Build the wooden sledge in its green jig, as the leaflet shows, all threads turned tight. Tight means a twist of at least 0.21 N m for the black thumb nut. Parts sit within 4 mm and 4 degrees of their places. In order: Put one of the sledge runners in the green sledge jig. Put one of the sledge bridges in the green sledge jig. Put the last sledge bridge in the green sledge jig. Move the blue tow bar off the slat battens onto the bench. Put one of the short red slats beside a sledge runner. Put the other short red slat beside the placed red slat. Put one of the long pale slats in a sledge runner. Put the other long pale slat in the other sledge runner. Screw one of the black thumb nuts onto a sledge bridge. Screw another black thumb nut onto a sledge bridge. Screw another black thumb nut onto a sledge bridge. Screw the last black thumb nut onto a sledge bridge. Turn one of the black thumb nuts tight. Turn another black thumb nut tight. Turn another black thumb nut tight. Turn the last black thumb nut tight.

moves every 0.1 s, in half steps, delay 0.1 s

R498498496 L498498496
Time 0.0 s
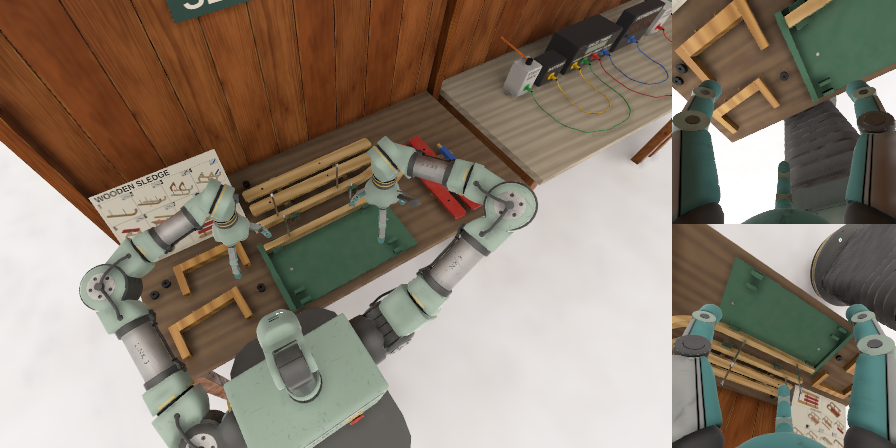C558 R524716391500600500415500448142t500418647i571541647m429541647e581649350 L427725369500600500585500552142t500582647i571459647m429459647e378676319

B500497499
B501490497
B503481495
R507500501 L507498501 B504471492
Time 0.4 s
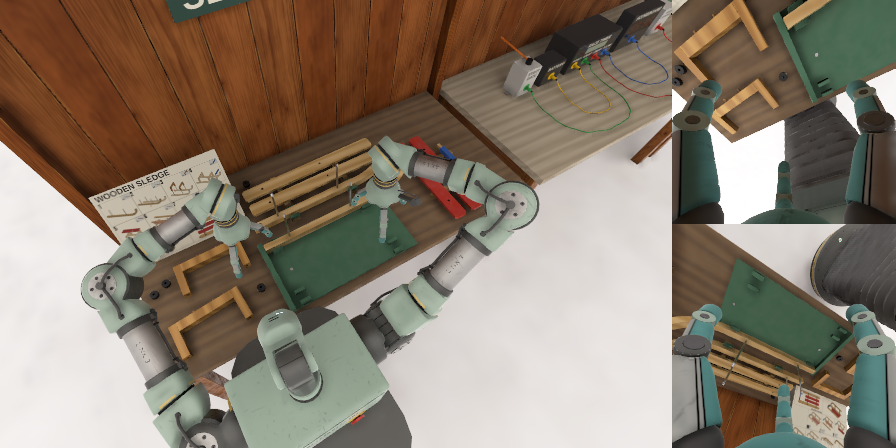C558 R527716392500600500414500449142t500418647i571541647m429541647e584649352 L429724371501600500586499551142t500582647i571459647m429459647e381676322

B505461489
B506453487
B507447485
B507442483
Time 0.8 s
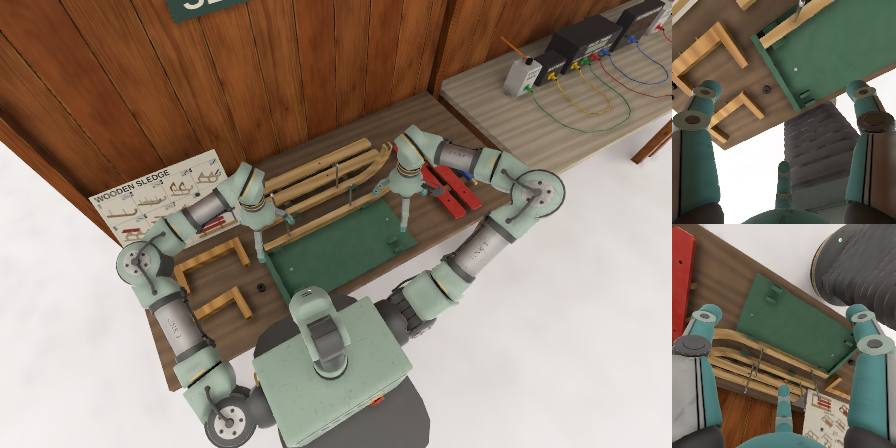C558 R547716403500600500412500452142t500418647i571541647m429541647e602649359 L449725385500600500588500548142t500582647i571459647m429459647e398676338

B508438482
B508437482
B508437482
B507439483
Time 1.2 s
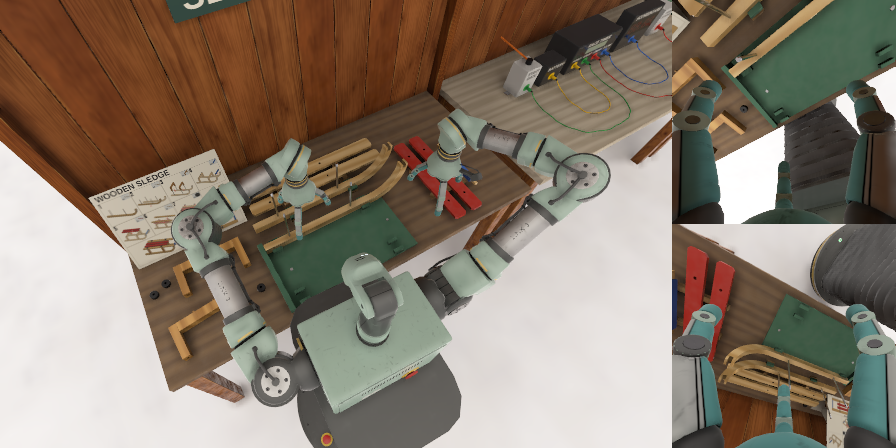C558 R574717416500600500410500456142t500418647i571541647m429541647e627649369 L476725403500600500590500544142t500582647i571459647m429459647e422676358

B507442484
B507447485
B506453486
B505460489
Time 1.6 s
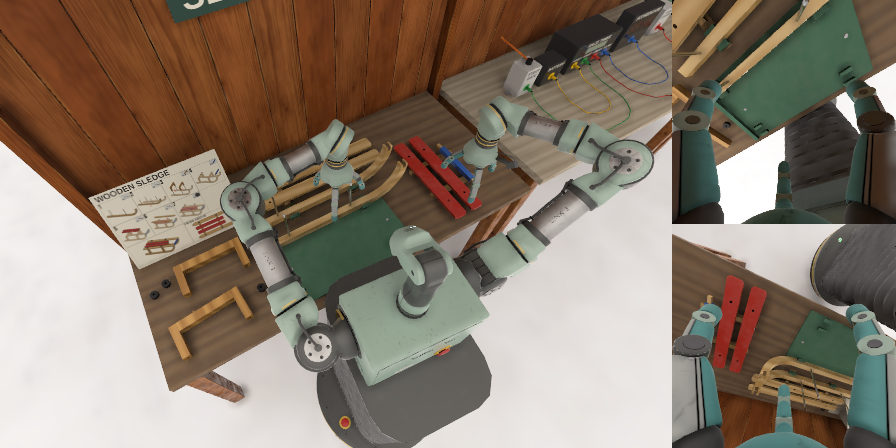C558 R599716425500600500408500461142t500418647i571541647m429541647e649649376 L500724417500600500592500540142t500582647i571459647m429459647e443676374

B504469492
B503479494
B502490496
hold
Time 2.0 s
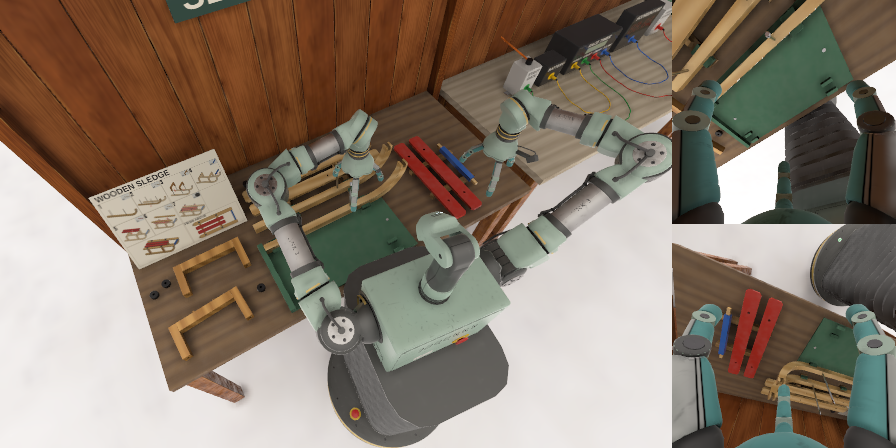C558 R610717429500600500407499462142t500418647i571541647m429541647e658648379 L510725423500600500593500538142t500582647i571459647m429459647e453676381

hold
hold
hold
hold
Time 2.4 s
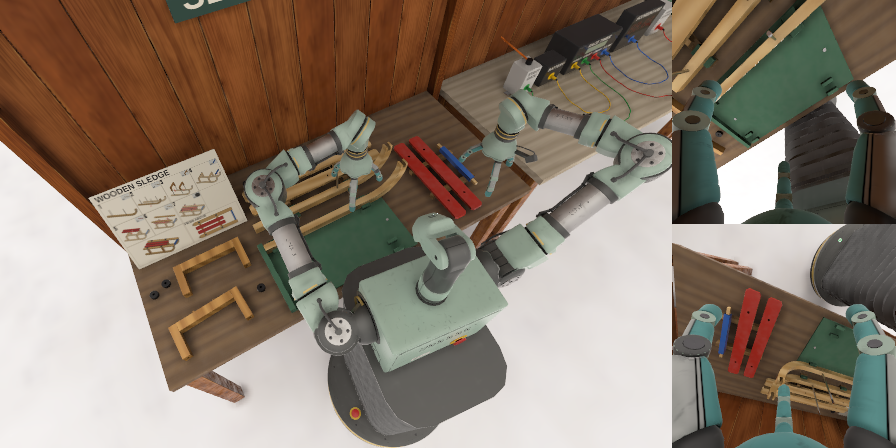C558 R608716429500600500407500462142t500418647i571541647m429541647e658649379 L509725422500600500593500538142t500582647i571459647m429459647e453676381

hold
hold
hold
hold
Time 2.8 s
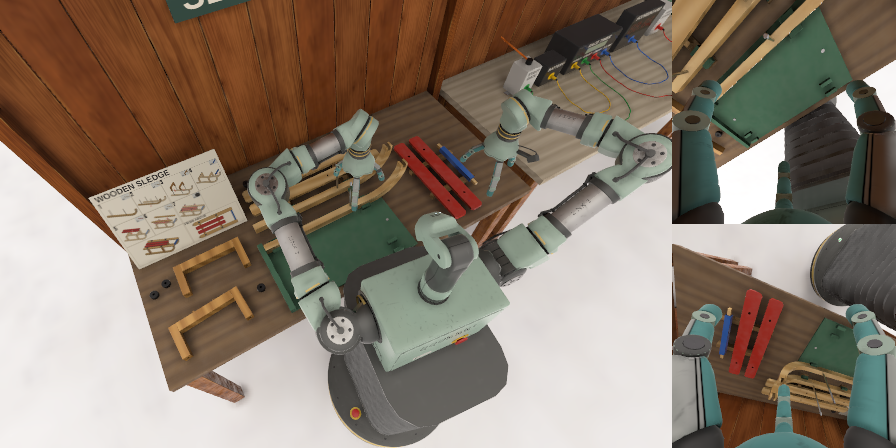C558 R609716429500600500407500462142t500418647i571541647m429541647e659649379 L510725423500600500593500538142t500582647i571459647m429459647e453676381

hold
hold
hold
hold
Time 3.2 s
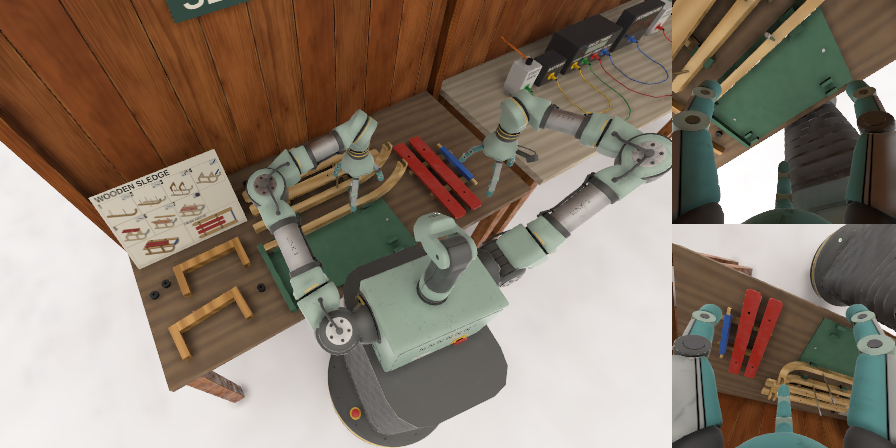C558 R609716429500600500407500462142t500418647i571541647m429541647e659649379 L510725423500600500593500538142t500582647i571459647m429459647e453676381

R501496497
R506496498501500502500
R513494499502500504500
R520496500503498507500
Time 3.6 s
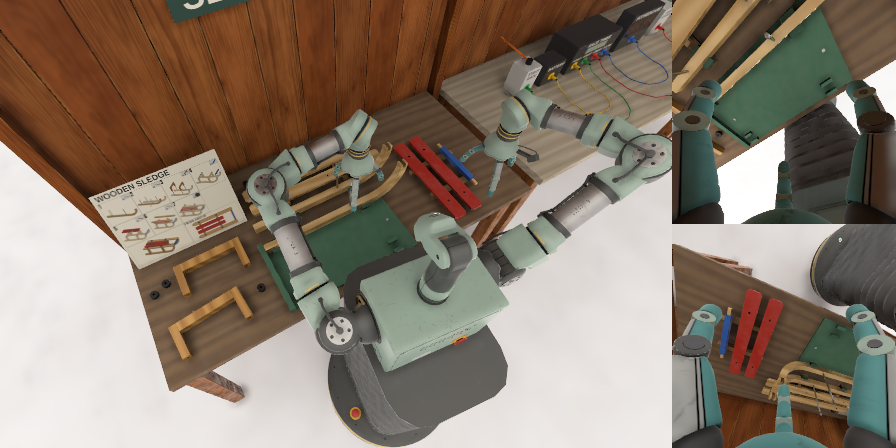C558 R610716429499600500407499462142t500418647i571541647m429541647e660650379 L509725423500600500593500538142t500582647i571459647m429459647e453676381

R527496502506498508500
R529498503507496510500
R534498503505496511500e536540487
R534500503506494513500e538548488
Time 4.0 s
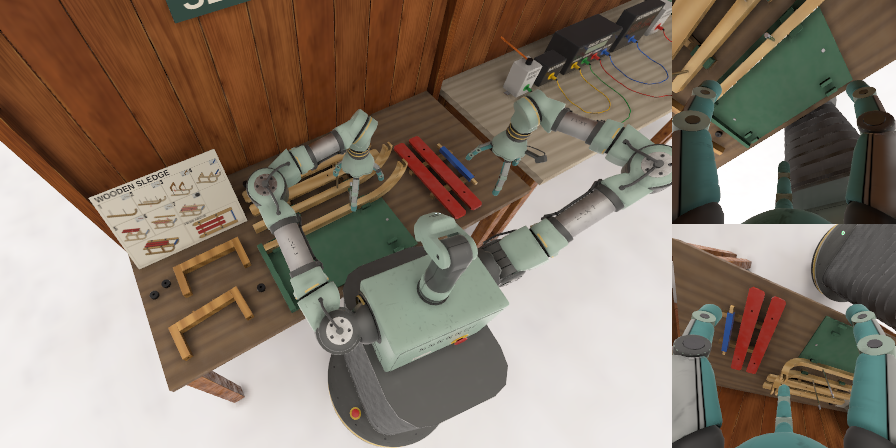C558 R615716430493600503408494460142t500418647i571541647m429541647e666655375 L510725423500600500593500538142t500582647i571459647m429459647e453676381

R537504504506494513500e540556487
R535510505506490515500e541564489
R533514505505488517500e540572491
R527518508506486519500e538578497
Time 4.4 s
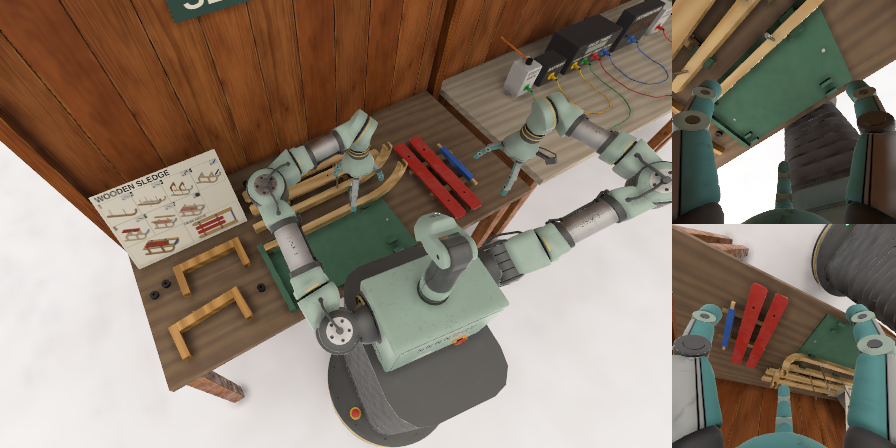C558 R621718432483598506412487455142t500418647i571541647m429541647e674666372 L509725423500600500593500538142t500582647i571459647m429459647e453676381

R520522511508482518500e533582505
R511526515508478518500e528588514
R501528517508476518500e521590524
R492530521510472518500e513592531
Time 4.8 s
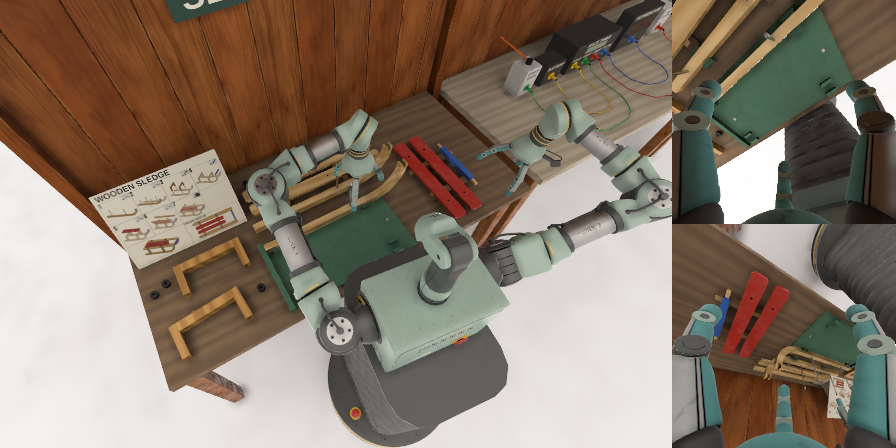C558 R623723435470595507420479444142t500418647i571541647m429541647e679682373 L510725423500600500593500538142t500582647i571459647m429459647e453676381

R480528524512468517500e505592541
R468526527511464515500e495588554
R456522530513462514500e487582565
R445516535514460512500e474574572
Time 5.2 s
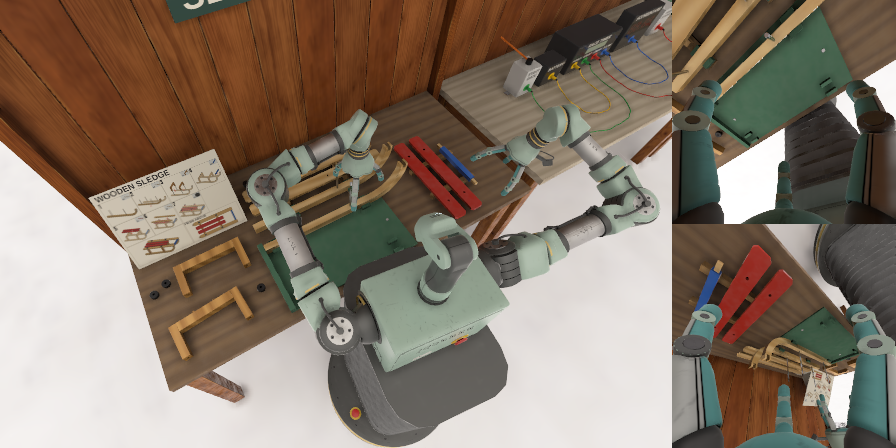C558 R619728440459591506436476427142t500418647i571541647m429541647e679697381 L510724423500600500593500538142t500582647i571459647m429459647e453676381

R435512537515456509500e466566578
R426504536516454506500e457552586 Le503498503
R419500535517452504500e449538589
R415496535517450499500e439522592 Le505504502
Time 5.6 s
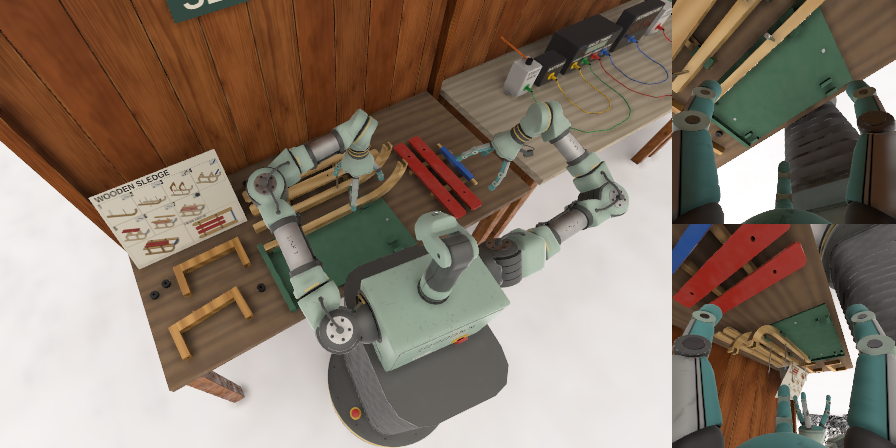C558 R607730447454589502460481411142t500418647i571541647m429541647e673706395 L509725423500600500593500538142t500582647i571459647m429459647e453676381

R409492533515448494500e430510596
R411490530513448490500e425492593 L498496496
R411488525513450486500e421482589
R414486522514450481500e415468580 Le503504503
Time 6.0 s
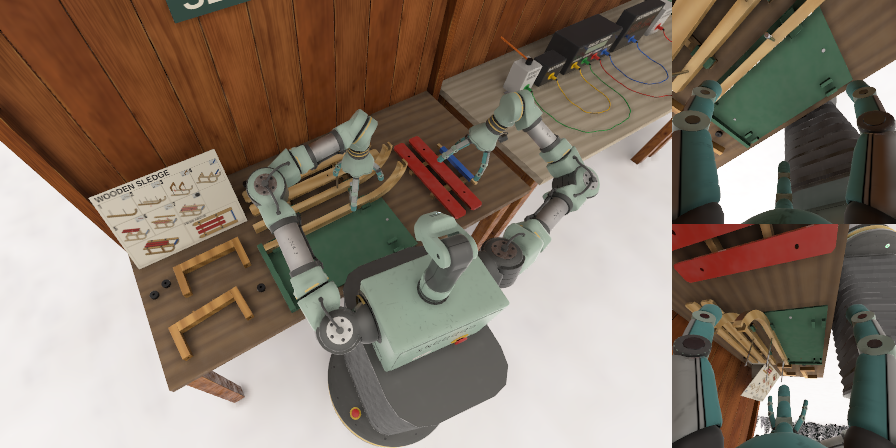C558 R591729453459591495490490401142t500418647i571541647m429541647e660706411 L509725423500600500593500538142t500582647i571459647m429459647e453676381

R419482520513452479500e414456572
R427480516512456477500
R436476514511460476500
R444472511513464475500
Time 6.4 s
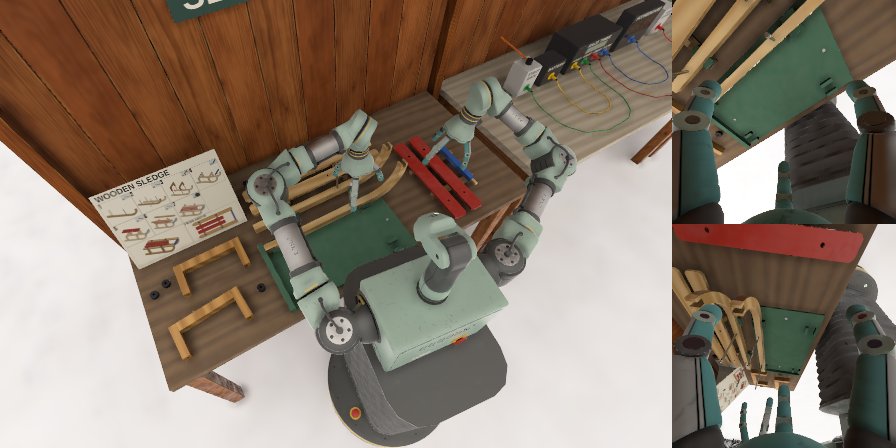C558 R578726456474596492517496402142t500418647i571541647m429541647e645698422 L509725423500600500593500538142t500582647i571459647m429459647e453676381

R452470510513468475500
R459468507511474476500
R466468506510478478500
R474470505509482481500
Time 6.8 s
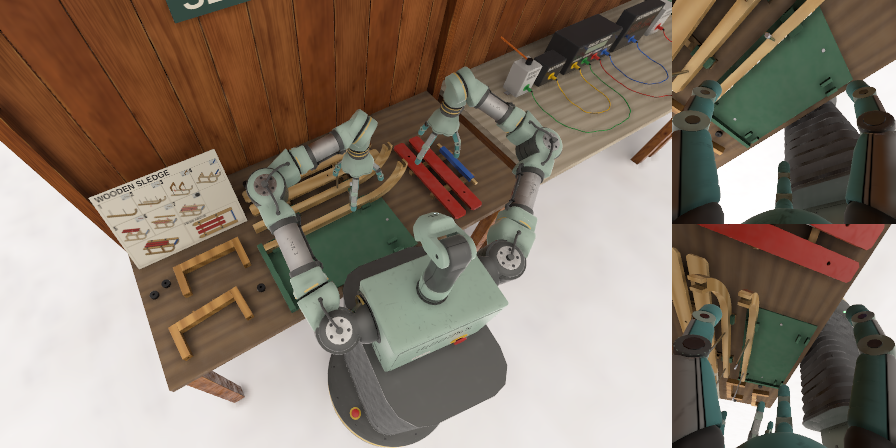C558 R571721459490599495534499406142t500418647i571541647m429541647e633688427 L509725423500600500593500538142t500582647i571459647m429459647e453676381

R479474502508484483500
R486478502507488486500
R489482500507492491500
R493488499504496494500
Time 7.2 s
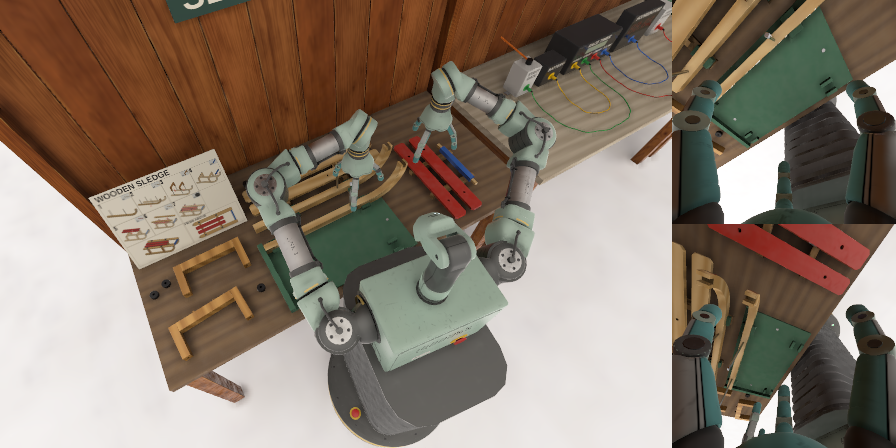C558 R568718460499600499542500409142t500418647i571541647m429541647e627682428 L509725423500600500593500538142t500582647i571459647m429459647e453676381

hold
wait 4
R498496494
R498494494
hold
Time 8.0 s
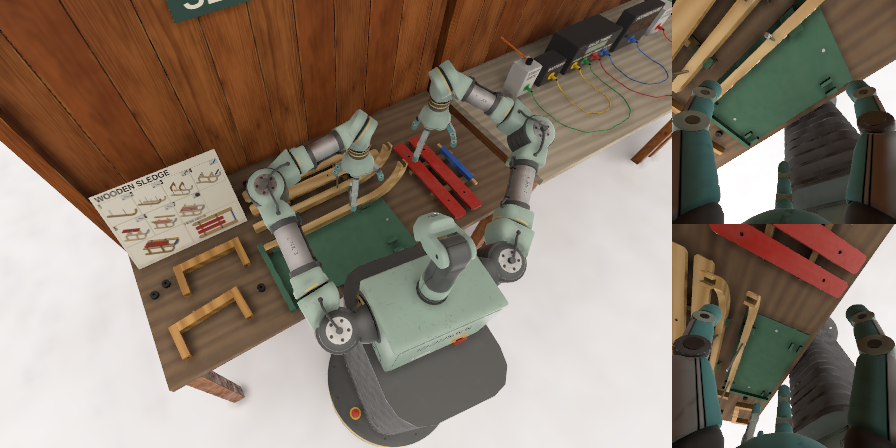C558 R568717460500600500542500409142t500418647i571541647m429541647e626681428 L509725423500600500593500538142t500582647i571459647m429459647e453676381

hold
hold
R475516507502500499500t500502500i498499500m502499500 L486512508500484500500t500497500i498501500m502501500
R449536518503498497500t500511500i491495500m509495500 L473528518500468500500t500489500i490506500m510506500
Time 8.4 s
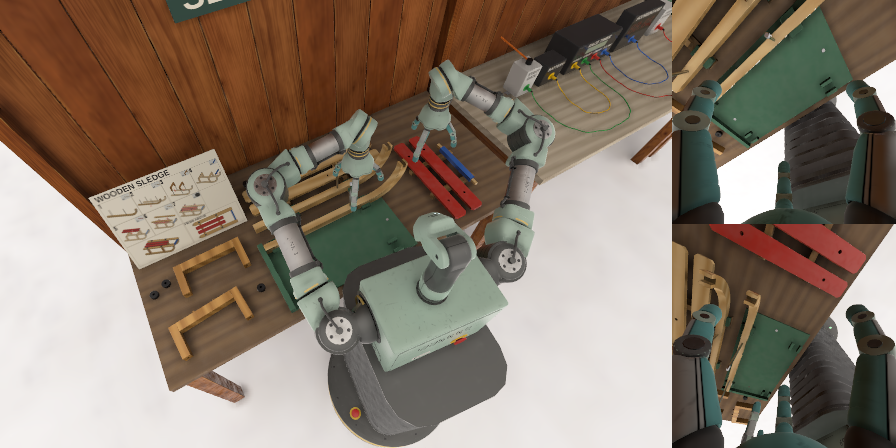C558 R567717460500600500542500409142t500419647i570541647m430541647e626681429 L509725423500600500592500540142t500581647i571459647m429459647e453676381

R423556529504496494500t500512500i490494500m510494500 L462542527500456500500t500488500i490506500m510506500
R409564537504496494500t500510500i491495500m509495500 L458544529500454500500t500490500i490505500m510505500
R404570539504496494500t500507499i491495499m509495499 L458544529502454499500t500493500i491505500m509505500
R403572538504496494500t500506500i491495500m509495500 L460542528502454499500t500494500i490506500m510506500
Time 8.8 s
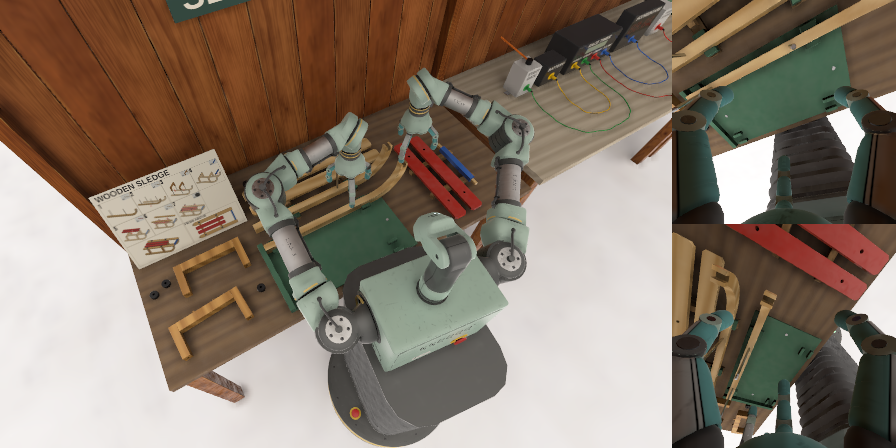C558 R552729466504600502544500410118t500432647i558534647m442534647e611686434 L502733429500600499578500563118t500567647i558466647m442466647e450682382

R407572536506496493500t500505500i491495500m509495500 L462542527500454500500t500495500i491506500m509506500
R407574536506496493500t500506500i490494500m510494500 L462542527501454502500t500494500i491506500m509506500
R410578534506496493500t500507500i490494500m510494500 L462542527501452502500t500493500i490506500m510506500
R413584535506496493500t500508500i490494500m510494500 L460542528503452501500t500492500i490505500m510505500
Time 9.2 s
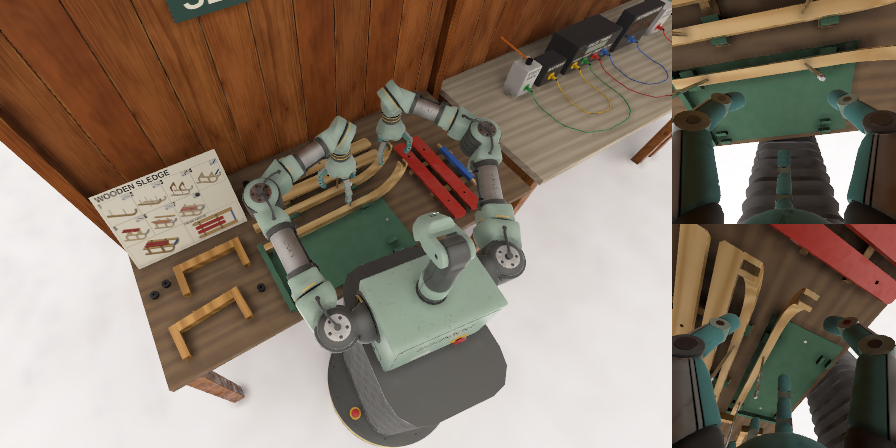C558 R536742474508600504546500411095t500440647i546527647m454527647e592692437 L495741434500600500556500583095t500560647i546474647m454474647e448689382

R420590532506496493500t500508500i490494500m510494500 L460542528500454500500t500492500i490506500m510505500
R429596528506496493500t500508500i490494500m510494500 L460542528500454500500t500492500i490506500m510506500
R441604521506496493500t500508500i491495500m509495500 L463544529500454500500t500492500i491505500m509505500
R455606517t500509500i495497500m505497500 L464544528502454499500t500491500i495503500m505503500
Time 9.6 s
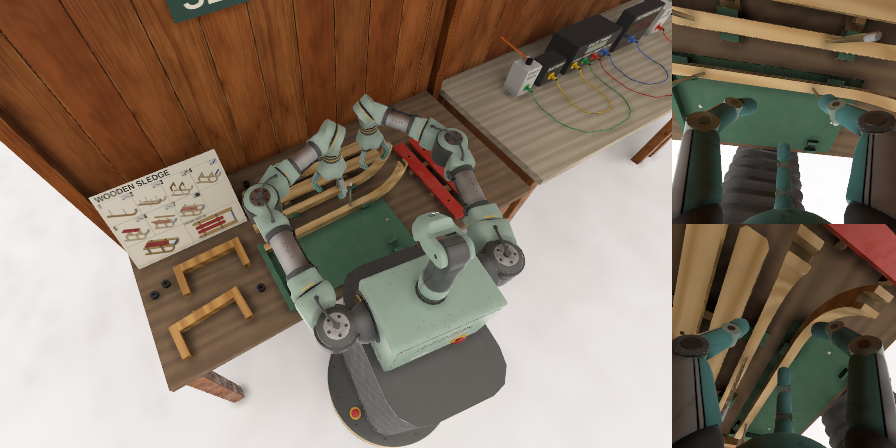C558 R523760480513599507548500413071t500450647i535520647m465520647e574702435 L488749440500600499530500595070t500550647i535480647m465480647e447695383

R473592509505498496500t500512500i496498500m504498500 L464544528502454499500t500489500i497502500m503502500
R486572504503498497500t500508500i499499500m501499500 L464542528501454502500t500496499i498501499m502501499
R497548499t500507499i488493497m512493497 L464542527501452502500t500492498i488507496m512507496
R500534496t500503500i499500500m501500500 L465544526501454502500t500496500i499500500m501500500
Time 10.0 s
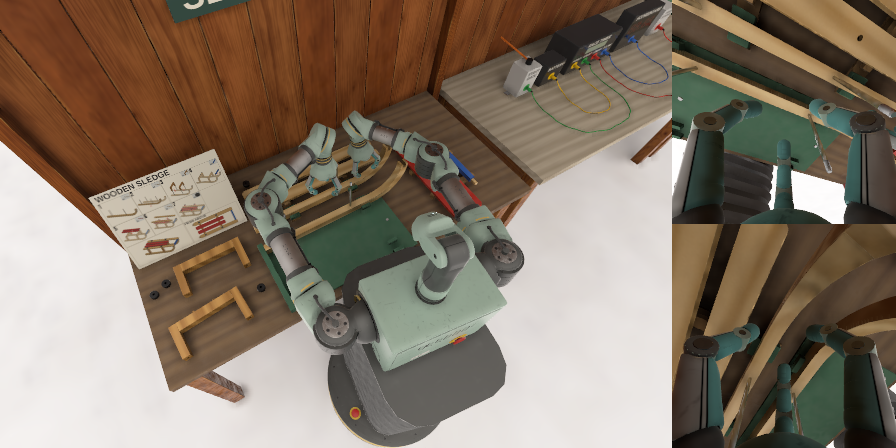C558 R519774481515598508550499413056t500461647i530517646m470517646e566711433 L482757445500600500502500600056t500540646i529483646m471483646e447701383

R503516497t500508498i492495497m508495497 L465546526502454499500t500493499i493504498m506504498
Rt500502500i505503501m495503501 L466548528500454500500t500498501i505497502m495497502
L466548528500454500500m496498501
L469548524501454502500
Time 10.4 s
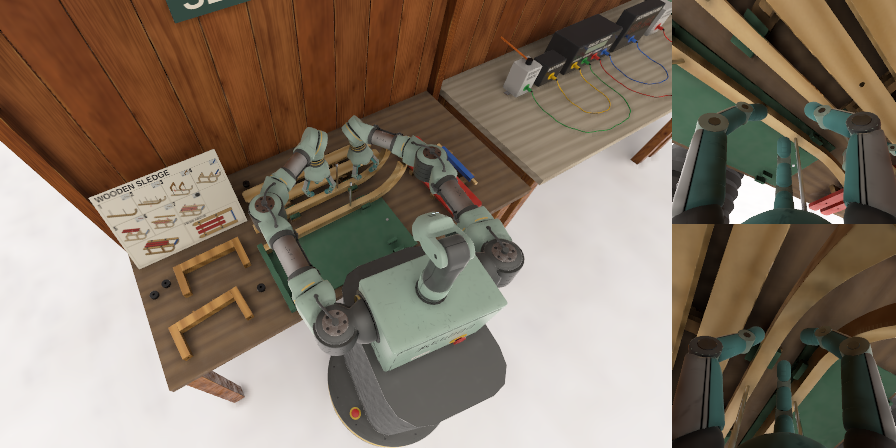C558 R519777481515598508550500413051t500465646i529517646m471517646e566713433 L475766451500600499473501596052t500535646i529483646m471483646e449707385

L475548517503456501500
L481548512503462501500e518544507
L492542506500476500500e519538505
L498534501500488500500e518532505
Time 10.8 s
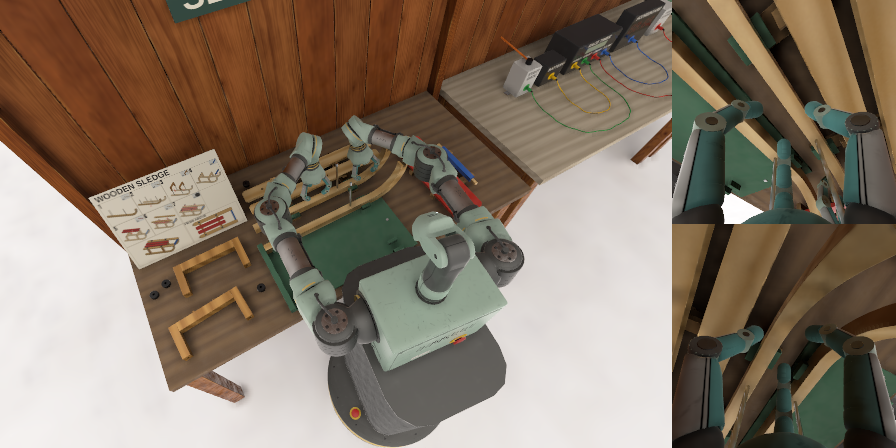C558 R519777481515598508550500413055t500465646i531518647m469518647e566712433 L471775454500600500451500587055t500536647i531482647m469482646e451714385

L501518497
L501506497
hold
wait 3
R503498497 L502496495
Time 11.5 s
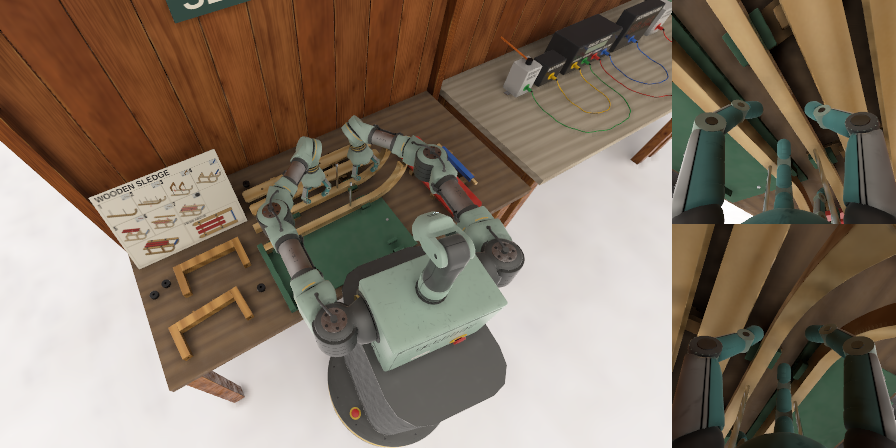C558 R519777481515598508550500413055t500465646i531518647m469518647e566712433 L471778454500600500450500587055t500536647i531482647m469482646e452716385

R505498496 L501494493
hold
hold
hold
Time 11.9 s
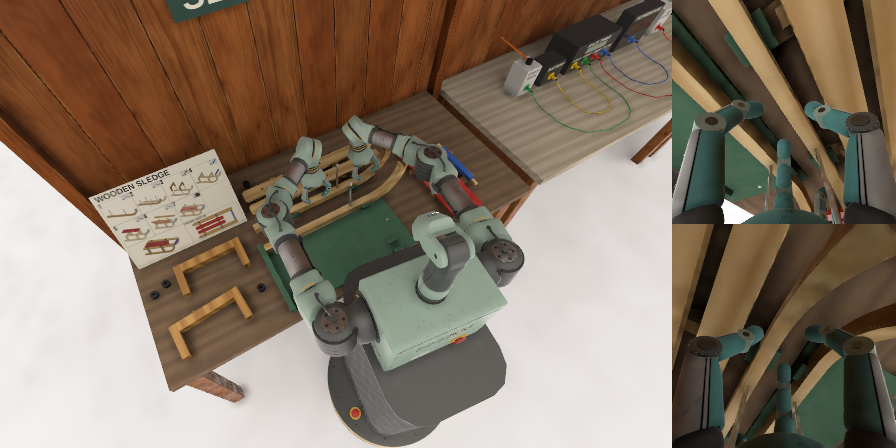C558 R519777481515598508550500413055t500465646i531518647m469518647e566712433 L471777453500600500450500587055t500536647i531482647m469482646e451716385

R506518498 L503520497
R511538500 L506542498
R513552499 L506554498
R513548501t500503500i496498500m504498500 L504548498t500495500i496502500m503502500
R511540500t500511500i490494500m510494500 L501540497t500488500i489506500m510506500
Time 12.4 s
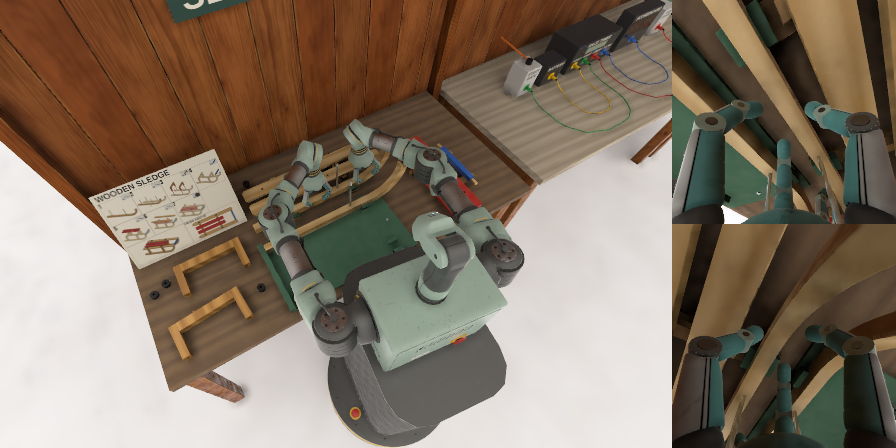C558 R520784482515598508550500413055t500465646i531518647m469518647e567717432 L472784453500600500450500587055t500535647i531482647m469482646e453721385

R508532499t500511500i490494500m510494500 L500534496t500488500i489506500m510506500
R505518496t500511500i489494500m511494500 L500522496t500489500i489506500m510506500
R503508497t500501499i497498498m503498498 Lt500497498i496502498m503501498
Rt500512494i486491492m514491492 Lt500486493i485510491m514509492
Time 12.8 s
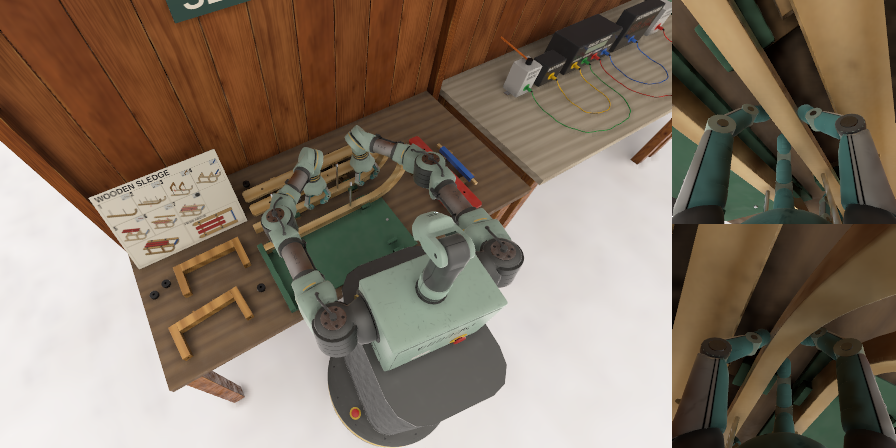C558 R521789482515598509550500413033t500474647i520513647m480513647e567720432 L472790454500600500450500587033t500526648i519487647m479487647e454723385

Rt500523487i475484482m525484482 Lt500475486i475517481m525516482
Rt500528484i472481478m528481478 Lt500470483i473519478m528518479
R502490495t500528484i482482485m518482485 L503490497t500469482i482518485m518517486
R502462495t500532482i488481489m512480489 L502462495t500468483i481518484m518517485
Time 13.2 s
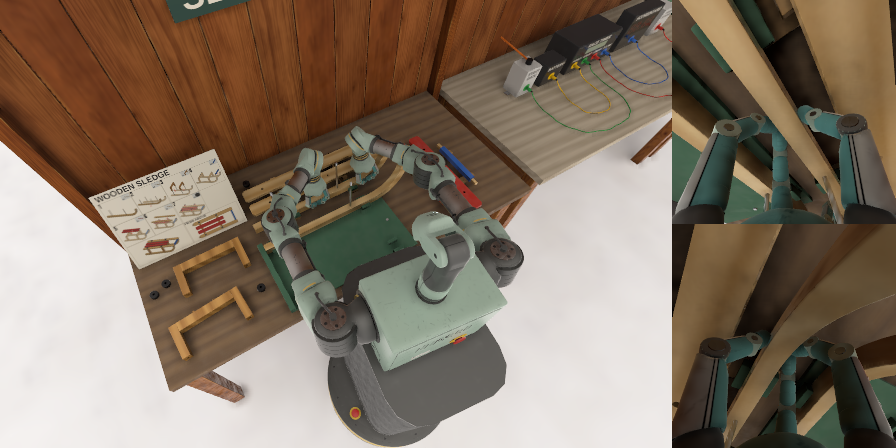C558 R521790482515598508550500413017t500475645i506511639m494511639e567720432 L472791454500600500450500587017t500525646i506489640m494489639e454724385

R502428495t500531483i489480490m511480490 L502428495
R502392495t500530484i489479489m510479489 L502390495
R504374494 L502372495
R502366495t500531483i491478488m509478488 L502362495
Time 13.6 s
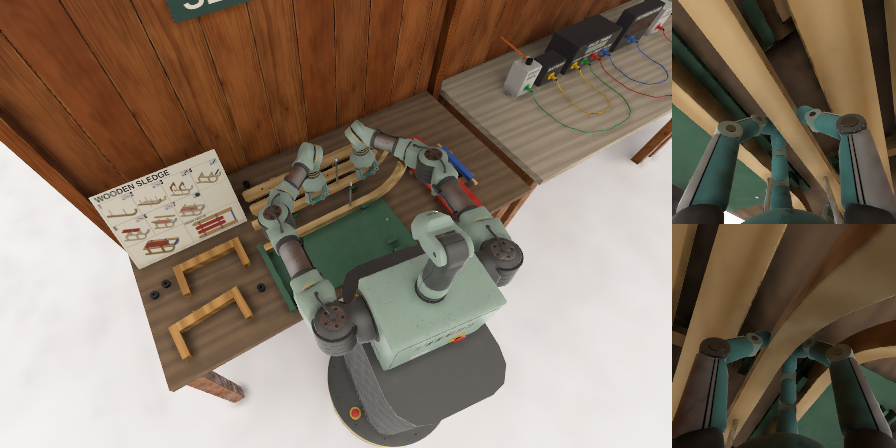C558 R521778482515598509550500413017t500475645i506510641m494510641e569710434 L472779453500600500450500587017t500525646i505489641m494489640e451714385

R503366492i492478489m508478489e497428497 L502362495
R505368487 L506364489
R513370475500500500500t500532482i493478489m506478490 L512370477
R526382454 L526382454e485440485
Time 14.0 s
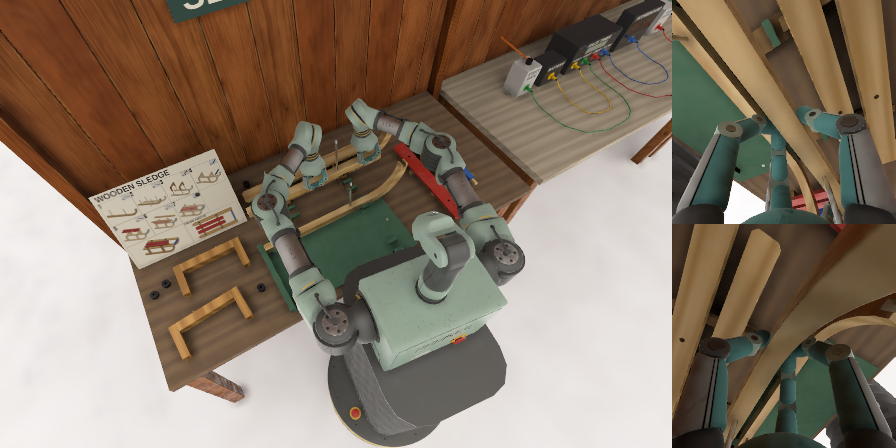C558 R522754481515598509550500413016t500474646i506510641m494510641e572697434 L472755453500600500450500587017t500525646i505489641m494489640e450699385

R538400431i495477490m505477490 L538398431
R551434411m504477491 L551432411
R560466396500500500500t500533481i496477491m503476491 L558464397
R564500390 L564498390
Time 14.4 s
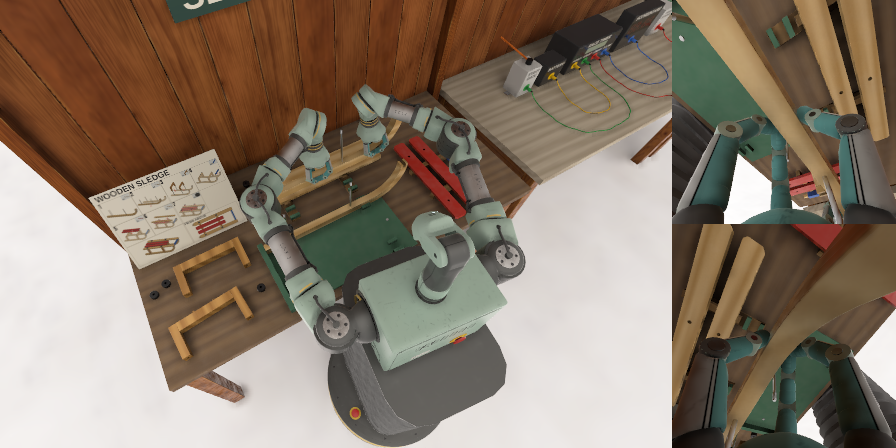C558 R529739470515598509550501413016t500474646i506510641m494510641e587688436 L479739441500600501450499587017t500525646i505489641m494489640e443693380

R563520388500500500500i498476491m501476492 L565520387
R564534390 L563534388
R562540391e567548504 L562540391
R562544391 L562542391
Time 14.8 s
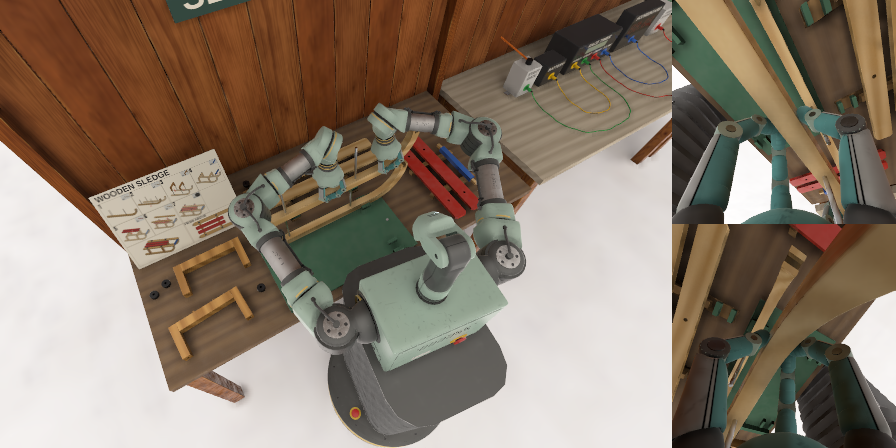C558 R540742450515598510550501414016t500474646i506509641m494509641e602692436 L490743421500600501450499587017t500525646i505489641m494489640e437699376

R562546391t500534480i499476492m500476492 L562544391
R561550393 L561548393
R558556397 L558554397e517572510
R554566403 L554564403
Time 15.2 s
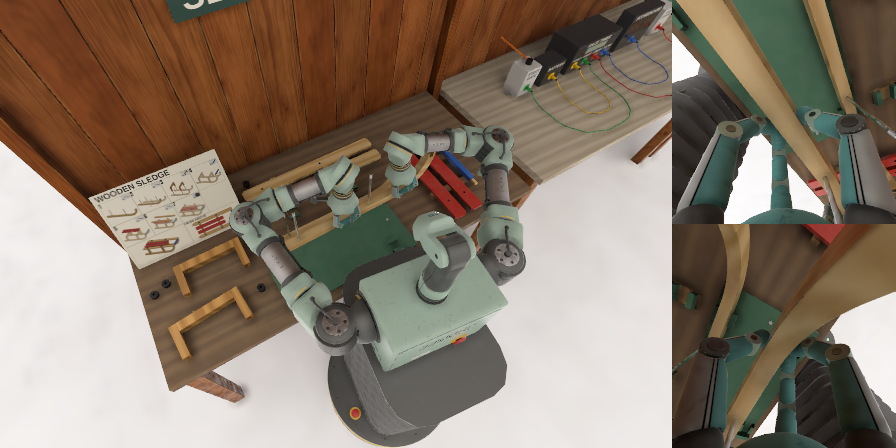C558 R551751431515598510550501414016t500474646i506509641m494509641e612701436 L501752403500600501450499587017t500525646i505489641m494489640e438709377

R550578409 L550576409
R541594423 L541590423500500500500
R532600438 L533598440
R520590461500500500500 L520588461
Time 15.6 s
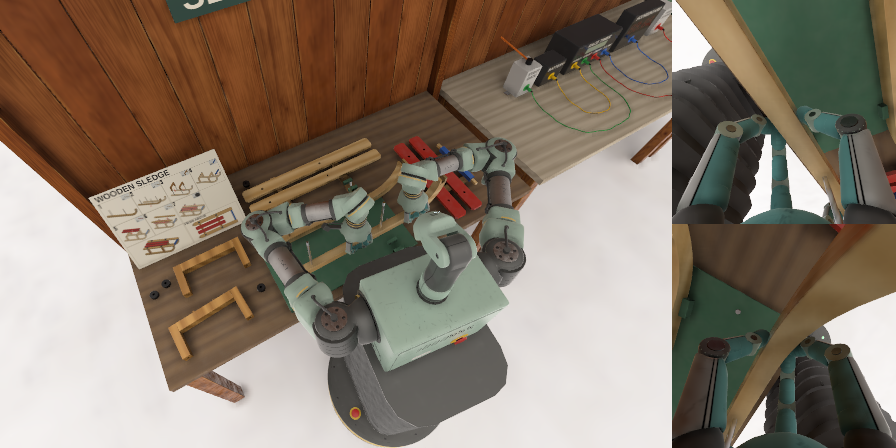C558 R559765416515598510550501414016t500474646i506509641m494509641e616714435 L510766388500600501450499586017t500525646i505489641m494489640e443724378

R510572478 L510570478
R502550490 L503548492
R500536496e501516497 L500534496
R499518498 L499518498e496510495
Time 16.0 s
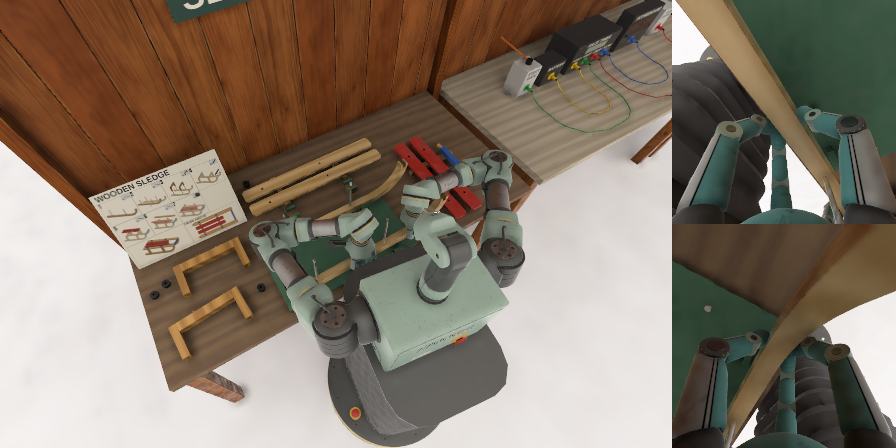C558 R561778413515598510550501414016t500474646i507509641m494509641e617721433 L512779384500600501450499586017t500525646i505489641m494489640e444732376

R499506498t500535479i500476493m500476493 Le495502498
hold
Li482519482
hold
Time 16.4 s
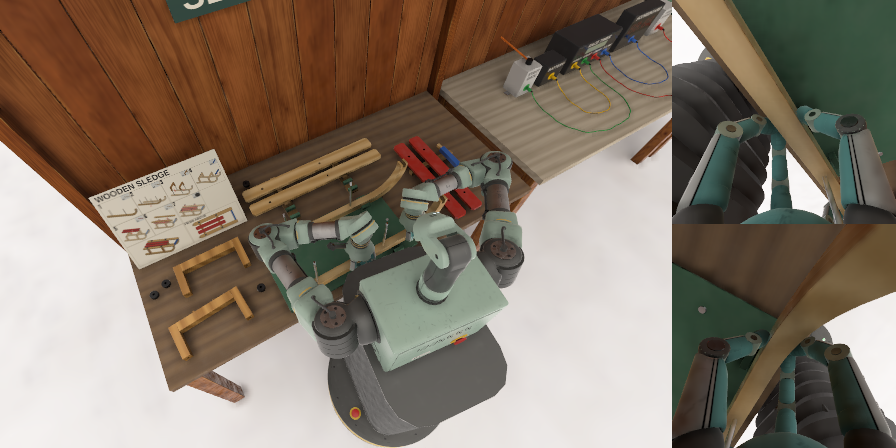C558 R561780413515598509550501414016t500474646i507509642m494509642e617721434 L512781384500600501450499586017t500525646i505489641m494489640e443732376

hold
hold
hold
R497498499 L499496498
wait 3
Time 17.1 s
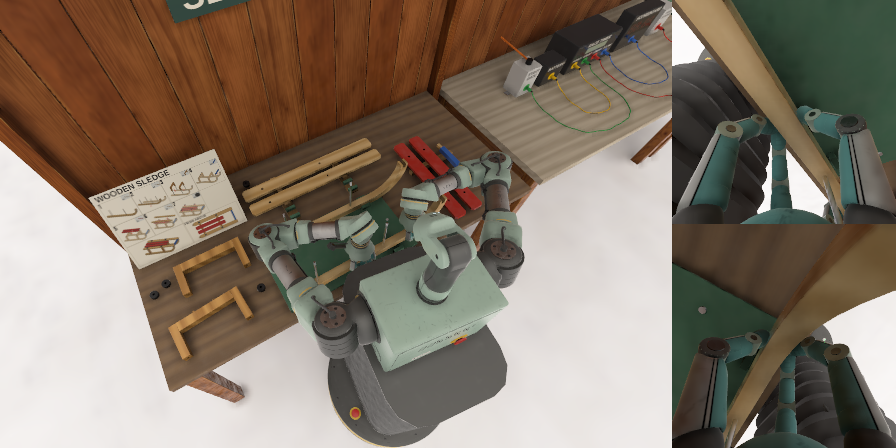C558 R561780413515598509550501414016t500474646i507509642m494509642e617721434 L512781384500600501450499586017t500525646i505489641m494489640e443732376

R500508496 L499506498499502498500
R500518496500502500500 L499518498
R500524496 L500524500
R501522497 L500522500500502500500
R501520497 L499518498
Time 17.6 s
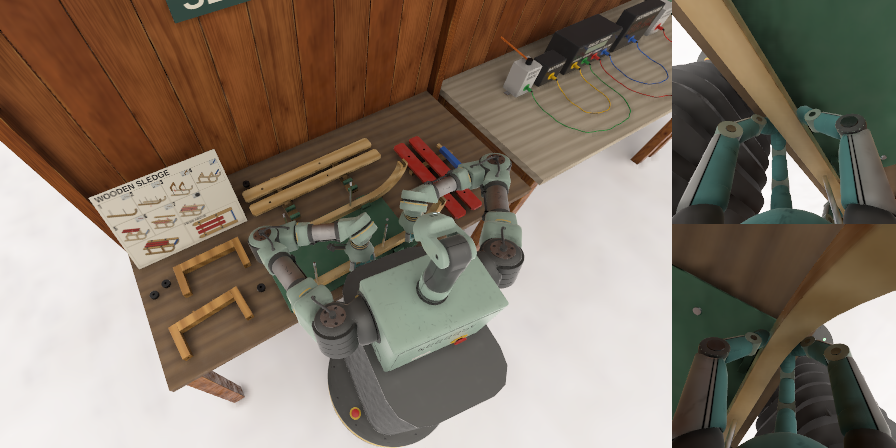C558 R561784413515598509549500413016t500474646i507509642m494509642e617724433 L511785384500600500450500587017t500525646i505489641m494489640e443735375

R501518497 L501516497
R499510498 L501510497
hold
R498498496
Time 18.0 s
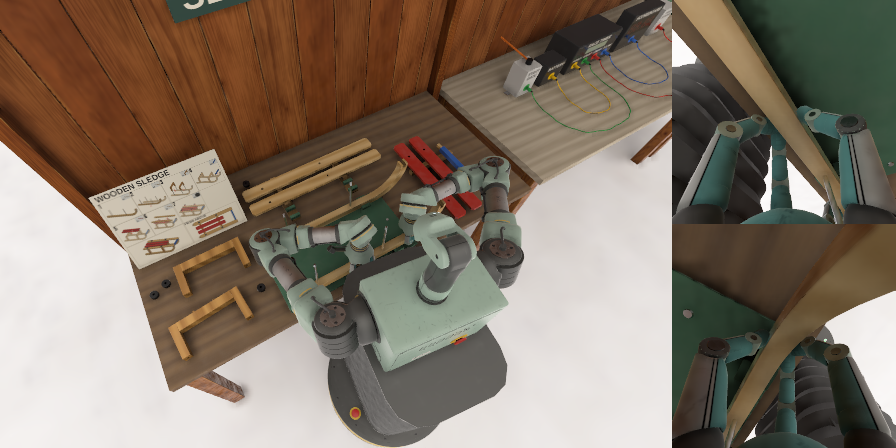C558 R561787413515598509549500413016t500474646i507509642m494509642e617726433 L512788385500600500451500587017t500525646i505489641m494489640e443737374

hold
hold
R499500498 L499500498
R499506498503500501500 L501506497e496496500
R501510497 L501510497e496492502
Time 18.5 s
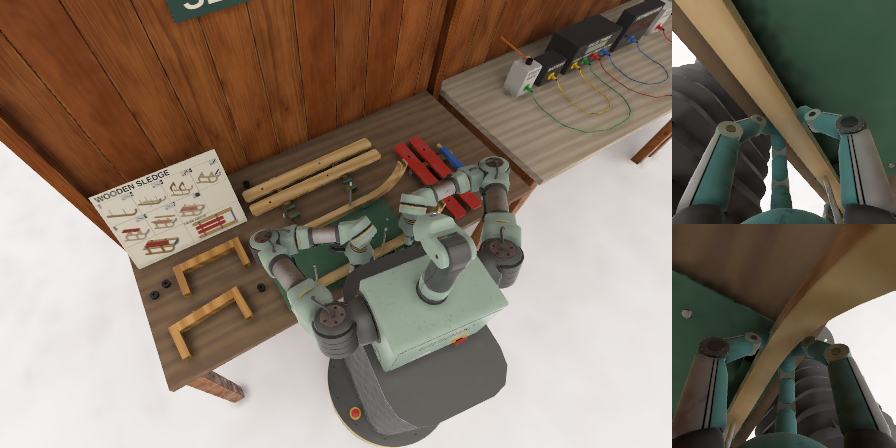C558 R561788413515598509549500413016t500474646i507509642m494509642e617726433 L511789384500600500451500587017t500525646i505489641m494489640e443737374

R500510496 L501508497e496490502
L499504498e498494501
Li482520481
R499498498
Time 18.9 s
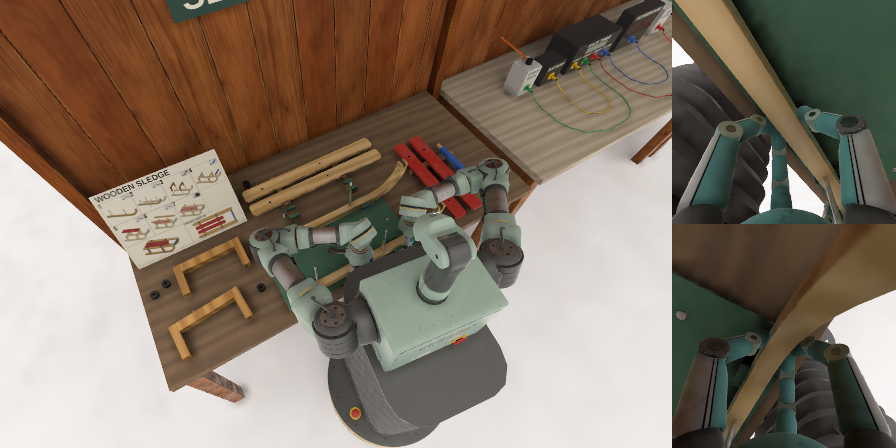C558 R561790413515598510549501413016t500473646i507509642m494509642e617727432 L511791385500600500451500587017t500525646i505489641m494489640e443735375

L501496497
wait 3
Rt500519491i497491496m502491497 L501498497t500484493i490510492m509509493
Rt500501500i499500500m501500500 Lt500501500i499500500m501500500
Rt500498500i501501500m499501500 Lt500501500i501499500m499499500
Rt500497500i503501500m497501500 L499498498t500502500i502499500m498499500
Rt500497500i504501500m496501500 Lt500502500i503499500m497499500
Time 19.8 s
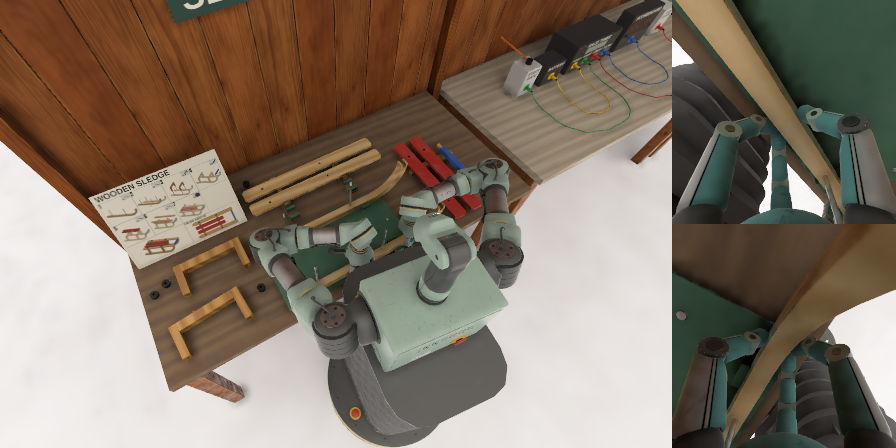C558 R561790413515598510549501413020t500471646i508510642m493511642e618727432 L512790384500600500451500587021t500527647i506487641m493488641e443735375

Rt500493500i514505502m486505502 Lt500507500i512496502m490496502
Rt500492500i517506503m482506503 Lt500509500i519493504m483496504
Rt500496500i515505503m484505503 Lt500505500i518496504m484497505
Rt500502500i510503502m490503502 Lt500501500i512499503m488498504
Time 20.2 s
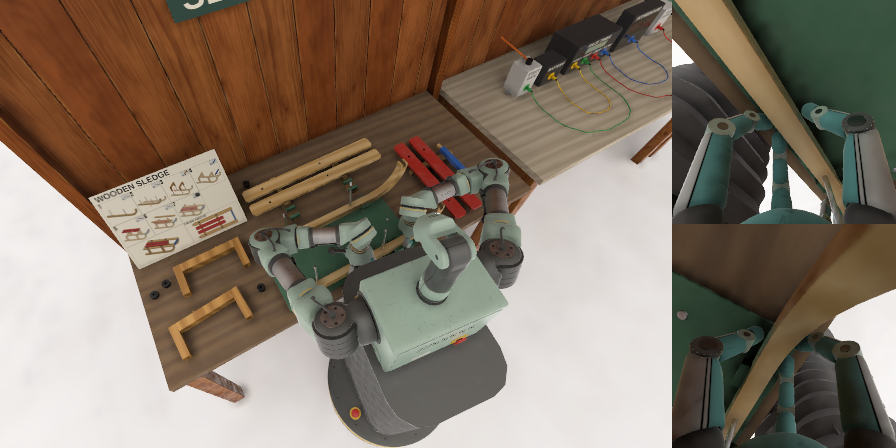C558 R561790413515598510549501413043t500463646i521515644m479515644e617727432 L512791385500600500451500587041t500535647i520483644m481484644e443736374

Rm495501502 Lt500498500
Ri503501501 Li503500501m496499501
Rm498500501 Lt500499500m498500500
hold
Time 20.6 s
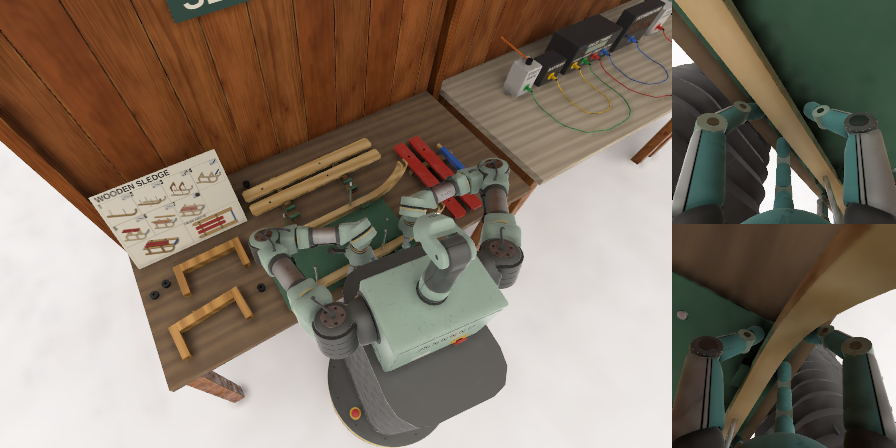C558 R561790413515598510549501413051t500466646i529517646m471517647e617727432 L512791385500600500451500587052t500534647i529483646m471483646e443736374

Li501500500m499500500
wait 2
R499468498i501500500 L499466498
R498434496 L499430498t500504500i504498500m496498500
R499400498 L501392497t500507500i506497500m494497500
R501384497 L500376496m494497500
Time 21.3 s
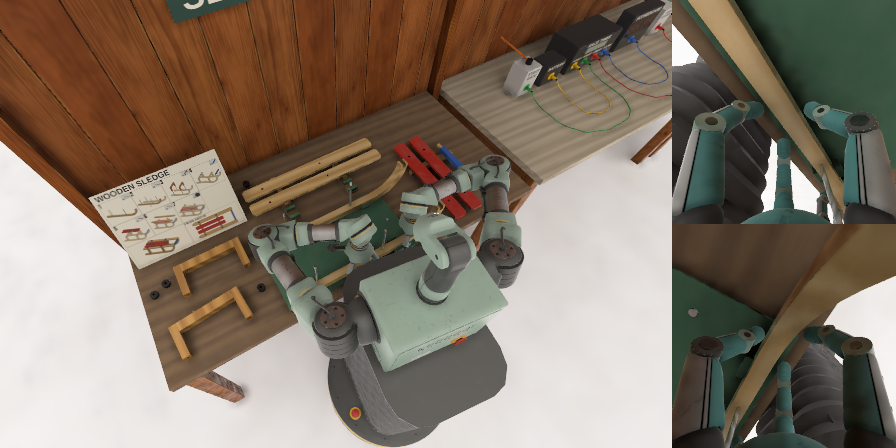C558 R561781413515598510549502413051t500466646i529517646m471517647e617721434 L512781385500600500451500587058t500537647i532481646m468481647e443729377

R504376500 L500366496
R511376504 L495366498
R526384519496490500500 L476374500
R546398535492478501500 L452388499
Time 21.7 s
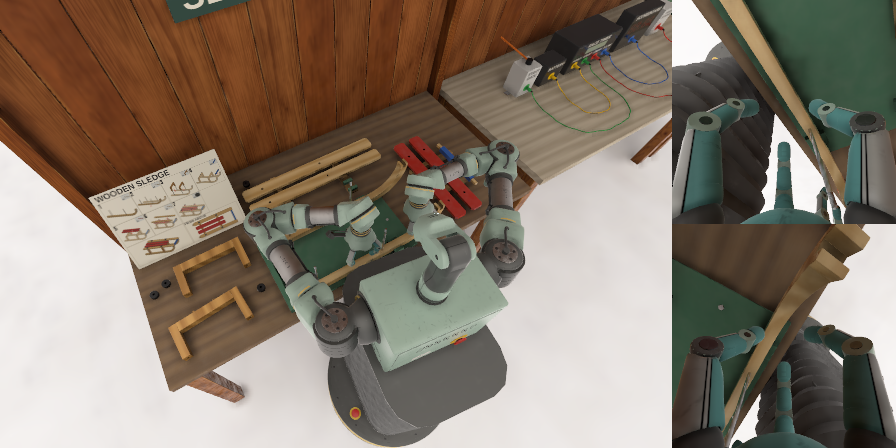C558 R563759414514598510551501414051t500466646i529517646m471517647e619707434 L510758385500600501451500587065t500541647i535480646m465480647e442713380

R566420552491470504500 L415426500500498500500
R582442563491468504500 L390466502
R589458570493468505500 L373500503500496500500
R592466576493466505500 L368516502
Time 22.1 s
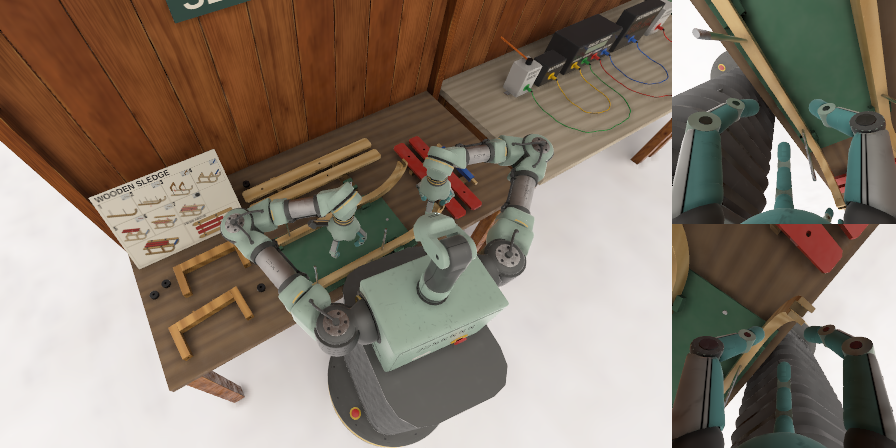C558 R576748425510599506566498425051t500466646i529517646m471517647e640697426 L493749385501600501450500587066t500541647i535480646m464480647e427705367

R593468575493466505500 L367522499
R596470576493466505500 L368522496501498502500
R595470574495466504500 L369522485501496502500
R593470575495466504500 L373522472
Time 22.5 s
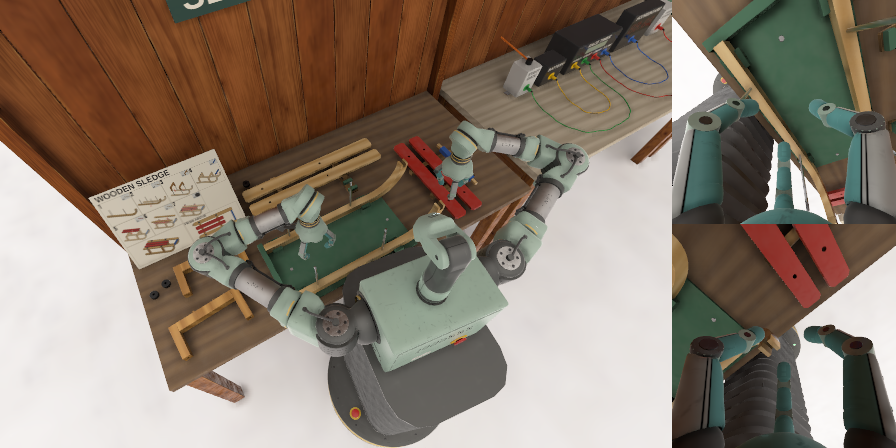C558 R593743439505600503580498440051t500466646i529517646m471517647e656695414 L470753385500600501449500586066t500541647i535480646m464480647e412706346

R593470575495464504500 L375524458500496500500
R593470573496466506500 L380524449
R586472568498468505500 L383524441498496501500
R573474558498472505500 L384524439
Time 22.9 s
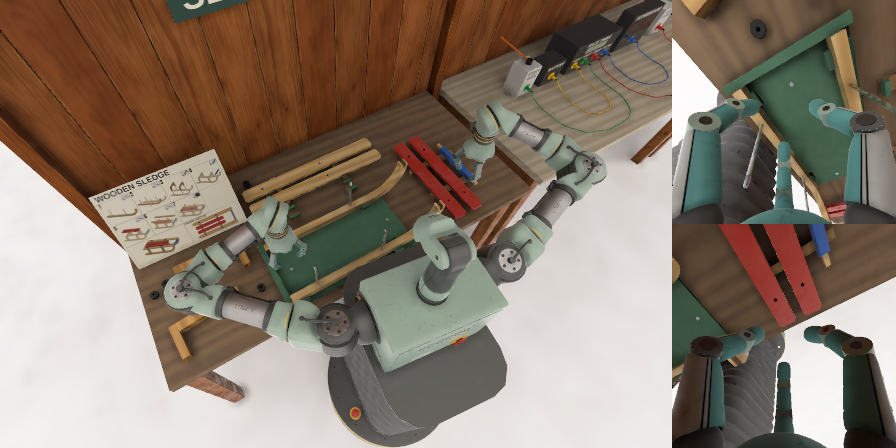C558 R609738452501600501590500457051t500466646i529517646m471517647e662694407 L448758377501600500447500585066t500541647i535480646m464480647e404707322

R549482538 L384524437
L384524437501498502500
L384524437501496502500
L384524437
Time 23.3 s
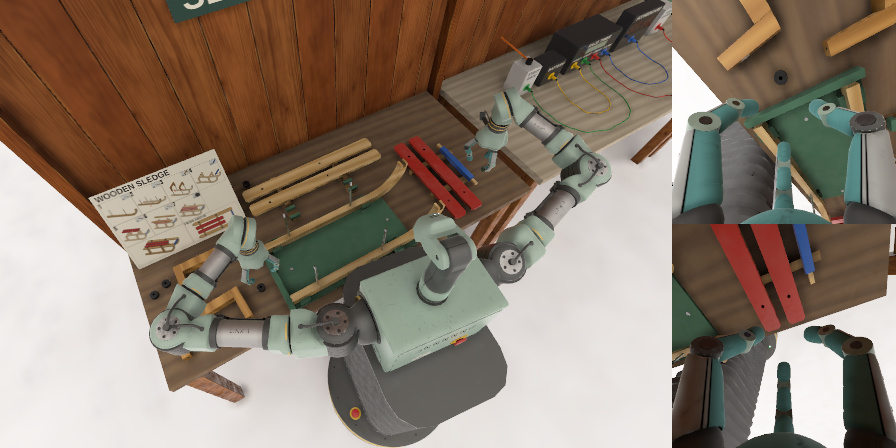C558 R616736457499600500593501464051t500466646i529517646m471517647e663694407 L427762366500600500445500584066t500541647i535480646m464480647e403707300

L384524437500496500500
R499498498 L385524436
L386522438
L386524438501498502500
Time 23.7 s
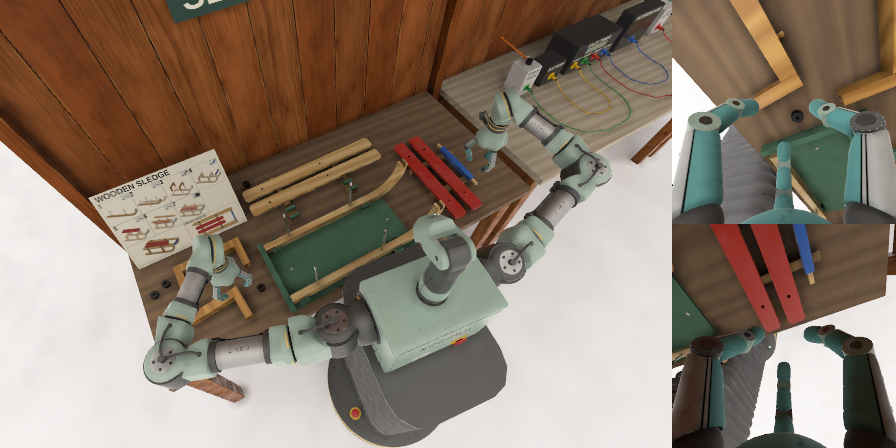C558 R615736457500600500593500464051t500466646i529517646m471517647e662694407 L406767355501600500444500583066t500541647i535480646m464480647e405707285

L389530439501496502500
L395536443
L420544456
L449546472
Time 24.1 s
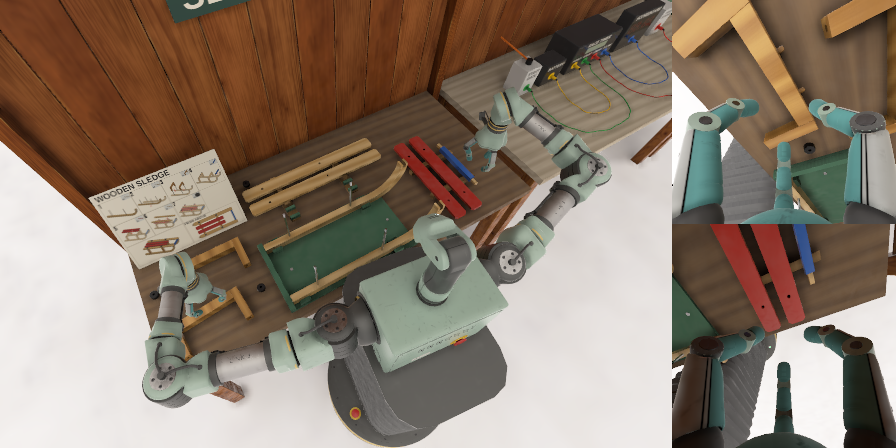C558 R615736457500600500593500464051t500466646i529517646m471517647e662694407 L388774345501600500443500582066t500541647i535480646m464480647e407707278

L478542485
L493532494
L502518499
hold
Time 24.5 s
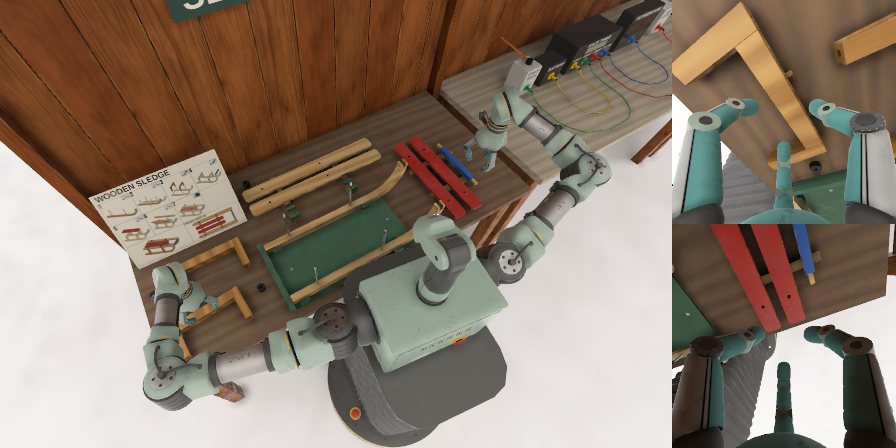C558 R615736457500600500593500464051t500466646i529517646m471517647e662694407 L385780344500600500443500582066t500541647i535480646m464480647e407707278

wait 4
R502498499
hold
hold
R502498499 L504518498500498500500
L504540500498498501500
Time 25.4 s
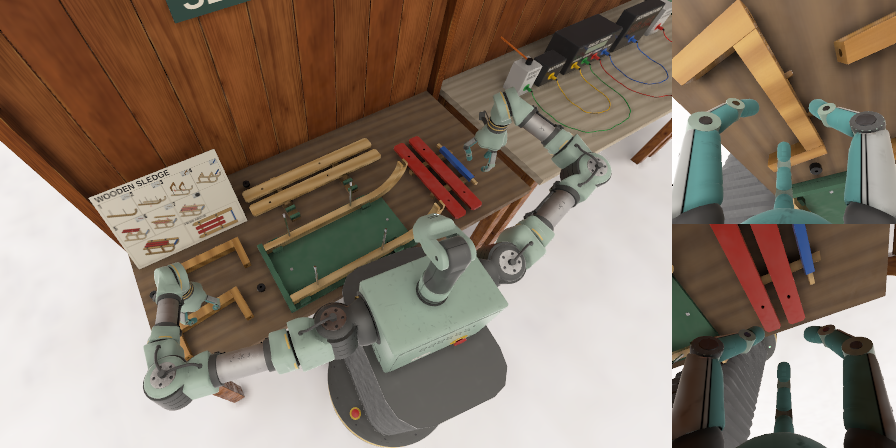C558 R615736457500600500593500464051t500466646i529517646m471517647e662694407 L385781344500600500443500582066t500541647i535480646m464480647e407707278

L506550499
L504546498t500496500i497502500m504502500
L502538499t500488500i490506500m510506500
L501534497t500488500i490506500m510506500
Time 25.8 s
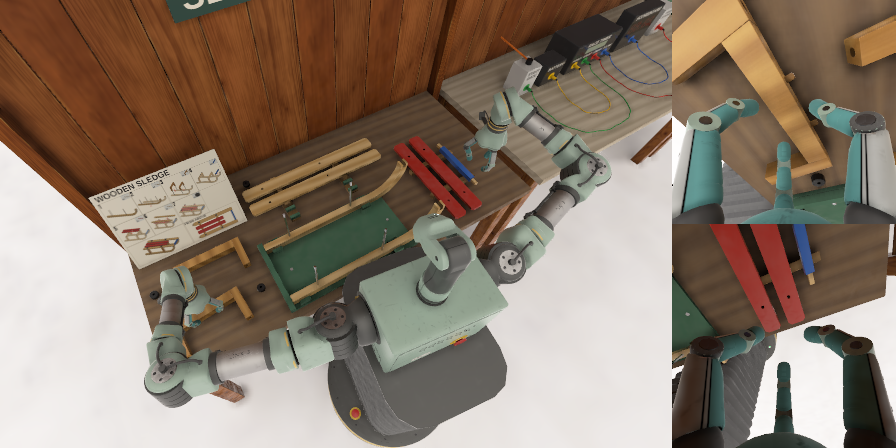C558 R615736457500600500593500464051t500466646i529517646m471517647e662694407 L385789344500600499442501581062t500539647i534481646m466481647e406709281

L502520499t500488500i490506500m510506500
Lt500492500i493504500m508504500
Lt500489496i488507495m512508495
Lt500477488i476516485m524516485
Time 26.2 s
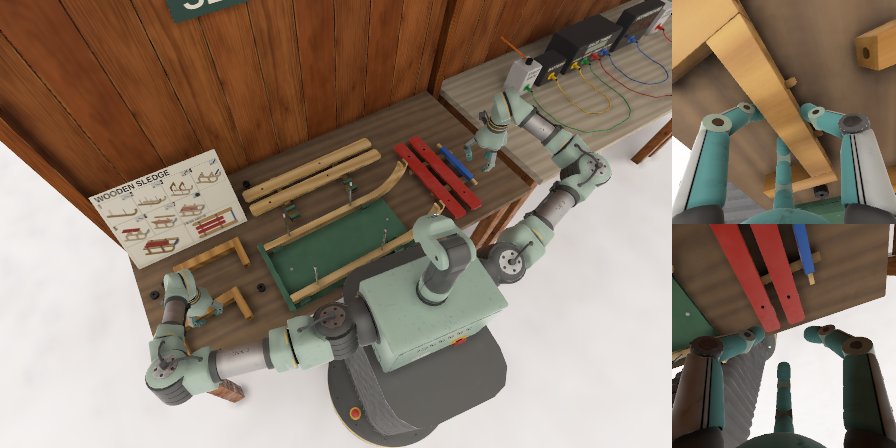C558 R615736457500600500593500464051t500466646i529517646m471517647e662694407 L385793344500600499442500581041t500529648i524485647m477485647e406710281

Lt500469483i469521477m531521477
L501492497t500469483i477520482m523520482
L501464497t500464480i486521488m513521488
L502428499t500467483i491522491m508522491
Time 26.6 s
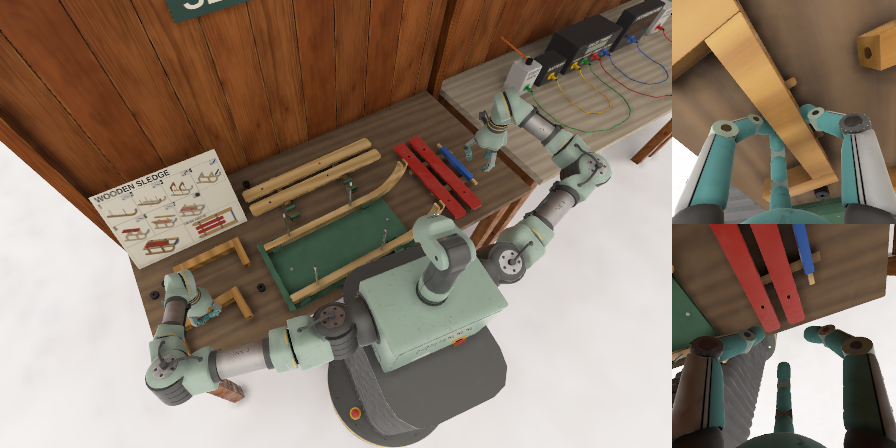C558 R615736457500600500593500464051t500466646i529517646m471517647e662694407 L385793344500600499442501581023t500528646i507487639m494487639e406710281

R503498497500498500500 L502394499i483519485m516519485
L502374499
L507366501501502497500
L514368507502506495500
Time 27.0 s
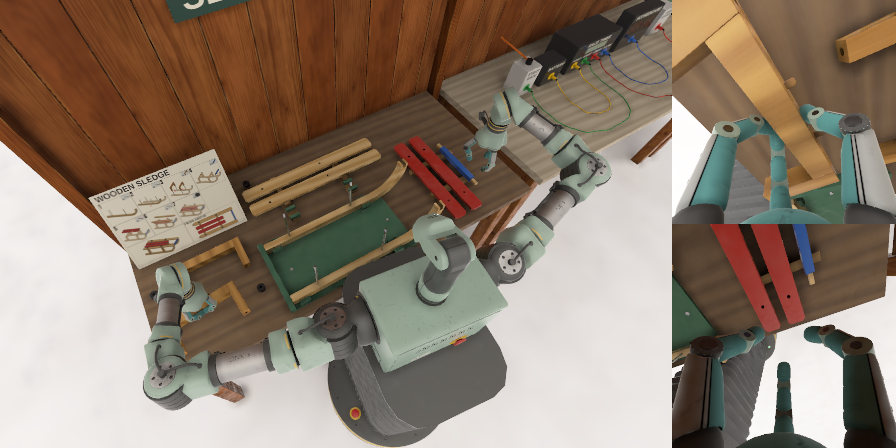C558 R615736457500600500594500465051t500466646i529517646m471517647e662694407 L385775344500600500442500581022t500528646i506487640m494487640e407706277

L533384516507516486500
L549404527513524479500
R502498499 L569428538518530475500
L580446544519532474500
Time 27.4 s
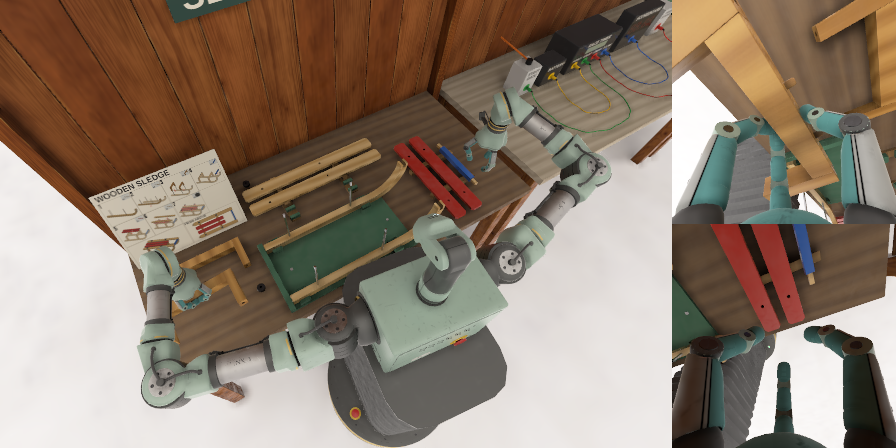C558 R615736457500600500594500465051t500466646i529517646m471517647e662694407 L391756347509600505450500587022t500528646i506487640m494487640e407705278

L589460549522532475500
L589464551523532477500
L591468550525532476500
L591468550525532476500
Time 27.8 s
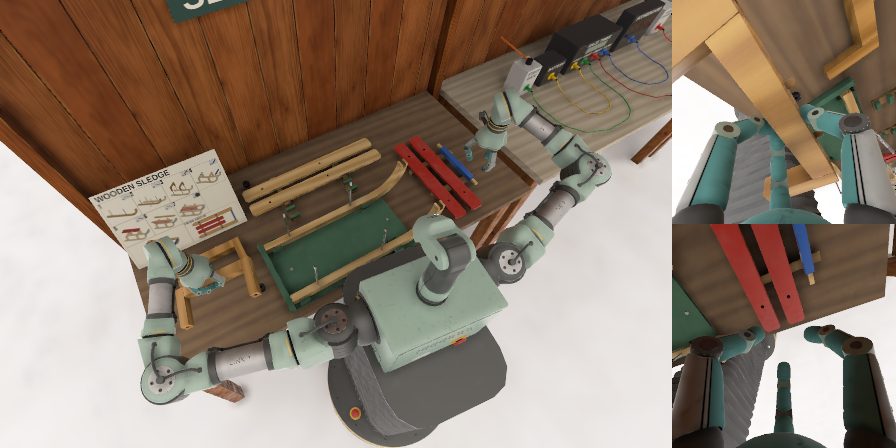C558 R615736457500600500594500465051t500466646i529517646m471517647e662694407 L407749357525596514468494595022t500528646i506487640m494487640e406705281

L589470551527530477500
L589470551528530479500e494498522
L589470551531528480500e494498522
Re498496501 L591468550531528480500e495496524
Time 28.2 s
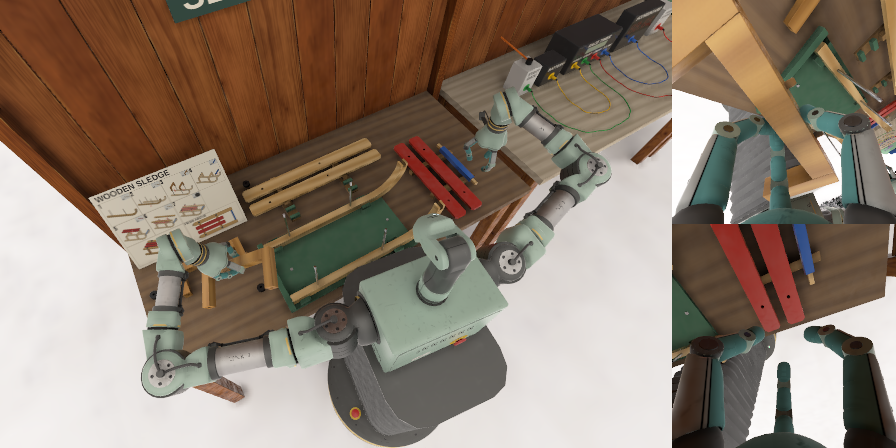C558 R615736457500600500594500465051t500466646i529517646m471517647e663693407 L423743366541588523485481597022t500528646i506487640m494487640e405705284

L590470548533526479500
L591468550533526481500
L589470551533526481500
L589470551536524482500
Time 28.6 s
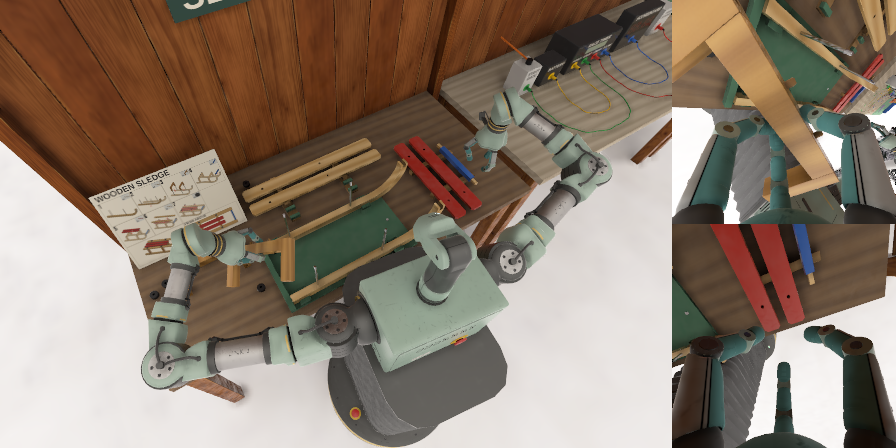C558 R615736457500600500594500465051t500466646i529517646m471517647e663693407 L440738376555577531498463593022t500528646i506487640m494487640e404705289

L589472551537522484500
L591470550539520483500
L591470550539520483500
L591470550539520485500e495516548
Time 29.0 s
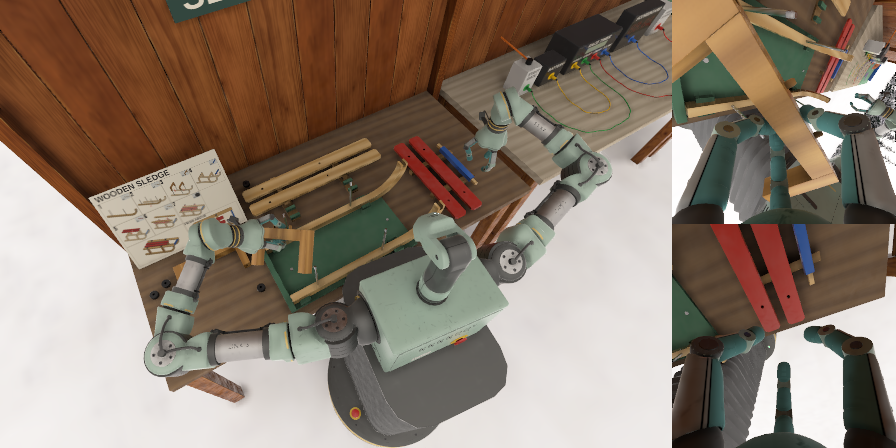C558 R615736457500600500594500465051t500466646i529517646m471517647e663693407 L456733385567563538506444582022t500528646i506487640m494487640e404708295

L589470551542518486500e497516554
L589470551542516486500e499518557
L589470551542516486500
L591472550542514486500
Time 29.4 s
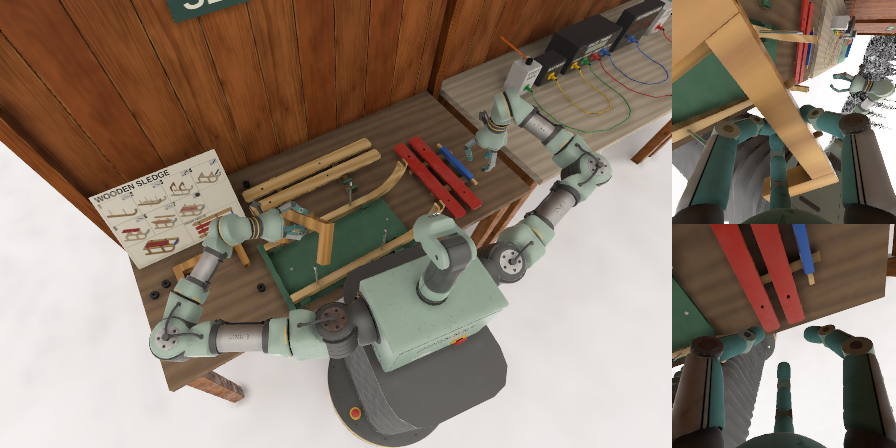C558 R616736457500600500594500465051t500466646i529517646m471517647e663693407 L473728395577547544509424565023t500528646i506486640m494486640e403711305

L591472550543512488500
L591472550545510487500
L591470550545508487500
L591470550545508487500
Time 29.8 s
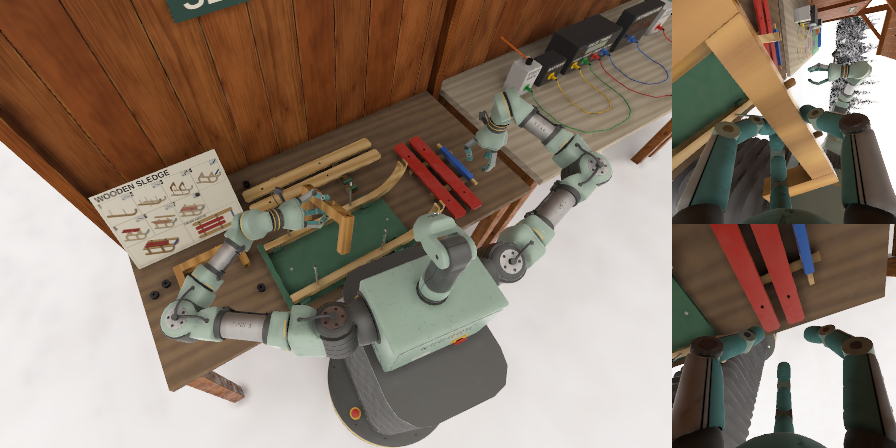C558 R616736457500600500594500465051t500466646i529517646m471517647e663693407 L489723405583528548507410542023t500528646i506486640m494486640e405718319

L591470550545506487500
L591472550545504487500
L591476550545502487500e540548594
L589486549541500489500
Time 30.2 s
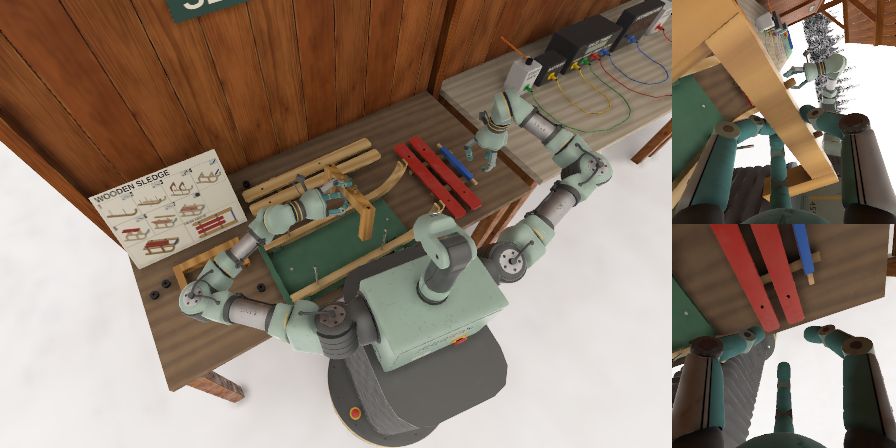C558 R616736457500600500594500465051t500466646i529517646m471517647e663693407 L506718414586508550500401516023t500528646i506486640m494486640e411726335

L573504538532500493500
L550520526518500497500
L524530511508500499500
L507528501
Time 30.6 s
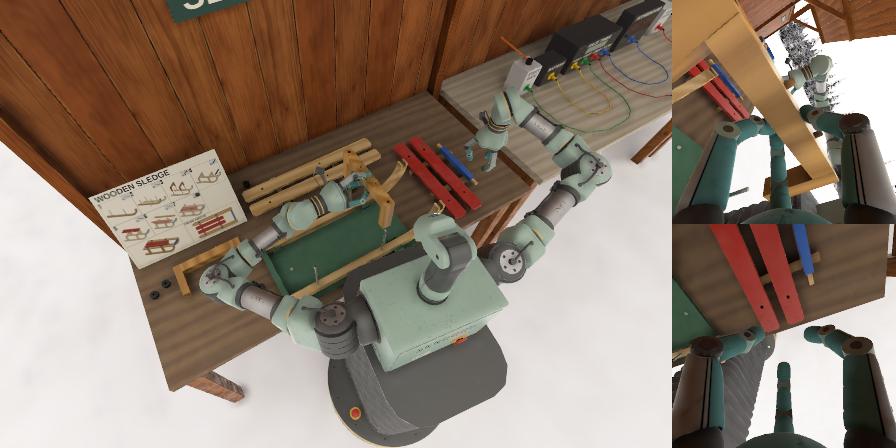C558 R616736457500600500594500465051t500466646i529517646m471517647e663694407 L518719422587496550496400499023t500528646i505486640m494486640e417734345

L500518496
hold
hold
L501496497
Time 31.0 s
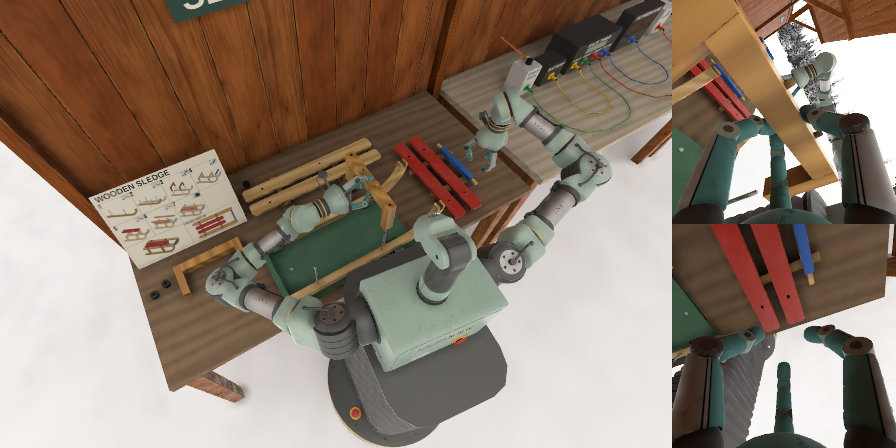C558 R616736457500600500594500465051t500466646i529517646m471517647e663694407 L518722422587496550496400498023t500528646i505486640m494486640e418737344

hold
hold
L501504497500498500500
L501514497
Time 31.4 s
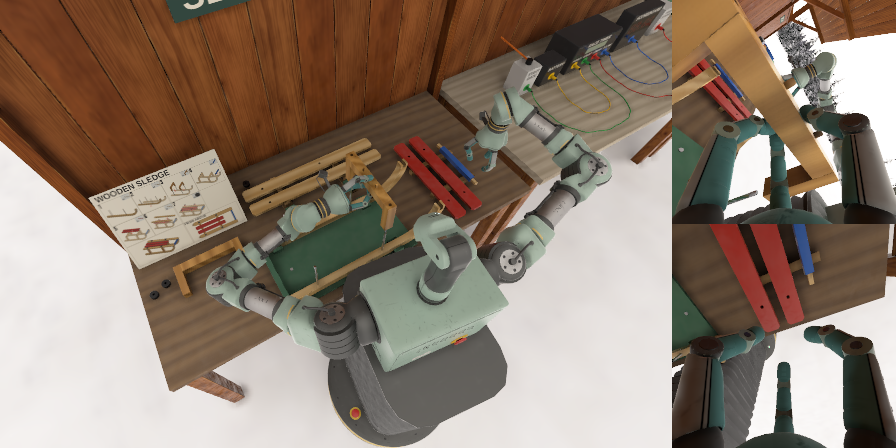C558 R616736457500600500594500465051t500466646i529517646m471517647e663694407 L518722422587496550496400498023t500528646i505486640m494486640e418736344

L502520499501498502500
L502520499501498502500
L502518499
L501516497
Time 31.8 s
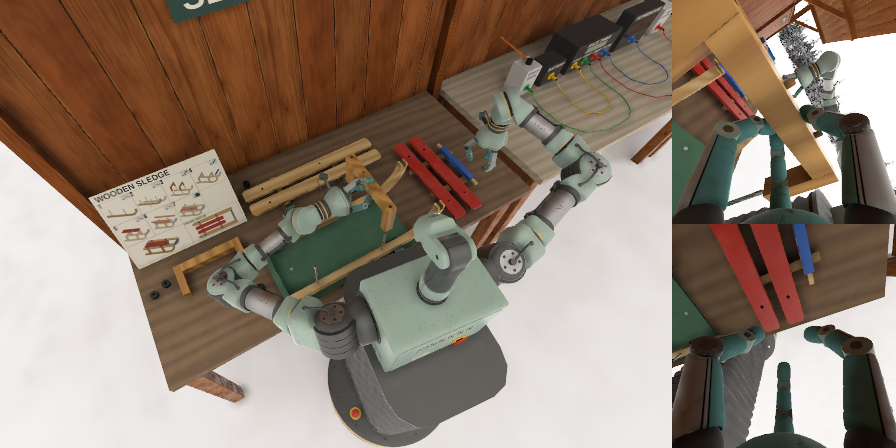C558 R616736457500600500594500465051t500466646i529517646m471517647e663694407 L519726422586497551497400498023t500528646i505486640m494486640e418738344

L501516497
L501512497
L501508497
L500500496500500500500
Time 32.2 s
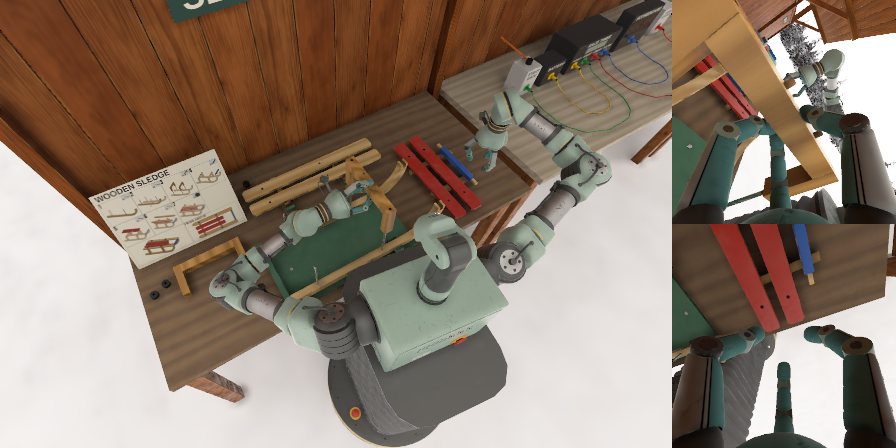C558 R616736457500600500594500465051t500466646i529517646m471517647e663694407 L519730422586497551497400498023t500528646i505486640m494486640e419742343

hold
L500496496
hold
L499496498
hold
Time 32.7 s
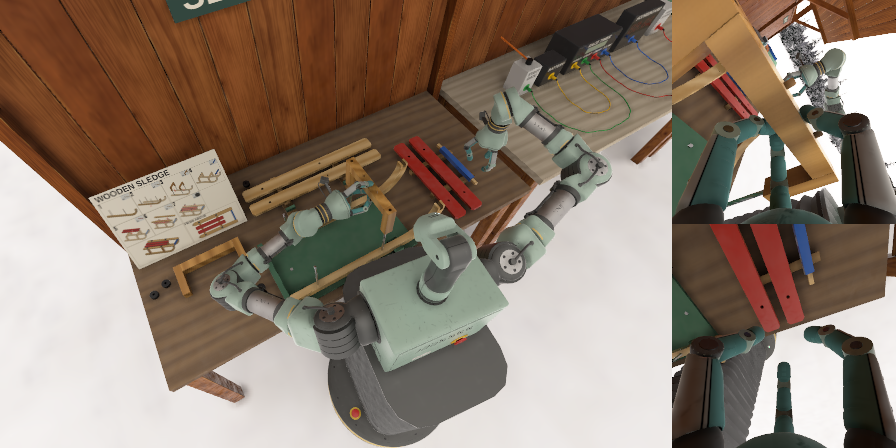C558 R616736457500600500594500465051t500466646i529517646m471517647e663694407 L519730422586497551497400498023t500528646i505486640m494486640e419741343

L499508498
L500530496
L500550496
L500560496
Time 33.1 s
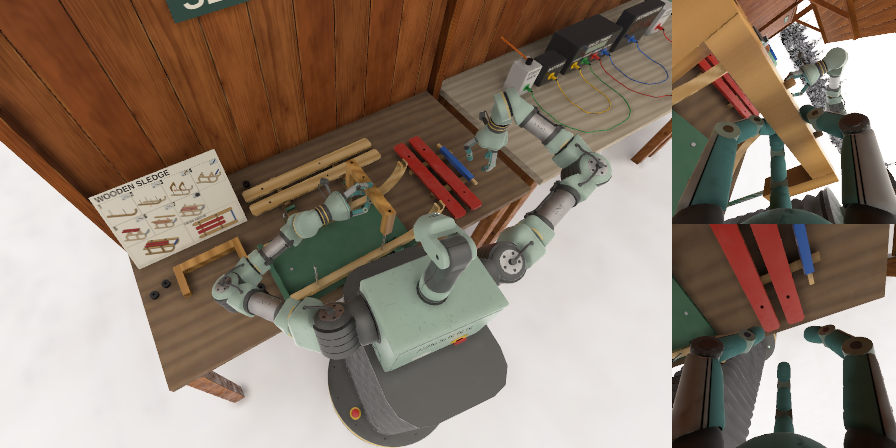C558 R616736457500600500594500465051t500466646i529517646m471517647e663694407 L519735422586497551497400499023t500528646i505486640m494486640e421746341

L498562496
L499562498
L499562498
L501564497
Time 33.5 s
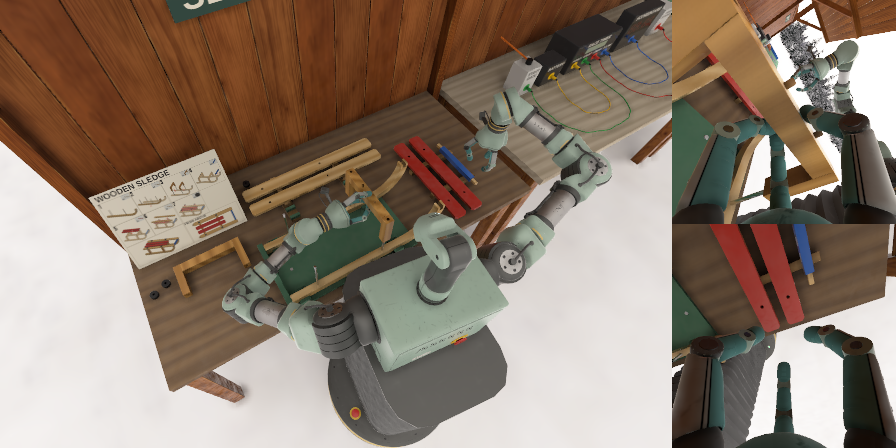C558 R616736457500600500594500465051t500466646i529517646m471517647e663694407 L519746423586497551497400498023t500528646i505486640m494486640e426758337

L498564496
L499562498
L499556498
L499548498
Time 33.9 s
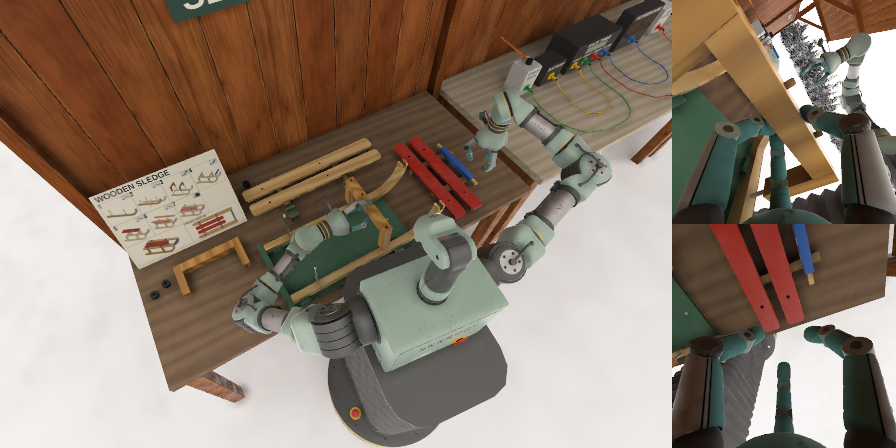C558 R616736457500600500594500465051t500466646i529517646m471517647e663694407 L519758422586497551497400498023t500528646i505486640m494486640e432766332

L499536498
L498526496
L499516498
hold
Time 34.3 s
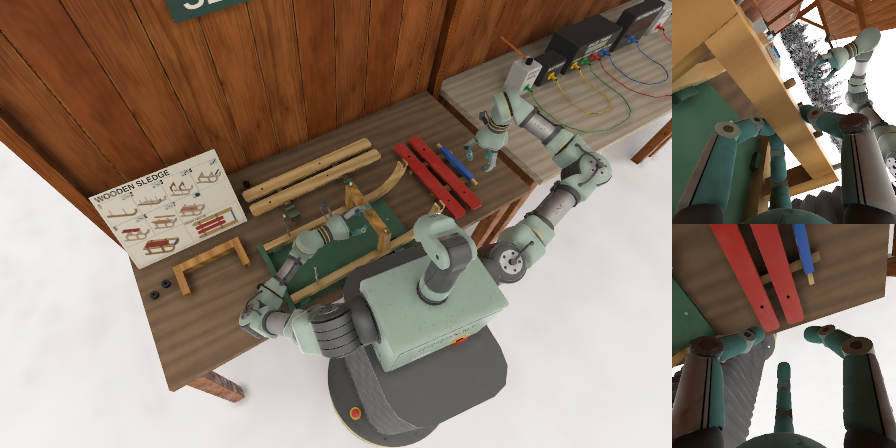C558 R616736457500600500594500465051t500466646i529517646m471517647e663694407 L519764422586497551497400498023t500528646i505486640m494486640e435770330

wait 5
L497498497
hold
hold
hold
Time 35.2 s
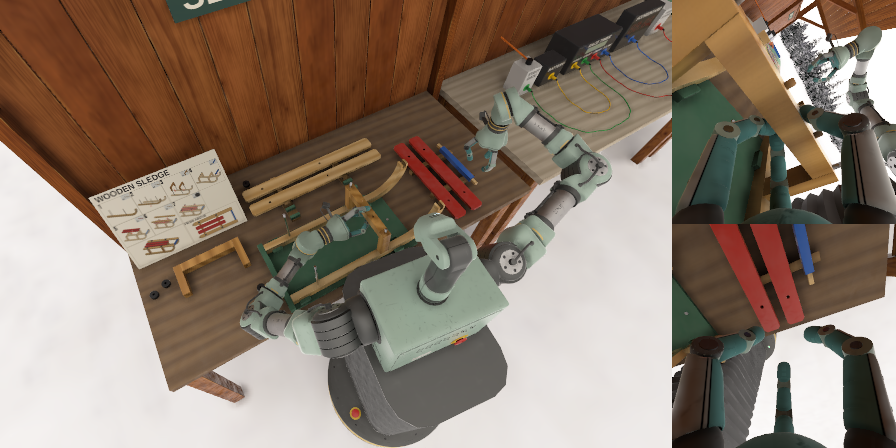C558 R616736457500600500594500465051t500466646i529517646m471517647e663694407 L519764422586497551497400498023t500528646i505486640m494486640e435770330

Lt500475489i486512489m513515489
Lt500491497i496506497m505505497
Lt500501500i501500500m499500500
Lt500502500i502499500m498499500
Lt500503500i503499500m497499500
Lt500503499i503498500m497498500
Lt500510500i518493504m483494504
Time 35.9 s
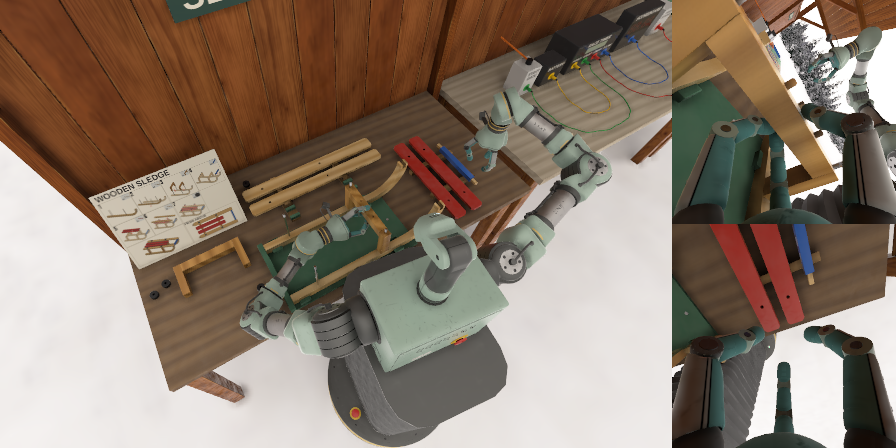C558 R616736457500600500594500465051t500466646i529517646m471517647e662694407 L518765422586497551497400498029t500532647i508485640m491485641e435770330

Lt500507500i521496505m480496505
Lt500502500i518498504m482498504
Li510501502m490500502
Li505501501m495500501
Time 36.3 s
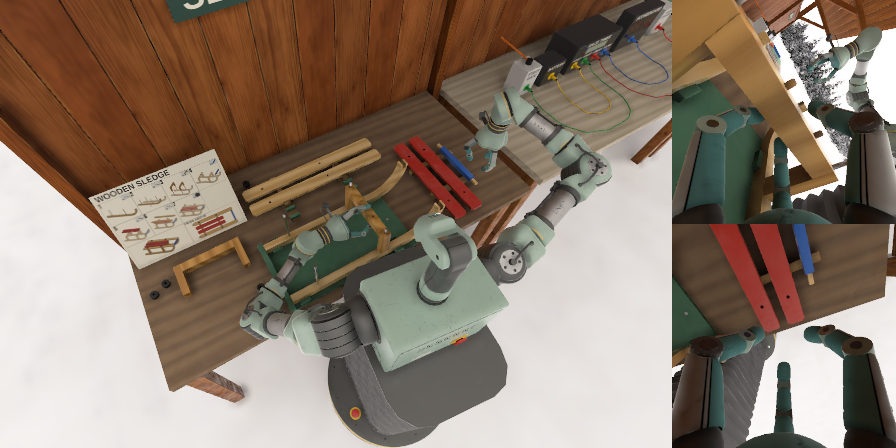C558 R616736457500600500594500465051t500466646i529517646m471517647e663694407 L518764422586497551497400498054t500538646i528481645m472481645e435770330

Li503500501m497500501
hold
hold
L470498480
L444492465498500501500
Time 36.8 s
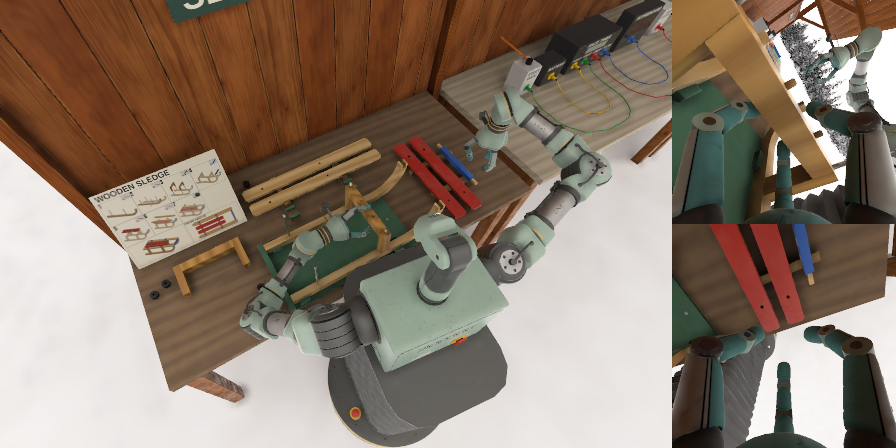C558 R616736457500600500594500465051t500466646i529517646m471517647e663694407 L518764422586497551497400498058t500537646i531481646m468481646e434770329

L435460461485500505500i501500500
L451420467471500508500t500504500i504498500m496498500
L472390481461500510500
L484382489459498511500
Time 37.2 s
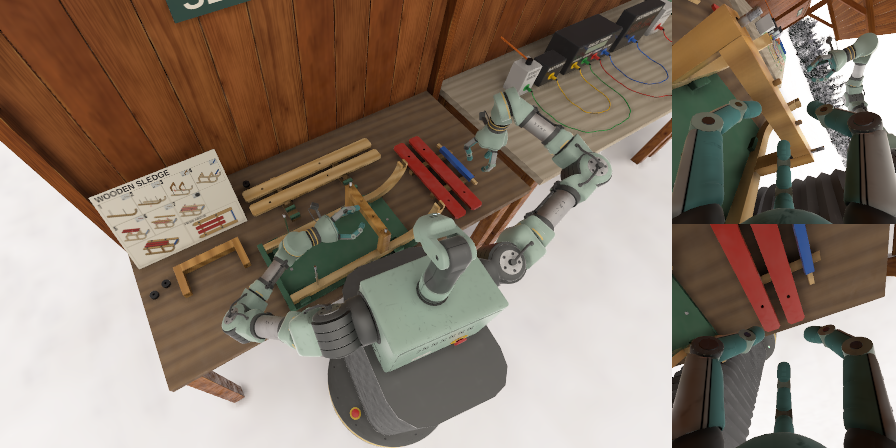C558 R616736457500600500594500465051t500466646i529517646m471517647e663694407 L508754416586508551502401512063t500540646i534480646m466480646e420754327

L475384491457496512500
L454390489457492512500e446338517
L424412485455490513500e456368484
L400440480455490513500e465400460
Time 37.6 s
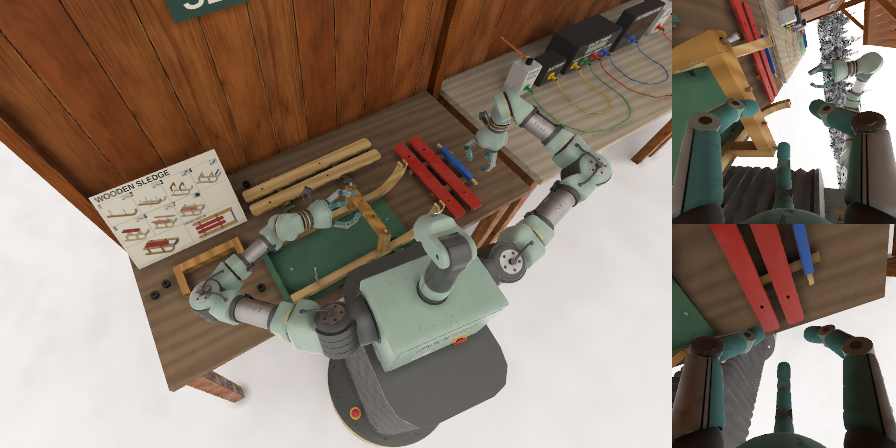C558 R616736457500600500594500465051t500466646i529517646m471517647e663693407 L501736415582527550508408538066t500541646i535479646m465479646e409725331

L383472476455490513500
L377494477457488512500
L378508479457486512500
L378518479458484514500
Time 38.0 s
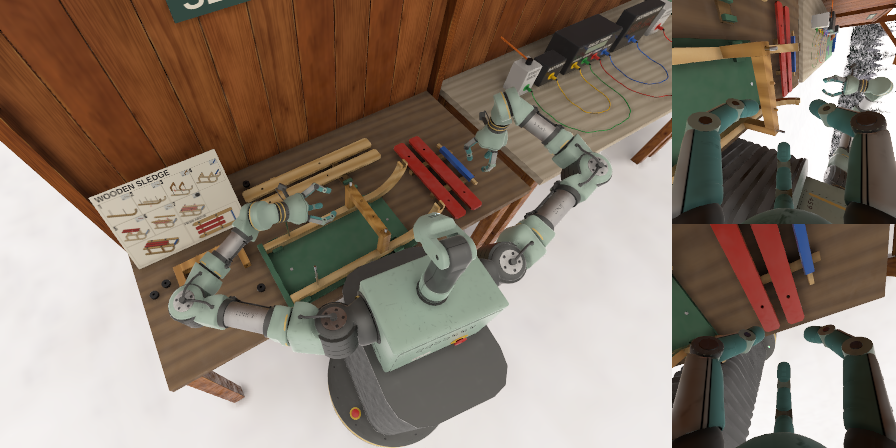C558 R616736457500600500594500465051t500466646i529517646m471517647e663693407 L480734411576546546510422562066t500541646i535479646m465479646e405715321

L379522478459484516500
L379524478461482515500
L380522480461480515500
L380524480461478517500
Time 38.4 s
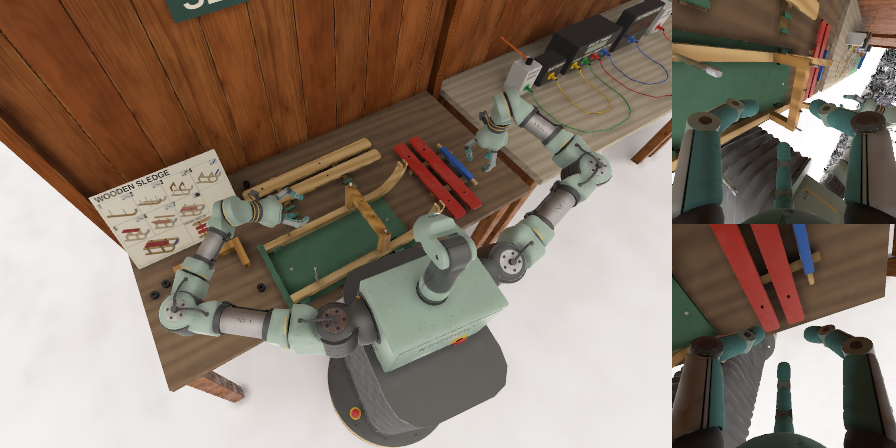C558 R616736457500600500594500465051t500466646i529517646m471517647e663693407 L458739408567563540508441580066t500541646i535479646m465479646e404709315

L380524480462478518500
L381524477462476518500
L382524479465476520500
L382524479467474519500
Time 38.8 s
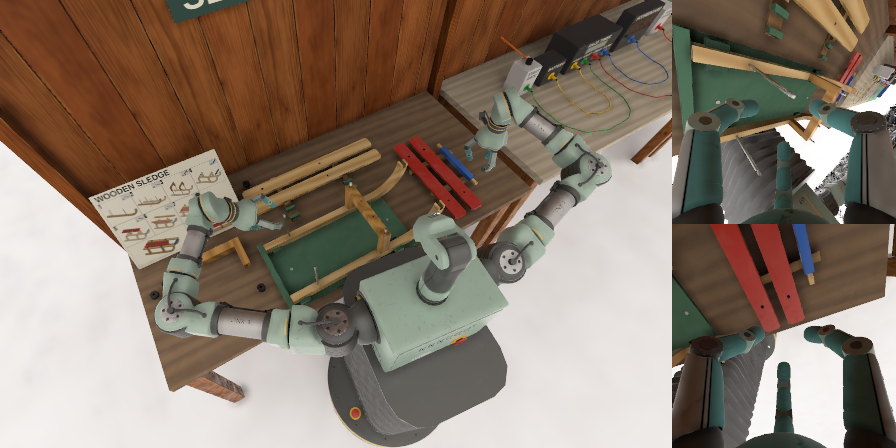C558 R616736457500600500594500465051t500466646i529517646m471517647e663693407 L436744404554578532501461592066t500541646i535479646m465479646e403706315

L382524479467474521500
L382524479467472521500e504474520
L382524479468472522500
L382526479471472523500
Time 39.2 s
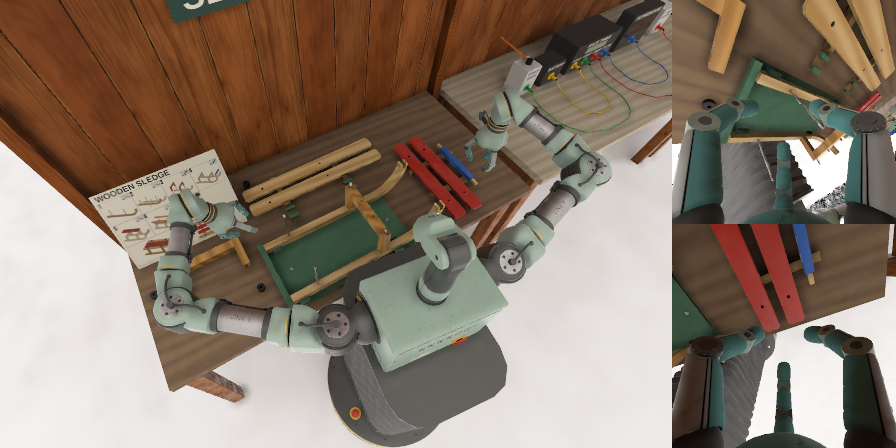C558 R616736457500600500594500465051t500466646i529517646m471517647e663694407 L414749400540589523489480597066t500541646i535479646m465479646e404702317

L383530481474470524500
L385536482474470524500
L390546482474468524500
L396558482476468526500
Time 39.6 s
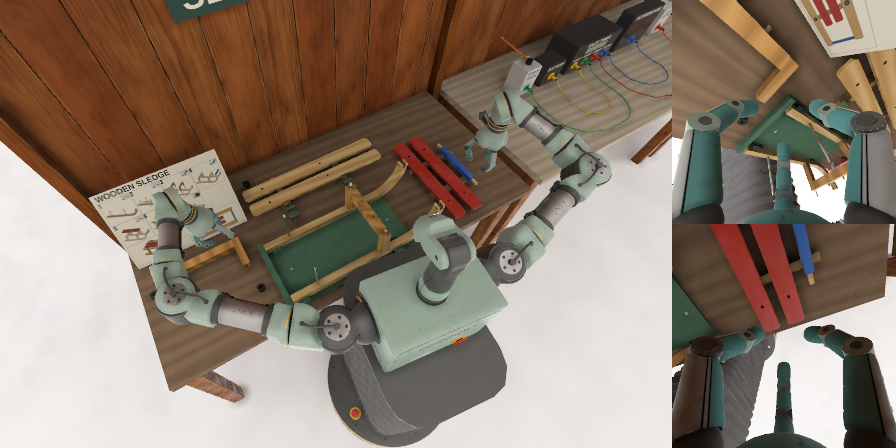C558 R616736457500600500594500465051t500466646i529517646m471517647e663694407 L393756397523596514473493596066t500541646i535479646m465479646e405700323

L410576484477468527500
L426590486480468528500
L453588492482474525500
L475578493487478521500
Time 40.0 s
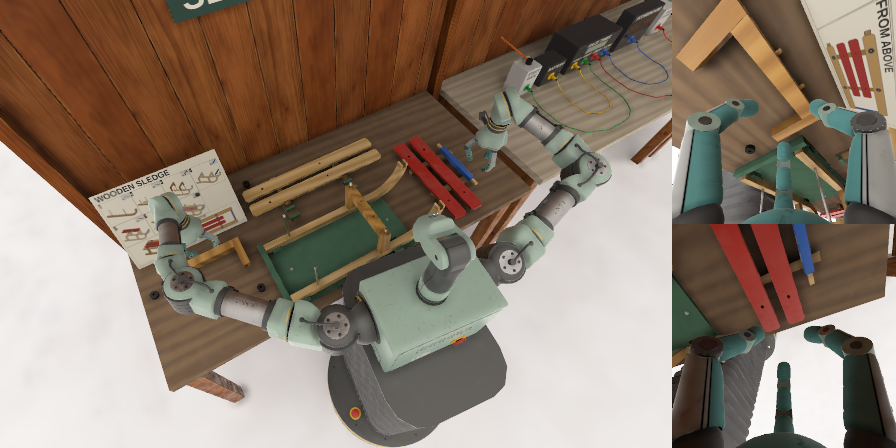C558 R615736457500600500594500465051t500466646i529517646m471517647e663694407 L378771394506600503455500589066t500541646i535479646m465479646e406704329

L492558497
L499540498
L502522499501498502500
hold
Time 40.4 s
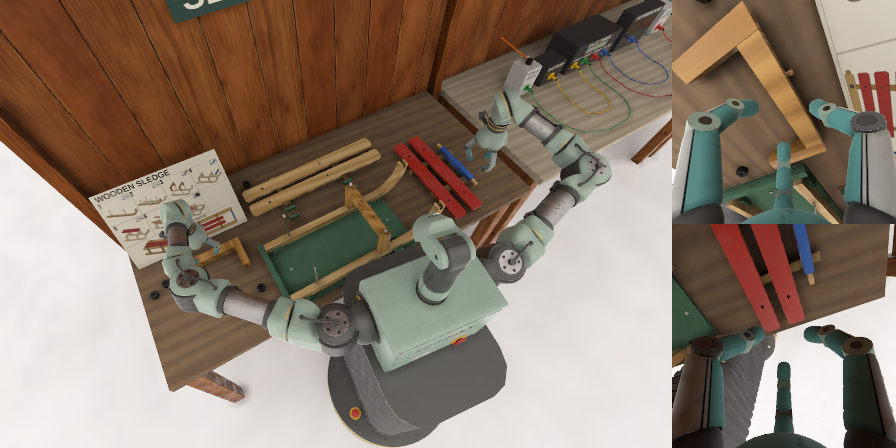C558 R616736457500600500594500465051t500466646i529517646m471517647e663694406 L377780394501600500450500587066t500541646i535479646m465479646e407708331

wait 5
L503498497
hold
hold
hold
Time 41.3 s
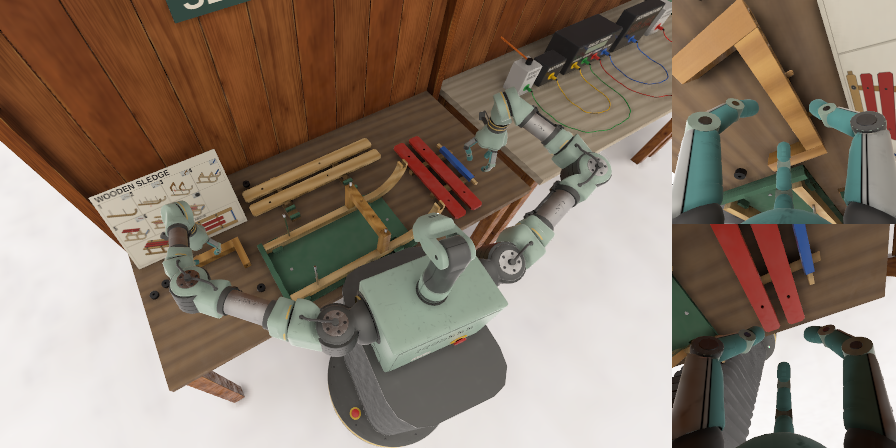C558 R616736457500600500594500465051t500466646i529517646m471517647e663694407 L377781394500600500450500586066t500541646i535479646m465479646e407709331

L504518498
L504540500498500501500
L504552500
L504546500t500496500i497502500m503502500
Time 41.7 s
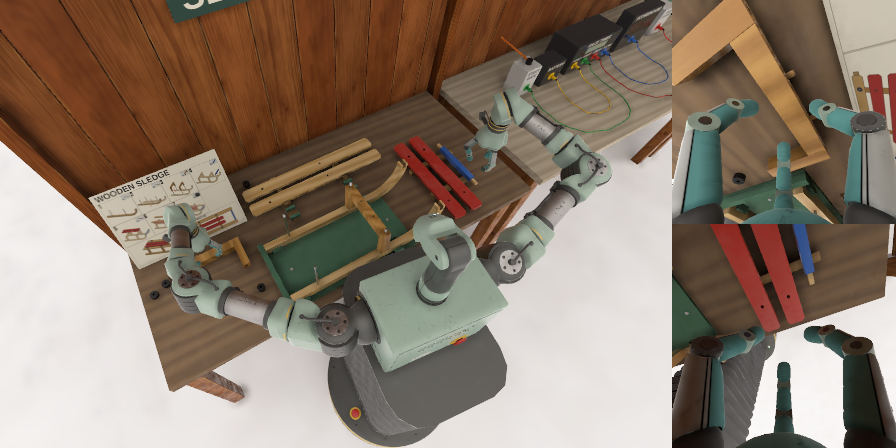C558 R616736457500600500594500465051t500466646i529517646m471517647e663694407 L378786394500600499450501587066t500541646i535479646m465479646e407711332

L501538497t500489500i490506500m510506500
L503532497t500488500
L501520497t500489500i490506500m510506500
Lt500495500i490506500m510506500
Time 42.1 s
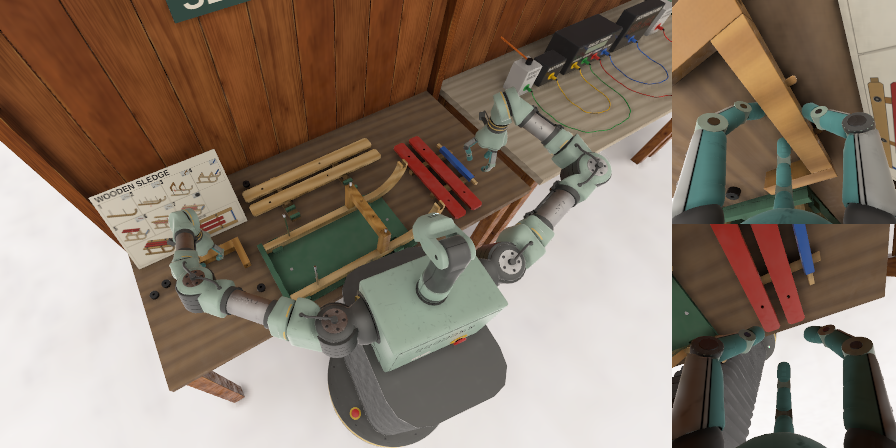C558 R616736457500600500594500465051t500466646i529517646m471517647e663694407 L378793394500600499450501586044t500530647i526485646m474485646e408715333

Lt500493498i492505497m508505497
Lt500481491i480513488m520513488
Lt500470484i471520478m529520478
L502492499502502499500t500470484i475520481m525520481
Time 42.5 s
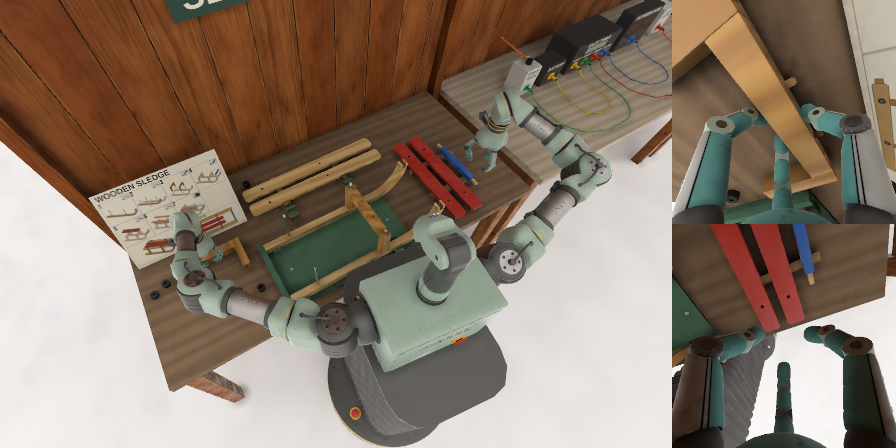C558 R616736457500600500594500465051t500466646i529517646m471517647e663694407 L378793394500600499450500586026t500529646i511487641m489487641e408715333

L507466497503506497500t500466482i484521487m516521487
L515436495507512491500t500467484i491522491m509521491
L539412494516526478500t500467483i492522490m508522490
L563404490525540467500i492523490m508523490
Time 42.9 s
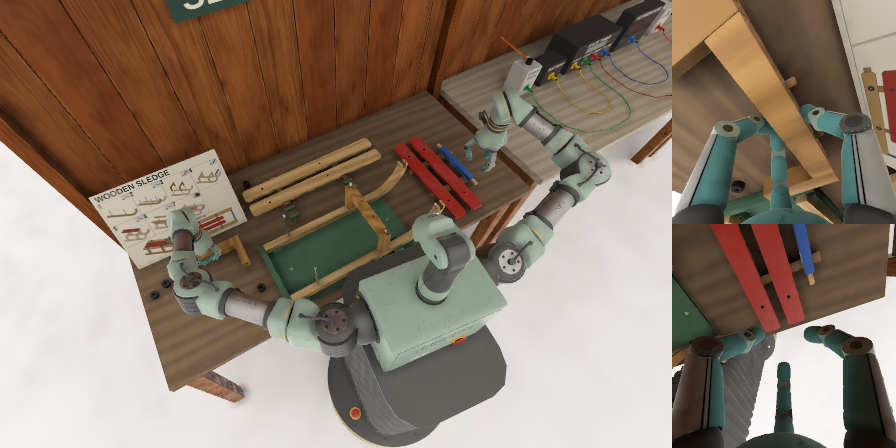C558 R615736457500600500594500465051t500466646i529517646m471517647e663694406 L380785394506600503456499590022t500529646i506487640m493487640e406711329

L582404489533548460500i493523490m507523490
L591406489539550459500i494524490m506524490
L594410490542550460500t500467483i483518484m517518484
L596412489545548463500
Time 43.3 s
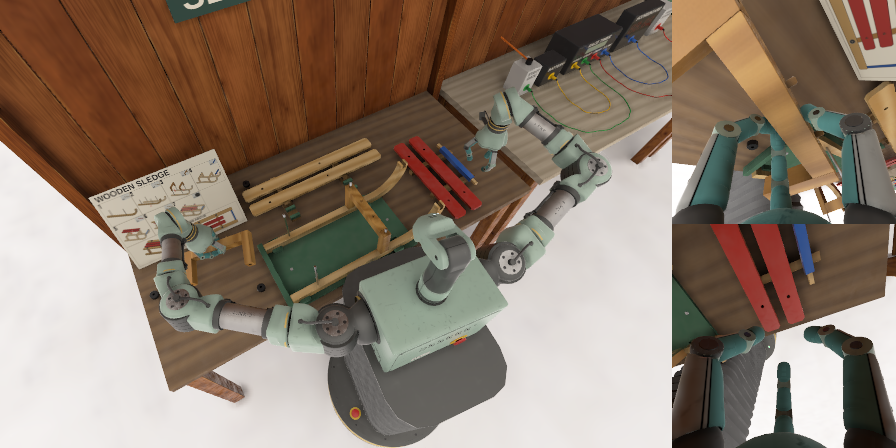C558 R615736457500600500594500465051t500466646i529517646m471517647e663694406 L396769393532593519483486597022t500529646i506488641m494488641e404708316

L596414489548546466500
L597416488553544466500
L598416490556542469500
L598416490559540470500
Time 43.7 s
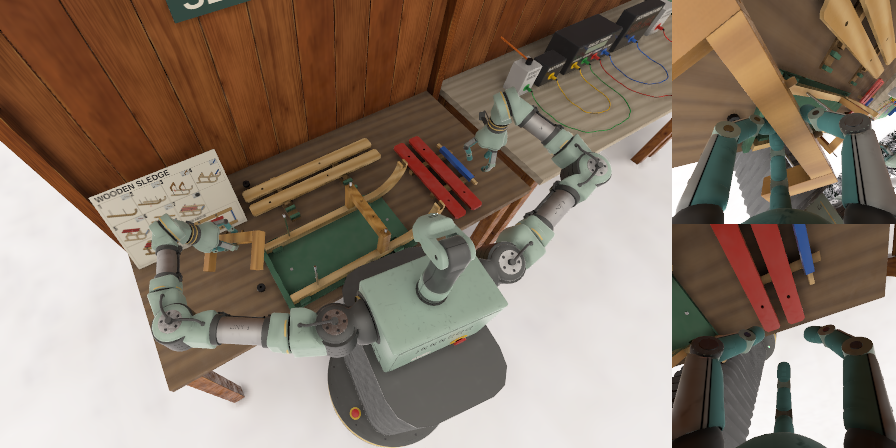C558 R615736457500600500594500465051t500466646i529517646m471517647e663694407 L414754392556576533504457590022t500528646i506487641m494487640e403708305

L598418490562536471500
L597418488564532472500
L598418490565528474500t500468484i484520484m515520485
L598418490568524475500
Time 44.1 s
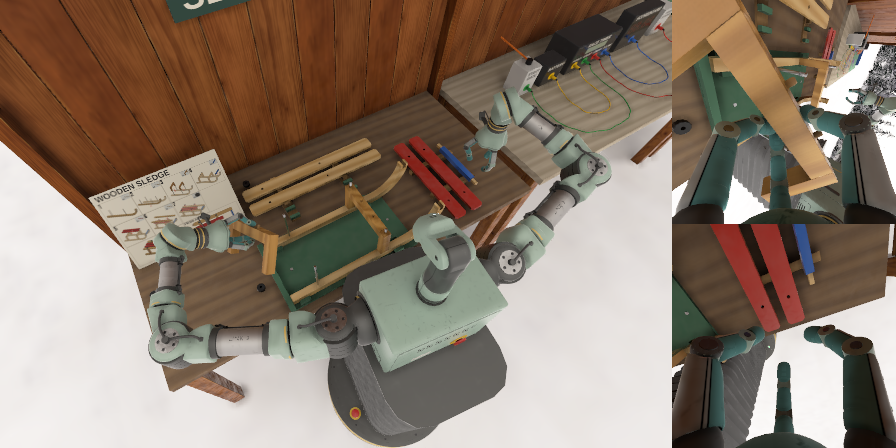C558 R615736457500600500594500465051t500466646i529517646m471517647e663694407 L431739391575550544511426566022t500528646i506487641m494487640e404710296

L599420492570520476500e504502468
L600422490570516476500
L603424491571512478500
L601434491567508480500
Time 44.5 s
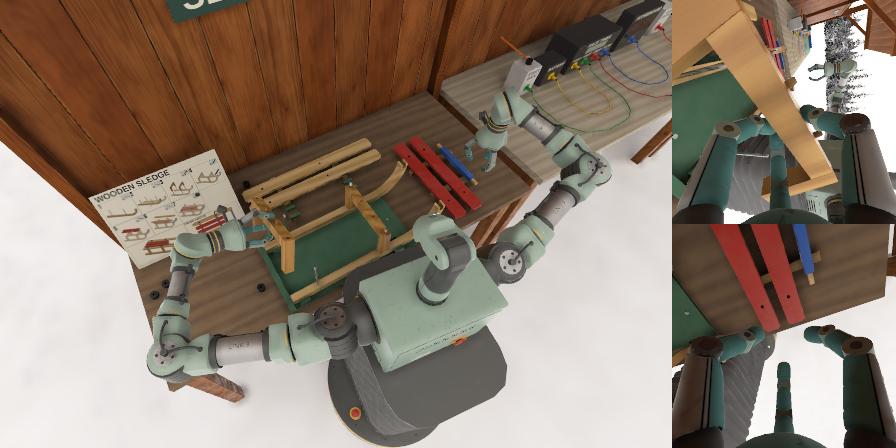C558 R615736457500600500594500465051t500466646i529517646m471517647e662693407 L449725390585518550504404528022t500528646i506487641m494487640e404710290

L582458493556504483500
L559484494542500486500
L533508497525500492500
L516518497
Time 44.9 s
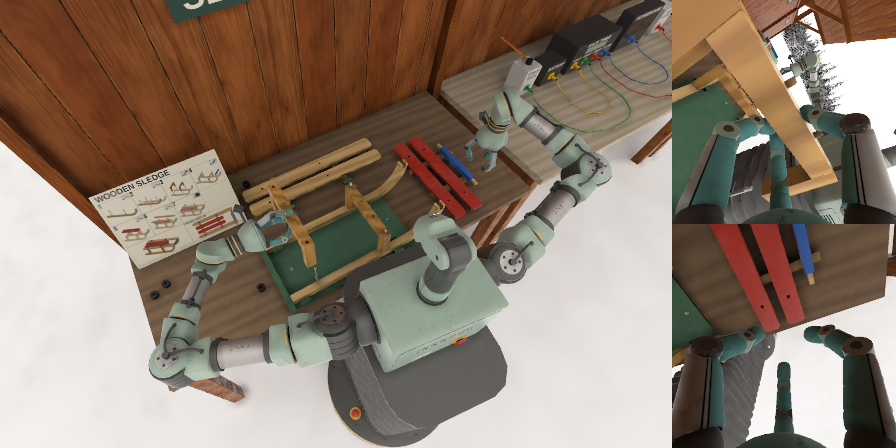C558 R616736457500600500594500465051t500466646i529517646m471517647e662693407 L461720389586496551496400499022t500528646i506487640m494487640e405713289

L506514498
L501506497
hold
hold
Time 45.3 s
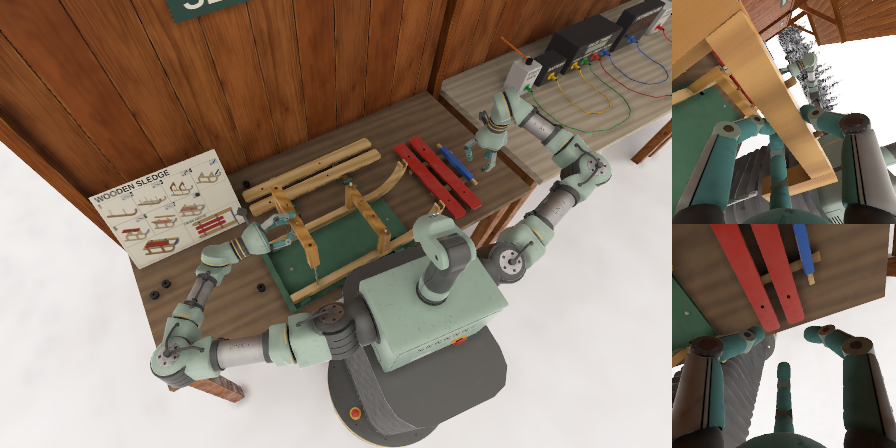C558 R616736457500600500594500465051t500466646i529517646m471517647e662693407 L462722389586495551496400498022t500528646i506487640m494487640e405714290

hold
L502506499499500503500
L504516498
L504522498497500503500
L504522498
L502520499498498501500
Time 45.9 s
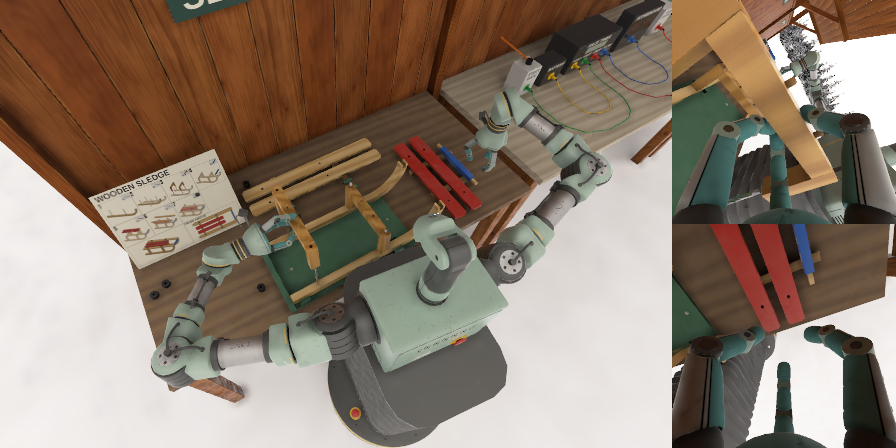C558 R616736457500600500594500465051t500466646i529517646m471517647e663693407 L462725389586497551497400499022t500528646i506487640m494487640e405715290

L502518499m515521485
L502516499
L502514499
L501510497
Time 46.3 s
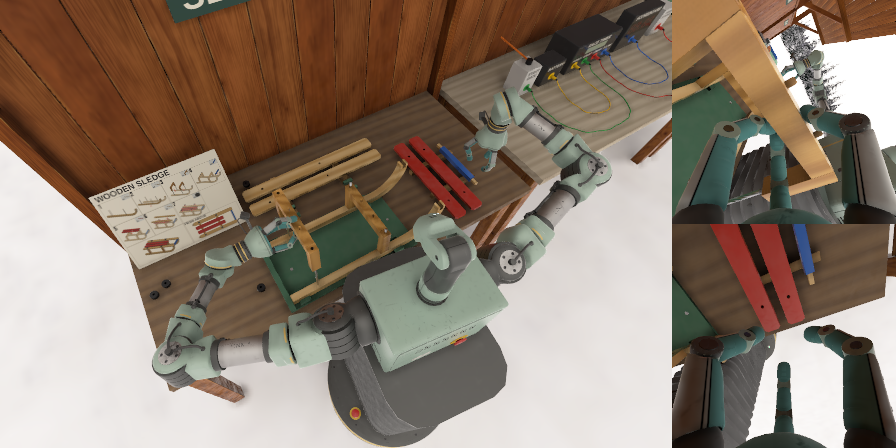C558 R616736457500600500594500465051t500466646i529517646m471517647e663693407 L462729390586498551497400500022t500528646i506487640m494487640e405716291

hold
hold
hold
L501518497
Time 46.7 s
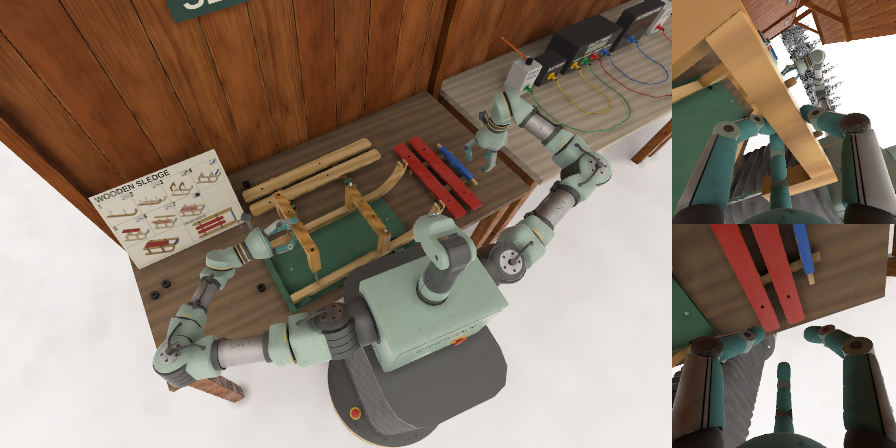C558 R616736457500600500594500465051t500466646i529517646m471517647e663693407 L462730389586498551497400500022t500528646i506487640m494487640e405716291

L501540497
L502560499
L502562499
L502562499i485521484m514522484
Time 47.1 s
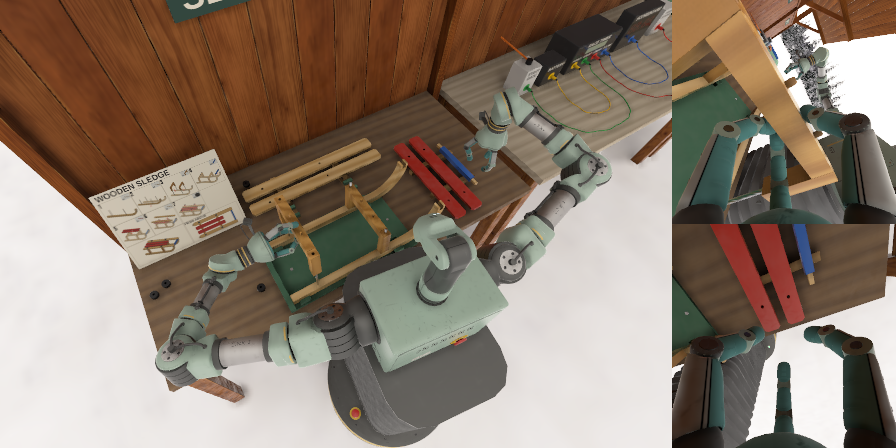C558 R616736457500600500594500465051t500466646i529517646m471517647e663693407 L462739390586498551497400500022t500528646i506487640m494487640e405720292

L501562497e502522519
L501562497
L501562497
L501564497
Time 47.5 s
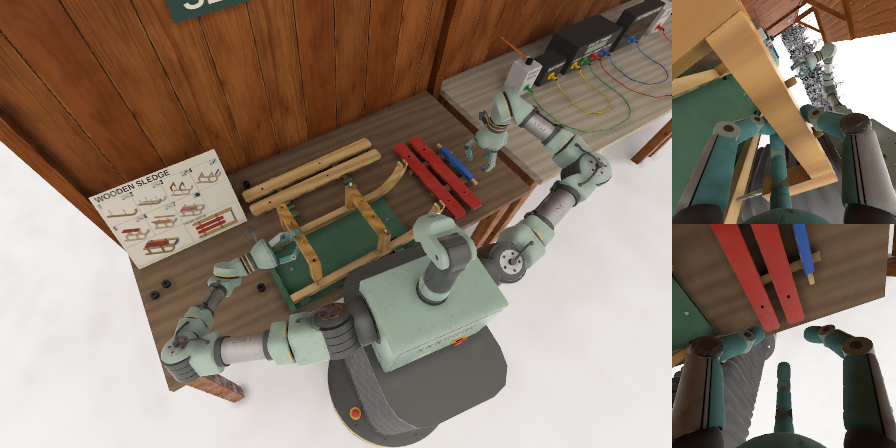C558 R616736457500600500594500465051t500466646i529517646m471517647e663693407 L463751390586497551497400500022t500529646i506487640m494487640e405724295

L502562499
L502552499
L501540497
L501530497
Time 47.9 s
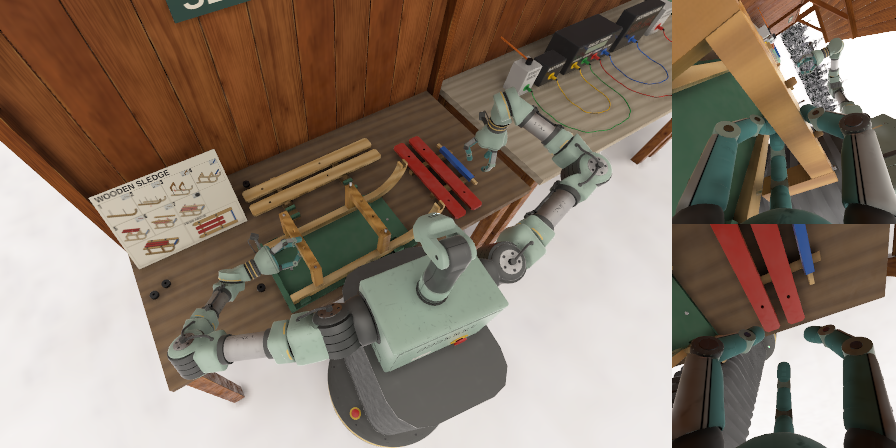C558 R615736457500600500594500465051t500466646i529517646m471517647e663693407 L463761390586497551497400500022t500529646i506487640m494487640e406729297

L501522497
L502512499
hold
hold
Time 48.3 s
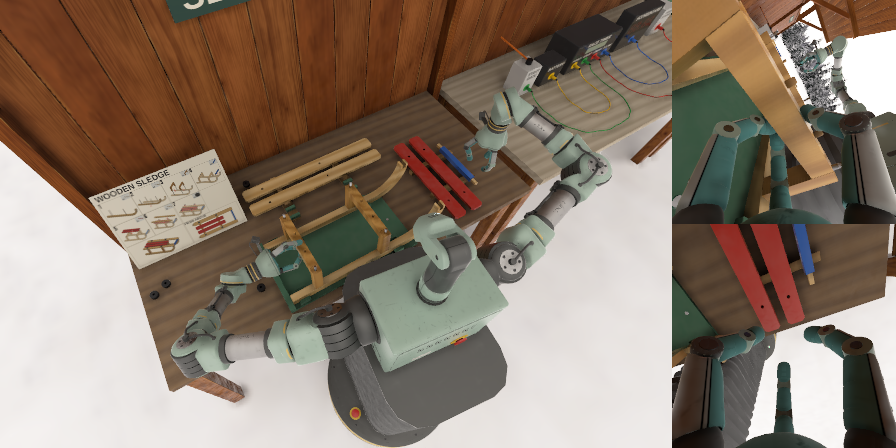C558 R616736457500600500594500465051t500466646i529517646m471517647e663693407 L463765390586498551497400500022t500529646i506487640m494487640e407731298

hold
Lt500483493i491509493m509509493
Lt500499500i499500500m501500500
Lt500502500i501499500m499499500
Lt500503500i502499500m498499500
Lt500503500i503499500m497499500
Lt500507500i514496503m486496503
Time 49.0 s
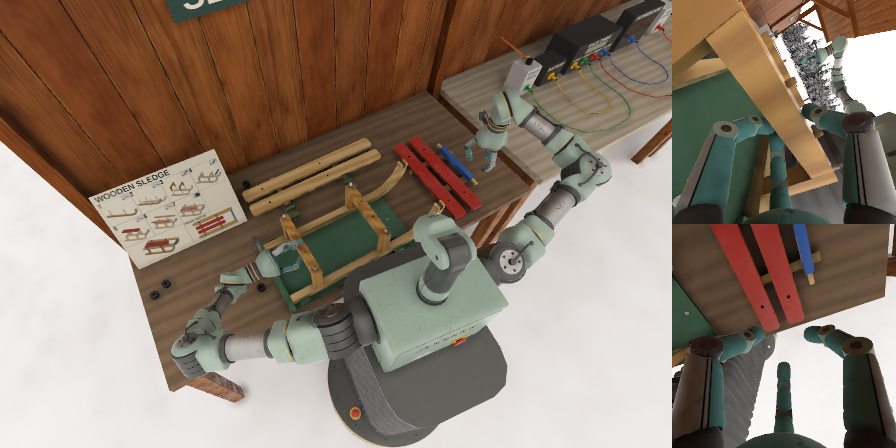C558 R616736457500600500594500465051t500466646i529517646m471517647e663693407 L463765390586498551497400500029t500532647i508485641m492485641e407731298

Lt500507500i522494505m478494505
Lt500504500i519497505m481497505
Lt500499500i512499503m488499503
Lt500499500i506500501m494501501
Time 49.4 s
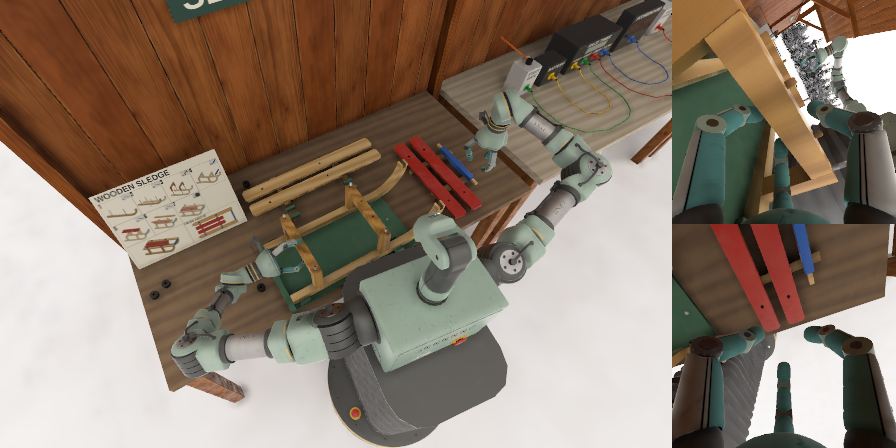C558 R616736457500600500594500465051t500466646i529517646m471517647e663693407 L463764390586498551497400500055t500538647i529481646m471481646e407731298

Lt500499500i503500500
Li502500500
hold
hold
R501514522500534500500t500502500i498498500m503498499 L472498480
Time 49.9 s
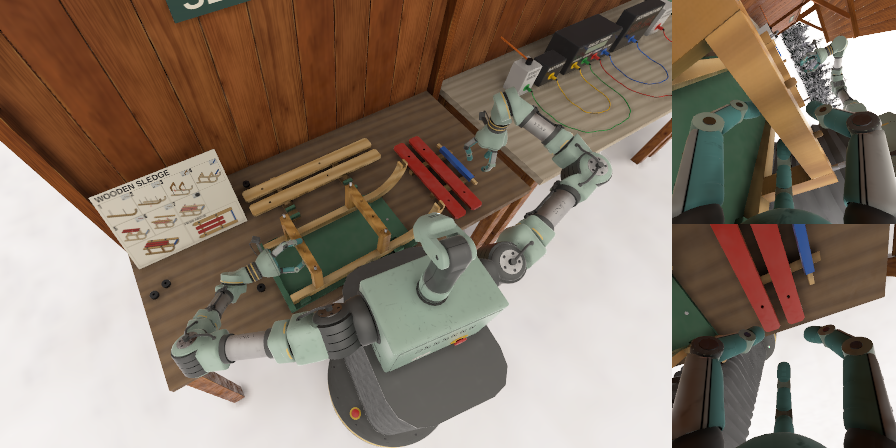C558 R616736457500600500594500465051t500466646i529517646m471517647e663693407 L463764390586498551497400500057t500537647i531481646m469482646e407731298

R499532544500568500500t500505499i493496498m508496498 L446496465494500502500m499500500
R498546562500592500500t500502500i498499500m503498500 L435478461469498505500
R498546562500596500500t500499501i501501501m498501501 L448456466441498506500
R500544561500594500500 L457442466421492508500
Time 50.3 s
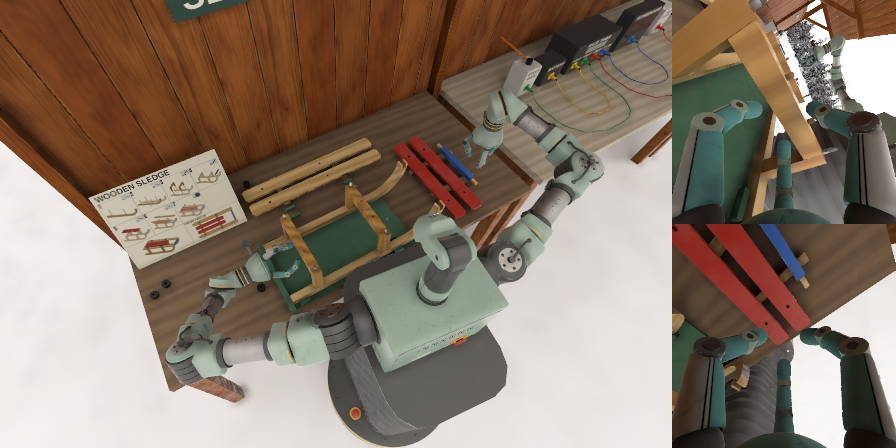C558 R615743466500600500568500427045t500469646i526515646m475515646e658696412 L453762384586507551499401516058t500537647i532481646m468482646e406723292

R502544560502594499500t500498500 L460444458413486511500
R500544561502594499500 L457446451412480512500
R498546562502596499500 L453452446412474512500
R499548564503600501500 L449454443410466513500
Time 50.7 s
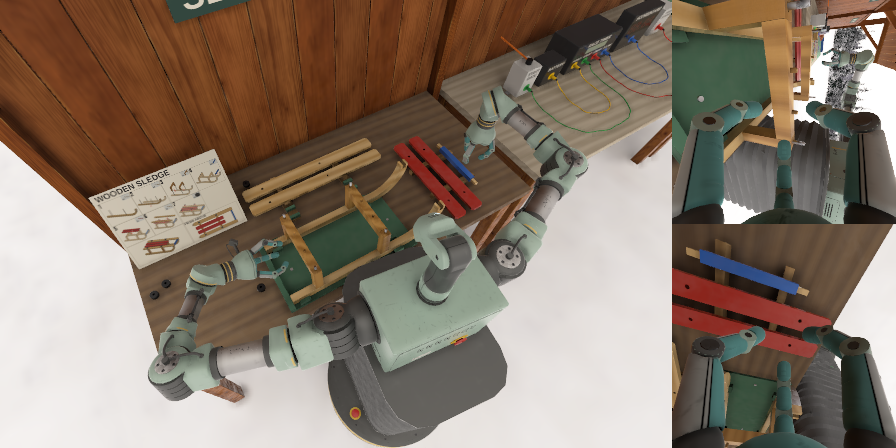C558 R615751477500600500516500401049t500467646i528516647m472516647e652700418 L446753376579540547501423563058t500537647i532481646m468482646e406710281

R500554565503604501500 L446456441409458515500
R501556567502608499500 L444458437408450518500
R498560566500610500500 L442458436412442523500
R499562564500610500500 L442460436415434526500
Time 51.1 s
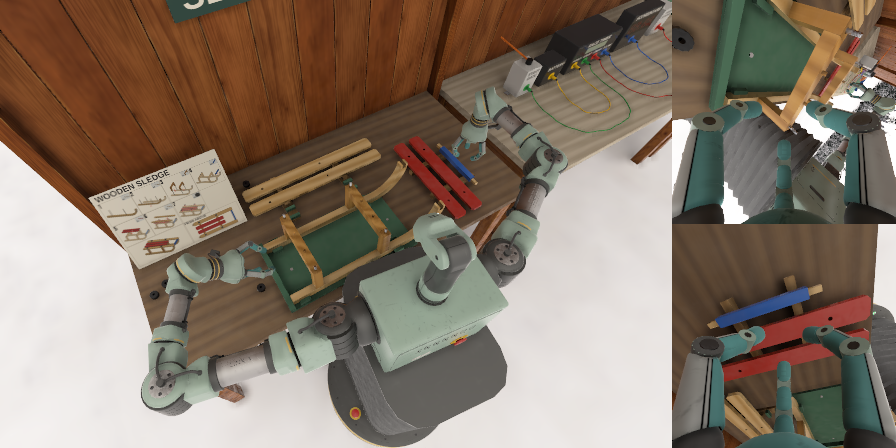C558 R615761490500600500453500412049t500467646i528516647m472516647e642706425 L435747365560571536484467593058t500537647i532481646m468482646e409704274

R500562550502600499500 L442462436423428529500
R501558537502582499500 L444462435429424533500
R500546520502552499500 L444462435435422537500
R501534506 L445462434441420541500
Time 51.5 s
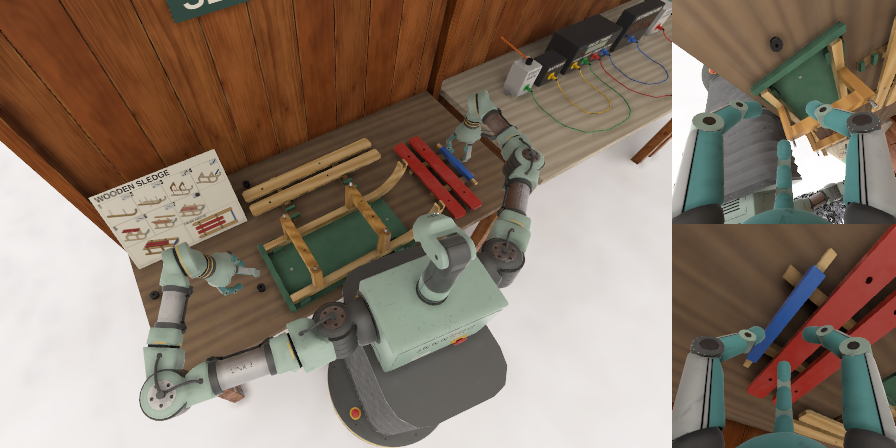C558 R615772498500600500415500448049t500467646i528516647m472516647e633712429 L424741353531593520445500584058t500537647i532481646m468482646e409702273

R502518499 L447464438449418544500
L454468444459424542500
L469478463473448529500
L488490481
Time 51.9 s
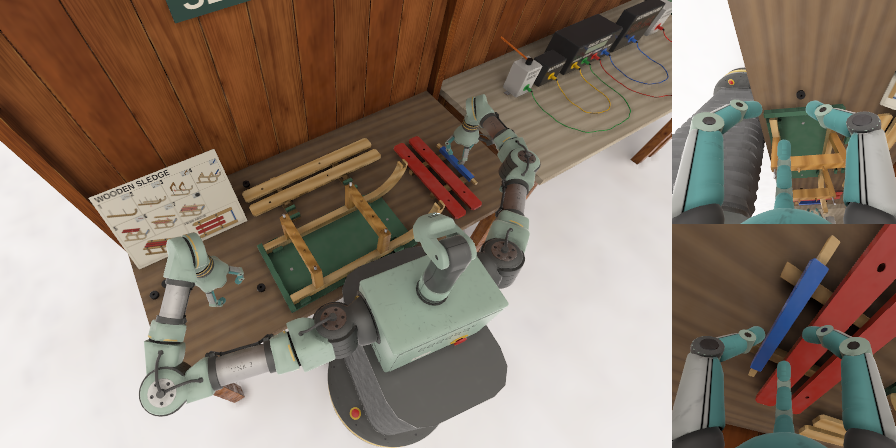C558 R615775498500600500413500450049t500467646i528516647m472516647e632714429 L414736343502600502413501550058t500537647i532481646m468482646e408702276

L498498494495494504500
hold
R501498497
hold
hold
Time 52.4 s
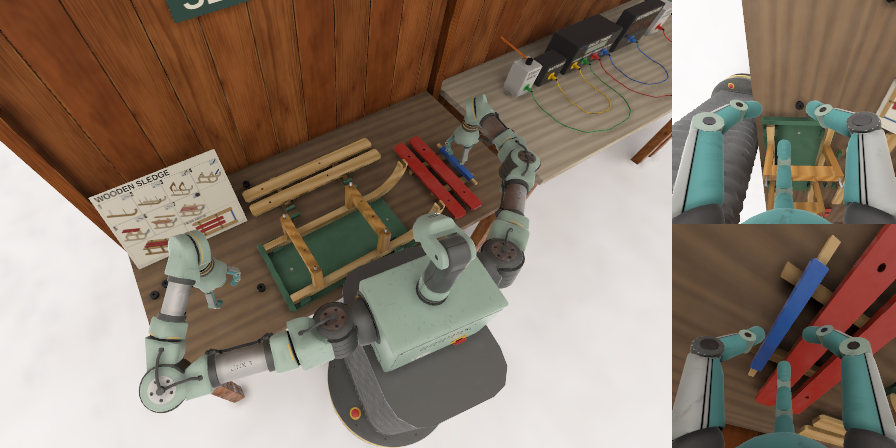C558 R615775498500600500413500450049t500467646i528516647m472516647e632714429 L414736343500600500412500548058t500537647i532481646m468482646e407702277

L501500497
L501502497
hold
hold
hold
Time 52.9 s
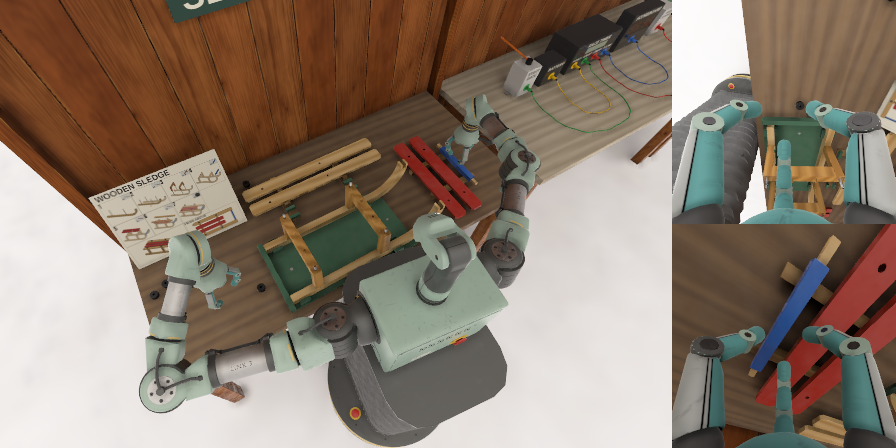C558 R615775498500600500413500450049t500467646i528516647m472516647e632714429 L414736342500600500412500548058t500537647i532481646m468482646e408702277

R501518497501502502500
R499540498
R499552498
R499546498t500504500i496497500m504498500
R501538497t500511500i489493500m511494500
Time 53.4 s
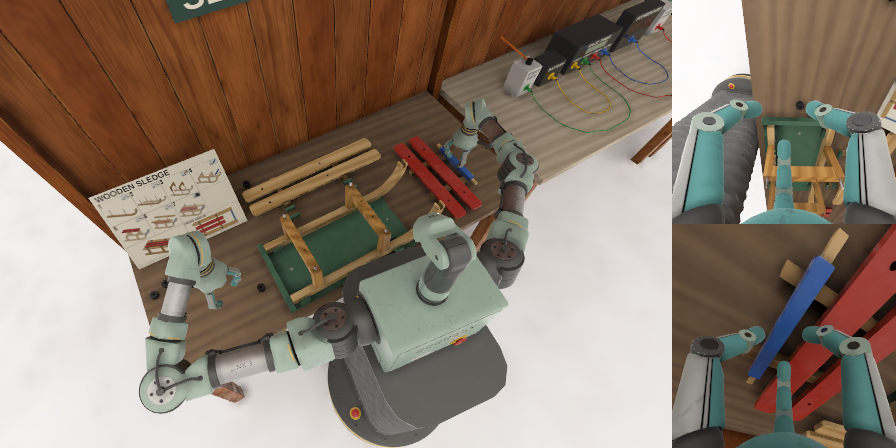C558 R615782498500600500413500451049t500467646i528516647m472516647e631718429 L414736342500600500412500548058t500537647i532481646m468482646e408702277

R501532497t500511500m511494500
R501520497t500512500i489494499m511494499
Rt500499500i497499499m505497499
Rt500506498i493495497m506495497
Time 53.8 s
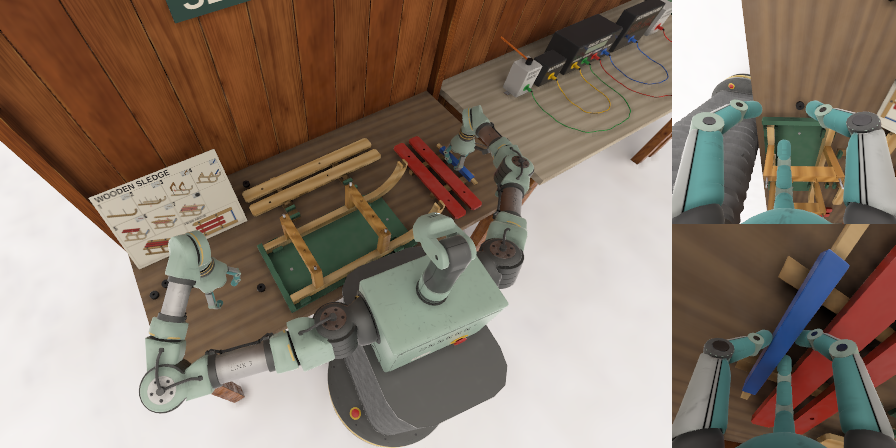C558 R615787498500600500413500451027t500477647i517511647m483511647e630720429 L414736342500600500412500548058t500537647i532481646m468482646e408702277

Rt500518491i481487488m518487488
Rt500529484i470481477m529481477
R500492496t500532481i472480476m528480476
R494466492i477481479m523481479
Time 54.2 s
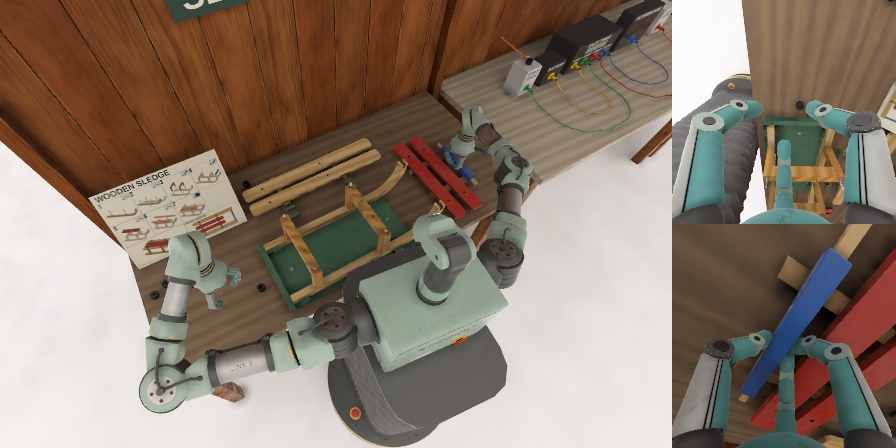C558 R615788498500600500413500451013t500477646i505509642m494509642e631721429 L414736342500600500412500548058t500537647i532481646m468482646e408702277

R487436484t500531482
R464418463
R444418441
R428424424
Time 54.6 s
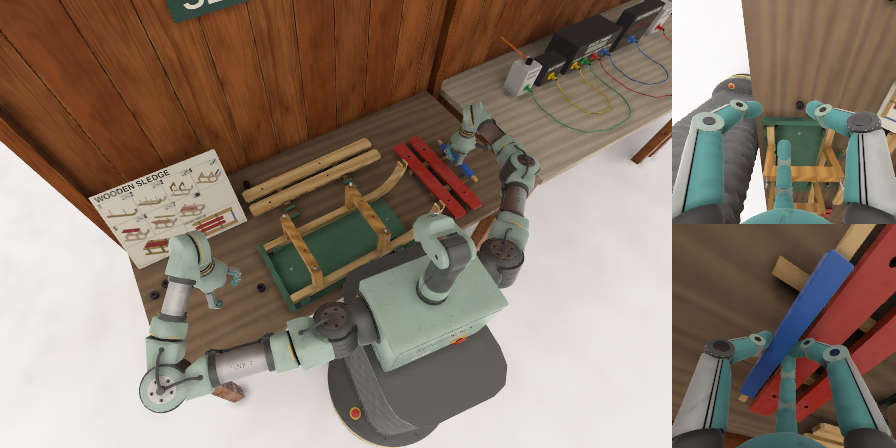C558 R611778494500600501413500451013t500478646i505510642m494510642e637715427 L414736343500600500412500548058t500537647i532481646m468482646e408702277

R424428420
R420432417
R419434417
R419434417
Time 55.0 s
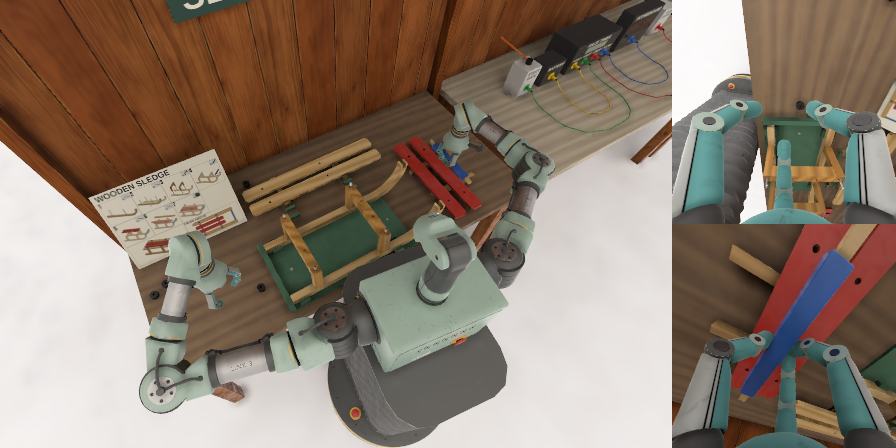C558 R597765480500600501413500451013t500478646i505510642m494510642e642711425 L414736342500600500412500548058t500537647i532481646m468482646e408702277

R419434417
R418436416
R418438416e469484518
R417442414e461486521
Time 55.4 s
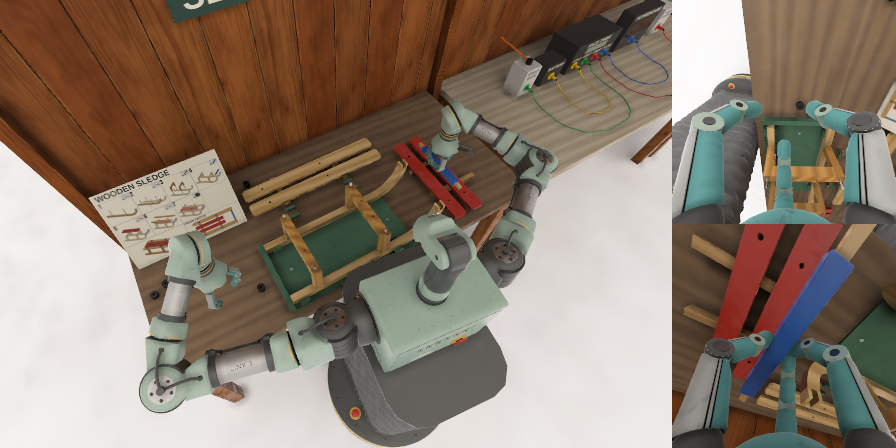C558 R582754466500600501413500451013t500478646i505510642m494510642e639707426 L414736342500600500412500548058t500537647i532481646m468482646e408702277

R419452417e456490523
R433474431e458496518
R453496451e465508515
R477516471
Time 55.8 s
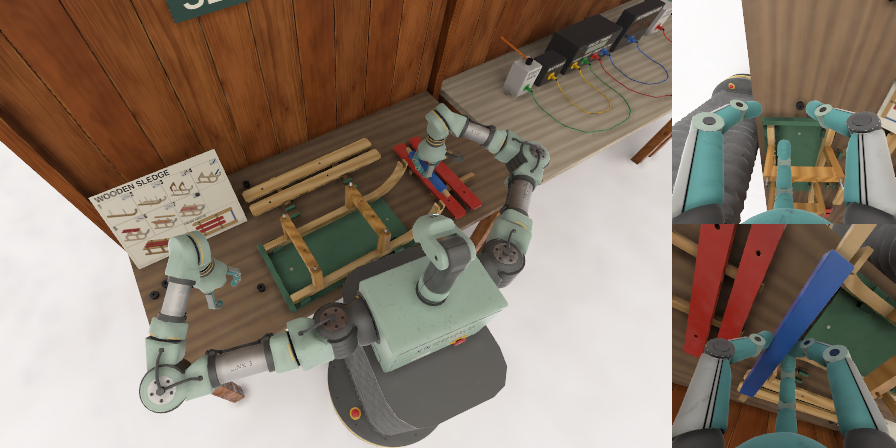C558 R569747452500600501413500451013t500478646i505510642m494510642e633706429 L413736342500600500412500548058t500537647i532481646m468482646e408702277

R493522488
R501518497
hold
hold
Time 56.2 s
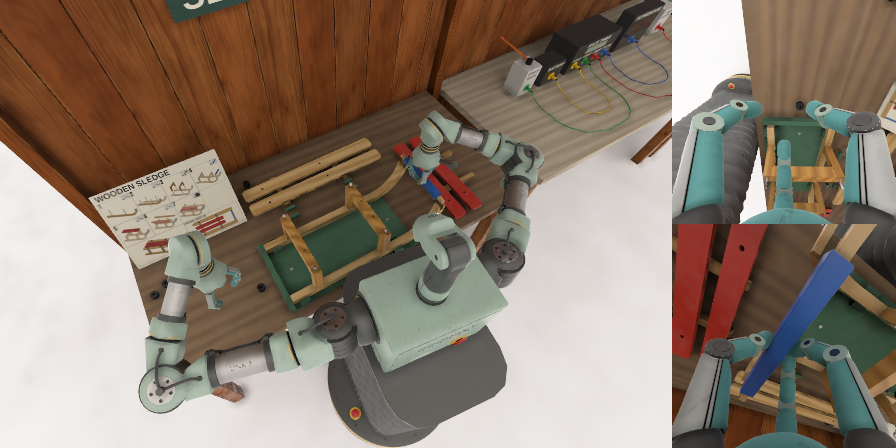C558 R567751450500600500413500451013t500478646i505510642m494510642e632708430 L414736342500600500412500548058t500537647i532481646m468482646e408702277

hold
R504504498506496498500
R504510500511494495500
R504514500511494495500
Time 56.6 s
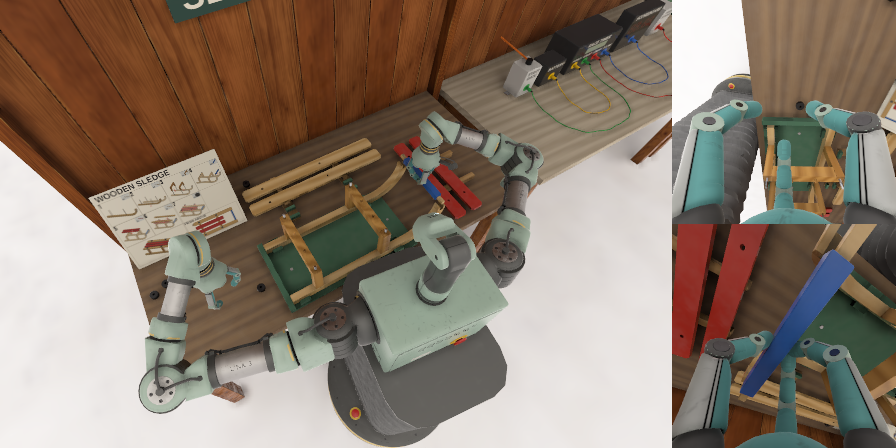C558 R567752450501600503414502449013t500478646i505510642m494510642e632709430 L413736342500600500412500548058t500537647i532481646m468482646e408702277

R503514501508498499500
R502512499505500502500
R502510499
R503506497503502501500
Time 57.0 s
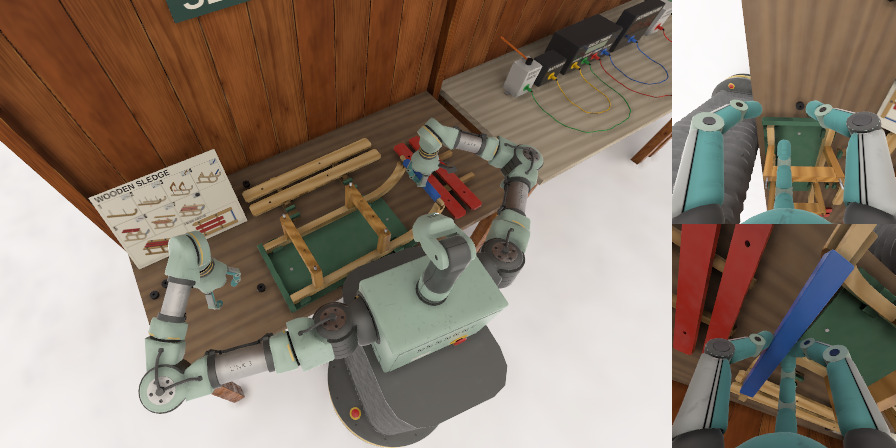C558 R567754451501600507414505449013t500478646i505510642m494510642e633710429 L413736342500600500412500548058t500537647i532481646m468482646e408702277

R502502495
R501500493
R502500490501504502500
R503502492500502500500
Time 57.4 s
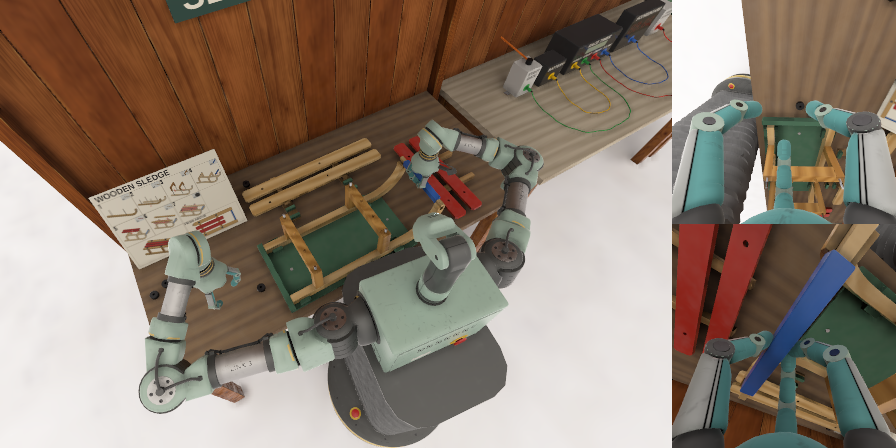C558 R567755450501600508414505450013t500478646i505510642m494510642e633711429 L413736342500600500412500548058t500537647i532481646m468482646e408702277

R505504496
R504506498497498497500
R504506498495498498500
R502506499494498496500
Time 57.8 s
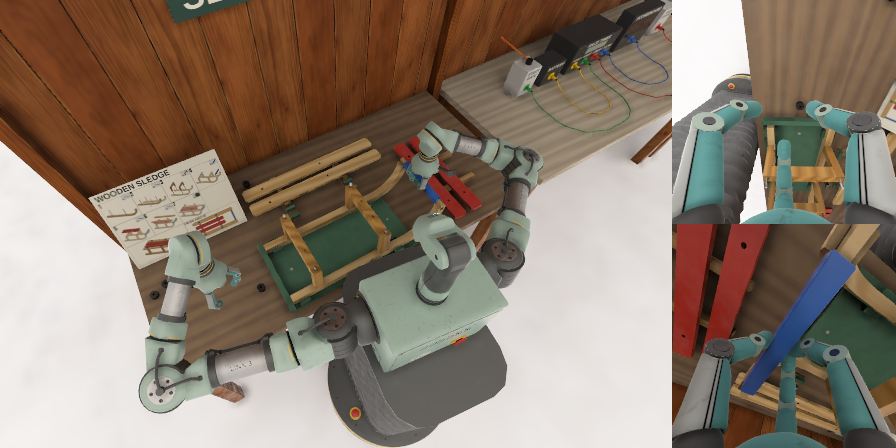C558 R567756450502600506414505449013t500478646i505510642m494510642e633711429 L413736342500600500412500548058t500537647i532481646m468482646e408702277

R500504500495498498500
R497504499497496497500
R497504499497496499500
R499504498497498497500
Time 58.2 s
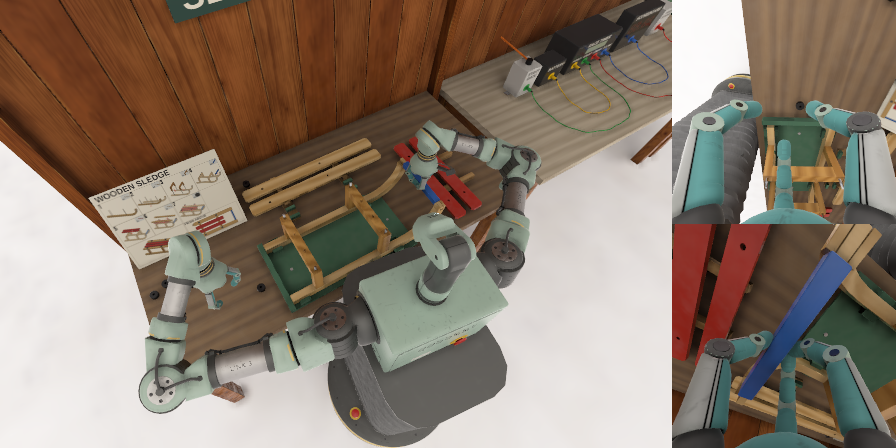C558 R567758450504600504415505448013t500478646i505510642m494510642e631711430 L413736342500600500412500548058t500537647i532481646m468482646e408702277

hold
hold
R502498499
hold
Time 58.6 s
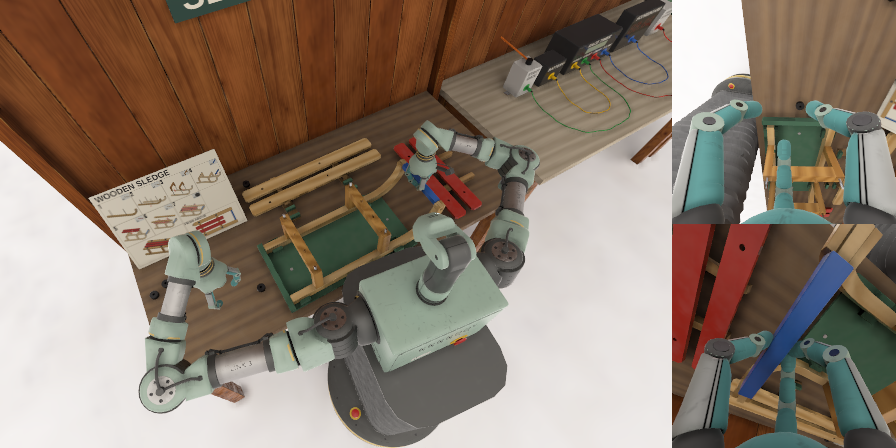C558 R567758450505600502415505448013t500478646i505510642m494510642e631711430 L413736342500600500412500548058t500537647i532481646m468482646e408702277

hold
R502502499498500501500
R502506499
R503510501
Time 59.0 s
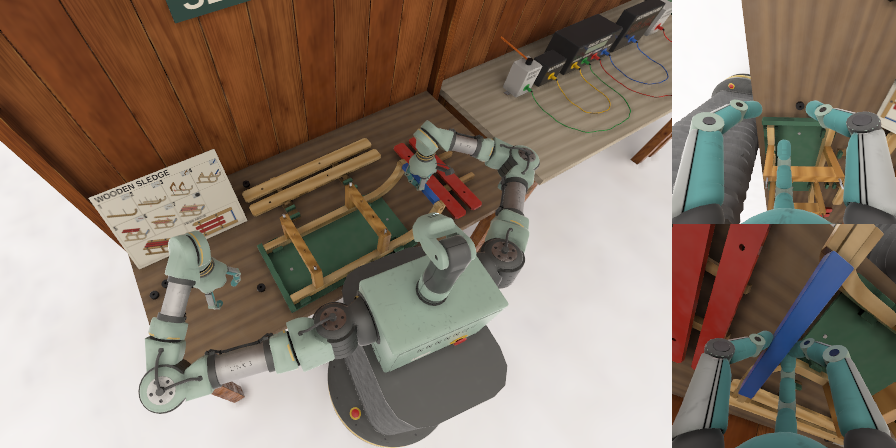C558 R567759450505600502415505448013t500478646i505510642m494510642e631712430 L413736342500600500412500548058t500537647i532481646m468482646e408702277

R503510501497500499500
hold
hold
hold
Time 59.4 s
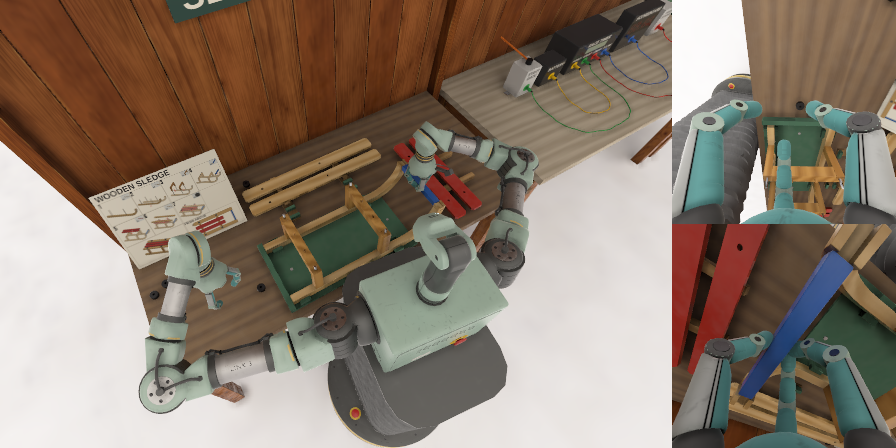C558 R567760450505600500415505448013t500478646i505510642m494510642e630712430 L413736342500600500412500548058t500537647i532481646m468482646e408702277

Rt500524488i482485485m519485485
Rt500508497i494494496m507494496
Rt500499500i501500500m499500500
Rt500498500i502501500m498501500
Rt500497500i502501500m497501500
Rt500497500i503502500m497502500
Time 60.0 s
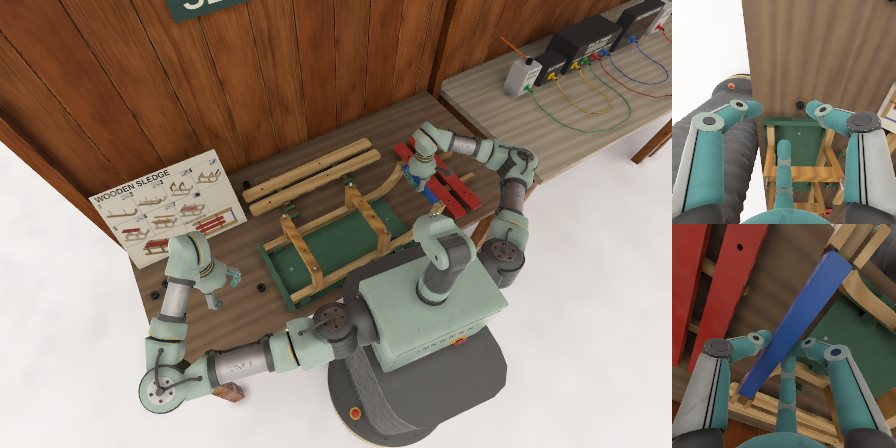C558 R567760450505600501415505448018t500475647i507511642m492511643e630712430 L413736342500600500412500548058t500537647i532481646m468482646e408702277

Rt500491500i516506503m486505503
Rt500494500i518505503m484505503
Rt500498500i515503503m486503503
hold
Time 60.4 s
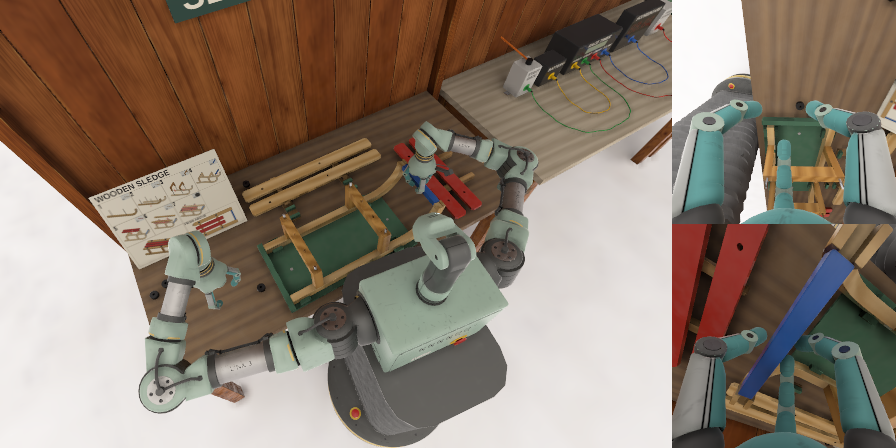C558 R567760450505600500415505448040t500468647i521516645m479515645e630712430 L413736342500600500412500548058t500537647i532481646m468482646e408702277

Rm496500501
Ri502500501
hold
hold
R503468501
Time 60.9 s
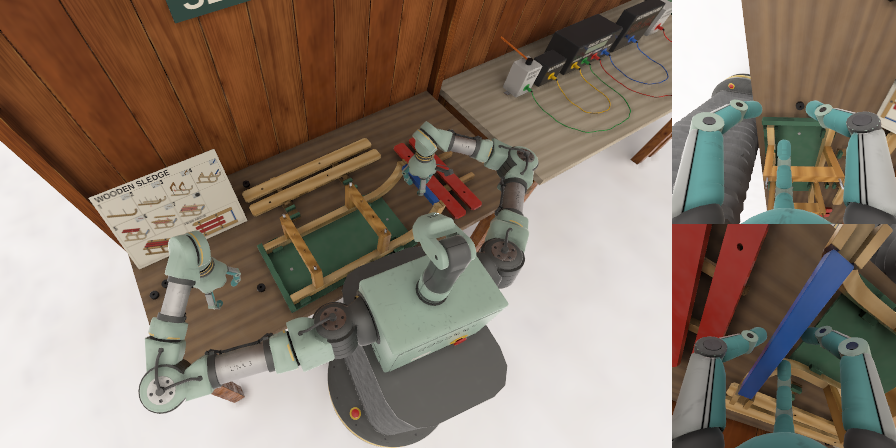C558 R567760450505600500415505448045t500469647i527516647m474515646e630712430 L413736342500600500412500548058t500537647i532481646m468482646e408702277

R509444505t500496500i504502500m496502500
R529440531501500502500t500488500i511506500m488506500
R553464558501502502500t500480500i517509500m482510500
R572494580500502504500
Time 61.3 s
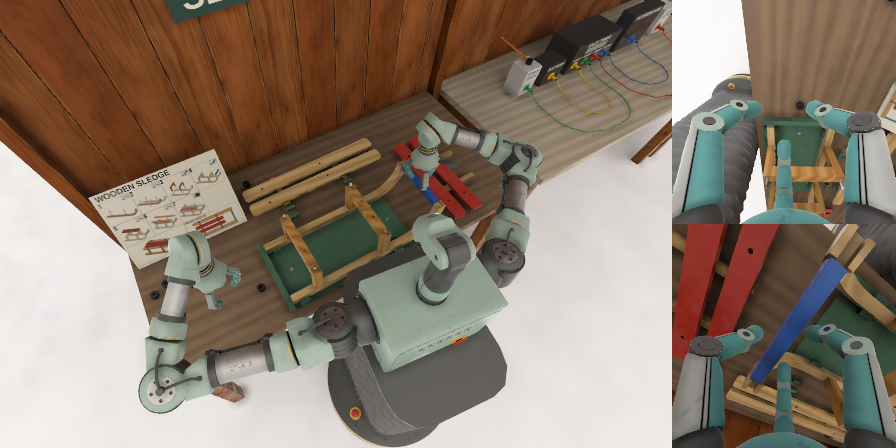C558 R570752455504600501415504448067t500458647i536521647m464520647e633707430 L413736342500600500412500548058t500537647i532481646m468482646e408702277

R577520587
R577536587500502504500
R575544583
R572548582501502502500i501501500
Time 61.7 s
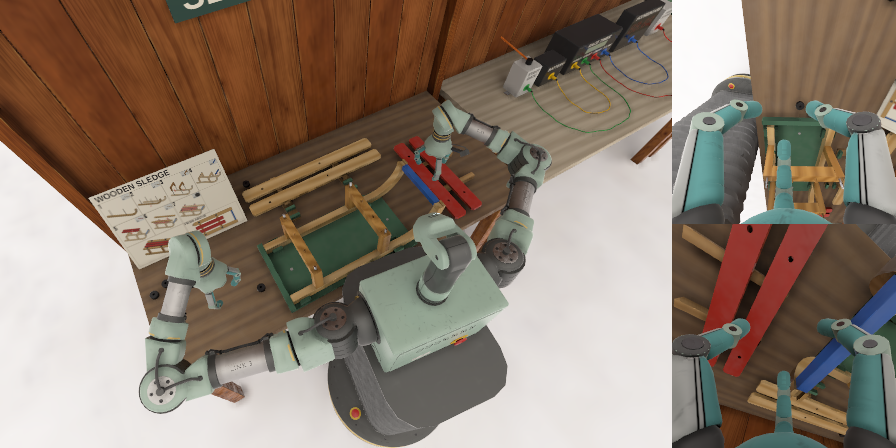C558 R584757470502600500414501449086t500449647i544525647m456525646e637708427 L414736342500600500412500548058t500537647i532481646m468482646e408702277

R572552580503502501500
R568558577501502502500
R562562569501502502500
R546558550501502502500
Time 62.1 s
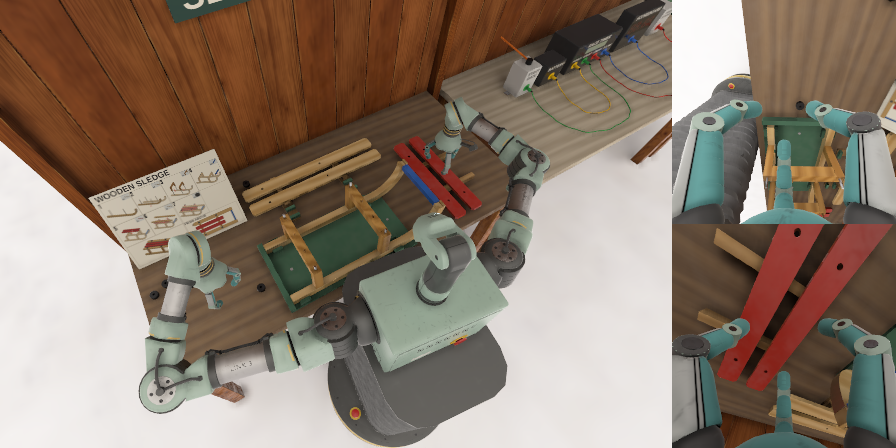C558 R596768485501600499414500450086t500449647i544526647m456525646e636712427 L414736342500600500412500548058t500537647i532481646m468482646e408702277

R529548531
R514536513
R505526502
R501516497
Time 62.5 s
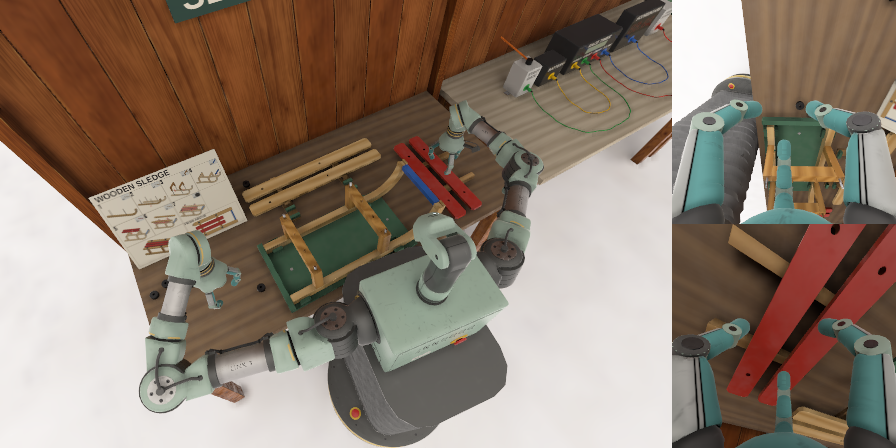C558 R599775489500600500413500450086t500449647i544526647m456525646e635716428 L414736342500600500412500548058t500537647i532481646m468482646e408702277

R499506498
hold
hold
hold
R499520498
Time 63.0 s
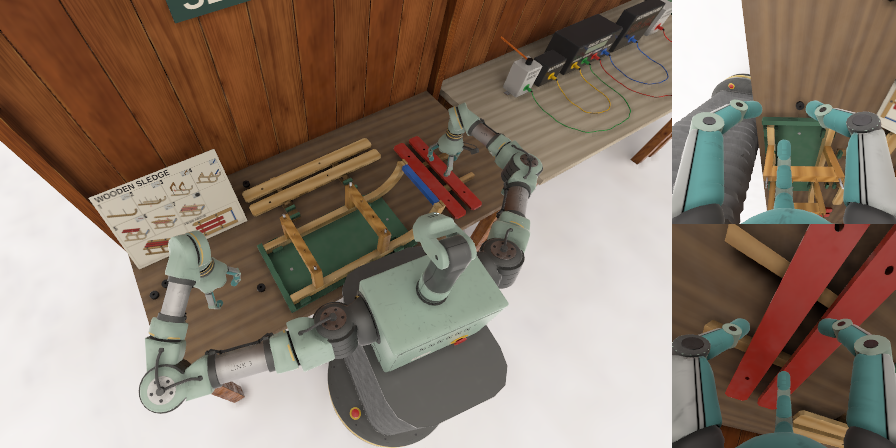C558 R599777489500600500413500450086t500449647i544526647m456525646e635716428 L414736342500600500412500548058t500537647i532481646m468482646e408702277

R499540498
R498552496501500502500
R499546498t500504500i497498500m504498500
R501538497t500512500i490494500m511494500
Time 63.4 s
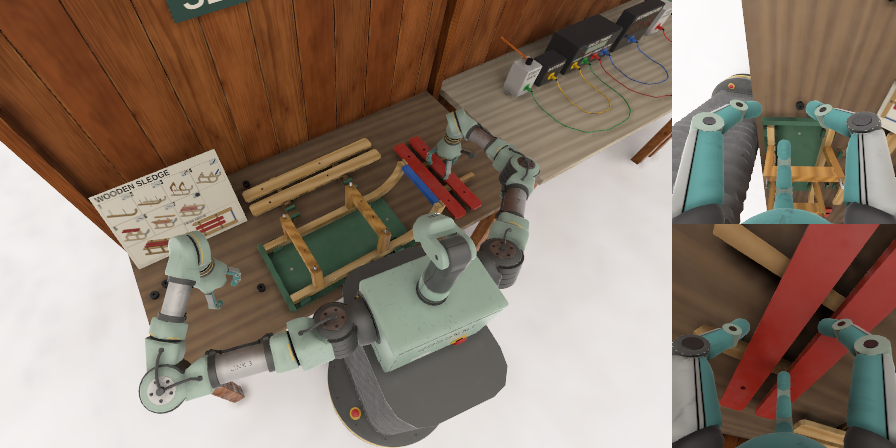C558 R599784489500600500413500450085t500449647i544525647m456525646e634721427 L414736342500600500412500548058t500537647i532481646m468482646e408702277

R501532497t500512500i490494500
R501520497t500512500i490494500m510494500
Rt500501500i499499500m500499500
Rt500513497i487490496m513490497
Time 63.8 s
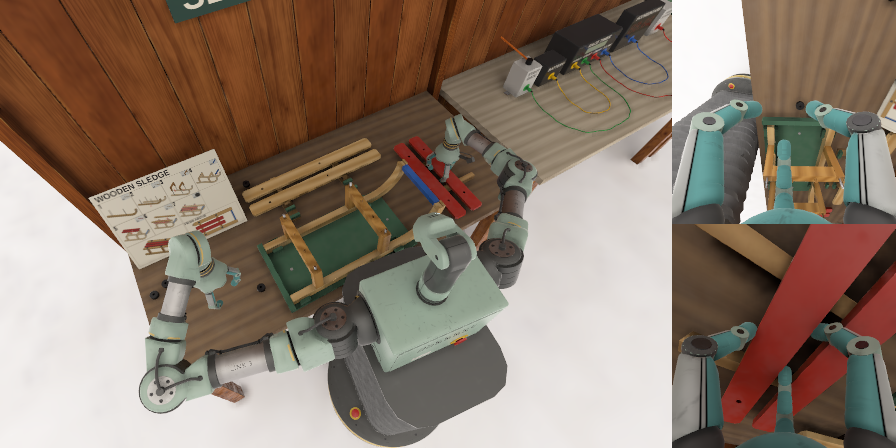C558 R599789489500600500413500450067t500457647i535522647m466522647e634723427 L414736342500600500412500548058t500537647i532481646m468482646e408702277

Rt500526491i473482488m526482488
Rt500535487i465477481m535476481
R502492499t500535487i474477485m526477485
R502464499500496500500t500537486i478478485m523478485
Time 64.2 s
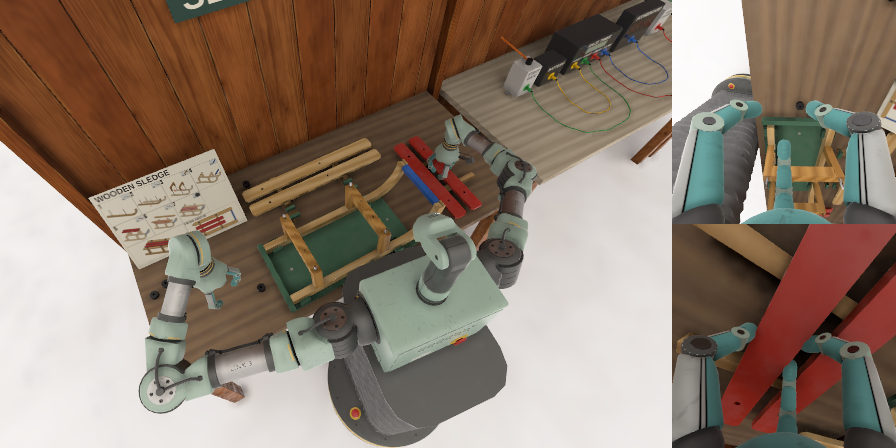C558 R599789489500600500413500450042t500458647i513519640m487519640e634723427 L414736342500600500412500548058t500537647i532481646m468482646e408702277

R501432497500492500500i484479489m516479489
R495396493500480500500
R487378484502472499500t500536486i489480491m510480491
R473372472503466501500t500534488i492481493m508481493
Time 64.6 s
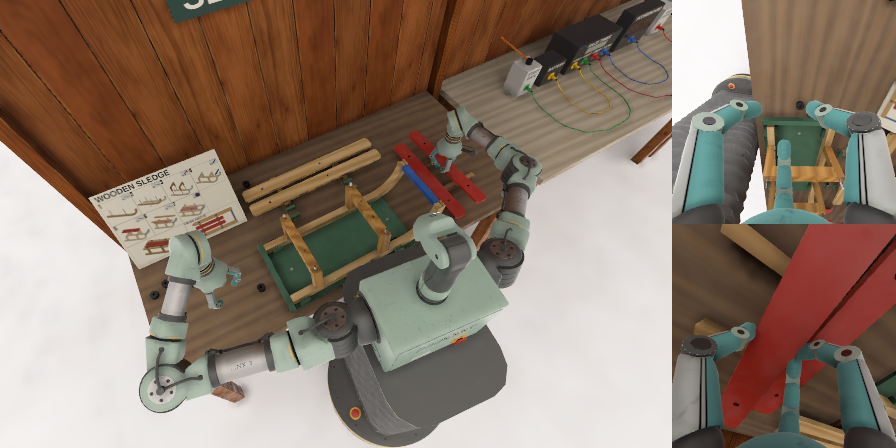C558 R598774488500600501419500442039t500458647i508519639m492519639e636715428 L414736343500600500412500548058t500537647i532481646m468482646e408702277

R461378460503464501500t500533489i494482494m506482494
R444394446500462500500t500532489i494483494m505483494
R432412433500462500500t500531490i495483495m505483495
R419432424500462500500t500530490i496484495m504484495
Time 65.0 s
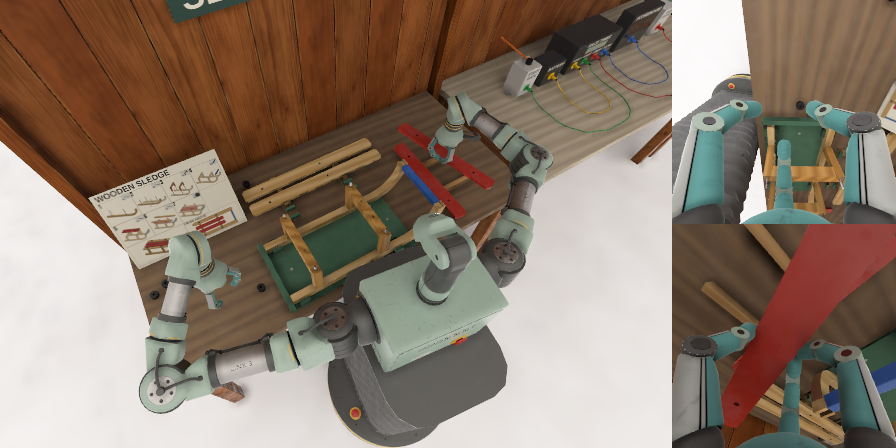C558 R589755480499600502434501425040t500458647i509519640m492519640e637705427 L414736342500600500412500548058t500537647i532481646m468482646e408702277

R414450417500464500500m503484496
R407466411500464500500t500530491
R407476410500464500500
R405482410503462501500t500529491i497484496
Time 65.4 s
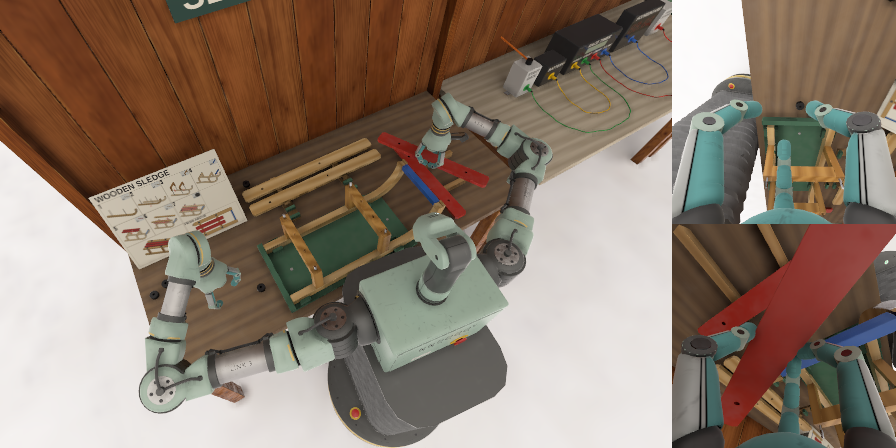C558 R573748465499600502452502412040t500458647i509519640m491519640e634702429 L414736342500600500412500548058t500537647i532481646m468482646e408702277

R405486410503462501500
R405486410501462502500
R406486408500464500500
R407484410500464500500e417500525
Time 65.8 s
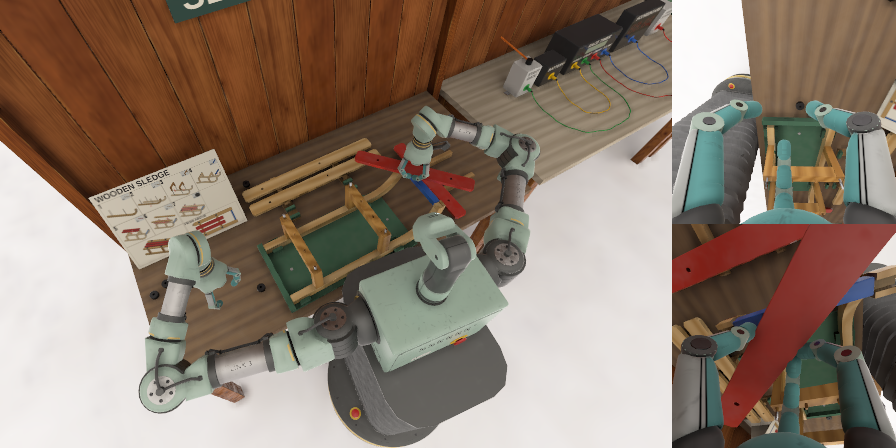C558 R555746449498600503474503403040t500458647i509519640m491519640e624701433 L413736342500600500412500548058t500537647i532481646m468482646e408702277

R407486410502464499500
R405486410502464499500
R405484410502462499500t500529491m502485496
R407484410500462500500
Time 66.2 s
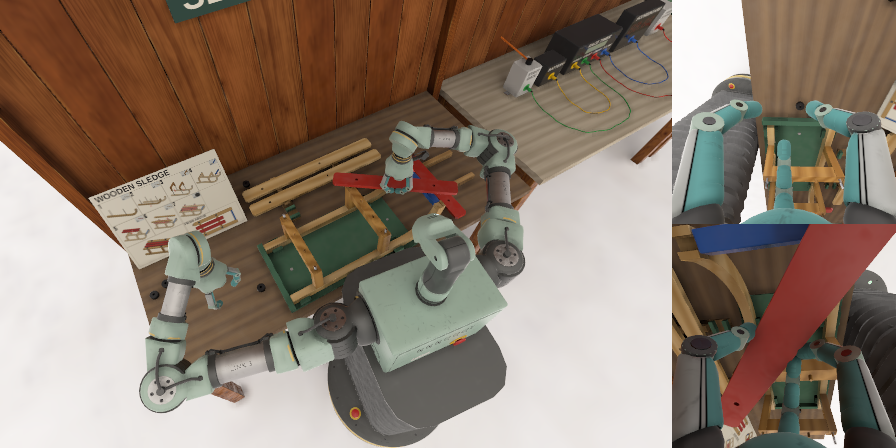C558 R538744433499600504496504400040t500458647i509519640m491519640e607700437 L413736342500600500412500548058t500537647i532481646m468482646e407703277

R407484410501462502500
R407486410501464502500
R407486410503464501500
R407488410502464499500
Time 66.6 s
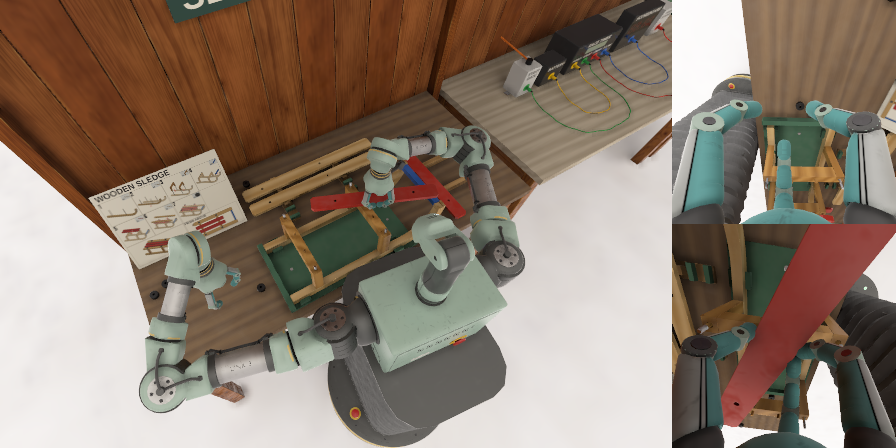C558 R521742417498600505519505402040t500458647i509519640m491519640e587698437 L413736342500600500412500548058t500537647i532481646m468482646e407703277

R407490410502464499500
R407496411502464499500e376498471
R413504414502464499500
R431516432500470500500
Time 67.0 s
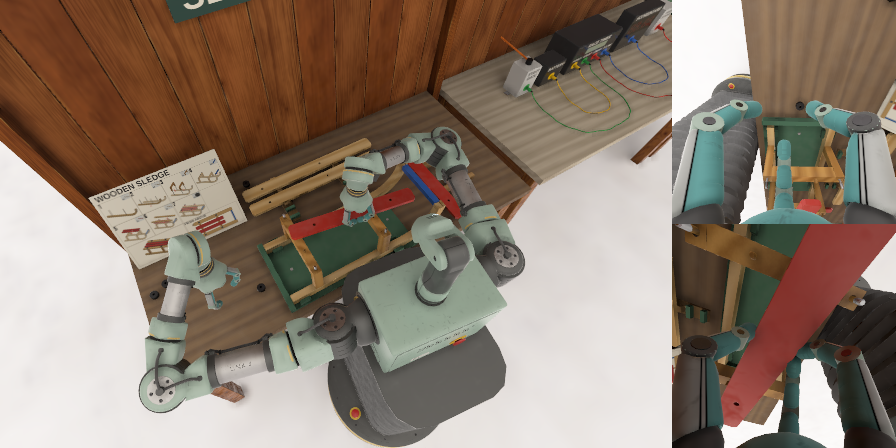C558 R504742402498600505541506409040t500458647i509519640m491519640e565696432 L413736342500600500412500548058t500537647i532481646m468482646e407703277

R454526454501478502500
R480530478501488502500
R494526492
R503516497
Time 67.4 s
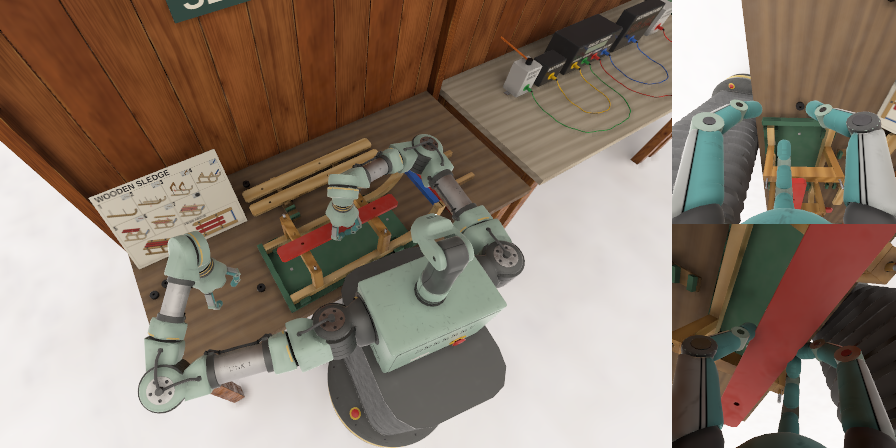C558 R497747396497600506550506414040t500458647i509519640m491519640e558699430 L413736342500600500412500548058t500537647i532481646m468482646e407703277

hold
hold
hold
hold
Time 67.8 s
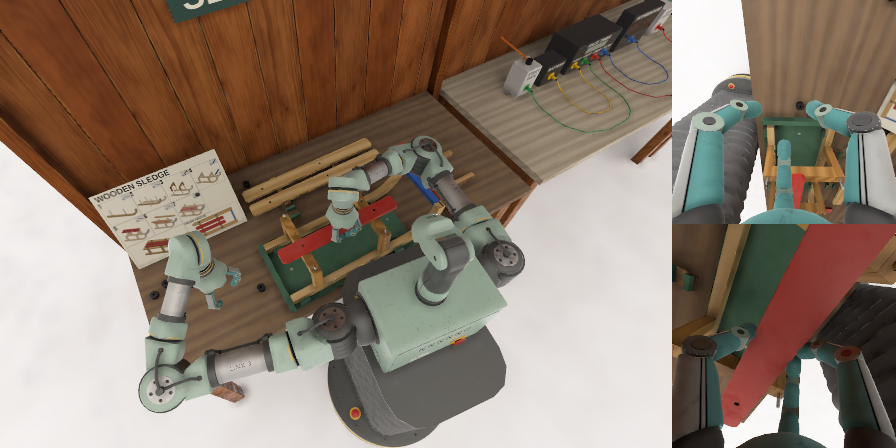C558 R497748396497600506550506413040t500458647i509519640m491519640e558700430 L413736342500600500412500548058t500537647i532481646m468482646e407703277

hold
hold
hold
R504496500
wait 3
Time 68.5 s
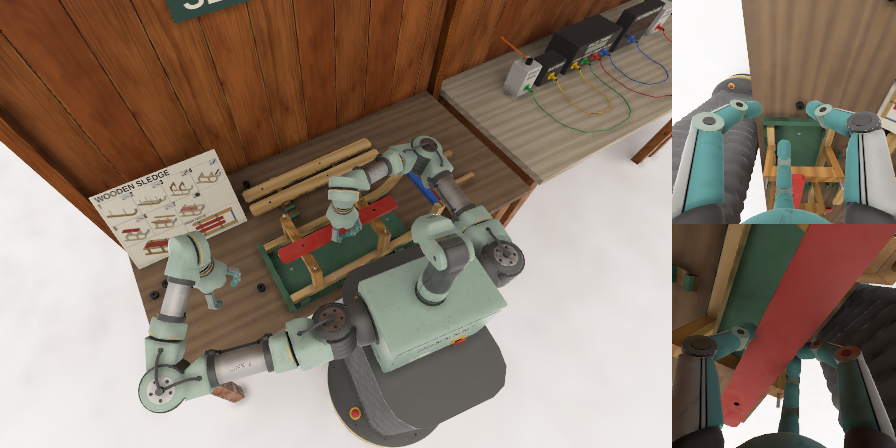C558 R498748396497600505550506413040t500458647i509519640m491519640e558700430 L413736342500600500412500548058t500537647i532481646m468482646e407703277

R504506498503500501500
R504516498
R504524500503500503500
R503524501
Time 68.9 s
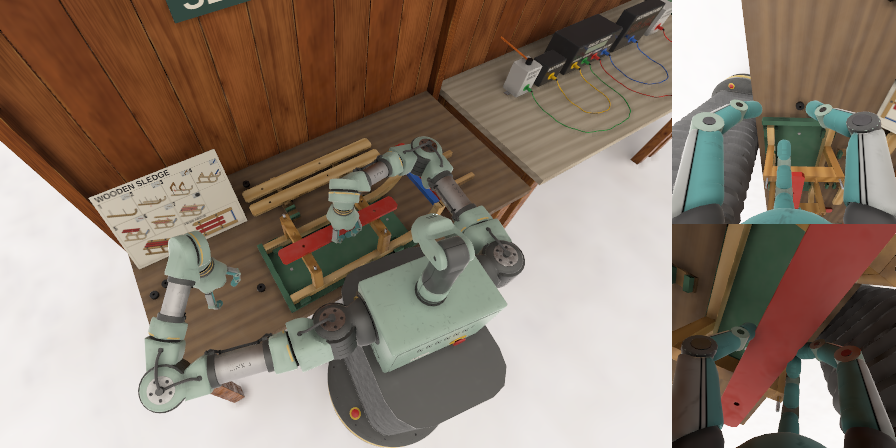C558 R498751396496600507550508414040t500458647i509519640m491519640e558702430 L413736342500600500412500548058t500537647i532481646m468482646e407703277

R503522501
R504518498
R504516498
R504514498
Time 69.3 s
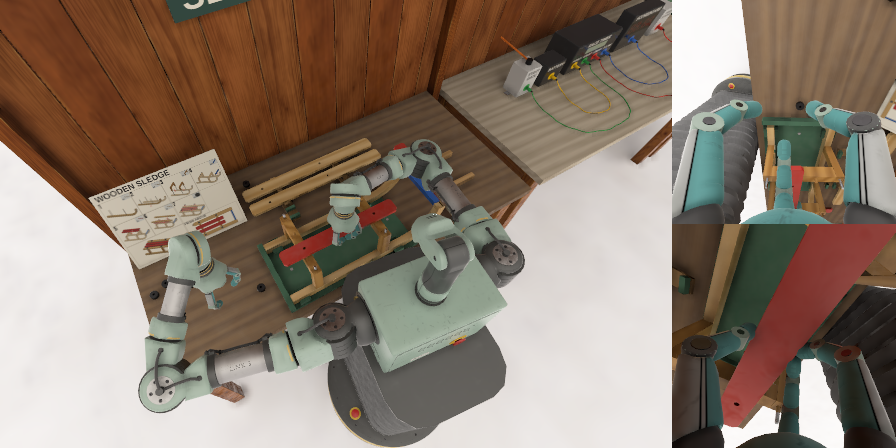C558 R498755396496600507550508414040t500458647i509519640m491519640e559704430 L413736342500600500412500548058t500537647i532481646m468482646e407703277

R502510499
hold
hold
hold
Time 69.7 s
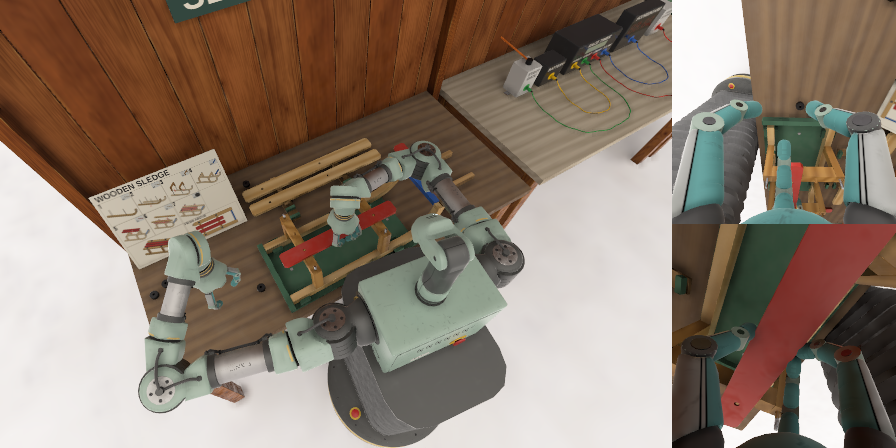C558 R498756396496600507550509414040t500458647i509519640m491519640e559706430 L413736342500600500412500548058t500537647i532481646m468482646e407703277

Rt500526493i497490498m503490498
Rt500513497i509497503m491497503
Rt500498500i524506506m476506506
Rt500493500i530509506m469509506
Rt500492499i529509503m470509503
Rt500493500i519502501m481502501
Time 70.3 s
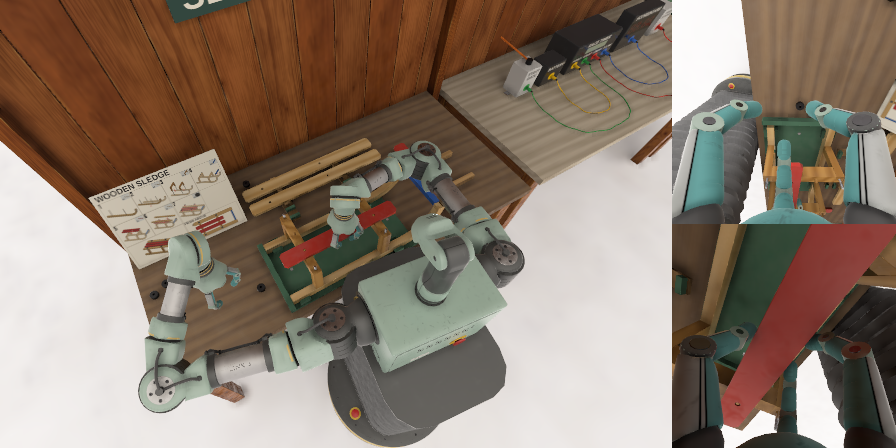C558 R498756396496600507550508414070t500454647i532526646m468526646e559706430 L413736342500600500412500548058t500537647i532481646m468482646e407703277

Rt500498500i508498500m493498500
Ri501497500
R504496498499498498500m502498500
R502494499494498496500i499499500
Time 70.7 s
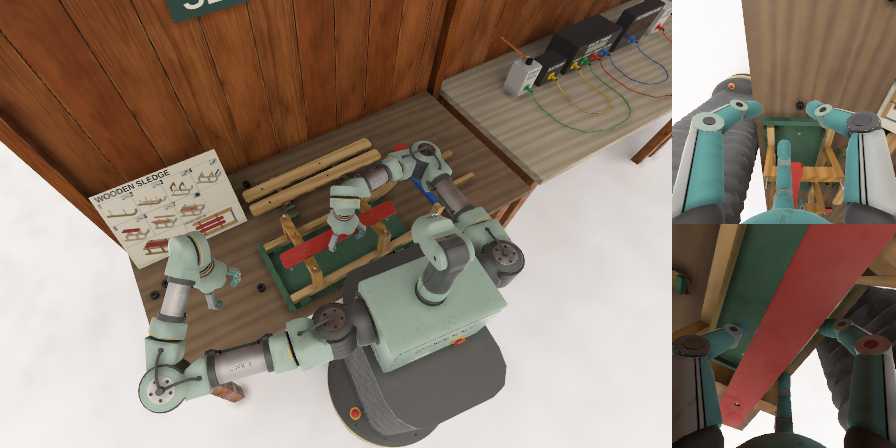C558 R498756396496600507550508414085t500450647i544526647m456526647e559705430 L413736342500600500412500548058t500537647i532481646m468482646e407703277

R502492499491500495500
R502490499489500494500
R502488499491500495500
R502482499
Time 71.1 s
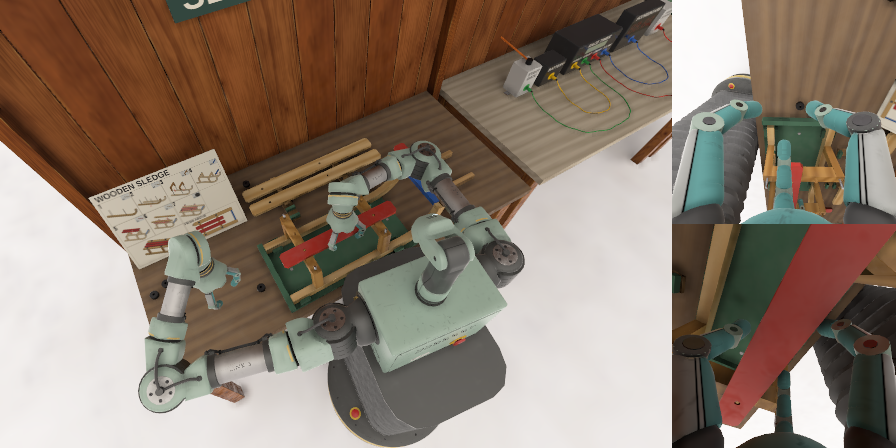C558 R498755396499600502550502414084t500450647i543525647m457525647e558705430 L413736342500600500412500548058t500537647i532481646m468482646e407703277

R502482499
hold
hold
hold
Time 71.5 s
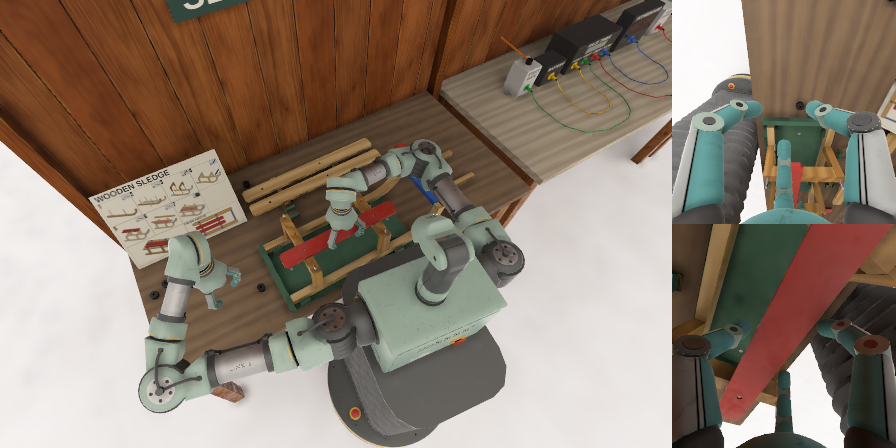C558 R498753396500600501550501414084t500450647i543525647m457525647e558704430 L413736342500600500412500548058t500537647i532481646m468482646e407703277

R509470507500502500500
R520444515500508500500t500498500i501501500m498501500
R543442540500520500500
R568462562500534500500t500499500
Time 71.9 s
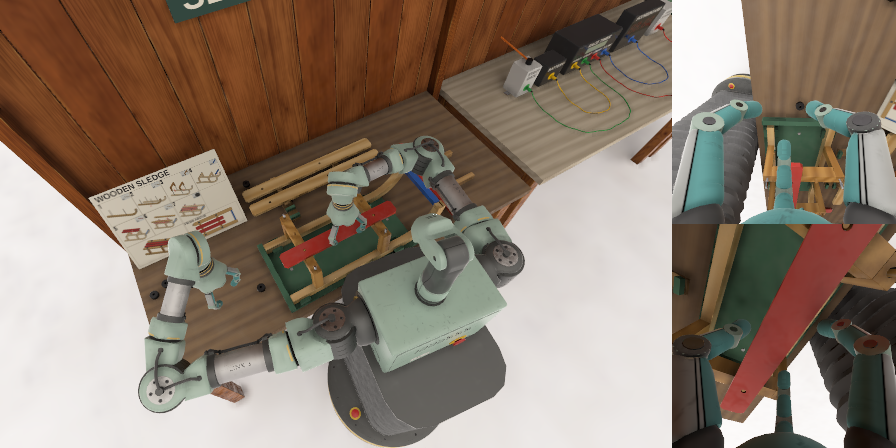C558 R500746399500600501546501411086t500449647i544526647m456525647e562699431 L413736342500600500412500548058t500537647i532481646m468482646e407703277

R586484578500544500500i501500500
R591494585500548500500e606514528
R591500585500548500500
R588500584500546500500
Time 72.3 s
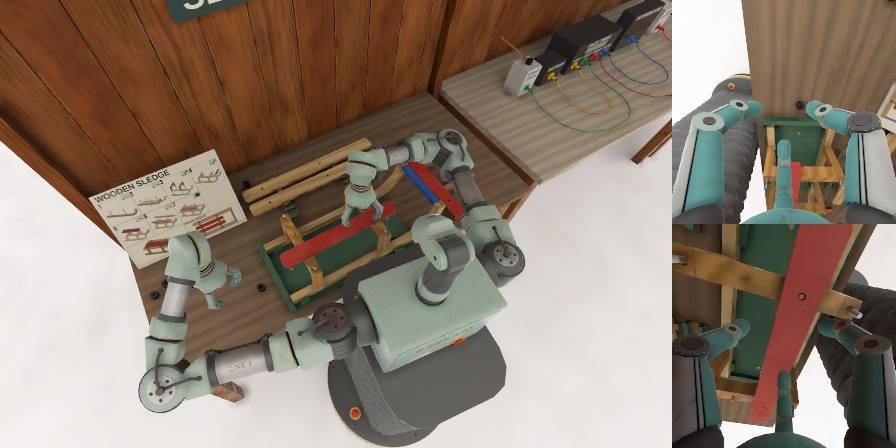C558 R515745414500600500520500402087t500449647i544526647m455526647e580700436 L414736343500600500412500548058t500537647i532481646m468482646e407702277

R588500582500546500500
R588500582500546500500
R590500583500546500500
R591500585500546500500
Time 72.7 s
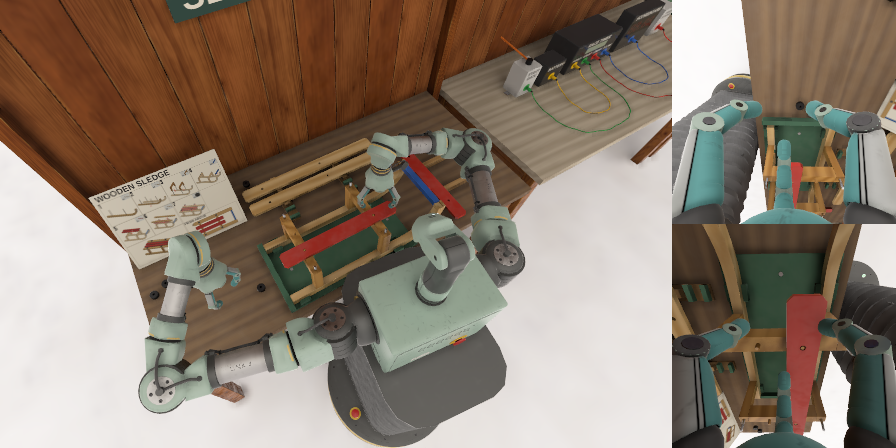C558 R531745429500600500492500400087t500449647i544525647m455526647e599701437 L413736342500600500412500548058t500537647i532481646m468482646e408702277

R591500585500546500500
R590500583502548499500
R588500584502548499500
R588500584502546499500
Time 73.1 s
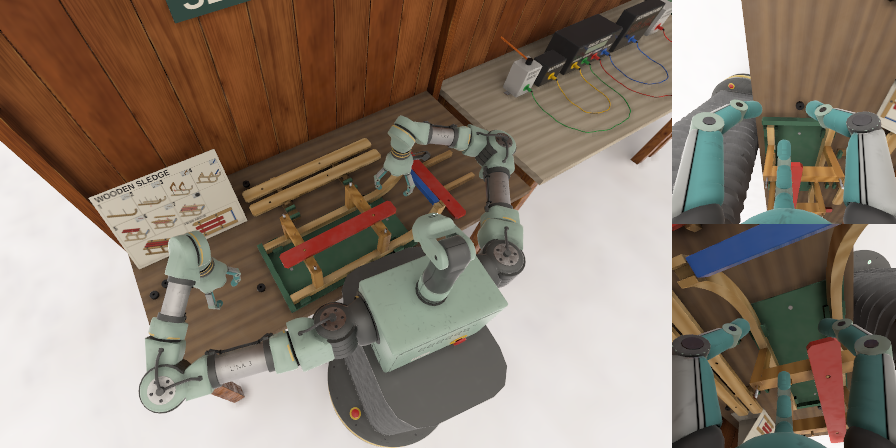C558 R546746444500600500463500407087t500449647i544525647m455526647e615702435 L413736342500600500412500548058t500537647i532481646m468482646e408702277

R588500584500546500500
R590500583500546500500
R590500583500546500500
R590502583502546499500
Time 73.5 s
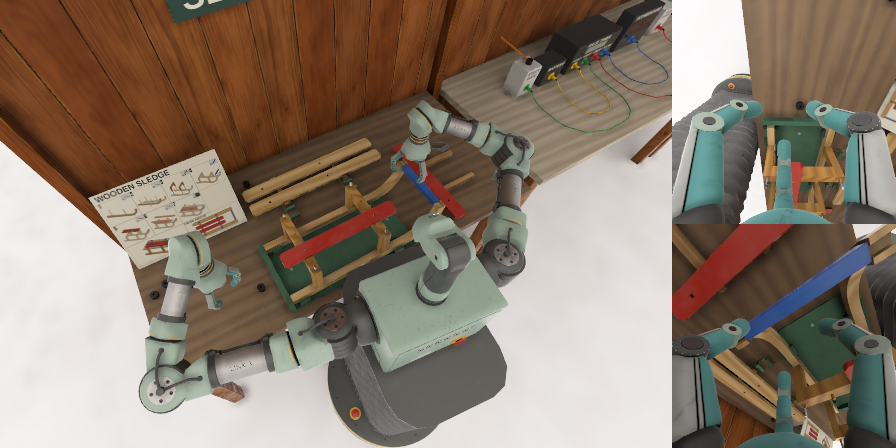C558 R562746459500600500439500421087t500449647i544525647m455526647e626701432 L413736342500600500412500548058t500537647i532481646m468482646e408702277

R588506584502546499500
R587514580502546499500
R577538572500542500500
R565568559500536500500
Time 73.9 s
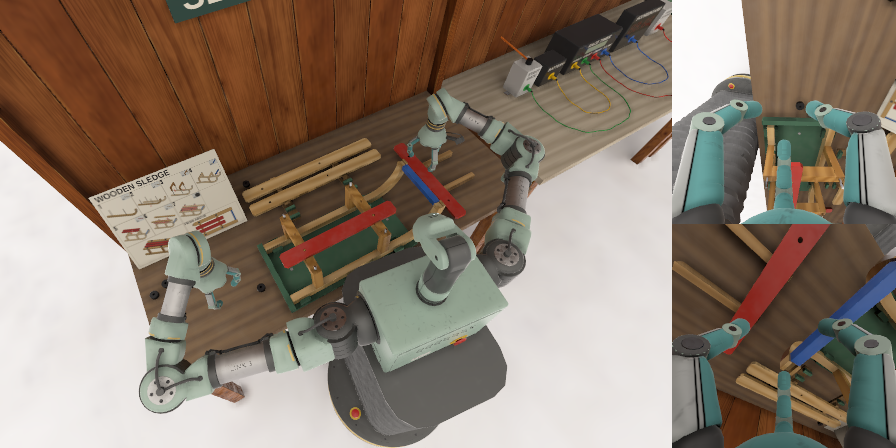C558 R577749474500600500419500441087t500449647i544525647m455526647e631703430 L413736342500600500412500548058t500537647i532481646m468482646e408702277

R543600538500524500500
R524614520e502576495
R509606505
R502584499
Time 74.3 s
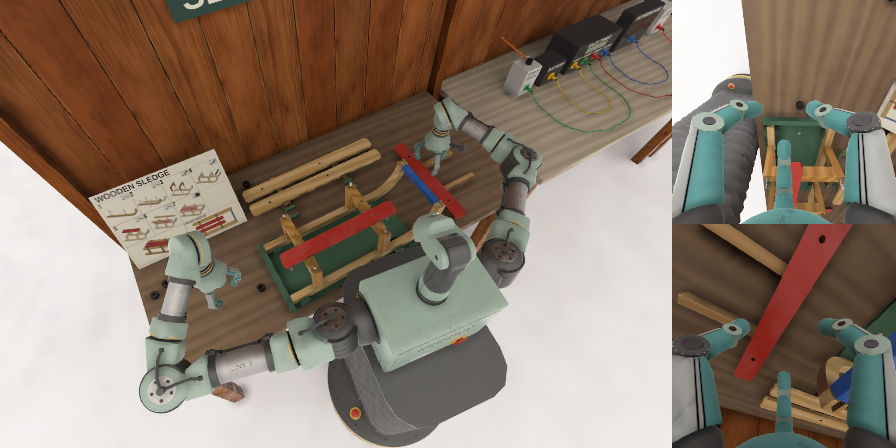C558 R583768479500600499413500450087t500449647i544525647m455526647e632714429 L414736343500600500412500548058t500537647i532481646m468482646e408702277

R499556498
R499538498
R501520497
hold
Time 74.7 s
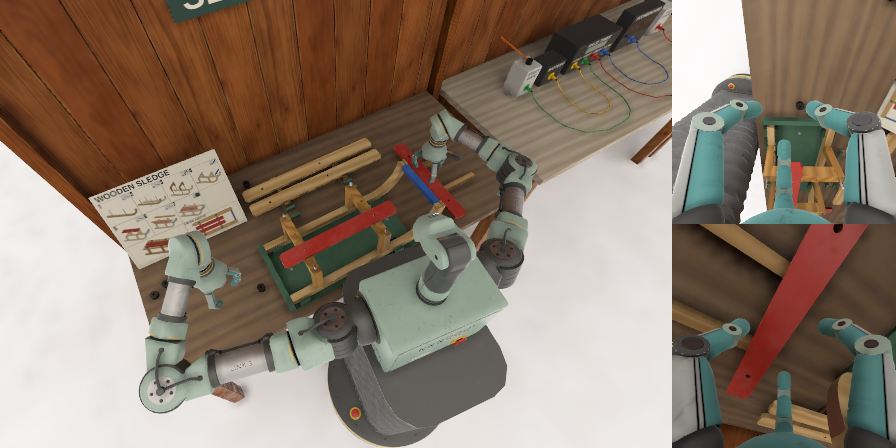C558 R582776479500600500413500450087t500449647i544525647m455526647e632719429 L414736342500600500412500548058t500537647i532481646m468482646e408702277

hold
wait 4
R499498498
hold
hold
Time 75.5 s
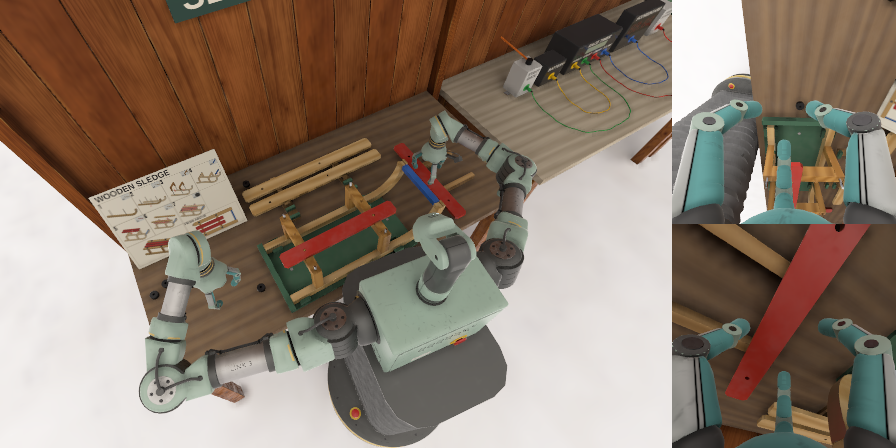C558 R582777479500600500413500450087t500449647i544525647m455526647e632719429 L414736342500600500412500548058t500537647i532481646m468482646e408702277

R501518497
R498540496
R498552496
R499546498502500499500t500504500i496498500m504498500
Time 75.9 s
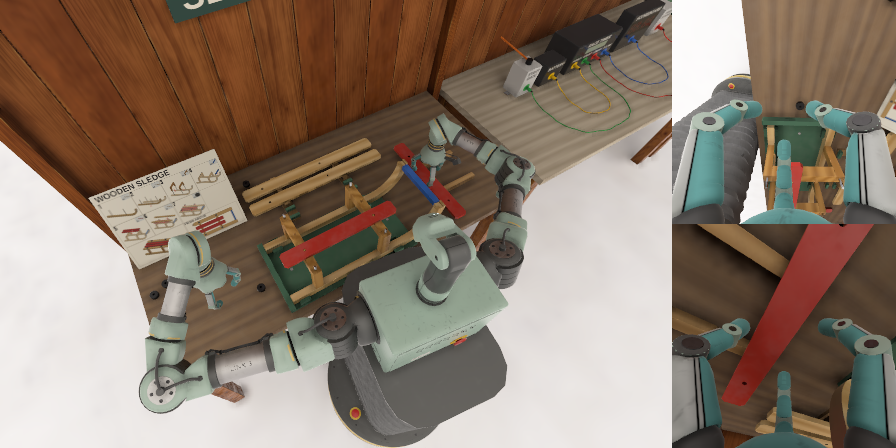C558 R582782479500600500413500450087t500449647i544525647m455526647e631722428 L414736342500600500412500548058t500537647i532481646m468482646e408702277

R502538499t500512500i490494500m510494500
R502532499t500512500i490494500m510494500
R502520499t500512500i490494500m510494500
Rt500501500i499499500m504497500
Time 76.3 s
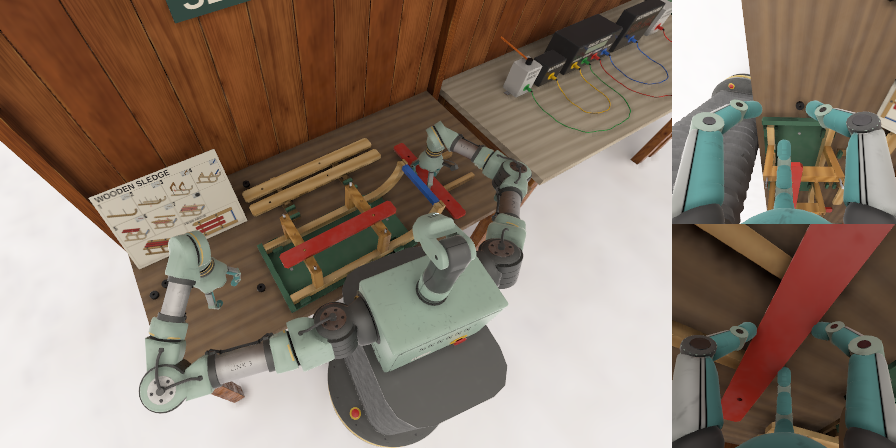C558 R582788479500600501413501450068t500457647i535522647m465522647e631726428 L414736342500600500412500548058t500537647i532481646m468482646e408702277

Rt500513497i487490496m513490496
Rt500526492i473482489m526482489
Rt500535487i465476481m534477482
R502492499t500535486i474477484m526477485
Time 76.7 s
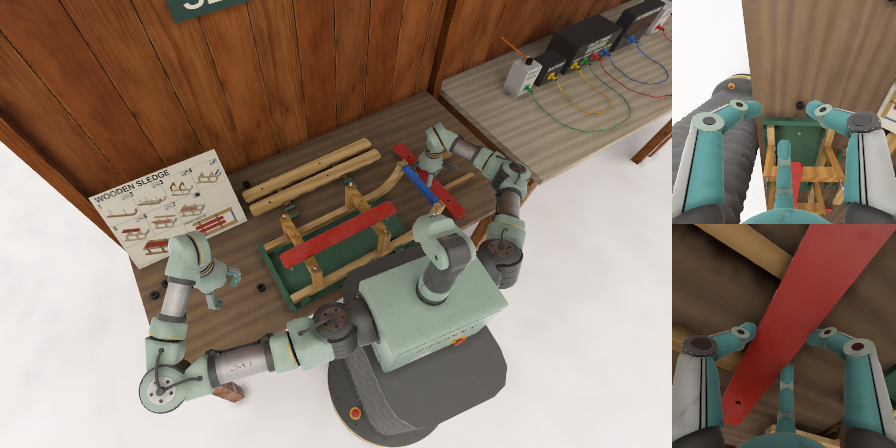C558 R582789479501600501413501450048t500458647i518519643m481520643e631726428 L413736342500600500412500548058t500537647i532481646m468482646e408702277

R502466499t500540483i484475488m516476488
R502432499t500538485i483479488m516480488
R501396497
R500374496
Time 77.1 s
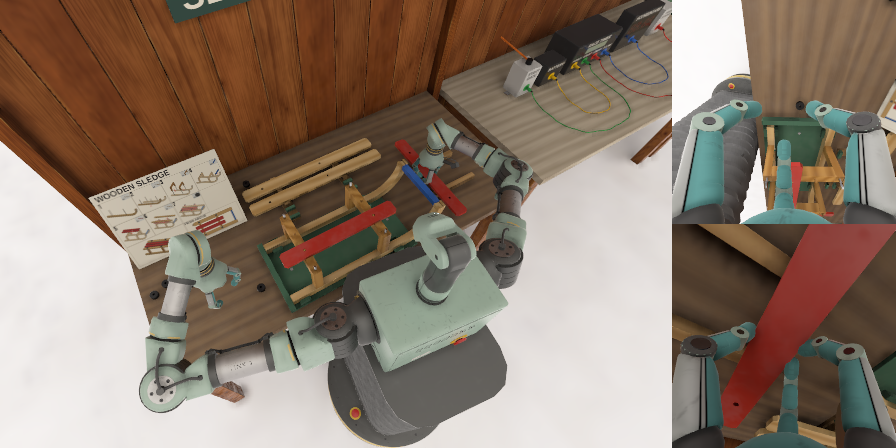C558 R582780479500600501413501450040t500458647i509519640m491519639e632721429 L414736343500600500412500548058t500537647i532481646m468482646e408702277

R497368493500498500500t500537486i488480490m511480491
R488370488500494500500t500535488i492481493m508481493
R467388475500480500500t500534488i494482494m506482494
R448408459500468500500t500533489i495483495m505483495
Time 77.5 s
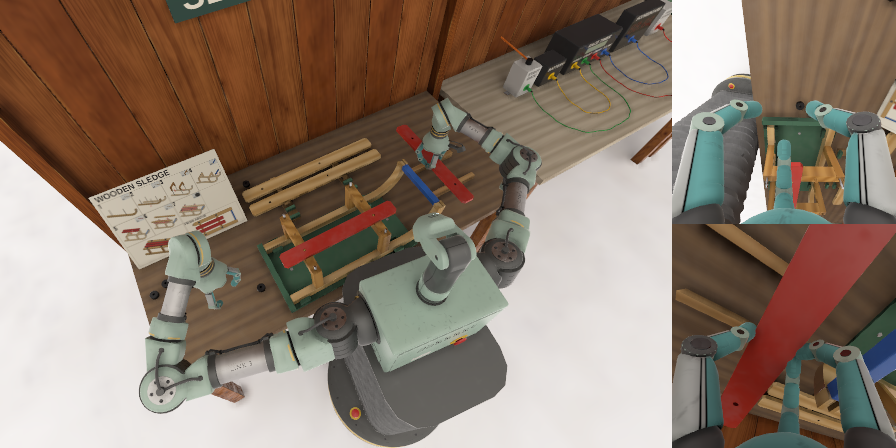C558 R580758477500600501415501447039t500458647i508519640m492518640e632708430 L414736342500600500412500548058t500537647i532481646m468482646e408702277

R426438445500458500500t500532490i496483495m504483495
R416460436500456500500t500531490i497483495m504484495
R410476432501454502500t500530491i497484496m503484496
R409482430501454502500i498484496
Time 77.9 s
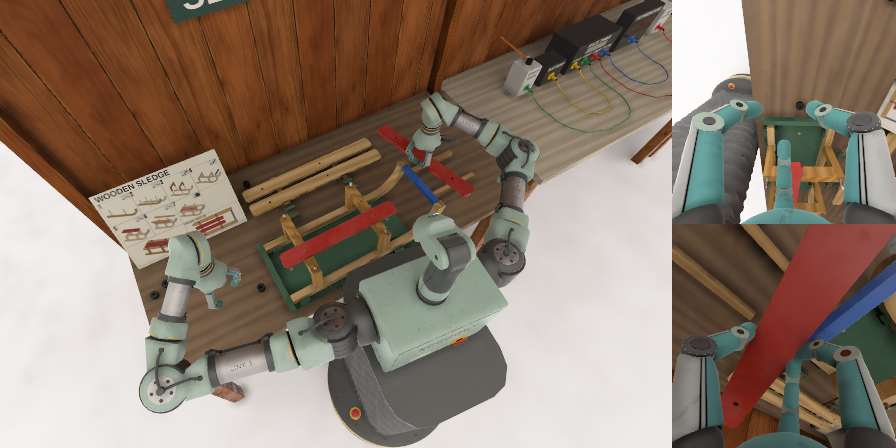C558 R565749467500600501432501426040t500457647i508519640m491519640e626703432 L413736342500600500412500548058t500537647i532481646m468482646e408702277

R409486430503454501500
R409486430503456501500t500529491m502484496
R407484431502456499500i498484496
R407484431500456500500i499484496m502485496
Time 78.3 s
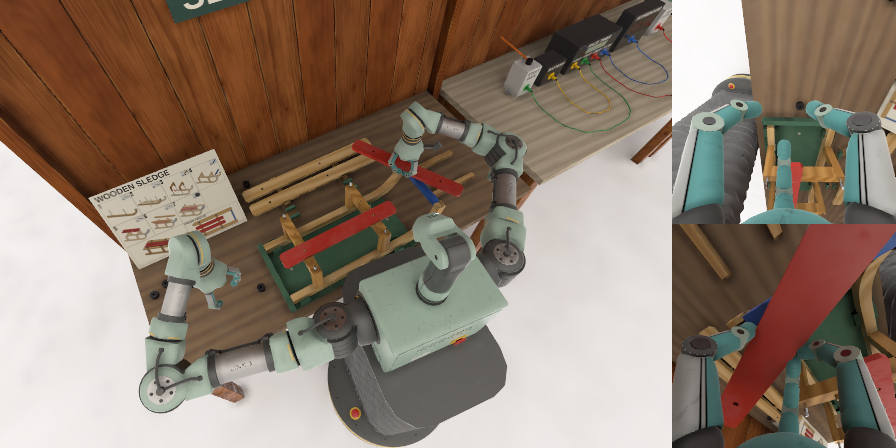C558 R549747455499600503455502411040t500457647i508519640m491519640e616702435 L413736342500600500412500548058t500537647i532481646m468482646e408702277

R409484430502454499500i498484496
R409486430503454501500
R409484430503454501500
R409484430501456502500m503484496
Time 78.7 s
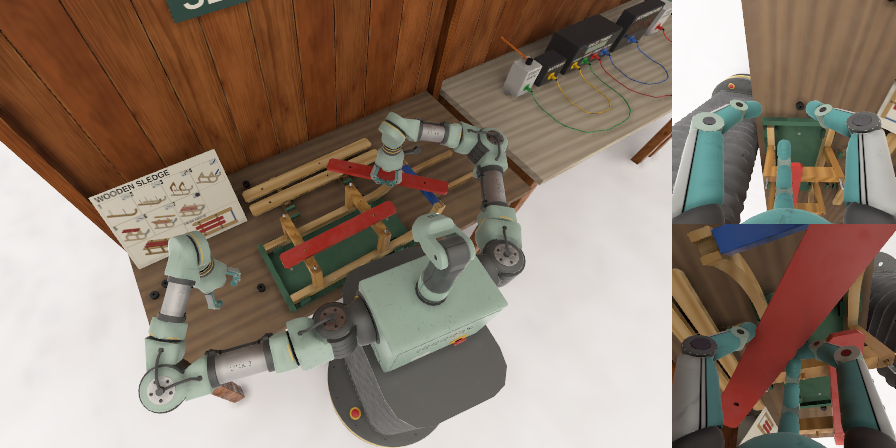C558 R532745443499600504482503402040t500457647i509519640m491519640e602699437 L413736342500600500412500548058t500537647i532481646m468482646e408702277

R410484432502456499500e404490500
R410484432502456499500
R409484430502454499500
R409484430503456501500
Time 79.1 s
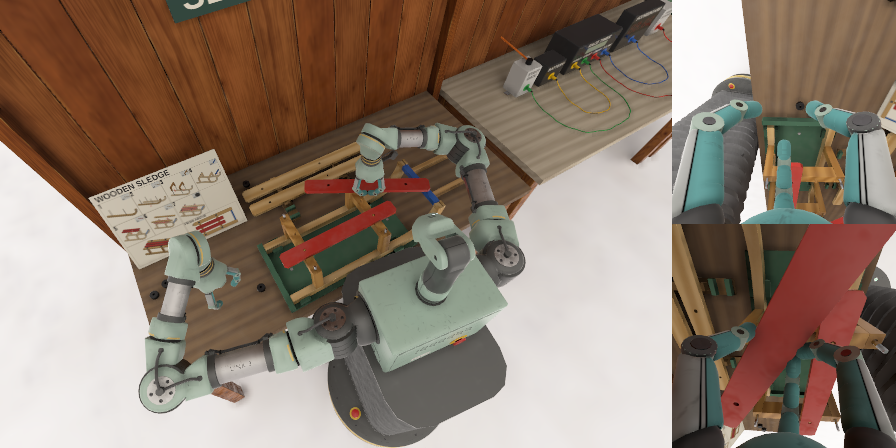C558 R515743431499600504510504401040t500457647i509519640m491519640e585697437 L413736342500600500412500548058t500537647i532481646m468482646e408702277

R409484430503456501500
R410484432503456501500
R412490431502454499500
R415500434502456499500
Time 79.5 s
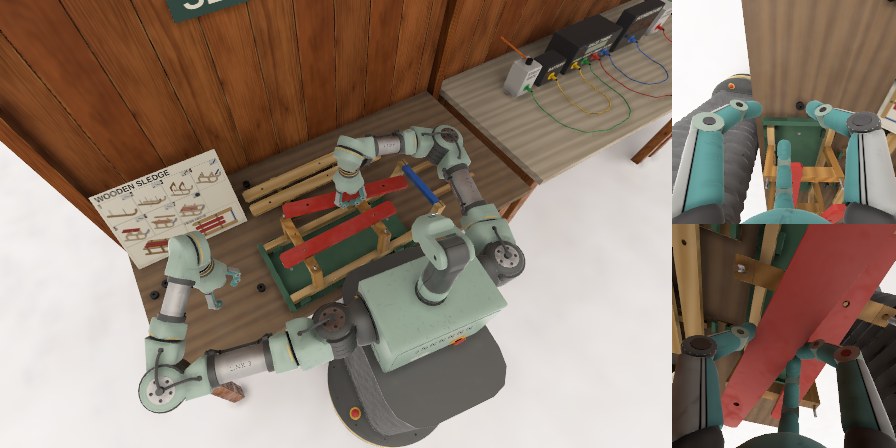C558 R498741419498600505536505407040t500457647i509519640m491519640e567693433 L413736342500600500412500548058t500537647i532481646m468482646e407702277

R434516448502468499500
R456530464
R482534484501494502500
R495528493e491534499
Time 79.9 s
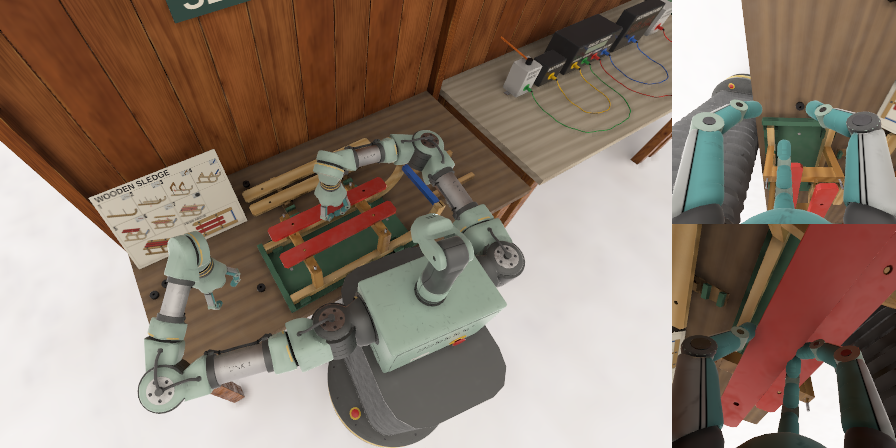C558 R488745412498600505550506413040t500457647i509519640m491519640e557695429 L413736342500600500412500548058t500537647i532481646m468482646e407702277

R502516499i498483495m503483495
R504506498
hold
hold
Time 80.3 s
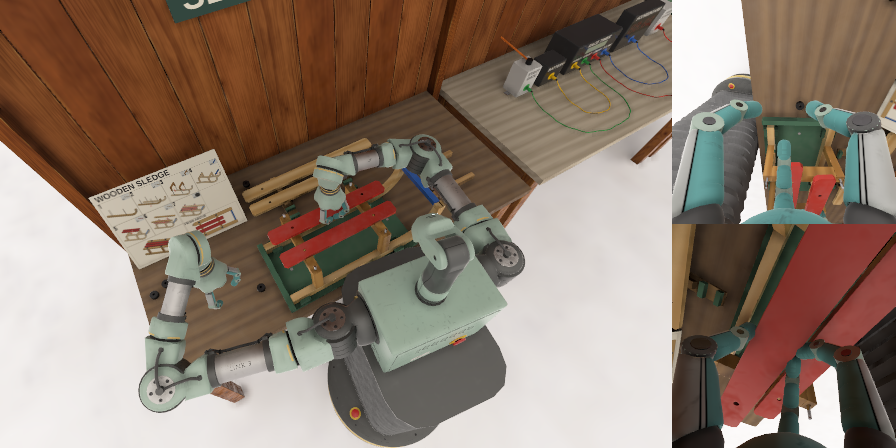C558 R488748412497600505550506414040t500457647i509519640m491518640e557698429 L413736342500600500412500548058t500537647i532481646m468482646e407703277

Rt500531490i496484495m504484495
hold
hold
hold
R504496500
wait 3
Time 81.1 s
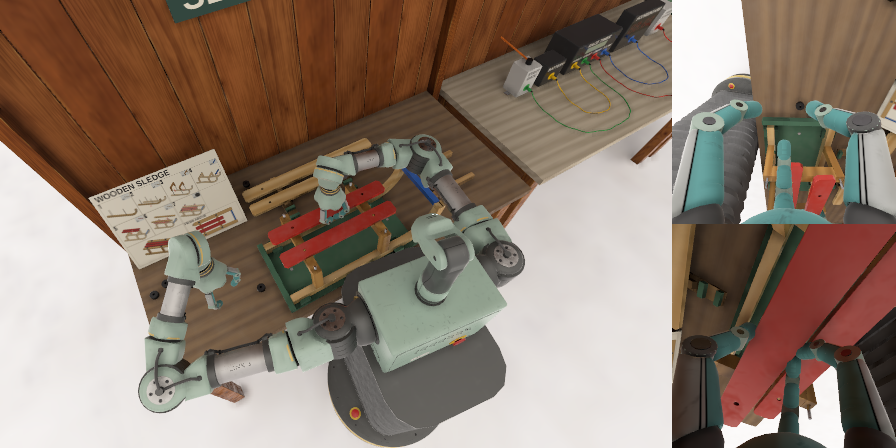C558 R488748412497600505550506414040t500457647i509519640m491519640e557698429 L413736342500600500412500548058t500537647i532481646m468482646e407703277

R504506498503500501500
R504516498506500504500
R504524498506500504500
R504524498506500504500
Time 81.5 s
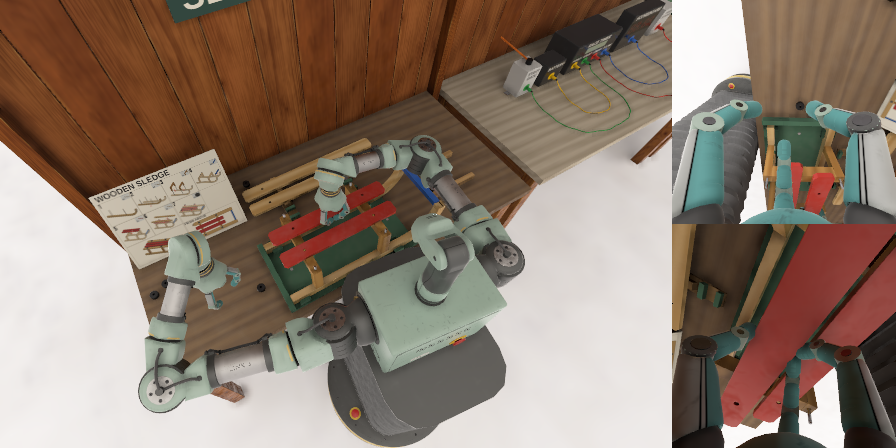C558 R488750412496600508550509414040t500457647i509519640m491519640e557700430 L413736342500600500412500548058t500537647i532481646m468482646e407703277

R504522498
R504520498
R504518498
R504514498
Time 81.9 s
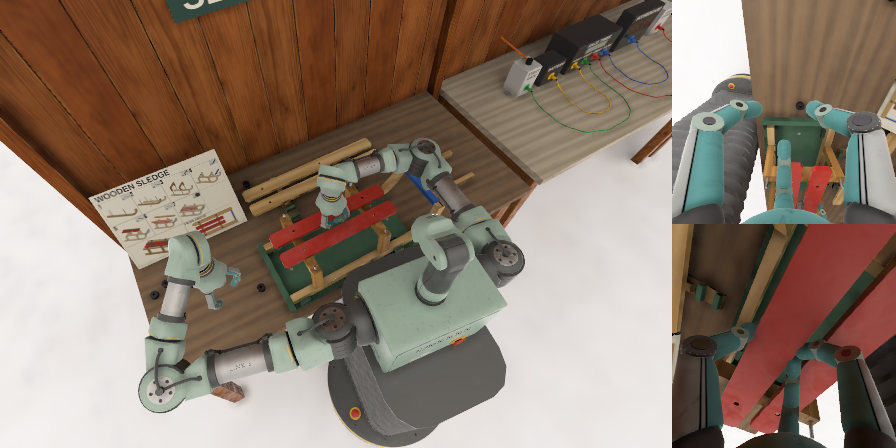C558 R488755412495599509550510414040t500457647i509519640m491519640e558703430 L413736342500600500412500548058t500537647i532481646m468482646e407703277

R504508498
hold
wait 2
R502498499t500527492i496490497m504490497
Rt500514497i508497503m492497503
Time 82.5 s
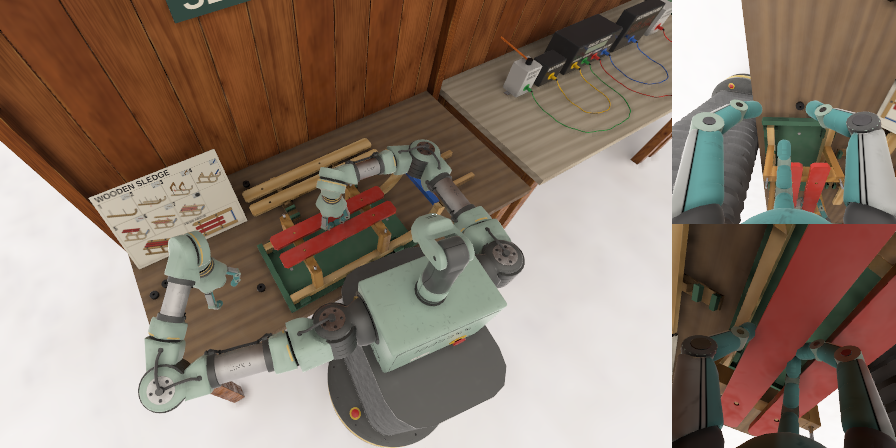C558 R488756412495599509550510414040t500458647i508519640m491519640e558704430 L413736342500600500412500548058t500537647i532481646m468482646e407703277

Rt500499499i524506506m476506506
R504498498t500493499i531510506m469510506
Rt500492500i531510504m469510504
Ri526508501m474508501
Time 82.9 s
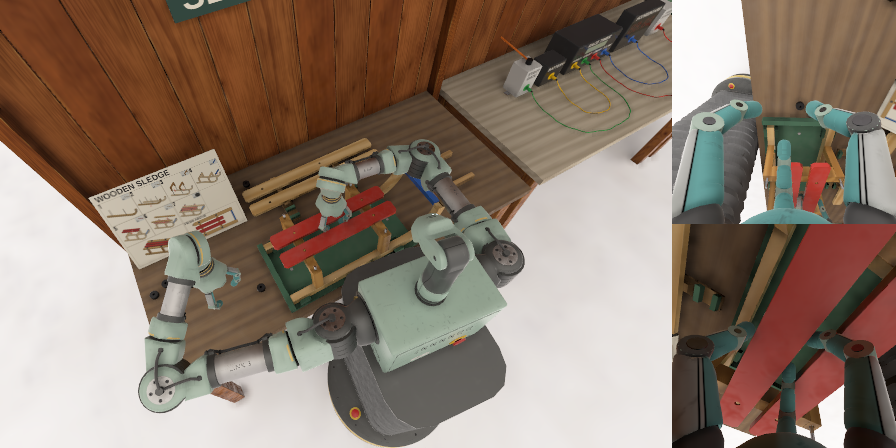C558 R488756412495599509550510414073t500452646i534525646m465525646e558704430 L413736342500600500412500548058t500537647i532481646m468482646e407703277

Rt500498500i520504499m480504499
Ri515502499m486502499
R505498496499500498500t500501500i508501499m492501499
R503494497494500496500i503501500m497501500
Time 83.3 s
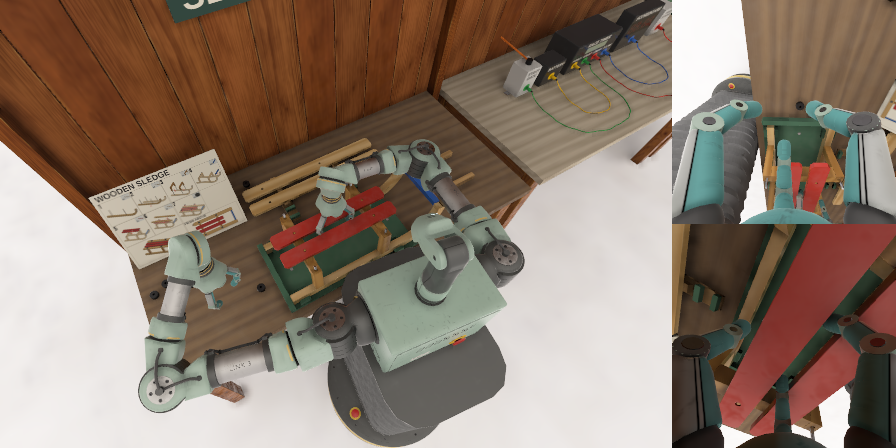C558 R488756412495599509550510414096t500450646i553526646m447526646e558704430 L413736342500600500412500548058t500537647i532481646m468482646e407702277

R502492499489500494500i499500500m501500500
R500490500486500493500i497499500m503500500
R501488502489500494500i494500501m505499501
R502482499i491499501m508499501
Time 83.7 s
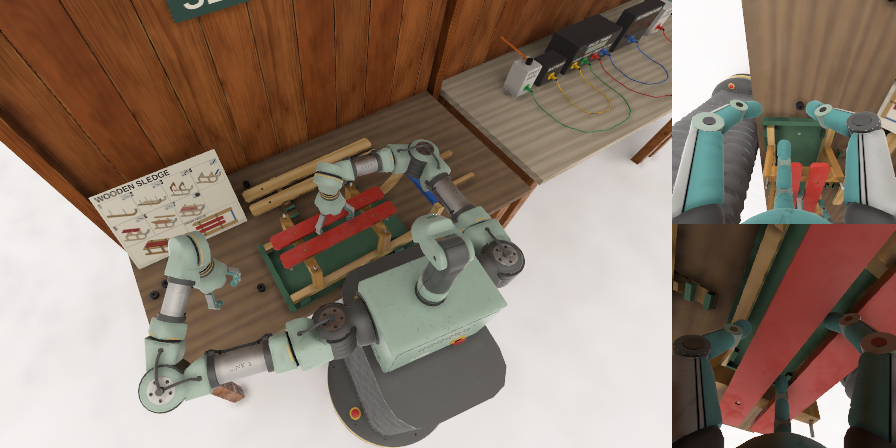C558 R488755412499600502550502413093t500451647i551526646m449526646e557703429 L413736342500600500412500548058t500537647i532481646m468482646e407703277

R502482499497500499500i492499501m508499501
hold
hold
hold
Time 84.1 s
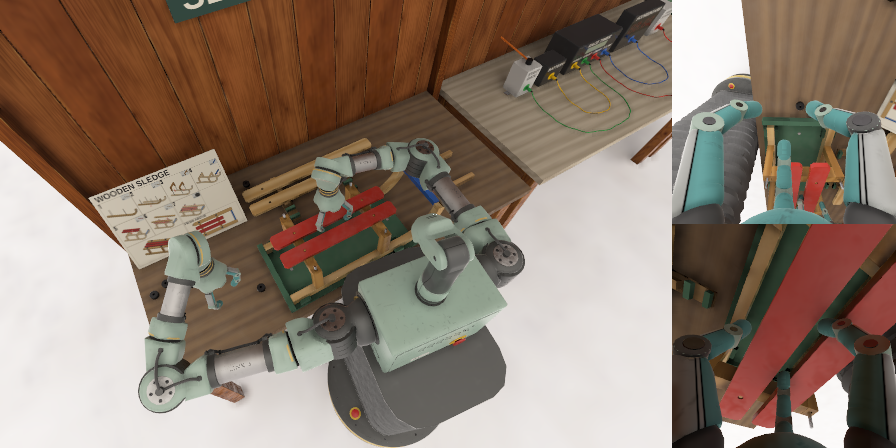C558 R488753412500600501550501413084t500450647i544525647m456525647e556701429 L413736342500600500412500548058t500537647i532481646m468482646e407703277

hold
R512472502
R526448504
R560440513
R594454521
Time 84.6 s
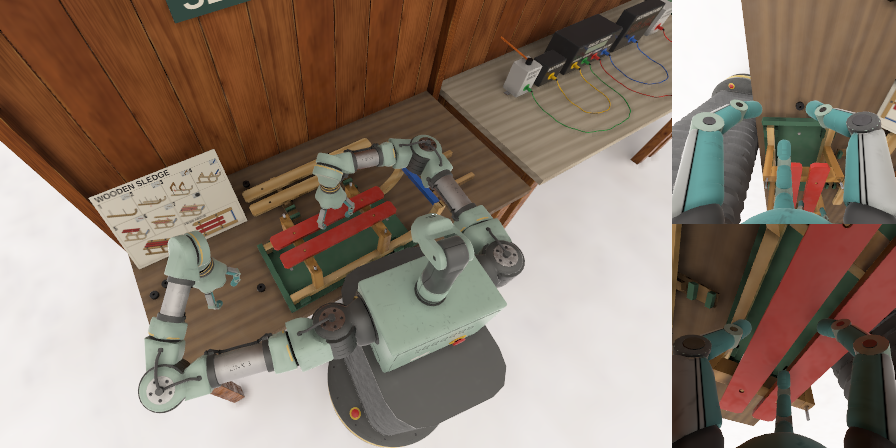C558 R492747413500600501550501413084t500450647i544525647m456525647e560697430 L413736342500600500412500548058t500537647i532481646m468482646e407703277

R616470526
R624478529
R624484529e612502523
R625486527
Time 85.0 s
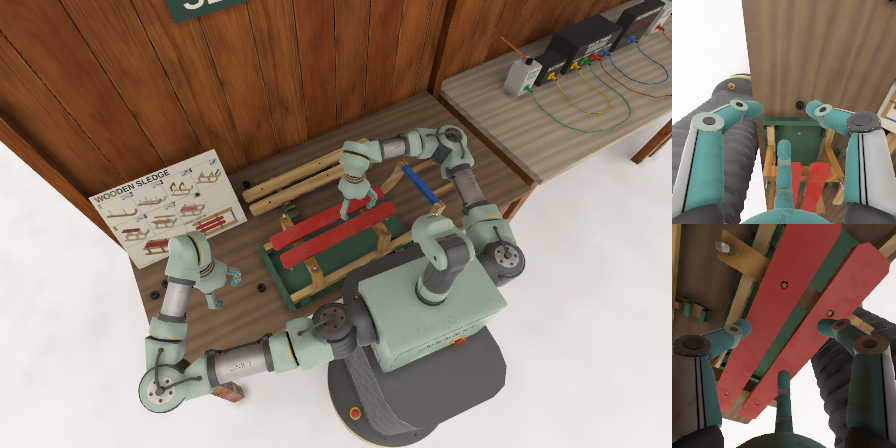C558 R513742418499600501550501413084t500450647i544525647m457525647e580695436 L414736343500600500412500548058t500537647i532481646m468482646e407703277

R625488527
R625488527
R624488529
R624488529
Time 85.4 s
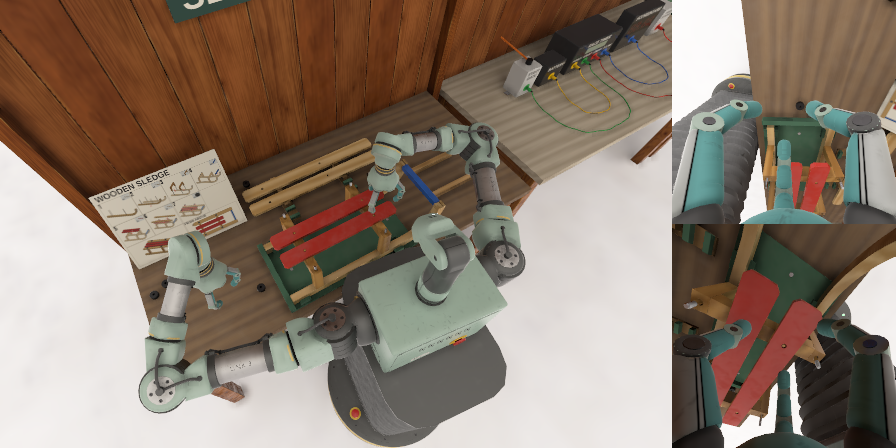C558 R534741424499600501550501413084t500450647i544525647m457525647e603695437 L413736342500600500412500548058t500537647i532481646m468482646e407702277

R623488528
R625490527
R625490527
R626488529
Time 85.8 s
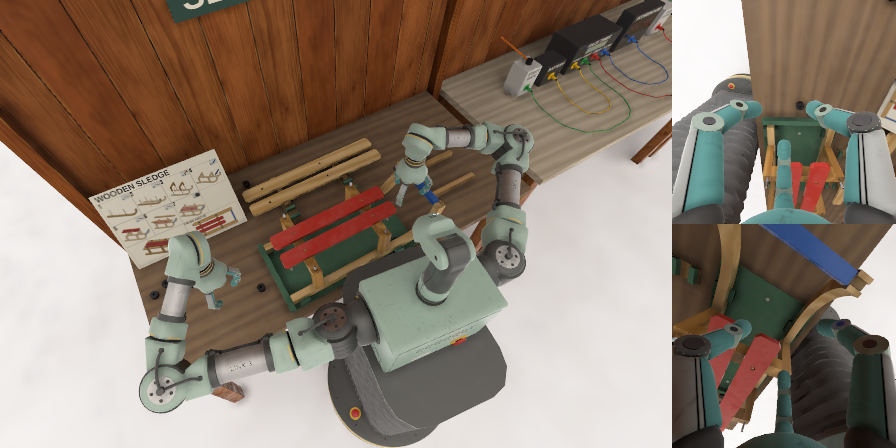C558 R556739429499600501550501413084t500450647i544525647m457525647e626694432 L413736342500600500412500548058t500537647i532481646m468482646e408702277

R624488529
R624488529
R623488528
R621488528
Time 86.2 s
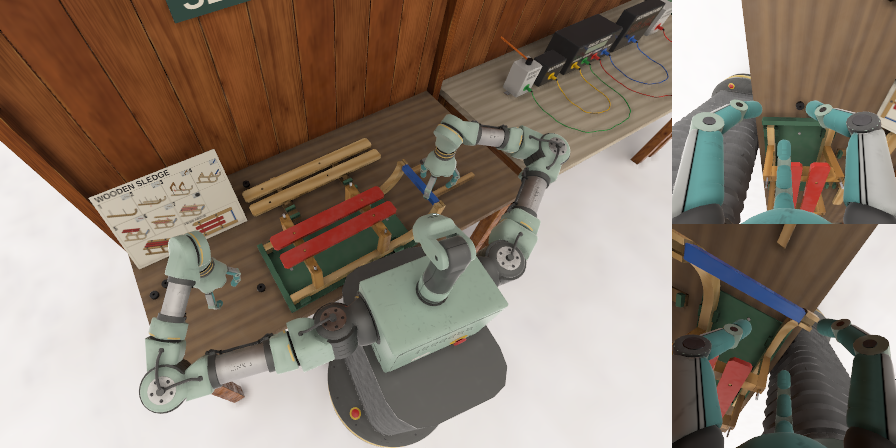C558 R578737434499600500550501413084t500450647i544525647m457525647e646693421 L413736342500600500412500548058t500537647i532481646m468482646e408702277

R613490525
R596490522
R562494512
R530496504
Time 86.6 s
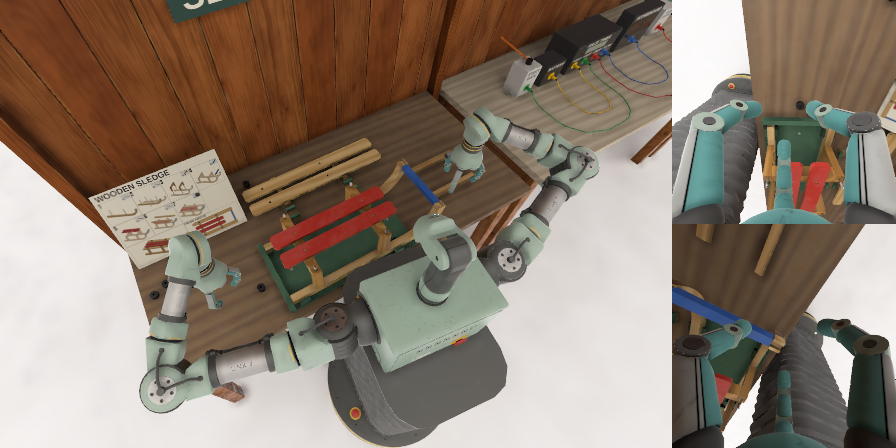C558 R596736438499600500550501413084t500450647i544525647m457525647e658694411 L414736342500600500412500548058t500537647i532481646m468482646e407702277

hold
hold
hold
hold
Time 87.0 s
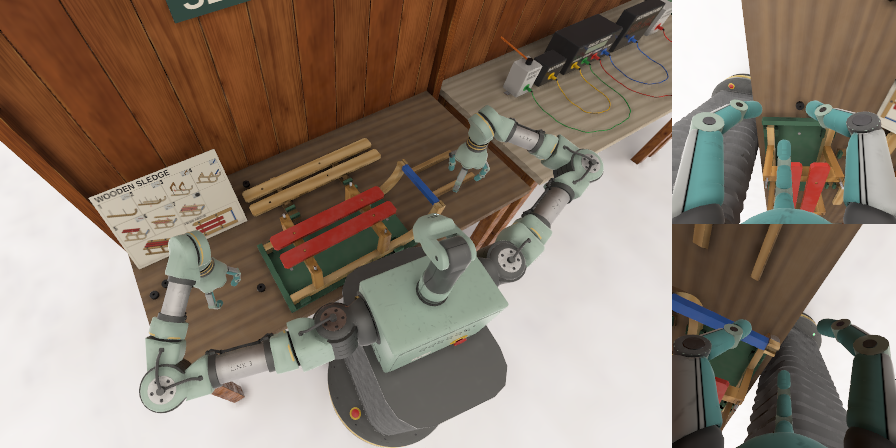C558 R596736438500600500550501413084t500450647i544525647m457525647e659694410 L413736342500600500412500548058t500537647i532481646m468482646e407702277

hold
hold
R499498498
hold
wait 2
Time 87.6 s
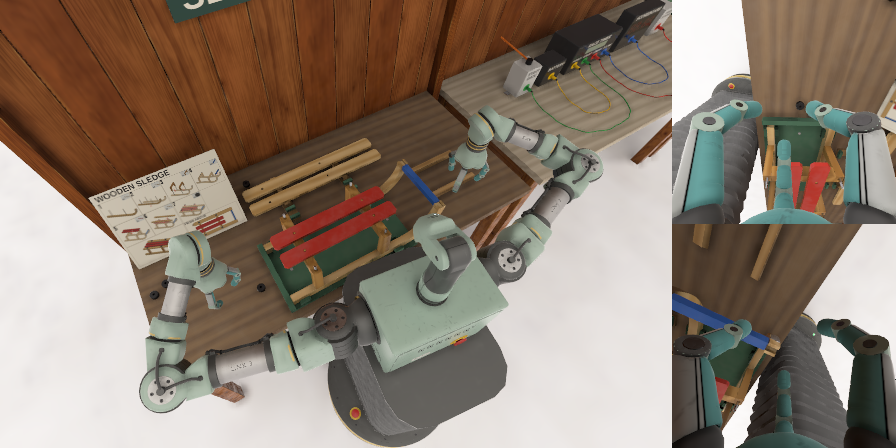C558 R596736438500600501550501413084t500450647i544525647m457525647e659694411 L414736342500600500412500548058t500537647i532481646m468482646e407702277

hold
B499501496
B497503489
B495506480
B494509472
B492512464
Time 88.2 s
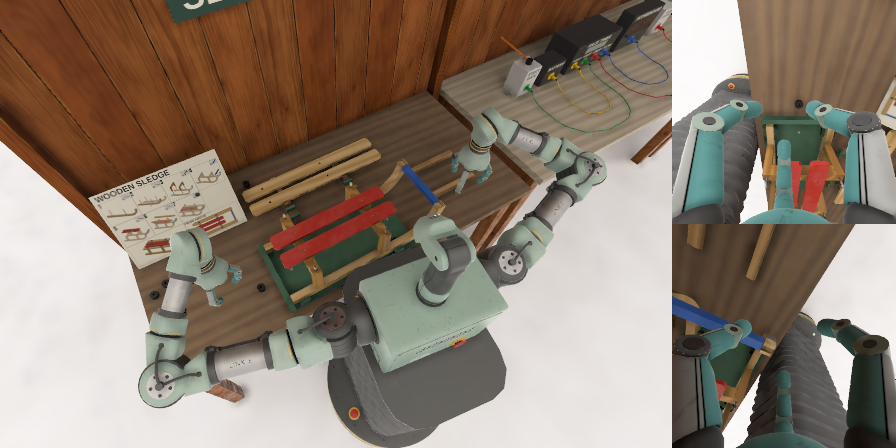C558 R600736435500600500546500411084t500450647i544525647m457525647e662694403 L414736346500600500414500551058t500537647i532481646m468482646e404702282

B490514457
B488516450
B487518443
B486521436
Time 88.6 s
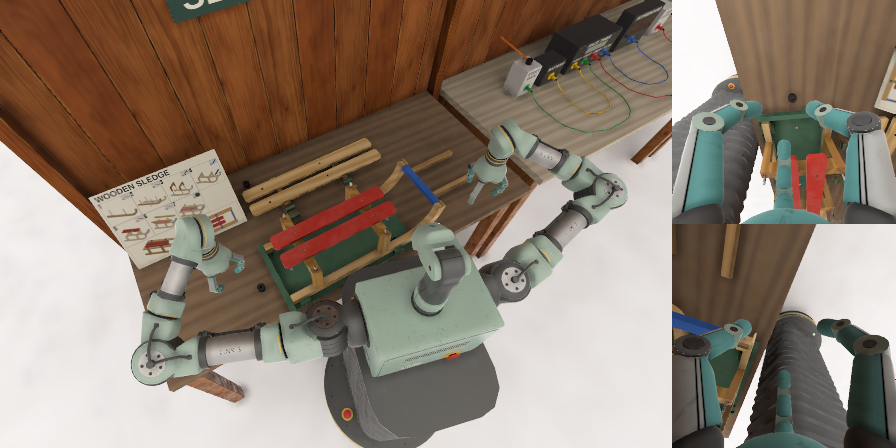C558 R611736421500600501535501406084t500450647i544525647m457525647e669694379 L415736357500600500421500562058t500537647i532481646m468482646e396702296

B485523431
B483524426
B482525422
B482526419
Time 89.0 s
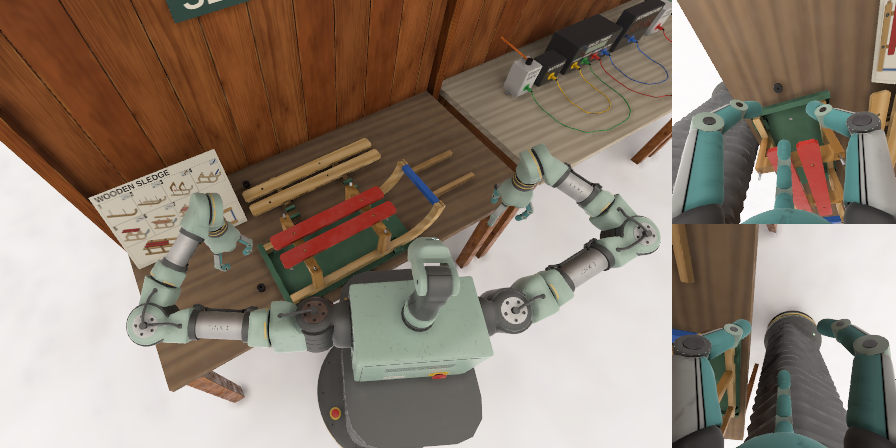C558 R624736397500600500515500401084t500450647i544525647m457525647e672694343 L419736374500600500436500577058t500537647i532481646m468482646e389702318

B482527416
B482528414
B481529413
B481529413
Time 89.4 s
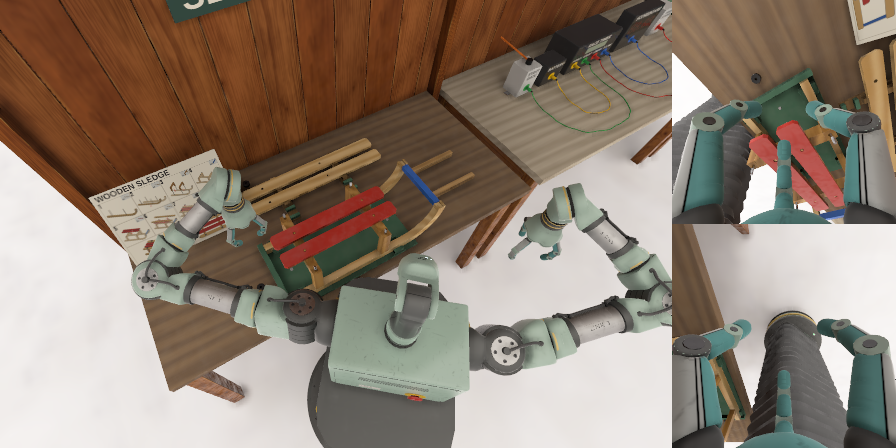C558 R633736365500600501490501400084t500450647i544525647m457525647e667694301 L429736393500600500456500590058t500537647i532481646m468482646e386703347

B481528413
B481528414
B482527417
B483526420
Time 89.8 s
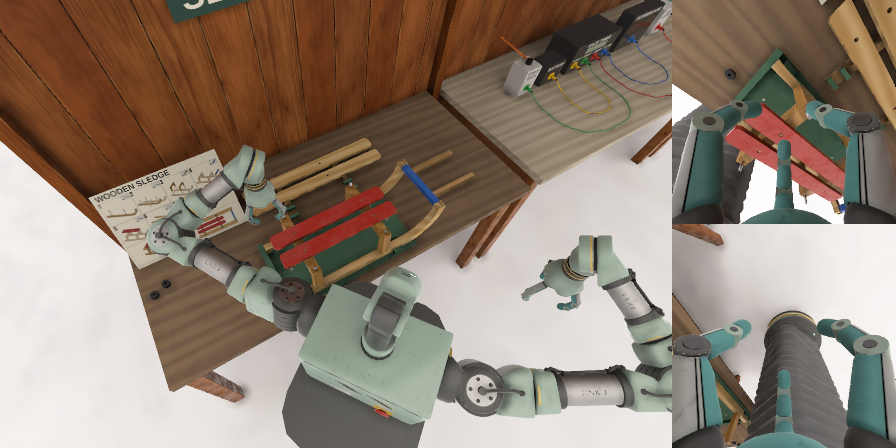C558 R634736331500600501466501406084t500450647i544525647m457525647e651694261 L443736409500600500480500598058t500537647i532481646m468482646e390703375

B483525424
B484523428
B485521433
B486520439
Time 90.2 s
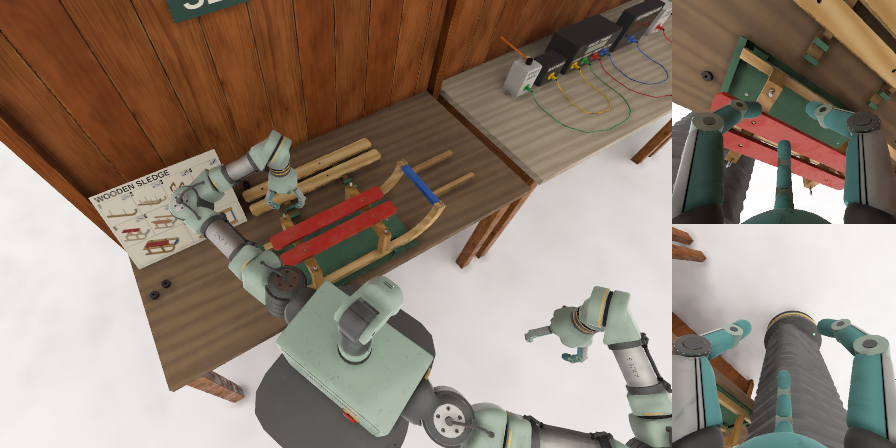C558 R628736302500600500446501416084t500450647i544525647m457525647e630694231 L458736420500600500501500600058t500537647i532481646m468482646e399703397

B487518445
B489515452
B491512460
B493510468
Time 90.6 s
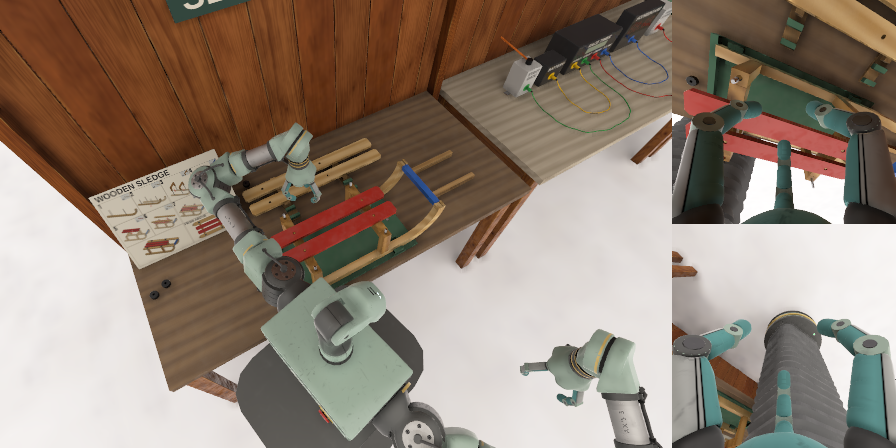C558 R620736283501600500434501425084t500450647i544525647m457525647e612694213 L470736425500600500517500599058t500537647i532481646m468482646e407703411

B494508475
B496506483
B498503492
hold
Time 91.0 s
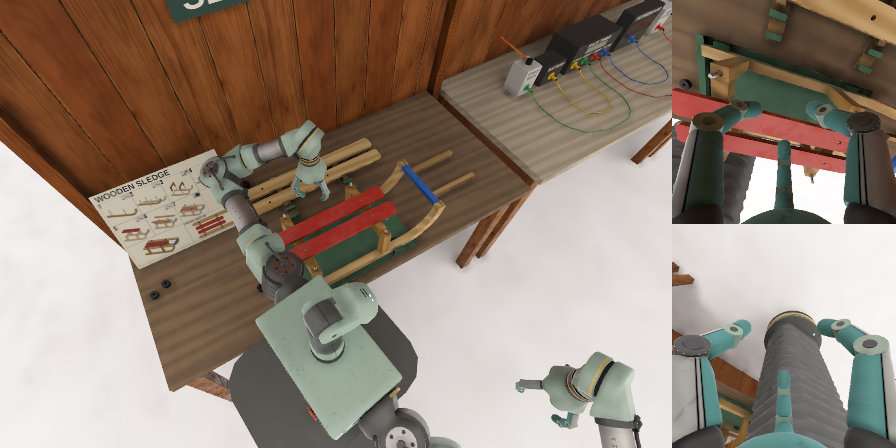C558 R615736275501600500429501429084t500450647i544525647m457525647e605694208 L475736427500600500523500597058t500537647i532481646m468482646e411703416

hold
hold
hold
hold
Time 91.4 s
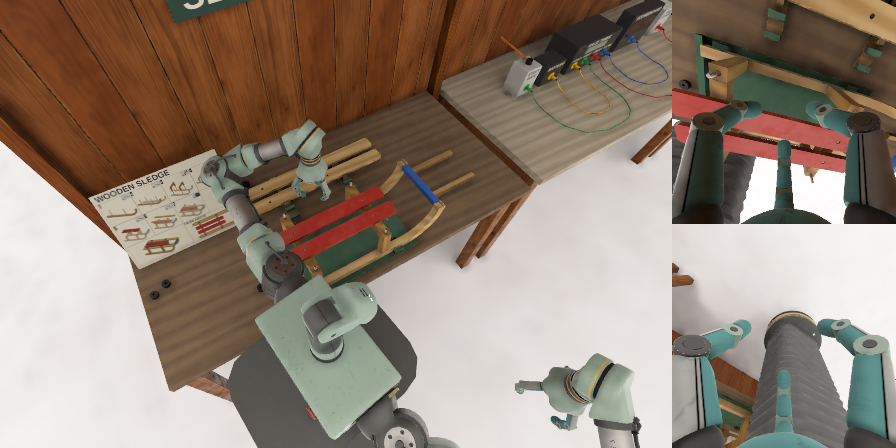C558 R616736275500600500429500429084t500450647i544525647m457525647e605694208 L476736427500600500523500597058t500537647i532481646m468482646e411702416

L494512522500530500500t500502500i502499500m499499500
L490528548500562500500t500510500i509495500m491495500
L487544571500588500500t500514500i513493500m488493500
L487548580502598499500
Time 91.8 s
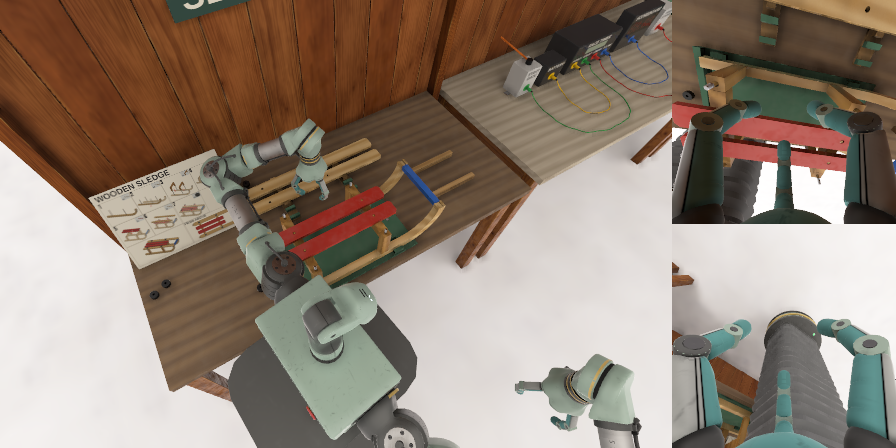C558 R616736275500600500429501429084t500450647i544525647m457525647e605694208 L475739432500600499544500590069t500543647i536479646m464479646e410703415

L487550582502604499500
L486550582502606499500
L487548580502606499500
L487548580502606499500
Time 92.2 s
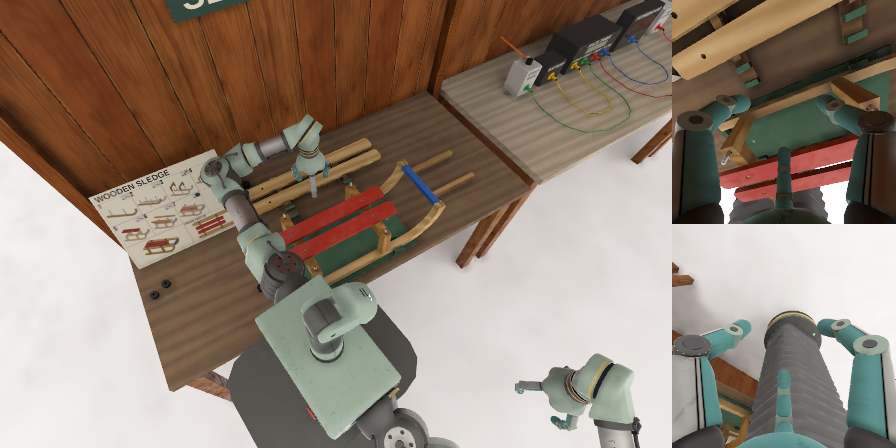C558 R616736275500600500429501429084t500450647i544525647m457525647e605694208 L472748447500600499588500547086t500551647i544474646m456475646e411704416

L487550580502606499500
L487552580502606499500
L487552580502606499500
L488554577502604499500
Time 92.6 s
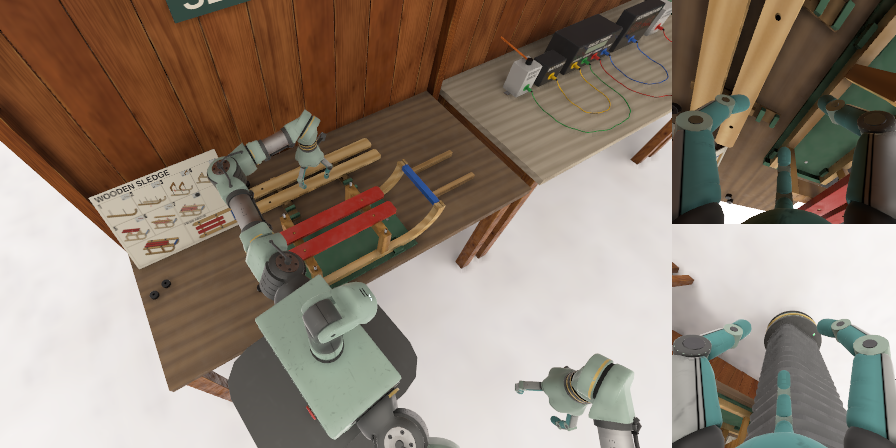C558 R616736275500600500429501429084t500450647i544525647m457525647e605694208 L470758461500600499599499484086t500551647i545474646m456475646e416707419

L488556577503604501500
L489558570503602501500
L491556554503590501500
L494550535502570499500
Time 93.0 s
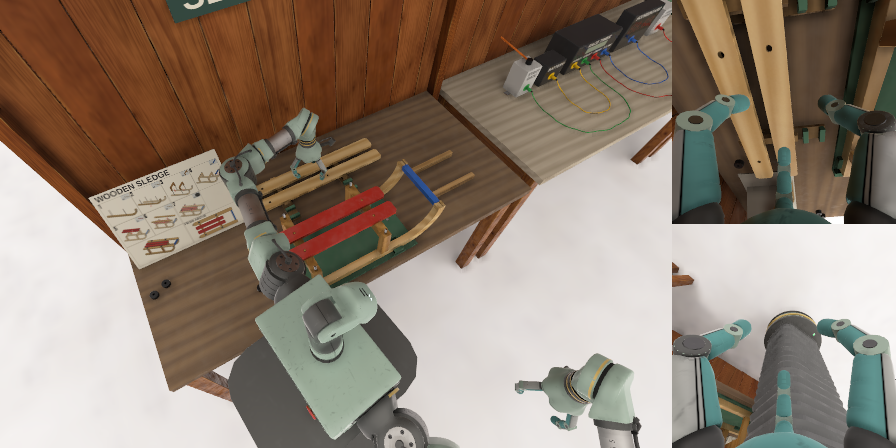C558 R616736276500600500429501429084t500450647i544525647m457525647e605694208 L468769475500600499570500429086t500551647i545474646m456475646e423712422

L496542517502542499500
L496530506502520499500
L499516498
hold
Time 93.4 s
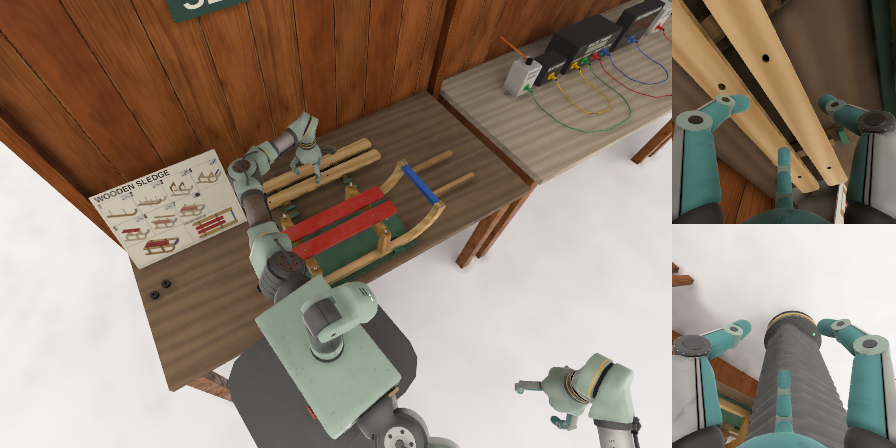C558 R615736276500600500429501429084t500450647i544525647m457525647e605694208 L468776479500600500550500413086t500551647i545474646m456475646e425714423

hold
hold
L499498498
hold
L499508498
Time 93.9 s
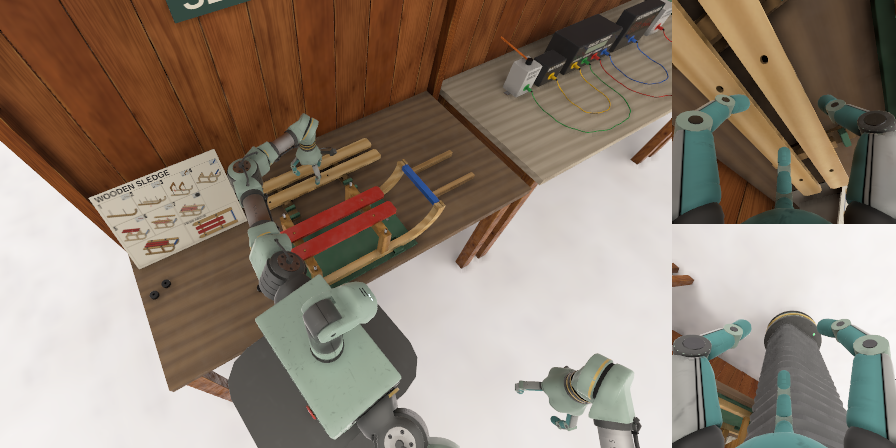C558 R616736275500600500429501429084t500450647i544525647m457525647e605694208 L468777479500600500550500413086t500551647i545474646m456475646e425714423

L499528498
L500544500
L500548500
L500542500t500492500i492504500m508504500
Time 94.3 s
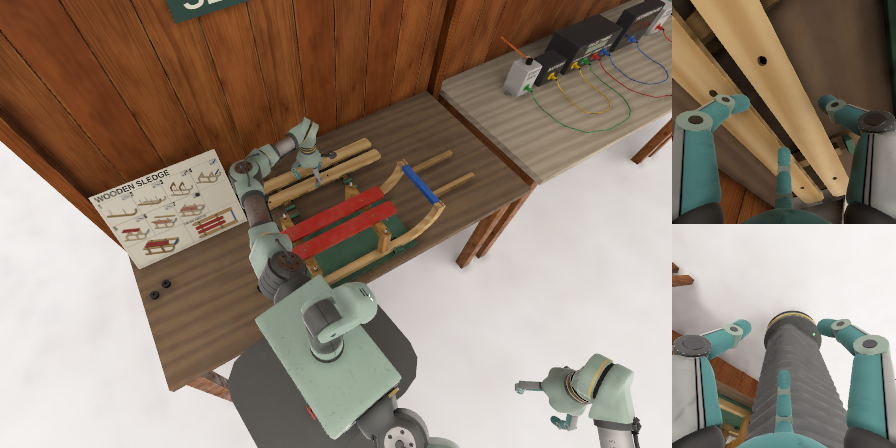C558 R616736275500600500429501429084t500450647i544525647m457525647e605694208 L468784479500600500550500413086t500551647i545474646m456475646e426716423

L498536496t500488500i489506500m511506500
L498526496t500488500i490506500m511506500
Lt500501500i490506500m510506500
Lt500494499i494504499m505505499
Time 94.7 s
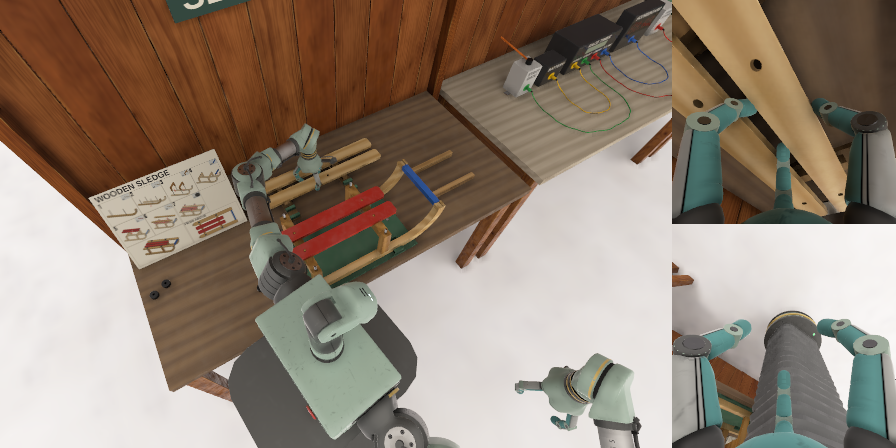C558 R616736275500600500429501429084t500450647i544525647m457525647e605694208 L468789479500600500550500413067t500544647i534479647m467479647e426718423

Lt500480494i481513493m518513493
L501498497t500466488i471519485m529520485
Lt500464487i471522484m530522483
Lt500461485i478524487m523524486
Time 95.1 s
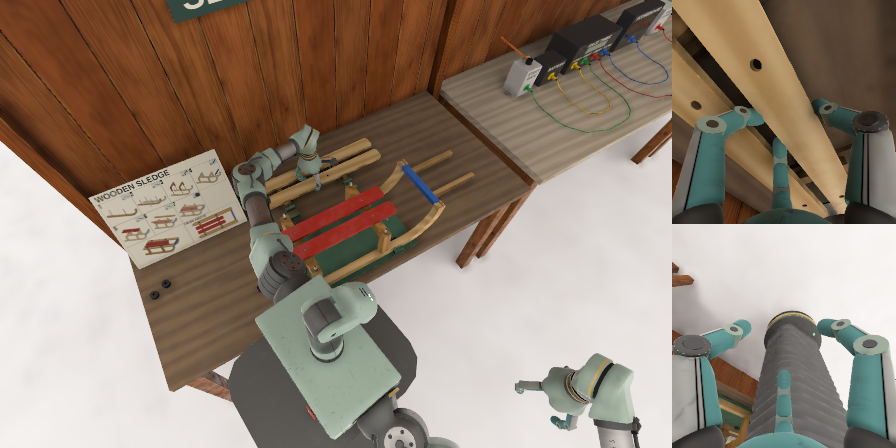C558 R616736276500600500429501429084t500450647i544525647m457525647e605694208 L468789479500600500550500413045t500543646i516481641m484481641e426718423

Lt500463486i489524491m511524490
L501494497i484520488m516520488
hold
hold
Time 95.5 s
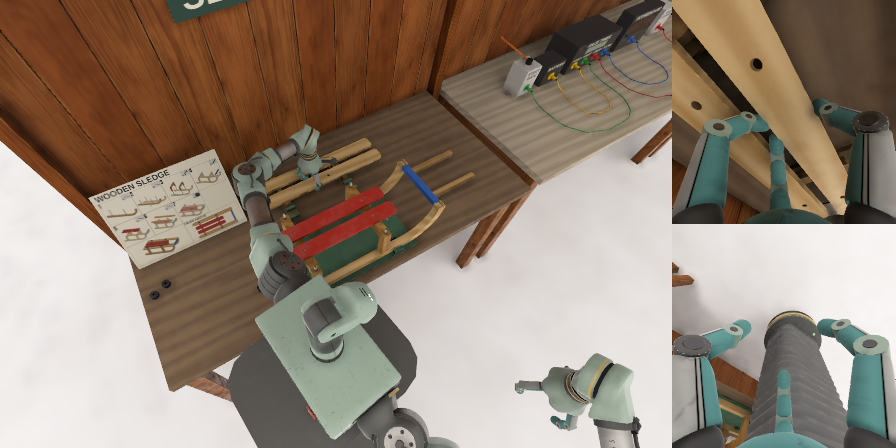C558 R615736276500600500429501429084t500450647i544525647m457525647e605694208 L468789479500600500550500413041t500542646i510481640m490481640e426718423

hold
L499494498t500464487i489519490m511520490
Lt500465488i490519492m509519492
L499488498t500466488i492518492m508518492
L501462497t500466489i492518493m508518493
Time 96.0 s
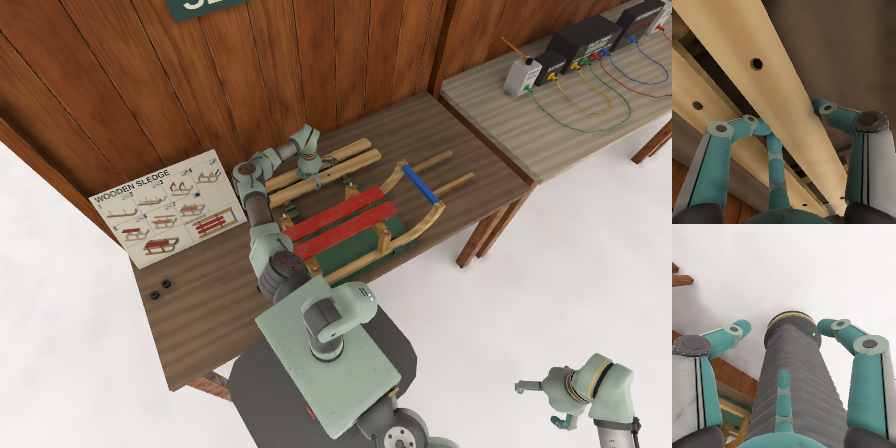C558 R615736276500600500429501429084t500450647i544525647m457525647e605694208 L468789479500600500550500413040t500543646i509482640m491482640e426718423

L500426496t500467489
L500392496m507518493
L501370491499500498500
L507364482498500496500
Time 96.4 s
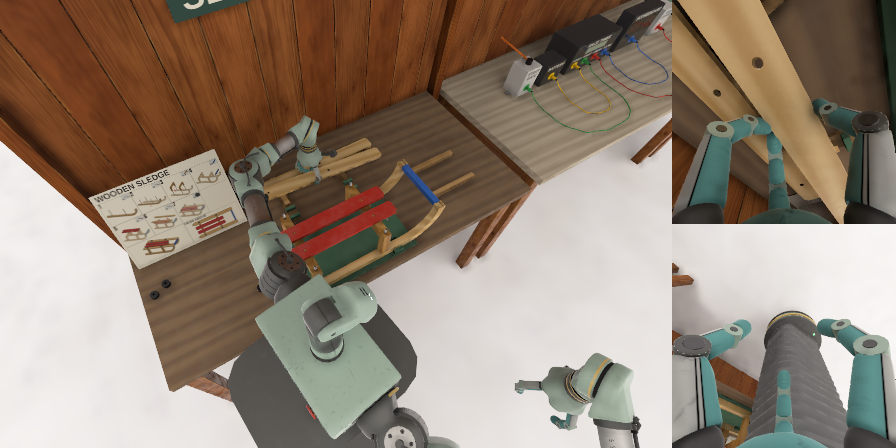C558 R615736276500600500429501429084t500450647i544525647m457525647e605694208 L468774479500600500550500413040t500543646i509481640m492481640e425713423

L515366469
L527378451500498496500
L535390435
L546408415498500496500
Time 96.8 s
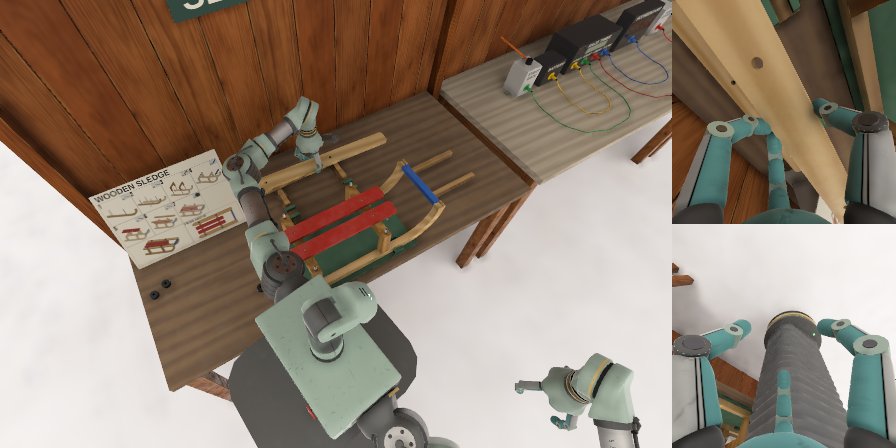C558 R615736276500600500429501429084t500450647i544525647m457525647e605694208 L472752472503600500551499414040t500543646i509481640m492482640e422707422

L553426401t500468490i493517493m506517494
L560448391498500496500
L564466385
L565478383498500496500
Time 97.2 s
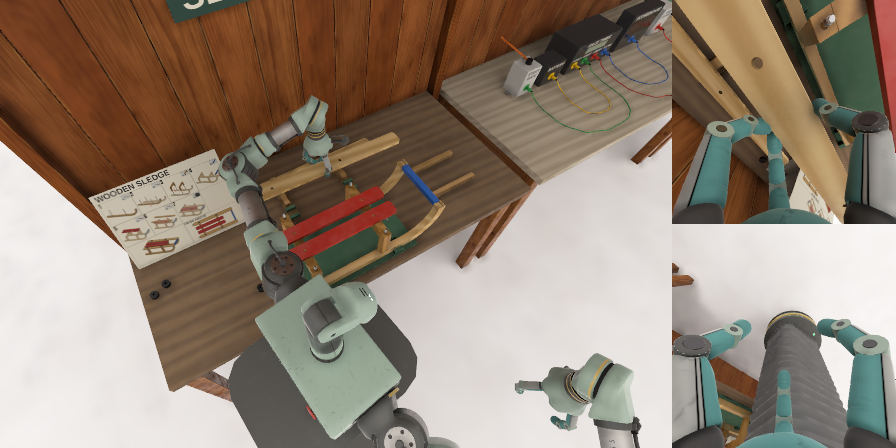C558 R616736275500600500429501429084t500450647i544525647m457525647e605694208 L483742454504600500550498414040t500543646i509482640m492482640e422705422

L566484380
L566486380498500496500
L567486382498500496500
L565484383498500496500
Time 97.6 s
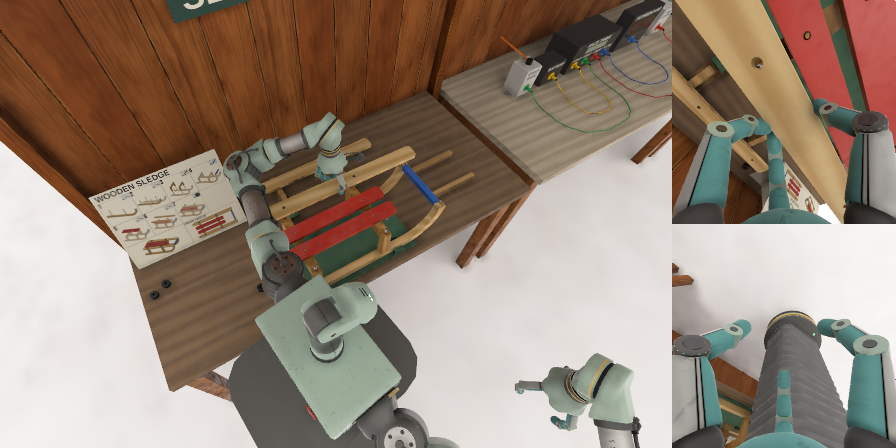C558 R616736275500600500429500429084t500450647i544525647m457525647e605694208 L495739433506600500550497414040t500543646i509482640m492482640e427706424

L565486383498500496500
L565486383
L565490383498500496500
L565496383498500494500
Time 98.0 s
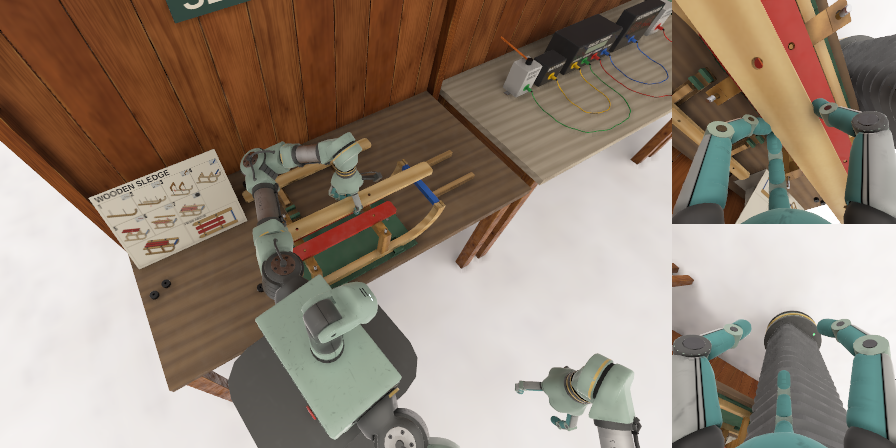C558 R616736275500600500429500429084t500450647i544525647m457525647e605694208 L507738412507600499550496414040t500543646i509482640m492482640e441708428

L562504386e609514516
L548516410498500496500e586508508
L533524436
L516528467
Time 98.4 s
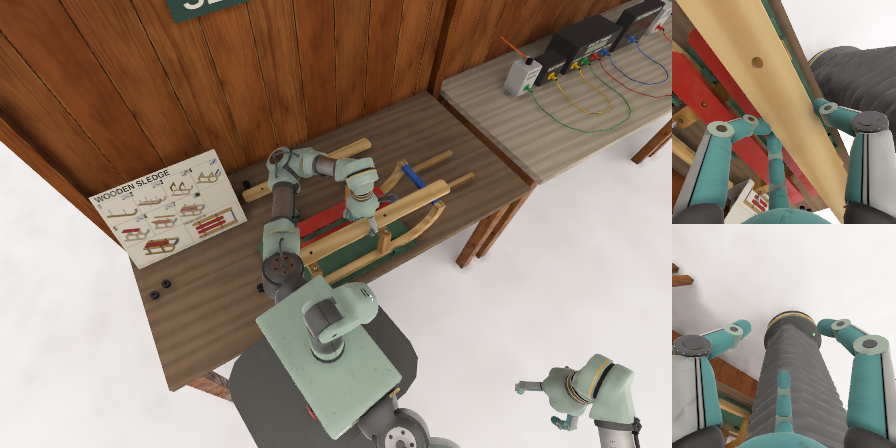C558 R616736275500600500429500429084t500450647i544525647m457525647e605694208 L516740395509600499550495414040t500543646i509482640m492482640e457710430

L504528485
L497518499
L496506500499502498500
hold
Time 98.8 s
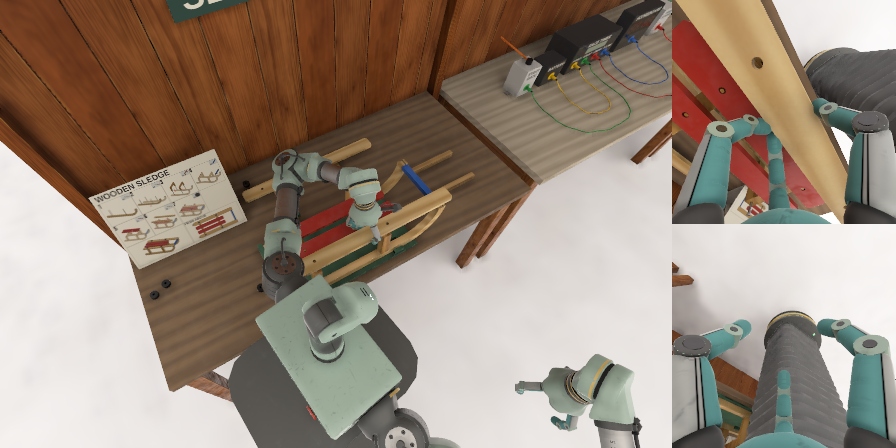C558 R616736275500600500429501429084t500450647i544525647m457525647e605694207 L517745394509600498550494414040t500543646i509482640m492482640e458713430

hold
hold
hold
Li492517492m505517495
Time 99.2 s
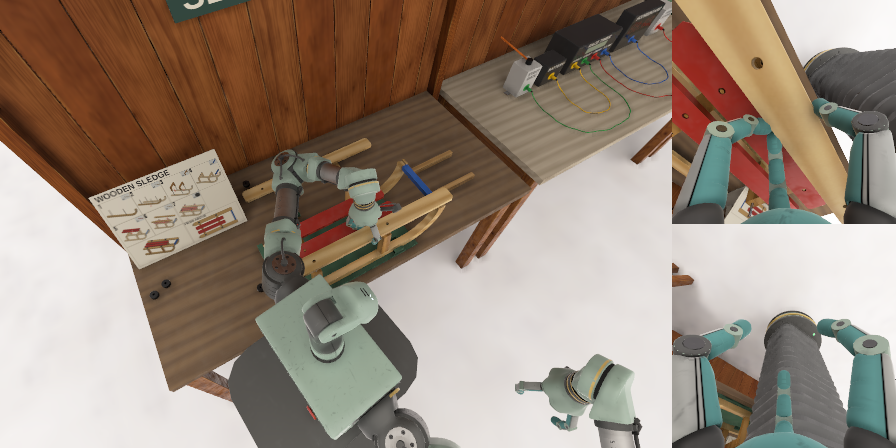C558 R616736275500600500429501429084t500450647i544525647m457525647e605694207 L517744394510600498549494413040t500543646i509482640m492482640e458713430

L498498501
L496498502
hold
hold
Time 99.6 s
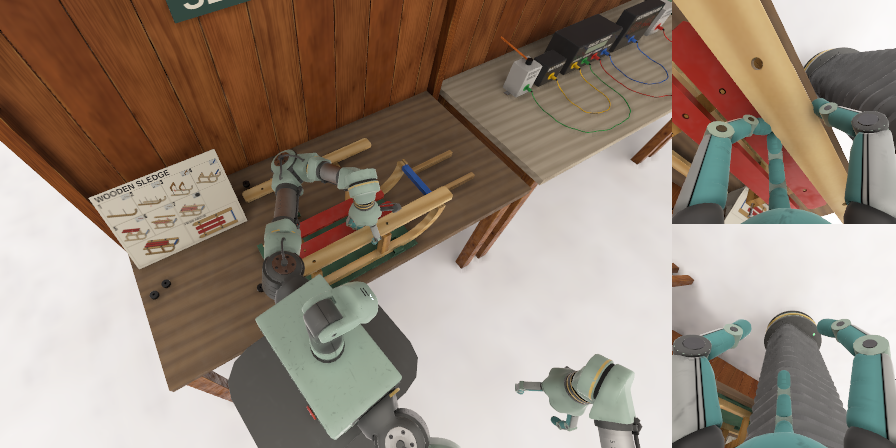C558 R616736275500600500429501429084t500450647i544525647m457525647e605694207 L517745394509600498549494413040t500543646i509481640m491481640e457713430

hold
L499506498
L499516498498498501500
L498524496
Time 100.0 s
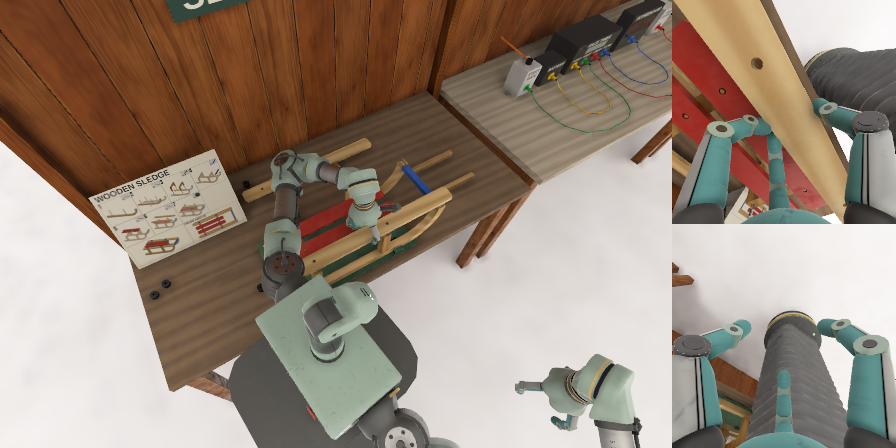C558 R616736275500600500429501429084t500450647i544525647m457525647e605694207 L517746394509600498550494413040t500543646i509481640m491481640e457714430

L499526498
L497524499497500499500
L497520499i494517494m506517494
L498512496500498500500
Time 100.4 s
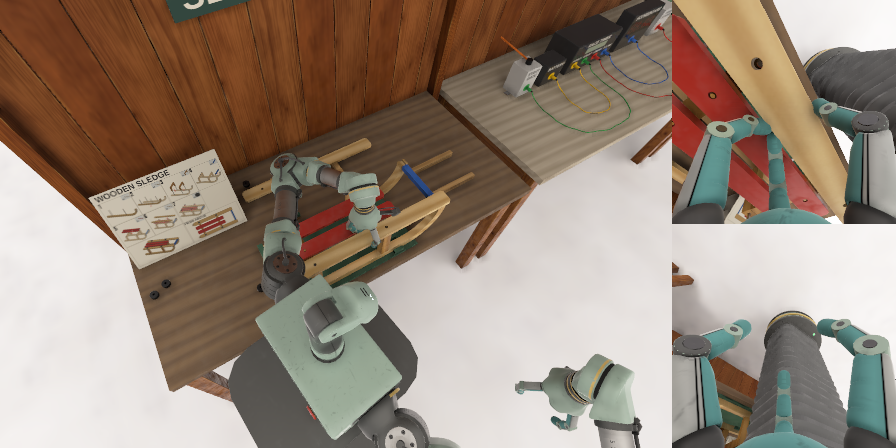C558 R616736275500600500429501429084t500450647i544525647m457525647e605694207 L517751394509600497550492414040t500543646i509481640m491481640e456717430

L498508496500496500500
L499504498500498500500
L498500501500502500500
L497500503500506500500t500469490m505517494
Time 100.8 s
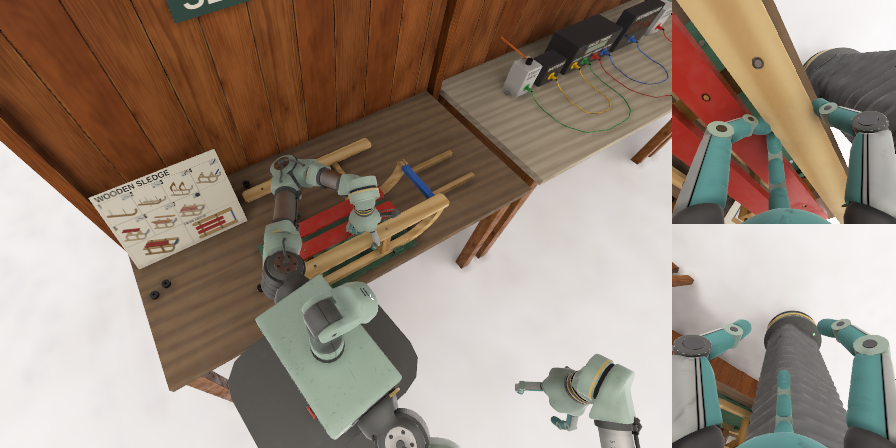C558 R616736275500600500429501429084t500450647i544525647m457525647e605694207 L517753393509600497551493414040t500543646i509481640m492481640e456718429

hold
L497500499
L497502499499498498500
hold
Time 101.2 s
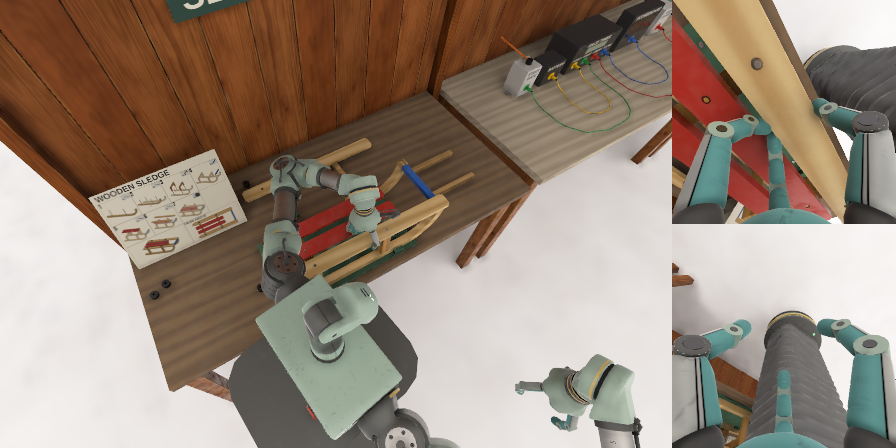C558 R616736275500600500429501429084t500450647i544525647m457525647e605694207 L517753394508600496549493413040t500543646i509481640m491482640e455718429

hold
hold
L498504496502500499500
L498512496
L498518496
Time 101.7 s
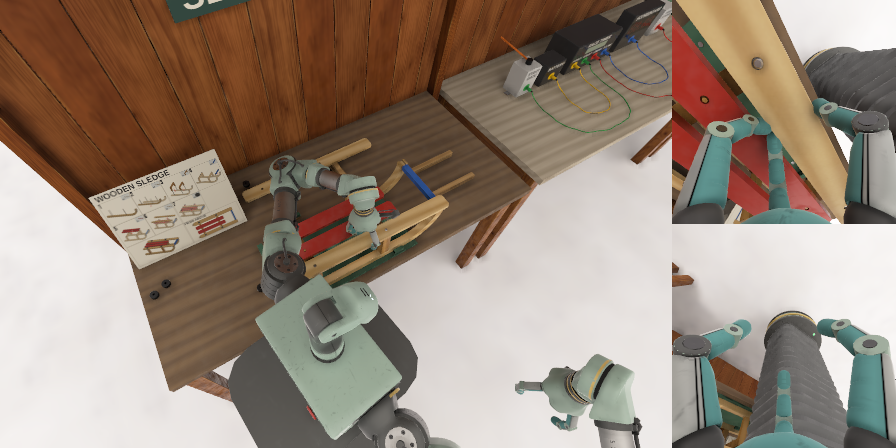C558 R616736275500600500429501429084t500450647i544525647m457525647e605694207 L517754393509600497550493414040t500543646i509481640m492482640e455719429

L497518499502498499500
L497512499
hold
hold
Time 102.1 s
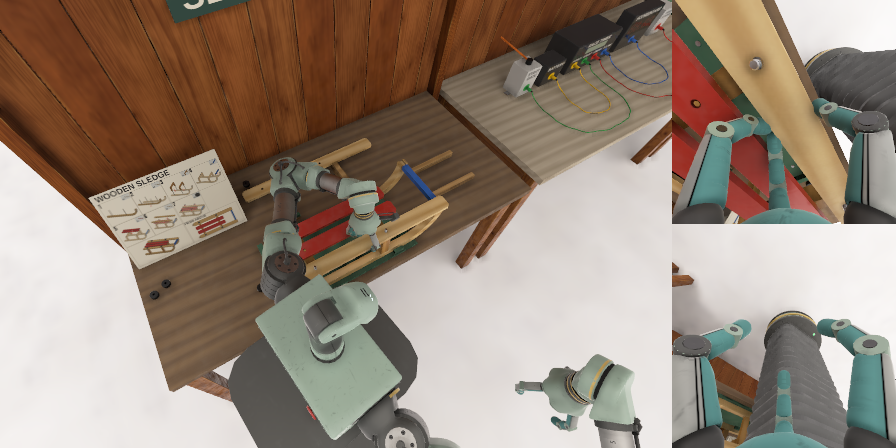C558 R616736275500600500429501429084t500450647i544525647m457525647e605694207 L517757393509600498551493414040t500543646i509482640m492481640e455720429

hold
Lt500483497i495507497m504506498
Lt500499500i499500500m501500500
Lt500501500i501499500m499499500
Lt500503500i503499501m497499501
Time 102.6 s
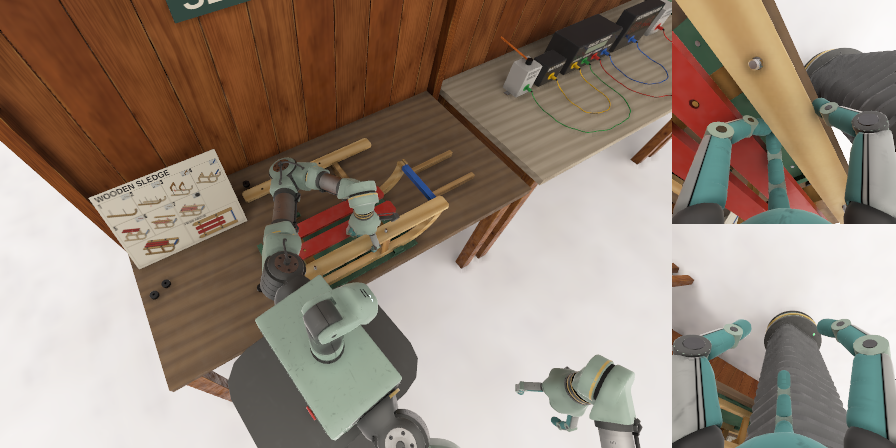C558 R616736275500600500429501429084t500450647i544525647m457525647e605694208 L517757393509600498551493414042t500545647i509480640m492481639e455720429

Lt500503500i504499501m495498501
Lt500507500i515495503m484494504
Lt500512500i531490505m468489506
L496502500t500507500i535488504m462486506
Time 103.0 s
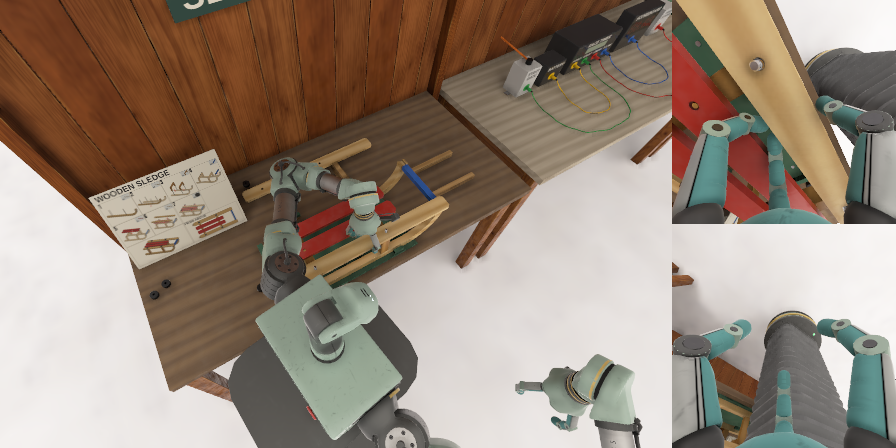C558 R616736275500600500429501429084t500450647i544525647m457525647e605694208 L518757393509600498551494414059t500553647i522478644m481479642e455720429

Lt500501500i533489501m461489502
Lt500495500i525494499m470491499
L493498505499502503500t500494500i518497498m479494497
L496494506501502506500i515498499m489495498
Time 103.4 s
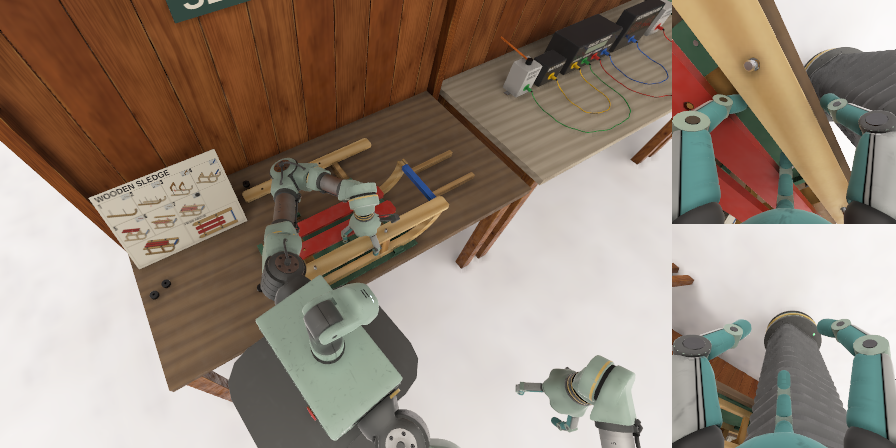C558 R616736275500600501429501429084t500450647i544525647m457525647e605694208 L517757393508600498551494414096t500552647i548473646m444474646e455721429

L498490505503502512500i512498499m494497499
L500488504504502514500i509497499m499498500
L502484504505502511500i506497500m504500501
L501480502i504498500m507501501
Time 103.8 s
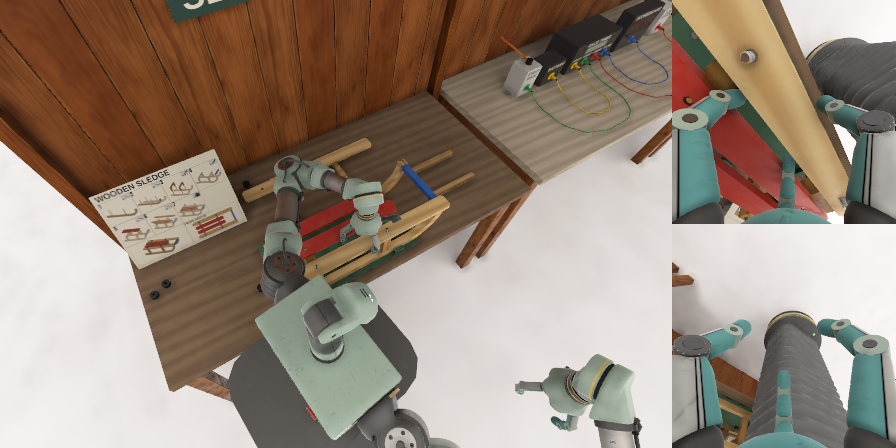C558 R616736275500600500429501429084t500450647i544525647m457525647e605694208 L517756393501600499550499414100t500549647i552474646m440473645e460718430

L498482501i502498501m513500502
Li499499500m513501501
Li491502501m510502501
L497496499i489503500m506502500
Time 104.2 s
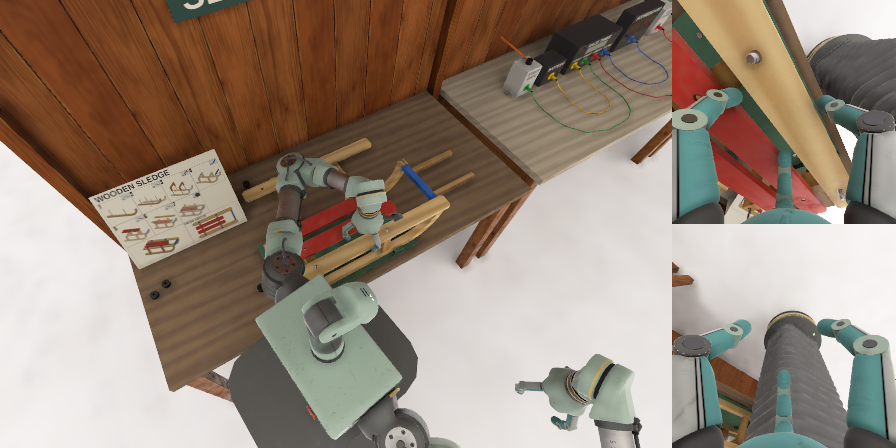C558 R616736275500600500429501429084t500450647i544525647m457525647e605694208 L517754394500600500550500413092t500549647i552473646m454474647e461716430

hold
hold
L496504495
L492508491t500497500i496502500m504502500
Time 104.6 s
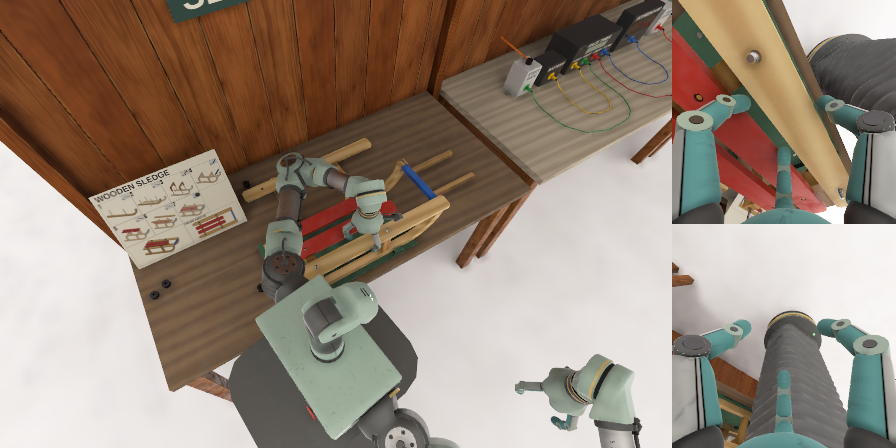C558 R616736275500600500429501429084t500450647i544525647m457525647e605694207 L517754393500600500550500413084t500550647i544475646m457475646e461716430

L492508491t500489500i489506500m510506500
Lt500489500m510506500
Lt500488500i490506500m510506500
Lt500496499i498502499m503503499
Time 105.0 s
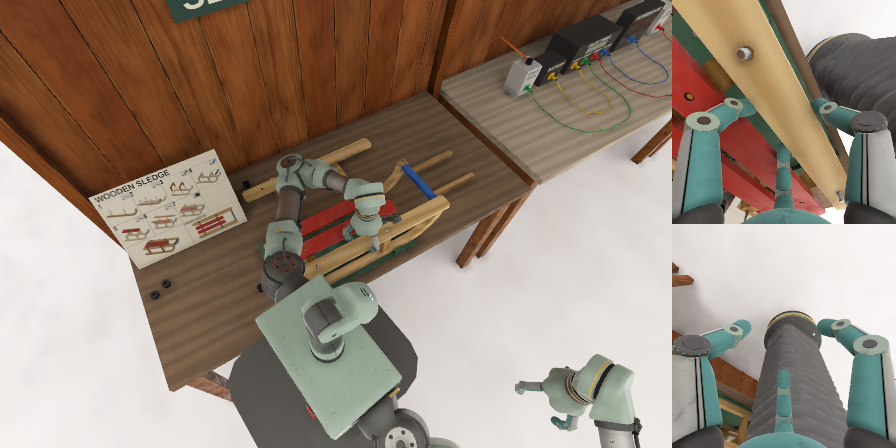C558 R616736275500600500429501429084t500450647i544525647m457525647e605694207 L516755392500600500550500413067t500542647i535478647m465478647e460717430

Lt500490497i491508497m509508497
Lt500483495i483513494m517513494
Lt500480494i481515493m518515493
Lt500477494i485515494m515515494
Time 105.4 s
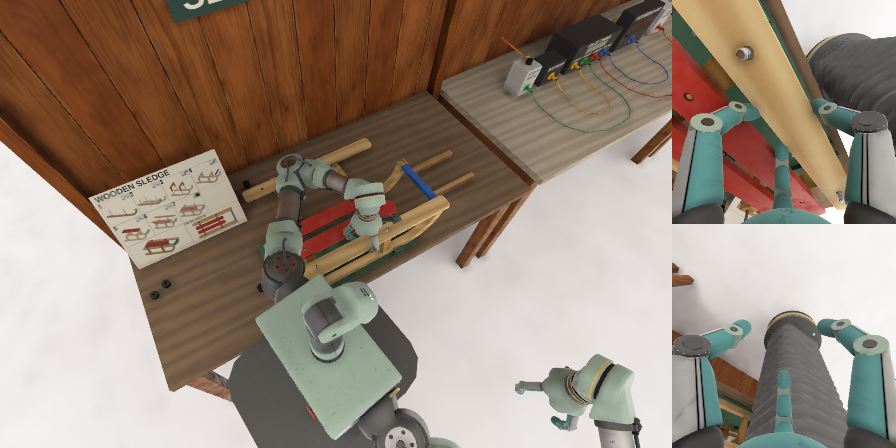C558 R616736275500600500429501429084t500450647i544525647m457525647e605694207 L516755392500600500550500413056t500542647i526480644m474480645e460717430

L495498498i491515496m509515496
L492498497t500478494i494516496m507516496
L491498495i495517496m506517496
L491498493
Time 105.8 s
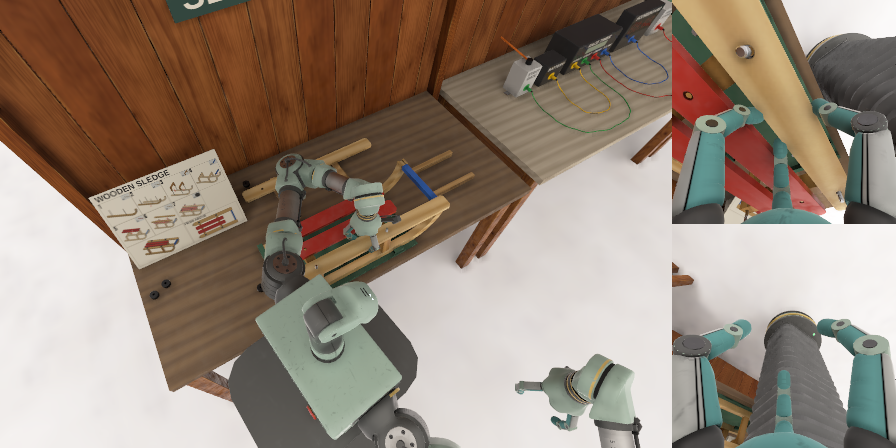C558 R616736275500600500429500429084t500450647i544525647m457525647e605694207 L516755392500600500550500414054t500542647i525481644m476480644e460717430

L491498493i495517496m504518496
hold
Li496517496m502518496
hold
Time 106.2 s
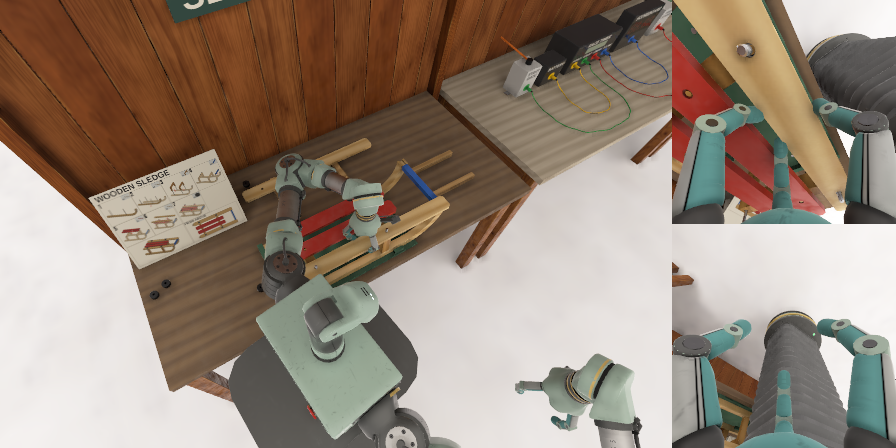C558 R616736275500600500429501429084t500450647i544525647m457525647e605694207 L515755392500600500550500414054t500543647i525482645m476481644e460717430

Li497517497m501518497
hold
L491498495i498518497m500518497
L491498493
L491498493
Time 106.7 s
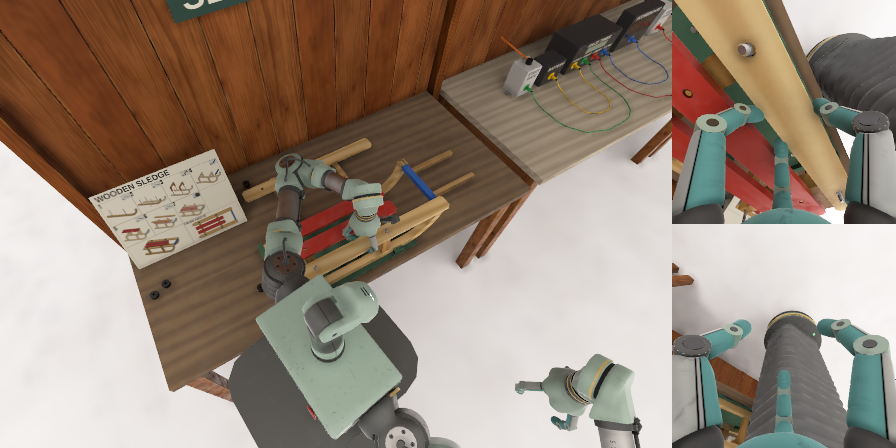C558 R616736275500600500429501429084t500450647i544525647m457525647e605694207 L515755392500600500550500414055t500544647i526482645m475482645e459717430

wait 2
L494498496
hold
Lt500482496i496510497m503510498
L495498498t500494499i499504499m500504499
L497498499t500501500i501500500m499500500
L497496499t500502500i502499500m498499500
L497494499t500503500i503499500m496499500
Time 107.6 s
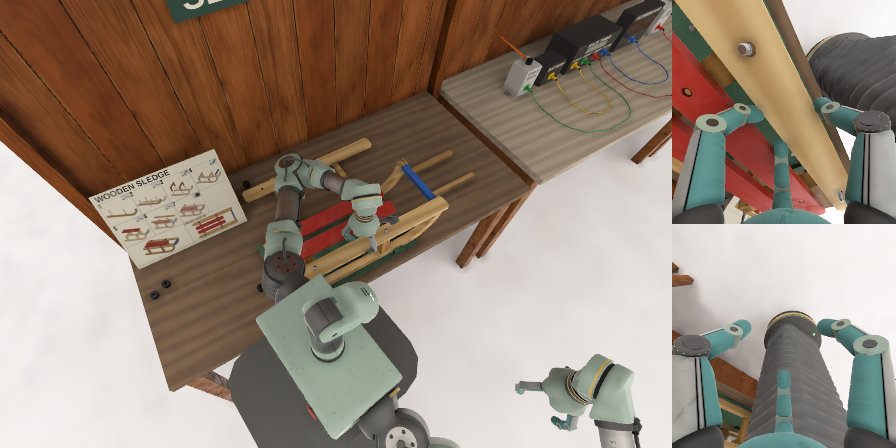C558 R616736275500600500429501429084t500450647i544525647m457525647e605694207 L514755392500600500550500414057t500546647i526481645m475481645e459717430

L497492499t500503500i504499500m495499500
L500490500t500508500i516494501m484494501e506502499
L500486500t500505500i517493501m481493501e509502501
L499482498t500501500i512496501m487495501e511494500
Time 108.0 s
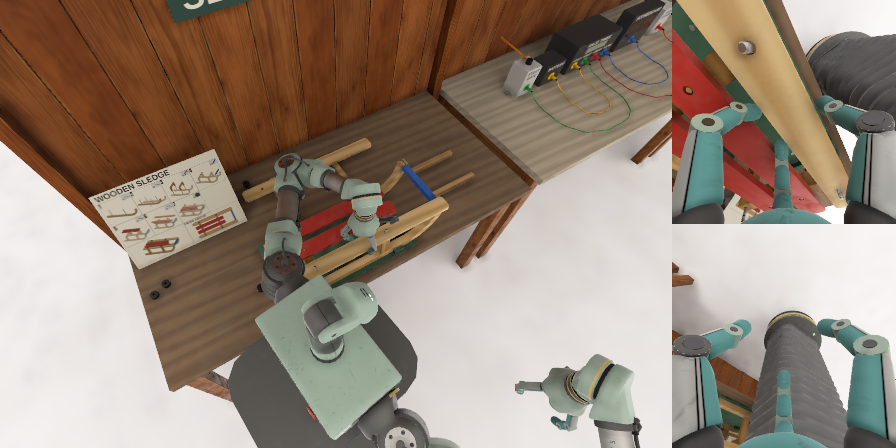C558 R616736275500600500429501429084t500450647i544525647m457525647e605694208 L514754392500600500550500413075t500552647i536478646m465477646e460717430

L497486499t500496500i504499500m495499501e505494502
hold
Lt500498500m501501500
hold
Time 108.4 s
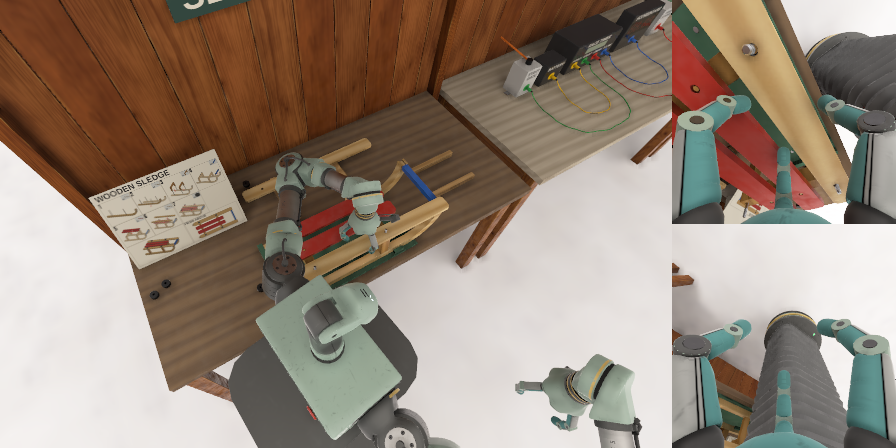C558 R616736275500600500429501429084t500450647i544525647m457525647e605695208 L514752391500600500550500413084t500550647i543475646m456475647e460716430

hold
hold
Le496486502
Le492466501
Le486456504
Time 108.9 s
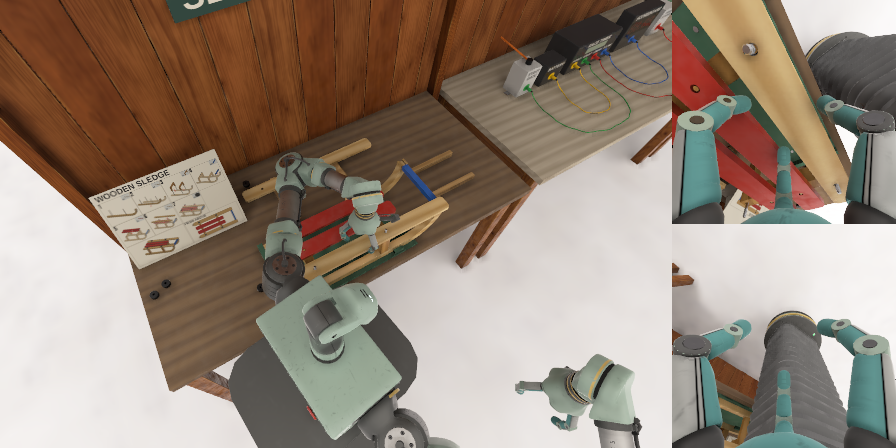C558 R616736275500600500429501429084t500450647i544525647m457525647e605694208 L514753392500600500550500413083t500550647i543475646m457475646e459714430

Le487452501
L497498499e490454502
Re502496506 Le489448500
Le490450498
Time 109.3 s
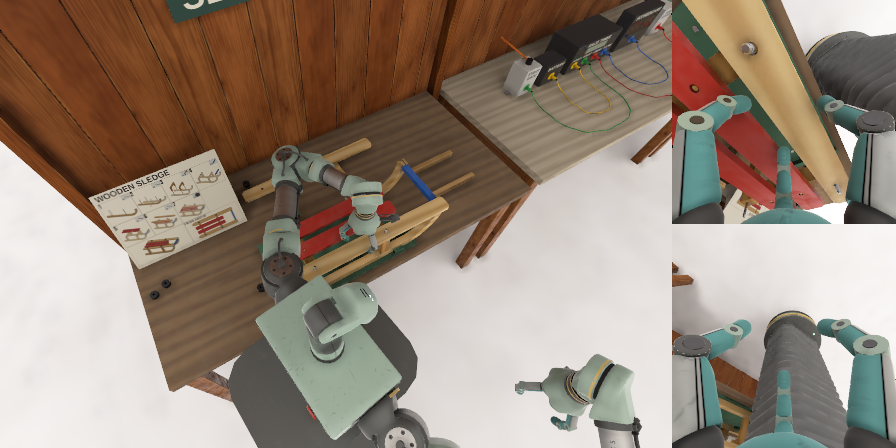C558 R616736275500600500429501429084t500450647i544525647m457525647e605694208 L514752392500600500550500413083t500550647i543475646m457475646e457705430

Le492448497
hold
Le497478499
hold
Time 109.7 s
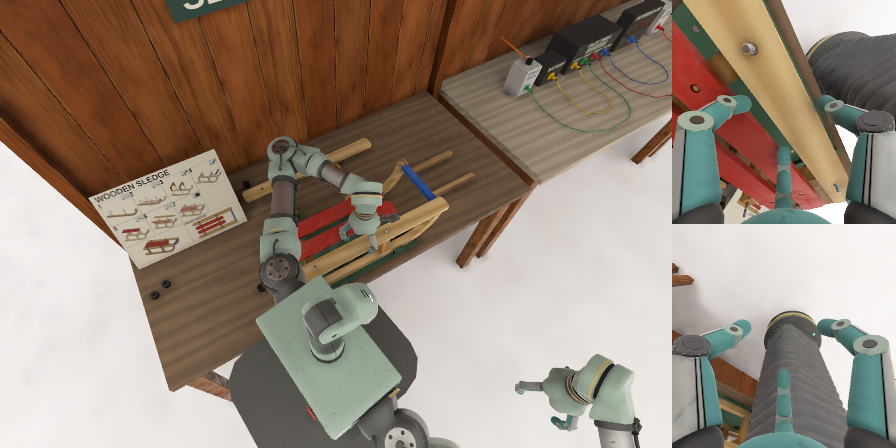C558 R616736275500600500429501429084t500450647i544525647m457525647e605694208 L514752392500600500550500413083t500550647i543475646m457475646e456698430

hold
hold
L495466504500490500500
L490436513500478500500t500502500i502499500m498499500
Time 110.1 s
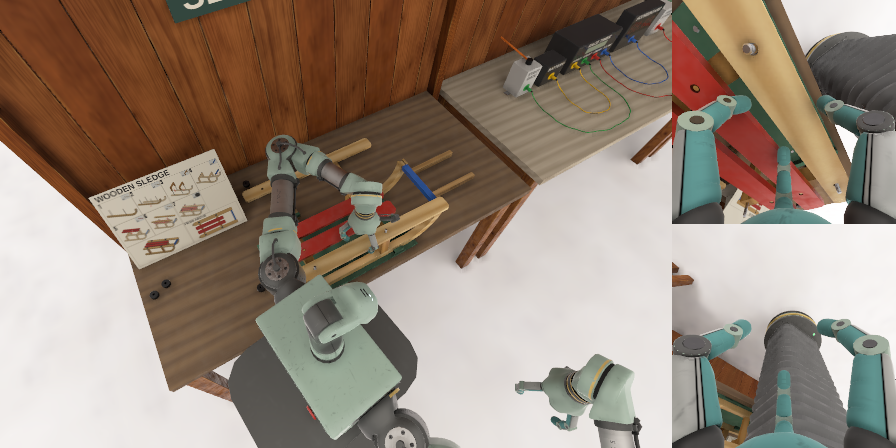C558 R616736275500600500429500429084t500450647i544525647m457525647e605694208 L514751392500600500551500414083t500550647i543475646m457475646e455697430

L473426544500452500500
L454444576500428500500
L440472604500410500500
L436492615500406500500
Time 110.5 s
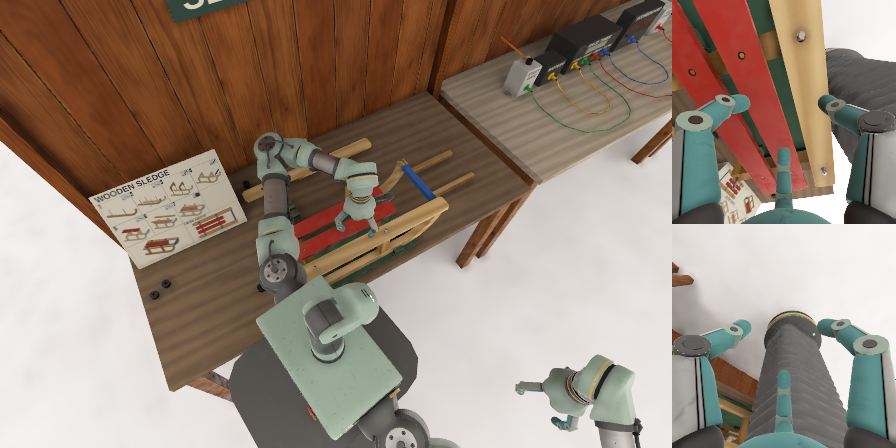C558 R616736275500600500429501429084t500450647i544525647m457525647e605694208 L508741403500600500579500439087t500551647i545474646m456474646e443694428

L434506615500404500500
L434512615501406502500
L436516615501406502500
L436518615503406501500
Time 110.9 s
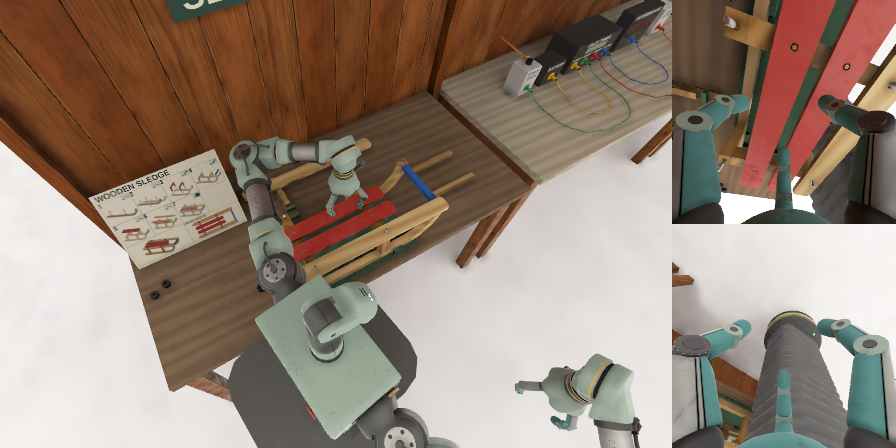C558 R616736275500600500429501429084t500450647i544525647m457525647e605694208 L497743424500600499600500493087t500551647i545474646m456474646e428699424

L436518615503406501500
L435518613503406501500
L435518613503406501500
L436516615503406501500
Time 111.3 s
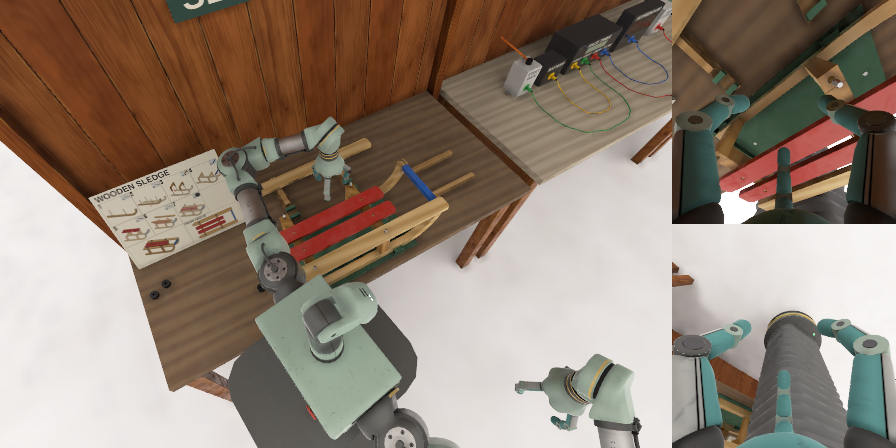C558 R616736275500600500429501429084t500450647i544525647m457525647e605694208 L485747445500600499587500550087t500551647i545474646m456474646e421702421

L436518615502406499500
L438518614502406499500
L437522612503406501500
L439528611503406501500
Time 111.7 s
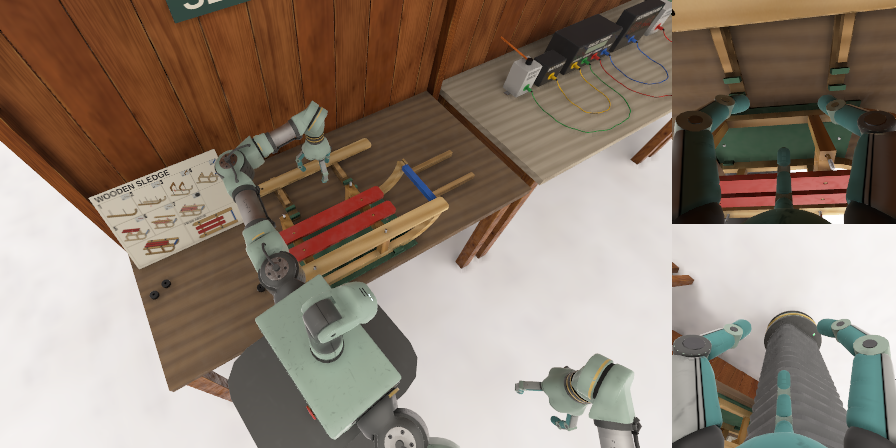C558 R616736275500600500429501429084t500450647i544525647m457525647e605694208 L474750465500600499545501590087t500551647i545474646m456474646e420703421

L441540606501406502500
L446554602502406499500
Re502500504 L453574588503408501500e550514520
L463588570503410501500
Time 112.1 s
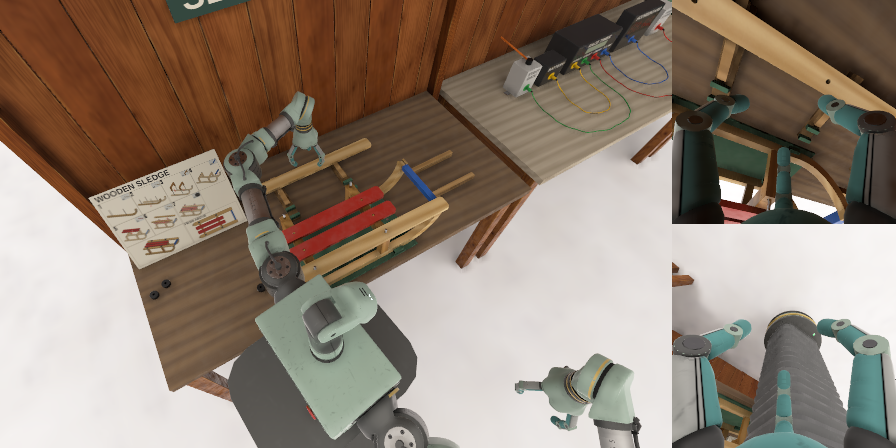C558 R616736276500600500429501429084t500450647i544525647m457525647e605694208 L464760484500600499488501599087t500551647i545474646m456474646e427705424

L476586545503424501500
L487574521503444501500
L496552506502468499500
L499536498
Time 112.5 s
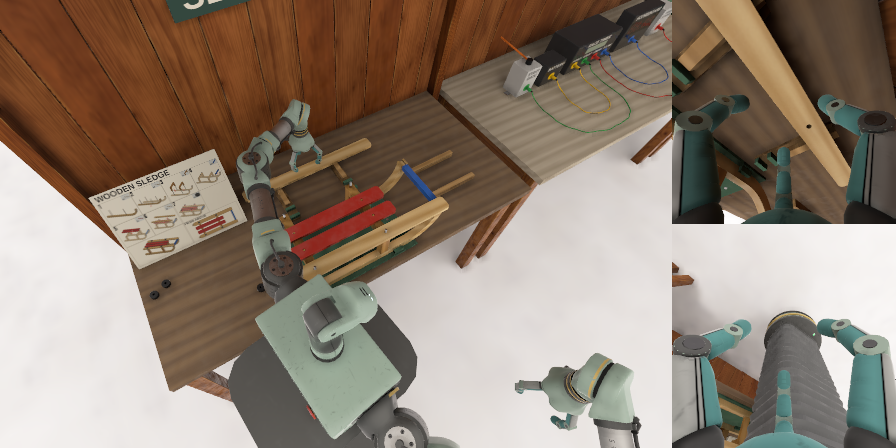C558 R616736276500600500429501429084t500450647i544525647m457525647e605694208 L460774490500600499451500587087t500551647i545474646m456474646e432709426

L501518497
hold
hold
hold
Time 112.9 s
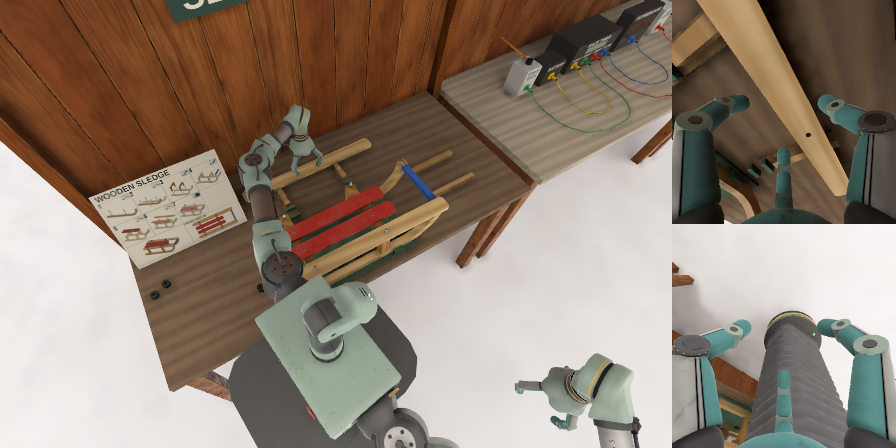C558 R616736275500600500429501429084t500450647i544525647m457525647e605694208 L461777490500600500450500587087t500551647i545474646m456474646e432710426

hold
hold
hold
L500494496
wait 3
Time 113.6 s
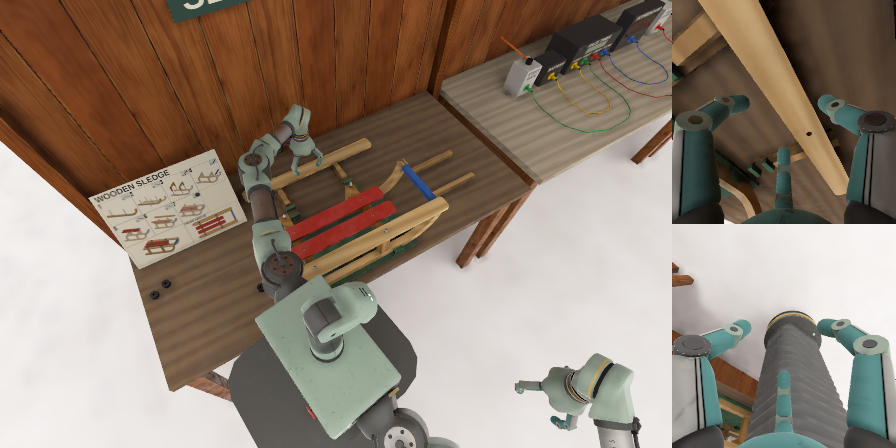C558 R615736275500600500429501429084t500450647i544525647m457525647e605694208 L461777490500600500450500587087t500551647i545474646m456474646e432710426

L503518497
L505538496
L505550496
L503546497t500496500i496502500m504502500
L501538497t500488500i489506500m511506500
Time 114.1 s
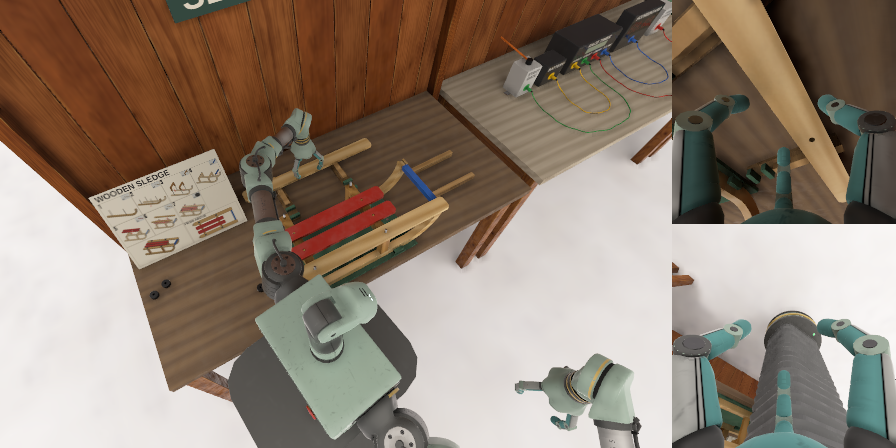C558 R616736276500600500429501429084t500450647i544525647m457525647e605694208 L462783490500600500450500587087t500551647i545474646m456474646e434713426

L499532498t500488500
L499518498t500488500i490506500m510506500
L500508496t500499499i497503500m500501500
Lt500487497i487510497m513510497
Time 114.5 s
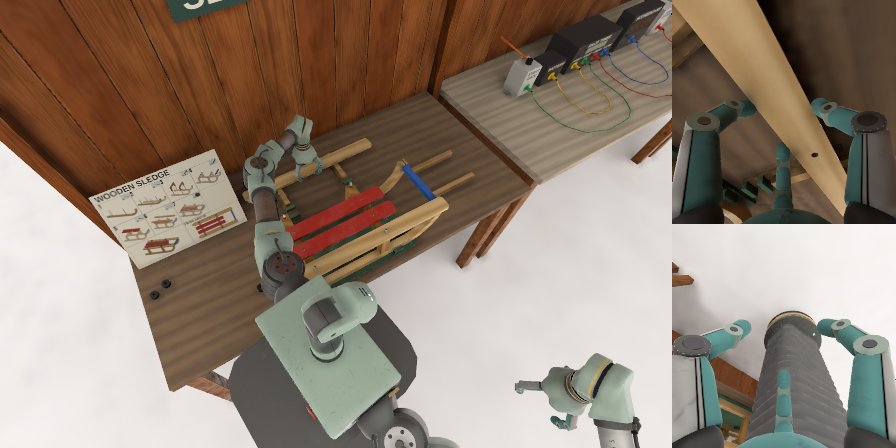C558 R615736276500600500429501429084t500450647i544525647m457525647e605694208 L462789490500600500450500587067t500542647i534478647m466478647e435715426

Lt500475492i474518489m526518489
Lt500465487i466523481m535523481
L499492498i474522484m526522484
L501466493t500460484i484524489m516524489
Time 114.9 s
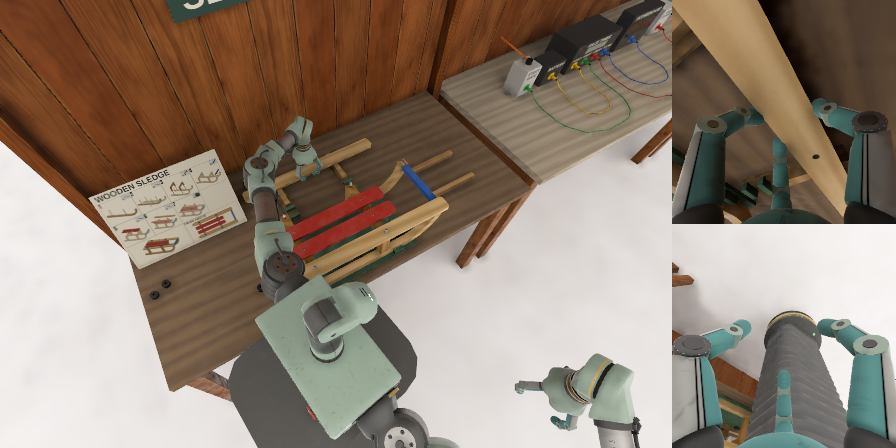C558 R616736275500600500429501429084t500450647i544525647m457525647e605694208 L462789490500600500450500587044t500543646i515481641m486481641e434715426

L507436482502500499500t500462486i494524494m506524494
L521412458i485520490m516520489
L534404433504500498500
L546406415504500498500
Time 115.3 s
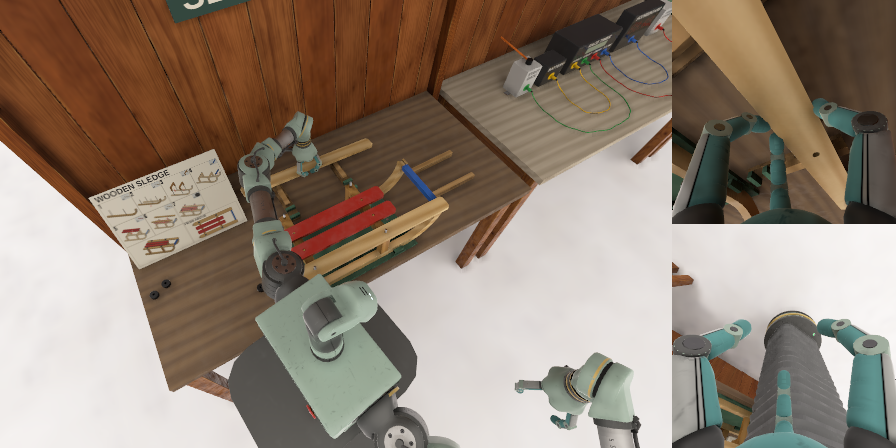C558 R615736276500600500429500429084t500450647i544525647m457525647e605694208 L464779486500600501450500587041t500543647i511482641m489482641e427710424

L549410407506498498500t500464487i489520490m511520490
L551416406t500466488i492518492m508518491
L551418406504500498500t500468489i495517494m506517493
L553420405504500498500t500469490i496516495m505516494
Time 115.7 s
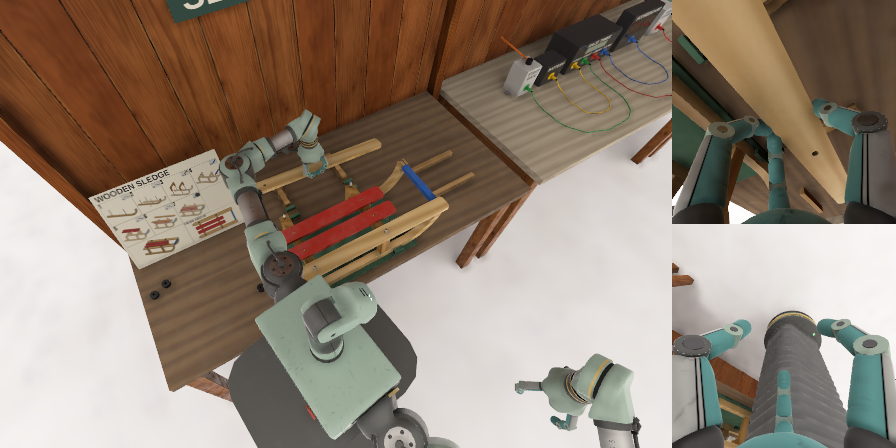C558 R615736275500600500429501429084t500450647i544525647m457525647e605694208 L473764470501600504449497586039t500543647i508482639m492482640e419706420

L552420403504500498500t500469491i497516496m504516495
L554420403503500497500t500470491
L552422403503500497500
L554426403503502497500
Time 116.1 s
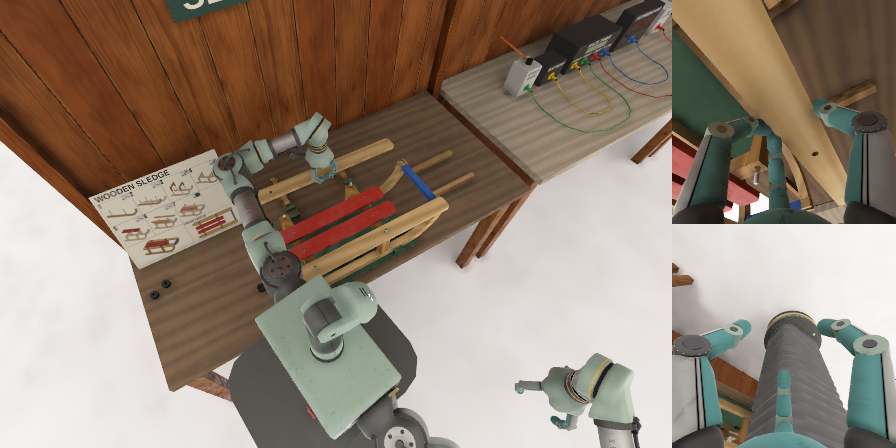C558 R616736275500600500429500429084t500450647i544525647m457525647e605694208 L482750453502600507449495586040t500543647i508482640m492481640e418704420

L552434403504502498500
L543458418
L533484440502500499500i497515496m503516495
L518508466
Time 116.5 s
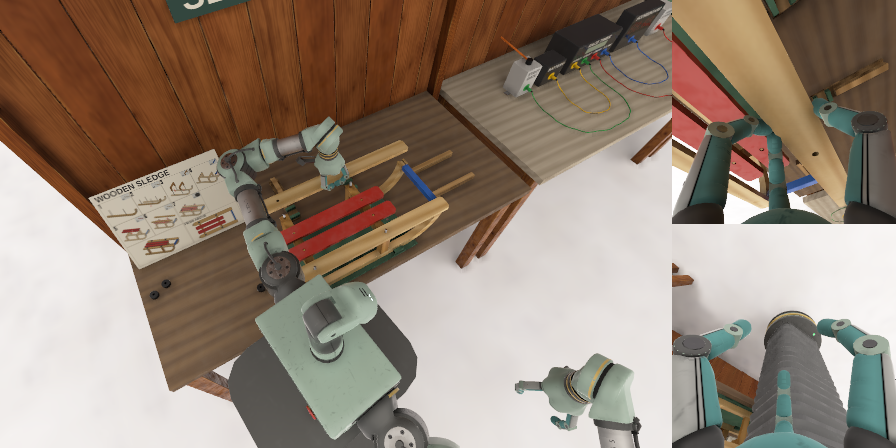C558 R616736275500600500429501429084t500450647i544525647m457525647e605694208 L491741438503600509450494586040t500543647i508482640m492481640e423702422

L506518484
L500516496
L497506499
hold
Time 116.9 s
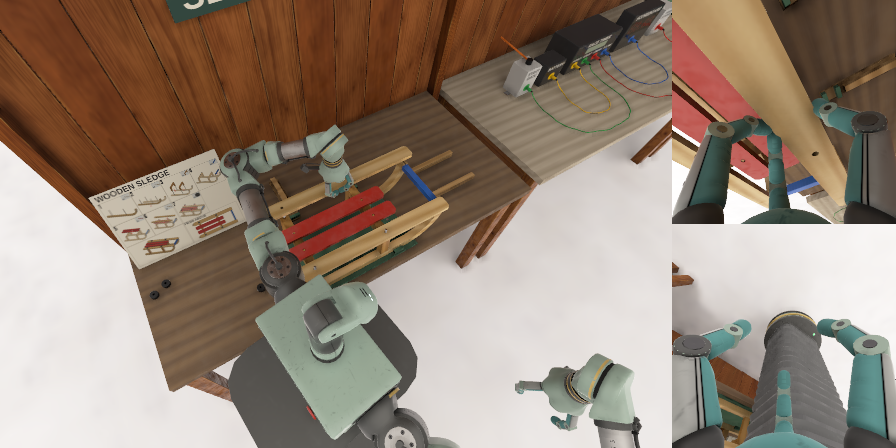C558 R616736275500600500429501429084t500450647i544525647m457525647e605694208 L493744435503600509450494586040t500543647i508481640m491481640e423703422

hold
hold
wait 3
L499498498
hold
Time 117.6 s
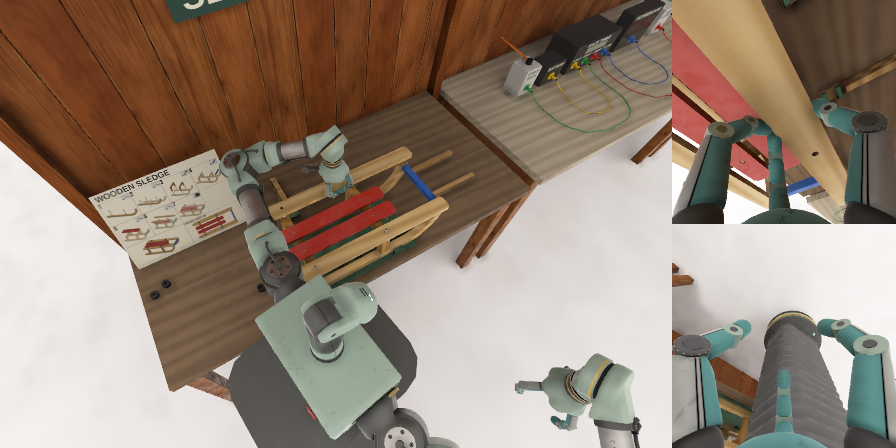C558 R616736275500600500429501429084t500450647i544525647m457525647e605694208 L492744435503600509450494586040t500543647i508481640m491481640e423703422

hold
L497496499
hold
hold
L499504498502500499500
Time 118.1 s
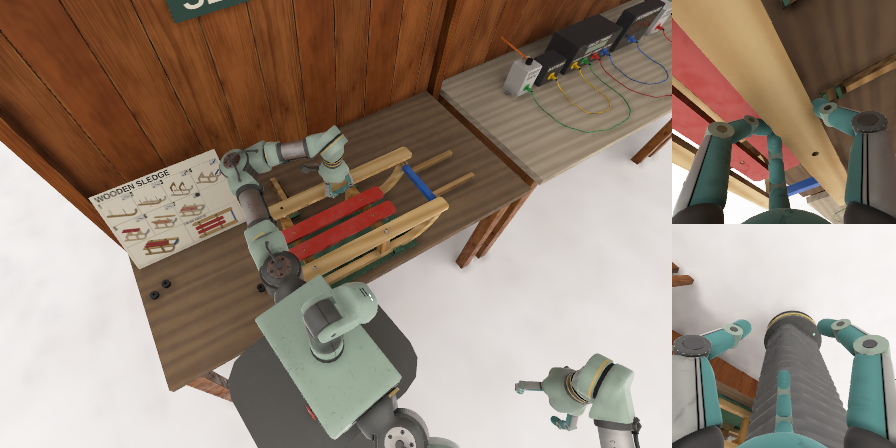C558 R616736275500600500429501429084t500450647i544525647m457525647e605694208 L492744435503600509450494586040t500543647i508481640m491481640e423703422

L500514500504500498500
L500520500506500498500
L500522500
L499520498504500498500
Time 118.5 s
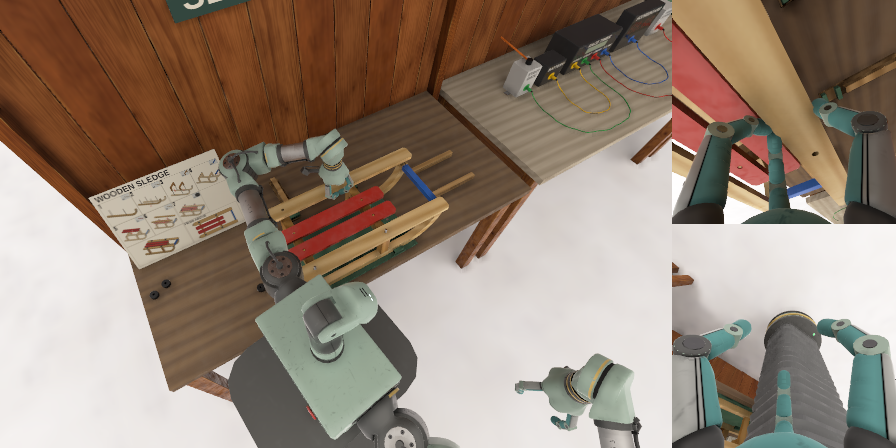C558 R616736275500600500429501429084t500450647i544525647m457525647e605694208 L493748436504599511450493586040t500543647i508481640m491481640e422704422

L498518496
L498512496502498499500
L500506496500496500500
L499502498500498500500
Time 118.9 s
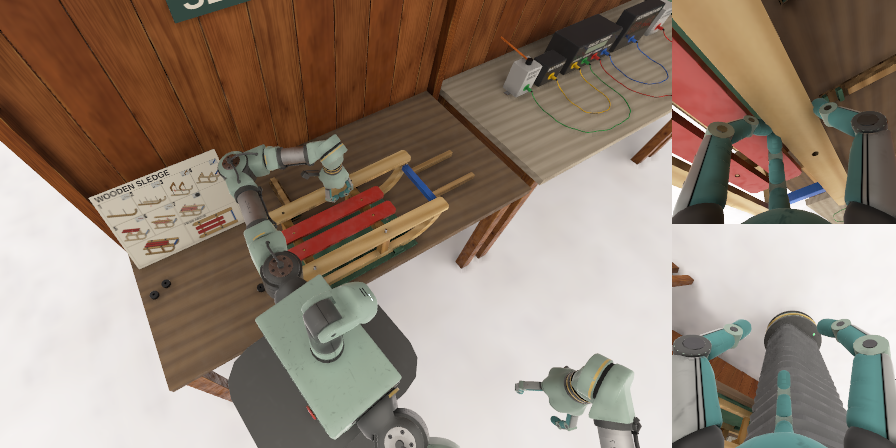C558 R616736275500600500429501429084t500450647i544525647m457525647e605694208 L493751436504599512449492586040t500543647i508481640m491481640e421705422

L500500500500502500500
L496500502502504499500
L496500502502504499500
L497500499
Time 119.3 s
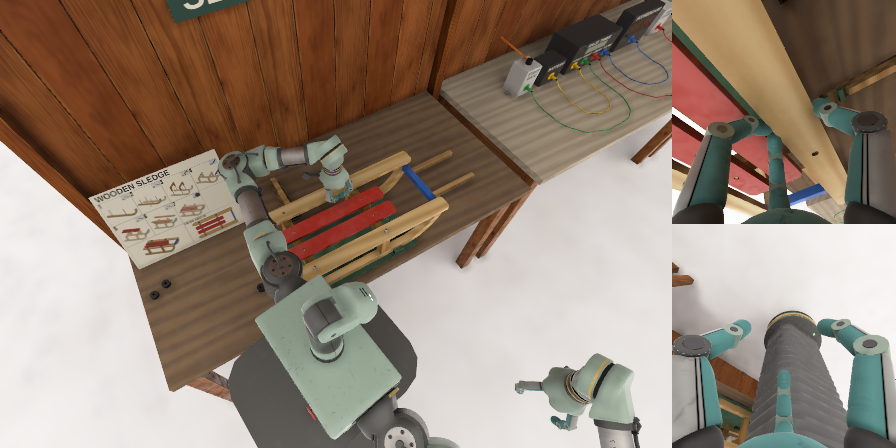C558 R616736275500600500429501429084t500450647i544525647m457525647e605694208 L492752436504599512450492586040t500543647i508481640m491481640e421705421

L500502496500498500500
hold
hold
L499496498
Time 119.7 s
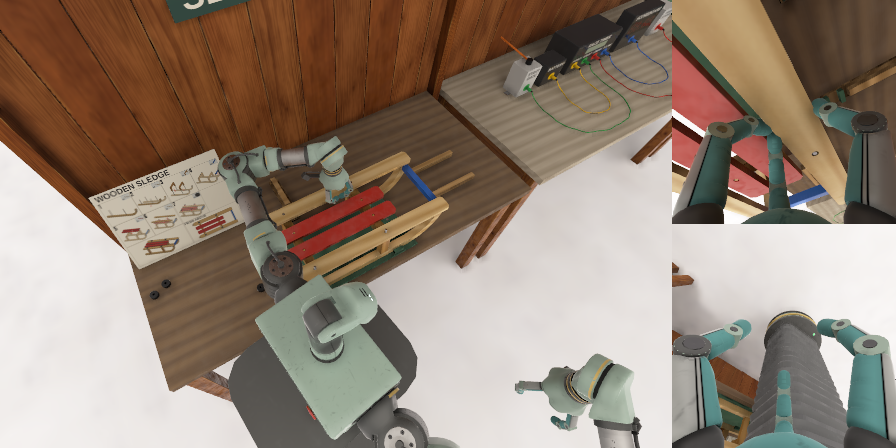C558 R616736275500600500429501429084t500450647i544525647m457525647e605694208 L493753436504599511449492586040t500543647i508481640m491481640e421705421

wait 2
L499502498
L499510498
L498518496
L497518497502500499500
hold
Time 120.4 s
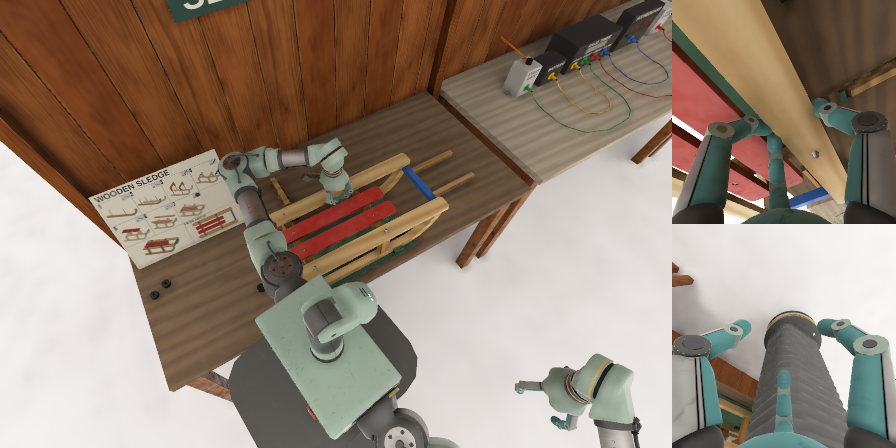C558 R616736275500600500429501429084t500450647i544525647m457525647e605694208 L493755436504599511450492586040t500543647i508481640m491481640e421706421

hold
L499498498
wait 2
Lt500477494i496508497m506508496
Lt500492499i499504499m501504499
Lt500501500i501500500m499500500
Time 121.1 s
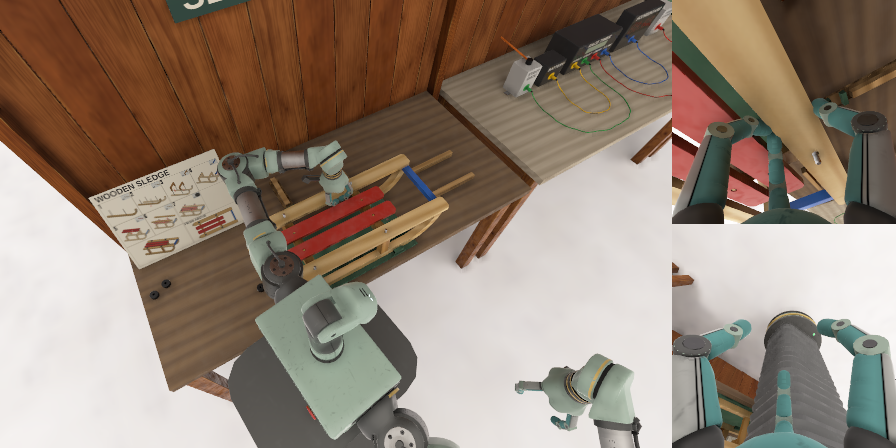C558 R616736275500600500429501429084t500450647i544525647m457525647e605694208 L492756436504599512450492586043t500545647i508481640m491480641e420706421

Lt500502500i502500500m498500500
Lt500503500i503499501m497499501
L499498498t500503500i504498501m496498501
Lt500512499i527491505m475490504
Lt500510500i536487506m471494505
Lt500504500i539485504m476497504
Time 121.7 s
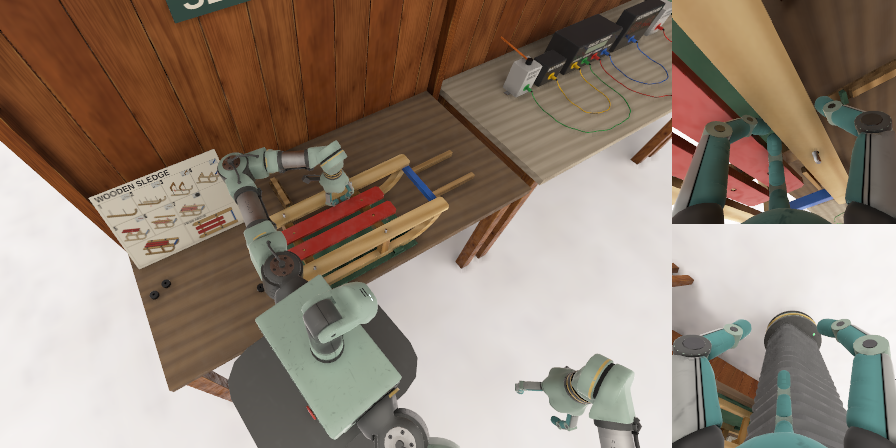C558 R616736275500600500429500429084t500450647i544525647m457525647e605694208 L493756436505599512450492586060t500553647i519479643m477475644e420706421

Lt500497500i534489500m487501502
L499498492498500501500t500494500i528491498m494501501
L499496494493500503500m497501500
Re501500502 L500492496487500506500i510495498e517492508
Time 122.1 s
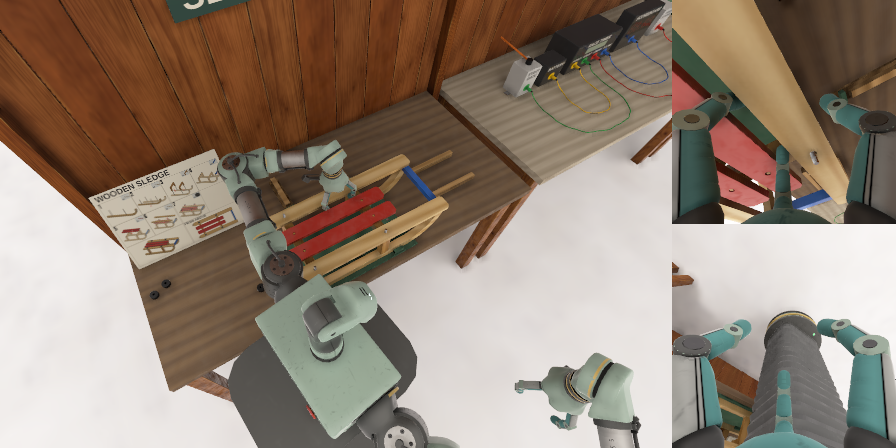C558 R615736276501600500429501429084t500450647i544525647m457525647e605694208 L492756436504599511450492586092t500551647i556474646m459475647e421706421

L502490499483500505500i503499499m499500500
L502488499483500505500i498501500
L499484498i492500501
L497480499494500502500i485502502
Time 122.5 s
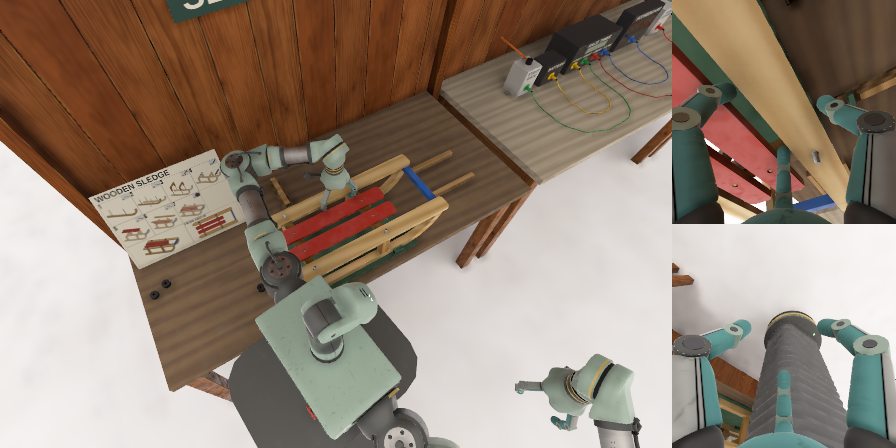C558 R616736275500600500429501429084t500450647i544525647m457525647e605694208 L493755436501600502451499587094t500550647i560472645m458475647e423705423

L497482499i485503502
Li489503501
L499496498
hold
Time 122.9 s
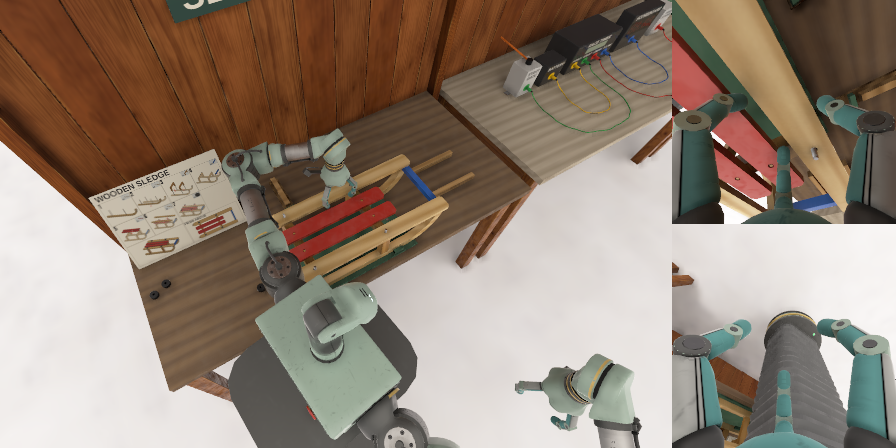C558 R616736275500600500429501429084t500450647i544525647m457525647e605694208 L493753436500600500451500587085t500550647i545474646m458475647e424704423

hold
R497480499 L490470498
R496460500 L476444495
R496442500 L441434495
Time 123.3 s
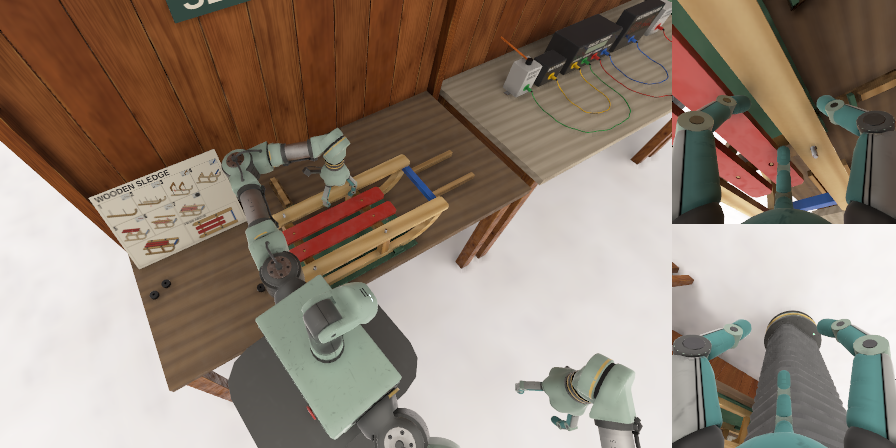C558 R616733275500600500429500429084t500450647i544525647m457525647e605693208 L491749436500600500451500587084t500550647i543475646m458475647e423703422

R495442498 L407446492
R495458498 L380460491
L372466490
R497494499498500501500 L371472488
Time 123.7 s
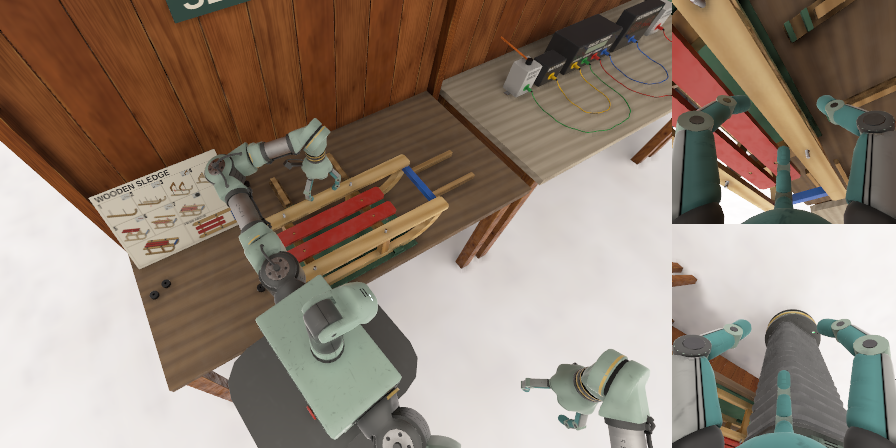C558 R615726276501600500429501429084t500450647i544525647m457525647e605689209 L473741434501600500451500587084t500550647i543475646m458475647e409703414

L373474489
Re503498507 L375476488e418494426
L373476489e420474415
L373474489e424460411
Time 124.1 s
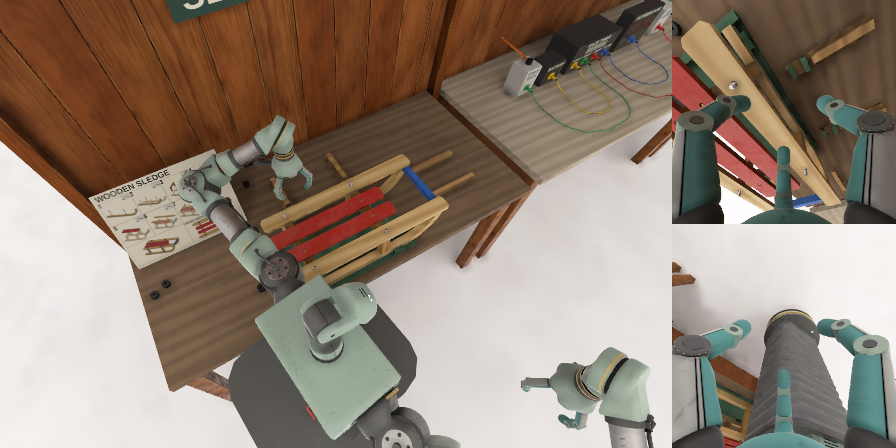C558 R615726276500600500429500429084t500450647i544525647m457525647e605689210 L451737433501600500451500587084t500550647i543475646m458475647e393703401

L373474487e433460409
L373472489e443468413
L373474489
L373476489
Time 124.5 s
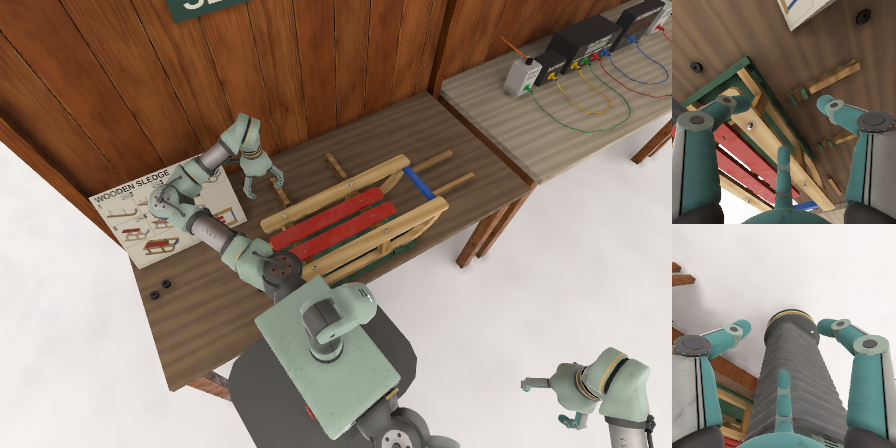C558 R615726276500600500429500429084t500450647i544525647m457525647e605689210 L428732431501600500451500587084t500550647i543475646m458475647e381697384

L373476489
L371474488
L373474489e479466431
L382476490e485472445
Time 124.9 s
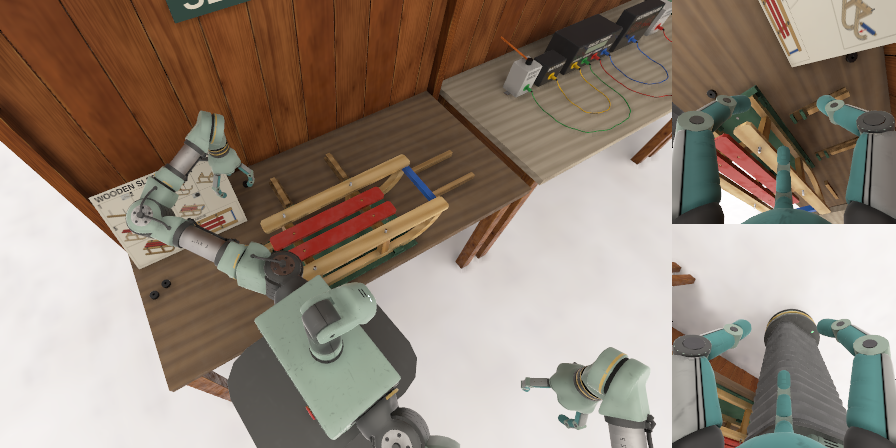C558 R615726276500600500429500429084t500450647i544525647m457525647e605689210 L405728430501600500451500587084t500550647i543475646m458475647e376691369

L400480491e491476460
L436486493
L469494494
hold
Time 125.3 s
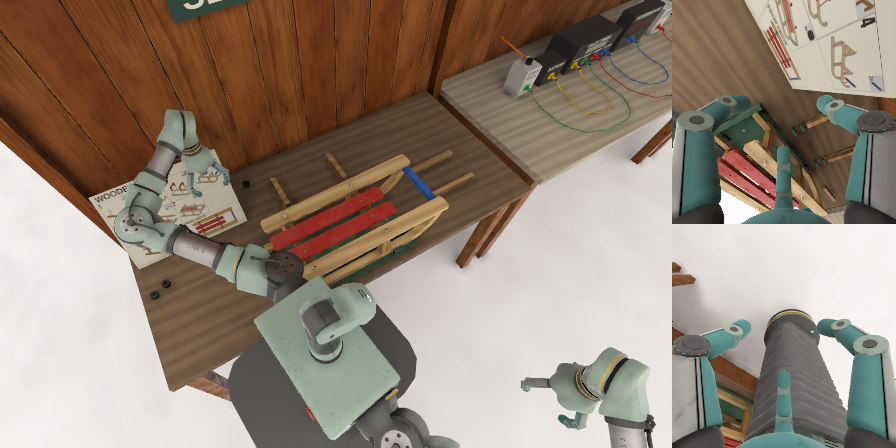C558 R615726276500600500429500429084t500450647i544525647m457525647e605689210 L392726429501600500451500587084t500550647i543475646m458475647e374688364

L499498498
hold
B501500500
B508499500
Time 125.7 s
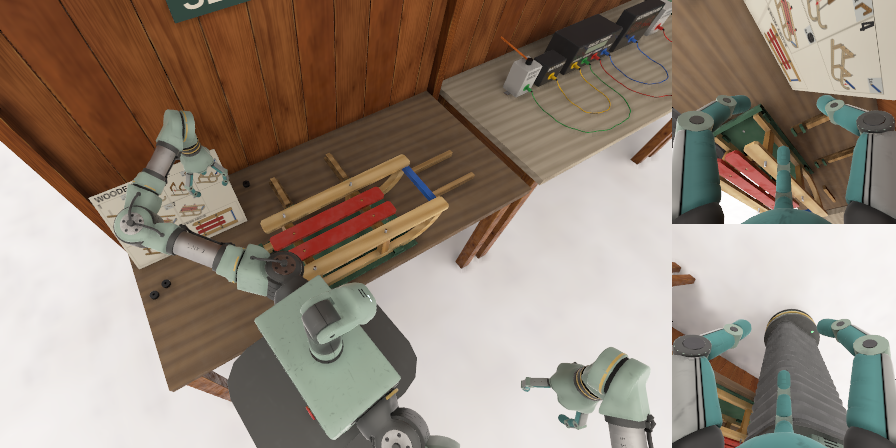C558 R615726276500600500429500429084t500450647i544525647m457525647e606689210 L392726429500600500451500587084t500550647i543475646m458475647e374688364

B520497500
B535496500
R513504505 B546495500
B554494500
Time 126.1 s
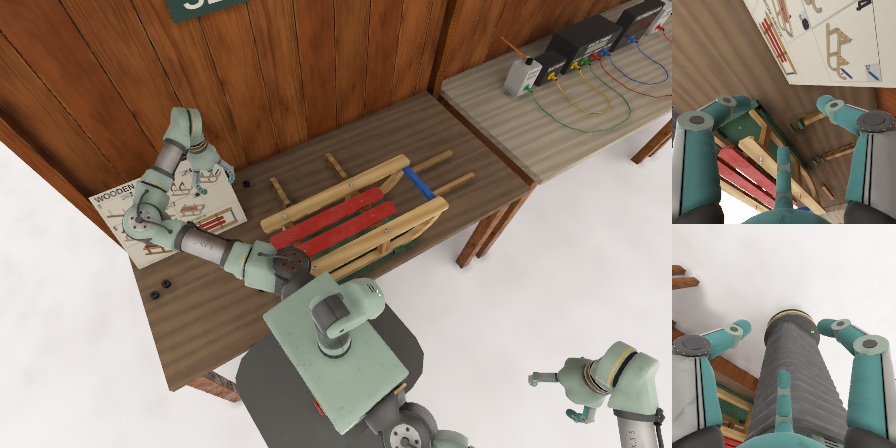C558 R625725281501600500429500429084t500450647i544525647m457525647e616689217 L402726434501600501451500587084t500550647i543475646m458475647e385688371

B555493500
B551493500
B542495500
R489494490502500499500 B530496500
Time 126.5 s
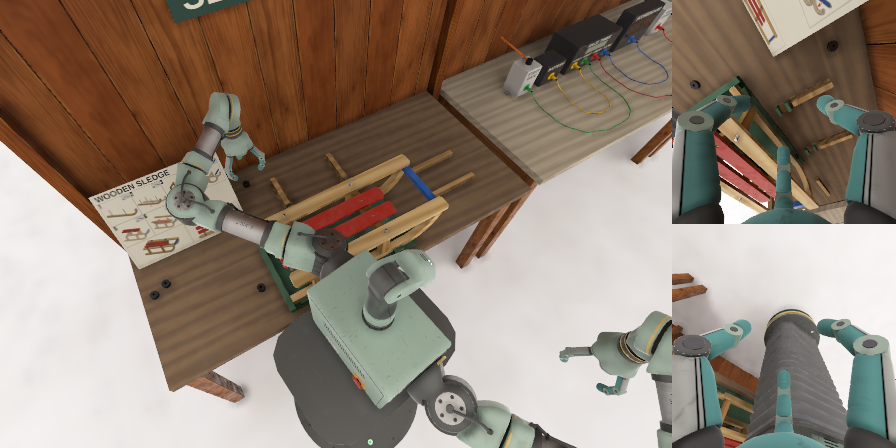C558 R646726293500600499429499429084t500450647i544525647m457525647e635689227 L423726446500600500451500587084t500550647i543475646m458475647e404688381

B515498500
hold
hold
hold
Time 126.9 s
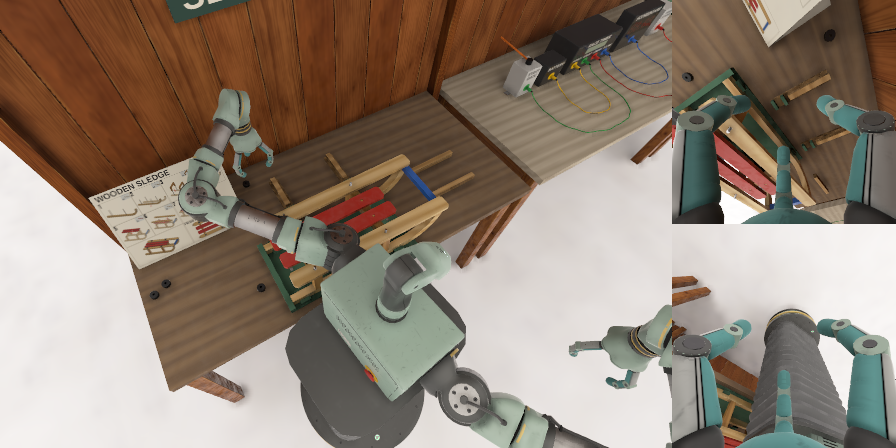C558 R647726294500600500429500429084t500450647i544525647m457525647e638689228 L424726447500600500451500587084t500550647i543475646m458475647e407688382

R503500503
hold
hold
hold
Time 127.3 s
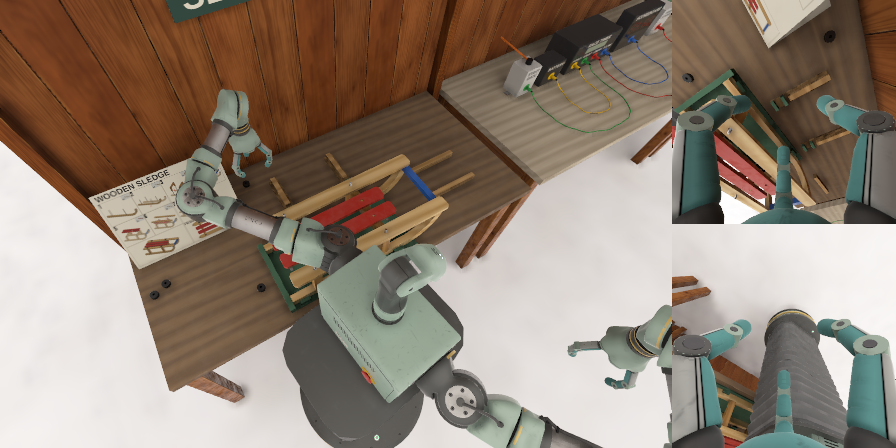C558 R648726295500600500429500429084t500450647i544525647m457525647e638689229 L425726448500600500451500587084t500550647i543475646m458475647e407688383

hold
L490516517500494500500t500499500i499501500m501501500
R499498498 L484538544501488502500t500490500i491505500m508505500
L479560572501484502500t500488500i490506500m510506500
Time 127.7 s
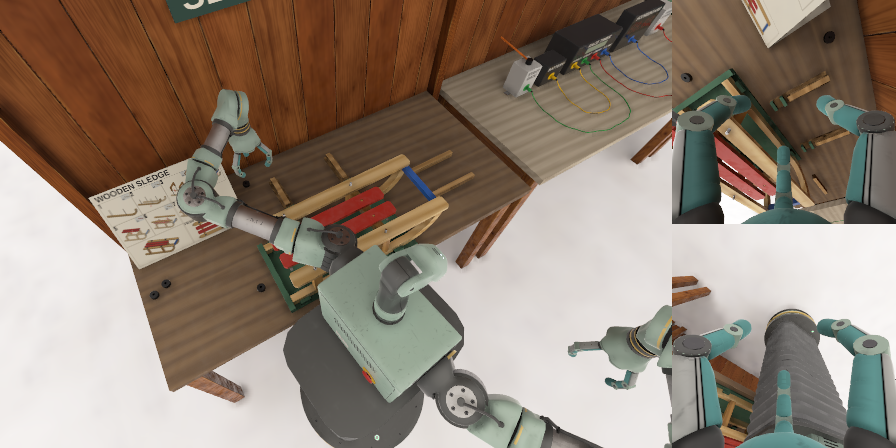C558 R647726294500600500429500429084t500450647i544525647m457525647e638689229 L423729451500600500448500585079t500547647i541476646m459476647e407689385

L476570585502480504500t500488500i490506500m510506500
L471576589502478504500t500489500i490506500m510506500
L470578587502478504500t500492498i490506498m510506497e528546575
L469578585502478504500t500497500i498501500m502502500e533550577
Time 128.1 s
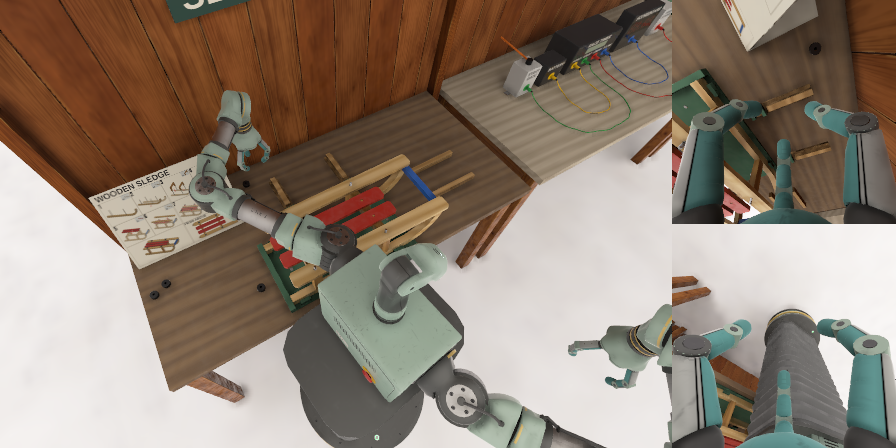C558 R648726295500600500429500429084t500450647i544525647m457525647e638689229 L419742466498600500438499578050t500532646i529483646m472484646e411696398

L471578584502478504500t500496499i495503499m505503499
L474582581504478505500t500487496i485509494m516509494
L476588576504478505500t500497499i495503499m505503499
L479596557504478505500t500504502i504498502m496497502
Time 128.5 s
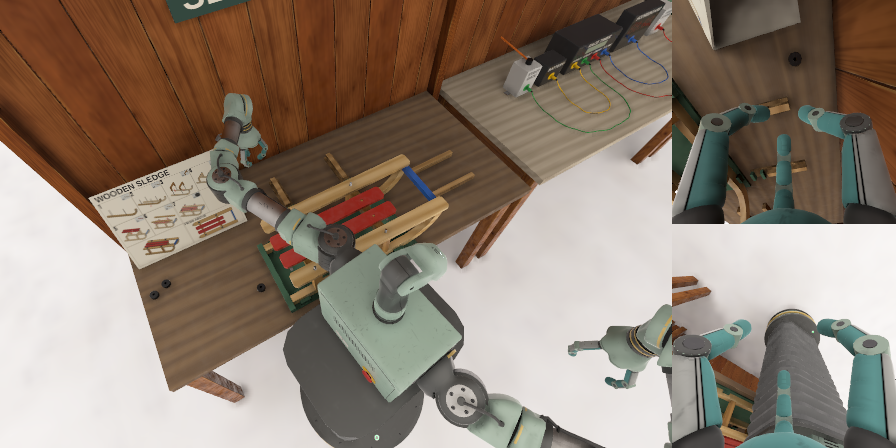C558 R648726295500600500429500429084t500450647i544525647m457525647e638689229 L414758481497600501428497569027t500523644i518490643m483490643e418704411

L476602536503480503500
L462598503503484503500e508548509
L447586479t500501500
L445564467
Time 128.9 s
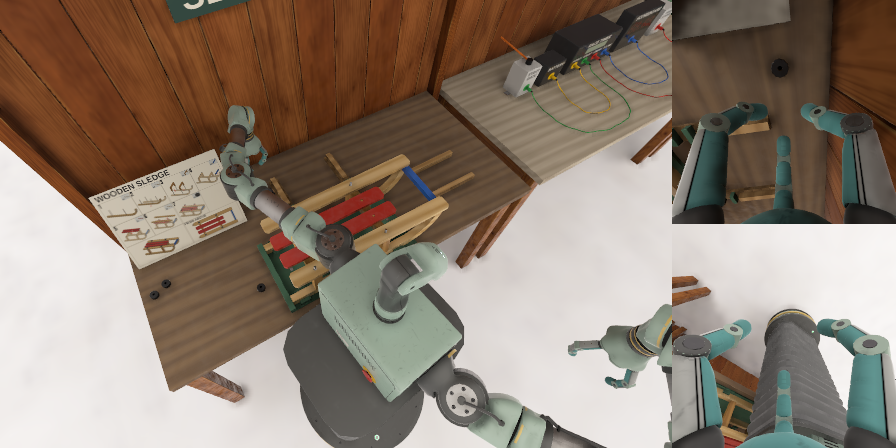C558 R648726295500600500429500429084t500450647i544525647m457525647e638689229 L408775485495600501421495561045t500531647i527485647m474485647e421712415

L451542467m499500500
L464522476
L472512481
hold
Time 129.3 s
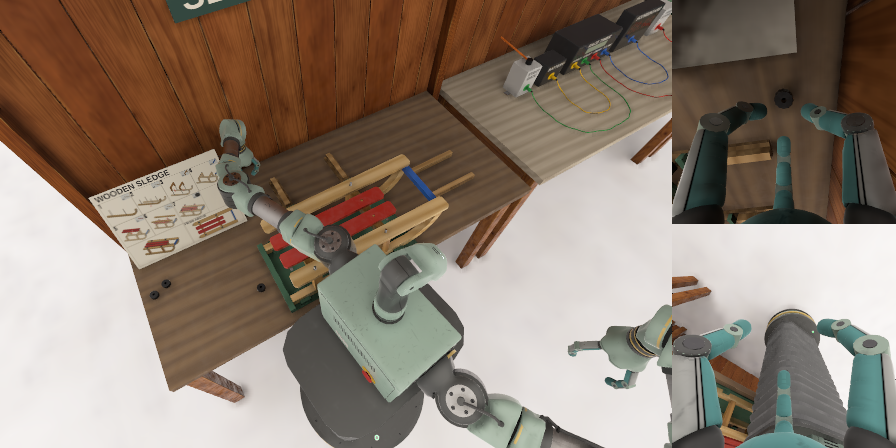C558 R648726295500600500429500429084t500450647i544525647m457525647e638689229 L400782480495600502421495561046t500531646i527485647m473485647e419715412

L493500494
L498498496
hold
hold
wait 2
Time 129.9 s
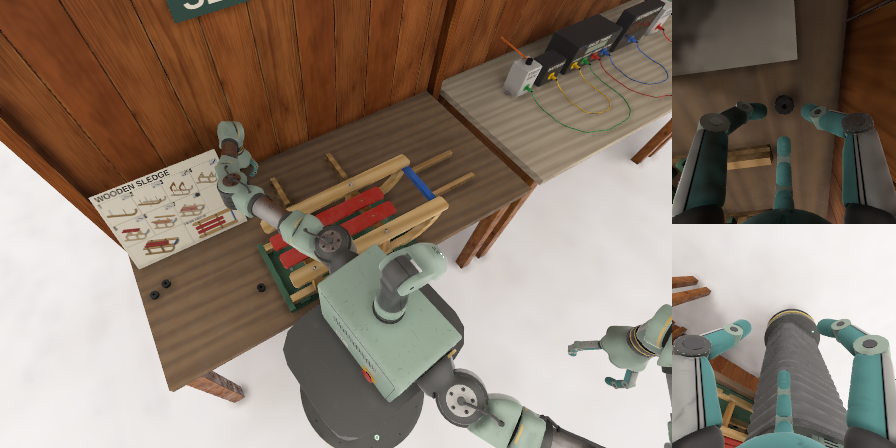C558 R648726295500600500429500429084t500450647i544525647m457525647e638689229 L400782480495600502421495561046t500531646i527485647m473485647e419715411

L499518498
L500538500
L498550501
L498544501t500496500i496502500m504502500
L497536499t500488500i490506500m510506500
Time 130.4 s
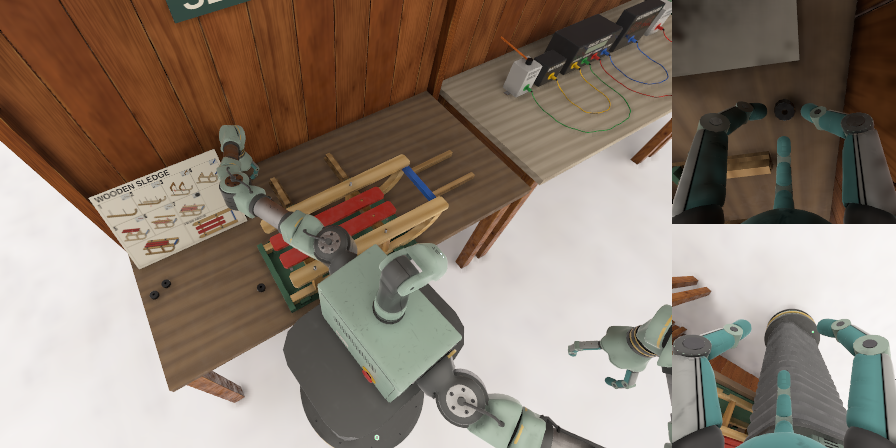C558 R648726295500600500429500429084t500450647i544525647m457525647e638689229 L399789480495600501421495561046t500531646i527485647m473485647e421718413

L499530498t500488500i489506500m510506500
L499518498t500497499i496502499m504502499
Lt500494497i491505496m509505496
Lt500490496i486508493m513508494
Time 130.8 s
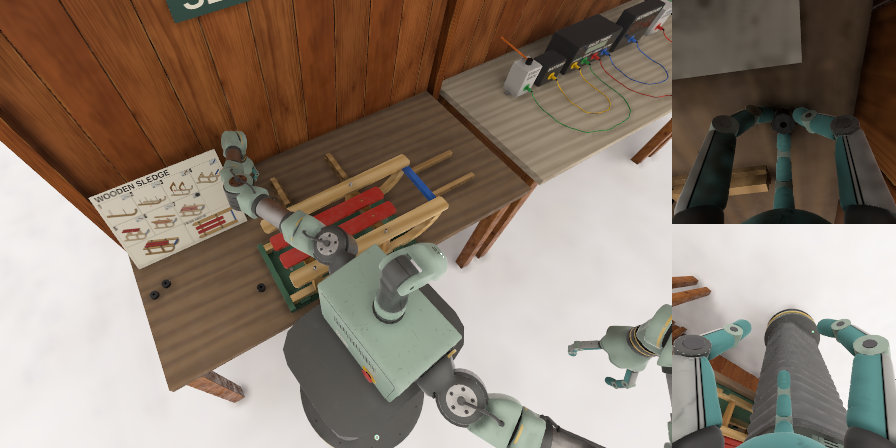C558 R648726295500600500429500429084t500450647i544525647m457525647e638689229 L399794480495600502421495561027t500521646i519489647m481489646e422720414

L499500498i487507494
Lt500493498i490505496m509505497
L502496499t500491496i488507494m511506495
L519476509t500490496i487508494m513507494
L540448522t500489495i486508493m513508493e503480512
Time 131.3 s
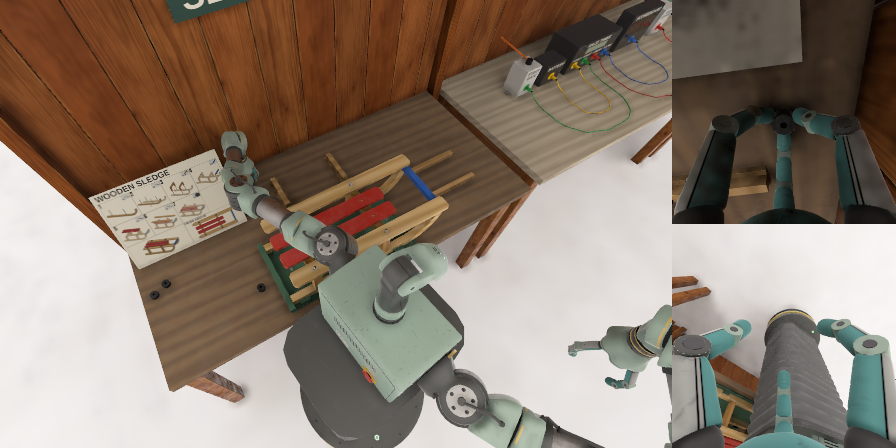C558 R648726295500600500429500429084t500450647i544525647m457525647e638689229 L400794480495600502421495561024t500520646i518490646m483490646e422720414

L560418533t500493497i490505496m509505496e506466519
L569400533e508460518
L574392514e496456506
L575396492499500498500t500492496i489507494m511506495e486462487
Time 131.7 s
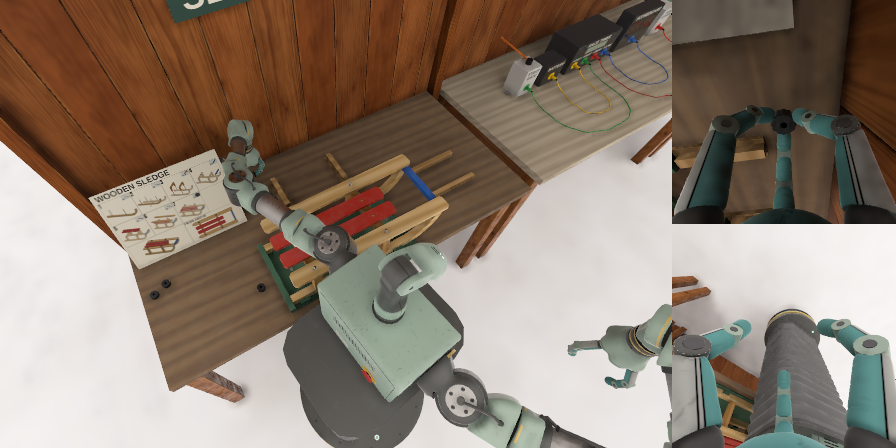C558 R648726295500600500429500429084t500450647i544525647m457525647e638689229 L410781486495600502421495561024t500520646i518490646m483490646e423713416

L584408468t500491496i487508494m512507494e476472475
L597424456t500490495i486508492m513508493e477482471
L609436449499500498500i486508493e481486476
L612442447e488490483
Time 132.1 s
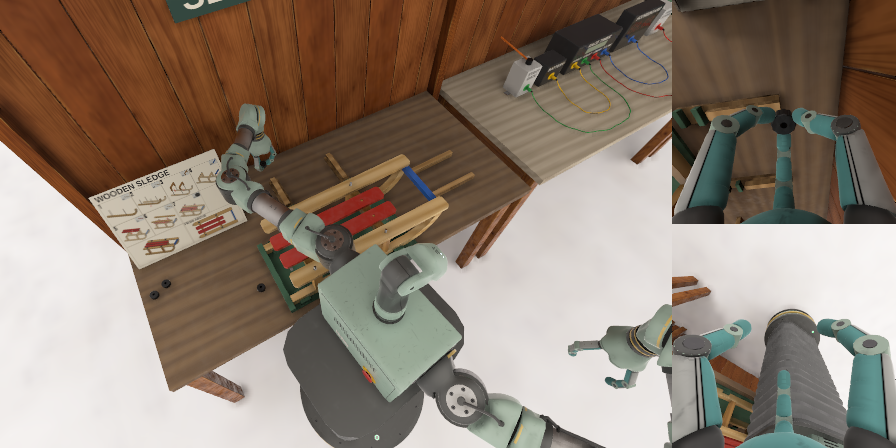C558 R648726295500600500429500429084t500450647i544525647m457525647e638689229 L426765481495600502421495561024t500520646i518490646m483490646e418709410

L616444446498500496500
L616444446
L616446446498500496500
L616446446
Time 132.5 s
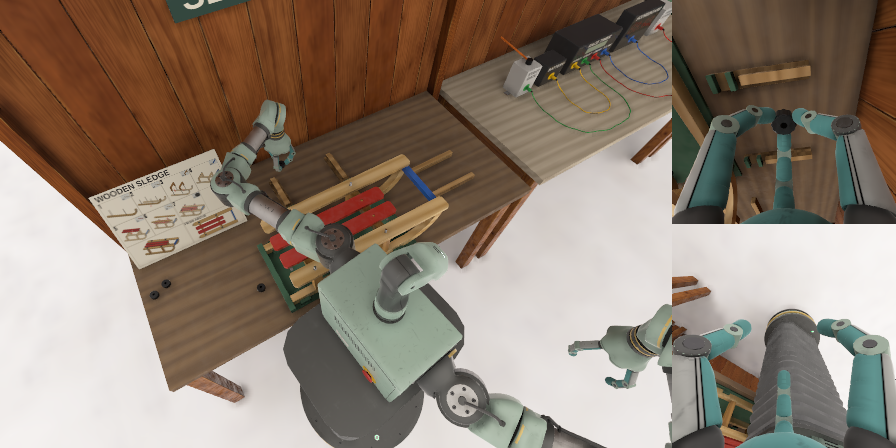C558 R648726295500600500429500429084t500450647i544525647m457525647e638689229 L446756472496600502421496561024t500520645i518490646m483490646e417707409

L617446447498500496500e523496534
L614446446e527496538
Re501504502 L615446448498500496500e534488544
L614446446
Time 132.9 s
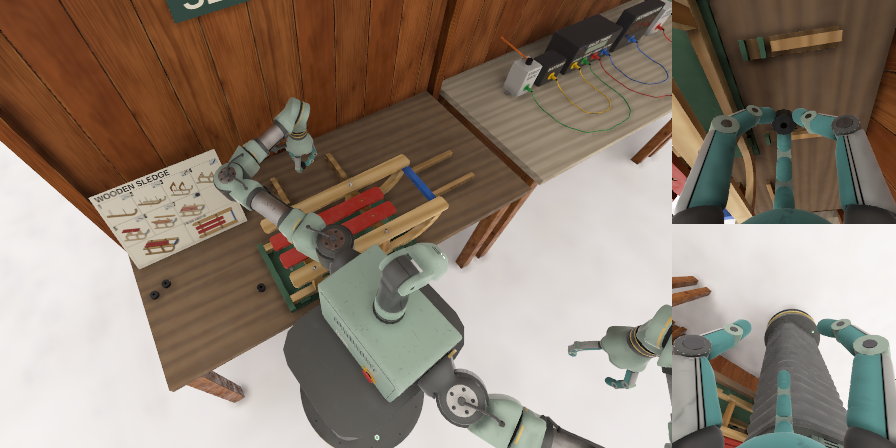C558 R648726295500600500429500429084t500450647i544525647m457525647e638689229 L467746463497600501421497561024t500520645i518490646m483490646e422706415

L616448446497500497500
L616450446
L617454447498500496500
L613462449
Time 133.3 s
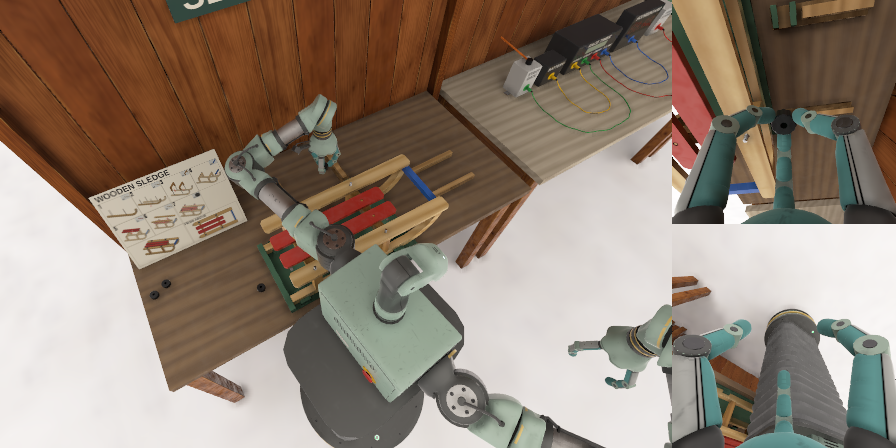C558 R648726295500600500429500429084t500450647i544525647m457525647e638689229 L488737454498600500421499561024t500520645i518490646m483490646e432703426

L594480455t500491497i489507495m511507495
L570500465t500493497i490506495m510506495
L537518480i491506496m509505496
L514524492499500498500t500493497
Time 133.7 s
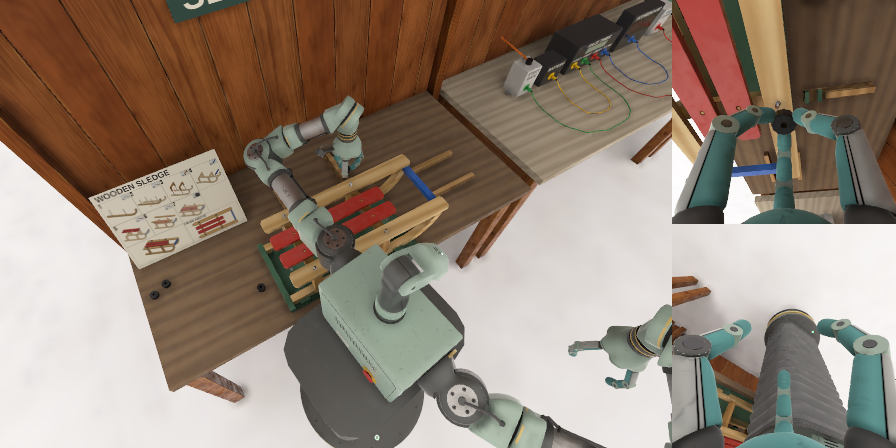C558 R648726295500600500429500429084t500450647i544525647m457525647e638689229 L504735447499600500421499561024t500520646i518490646m482490646e441703433

L501518497
hold
hold
hold
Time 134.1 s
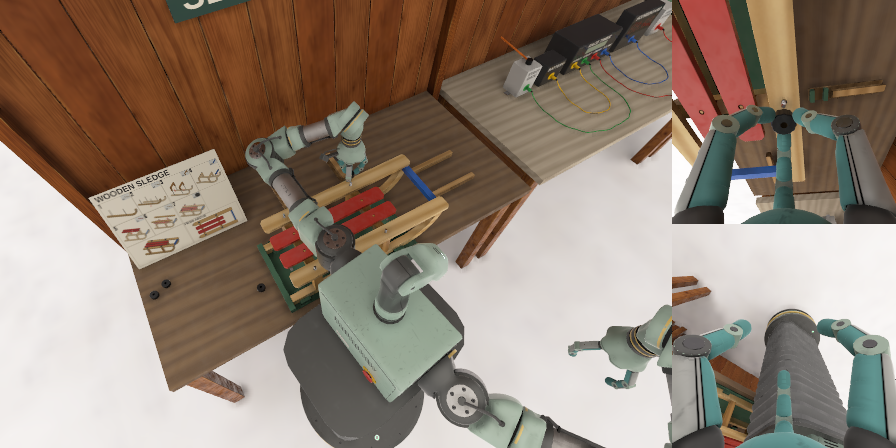C558 R648726295500600500429500429084t500450647i544525647m457525647e638689229 L505738446500600500421500561024t500520646i518491646m483490646e440703433

L499512498
L502528499
L502536499
L502536499
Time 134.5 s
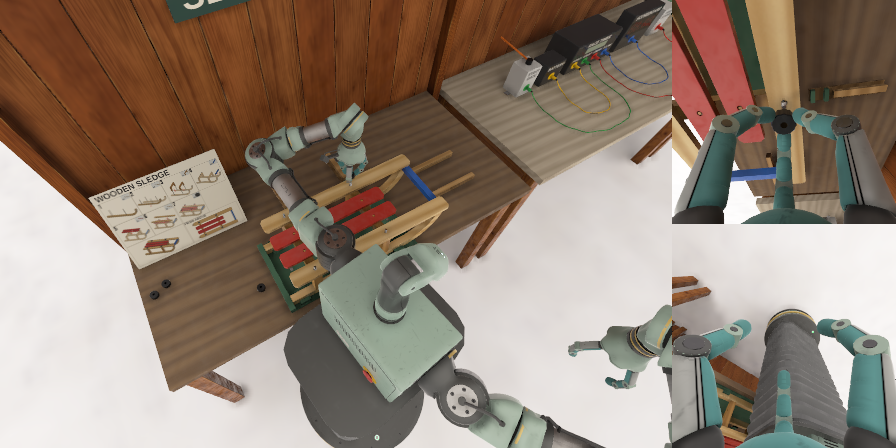C558 R648726295500600500429500429084t500450647i544525647m457525647e638689229 L505741446500600500421500561024t500520646i518491646m483490646e440703432

L499532498
L499528498501502497500
L499520498500516500500
L499514498500532500500
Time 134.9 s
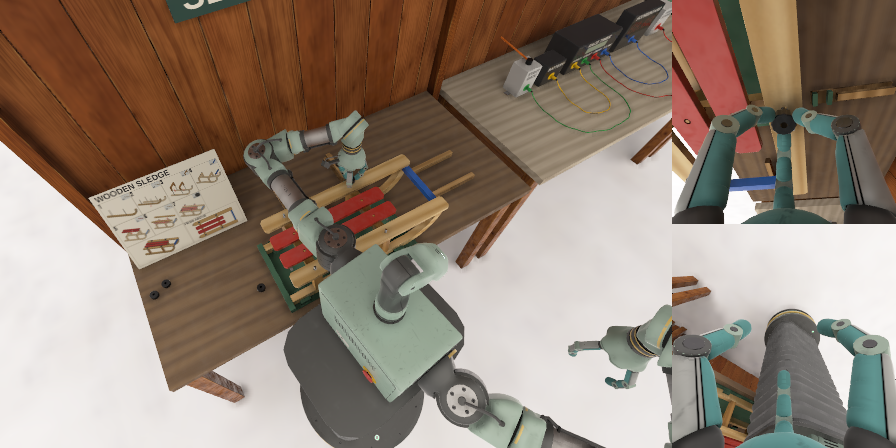C558 R648726295500600500429500429084t500450647i544525647m457525647e638689229 L506748447500600500421500562024t500520646i518491646m483490646e438703431

L499510498500544500500
L499508498502548499500
L497508499502548499500
L497506499500548500500m508506496
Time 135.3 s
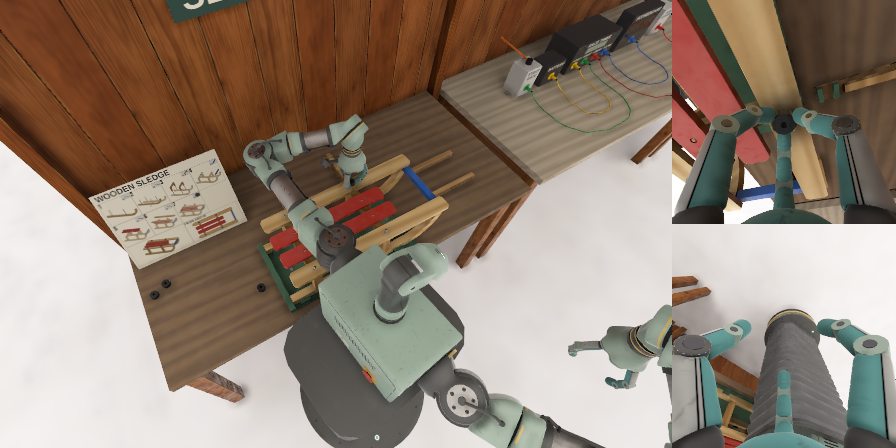C558 R648726295500600500429500429084t500450647i544525647m457525647e638689229 L506750447500600500440500580024t500520646i518491646m483490646e438703431

L499506498500548500500
L499506498500552500500
L499506498500578500500t500492497i490508495m511506495
L497506499500606500500t500490496i488508494m512506494
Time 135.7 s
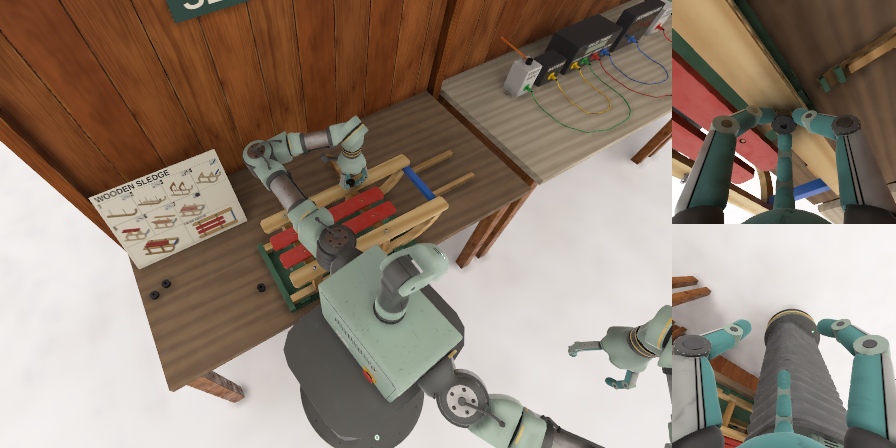C558 R648726295500600500429500429084t500450647i544525647m457525647e638689229 L506751447500600501467500594024t500520646i517490646m482491646e438703431

L499504498500628500500t500489496i487509493m514507494
L497504499500628500500
L497504499500590500500
L497504499500546500500
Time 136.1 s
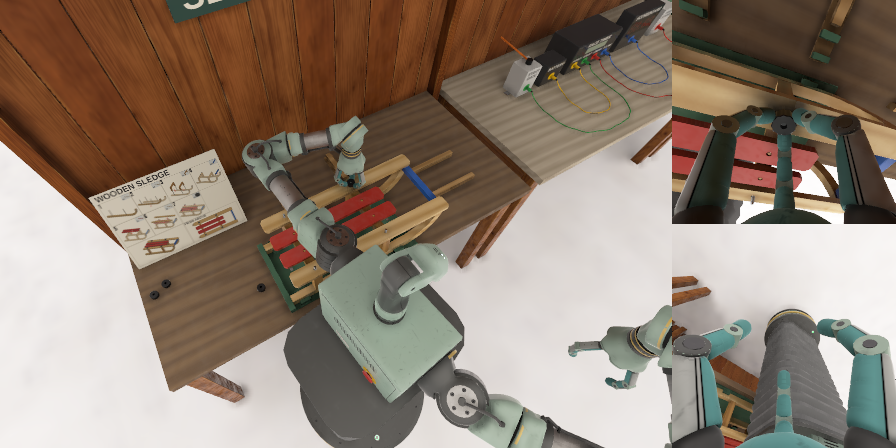C558 R648726295500600500429500429084t500450647i544525647m457525647e638689229 L506751447501600501539499592024t500520646i517490646m482491646e438703431

Le502506504
hold
hold
hold
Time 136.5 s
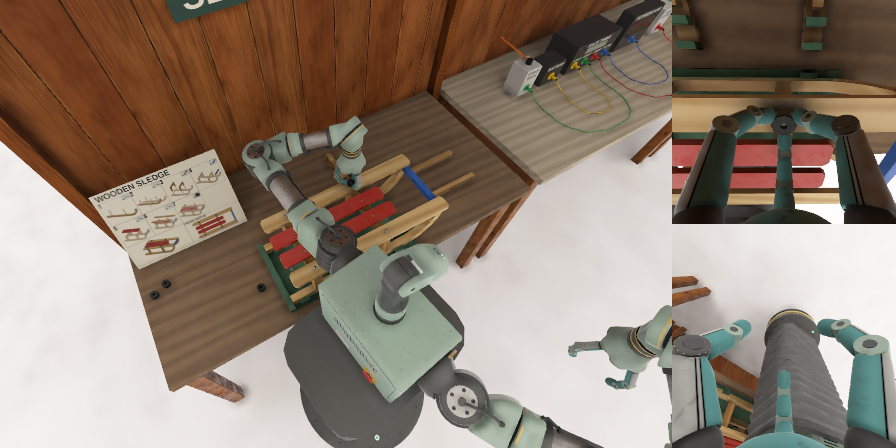C558 R648726295500600500429500429084t500450647i544525647m457525647e638689229 L506751447501600501549499587024t500519646i517490646m482491646e438703431

Lt500492496i491507495m510506495
Lt500497499i497503499m504502499
Lt500501500i501500500m499500500
Lt500502500i502499500m498499500
Lt500503500i503498500m497498500
Lt500504500i503498500m497498500
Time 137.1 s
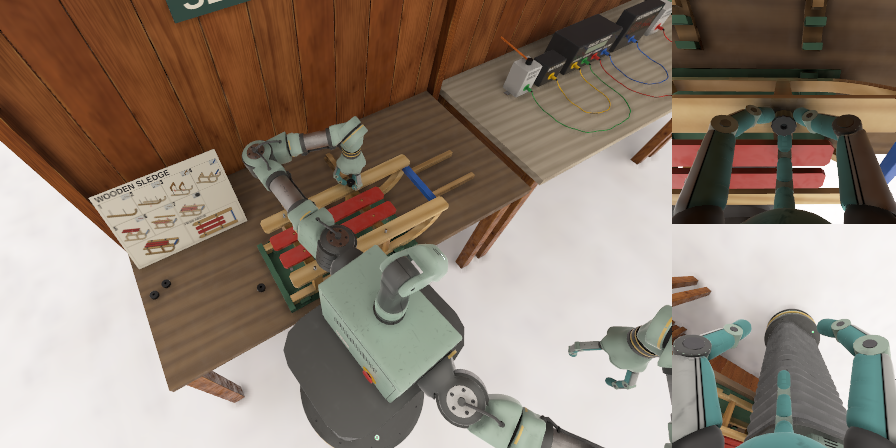C558 R648726295500600500429500429084t500450647i544525647m457525647e638689229 L506751447501600500549499587028t500522646i519489646m480490646e438703431

Lt500506500i505497500m495497500
Lm496497500
hold
Lt500502501i502499501
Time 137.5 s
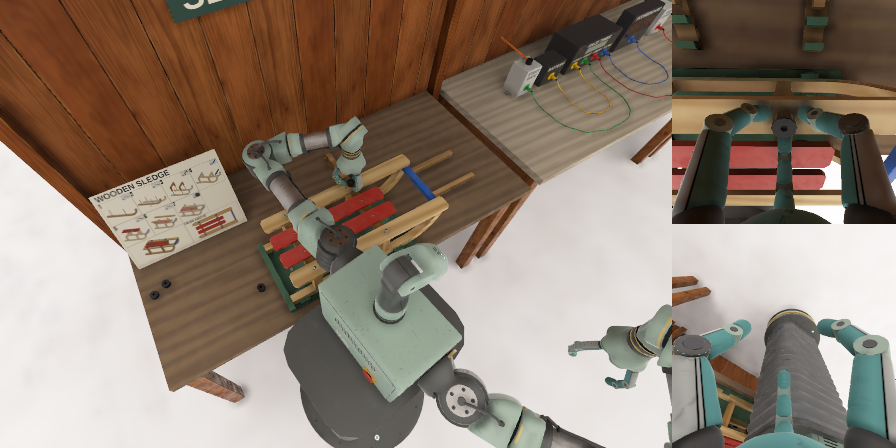C558 R648726295500600500429500429084t500450647i544525647m457525647e638689229 L506752447501600500549500587039t500528646i524487646m476487646e438703431

hold
hold
L498472501
L494448511
L485438541
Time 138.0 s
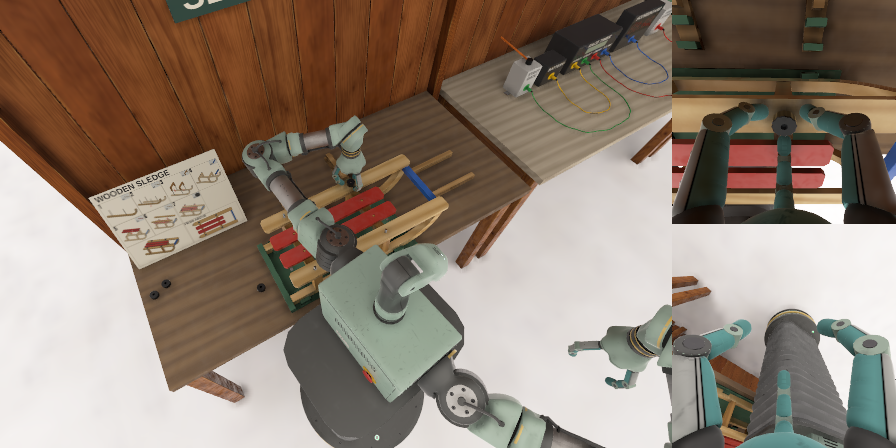C558 R648726295500600500429500429084t500450647i544525647m457525647e638689229 L505748447501600500549499587042t500529647i525486647m475486646e438703431

L474448572
L467460595
L464468603
L465474605
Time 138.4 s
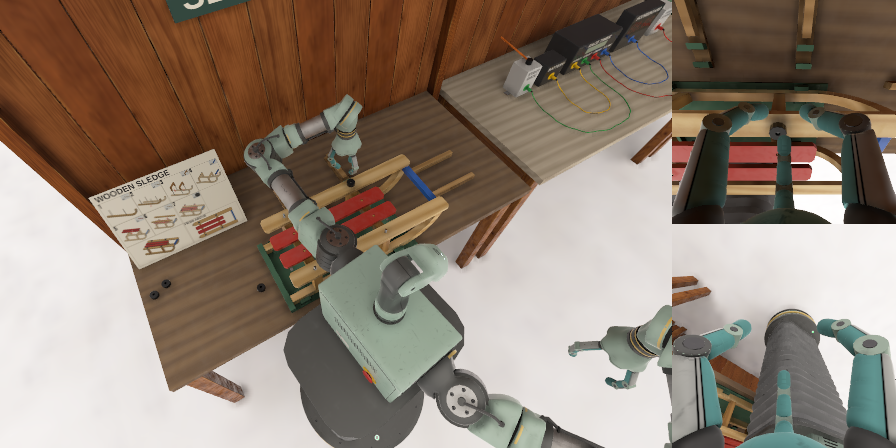C558 R648726295500600500429500429084t500450647i544525647m457525647e638689229 L500740462501600500549500587042t500529647i525486647m475486646e440703432

L464476603501500502500
L466478593
L471482580
L482486549
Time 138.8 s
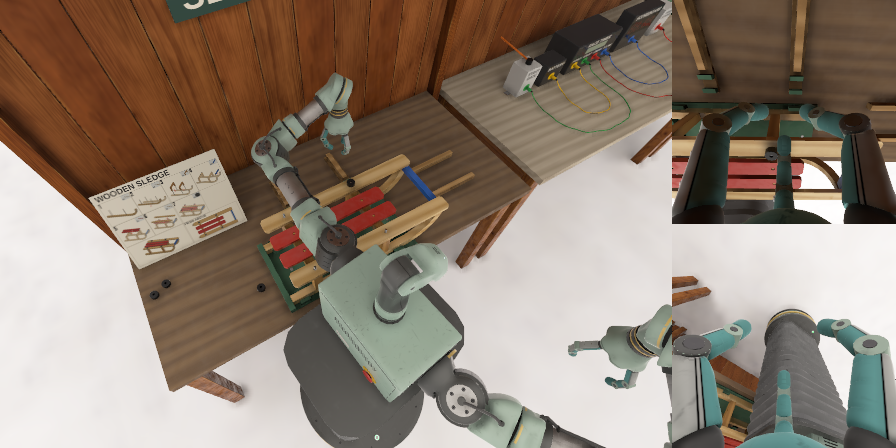C558 R648726295500600500429500429084t500450647i544525647m457525647e638689229 L495737480500600499549500587042t500529647i525486647m475486646e446704436

L492492523
hold
hold
hold
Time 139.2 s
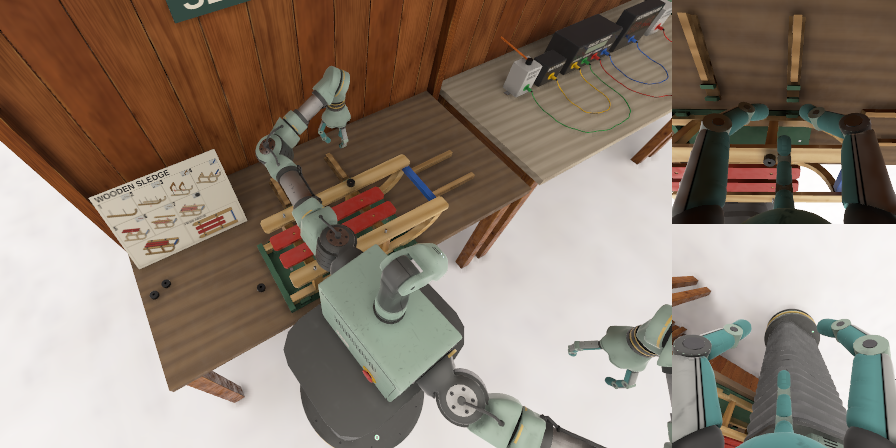C558 R648726295500600500429500429084t500450647i544525647m457525647e638689229 L494736483500600500549500587042t500529647i525486647m475486646e447704437

hold
hold
B499500503
B497498513
B495496528
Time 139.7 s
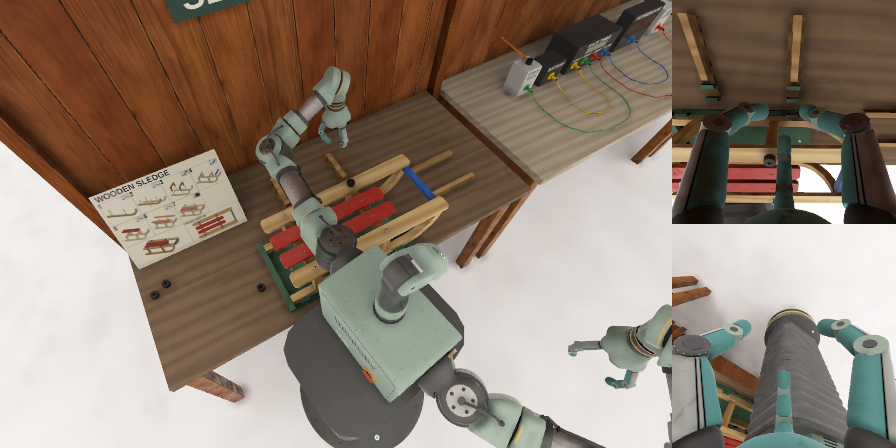C558 R648726296500600500430500429084t500450647i544525647m457525647e639689230 L493736483500600500548500588042t500529647i525486647m475486646e445704436

L496496495 B492494544
B489492556
B487490566
B486489572
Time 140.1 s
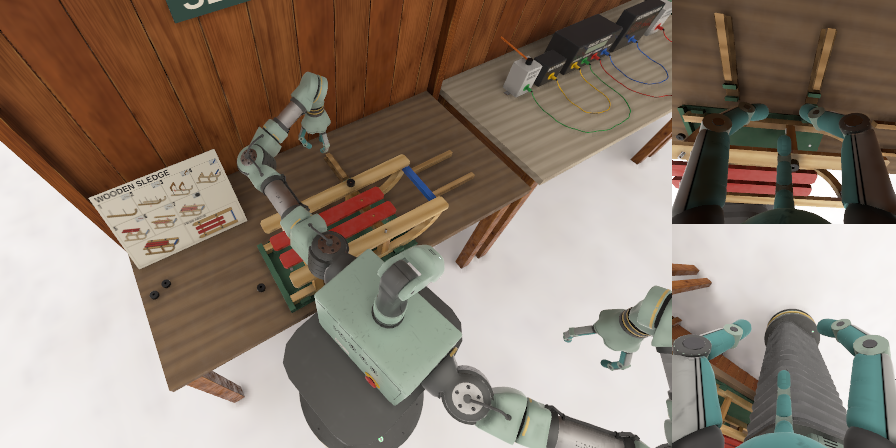C558 R647726309500600500440500420084t500450647i544525647m457525647e648689244 L468736473500600500536500593042t500529647i525486647m475486646e425704418

B486489576
B486489575
B486489572
B487490566
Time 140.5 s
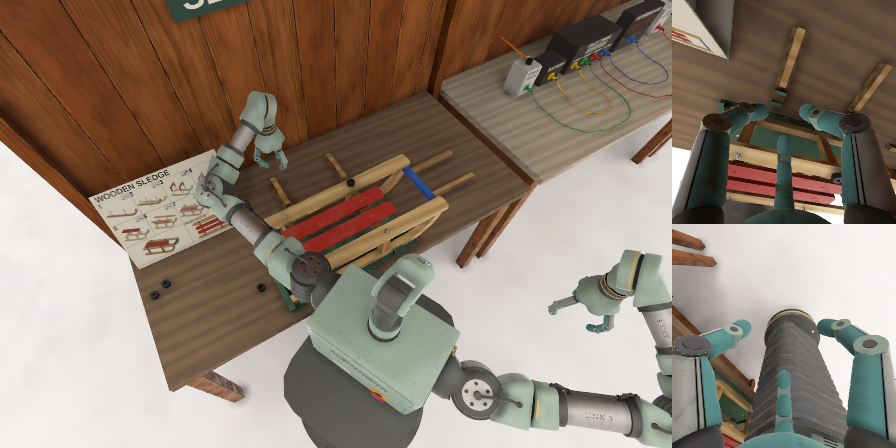C558 R642726329500600500458500409084t500450647i544525647m457525647e657689266 L432736451500600500515500599042t500529647i525486647m475486646e403704389

B489492557
B492494544
B495496529
B497498514
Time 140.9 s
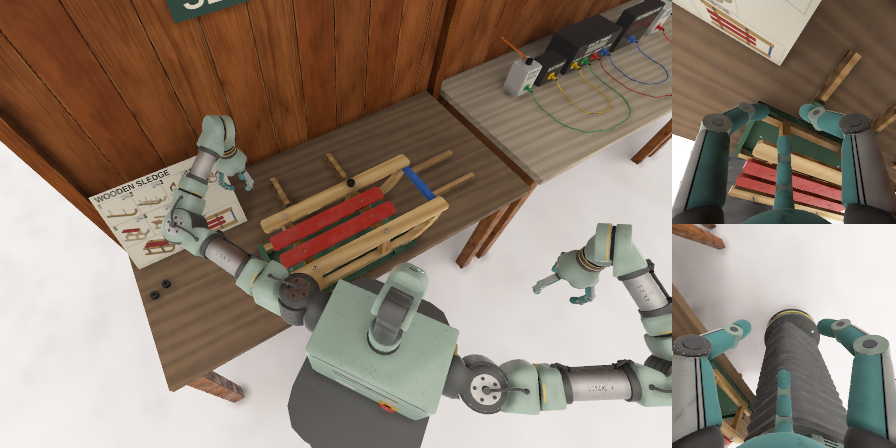C558 R637726342500600500473500404084t500450647i544525647m457525647e661689281 L411736431500600500500500600042t500529647i525486647m475486646e392704368

B499500509
B499502517
B499505532
B498507547
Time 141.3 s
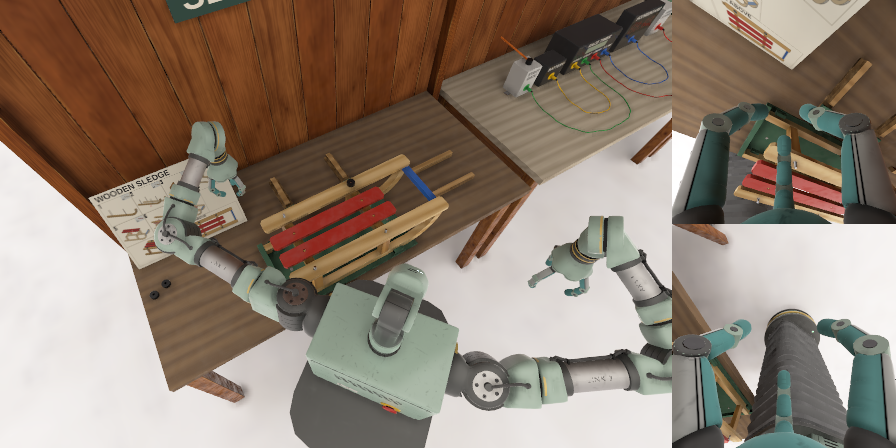C558 R635726348500600500477500403084t500450647i544525647m457525647e660689288 L405736426500600500496500600042t500529647i525486647m475486646e387704361

B497508559
B496509568
B496509573
B496510575
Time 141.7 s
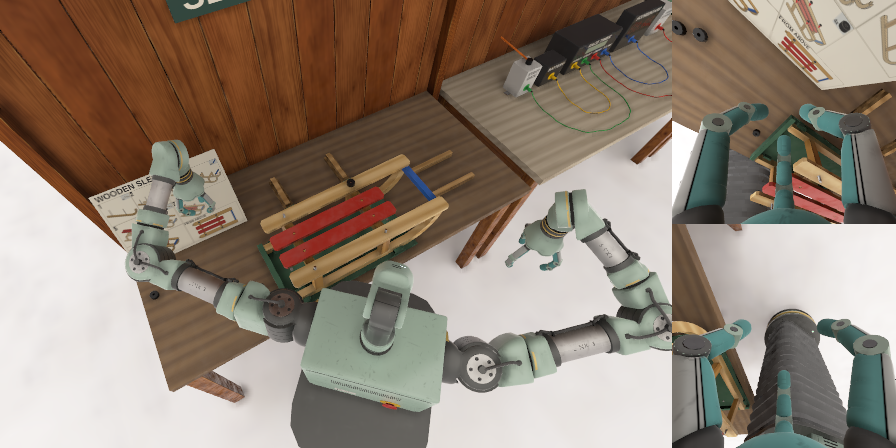C558 R619726367500600500494500400084t500450647i544525647m457525647e654689315 L378736404500600500478500598042t500529647i525486647m475486646e372704335

B496510575
B496509571
B496508563
B497507552
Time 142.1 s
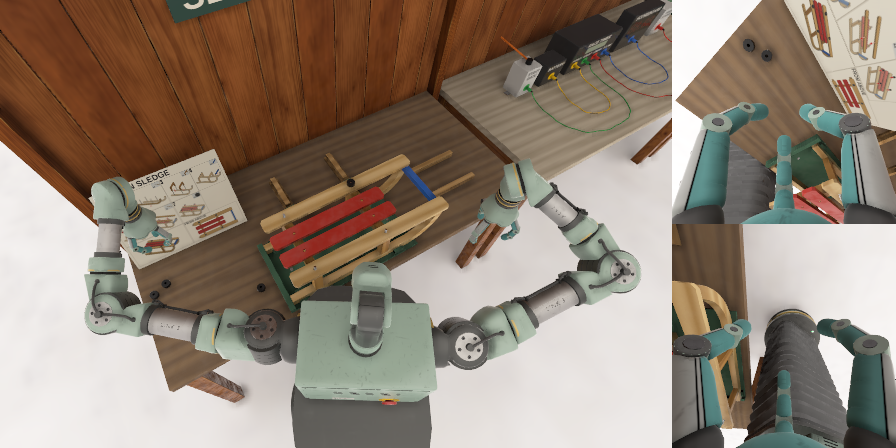C558 R596726386500600500515500401084t500450647i544525647m457525647e642689342 L353736373500600500458500591042t500529647i525486647m475486646e362704305

B498505539
B499503525
hold
hold
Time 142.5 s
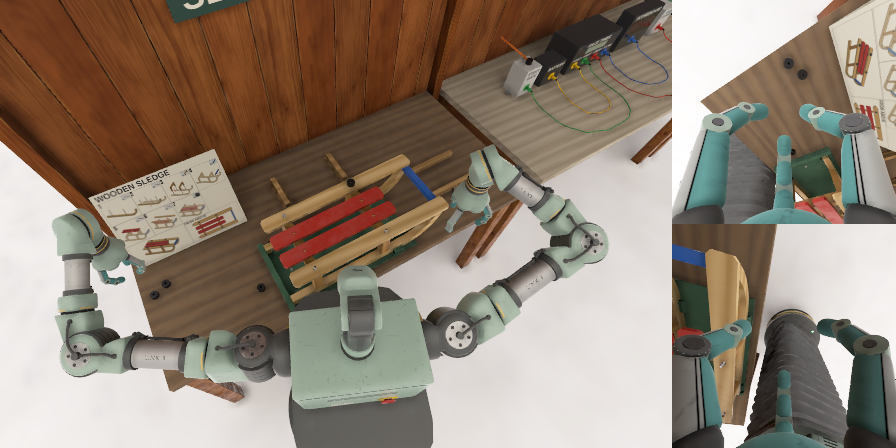C558 R584726394500600500525500403084t500450647i544525647m457525647e636689352 L344736356500600500449500586042t500529647i525486647m475486646e360704292

hold
hold
hold
L499502498i500499500m499499500
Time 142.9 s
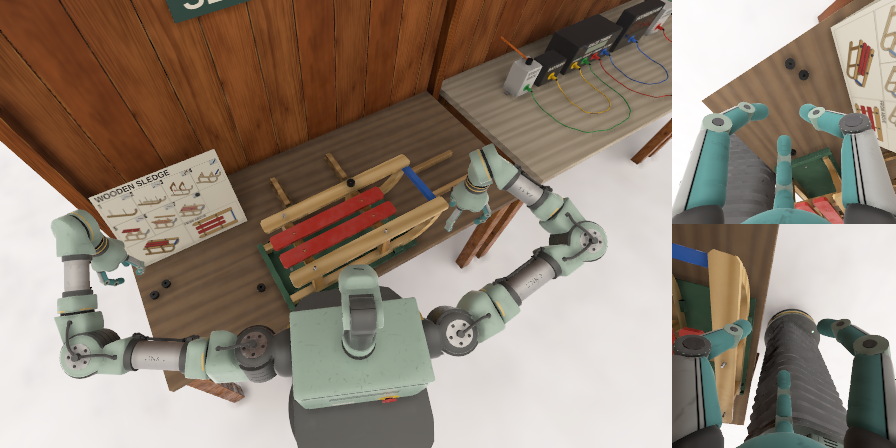C558 R584726394500600500525500403084t500450647i544525647m457525647e636689352 L344736356500600500449500586042t500529647i525486647m475486646e360704293

L494526502t500502500i502499500m498498500
L487556506500502500500
L480588509500504500500m499499500
L476606510
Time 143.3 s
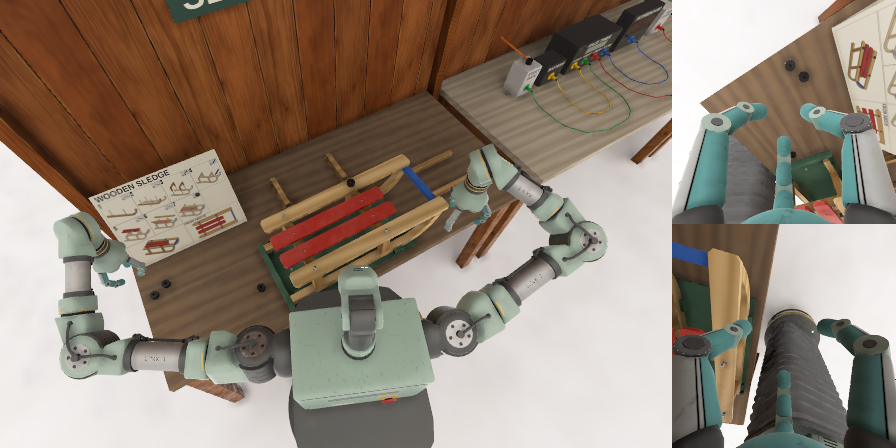C558 R584726394500600500525500403084t500450647i544525647m457525647e636689352 L343742357500600500450500587046t500531647i527485647m473484646e360705292

L474614511502504499500
L474616511502504499500
L476614510
L480610509501504502500
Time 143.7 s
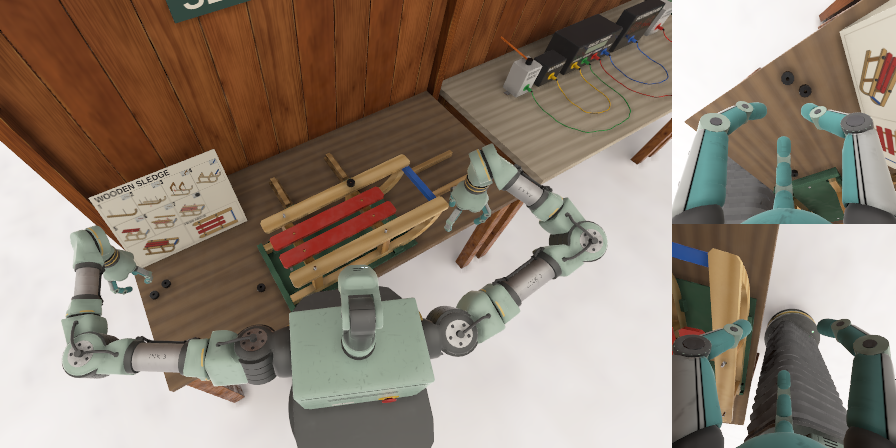C558 R584726394500600500525500403084t500450647i544525647m457525647e636689352 L338763359501600500452501588046t500531647i527485647m473484646e360708293

L485590506
L493568503
L498544501
L500530500
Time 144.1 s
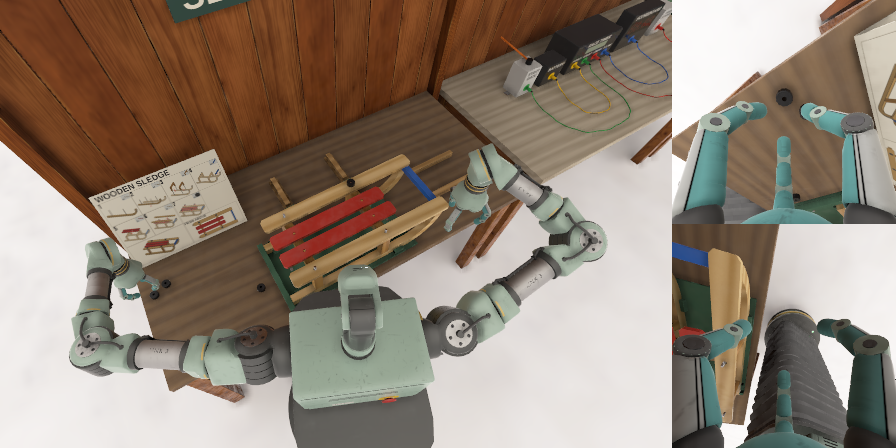C558 R584726394500600500525500403084t500450647i544525647m457525647e636689352 L335779361500600500453500588046t500531647i527485647m473484646e360711295

L502516499
L502506499500502500500
hold
hold
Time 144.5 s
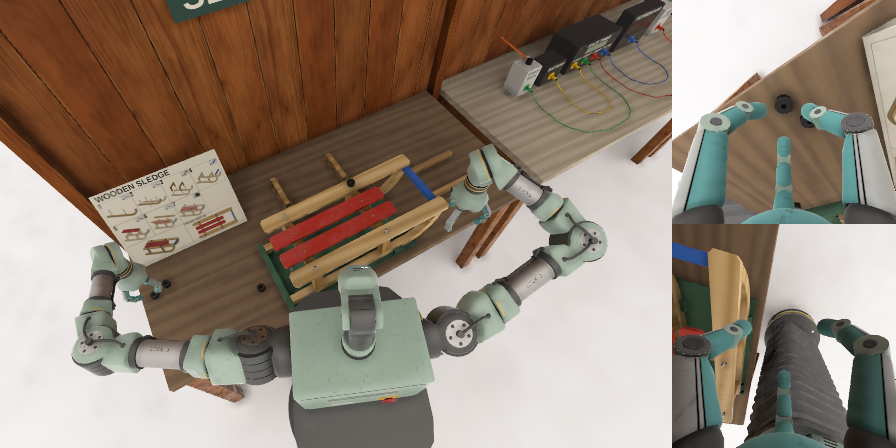C558 R584726394500600500525500403084t500450647i544525647m457525647e636689352 L335782361500600500454500589046t500531647i527485647m473484646e360712296

hold
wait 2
L503518497
L503538497
L503550497
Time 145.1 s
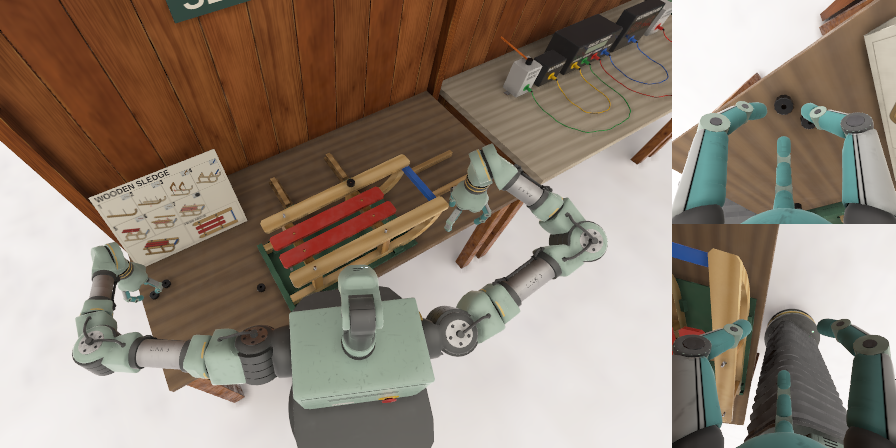C558 R584726394500600500525500403084t500450647i544525647m457525647e636689352 L335786360500600500454501589046t500531647i527485647m473484646e360712296

L502544499503500501500t500495500i496502500m503502500
L502536499t500488500i489506500m510506500
L501530497t500488500i489506500
L501518497t500494499i494503499m506503500
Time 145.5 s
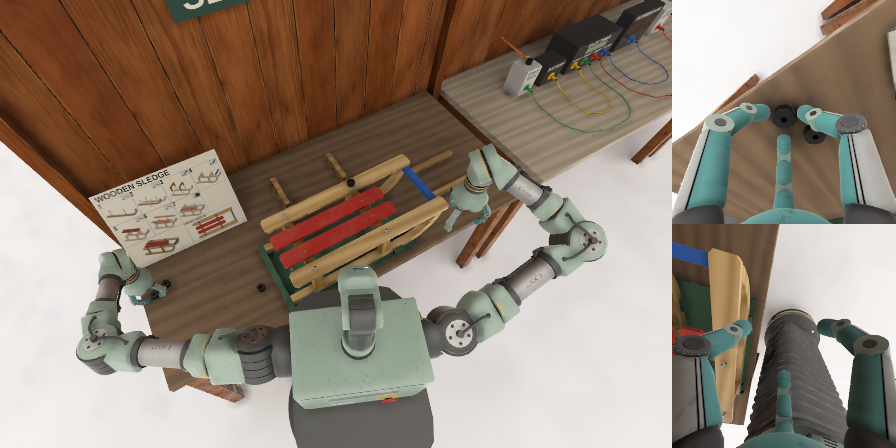C558 R584726394500600500525500403084t500450647i544525647m457525647e636689352 L335793361500600501454499589029t500521647i520489647m480488647e361715297

L501508497t500499500i496502499m504503500
Lt500495498i494504497m505503498
Lt500490497i489507495m511506495
Lt500487494i484509492m515508492
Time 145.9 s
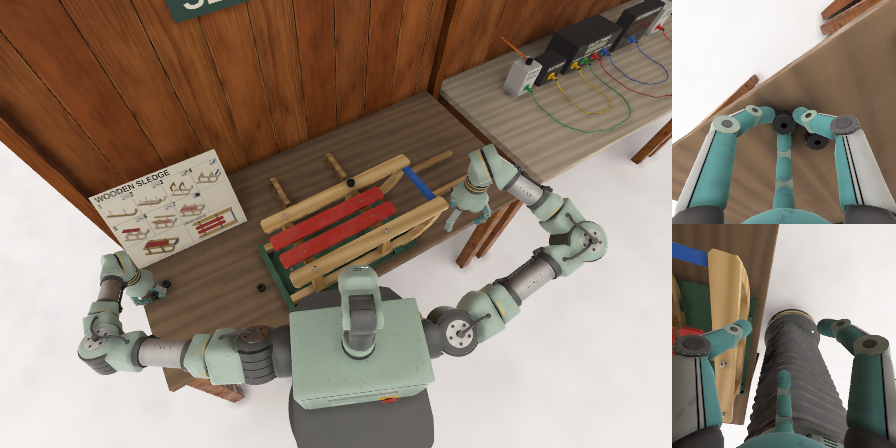C558 R584726394500600500525500403084t500450647i544525647m457525647e636689352 L335794361500600501454499589024t500519647i518490647m482489647e361715297

L504494498
L510468502m514509492
L521440508
L548422521
L578422534
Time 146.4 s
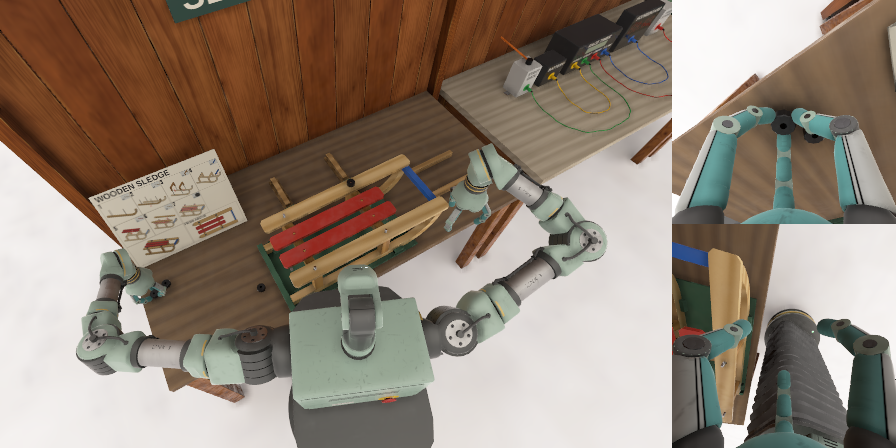C558 R584726394500600500525500403084t500450647i544525647m457525647e636689352 L337789362500600501454499589024t500519646i517490646m482490646e360713296

L601428543
L608434549
L611438550
L611442550
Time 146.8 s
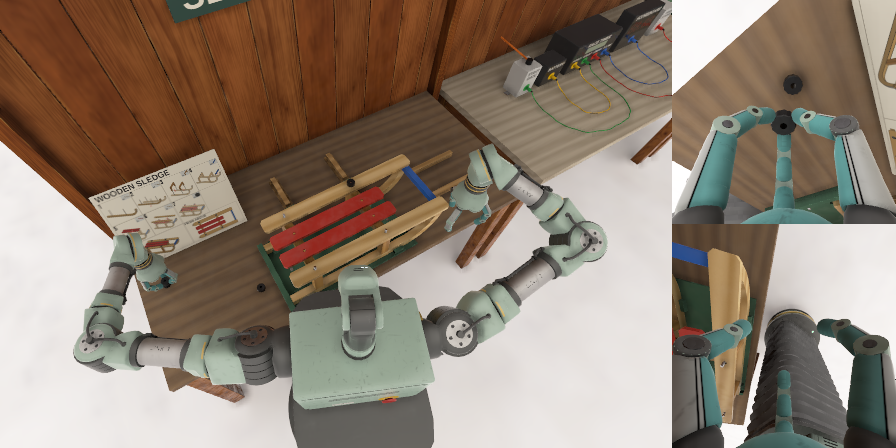C558 R584726394500600500525500403084t500450647i544525647m457525647e636689352 L354776369499600501454499589024t500519646i517490646m482490646e361712300

L613442549e508504564
L611442550
L611442550
L611444550
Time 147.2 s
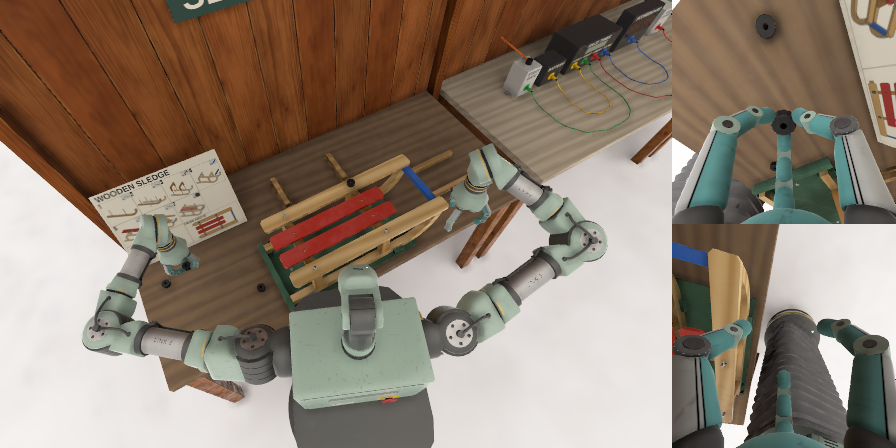C558 R584726394500600500525500403084t500450647i544525647m457525647e636689352 L374766379500600501454499589024t500519646i517490646m482490646e362713311

L611444550
L611444550
L612442548
L612442548
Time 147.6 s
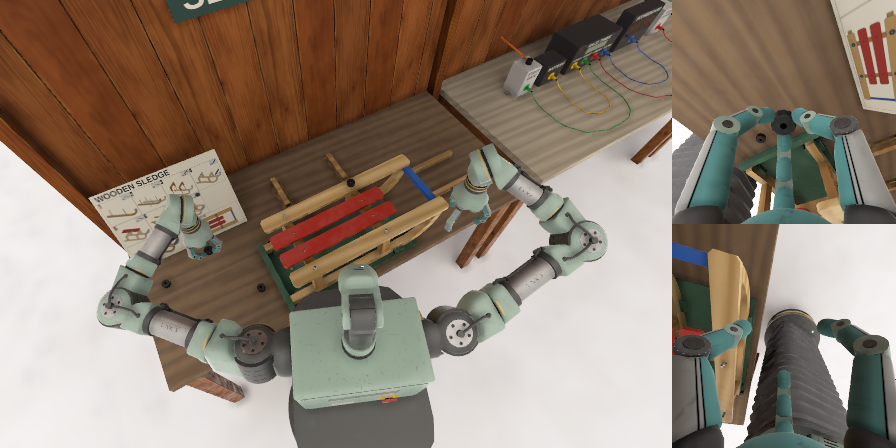C558 R584726394500600500525500403084t500450647i544525647m457525647e636689352 L394757388500600501454499589024t500519646i517490646m482490646e367712327

L610442548i486510492m515508492
L611444550e554464601
Re497498503 L611444550e562456598
L611442550e566446591
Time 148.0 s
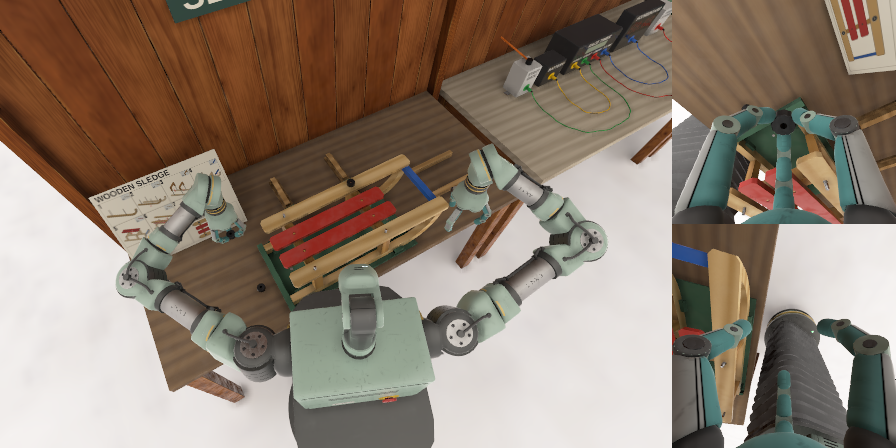C558 R584726394500600500525500403084t500450647i544525647m457525647e636689352 L413747397500600500454499589024t500519646i517491646m482490646e376707344

L610444548
L610446548
L613452549
L608460549
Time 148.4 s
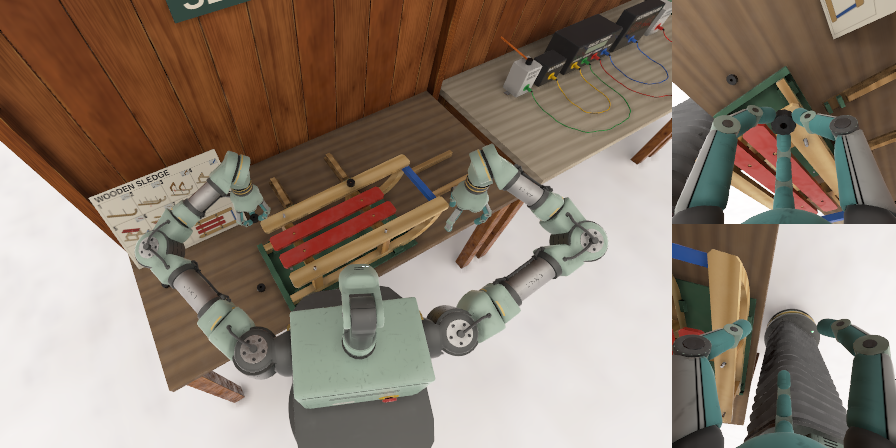C558 R585726394500600500525500403084t500450647i544525647m457525647e636689352 L433738406500600500454500589024t500519646i518491646m482490646e389698359

L589480540
L564500527e554488540
L533518512
L512524503
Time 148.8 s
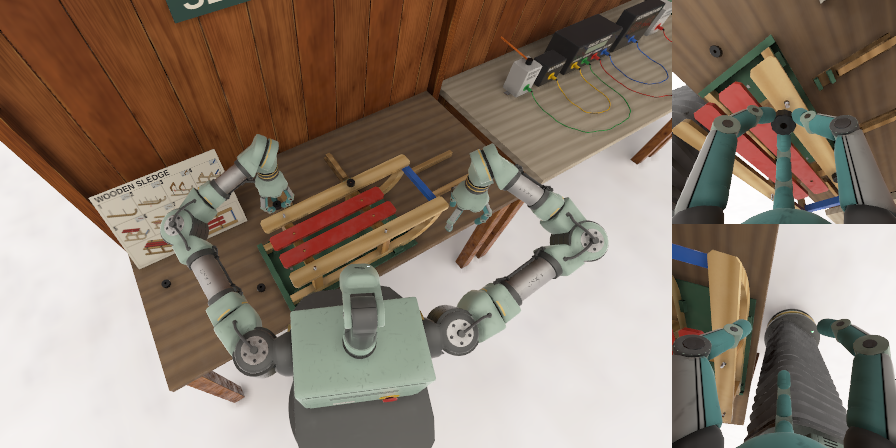C558 R585726394500600500525500403084t500450647i544525647m457525647e636689352 L449735414500600500454500589024t500519646i518491646m482490646e400696367

L499518498
hold
hold
Li485508493
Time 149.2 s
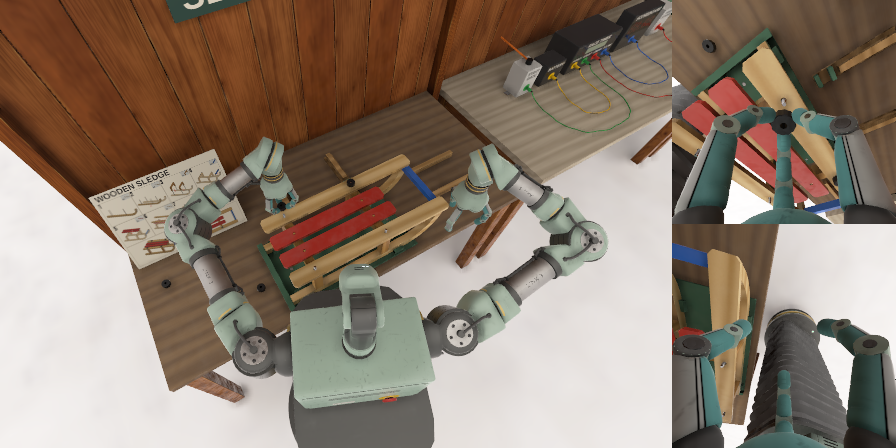C558 R585726394500600500525500403084t500450647i544525647m457525647e636689352 L449738414500600501454500589024t500519646i518491646m482490646e400697367

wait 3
L497498497
hold
L497498497
hold
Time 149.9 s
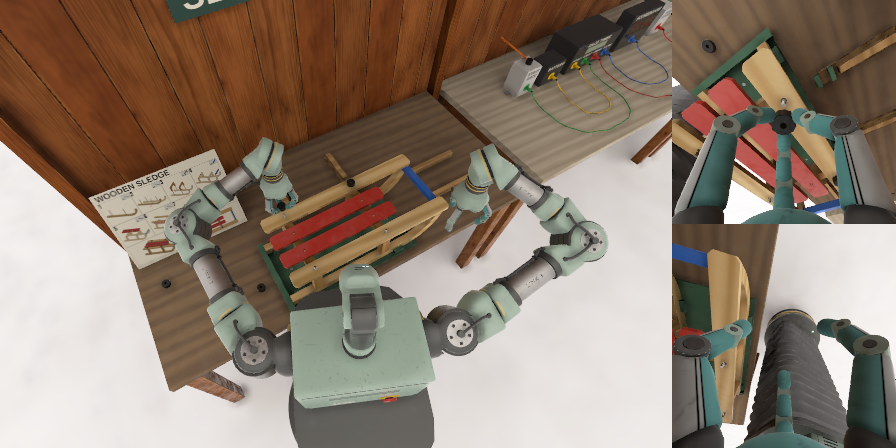C558 R585726394500600500525500403084t500450647i544525647m457525647e636689352 L449738414500600501454500589024t500519646i517490647m482490646e399697367

hold
L498512496
L499526498498500501500
L499536498
L498534501
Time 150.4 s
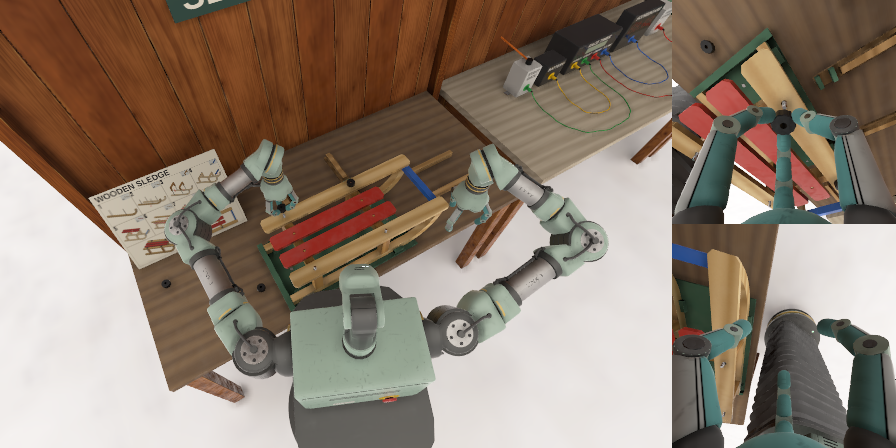C558 R585726394500600500525500403084t500450647i544525647m457525647e636689352 L449742414500600500454500589024t500519646i517490647m482490646e399700367

L499530498
L498526496499502498500
L498520496499516498500
L497514497500532500500
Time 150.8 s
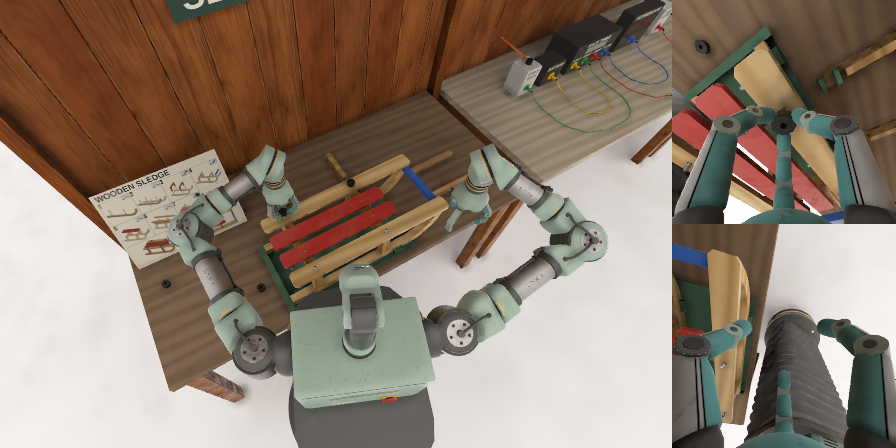C558 R585726394500600500525500403084t500450647i544525647m457525647e636689352 L449747414500600499457501590024t500519646i517490647m482490646e399703367

L497510499502544499500
L499508498502548499500
L498508496500548500500
L498508496500548500500
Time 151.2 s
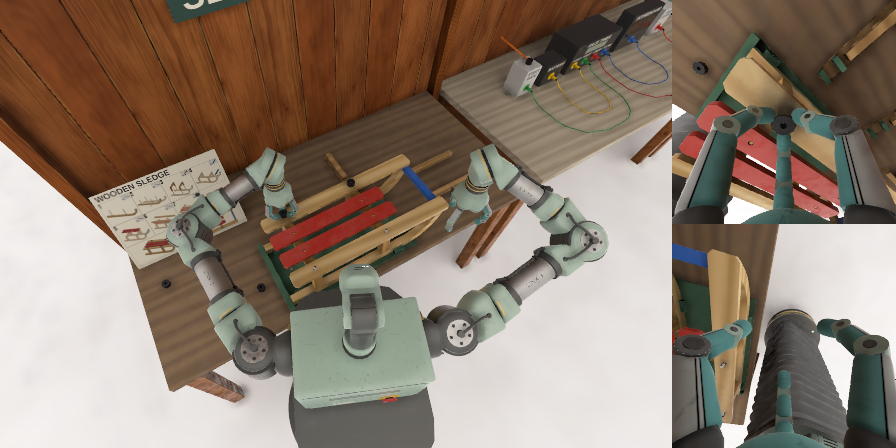C558 R585726394500600500525500403084t500450647i544525647m457525647e636689352 L449750414500600500483500599024t500519646i517490647m482490646e398703367

L498506496500548500500i485509492m514509492
L498506496500552500500
L497502497500576500500
L497500497499606498500e499486498
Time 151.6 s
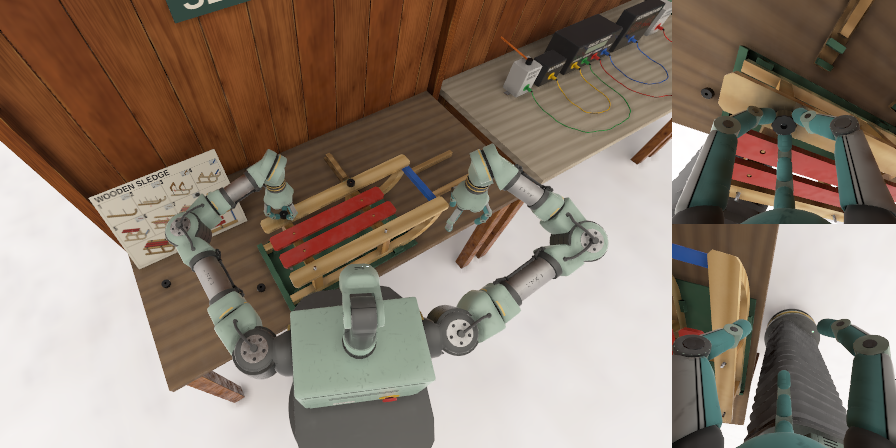C558 R585726394500600500525500403084t500450647i544525647m457525647e636689352 L449751414500600500517500599024t500519646i516490646m481491646e398701367

L497500497499628498500
L498500496499626498500t500488495i487509493
L498500496500590500500
hold
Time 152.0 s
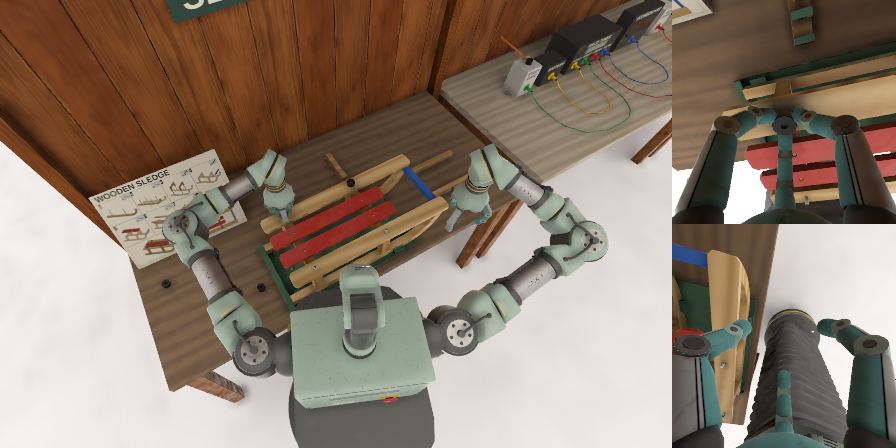C558 R585726394500600500525500403084t500450647i544525647m457525647e636689352 L449751414500600500578500563024t500520646i516490646m481491646e398697366

L497500497500514500500m516506493
hold
hold
Lt500491496i491507495m512505494
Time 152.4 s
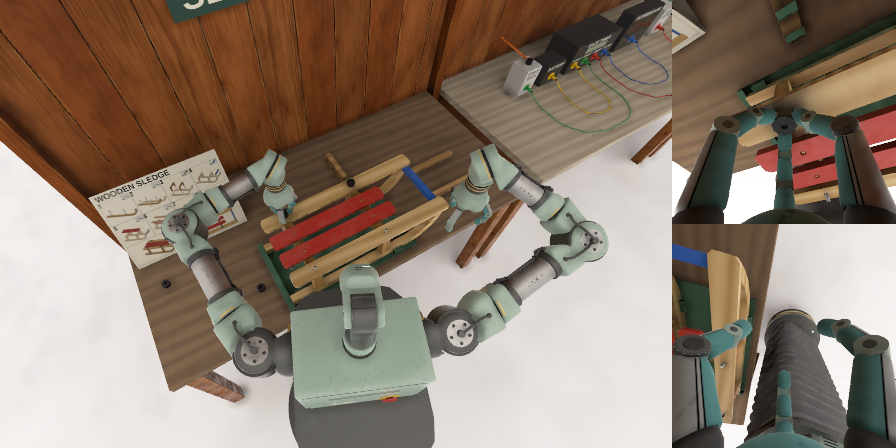C558 R585726394500600500525500403084t500450647i544525647m457525647e636689352 L449751414500600500582500558024t500520646i517491646m481491646e398697366

Lt500497499i497502499m504502499
Lt500501500i501500500m499500500
Lt500502500i502499500m498499500
Lt500503500i503498500m497498500
Lt500504500i503498500m497497500
Lt500507500i506496500m495496500
Lt500505500m497497500
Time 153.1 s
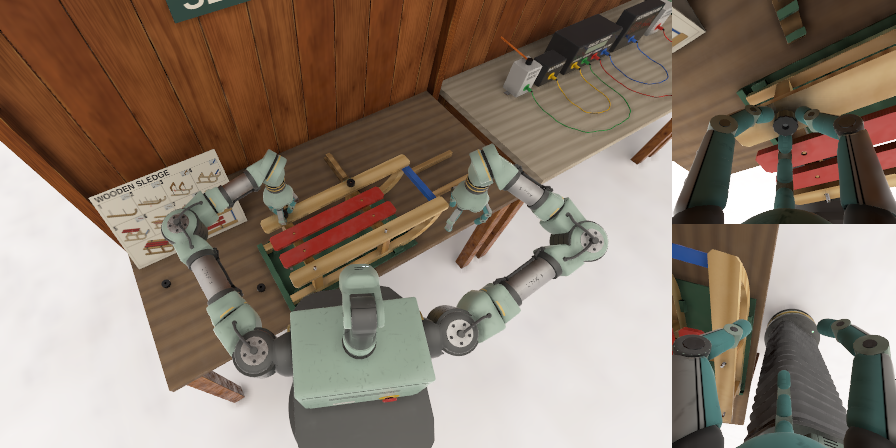C558 R585726394500600500525500403084t500450647i544525647m457525647e636689352 L449751414500600499582500558033t500525647i520489646m478488646e398697366

hold
hold
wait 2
L496466495
L485438491t500502500i502499500m498498500
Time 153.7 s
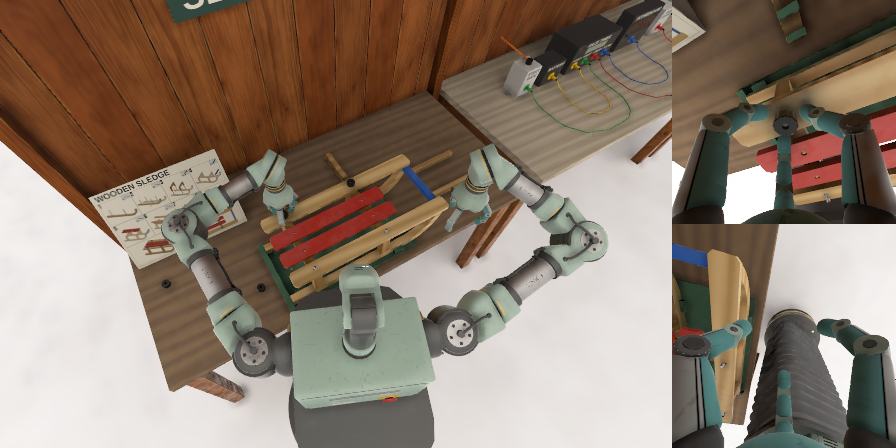C558 R585726394500600500525500403084t500450647i544525647m457525647e636689352 L449751414500600499581500558041t500529647i525486646m475486646e398696366

L451434478
L414460461
L387492451
L377514448
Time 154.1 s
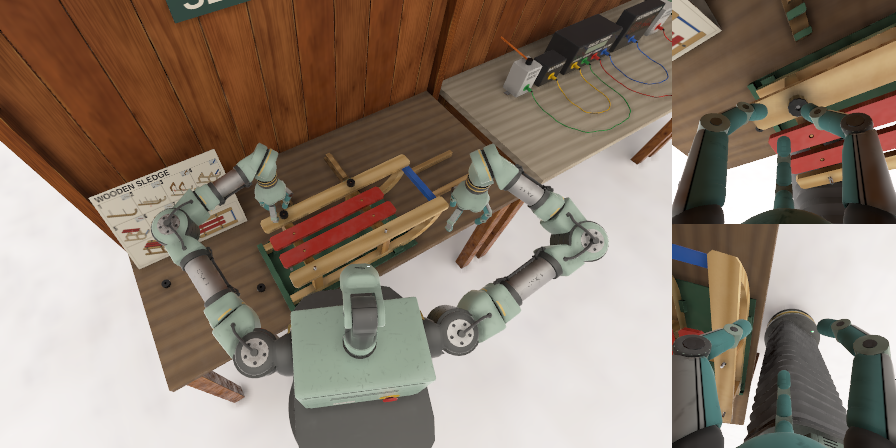C558 R585726394500600500525500403084t500450647i544525647m457525647e636689352 L440742410500600500581500558045t500531647i526485646m474485646e389691358

L380528449
L383534450
L385536451
L383538450
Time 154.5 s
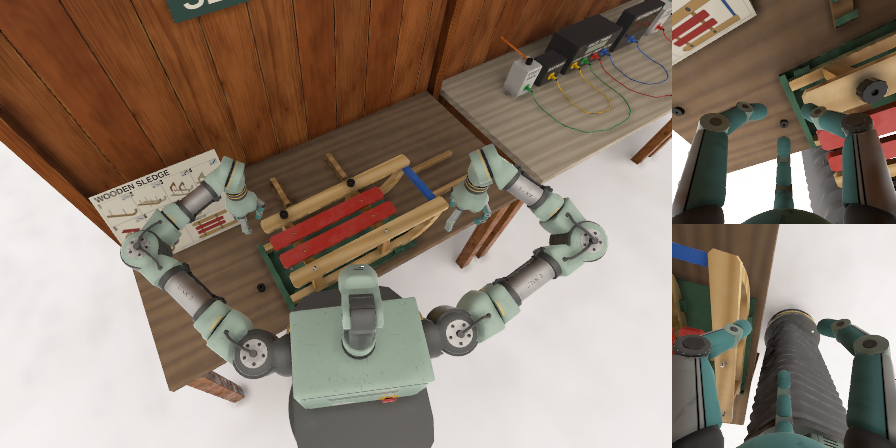C558 R584726394500600500525500403084t500450647i544525647m457525647e636689352 L418747402500600500581500558046t500531647i526485646m473484646e376695343

L384538452
L383540450
L384540452
L385538451
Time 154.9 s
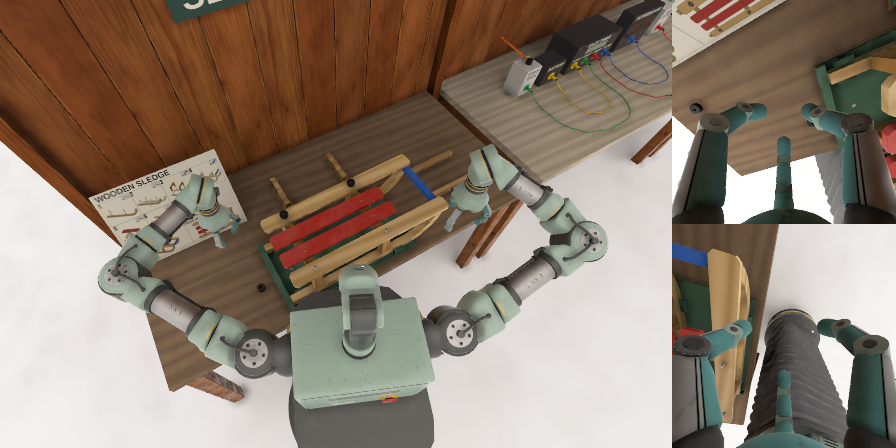C558 R584726394500600500525500403084t500450647i544525647m457525647e636689352 L398754393500600500581500558046t500531647i526485646m473484646e367699327

L385538451
L385538451
L385540450
L385540451
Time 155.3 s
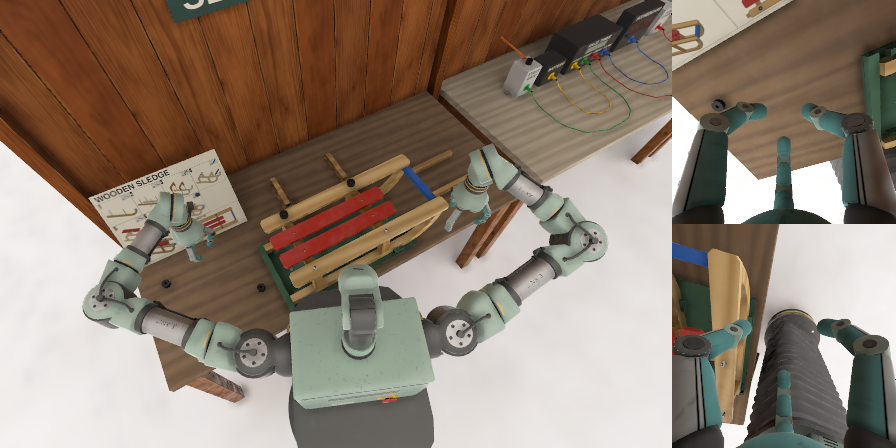C558 R584726394500600500525500403084t500450647i544525647m457525647e636689352 L377761385500600500581500558046t500531647i526485646m473484646e363703314

L385540451
L388542452
L391546454
L398552455
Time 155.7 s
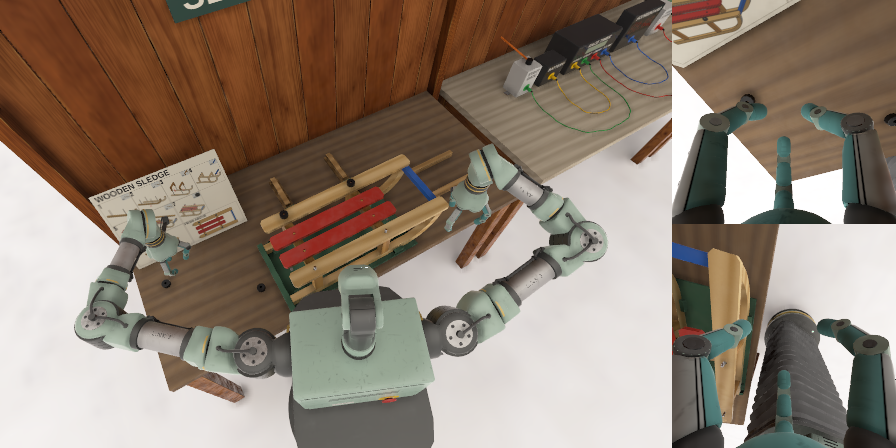C558 R584726394500600500525500403084t500450647i544525647m457525647e636689352 L356769377500600499581500558046t500531647i526485646m473484646e361705306

L420552465
L448548476503500501500
L476540489
L491530495
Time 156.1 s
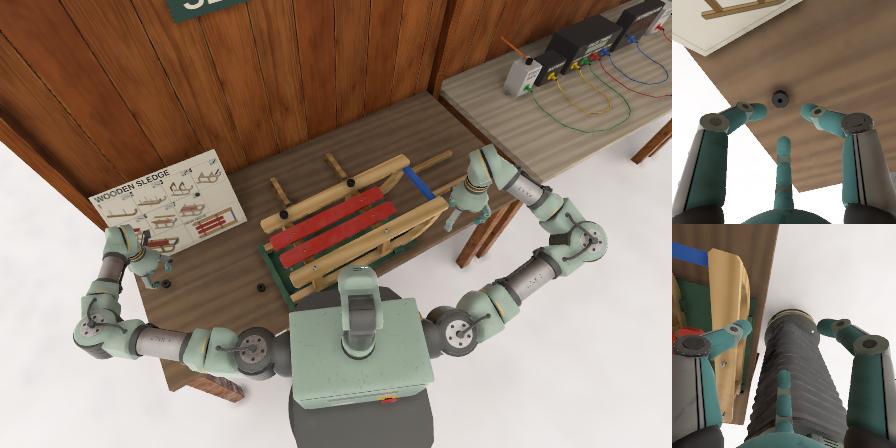C558 R584726394500600500525500403084t500450647i544525647m457525647e636689352 L343779371500600500581500558046t500531647i526485646m473484646e361708304

L501516497
hold
hold
hold
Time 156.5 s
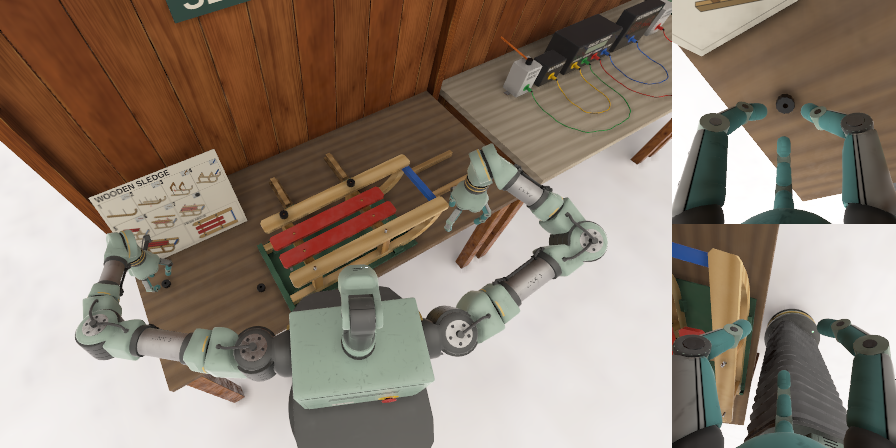C558 R584726394500600500525500403084t500450647i544525647m457525647e636689352 L342782371500600500581500558046t500531647i526485646m473484646e361708304

hold
hold
hold
L504496500
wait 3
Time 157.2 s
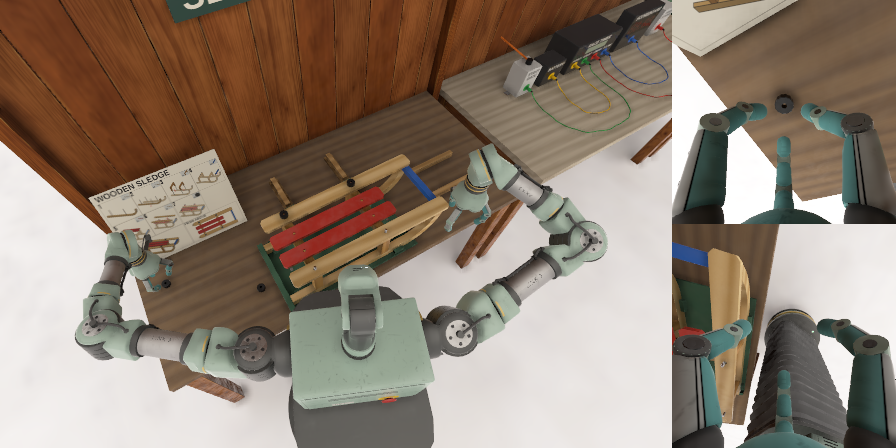C558 R584726394500600500525500403084t500450647i544525647m457525647e636689352 L343782371500600500581500558046t500531647i526485646m473484646e361708304

L502518499
L504540498498500501500
L504552498
L504546498t500495500i497502500m503502500
L502538499t500488500i490506500m510506500
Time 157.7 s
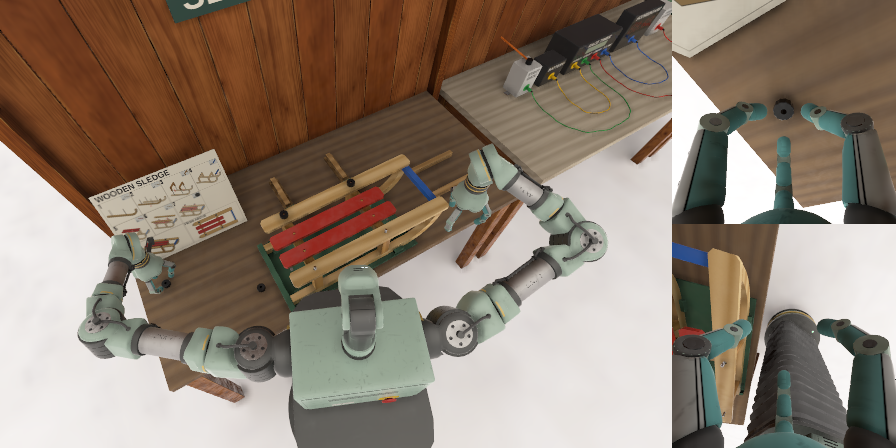C558 R584726394500600500525500403084t500450647i544525647m457525647e636689352 L343789371500600499581501558046t500531647i526485646m473484646e361710306

L503532497t500488500
L501520497t500498499i498501499m502501499
Lt500495498i493504497m507504497
Lt500491495i488507494m512507494
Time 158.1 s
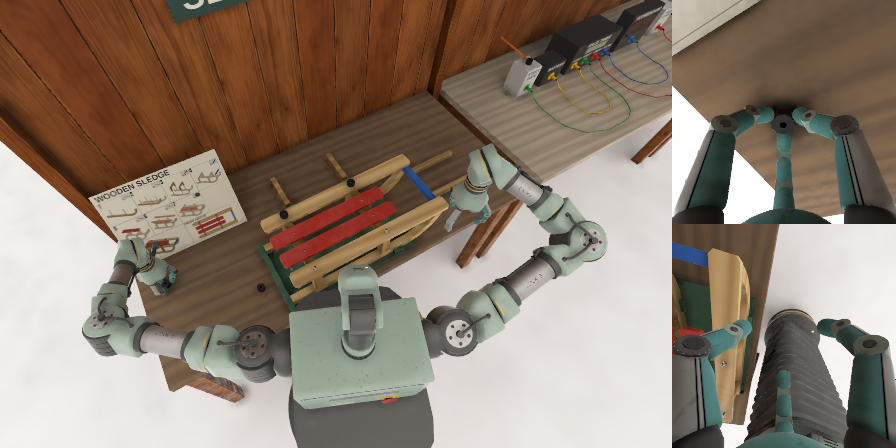C558 R584726394500600500525500403084t500450647i544525647m457525647e636689352 L343795371500600499581501558028t500521646i519489646m480488646e361712307

Lt500488495i485508493m515509493
hold
L502492499m513507494
L502464499
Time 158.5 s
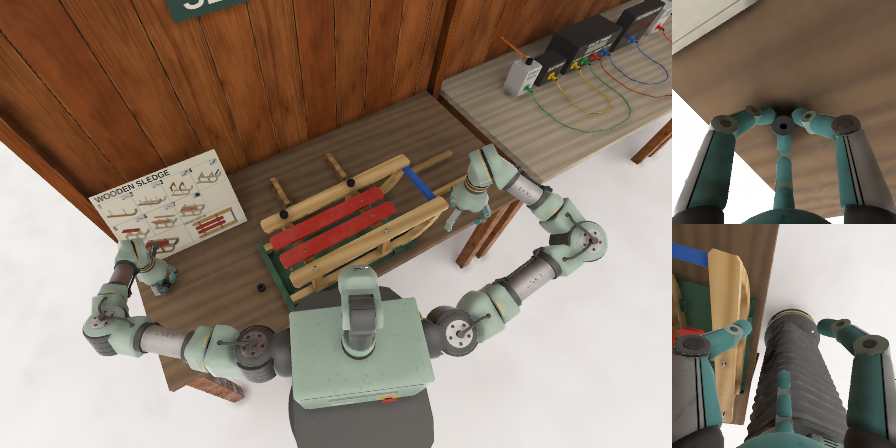C558 R584726394500600500525500403084t500450647i544525647m457525647e636689352 L343795371500600500581500558024t500519645i517490645m482490645e361712307

L504428498t500490496i487508494
L511392500
L522374499
L541370504
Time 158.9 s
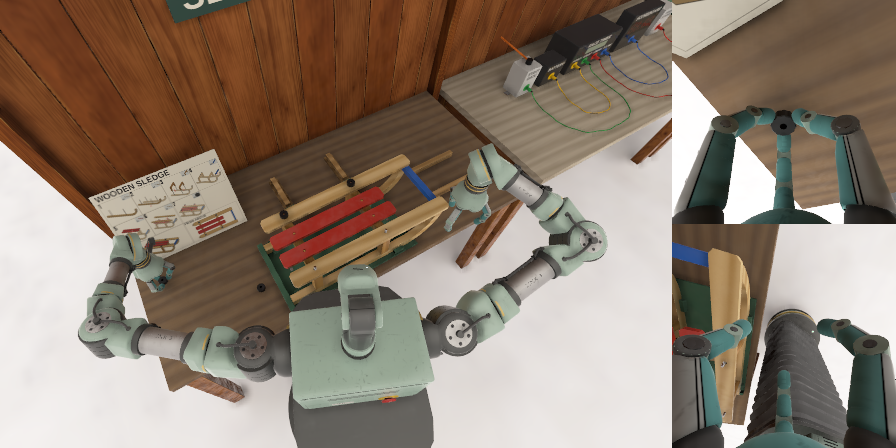C558 R584726394500600500525500403084t500450647i544525647m457525647e636689352 L344782371500600500581500558024t500519646i517490646m482490645e361708303

L560376507
L583392510
L599408512
L615428514
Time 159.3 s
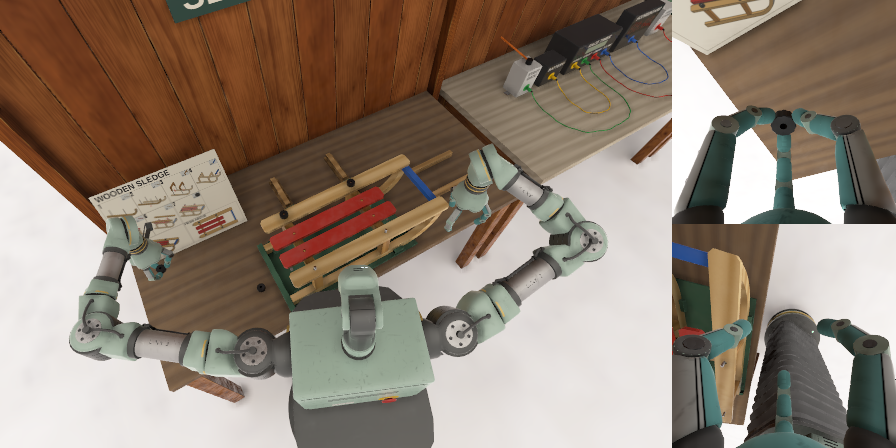C558 R584726394500600500525500403084t500450647i544525647m457525647e636689352 L355761373499600500581500558024t500519646i517490646m482490645e361704302

L625446516
L632462517e507482543
L634472518e510482552
L636476518e513480560
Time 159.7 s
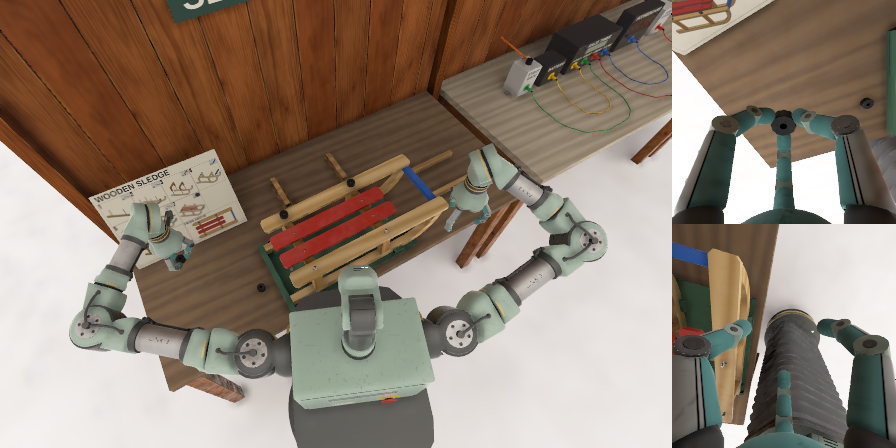C558 R584726394500600500525500403084t500450647i544525647m457525647e636689352 L377752376499600500581501558024t500519646i517490646m482490645e362701309

L636478518
L635478516
L636478518
L635478516
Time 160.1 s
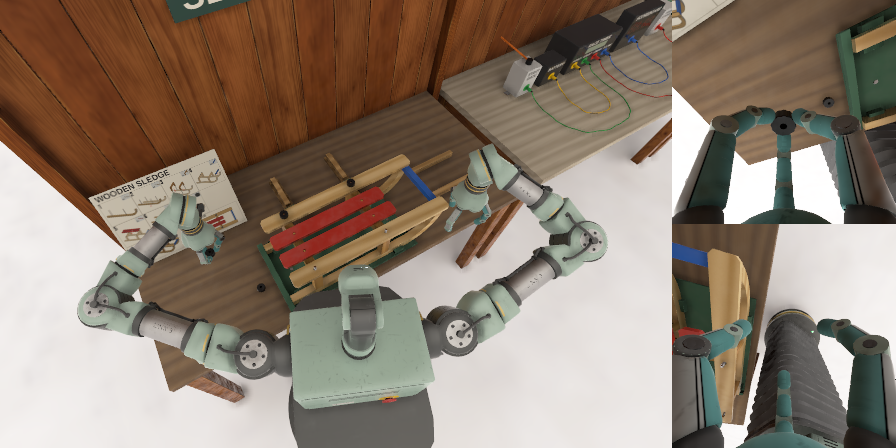C558 R584726394500600500525500403084t500450647i544525647m457525647e636689352 L401749379499600500581501558024t500519646i517490646m482490645e365698322

L634478518
L633478516
L634478518
L635480516
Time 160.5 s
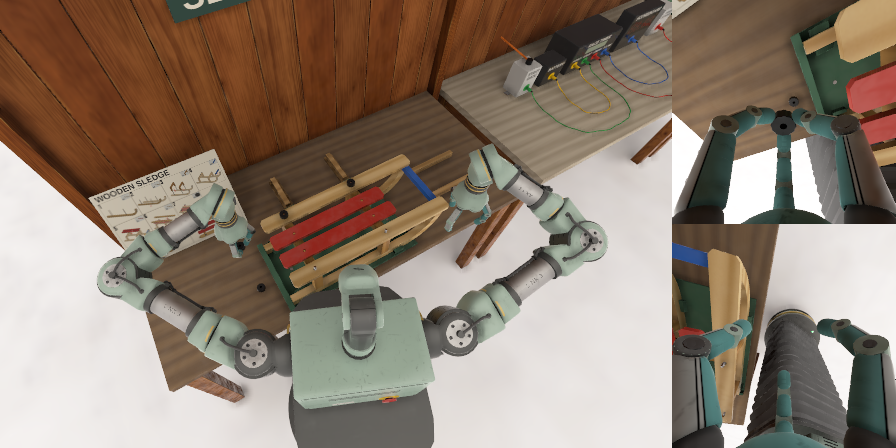C558 R584726394500600500525500403084t500450647i544525647m457525647e636689352 L425745383499600499581501558024t500519646i517490646m482490645e374696340

L633480516
L633478516
L634478518
L634478518
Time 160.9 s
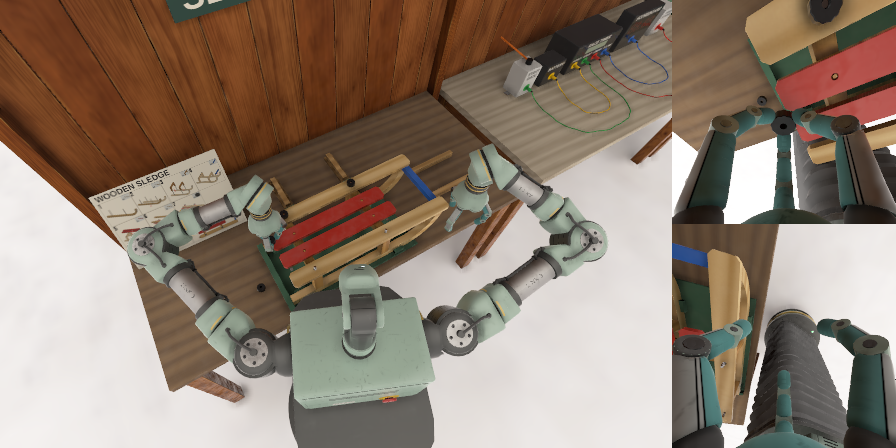C558 R585726394500600500525500403084t500450647i544525647m457525647e636689352 L449742386499600499581501558024t500519646i517490646m482490645e389693358

L633480516502500499500
L633478516
L633478516
L633478516e624492560
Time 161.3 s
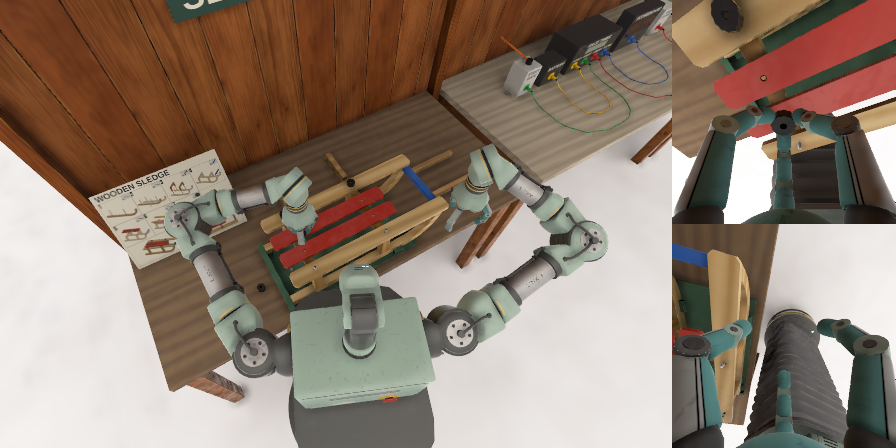C558 R585726394500600500525500403084t500450647i544525647m457525647e636689352 L473738390499600500581501558024t500519646i517490646m482490645e410690372

L632478517
L632478517
L632478517
L631480515
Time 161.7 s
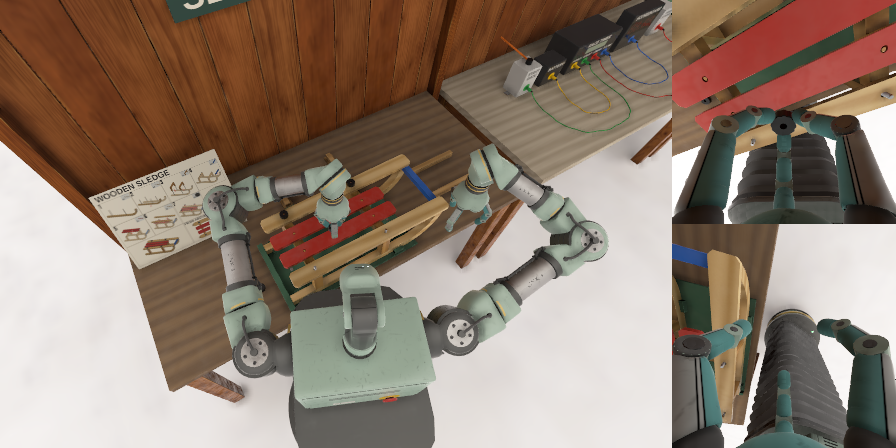C558 R585726394500600500525500403084t500450647i544525647m457525647e636689352 L497735394499600500581501558024t500519646i517490646m482490645e433687380

L631484515
L632490517
L627496517e634502499
L603508512e611512496
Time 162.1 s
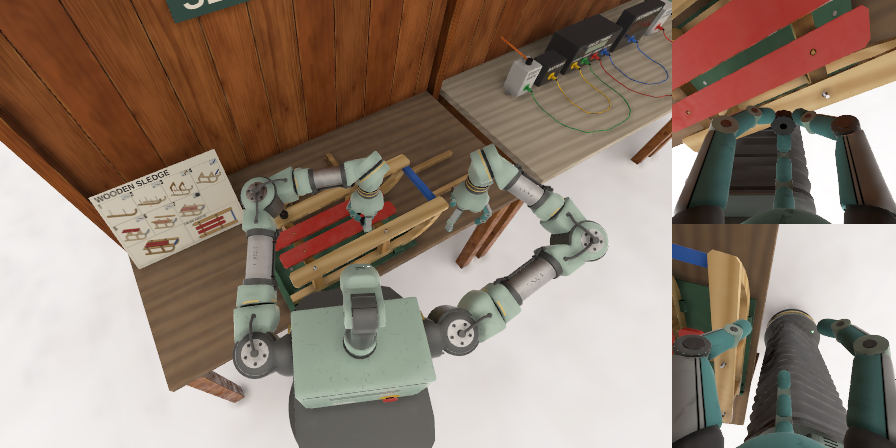C558 R585726394500600500525500403084t500450647i544525647m457525647e636689352 L521733397499600499581501558024t500519646i517490646m482490645e457685381

L572520506
L537528504
L511528500
L499518498
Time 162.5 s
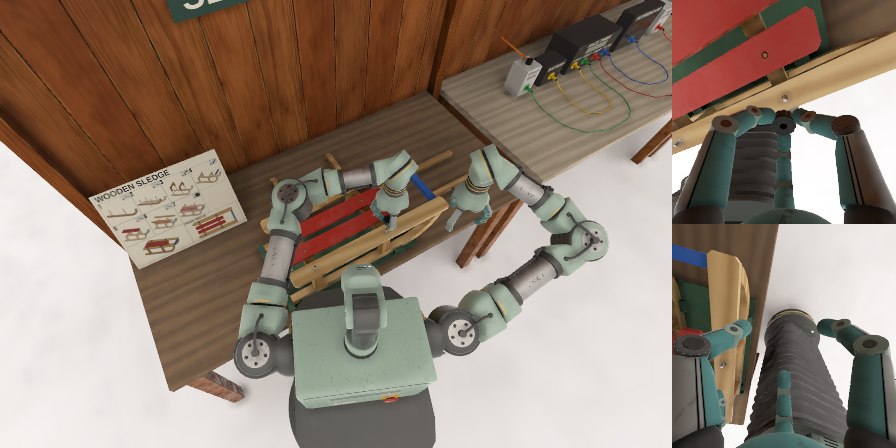C558 R585726394500600500525500403084t500450647i544525647m457525647e636689352 L534737399499600500581501558024t500519646i517490646m482490645e467688381

hold
hold
hold
hold
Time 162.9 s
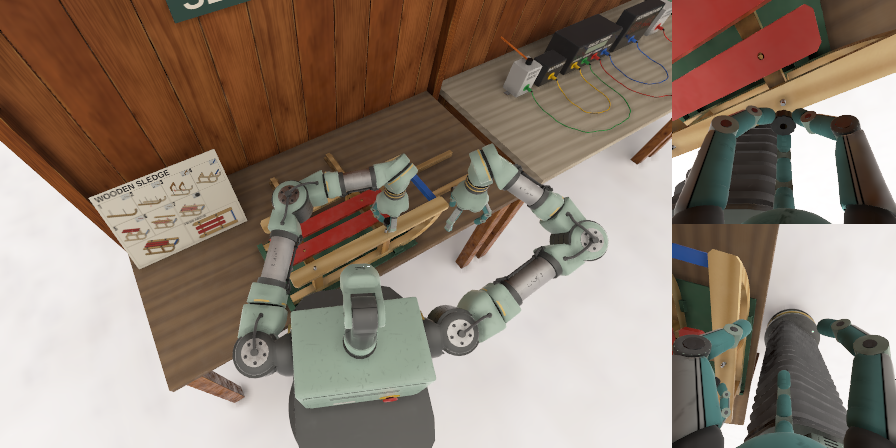C558 R585726394500600500525500403084t500450647i544525647m457525647e636689352 L534739399500600500581500558024t500519646i517490646m482490645e466689381

hold
L495498498
L492498497
hold
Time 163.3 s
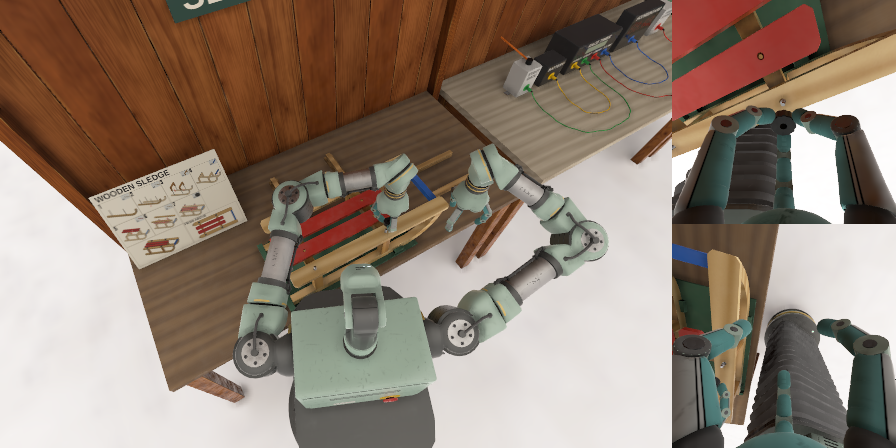C558 R585726394500600500525500403084t500450647i544525647m457525647e636689352 L534739399500600500581500558024t500519646i517490646m482490645e466689381

hold
hold
L498512496i487509493m514506494
L497524499
L497534499
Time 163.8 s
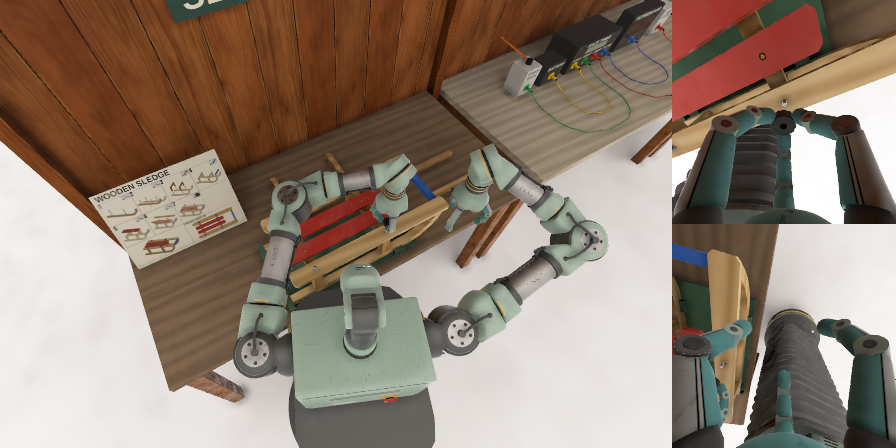C558 R585726394500600500525500403084t500450647i544525647m457525647e636689352 L533740399500600500581500558024t500519646i518490646m483489645e466690382

L496532500
L497528497
L497524497502502499500
L498518496499516498500
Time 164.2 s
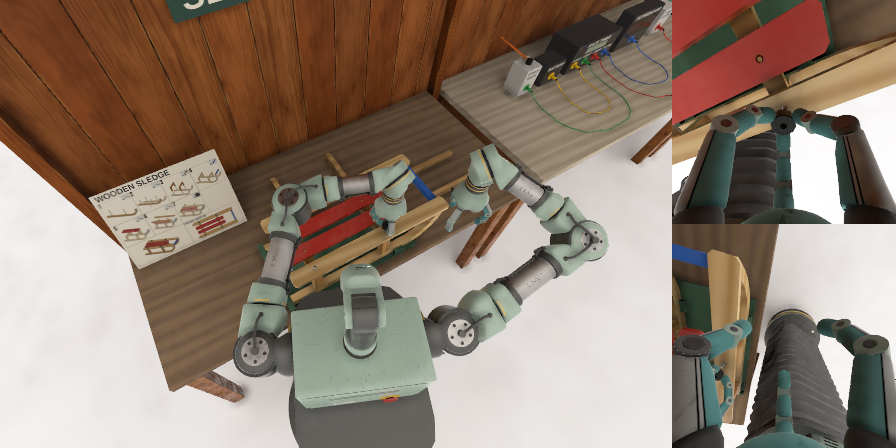C558 R585726394500600500525500403084t500450647i544525647m457525647e636689352 L533746399500600500581500558024t500519646i518491646m483489645e465694382

L499514498500532500500
L499510498500544500500
L498508496500548500500i486507493m512507494
L498508496500548500500
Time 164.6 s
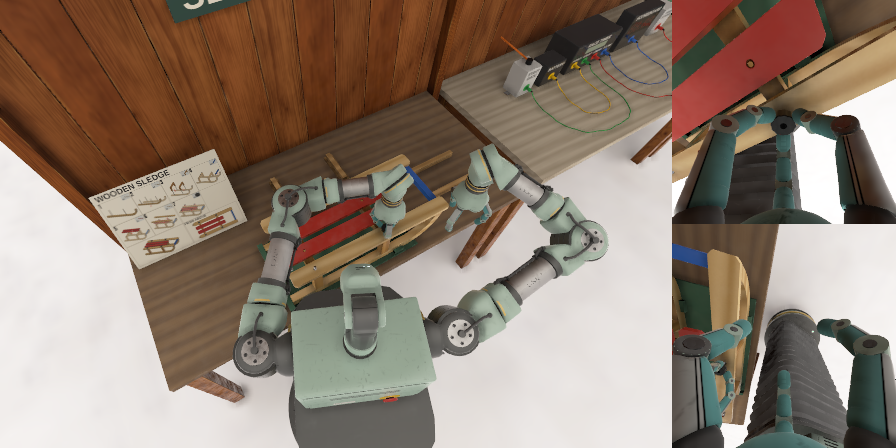C558 R585726394500600500525500403084t500450647i544525647m457525647e636689352 L533749399500600500591500542024t500519646i518491646m483489645e465695382

L497508497500548500500
L497506497500548500500
L497506497500552500500e500506500
L497504497500578500500
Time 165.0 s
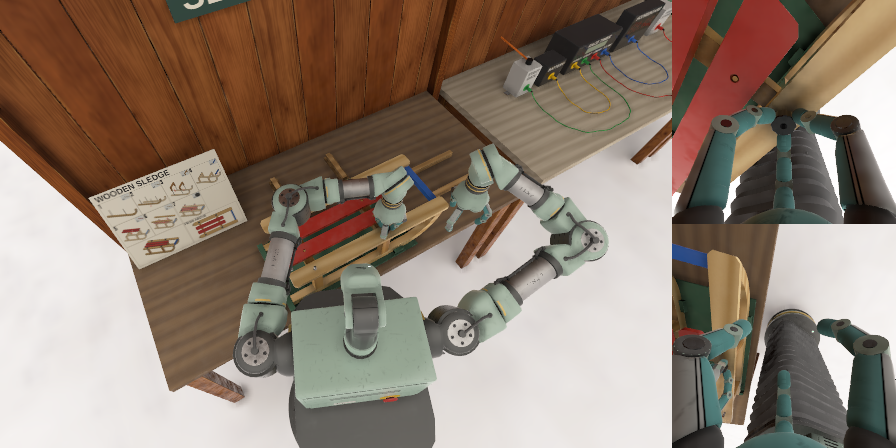C558 R585726394500600500525500403084t500450647i544525647m457525647e636689352 L533750399500600500599500513024t500520646i518490646m482490645e465694382

L497500497500606500500
L497500497500628500500
L497500497500626500500
L497500497500590500500
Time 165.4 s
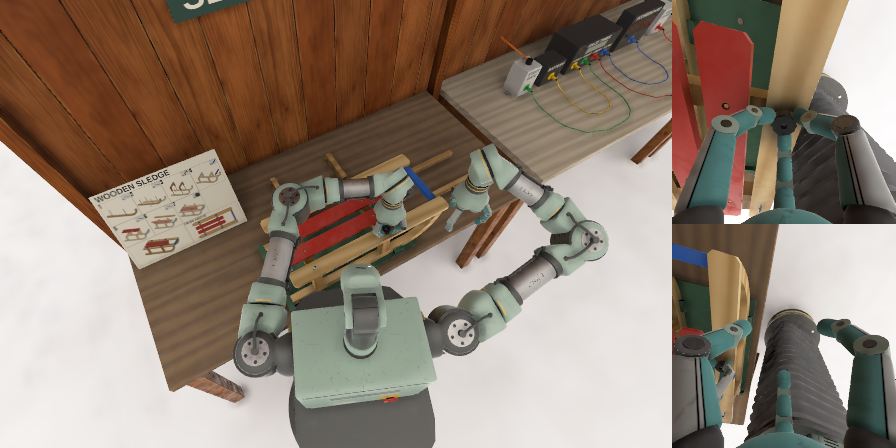C558 R585726394500600500525500403084t500450647i544525647m457525647e636689352 L533751399500600500587500451024t500520646i517490645m482490645e465691382

hold
hold
L495500498500502500500
hold
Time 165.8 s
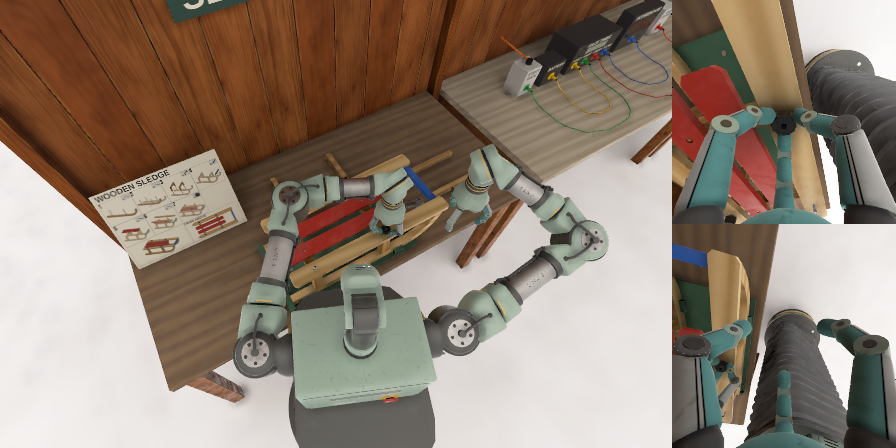C558 R585726394500600500525500403084t500450647i544525647m457525647e636689352 L533751399500600500569500428024t500520646i517490645m482490645e465690382

Li488508493
Lt500492497i491506496m510504496
Lt500497499i497502499m503501499
L497498497t500501500i500499500m499500500
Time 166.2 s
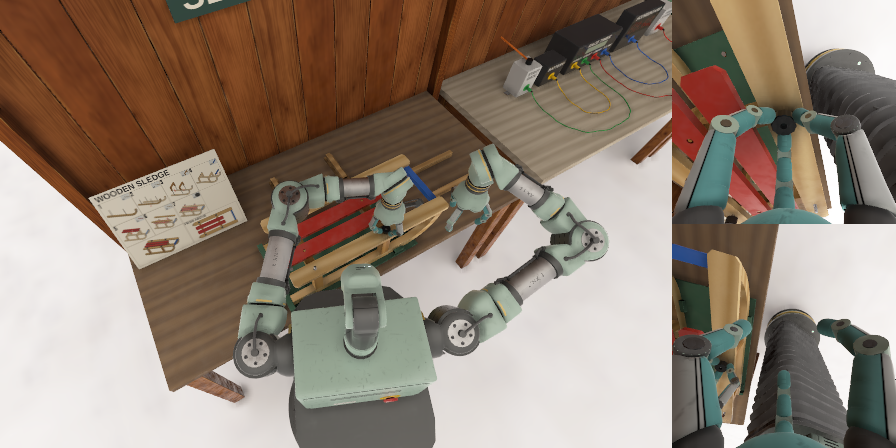C558 R585726394500600500525500403084t500450647i544525647m457525647e636689352 L533751399500600500569500427024t500520646i518490646m482490645e464690382

Lt500502500i501499500m498499500
Lt500503500i502498500m497498500
Lt500504500i503498500m496498500
Lt500506500i505497500m496497501
Lm496497501
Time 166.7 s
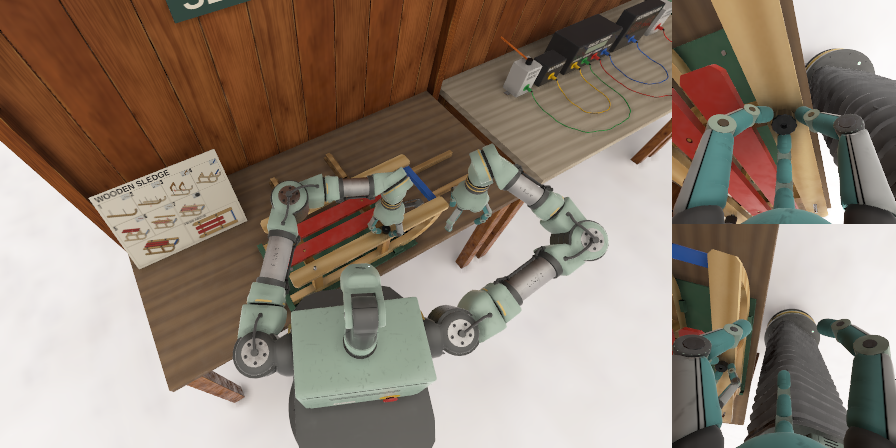C558 R585726394500600500525500403084t500450647i544525647m457525647e636689352 L533751399500600500569500428033t500525646i521488646m479488646e464690382

hold
hold
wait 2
L489470494500496500500i501499500
L474444490500488500500t500503500i502498500m498499500e477474497
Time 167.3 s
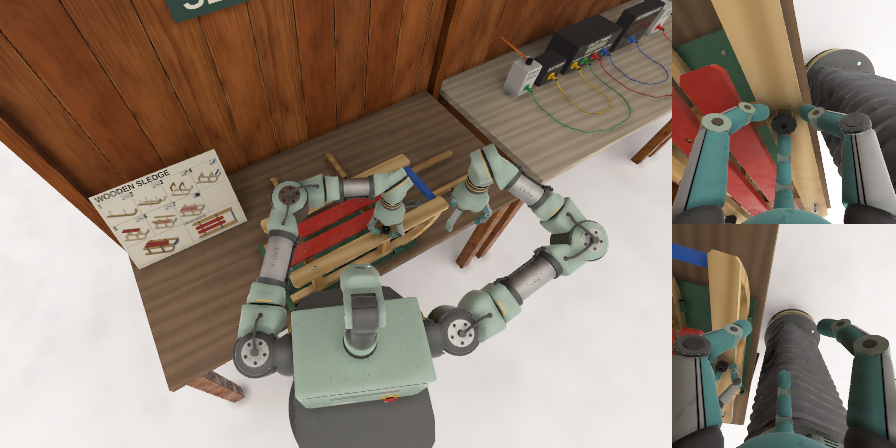C558 R585726394500600500525500403084t500450647i544525647m457525647e636689352 L533751399500600500569500428041t500528646i525486646m476486646e464689382

L437442479500464500500
L401464468500442500500m498499500
L377486462500424500500
L369496459500418500500
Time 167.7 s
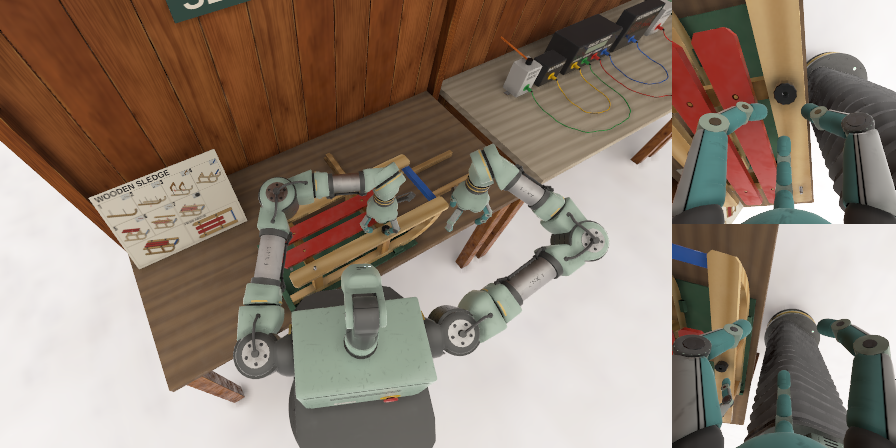C558 R585726394500600500525500403084t500450647i544525647m457525647e636689352 L522743395500600500584500446046t500531646i526484646m474485646e449686382

L369500459500418500500e372526490
L371500458500418500500e375528482
L371502458498418501500e373532474
L371500458498418501500e378528465
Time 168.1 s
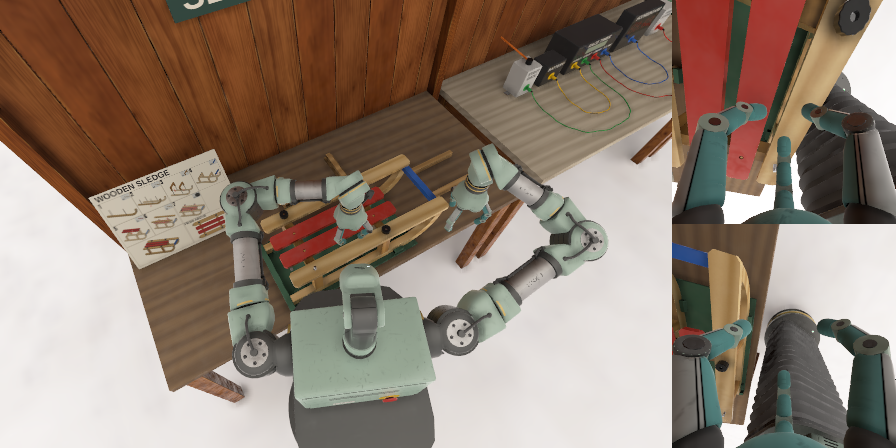C558 R585726394500600500525500403084t500450647i544525647m457525647e636689352 L498743388501600501600499494046t500531646i527484646m473485646e426690379

L369502459498416501500
L369500459500418500500
L371502458500418500500
L371500458498418501500
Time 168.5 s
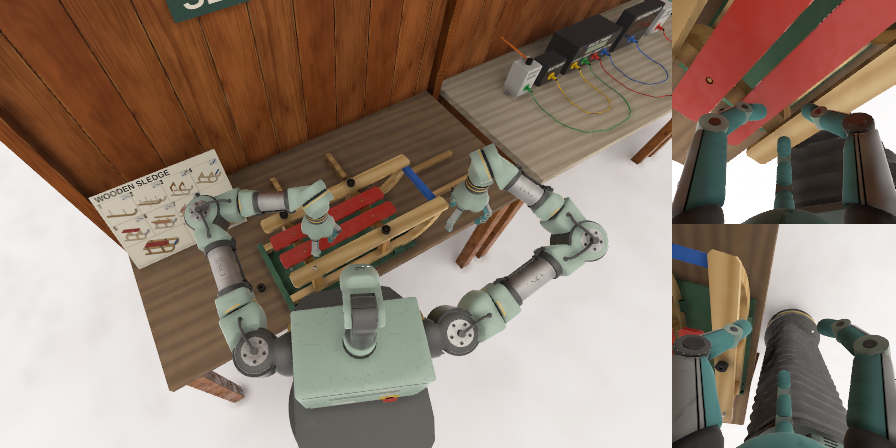C558 R585726394500600500525500403084t500450647i544525647m457525647e636689352 L475744381501600501590499543046t500531646i527484646m473485646e403695370

L371500458498418501500
L371500460498418501500
L371502460501418502500
L371506460501418502500
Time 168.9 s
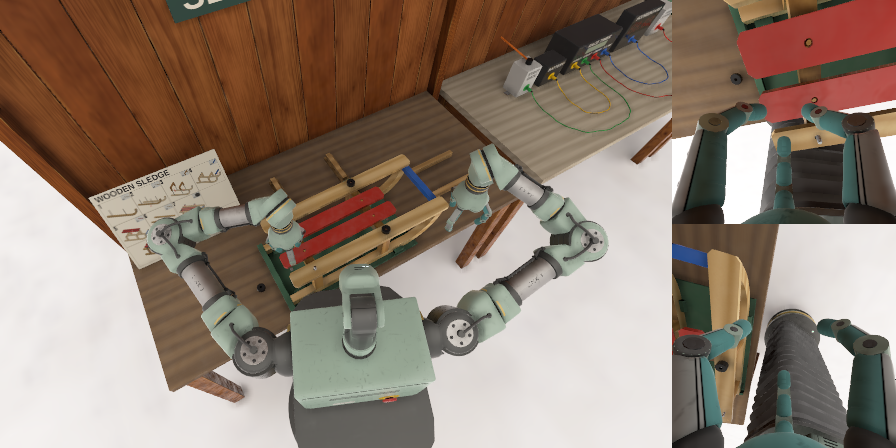C558 R585726394500600500525500403084t500450647i544525647m457525647e636689352 L452744374501600500558499582046t500531646i527484646m473485646e384699353

L376522460498418501500
L388546463498422501500
L418580472498440501500
L451608482501464502500
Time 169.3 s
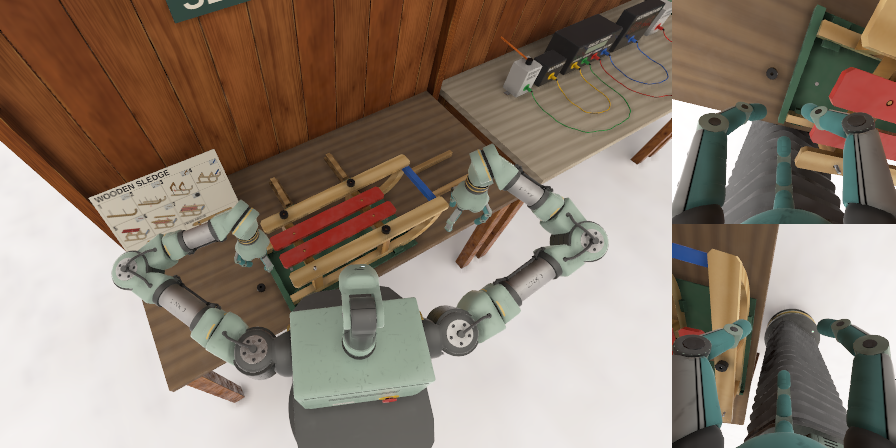C558 R584726394500600500525500403084t500450647i544525647m457525647e636689352 L431749368500600500512500599046t500531646i527484646m473485646e370705333

L479624492500484500500
L492626497
L499606498
L499582498
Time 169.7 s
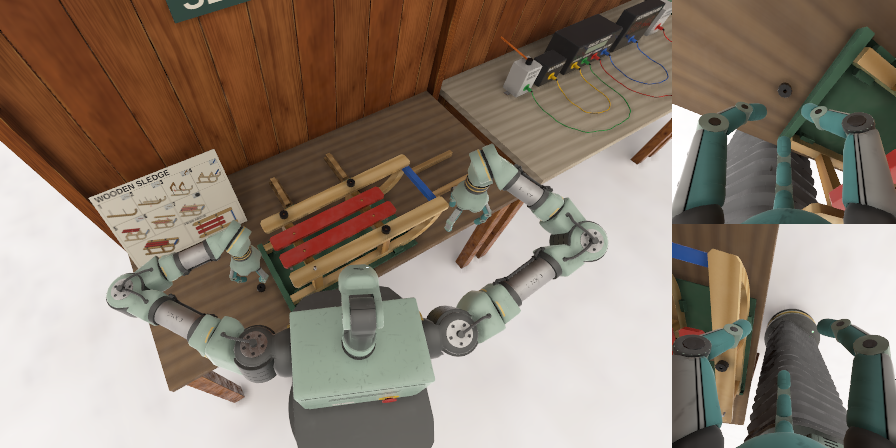C558 R584726394500600500525500403084t500450647i544525647m457525647e636689352 L427771367500600499500501600046t500531646i527484646m473485646e368716328

L501556497
L501538497
L501520497
hold
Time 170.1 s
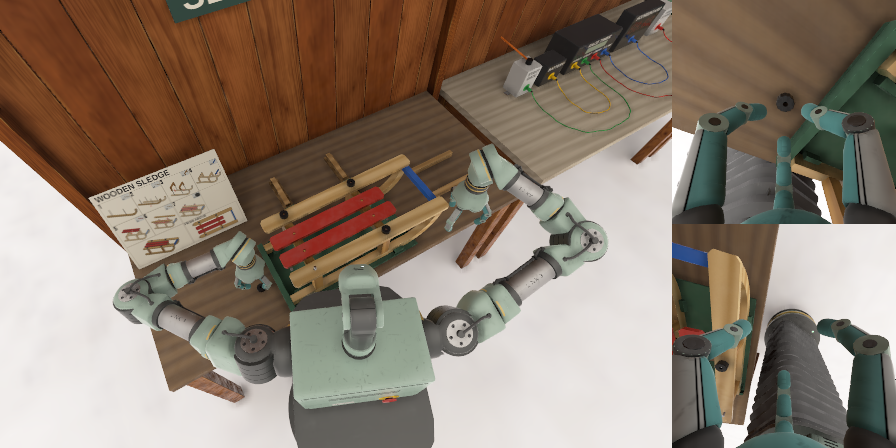C558 R584726394500600500525500403084t500450647i544525647m457525647e636689352 L427782367500600500500500600046t500531646i527484646m473485646e368720327

hold
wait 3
L500498500
L503498501
hold
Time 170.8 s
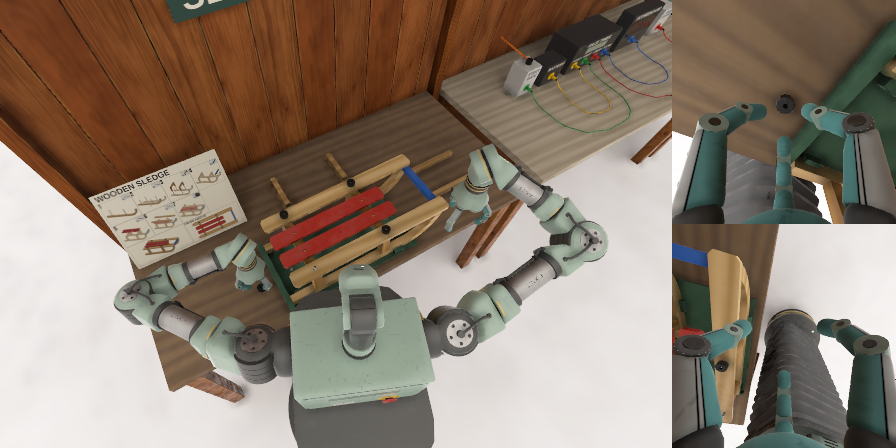C558 R584726394500600500525500403084t500450647i544525647m457525647e636689352 L427782367500600500500500600046t500531646i527484646m473485646e368721328

hold
hold
L501520497
L502540499
L502552499501500502500
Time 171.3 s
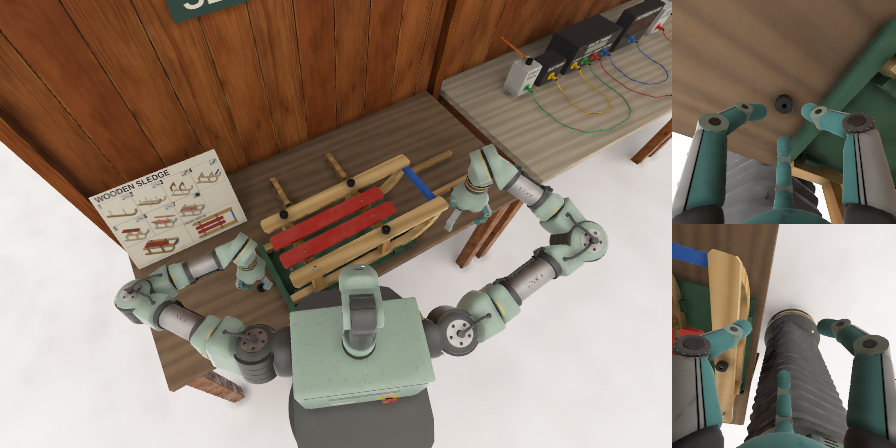C558 R585726394500600500525500403084t500450647i544525647m457525647e636689352 L427784367500600500501500600046t500531646i527484646m473485646e369722328

L502546499t500497500i498502500m503502500
L502538499t500489500i491506500m510506500
L501532497t500489500m510506500
L501520497i494504500m503502500
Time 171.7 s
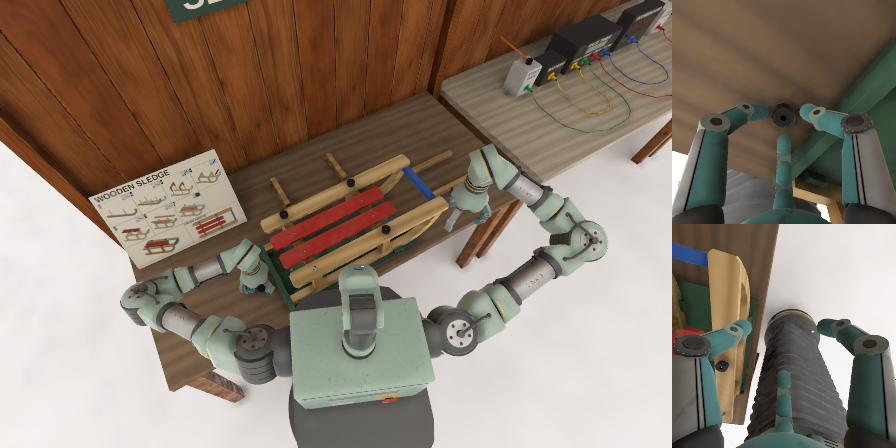C558 R584726394500600500525500403084t500450647i544525647m457525647e636689352 L428793367499600500501500600034t500525646i522487646m478488647e370726328

Lt500497499i495502499m505503498
Lt500493497i491505496m510506495
Lt500489495i486508493m516509492
hold
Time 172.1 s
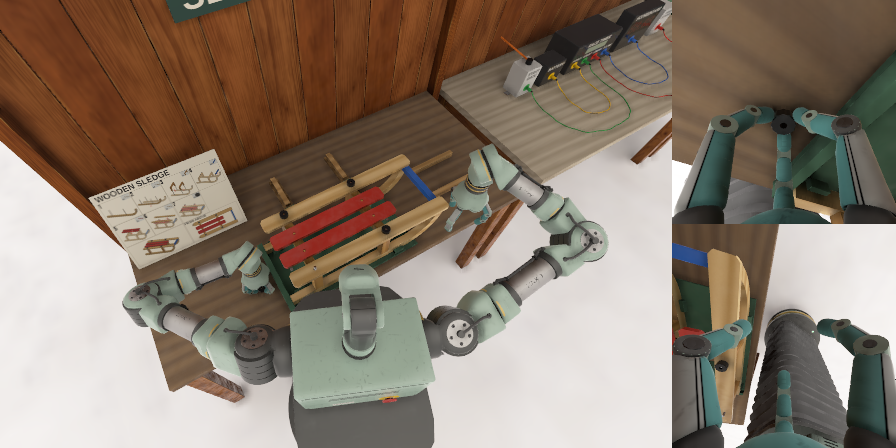C558 R585726394500600500525500403084t500450647i544525647m457525647e636689352 L428795367499600500501500600025t500520646i518490646m482490646e370727328

L499492498m514507493
L499464498
L502428499
L506392499
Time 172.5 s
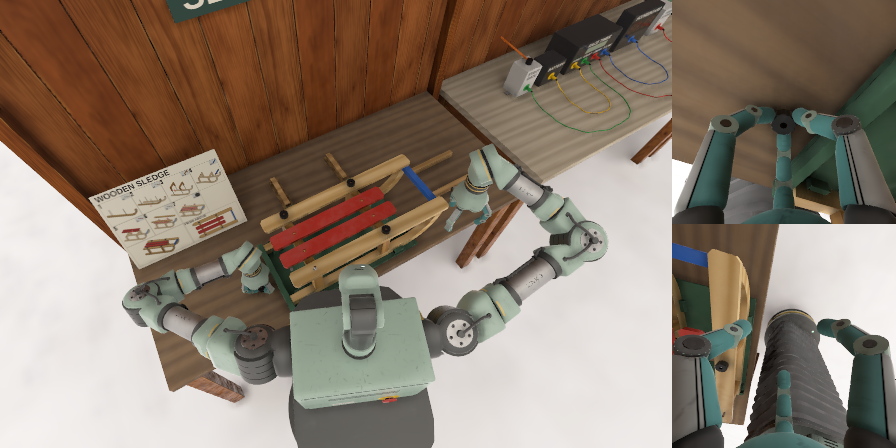C558 R584726394500600500525500403084t500450647i544525647m457525647e636689352 L428792367499600500500500600024t500520646i518490646m483490646e369724328

L514374498
L527366497
L540370498
L556376498
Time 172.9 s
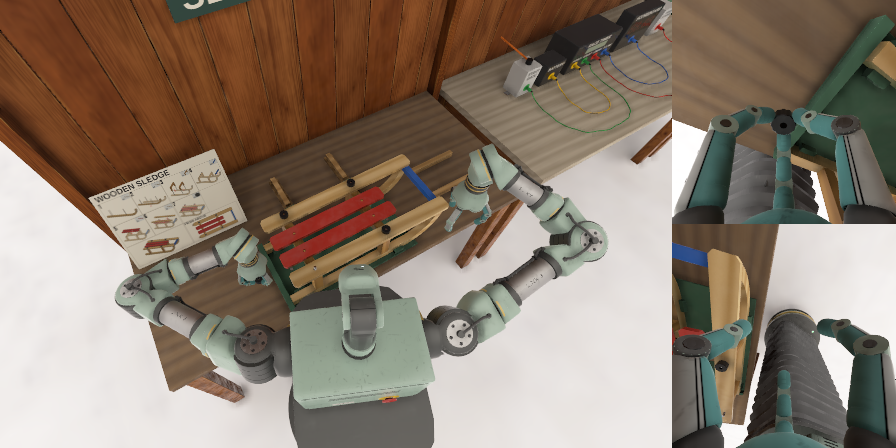C558 R584726394500600500525500403084t500450647i544525647m457525647e636689352 L431770367500600501500499600024t500520646i518490646m483490646e370714334

L570384496
L585394496i486507493m513508494
L599406497
L610418496
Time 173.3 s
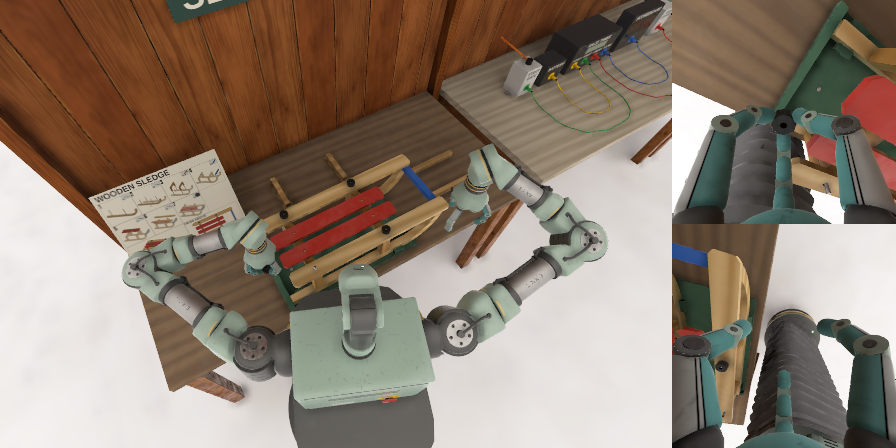C558 R584726394500600500525500403084t500450647i544525647m457525647e636689352 L443750367499600501501499600024t500520646i518490646m483490646e380705350

L616428496
L620436496
L618444497499500498500
L601468496
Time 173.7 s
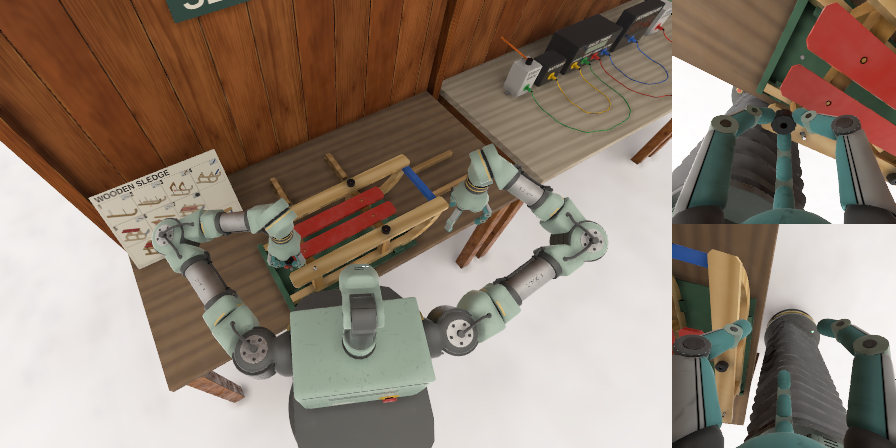C558 R585726394500600500525500403084t500450647i544525647m457525647e636689352 L464737367499600500501500600024t500520646i518490646m483490646e401697368

L574494494
L540516496
L514522496
L501518497
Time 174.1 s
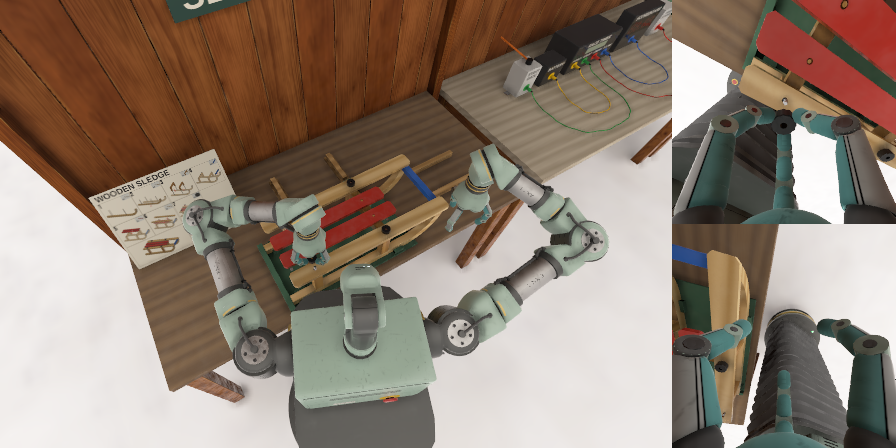C558 R585726394500600500525500403084t500450647i544525647m457525647e636689352 L477736366500600500501500600024t500520646i518490646m483491646e411698374

hold
hold
hold
L497512499
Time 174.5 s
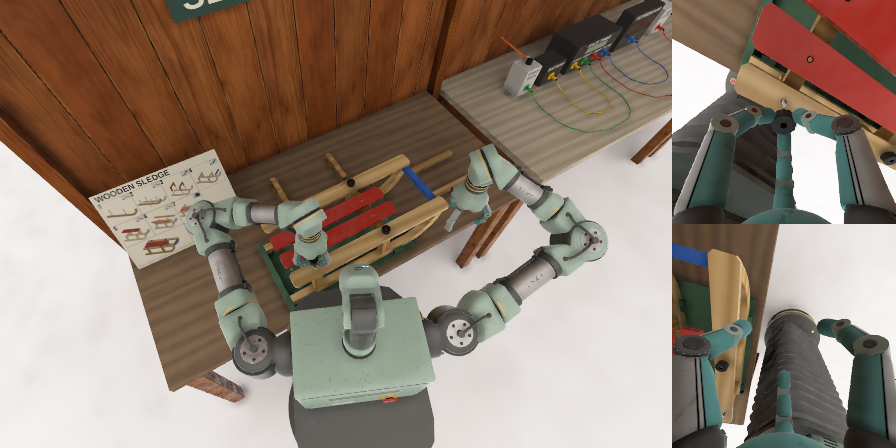C558 R585726394500600500525500403084t500450647i544525647m457525647e636689352 L477738366500600500501500600024t500520646i518490646m483491646e411699374

L497526499
L496536500
L497534499
L497530499
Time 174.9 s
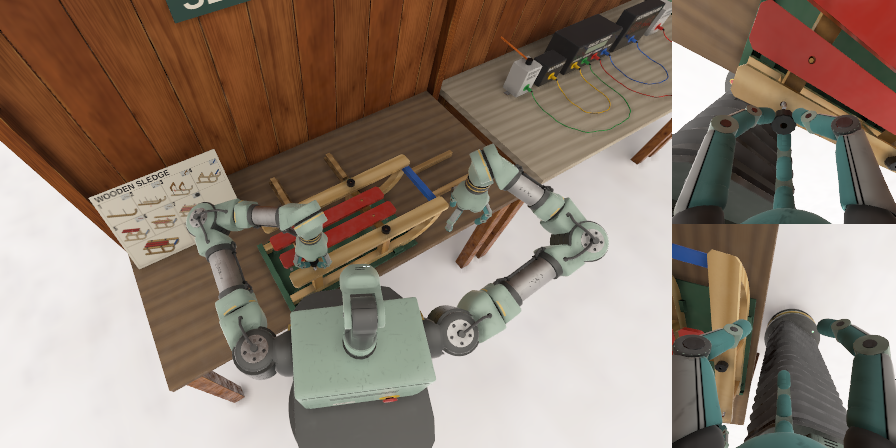C558 R585726394500600500525500403084t500450647i544525647m457525647e636689352 L477743367500600500501500600024t500520646i518490646m483491646e410703374

L498528496500502500500
L499520498500516500500
L499514498500532500500e497508499
L499510498500544500500e497504499
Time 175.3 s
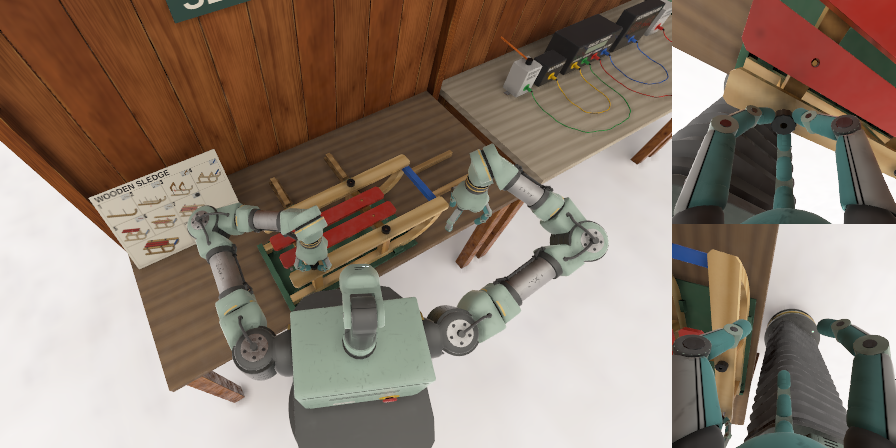C558 R585726394500600500525500403084t500450647i544525647m457525647e636689352 L477748367500600500506500600024t500520646i518490646m483491646e410705374

L498510496500548500500
L497510497500548500500
L497510499500548500500
L497506499500548500500
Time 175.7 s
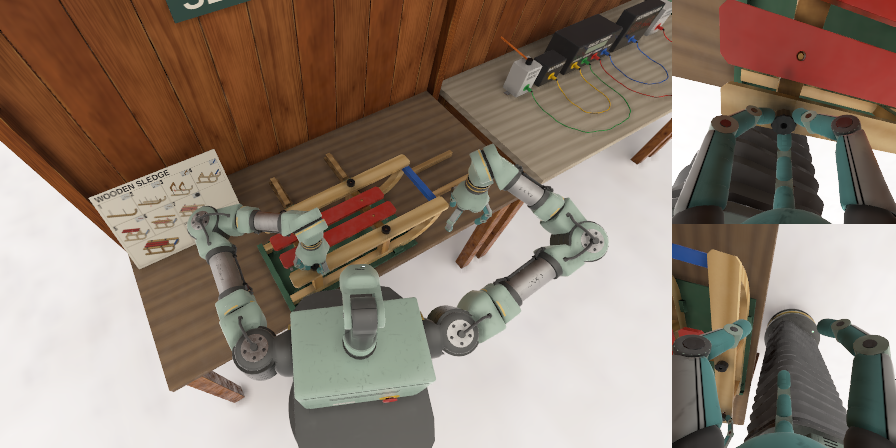C558 R585726394500600500525500403084t500450647i544525647m457525647e636689352 L477750367500600500534500594024t500520646i517490645m483491646e409705374

L499506498500554500500
L497502499500578500500t500491496i488508494m514507493
L497502499499606498500
L497502499499626498500
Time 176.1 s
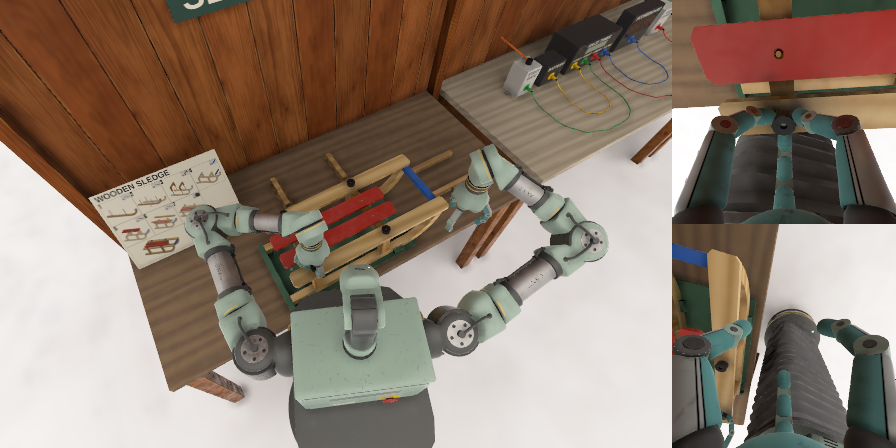C558 R585726394500600500525500403084t500450647i544525647m457525647e636689352 L477751367500600500567501574024t500519645i517489645m482491646e408701373

L497502499500626500500
L497502499502590499500
L497502499500546500500i489509494m515506493
hold
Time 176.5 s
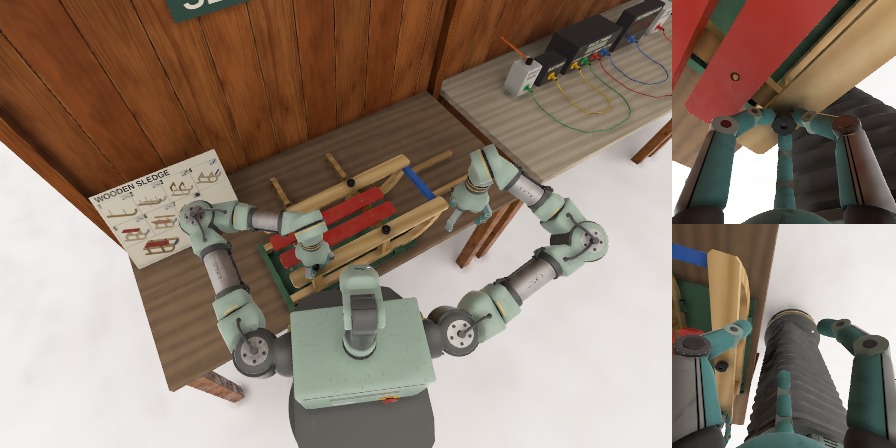C558 R585726394500600500525500403084t500450647i544525647m457525647e636689352 L477751367500600500599500517024t500520645i517489645m482491646e407696372

L497502499500502500500
hold
Lt500493497i491506496m511505495
Lt500498499i497502499m504502499
Lt500501500i501500500m499500500
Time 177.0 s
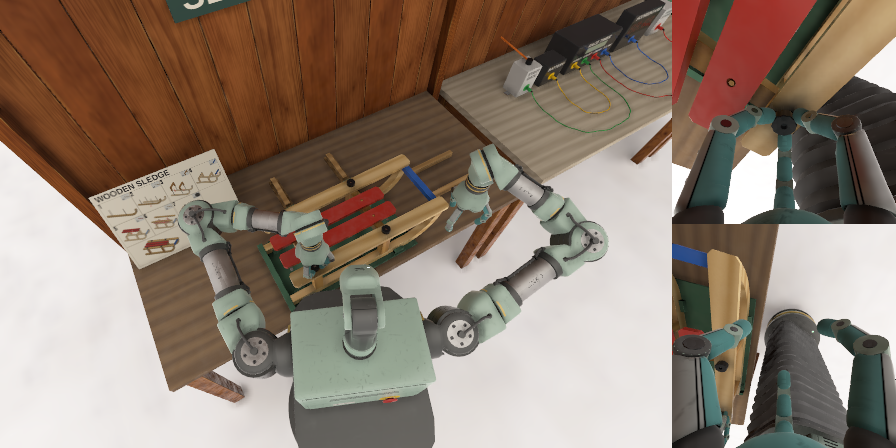C558 R585726394500600500525500403084t500450647i544525647m457525647e636689352 L477751367500600500599500513025t500521646i518490645m482491646e407696372

Lt500502500i502499500m498499500
Lt500503500i503498500m498498500
L499498498t500504500i504498500m497498500
Lt500506500i505497500m495496500
Lt500504501i504497501
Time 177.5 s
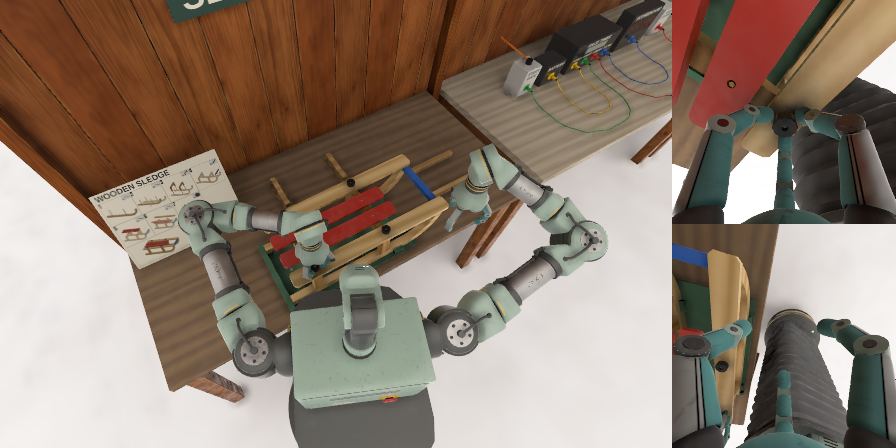C558 R585726394500600500525500403084t500450647i544525647m457525647e636689352 L477751367500600500599500514033t500525646i521488645m479489646e407696372

Lt500503501i503498501
hold
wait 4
L497500497
hold
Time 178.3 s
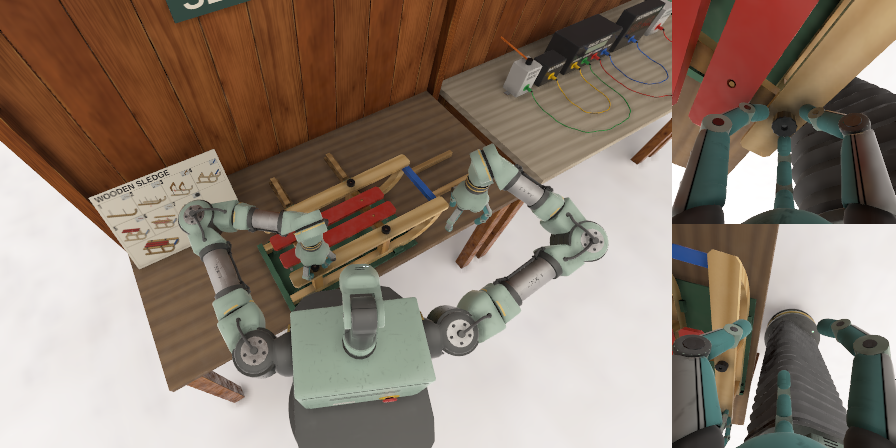C558 R585726394500600500525500403084t500450647i544525647m457525647e636689352 L477751367500600500599500514041t500529647i524486646m475486646e408696372

hold
L498498496
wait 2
R470500517500474500500t500508500i493496500m507496500 L498498496500464500500
R442504536500448500500t500511500i490494500m510494500 L498498496500428500500e502526504
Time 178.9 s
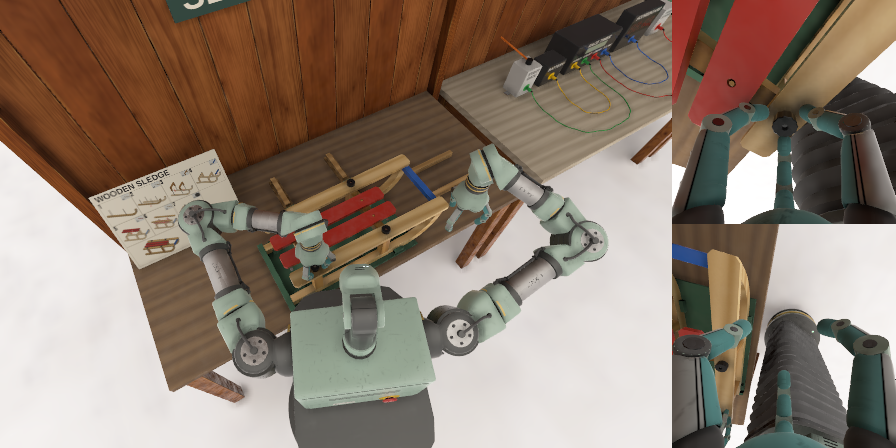C558 R585726394500600500526500403083t500451647i543525647m457525647e636689353 L477751367500600500599500515041t500529647i524486646m475486646e407696372

R411506556500420500500t500512500i490494500m510494500 L497498499500398500500
R395508565500406500500t500512500i489494500m511494500 L496500500500392500500
R389508570500398500500t500505500i495498500m505498500 L497498499502390499500
R389508570502398499500t500509498i488494497m512493497 L498498496502390499500
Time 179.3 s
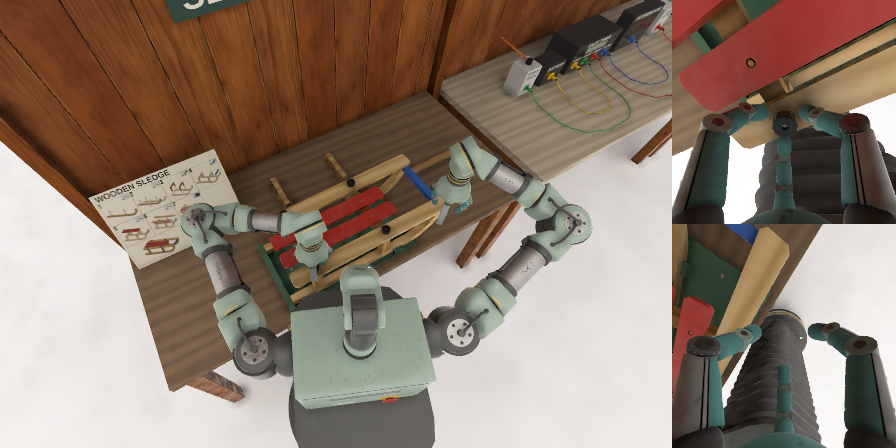C558 R570728404500600499568499426054t500466647i531518647m469518647e623685367 L477752367500600499574500567041t500529647i524486646m475486646e408702373

R389508570503398501500t500503500i497498500m503498500 L500498496500390500500e509540505
R389508570503398501500t500507498i491495497m509495497 L500498496500390500500
R389508570501396502500t500517494i480488491m520488491 L501498497500390500500
R389508570501396502500t500503500i495497499m505497499 L499498498500390500500
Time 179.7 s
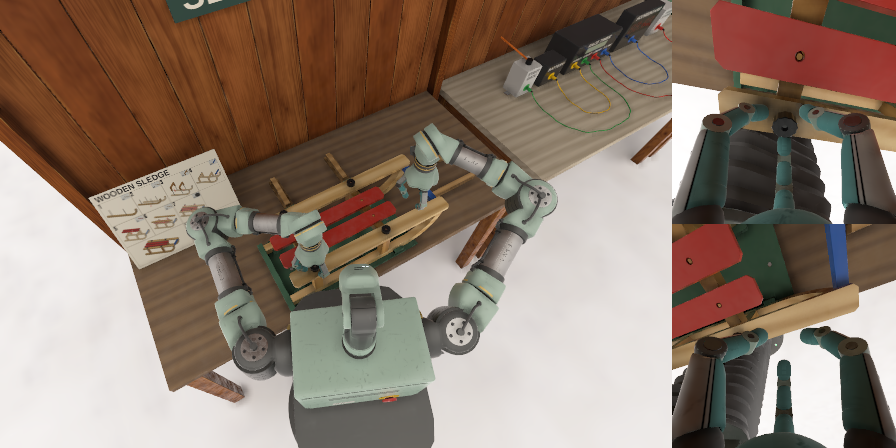C558 R550730417500600500598500481037t500473645i523513645m477513645e605681381 L477752366500600500516500599041t500529647i524486646m475486646e409709374

R389508570501396502500t500495503i506503503m494504503 L499498498500390500500
R389510570503398501500t500490504i512507505m488507505 L498498496500390500500
R389512570502398499500 L498498496501390502500e507518501
R390514569502396499500i503502501 L498498496501390502500e500506500
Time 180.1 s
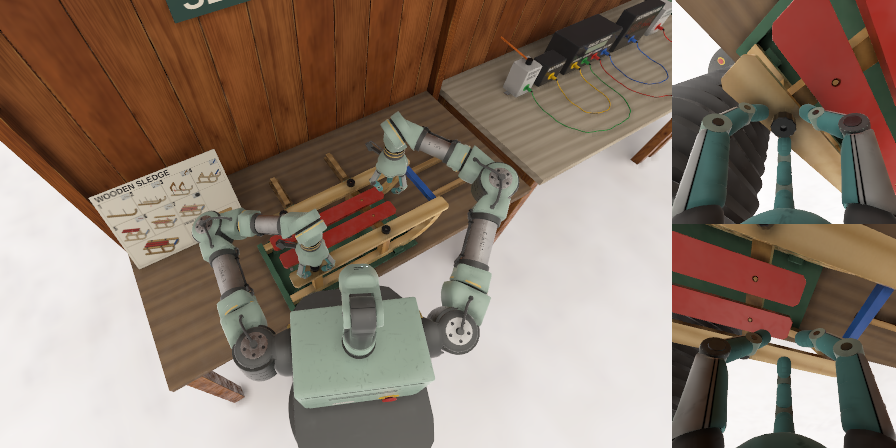C558 R530732430500600499591500542038t500472647i523513646m477514646e583679389 L477752366500600500450500587041t500529647i524486646m475486646e411714374

R392518568503396501500 L501498497500390500500e497502499
R398524566503400501500 L501498497502390499500e497504499
R417532551501416502500 L501498497502390499500e497504499
R445536535502436499500 L501496497500390500500
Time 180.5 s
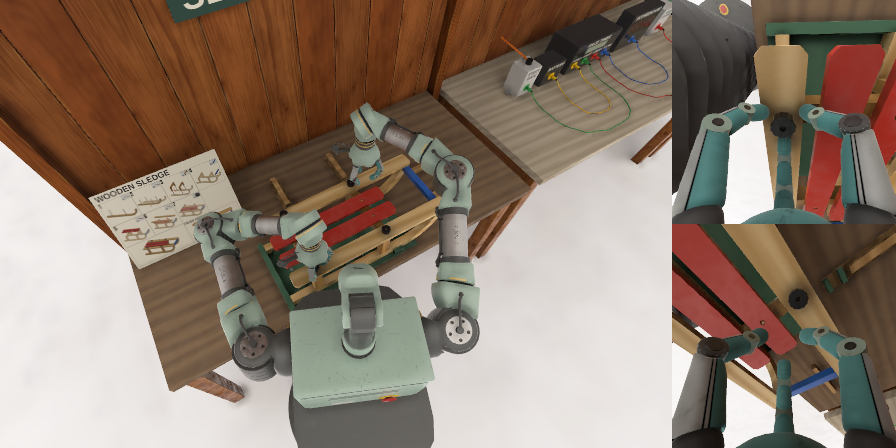C558 R511736443500600500549500587042t500471647i525515647m475514646e559681394 L477752366500600500407500537041t500529647i524486646m475486646e411714374

R474536516503462501500 L501498497500390500500
R493530505 L503498497500398500500
R502518499 L503498497500430500500
L503498497500464500500
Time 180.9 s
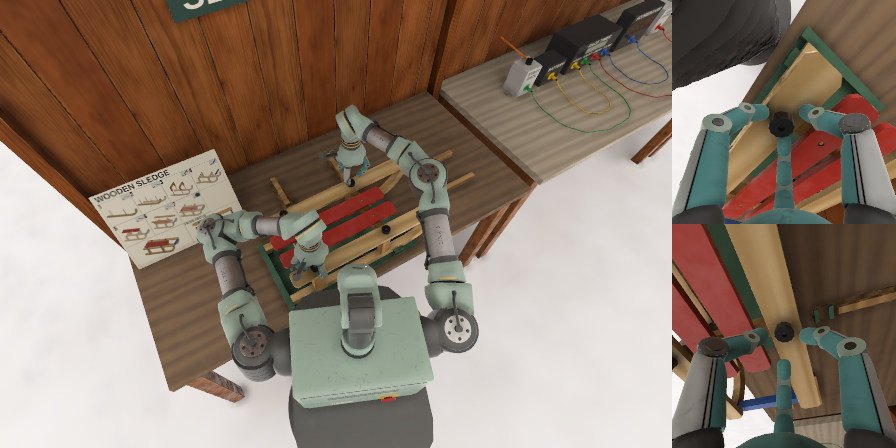C558 R506742447500600500528500596042t500471647i525515647m475514646e554685394 L476752366500600500404500473041t500529647i524486646m475486646e413718375

hold
hold
L499498498
R502500495 Lt500495500i497502500m503501500
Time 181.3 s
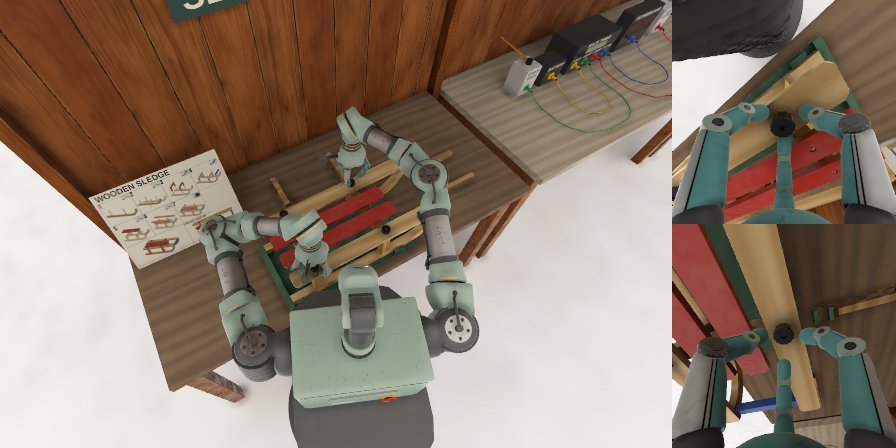C558 R506743447500600501528499596042t500471647i525515647m475514646e554685394 L477752366500600500407500464041t500529647i524486646m475486646e413718375

R503508497 L502496499t500489500i491505500m510505500
R503520497 L504496500t500496499i496503499m504502499
R501528497 Lt500497500i498501500m501501500
R501530497498500501500t500505500i496498500m503498500 Lt500499500i499500500m502501500
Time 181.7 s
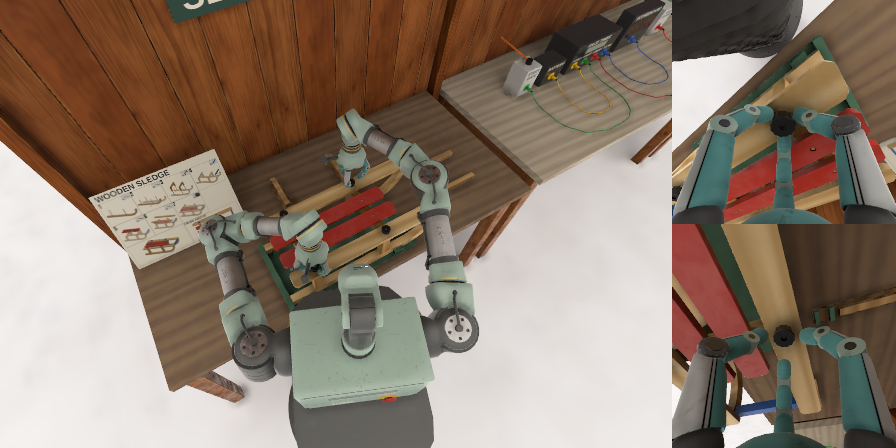C558 R506746447500600501528499596042t500471647i525515647m475514646e555687395 L477751367500600500407500464030t500522646i520489646m480489646e413718375

R500530496t500511500i490494500m509495500 Lt500495499i494503498m505503499
R502528495t500504499i495497499m504497499 Lt500493498i492504497m507504498
R502518495t500502500i498499500m501499500
R503508497t500502499i498499499m501499499 Lt500493497i491505496m507504497
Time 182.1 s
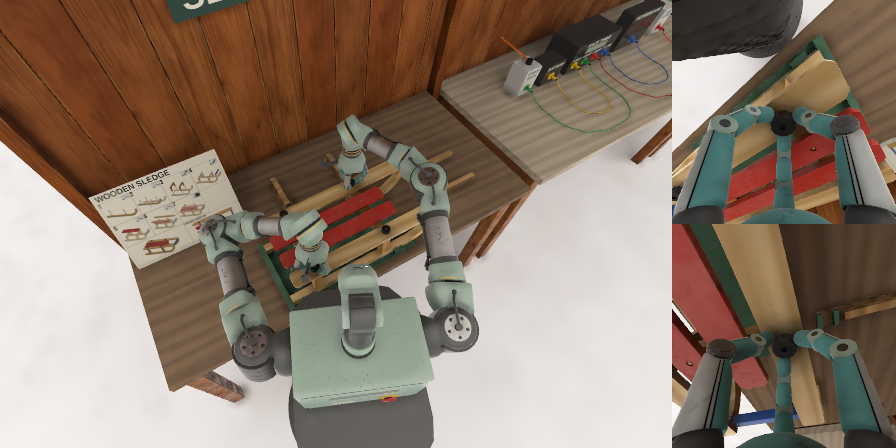C558 R506751446500600500528500596029t500477646i520511646m480511646e555690396 L477751367500600500407500464026t500520647i519489646m482490646e413718375

Rt500507498i492496497m507496498 Li490506495m508505496
Rt500511496i487493494m512493495 Lt500492496i489506495m509505496
Rt500508497i489493495m510495496
Rt500508497
hold
L504496498
L506496498
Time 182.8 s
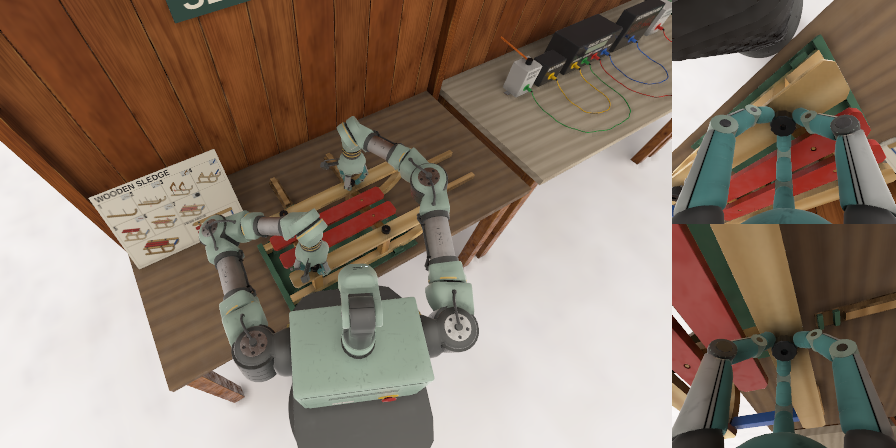C558 R506752446500600500528500596025t500480646i518510646m482510646e555690396 L477752367500600500407500464025t500520646i519490646m483490646e413718375

hold
Lt500491496
L504496498t500490496i488506495m511506495
Lt500488495i487507494m512506494
Li486507493m513507493
R501498497500526500500 L504496498502526499500
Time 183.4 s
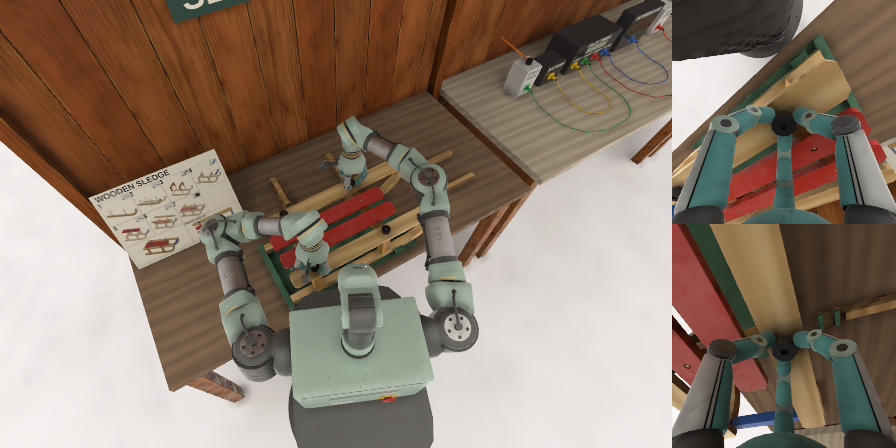C558 R506752446500600500528500596025t500480646i518510646m482510646e555690396 L477752367500600500407500464025t500520646i518490646m483491646e414718375

R501498497500570500500 L504496498502570499500
R501498497500610500500 L504496498500610500500
R501498497500630500500 L502496499500632500500
R503498497499636498500e492516501 L502496499500636500500i488509494m513505494
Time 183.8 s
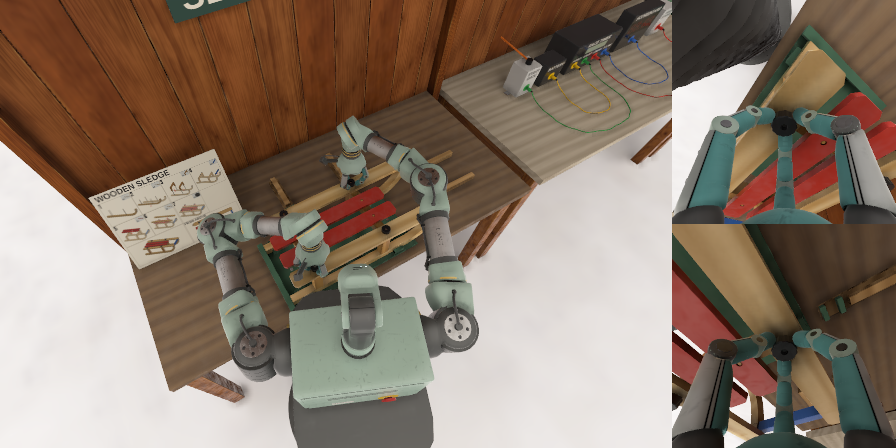C558 R506752446500600500566500575025t500480646i518510646m482511646e555691396 L477752367500600500400500507024t500520646i517490646m482492645e412713375

R503498497499636498500 L502496499500638500500
R503498497502636499500i488495495m509493496 L504496498500638500500
R503498497502636499500i489496495m507493496 L504496498500638500500t500489496i489508494m511505495
R503496497502638499500 L504496498500636500500t500489495i487509493m513506494
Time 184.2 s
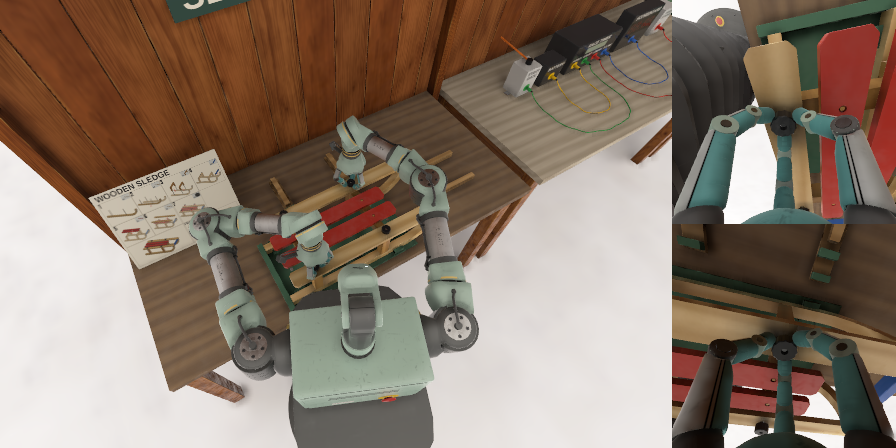C558 R506752446500600500600500501024t500480646i518510646m483511646e556693396 L477752367500600500439500579024t500520646i518490646m483491645e410705374

R503498497500638500500e491520504 L502496499500636500500
R503496497500638500500t500509496i487495495m509493495 L502496499500636500500i487510493
R502496495500636500500t500510496i486494494m511492495 L502496499502636499500
R502498495500636500500t500511495i485493493m512491494 L502496499502636499500
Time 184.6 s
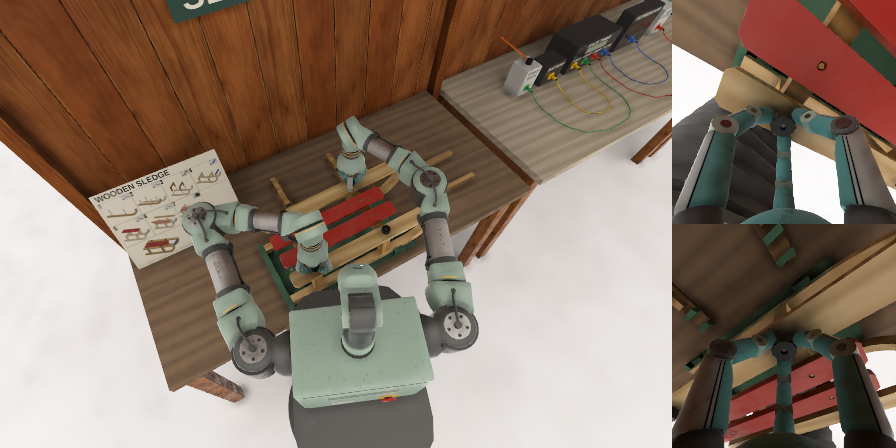C558 R506752447500600500568500426024t500480646i518510646m482510646e556696396 L477752367500600500517500598024t500519646i518489646m483490646e408697373

R500498496500636500500 L502494499502636499500
R500496496500638500500 L502496499501638502500
R501496497500638500500i485494493e489520500 L502496499501638502500
R500496496500638500500i486495494m510493495 L502496499500638500500
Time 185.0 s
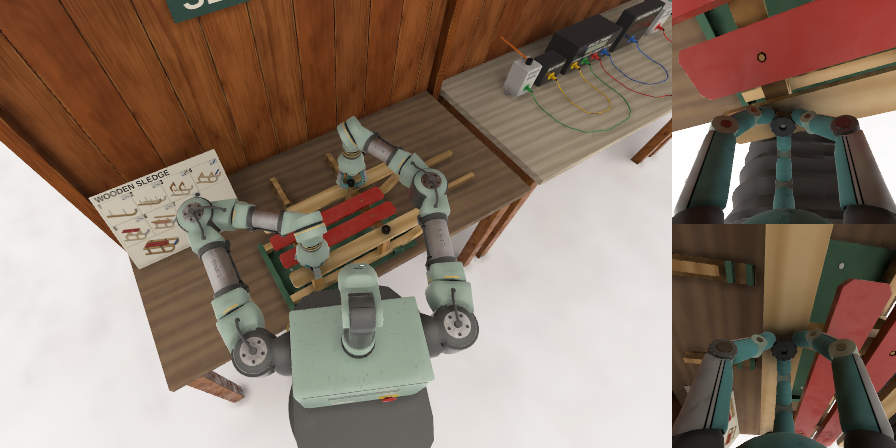C558 R506752447500600500491500400024t500480646i518509646m483510646e556698397 L477752367500600500585500553024t500519646i518489646m482490646e408691372

R502498495500636500500i485494493m512492494 L502494499500636500500
R500496496499636498500t500510496i486495494m510493495 L502494499500636500500
R500496496499636498500t500512495i485494493m512492493 L502494499500636500500
R500496496500636500500 L502496499500636500500
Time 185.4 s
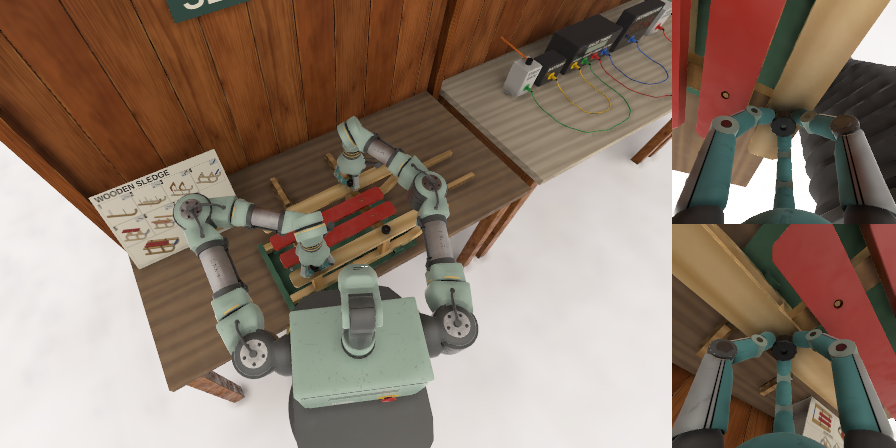C558 R506752447500600500420500440024t500480646i518510646m482510646e555701397 L477752367500600500596500472024t500519646i517489646m482490646e408685370

R500496496500636500500 L502496499500636500500
R500496496500636500500t500510496i488495495m510493495 L502494499502638499500
R500496496500638500500t500508497i489496496m509494496 L502494499500638500500
R501496497502638499500t500510496i488495495m510493495e491506499 L502494499500638500500i489511493m515506492e498484496
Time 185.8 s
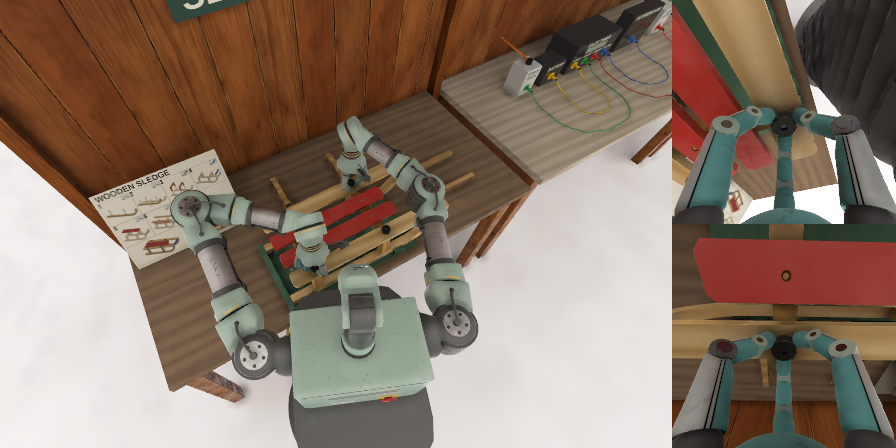C558 R506752446500600499402500519024t500480646i518510646m482510646e555704397 L477752367500600500544500410024t500520646i517490646m482491646e409680369

R501496497502636499500t500511495i486494494m512492494 L502496499500636500500
R501496497500616500500t500506498i493497497m506496497 L504494498500616500500t500494498i494505497m508503497
R501498497500578500500t500499500i500499500m501500500 L504494498500578500500t500499500i500499500m500500501
R503496497500542500500t500498500i501501500m499501500 L504494498500542500500t500501500i501499500m498499500
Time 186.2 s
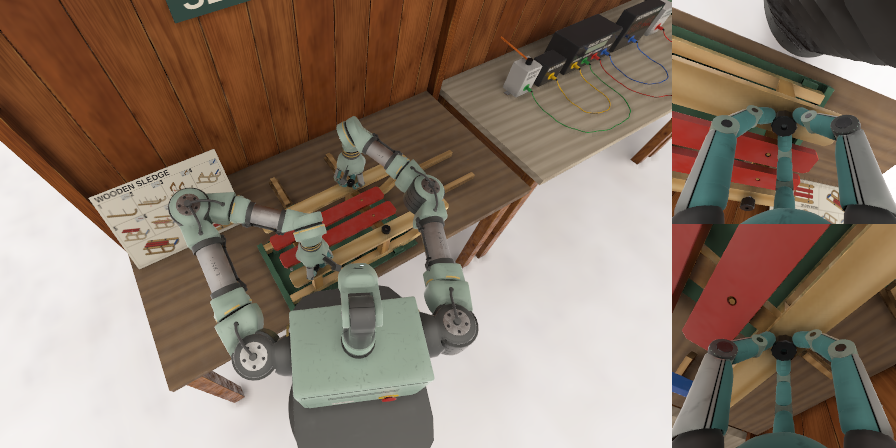C558 R506752446500600500443501582025t500480647i518510646m482510646e555705397 L477752367500600500469500405025t500521647i518490646m482491646e409678369

Rt500497500i502502500m498501500 Lt500502500i502498500m498498500
Rt500497500i503503500m497501500 Lt500503499i503498500m497498499
Rt500494500i506503500m494503500 Lt500506499i506497500m495496500
R501498497i505503500m496503500
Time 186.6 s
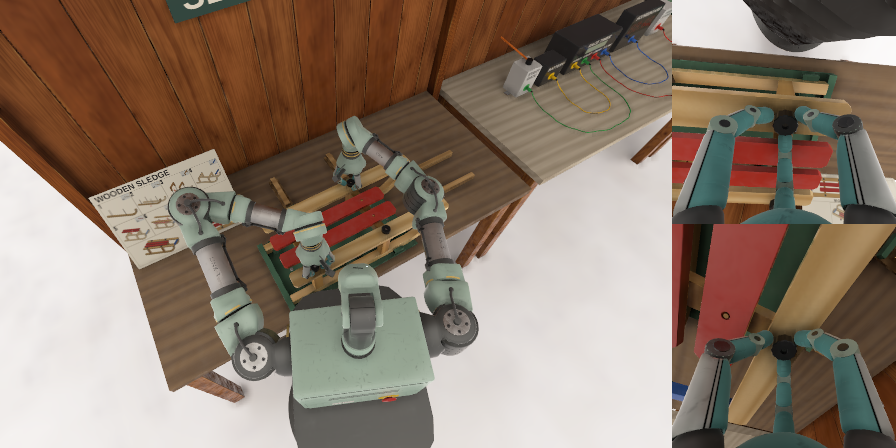C558 R506751446500600499453501589032t500476647i521512647m479512646e554705397 L477751367500600500457500410032t500524647i520488646m478489646e409677368

Rt500496500m497502500 Li504498500
hold
Lm500499500
L500500496
hold
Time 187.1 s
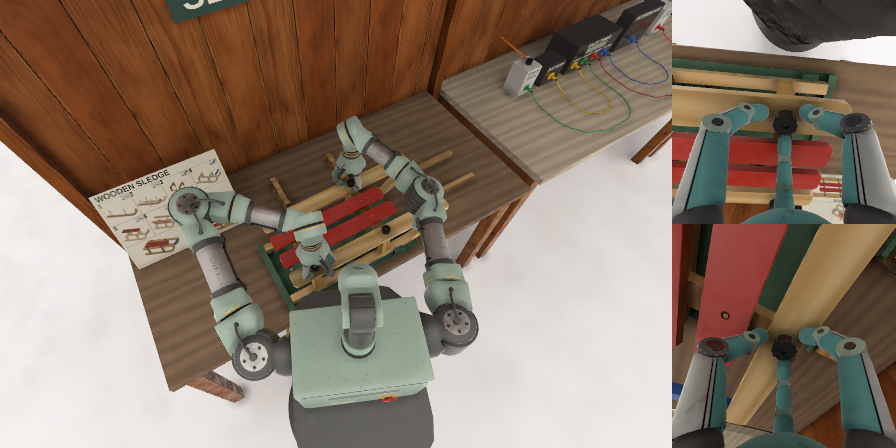C558 R506752446500600499453501588041t500471647i525514647m475514646e554705397 L477751367500600500458500409041t500529646i525486646m475486646e409677368

hold
hold
R501498497500456500500 L501498497500456500500
R501498497500412500500 L501498497502412499500
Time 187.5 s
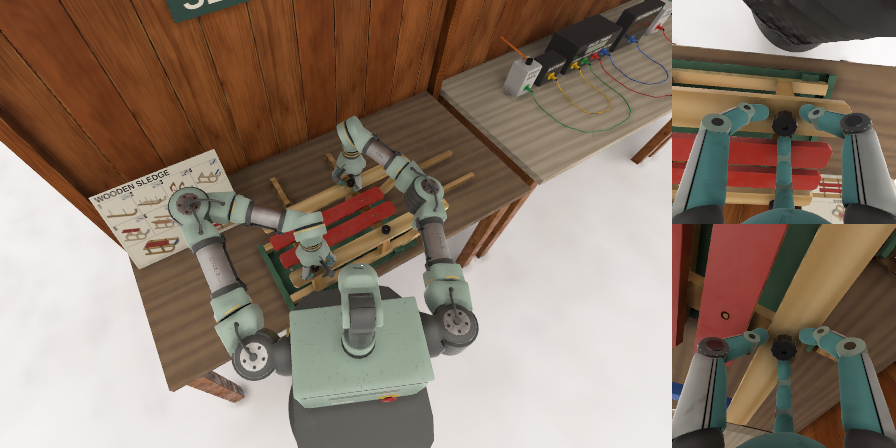C558 R506752446500600499449501586041t500471647i525514647m475514646e554705397 L477751367500600500463500407041t500529646i525486646m475486646e409678368

R503496497501380502500 L499498498502380499500
R503498497501374502500 L499498498500374500500
R503496497500372500500 L501498497500374500500
R500498496500370500500 L502498499500372500500
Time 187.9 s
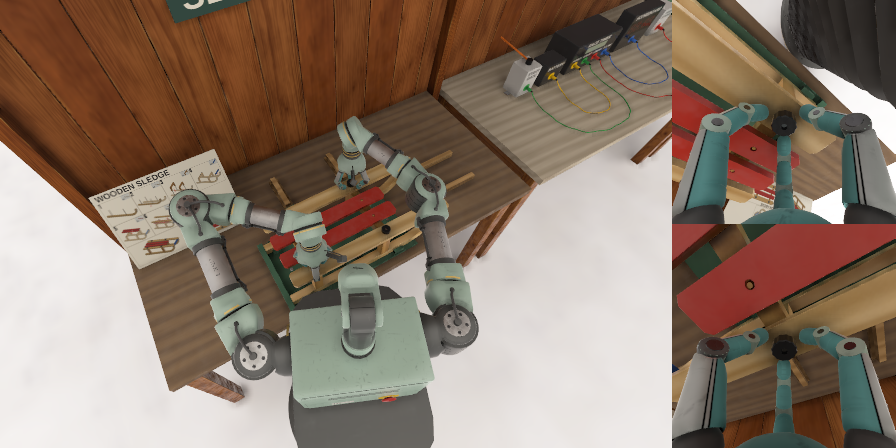C558 R506752446500600500404500528041t500471647i525514647m475514646e556701397 L477751367500600500536500407041t500529646i525486646m475486646e408682369

R500496496500370500500 L502498499500372500500
R501498497500370500500 L501498497500372500500
R501496497500372500500 L501498497500372500500
R501498497498372501500 L501498497500372500500
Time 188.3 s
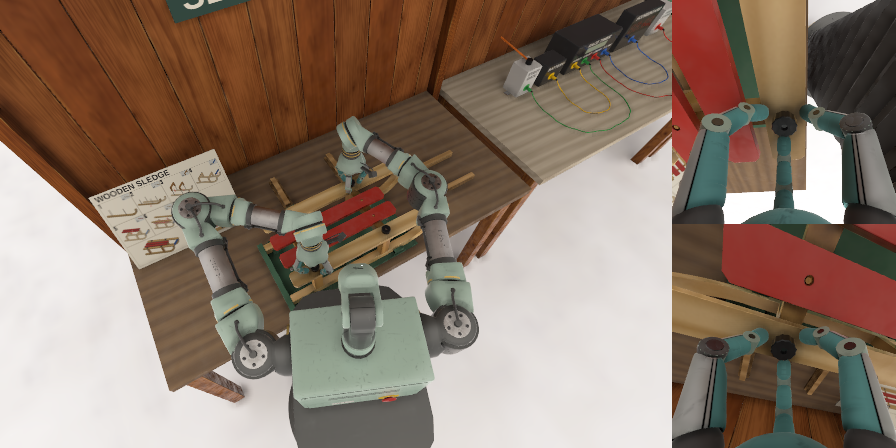C558 R506752446501600500413500451041t500471647i525514647m475514646e556698397 L477752367500600500591500459041t500529646i525486646m475486646e408686371

R500496496498372501500 L501498497502372499500
R501498497500372500500e491498499 L501498497502372499500
R501498497501372502500 L501496497500374500500
R501498497501370502500 L501496497500374500500
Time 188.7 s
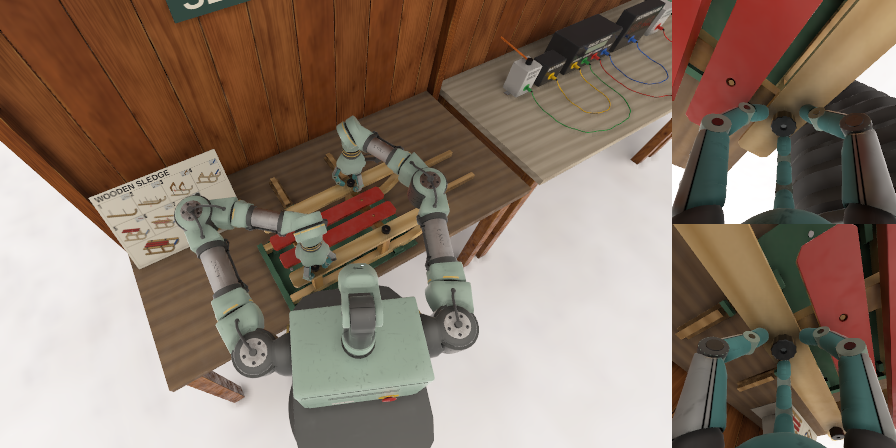C558 R506752447500600500473500404041t500471647i525514647m475514646e556696396 L477751367500600500594500535041t500529646i525486646m475486646e408691372

R503498497500370500500 L501498497500372500500
R502496495500370500500 L503498497500372500500
R500496496500372500500 L501498497500372500500
R500498496500372500500 L501498497500372500500
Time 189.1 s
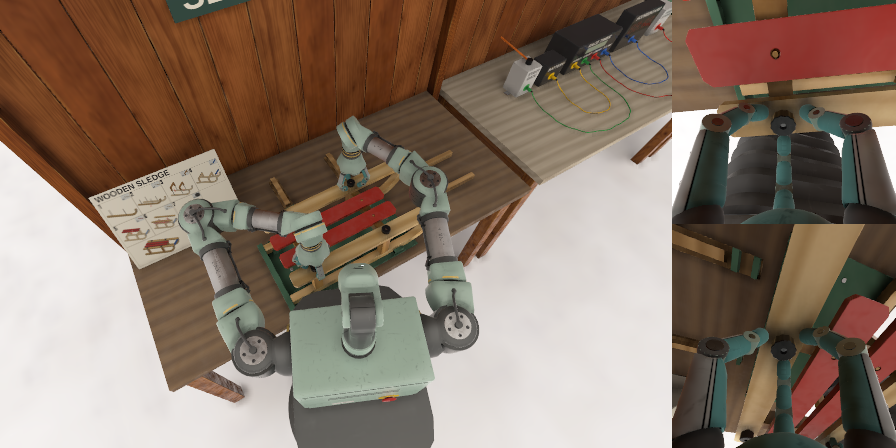C558 R506752446500600500550499413041t500471647i525514647m475514646e556694396 L477751367500600500541500591041t500529646i525486646m475486646e408697373

R501498497500372500500 L501498497500372500500
R501496497500370500500 L501498497500372500500
R501496497498370501500 L501498497500374500500
R501498497499370503500 L501498497500374500500
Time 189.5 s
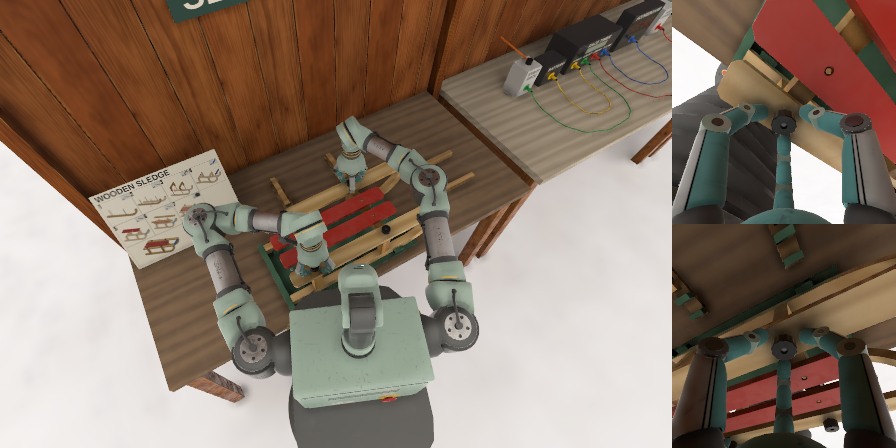C558 R506751446501600500597499475041t500471647i525514647m475514646e555692396 L477751367500600500465500594041t500529646i525486646m475486646e409703373

R503498497499372503500 L501498497500372500500
R503498497501372502500 L501498497500372500500
R502496495500372500500 L504498498500372500500
R500498496500372500500 L502498499500378500500t500497500i497502500m503502500
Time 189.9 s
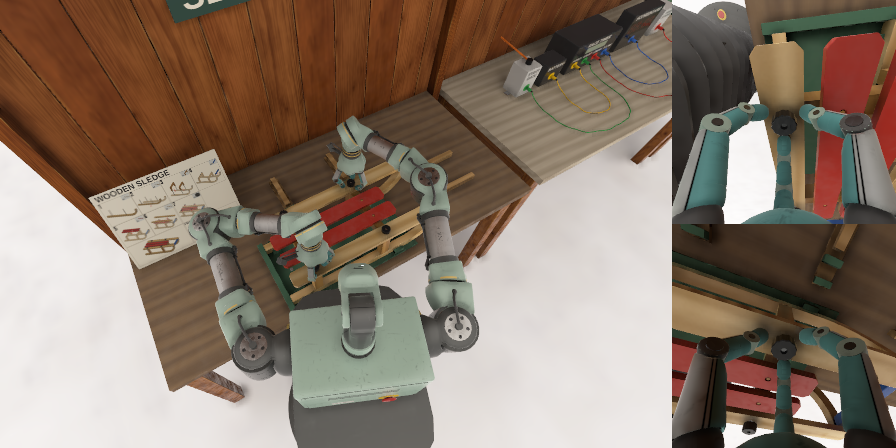C558 R506752446500600500586500551041t500471647i525514646m475514646e555690396 L477751367500600500409500542041t500529646i525486646m475486646e410710374

R500498496500370500500 L501498497500408500500t500489500i491505500m509505500
R501498497500376500500t500504500i497498500m503498500 L501498497500444500500t500498500i497502499m504502499
R501496497500406500500t500511500i491495500m509495500 L501498497501476502500t500499500i499501500m502501500
R501496497500444500500t500503499i496497499m504498499 Lt500501500i497502500m504502500
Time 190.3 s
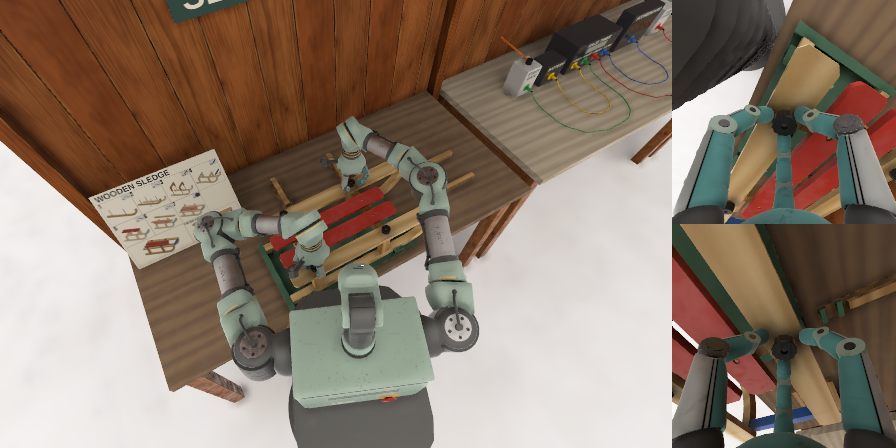C558 R506752446500600500530500595034t500475647i522513647m478512646e555688395 L477751367500600500400500499031t500524646i520488646m480489646e412713375

R503498497500476500500t500506498i491494497m508495497 Lt500501501i497502501m503502501
Rt500507497i491495496m509495496 Lt500501500m504502500
Ri491495496m509495496 Lt500498499i498501498m503502498
Rt500507498i490494496m509495497 Lt500492497i492504495m508505495
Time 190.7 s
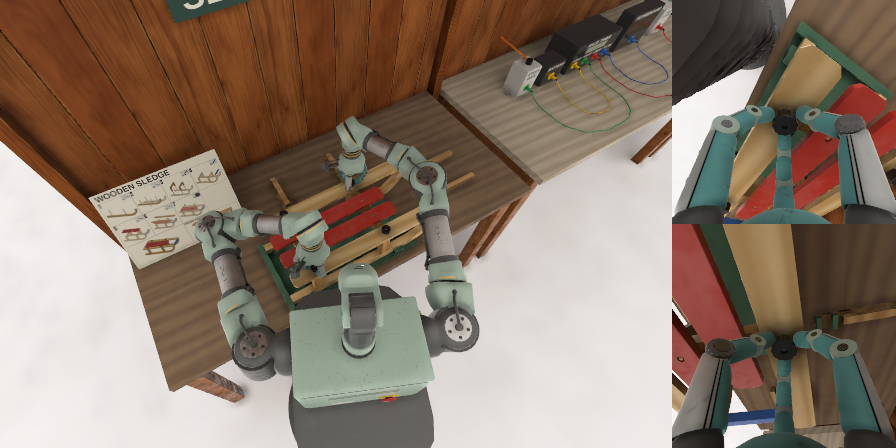C558 R506752446500600500520500598025t500480646i518510646m482510645e554688395 L477751367500600500400500499028t500524646i518490647m482490647e412713375

Rt500507497m510494496 Lt500488496i487508493m514508493
R501496497500508500500i490494495e496514500 L501496497500508500500i486508493m514508492
R501498497500546500500 L501496497500546500500t500491496
R500498496500590500500i490495496m509495496 L501496497500590500500
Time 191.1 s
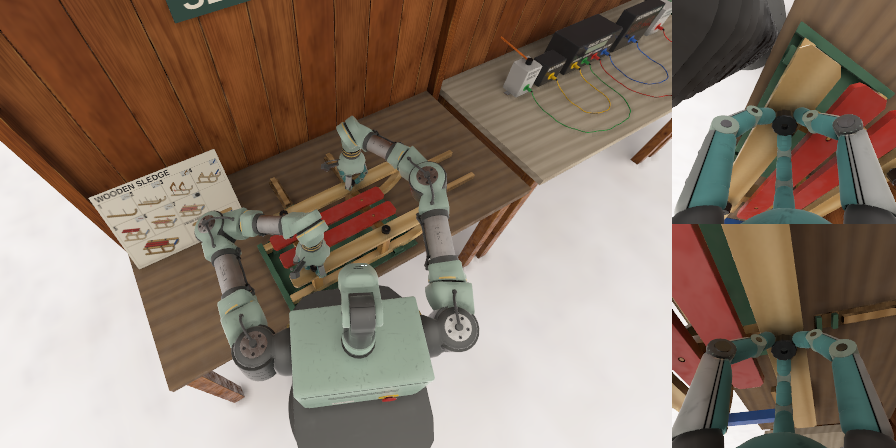C558 R506752447500600499527500596024t500480646i518510646m483510646e555689395 L477752367500600500400500506024t500521646i517490645m483491646e412712375

R500498496500624500500 L501496497500622500500m514507493
R500498496502634499500 L501496497500634500500t500493497i489506495m512506494e485462496
R500498496502636499500 L499496498500636500500t500494498i492505496m509504496
R500498496500636500500t500508497i489495495m510494495 L499496498500636500500
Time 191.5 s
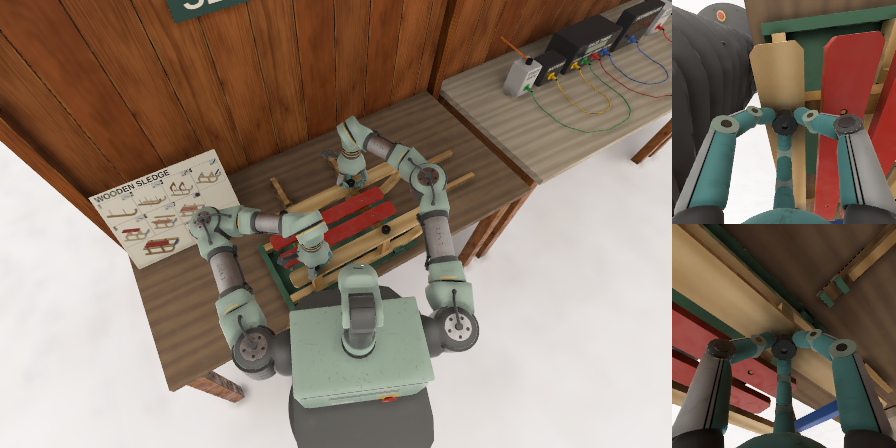C558 R506752446501600500587500550024t500480645i518510646m483510646e555691396 L477752366500600500433500575024t500521646i517490646m483491646e410706374

R501496497500638500500t500506498i490495495m508495496 L500496500500636500500
R501496497500638500500t500507497i488495494m510494495 L502496499500636500500t500493497i490507495m511506494
R501496497502638499500 L502496499500636500500t500492497i488508494m513507494
R500498496502636499500t500509496i487494494m511493494 L502496499500636500500t500491496i486509493m514508493
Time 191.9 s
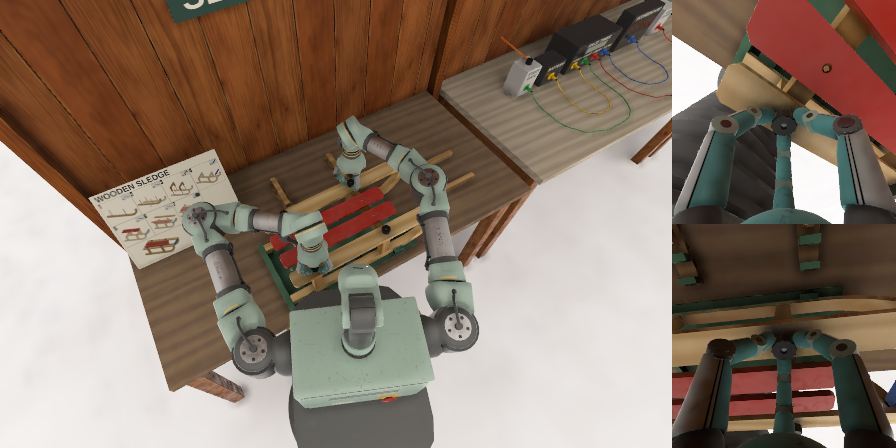C558 R506752447500600499595499469024t500480646i518510646m483510646e555692396 L477752366500600500510500599024t500521646i517490646m483490646e408698373

R500496496500636500500m512492494 L502496499500636500500
R502496495500636500500t500510496i486493493m513492493e496518502 L502496499500636500500
R503496497500638500500 L502496499500636500500
R503496497500638500500 L502496499500636500500
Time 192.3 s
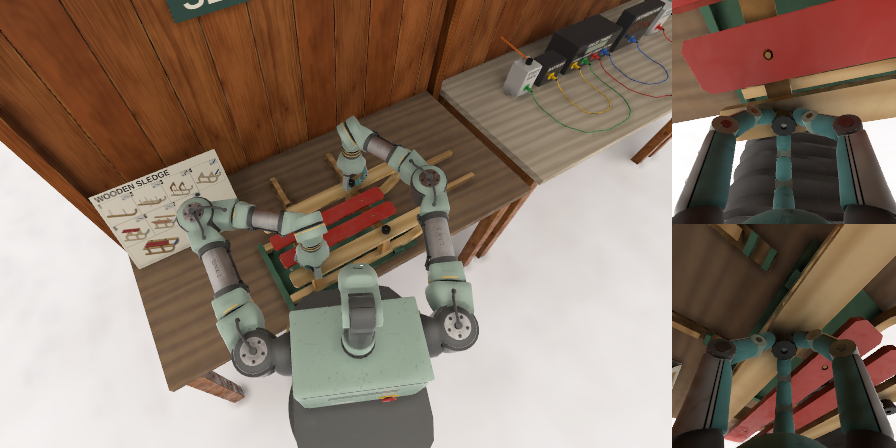C558 R506752446500600499541500409024t500480646i518510646m483510645e556694396 L477752366500600500581500559024t500520645i517489646m483490646e408691372

R501496497500636500500 L502496499502636499500
R500496496500636500500 L502496499502636499500
R500496496501636497500t500508497i488495494m510494495 L504496498500636500500
R502496495499638498500 L504496498500638500500m515507492
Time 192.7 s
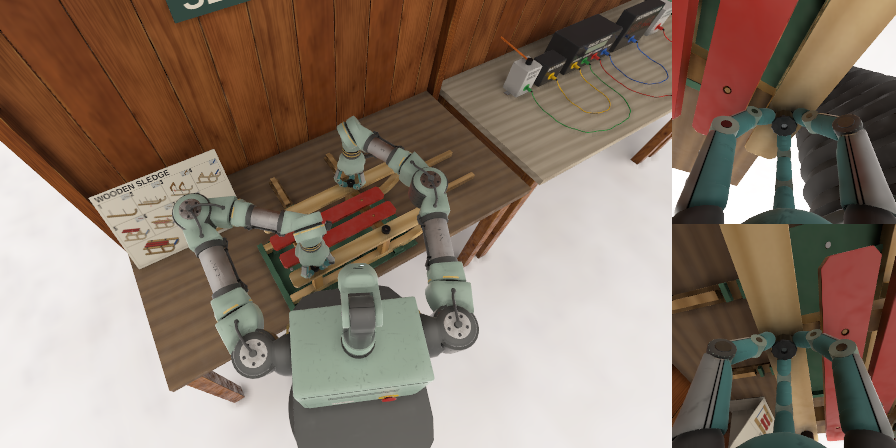C558 R506752446500600500459500409024t500480646i518510646m483510645e556696396 L477752367500600500598500480024t500521645i517489646m483490646e408686370

R501496497500638500500t500510496i486494493m512493494e488522503 L504496498500638500500
R503496497500638500500 L504496498500636500500
R502496495502636499500m513493494 L504496498500636500500
R502496495502636499500 L503496497500636500500
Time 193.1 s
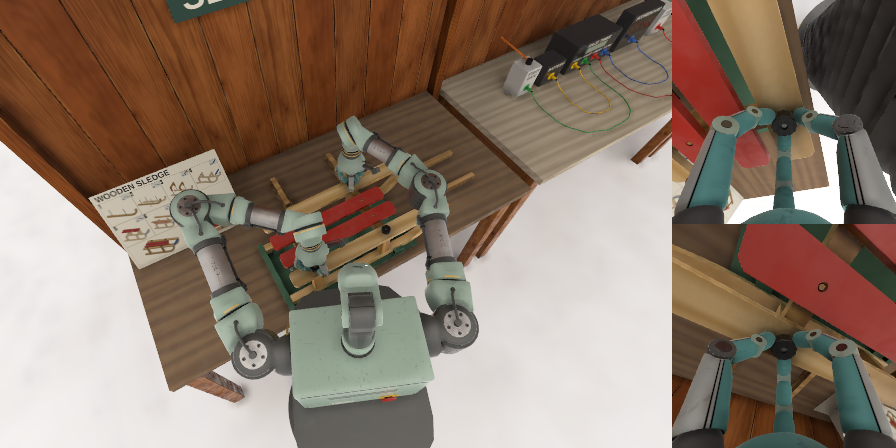C558 R506752447500600500405500469024t500480646i517510646m483510645e556699397 L477752367500600500551500414024t500521645i516489646m483490646e409681369

R500496496500636500500 L503496497500636500500
R501496497500638500500t500509496i487494494m512493494 L503496497500636500500
R501496497500638500500t500508497i489495495m510494495 L503494497501638502500
R502496495500630500500t500505498i493497497m507496497 L501494497500630500500t500494497i490506495m512505494
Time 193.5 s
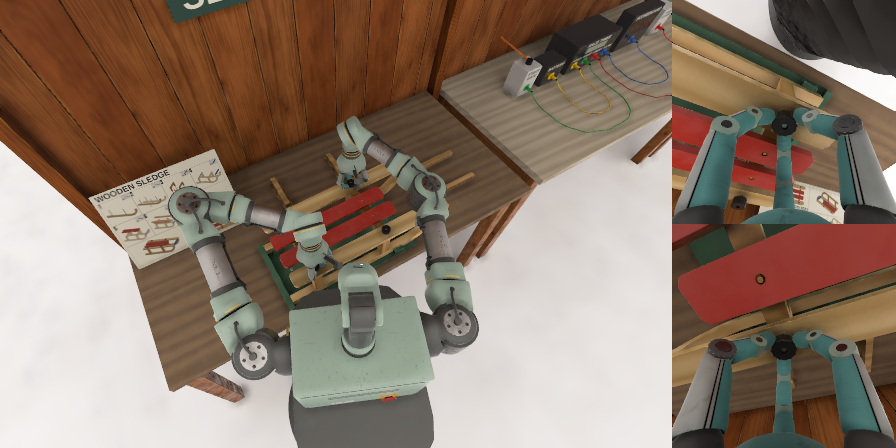C558 R506752447500600500414501550024t500480646i517510646m483510646e555702397 L477752367500600500471500404024t500521645i517490646m483490646e409676368

R502496495500598500500t500502499i497499499m502499499 L501496497500598500500t500498499i497502498m504502498
R500496496500560500500t500499500i501500500m499500500 L501496497500560500500t500501500i501500500m499500500
Rt500498500i501501500m498501500 Lt500502500i502499500m498499500
Rt500497500i502502500m498501500 Lt500503500i503499500m498498500
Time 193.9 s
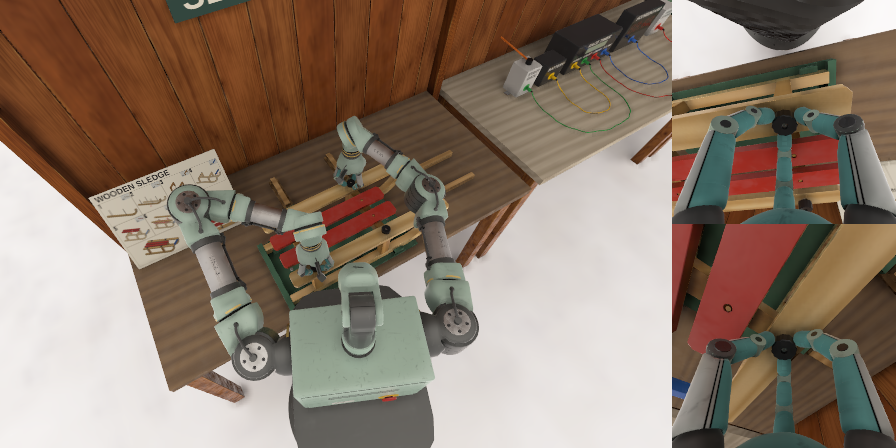C558 R506752446500600499445501583028t500478646i519511646m481511646e555704397 L477752367500600500431500428028t500523646i518489646m481490646e410674368

Rt500496500i503502500m497501500 L501496497500502500500t500504500i503498500m497497500
R503498497500500500500t500495500i505503500m495502500 Lt500504500i505497500m495496500
Rt500495500m496502500 Li505498500
Ri503502500 Lt500502500
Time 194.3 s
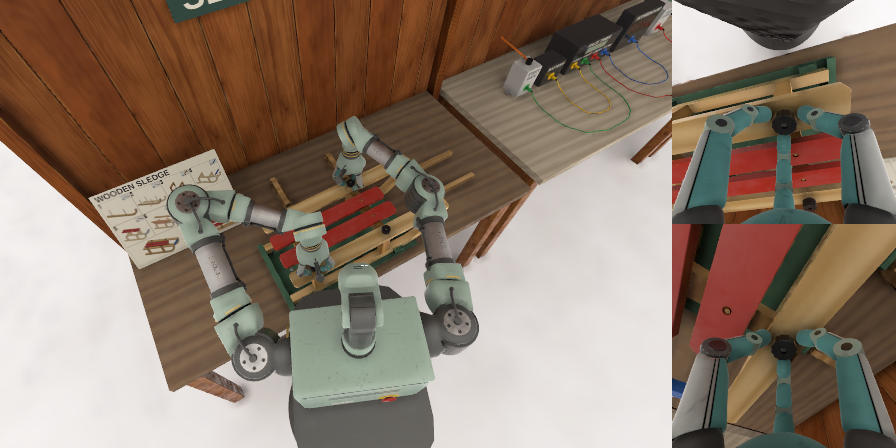C558 R506751446500600499445501584038t500473646i523514646m477513646e555704397 L477751367500600500430500428038t500527646i523486646m477486646e410674368

R501498497500494500500 L501498497500492500500t500502501i502499501
R501498497500458500500 L501498497500454500500
R501496497500416500500m499501500 L501498497500410500500m499500500
R501496497501384502500i501500500 L501498497500378500500
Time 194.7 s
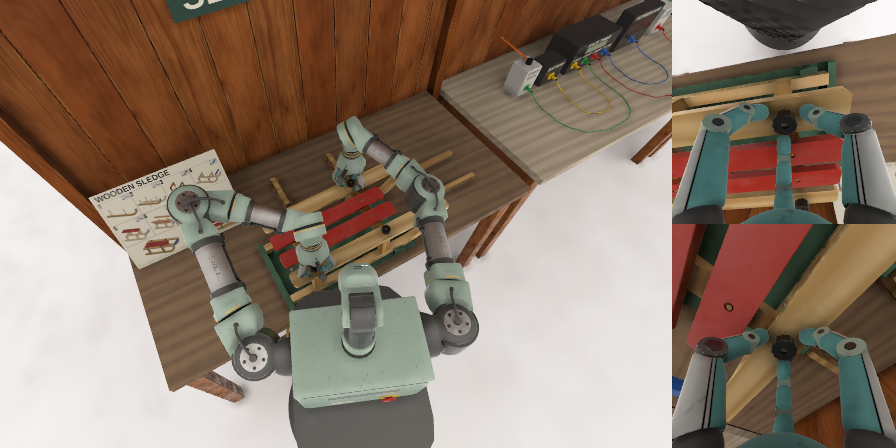C558 R506752446500600499429501570041t500471646i524514646m475514646e555703397 L477751367500600500449500414042t500529647i525485647m475486646e410675368

R501496497501374502500e496492500 L501498497500366500500
R501498497501372502500 L501498497500364500500
R503498497500372500500 L501498497500364500500
R503498497500372500500 L501498497502364499500
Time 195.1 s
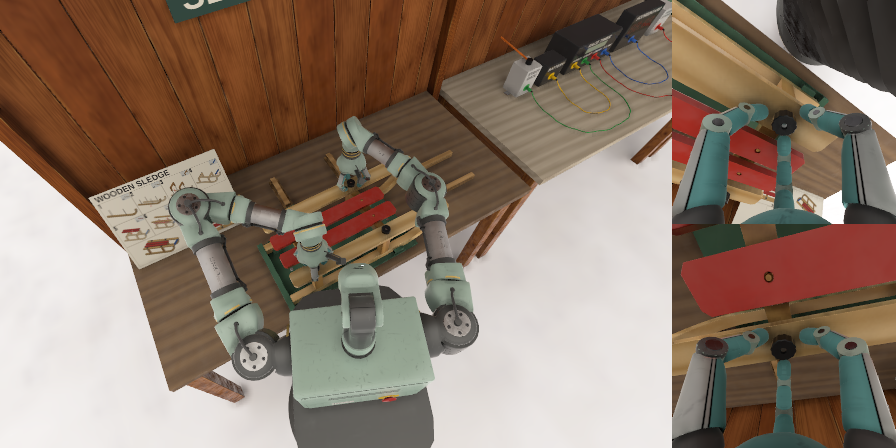C558 R506752446500600499400500500042t500471646i525514646m475515646e556701397 L477751367500600500528500404042t500529647i525485647m475486646e409679369

R501496497500374500500 L501498497500364500500
R501496497500374500500 L501498497500364500500
R500496496500374500500 L501498497500364500500
R501496497501372502500 L501498497500364500500
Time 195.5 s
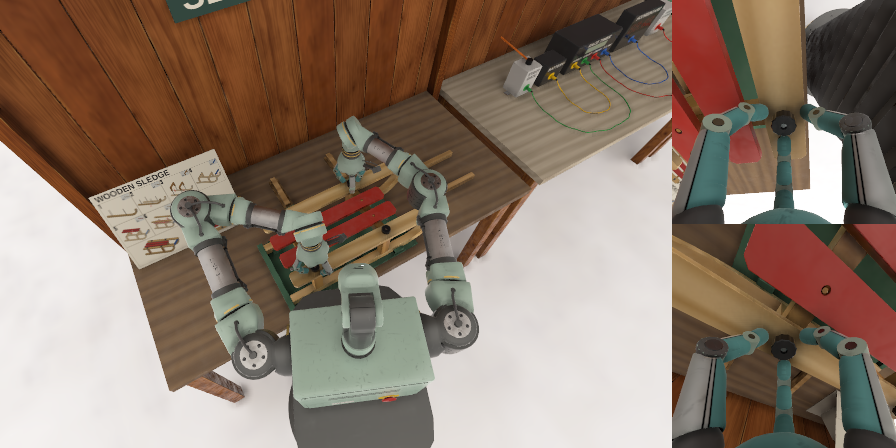C558 R506752446501600500429500430042t500471646i525514646m475515646e556697397 L477751367500600500590500457042t500529647i525485647m475486646e408684370

R500498496501372502500 L501498497502364499500e494538507
R503498497500372500500 L501498497502364499500
R501498497500372500500 L501498497500364500500
R501496497500374500500 L501498497500364500500
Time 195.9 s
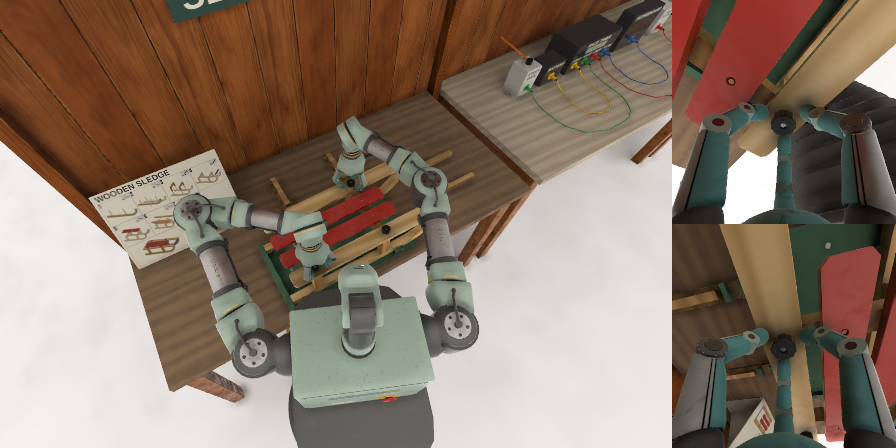C558 R506752446500600500499500400042t500471646i525514646m475515646e556695396 L477751367500600500593499538042t500529647i525485647m475486646e408690371

R501498497500374500500 L501498497500364500500
R500498496500372500500 L502498499500364500500
R500498496500372500500 L501498497500364500500
R500496496498372501500e490500498 L501498497500364500500
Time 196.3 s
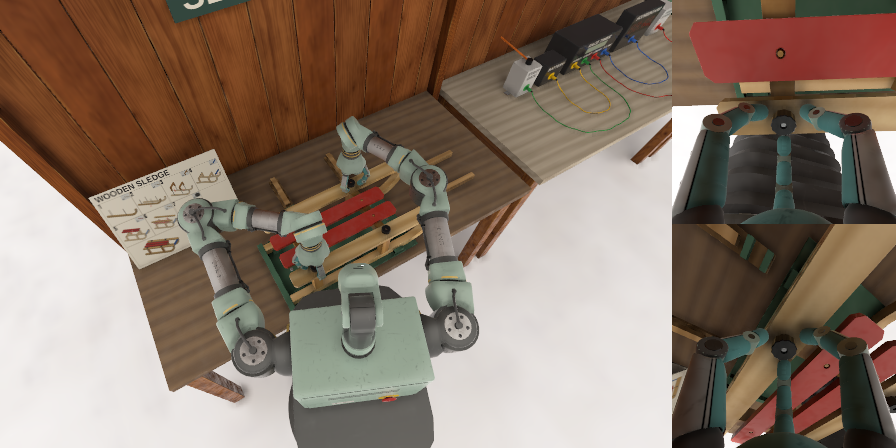C558 R506752446501600500570499428042t500471646i525514646m475515646e555692396 L477751367500600500534500594042t500529647i525485647m475486646e408696372

R501496497498372501500 L501498497500364500500
R503498497499372503500 L501498497500364500500
R503498497501374502500 L502498499500364500500
R503498497501374502500 L501498497500364500500
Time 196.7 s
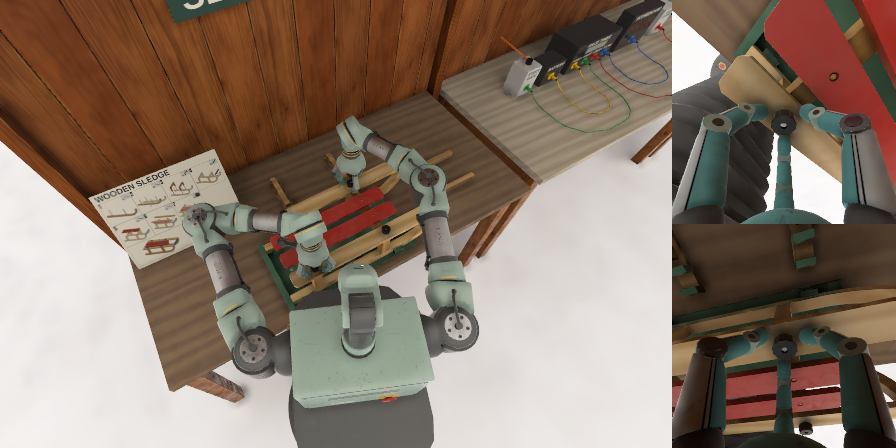C558 R506752446500600499600500498042t500471646i525514646m475515646e555692396 L477751367500600500454500589042t500529647i525485647m475486646e409703373

R501496497500372500500 L503498497500364500500
R501496497500372500500 L503498497500366500500e509550505
R501496497500372500500 L501498497500372500500t500496500i496503500m503502500
R502498495500374500500 L501498497500402500500t500489500i491506500m510505500
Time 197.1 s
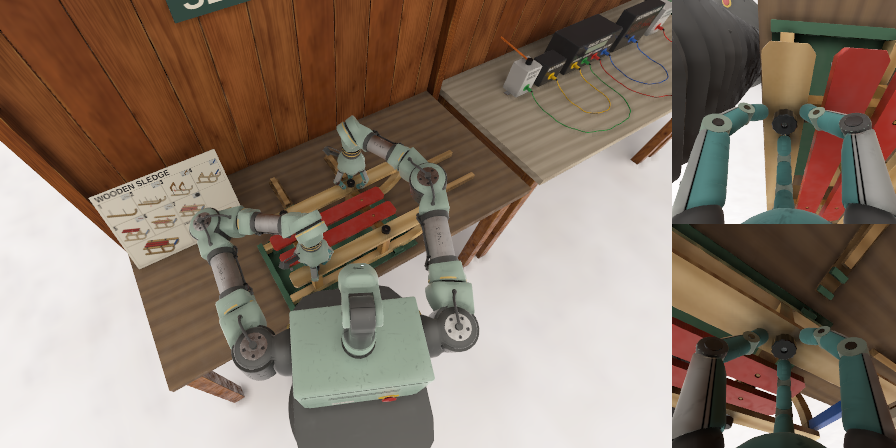C558 R506751446500600500572500569042t500471646i525514646m475515646e555690395 L477751367501600500404500526041t500528647i524486647m475486646e411711374

R501498497500378500500t500503500i497498500m503498500 L501498497500440500500t500496499i495503498m505502499
R500498496500408500500t500511500i490495500m510494500 L501498497500474500500t500498500i497502500m502501500
R501498497500444500500t500502499i497498499m503498499 Lt500499500i498501500m501501500
R502498495500476500500t500501500i499499500m501499500 Lt500493498i493504498m506504498
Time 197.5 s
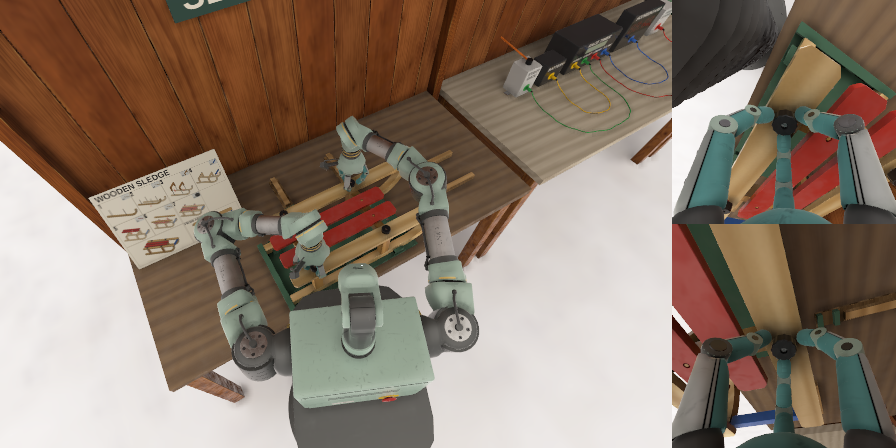C558 R506752446501600500521500598029t500478646i519511646m480511646e554689395 L477752367501600500400501499029t500523647i519489647m480489646e411713374

R503498497t500504500i496498500m504498500 Lt500492497i491505496m509505496
Rt500503501i497499501m503498501 Lm507504497
Rt500504500i496498500m504498500 Li491505496m507504497
Ri497498498m503498498 Lt500492497i490506495m509505496
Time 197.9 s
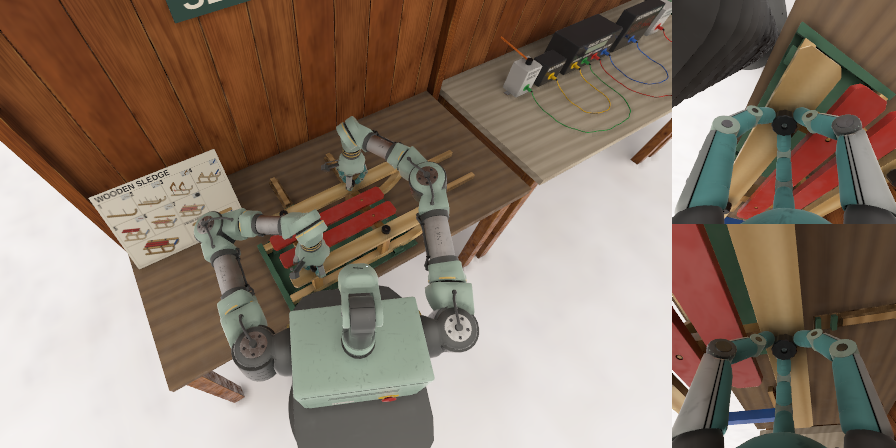C558 R506751446501600500517500599027t500479647i519511647m481511647e555689395 L477752366501600500400501500025t500521646i517490646m482490646e411713374

Rt500506497i491495495m509495495
Rt500511495i486492493m514492493
Rt500511495i485492493m514492493 L502496499
Ri486492493
hold
Rm514493493
hold
Li489506495m509506496
Lt500490496i488507494m510507495
R501496497501524502500 L502496499501526502500t500489495i485508492m512508493
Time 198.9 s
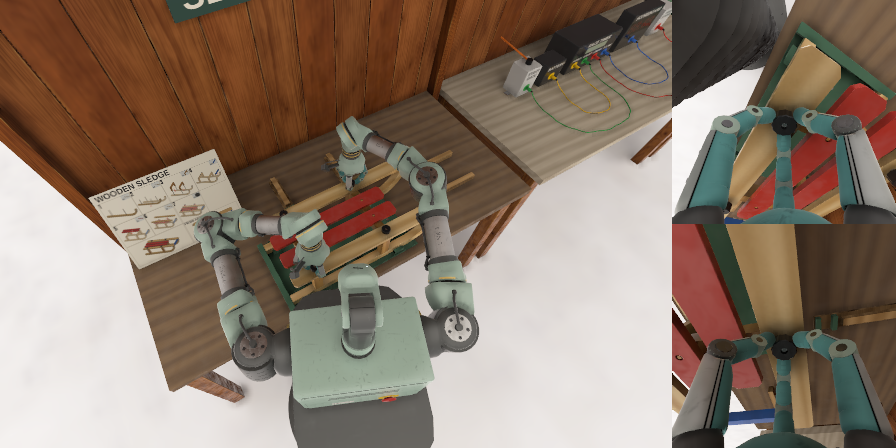C558 R506752446501600500517500598024t500480646i518510646m482510646e555689395 L477752367501600500400501500025t500521646i517490646m483490646e411713374

R501496497500568500500 L502496499501570502500
R501496497500608500500 L502496499501610502500
R500496496500630500500 L502496499500630500500m513506494
R500496496500636500500e495520504 L502494499500636500500
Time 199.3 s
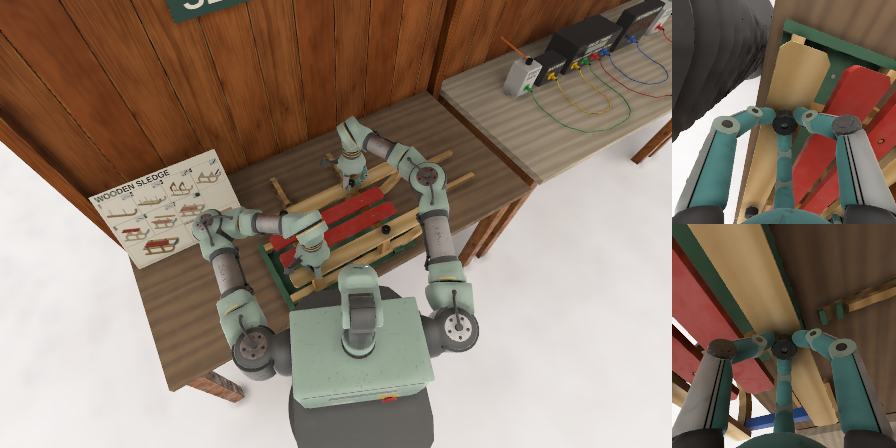C558 R506752446501600499557500582024t500480646i518509646m483510646e555689395 L477752366500600500409500542024t500521646i517490646m483491645e410708374

R501496497500638500500 L502494499500636500500
R501496497502638499500 L502496499500636500500
R503496497502636499500i485494493m512491493 L502496499500638500500
R503496497502636499500 L502494499500638500500
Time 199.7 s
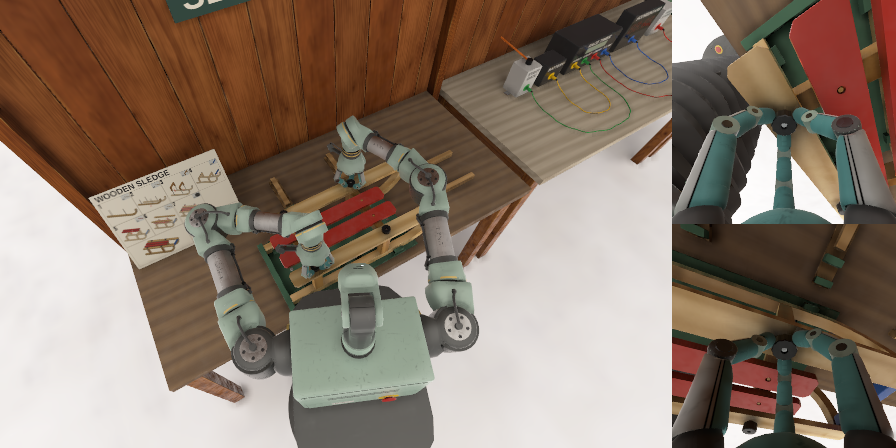C558 R506752446500600499599500513024t500480646i518509646m483511646e555692396 L477752367500600500469500595024t500520646i517490646m483490646e409700373

R503496497500636500500 L502494499500638500500i486510493
R501496497500638500500 L504494498500636500500
R502496495500638500500 L504496498500636500500
R502496495502638499500 L504496498500636500500
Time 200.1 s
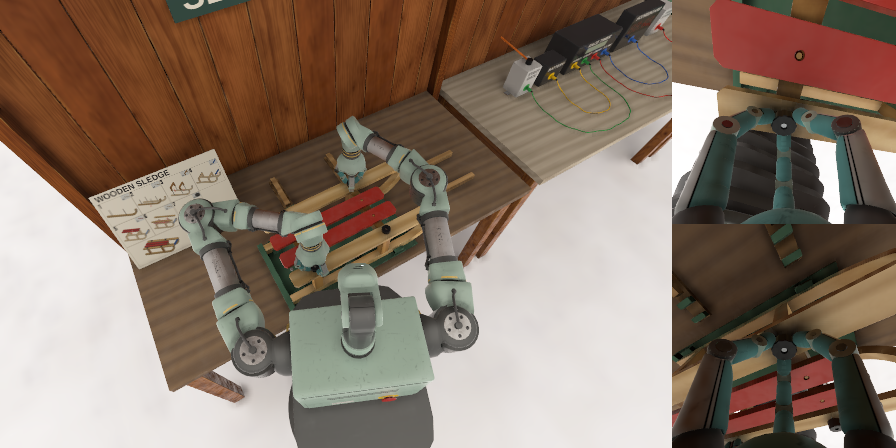C558 R506752447500600499576500435024t500480646i518510646m483510646e556693396 L477752367500600500550500587024t500520646i517490646m483490646e408693372

R502496495500636500500 L502494499500638500500e497472493
R501496497500636500500 L502494499500638500500
R503496497500636500500 L502494499500636500500
R502496495499638498500 L504496498500636500500
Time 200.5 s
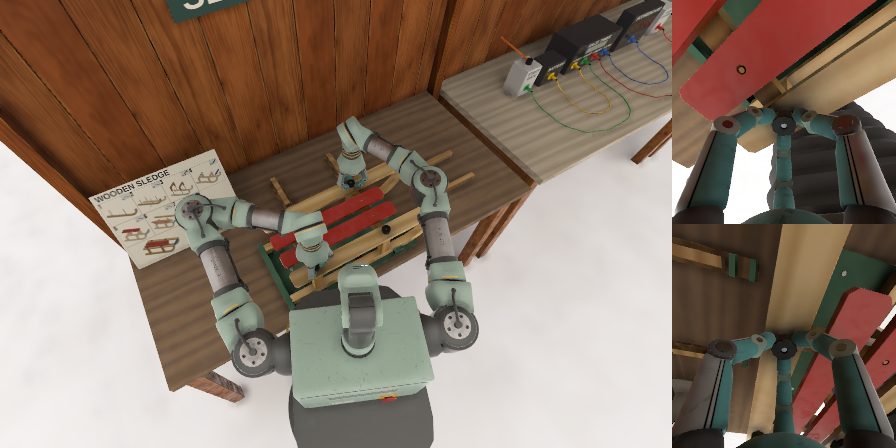C558 R506752447500600500503500400024t500480646i518510646m483510646e556695396 L477752367500600500598500521024t500520646i517490646m483490646e408688371

R502496495500638500500 L504494498500636500500
R500496496500638500500e488524503 L503494497500636500500
R502496495500636500500 L501494497500636500500
R502496495500636500500 L501494497500636500500t500491496i490509493m512505494
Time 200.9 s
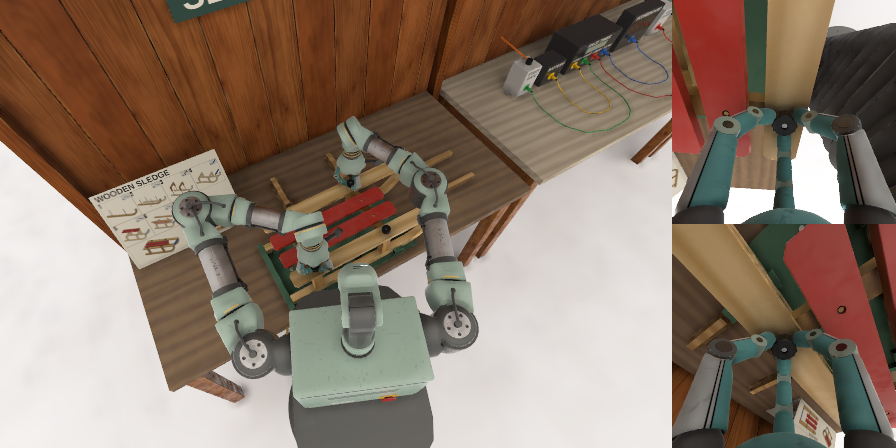C558 R506752447500600500427500431024t500480646i518509646m483510646e556698397 L477752367500600500581500442024t500520646i516490646m482490646e409682370

R502494495500636500500 L501496497500636500500t500493498i492508495m510504496
R500496496500638500500 L501494497500636500500
R500496496500638500500 L501494497500636500500
R500494496500638500500 L501494497500636500500
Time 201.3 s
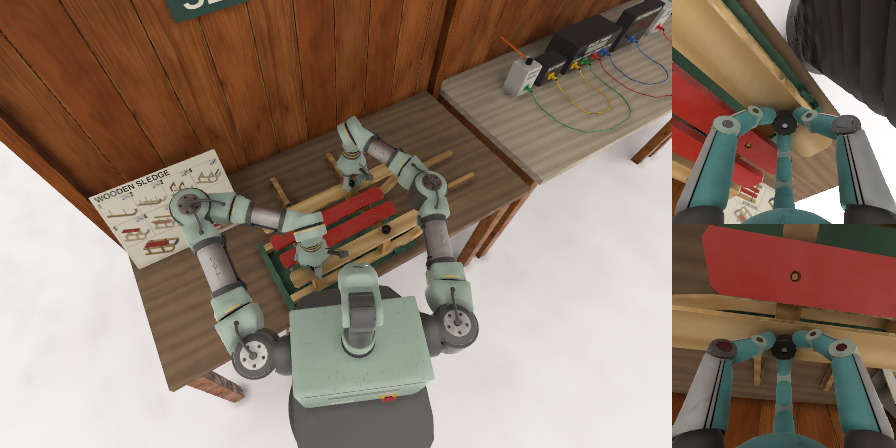C558 R506752447500600500400500508024t500480646i518510646m483510646e556701397 L477752367500600501512500401025t500521647i517490646m482490646e409678369

R500494496500636500500 L501496497500636500500t500492496
R500496496500616500500t500505498i492497497m506495497 L501496497501616502500t500496498i496504498m505502498
R500494496500578500500t500499500i500499500m501500500 L501496497501580502500t500499500i499500500m499500500
R500496496500540500500t500498500i501501500m499501500 L501494497500542500500t500501500i501499500m498499500
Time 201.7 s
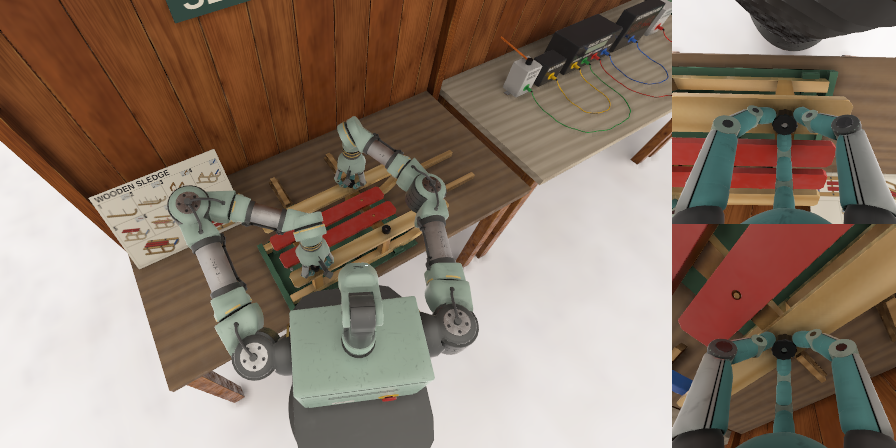C558 R506752446500600500434500575025t500480646i518510646m482510646e555703397 L477752367500600500439501421025t500522647i518490647m482490646e410675368

R501496497500516500500t500497500i502502500m498501500 L501496497500516500500t500503500i502499500m498498500
Rt500497500i503502500m497501500 Lt500504500i503498500m497498500
Rt500494500i505503500m495502500 Lt500506500i506497500m495497500
Ri505503500 Li506497500m495497500
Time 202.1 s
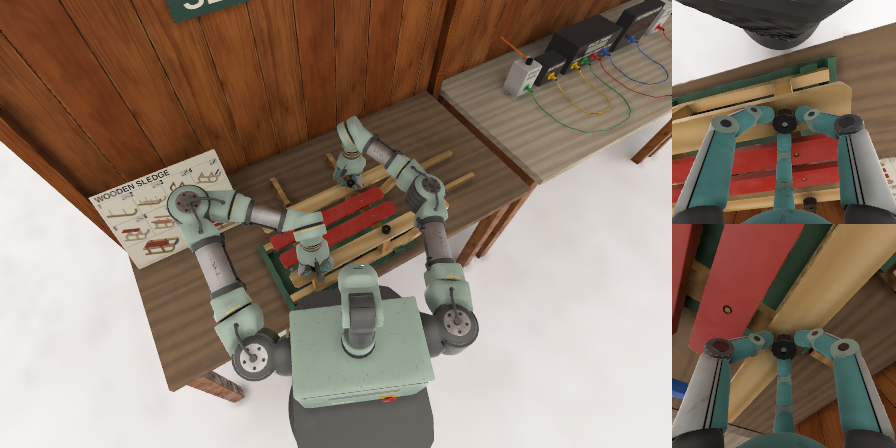C558 R506751446500600500444500583031t500476646i521511646m479512646e555703397 L477751367500600501430501429032t500525647i520489647m479488646e410674368

Rt500496500
Rm498501500
R501498497500476500500 L501498497500476500500i501499500
R500498496500436500500 L501498497500432500500
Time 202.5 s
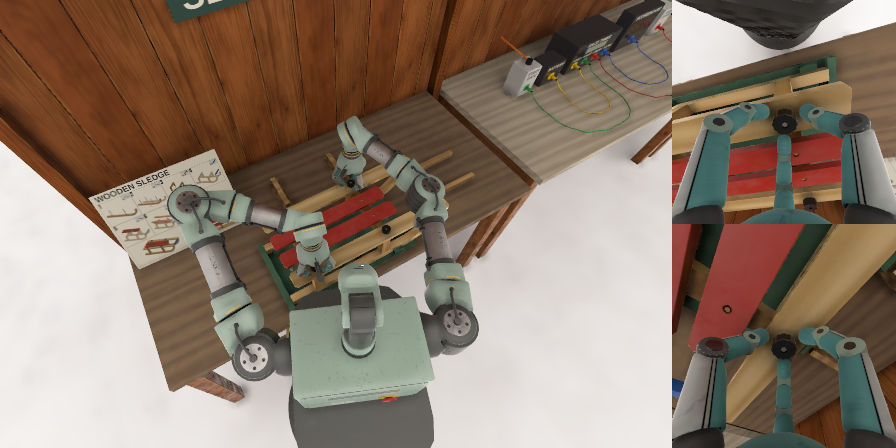C558 R506752446500600500443500582041t500471646i525514646m476514646e555703397 L477751367500600500431501428042t500529647i525486647m475486646e410674368

R501496497500398500500 L501498497500390500500
R503496497500378500500 L501498497500370500500
R503496497500374500500 L501498497500364500500
R503498497500374500500 L501496497502364499500
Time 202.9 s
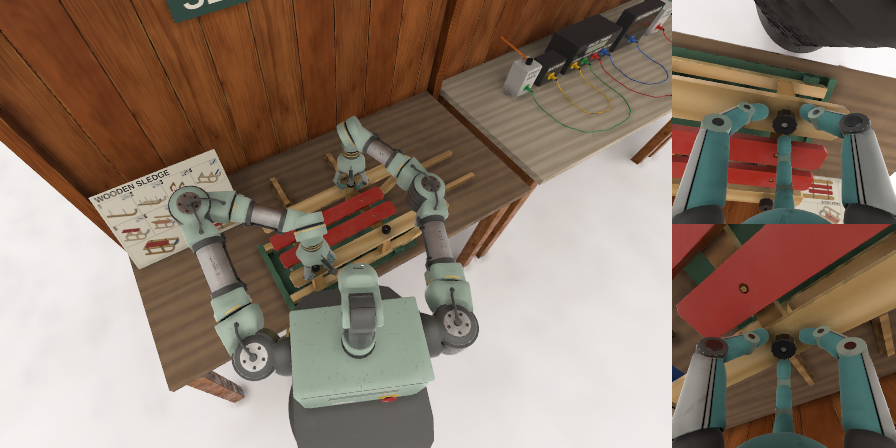C558 R506752446500600499407501536041t500471646i525514646m475514646e555700397 L477751367500600500487500401042t500529647i525486647m475486646e409678369

R501498497501374502500e494494501 L501496497502364499500
R501498497501372502500 L499498498500364500500
R500498496500372500500 L501498497499364498500
R500496496500372500500 L501498497499364498500
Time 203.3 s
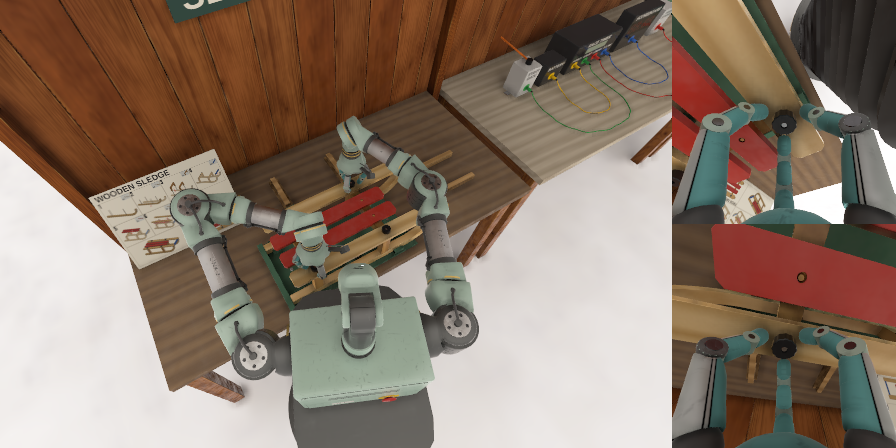C558 R506752446500600500408500460041t500471646i525514646m475514646e556698397 L477751367500600500565500424042t500529647i525486647m475486646e409682370

R501496497500374500500 L501498497502364499500
R501496497500374500500 L501498497502364499500
R503498497500374500500 L501498497500364500500
R500498496500372500500 L501498497500364500500
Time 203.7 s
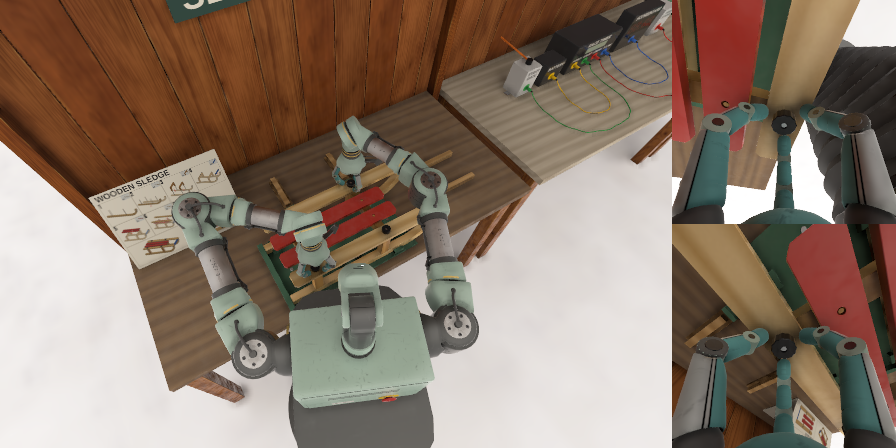C558 R506752446500600500463500407041t500471646i525514646m475514646e556695396 L477751367500600501600500497042t500529647i525486647m475486646e408687371

R500498496500372500500 L501498497500364500500
R501498497500372500500 L501498497500364500500
R503496497498374501500 L501498497500364500500
R503496497498374501500 L501498497500364500500
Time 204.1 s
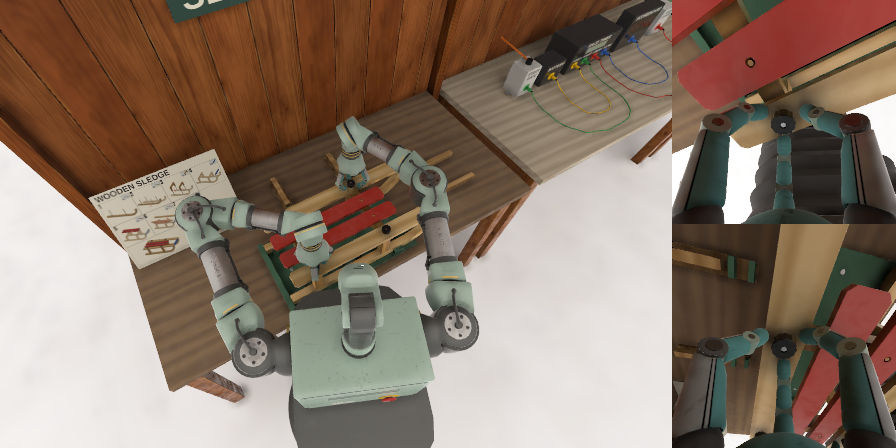C558 R506752446501600500539500408041t500471646i525514646m475514646e555693396 L477751367500600500570500572042t500529647i525486647m475486646e408693372

R501496497501374502500e494502501 L501498497500364500500
R500498496501372502500 L501498497500364500500
R501498497501372502500 L501498497500364500500
R503498497500372500500 L502498499500364500500
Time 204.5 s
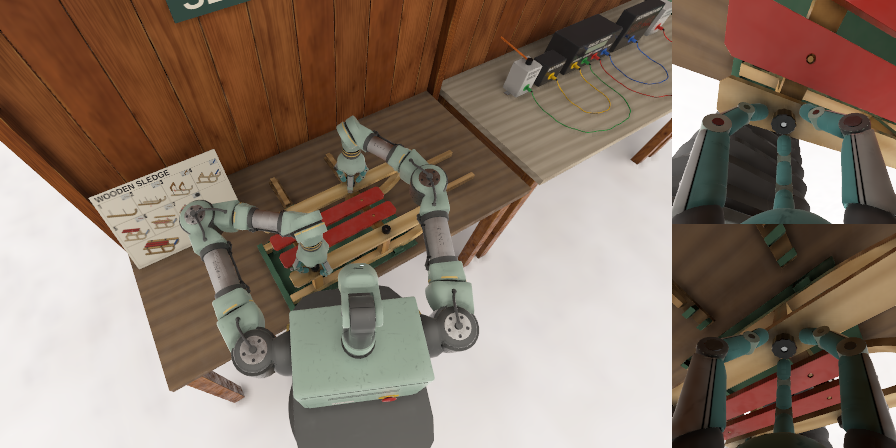C558 R506752446500600500592500462041t500471646i525514646m475514646e556692396 L477751367500600500494500600042t500529647i525486647m475486646e408699373

R501496497500374500500 L502498499500364500500
R500496496500374500500 L501498497500364500500
R500496496500372500500 L501498497500364500500e509550505
R501498497500372500500 L501498497500364500500
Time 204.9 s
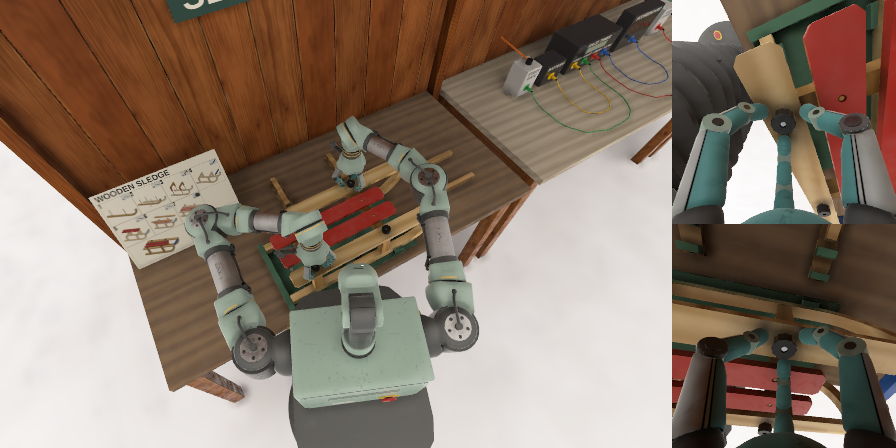C558 R506751446500600500593500537041t500471646i525514646m475514646e555690396 L477751367500600500422500562042t500529647i525486647m475486646e410707374

R503500497500372500500 L503498497500384500500t500491500i492504500m507504501
R501498497500374500500 L501496497500422500500t500497499i497501499m502501500
R503496497498392501500t500507500i493497500m507496500 L501496497500460500500t500493498i492505497m507504498
R501496497498426501500t500501500i498499500m502499500 L501498497t500495500i495503500m505503500
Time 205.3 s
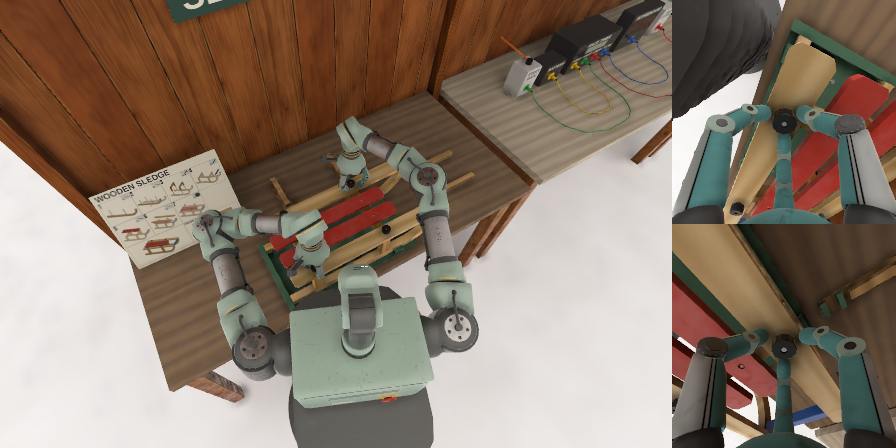C558 R506752446501600500540500592041t500471646i525514646m475514646e555689395 L477751367500600500400500503033t500524646i521488646m478488647e411712374

R501496497500462500500t500505499i493496498m507496498 Lt500496501i497502501
R500498496500484500500t500504500i496498500m504498500 Lt500502501i503499501m500500501
R503498497t500504501 Lt500496498i496503497m505502497
Rt500503501i498499501m498501501 Lt500491495i489506494m510506494
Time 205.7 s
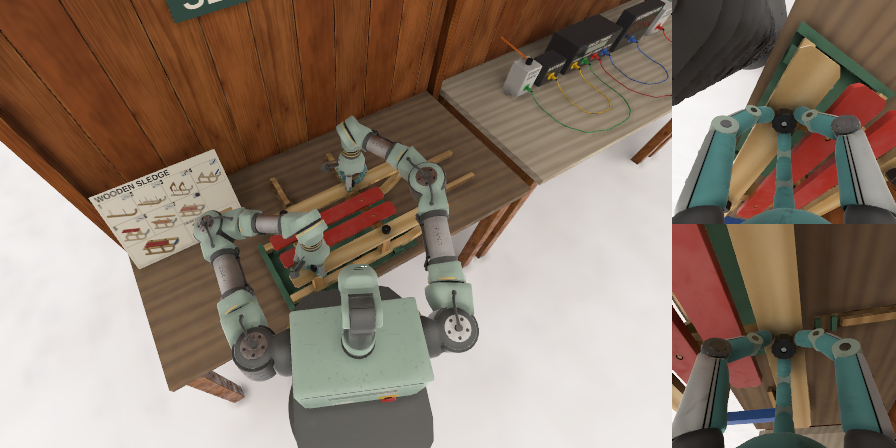C558 R506751446501600500515500599028t500478646i519511646m480511646e554689395 L477751367500600500400500500029t500523647i520489647m481489647e411712375

Ri500500501m501500500 Lt500491496i490506495m509505495
Rt500504498i494497497m507496497 Li491505496
Rt500508496i489494494m512493494
Rt500506497i491495496m510495496 Li492505497
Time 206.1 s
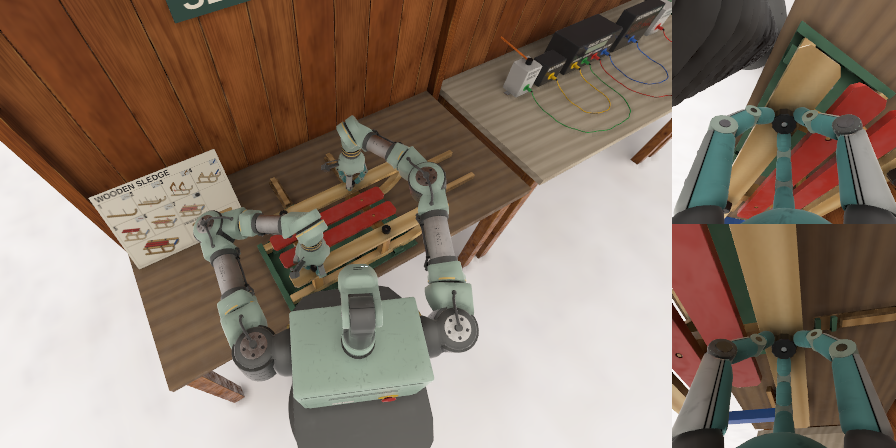C558 R506751446500600499515501599026t500479646i518510646m482511646e554689395 L477751367500600500400500500025t500521646i518489646m483490646e411712375

R503498497t500507497i490495496m510494496
hold
Ri490495495
R502498495
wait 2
R503498497500548500500 L501496497501546502500
R503498497500594500500 L501496497501592502500
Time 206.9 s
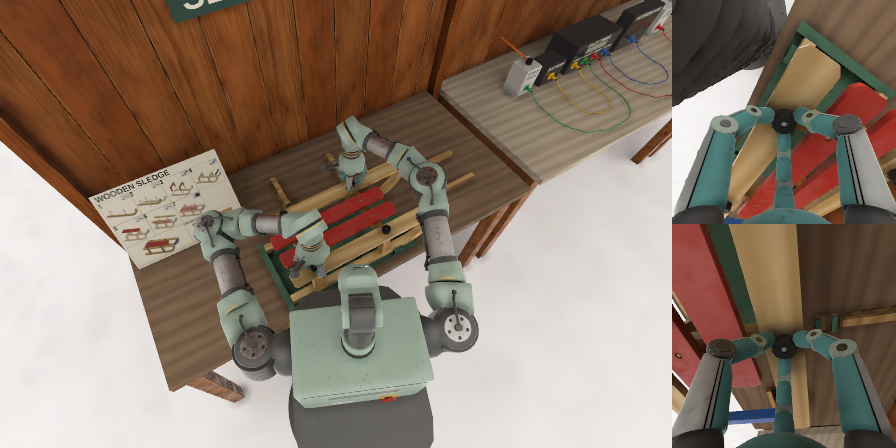C558 R506752446500600499521501598025t500479646i518510646m482511646e555689395 L477751367500600500400500505025t500521646i518489646m483490646e411712375

R503498497500628500500 L501496497501626502500
R502498495502634499500 L501496497500634500500i493507496m508505496
R502498495502636499500t500508496i487495494m510493495 L501496497500636500500
R502498495502638499500t500509496i486494493m511492494e498518505 L502496499500636500500
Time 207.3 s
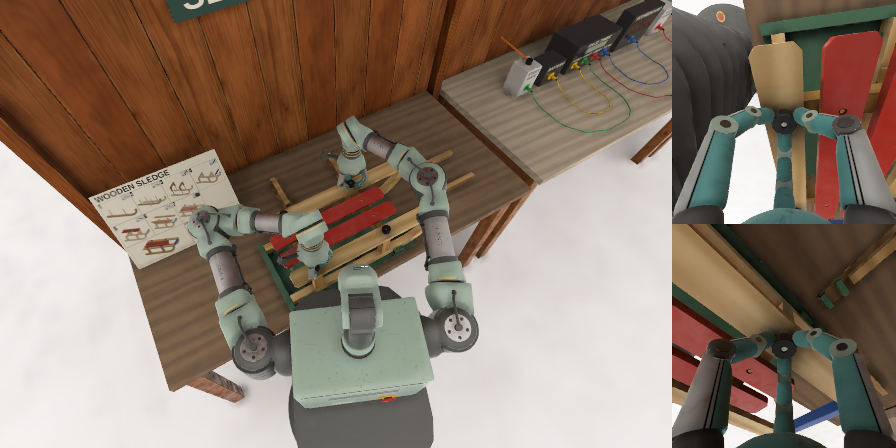C558 R506752446500600500585500553025t500479646i519509646m483511646e555690395 L477751367500600500434500575025t500521646i518489646m482491646e409704374

R503498497500638500500t500511495i484493492m512491493 L502496499500636500500m509505495
R503498497500638500500 L502496499500636500500
R501498497500636500500m512492494 L502496499500636500500t500491496i491508495m511506494
R503498497502636499500i485494493 L502496499500636500500t500490496i490509495m512507494
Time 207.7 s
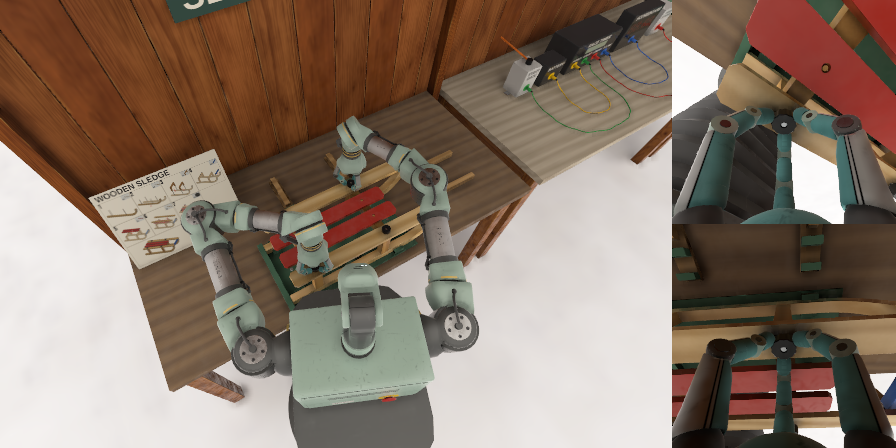C558 R506752446500600499596500473024t500479646i518509646m483510646e556692396 L477751367500600500511500599025t500521646i518489646m482491645e408696373

R502498495502636499500t500509496i487495494m510493495 L502496499500636500500t500489495i489510494m513507493
R502498495500638500500t500510496i486494494m511492494 L502496499500636500500
R503496497500638500500t500511495i485494493m512492494 L502496499500636500500i490510494
R503496497500638500500 L502496499500638500500
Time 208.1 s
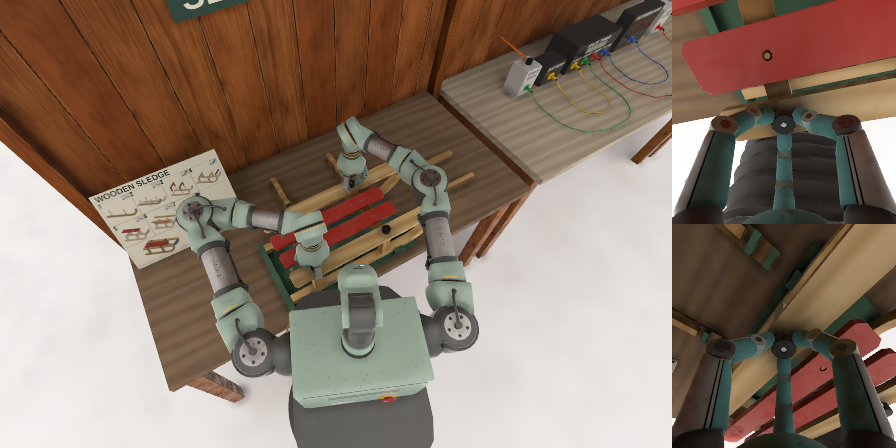C558 R506752446500600500544500410025t500479646i518509646m482510646e556694396 L477752367500600500581500559025t500520646i517489646m482490645e408690372

R501496497500636500500 L502496499500638500500
R501498497500636500500e492522501 L502496499500636500500
R503498497500636500500 L503496497500636500500
R502498495499638498500t500507497i490497496m508494496 L504496498500636500500
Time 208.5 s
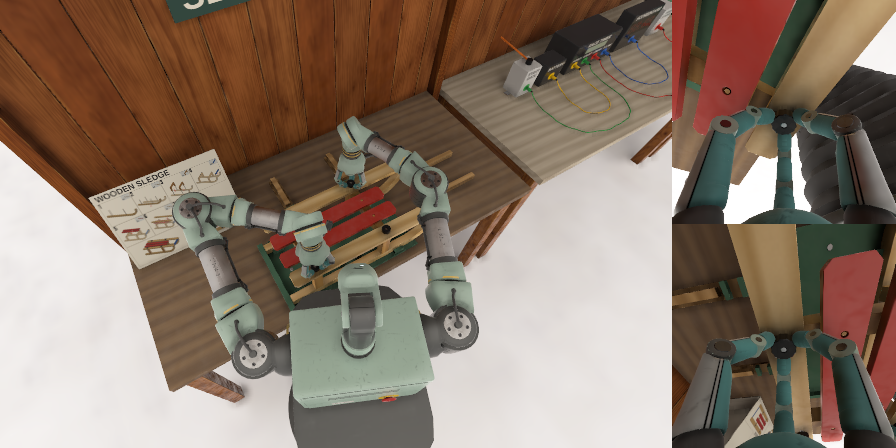C558 R506752446500600500463500407024t500480646i518509646m482510646e556696396 L477752367500600500598500479025t500520646i517489646m482491645e408684370

R502496495499638498500 L502496499500636500500
R503496497499638498500t500508497i488495495m510493495 L502496499500636500500
R503496497500636500500 L503496497500636500500
R503498497502636499500 L503496497500638500500
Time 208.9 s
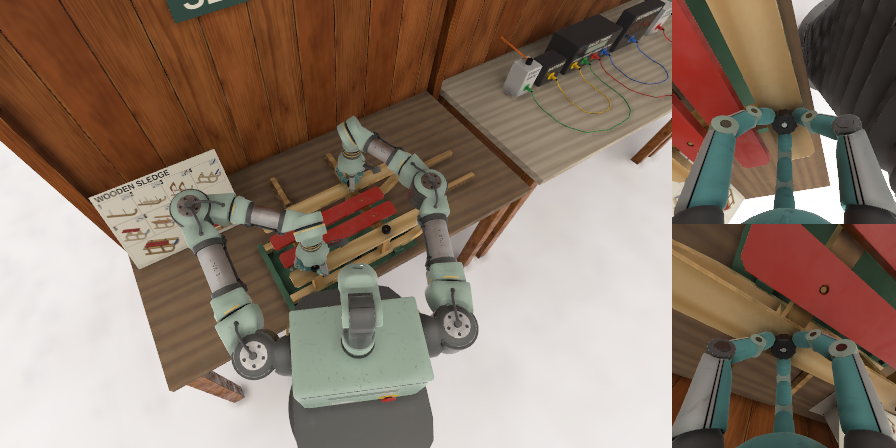C558 R506752446500600499406500466025t500479646i518510646m482510646e556698397 L477752367500600500550500414025t500520646i517489645m482491645e409680369

R503498497502636499500 L503496497500638500500i491510495m514506494
R503496497500636500500e486524504 L503496497500638500500t500491496i493509496m513505494
R503496497500638500500t501507497i490496495m509494496 L503496497501636502500t500490495i491510495m514506493
R503496497500632500500t500505498i492497497m507495497 L503496497501630502500t500492496i493508496m511505495
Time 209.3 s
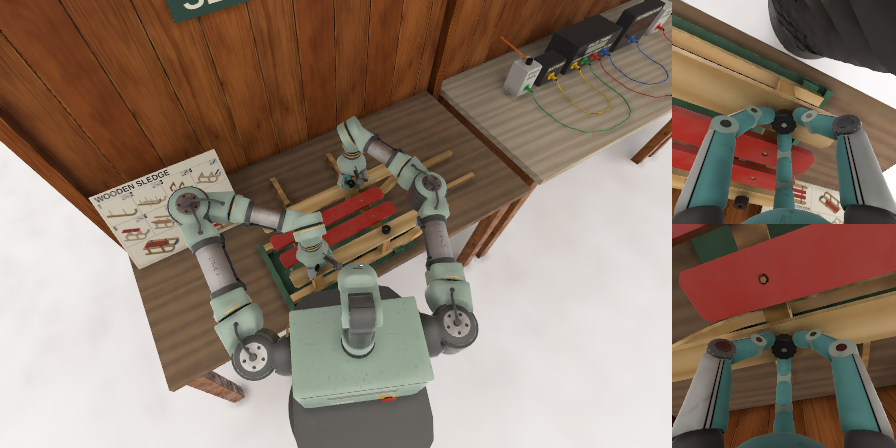C558 R506752446500600500411500546025t500480646i518510646m482510646e556702397 L477752367501600500469501405025t500521646i518490646m483490645e410676368

R503498497500598500500t500502499i497499499m502498499 L503496497501598502500t500497499i497502499m503502499
R502496495500560500500t500499500i501500500m499500500 L503496497500560500500t500501500i500499500m499500500
R503498497500526500500t500498500i501501500m498501500 L501496497500526500500t500502500i502499500m498499500
Rt500497500i502502500m497501500 Lt500503500i503499500m498498500
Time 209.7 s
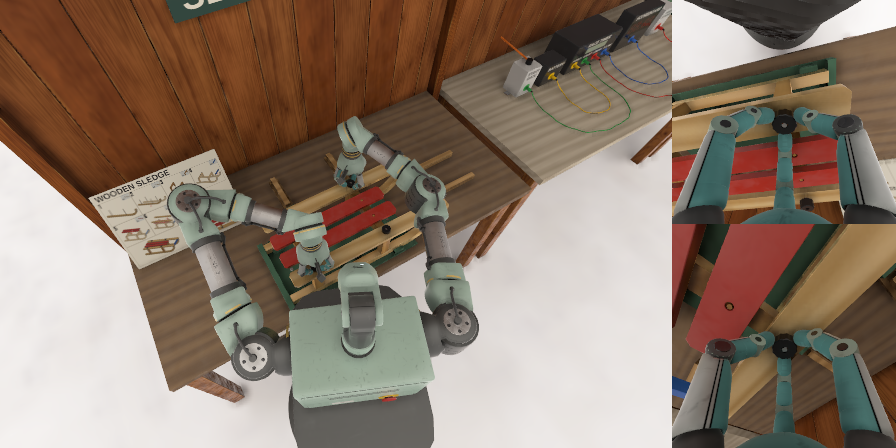C558 R506752446500600500442500581028t500478646i520510647m481512647e556704397 L477751367500600501430501429028t500522646i518489646m480490646e410673368

R501498497t500495500i503502500m496502500 Lt500504500i504498500m497497500
Rt500495500i505504500m495502500 Lt500505500i505497500m496497500
Rt500496500i505504500m496502500 Lm496497500
Lt500503501
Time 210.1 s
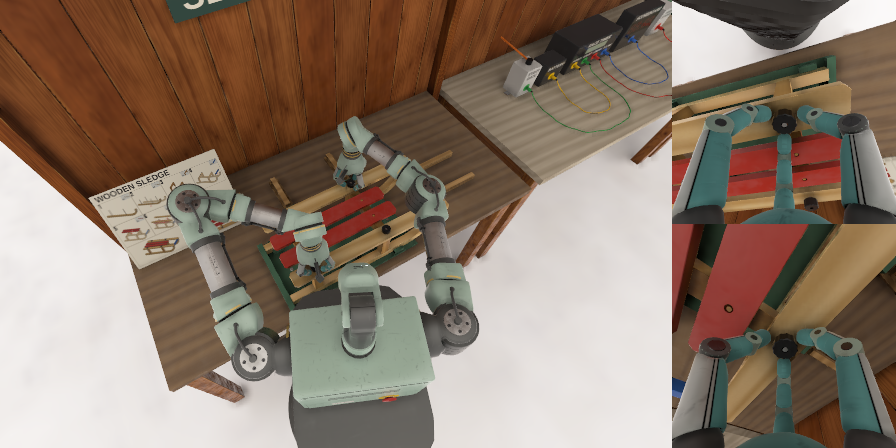C558 R506752446500600500442500582038t500473646i524514646m476513646e555704397 L477751367500600501429501429038t500527646i523486646m477487646e410673368

Ri501501500 Li502499501
R500496496t500499500 Lm499499501
R498496496
hold
hold
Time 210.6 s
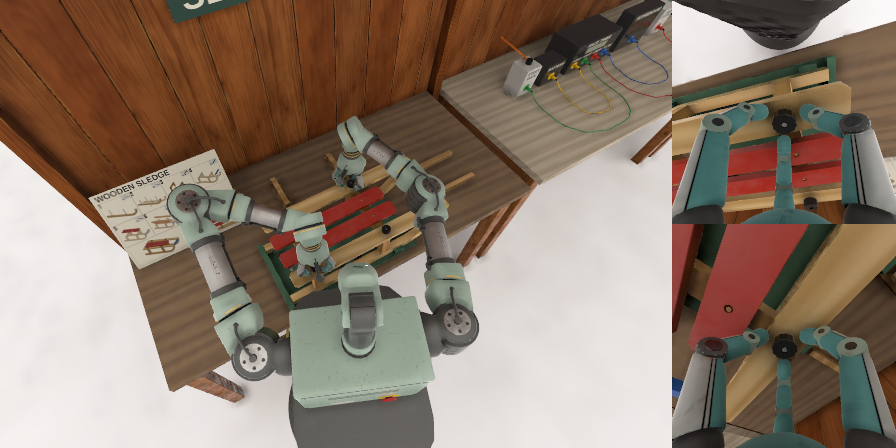C558 R506752446500600500442500582041t500471646i525515646m475514646e555704397 L477751367500600501430501429043t500529647i525485647m475485647e410673368

hold
R503498497500456500500 L501496497500456500500
R502498495500412500500 L501496497500412500500
R503496497500380500500 L501498497500378500500
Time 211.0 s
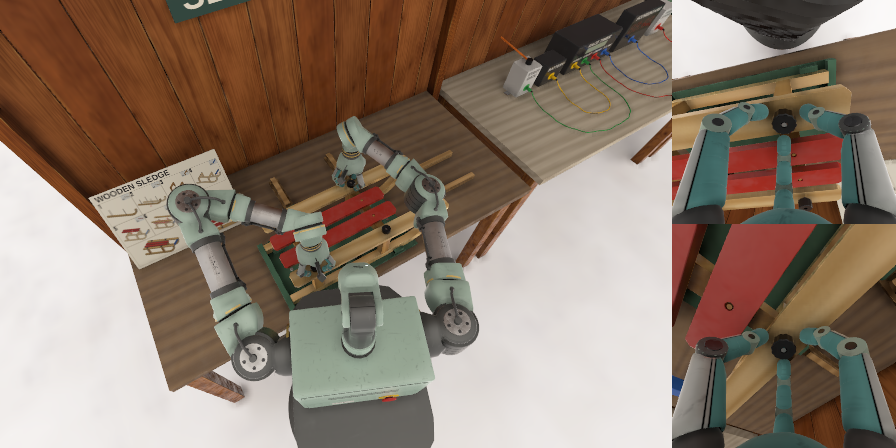C558 R506752446500600500426500567041t500471646i525515646m475514646e555703397 L477751367500600501447501415043t500529647i525485647m475485647e410674368

R501496497500374500500 L501498497500372500500
R501496497500372500500 L501498497500370500500
R501498497500372500500 L502498499500370500500
R501498497500372500500 L501498497500370500500
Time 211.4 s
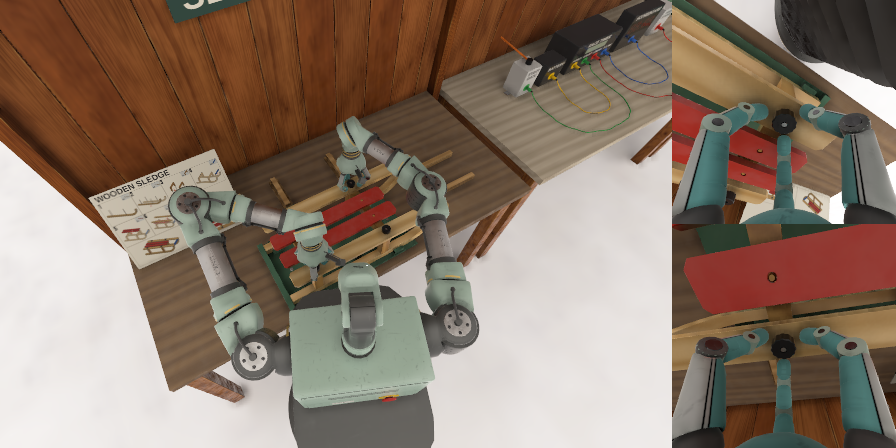C558 R506752446501600500400501495041t500471646i525515646m475514646e556699397 L477751367500600500523500403043t500529647i525485647m475485647e409678369

R501496497501372502500 L501498497502370499500
R501498497498370501500 L501498497502370499500
R500496496498370501500 L501498497502370499500
R501498497500372500500e490496498 L501498497499370498500
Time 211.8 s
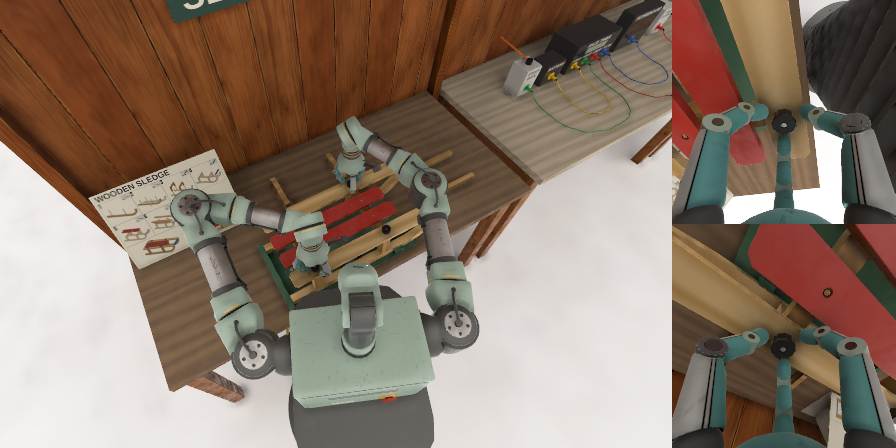C558 R506752446500600499433500426041t500471646i525515646m475514646e555696397 L477751367500600500586500448043t500529647i525485647m475485647e409682370

R500498496501372502500 L501498497499370498500
R503498497501372502500 L501498497500370500500
R503496497500372500500 L501496497500372500500
R503496497500372500500 L502498499500372500500
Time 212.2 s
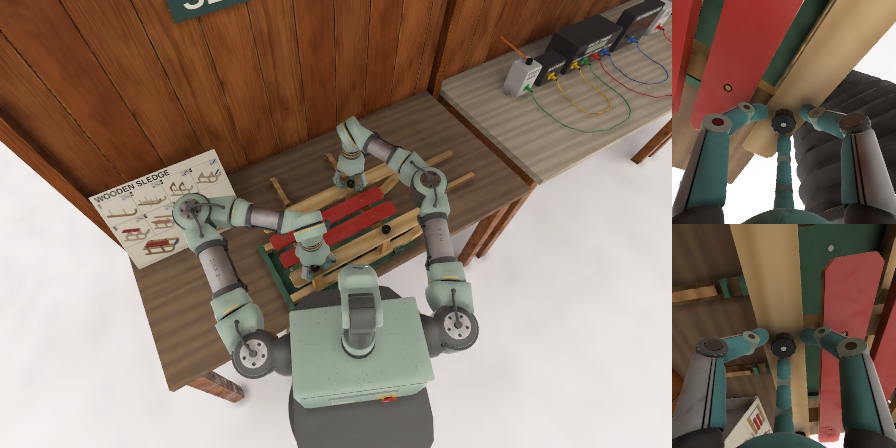C558 R506751446500600500505500400041t500471646i525515646m475514646e556695396 L477751367500600500597500525043t500529647i525485647m475485647e408688371

R500498496500370500500 L501498497500370500500
R500496496500370500500 L501498497500370500500
R501496497501370502500 L501498497500370500500
R501498497500372500500 L501498497500370500500
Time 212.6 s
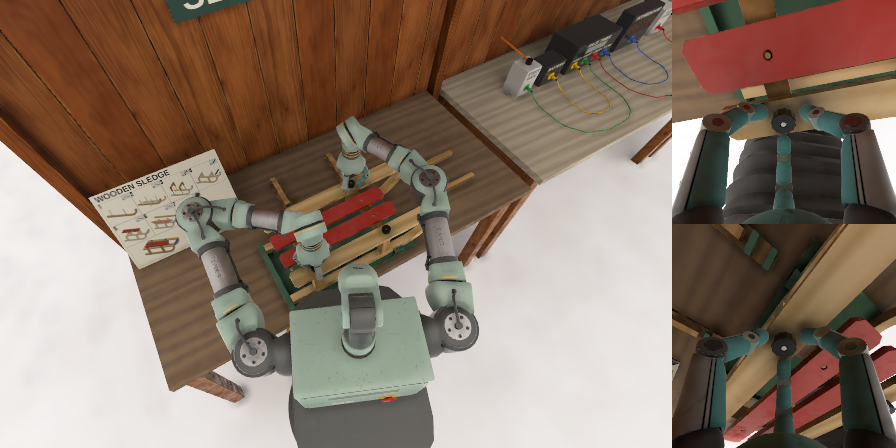C558 R506751446500600500575499434041t500471646i525515646m475514646e556692396 L477751367501600500550500586043t500529647i525485647m475485647e408693372

R501498497500372500500 L501498497500370500500
R501498497500372500500 L501498497500370500500
R501496497500372500500 L501498497500370500500e507542506
R500498496498372501500 L501498497500370500500
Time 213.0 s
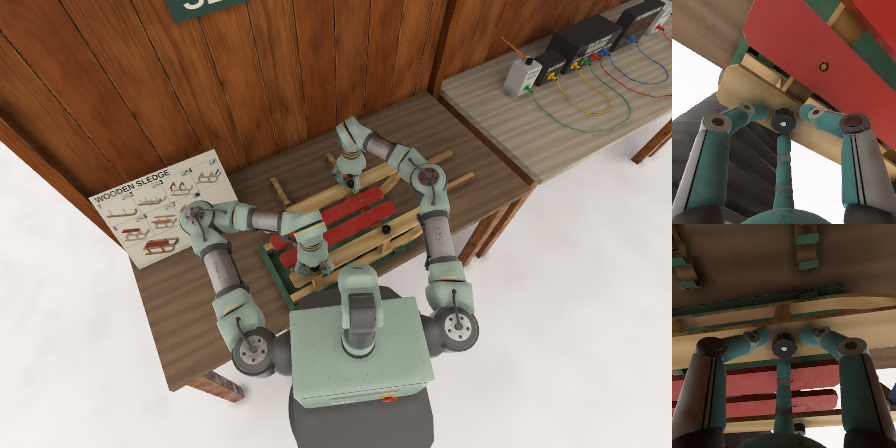C558 R506751446500600500600500506041t500471646i525515646m475514646e555690396 L477751367501600500473500596043t500529647i525485647m475485647e408700373

R502498495498372501500 L501498497500370500500
R503498497498372501500 L501498497500372500500
R503496497501376502500t500503500i497498500m503499500 L501498497500378500500t500495500i496503500m504502500
R501498497501406502500t500511500i490494500m510495500 L501500497500408500500t500487500i489506500m511506500
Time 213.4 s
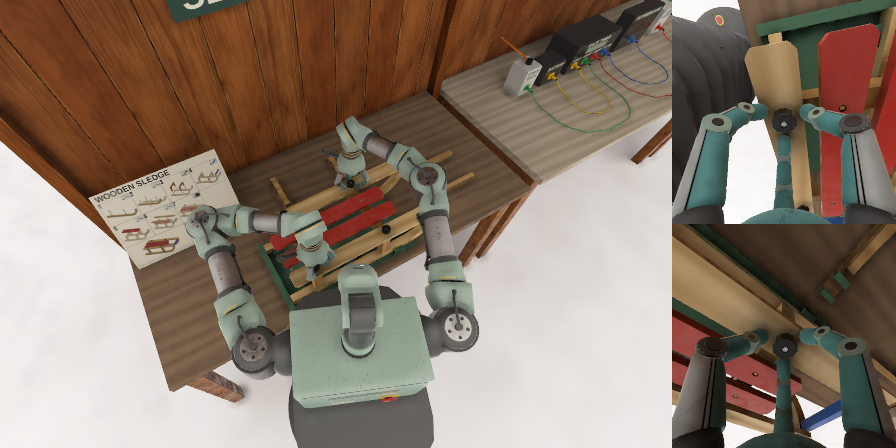C558 R506752446500600499567500574040t500472646i525514646m476514646e555689395 L477751367501600500413500549041t500528647i525486647m475486647e410707374

R501500497500442500500i490494500 L501500497500442500500t500490500i491505500m509505500
R501500497500476500500t500503501i498499500m502499500 L502500499501474502500t500491496i489506495m511507495
R500500496500492500500t500507496i489494494m511494494 Lt500483491i479512487m520512487
Rt500518490i476485484m525486484 Lt500475485i470517477m529517478
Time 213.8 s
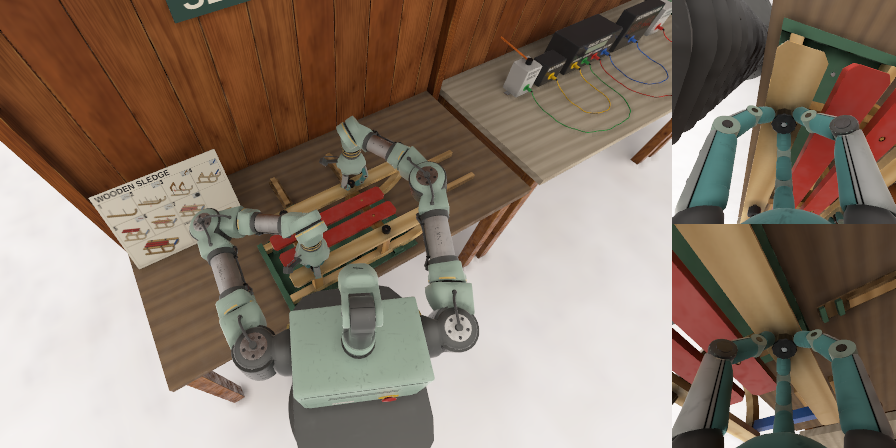C558 R506752446500600500546500589026t500480646i518511646m481510646e555688395 L477752367500600500403500525024t500520646i517490646m483490646e410709374

Rt500527483i466479473m535480472 Lt500474484i468518475m531518476
Rm534481473 Lt500473483i467518474m531519475
R503496497500508500500t500525485i468480475m534482474 L501496497500508500500
R503496497500546500500e494514502 L503496497500546500500i467519474
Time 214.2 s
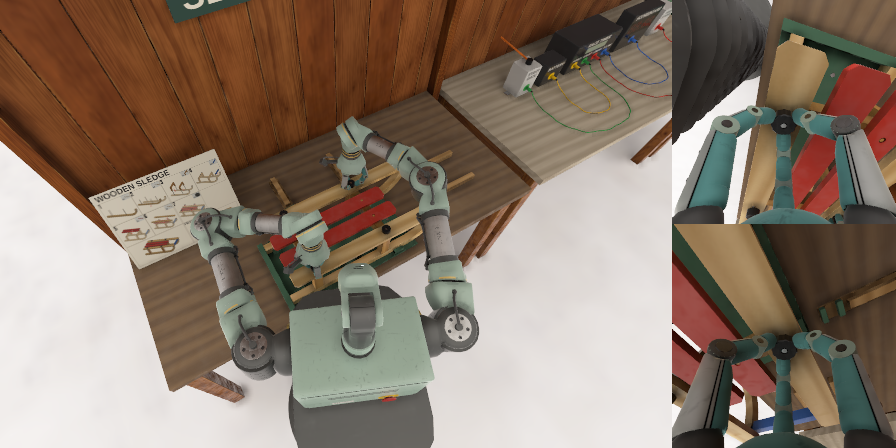C558 R506752446500600500546500589022t500482645i516510645m483509645e555689395 L477752367500600500403500526022t500519645i517490645m484490645e410709374

R503496497500588500500 L503496497500590500500
R500496496500620500500 L503496497500622500500
R500496496500630500500 L502496499500634500500t500476486i471518478m529517479
R500496496500634500500i466483475m532480475 L501496497500636500500t500481490i477515484m523513485
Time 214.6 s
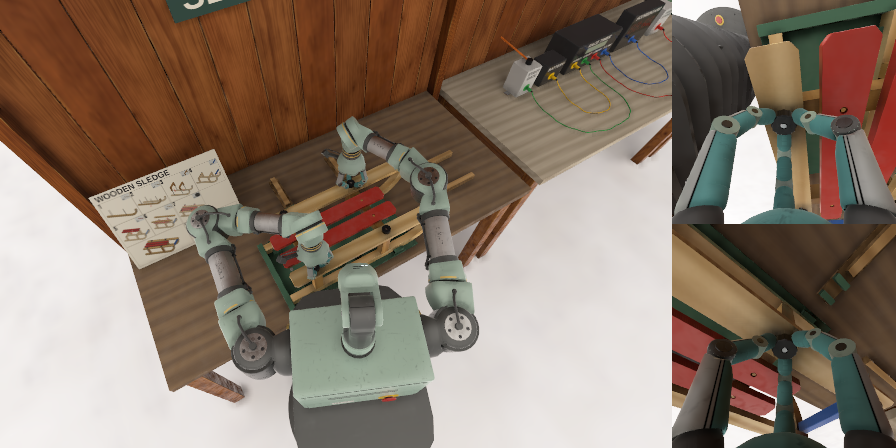C558 R506752446500600500589500545022t500482645i518508645m484511645e555690396 L477752367500600500437500578022t500519645i516490645m483491645e409703374

R501496497500634500500 L501496497500636500500t500479488i474517481m526515482
R501496497500634500500 L501496497500636500500t500476486i471518478m529517479e495468493
R503496497499634498500 L501496497500634500500t500473484i468520474m532518475
R502496495500634500500 L502496499500634500500
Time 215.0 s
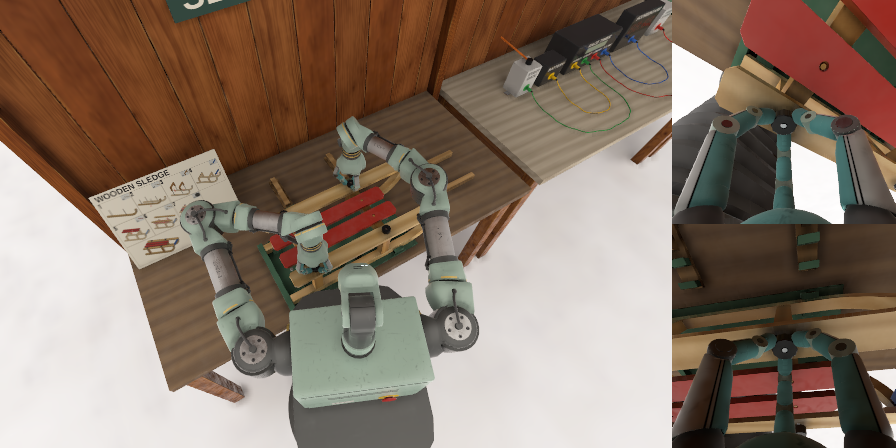C558 R506752446500600500594500466022t500482645i518508645m484511645e556692396 L477752367500600500515500599022t500519645i517490645m484491645e408697373

R502496495500634500500 L502496499500634500500t500475486i470519477m529517478
R502496495500634500500i465484475m531479475e494520502 L501494497501636502500t500481490i477515484m523514485
R502496495499634498500 L501496497500636500500t500479488i474517481m526515482
R502496495500634500500 L501496497500636500500t500476486i471519478m529517479
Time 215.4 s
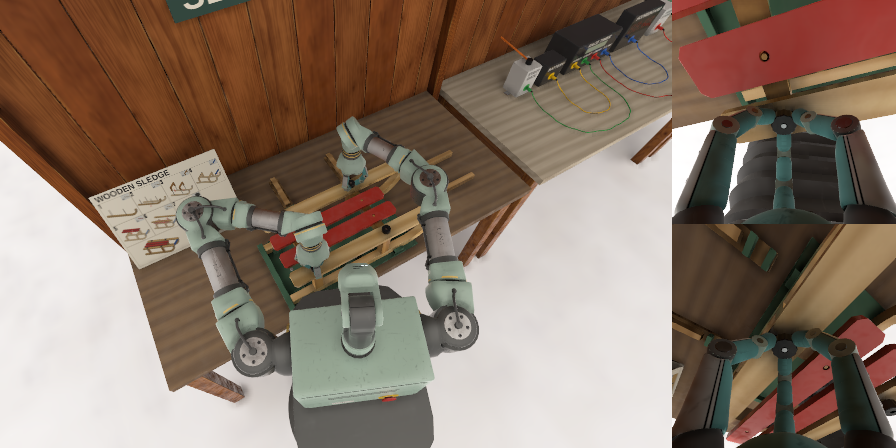C558 R506752446500600500539500408022t500481645i518508645m484510645e556694396 L477752367500600500583500555023t500519645i517490645m483491645e408690371

R500496496500634500500 L502494499500636500500t500479488i474517481m526515482
R502496495500634500500 L501494497502636499500t500481490i477515484m523513485
R502496495500634500500 L503496497500636500500t500480490i476516483m525514484
R502496495500634500500 L501494497500636500500t500481490i477516484m524513485
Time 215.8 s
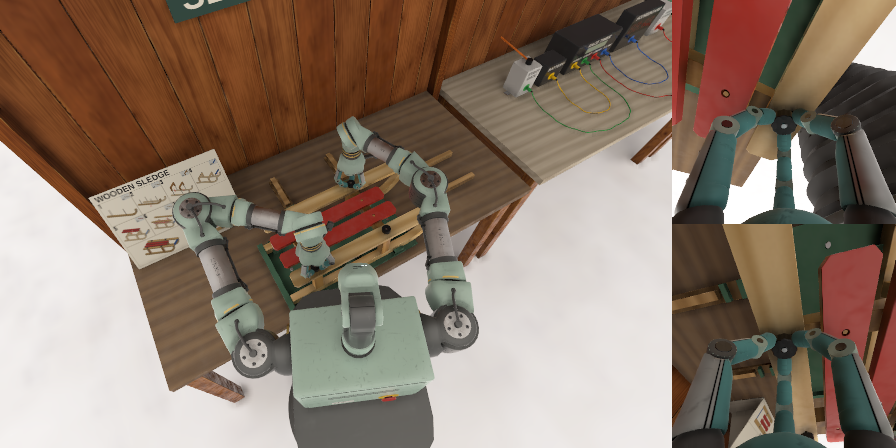C558 R506752447500600500460500408022t500481645i518508645m484510645e556696396 L477752367500600500597500476023t500519645i516490645m483491645e408685370

R502496495500626500500i465486475 L501496497501628502500
R502496495500590500500i463488475m529477476 L501496497500590500500t500480489i477517483m526513483
R501496493 L503494497500546500500
Ri461492475m525472476 Lt500477487i476521480m531512479
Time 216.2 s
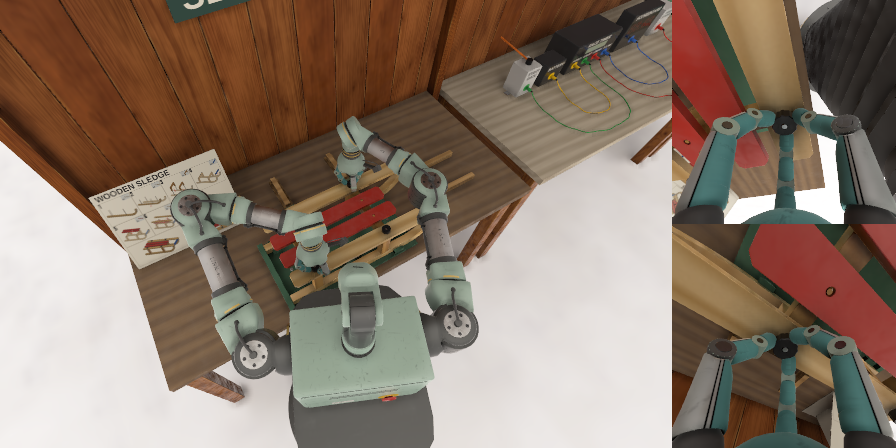C558 R506752447500600500416500446022t500481645i519504645m487515645e556697397 L477752367500600500567500426023t500519645i514488645m481493646e409681370

L500496496t500474485i474524477m535513476
R500496496500502500500i462494476m525470475 Lt500473484i474525476m537513474
hold
Rt501526484i462496475m525469474 Li474526476
R498496496500508500500 L500494496502508499500
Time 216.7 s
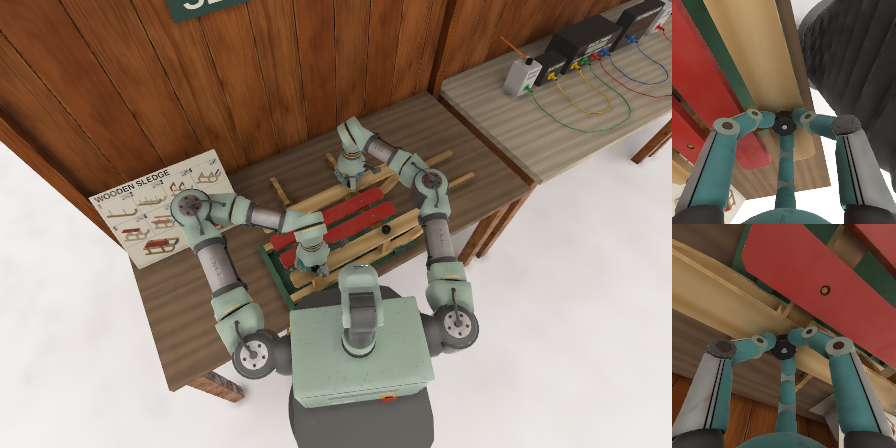C558 R506752446500600500415500447022t500481645i518504645m486515645e556697397 L477752367500600500567500425023t500519645i514488645m481493645e409681370

R498496496500542500500t501526484i462497476m525467474 L500494496500540500500m538512474
R498496496500576500500 L500494496500570500500i475527475
R500496496500572500500t501526484i462499476m524466473 L501496497500564500500
Rt501526484i462500477m523464473e485512500 L501496497502538499500
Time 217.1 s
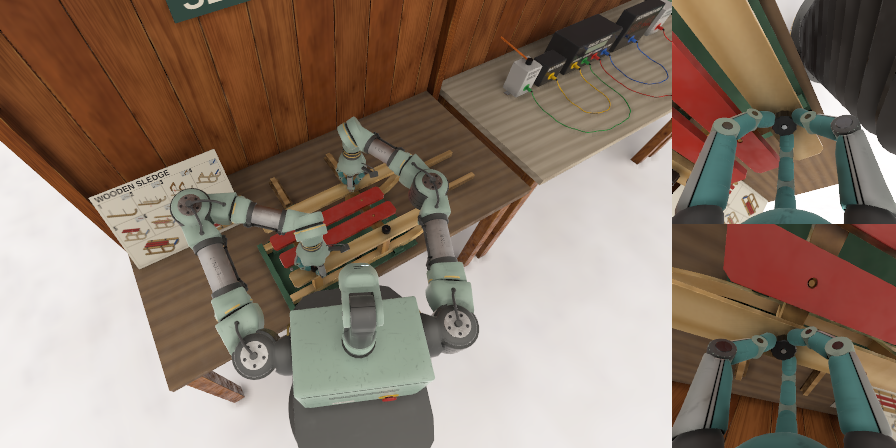C558 R506752446500600500403500476021t500482645i517502644m487516645e557698397 L477752367500600500542500409023t500519645i514488645m481493645e409680369

Rt501526484i462502477m522463473
Rt501526484i462503477m521461472 Lt499473484i476529475m539510474
hold
R499496498t501526484i462504478m521460472
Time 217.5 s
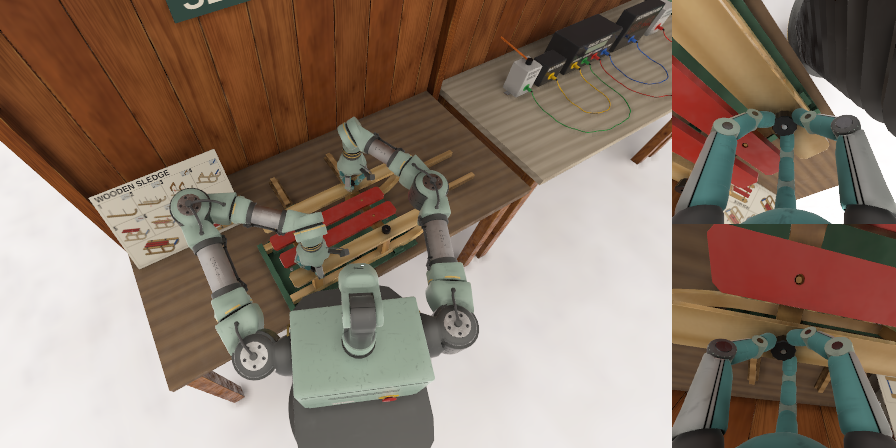C558 R506752446500600500402500481021t500482645i517503644m487516645e557699397 L477752367500600500538500408023t500519645i514488645m481494645e409680369

Rt501526484i462505478m521459472 Lt499473484i476530475m539509473
Rt501526484i462506478 L498494496
Rt502526484i462507478m520459471
Rt502526484i461507478 Lt499474484m540508473
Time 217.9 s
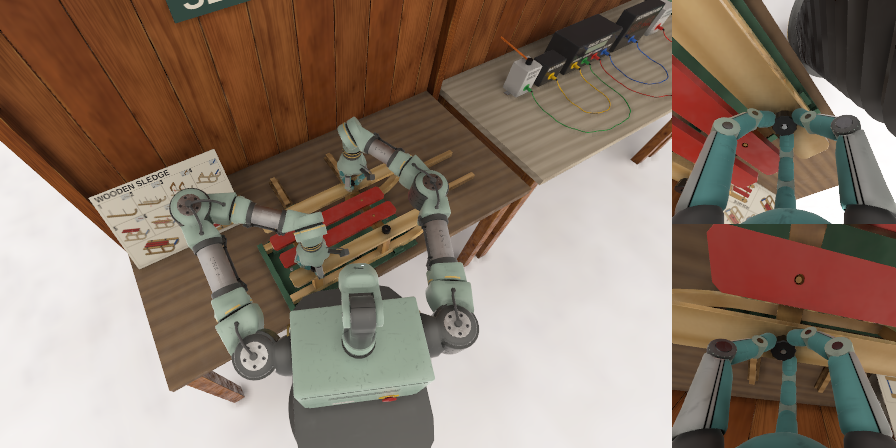C558 R506752446500600500402500481021t500482645i517503645m487516645e557699397 L477752367500600500538500408023t500519645i514488645m481493645e409680369

Rt502526484 Lt499473484i476531474
Rt502526484
Rt502526484
R499496498t502526484
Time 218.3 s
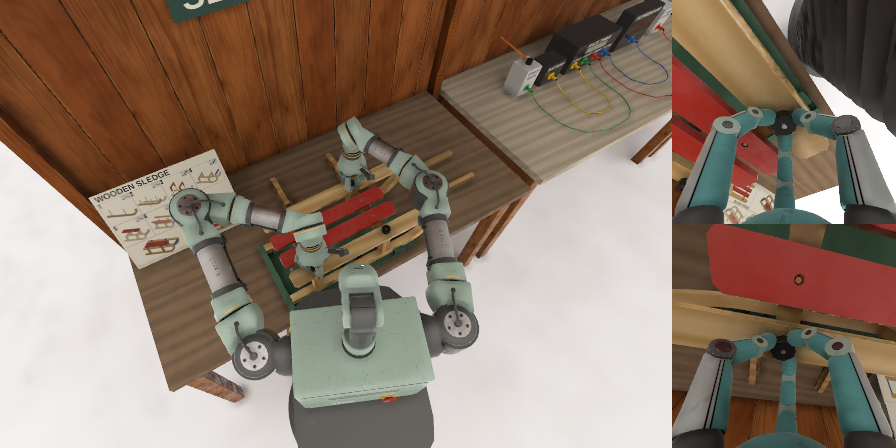C558 R506752446500600500402500481021t500481645i517504645m486516645e557699397 L477752367500600500538500408022t500519645i517491645m484490645e409680369

Rt502526484 L503494497500516500500
Rt502526484 L503494497500536500500t499473484m536512474
Rt502526484 L503494497500544500500
Rt502526484 L503494497500532500500
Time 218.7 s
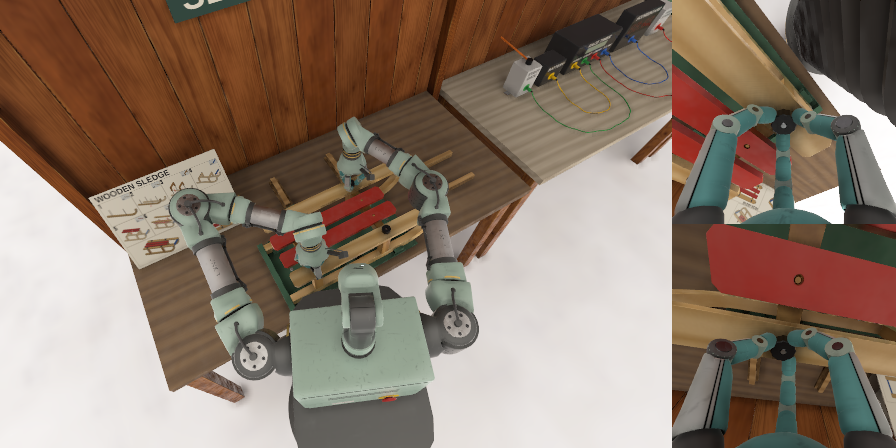C558 R506752446500600500402500481021t500481645i516504645m486515645e557699397 L477752367500600500524500403022t500519645i518492646m484490645e409679369

Rt502526484
Rt502526484
Rt502526484 Lt499474484i472527473m536512474
Rt502526484
R499496498500494500500t501514493i478502490m516476486 L501494497500496500500t499486493i483513489m519508489
R499494498500480500500t500501500i500499500m501500500 L501492497500482500500t500500501i499500500m501500500
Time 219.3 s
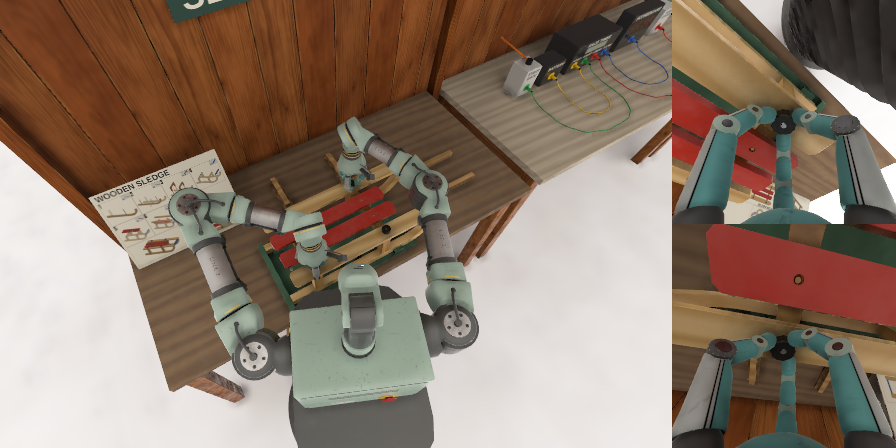C558 R506752446500600500402500481021t500481645i516504645m486515645e557699397 L477752367500600500519500402023t500519645i517492645m484490645e409679369

R499494498500474500500t500499500i501501500m499501500 L501492497500476500500t500501500i501500500m499499500
Rt500498500i502502500m498502500 L501492497500482500500t500502500i502500500m498498500
Rt500497499i502502499m498502499 Lt500503499i503499499m498498499
R501496497t500495500i506506500m495501500 Lt500506500i505497500m495497500
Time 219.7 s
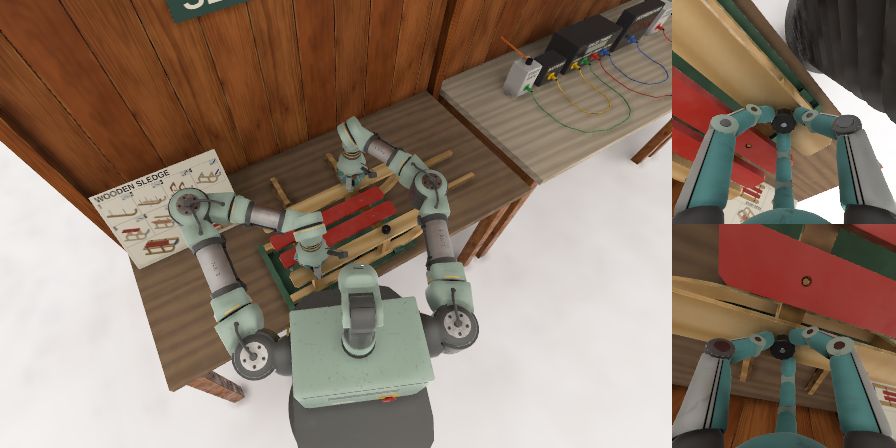C558 R506752446500600499405499469027t500478646i519505645m484517646e556698397 L477751367500600500531500405028t500522646i520490646m481488646e409679369

Rt500493501i506507501m493499501 L501498497i505496500m495498500
Rt500495501i504507501m494498501 Lt500504501m496498501
Rt500498501i502505501m496498501 Lm497499501
Li501499501
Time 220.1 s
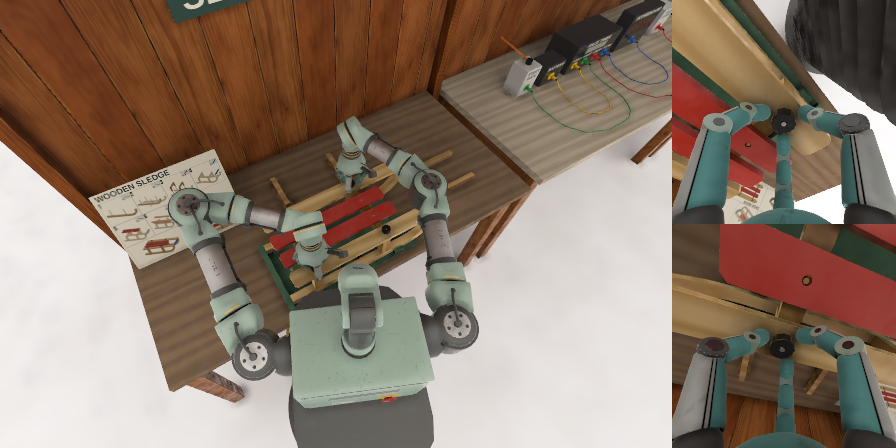C558 R506752446500600499405500469039t500471646i524512646m477516646e556698397 L477751367500600500531500405040t500528646i525487646m476486646e409679369

R503496497m498499500 L501500497t500501500
hold
Rm499500500 L501500497
R503498497
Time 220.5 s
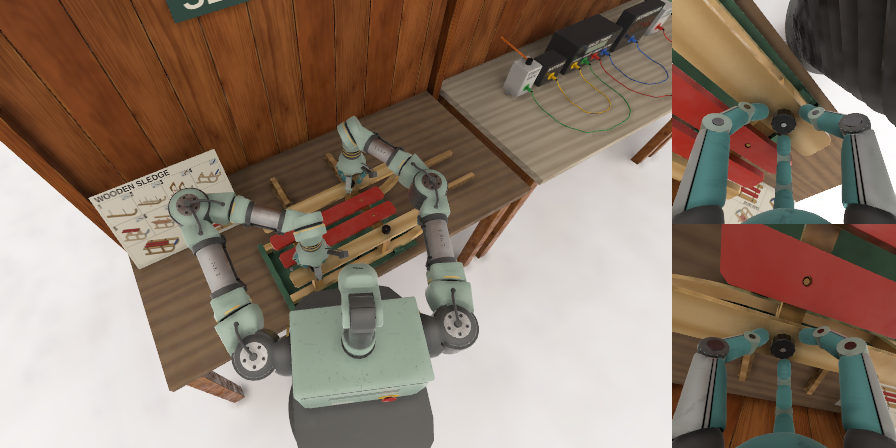C558 R506751446500600499405500469041t500472647i525514646m475514646e556698397 L477751367500600500531500405042t500529647i525486647m475485647e409679369

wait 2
R502474495500488500500 L502474499500486500500
R505452491500472500500 L499454503500470500500
R510446483502440499500 L493448514502438499500
R517460469500414500500 L487462521500412500500
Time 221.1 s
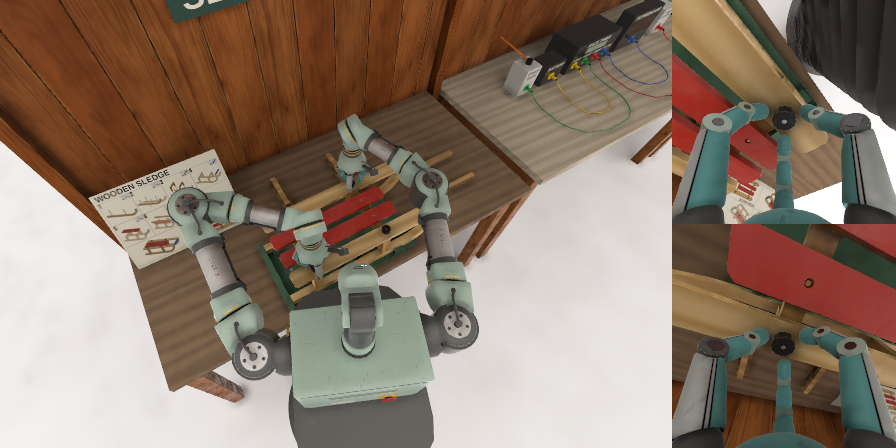C558 R506747446500600499409500459041t500472647i525514646m475515646e557694396 L477747367500600500541500409042t500529647i525486647m475485647e408676367

R521476463500396500500 L482476529500394500500
R522482460500392500500e540486498 L481482532500388500500
R522486460500390500500e543488494 L479486533500388500500
R524486459500390500500e541488495 L479486533500388500500
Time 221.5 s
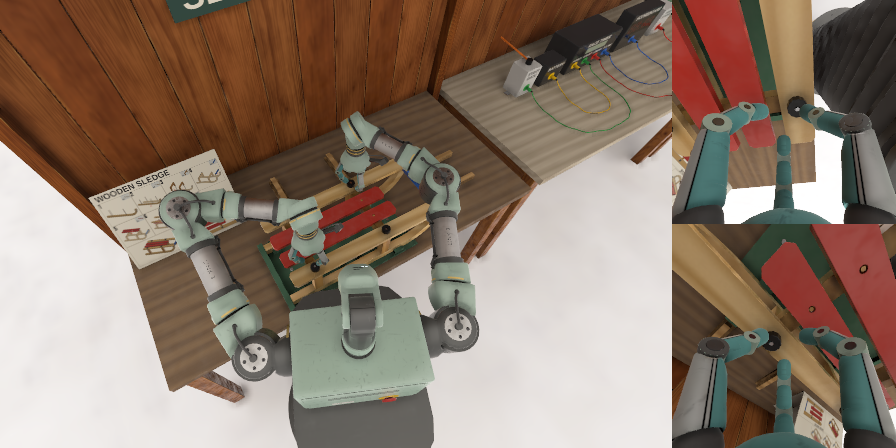C558 R510743440500600500449500414041t500472647i525514646m475515646e566690395 L474743373500600500587500451042t500529647i525486647m475485647e404677365

R524486459500390500500 L479488533500388500500
R523486457498390501500 L479488533500388500500
R523488457500390500500 L481490532500388500500
R524488459500390500500 L480490535501388502500
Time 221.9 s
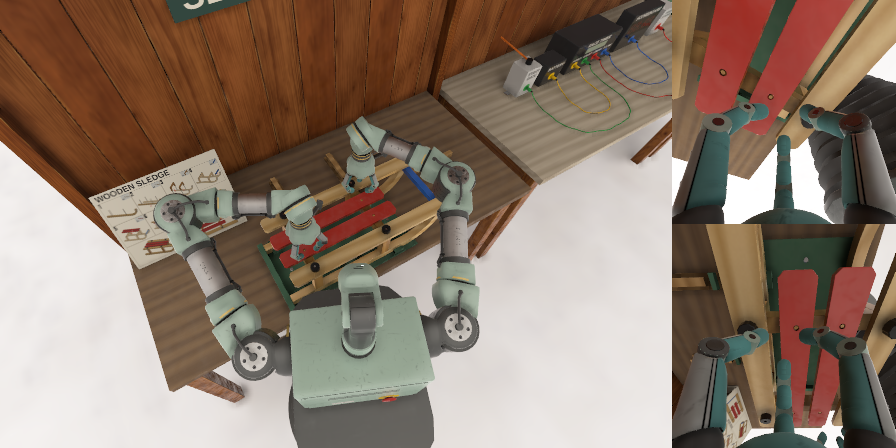C558 R514741433500600500514500401041t500472647i525514646m475515646e574686394 L470741379501600500598499518042t500529647i525486647m475485647e401679364

R523490457500392500500 L480490535501388502500
R524490459500392500500 L479490533501388502500
R525490457500390500500 L479490533502388499500
R523490457500390500500 L480490535502388499500
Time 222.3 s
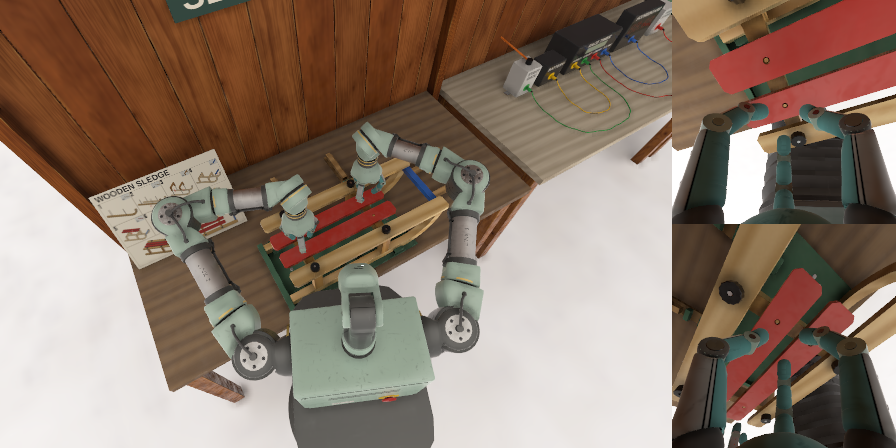C558 R518739426500600500573500431041t500472647i525514646m475515646e581683391 L466739385500600500564500576042t500529647i525486647m475485647e399681363

R523490457499390498500 L479490533500388500500
R524490459499390498500 L479492533500388500500
R524490459497390499500 L479492533500388500500
R524492459498390501500 L480492535501388502500
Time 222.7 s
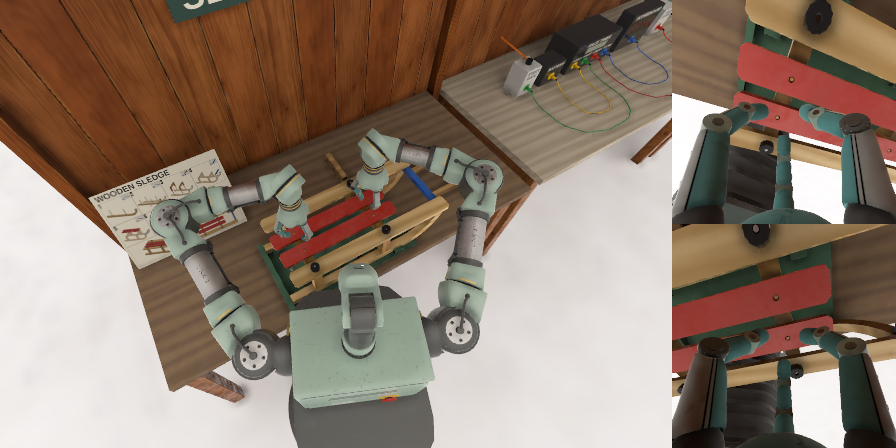C558 R522738419501600500600499492041t500472647i525514646m475515646e586679389 L462738392501600500501500600042t500529647i525486647m475485647e398683363

R523492457498390501500 L480492535501388502500
R525494457500390500500 L480492535500388500500
R523492457500390500500 L479494533502388499500
R523494457500390500500 L477494534500388500500
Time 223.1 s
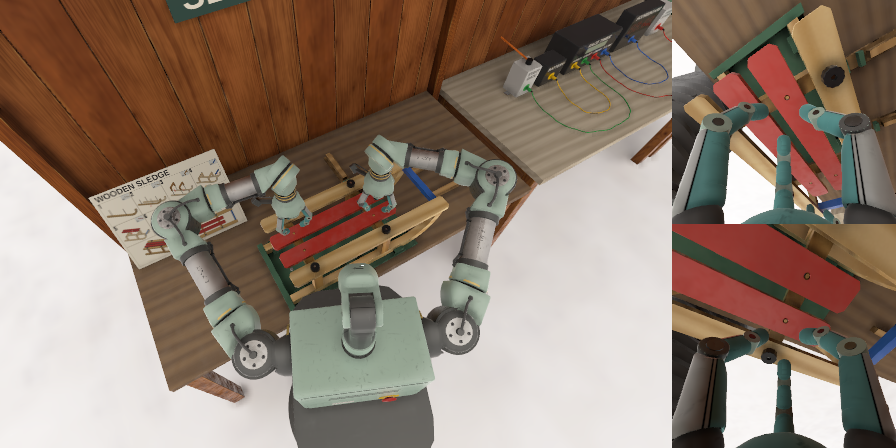C558 R526737412500600500582500557041t500472647i525514646m475515646e592676385 L459737398500600500437500578042t500529647i525486647m475485647e398685364

R524496459500392500500 L477494534500388500500
R524498459500392500500 L478496536500388500500
R524500459500390500500 L480496535501388502500
R522504460500390500500 L480498535501388502500
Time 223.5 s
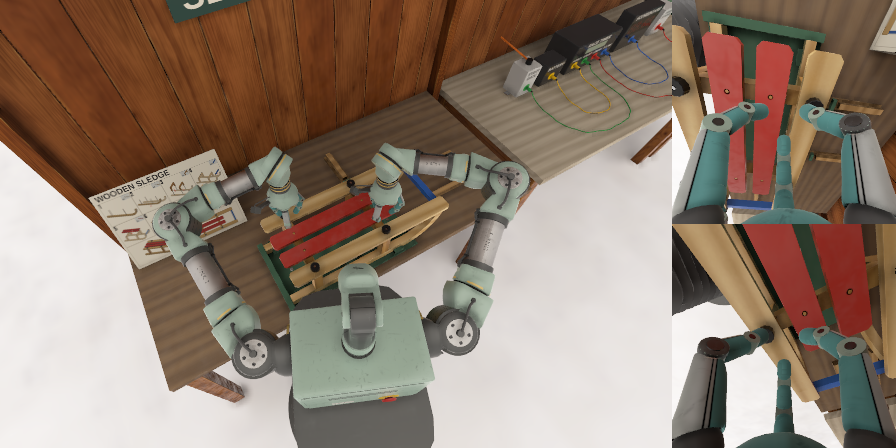C558 R530737405500600501530500596041t500472647i525514646m475515646e598674382 L455737405501600500402501520042t500529647i525486647m475485647e398688365

R519514463499396498500 L479500533501388502500
R514522472499408498500 L479506533502388499500
R508526483499438498500 L483514527502392499500
R503526492 L485522522500402500500
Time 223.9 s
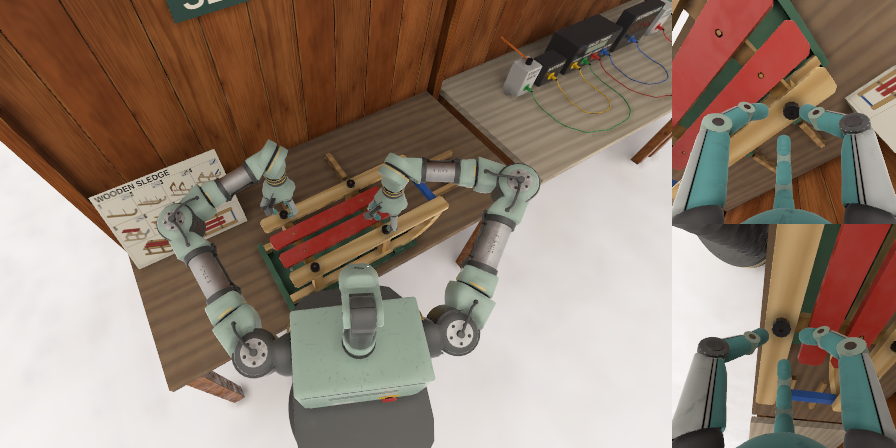C558 R533740399500600501469500595041t500472647i525514646m475515646e601674381 L451737411500600500412500453042t500529647i525486647m475485647e399692366

R500518496500492500500 L492526512500434500500
L497526503
L501518497
hold
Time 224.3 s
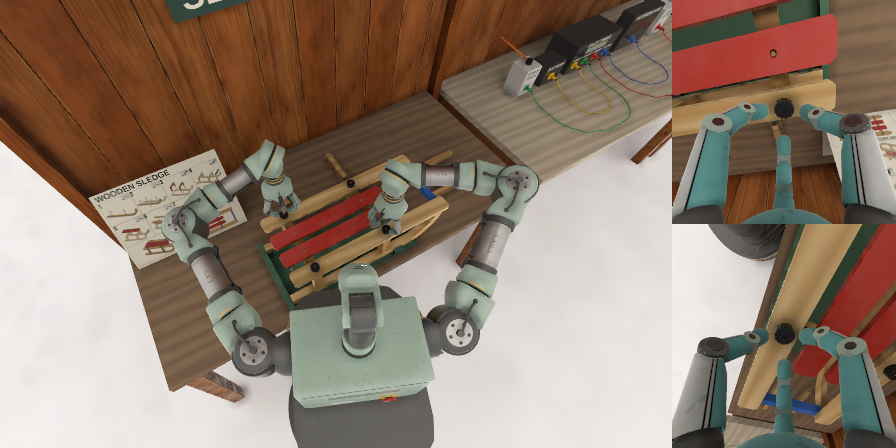C558 R534743399500600500462500592041t500472647i525514646m475515646e601676381 L450742414500600500435500424042t500529647i525486647m475485647e399696367

hold
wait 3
R499498498 L499496498
R497498499 L497496499
hold
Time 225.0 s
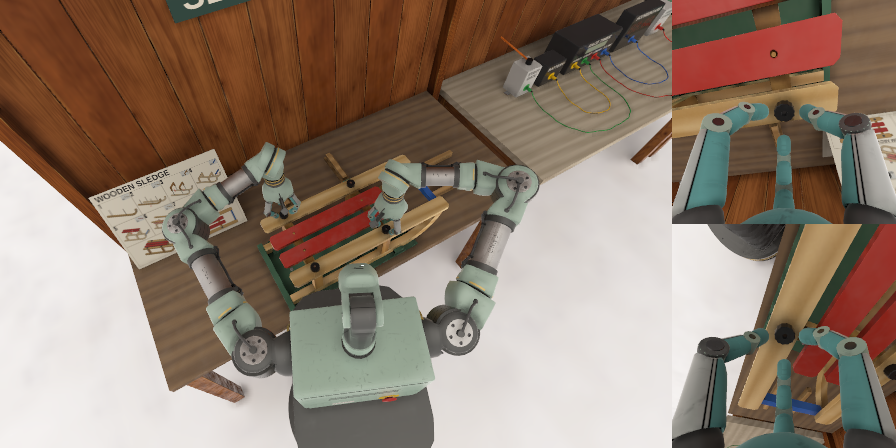C558 R533743399500600500462500592041t500472647i525514646m475515646e601676381 L450743414500600500435500424042t500529647i525486647m475485647e399697367

hold
hold
R501510497 L501508497
R501520497 L499520498
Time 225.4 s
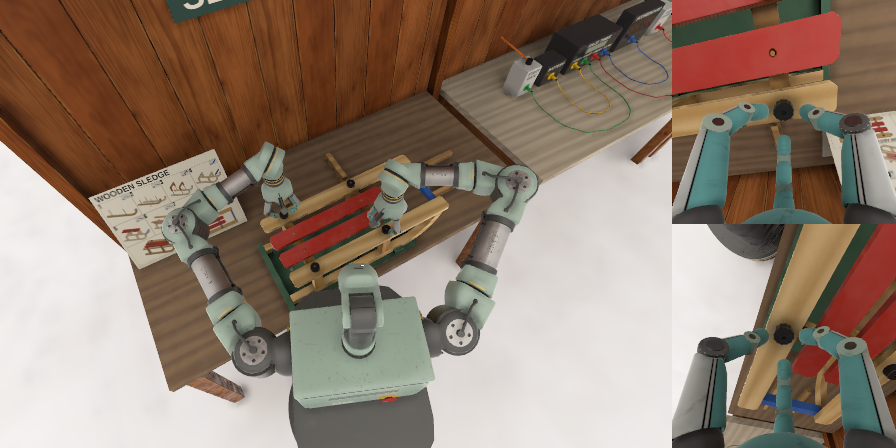C558 R533743399500600500462500592041t500472647i525514646m475515646e601676381 L449743414500600500435500424042t500529647i525486647m475485647e399697367

R499530498 L500530500
R500530500t500504500i497499500m503498500 L500530500t500496500i495502500m504502500
R499530498498500501500t500510500i491495500m509494500 L500530500t500491500i492504500m507504500
R499528498t500503499i496498499m504497499 L499528498t500496499i494503498m505503498
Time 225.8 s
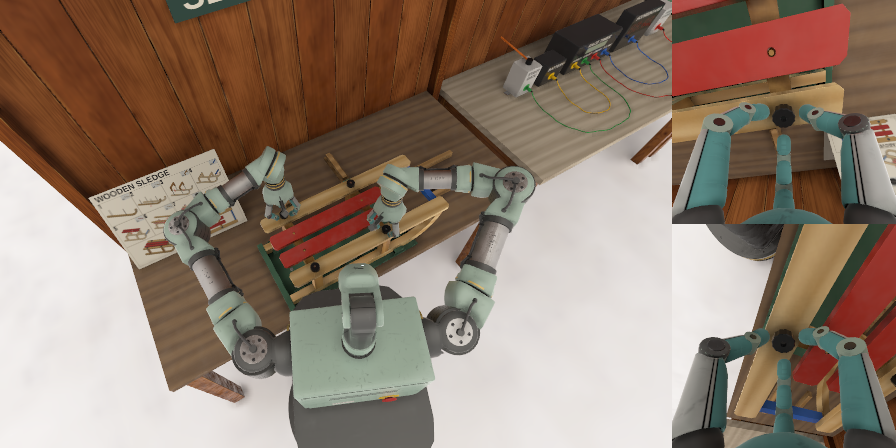C558 R533749399500600500462500592034t500476647i522513646m478513647e601679383 L449749414500600500435500424035t500525647i522488647m478487647e398701367

R499518498t500502500i499499500m502499500 L499518498t500498500i497502500m502502500
R499508498i497498500 Li499500500m504503500
Rt500499501i497498501 Lt500501501i500500501m503502501
Rt500499500 Lt500500501i499501500m502501500
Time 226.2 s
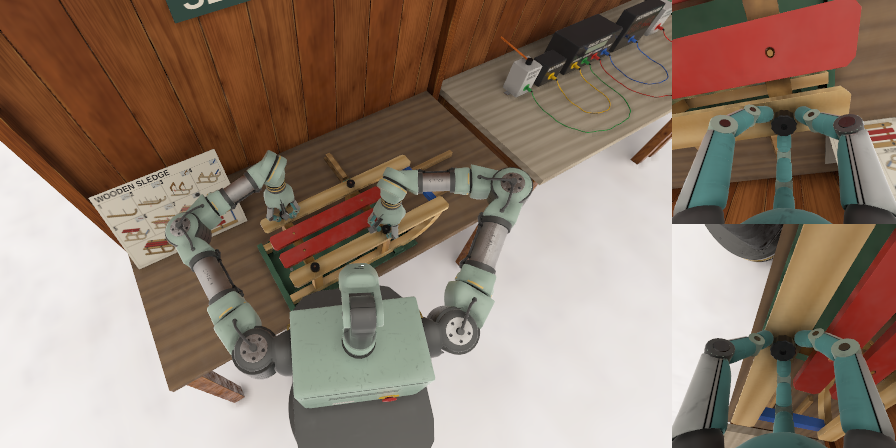C558 R533752399500600500462500592029t500477647i518510647m480512647e601681383 L449751414500600500435500424029t500524647i520488647m482490647e398702367

Rt500503499i498499499m503498499 Lt500496498i494504497m504502497
Rt500507497i493496496m508495496 Lt500492497i489506495m508505495
Rt500511496i488493494m513492494 Lt500489495i485508492m512507493
R501498497500508500500t500508497i491495496m510494496 L501496497500506500500i486508493m512507494
R501496497500546500500i491495496 L499496498500546500500
R501496497500590500500t500508497m510494496 L499496498501590502500i486509493m512506494
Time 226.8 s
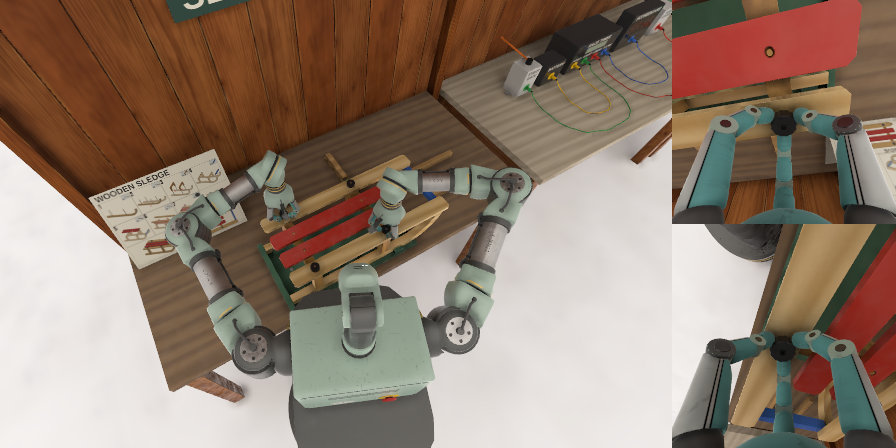C558 R533752399500600499465501594025t500479646i517510646m482511646e601681383 L449752414500600500433500426025t500521646i518489646m483491645e398702367

R501496497500622500500i490495495 L499496498501624502500
R499496498502634499500e499526507 L499494498500634500500i486510493m513506494
R499496498502638499500 L498496496500636500500
R498496496500638500500 L498496496500636500500
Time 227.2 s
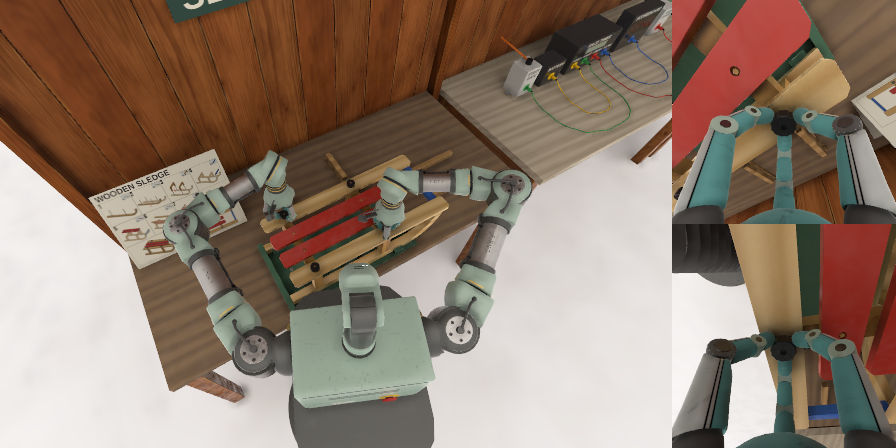C558 R533752399500600500535500594025t500479646i517509646m482512646e601685384 L449752414500600500401500489025t500521646i518489646m483491645e398697366

R498496496500636500500t500509496i488495494m510492494 L498496496500636500500
R498496496500636500500 L497496499500636500500
R498496496500636500500t500510496i486494493m512490493 L497494499500636500500
R498496496500638500500 L497496499500636500500i487511492m514506493
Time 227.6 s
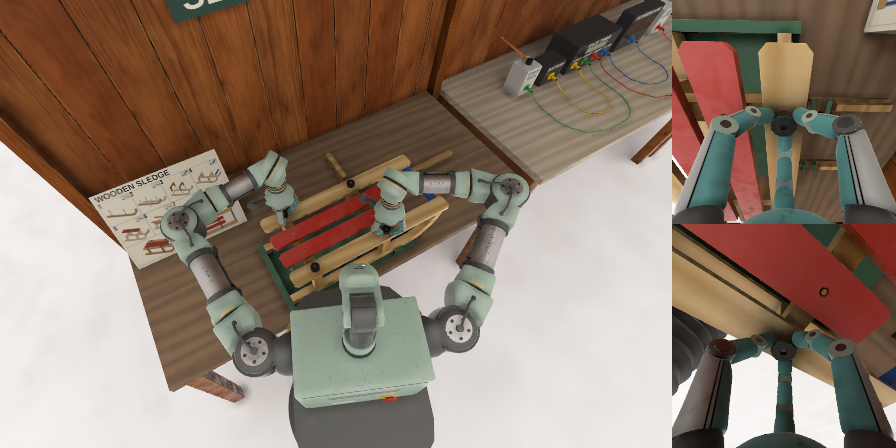C558 R533752399500600500593500537024t500480646i517509646m482512646e602689385 L450752414500600500425500566025t500520645i518488646m483491646e398693366

R498496496500638500500 L497494499500638500500
R498496496499638498500i485494493 L497494499500638500500
R498496496499636498500 L497494499502638499500
R497496497500636500500 L497496499502636499500
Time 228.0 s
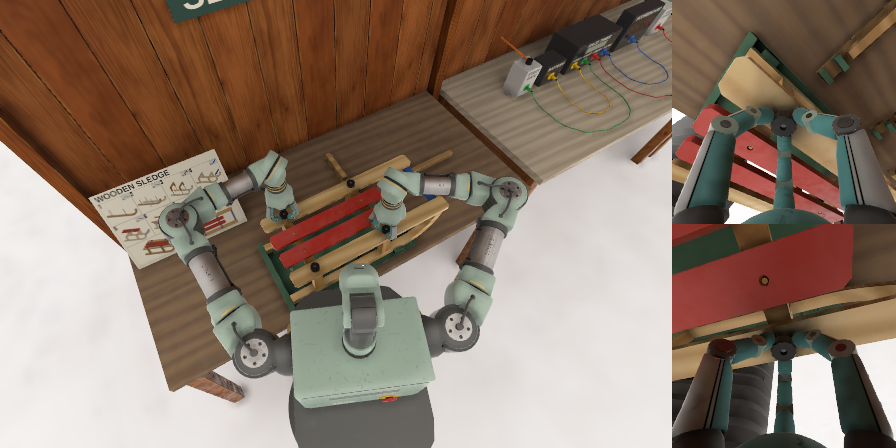C558 R533752399500600499589500455024t500480646i517510646m483511646e602694385 L450752414500600499499501600025t500520646i517489646m482491646e399689365

R497496497502636499500 L497494499502636499500
R497496497502636499500 L497494499501636502500i487511493m515505493
R497496497500636500500 L498494501501638502500
R497496497500636500500e494540507 L498494501500638500500
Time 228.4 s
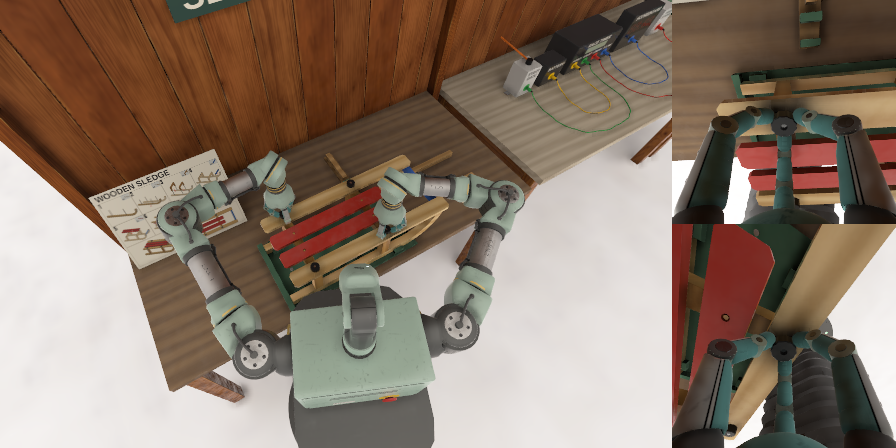C558 R534752399500600500527500404024t500480646i517510646m483511646e602699386 L449752414500600500573500568025t500521646i517489646m483491646e399685365

R497496497500638500500 L498494501500636500500
R497496497500638500500 L498494501502636499500
R497496499500636500500 L500496500502636499500
R497496499500636500500 L500494500500638500500
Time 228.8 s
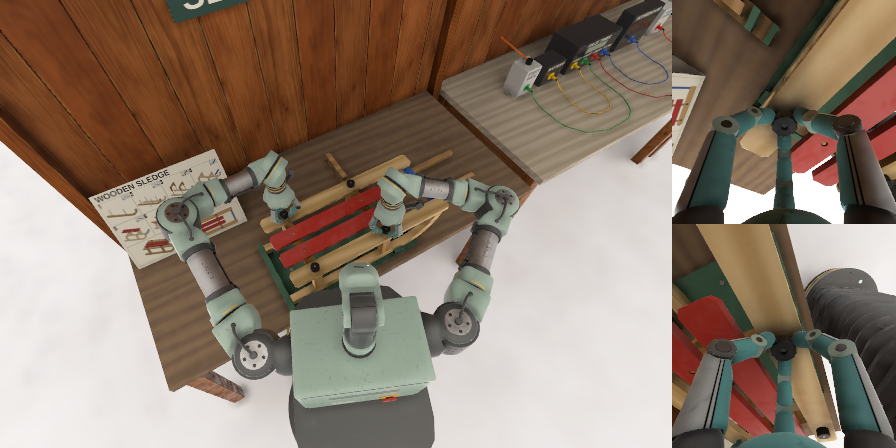C558 R533752399500600500446500416024t500480646i517509646m483511646e601706387 L449752414500600500600500492025t500521646i517489646m483491646e400682364

R497496499500636500500 L500494500500638500500
R497496499500638500500 L500494500500638500500
R499496498500636500500 L499494498500636500500
R499496498500630500500t500508497i489496495m509493496e493520503 L501494497500630500500t500492497i491508495m511503495
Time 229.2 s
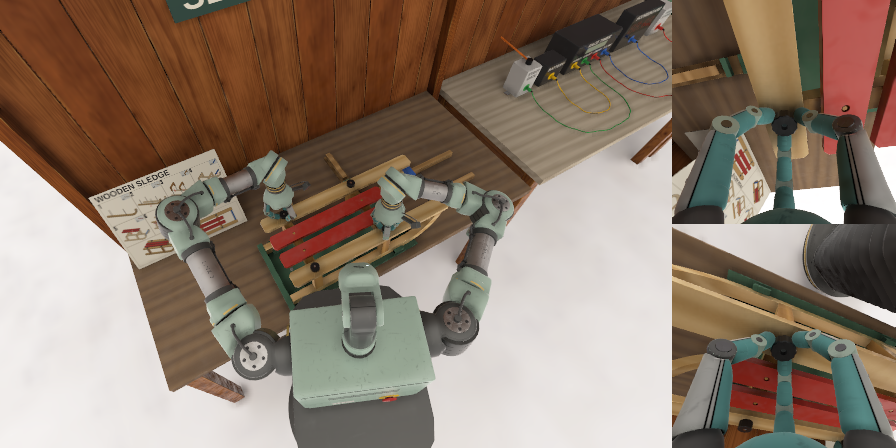C558 R533752399500600500401500483024t500480646i517509646m483511646e600712387 L449752414500600500560500420025t500521646i517490646m483491646e401680364

R499496498500598500500t500503499i496499499m503497499 L501494497500598500500t500497499i497503499m504501499
R499494498500560500500t500499500i501500500m499500500 L501494497500560500500t500501500i500499500m499500500
R499496498500526500500t500498500i502501500m498501500 L501494497500526500500t500502500i501499500m498499500
Rt500497500i503502500m497501500 L501496497500510500500t500503500i502499500m497498500
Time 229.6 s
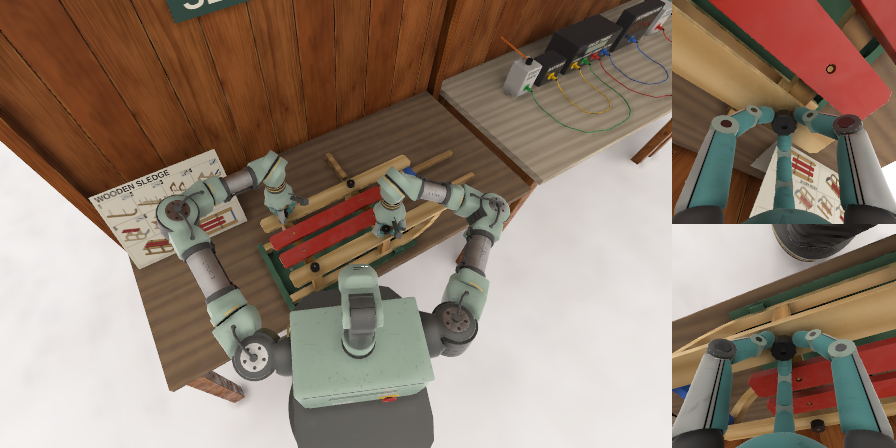C558 R533751399500600500407500538027t500478647i519510646m481512646e599713388 L449751415500600500509500400028t500523646i519488647m482490646e401679364

Rt500496500i503502500m496502500 Lt500504500i503498500m496498500
Rt500495500i505504500m496502500 Lt500505500i505497500m495497500
Rt500496500m496502500 Lt500503500m496497500
Rt500497500 Lt500502500
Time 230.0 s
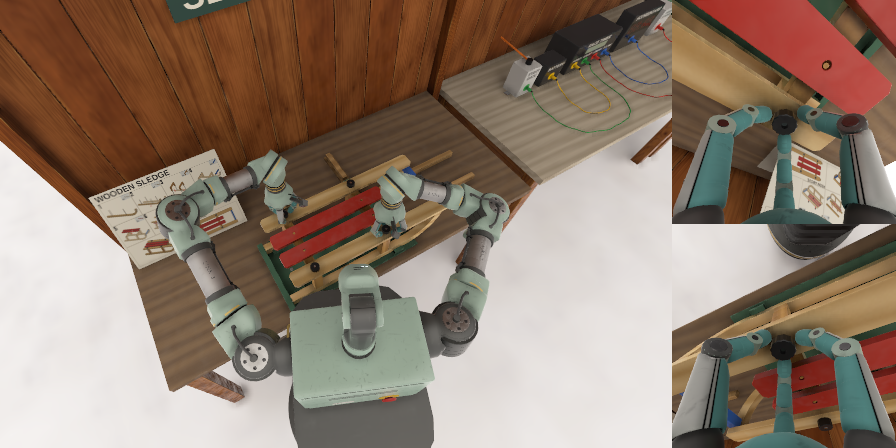C558 R533752399500600500408500540037t500473647i523513646m478514646e599713388 L449751415500600500507500400037t500528646i522486647m478488646e401679364

R501498497500492500500i502501500 L500498496500492500500i502500500m498498501
R501496497500454500500 L500498496500456500500
R501496497500410500500 L499498498500416500500i501500500
R499496498500378500500 L499498498500386500500
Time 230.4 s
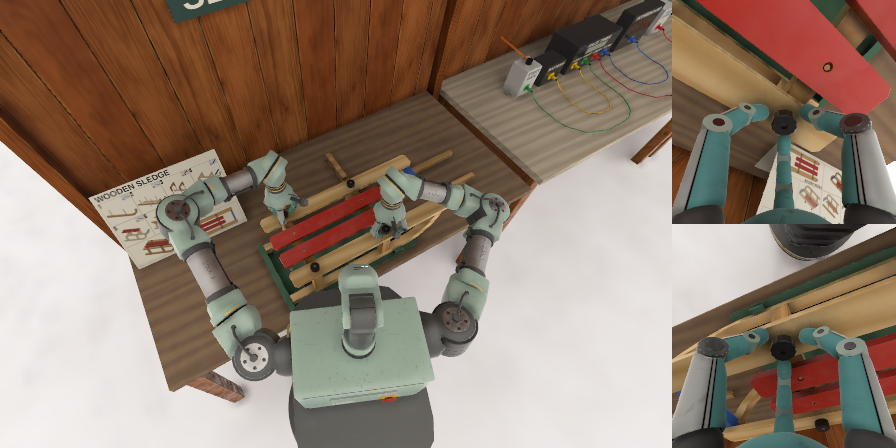C558 R533752399500600499403500525041t500471647i525514646m475515646e600711387 L449751414500600500521500402042t500529646i525486647m475485647e401680364

R499498498500368500500 L499498498502376499500
R499498498500366500500 L499498498502372499500
R501498497500366500500 L501498497500372500500
R501496497501366502500 L501498497500372500500
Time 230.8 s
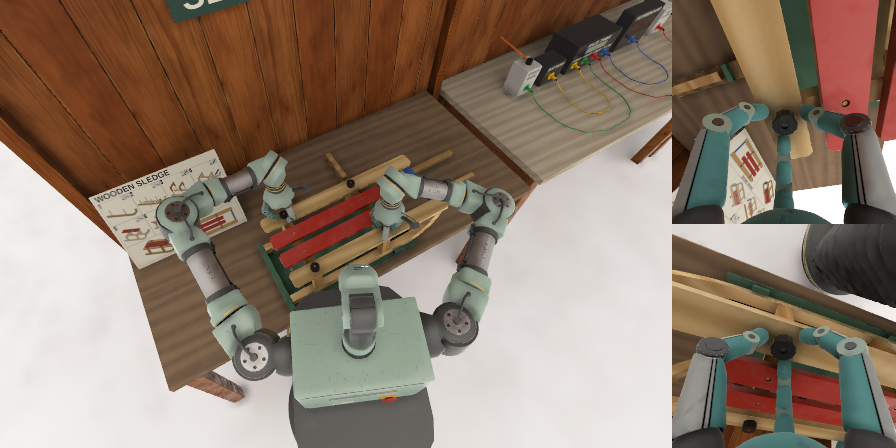C558 R533752399500600499414500448041t500471647i525514646m475515646e601704387 L449751414500600500582500443042t500529646i525486647m475485647e400682364

R501496497501366502500 L501498497500374500500
R501496497501366502500 L501496497502374499500
R499498498500366500500 L498496496500372500500
R499498498500364500500 L498498496500372500500
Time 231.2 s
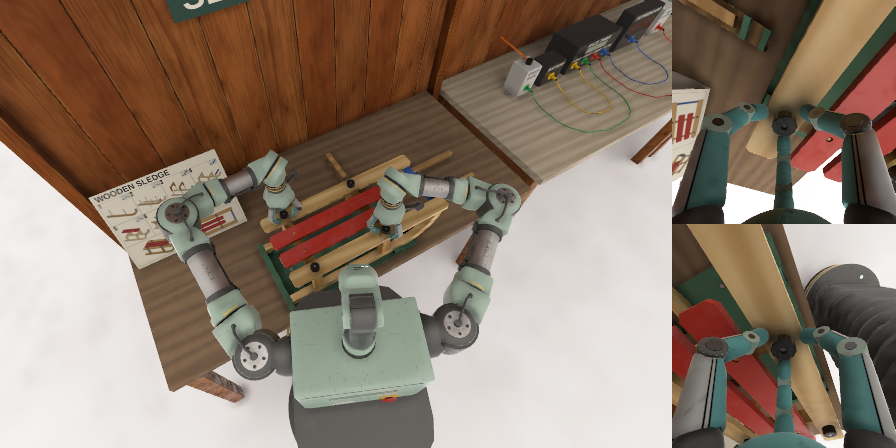C558 R533752399500600500480500402041t500471647i525514646m475515646e602699386 L449751414500600500599500517042t500529646i525486647m475485647e400684364

R499498498500364500500 L499498498500372500500
R501496497500364500500 L501498497502374499500
R500498496500366500500 L501498497502374499500
R501496497501366502500 L500498496500374500500e499526507
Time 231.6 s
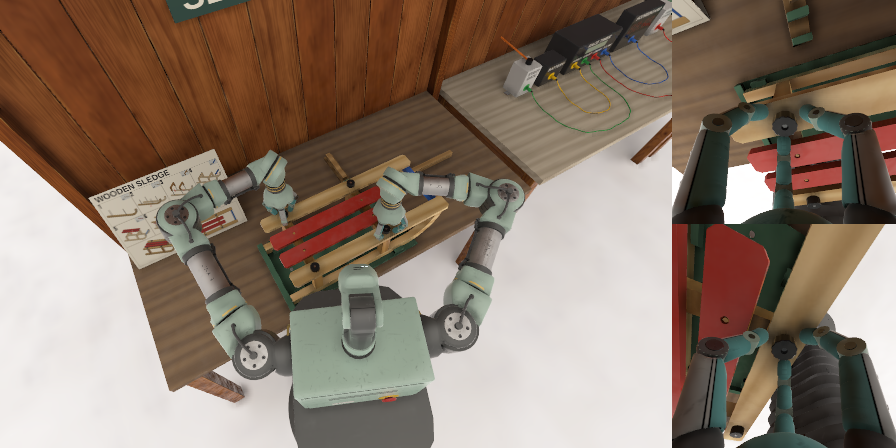C558 R533752399500600499559499419041t500471647i525514646m475515646e602693385 L449751414500600500558500581042t500529646i525486647m475485647e399687365

R499498498501366502500 L499496498500372500500
R499496498501366502500 L499498498500372500500
R499498498500364500500 L499498498500372500500
R501498497500364500500 L501498497500374500500
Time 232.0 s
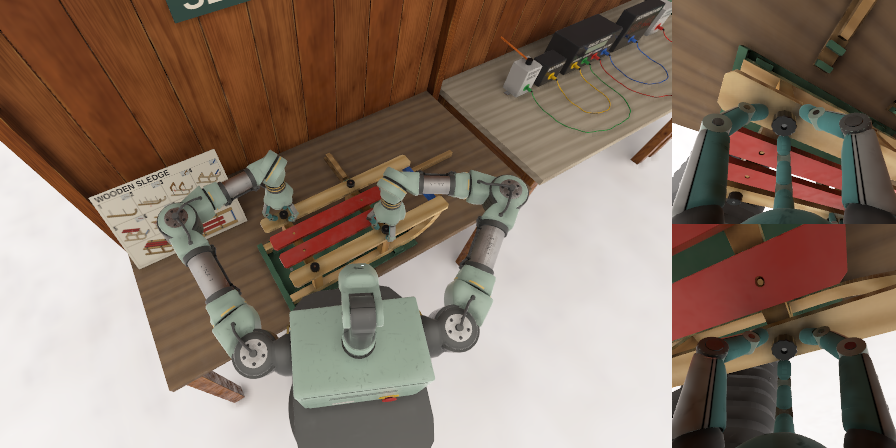C558 R533752399500600500599500488041t500471647i525514646m475515646e602688385 L449751414500600500484500599042t500529646i525486647m475485647e398691365

R501498497500364500500 L501496497500374500500
R501498497500366500500 L501498497500374500500
R499496498500366500500 L501498497502372499500
R499496498500366500500 L501498497502372499500
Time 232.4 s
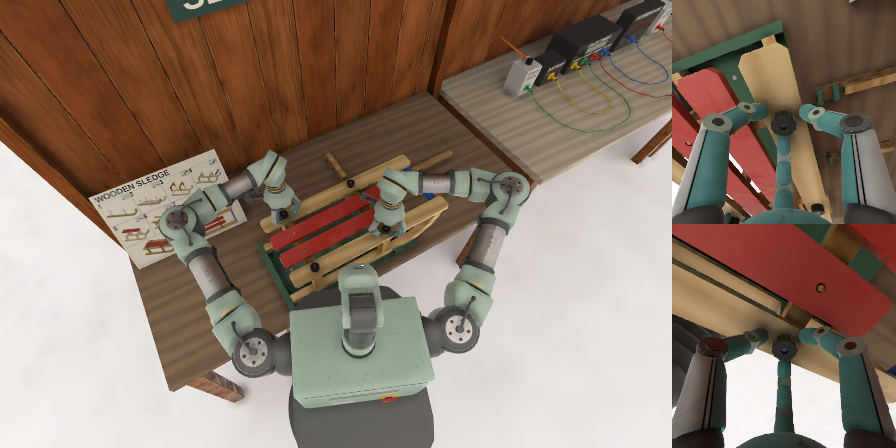C558 R533752399500600500576500565041t500471647i525514646m475515646e601684384 L449751414500600500420500559042t500529646i525486647m475485647e398694366

R499496498500366500500 L501498497500372500500
R501498497500366500500 L499498498500374500500
R501498497500370500500t500504500i497498500m503498500 L499498498500374500500
R501498497500402500500t500511500i491495500m509494500 L501498497500374500500
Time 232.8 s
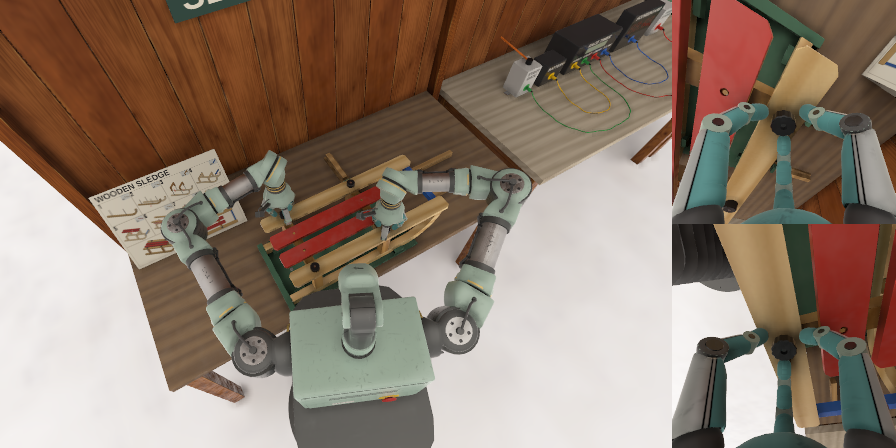C558 R533751399500600500504500600041t500471647i525514646m475515646e601681383 L449751414500600500401500485042t500529646i525486647m475485647e398698366

R499498498500440500500t500503499i496498499m504497499 L501498497500378500500t500497501i496502500m504503500
R499498498500474500500t500502500i498499500m501499500 L501496497500408500500t500489501i491505500m509506500
R499498498i496498500m500500501 L499496498502444499500t500497499i495503498m505503498
Rt500505499i495497499m505497499 L501496497502476499500t500497500i497502500m503501500
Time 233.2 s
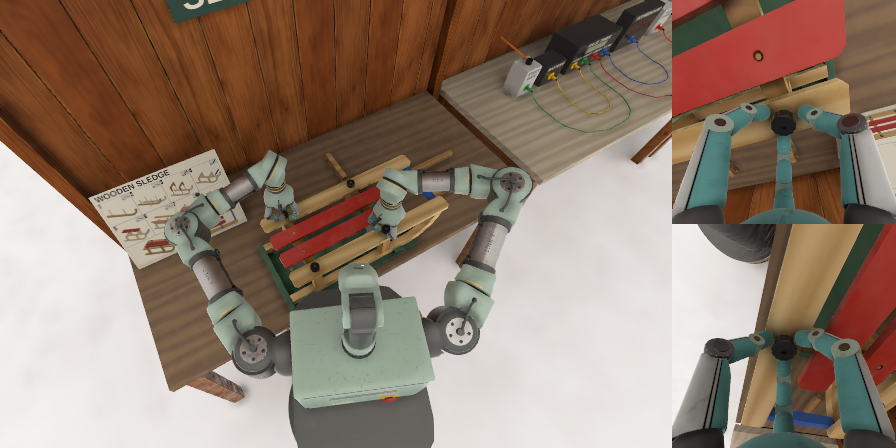C558 R533752399500600500468500595030t500477646i520512646m480511646e600680383 L449751414500600500431500427030t500523647i520488647m480489647e398702367

Rt500509497i490494496m511494496 Lt500497499i498501499m502501499
Rt500509497i491495495m511494495 L501498497500498500500t500492498i493504498m507504498
Ri491495495 Lt500490496i489506495m511506495
L499498498i489506495m511506495
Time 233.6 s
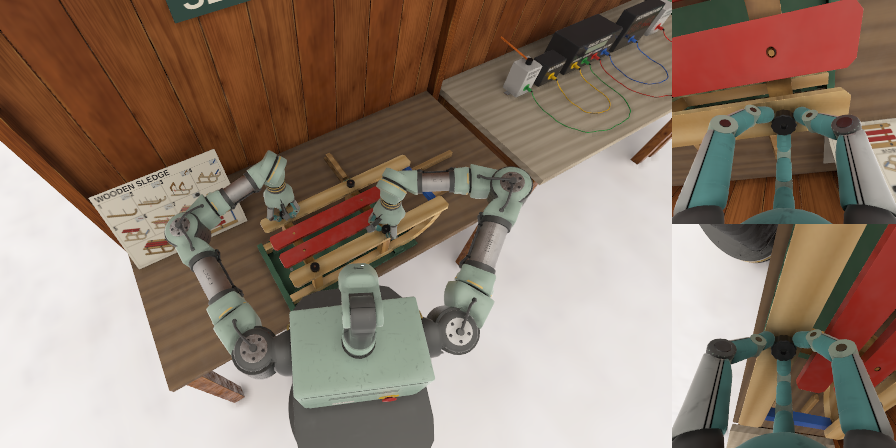C558 R533752399500600500468500595025t500479646i517510646m482511646e600680383 L449751414500600500436500423025t500520646i518490646m483490646e398702367

R501496497500508500500 L499498498500508500500t500491496
R501496497500546500500m510494495 L499498498500546500500
R501496497500592500500 L499496498500590500500i489507495m511506495
R499496498500624500500i490495495m510493495 L499496498500624500500t500491497
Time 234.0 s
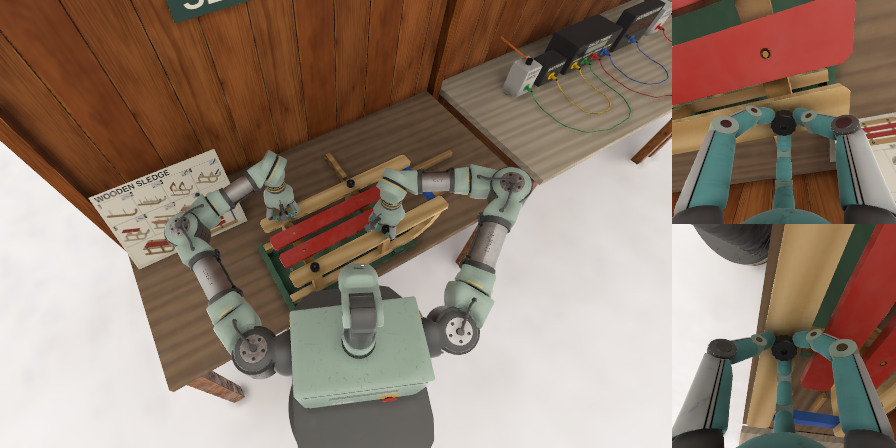C558 R533752399500600500491500600025t500480646i518510646m482511646e601681383 L449752414500600500420500440025t500520646i518489646m483490646e398701366

R499496498500634500500t500508497i489495495 L499496498500634500500
R499496498500636500500i488495495m510492495 L501498497500636500500t500490496i488508494m512507494
R501496497500636500500t500509496i488495494m511491494 L501496497501636502500i487508494
R500496496502636499500i487495494 L501496497501638502500t500489495i486509493m513508493
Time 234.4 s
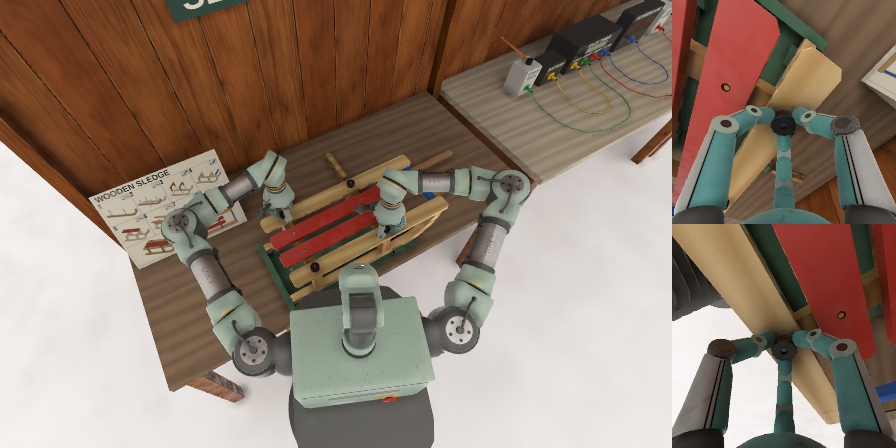C558 R533752399500600499567501574025t500480646i518510646m482511646e601685384 L449752414500600500402500518024t500520646i518489646m483490646e398696366

R500496496502636499500 L499496498500638500500t500488495m514508493
R500496496502636499500t500510495i486494493m513490493 L499496498500638500500
R501496497500636500500 L499498498500636500500
R501496497500636500500 L498496496500636500500t500489495
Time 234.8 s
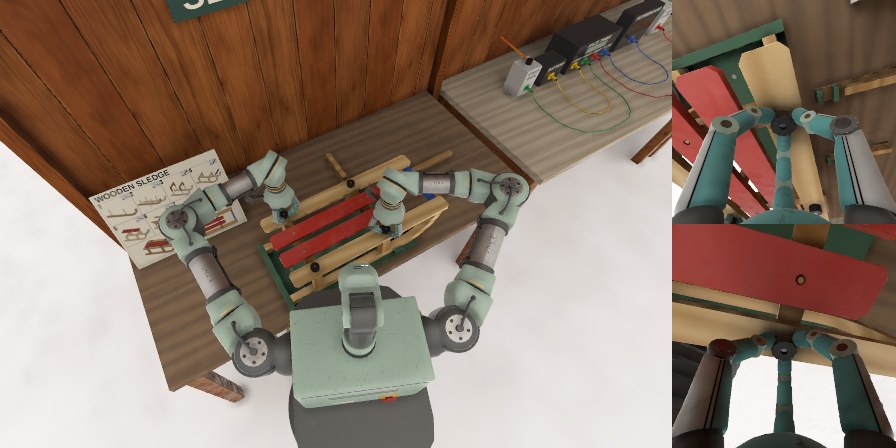C558 R533752399500600500600500501024t500480646i518510646m483511646e602688385 L449752414500600500448500585024t500519646i517489646m483490646e398691365

R499496498500636500500i485494493m512491493 L498496496500636500500
R498496496500636500500e499536507 L498496496500636500500
R498496496500636500500 L499496498500636500500
R498496496500636500500 L499496498501638502500
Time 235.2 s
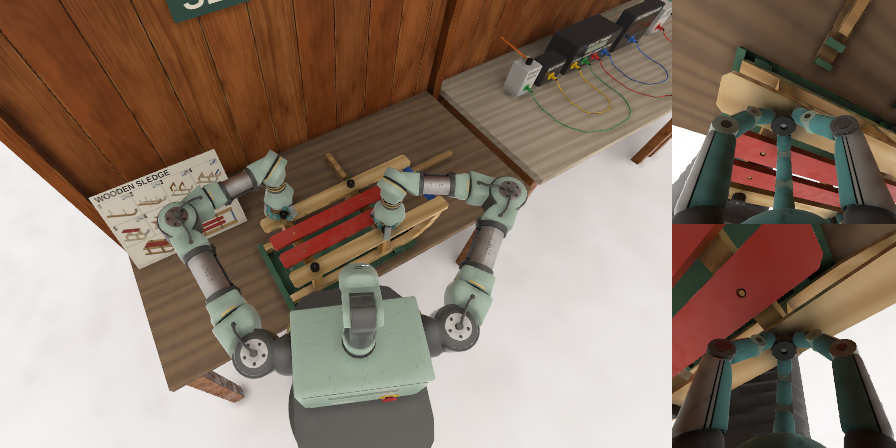C558 R533752399500600499568500426024t500480646i518510646m483511646e602694385 L449752414500600500528500596024t500519646i517489646m483490646e399688365

R498494496499636498500 L499496498501638502500
R498494496499636498500 L498496496500638500500
R498496496499636498500 L498496496500636500500
R498496496502636499500 L498496496500636500500i487510493m516507492
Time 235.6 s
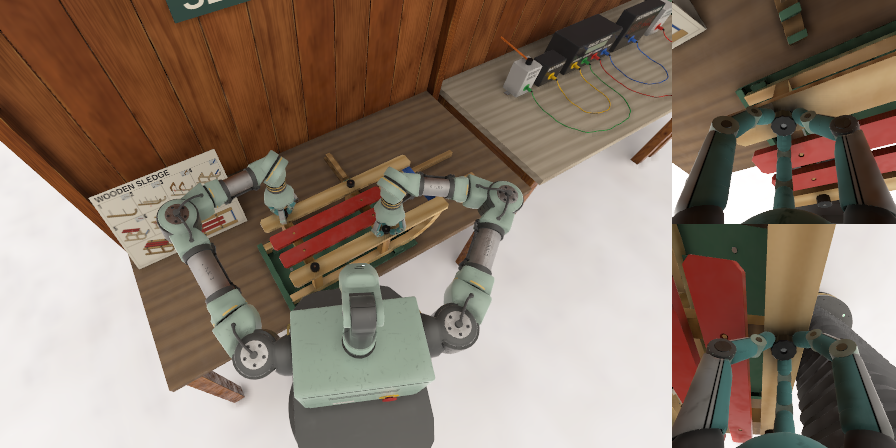C558 R533752399500600499491499400024t500480646i518510646m483511646e602699386 L449752414500600500590500543024t500520646i517489646m482490646e399684365

R499494498502636499500 L499496498500636500500
R499494498502636499500 L499496498500638500500
R499494498500636500500i486495493m512490493 L499496498500638500500
R499494498500638500500 L499496498500638500500
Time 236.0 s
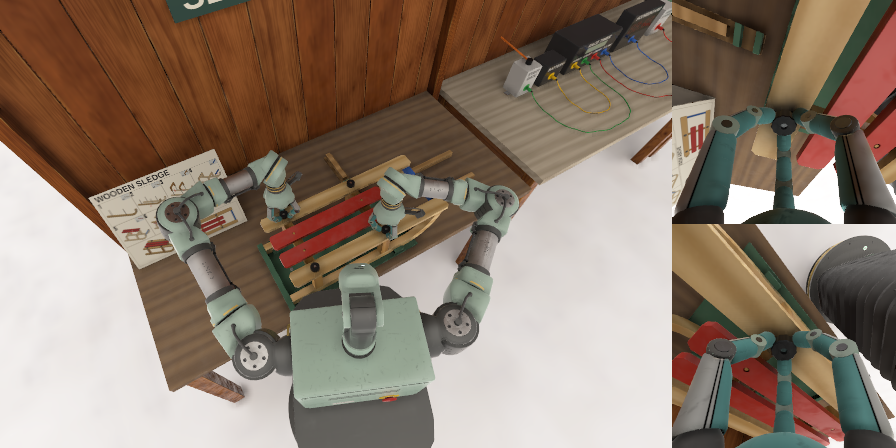C558 R533752399500600500420500439024t500480646i518510646m483511646e601705387 L449752414500600500592500462024t500520646i518490646m483490646e400682364

R499496498500638500500 L499496498500636500500
R499494498500636500500t500507497i490498496m507493496 L499496498500636500500
R498494496500630500500t500505498i492499497m505495497 L499496498500630500500t500491496i490506495m511506495
R498494496500598500500t500502499i497499499m502498499 L499496498500598500500t500497499i496502499m504502499
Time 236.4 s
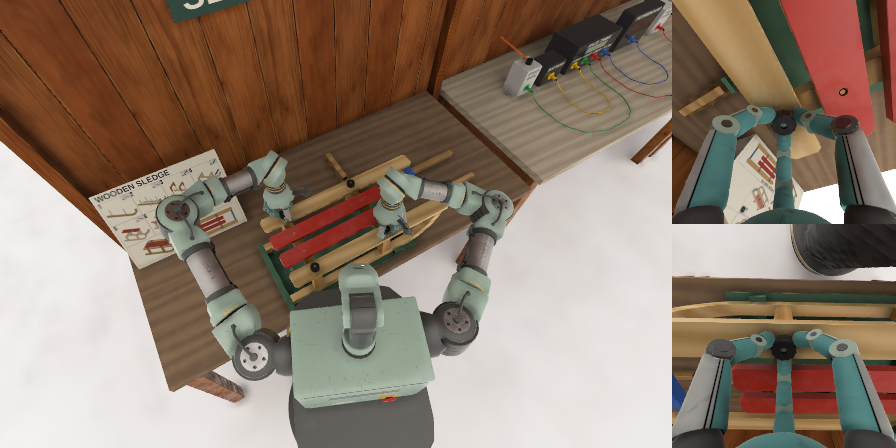C558 R533752399500600500402500518025t500479646i518510646m482511646e600711387 L449752414500600500535500406024t500520646i518490646m483490646e401680364

R499496498500560500500t500499500i501500500m500501500 L499496498500560500500t500501500i501500500m499500500
R501496497t500498500i502500500m499501500 L499496498500526500500t500502500i502499500m498499500
R501496497500508500500t500497500i503501500m498501500 Lt500503500i503499500m497498500
Rt500496500i504502500m496502500 Lt500503500i503498500m497497500
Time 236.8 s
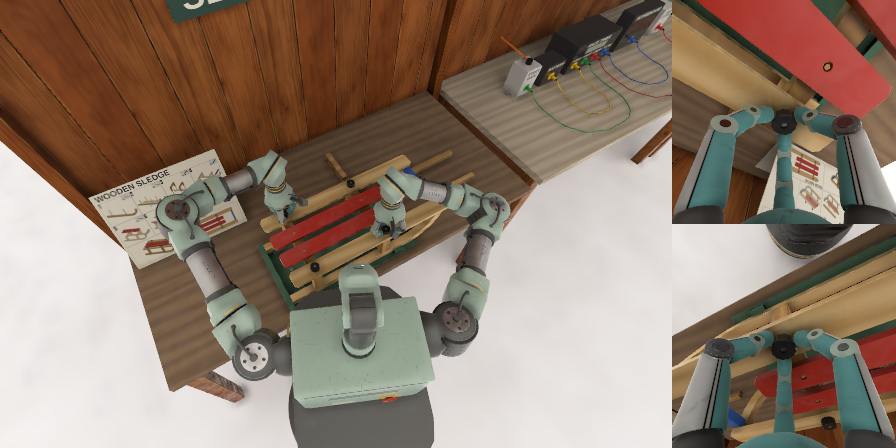C558 R533751399500600500410500543029t500477646i519511646m481512646e599712388 L449751415500600500508500400029t500523647i520489647m481489646e401679364

Rt500495500i505503500m495502500 Lt500506500i505497500m495496500
hold
Rm497501500 Lm497498500
R499498498500492500500m498501500 L501498497500494500500m498499500
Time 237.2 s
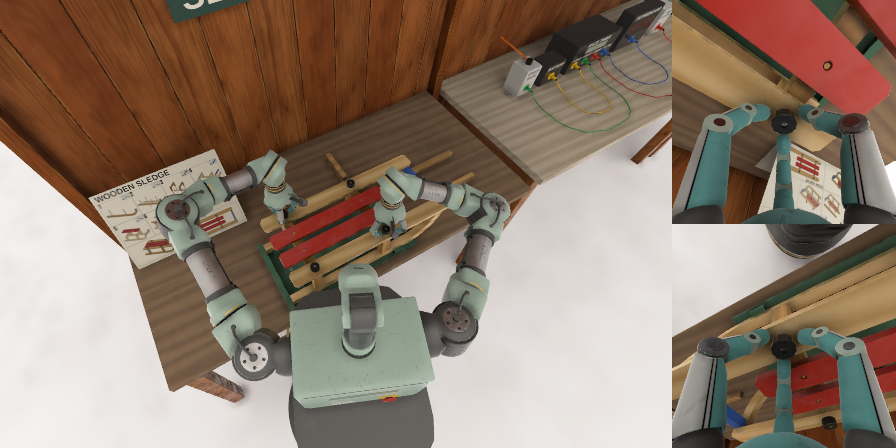C558 R533751399500600500410500543039t500472646i524513646m476514646e599712388 L449751415500600500509500400041t500529647i524486647m476486646e401679364

R499498498500454500500t500499500 L500498496500454500500
R499498498500410500500 L501498497500410500500m499500500
R501498497500376500500 L500498496500376500500
R501498497500366500500 L499498498502366499500
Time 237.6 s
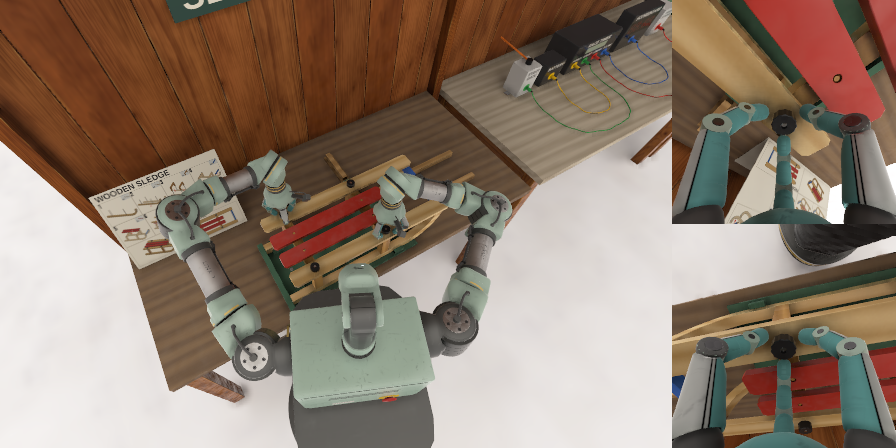C558 R533752399500600500400500501041t500471646i524514646m475514646e600709387 L449751414500600500550500413042t500529647i525486647m475485646e401680364

R501496497500364500500 L499498498502364499500
R499496498500364500500 L501498497502364499500
R499496498500364500500e504476498 L501496497500364500500
R499498498500364500500 L501496497500364500500
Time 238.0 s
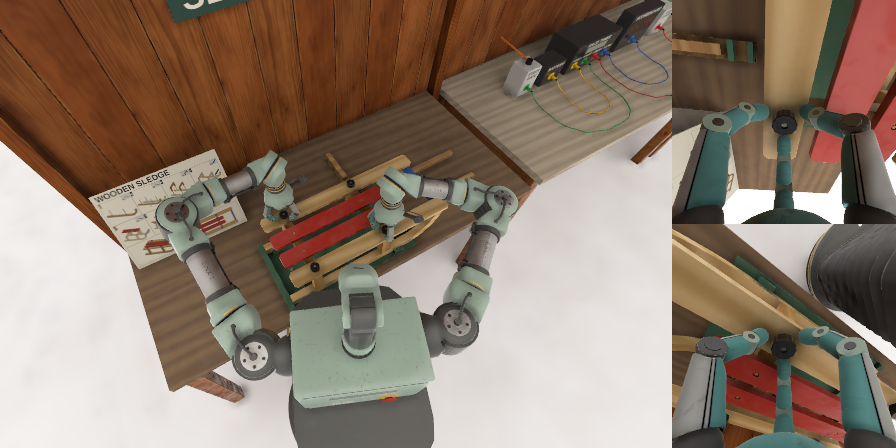C558 R533751399500600500432500426041t500471646i524514646m475514646e601702387 L449752414500600500598500478042t500529647i525486647m475485646e400682364

R501498497500364500500 L499498498500364500500
R501498497500364500500 L498498496500362500500
R500498496501364502500 L501498497500362500500
R498498496501364502500 L501496497502364499500
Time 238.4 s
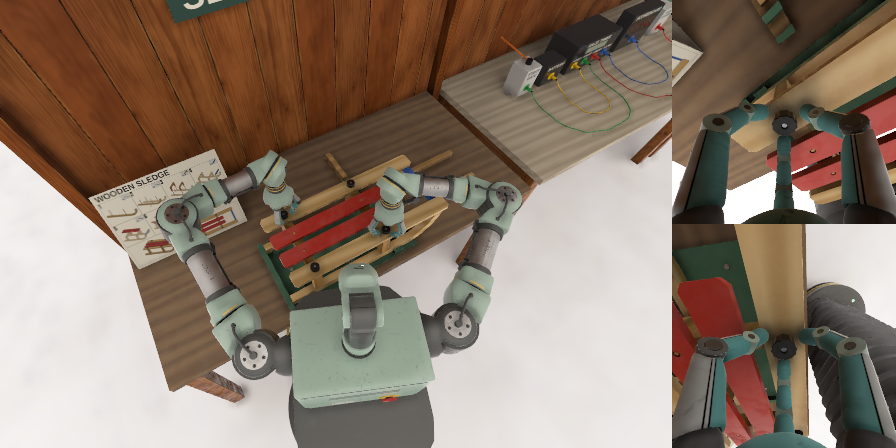C558 R533752399500600500509500400041t500471646i524514646m475514646e602697386 L449751414500600500581500558042t500529647i525486647m475485646e399685365

R499498498500364500500 L501498497502364499500
R499496498500364500500 L499498498500364500500
R499496498500364500500 L499498498500364500500
R501496497500364500500 L499498498500364500500
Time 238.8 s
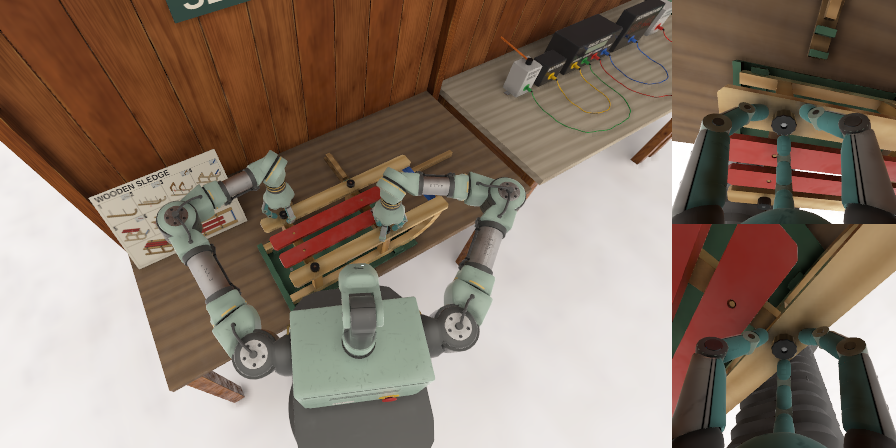C558 R533752399500600500580500440041t500471646i524514646m475514646e602692385 L449752415500600500512500599042t500529647i525486647m475485646e399688365

R501498497500364500500 L501496497502364499500e501530508
R501498497500364500500 L500498496500362500500
R499498498500364500500 L500498496500362500500
R499496498500362500500 L501498497500364500500
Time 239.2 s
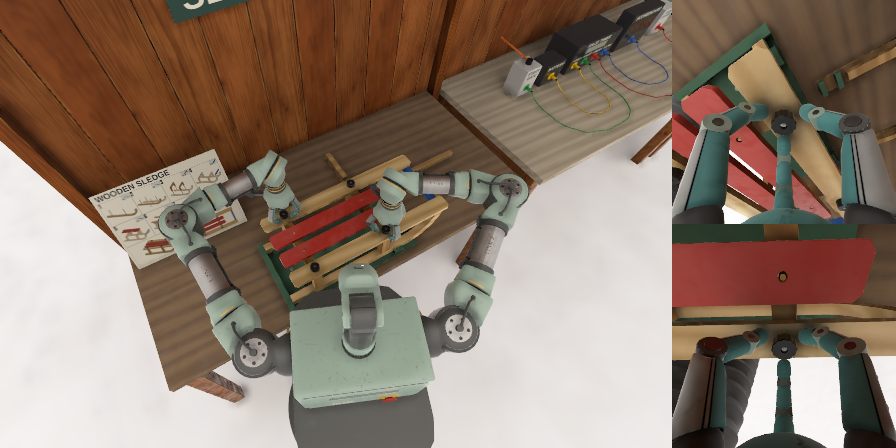C558 R533752399500600500598500518041t500471646i524514646m475514646e601688385 L449751414500600500434500575042t500529647i525486647m475485646e398692366

R499498498498362501500 L501498497502364499500
R501498497498364501500 L501498497502364499500
R501498497500364500500 L499498498500364500500
R501496497501364502500 L499498498500364500500
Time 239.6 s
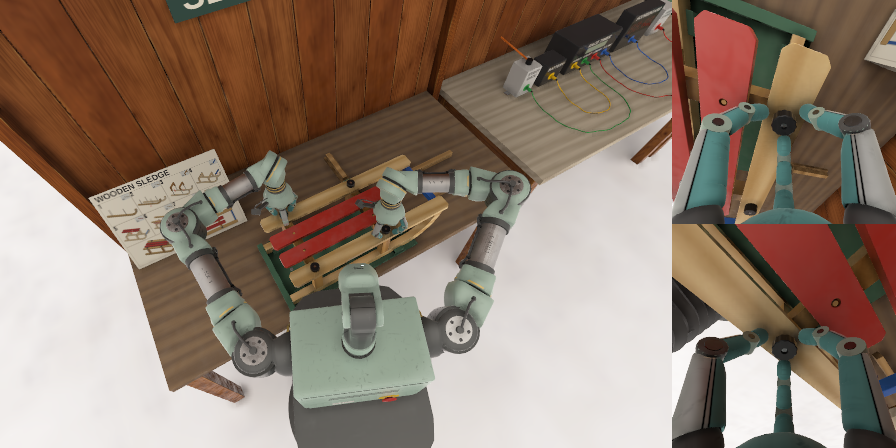C558 R533752399500600500552500585041t500471646i524514646m475514646e601684384 L449751414500600500400500501042t500529647i525486647m475485646e398697366

R501496497500364500500 L501498497500364500500
R499496498500370500500t500503500i498499500m503498500 L501498497502370499500t500495500i496502500m503502500
R499498498500402500500t500511500i491495500m510495500 L501496497502402499500t500489500i491505500m509506500
R499498498500440500500t500502500i497499500m504498499 L499498498500440500500t500496499i495503499m504503499
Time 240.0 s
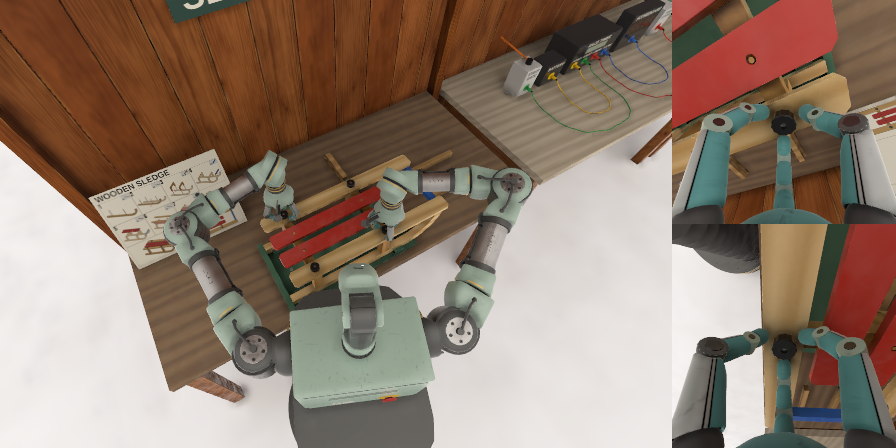C558 R533751399500600500477500597035t500475646i522512646m478513647e600680383 L449752414500600501427500431034t500524647i522488647m478487647e398701367

R501498497500474500500t500501500i499500500m502499500 L499496498500474500500t500497500i498501500m502501500
Rt500504500i497498500 Lt500498500i498501500m501500500
Rt500504500i497498500 Lt500494498i493504497m506503498
Rt500504500 Lt500491497i489506496m510505496
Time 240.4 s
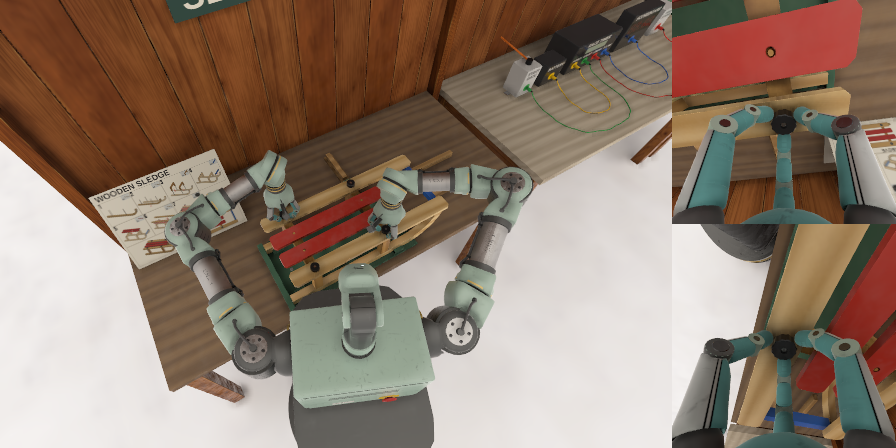C558 R533751399500600500466500594028t500479647i519511646m480512647e600680383 L449751414500600500436500423027t500521647i519489647m481489646e398702367

Rt500501499m503498499 Lt500494498i493504497m506504498
R499498498500508500500t500505498i493496497m508495497 L501498497500508500500t500493497i491505496m507505497
R499498498500546500500t500509496i489493494m512493494 L501498497500546500500t500492497i489506495m509505496
R499498498500590500500t500508497i490494495m509494496 L501498497500590500500
R501498497500624500500i491495496 L499496498500624500500
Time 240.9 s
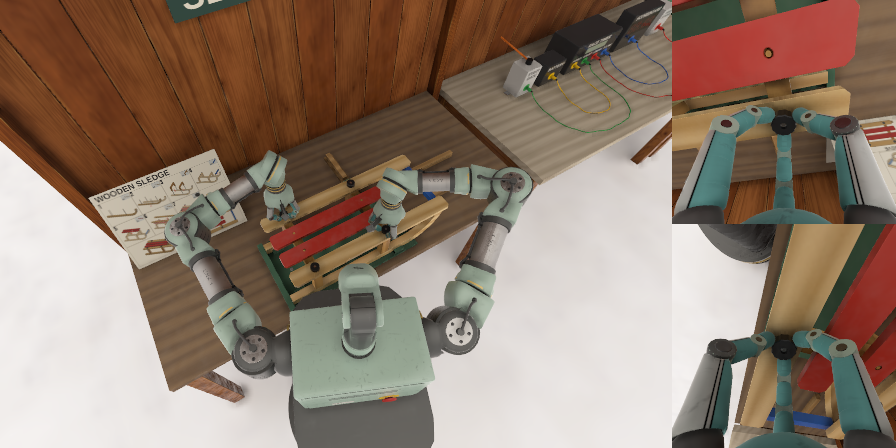C558 R533752399500600500481500598025t500480646i518510646m482511646e601681383 L449752414500600500425500434025t500520646i517489646m482490646e398700366

R501496497500634500500 L499496498500634500500i491507496
R501496497500636500500 L499498498500636500500
R501496497500636500500 L501498497500636500500t500492496i491508495m511505495
R501498497500638500500 L501496497500636500500t500491496i489509494m512505495
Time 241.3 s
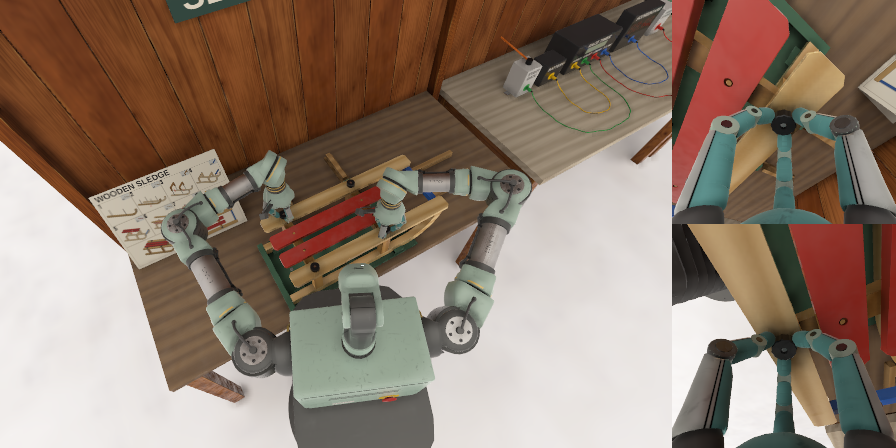C558 R533752399500600500557500582025t500480646i518510646m482511646e601685384 L449752414500600500400500508025t500520646i517489646m482490646e398695366

R499496498500638500500 L501496497500638500500t500492496i490508494m511505495
R501496497500638500500t500508497i490495495 L501496497501638502500t500492497i491507495m510504496
R501496497502636499500 L501496497501638502500i491508495m511504495
R500496496502636499500 L499496498500636500500m510504496
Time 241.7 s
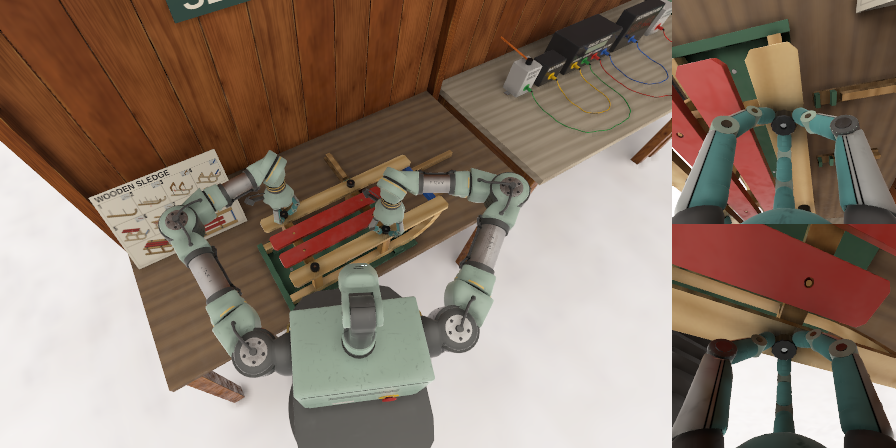C558 R533752399500600499599500512025t500480646i518510646m482511646e602689385 L449752414500600500440500580025t500520646i517490646m482490646e398691365

R498496496499636498500t500509496i489494495m510493495 L499496498500636500500
R498496496500638500500t500508496i490495495m509494495 L499496498500636500500
R498496496500638500500t500509496i488494495m510494495 L498496496501636502500t500491496i489509494m512506494
R500496496500636500500t500507497i491495496m508495496 L498496496500636500500t500492496i491508495m511505495
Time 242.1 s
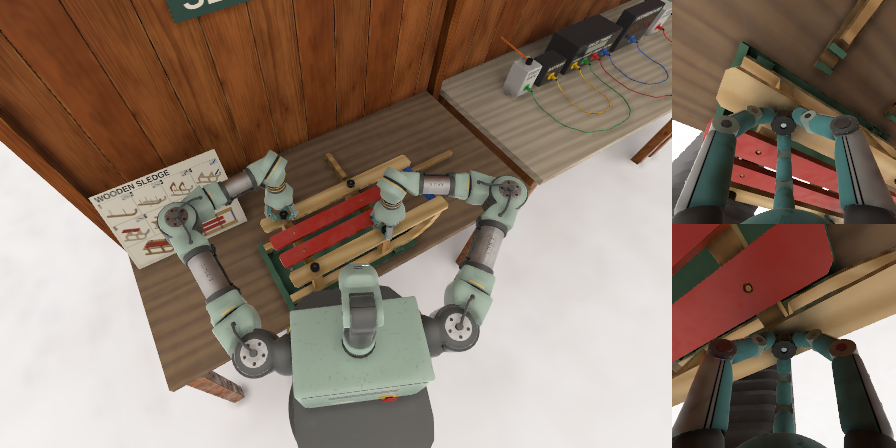C558 R533752399500600500575500434025t500480646i518510646m482510646e602693385 L449752414500600500519500598025t500520646i518490646m482490646e399687365

R501496497500636500500t500509497i489494495m509494496 L499496498500638500500t500492497m510504496
R499496498500636500500t500508497i491495496m507495497 L499496498500638500500t500491496i490508495m512505495
R498496496499636498500 L499496498501638502500t500490496i489509494m513505494
R498496496499636498500t500509496i489494495m509494495 L499496498501636502500t500488495i487510493m515506493
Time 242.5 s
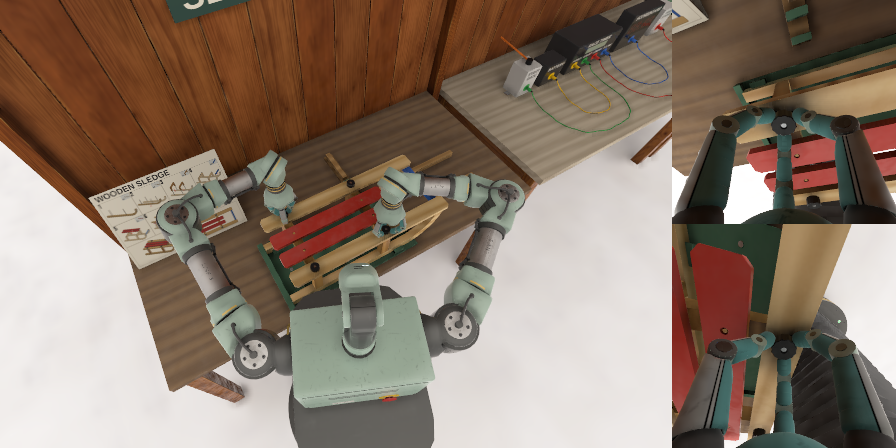C558 R533752399500600500502500400025t500480646i518509646m482511646e602698386 L449752414500600500586500552024t500520646i517490646m482490646e399684365

R498496496500636500500t500510495i488494493m511493494 L499496498500636500500
R498496496500638500500t500511495i486493493m512492494 L499496498500636500500
R498496496500638500500t500510496i488494494m509493495 L499496498500638500500i488510493
R499496498499636498500t500511495m511493494 L499496498500638500500
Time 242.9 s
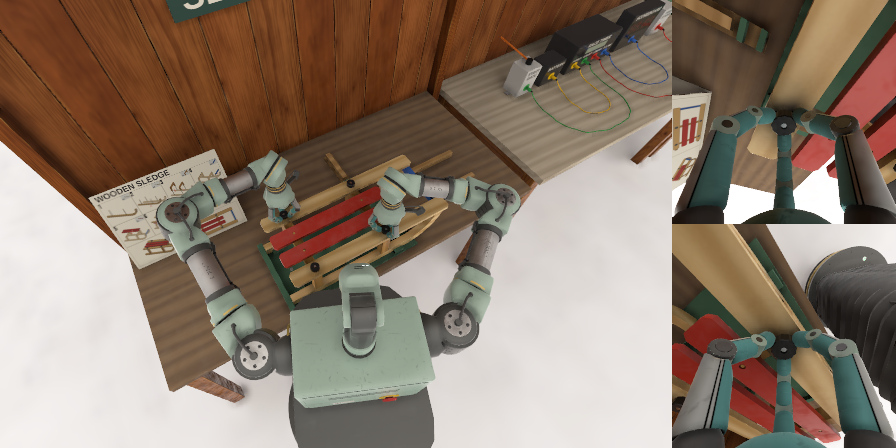C558 R533752399500600500427500432024t500480646i517509646m482510646e601704387 L449752414500600500596500472024t500520646i517490646m482490646e400682364

R499496498499636498500i487493493m512493494e487542506 L499496498500638500500
R499496498500636500500t500510496i489494495m510494496 L499496498500636500500e508494503
R499496498502630499500t500506498i494496497m506496498 L499496498500630500500t500491496i490507495m511505495
R499496498502598499500t500502499i498499499m502499499 L499496498500598500500t500497499i497502499m504502499
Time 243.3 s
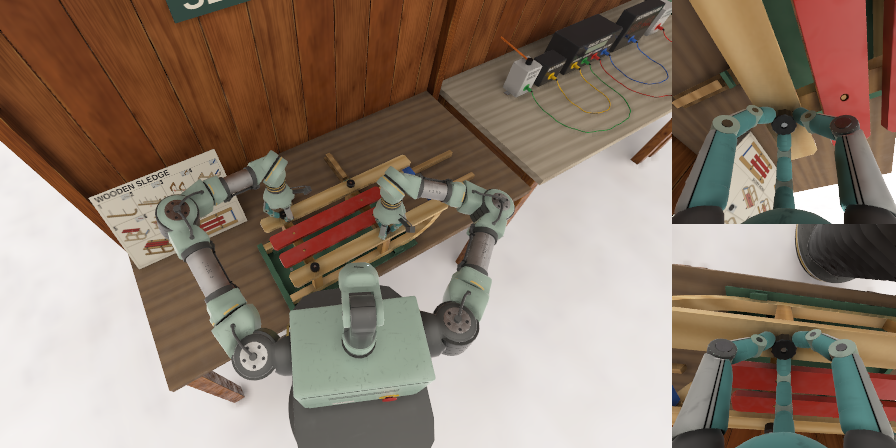C558 R533752399500600499400500508024t500480646i518509646m482510646e600711387 L449752414500600500543500410024t500520647i518491646m483490646e401680364

R499496498500560500500t500499500i500501500m499500500 L499494498500560500500t500501500i500499500m499500500
R499496498500526500500t500498500i501501500m498501500 L499496498500526500500t500502500i501499500m498499500
Rt500497500i502502500m497501500 Lt500503500i502499500m497498500
Rt500496500i503502500m496502500 Lt500503500i504498500m496497500
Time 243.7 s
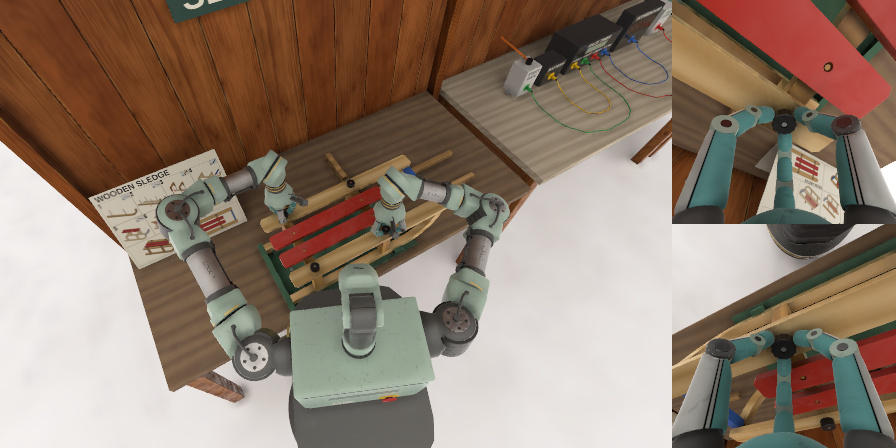C558 R533752399500600500410500543029t500477647i520510646m480512646e599713388 L449751415500600500508500400028t500523647i519489647m481490646e401679364

R501498497500500500500t500495500i505503500m496502500 Lt500506499i506497499m495496500
Rt500496500i504503500m496502500 Li505497500
R501498497 Lt500503500
R499498498500492500500 L501498497500492500500
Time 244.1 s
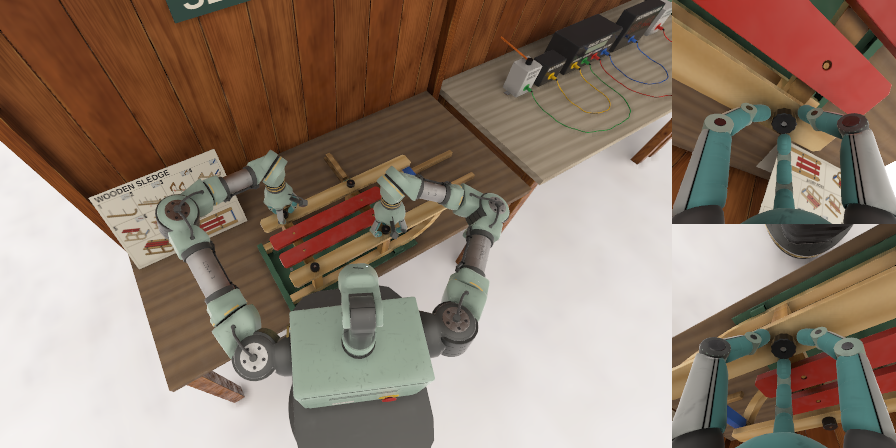C558 R533751399500600500410500544039t500472647i524513646m476514646e599713388 L449751415500600500508500400040t500528646i524486646m476486646e401679364

R499498498500454500500t500499500i501501500 L501498497500454500500
R499498498500410500500 L501498497500410500500
R501496497500378500500 L500498496500378500500
R501496497500366500500 L498498496500366500500
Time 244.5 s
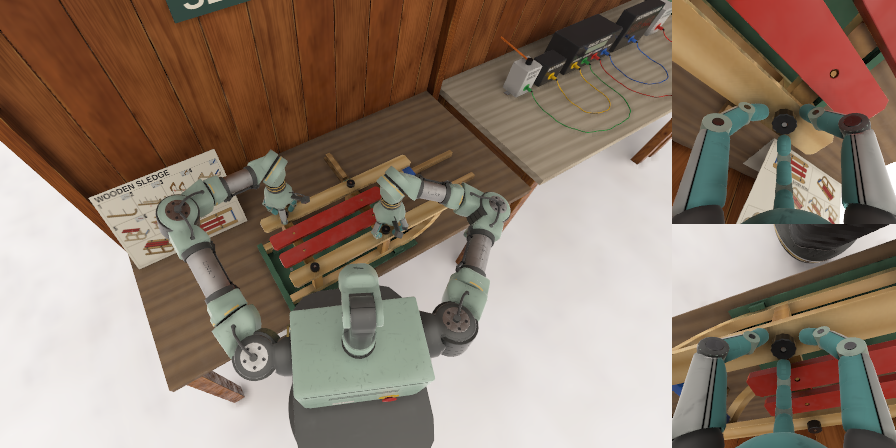C558 R533752399500600500401500512041t500471647i525514646m475514646e600709387 L449751414500600500540500408041t500529647i525486647m475486646e401680364

R500498496500364500500 L498498496502364499500
R498498496500364500500 L499498498502362499500
R499498498500364500500 L501498497500362500500
R499496498501364502500 L501496497500364500500
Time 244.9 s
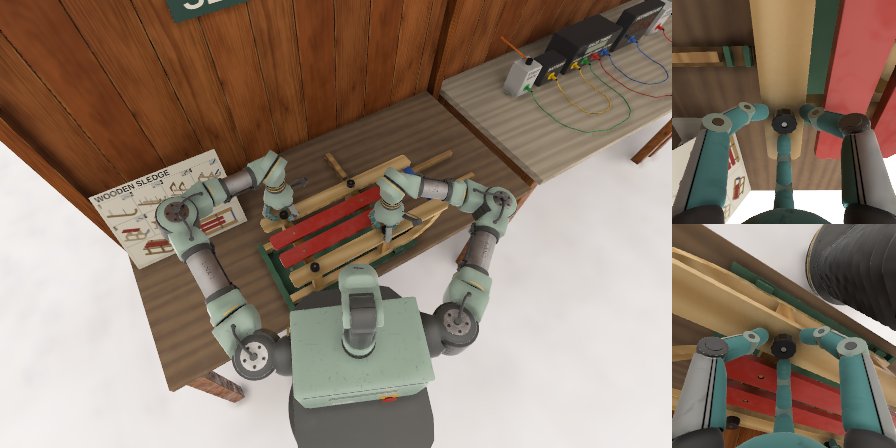C558 R533752399500600500425500434042t500471647i525514646m475514646e601703387 L449752414500600500595500468041t500529647i525486647m475486646e400683364

R502496499501364502500 L501498497500364500500
R501498497500364500500 L501498497500364500500
R501498497500364500500 L501498497500362500500
R498498496500364500500 L499496498500362500500
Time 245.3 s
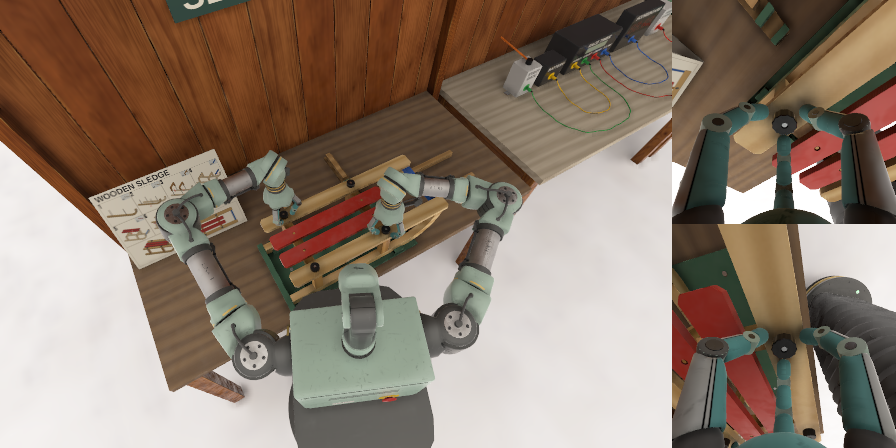C558 R533752399500600500498500400042t500471647i525514646m475514646e602697386 L449751414500600500587500549041t500529647i525486647m475486646e399685365

R499496498500364500500 L499498498502364499500
R501496497500364500500 L499498498502364499500
R501496497500364500500 L501498497500364500500
R501498497500366500500 L501498497500362500500
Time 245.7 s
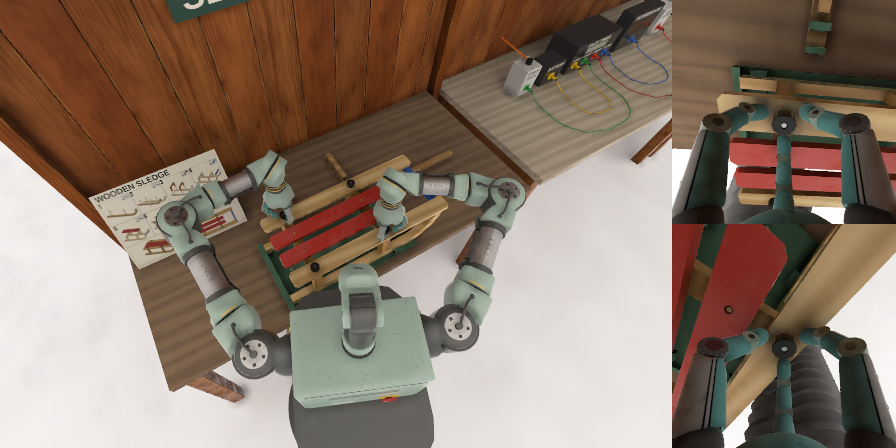C558 R533751399500600500573500431042t500471647i525515646m475514646e602692385 L449752414500600501522499598041t500529647i525486647m475486646e398688365

R499498498500364500500 L501496497500362500500
R499498498500364500500 L501498497500364500500
R499498498500364500500 L499498498500364500500
R501498497500364500500 L499498498500364500500
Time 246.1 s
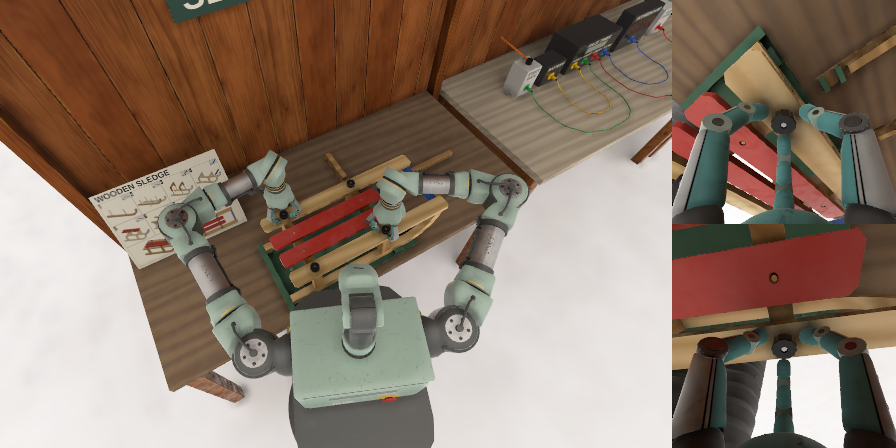C558 R533752399500600500600500507042t500471647i525515646m475514646e601687385 L449751414500600500442500582041t500529647i525486647m475486646e398692365

R501496497498364501500 L499498498500364500500
R501496497498364501500 L501496497500364500500
R501498497500364500500 L501498497500362500500
R499498498501364502500 L501496497502362499500
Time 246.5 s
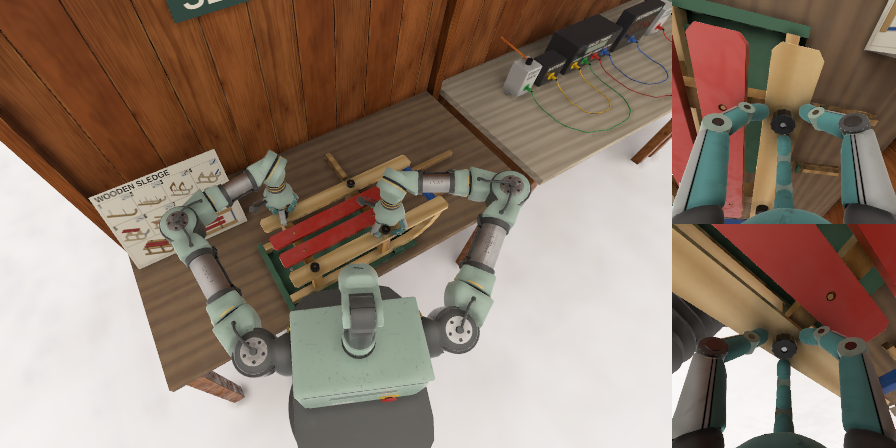C558 R533751399500600499562500579042t500471647i525515646m475514646e601683384 L449751414500600500401500512041t500529647i525486647m475486646e398696366

R499498498500364500500 L501498497502364499500
R499496498500370500500t500504500i497498500m503498500 L500498496500370500500t500495500i496502500m503502501
R499498498500402500500t500511500i491494500m509495500 L500498496500402500500t500489500i491505500m509505501
R501498497500442500500t500503499i496498499m504498499 L499498498500440500500t500496499i495503499m504502499
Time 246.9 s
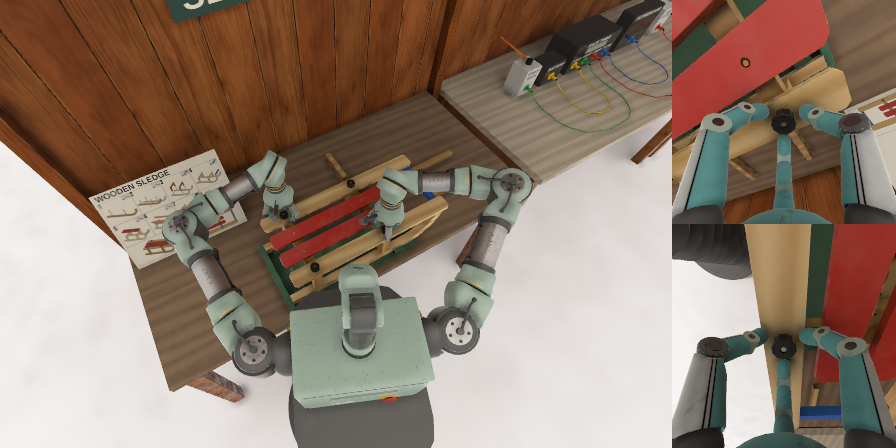C558 R533751399500600500485500599038t500473647i524514646m476513646e600680383 L449751414500600500423500436037t500526647i523487647m477487647e398700366

R501498497500474500500t500502500i499499500m502499500 L499498498500474500500t500497500i498501500m503501500
Rt500504500i496498500m504498500 Lt500497499i497501499m503502499
Rt500504501i497499501m503498501 L501496497t500493498i492504497m508505497
Rt500504500i496498500m504498500
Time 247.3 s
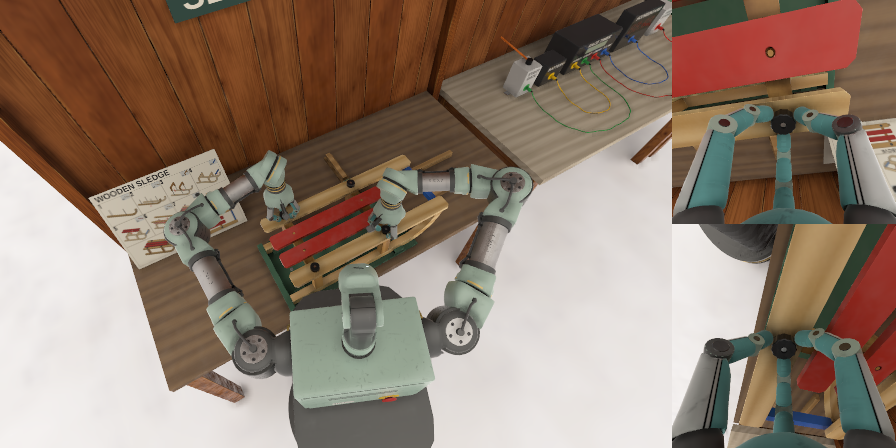C558 R533752399500600500468500595027t500479647i519511646m481511647e600680383 L449752414500600500436500423028t500521647i520489647m481489647e398701367

Rt500503498i497498498m504498498 Lt500493497i491505496m509505496
Rt500508496i491495495m510495494 Lt500492497i490506496m510505496
Rt500512494i486492492m515492491 Li489506495m511506495
Rm515492492
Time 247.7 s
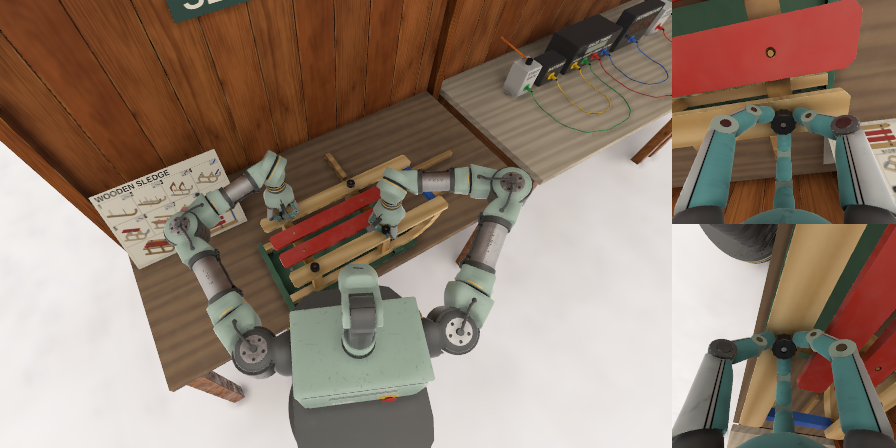C558 R533752399500600500468500595024t500480646i517510646m483510646e600680383 L449752414500600500436500423025t500520646i519490646m482490646e398701367

hold
L501494497t500491496
Rm514492493
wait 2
R499496498500546500500 L501496497500546500500
R499496498500594500500 L501496497500594500500
R499496498500628500500 L501496497500628500500
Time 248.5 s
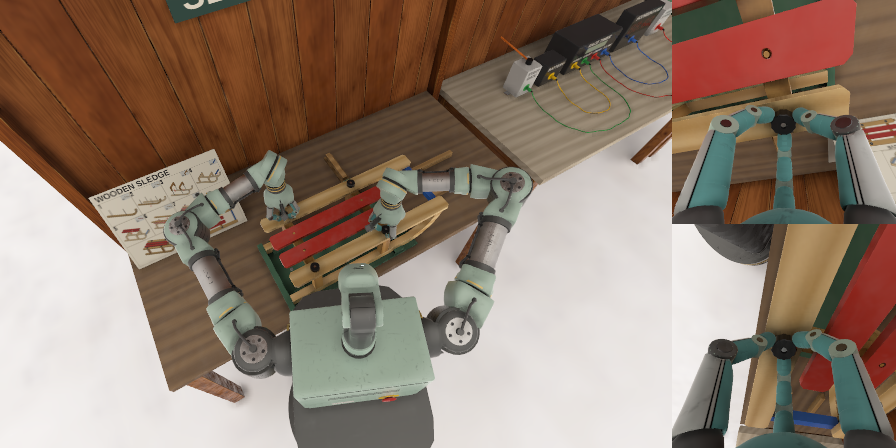C558 R533752399500600499491501600024t500480646i517510646m483510646e601681383 L449752414500600500420500440025t500520646i518489646m482491646e398699366

R499496498500636500500 L501494497500636500500i490507495m512504495
R499496498500636500500 L501494497500636500500
R501496497502636499500 L501494497500636500500
R501496497502636499500 L501496497500636500500
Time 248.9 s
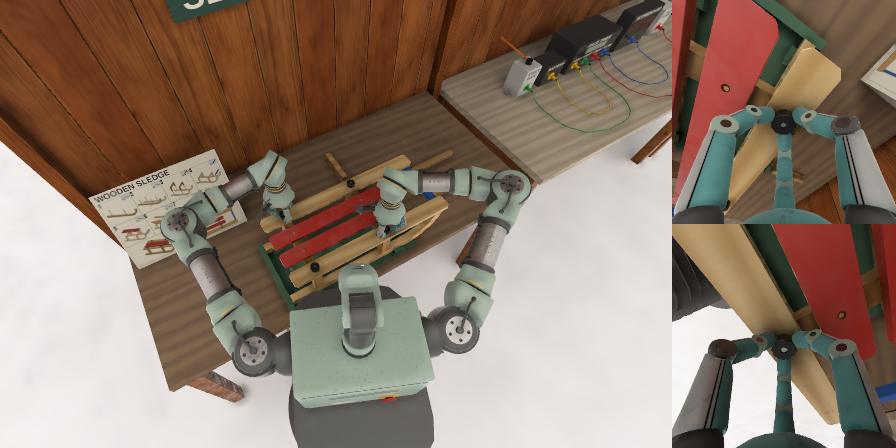C558 R533752399500600499567500574024t500480646i517510646m483510646e601684384 L449752414500600500402500518025t500520646i518490646m482490646e398694366

R501496497502636499500 L501494497500638500500
R501496497500636500500 L501496497500638500500
R499496498500636500500 L501494497500636500500
R501496497500636500500 L500494496500636500500t500491496i489508494m513504494
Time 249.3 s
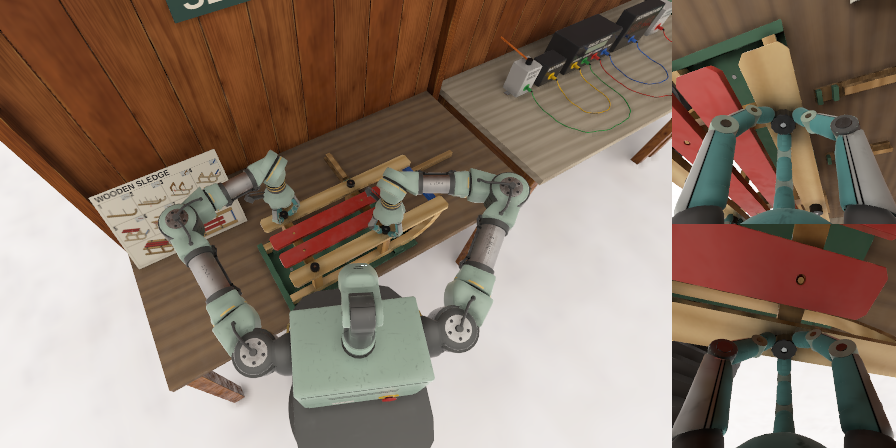C558 R533752399500600499600500501024t500480646i518510646m483510646e602688385 L449752414500600500448500586025t500520646i518490646m482490646e398690365

R501496497500636500500m513490493 L500494496500636500500t500492497i490507495m512503495
R500496496502636499500 L500494496500638500500
R500496496500636500500 L498494496500636500500t500491497m512504495
R498496496500636500500 L498494496500636500500t500491496
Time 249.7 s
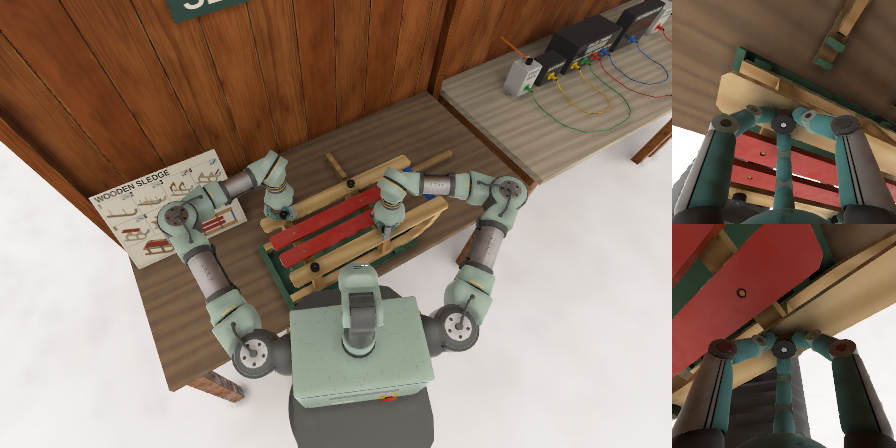C558 R533752399500600500568500426024t500480646i517510646m483510646e602693385 L449752414500600500529500596025t500520647i519490646m482490646e399687365

R499496498500636500500 L498494496500636500500t500490496i488508494m514505494
R498496496499638498500 L499494498501638502500t500488495i487509493m515506493
R498494496499638498500 L499494498500638500500i486509492m516507492
R498496496499636498500 L499494498500638500500
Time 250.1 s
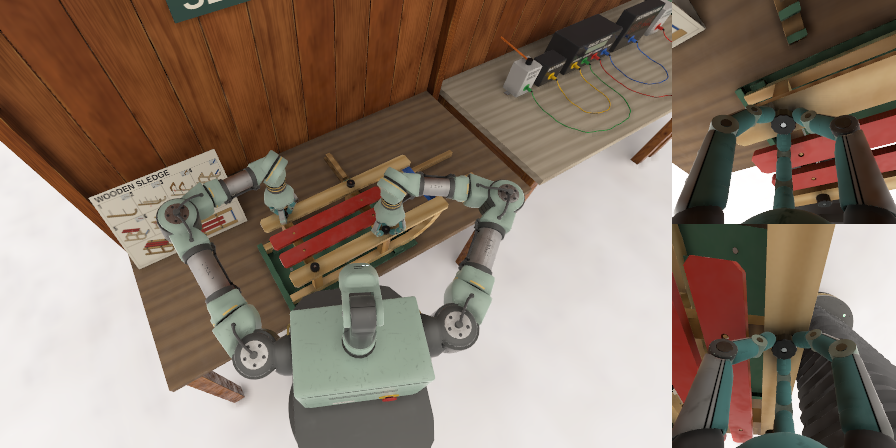C558 R533752399500600500490500400024t500480646i518509646m483510646e602698386 L450752414500600500590500543025t500520646i519490646m482490646e400684365

R499496498500636500500 L499494498500636500500
R499496498500636500500 L499494498502636499500
R498496496500636500500t500508497i491496496m508493496 L499494498500636500500
R498496496500636500500 L499494498500638500500
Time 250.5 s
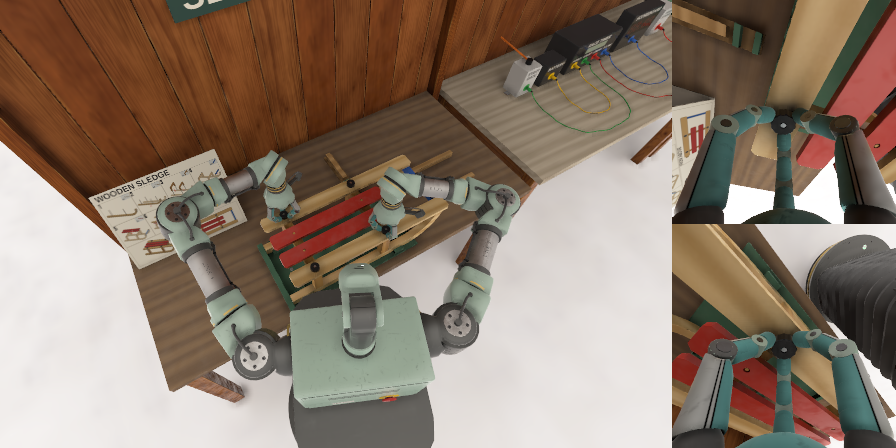C558 R533752399500600500420500440024t500480646i518509646m483510646e601703387 L450752414500600500592500462025t500520646i519490646m482490646e400681364

R498496496499636498500 L499494498500638500500t500492497i490506496m512504495
R501496497499636498500t500510496i489496495m510493495e487538506 L499494498500636500500t500491496i489507495m513505494
R499496498500630500500t500508497i491496496m508494496 L499494498500630500500t500492497i491505496m511504496
R499496498500598500500t500503499i497499499m503498499 L499494498500598500500t500497499i497502499m504501499
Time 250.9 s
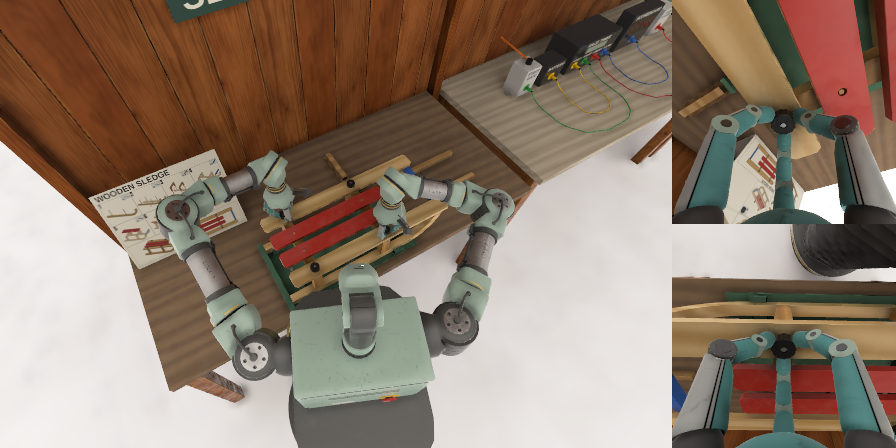C558 R533752399500600499402500518024t500480646i518510646m482510646e600710387 L449752414500600500534500406025t500520647i519490646m482490646e401679364

R499496498500560500500t500499500i501500500m499500500 L499494498502560499500t500501500i501500500m499500500
R498496496500526500500t500498500i502501500m498501500 L499494498502526499500t500502500i502499500m498499500
Rt500497500i503502500m497501500 L499496498t500503499i503499499m498498499
Rt500496500i503502500m496502500 Lt500504499i504498499m497498499
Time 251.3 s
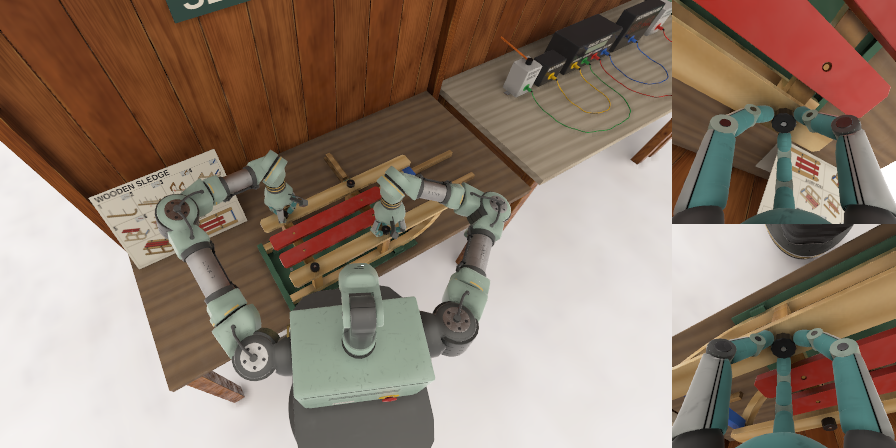C558 R533752399500600500410500544029t500477647i520510646m480511647e599712388 L449751414500600501508501400030t500523647i521489647m480489647e401679364

R501498497t500494500i505503500m495503500 Lt500506500i504497500m495497500
Ri504503500
Rm497502500
Li501499500
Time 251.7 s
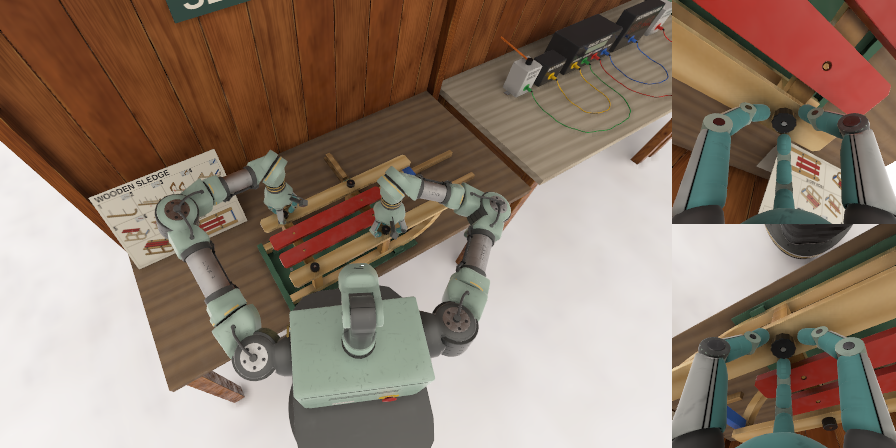C558 R533752399500600500410500544041t500471647i525514646m475514647e599712388 L449751414500600501508501400041t500528647i524486646m476486647e401679364

Lm499499500
L500500496
hold
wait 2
R499496498500456500500 L499498498500458500500
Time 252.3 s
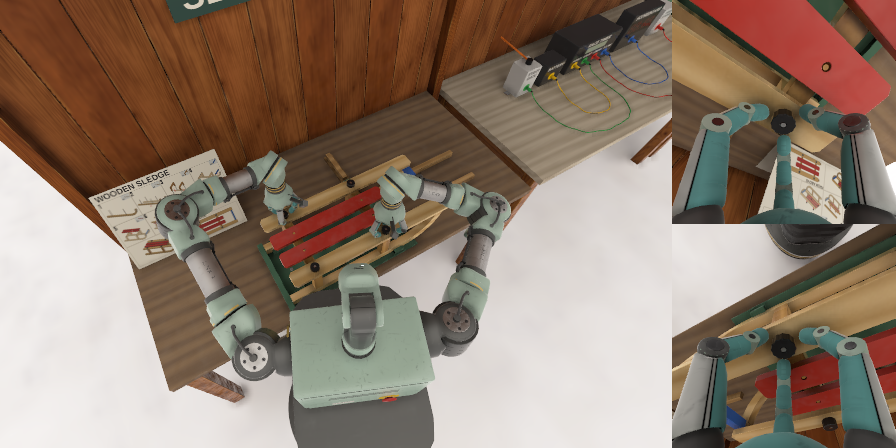C558 R533752399500600500410500544041t500471647i525514646m475514647e599712388 L449752414500600501508501400041t500529647i525486646m475485647e401679364

R499496498500410500500 L499496498500414500500
R501496497500378500500 L499496498500380500500
R501498497500372500500 L501496497500372500500
R501498497500370500500 L501498497500372500500
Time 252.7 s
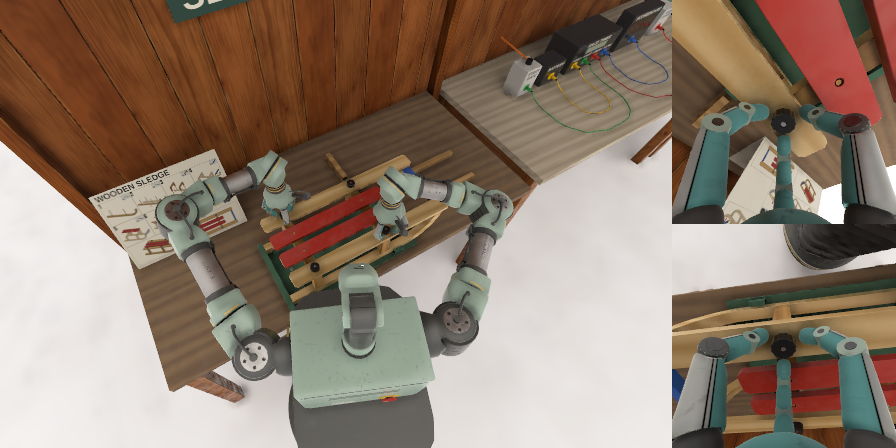C558 R533751399500600499400500493041t500471647i525514646m475514647e601706387 L449751414500600500555500417041t500529647i525486646m475485647e401680364

R499498498501370502500 L501498497500372500500
R499498498501370502500 L499498498502372499500
R501498497500370500500 L499498498502370499500
R501496497500370500500 L501498497502372499500
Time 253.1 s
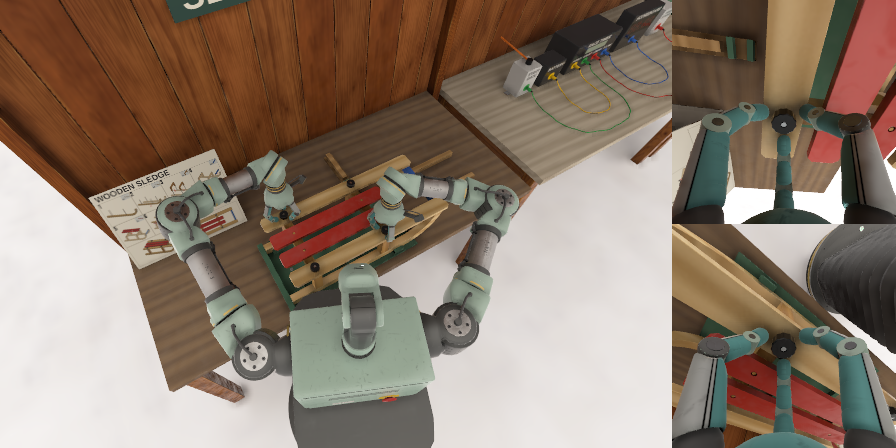C558 R533752399500600500435500424041t500471647i525514646m475514647e602701386 L449751414500600500598500480041t500529647i525486646m475485647e400682364

R499496498500368500500 L501498497500372500500
R499498498500370500500 L500498496500372500500
R499498498500370500500 L501496497500370500500
R501498497501370502500 L501498497500372500500
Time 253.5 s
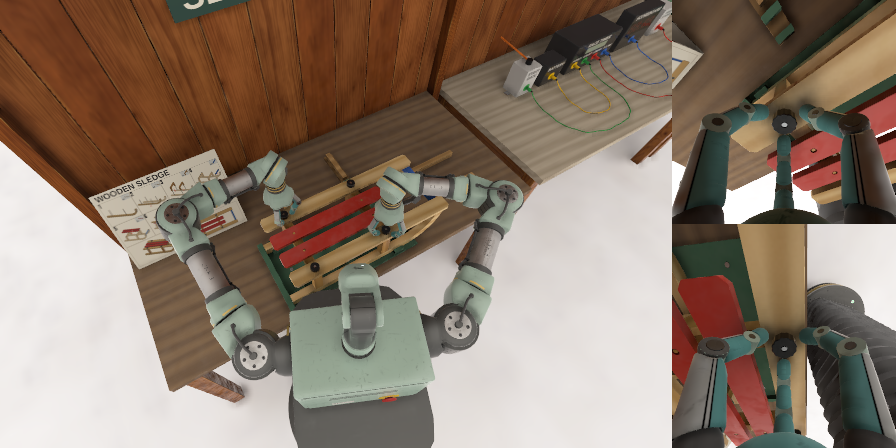C558 R533752399500600500510500400041t500471647i525514646m475514647e602695386 L449751414500600500583500556041t500529647i525486646m475485647e399684365

R501496497501368502500 L499498498500372500500
R501496497500370500500 L499498498502372499500
R499496498500370500500 L499496498502370499500
R498498496500370500500 L501498497502372499500
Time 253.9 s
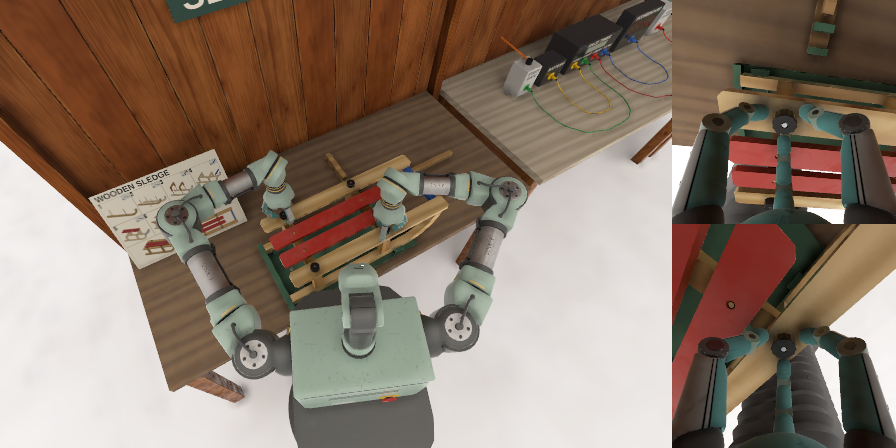C558 R533751399500600500578500438041t500471647i525514646m475514647e602690385 L449751414500600500519500598041t500529647i525486646m475485647e399687365

R499498498500368500500 L500498496500372500500
R501498497500368500500 L501498497500372500500
R501496497500370500500 L501498497500370500500
R501498497500370500500 L499498498500370500500
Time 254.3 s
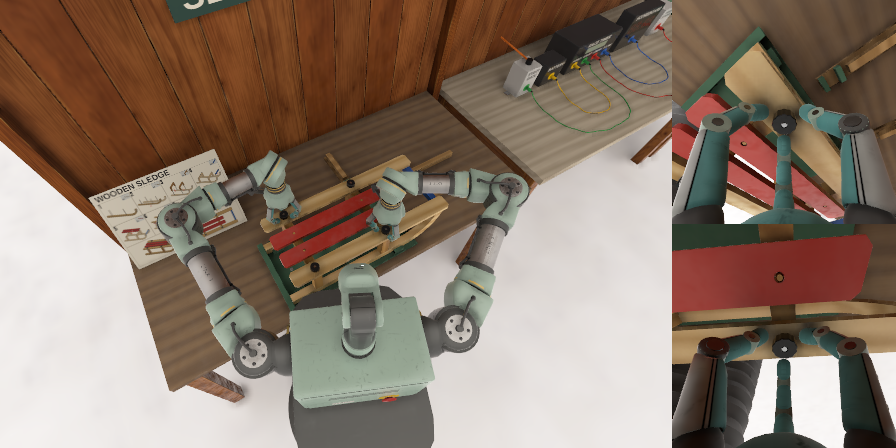C558 R533752399500600500599500513041t500471647i525514646m475514647e601686384 L449752414500600500444500583042t500529647i525486646m475485647e398691365

R499498498500370500500 L499496498500372500500
R499498498498370501500 L499498498500372500500e500532504
R499496498498370501500 L501498497502372499500
R501498497500370500500 L501498497502372499500
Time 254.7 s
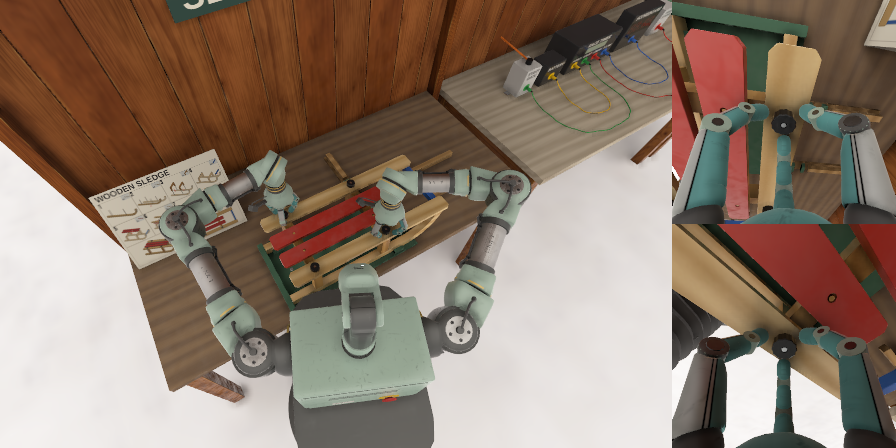C558 R533752399500600500560500580041t500471647i525514646m475514647e601683384 L449751414500600500402500519042t500529647i525486646m475485647e398695366

R501498497501374502500t500505500i497499500m504498500 L501496497502378499500t500495500i497502500m504502500
R501498497500406500500t500513500i490495500m511494500 L501498497500408500500t500487500i490505500m510506500
R501500497500442500500 L501500497500444500500i490505500m510506500
R499500498500476500500t500506500i492495500m505497500 L501500497500474500500t500494500i496502500m505503500
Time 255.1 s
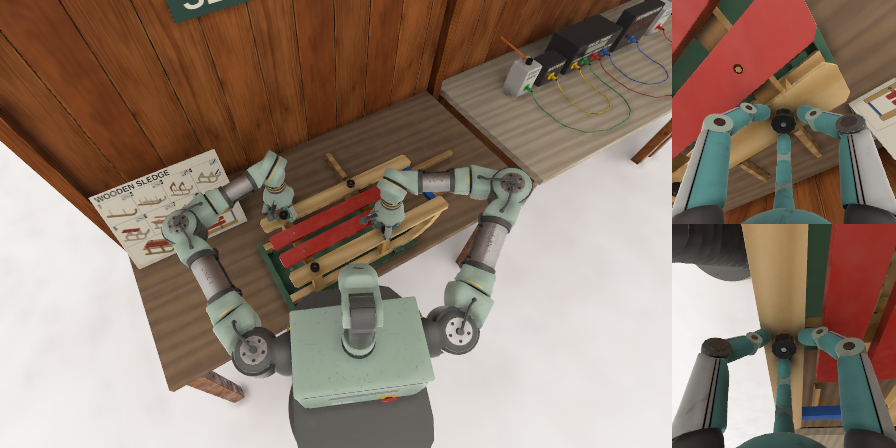C558 R533752399500600500496500600028t500479647i520512647m480511647e600680383 L449752414500600500412500453028t500521647i520489647m480488647e398699366

Rt500503499i499499500m503499499 Lt500497499i499501499m502501499
R500502500500498500500t500513493i487492492m516492491 Lt500487494i486508493m514509492
Rt500522488i477485484m527486483 Lt500478488i475514484m525516483
Rt500524486i474484481m530484480 Lt500475486i472516481m528518480
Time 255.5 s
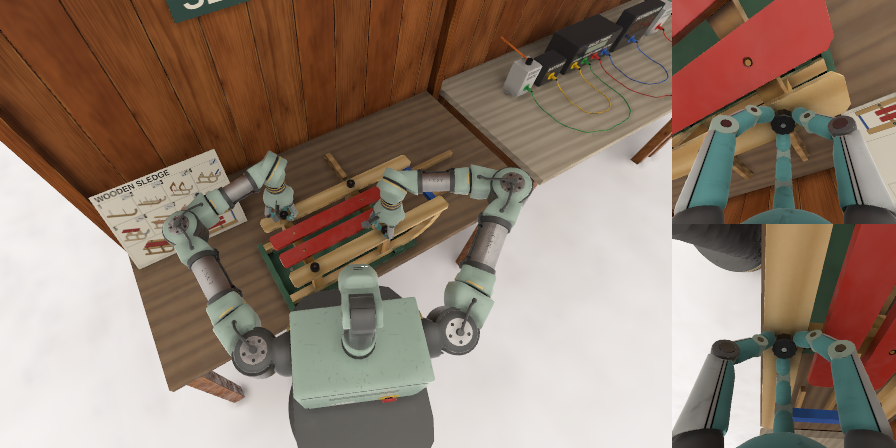C558 R533752399500600500489500599024t500481647i517510646m482510647e600680383 L449752414500600500415500447024t500519647i518490646m483489647e398699366

R499498498500508500500t500526485i471482479m532483477 L501498497500508500500
R500498500500548500500t500527484i470482478m533482476 L502498499500546500500t500475485i471517480m529518479
R500498500501592502500t500528483i469481476m534481474 L502498499500590500500i470517479m530519478
R500498500503624501500 L502498499500620500500t500474485i471518479m531518478
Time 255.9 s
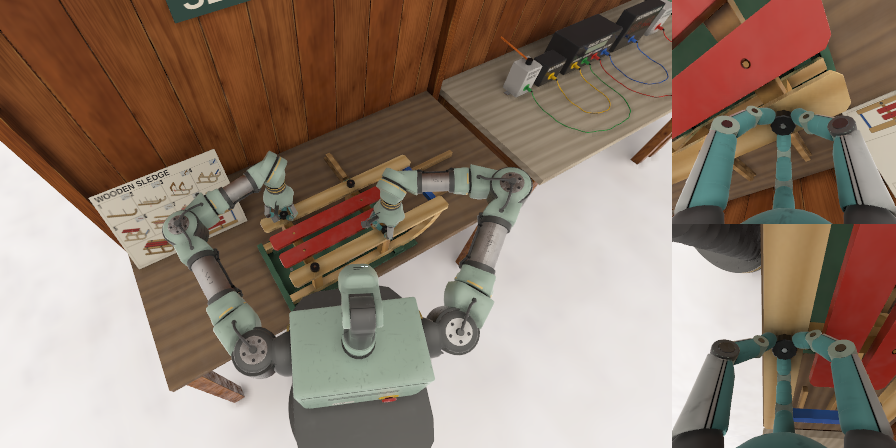C558 R533752399501600499503501600022t500482646i517510646m483510646e601681383 L449752414500600500408500460023t500518646i516489646m482490646e398698366

R499498498502634499500 L502498499500632500500t500474484m532518477
R500498500500636500500 L502498499500634500500i471519478
R500498500500636500500m533480474 L501498497500636500500
R502498499500636500500 L501496497500634500500
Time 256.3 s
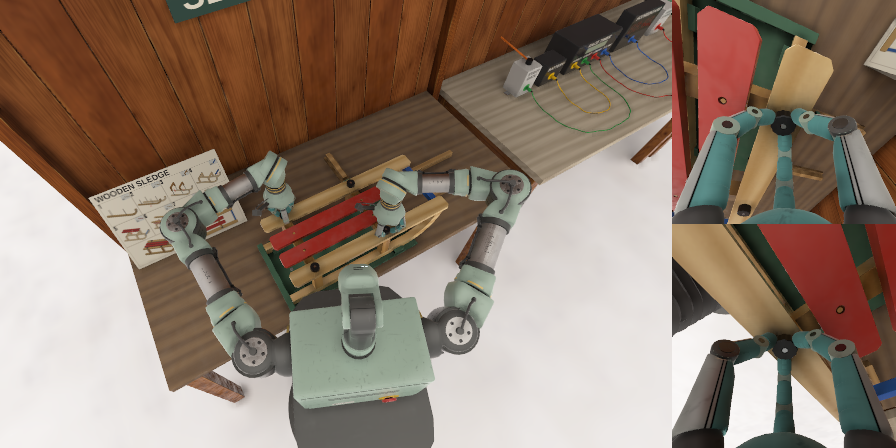C558 R533752399500600499574500567022t500482646i517510646m483510646e601685384 L449752414500600500407500537022t500518646i516489646m482491646e398693366

R502498499502636499500 L501496497500634500500t500473484i470520477m534518476
R501498497502638499500 L503496497500634500500m534517475
R501498497502638499500i468482475 L503496497500634500500
R501498497500636500500 L502496495498634501500
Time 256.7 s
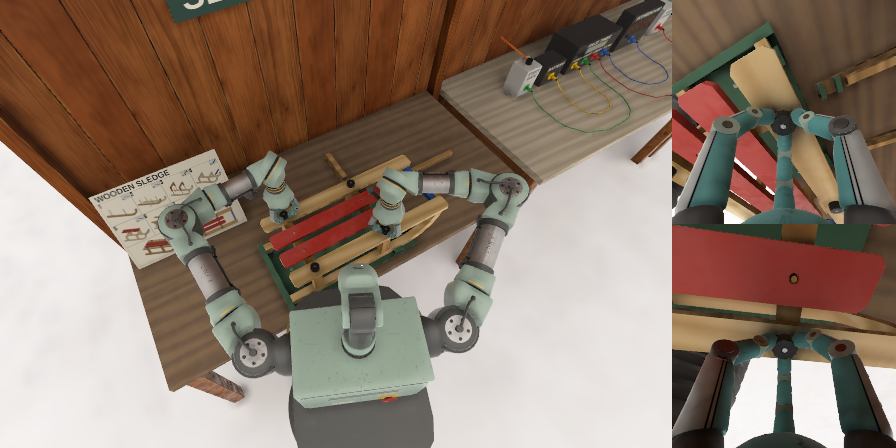C558 R533752399500600500599500490022t500482646i517510646m483510646e602689385 L449752414500600501464500593022t500518646i516490646m482490646e398690365

R503498497500636500500 L500496496499634503500
R503498497500636500500t500528483i467481474m533479473 L500496496501634502500
R500498496499636498500 L500496496500634500500
R500498496499636498500 L499496494500634500500
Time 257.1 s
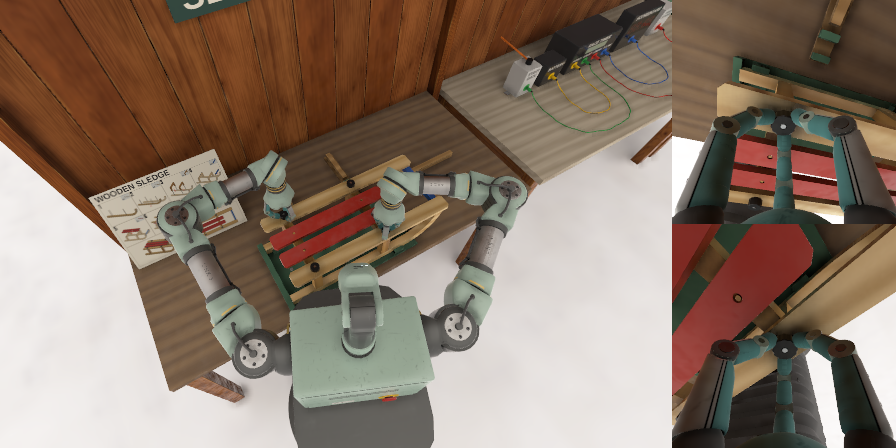C558 R533752399499600500560500420022t500482646i517510646m483510646e602694385 L449752415500600501543499590022t500518646i516490646m482490646e399686365

R500498496499636498500 L499496494498634501500
R500498496499636498500 L498496494501634502500
R500498496499628498500 L498496494499626503500
R500498496499590498500 L498496494500588500500i471521477
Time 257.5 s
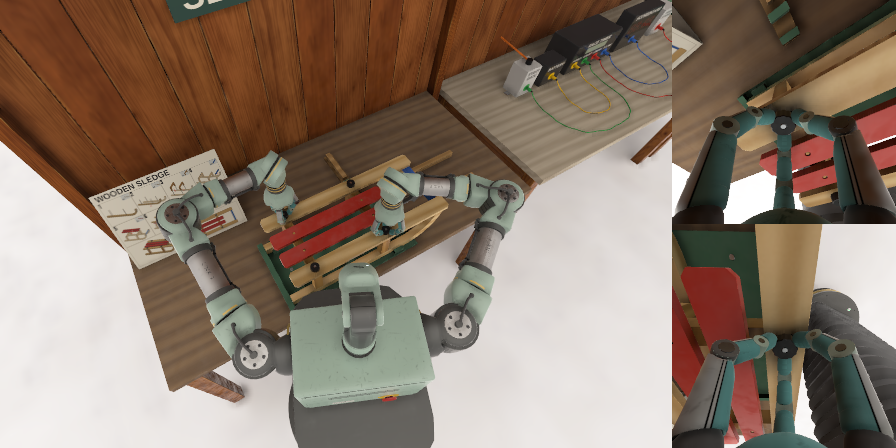C558 R533752399500600500481500402022t500482646i518509646m484511646e602698386 L450752415500600501595500530022t500518646i516489646m482491646e400683364

R500498496500548500500i465483474m532477473 L498496494498544501500
Ri463486474m530475474 Lm535515476
hold
Ri462488474m528473475 Li473523478m536513476
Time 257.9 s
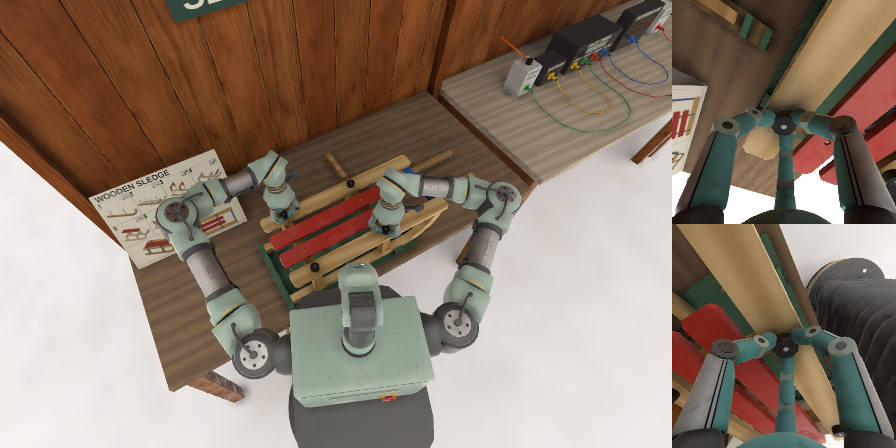C558 R533752400500600500453500412022t500482646i520507646m486513646e602699386 L450752415500600500600500502022t500518646i515488646m481492646e400683364

L498496494501504502500
R501498493498512501500 L498496494501524502500t499473484i474524478
R501498493498522501500i462488474m527473474 L498496494501542502500
R501498493498520501500 L498496494500540500500
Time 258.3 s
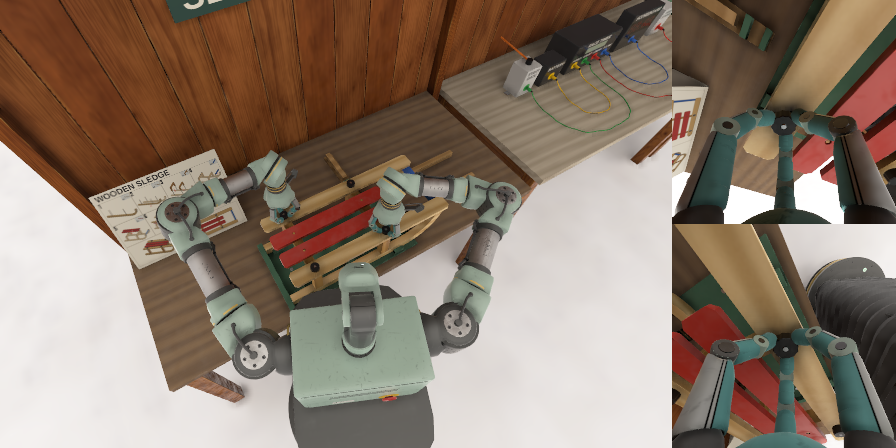C558 R533752400500600500450500413022t500482646i520507646m486512646e602700386 L450752415500600500600500495022t500518646i515489646m481492646e400682364

R501498493499512498500i461489474m527472474
Lt499473484i475525478m537512476
R500498496
hold
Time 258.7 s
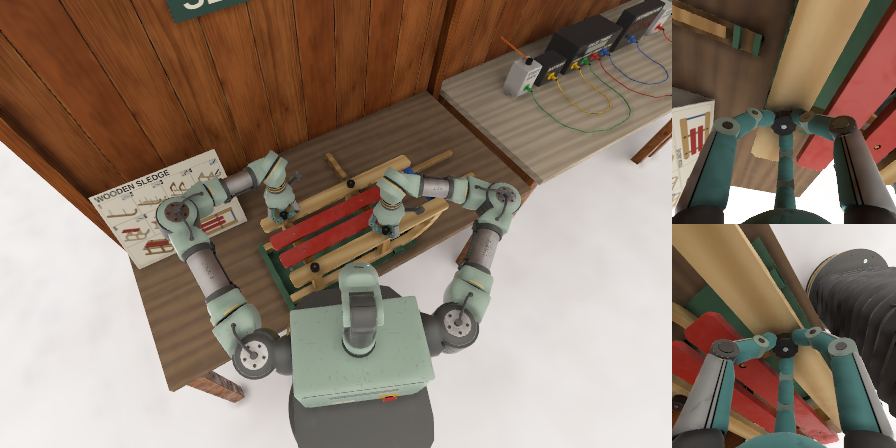C558 R533752399500600500445501417022t500482646i519508646m486512646e601700386 L450752414501600500598499482022t500518646i515488646m481492646e400682364

R500498496498500501500t500522488i469488481m524479481 L496496495501498502500t499479489i478517484m527512484
R500496496498486501500t500508497i488497496m508492496 L496496495501486502500t500493497i493508496m511503496
R500494496500474500500t500499500i501500500m499500500 L496494495501474502500t500501500i501500500m499500500
R500496496500474500500t500498500i502501500m498501500 L498494496500476500500t500502500i502499500m498499500
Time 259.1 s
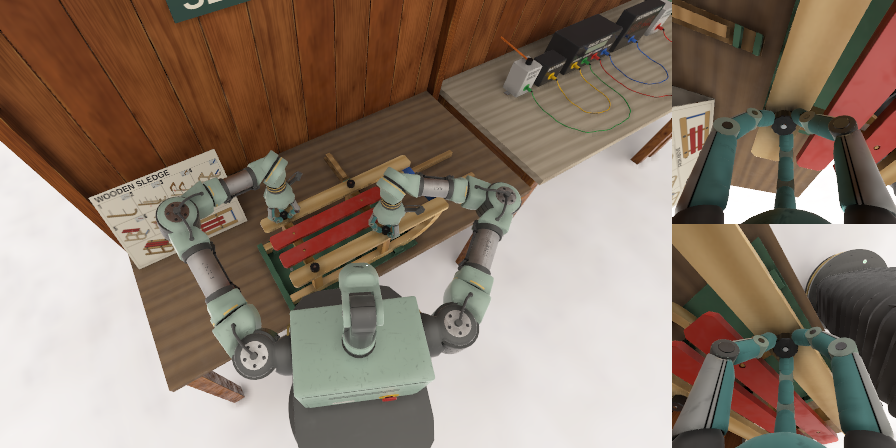C558 R533752399500600500448500414024t500481647i520508646m485512646e602700386 L450752414500600500599500486024t500519647i516488646m481492646e400682364

Rt500497499i503501499m498502499 L498496496500484500500t500502500i502498500m497498500
Rt500497499i503501499m498502499 Lt500503499i502498499m497498499
Rt500492500i505504500m493503500 Lt500508499i507497500m495495500
Ri503504501m493502501 Li506498500m497496500
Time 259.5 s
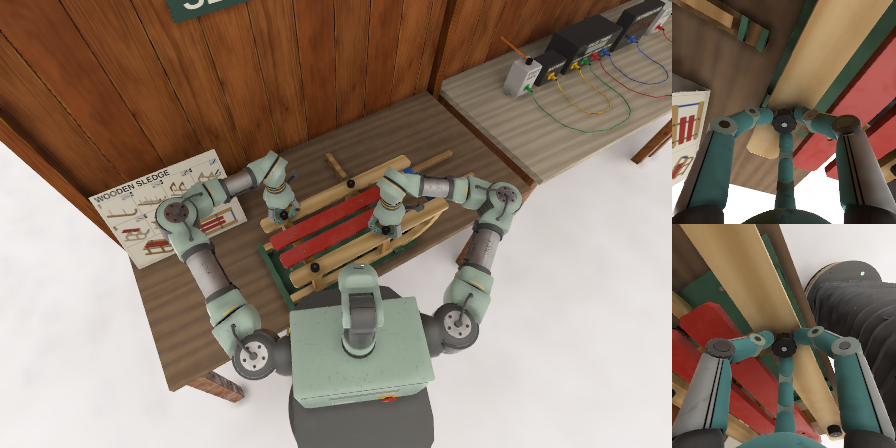C558 R533752399500600500456500410031t500477646i523510646m482514646e602699386 L449751414500600500600500495031t500523647i518486646m477490646e400682364

Ri502504501m495501501 Li505499501m498496501
Rt500499500m497500500 Lt500501500
R503480497 L498482494
R510454493i500501500 L495454489
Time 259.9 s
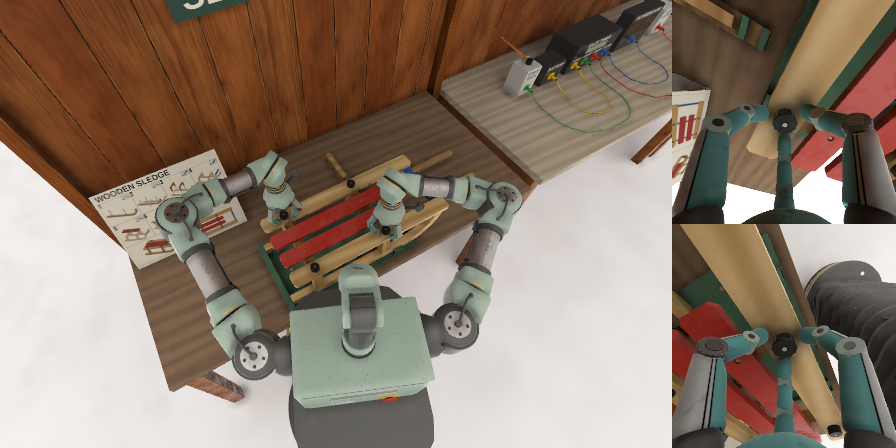C558 R533752399500600500456500410042t500471647i525514647m476515646e602699386 L449752414500600500600500495042t500530646i524485647m475486647e400682364

R530432485 L480430469
R560426472 L463424444
R587430458 L444430420
R599436453m500499500 L435438410
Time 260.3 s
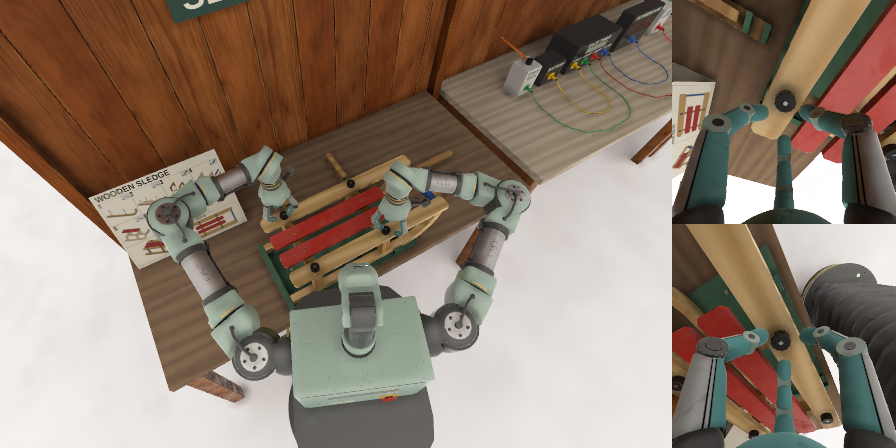C558 R540741396500600500456500410042t500471647i525514647m475515646e610692380 L445741408500600501600500495042t500529646i524485647m475486647e393675356

R604442453 L433442405
R605446455 L433446405
R607446454 L431448406
R606448452 L431448406
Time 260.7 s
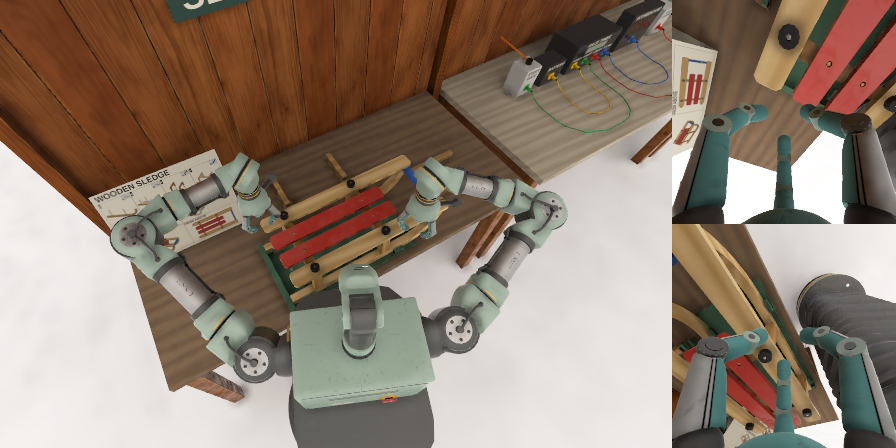C558 R558731388500600500456500410042t500471647i525514647m475514646e626687366 L433731392500600501600500495042t500529646i524485647m475486647e381672340

R602450454 L435450410
R593454458 L442454416
R569464468 L455466437
R538480482 L474480465
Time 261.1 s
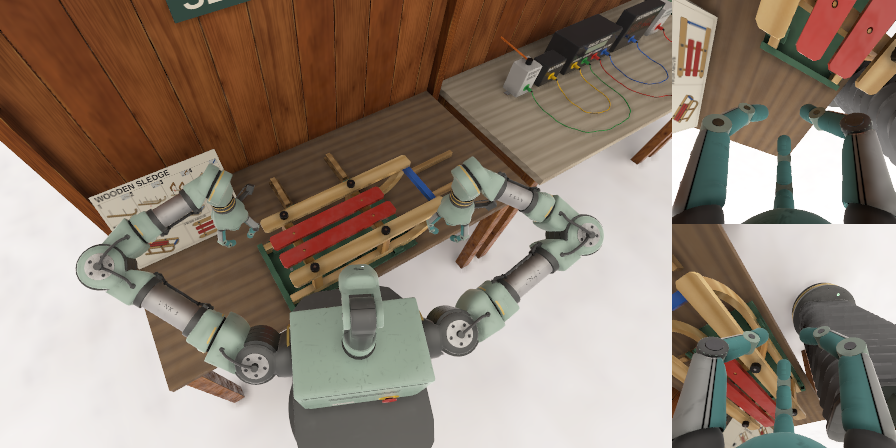C558 R576722381499600500456500410042t500471647i525514647m475514646e637686350 L422722376500600501600500495042t500529646i524485647m475486647e373672324

L491492489
hold
hold
hold
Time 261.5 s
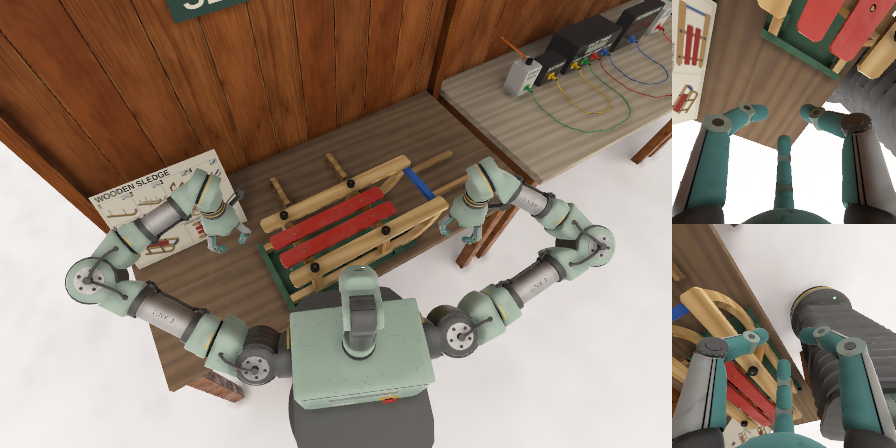C558 R579721380500600500456500410042t500471647i525514647m475514646e637686349 L420721374500600500600500495042t500529646i524485647m475486647e372672323

hold
hold
hold
L499498498
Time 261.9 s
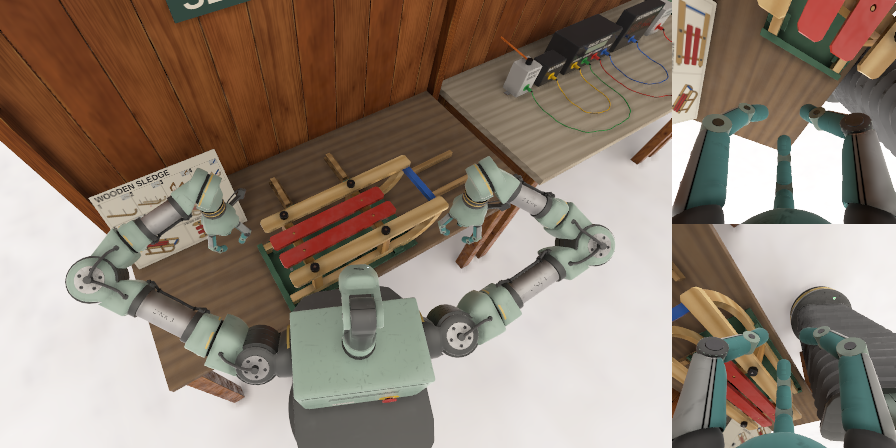C558 R579721379500600500456500410042t500471647i525514647m475514646e637686349 L420721374500600500600500495042t500529646i524485647m475486647e372672323

hold
hold
hold
hold
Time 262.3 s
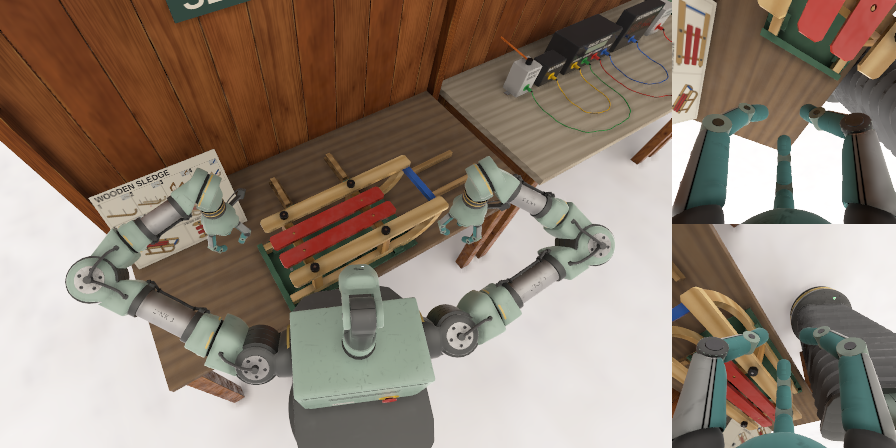C558 R579721379500600500456500410042t500471647i525514647m475514646e637686349 L420721374500600500600500495042t500529646i524485647m475486647e372672322

hold
hold
hold
hold
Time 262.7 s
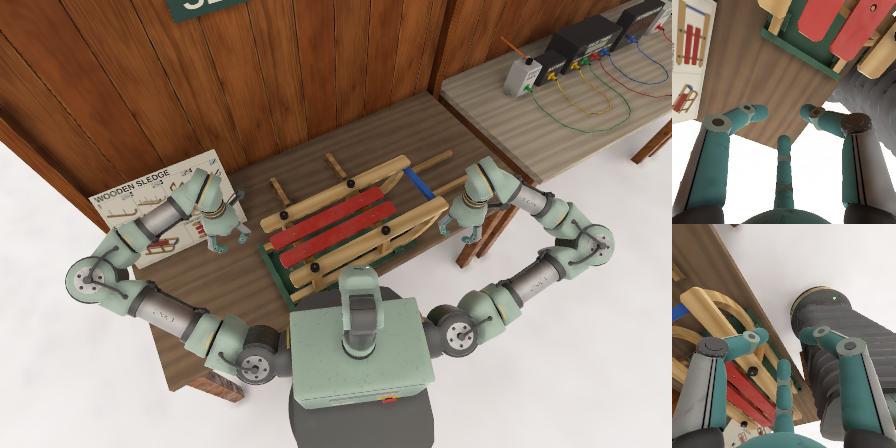C558 R579721379500600500456500410042t500471647i525514647m475514646e637686349 L420721374500600500600500495042t500529646i524485647m475486647e372672322

done
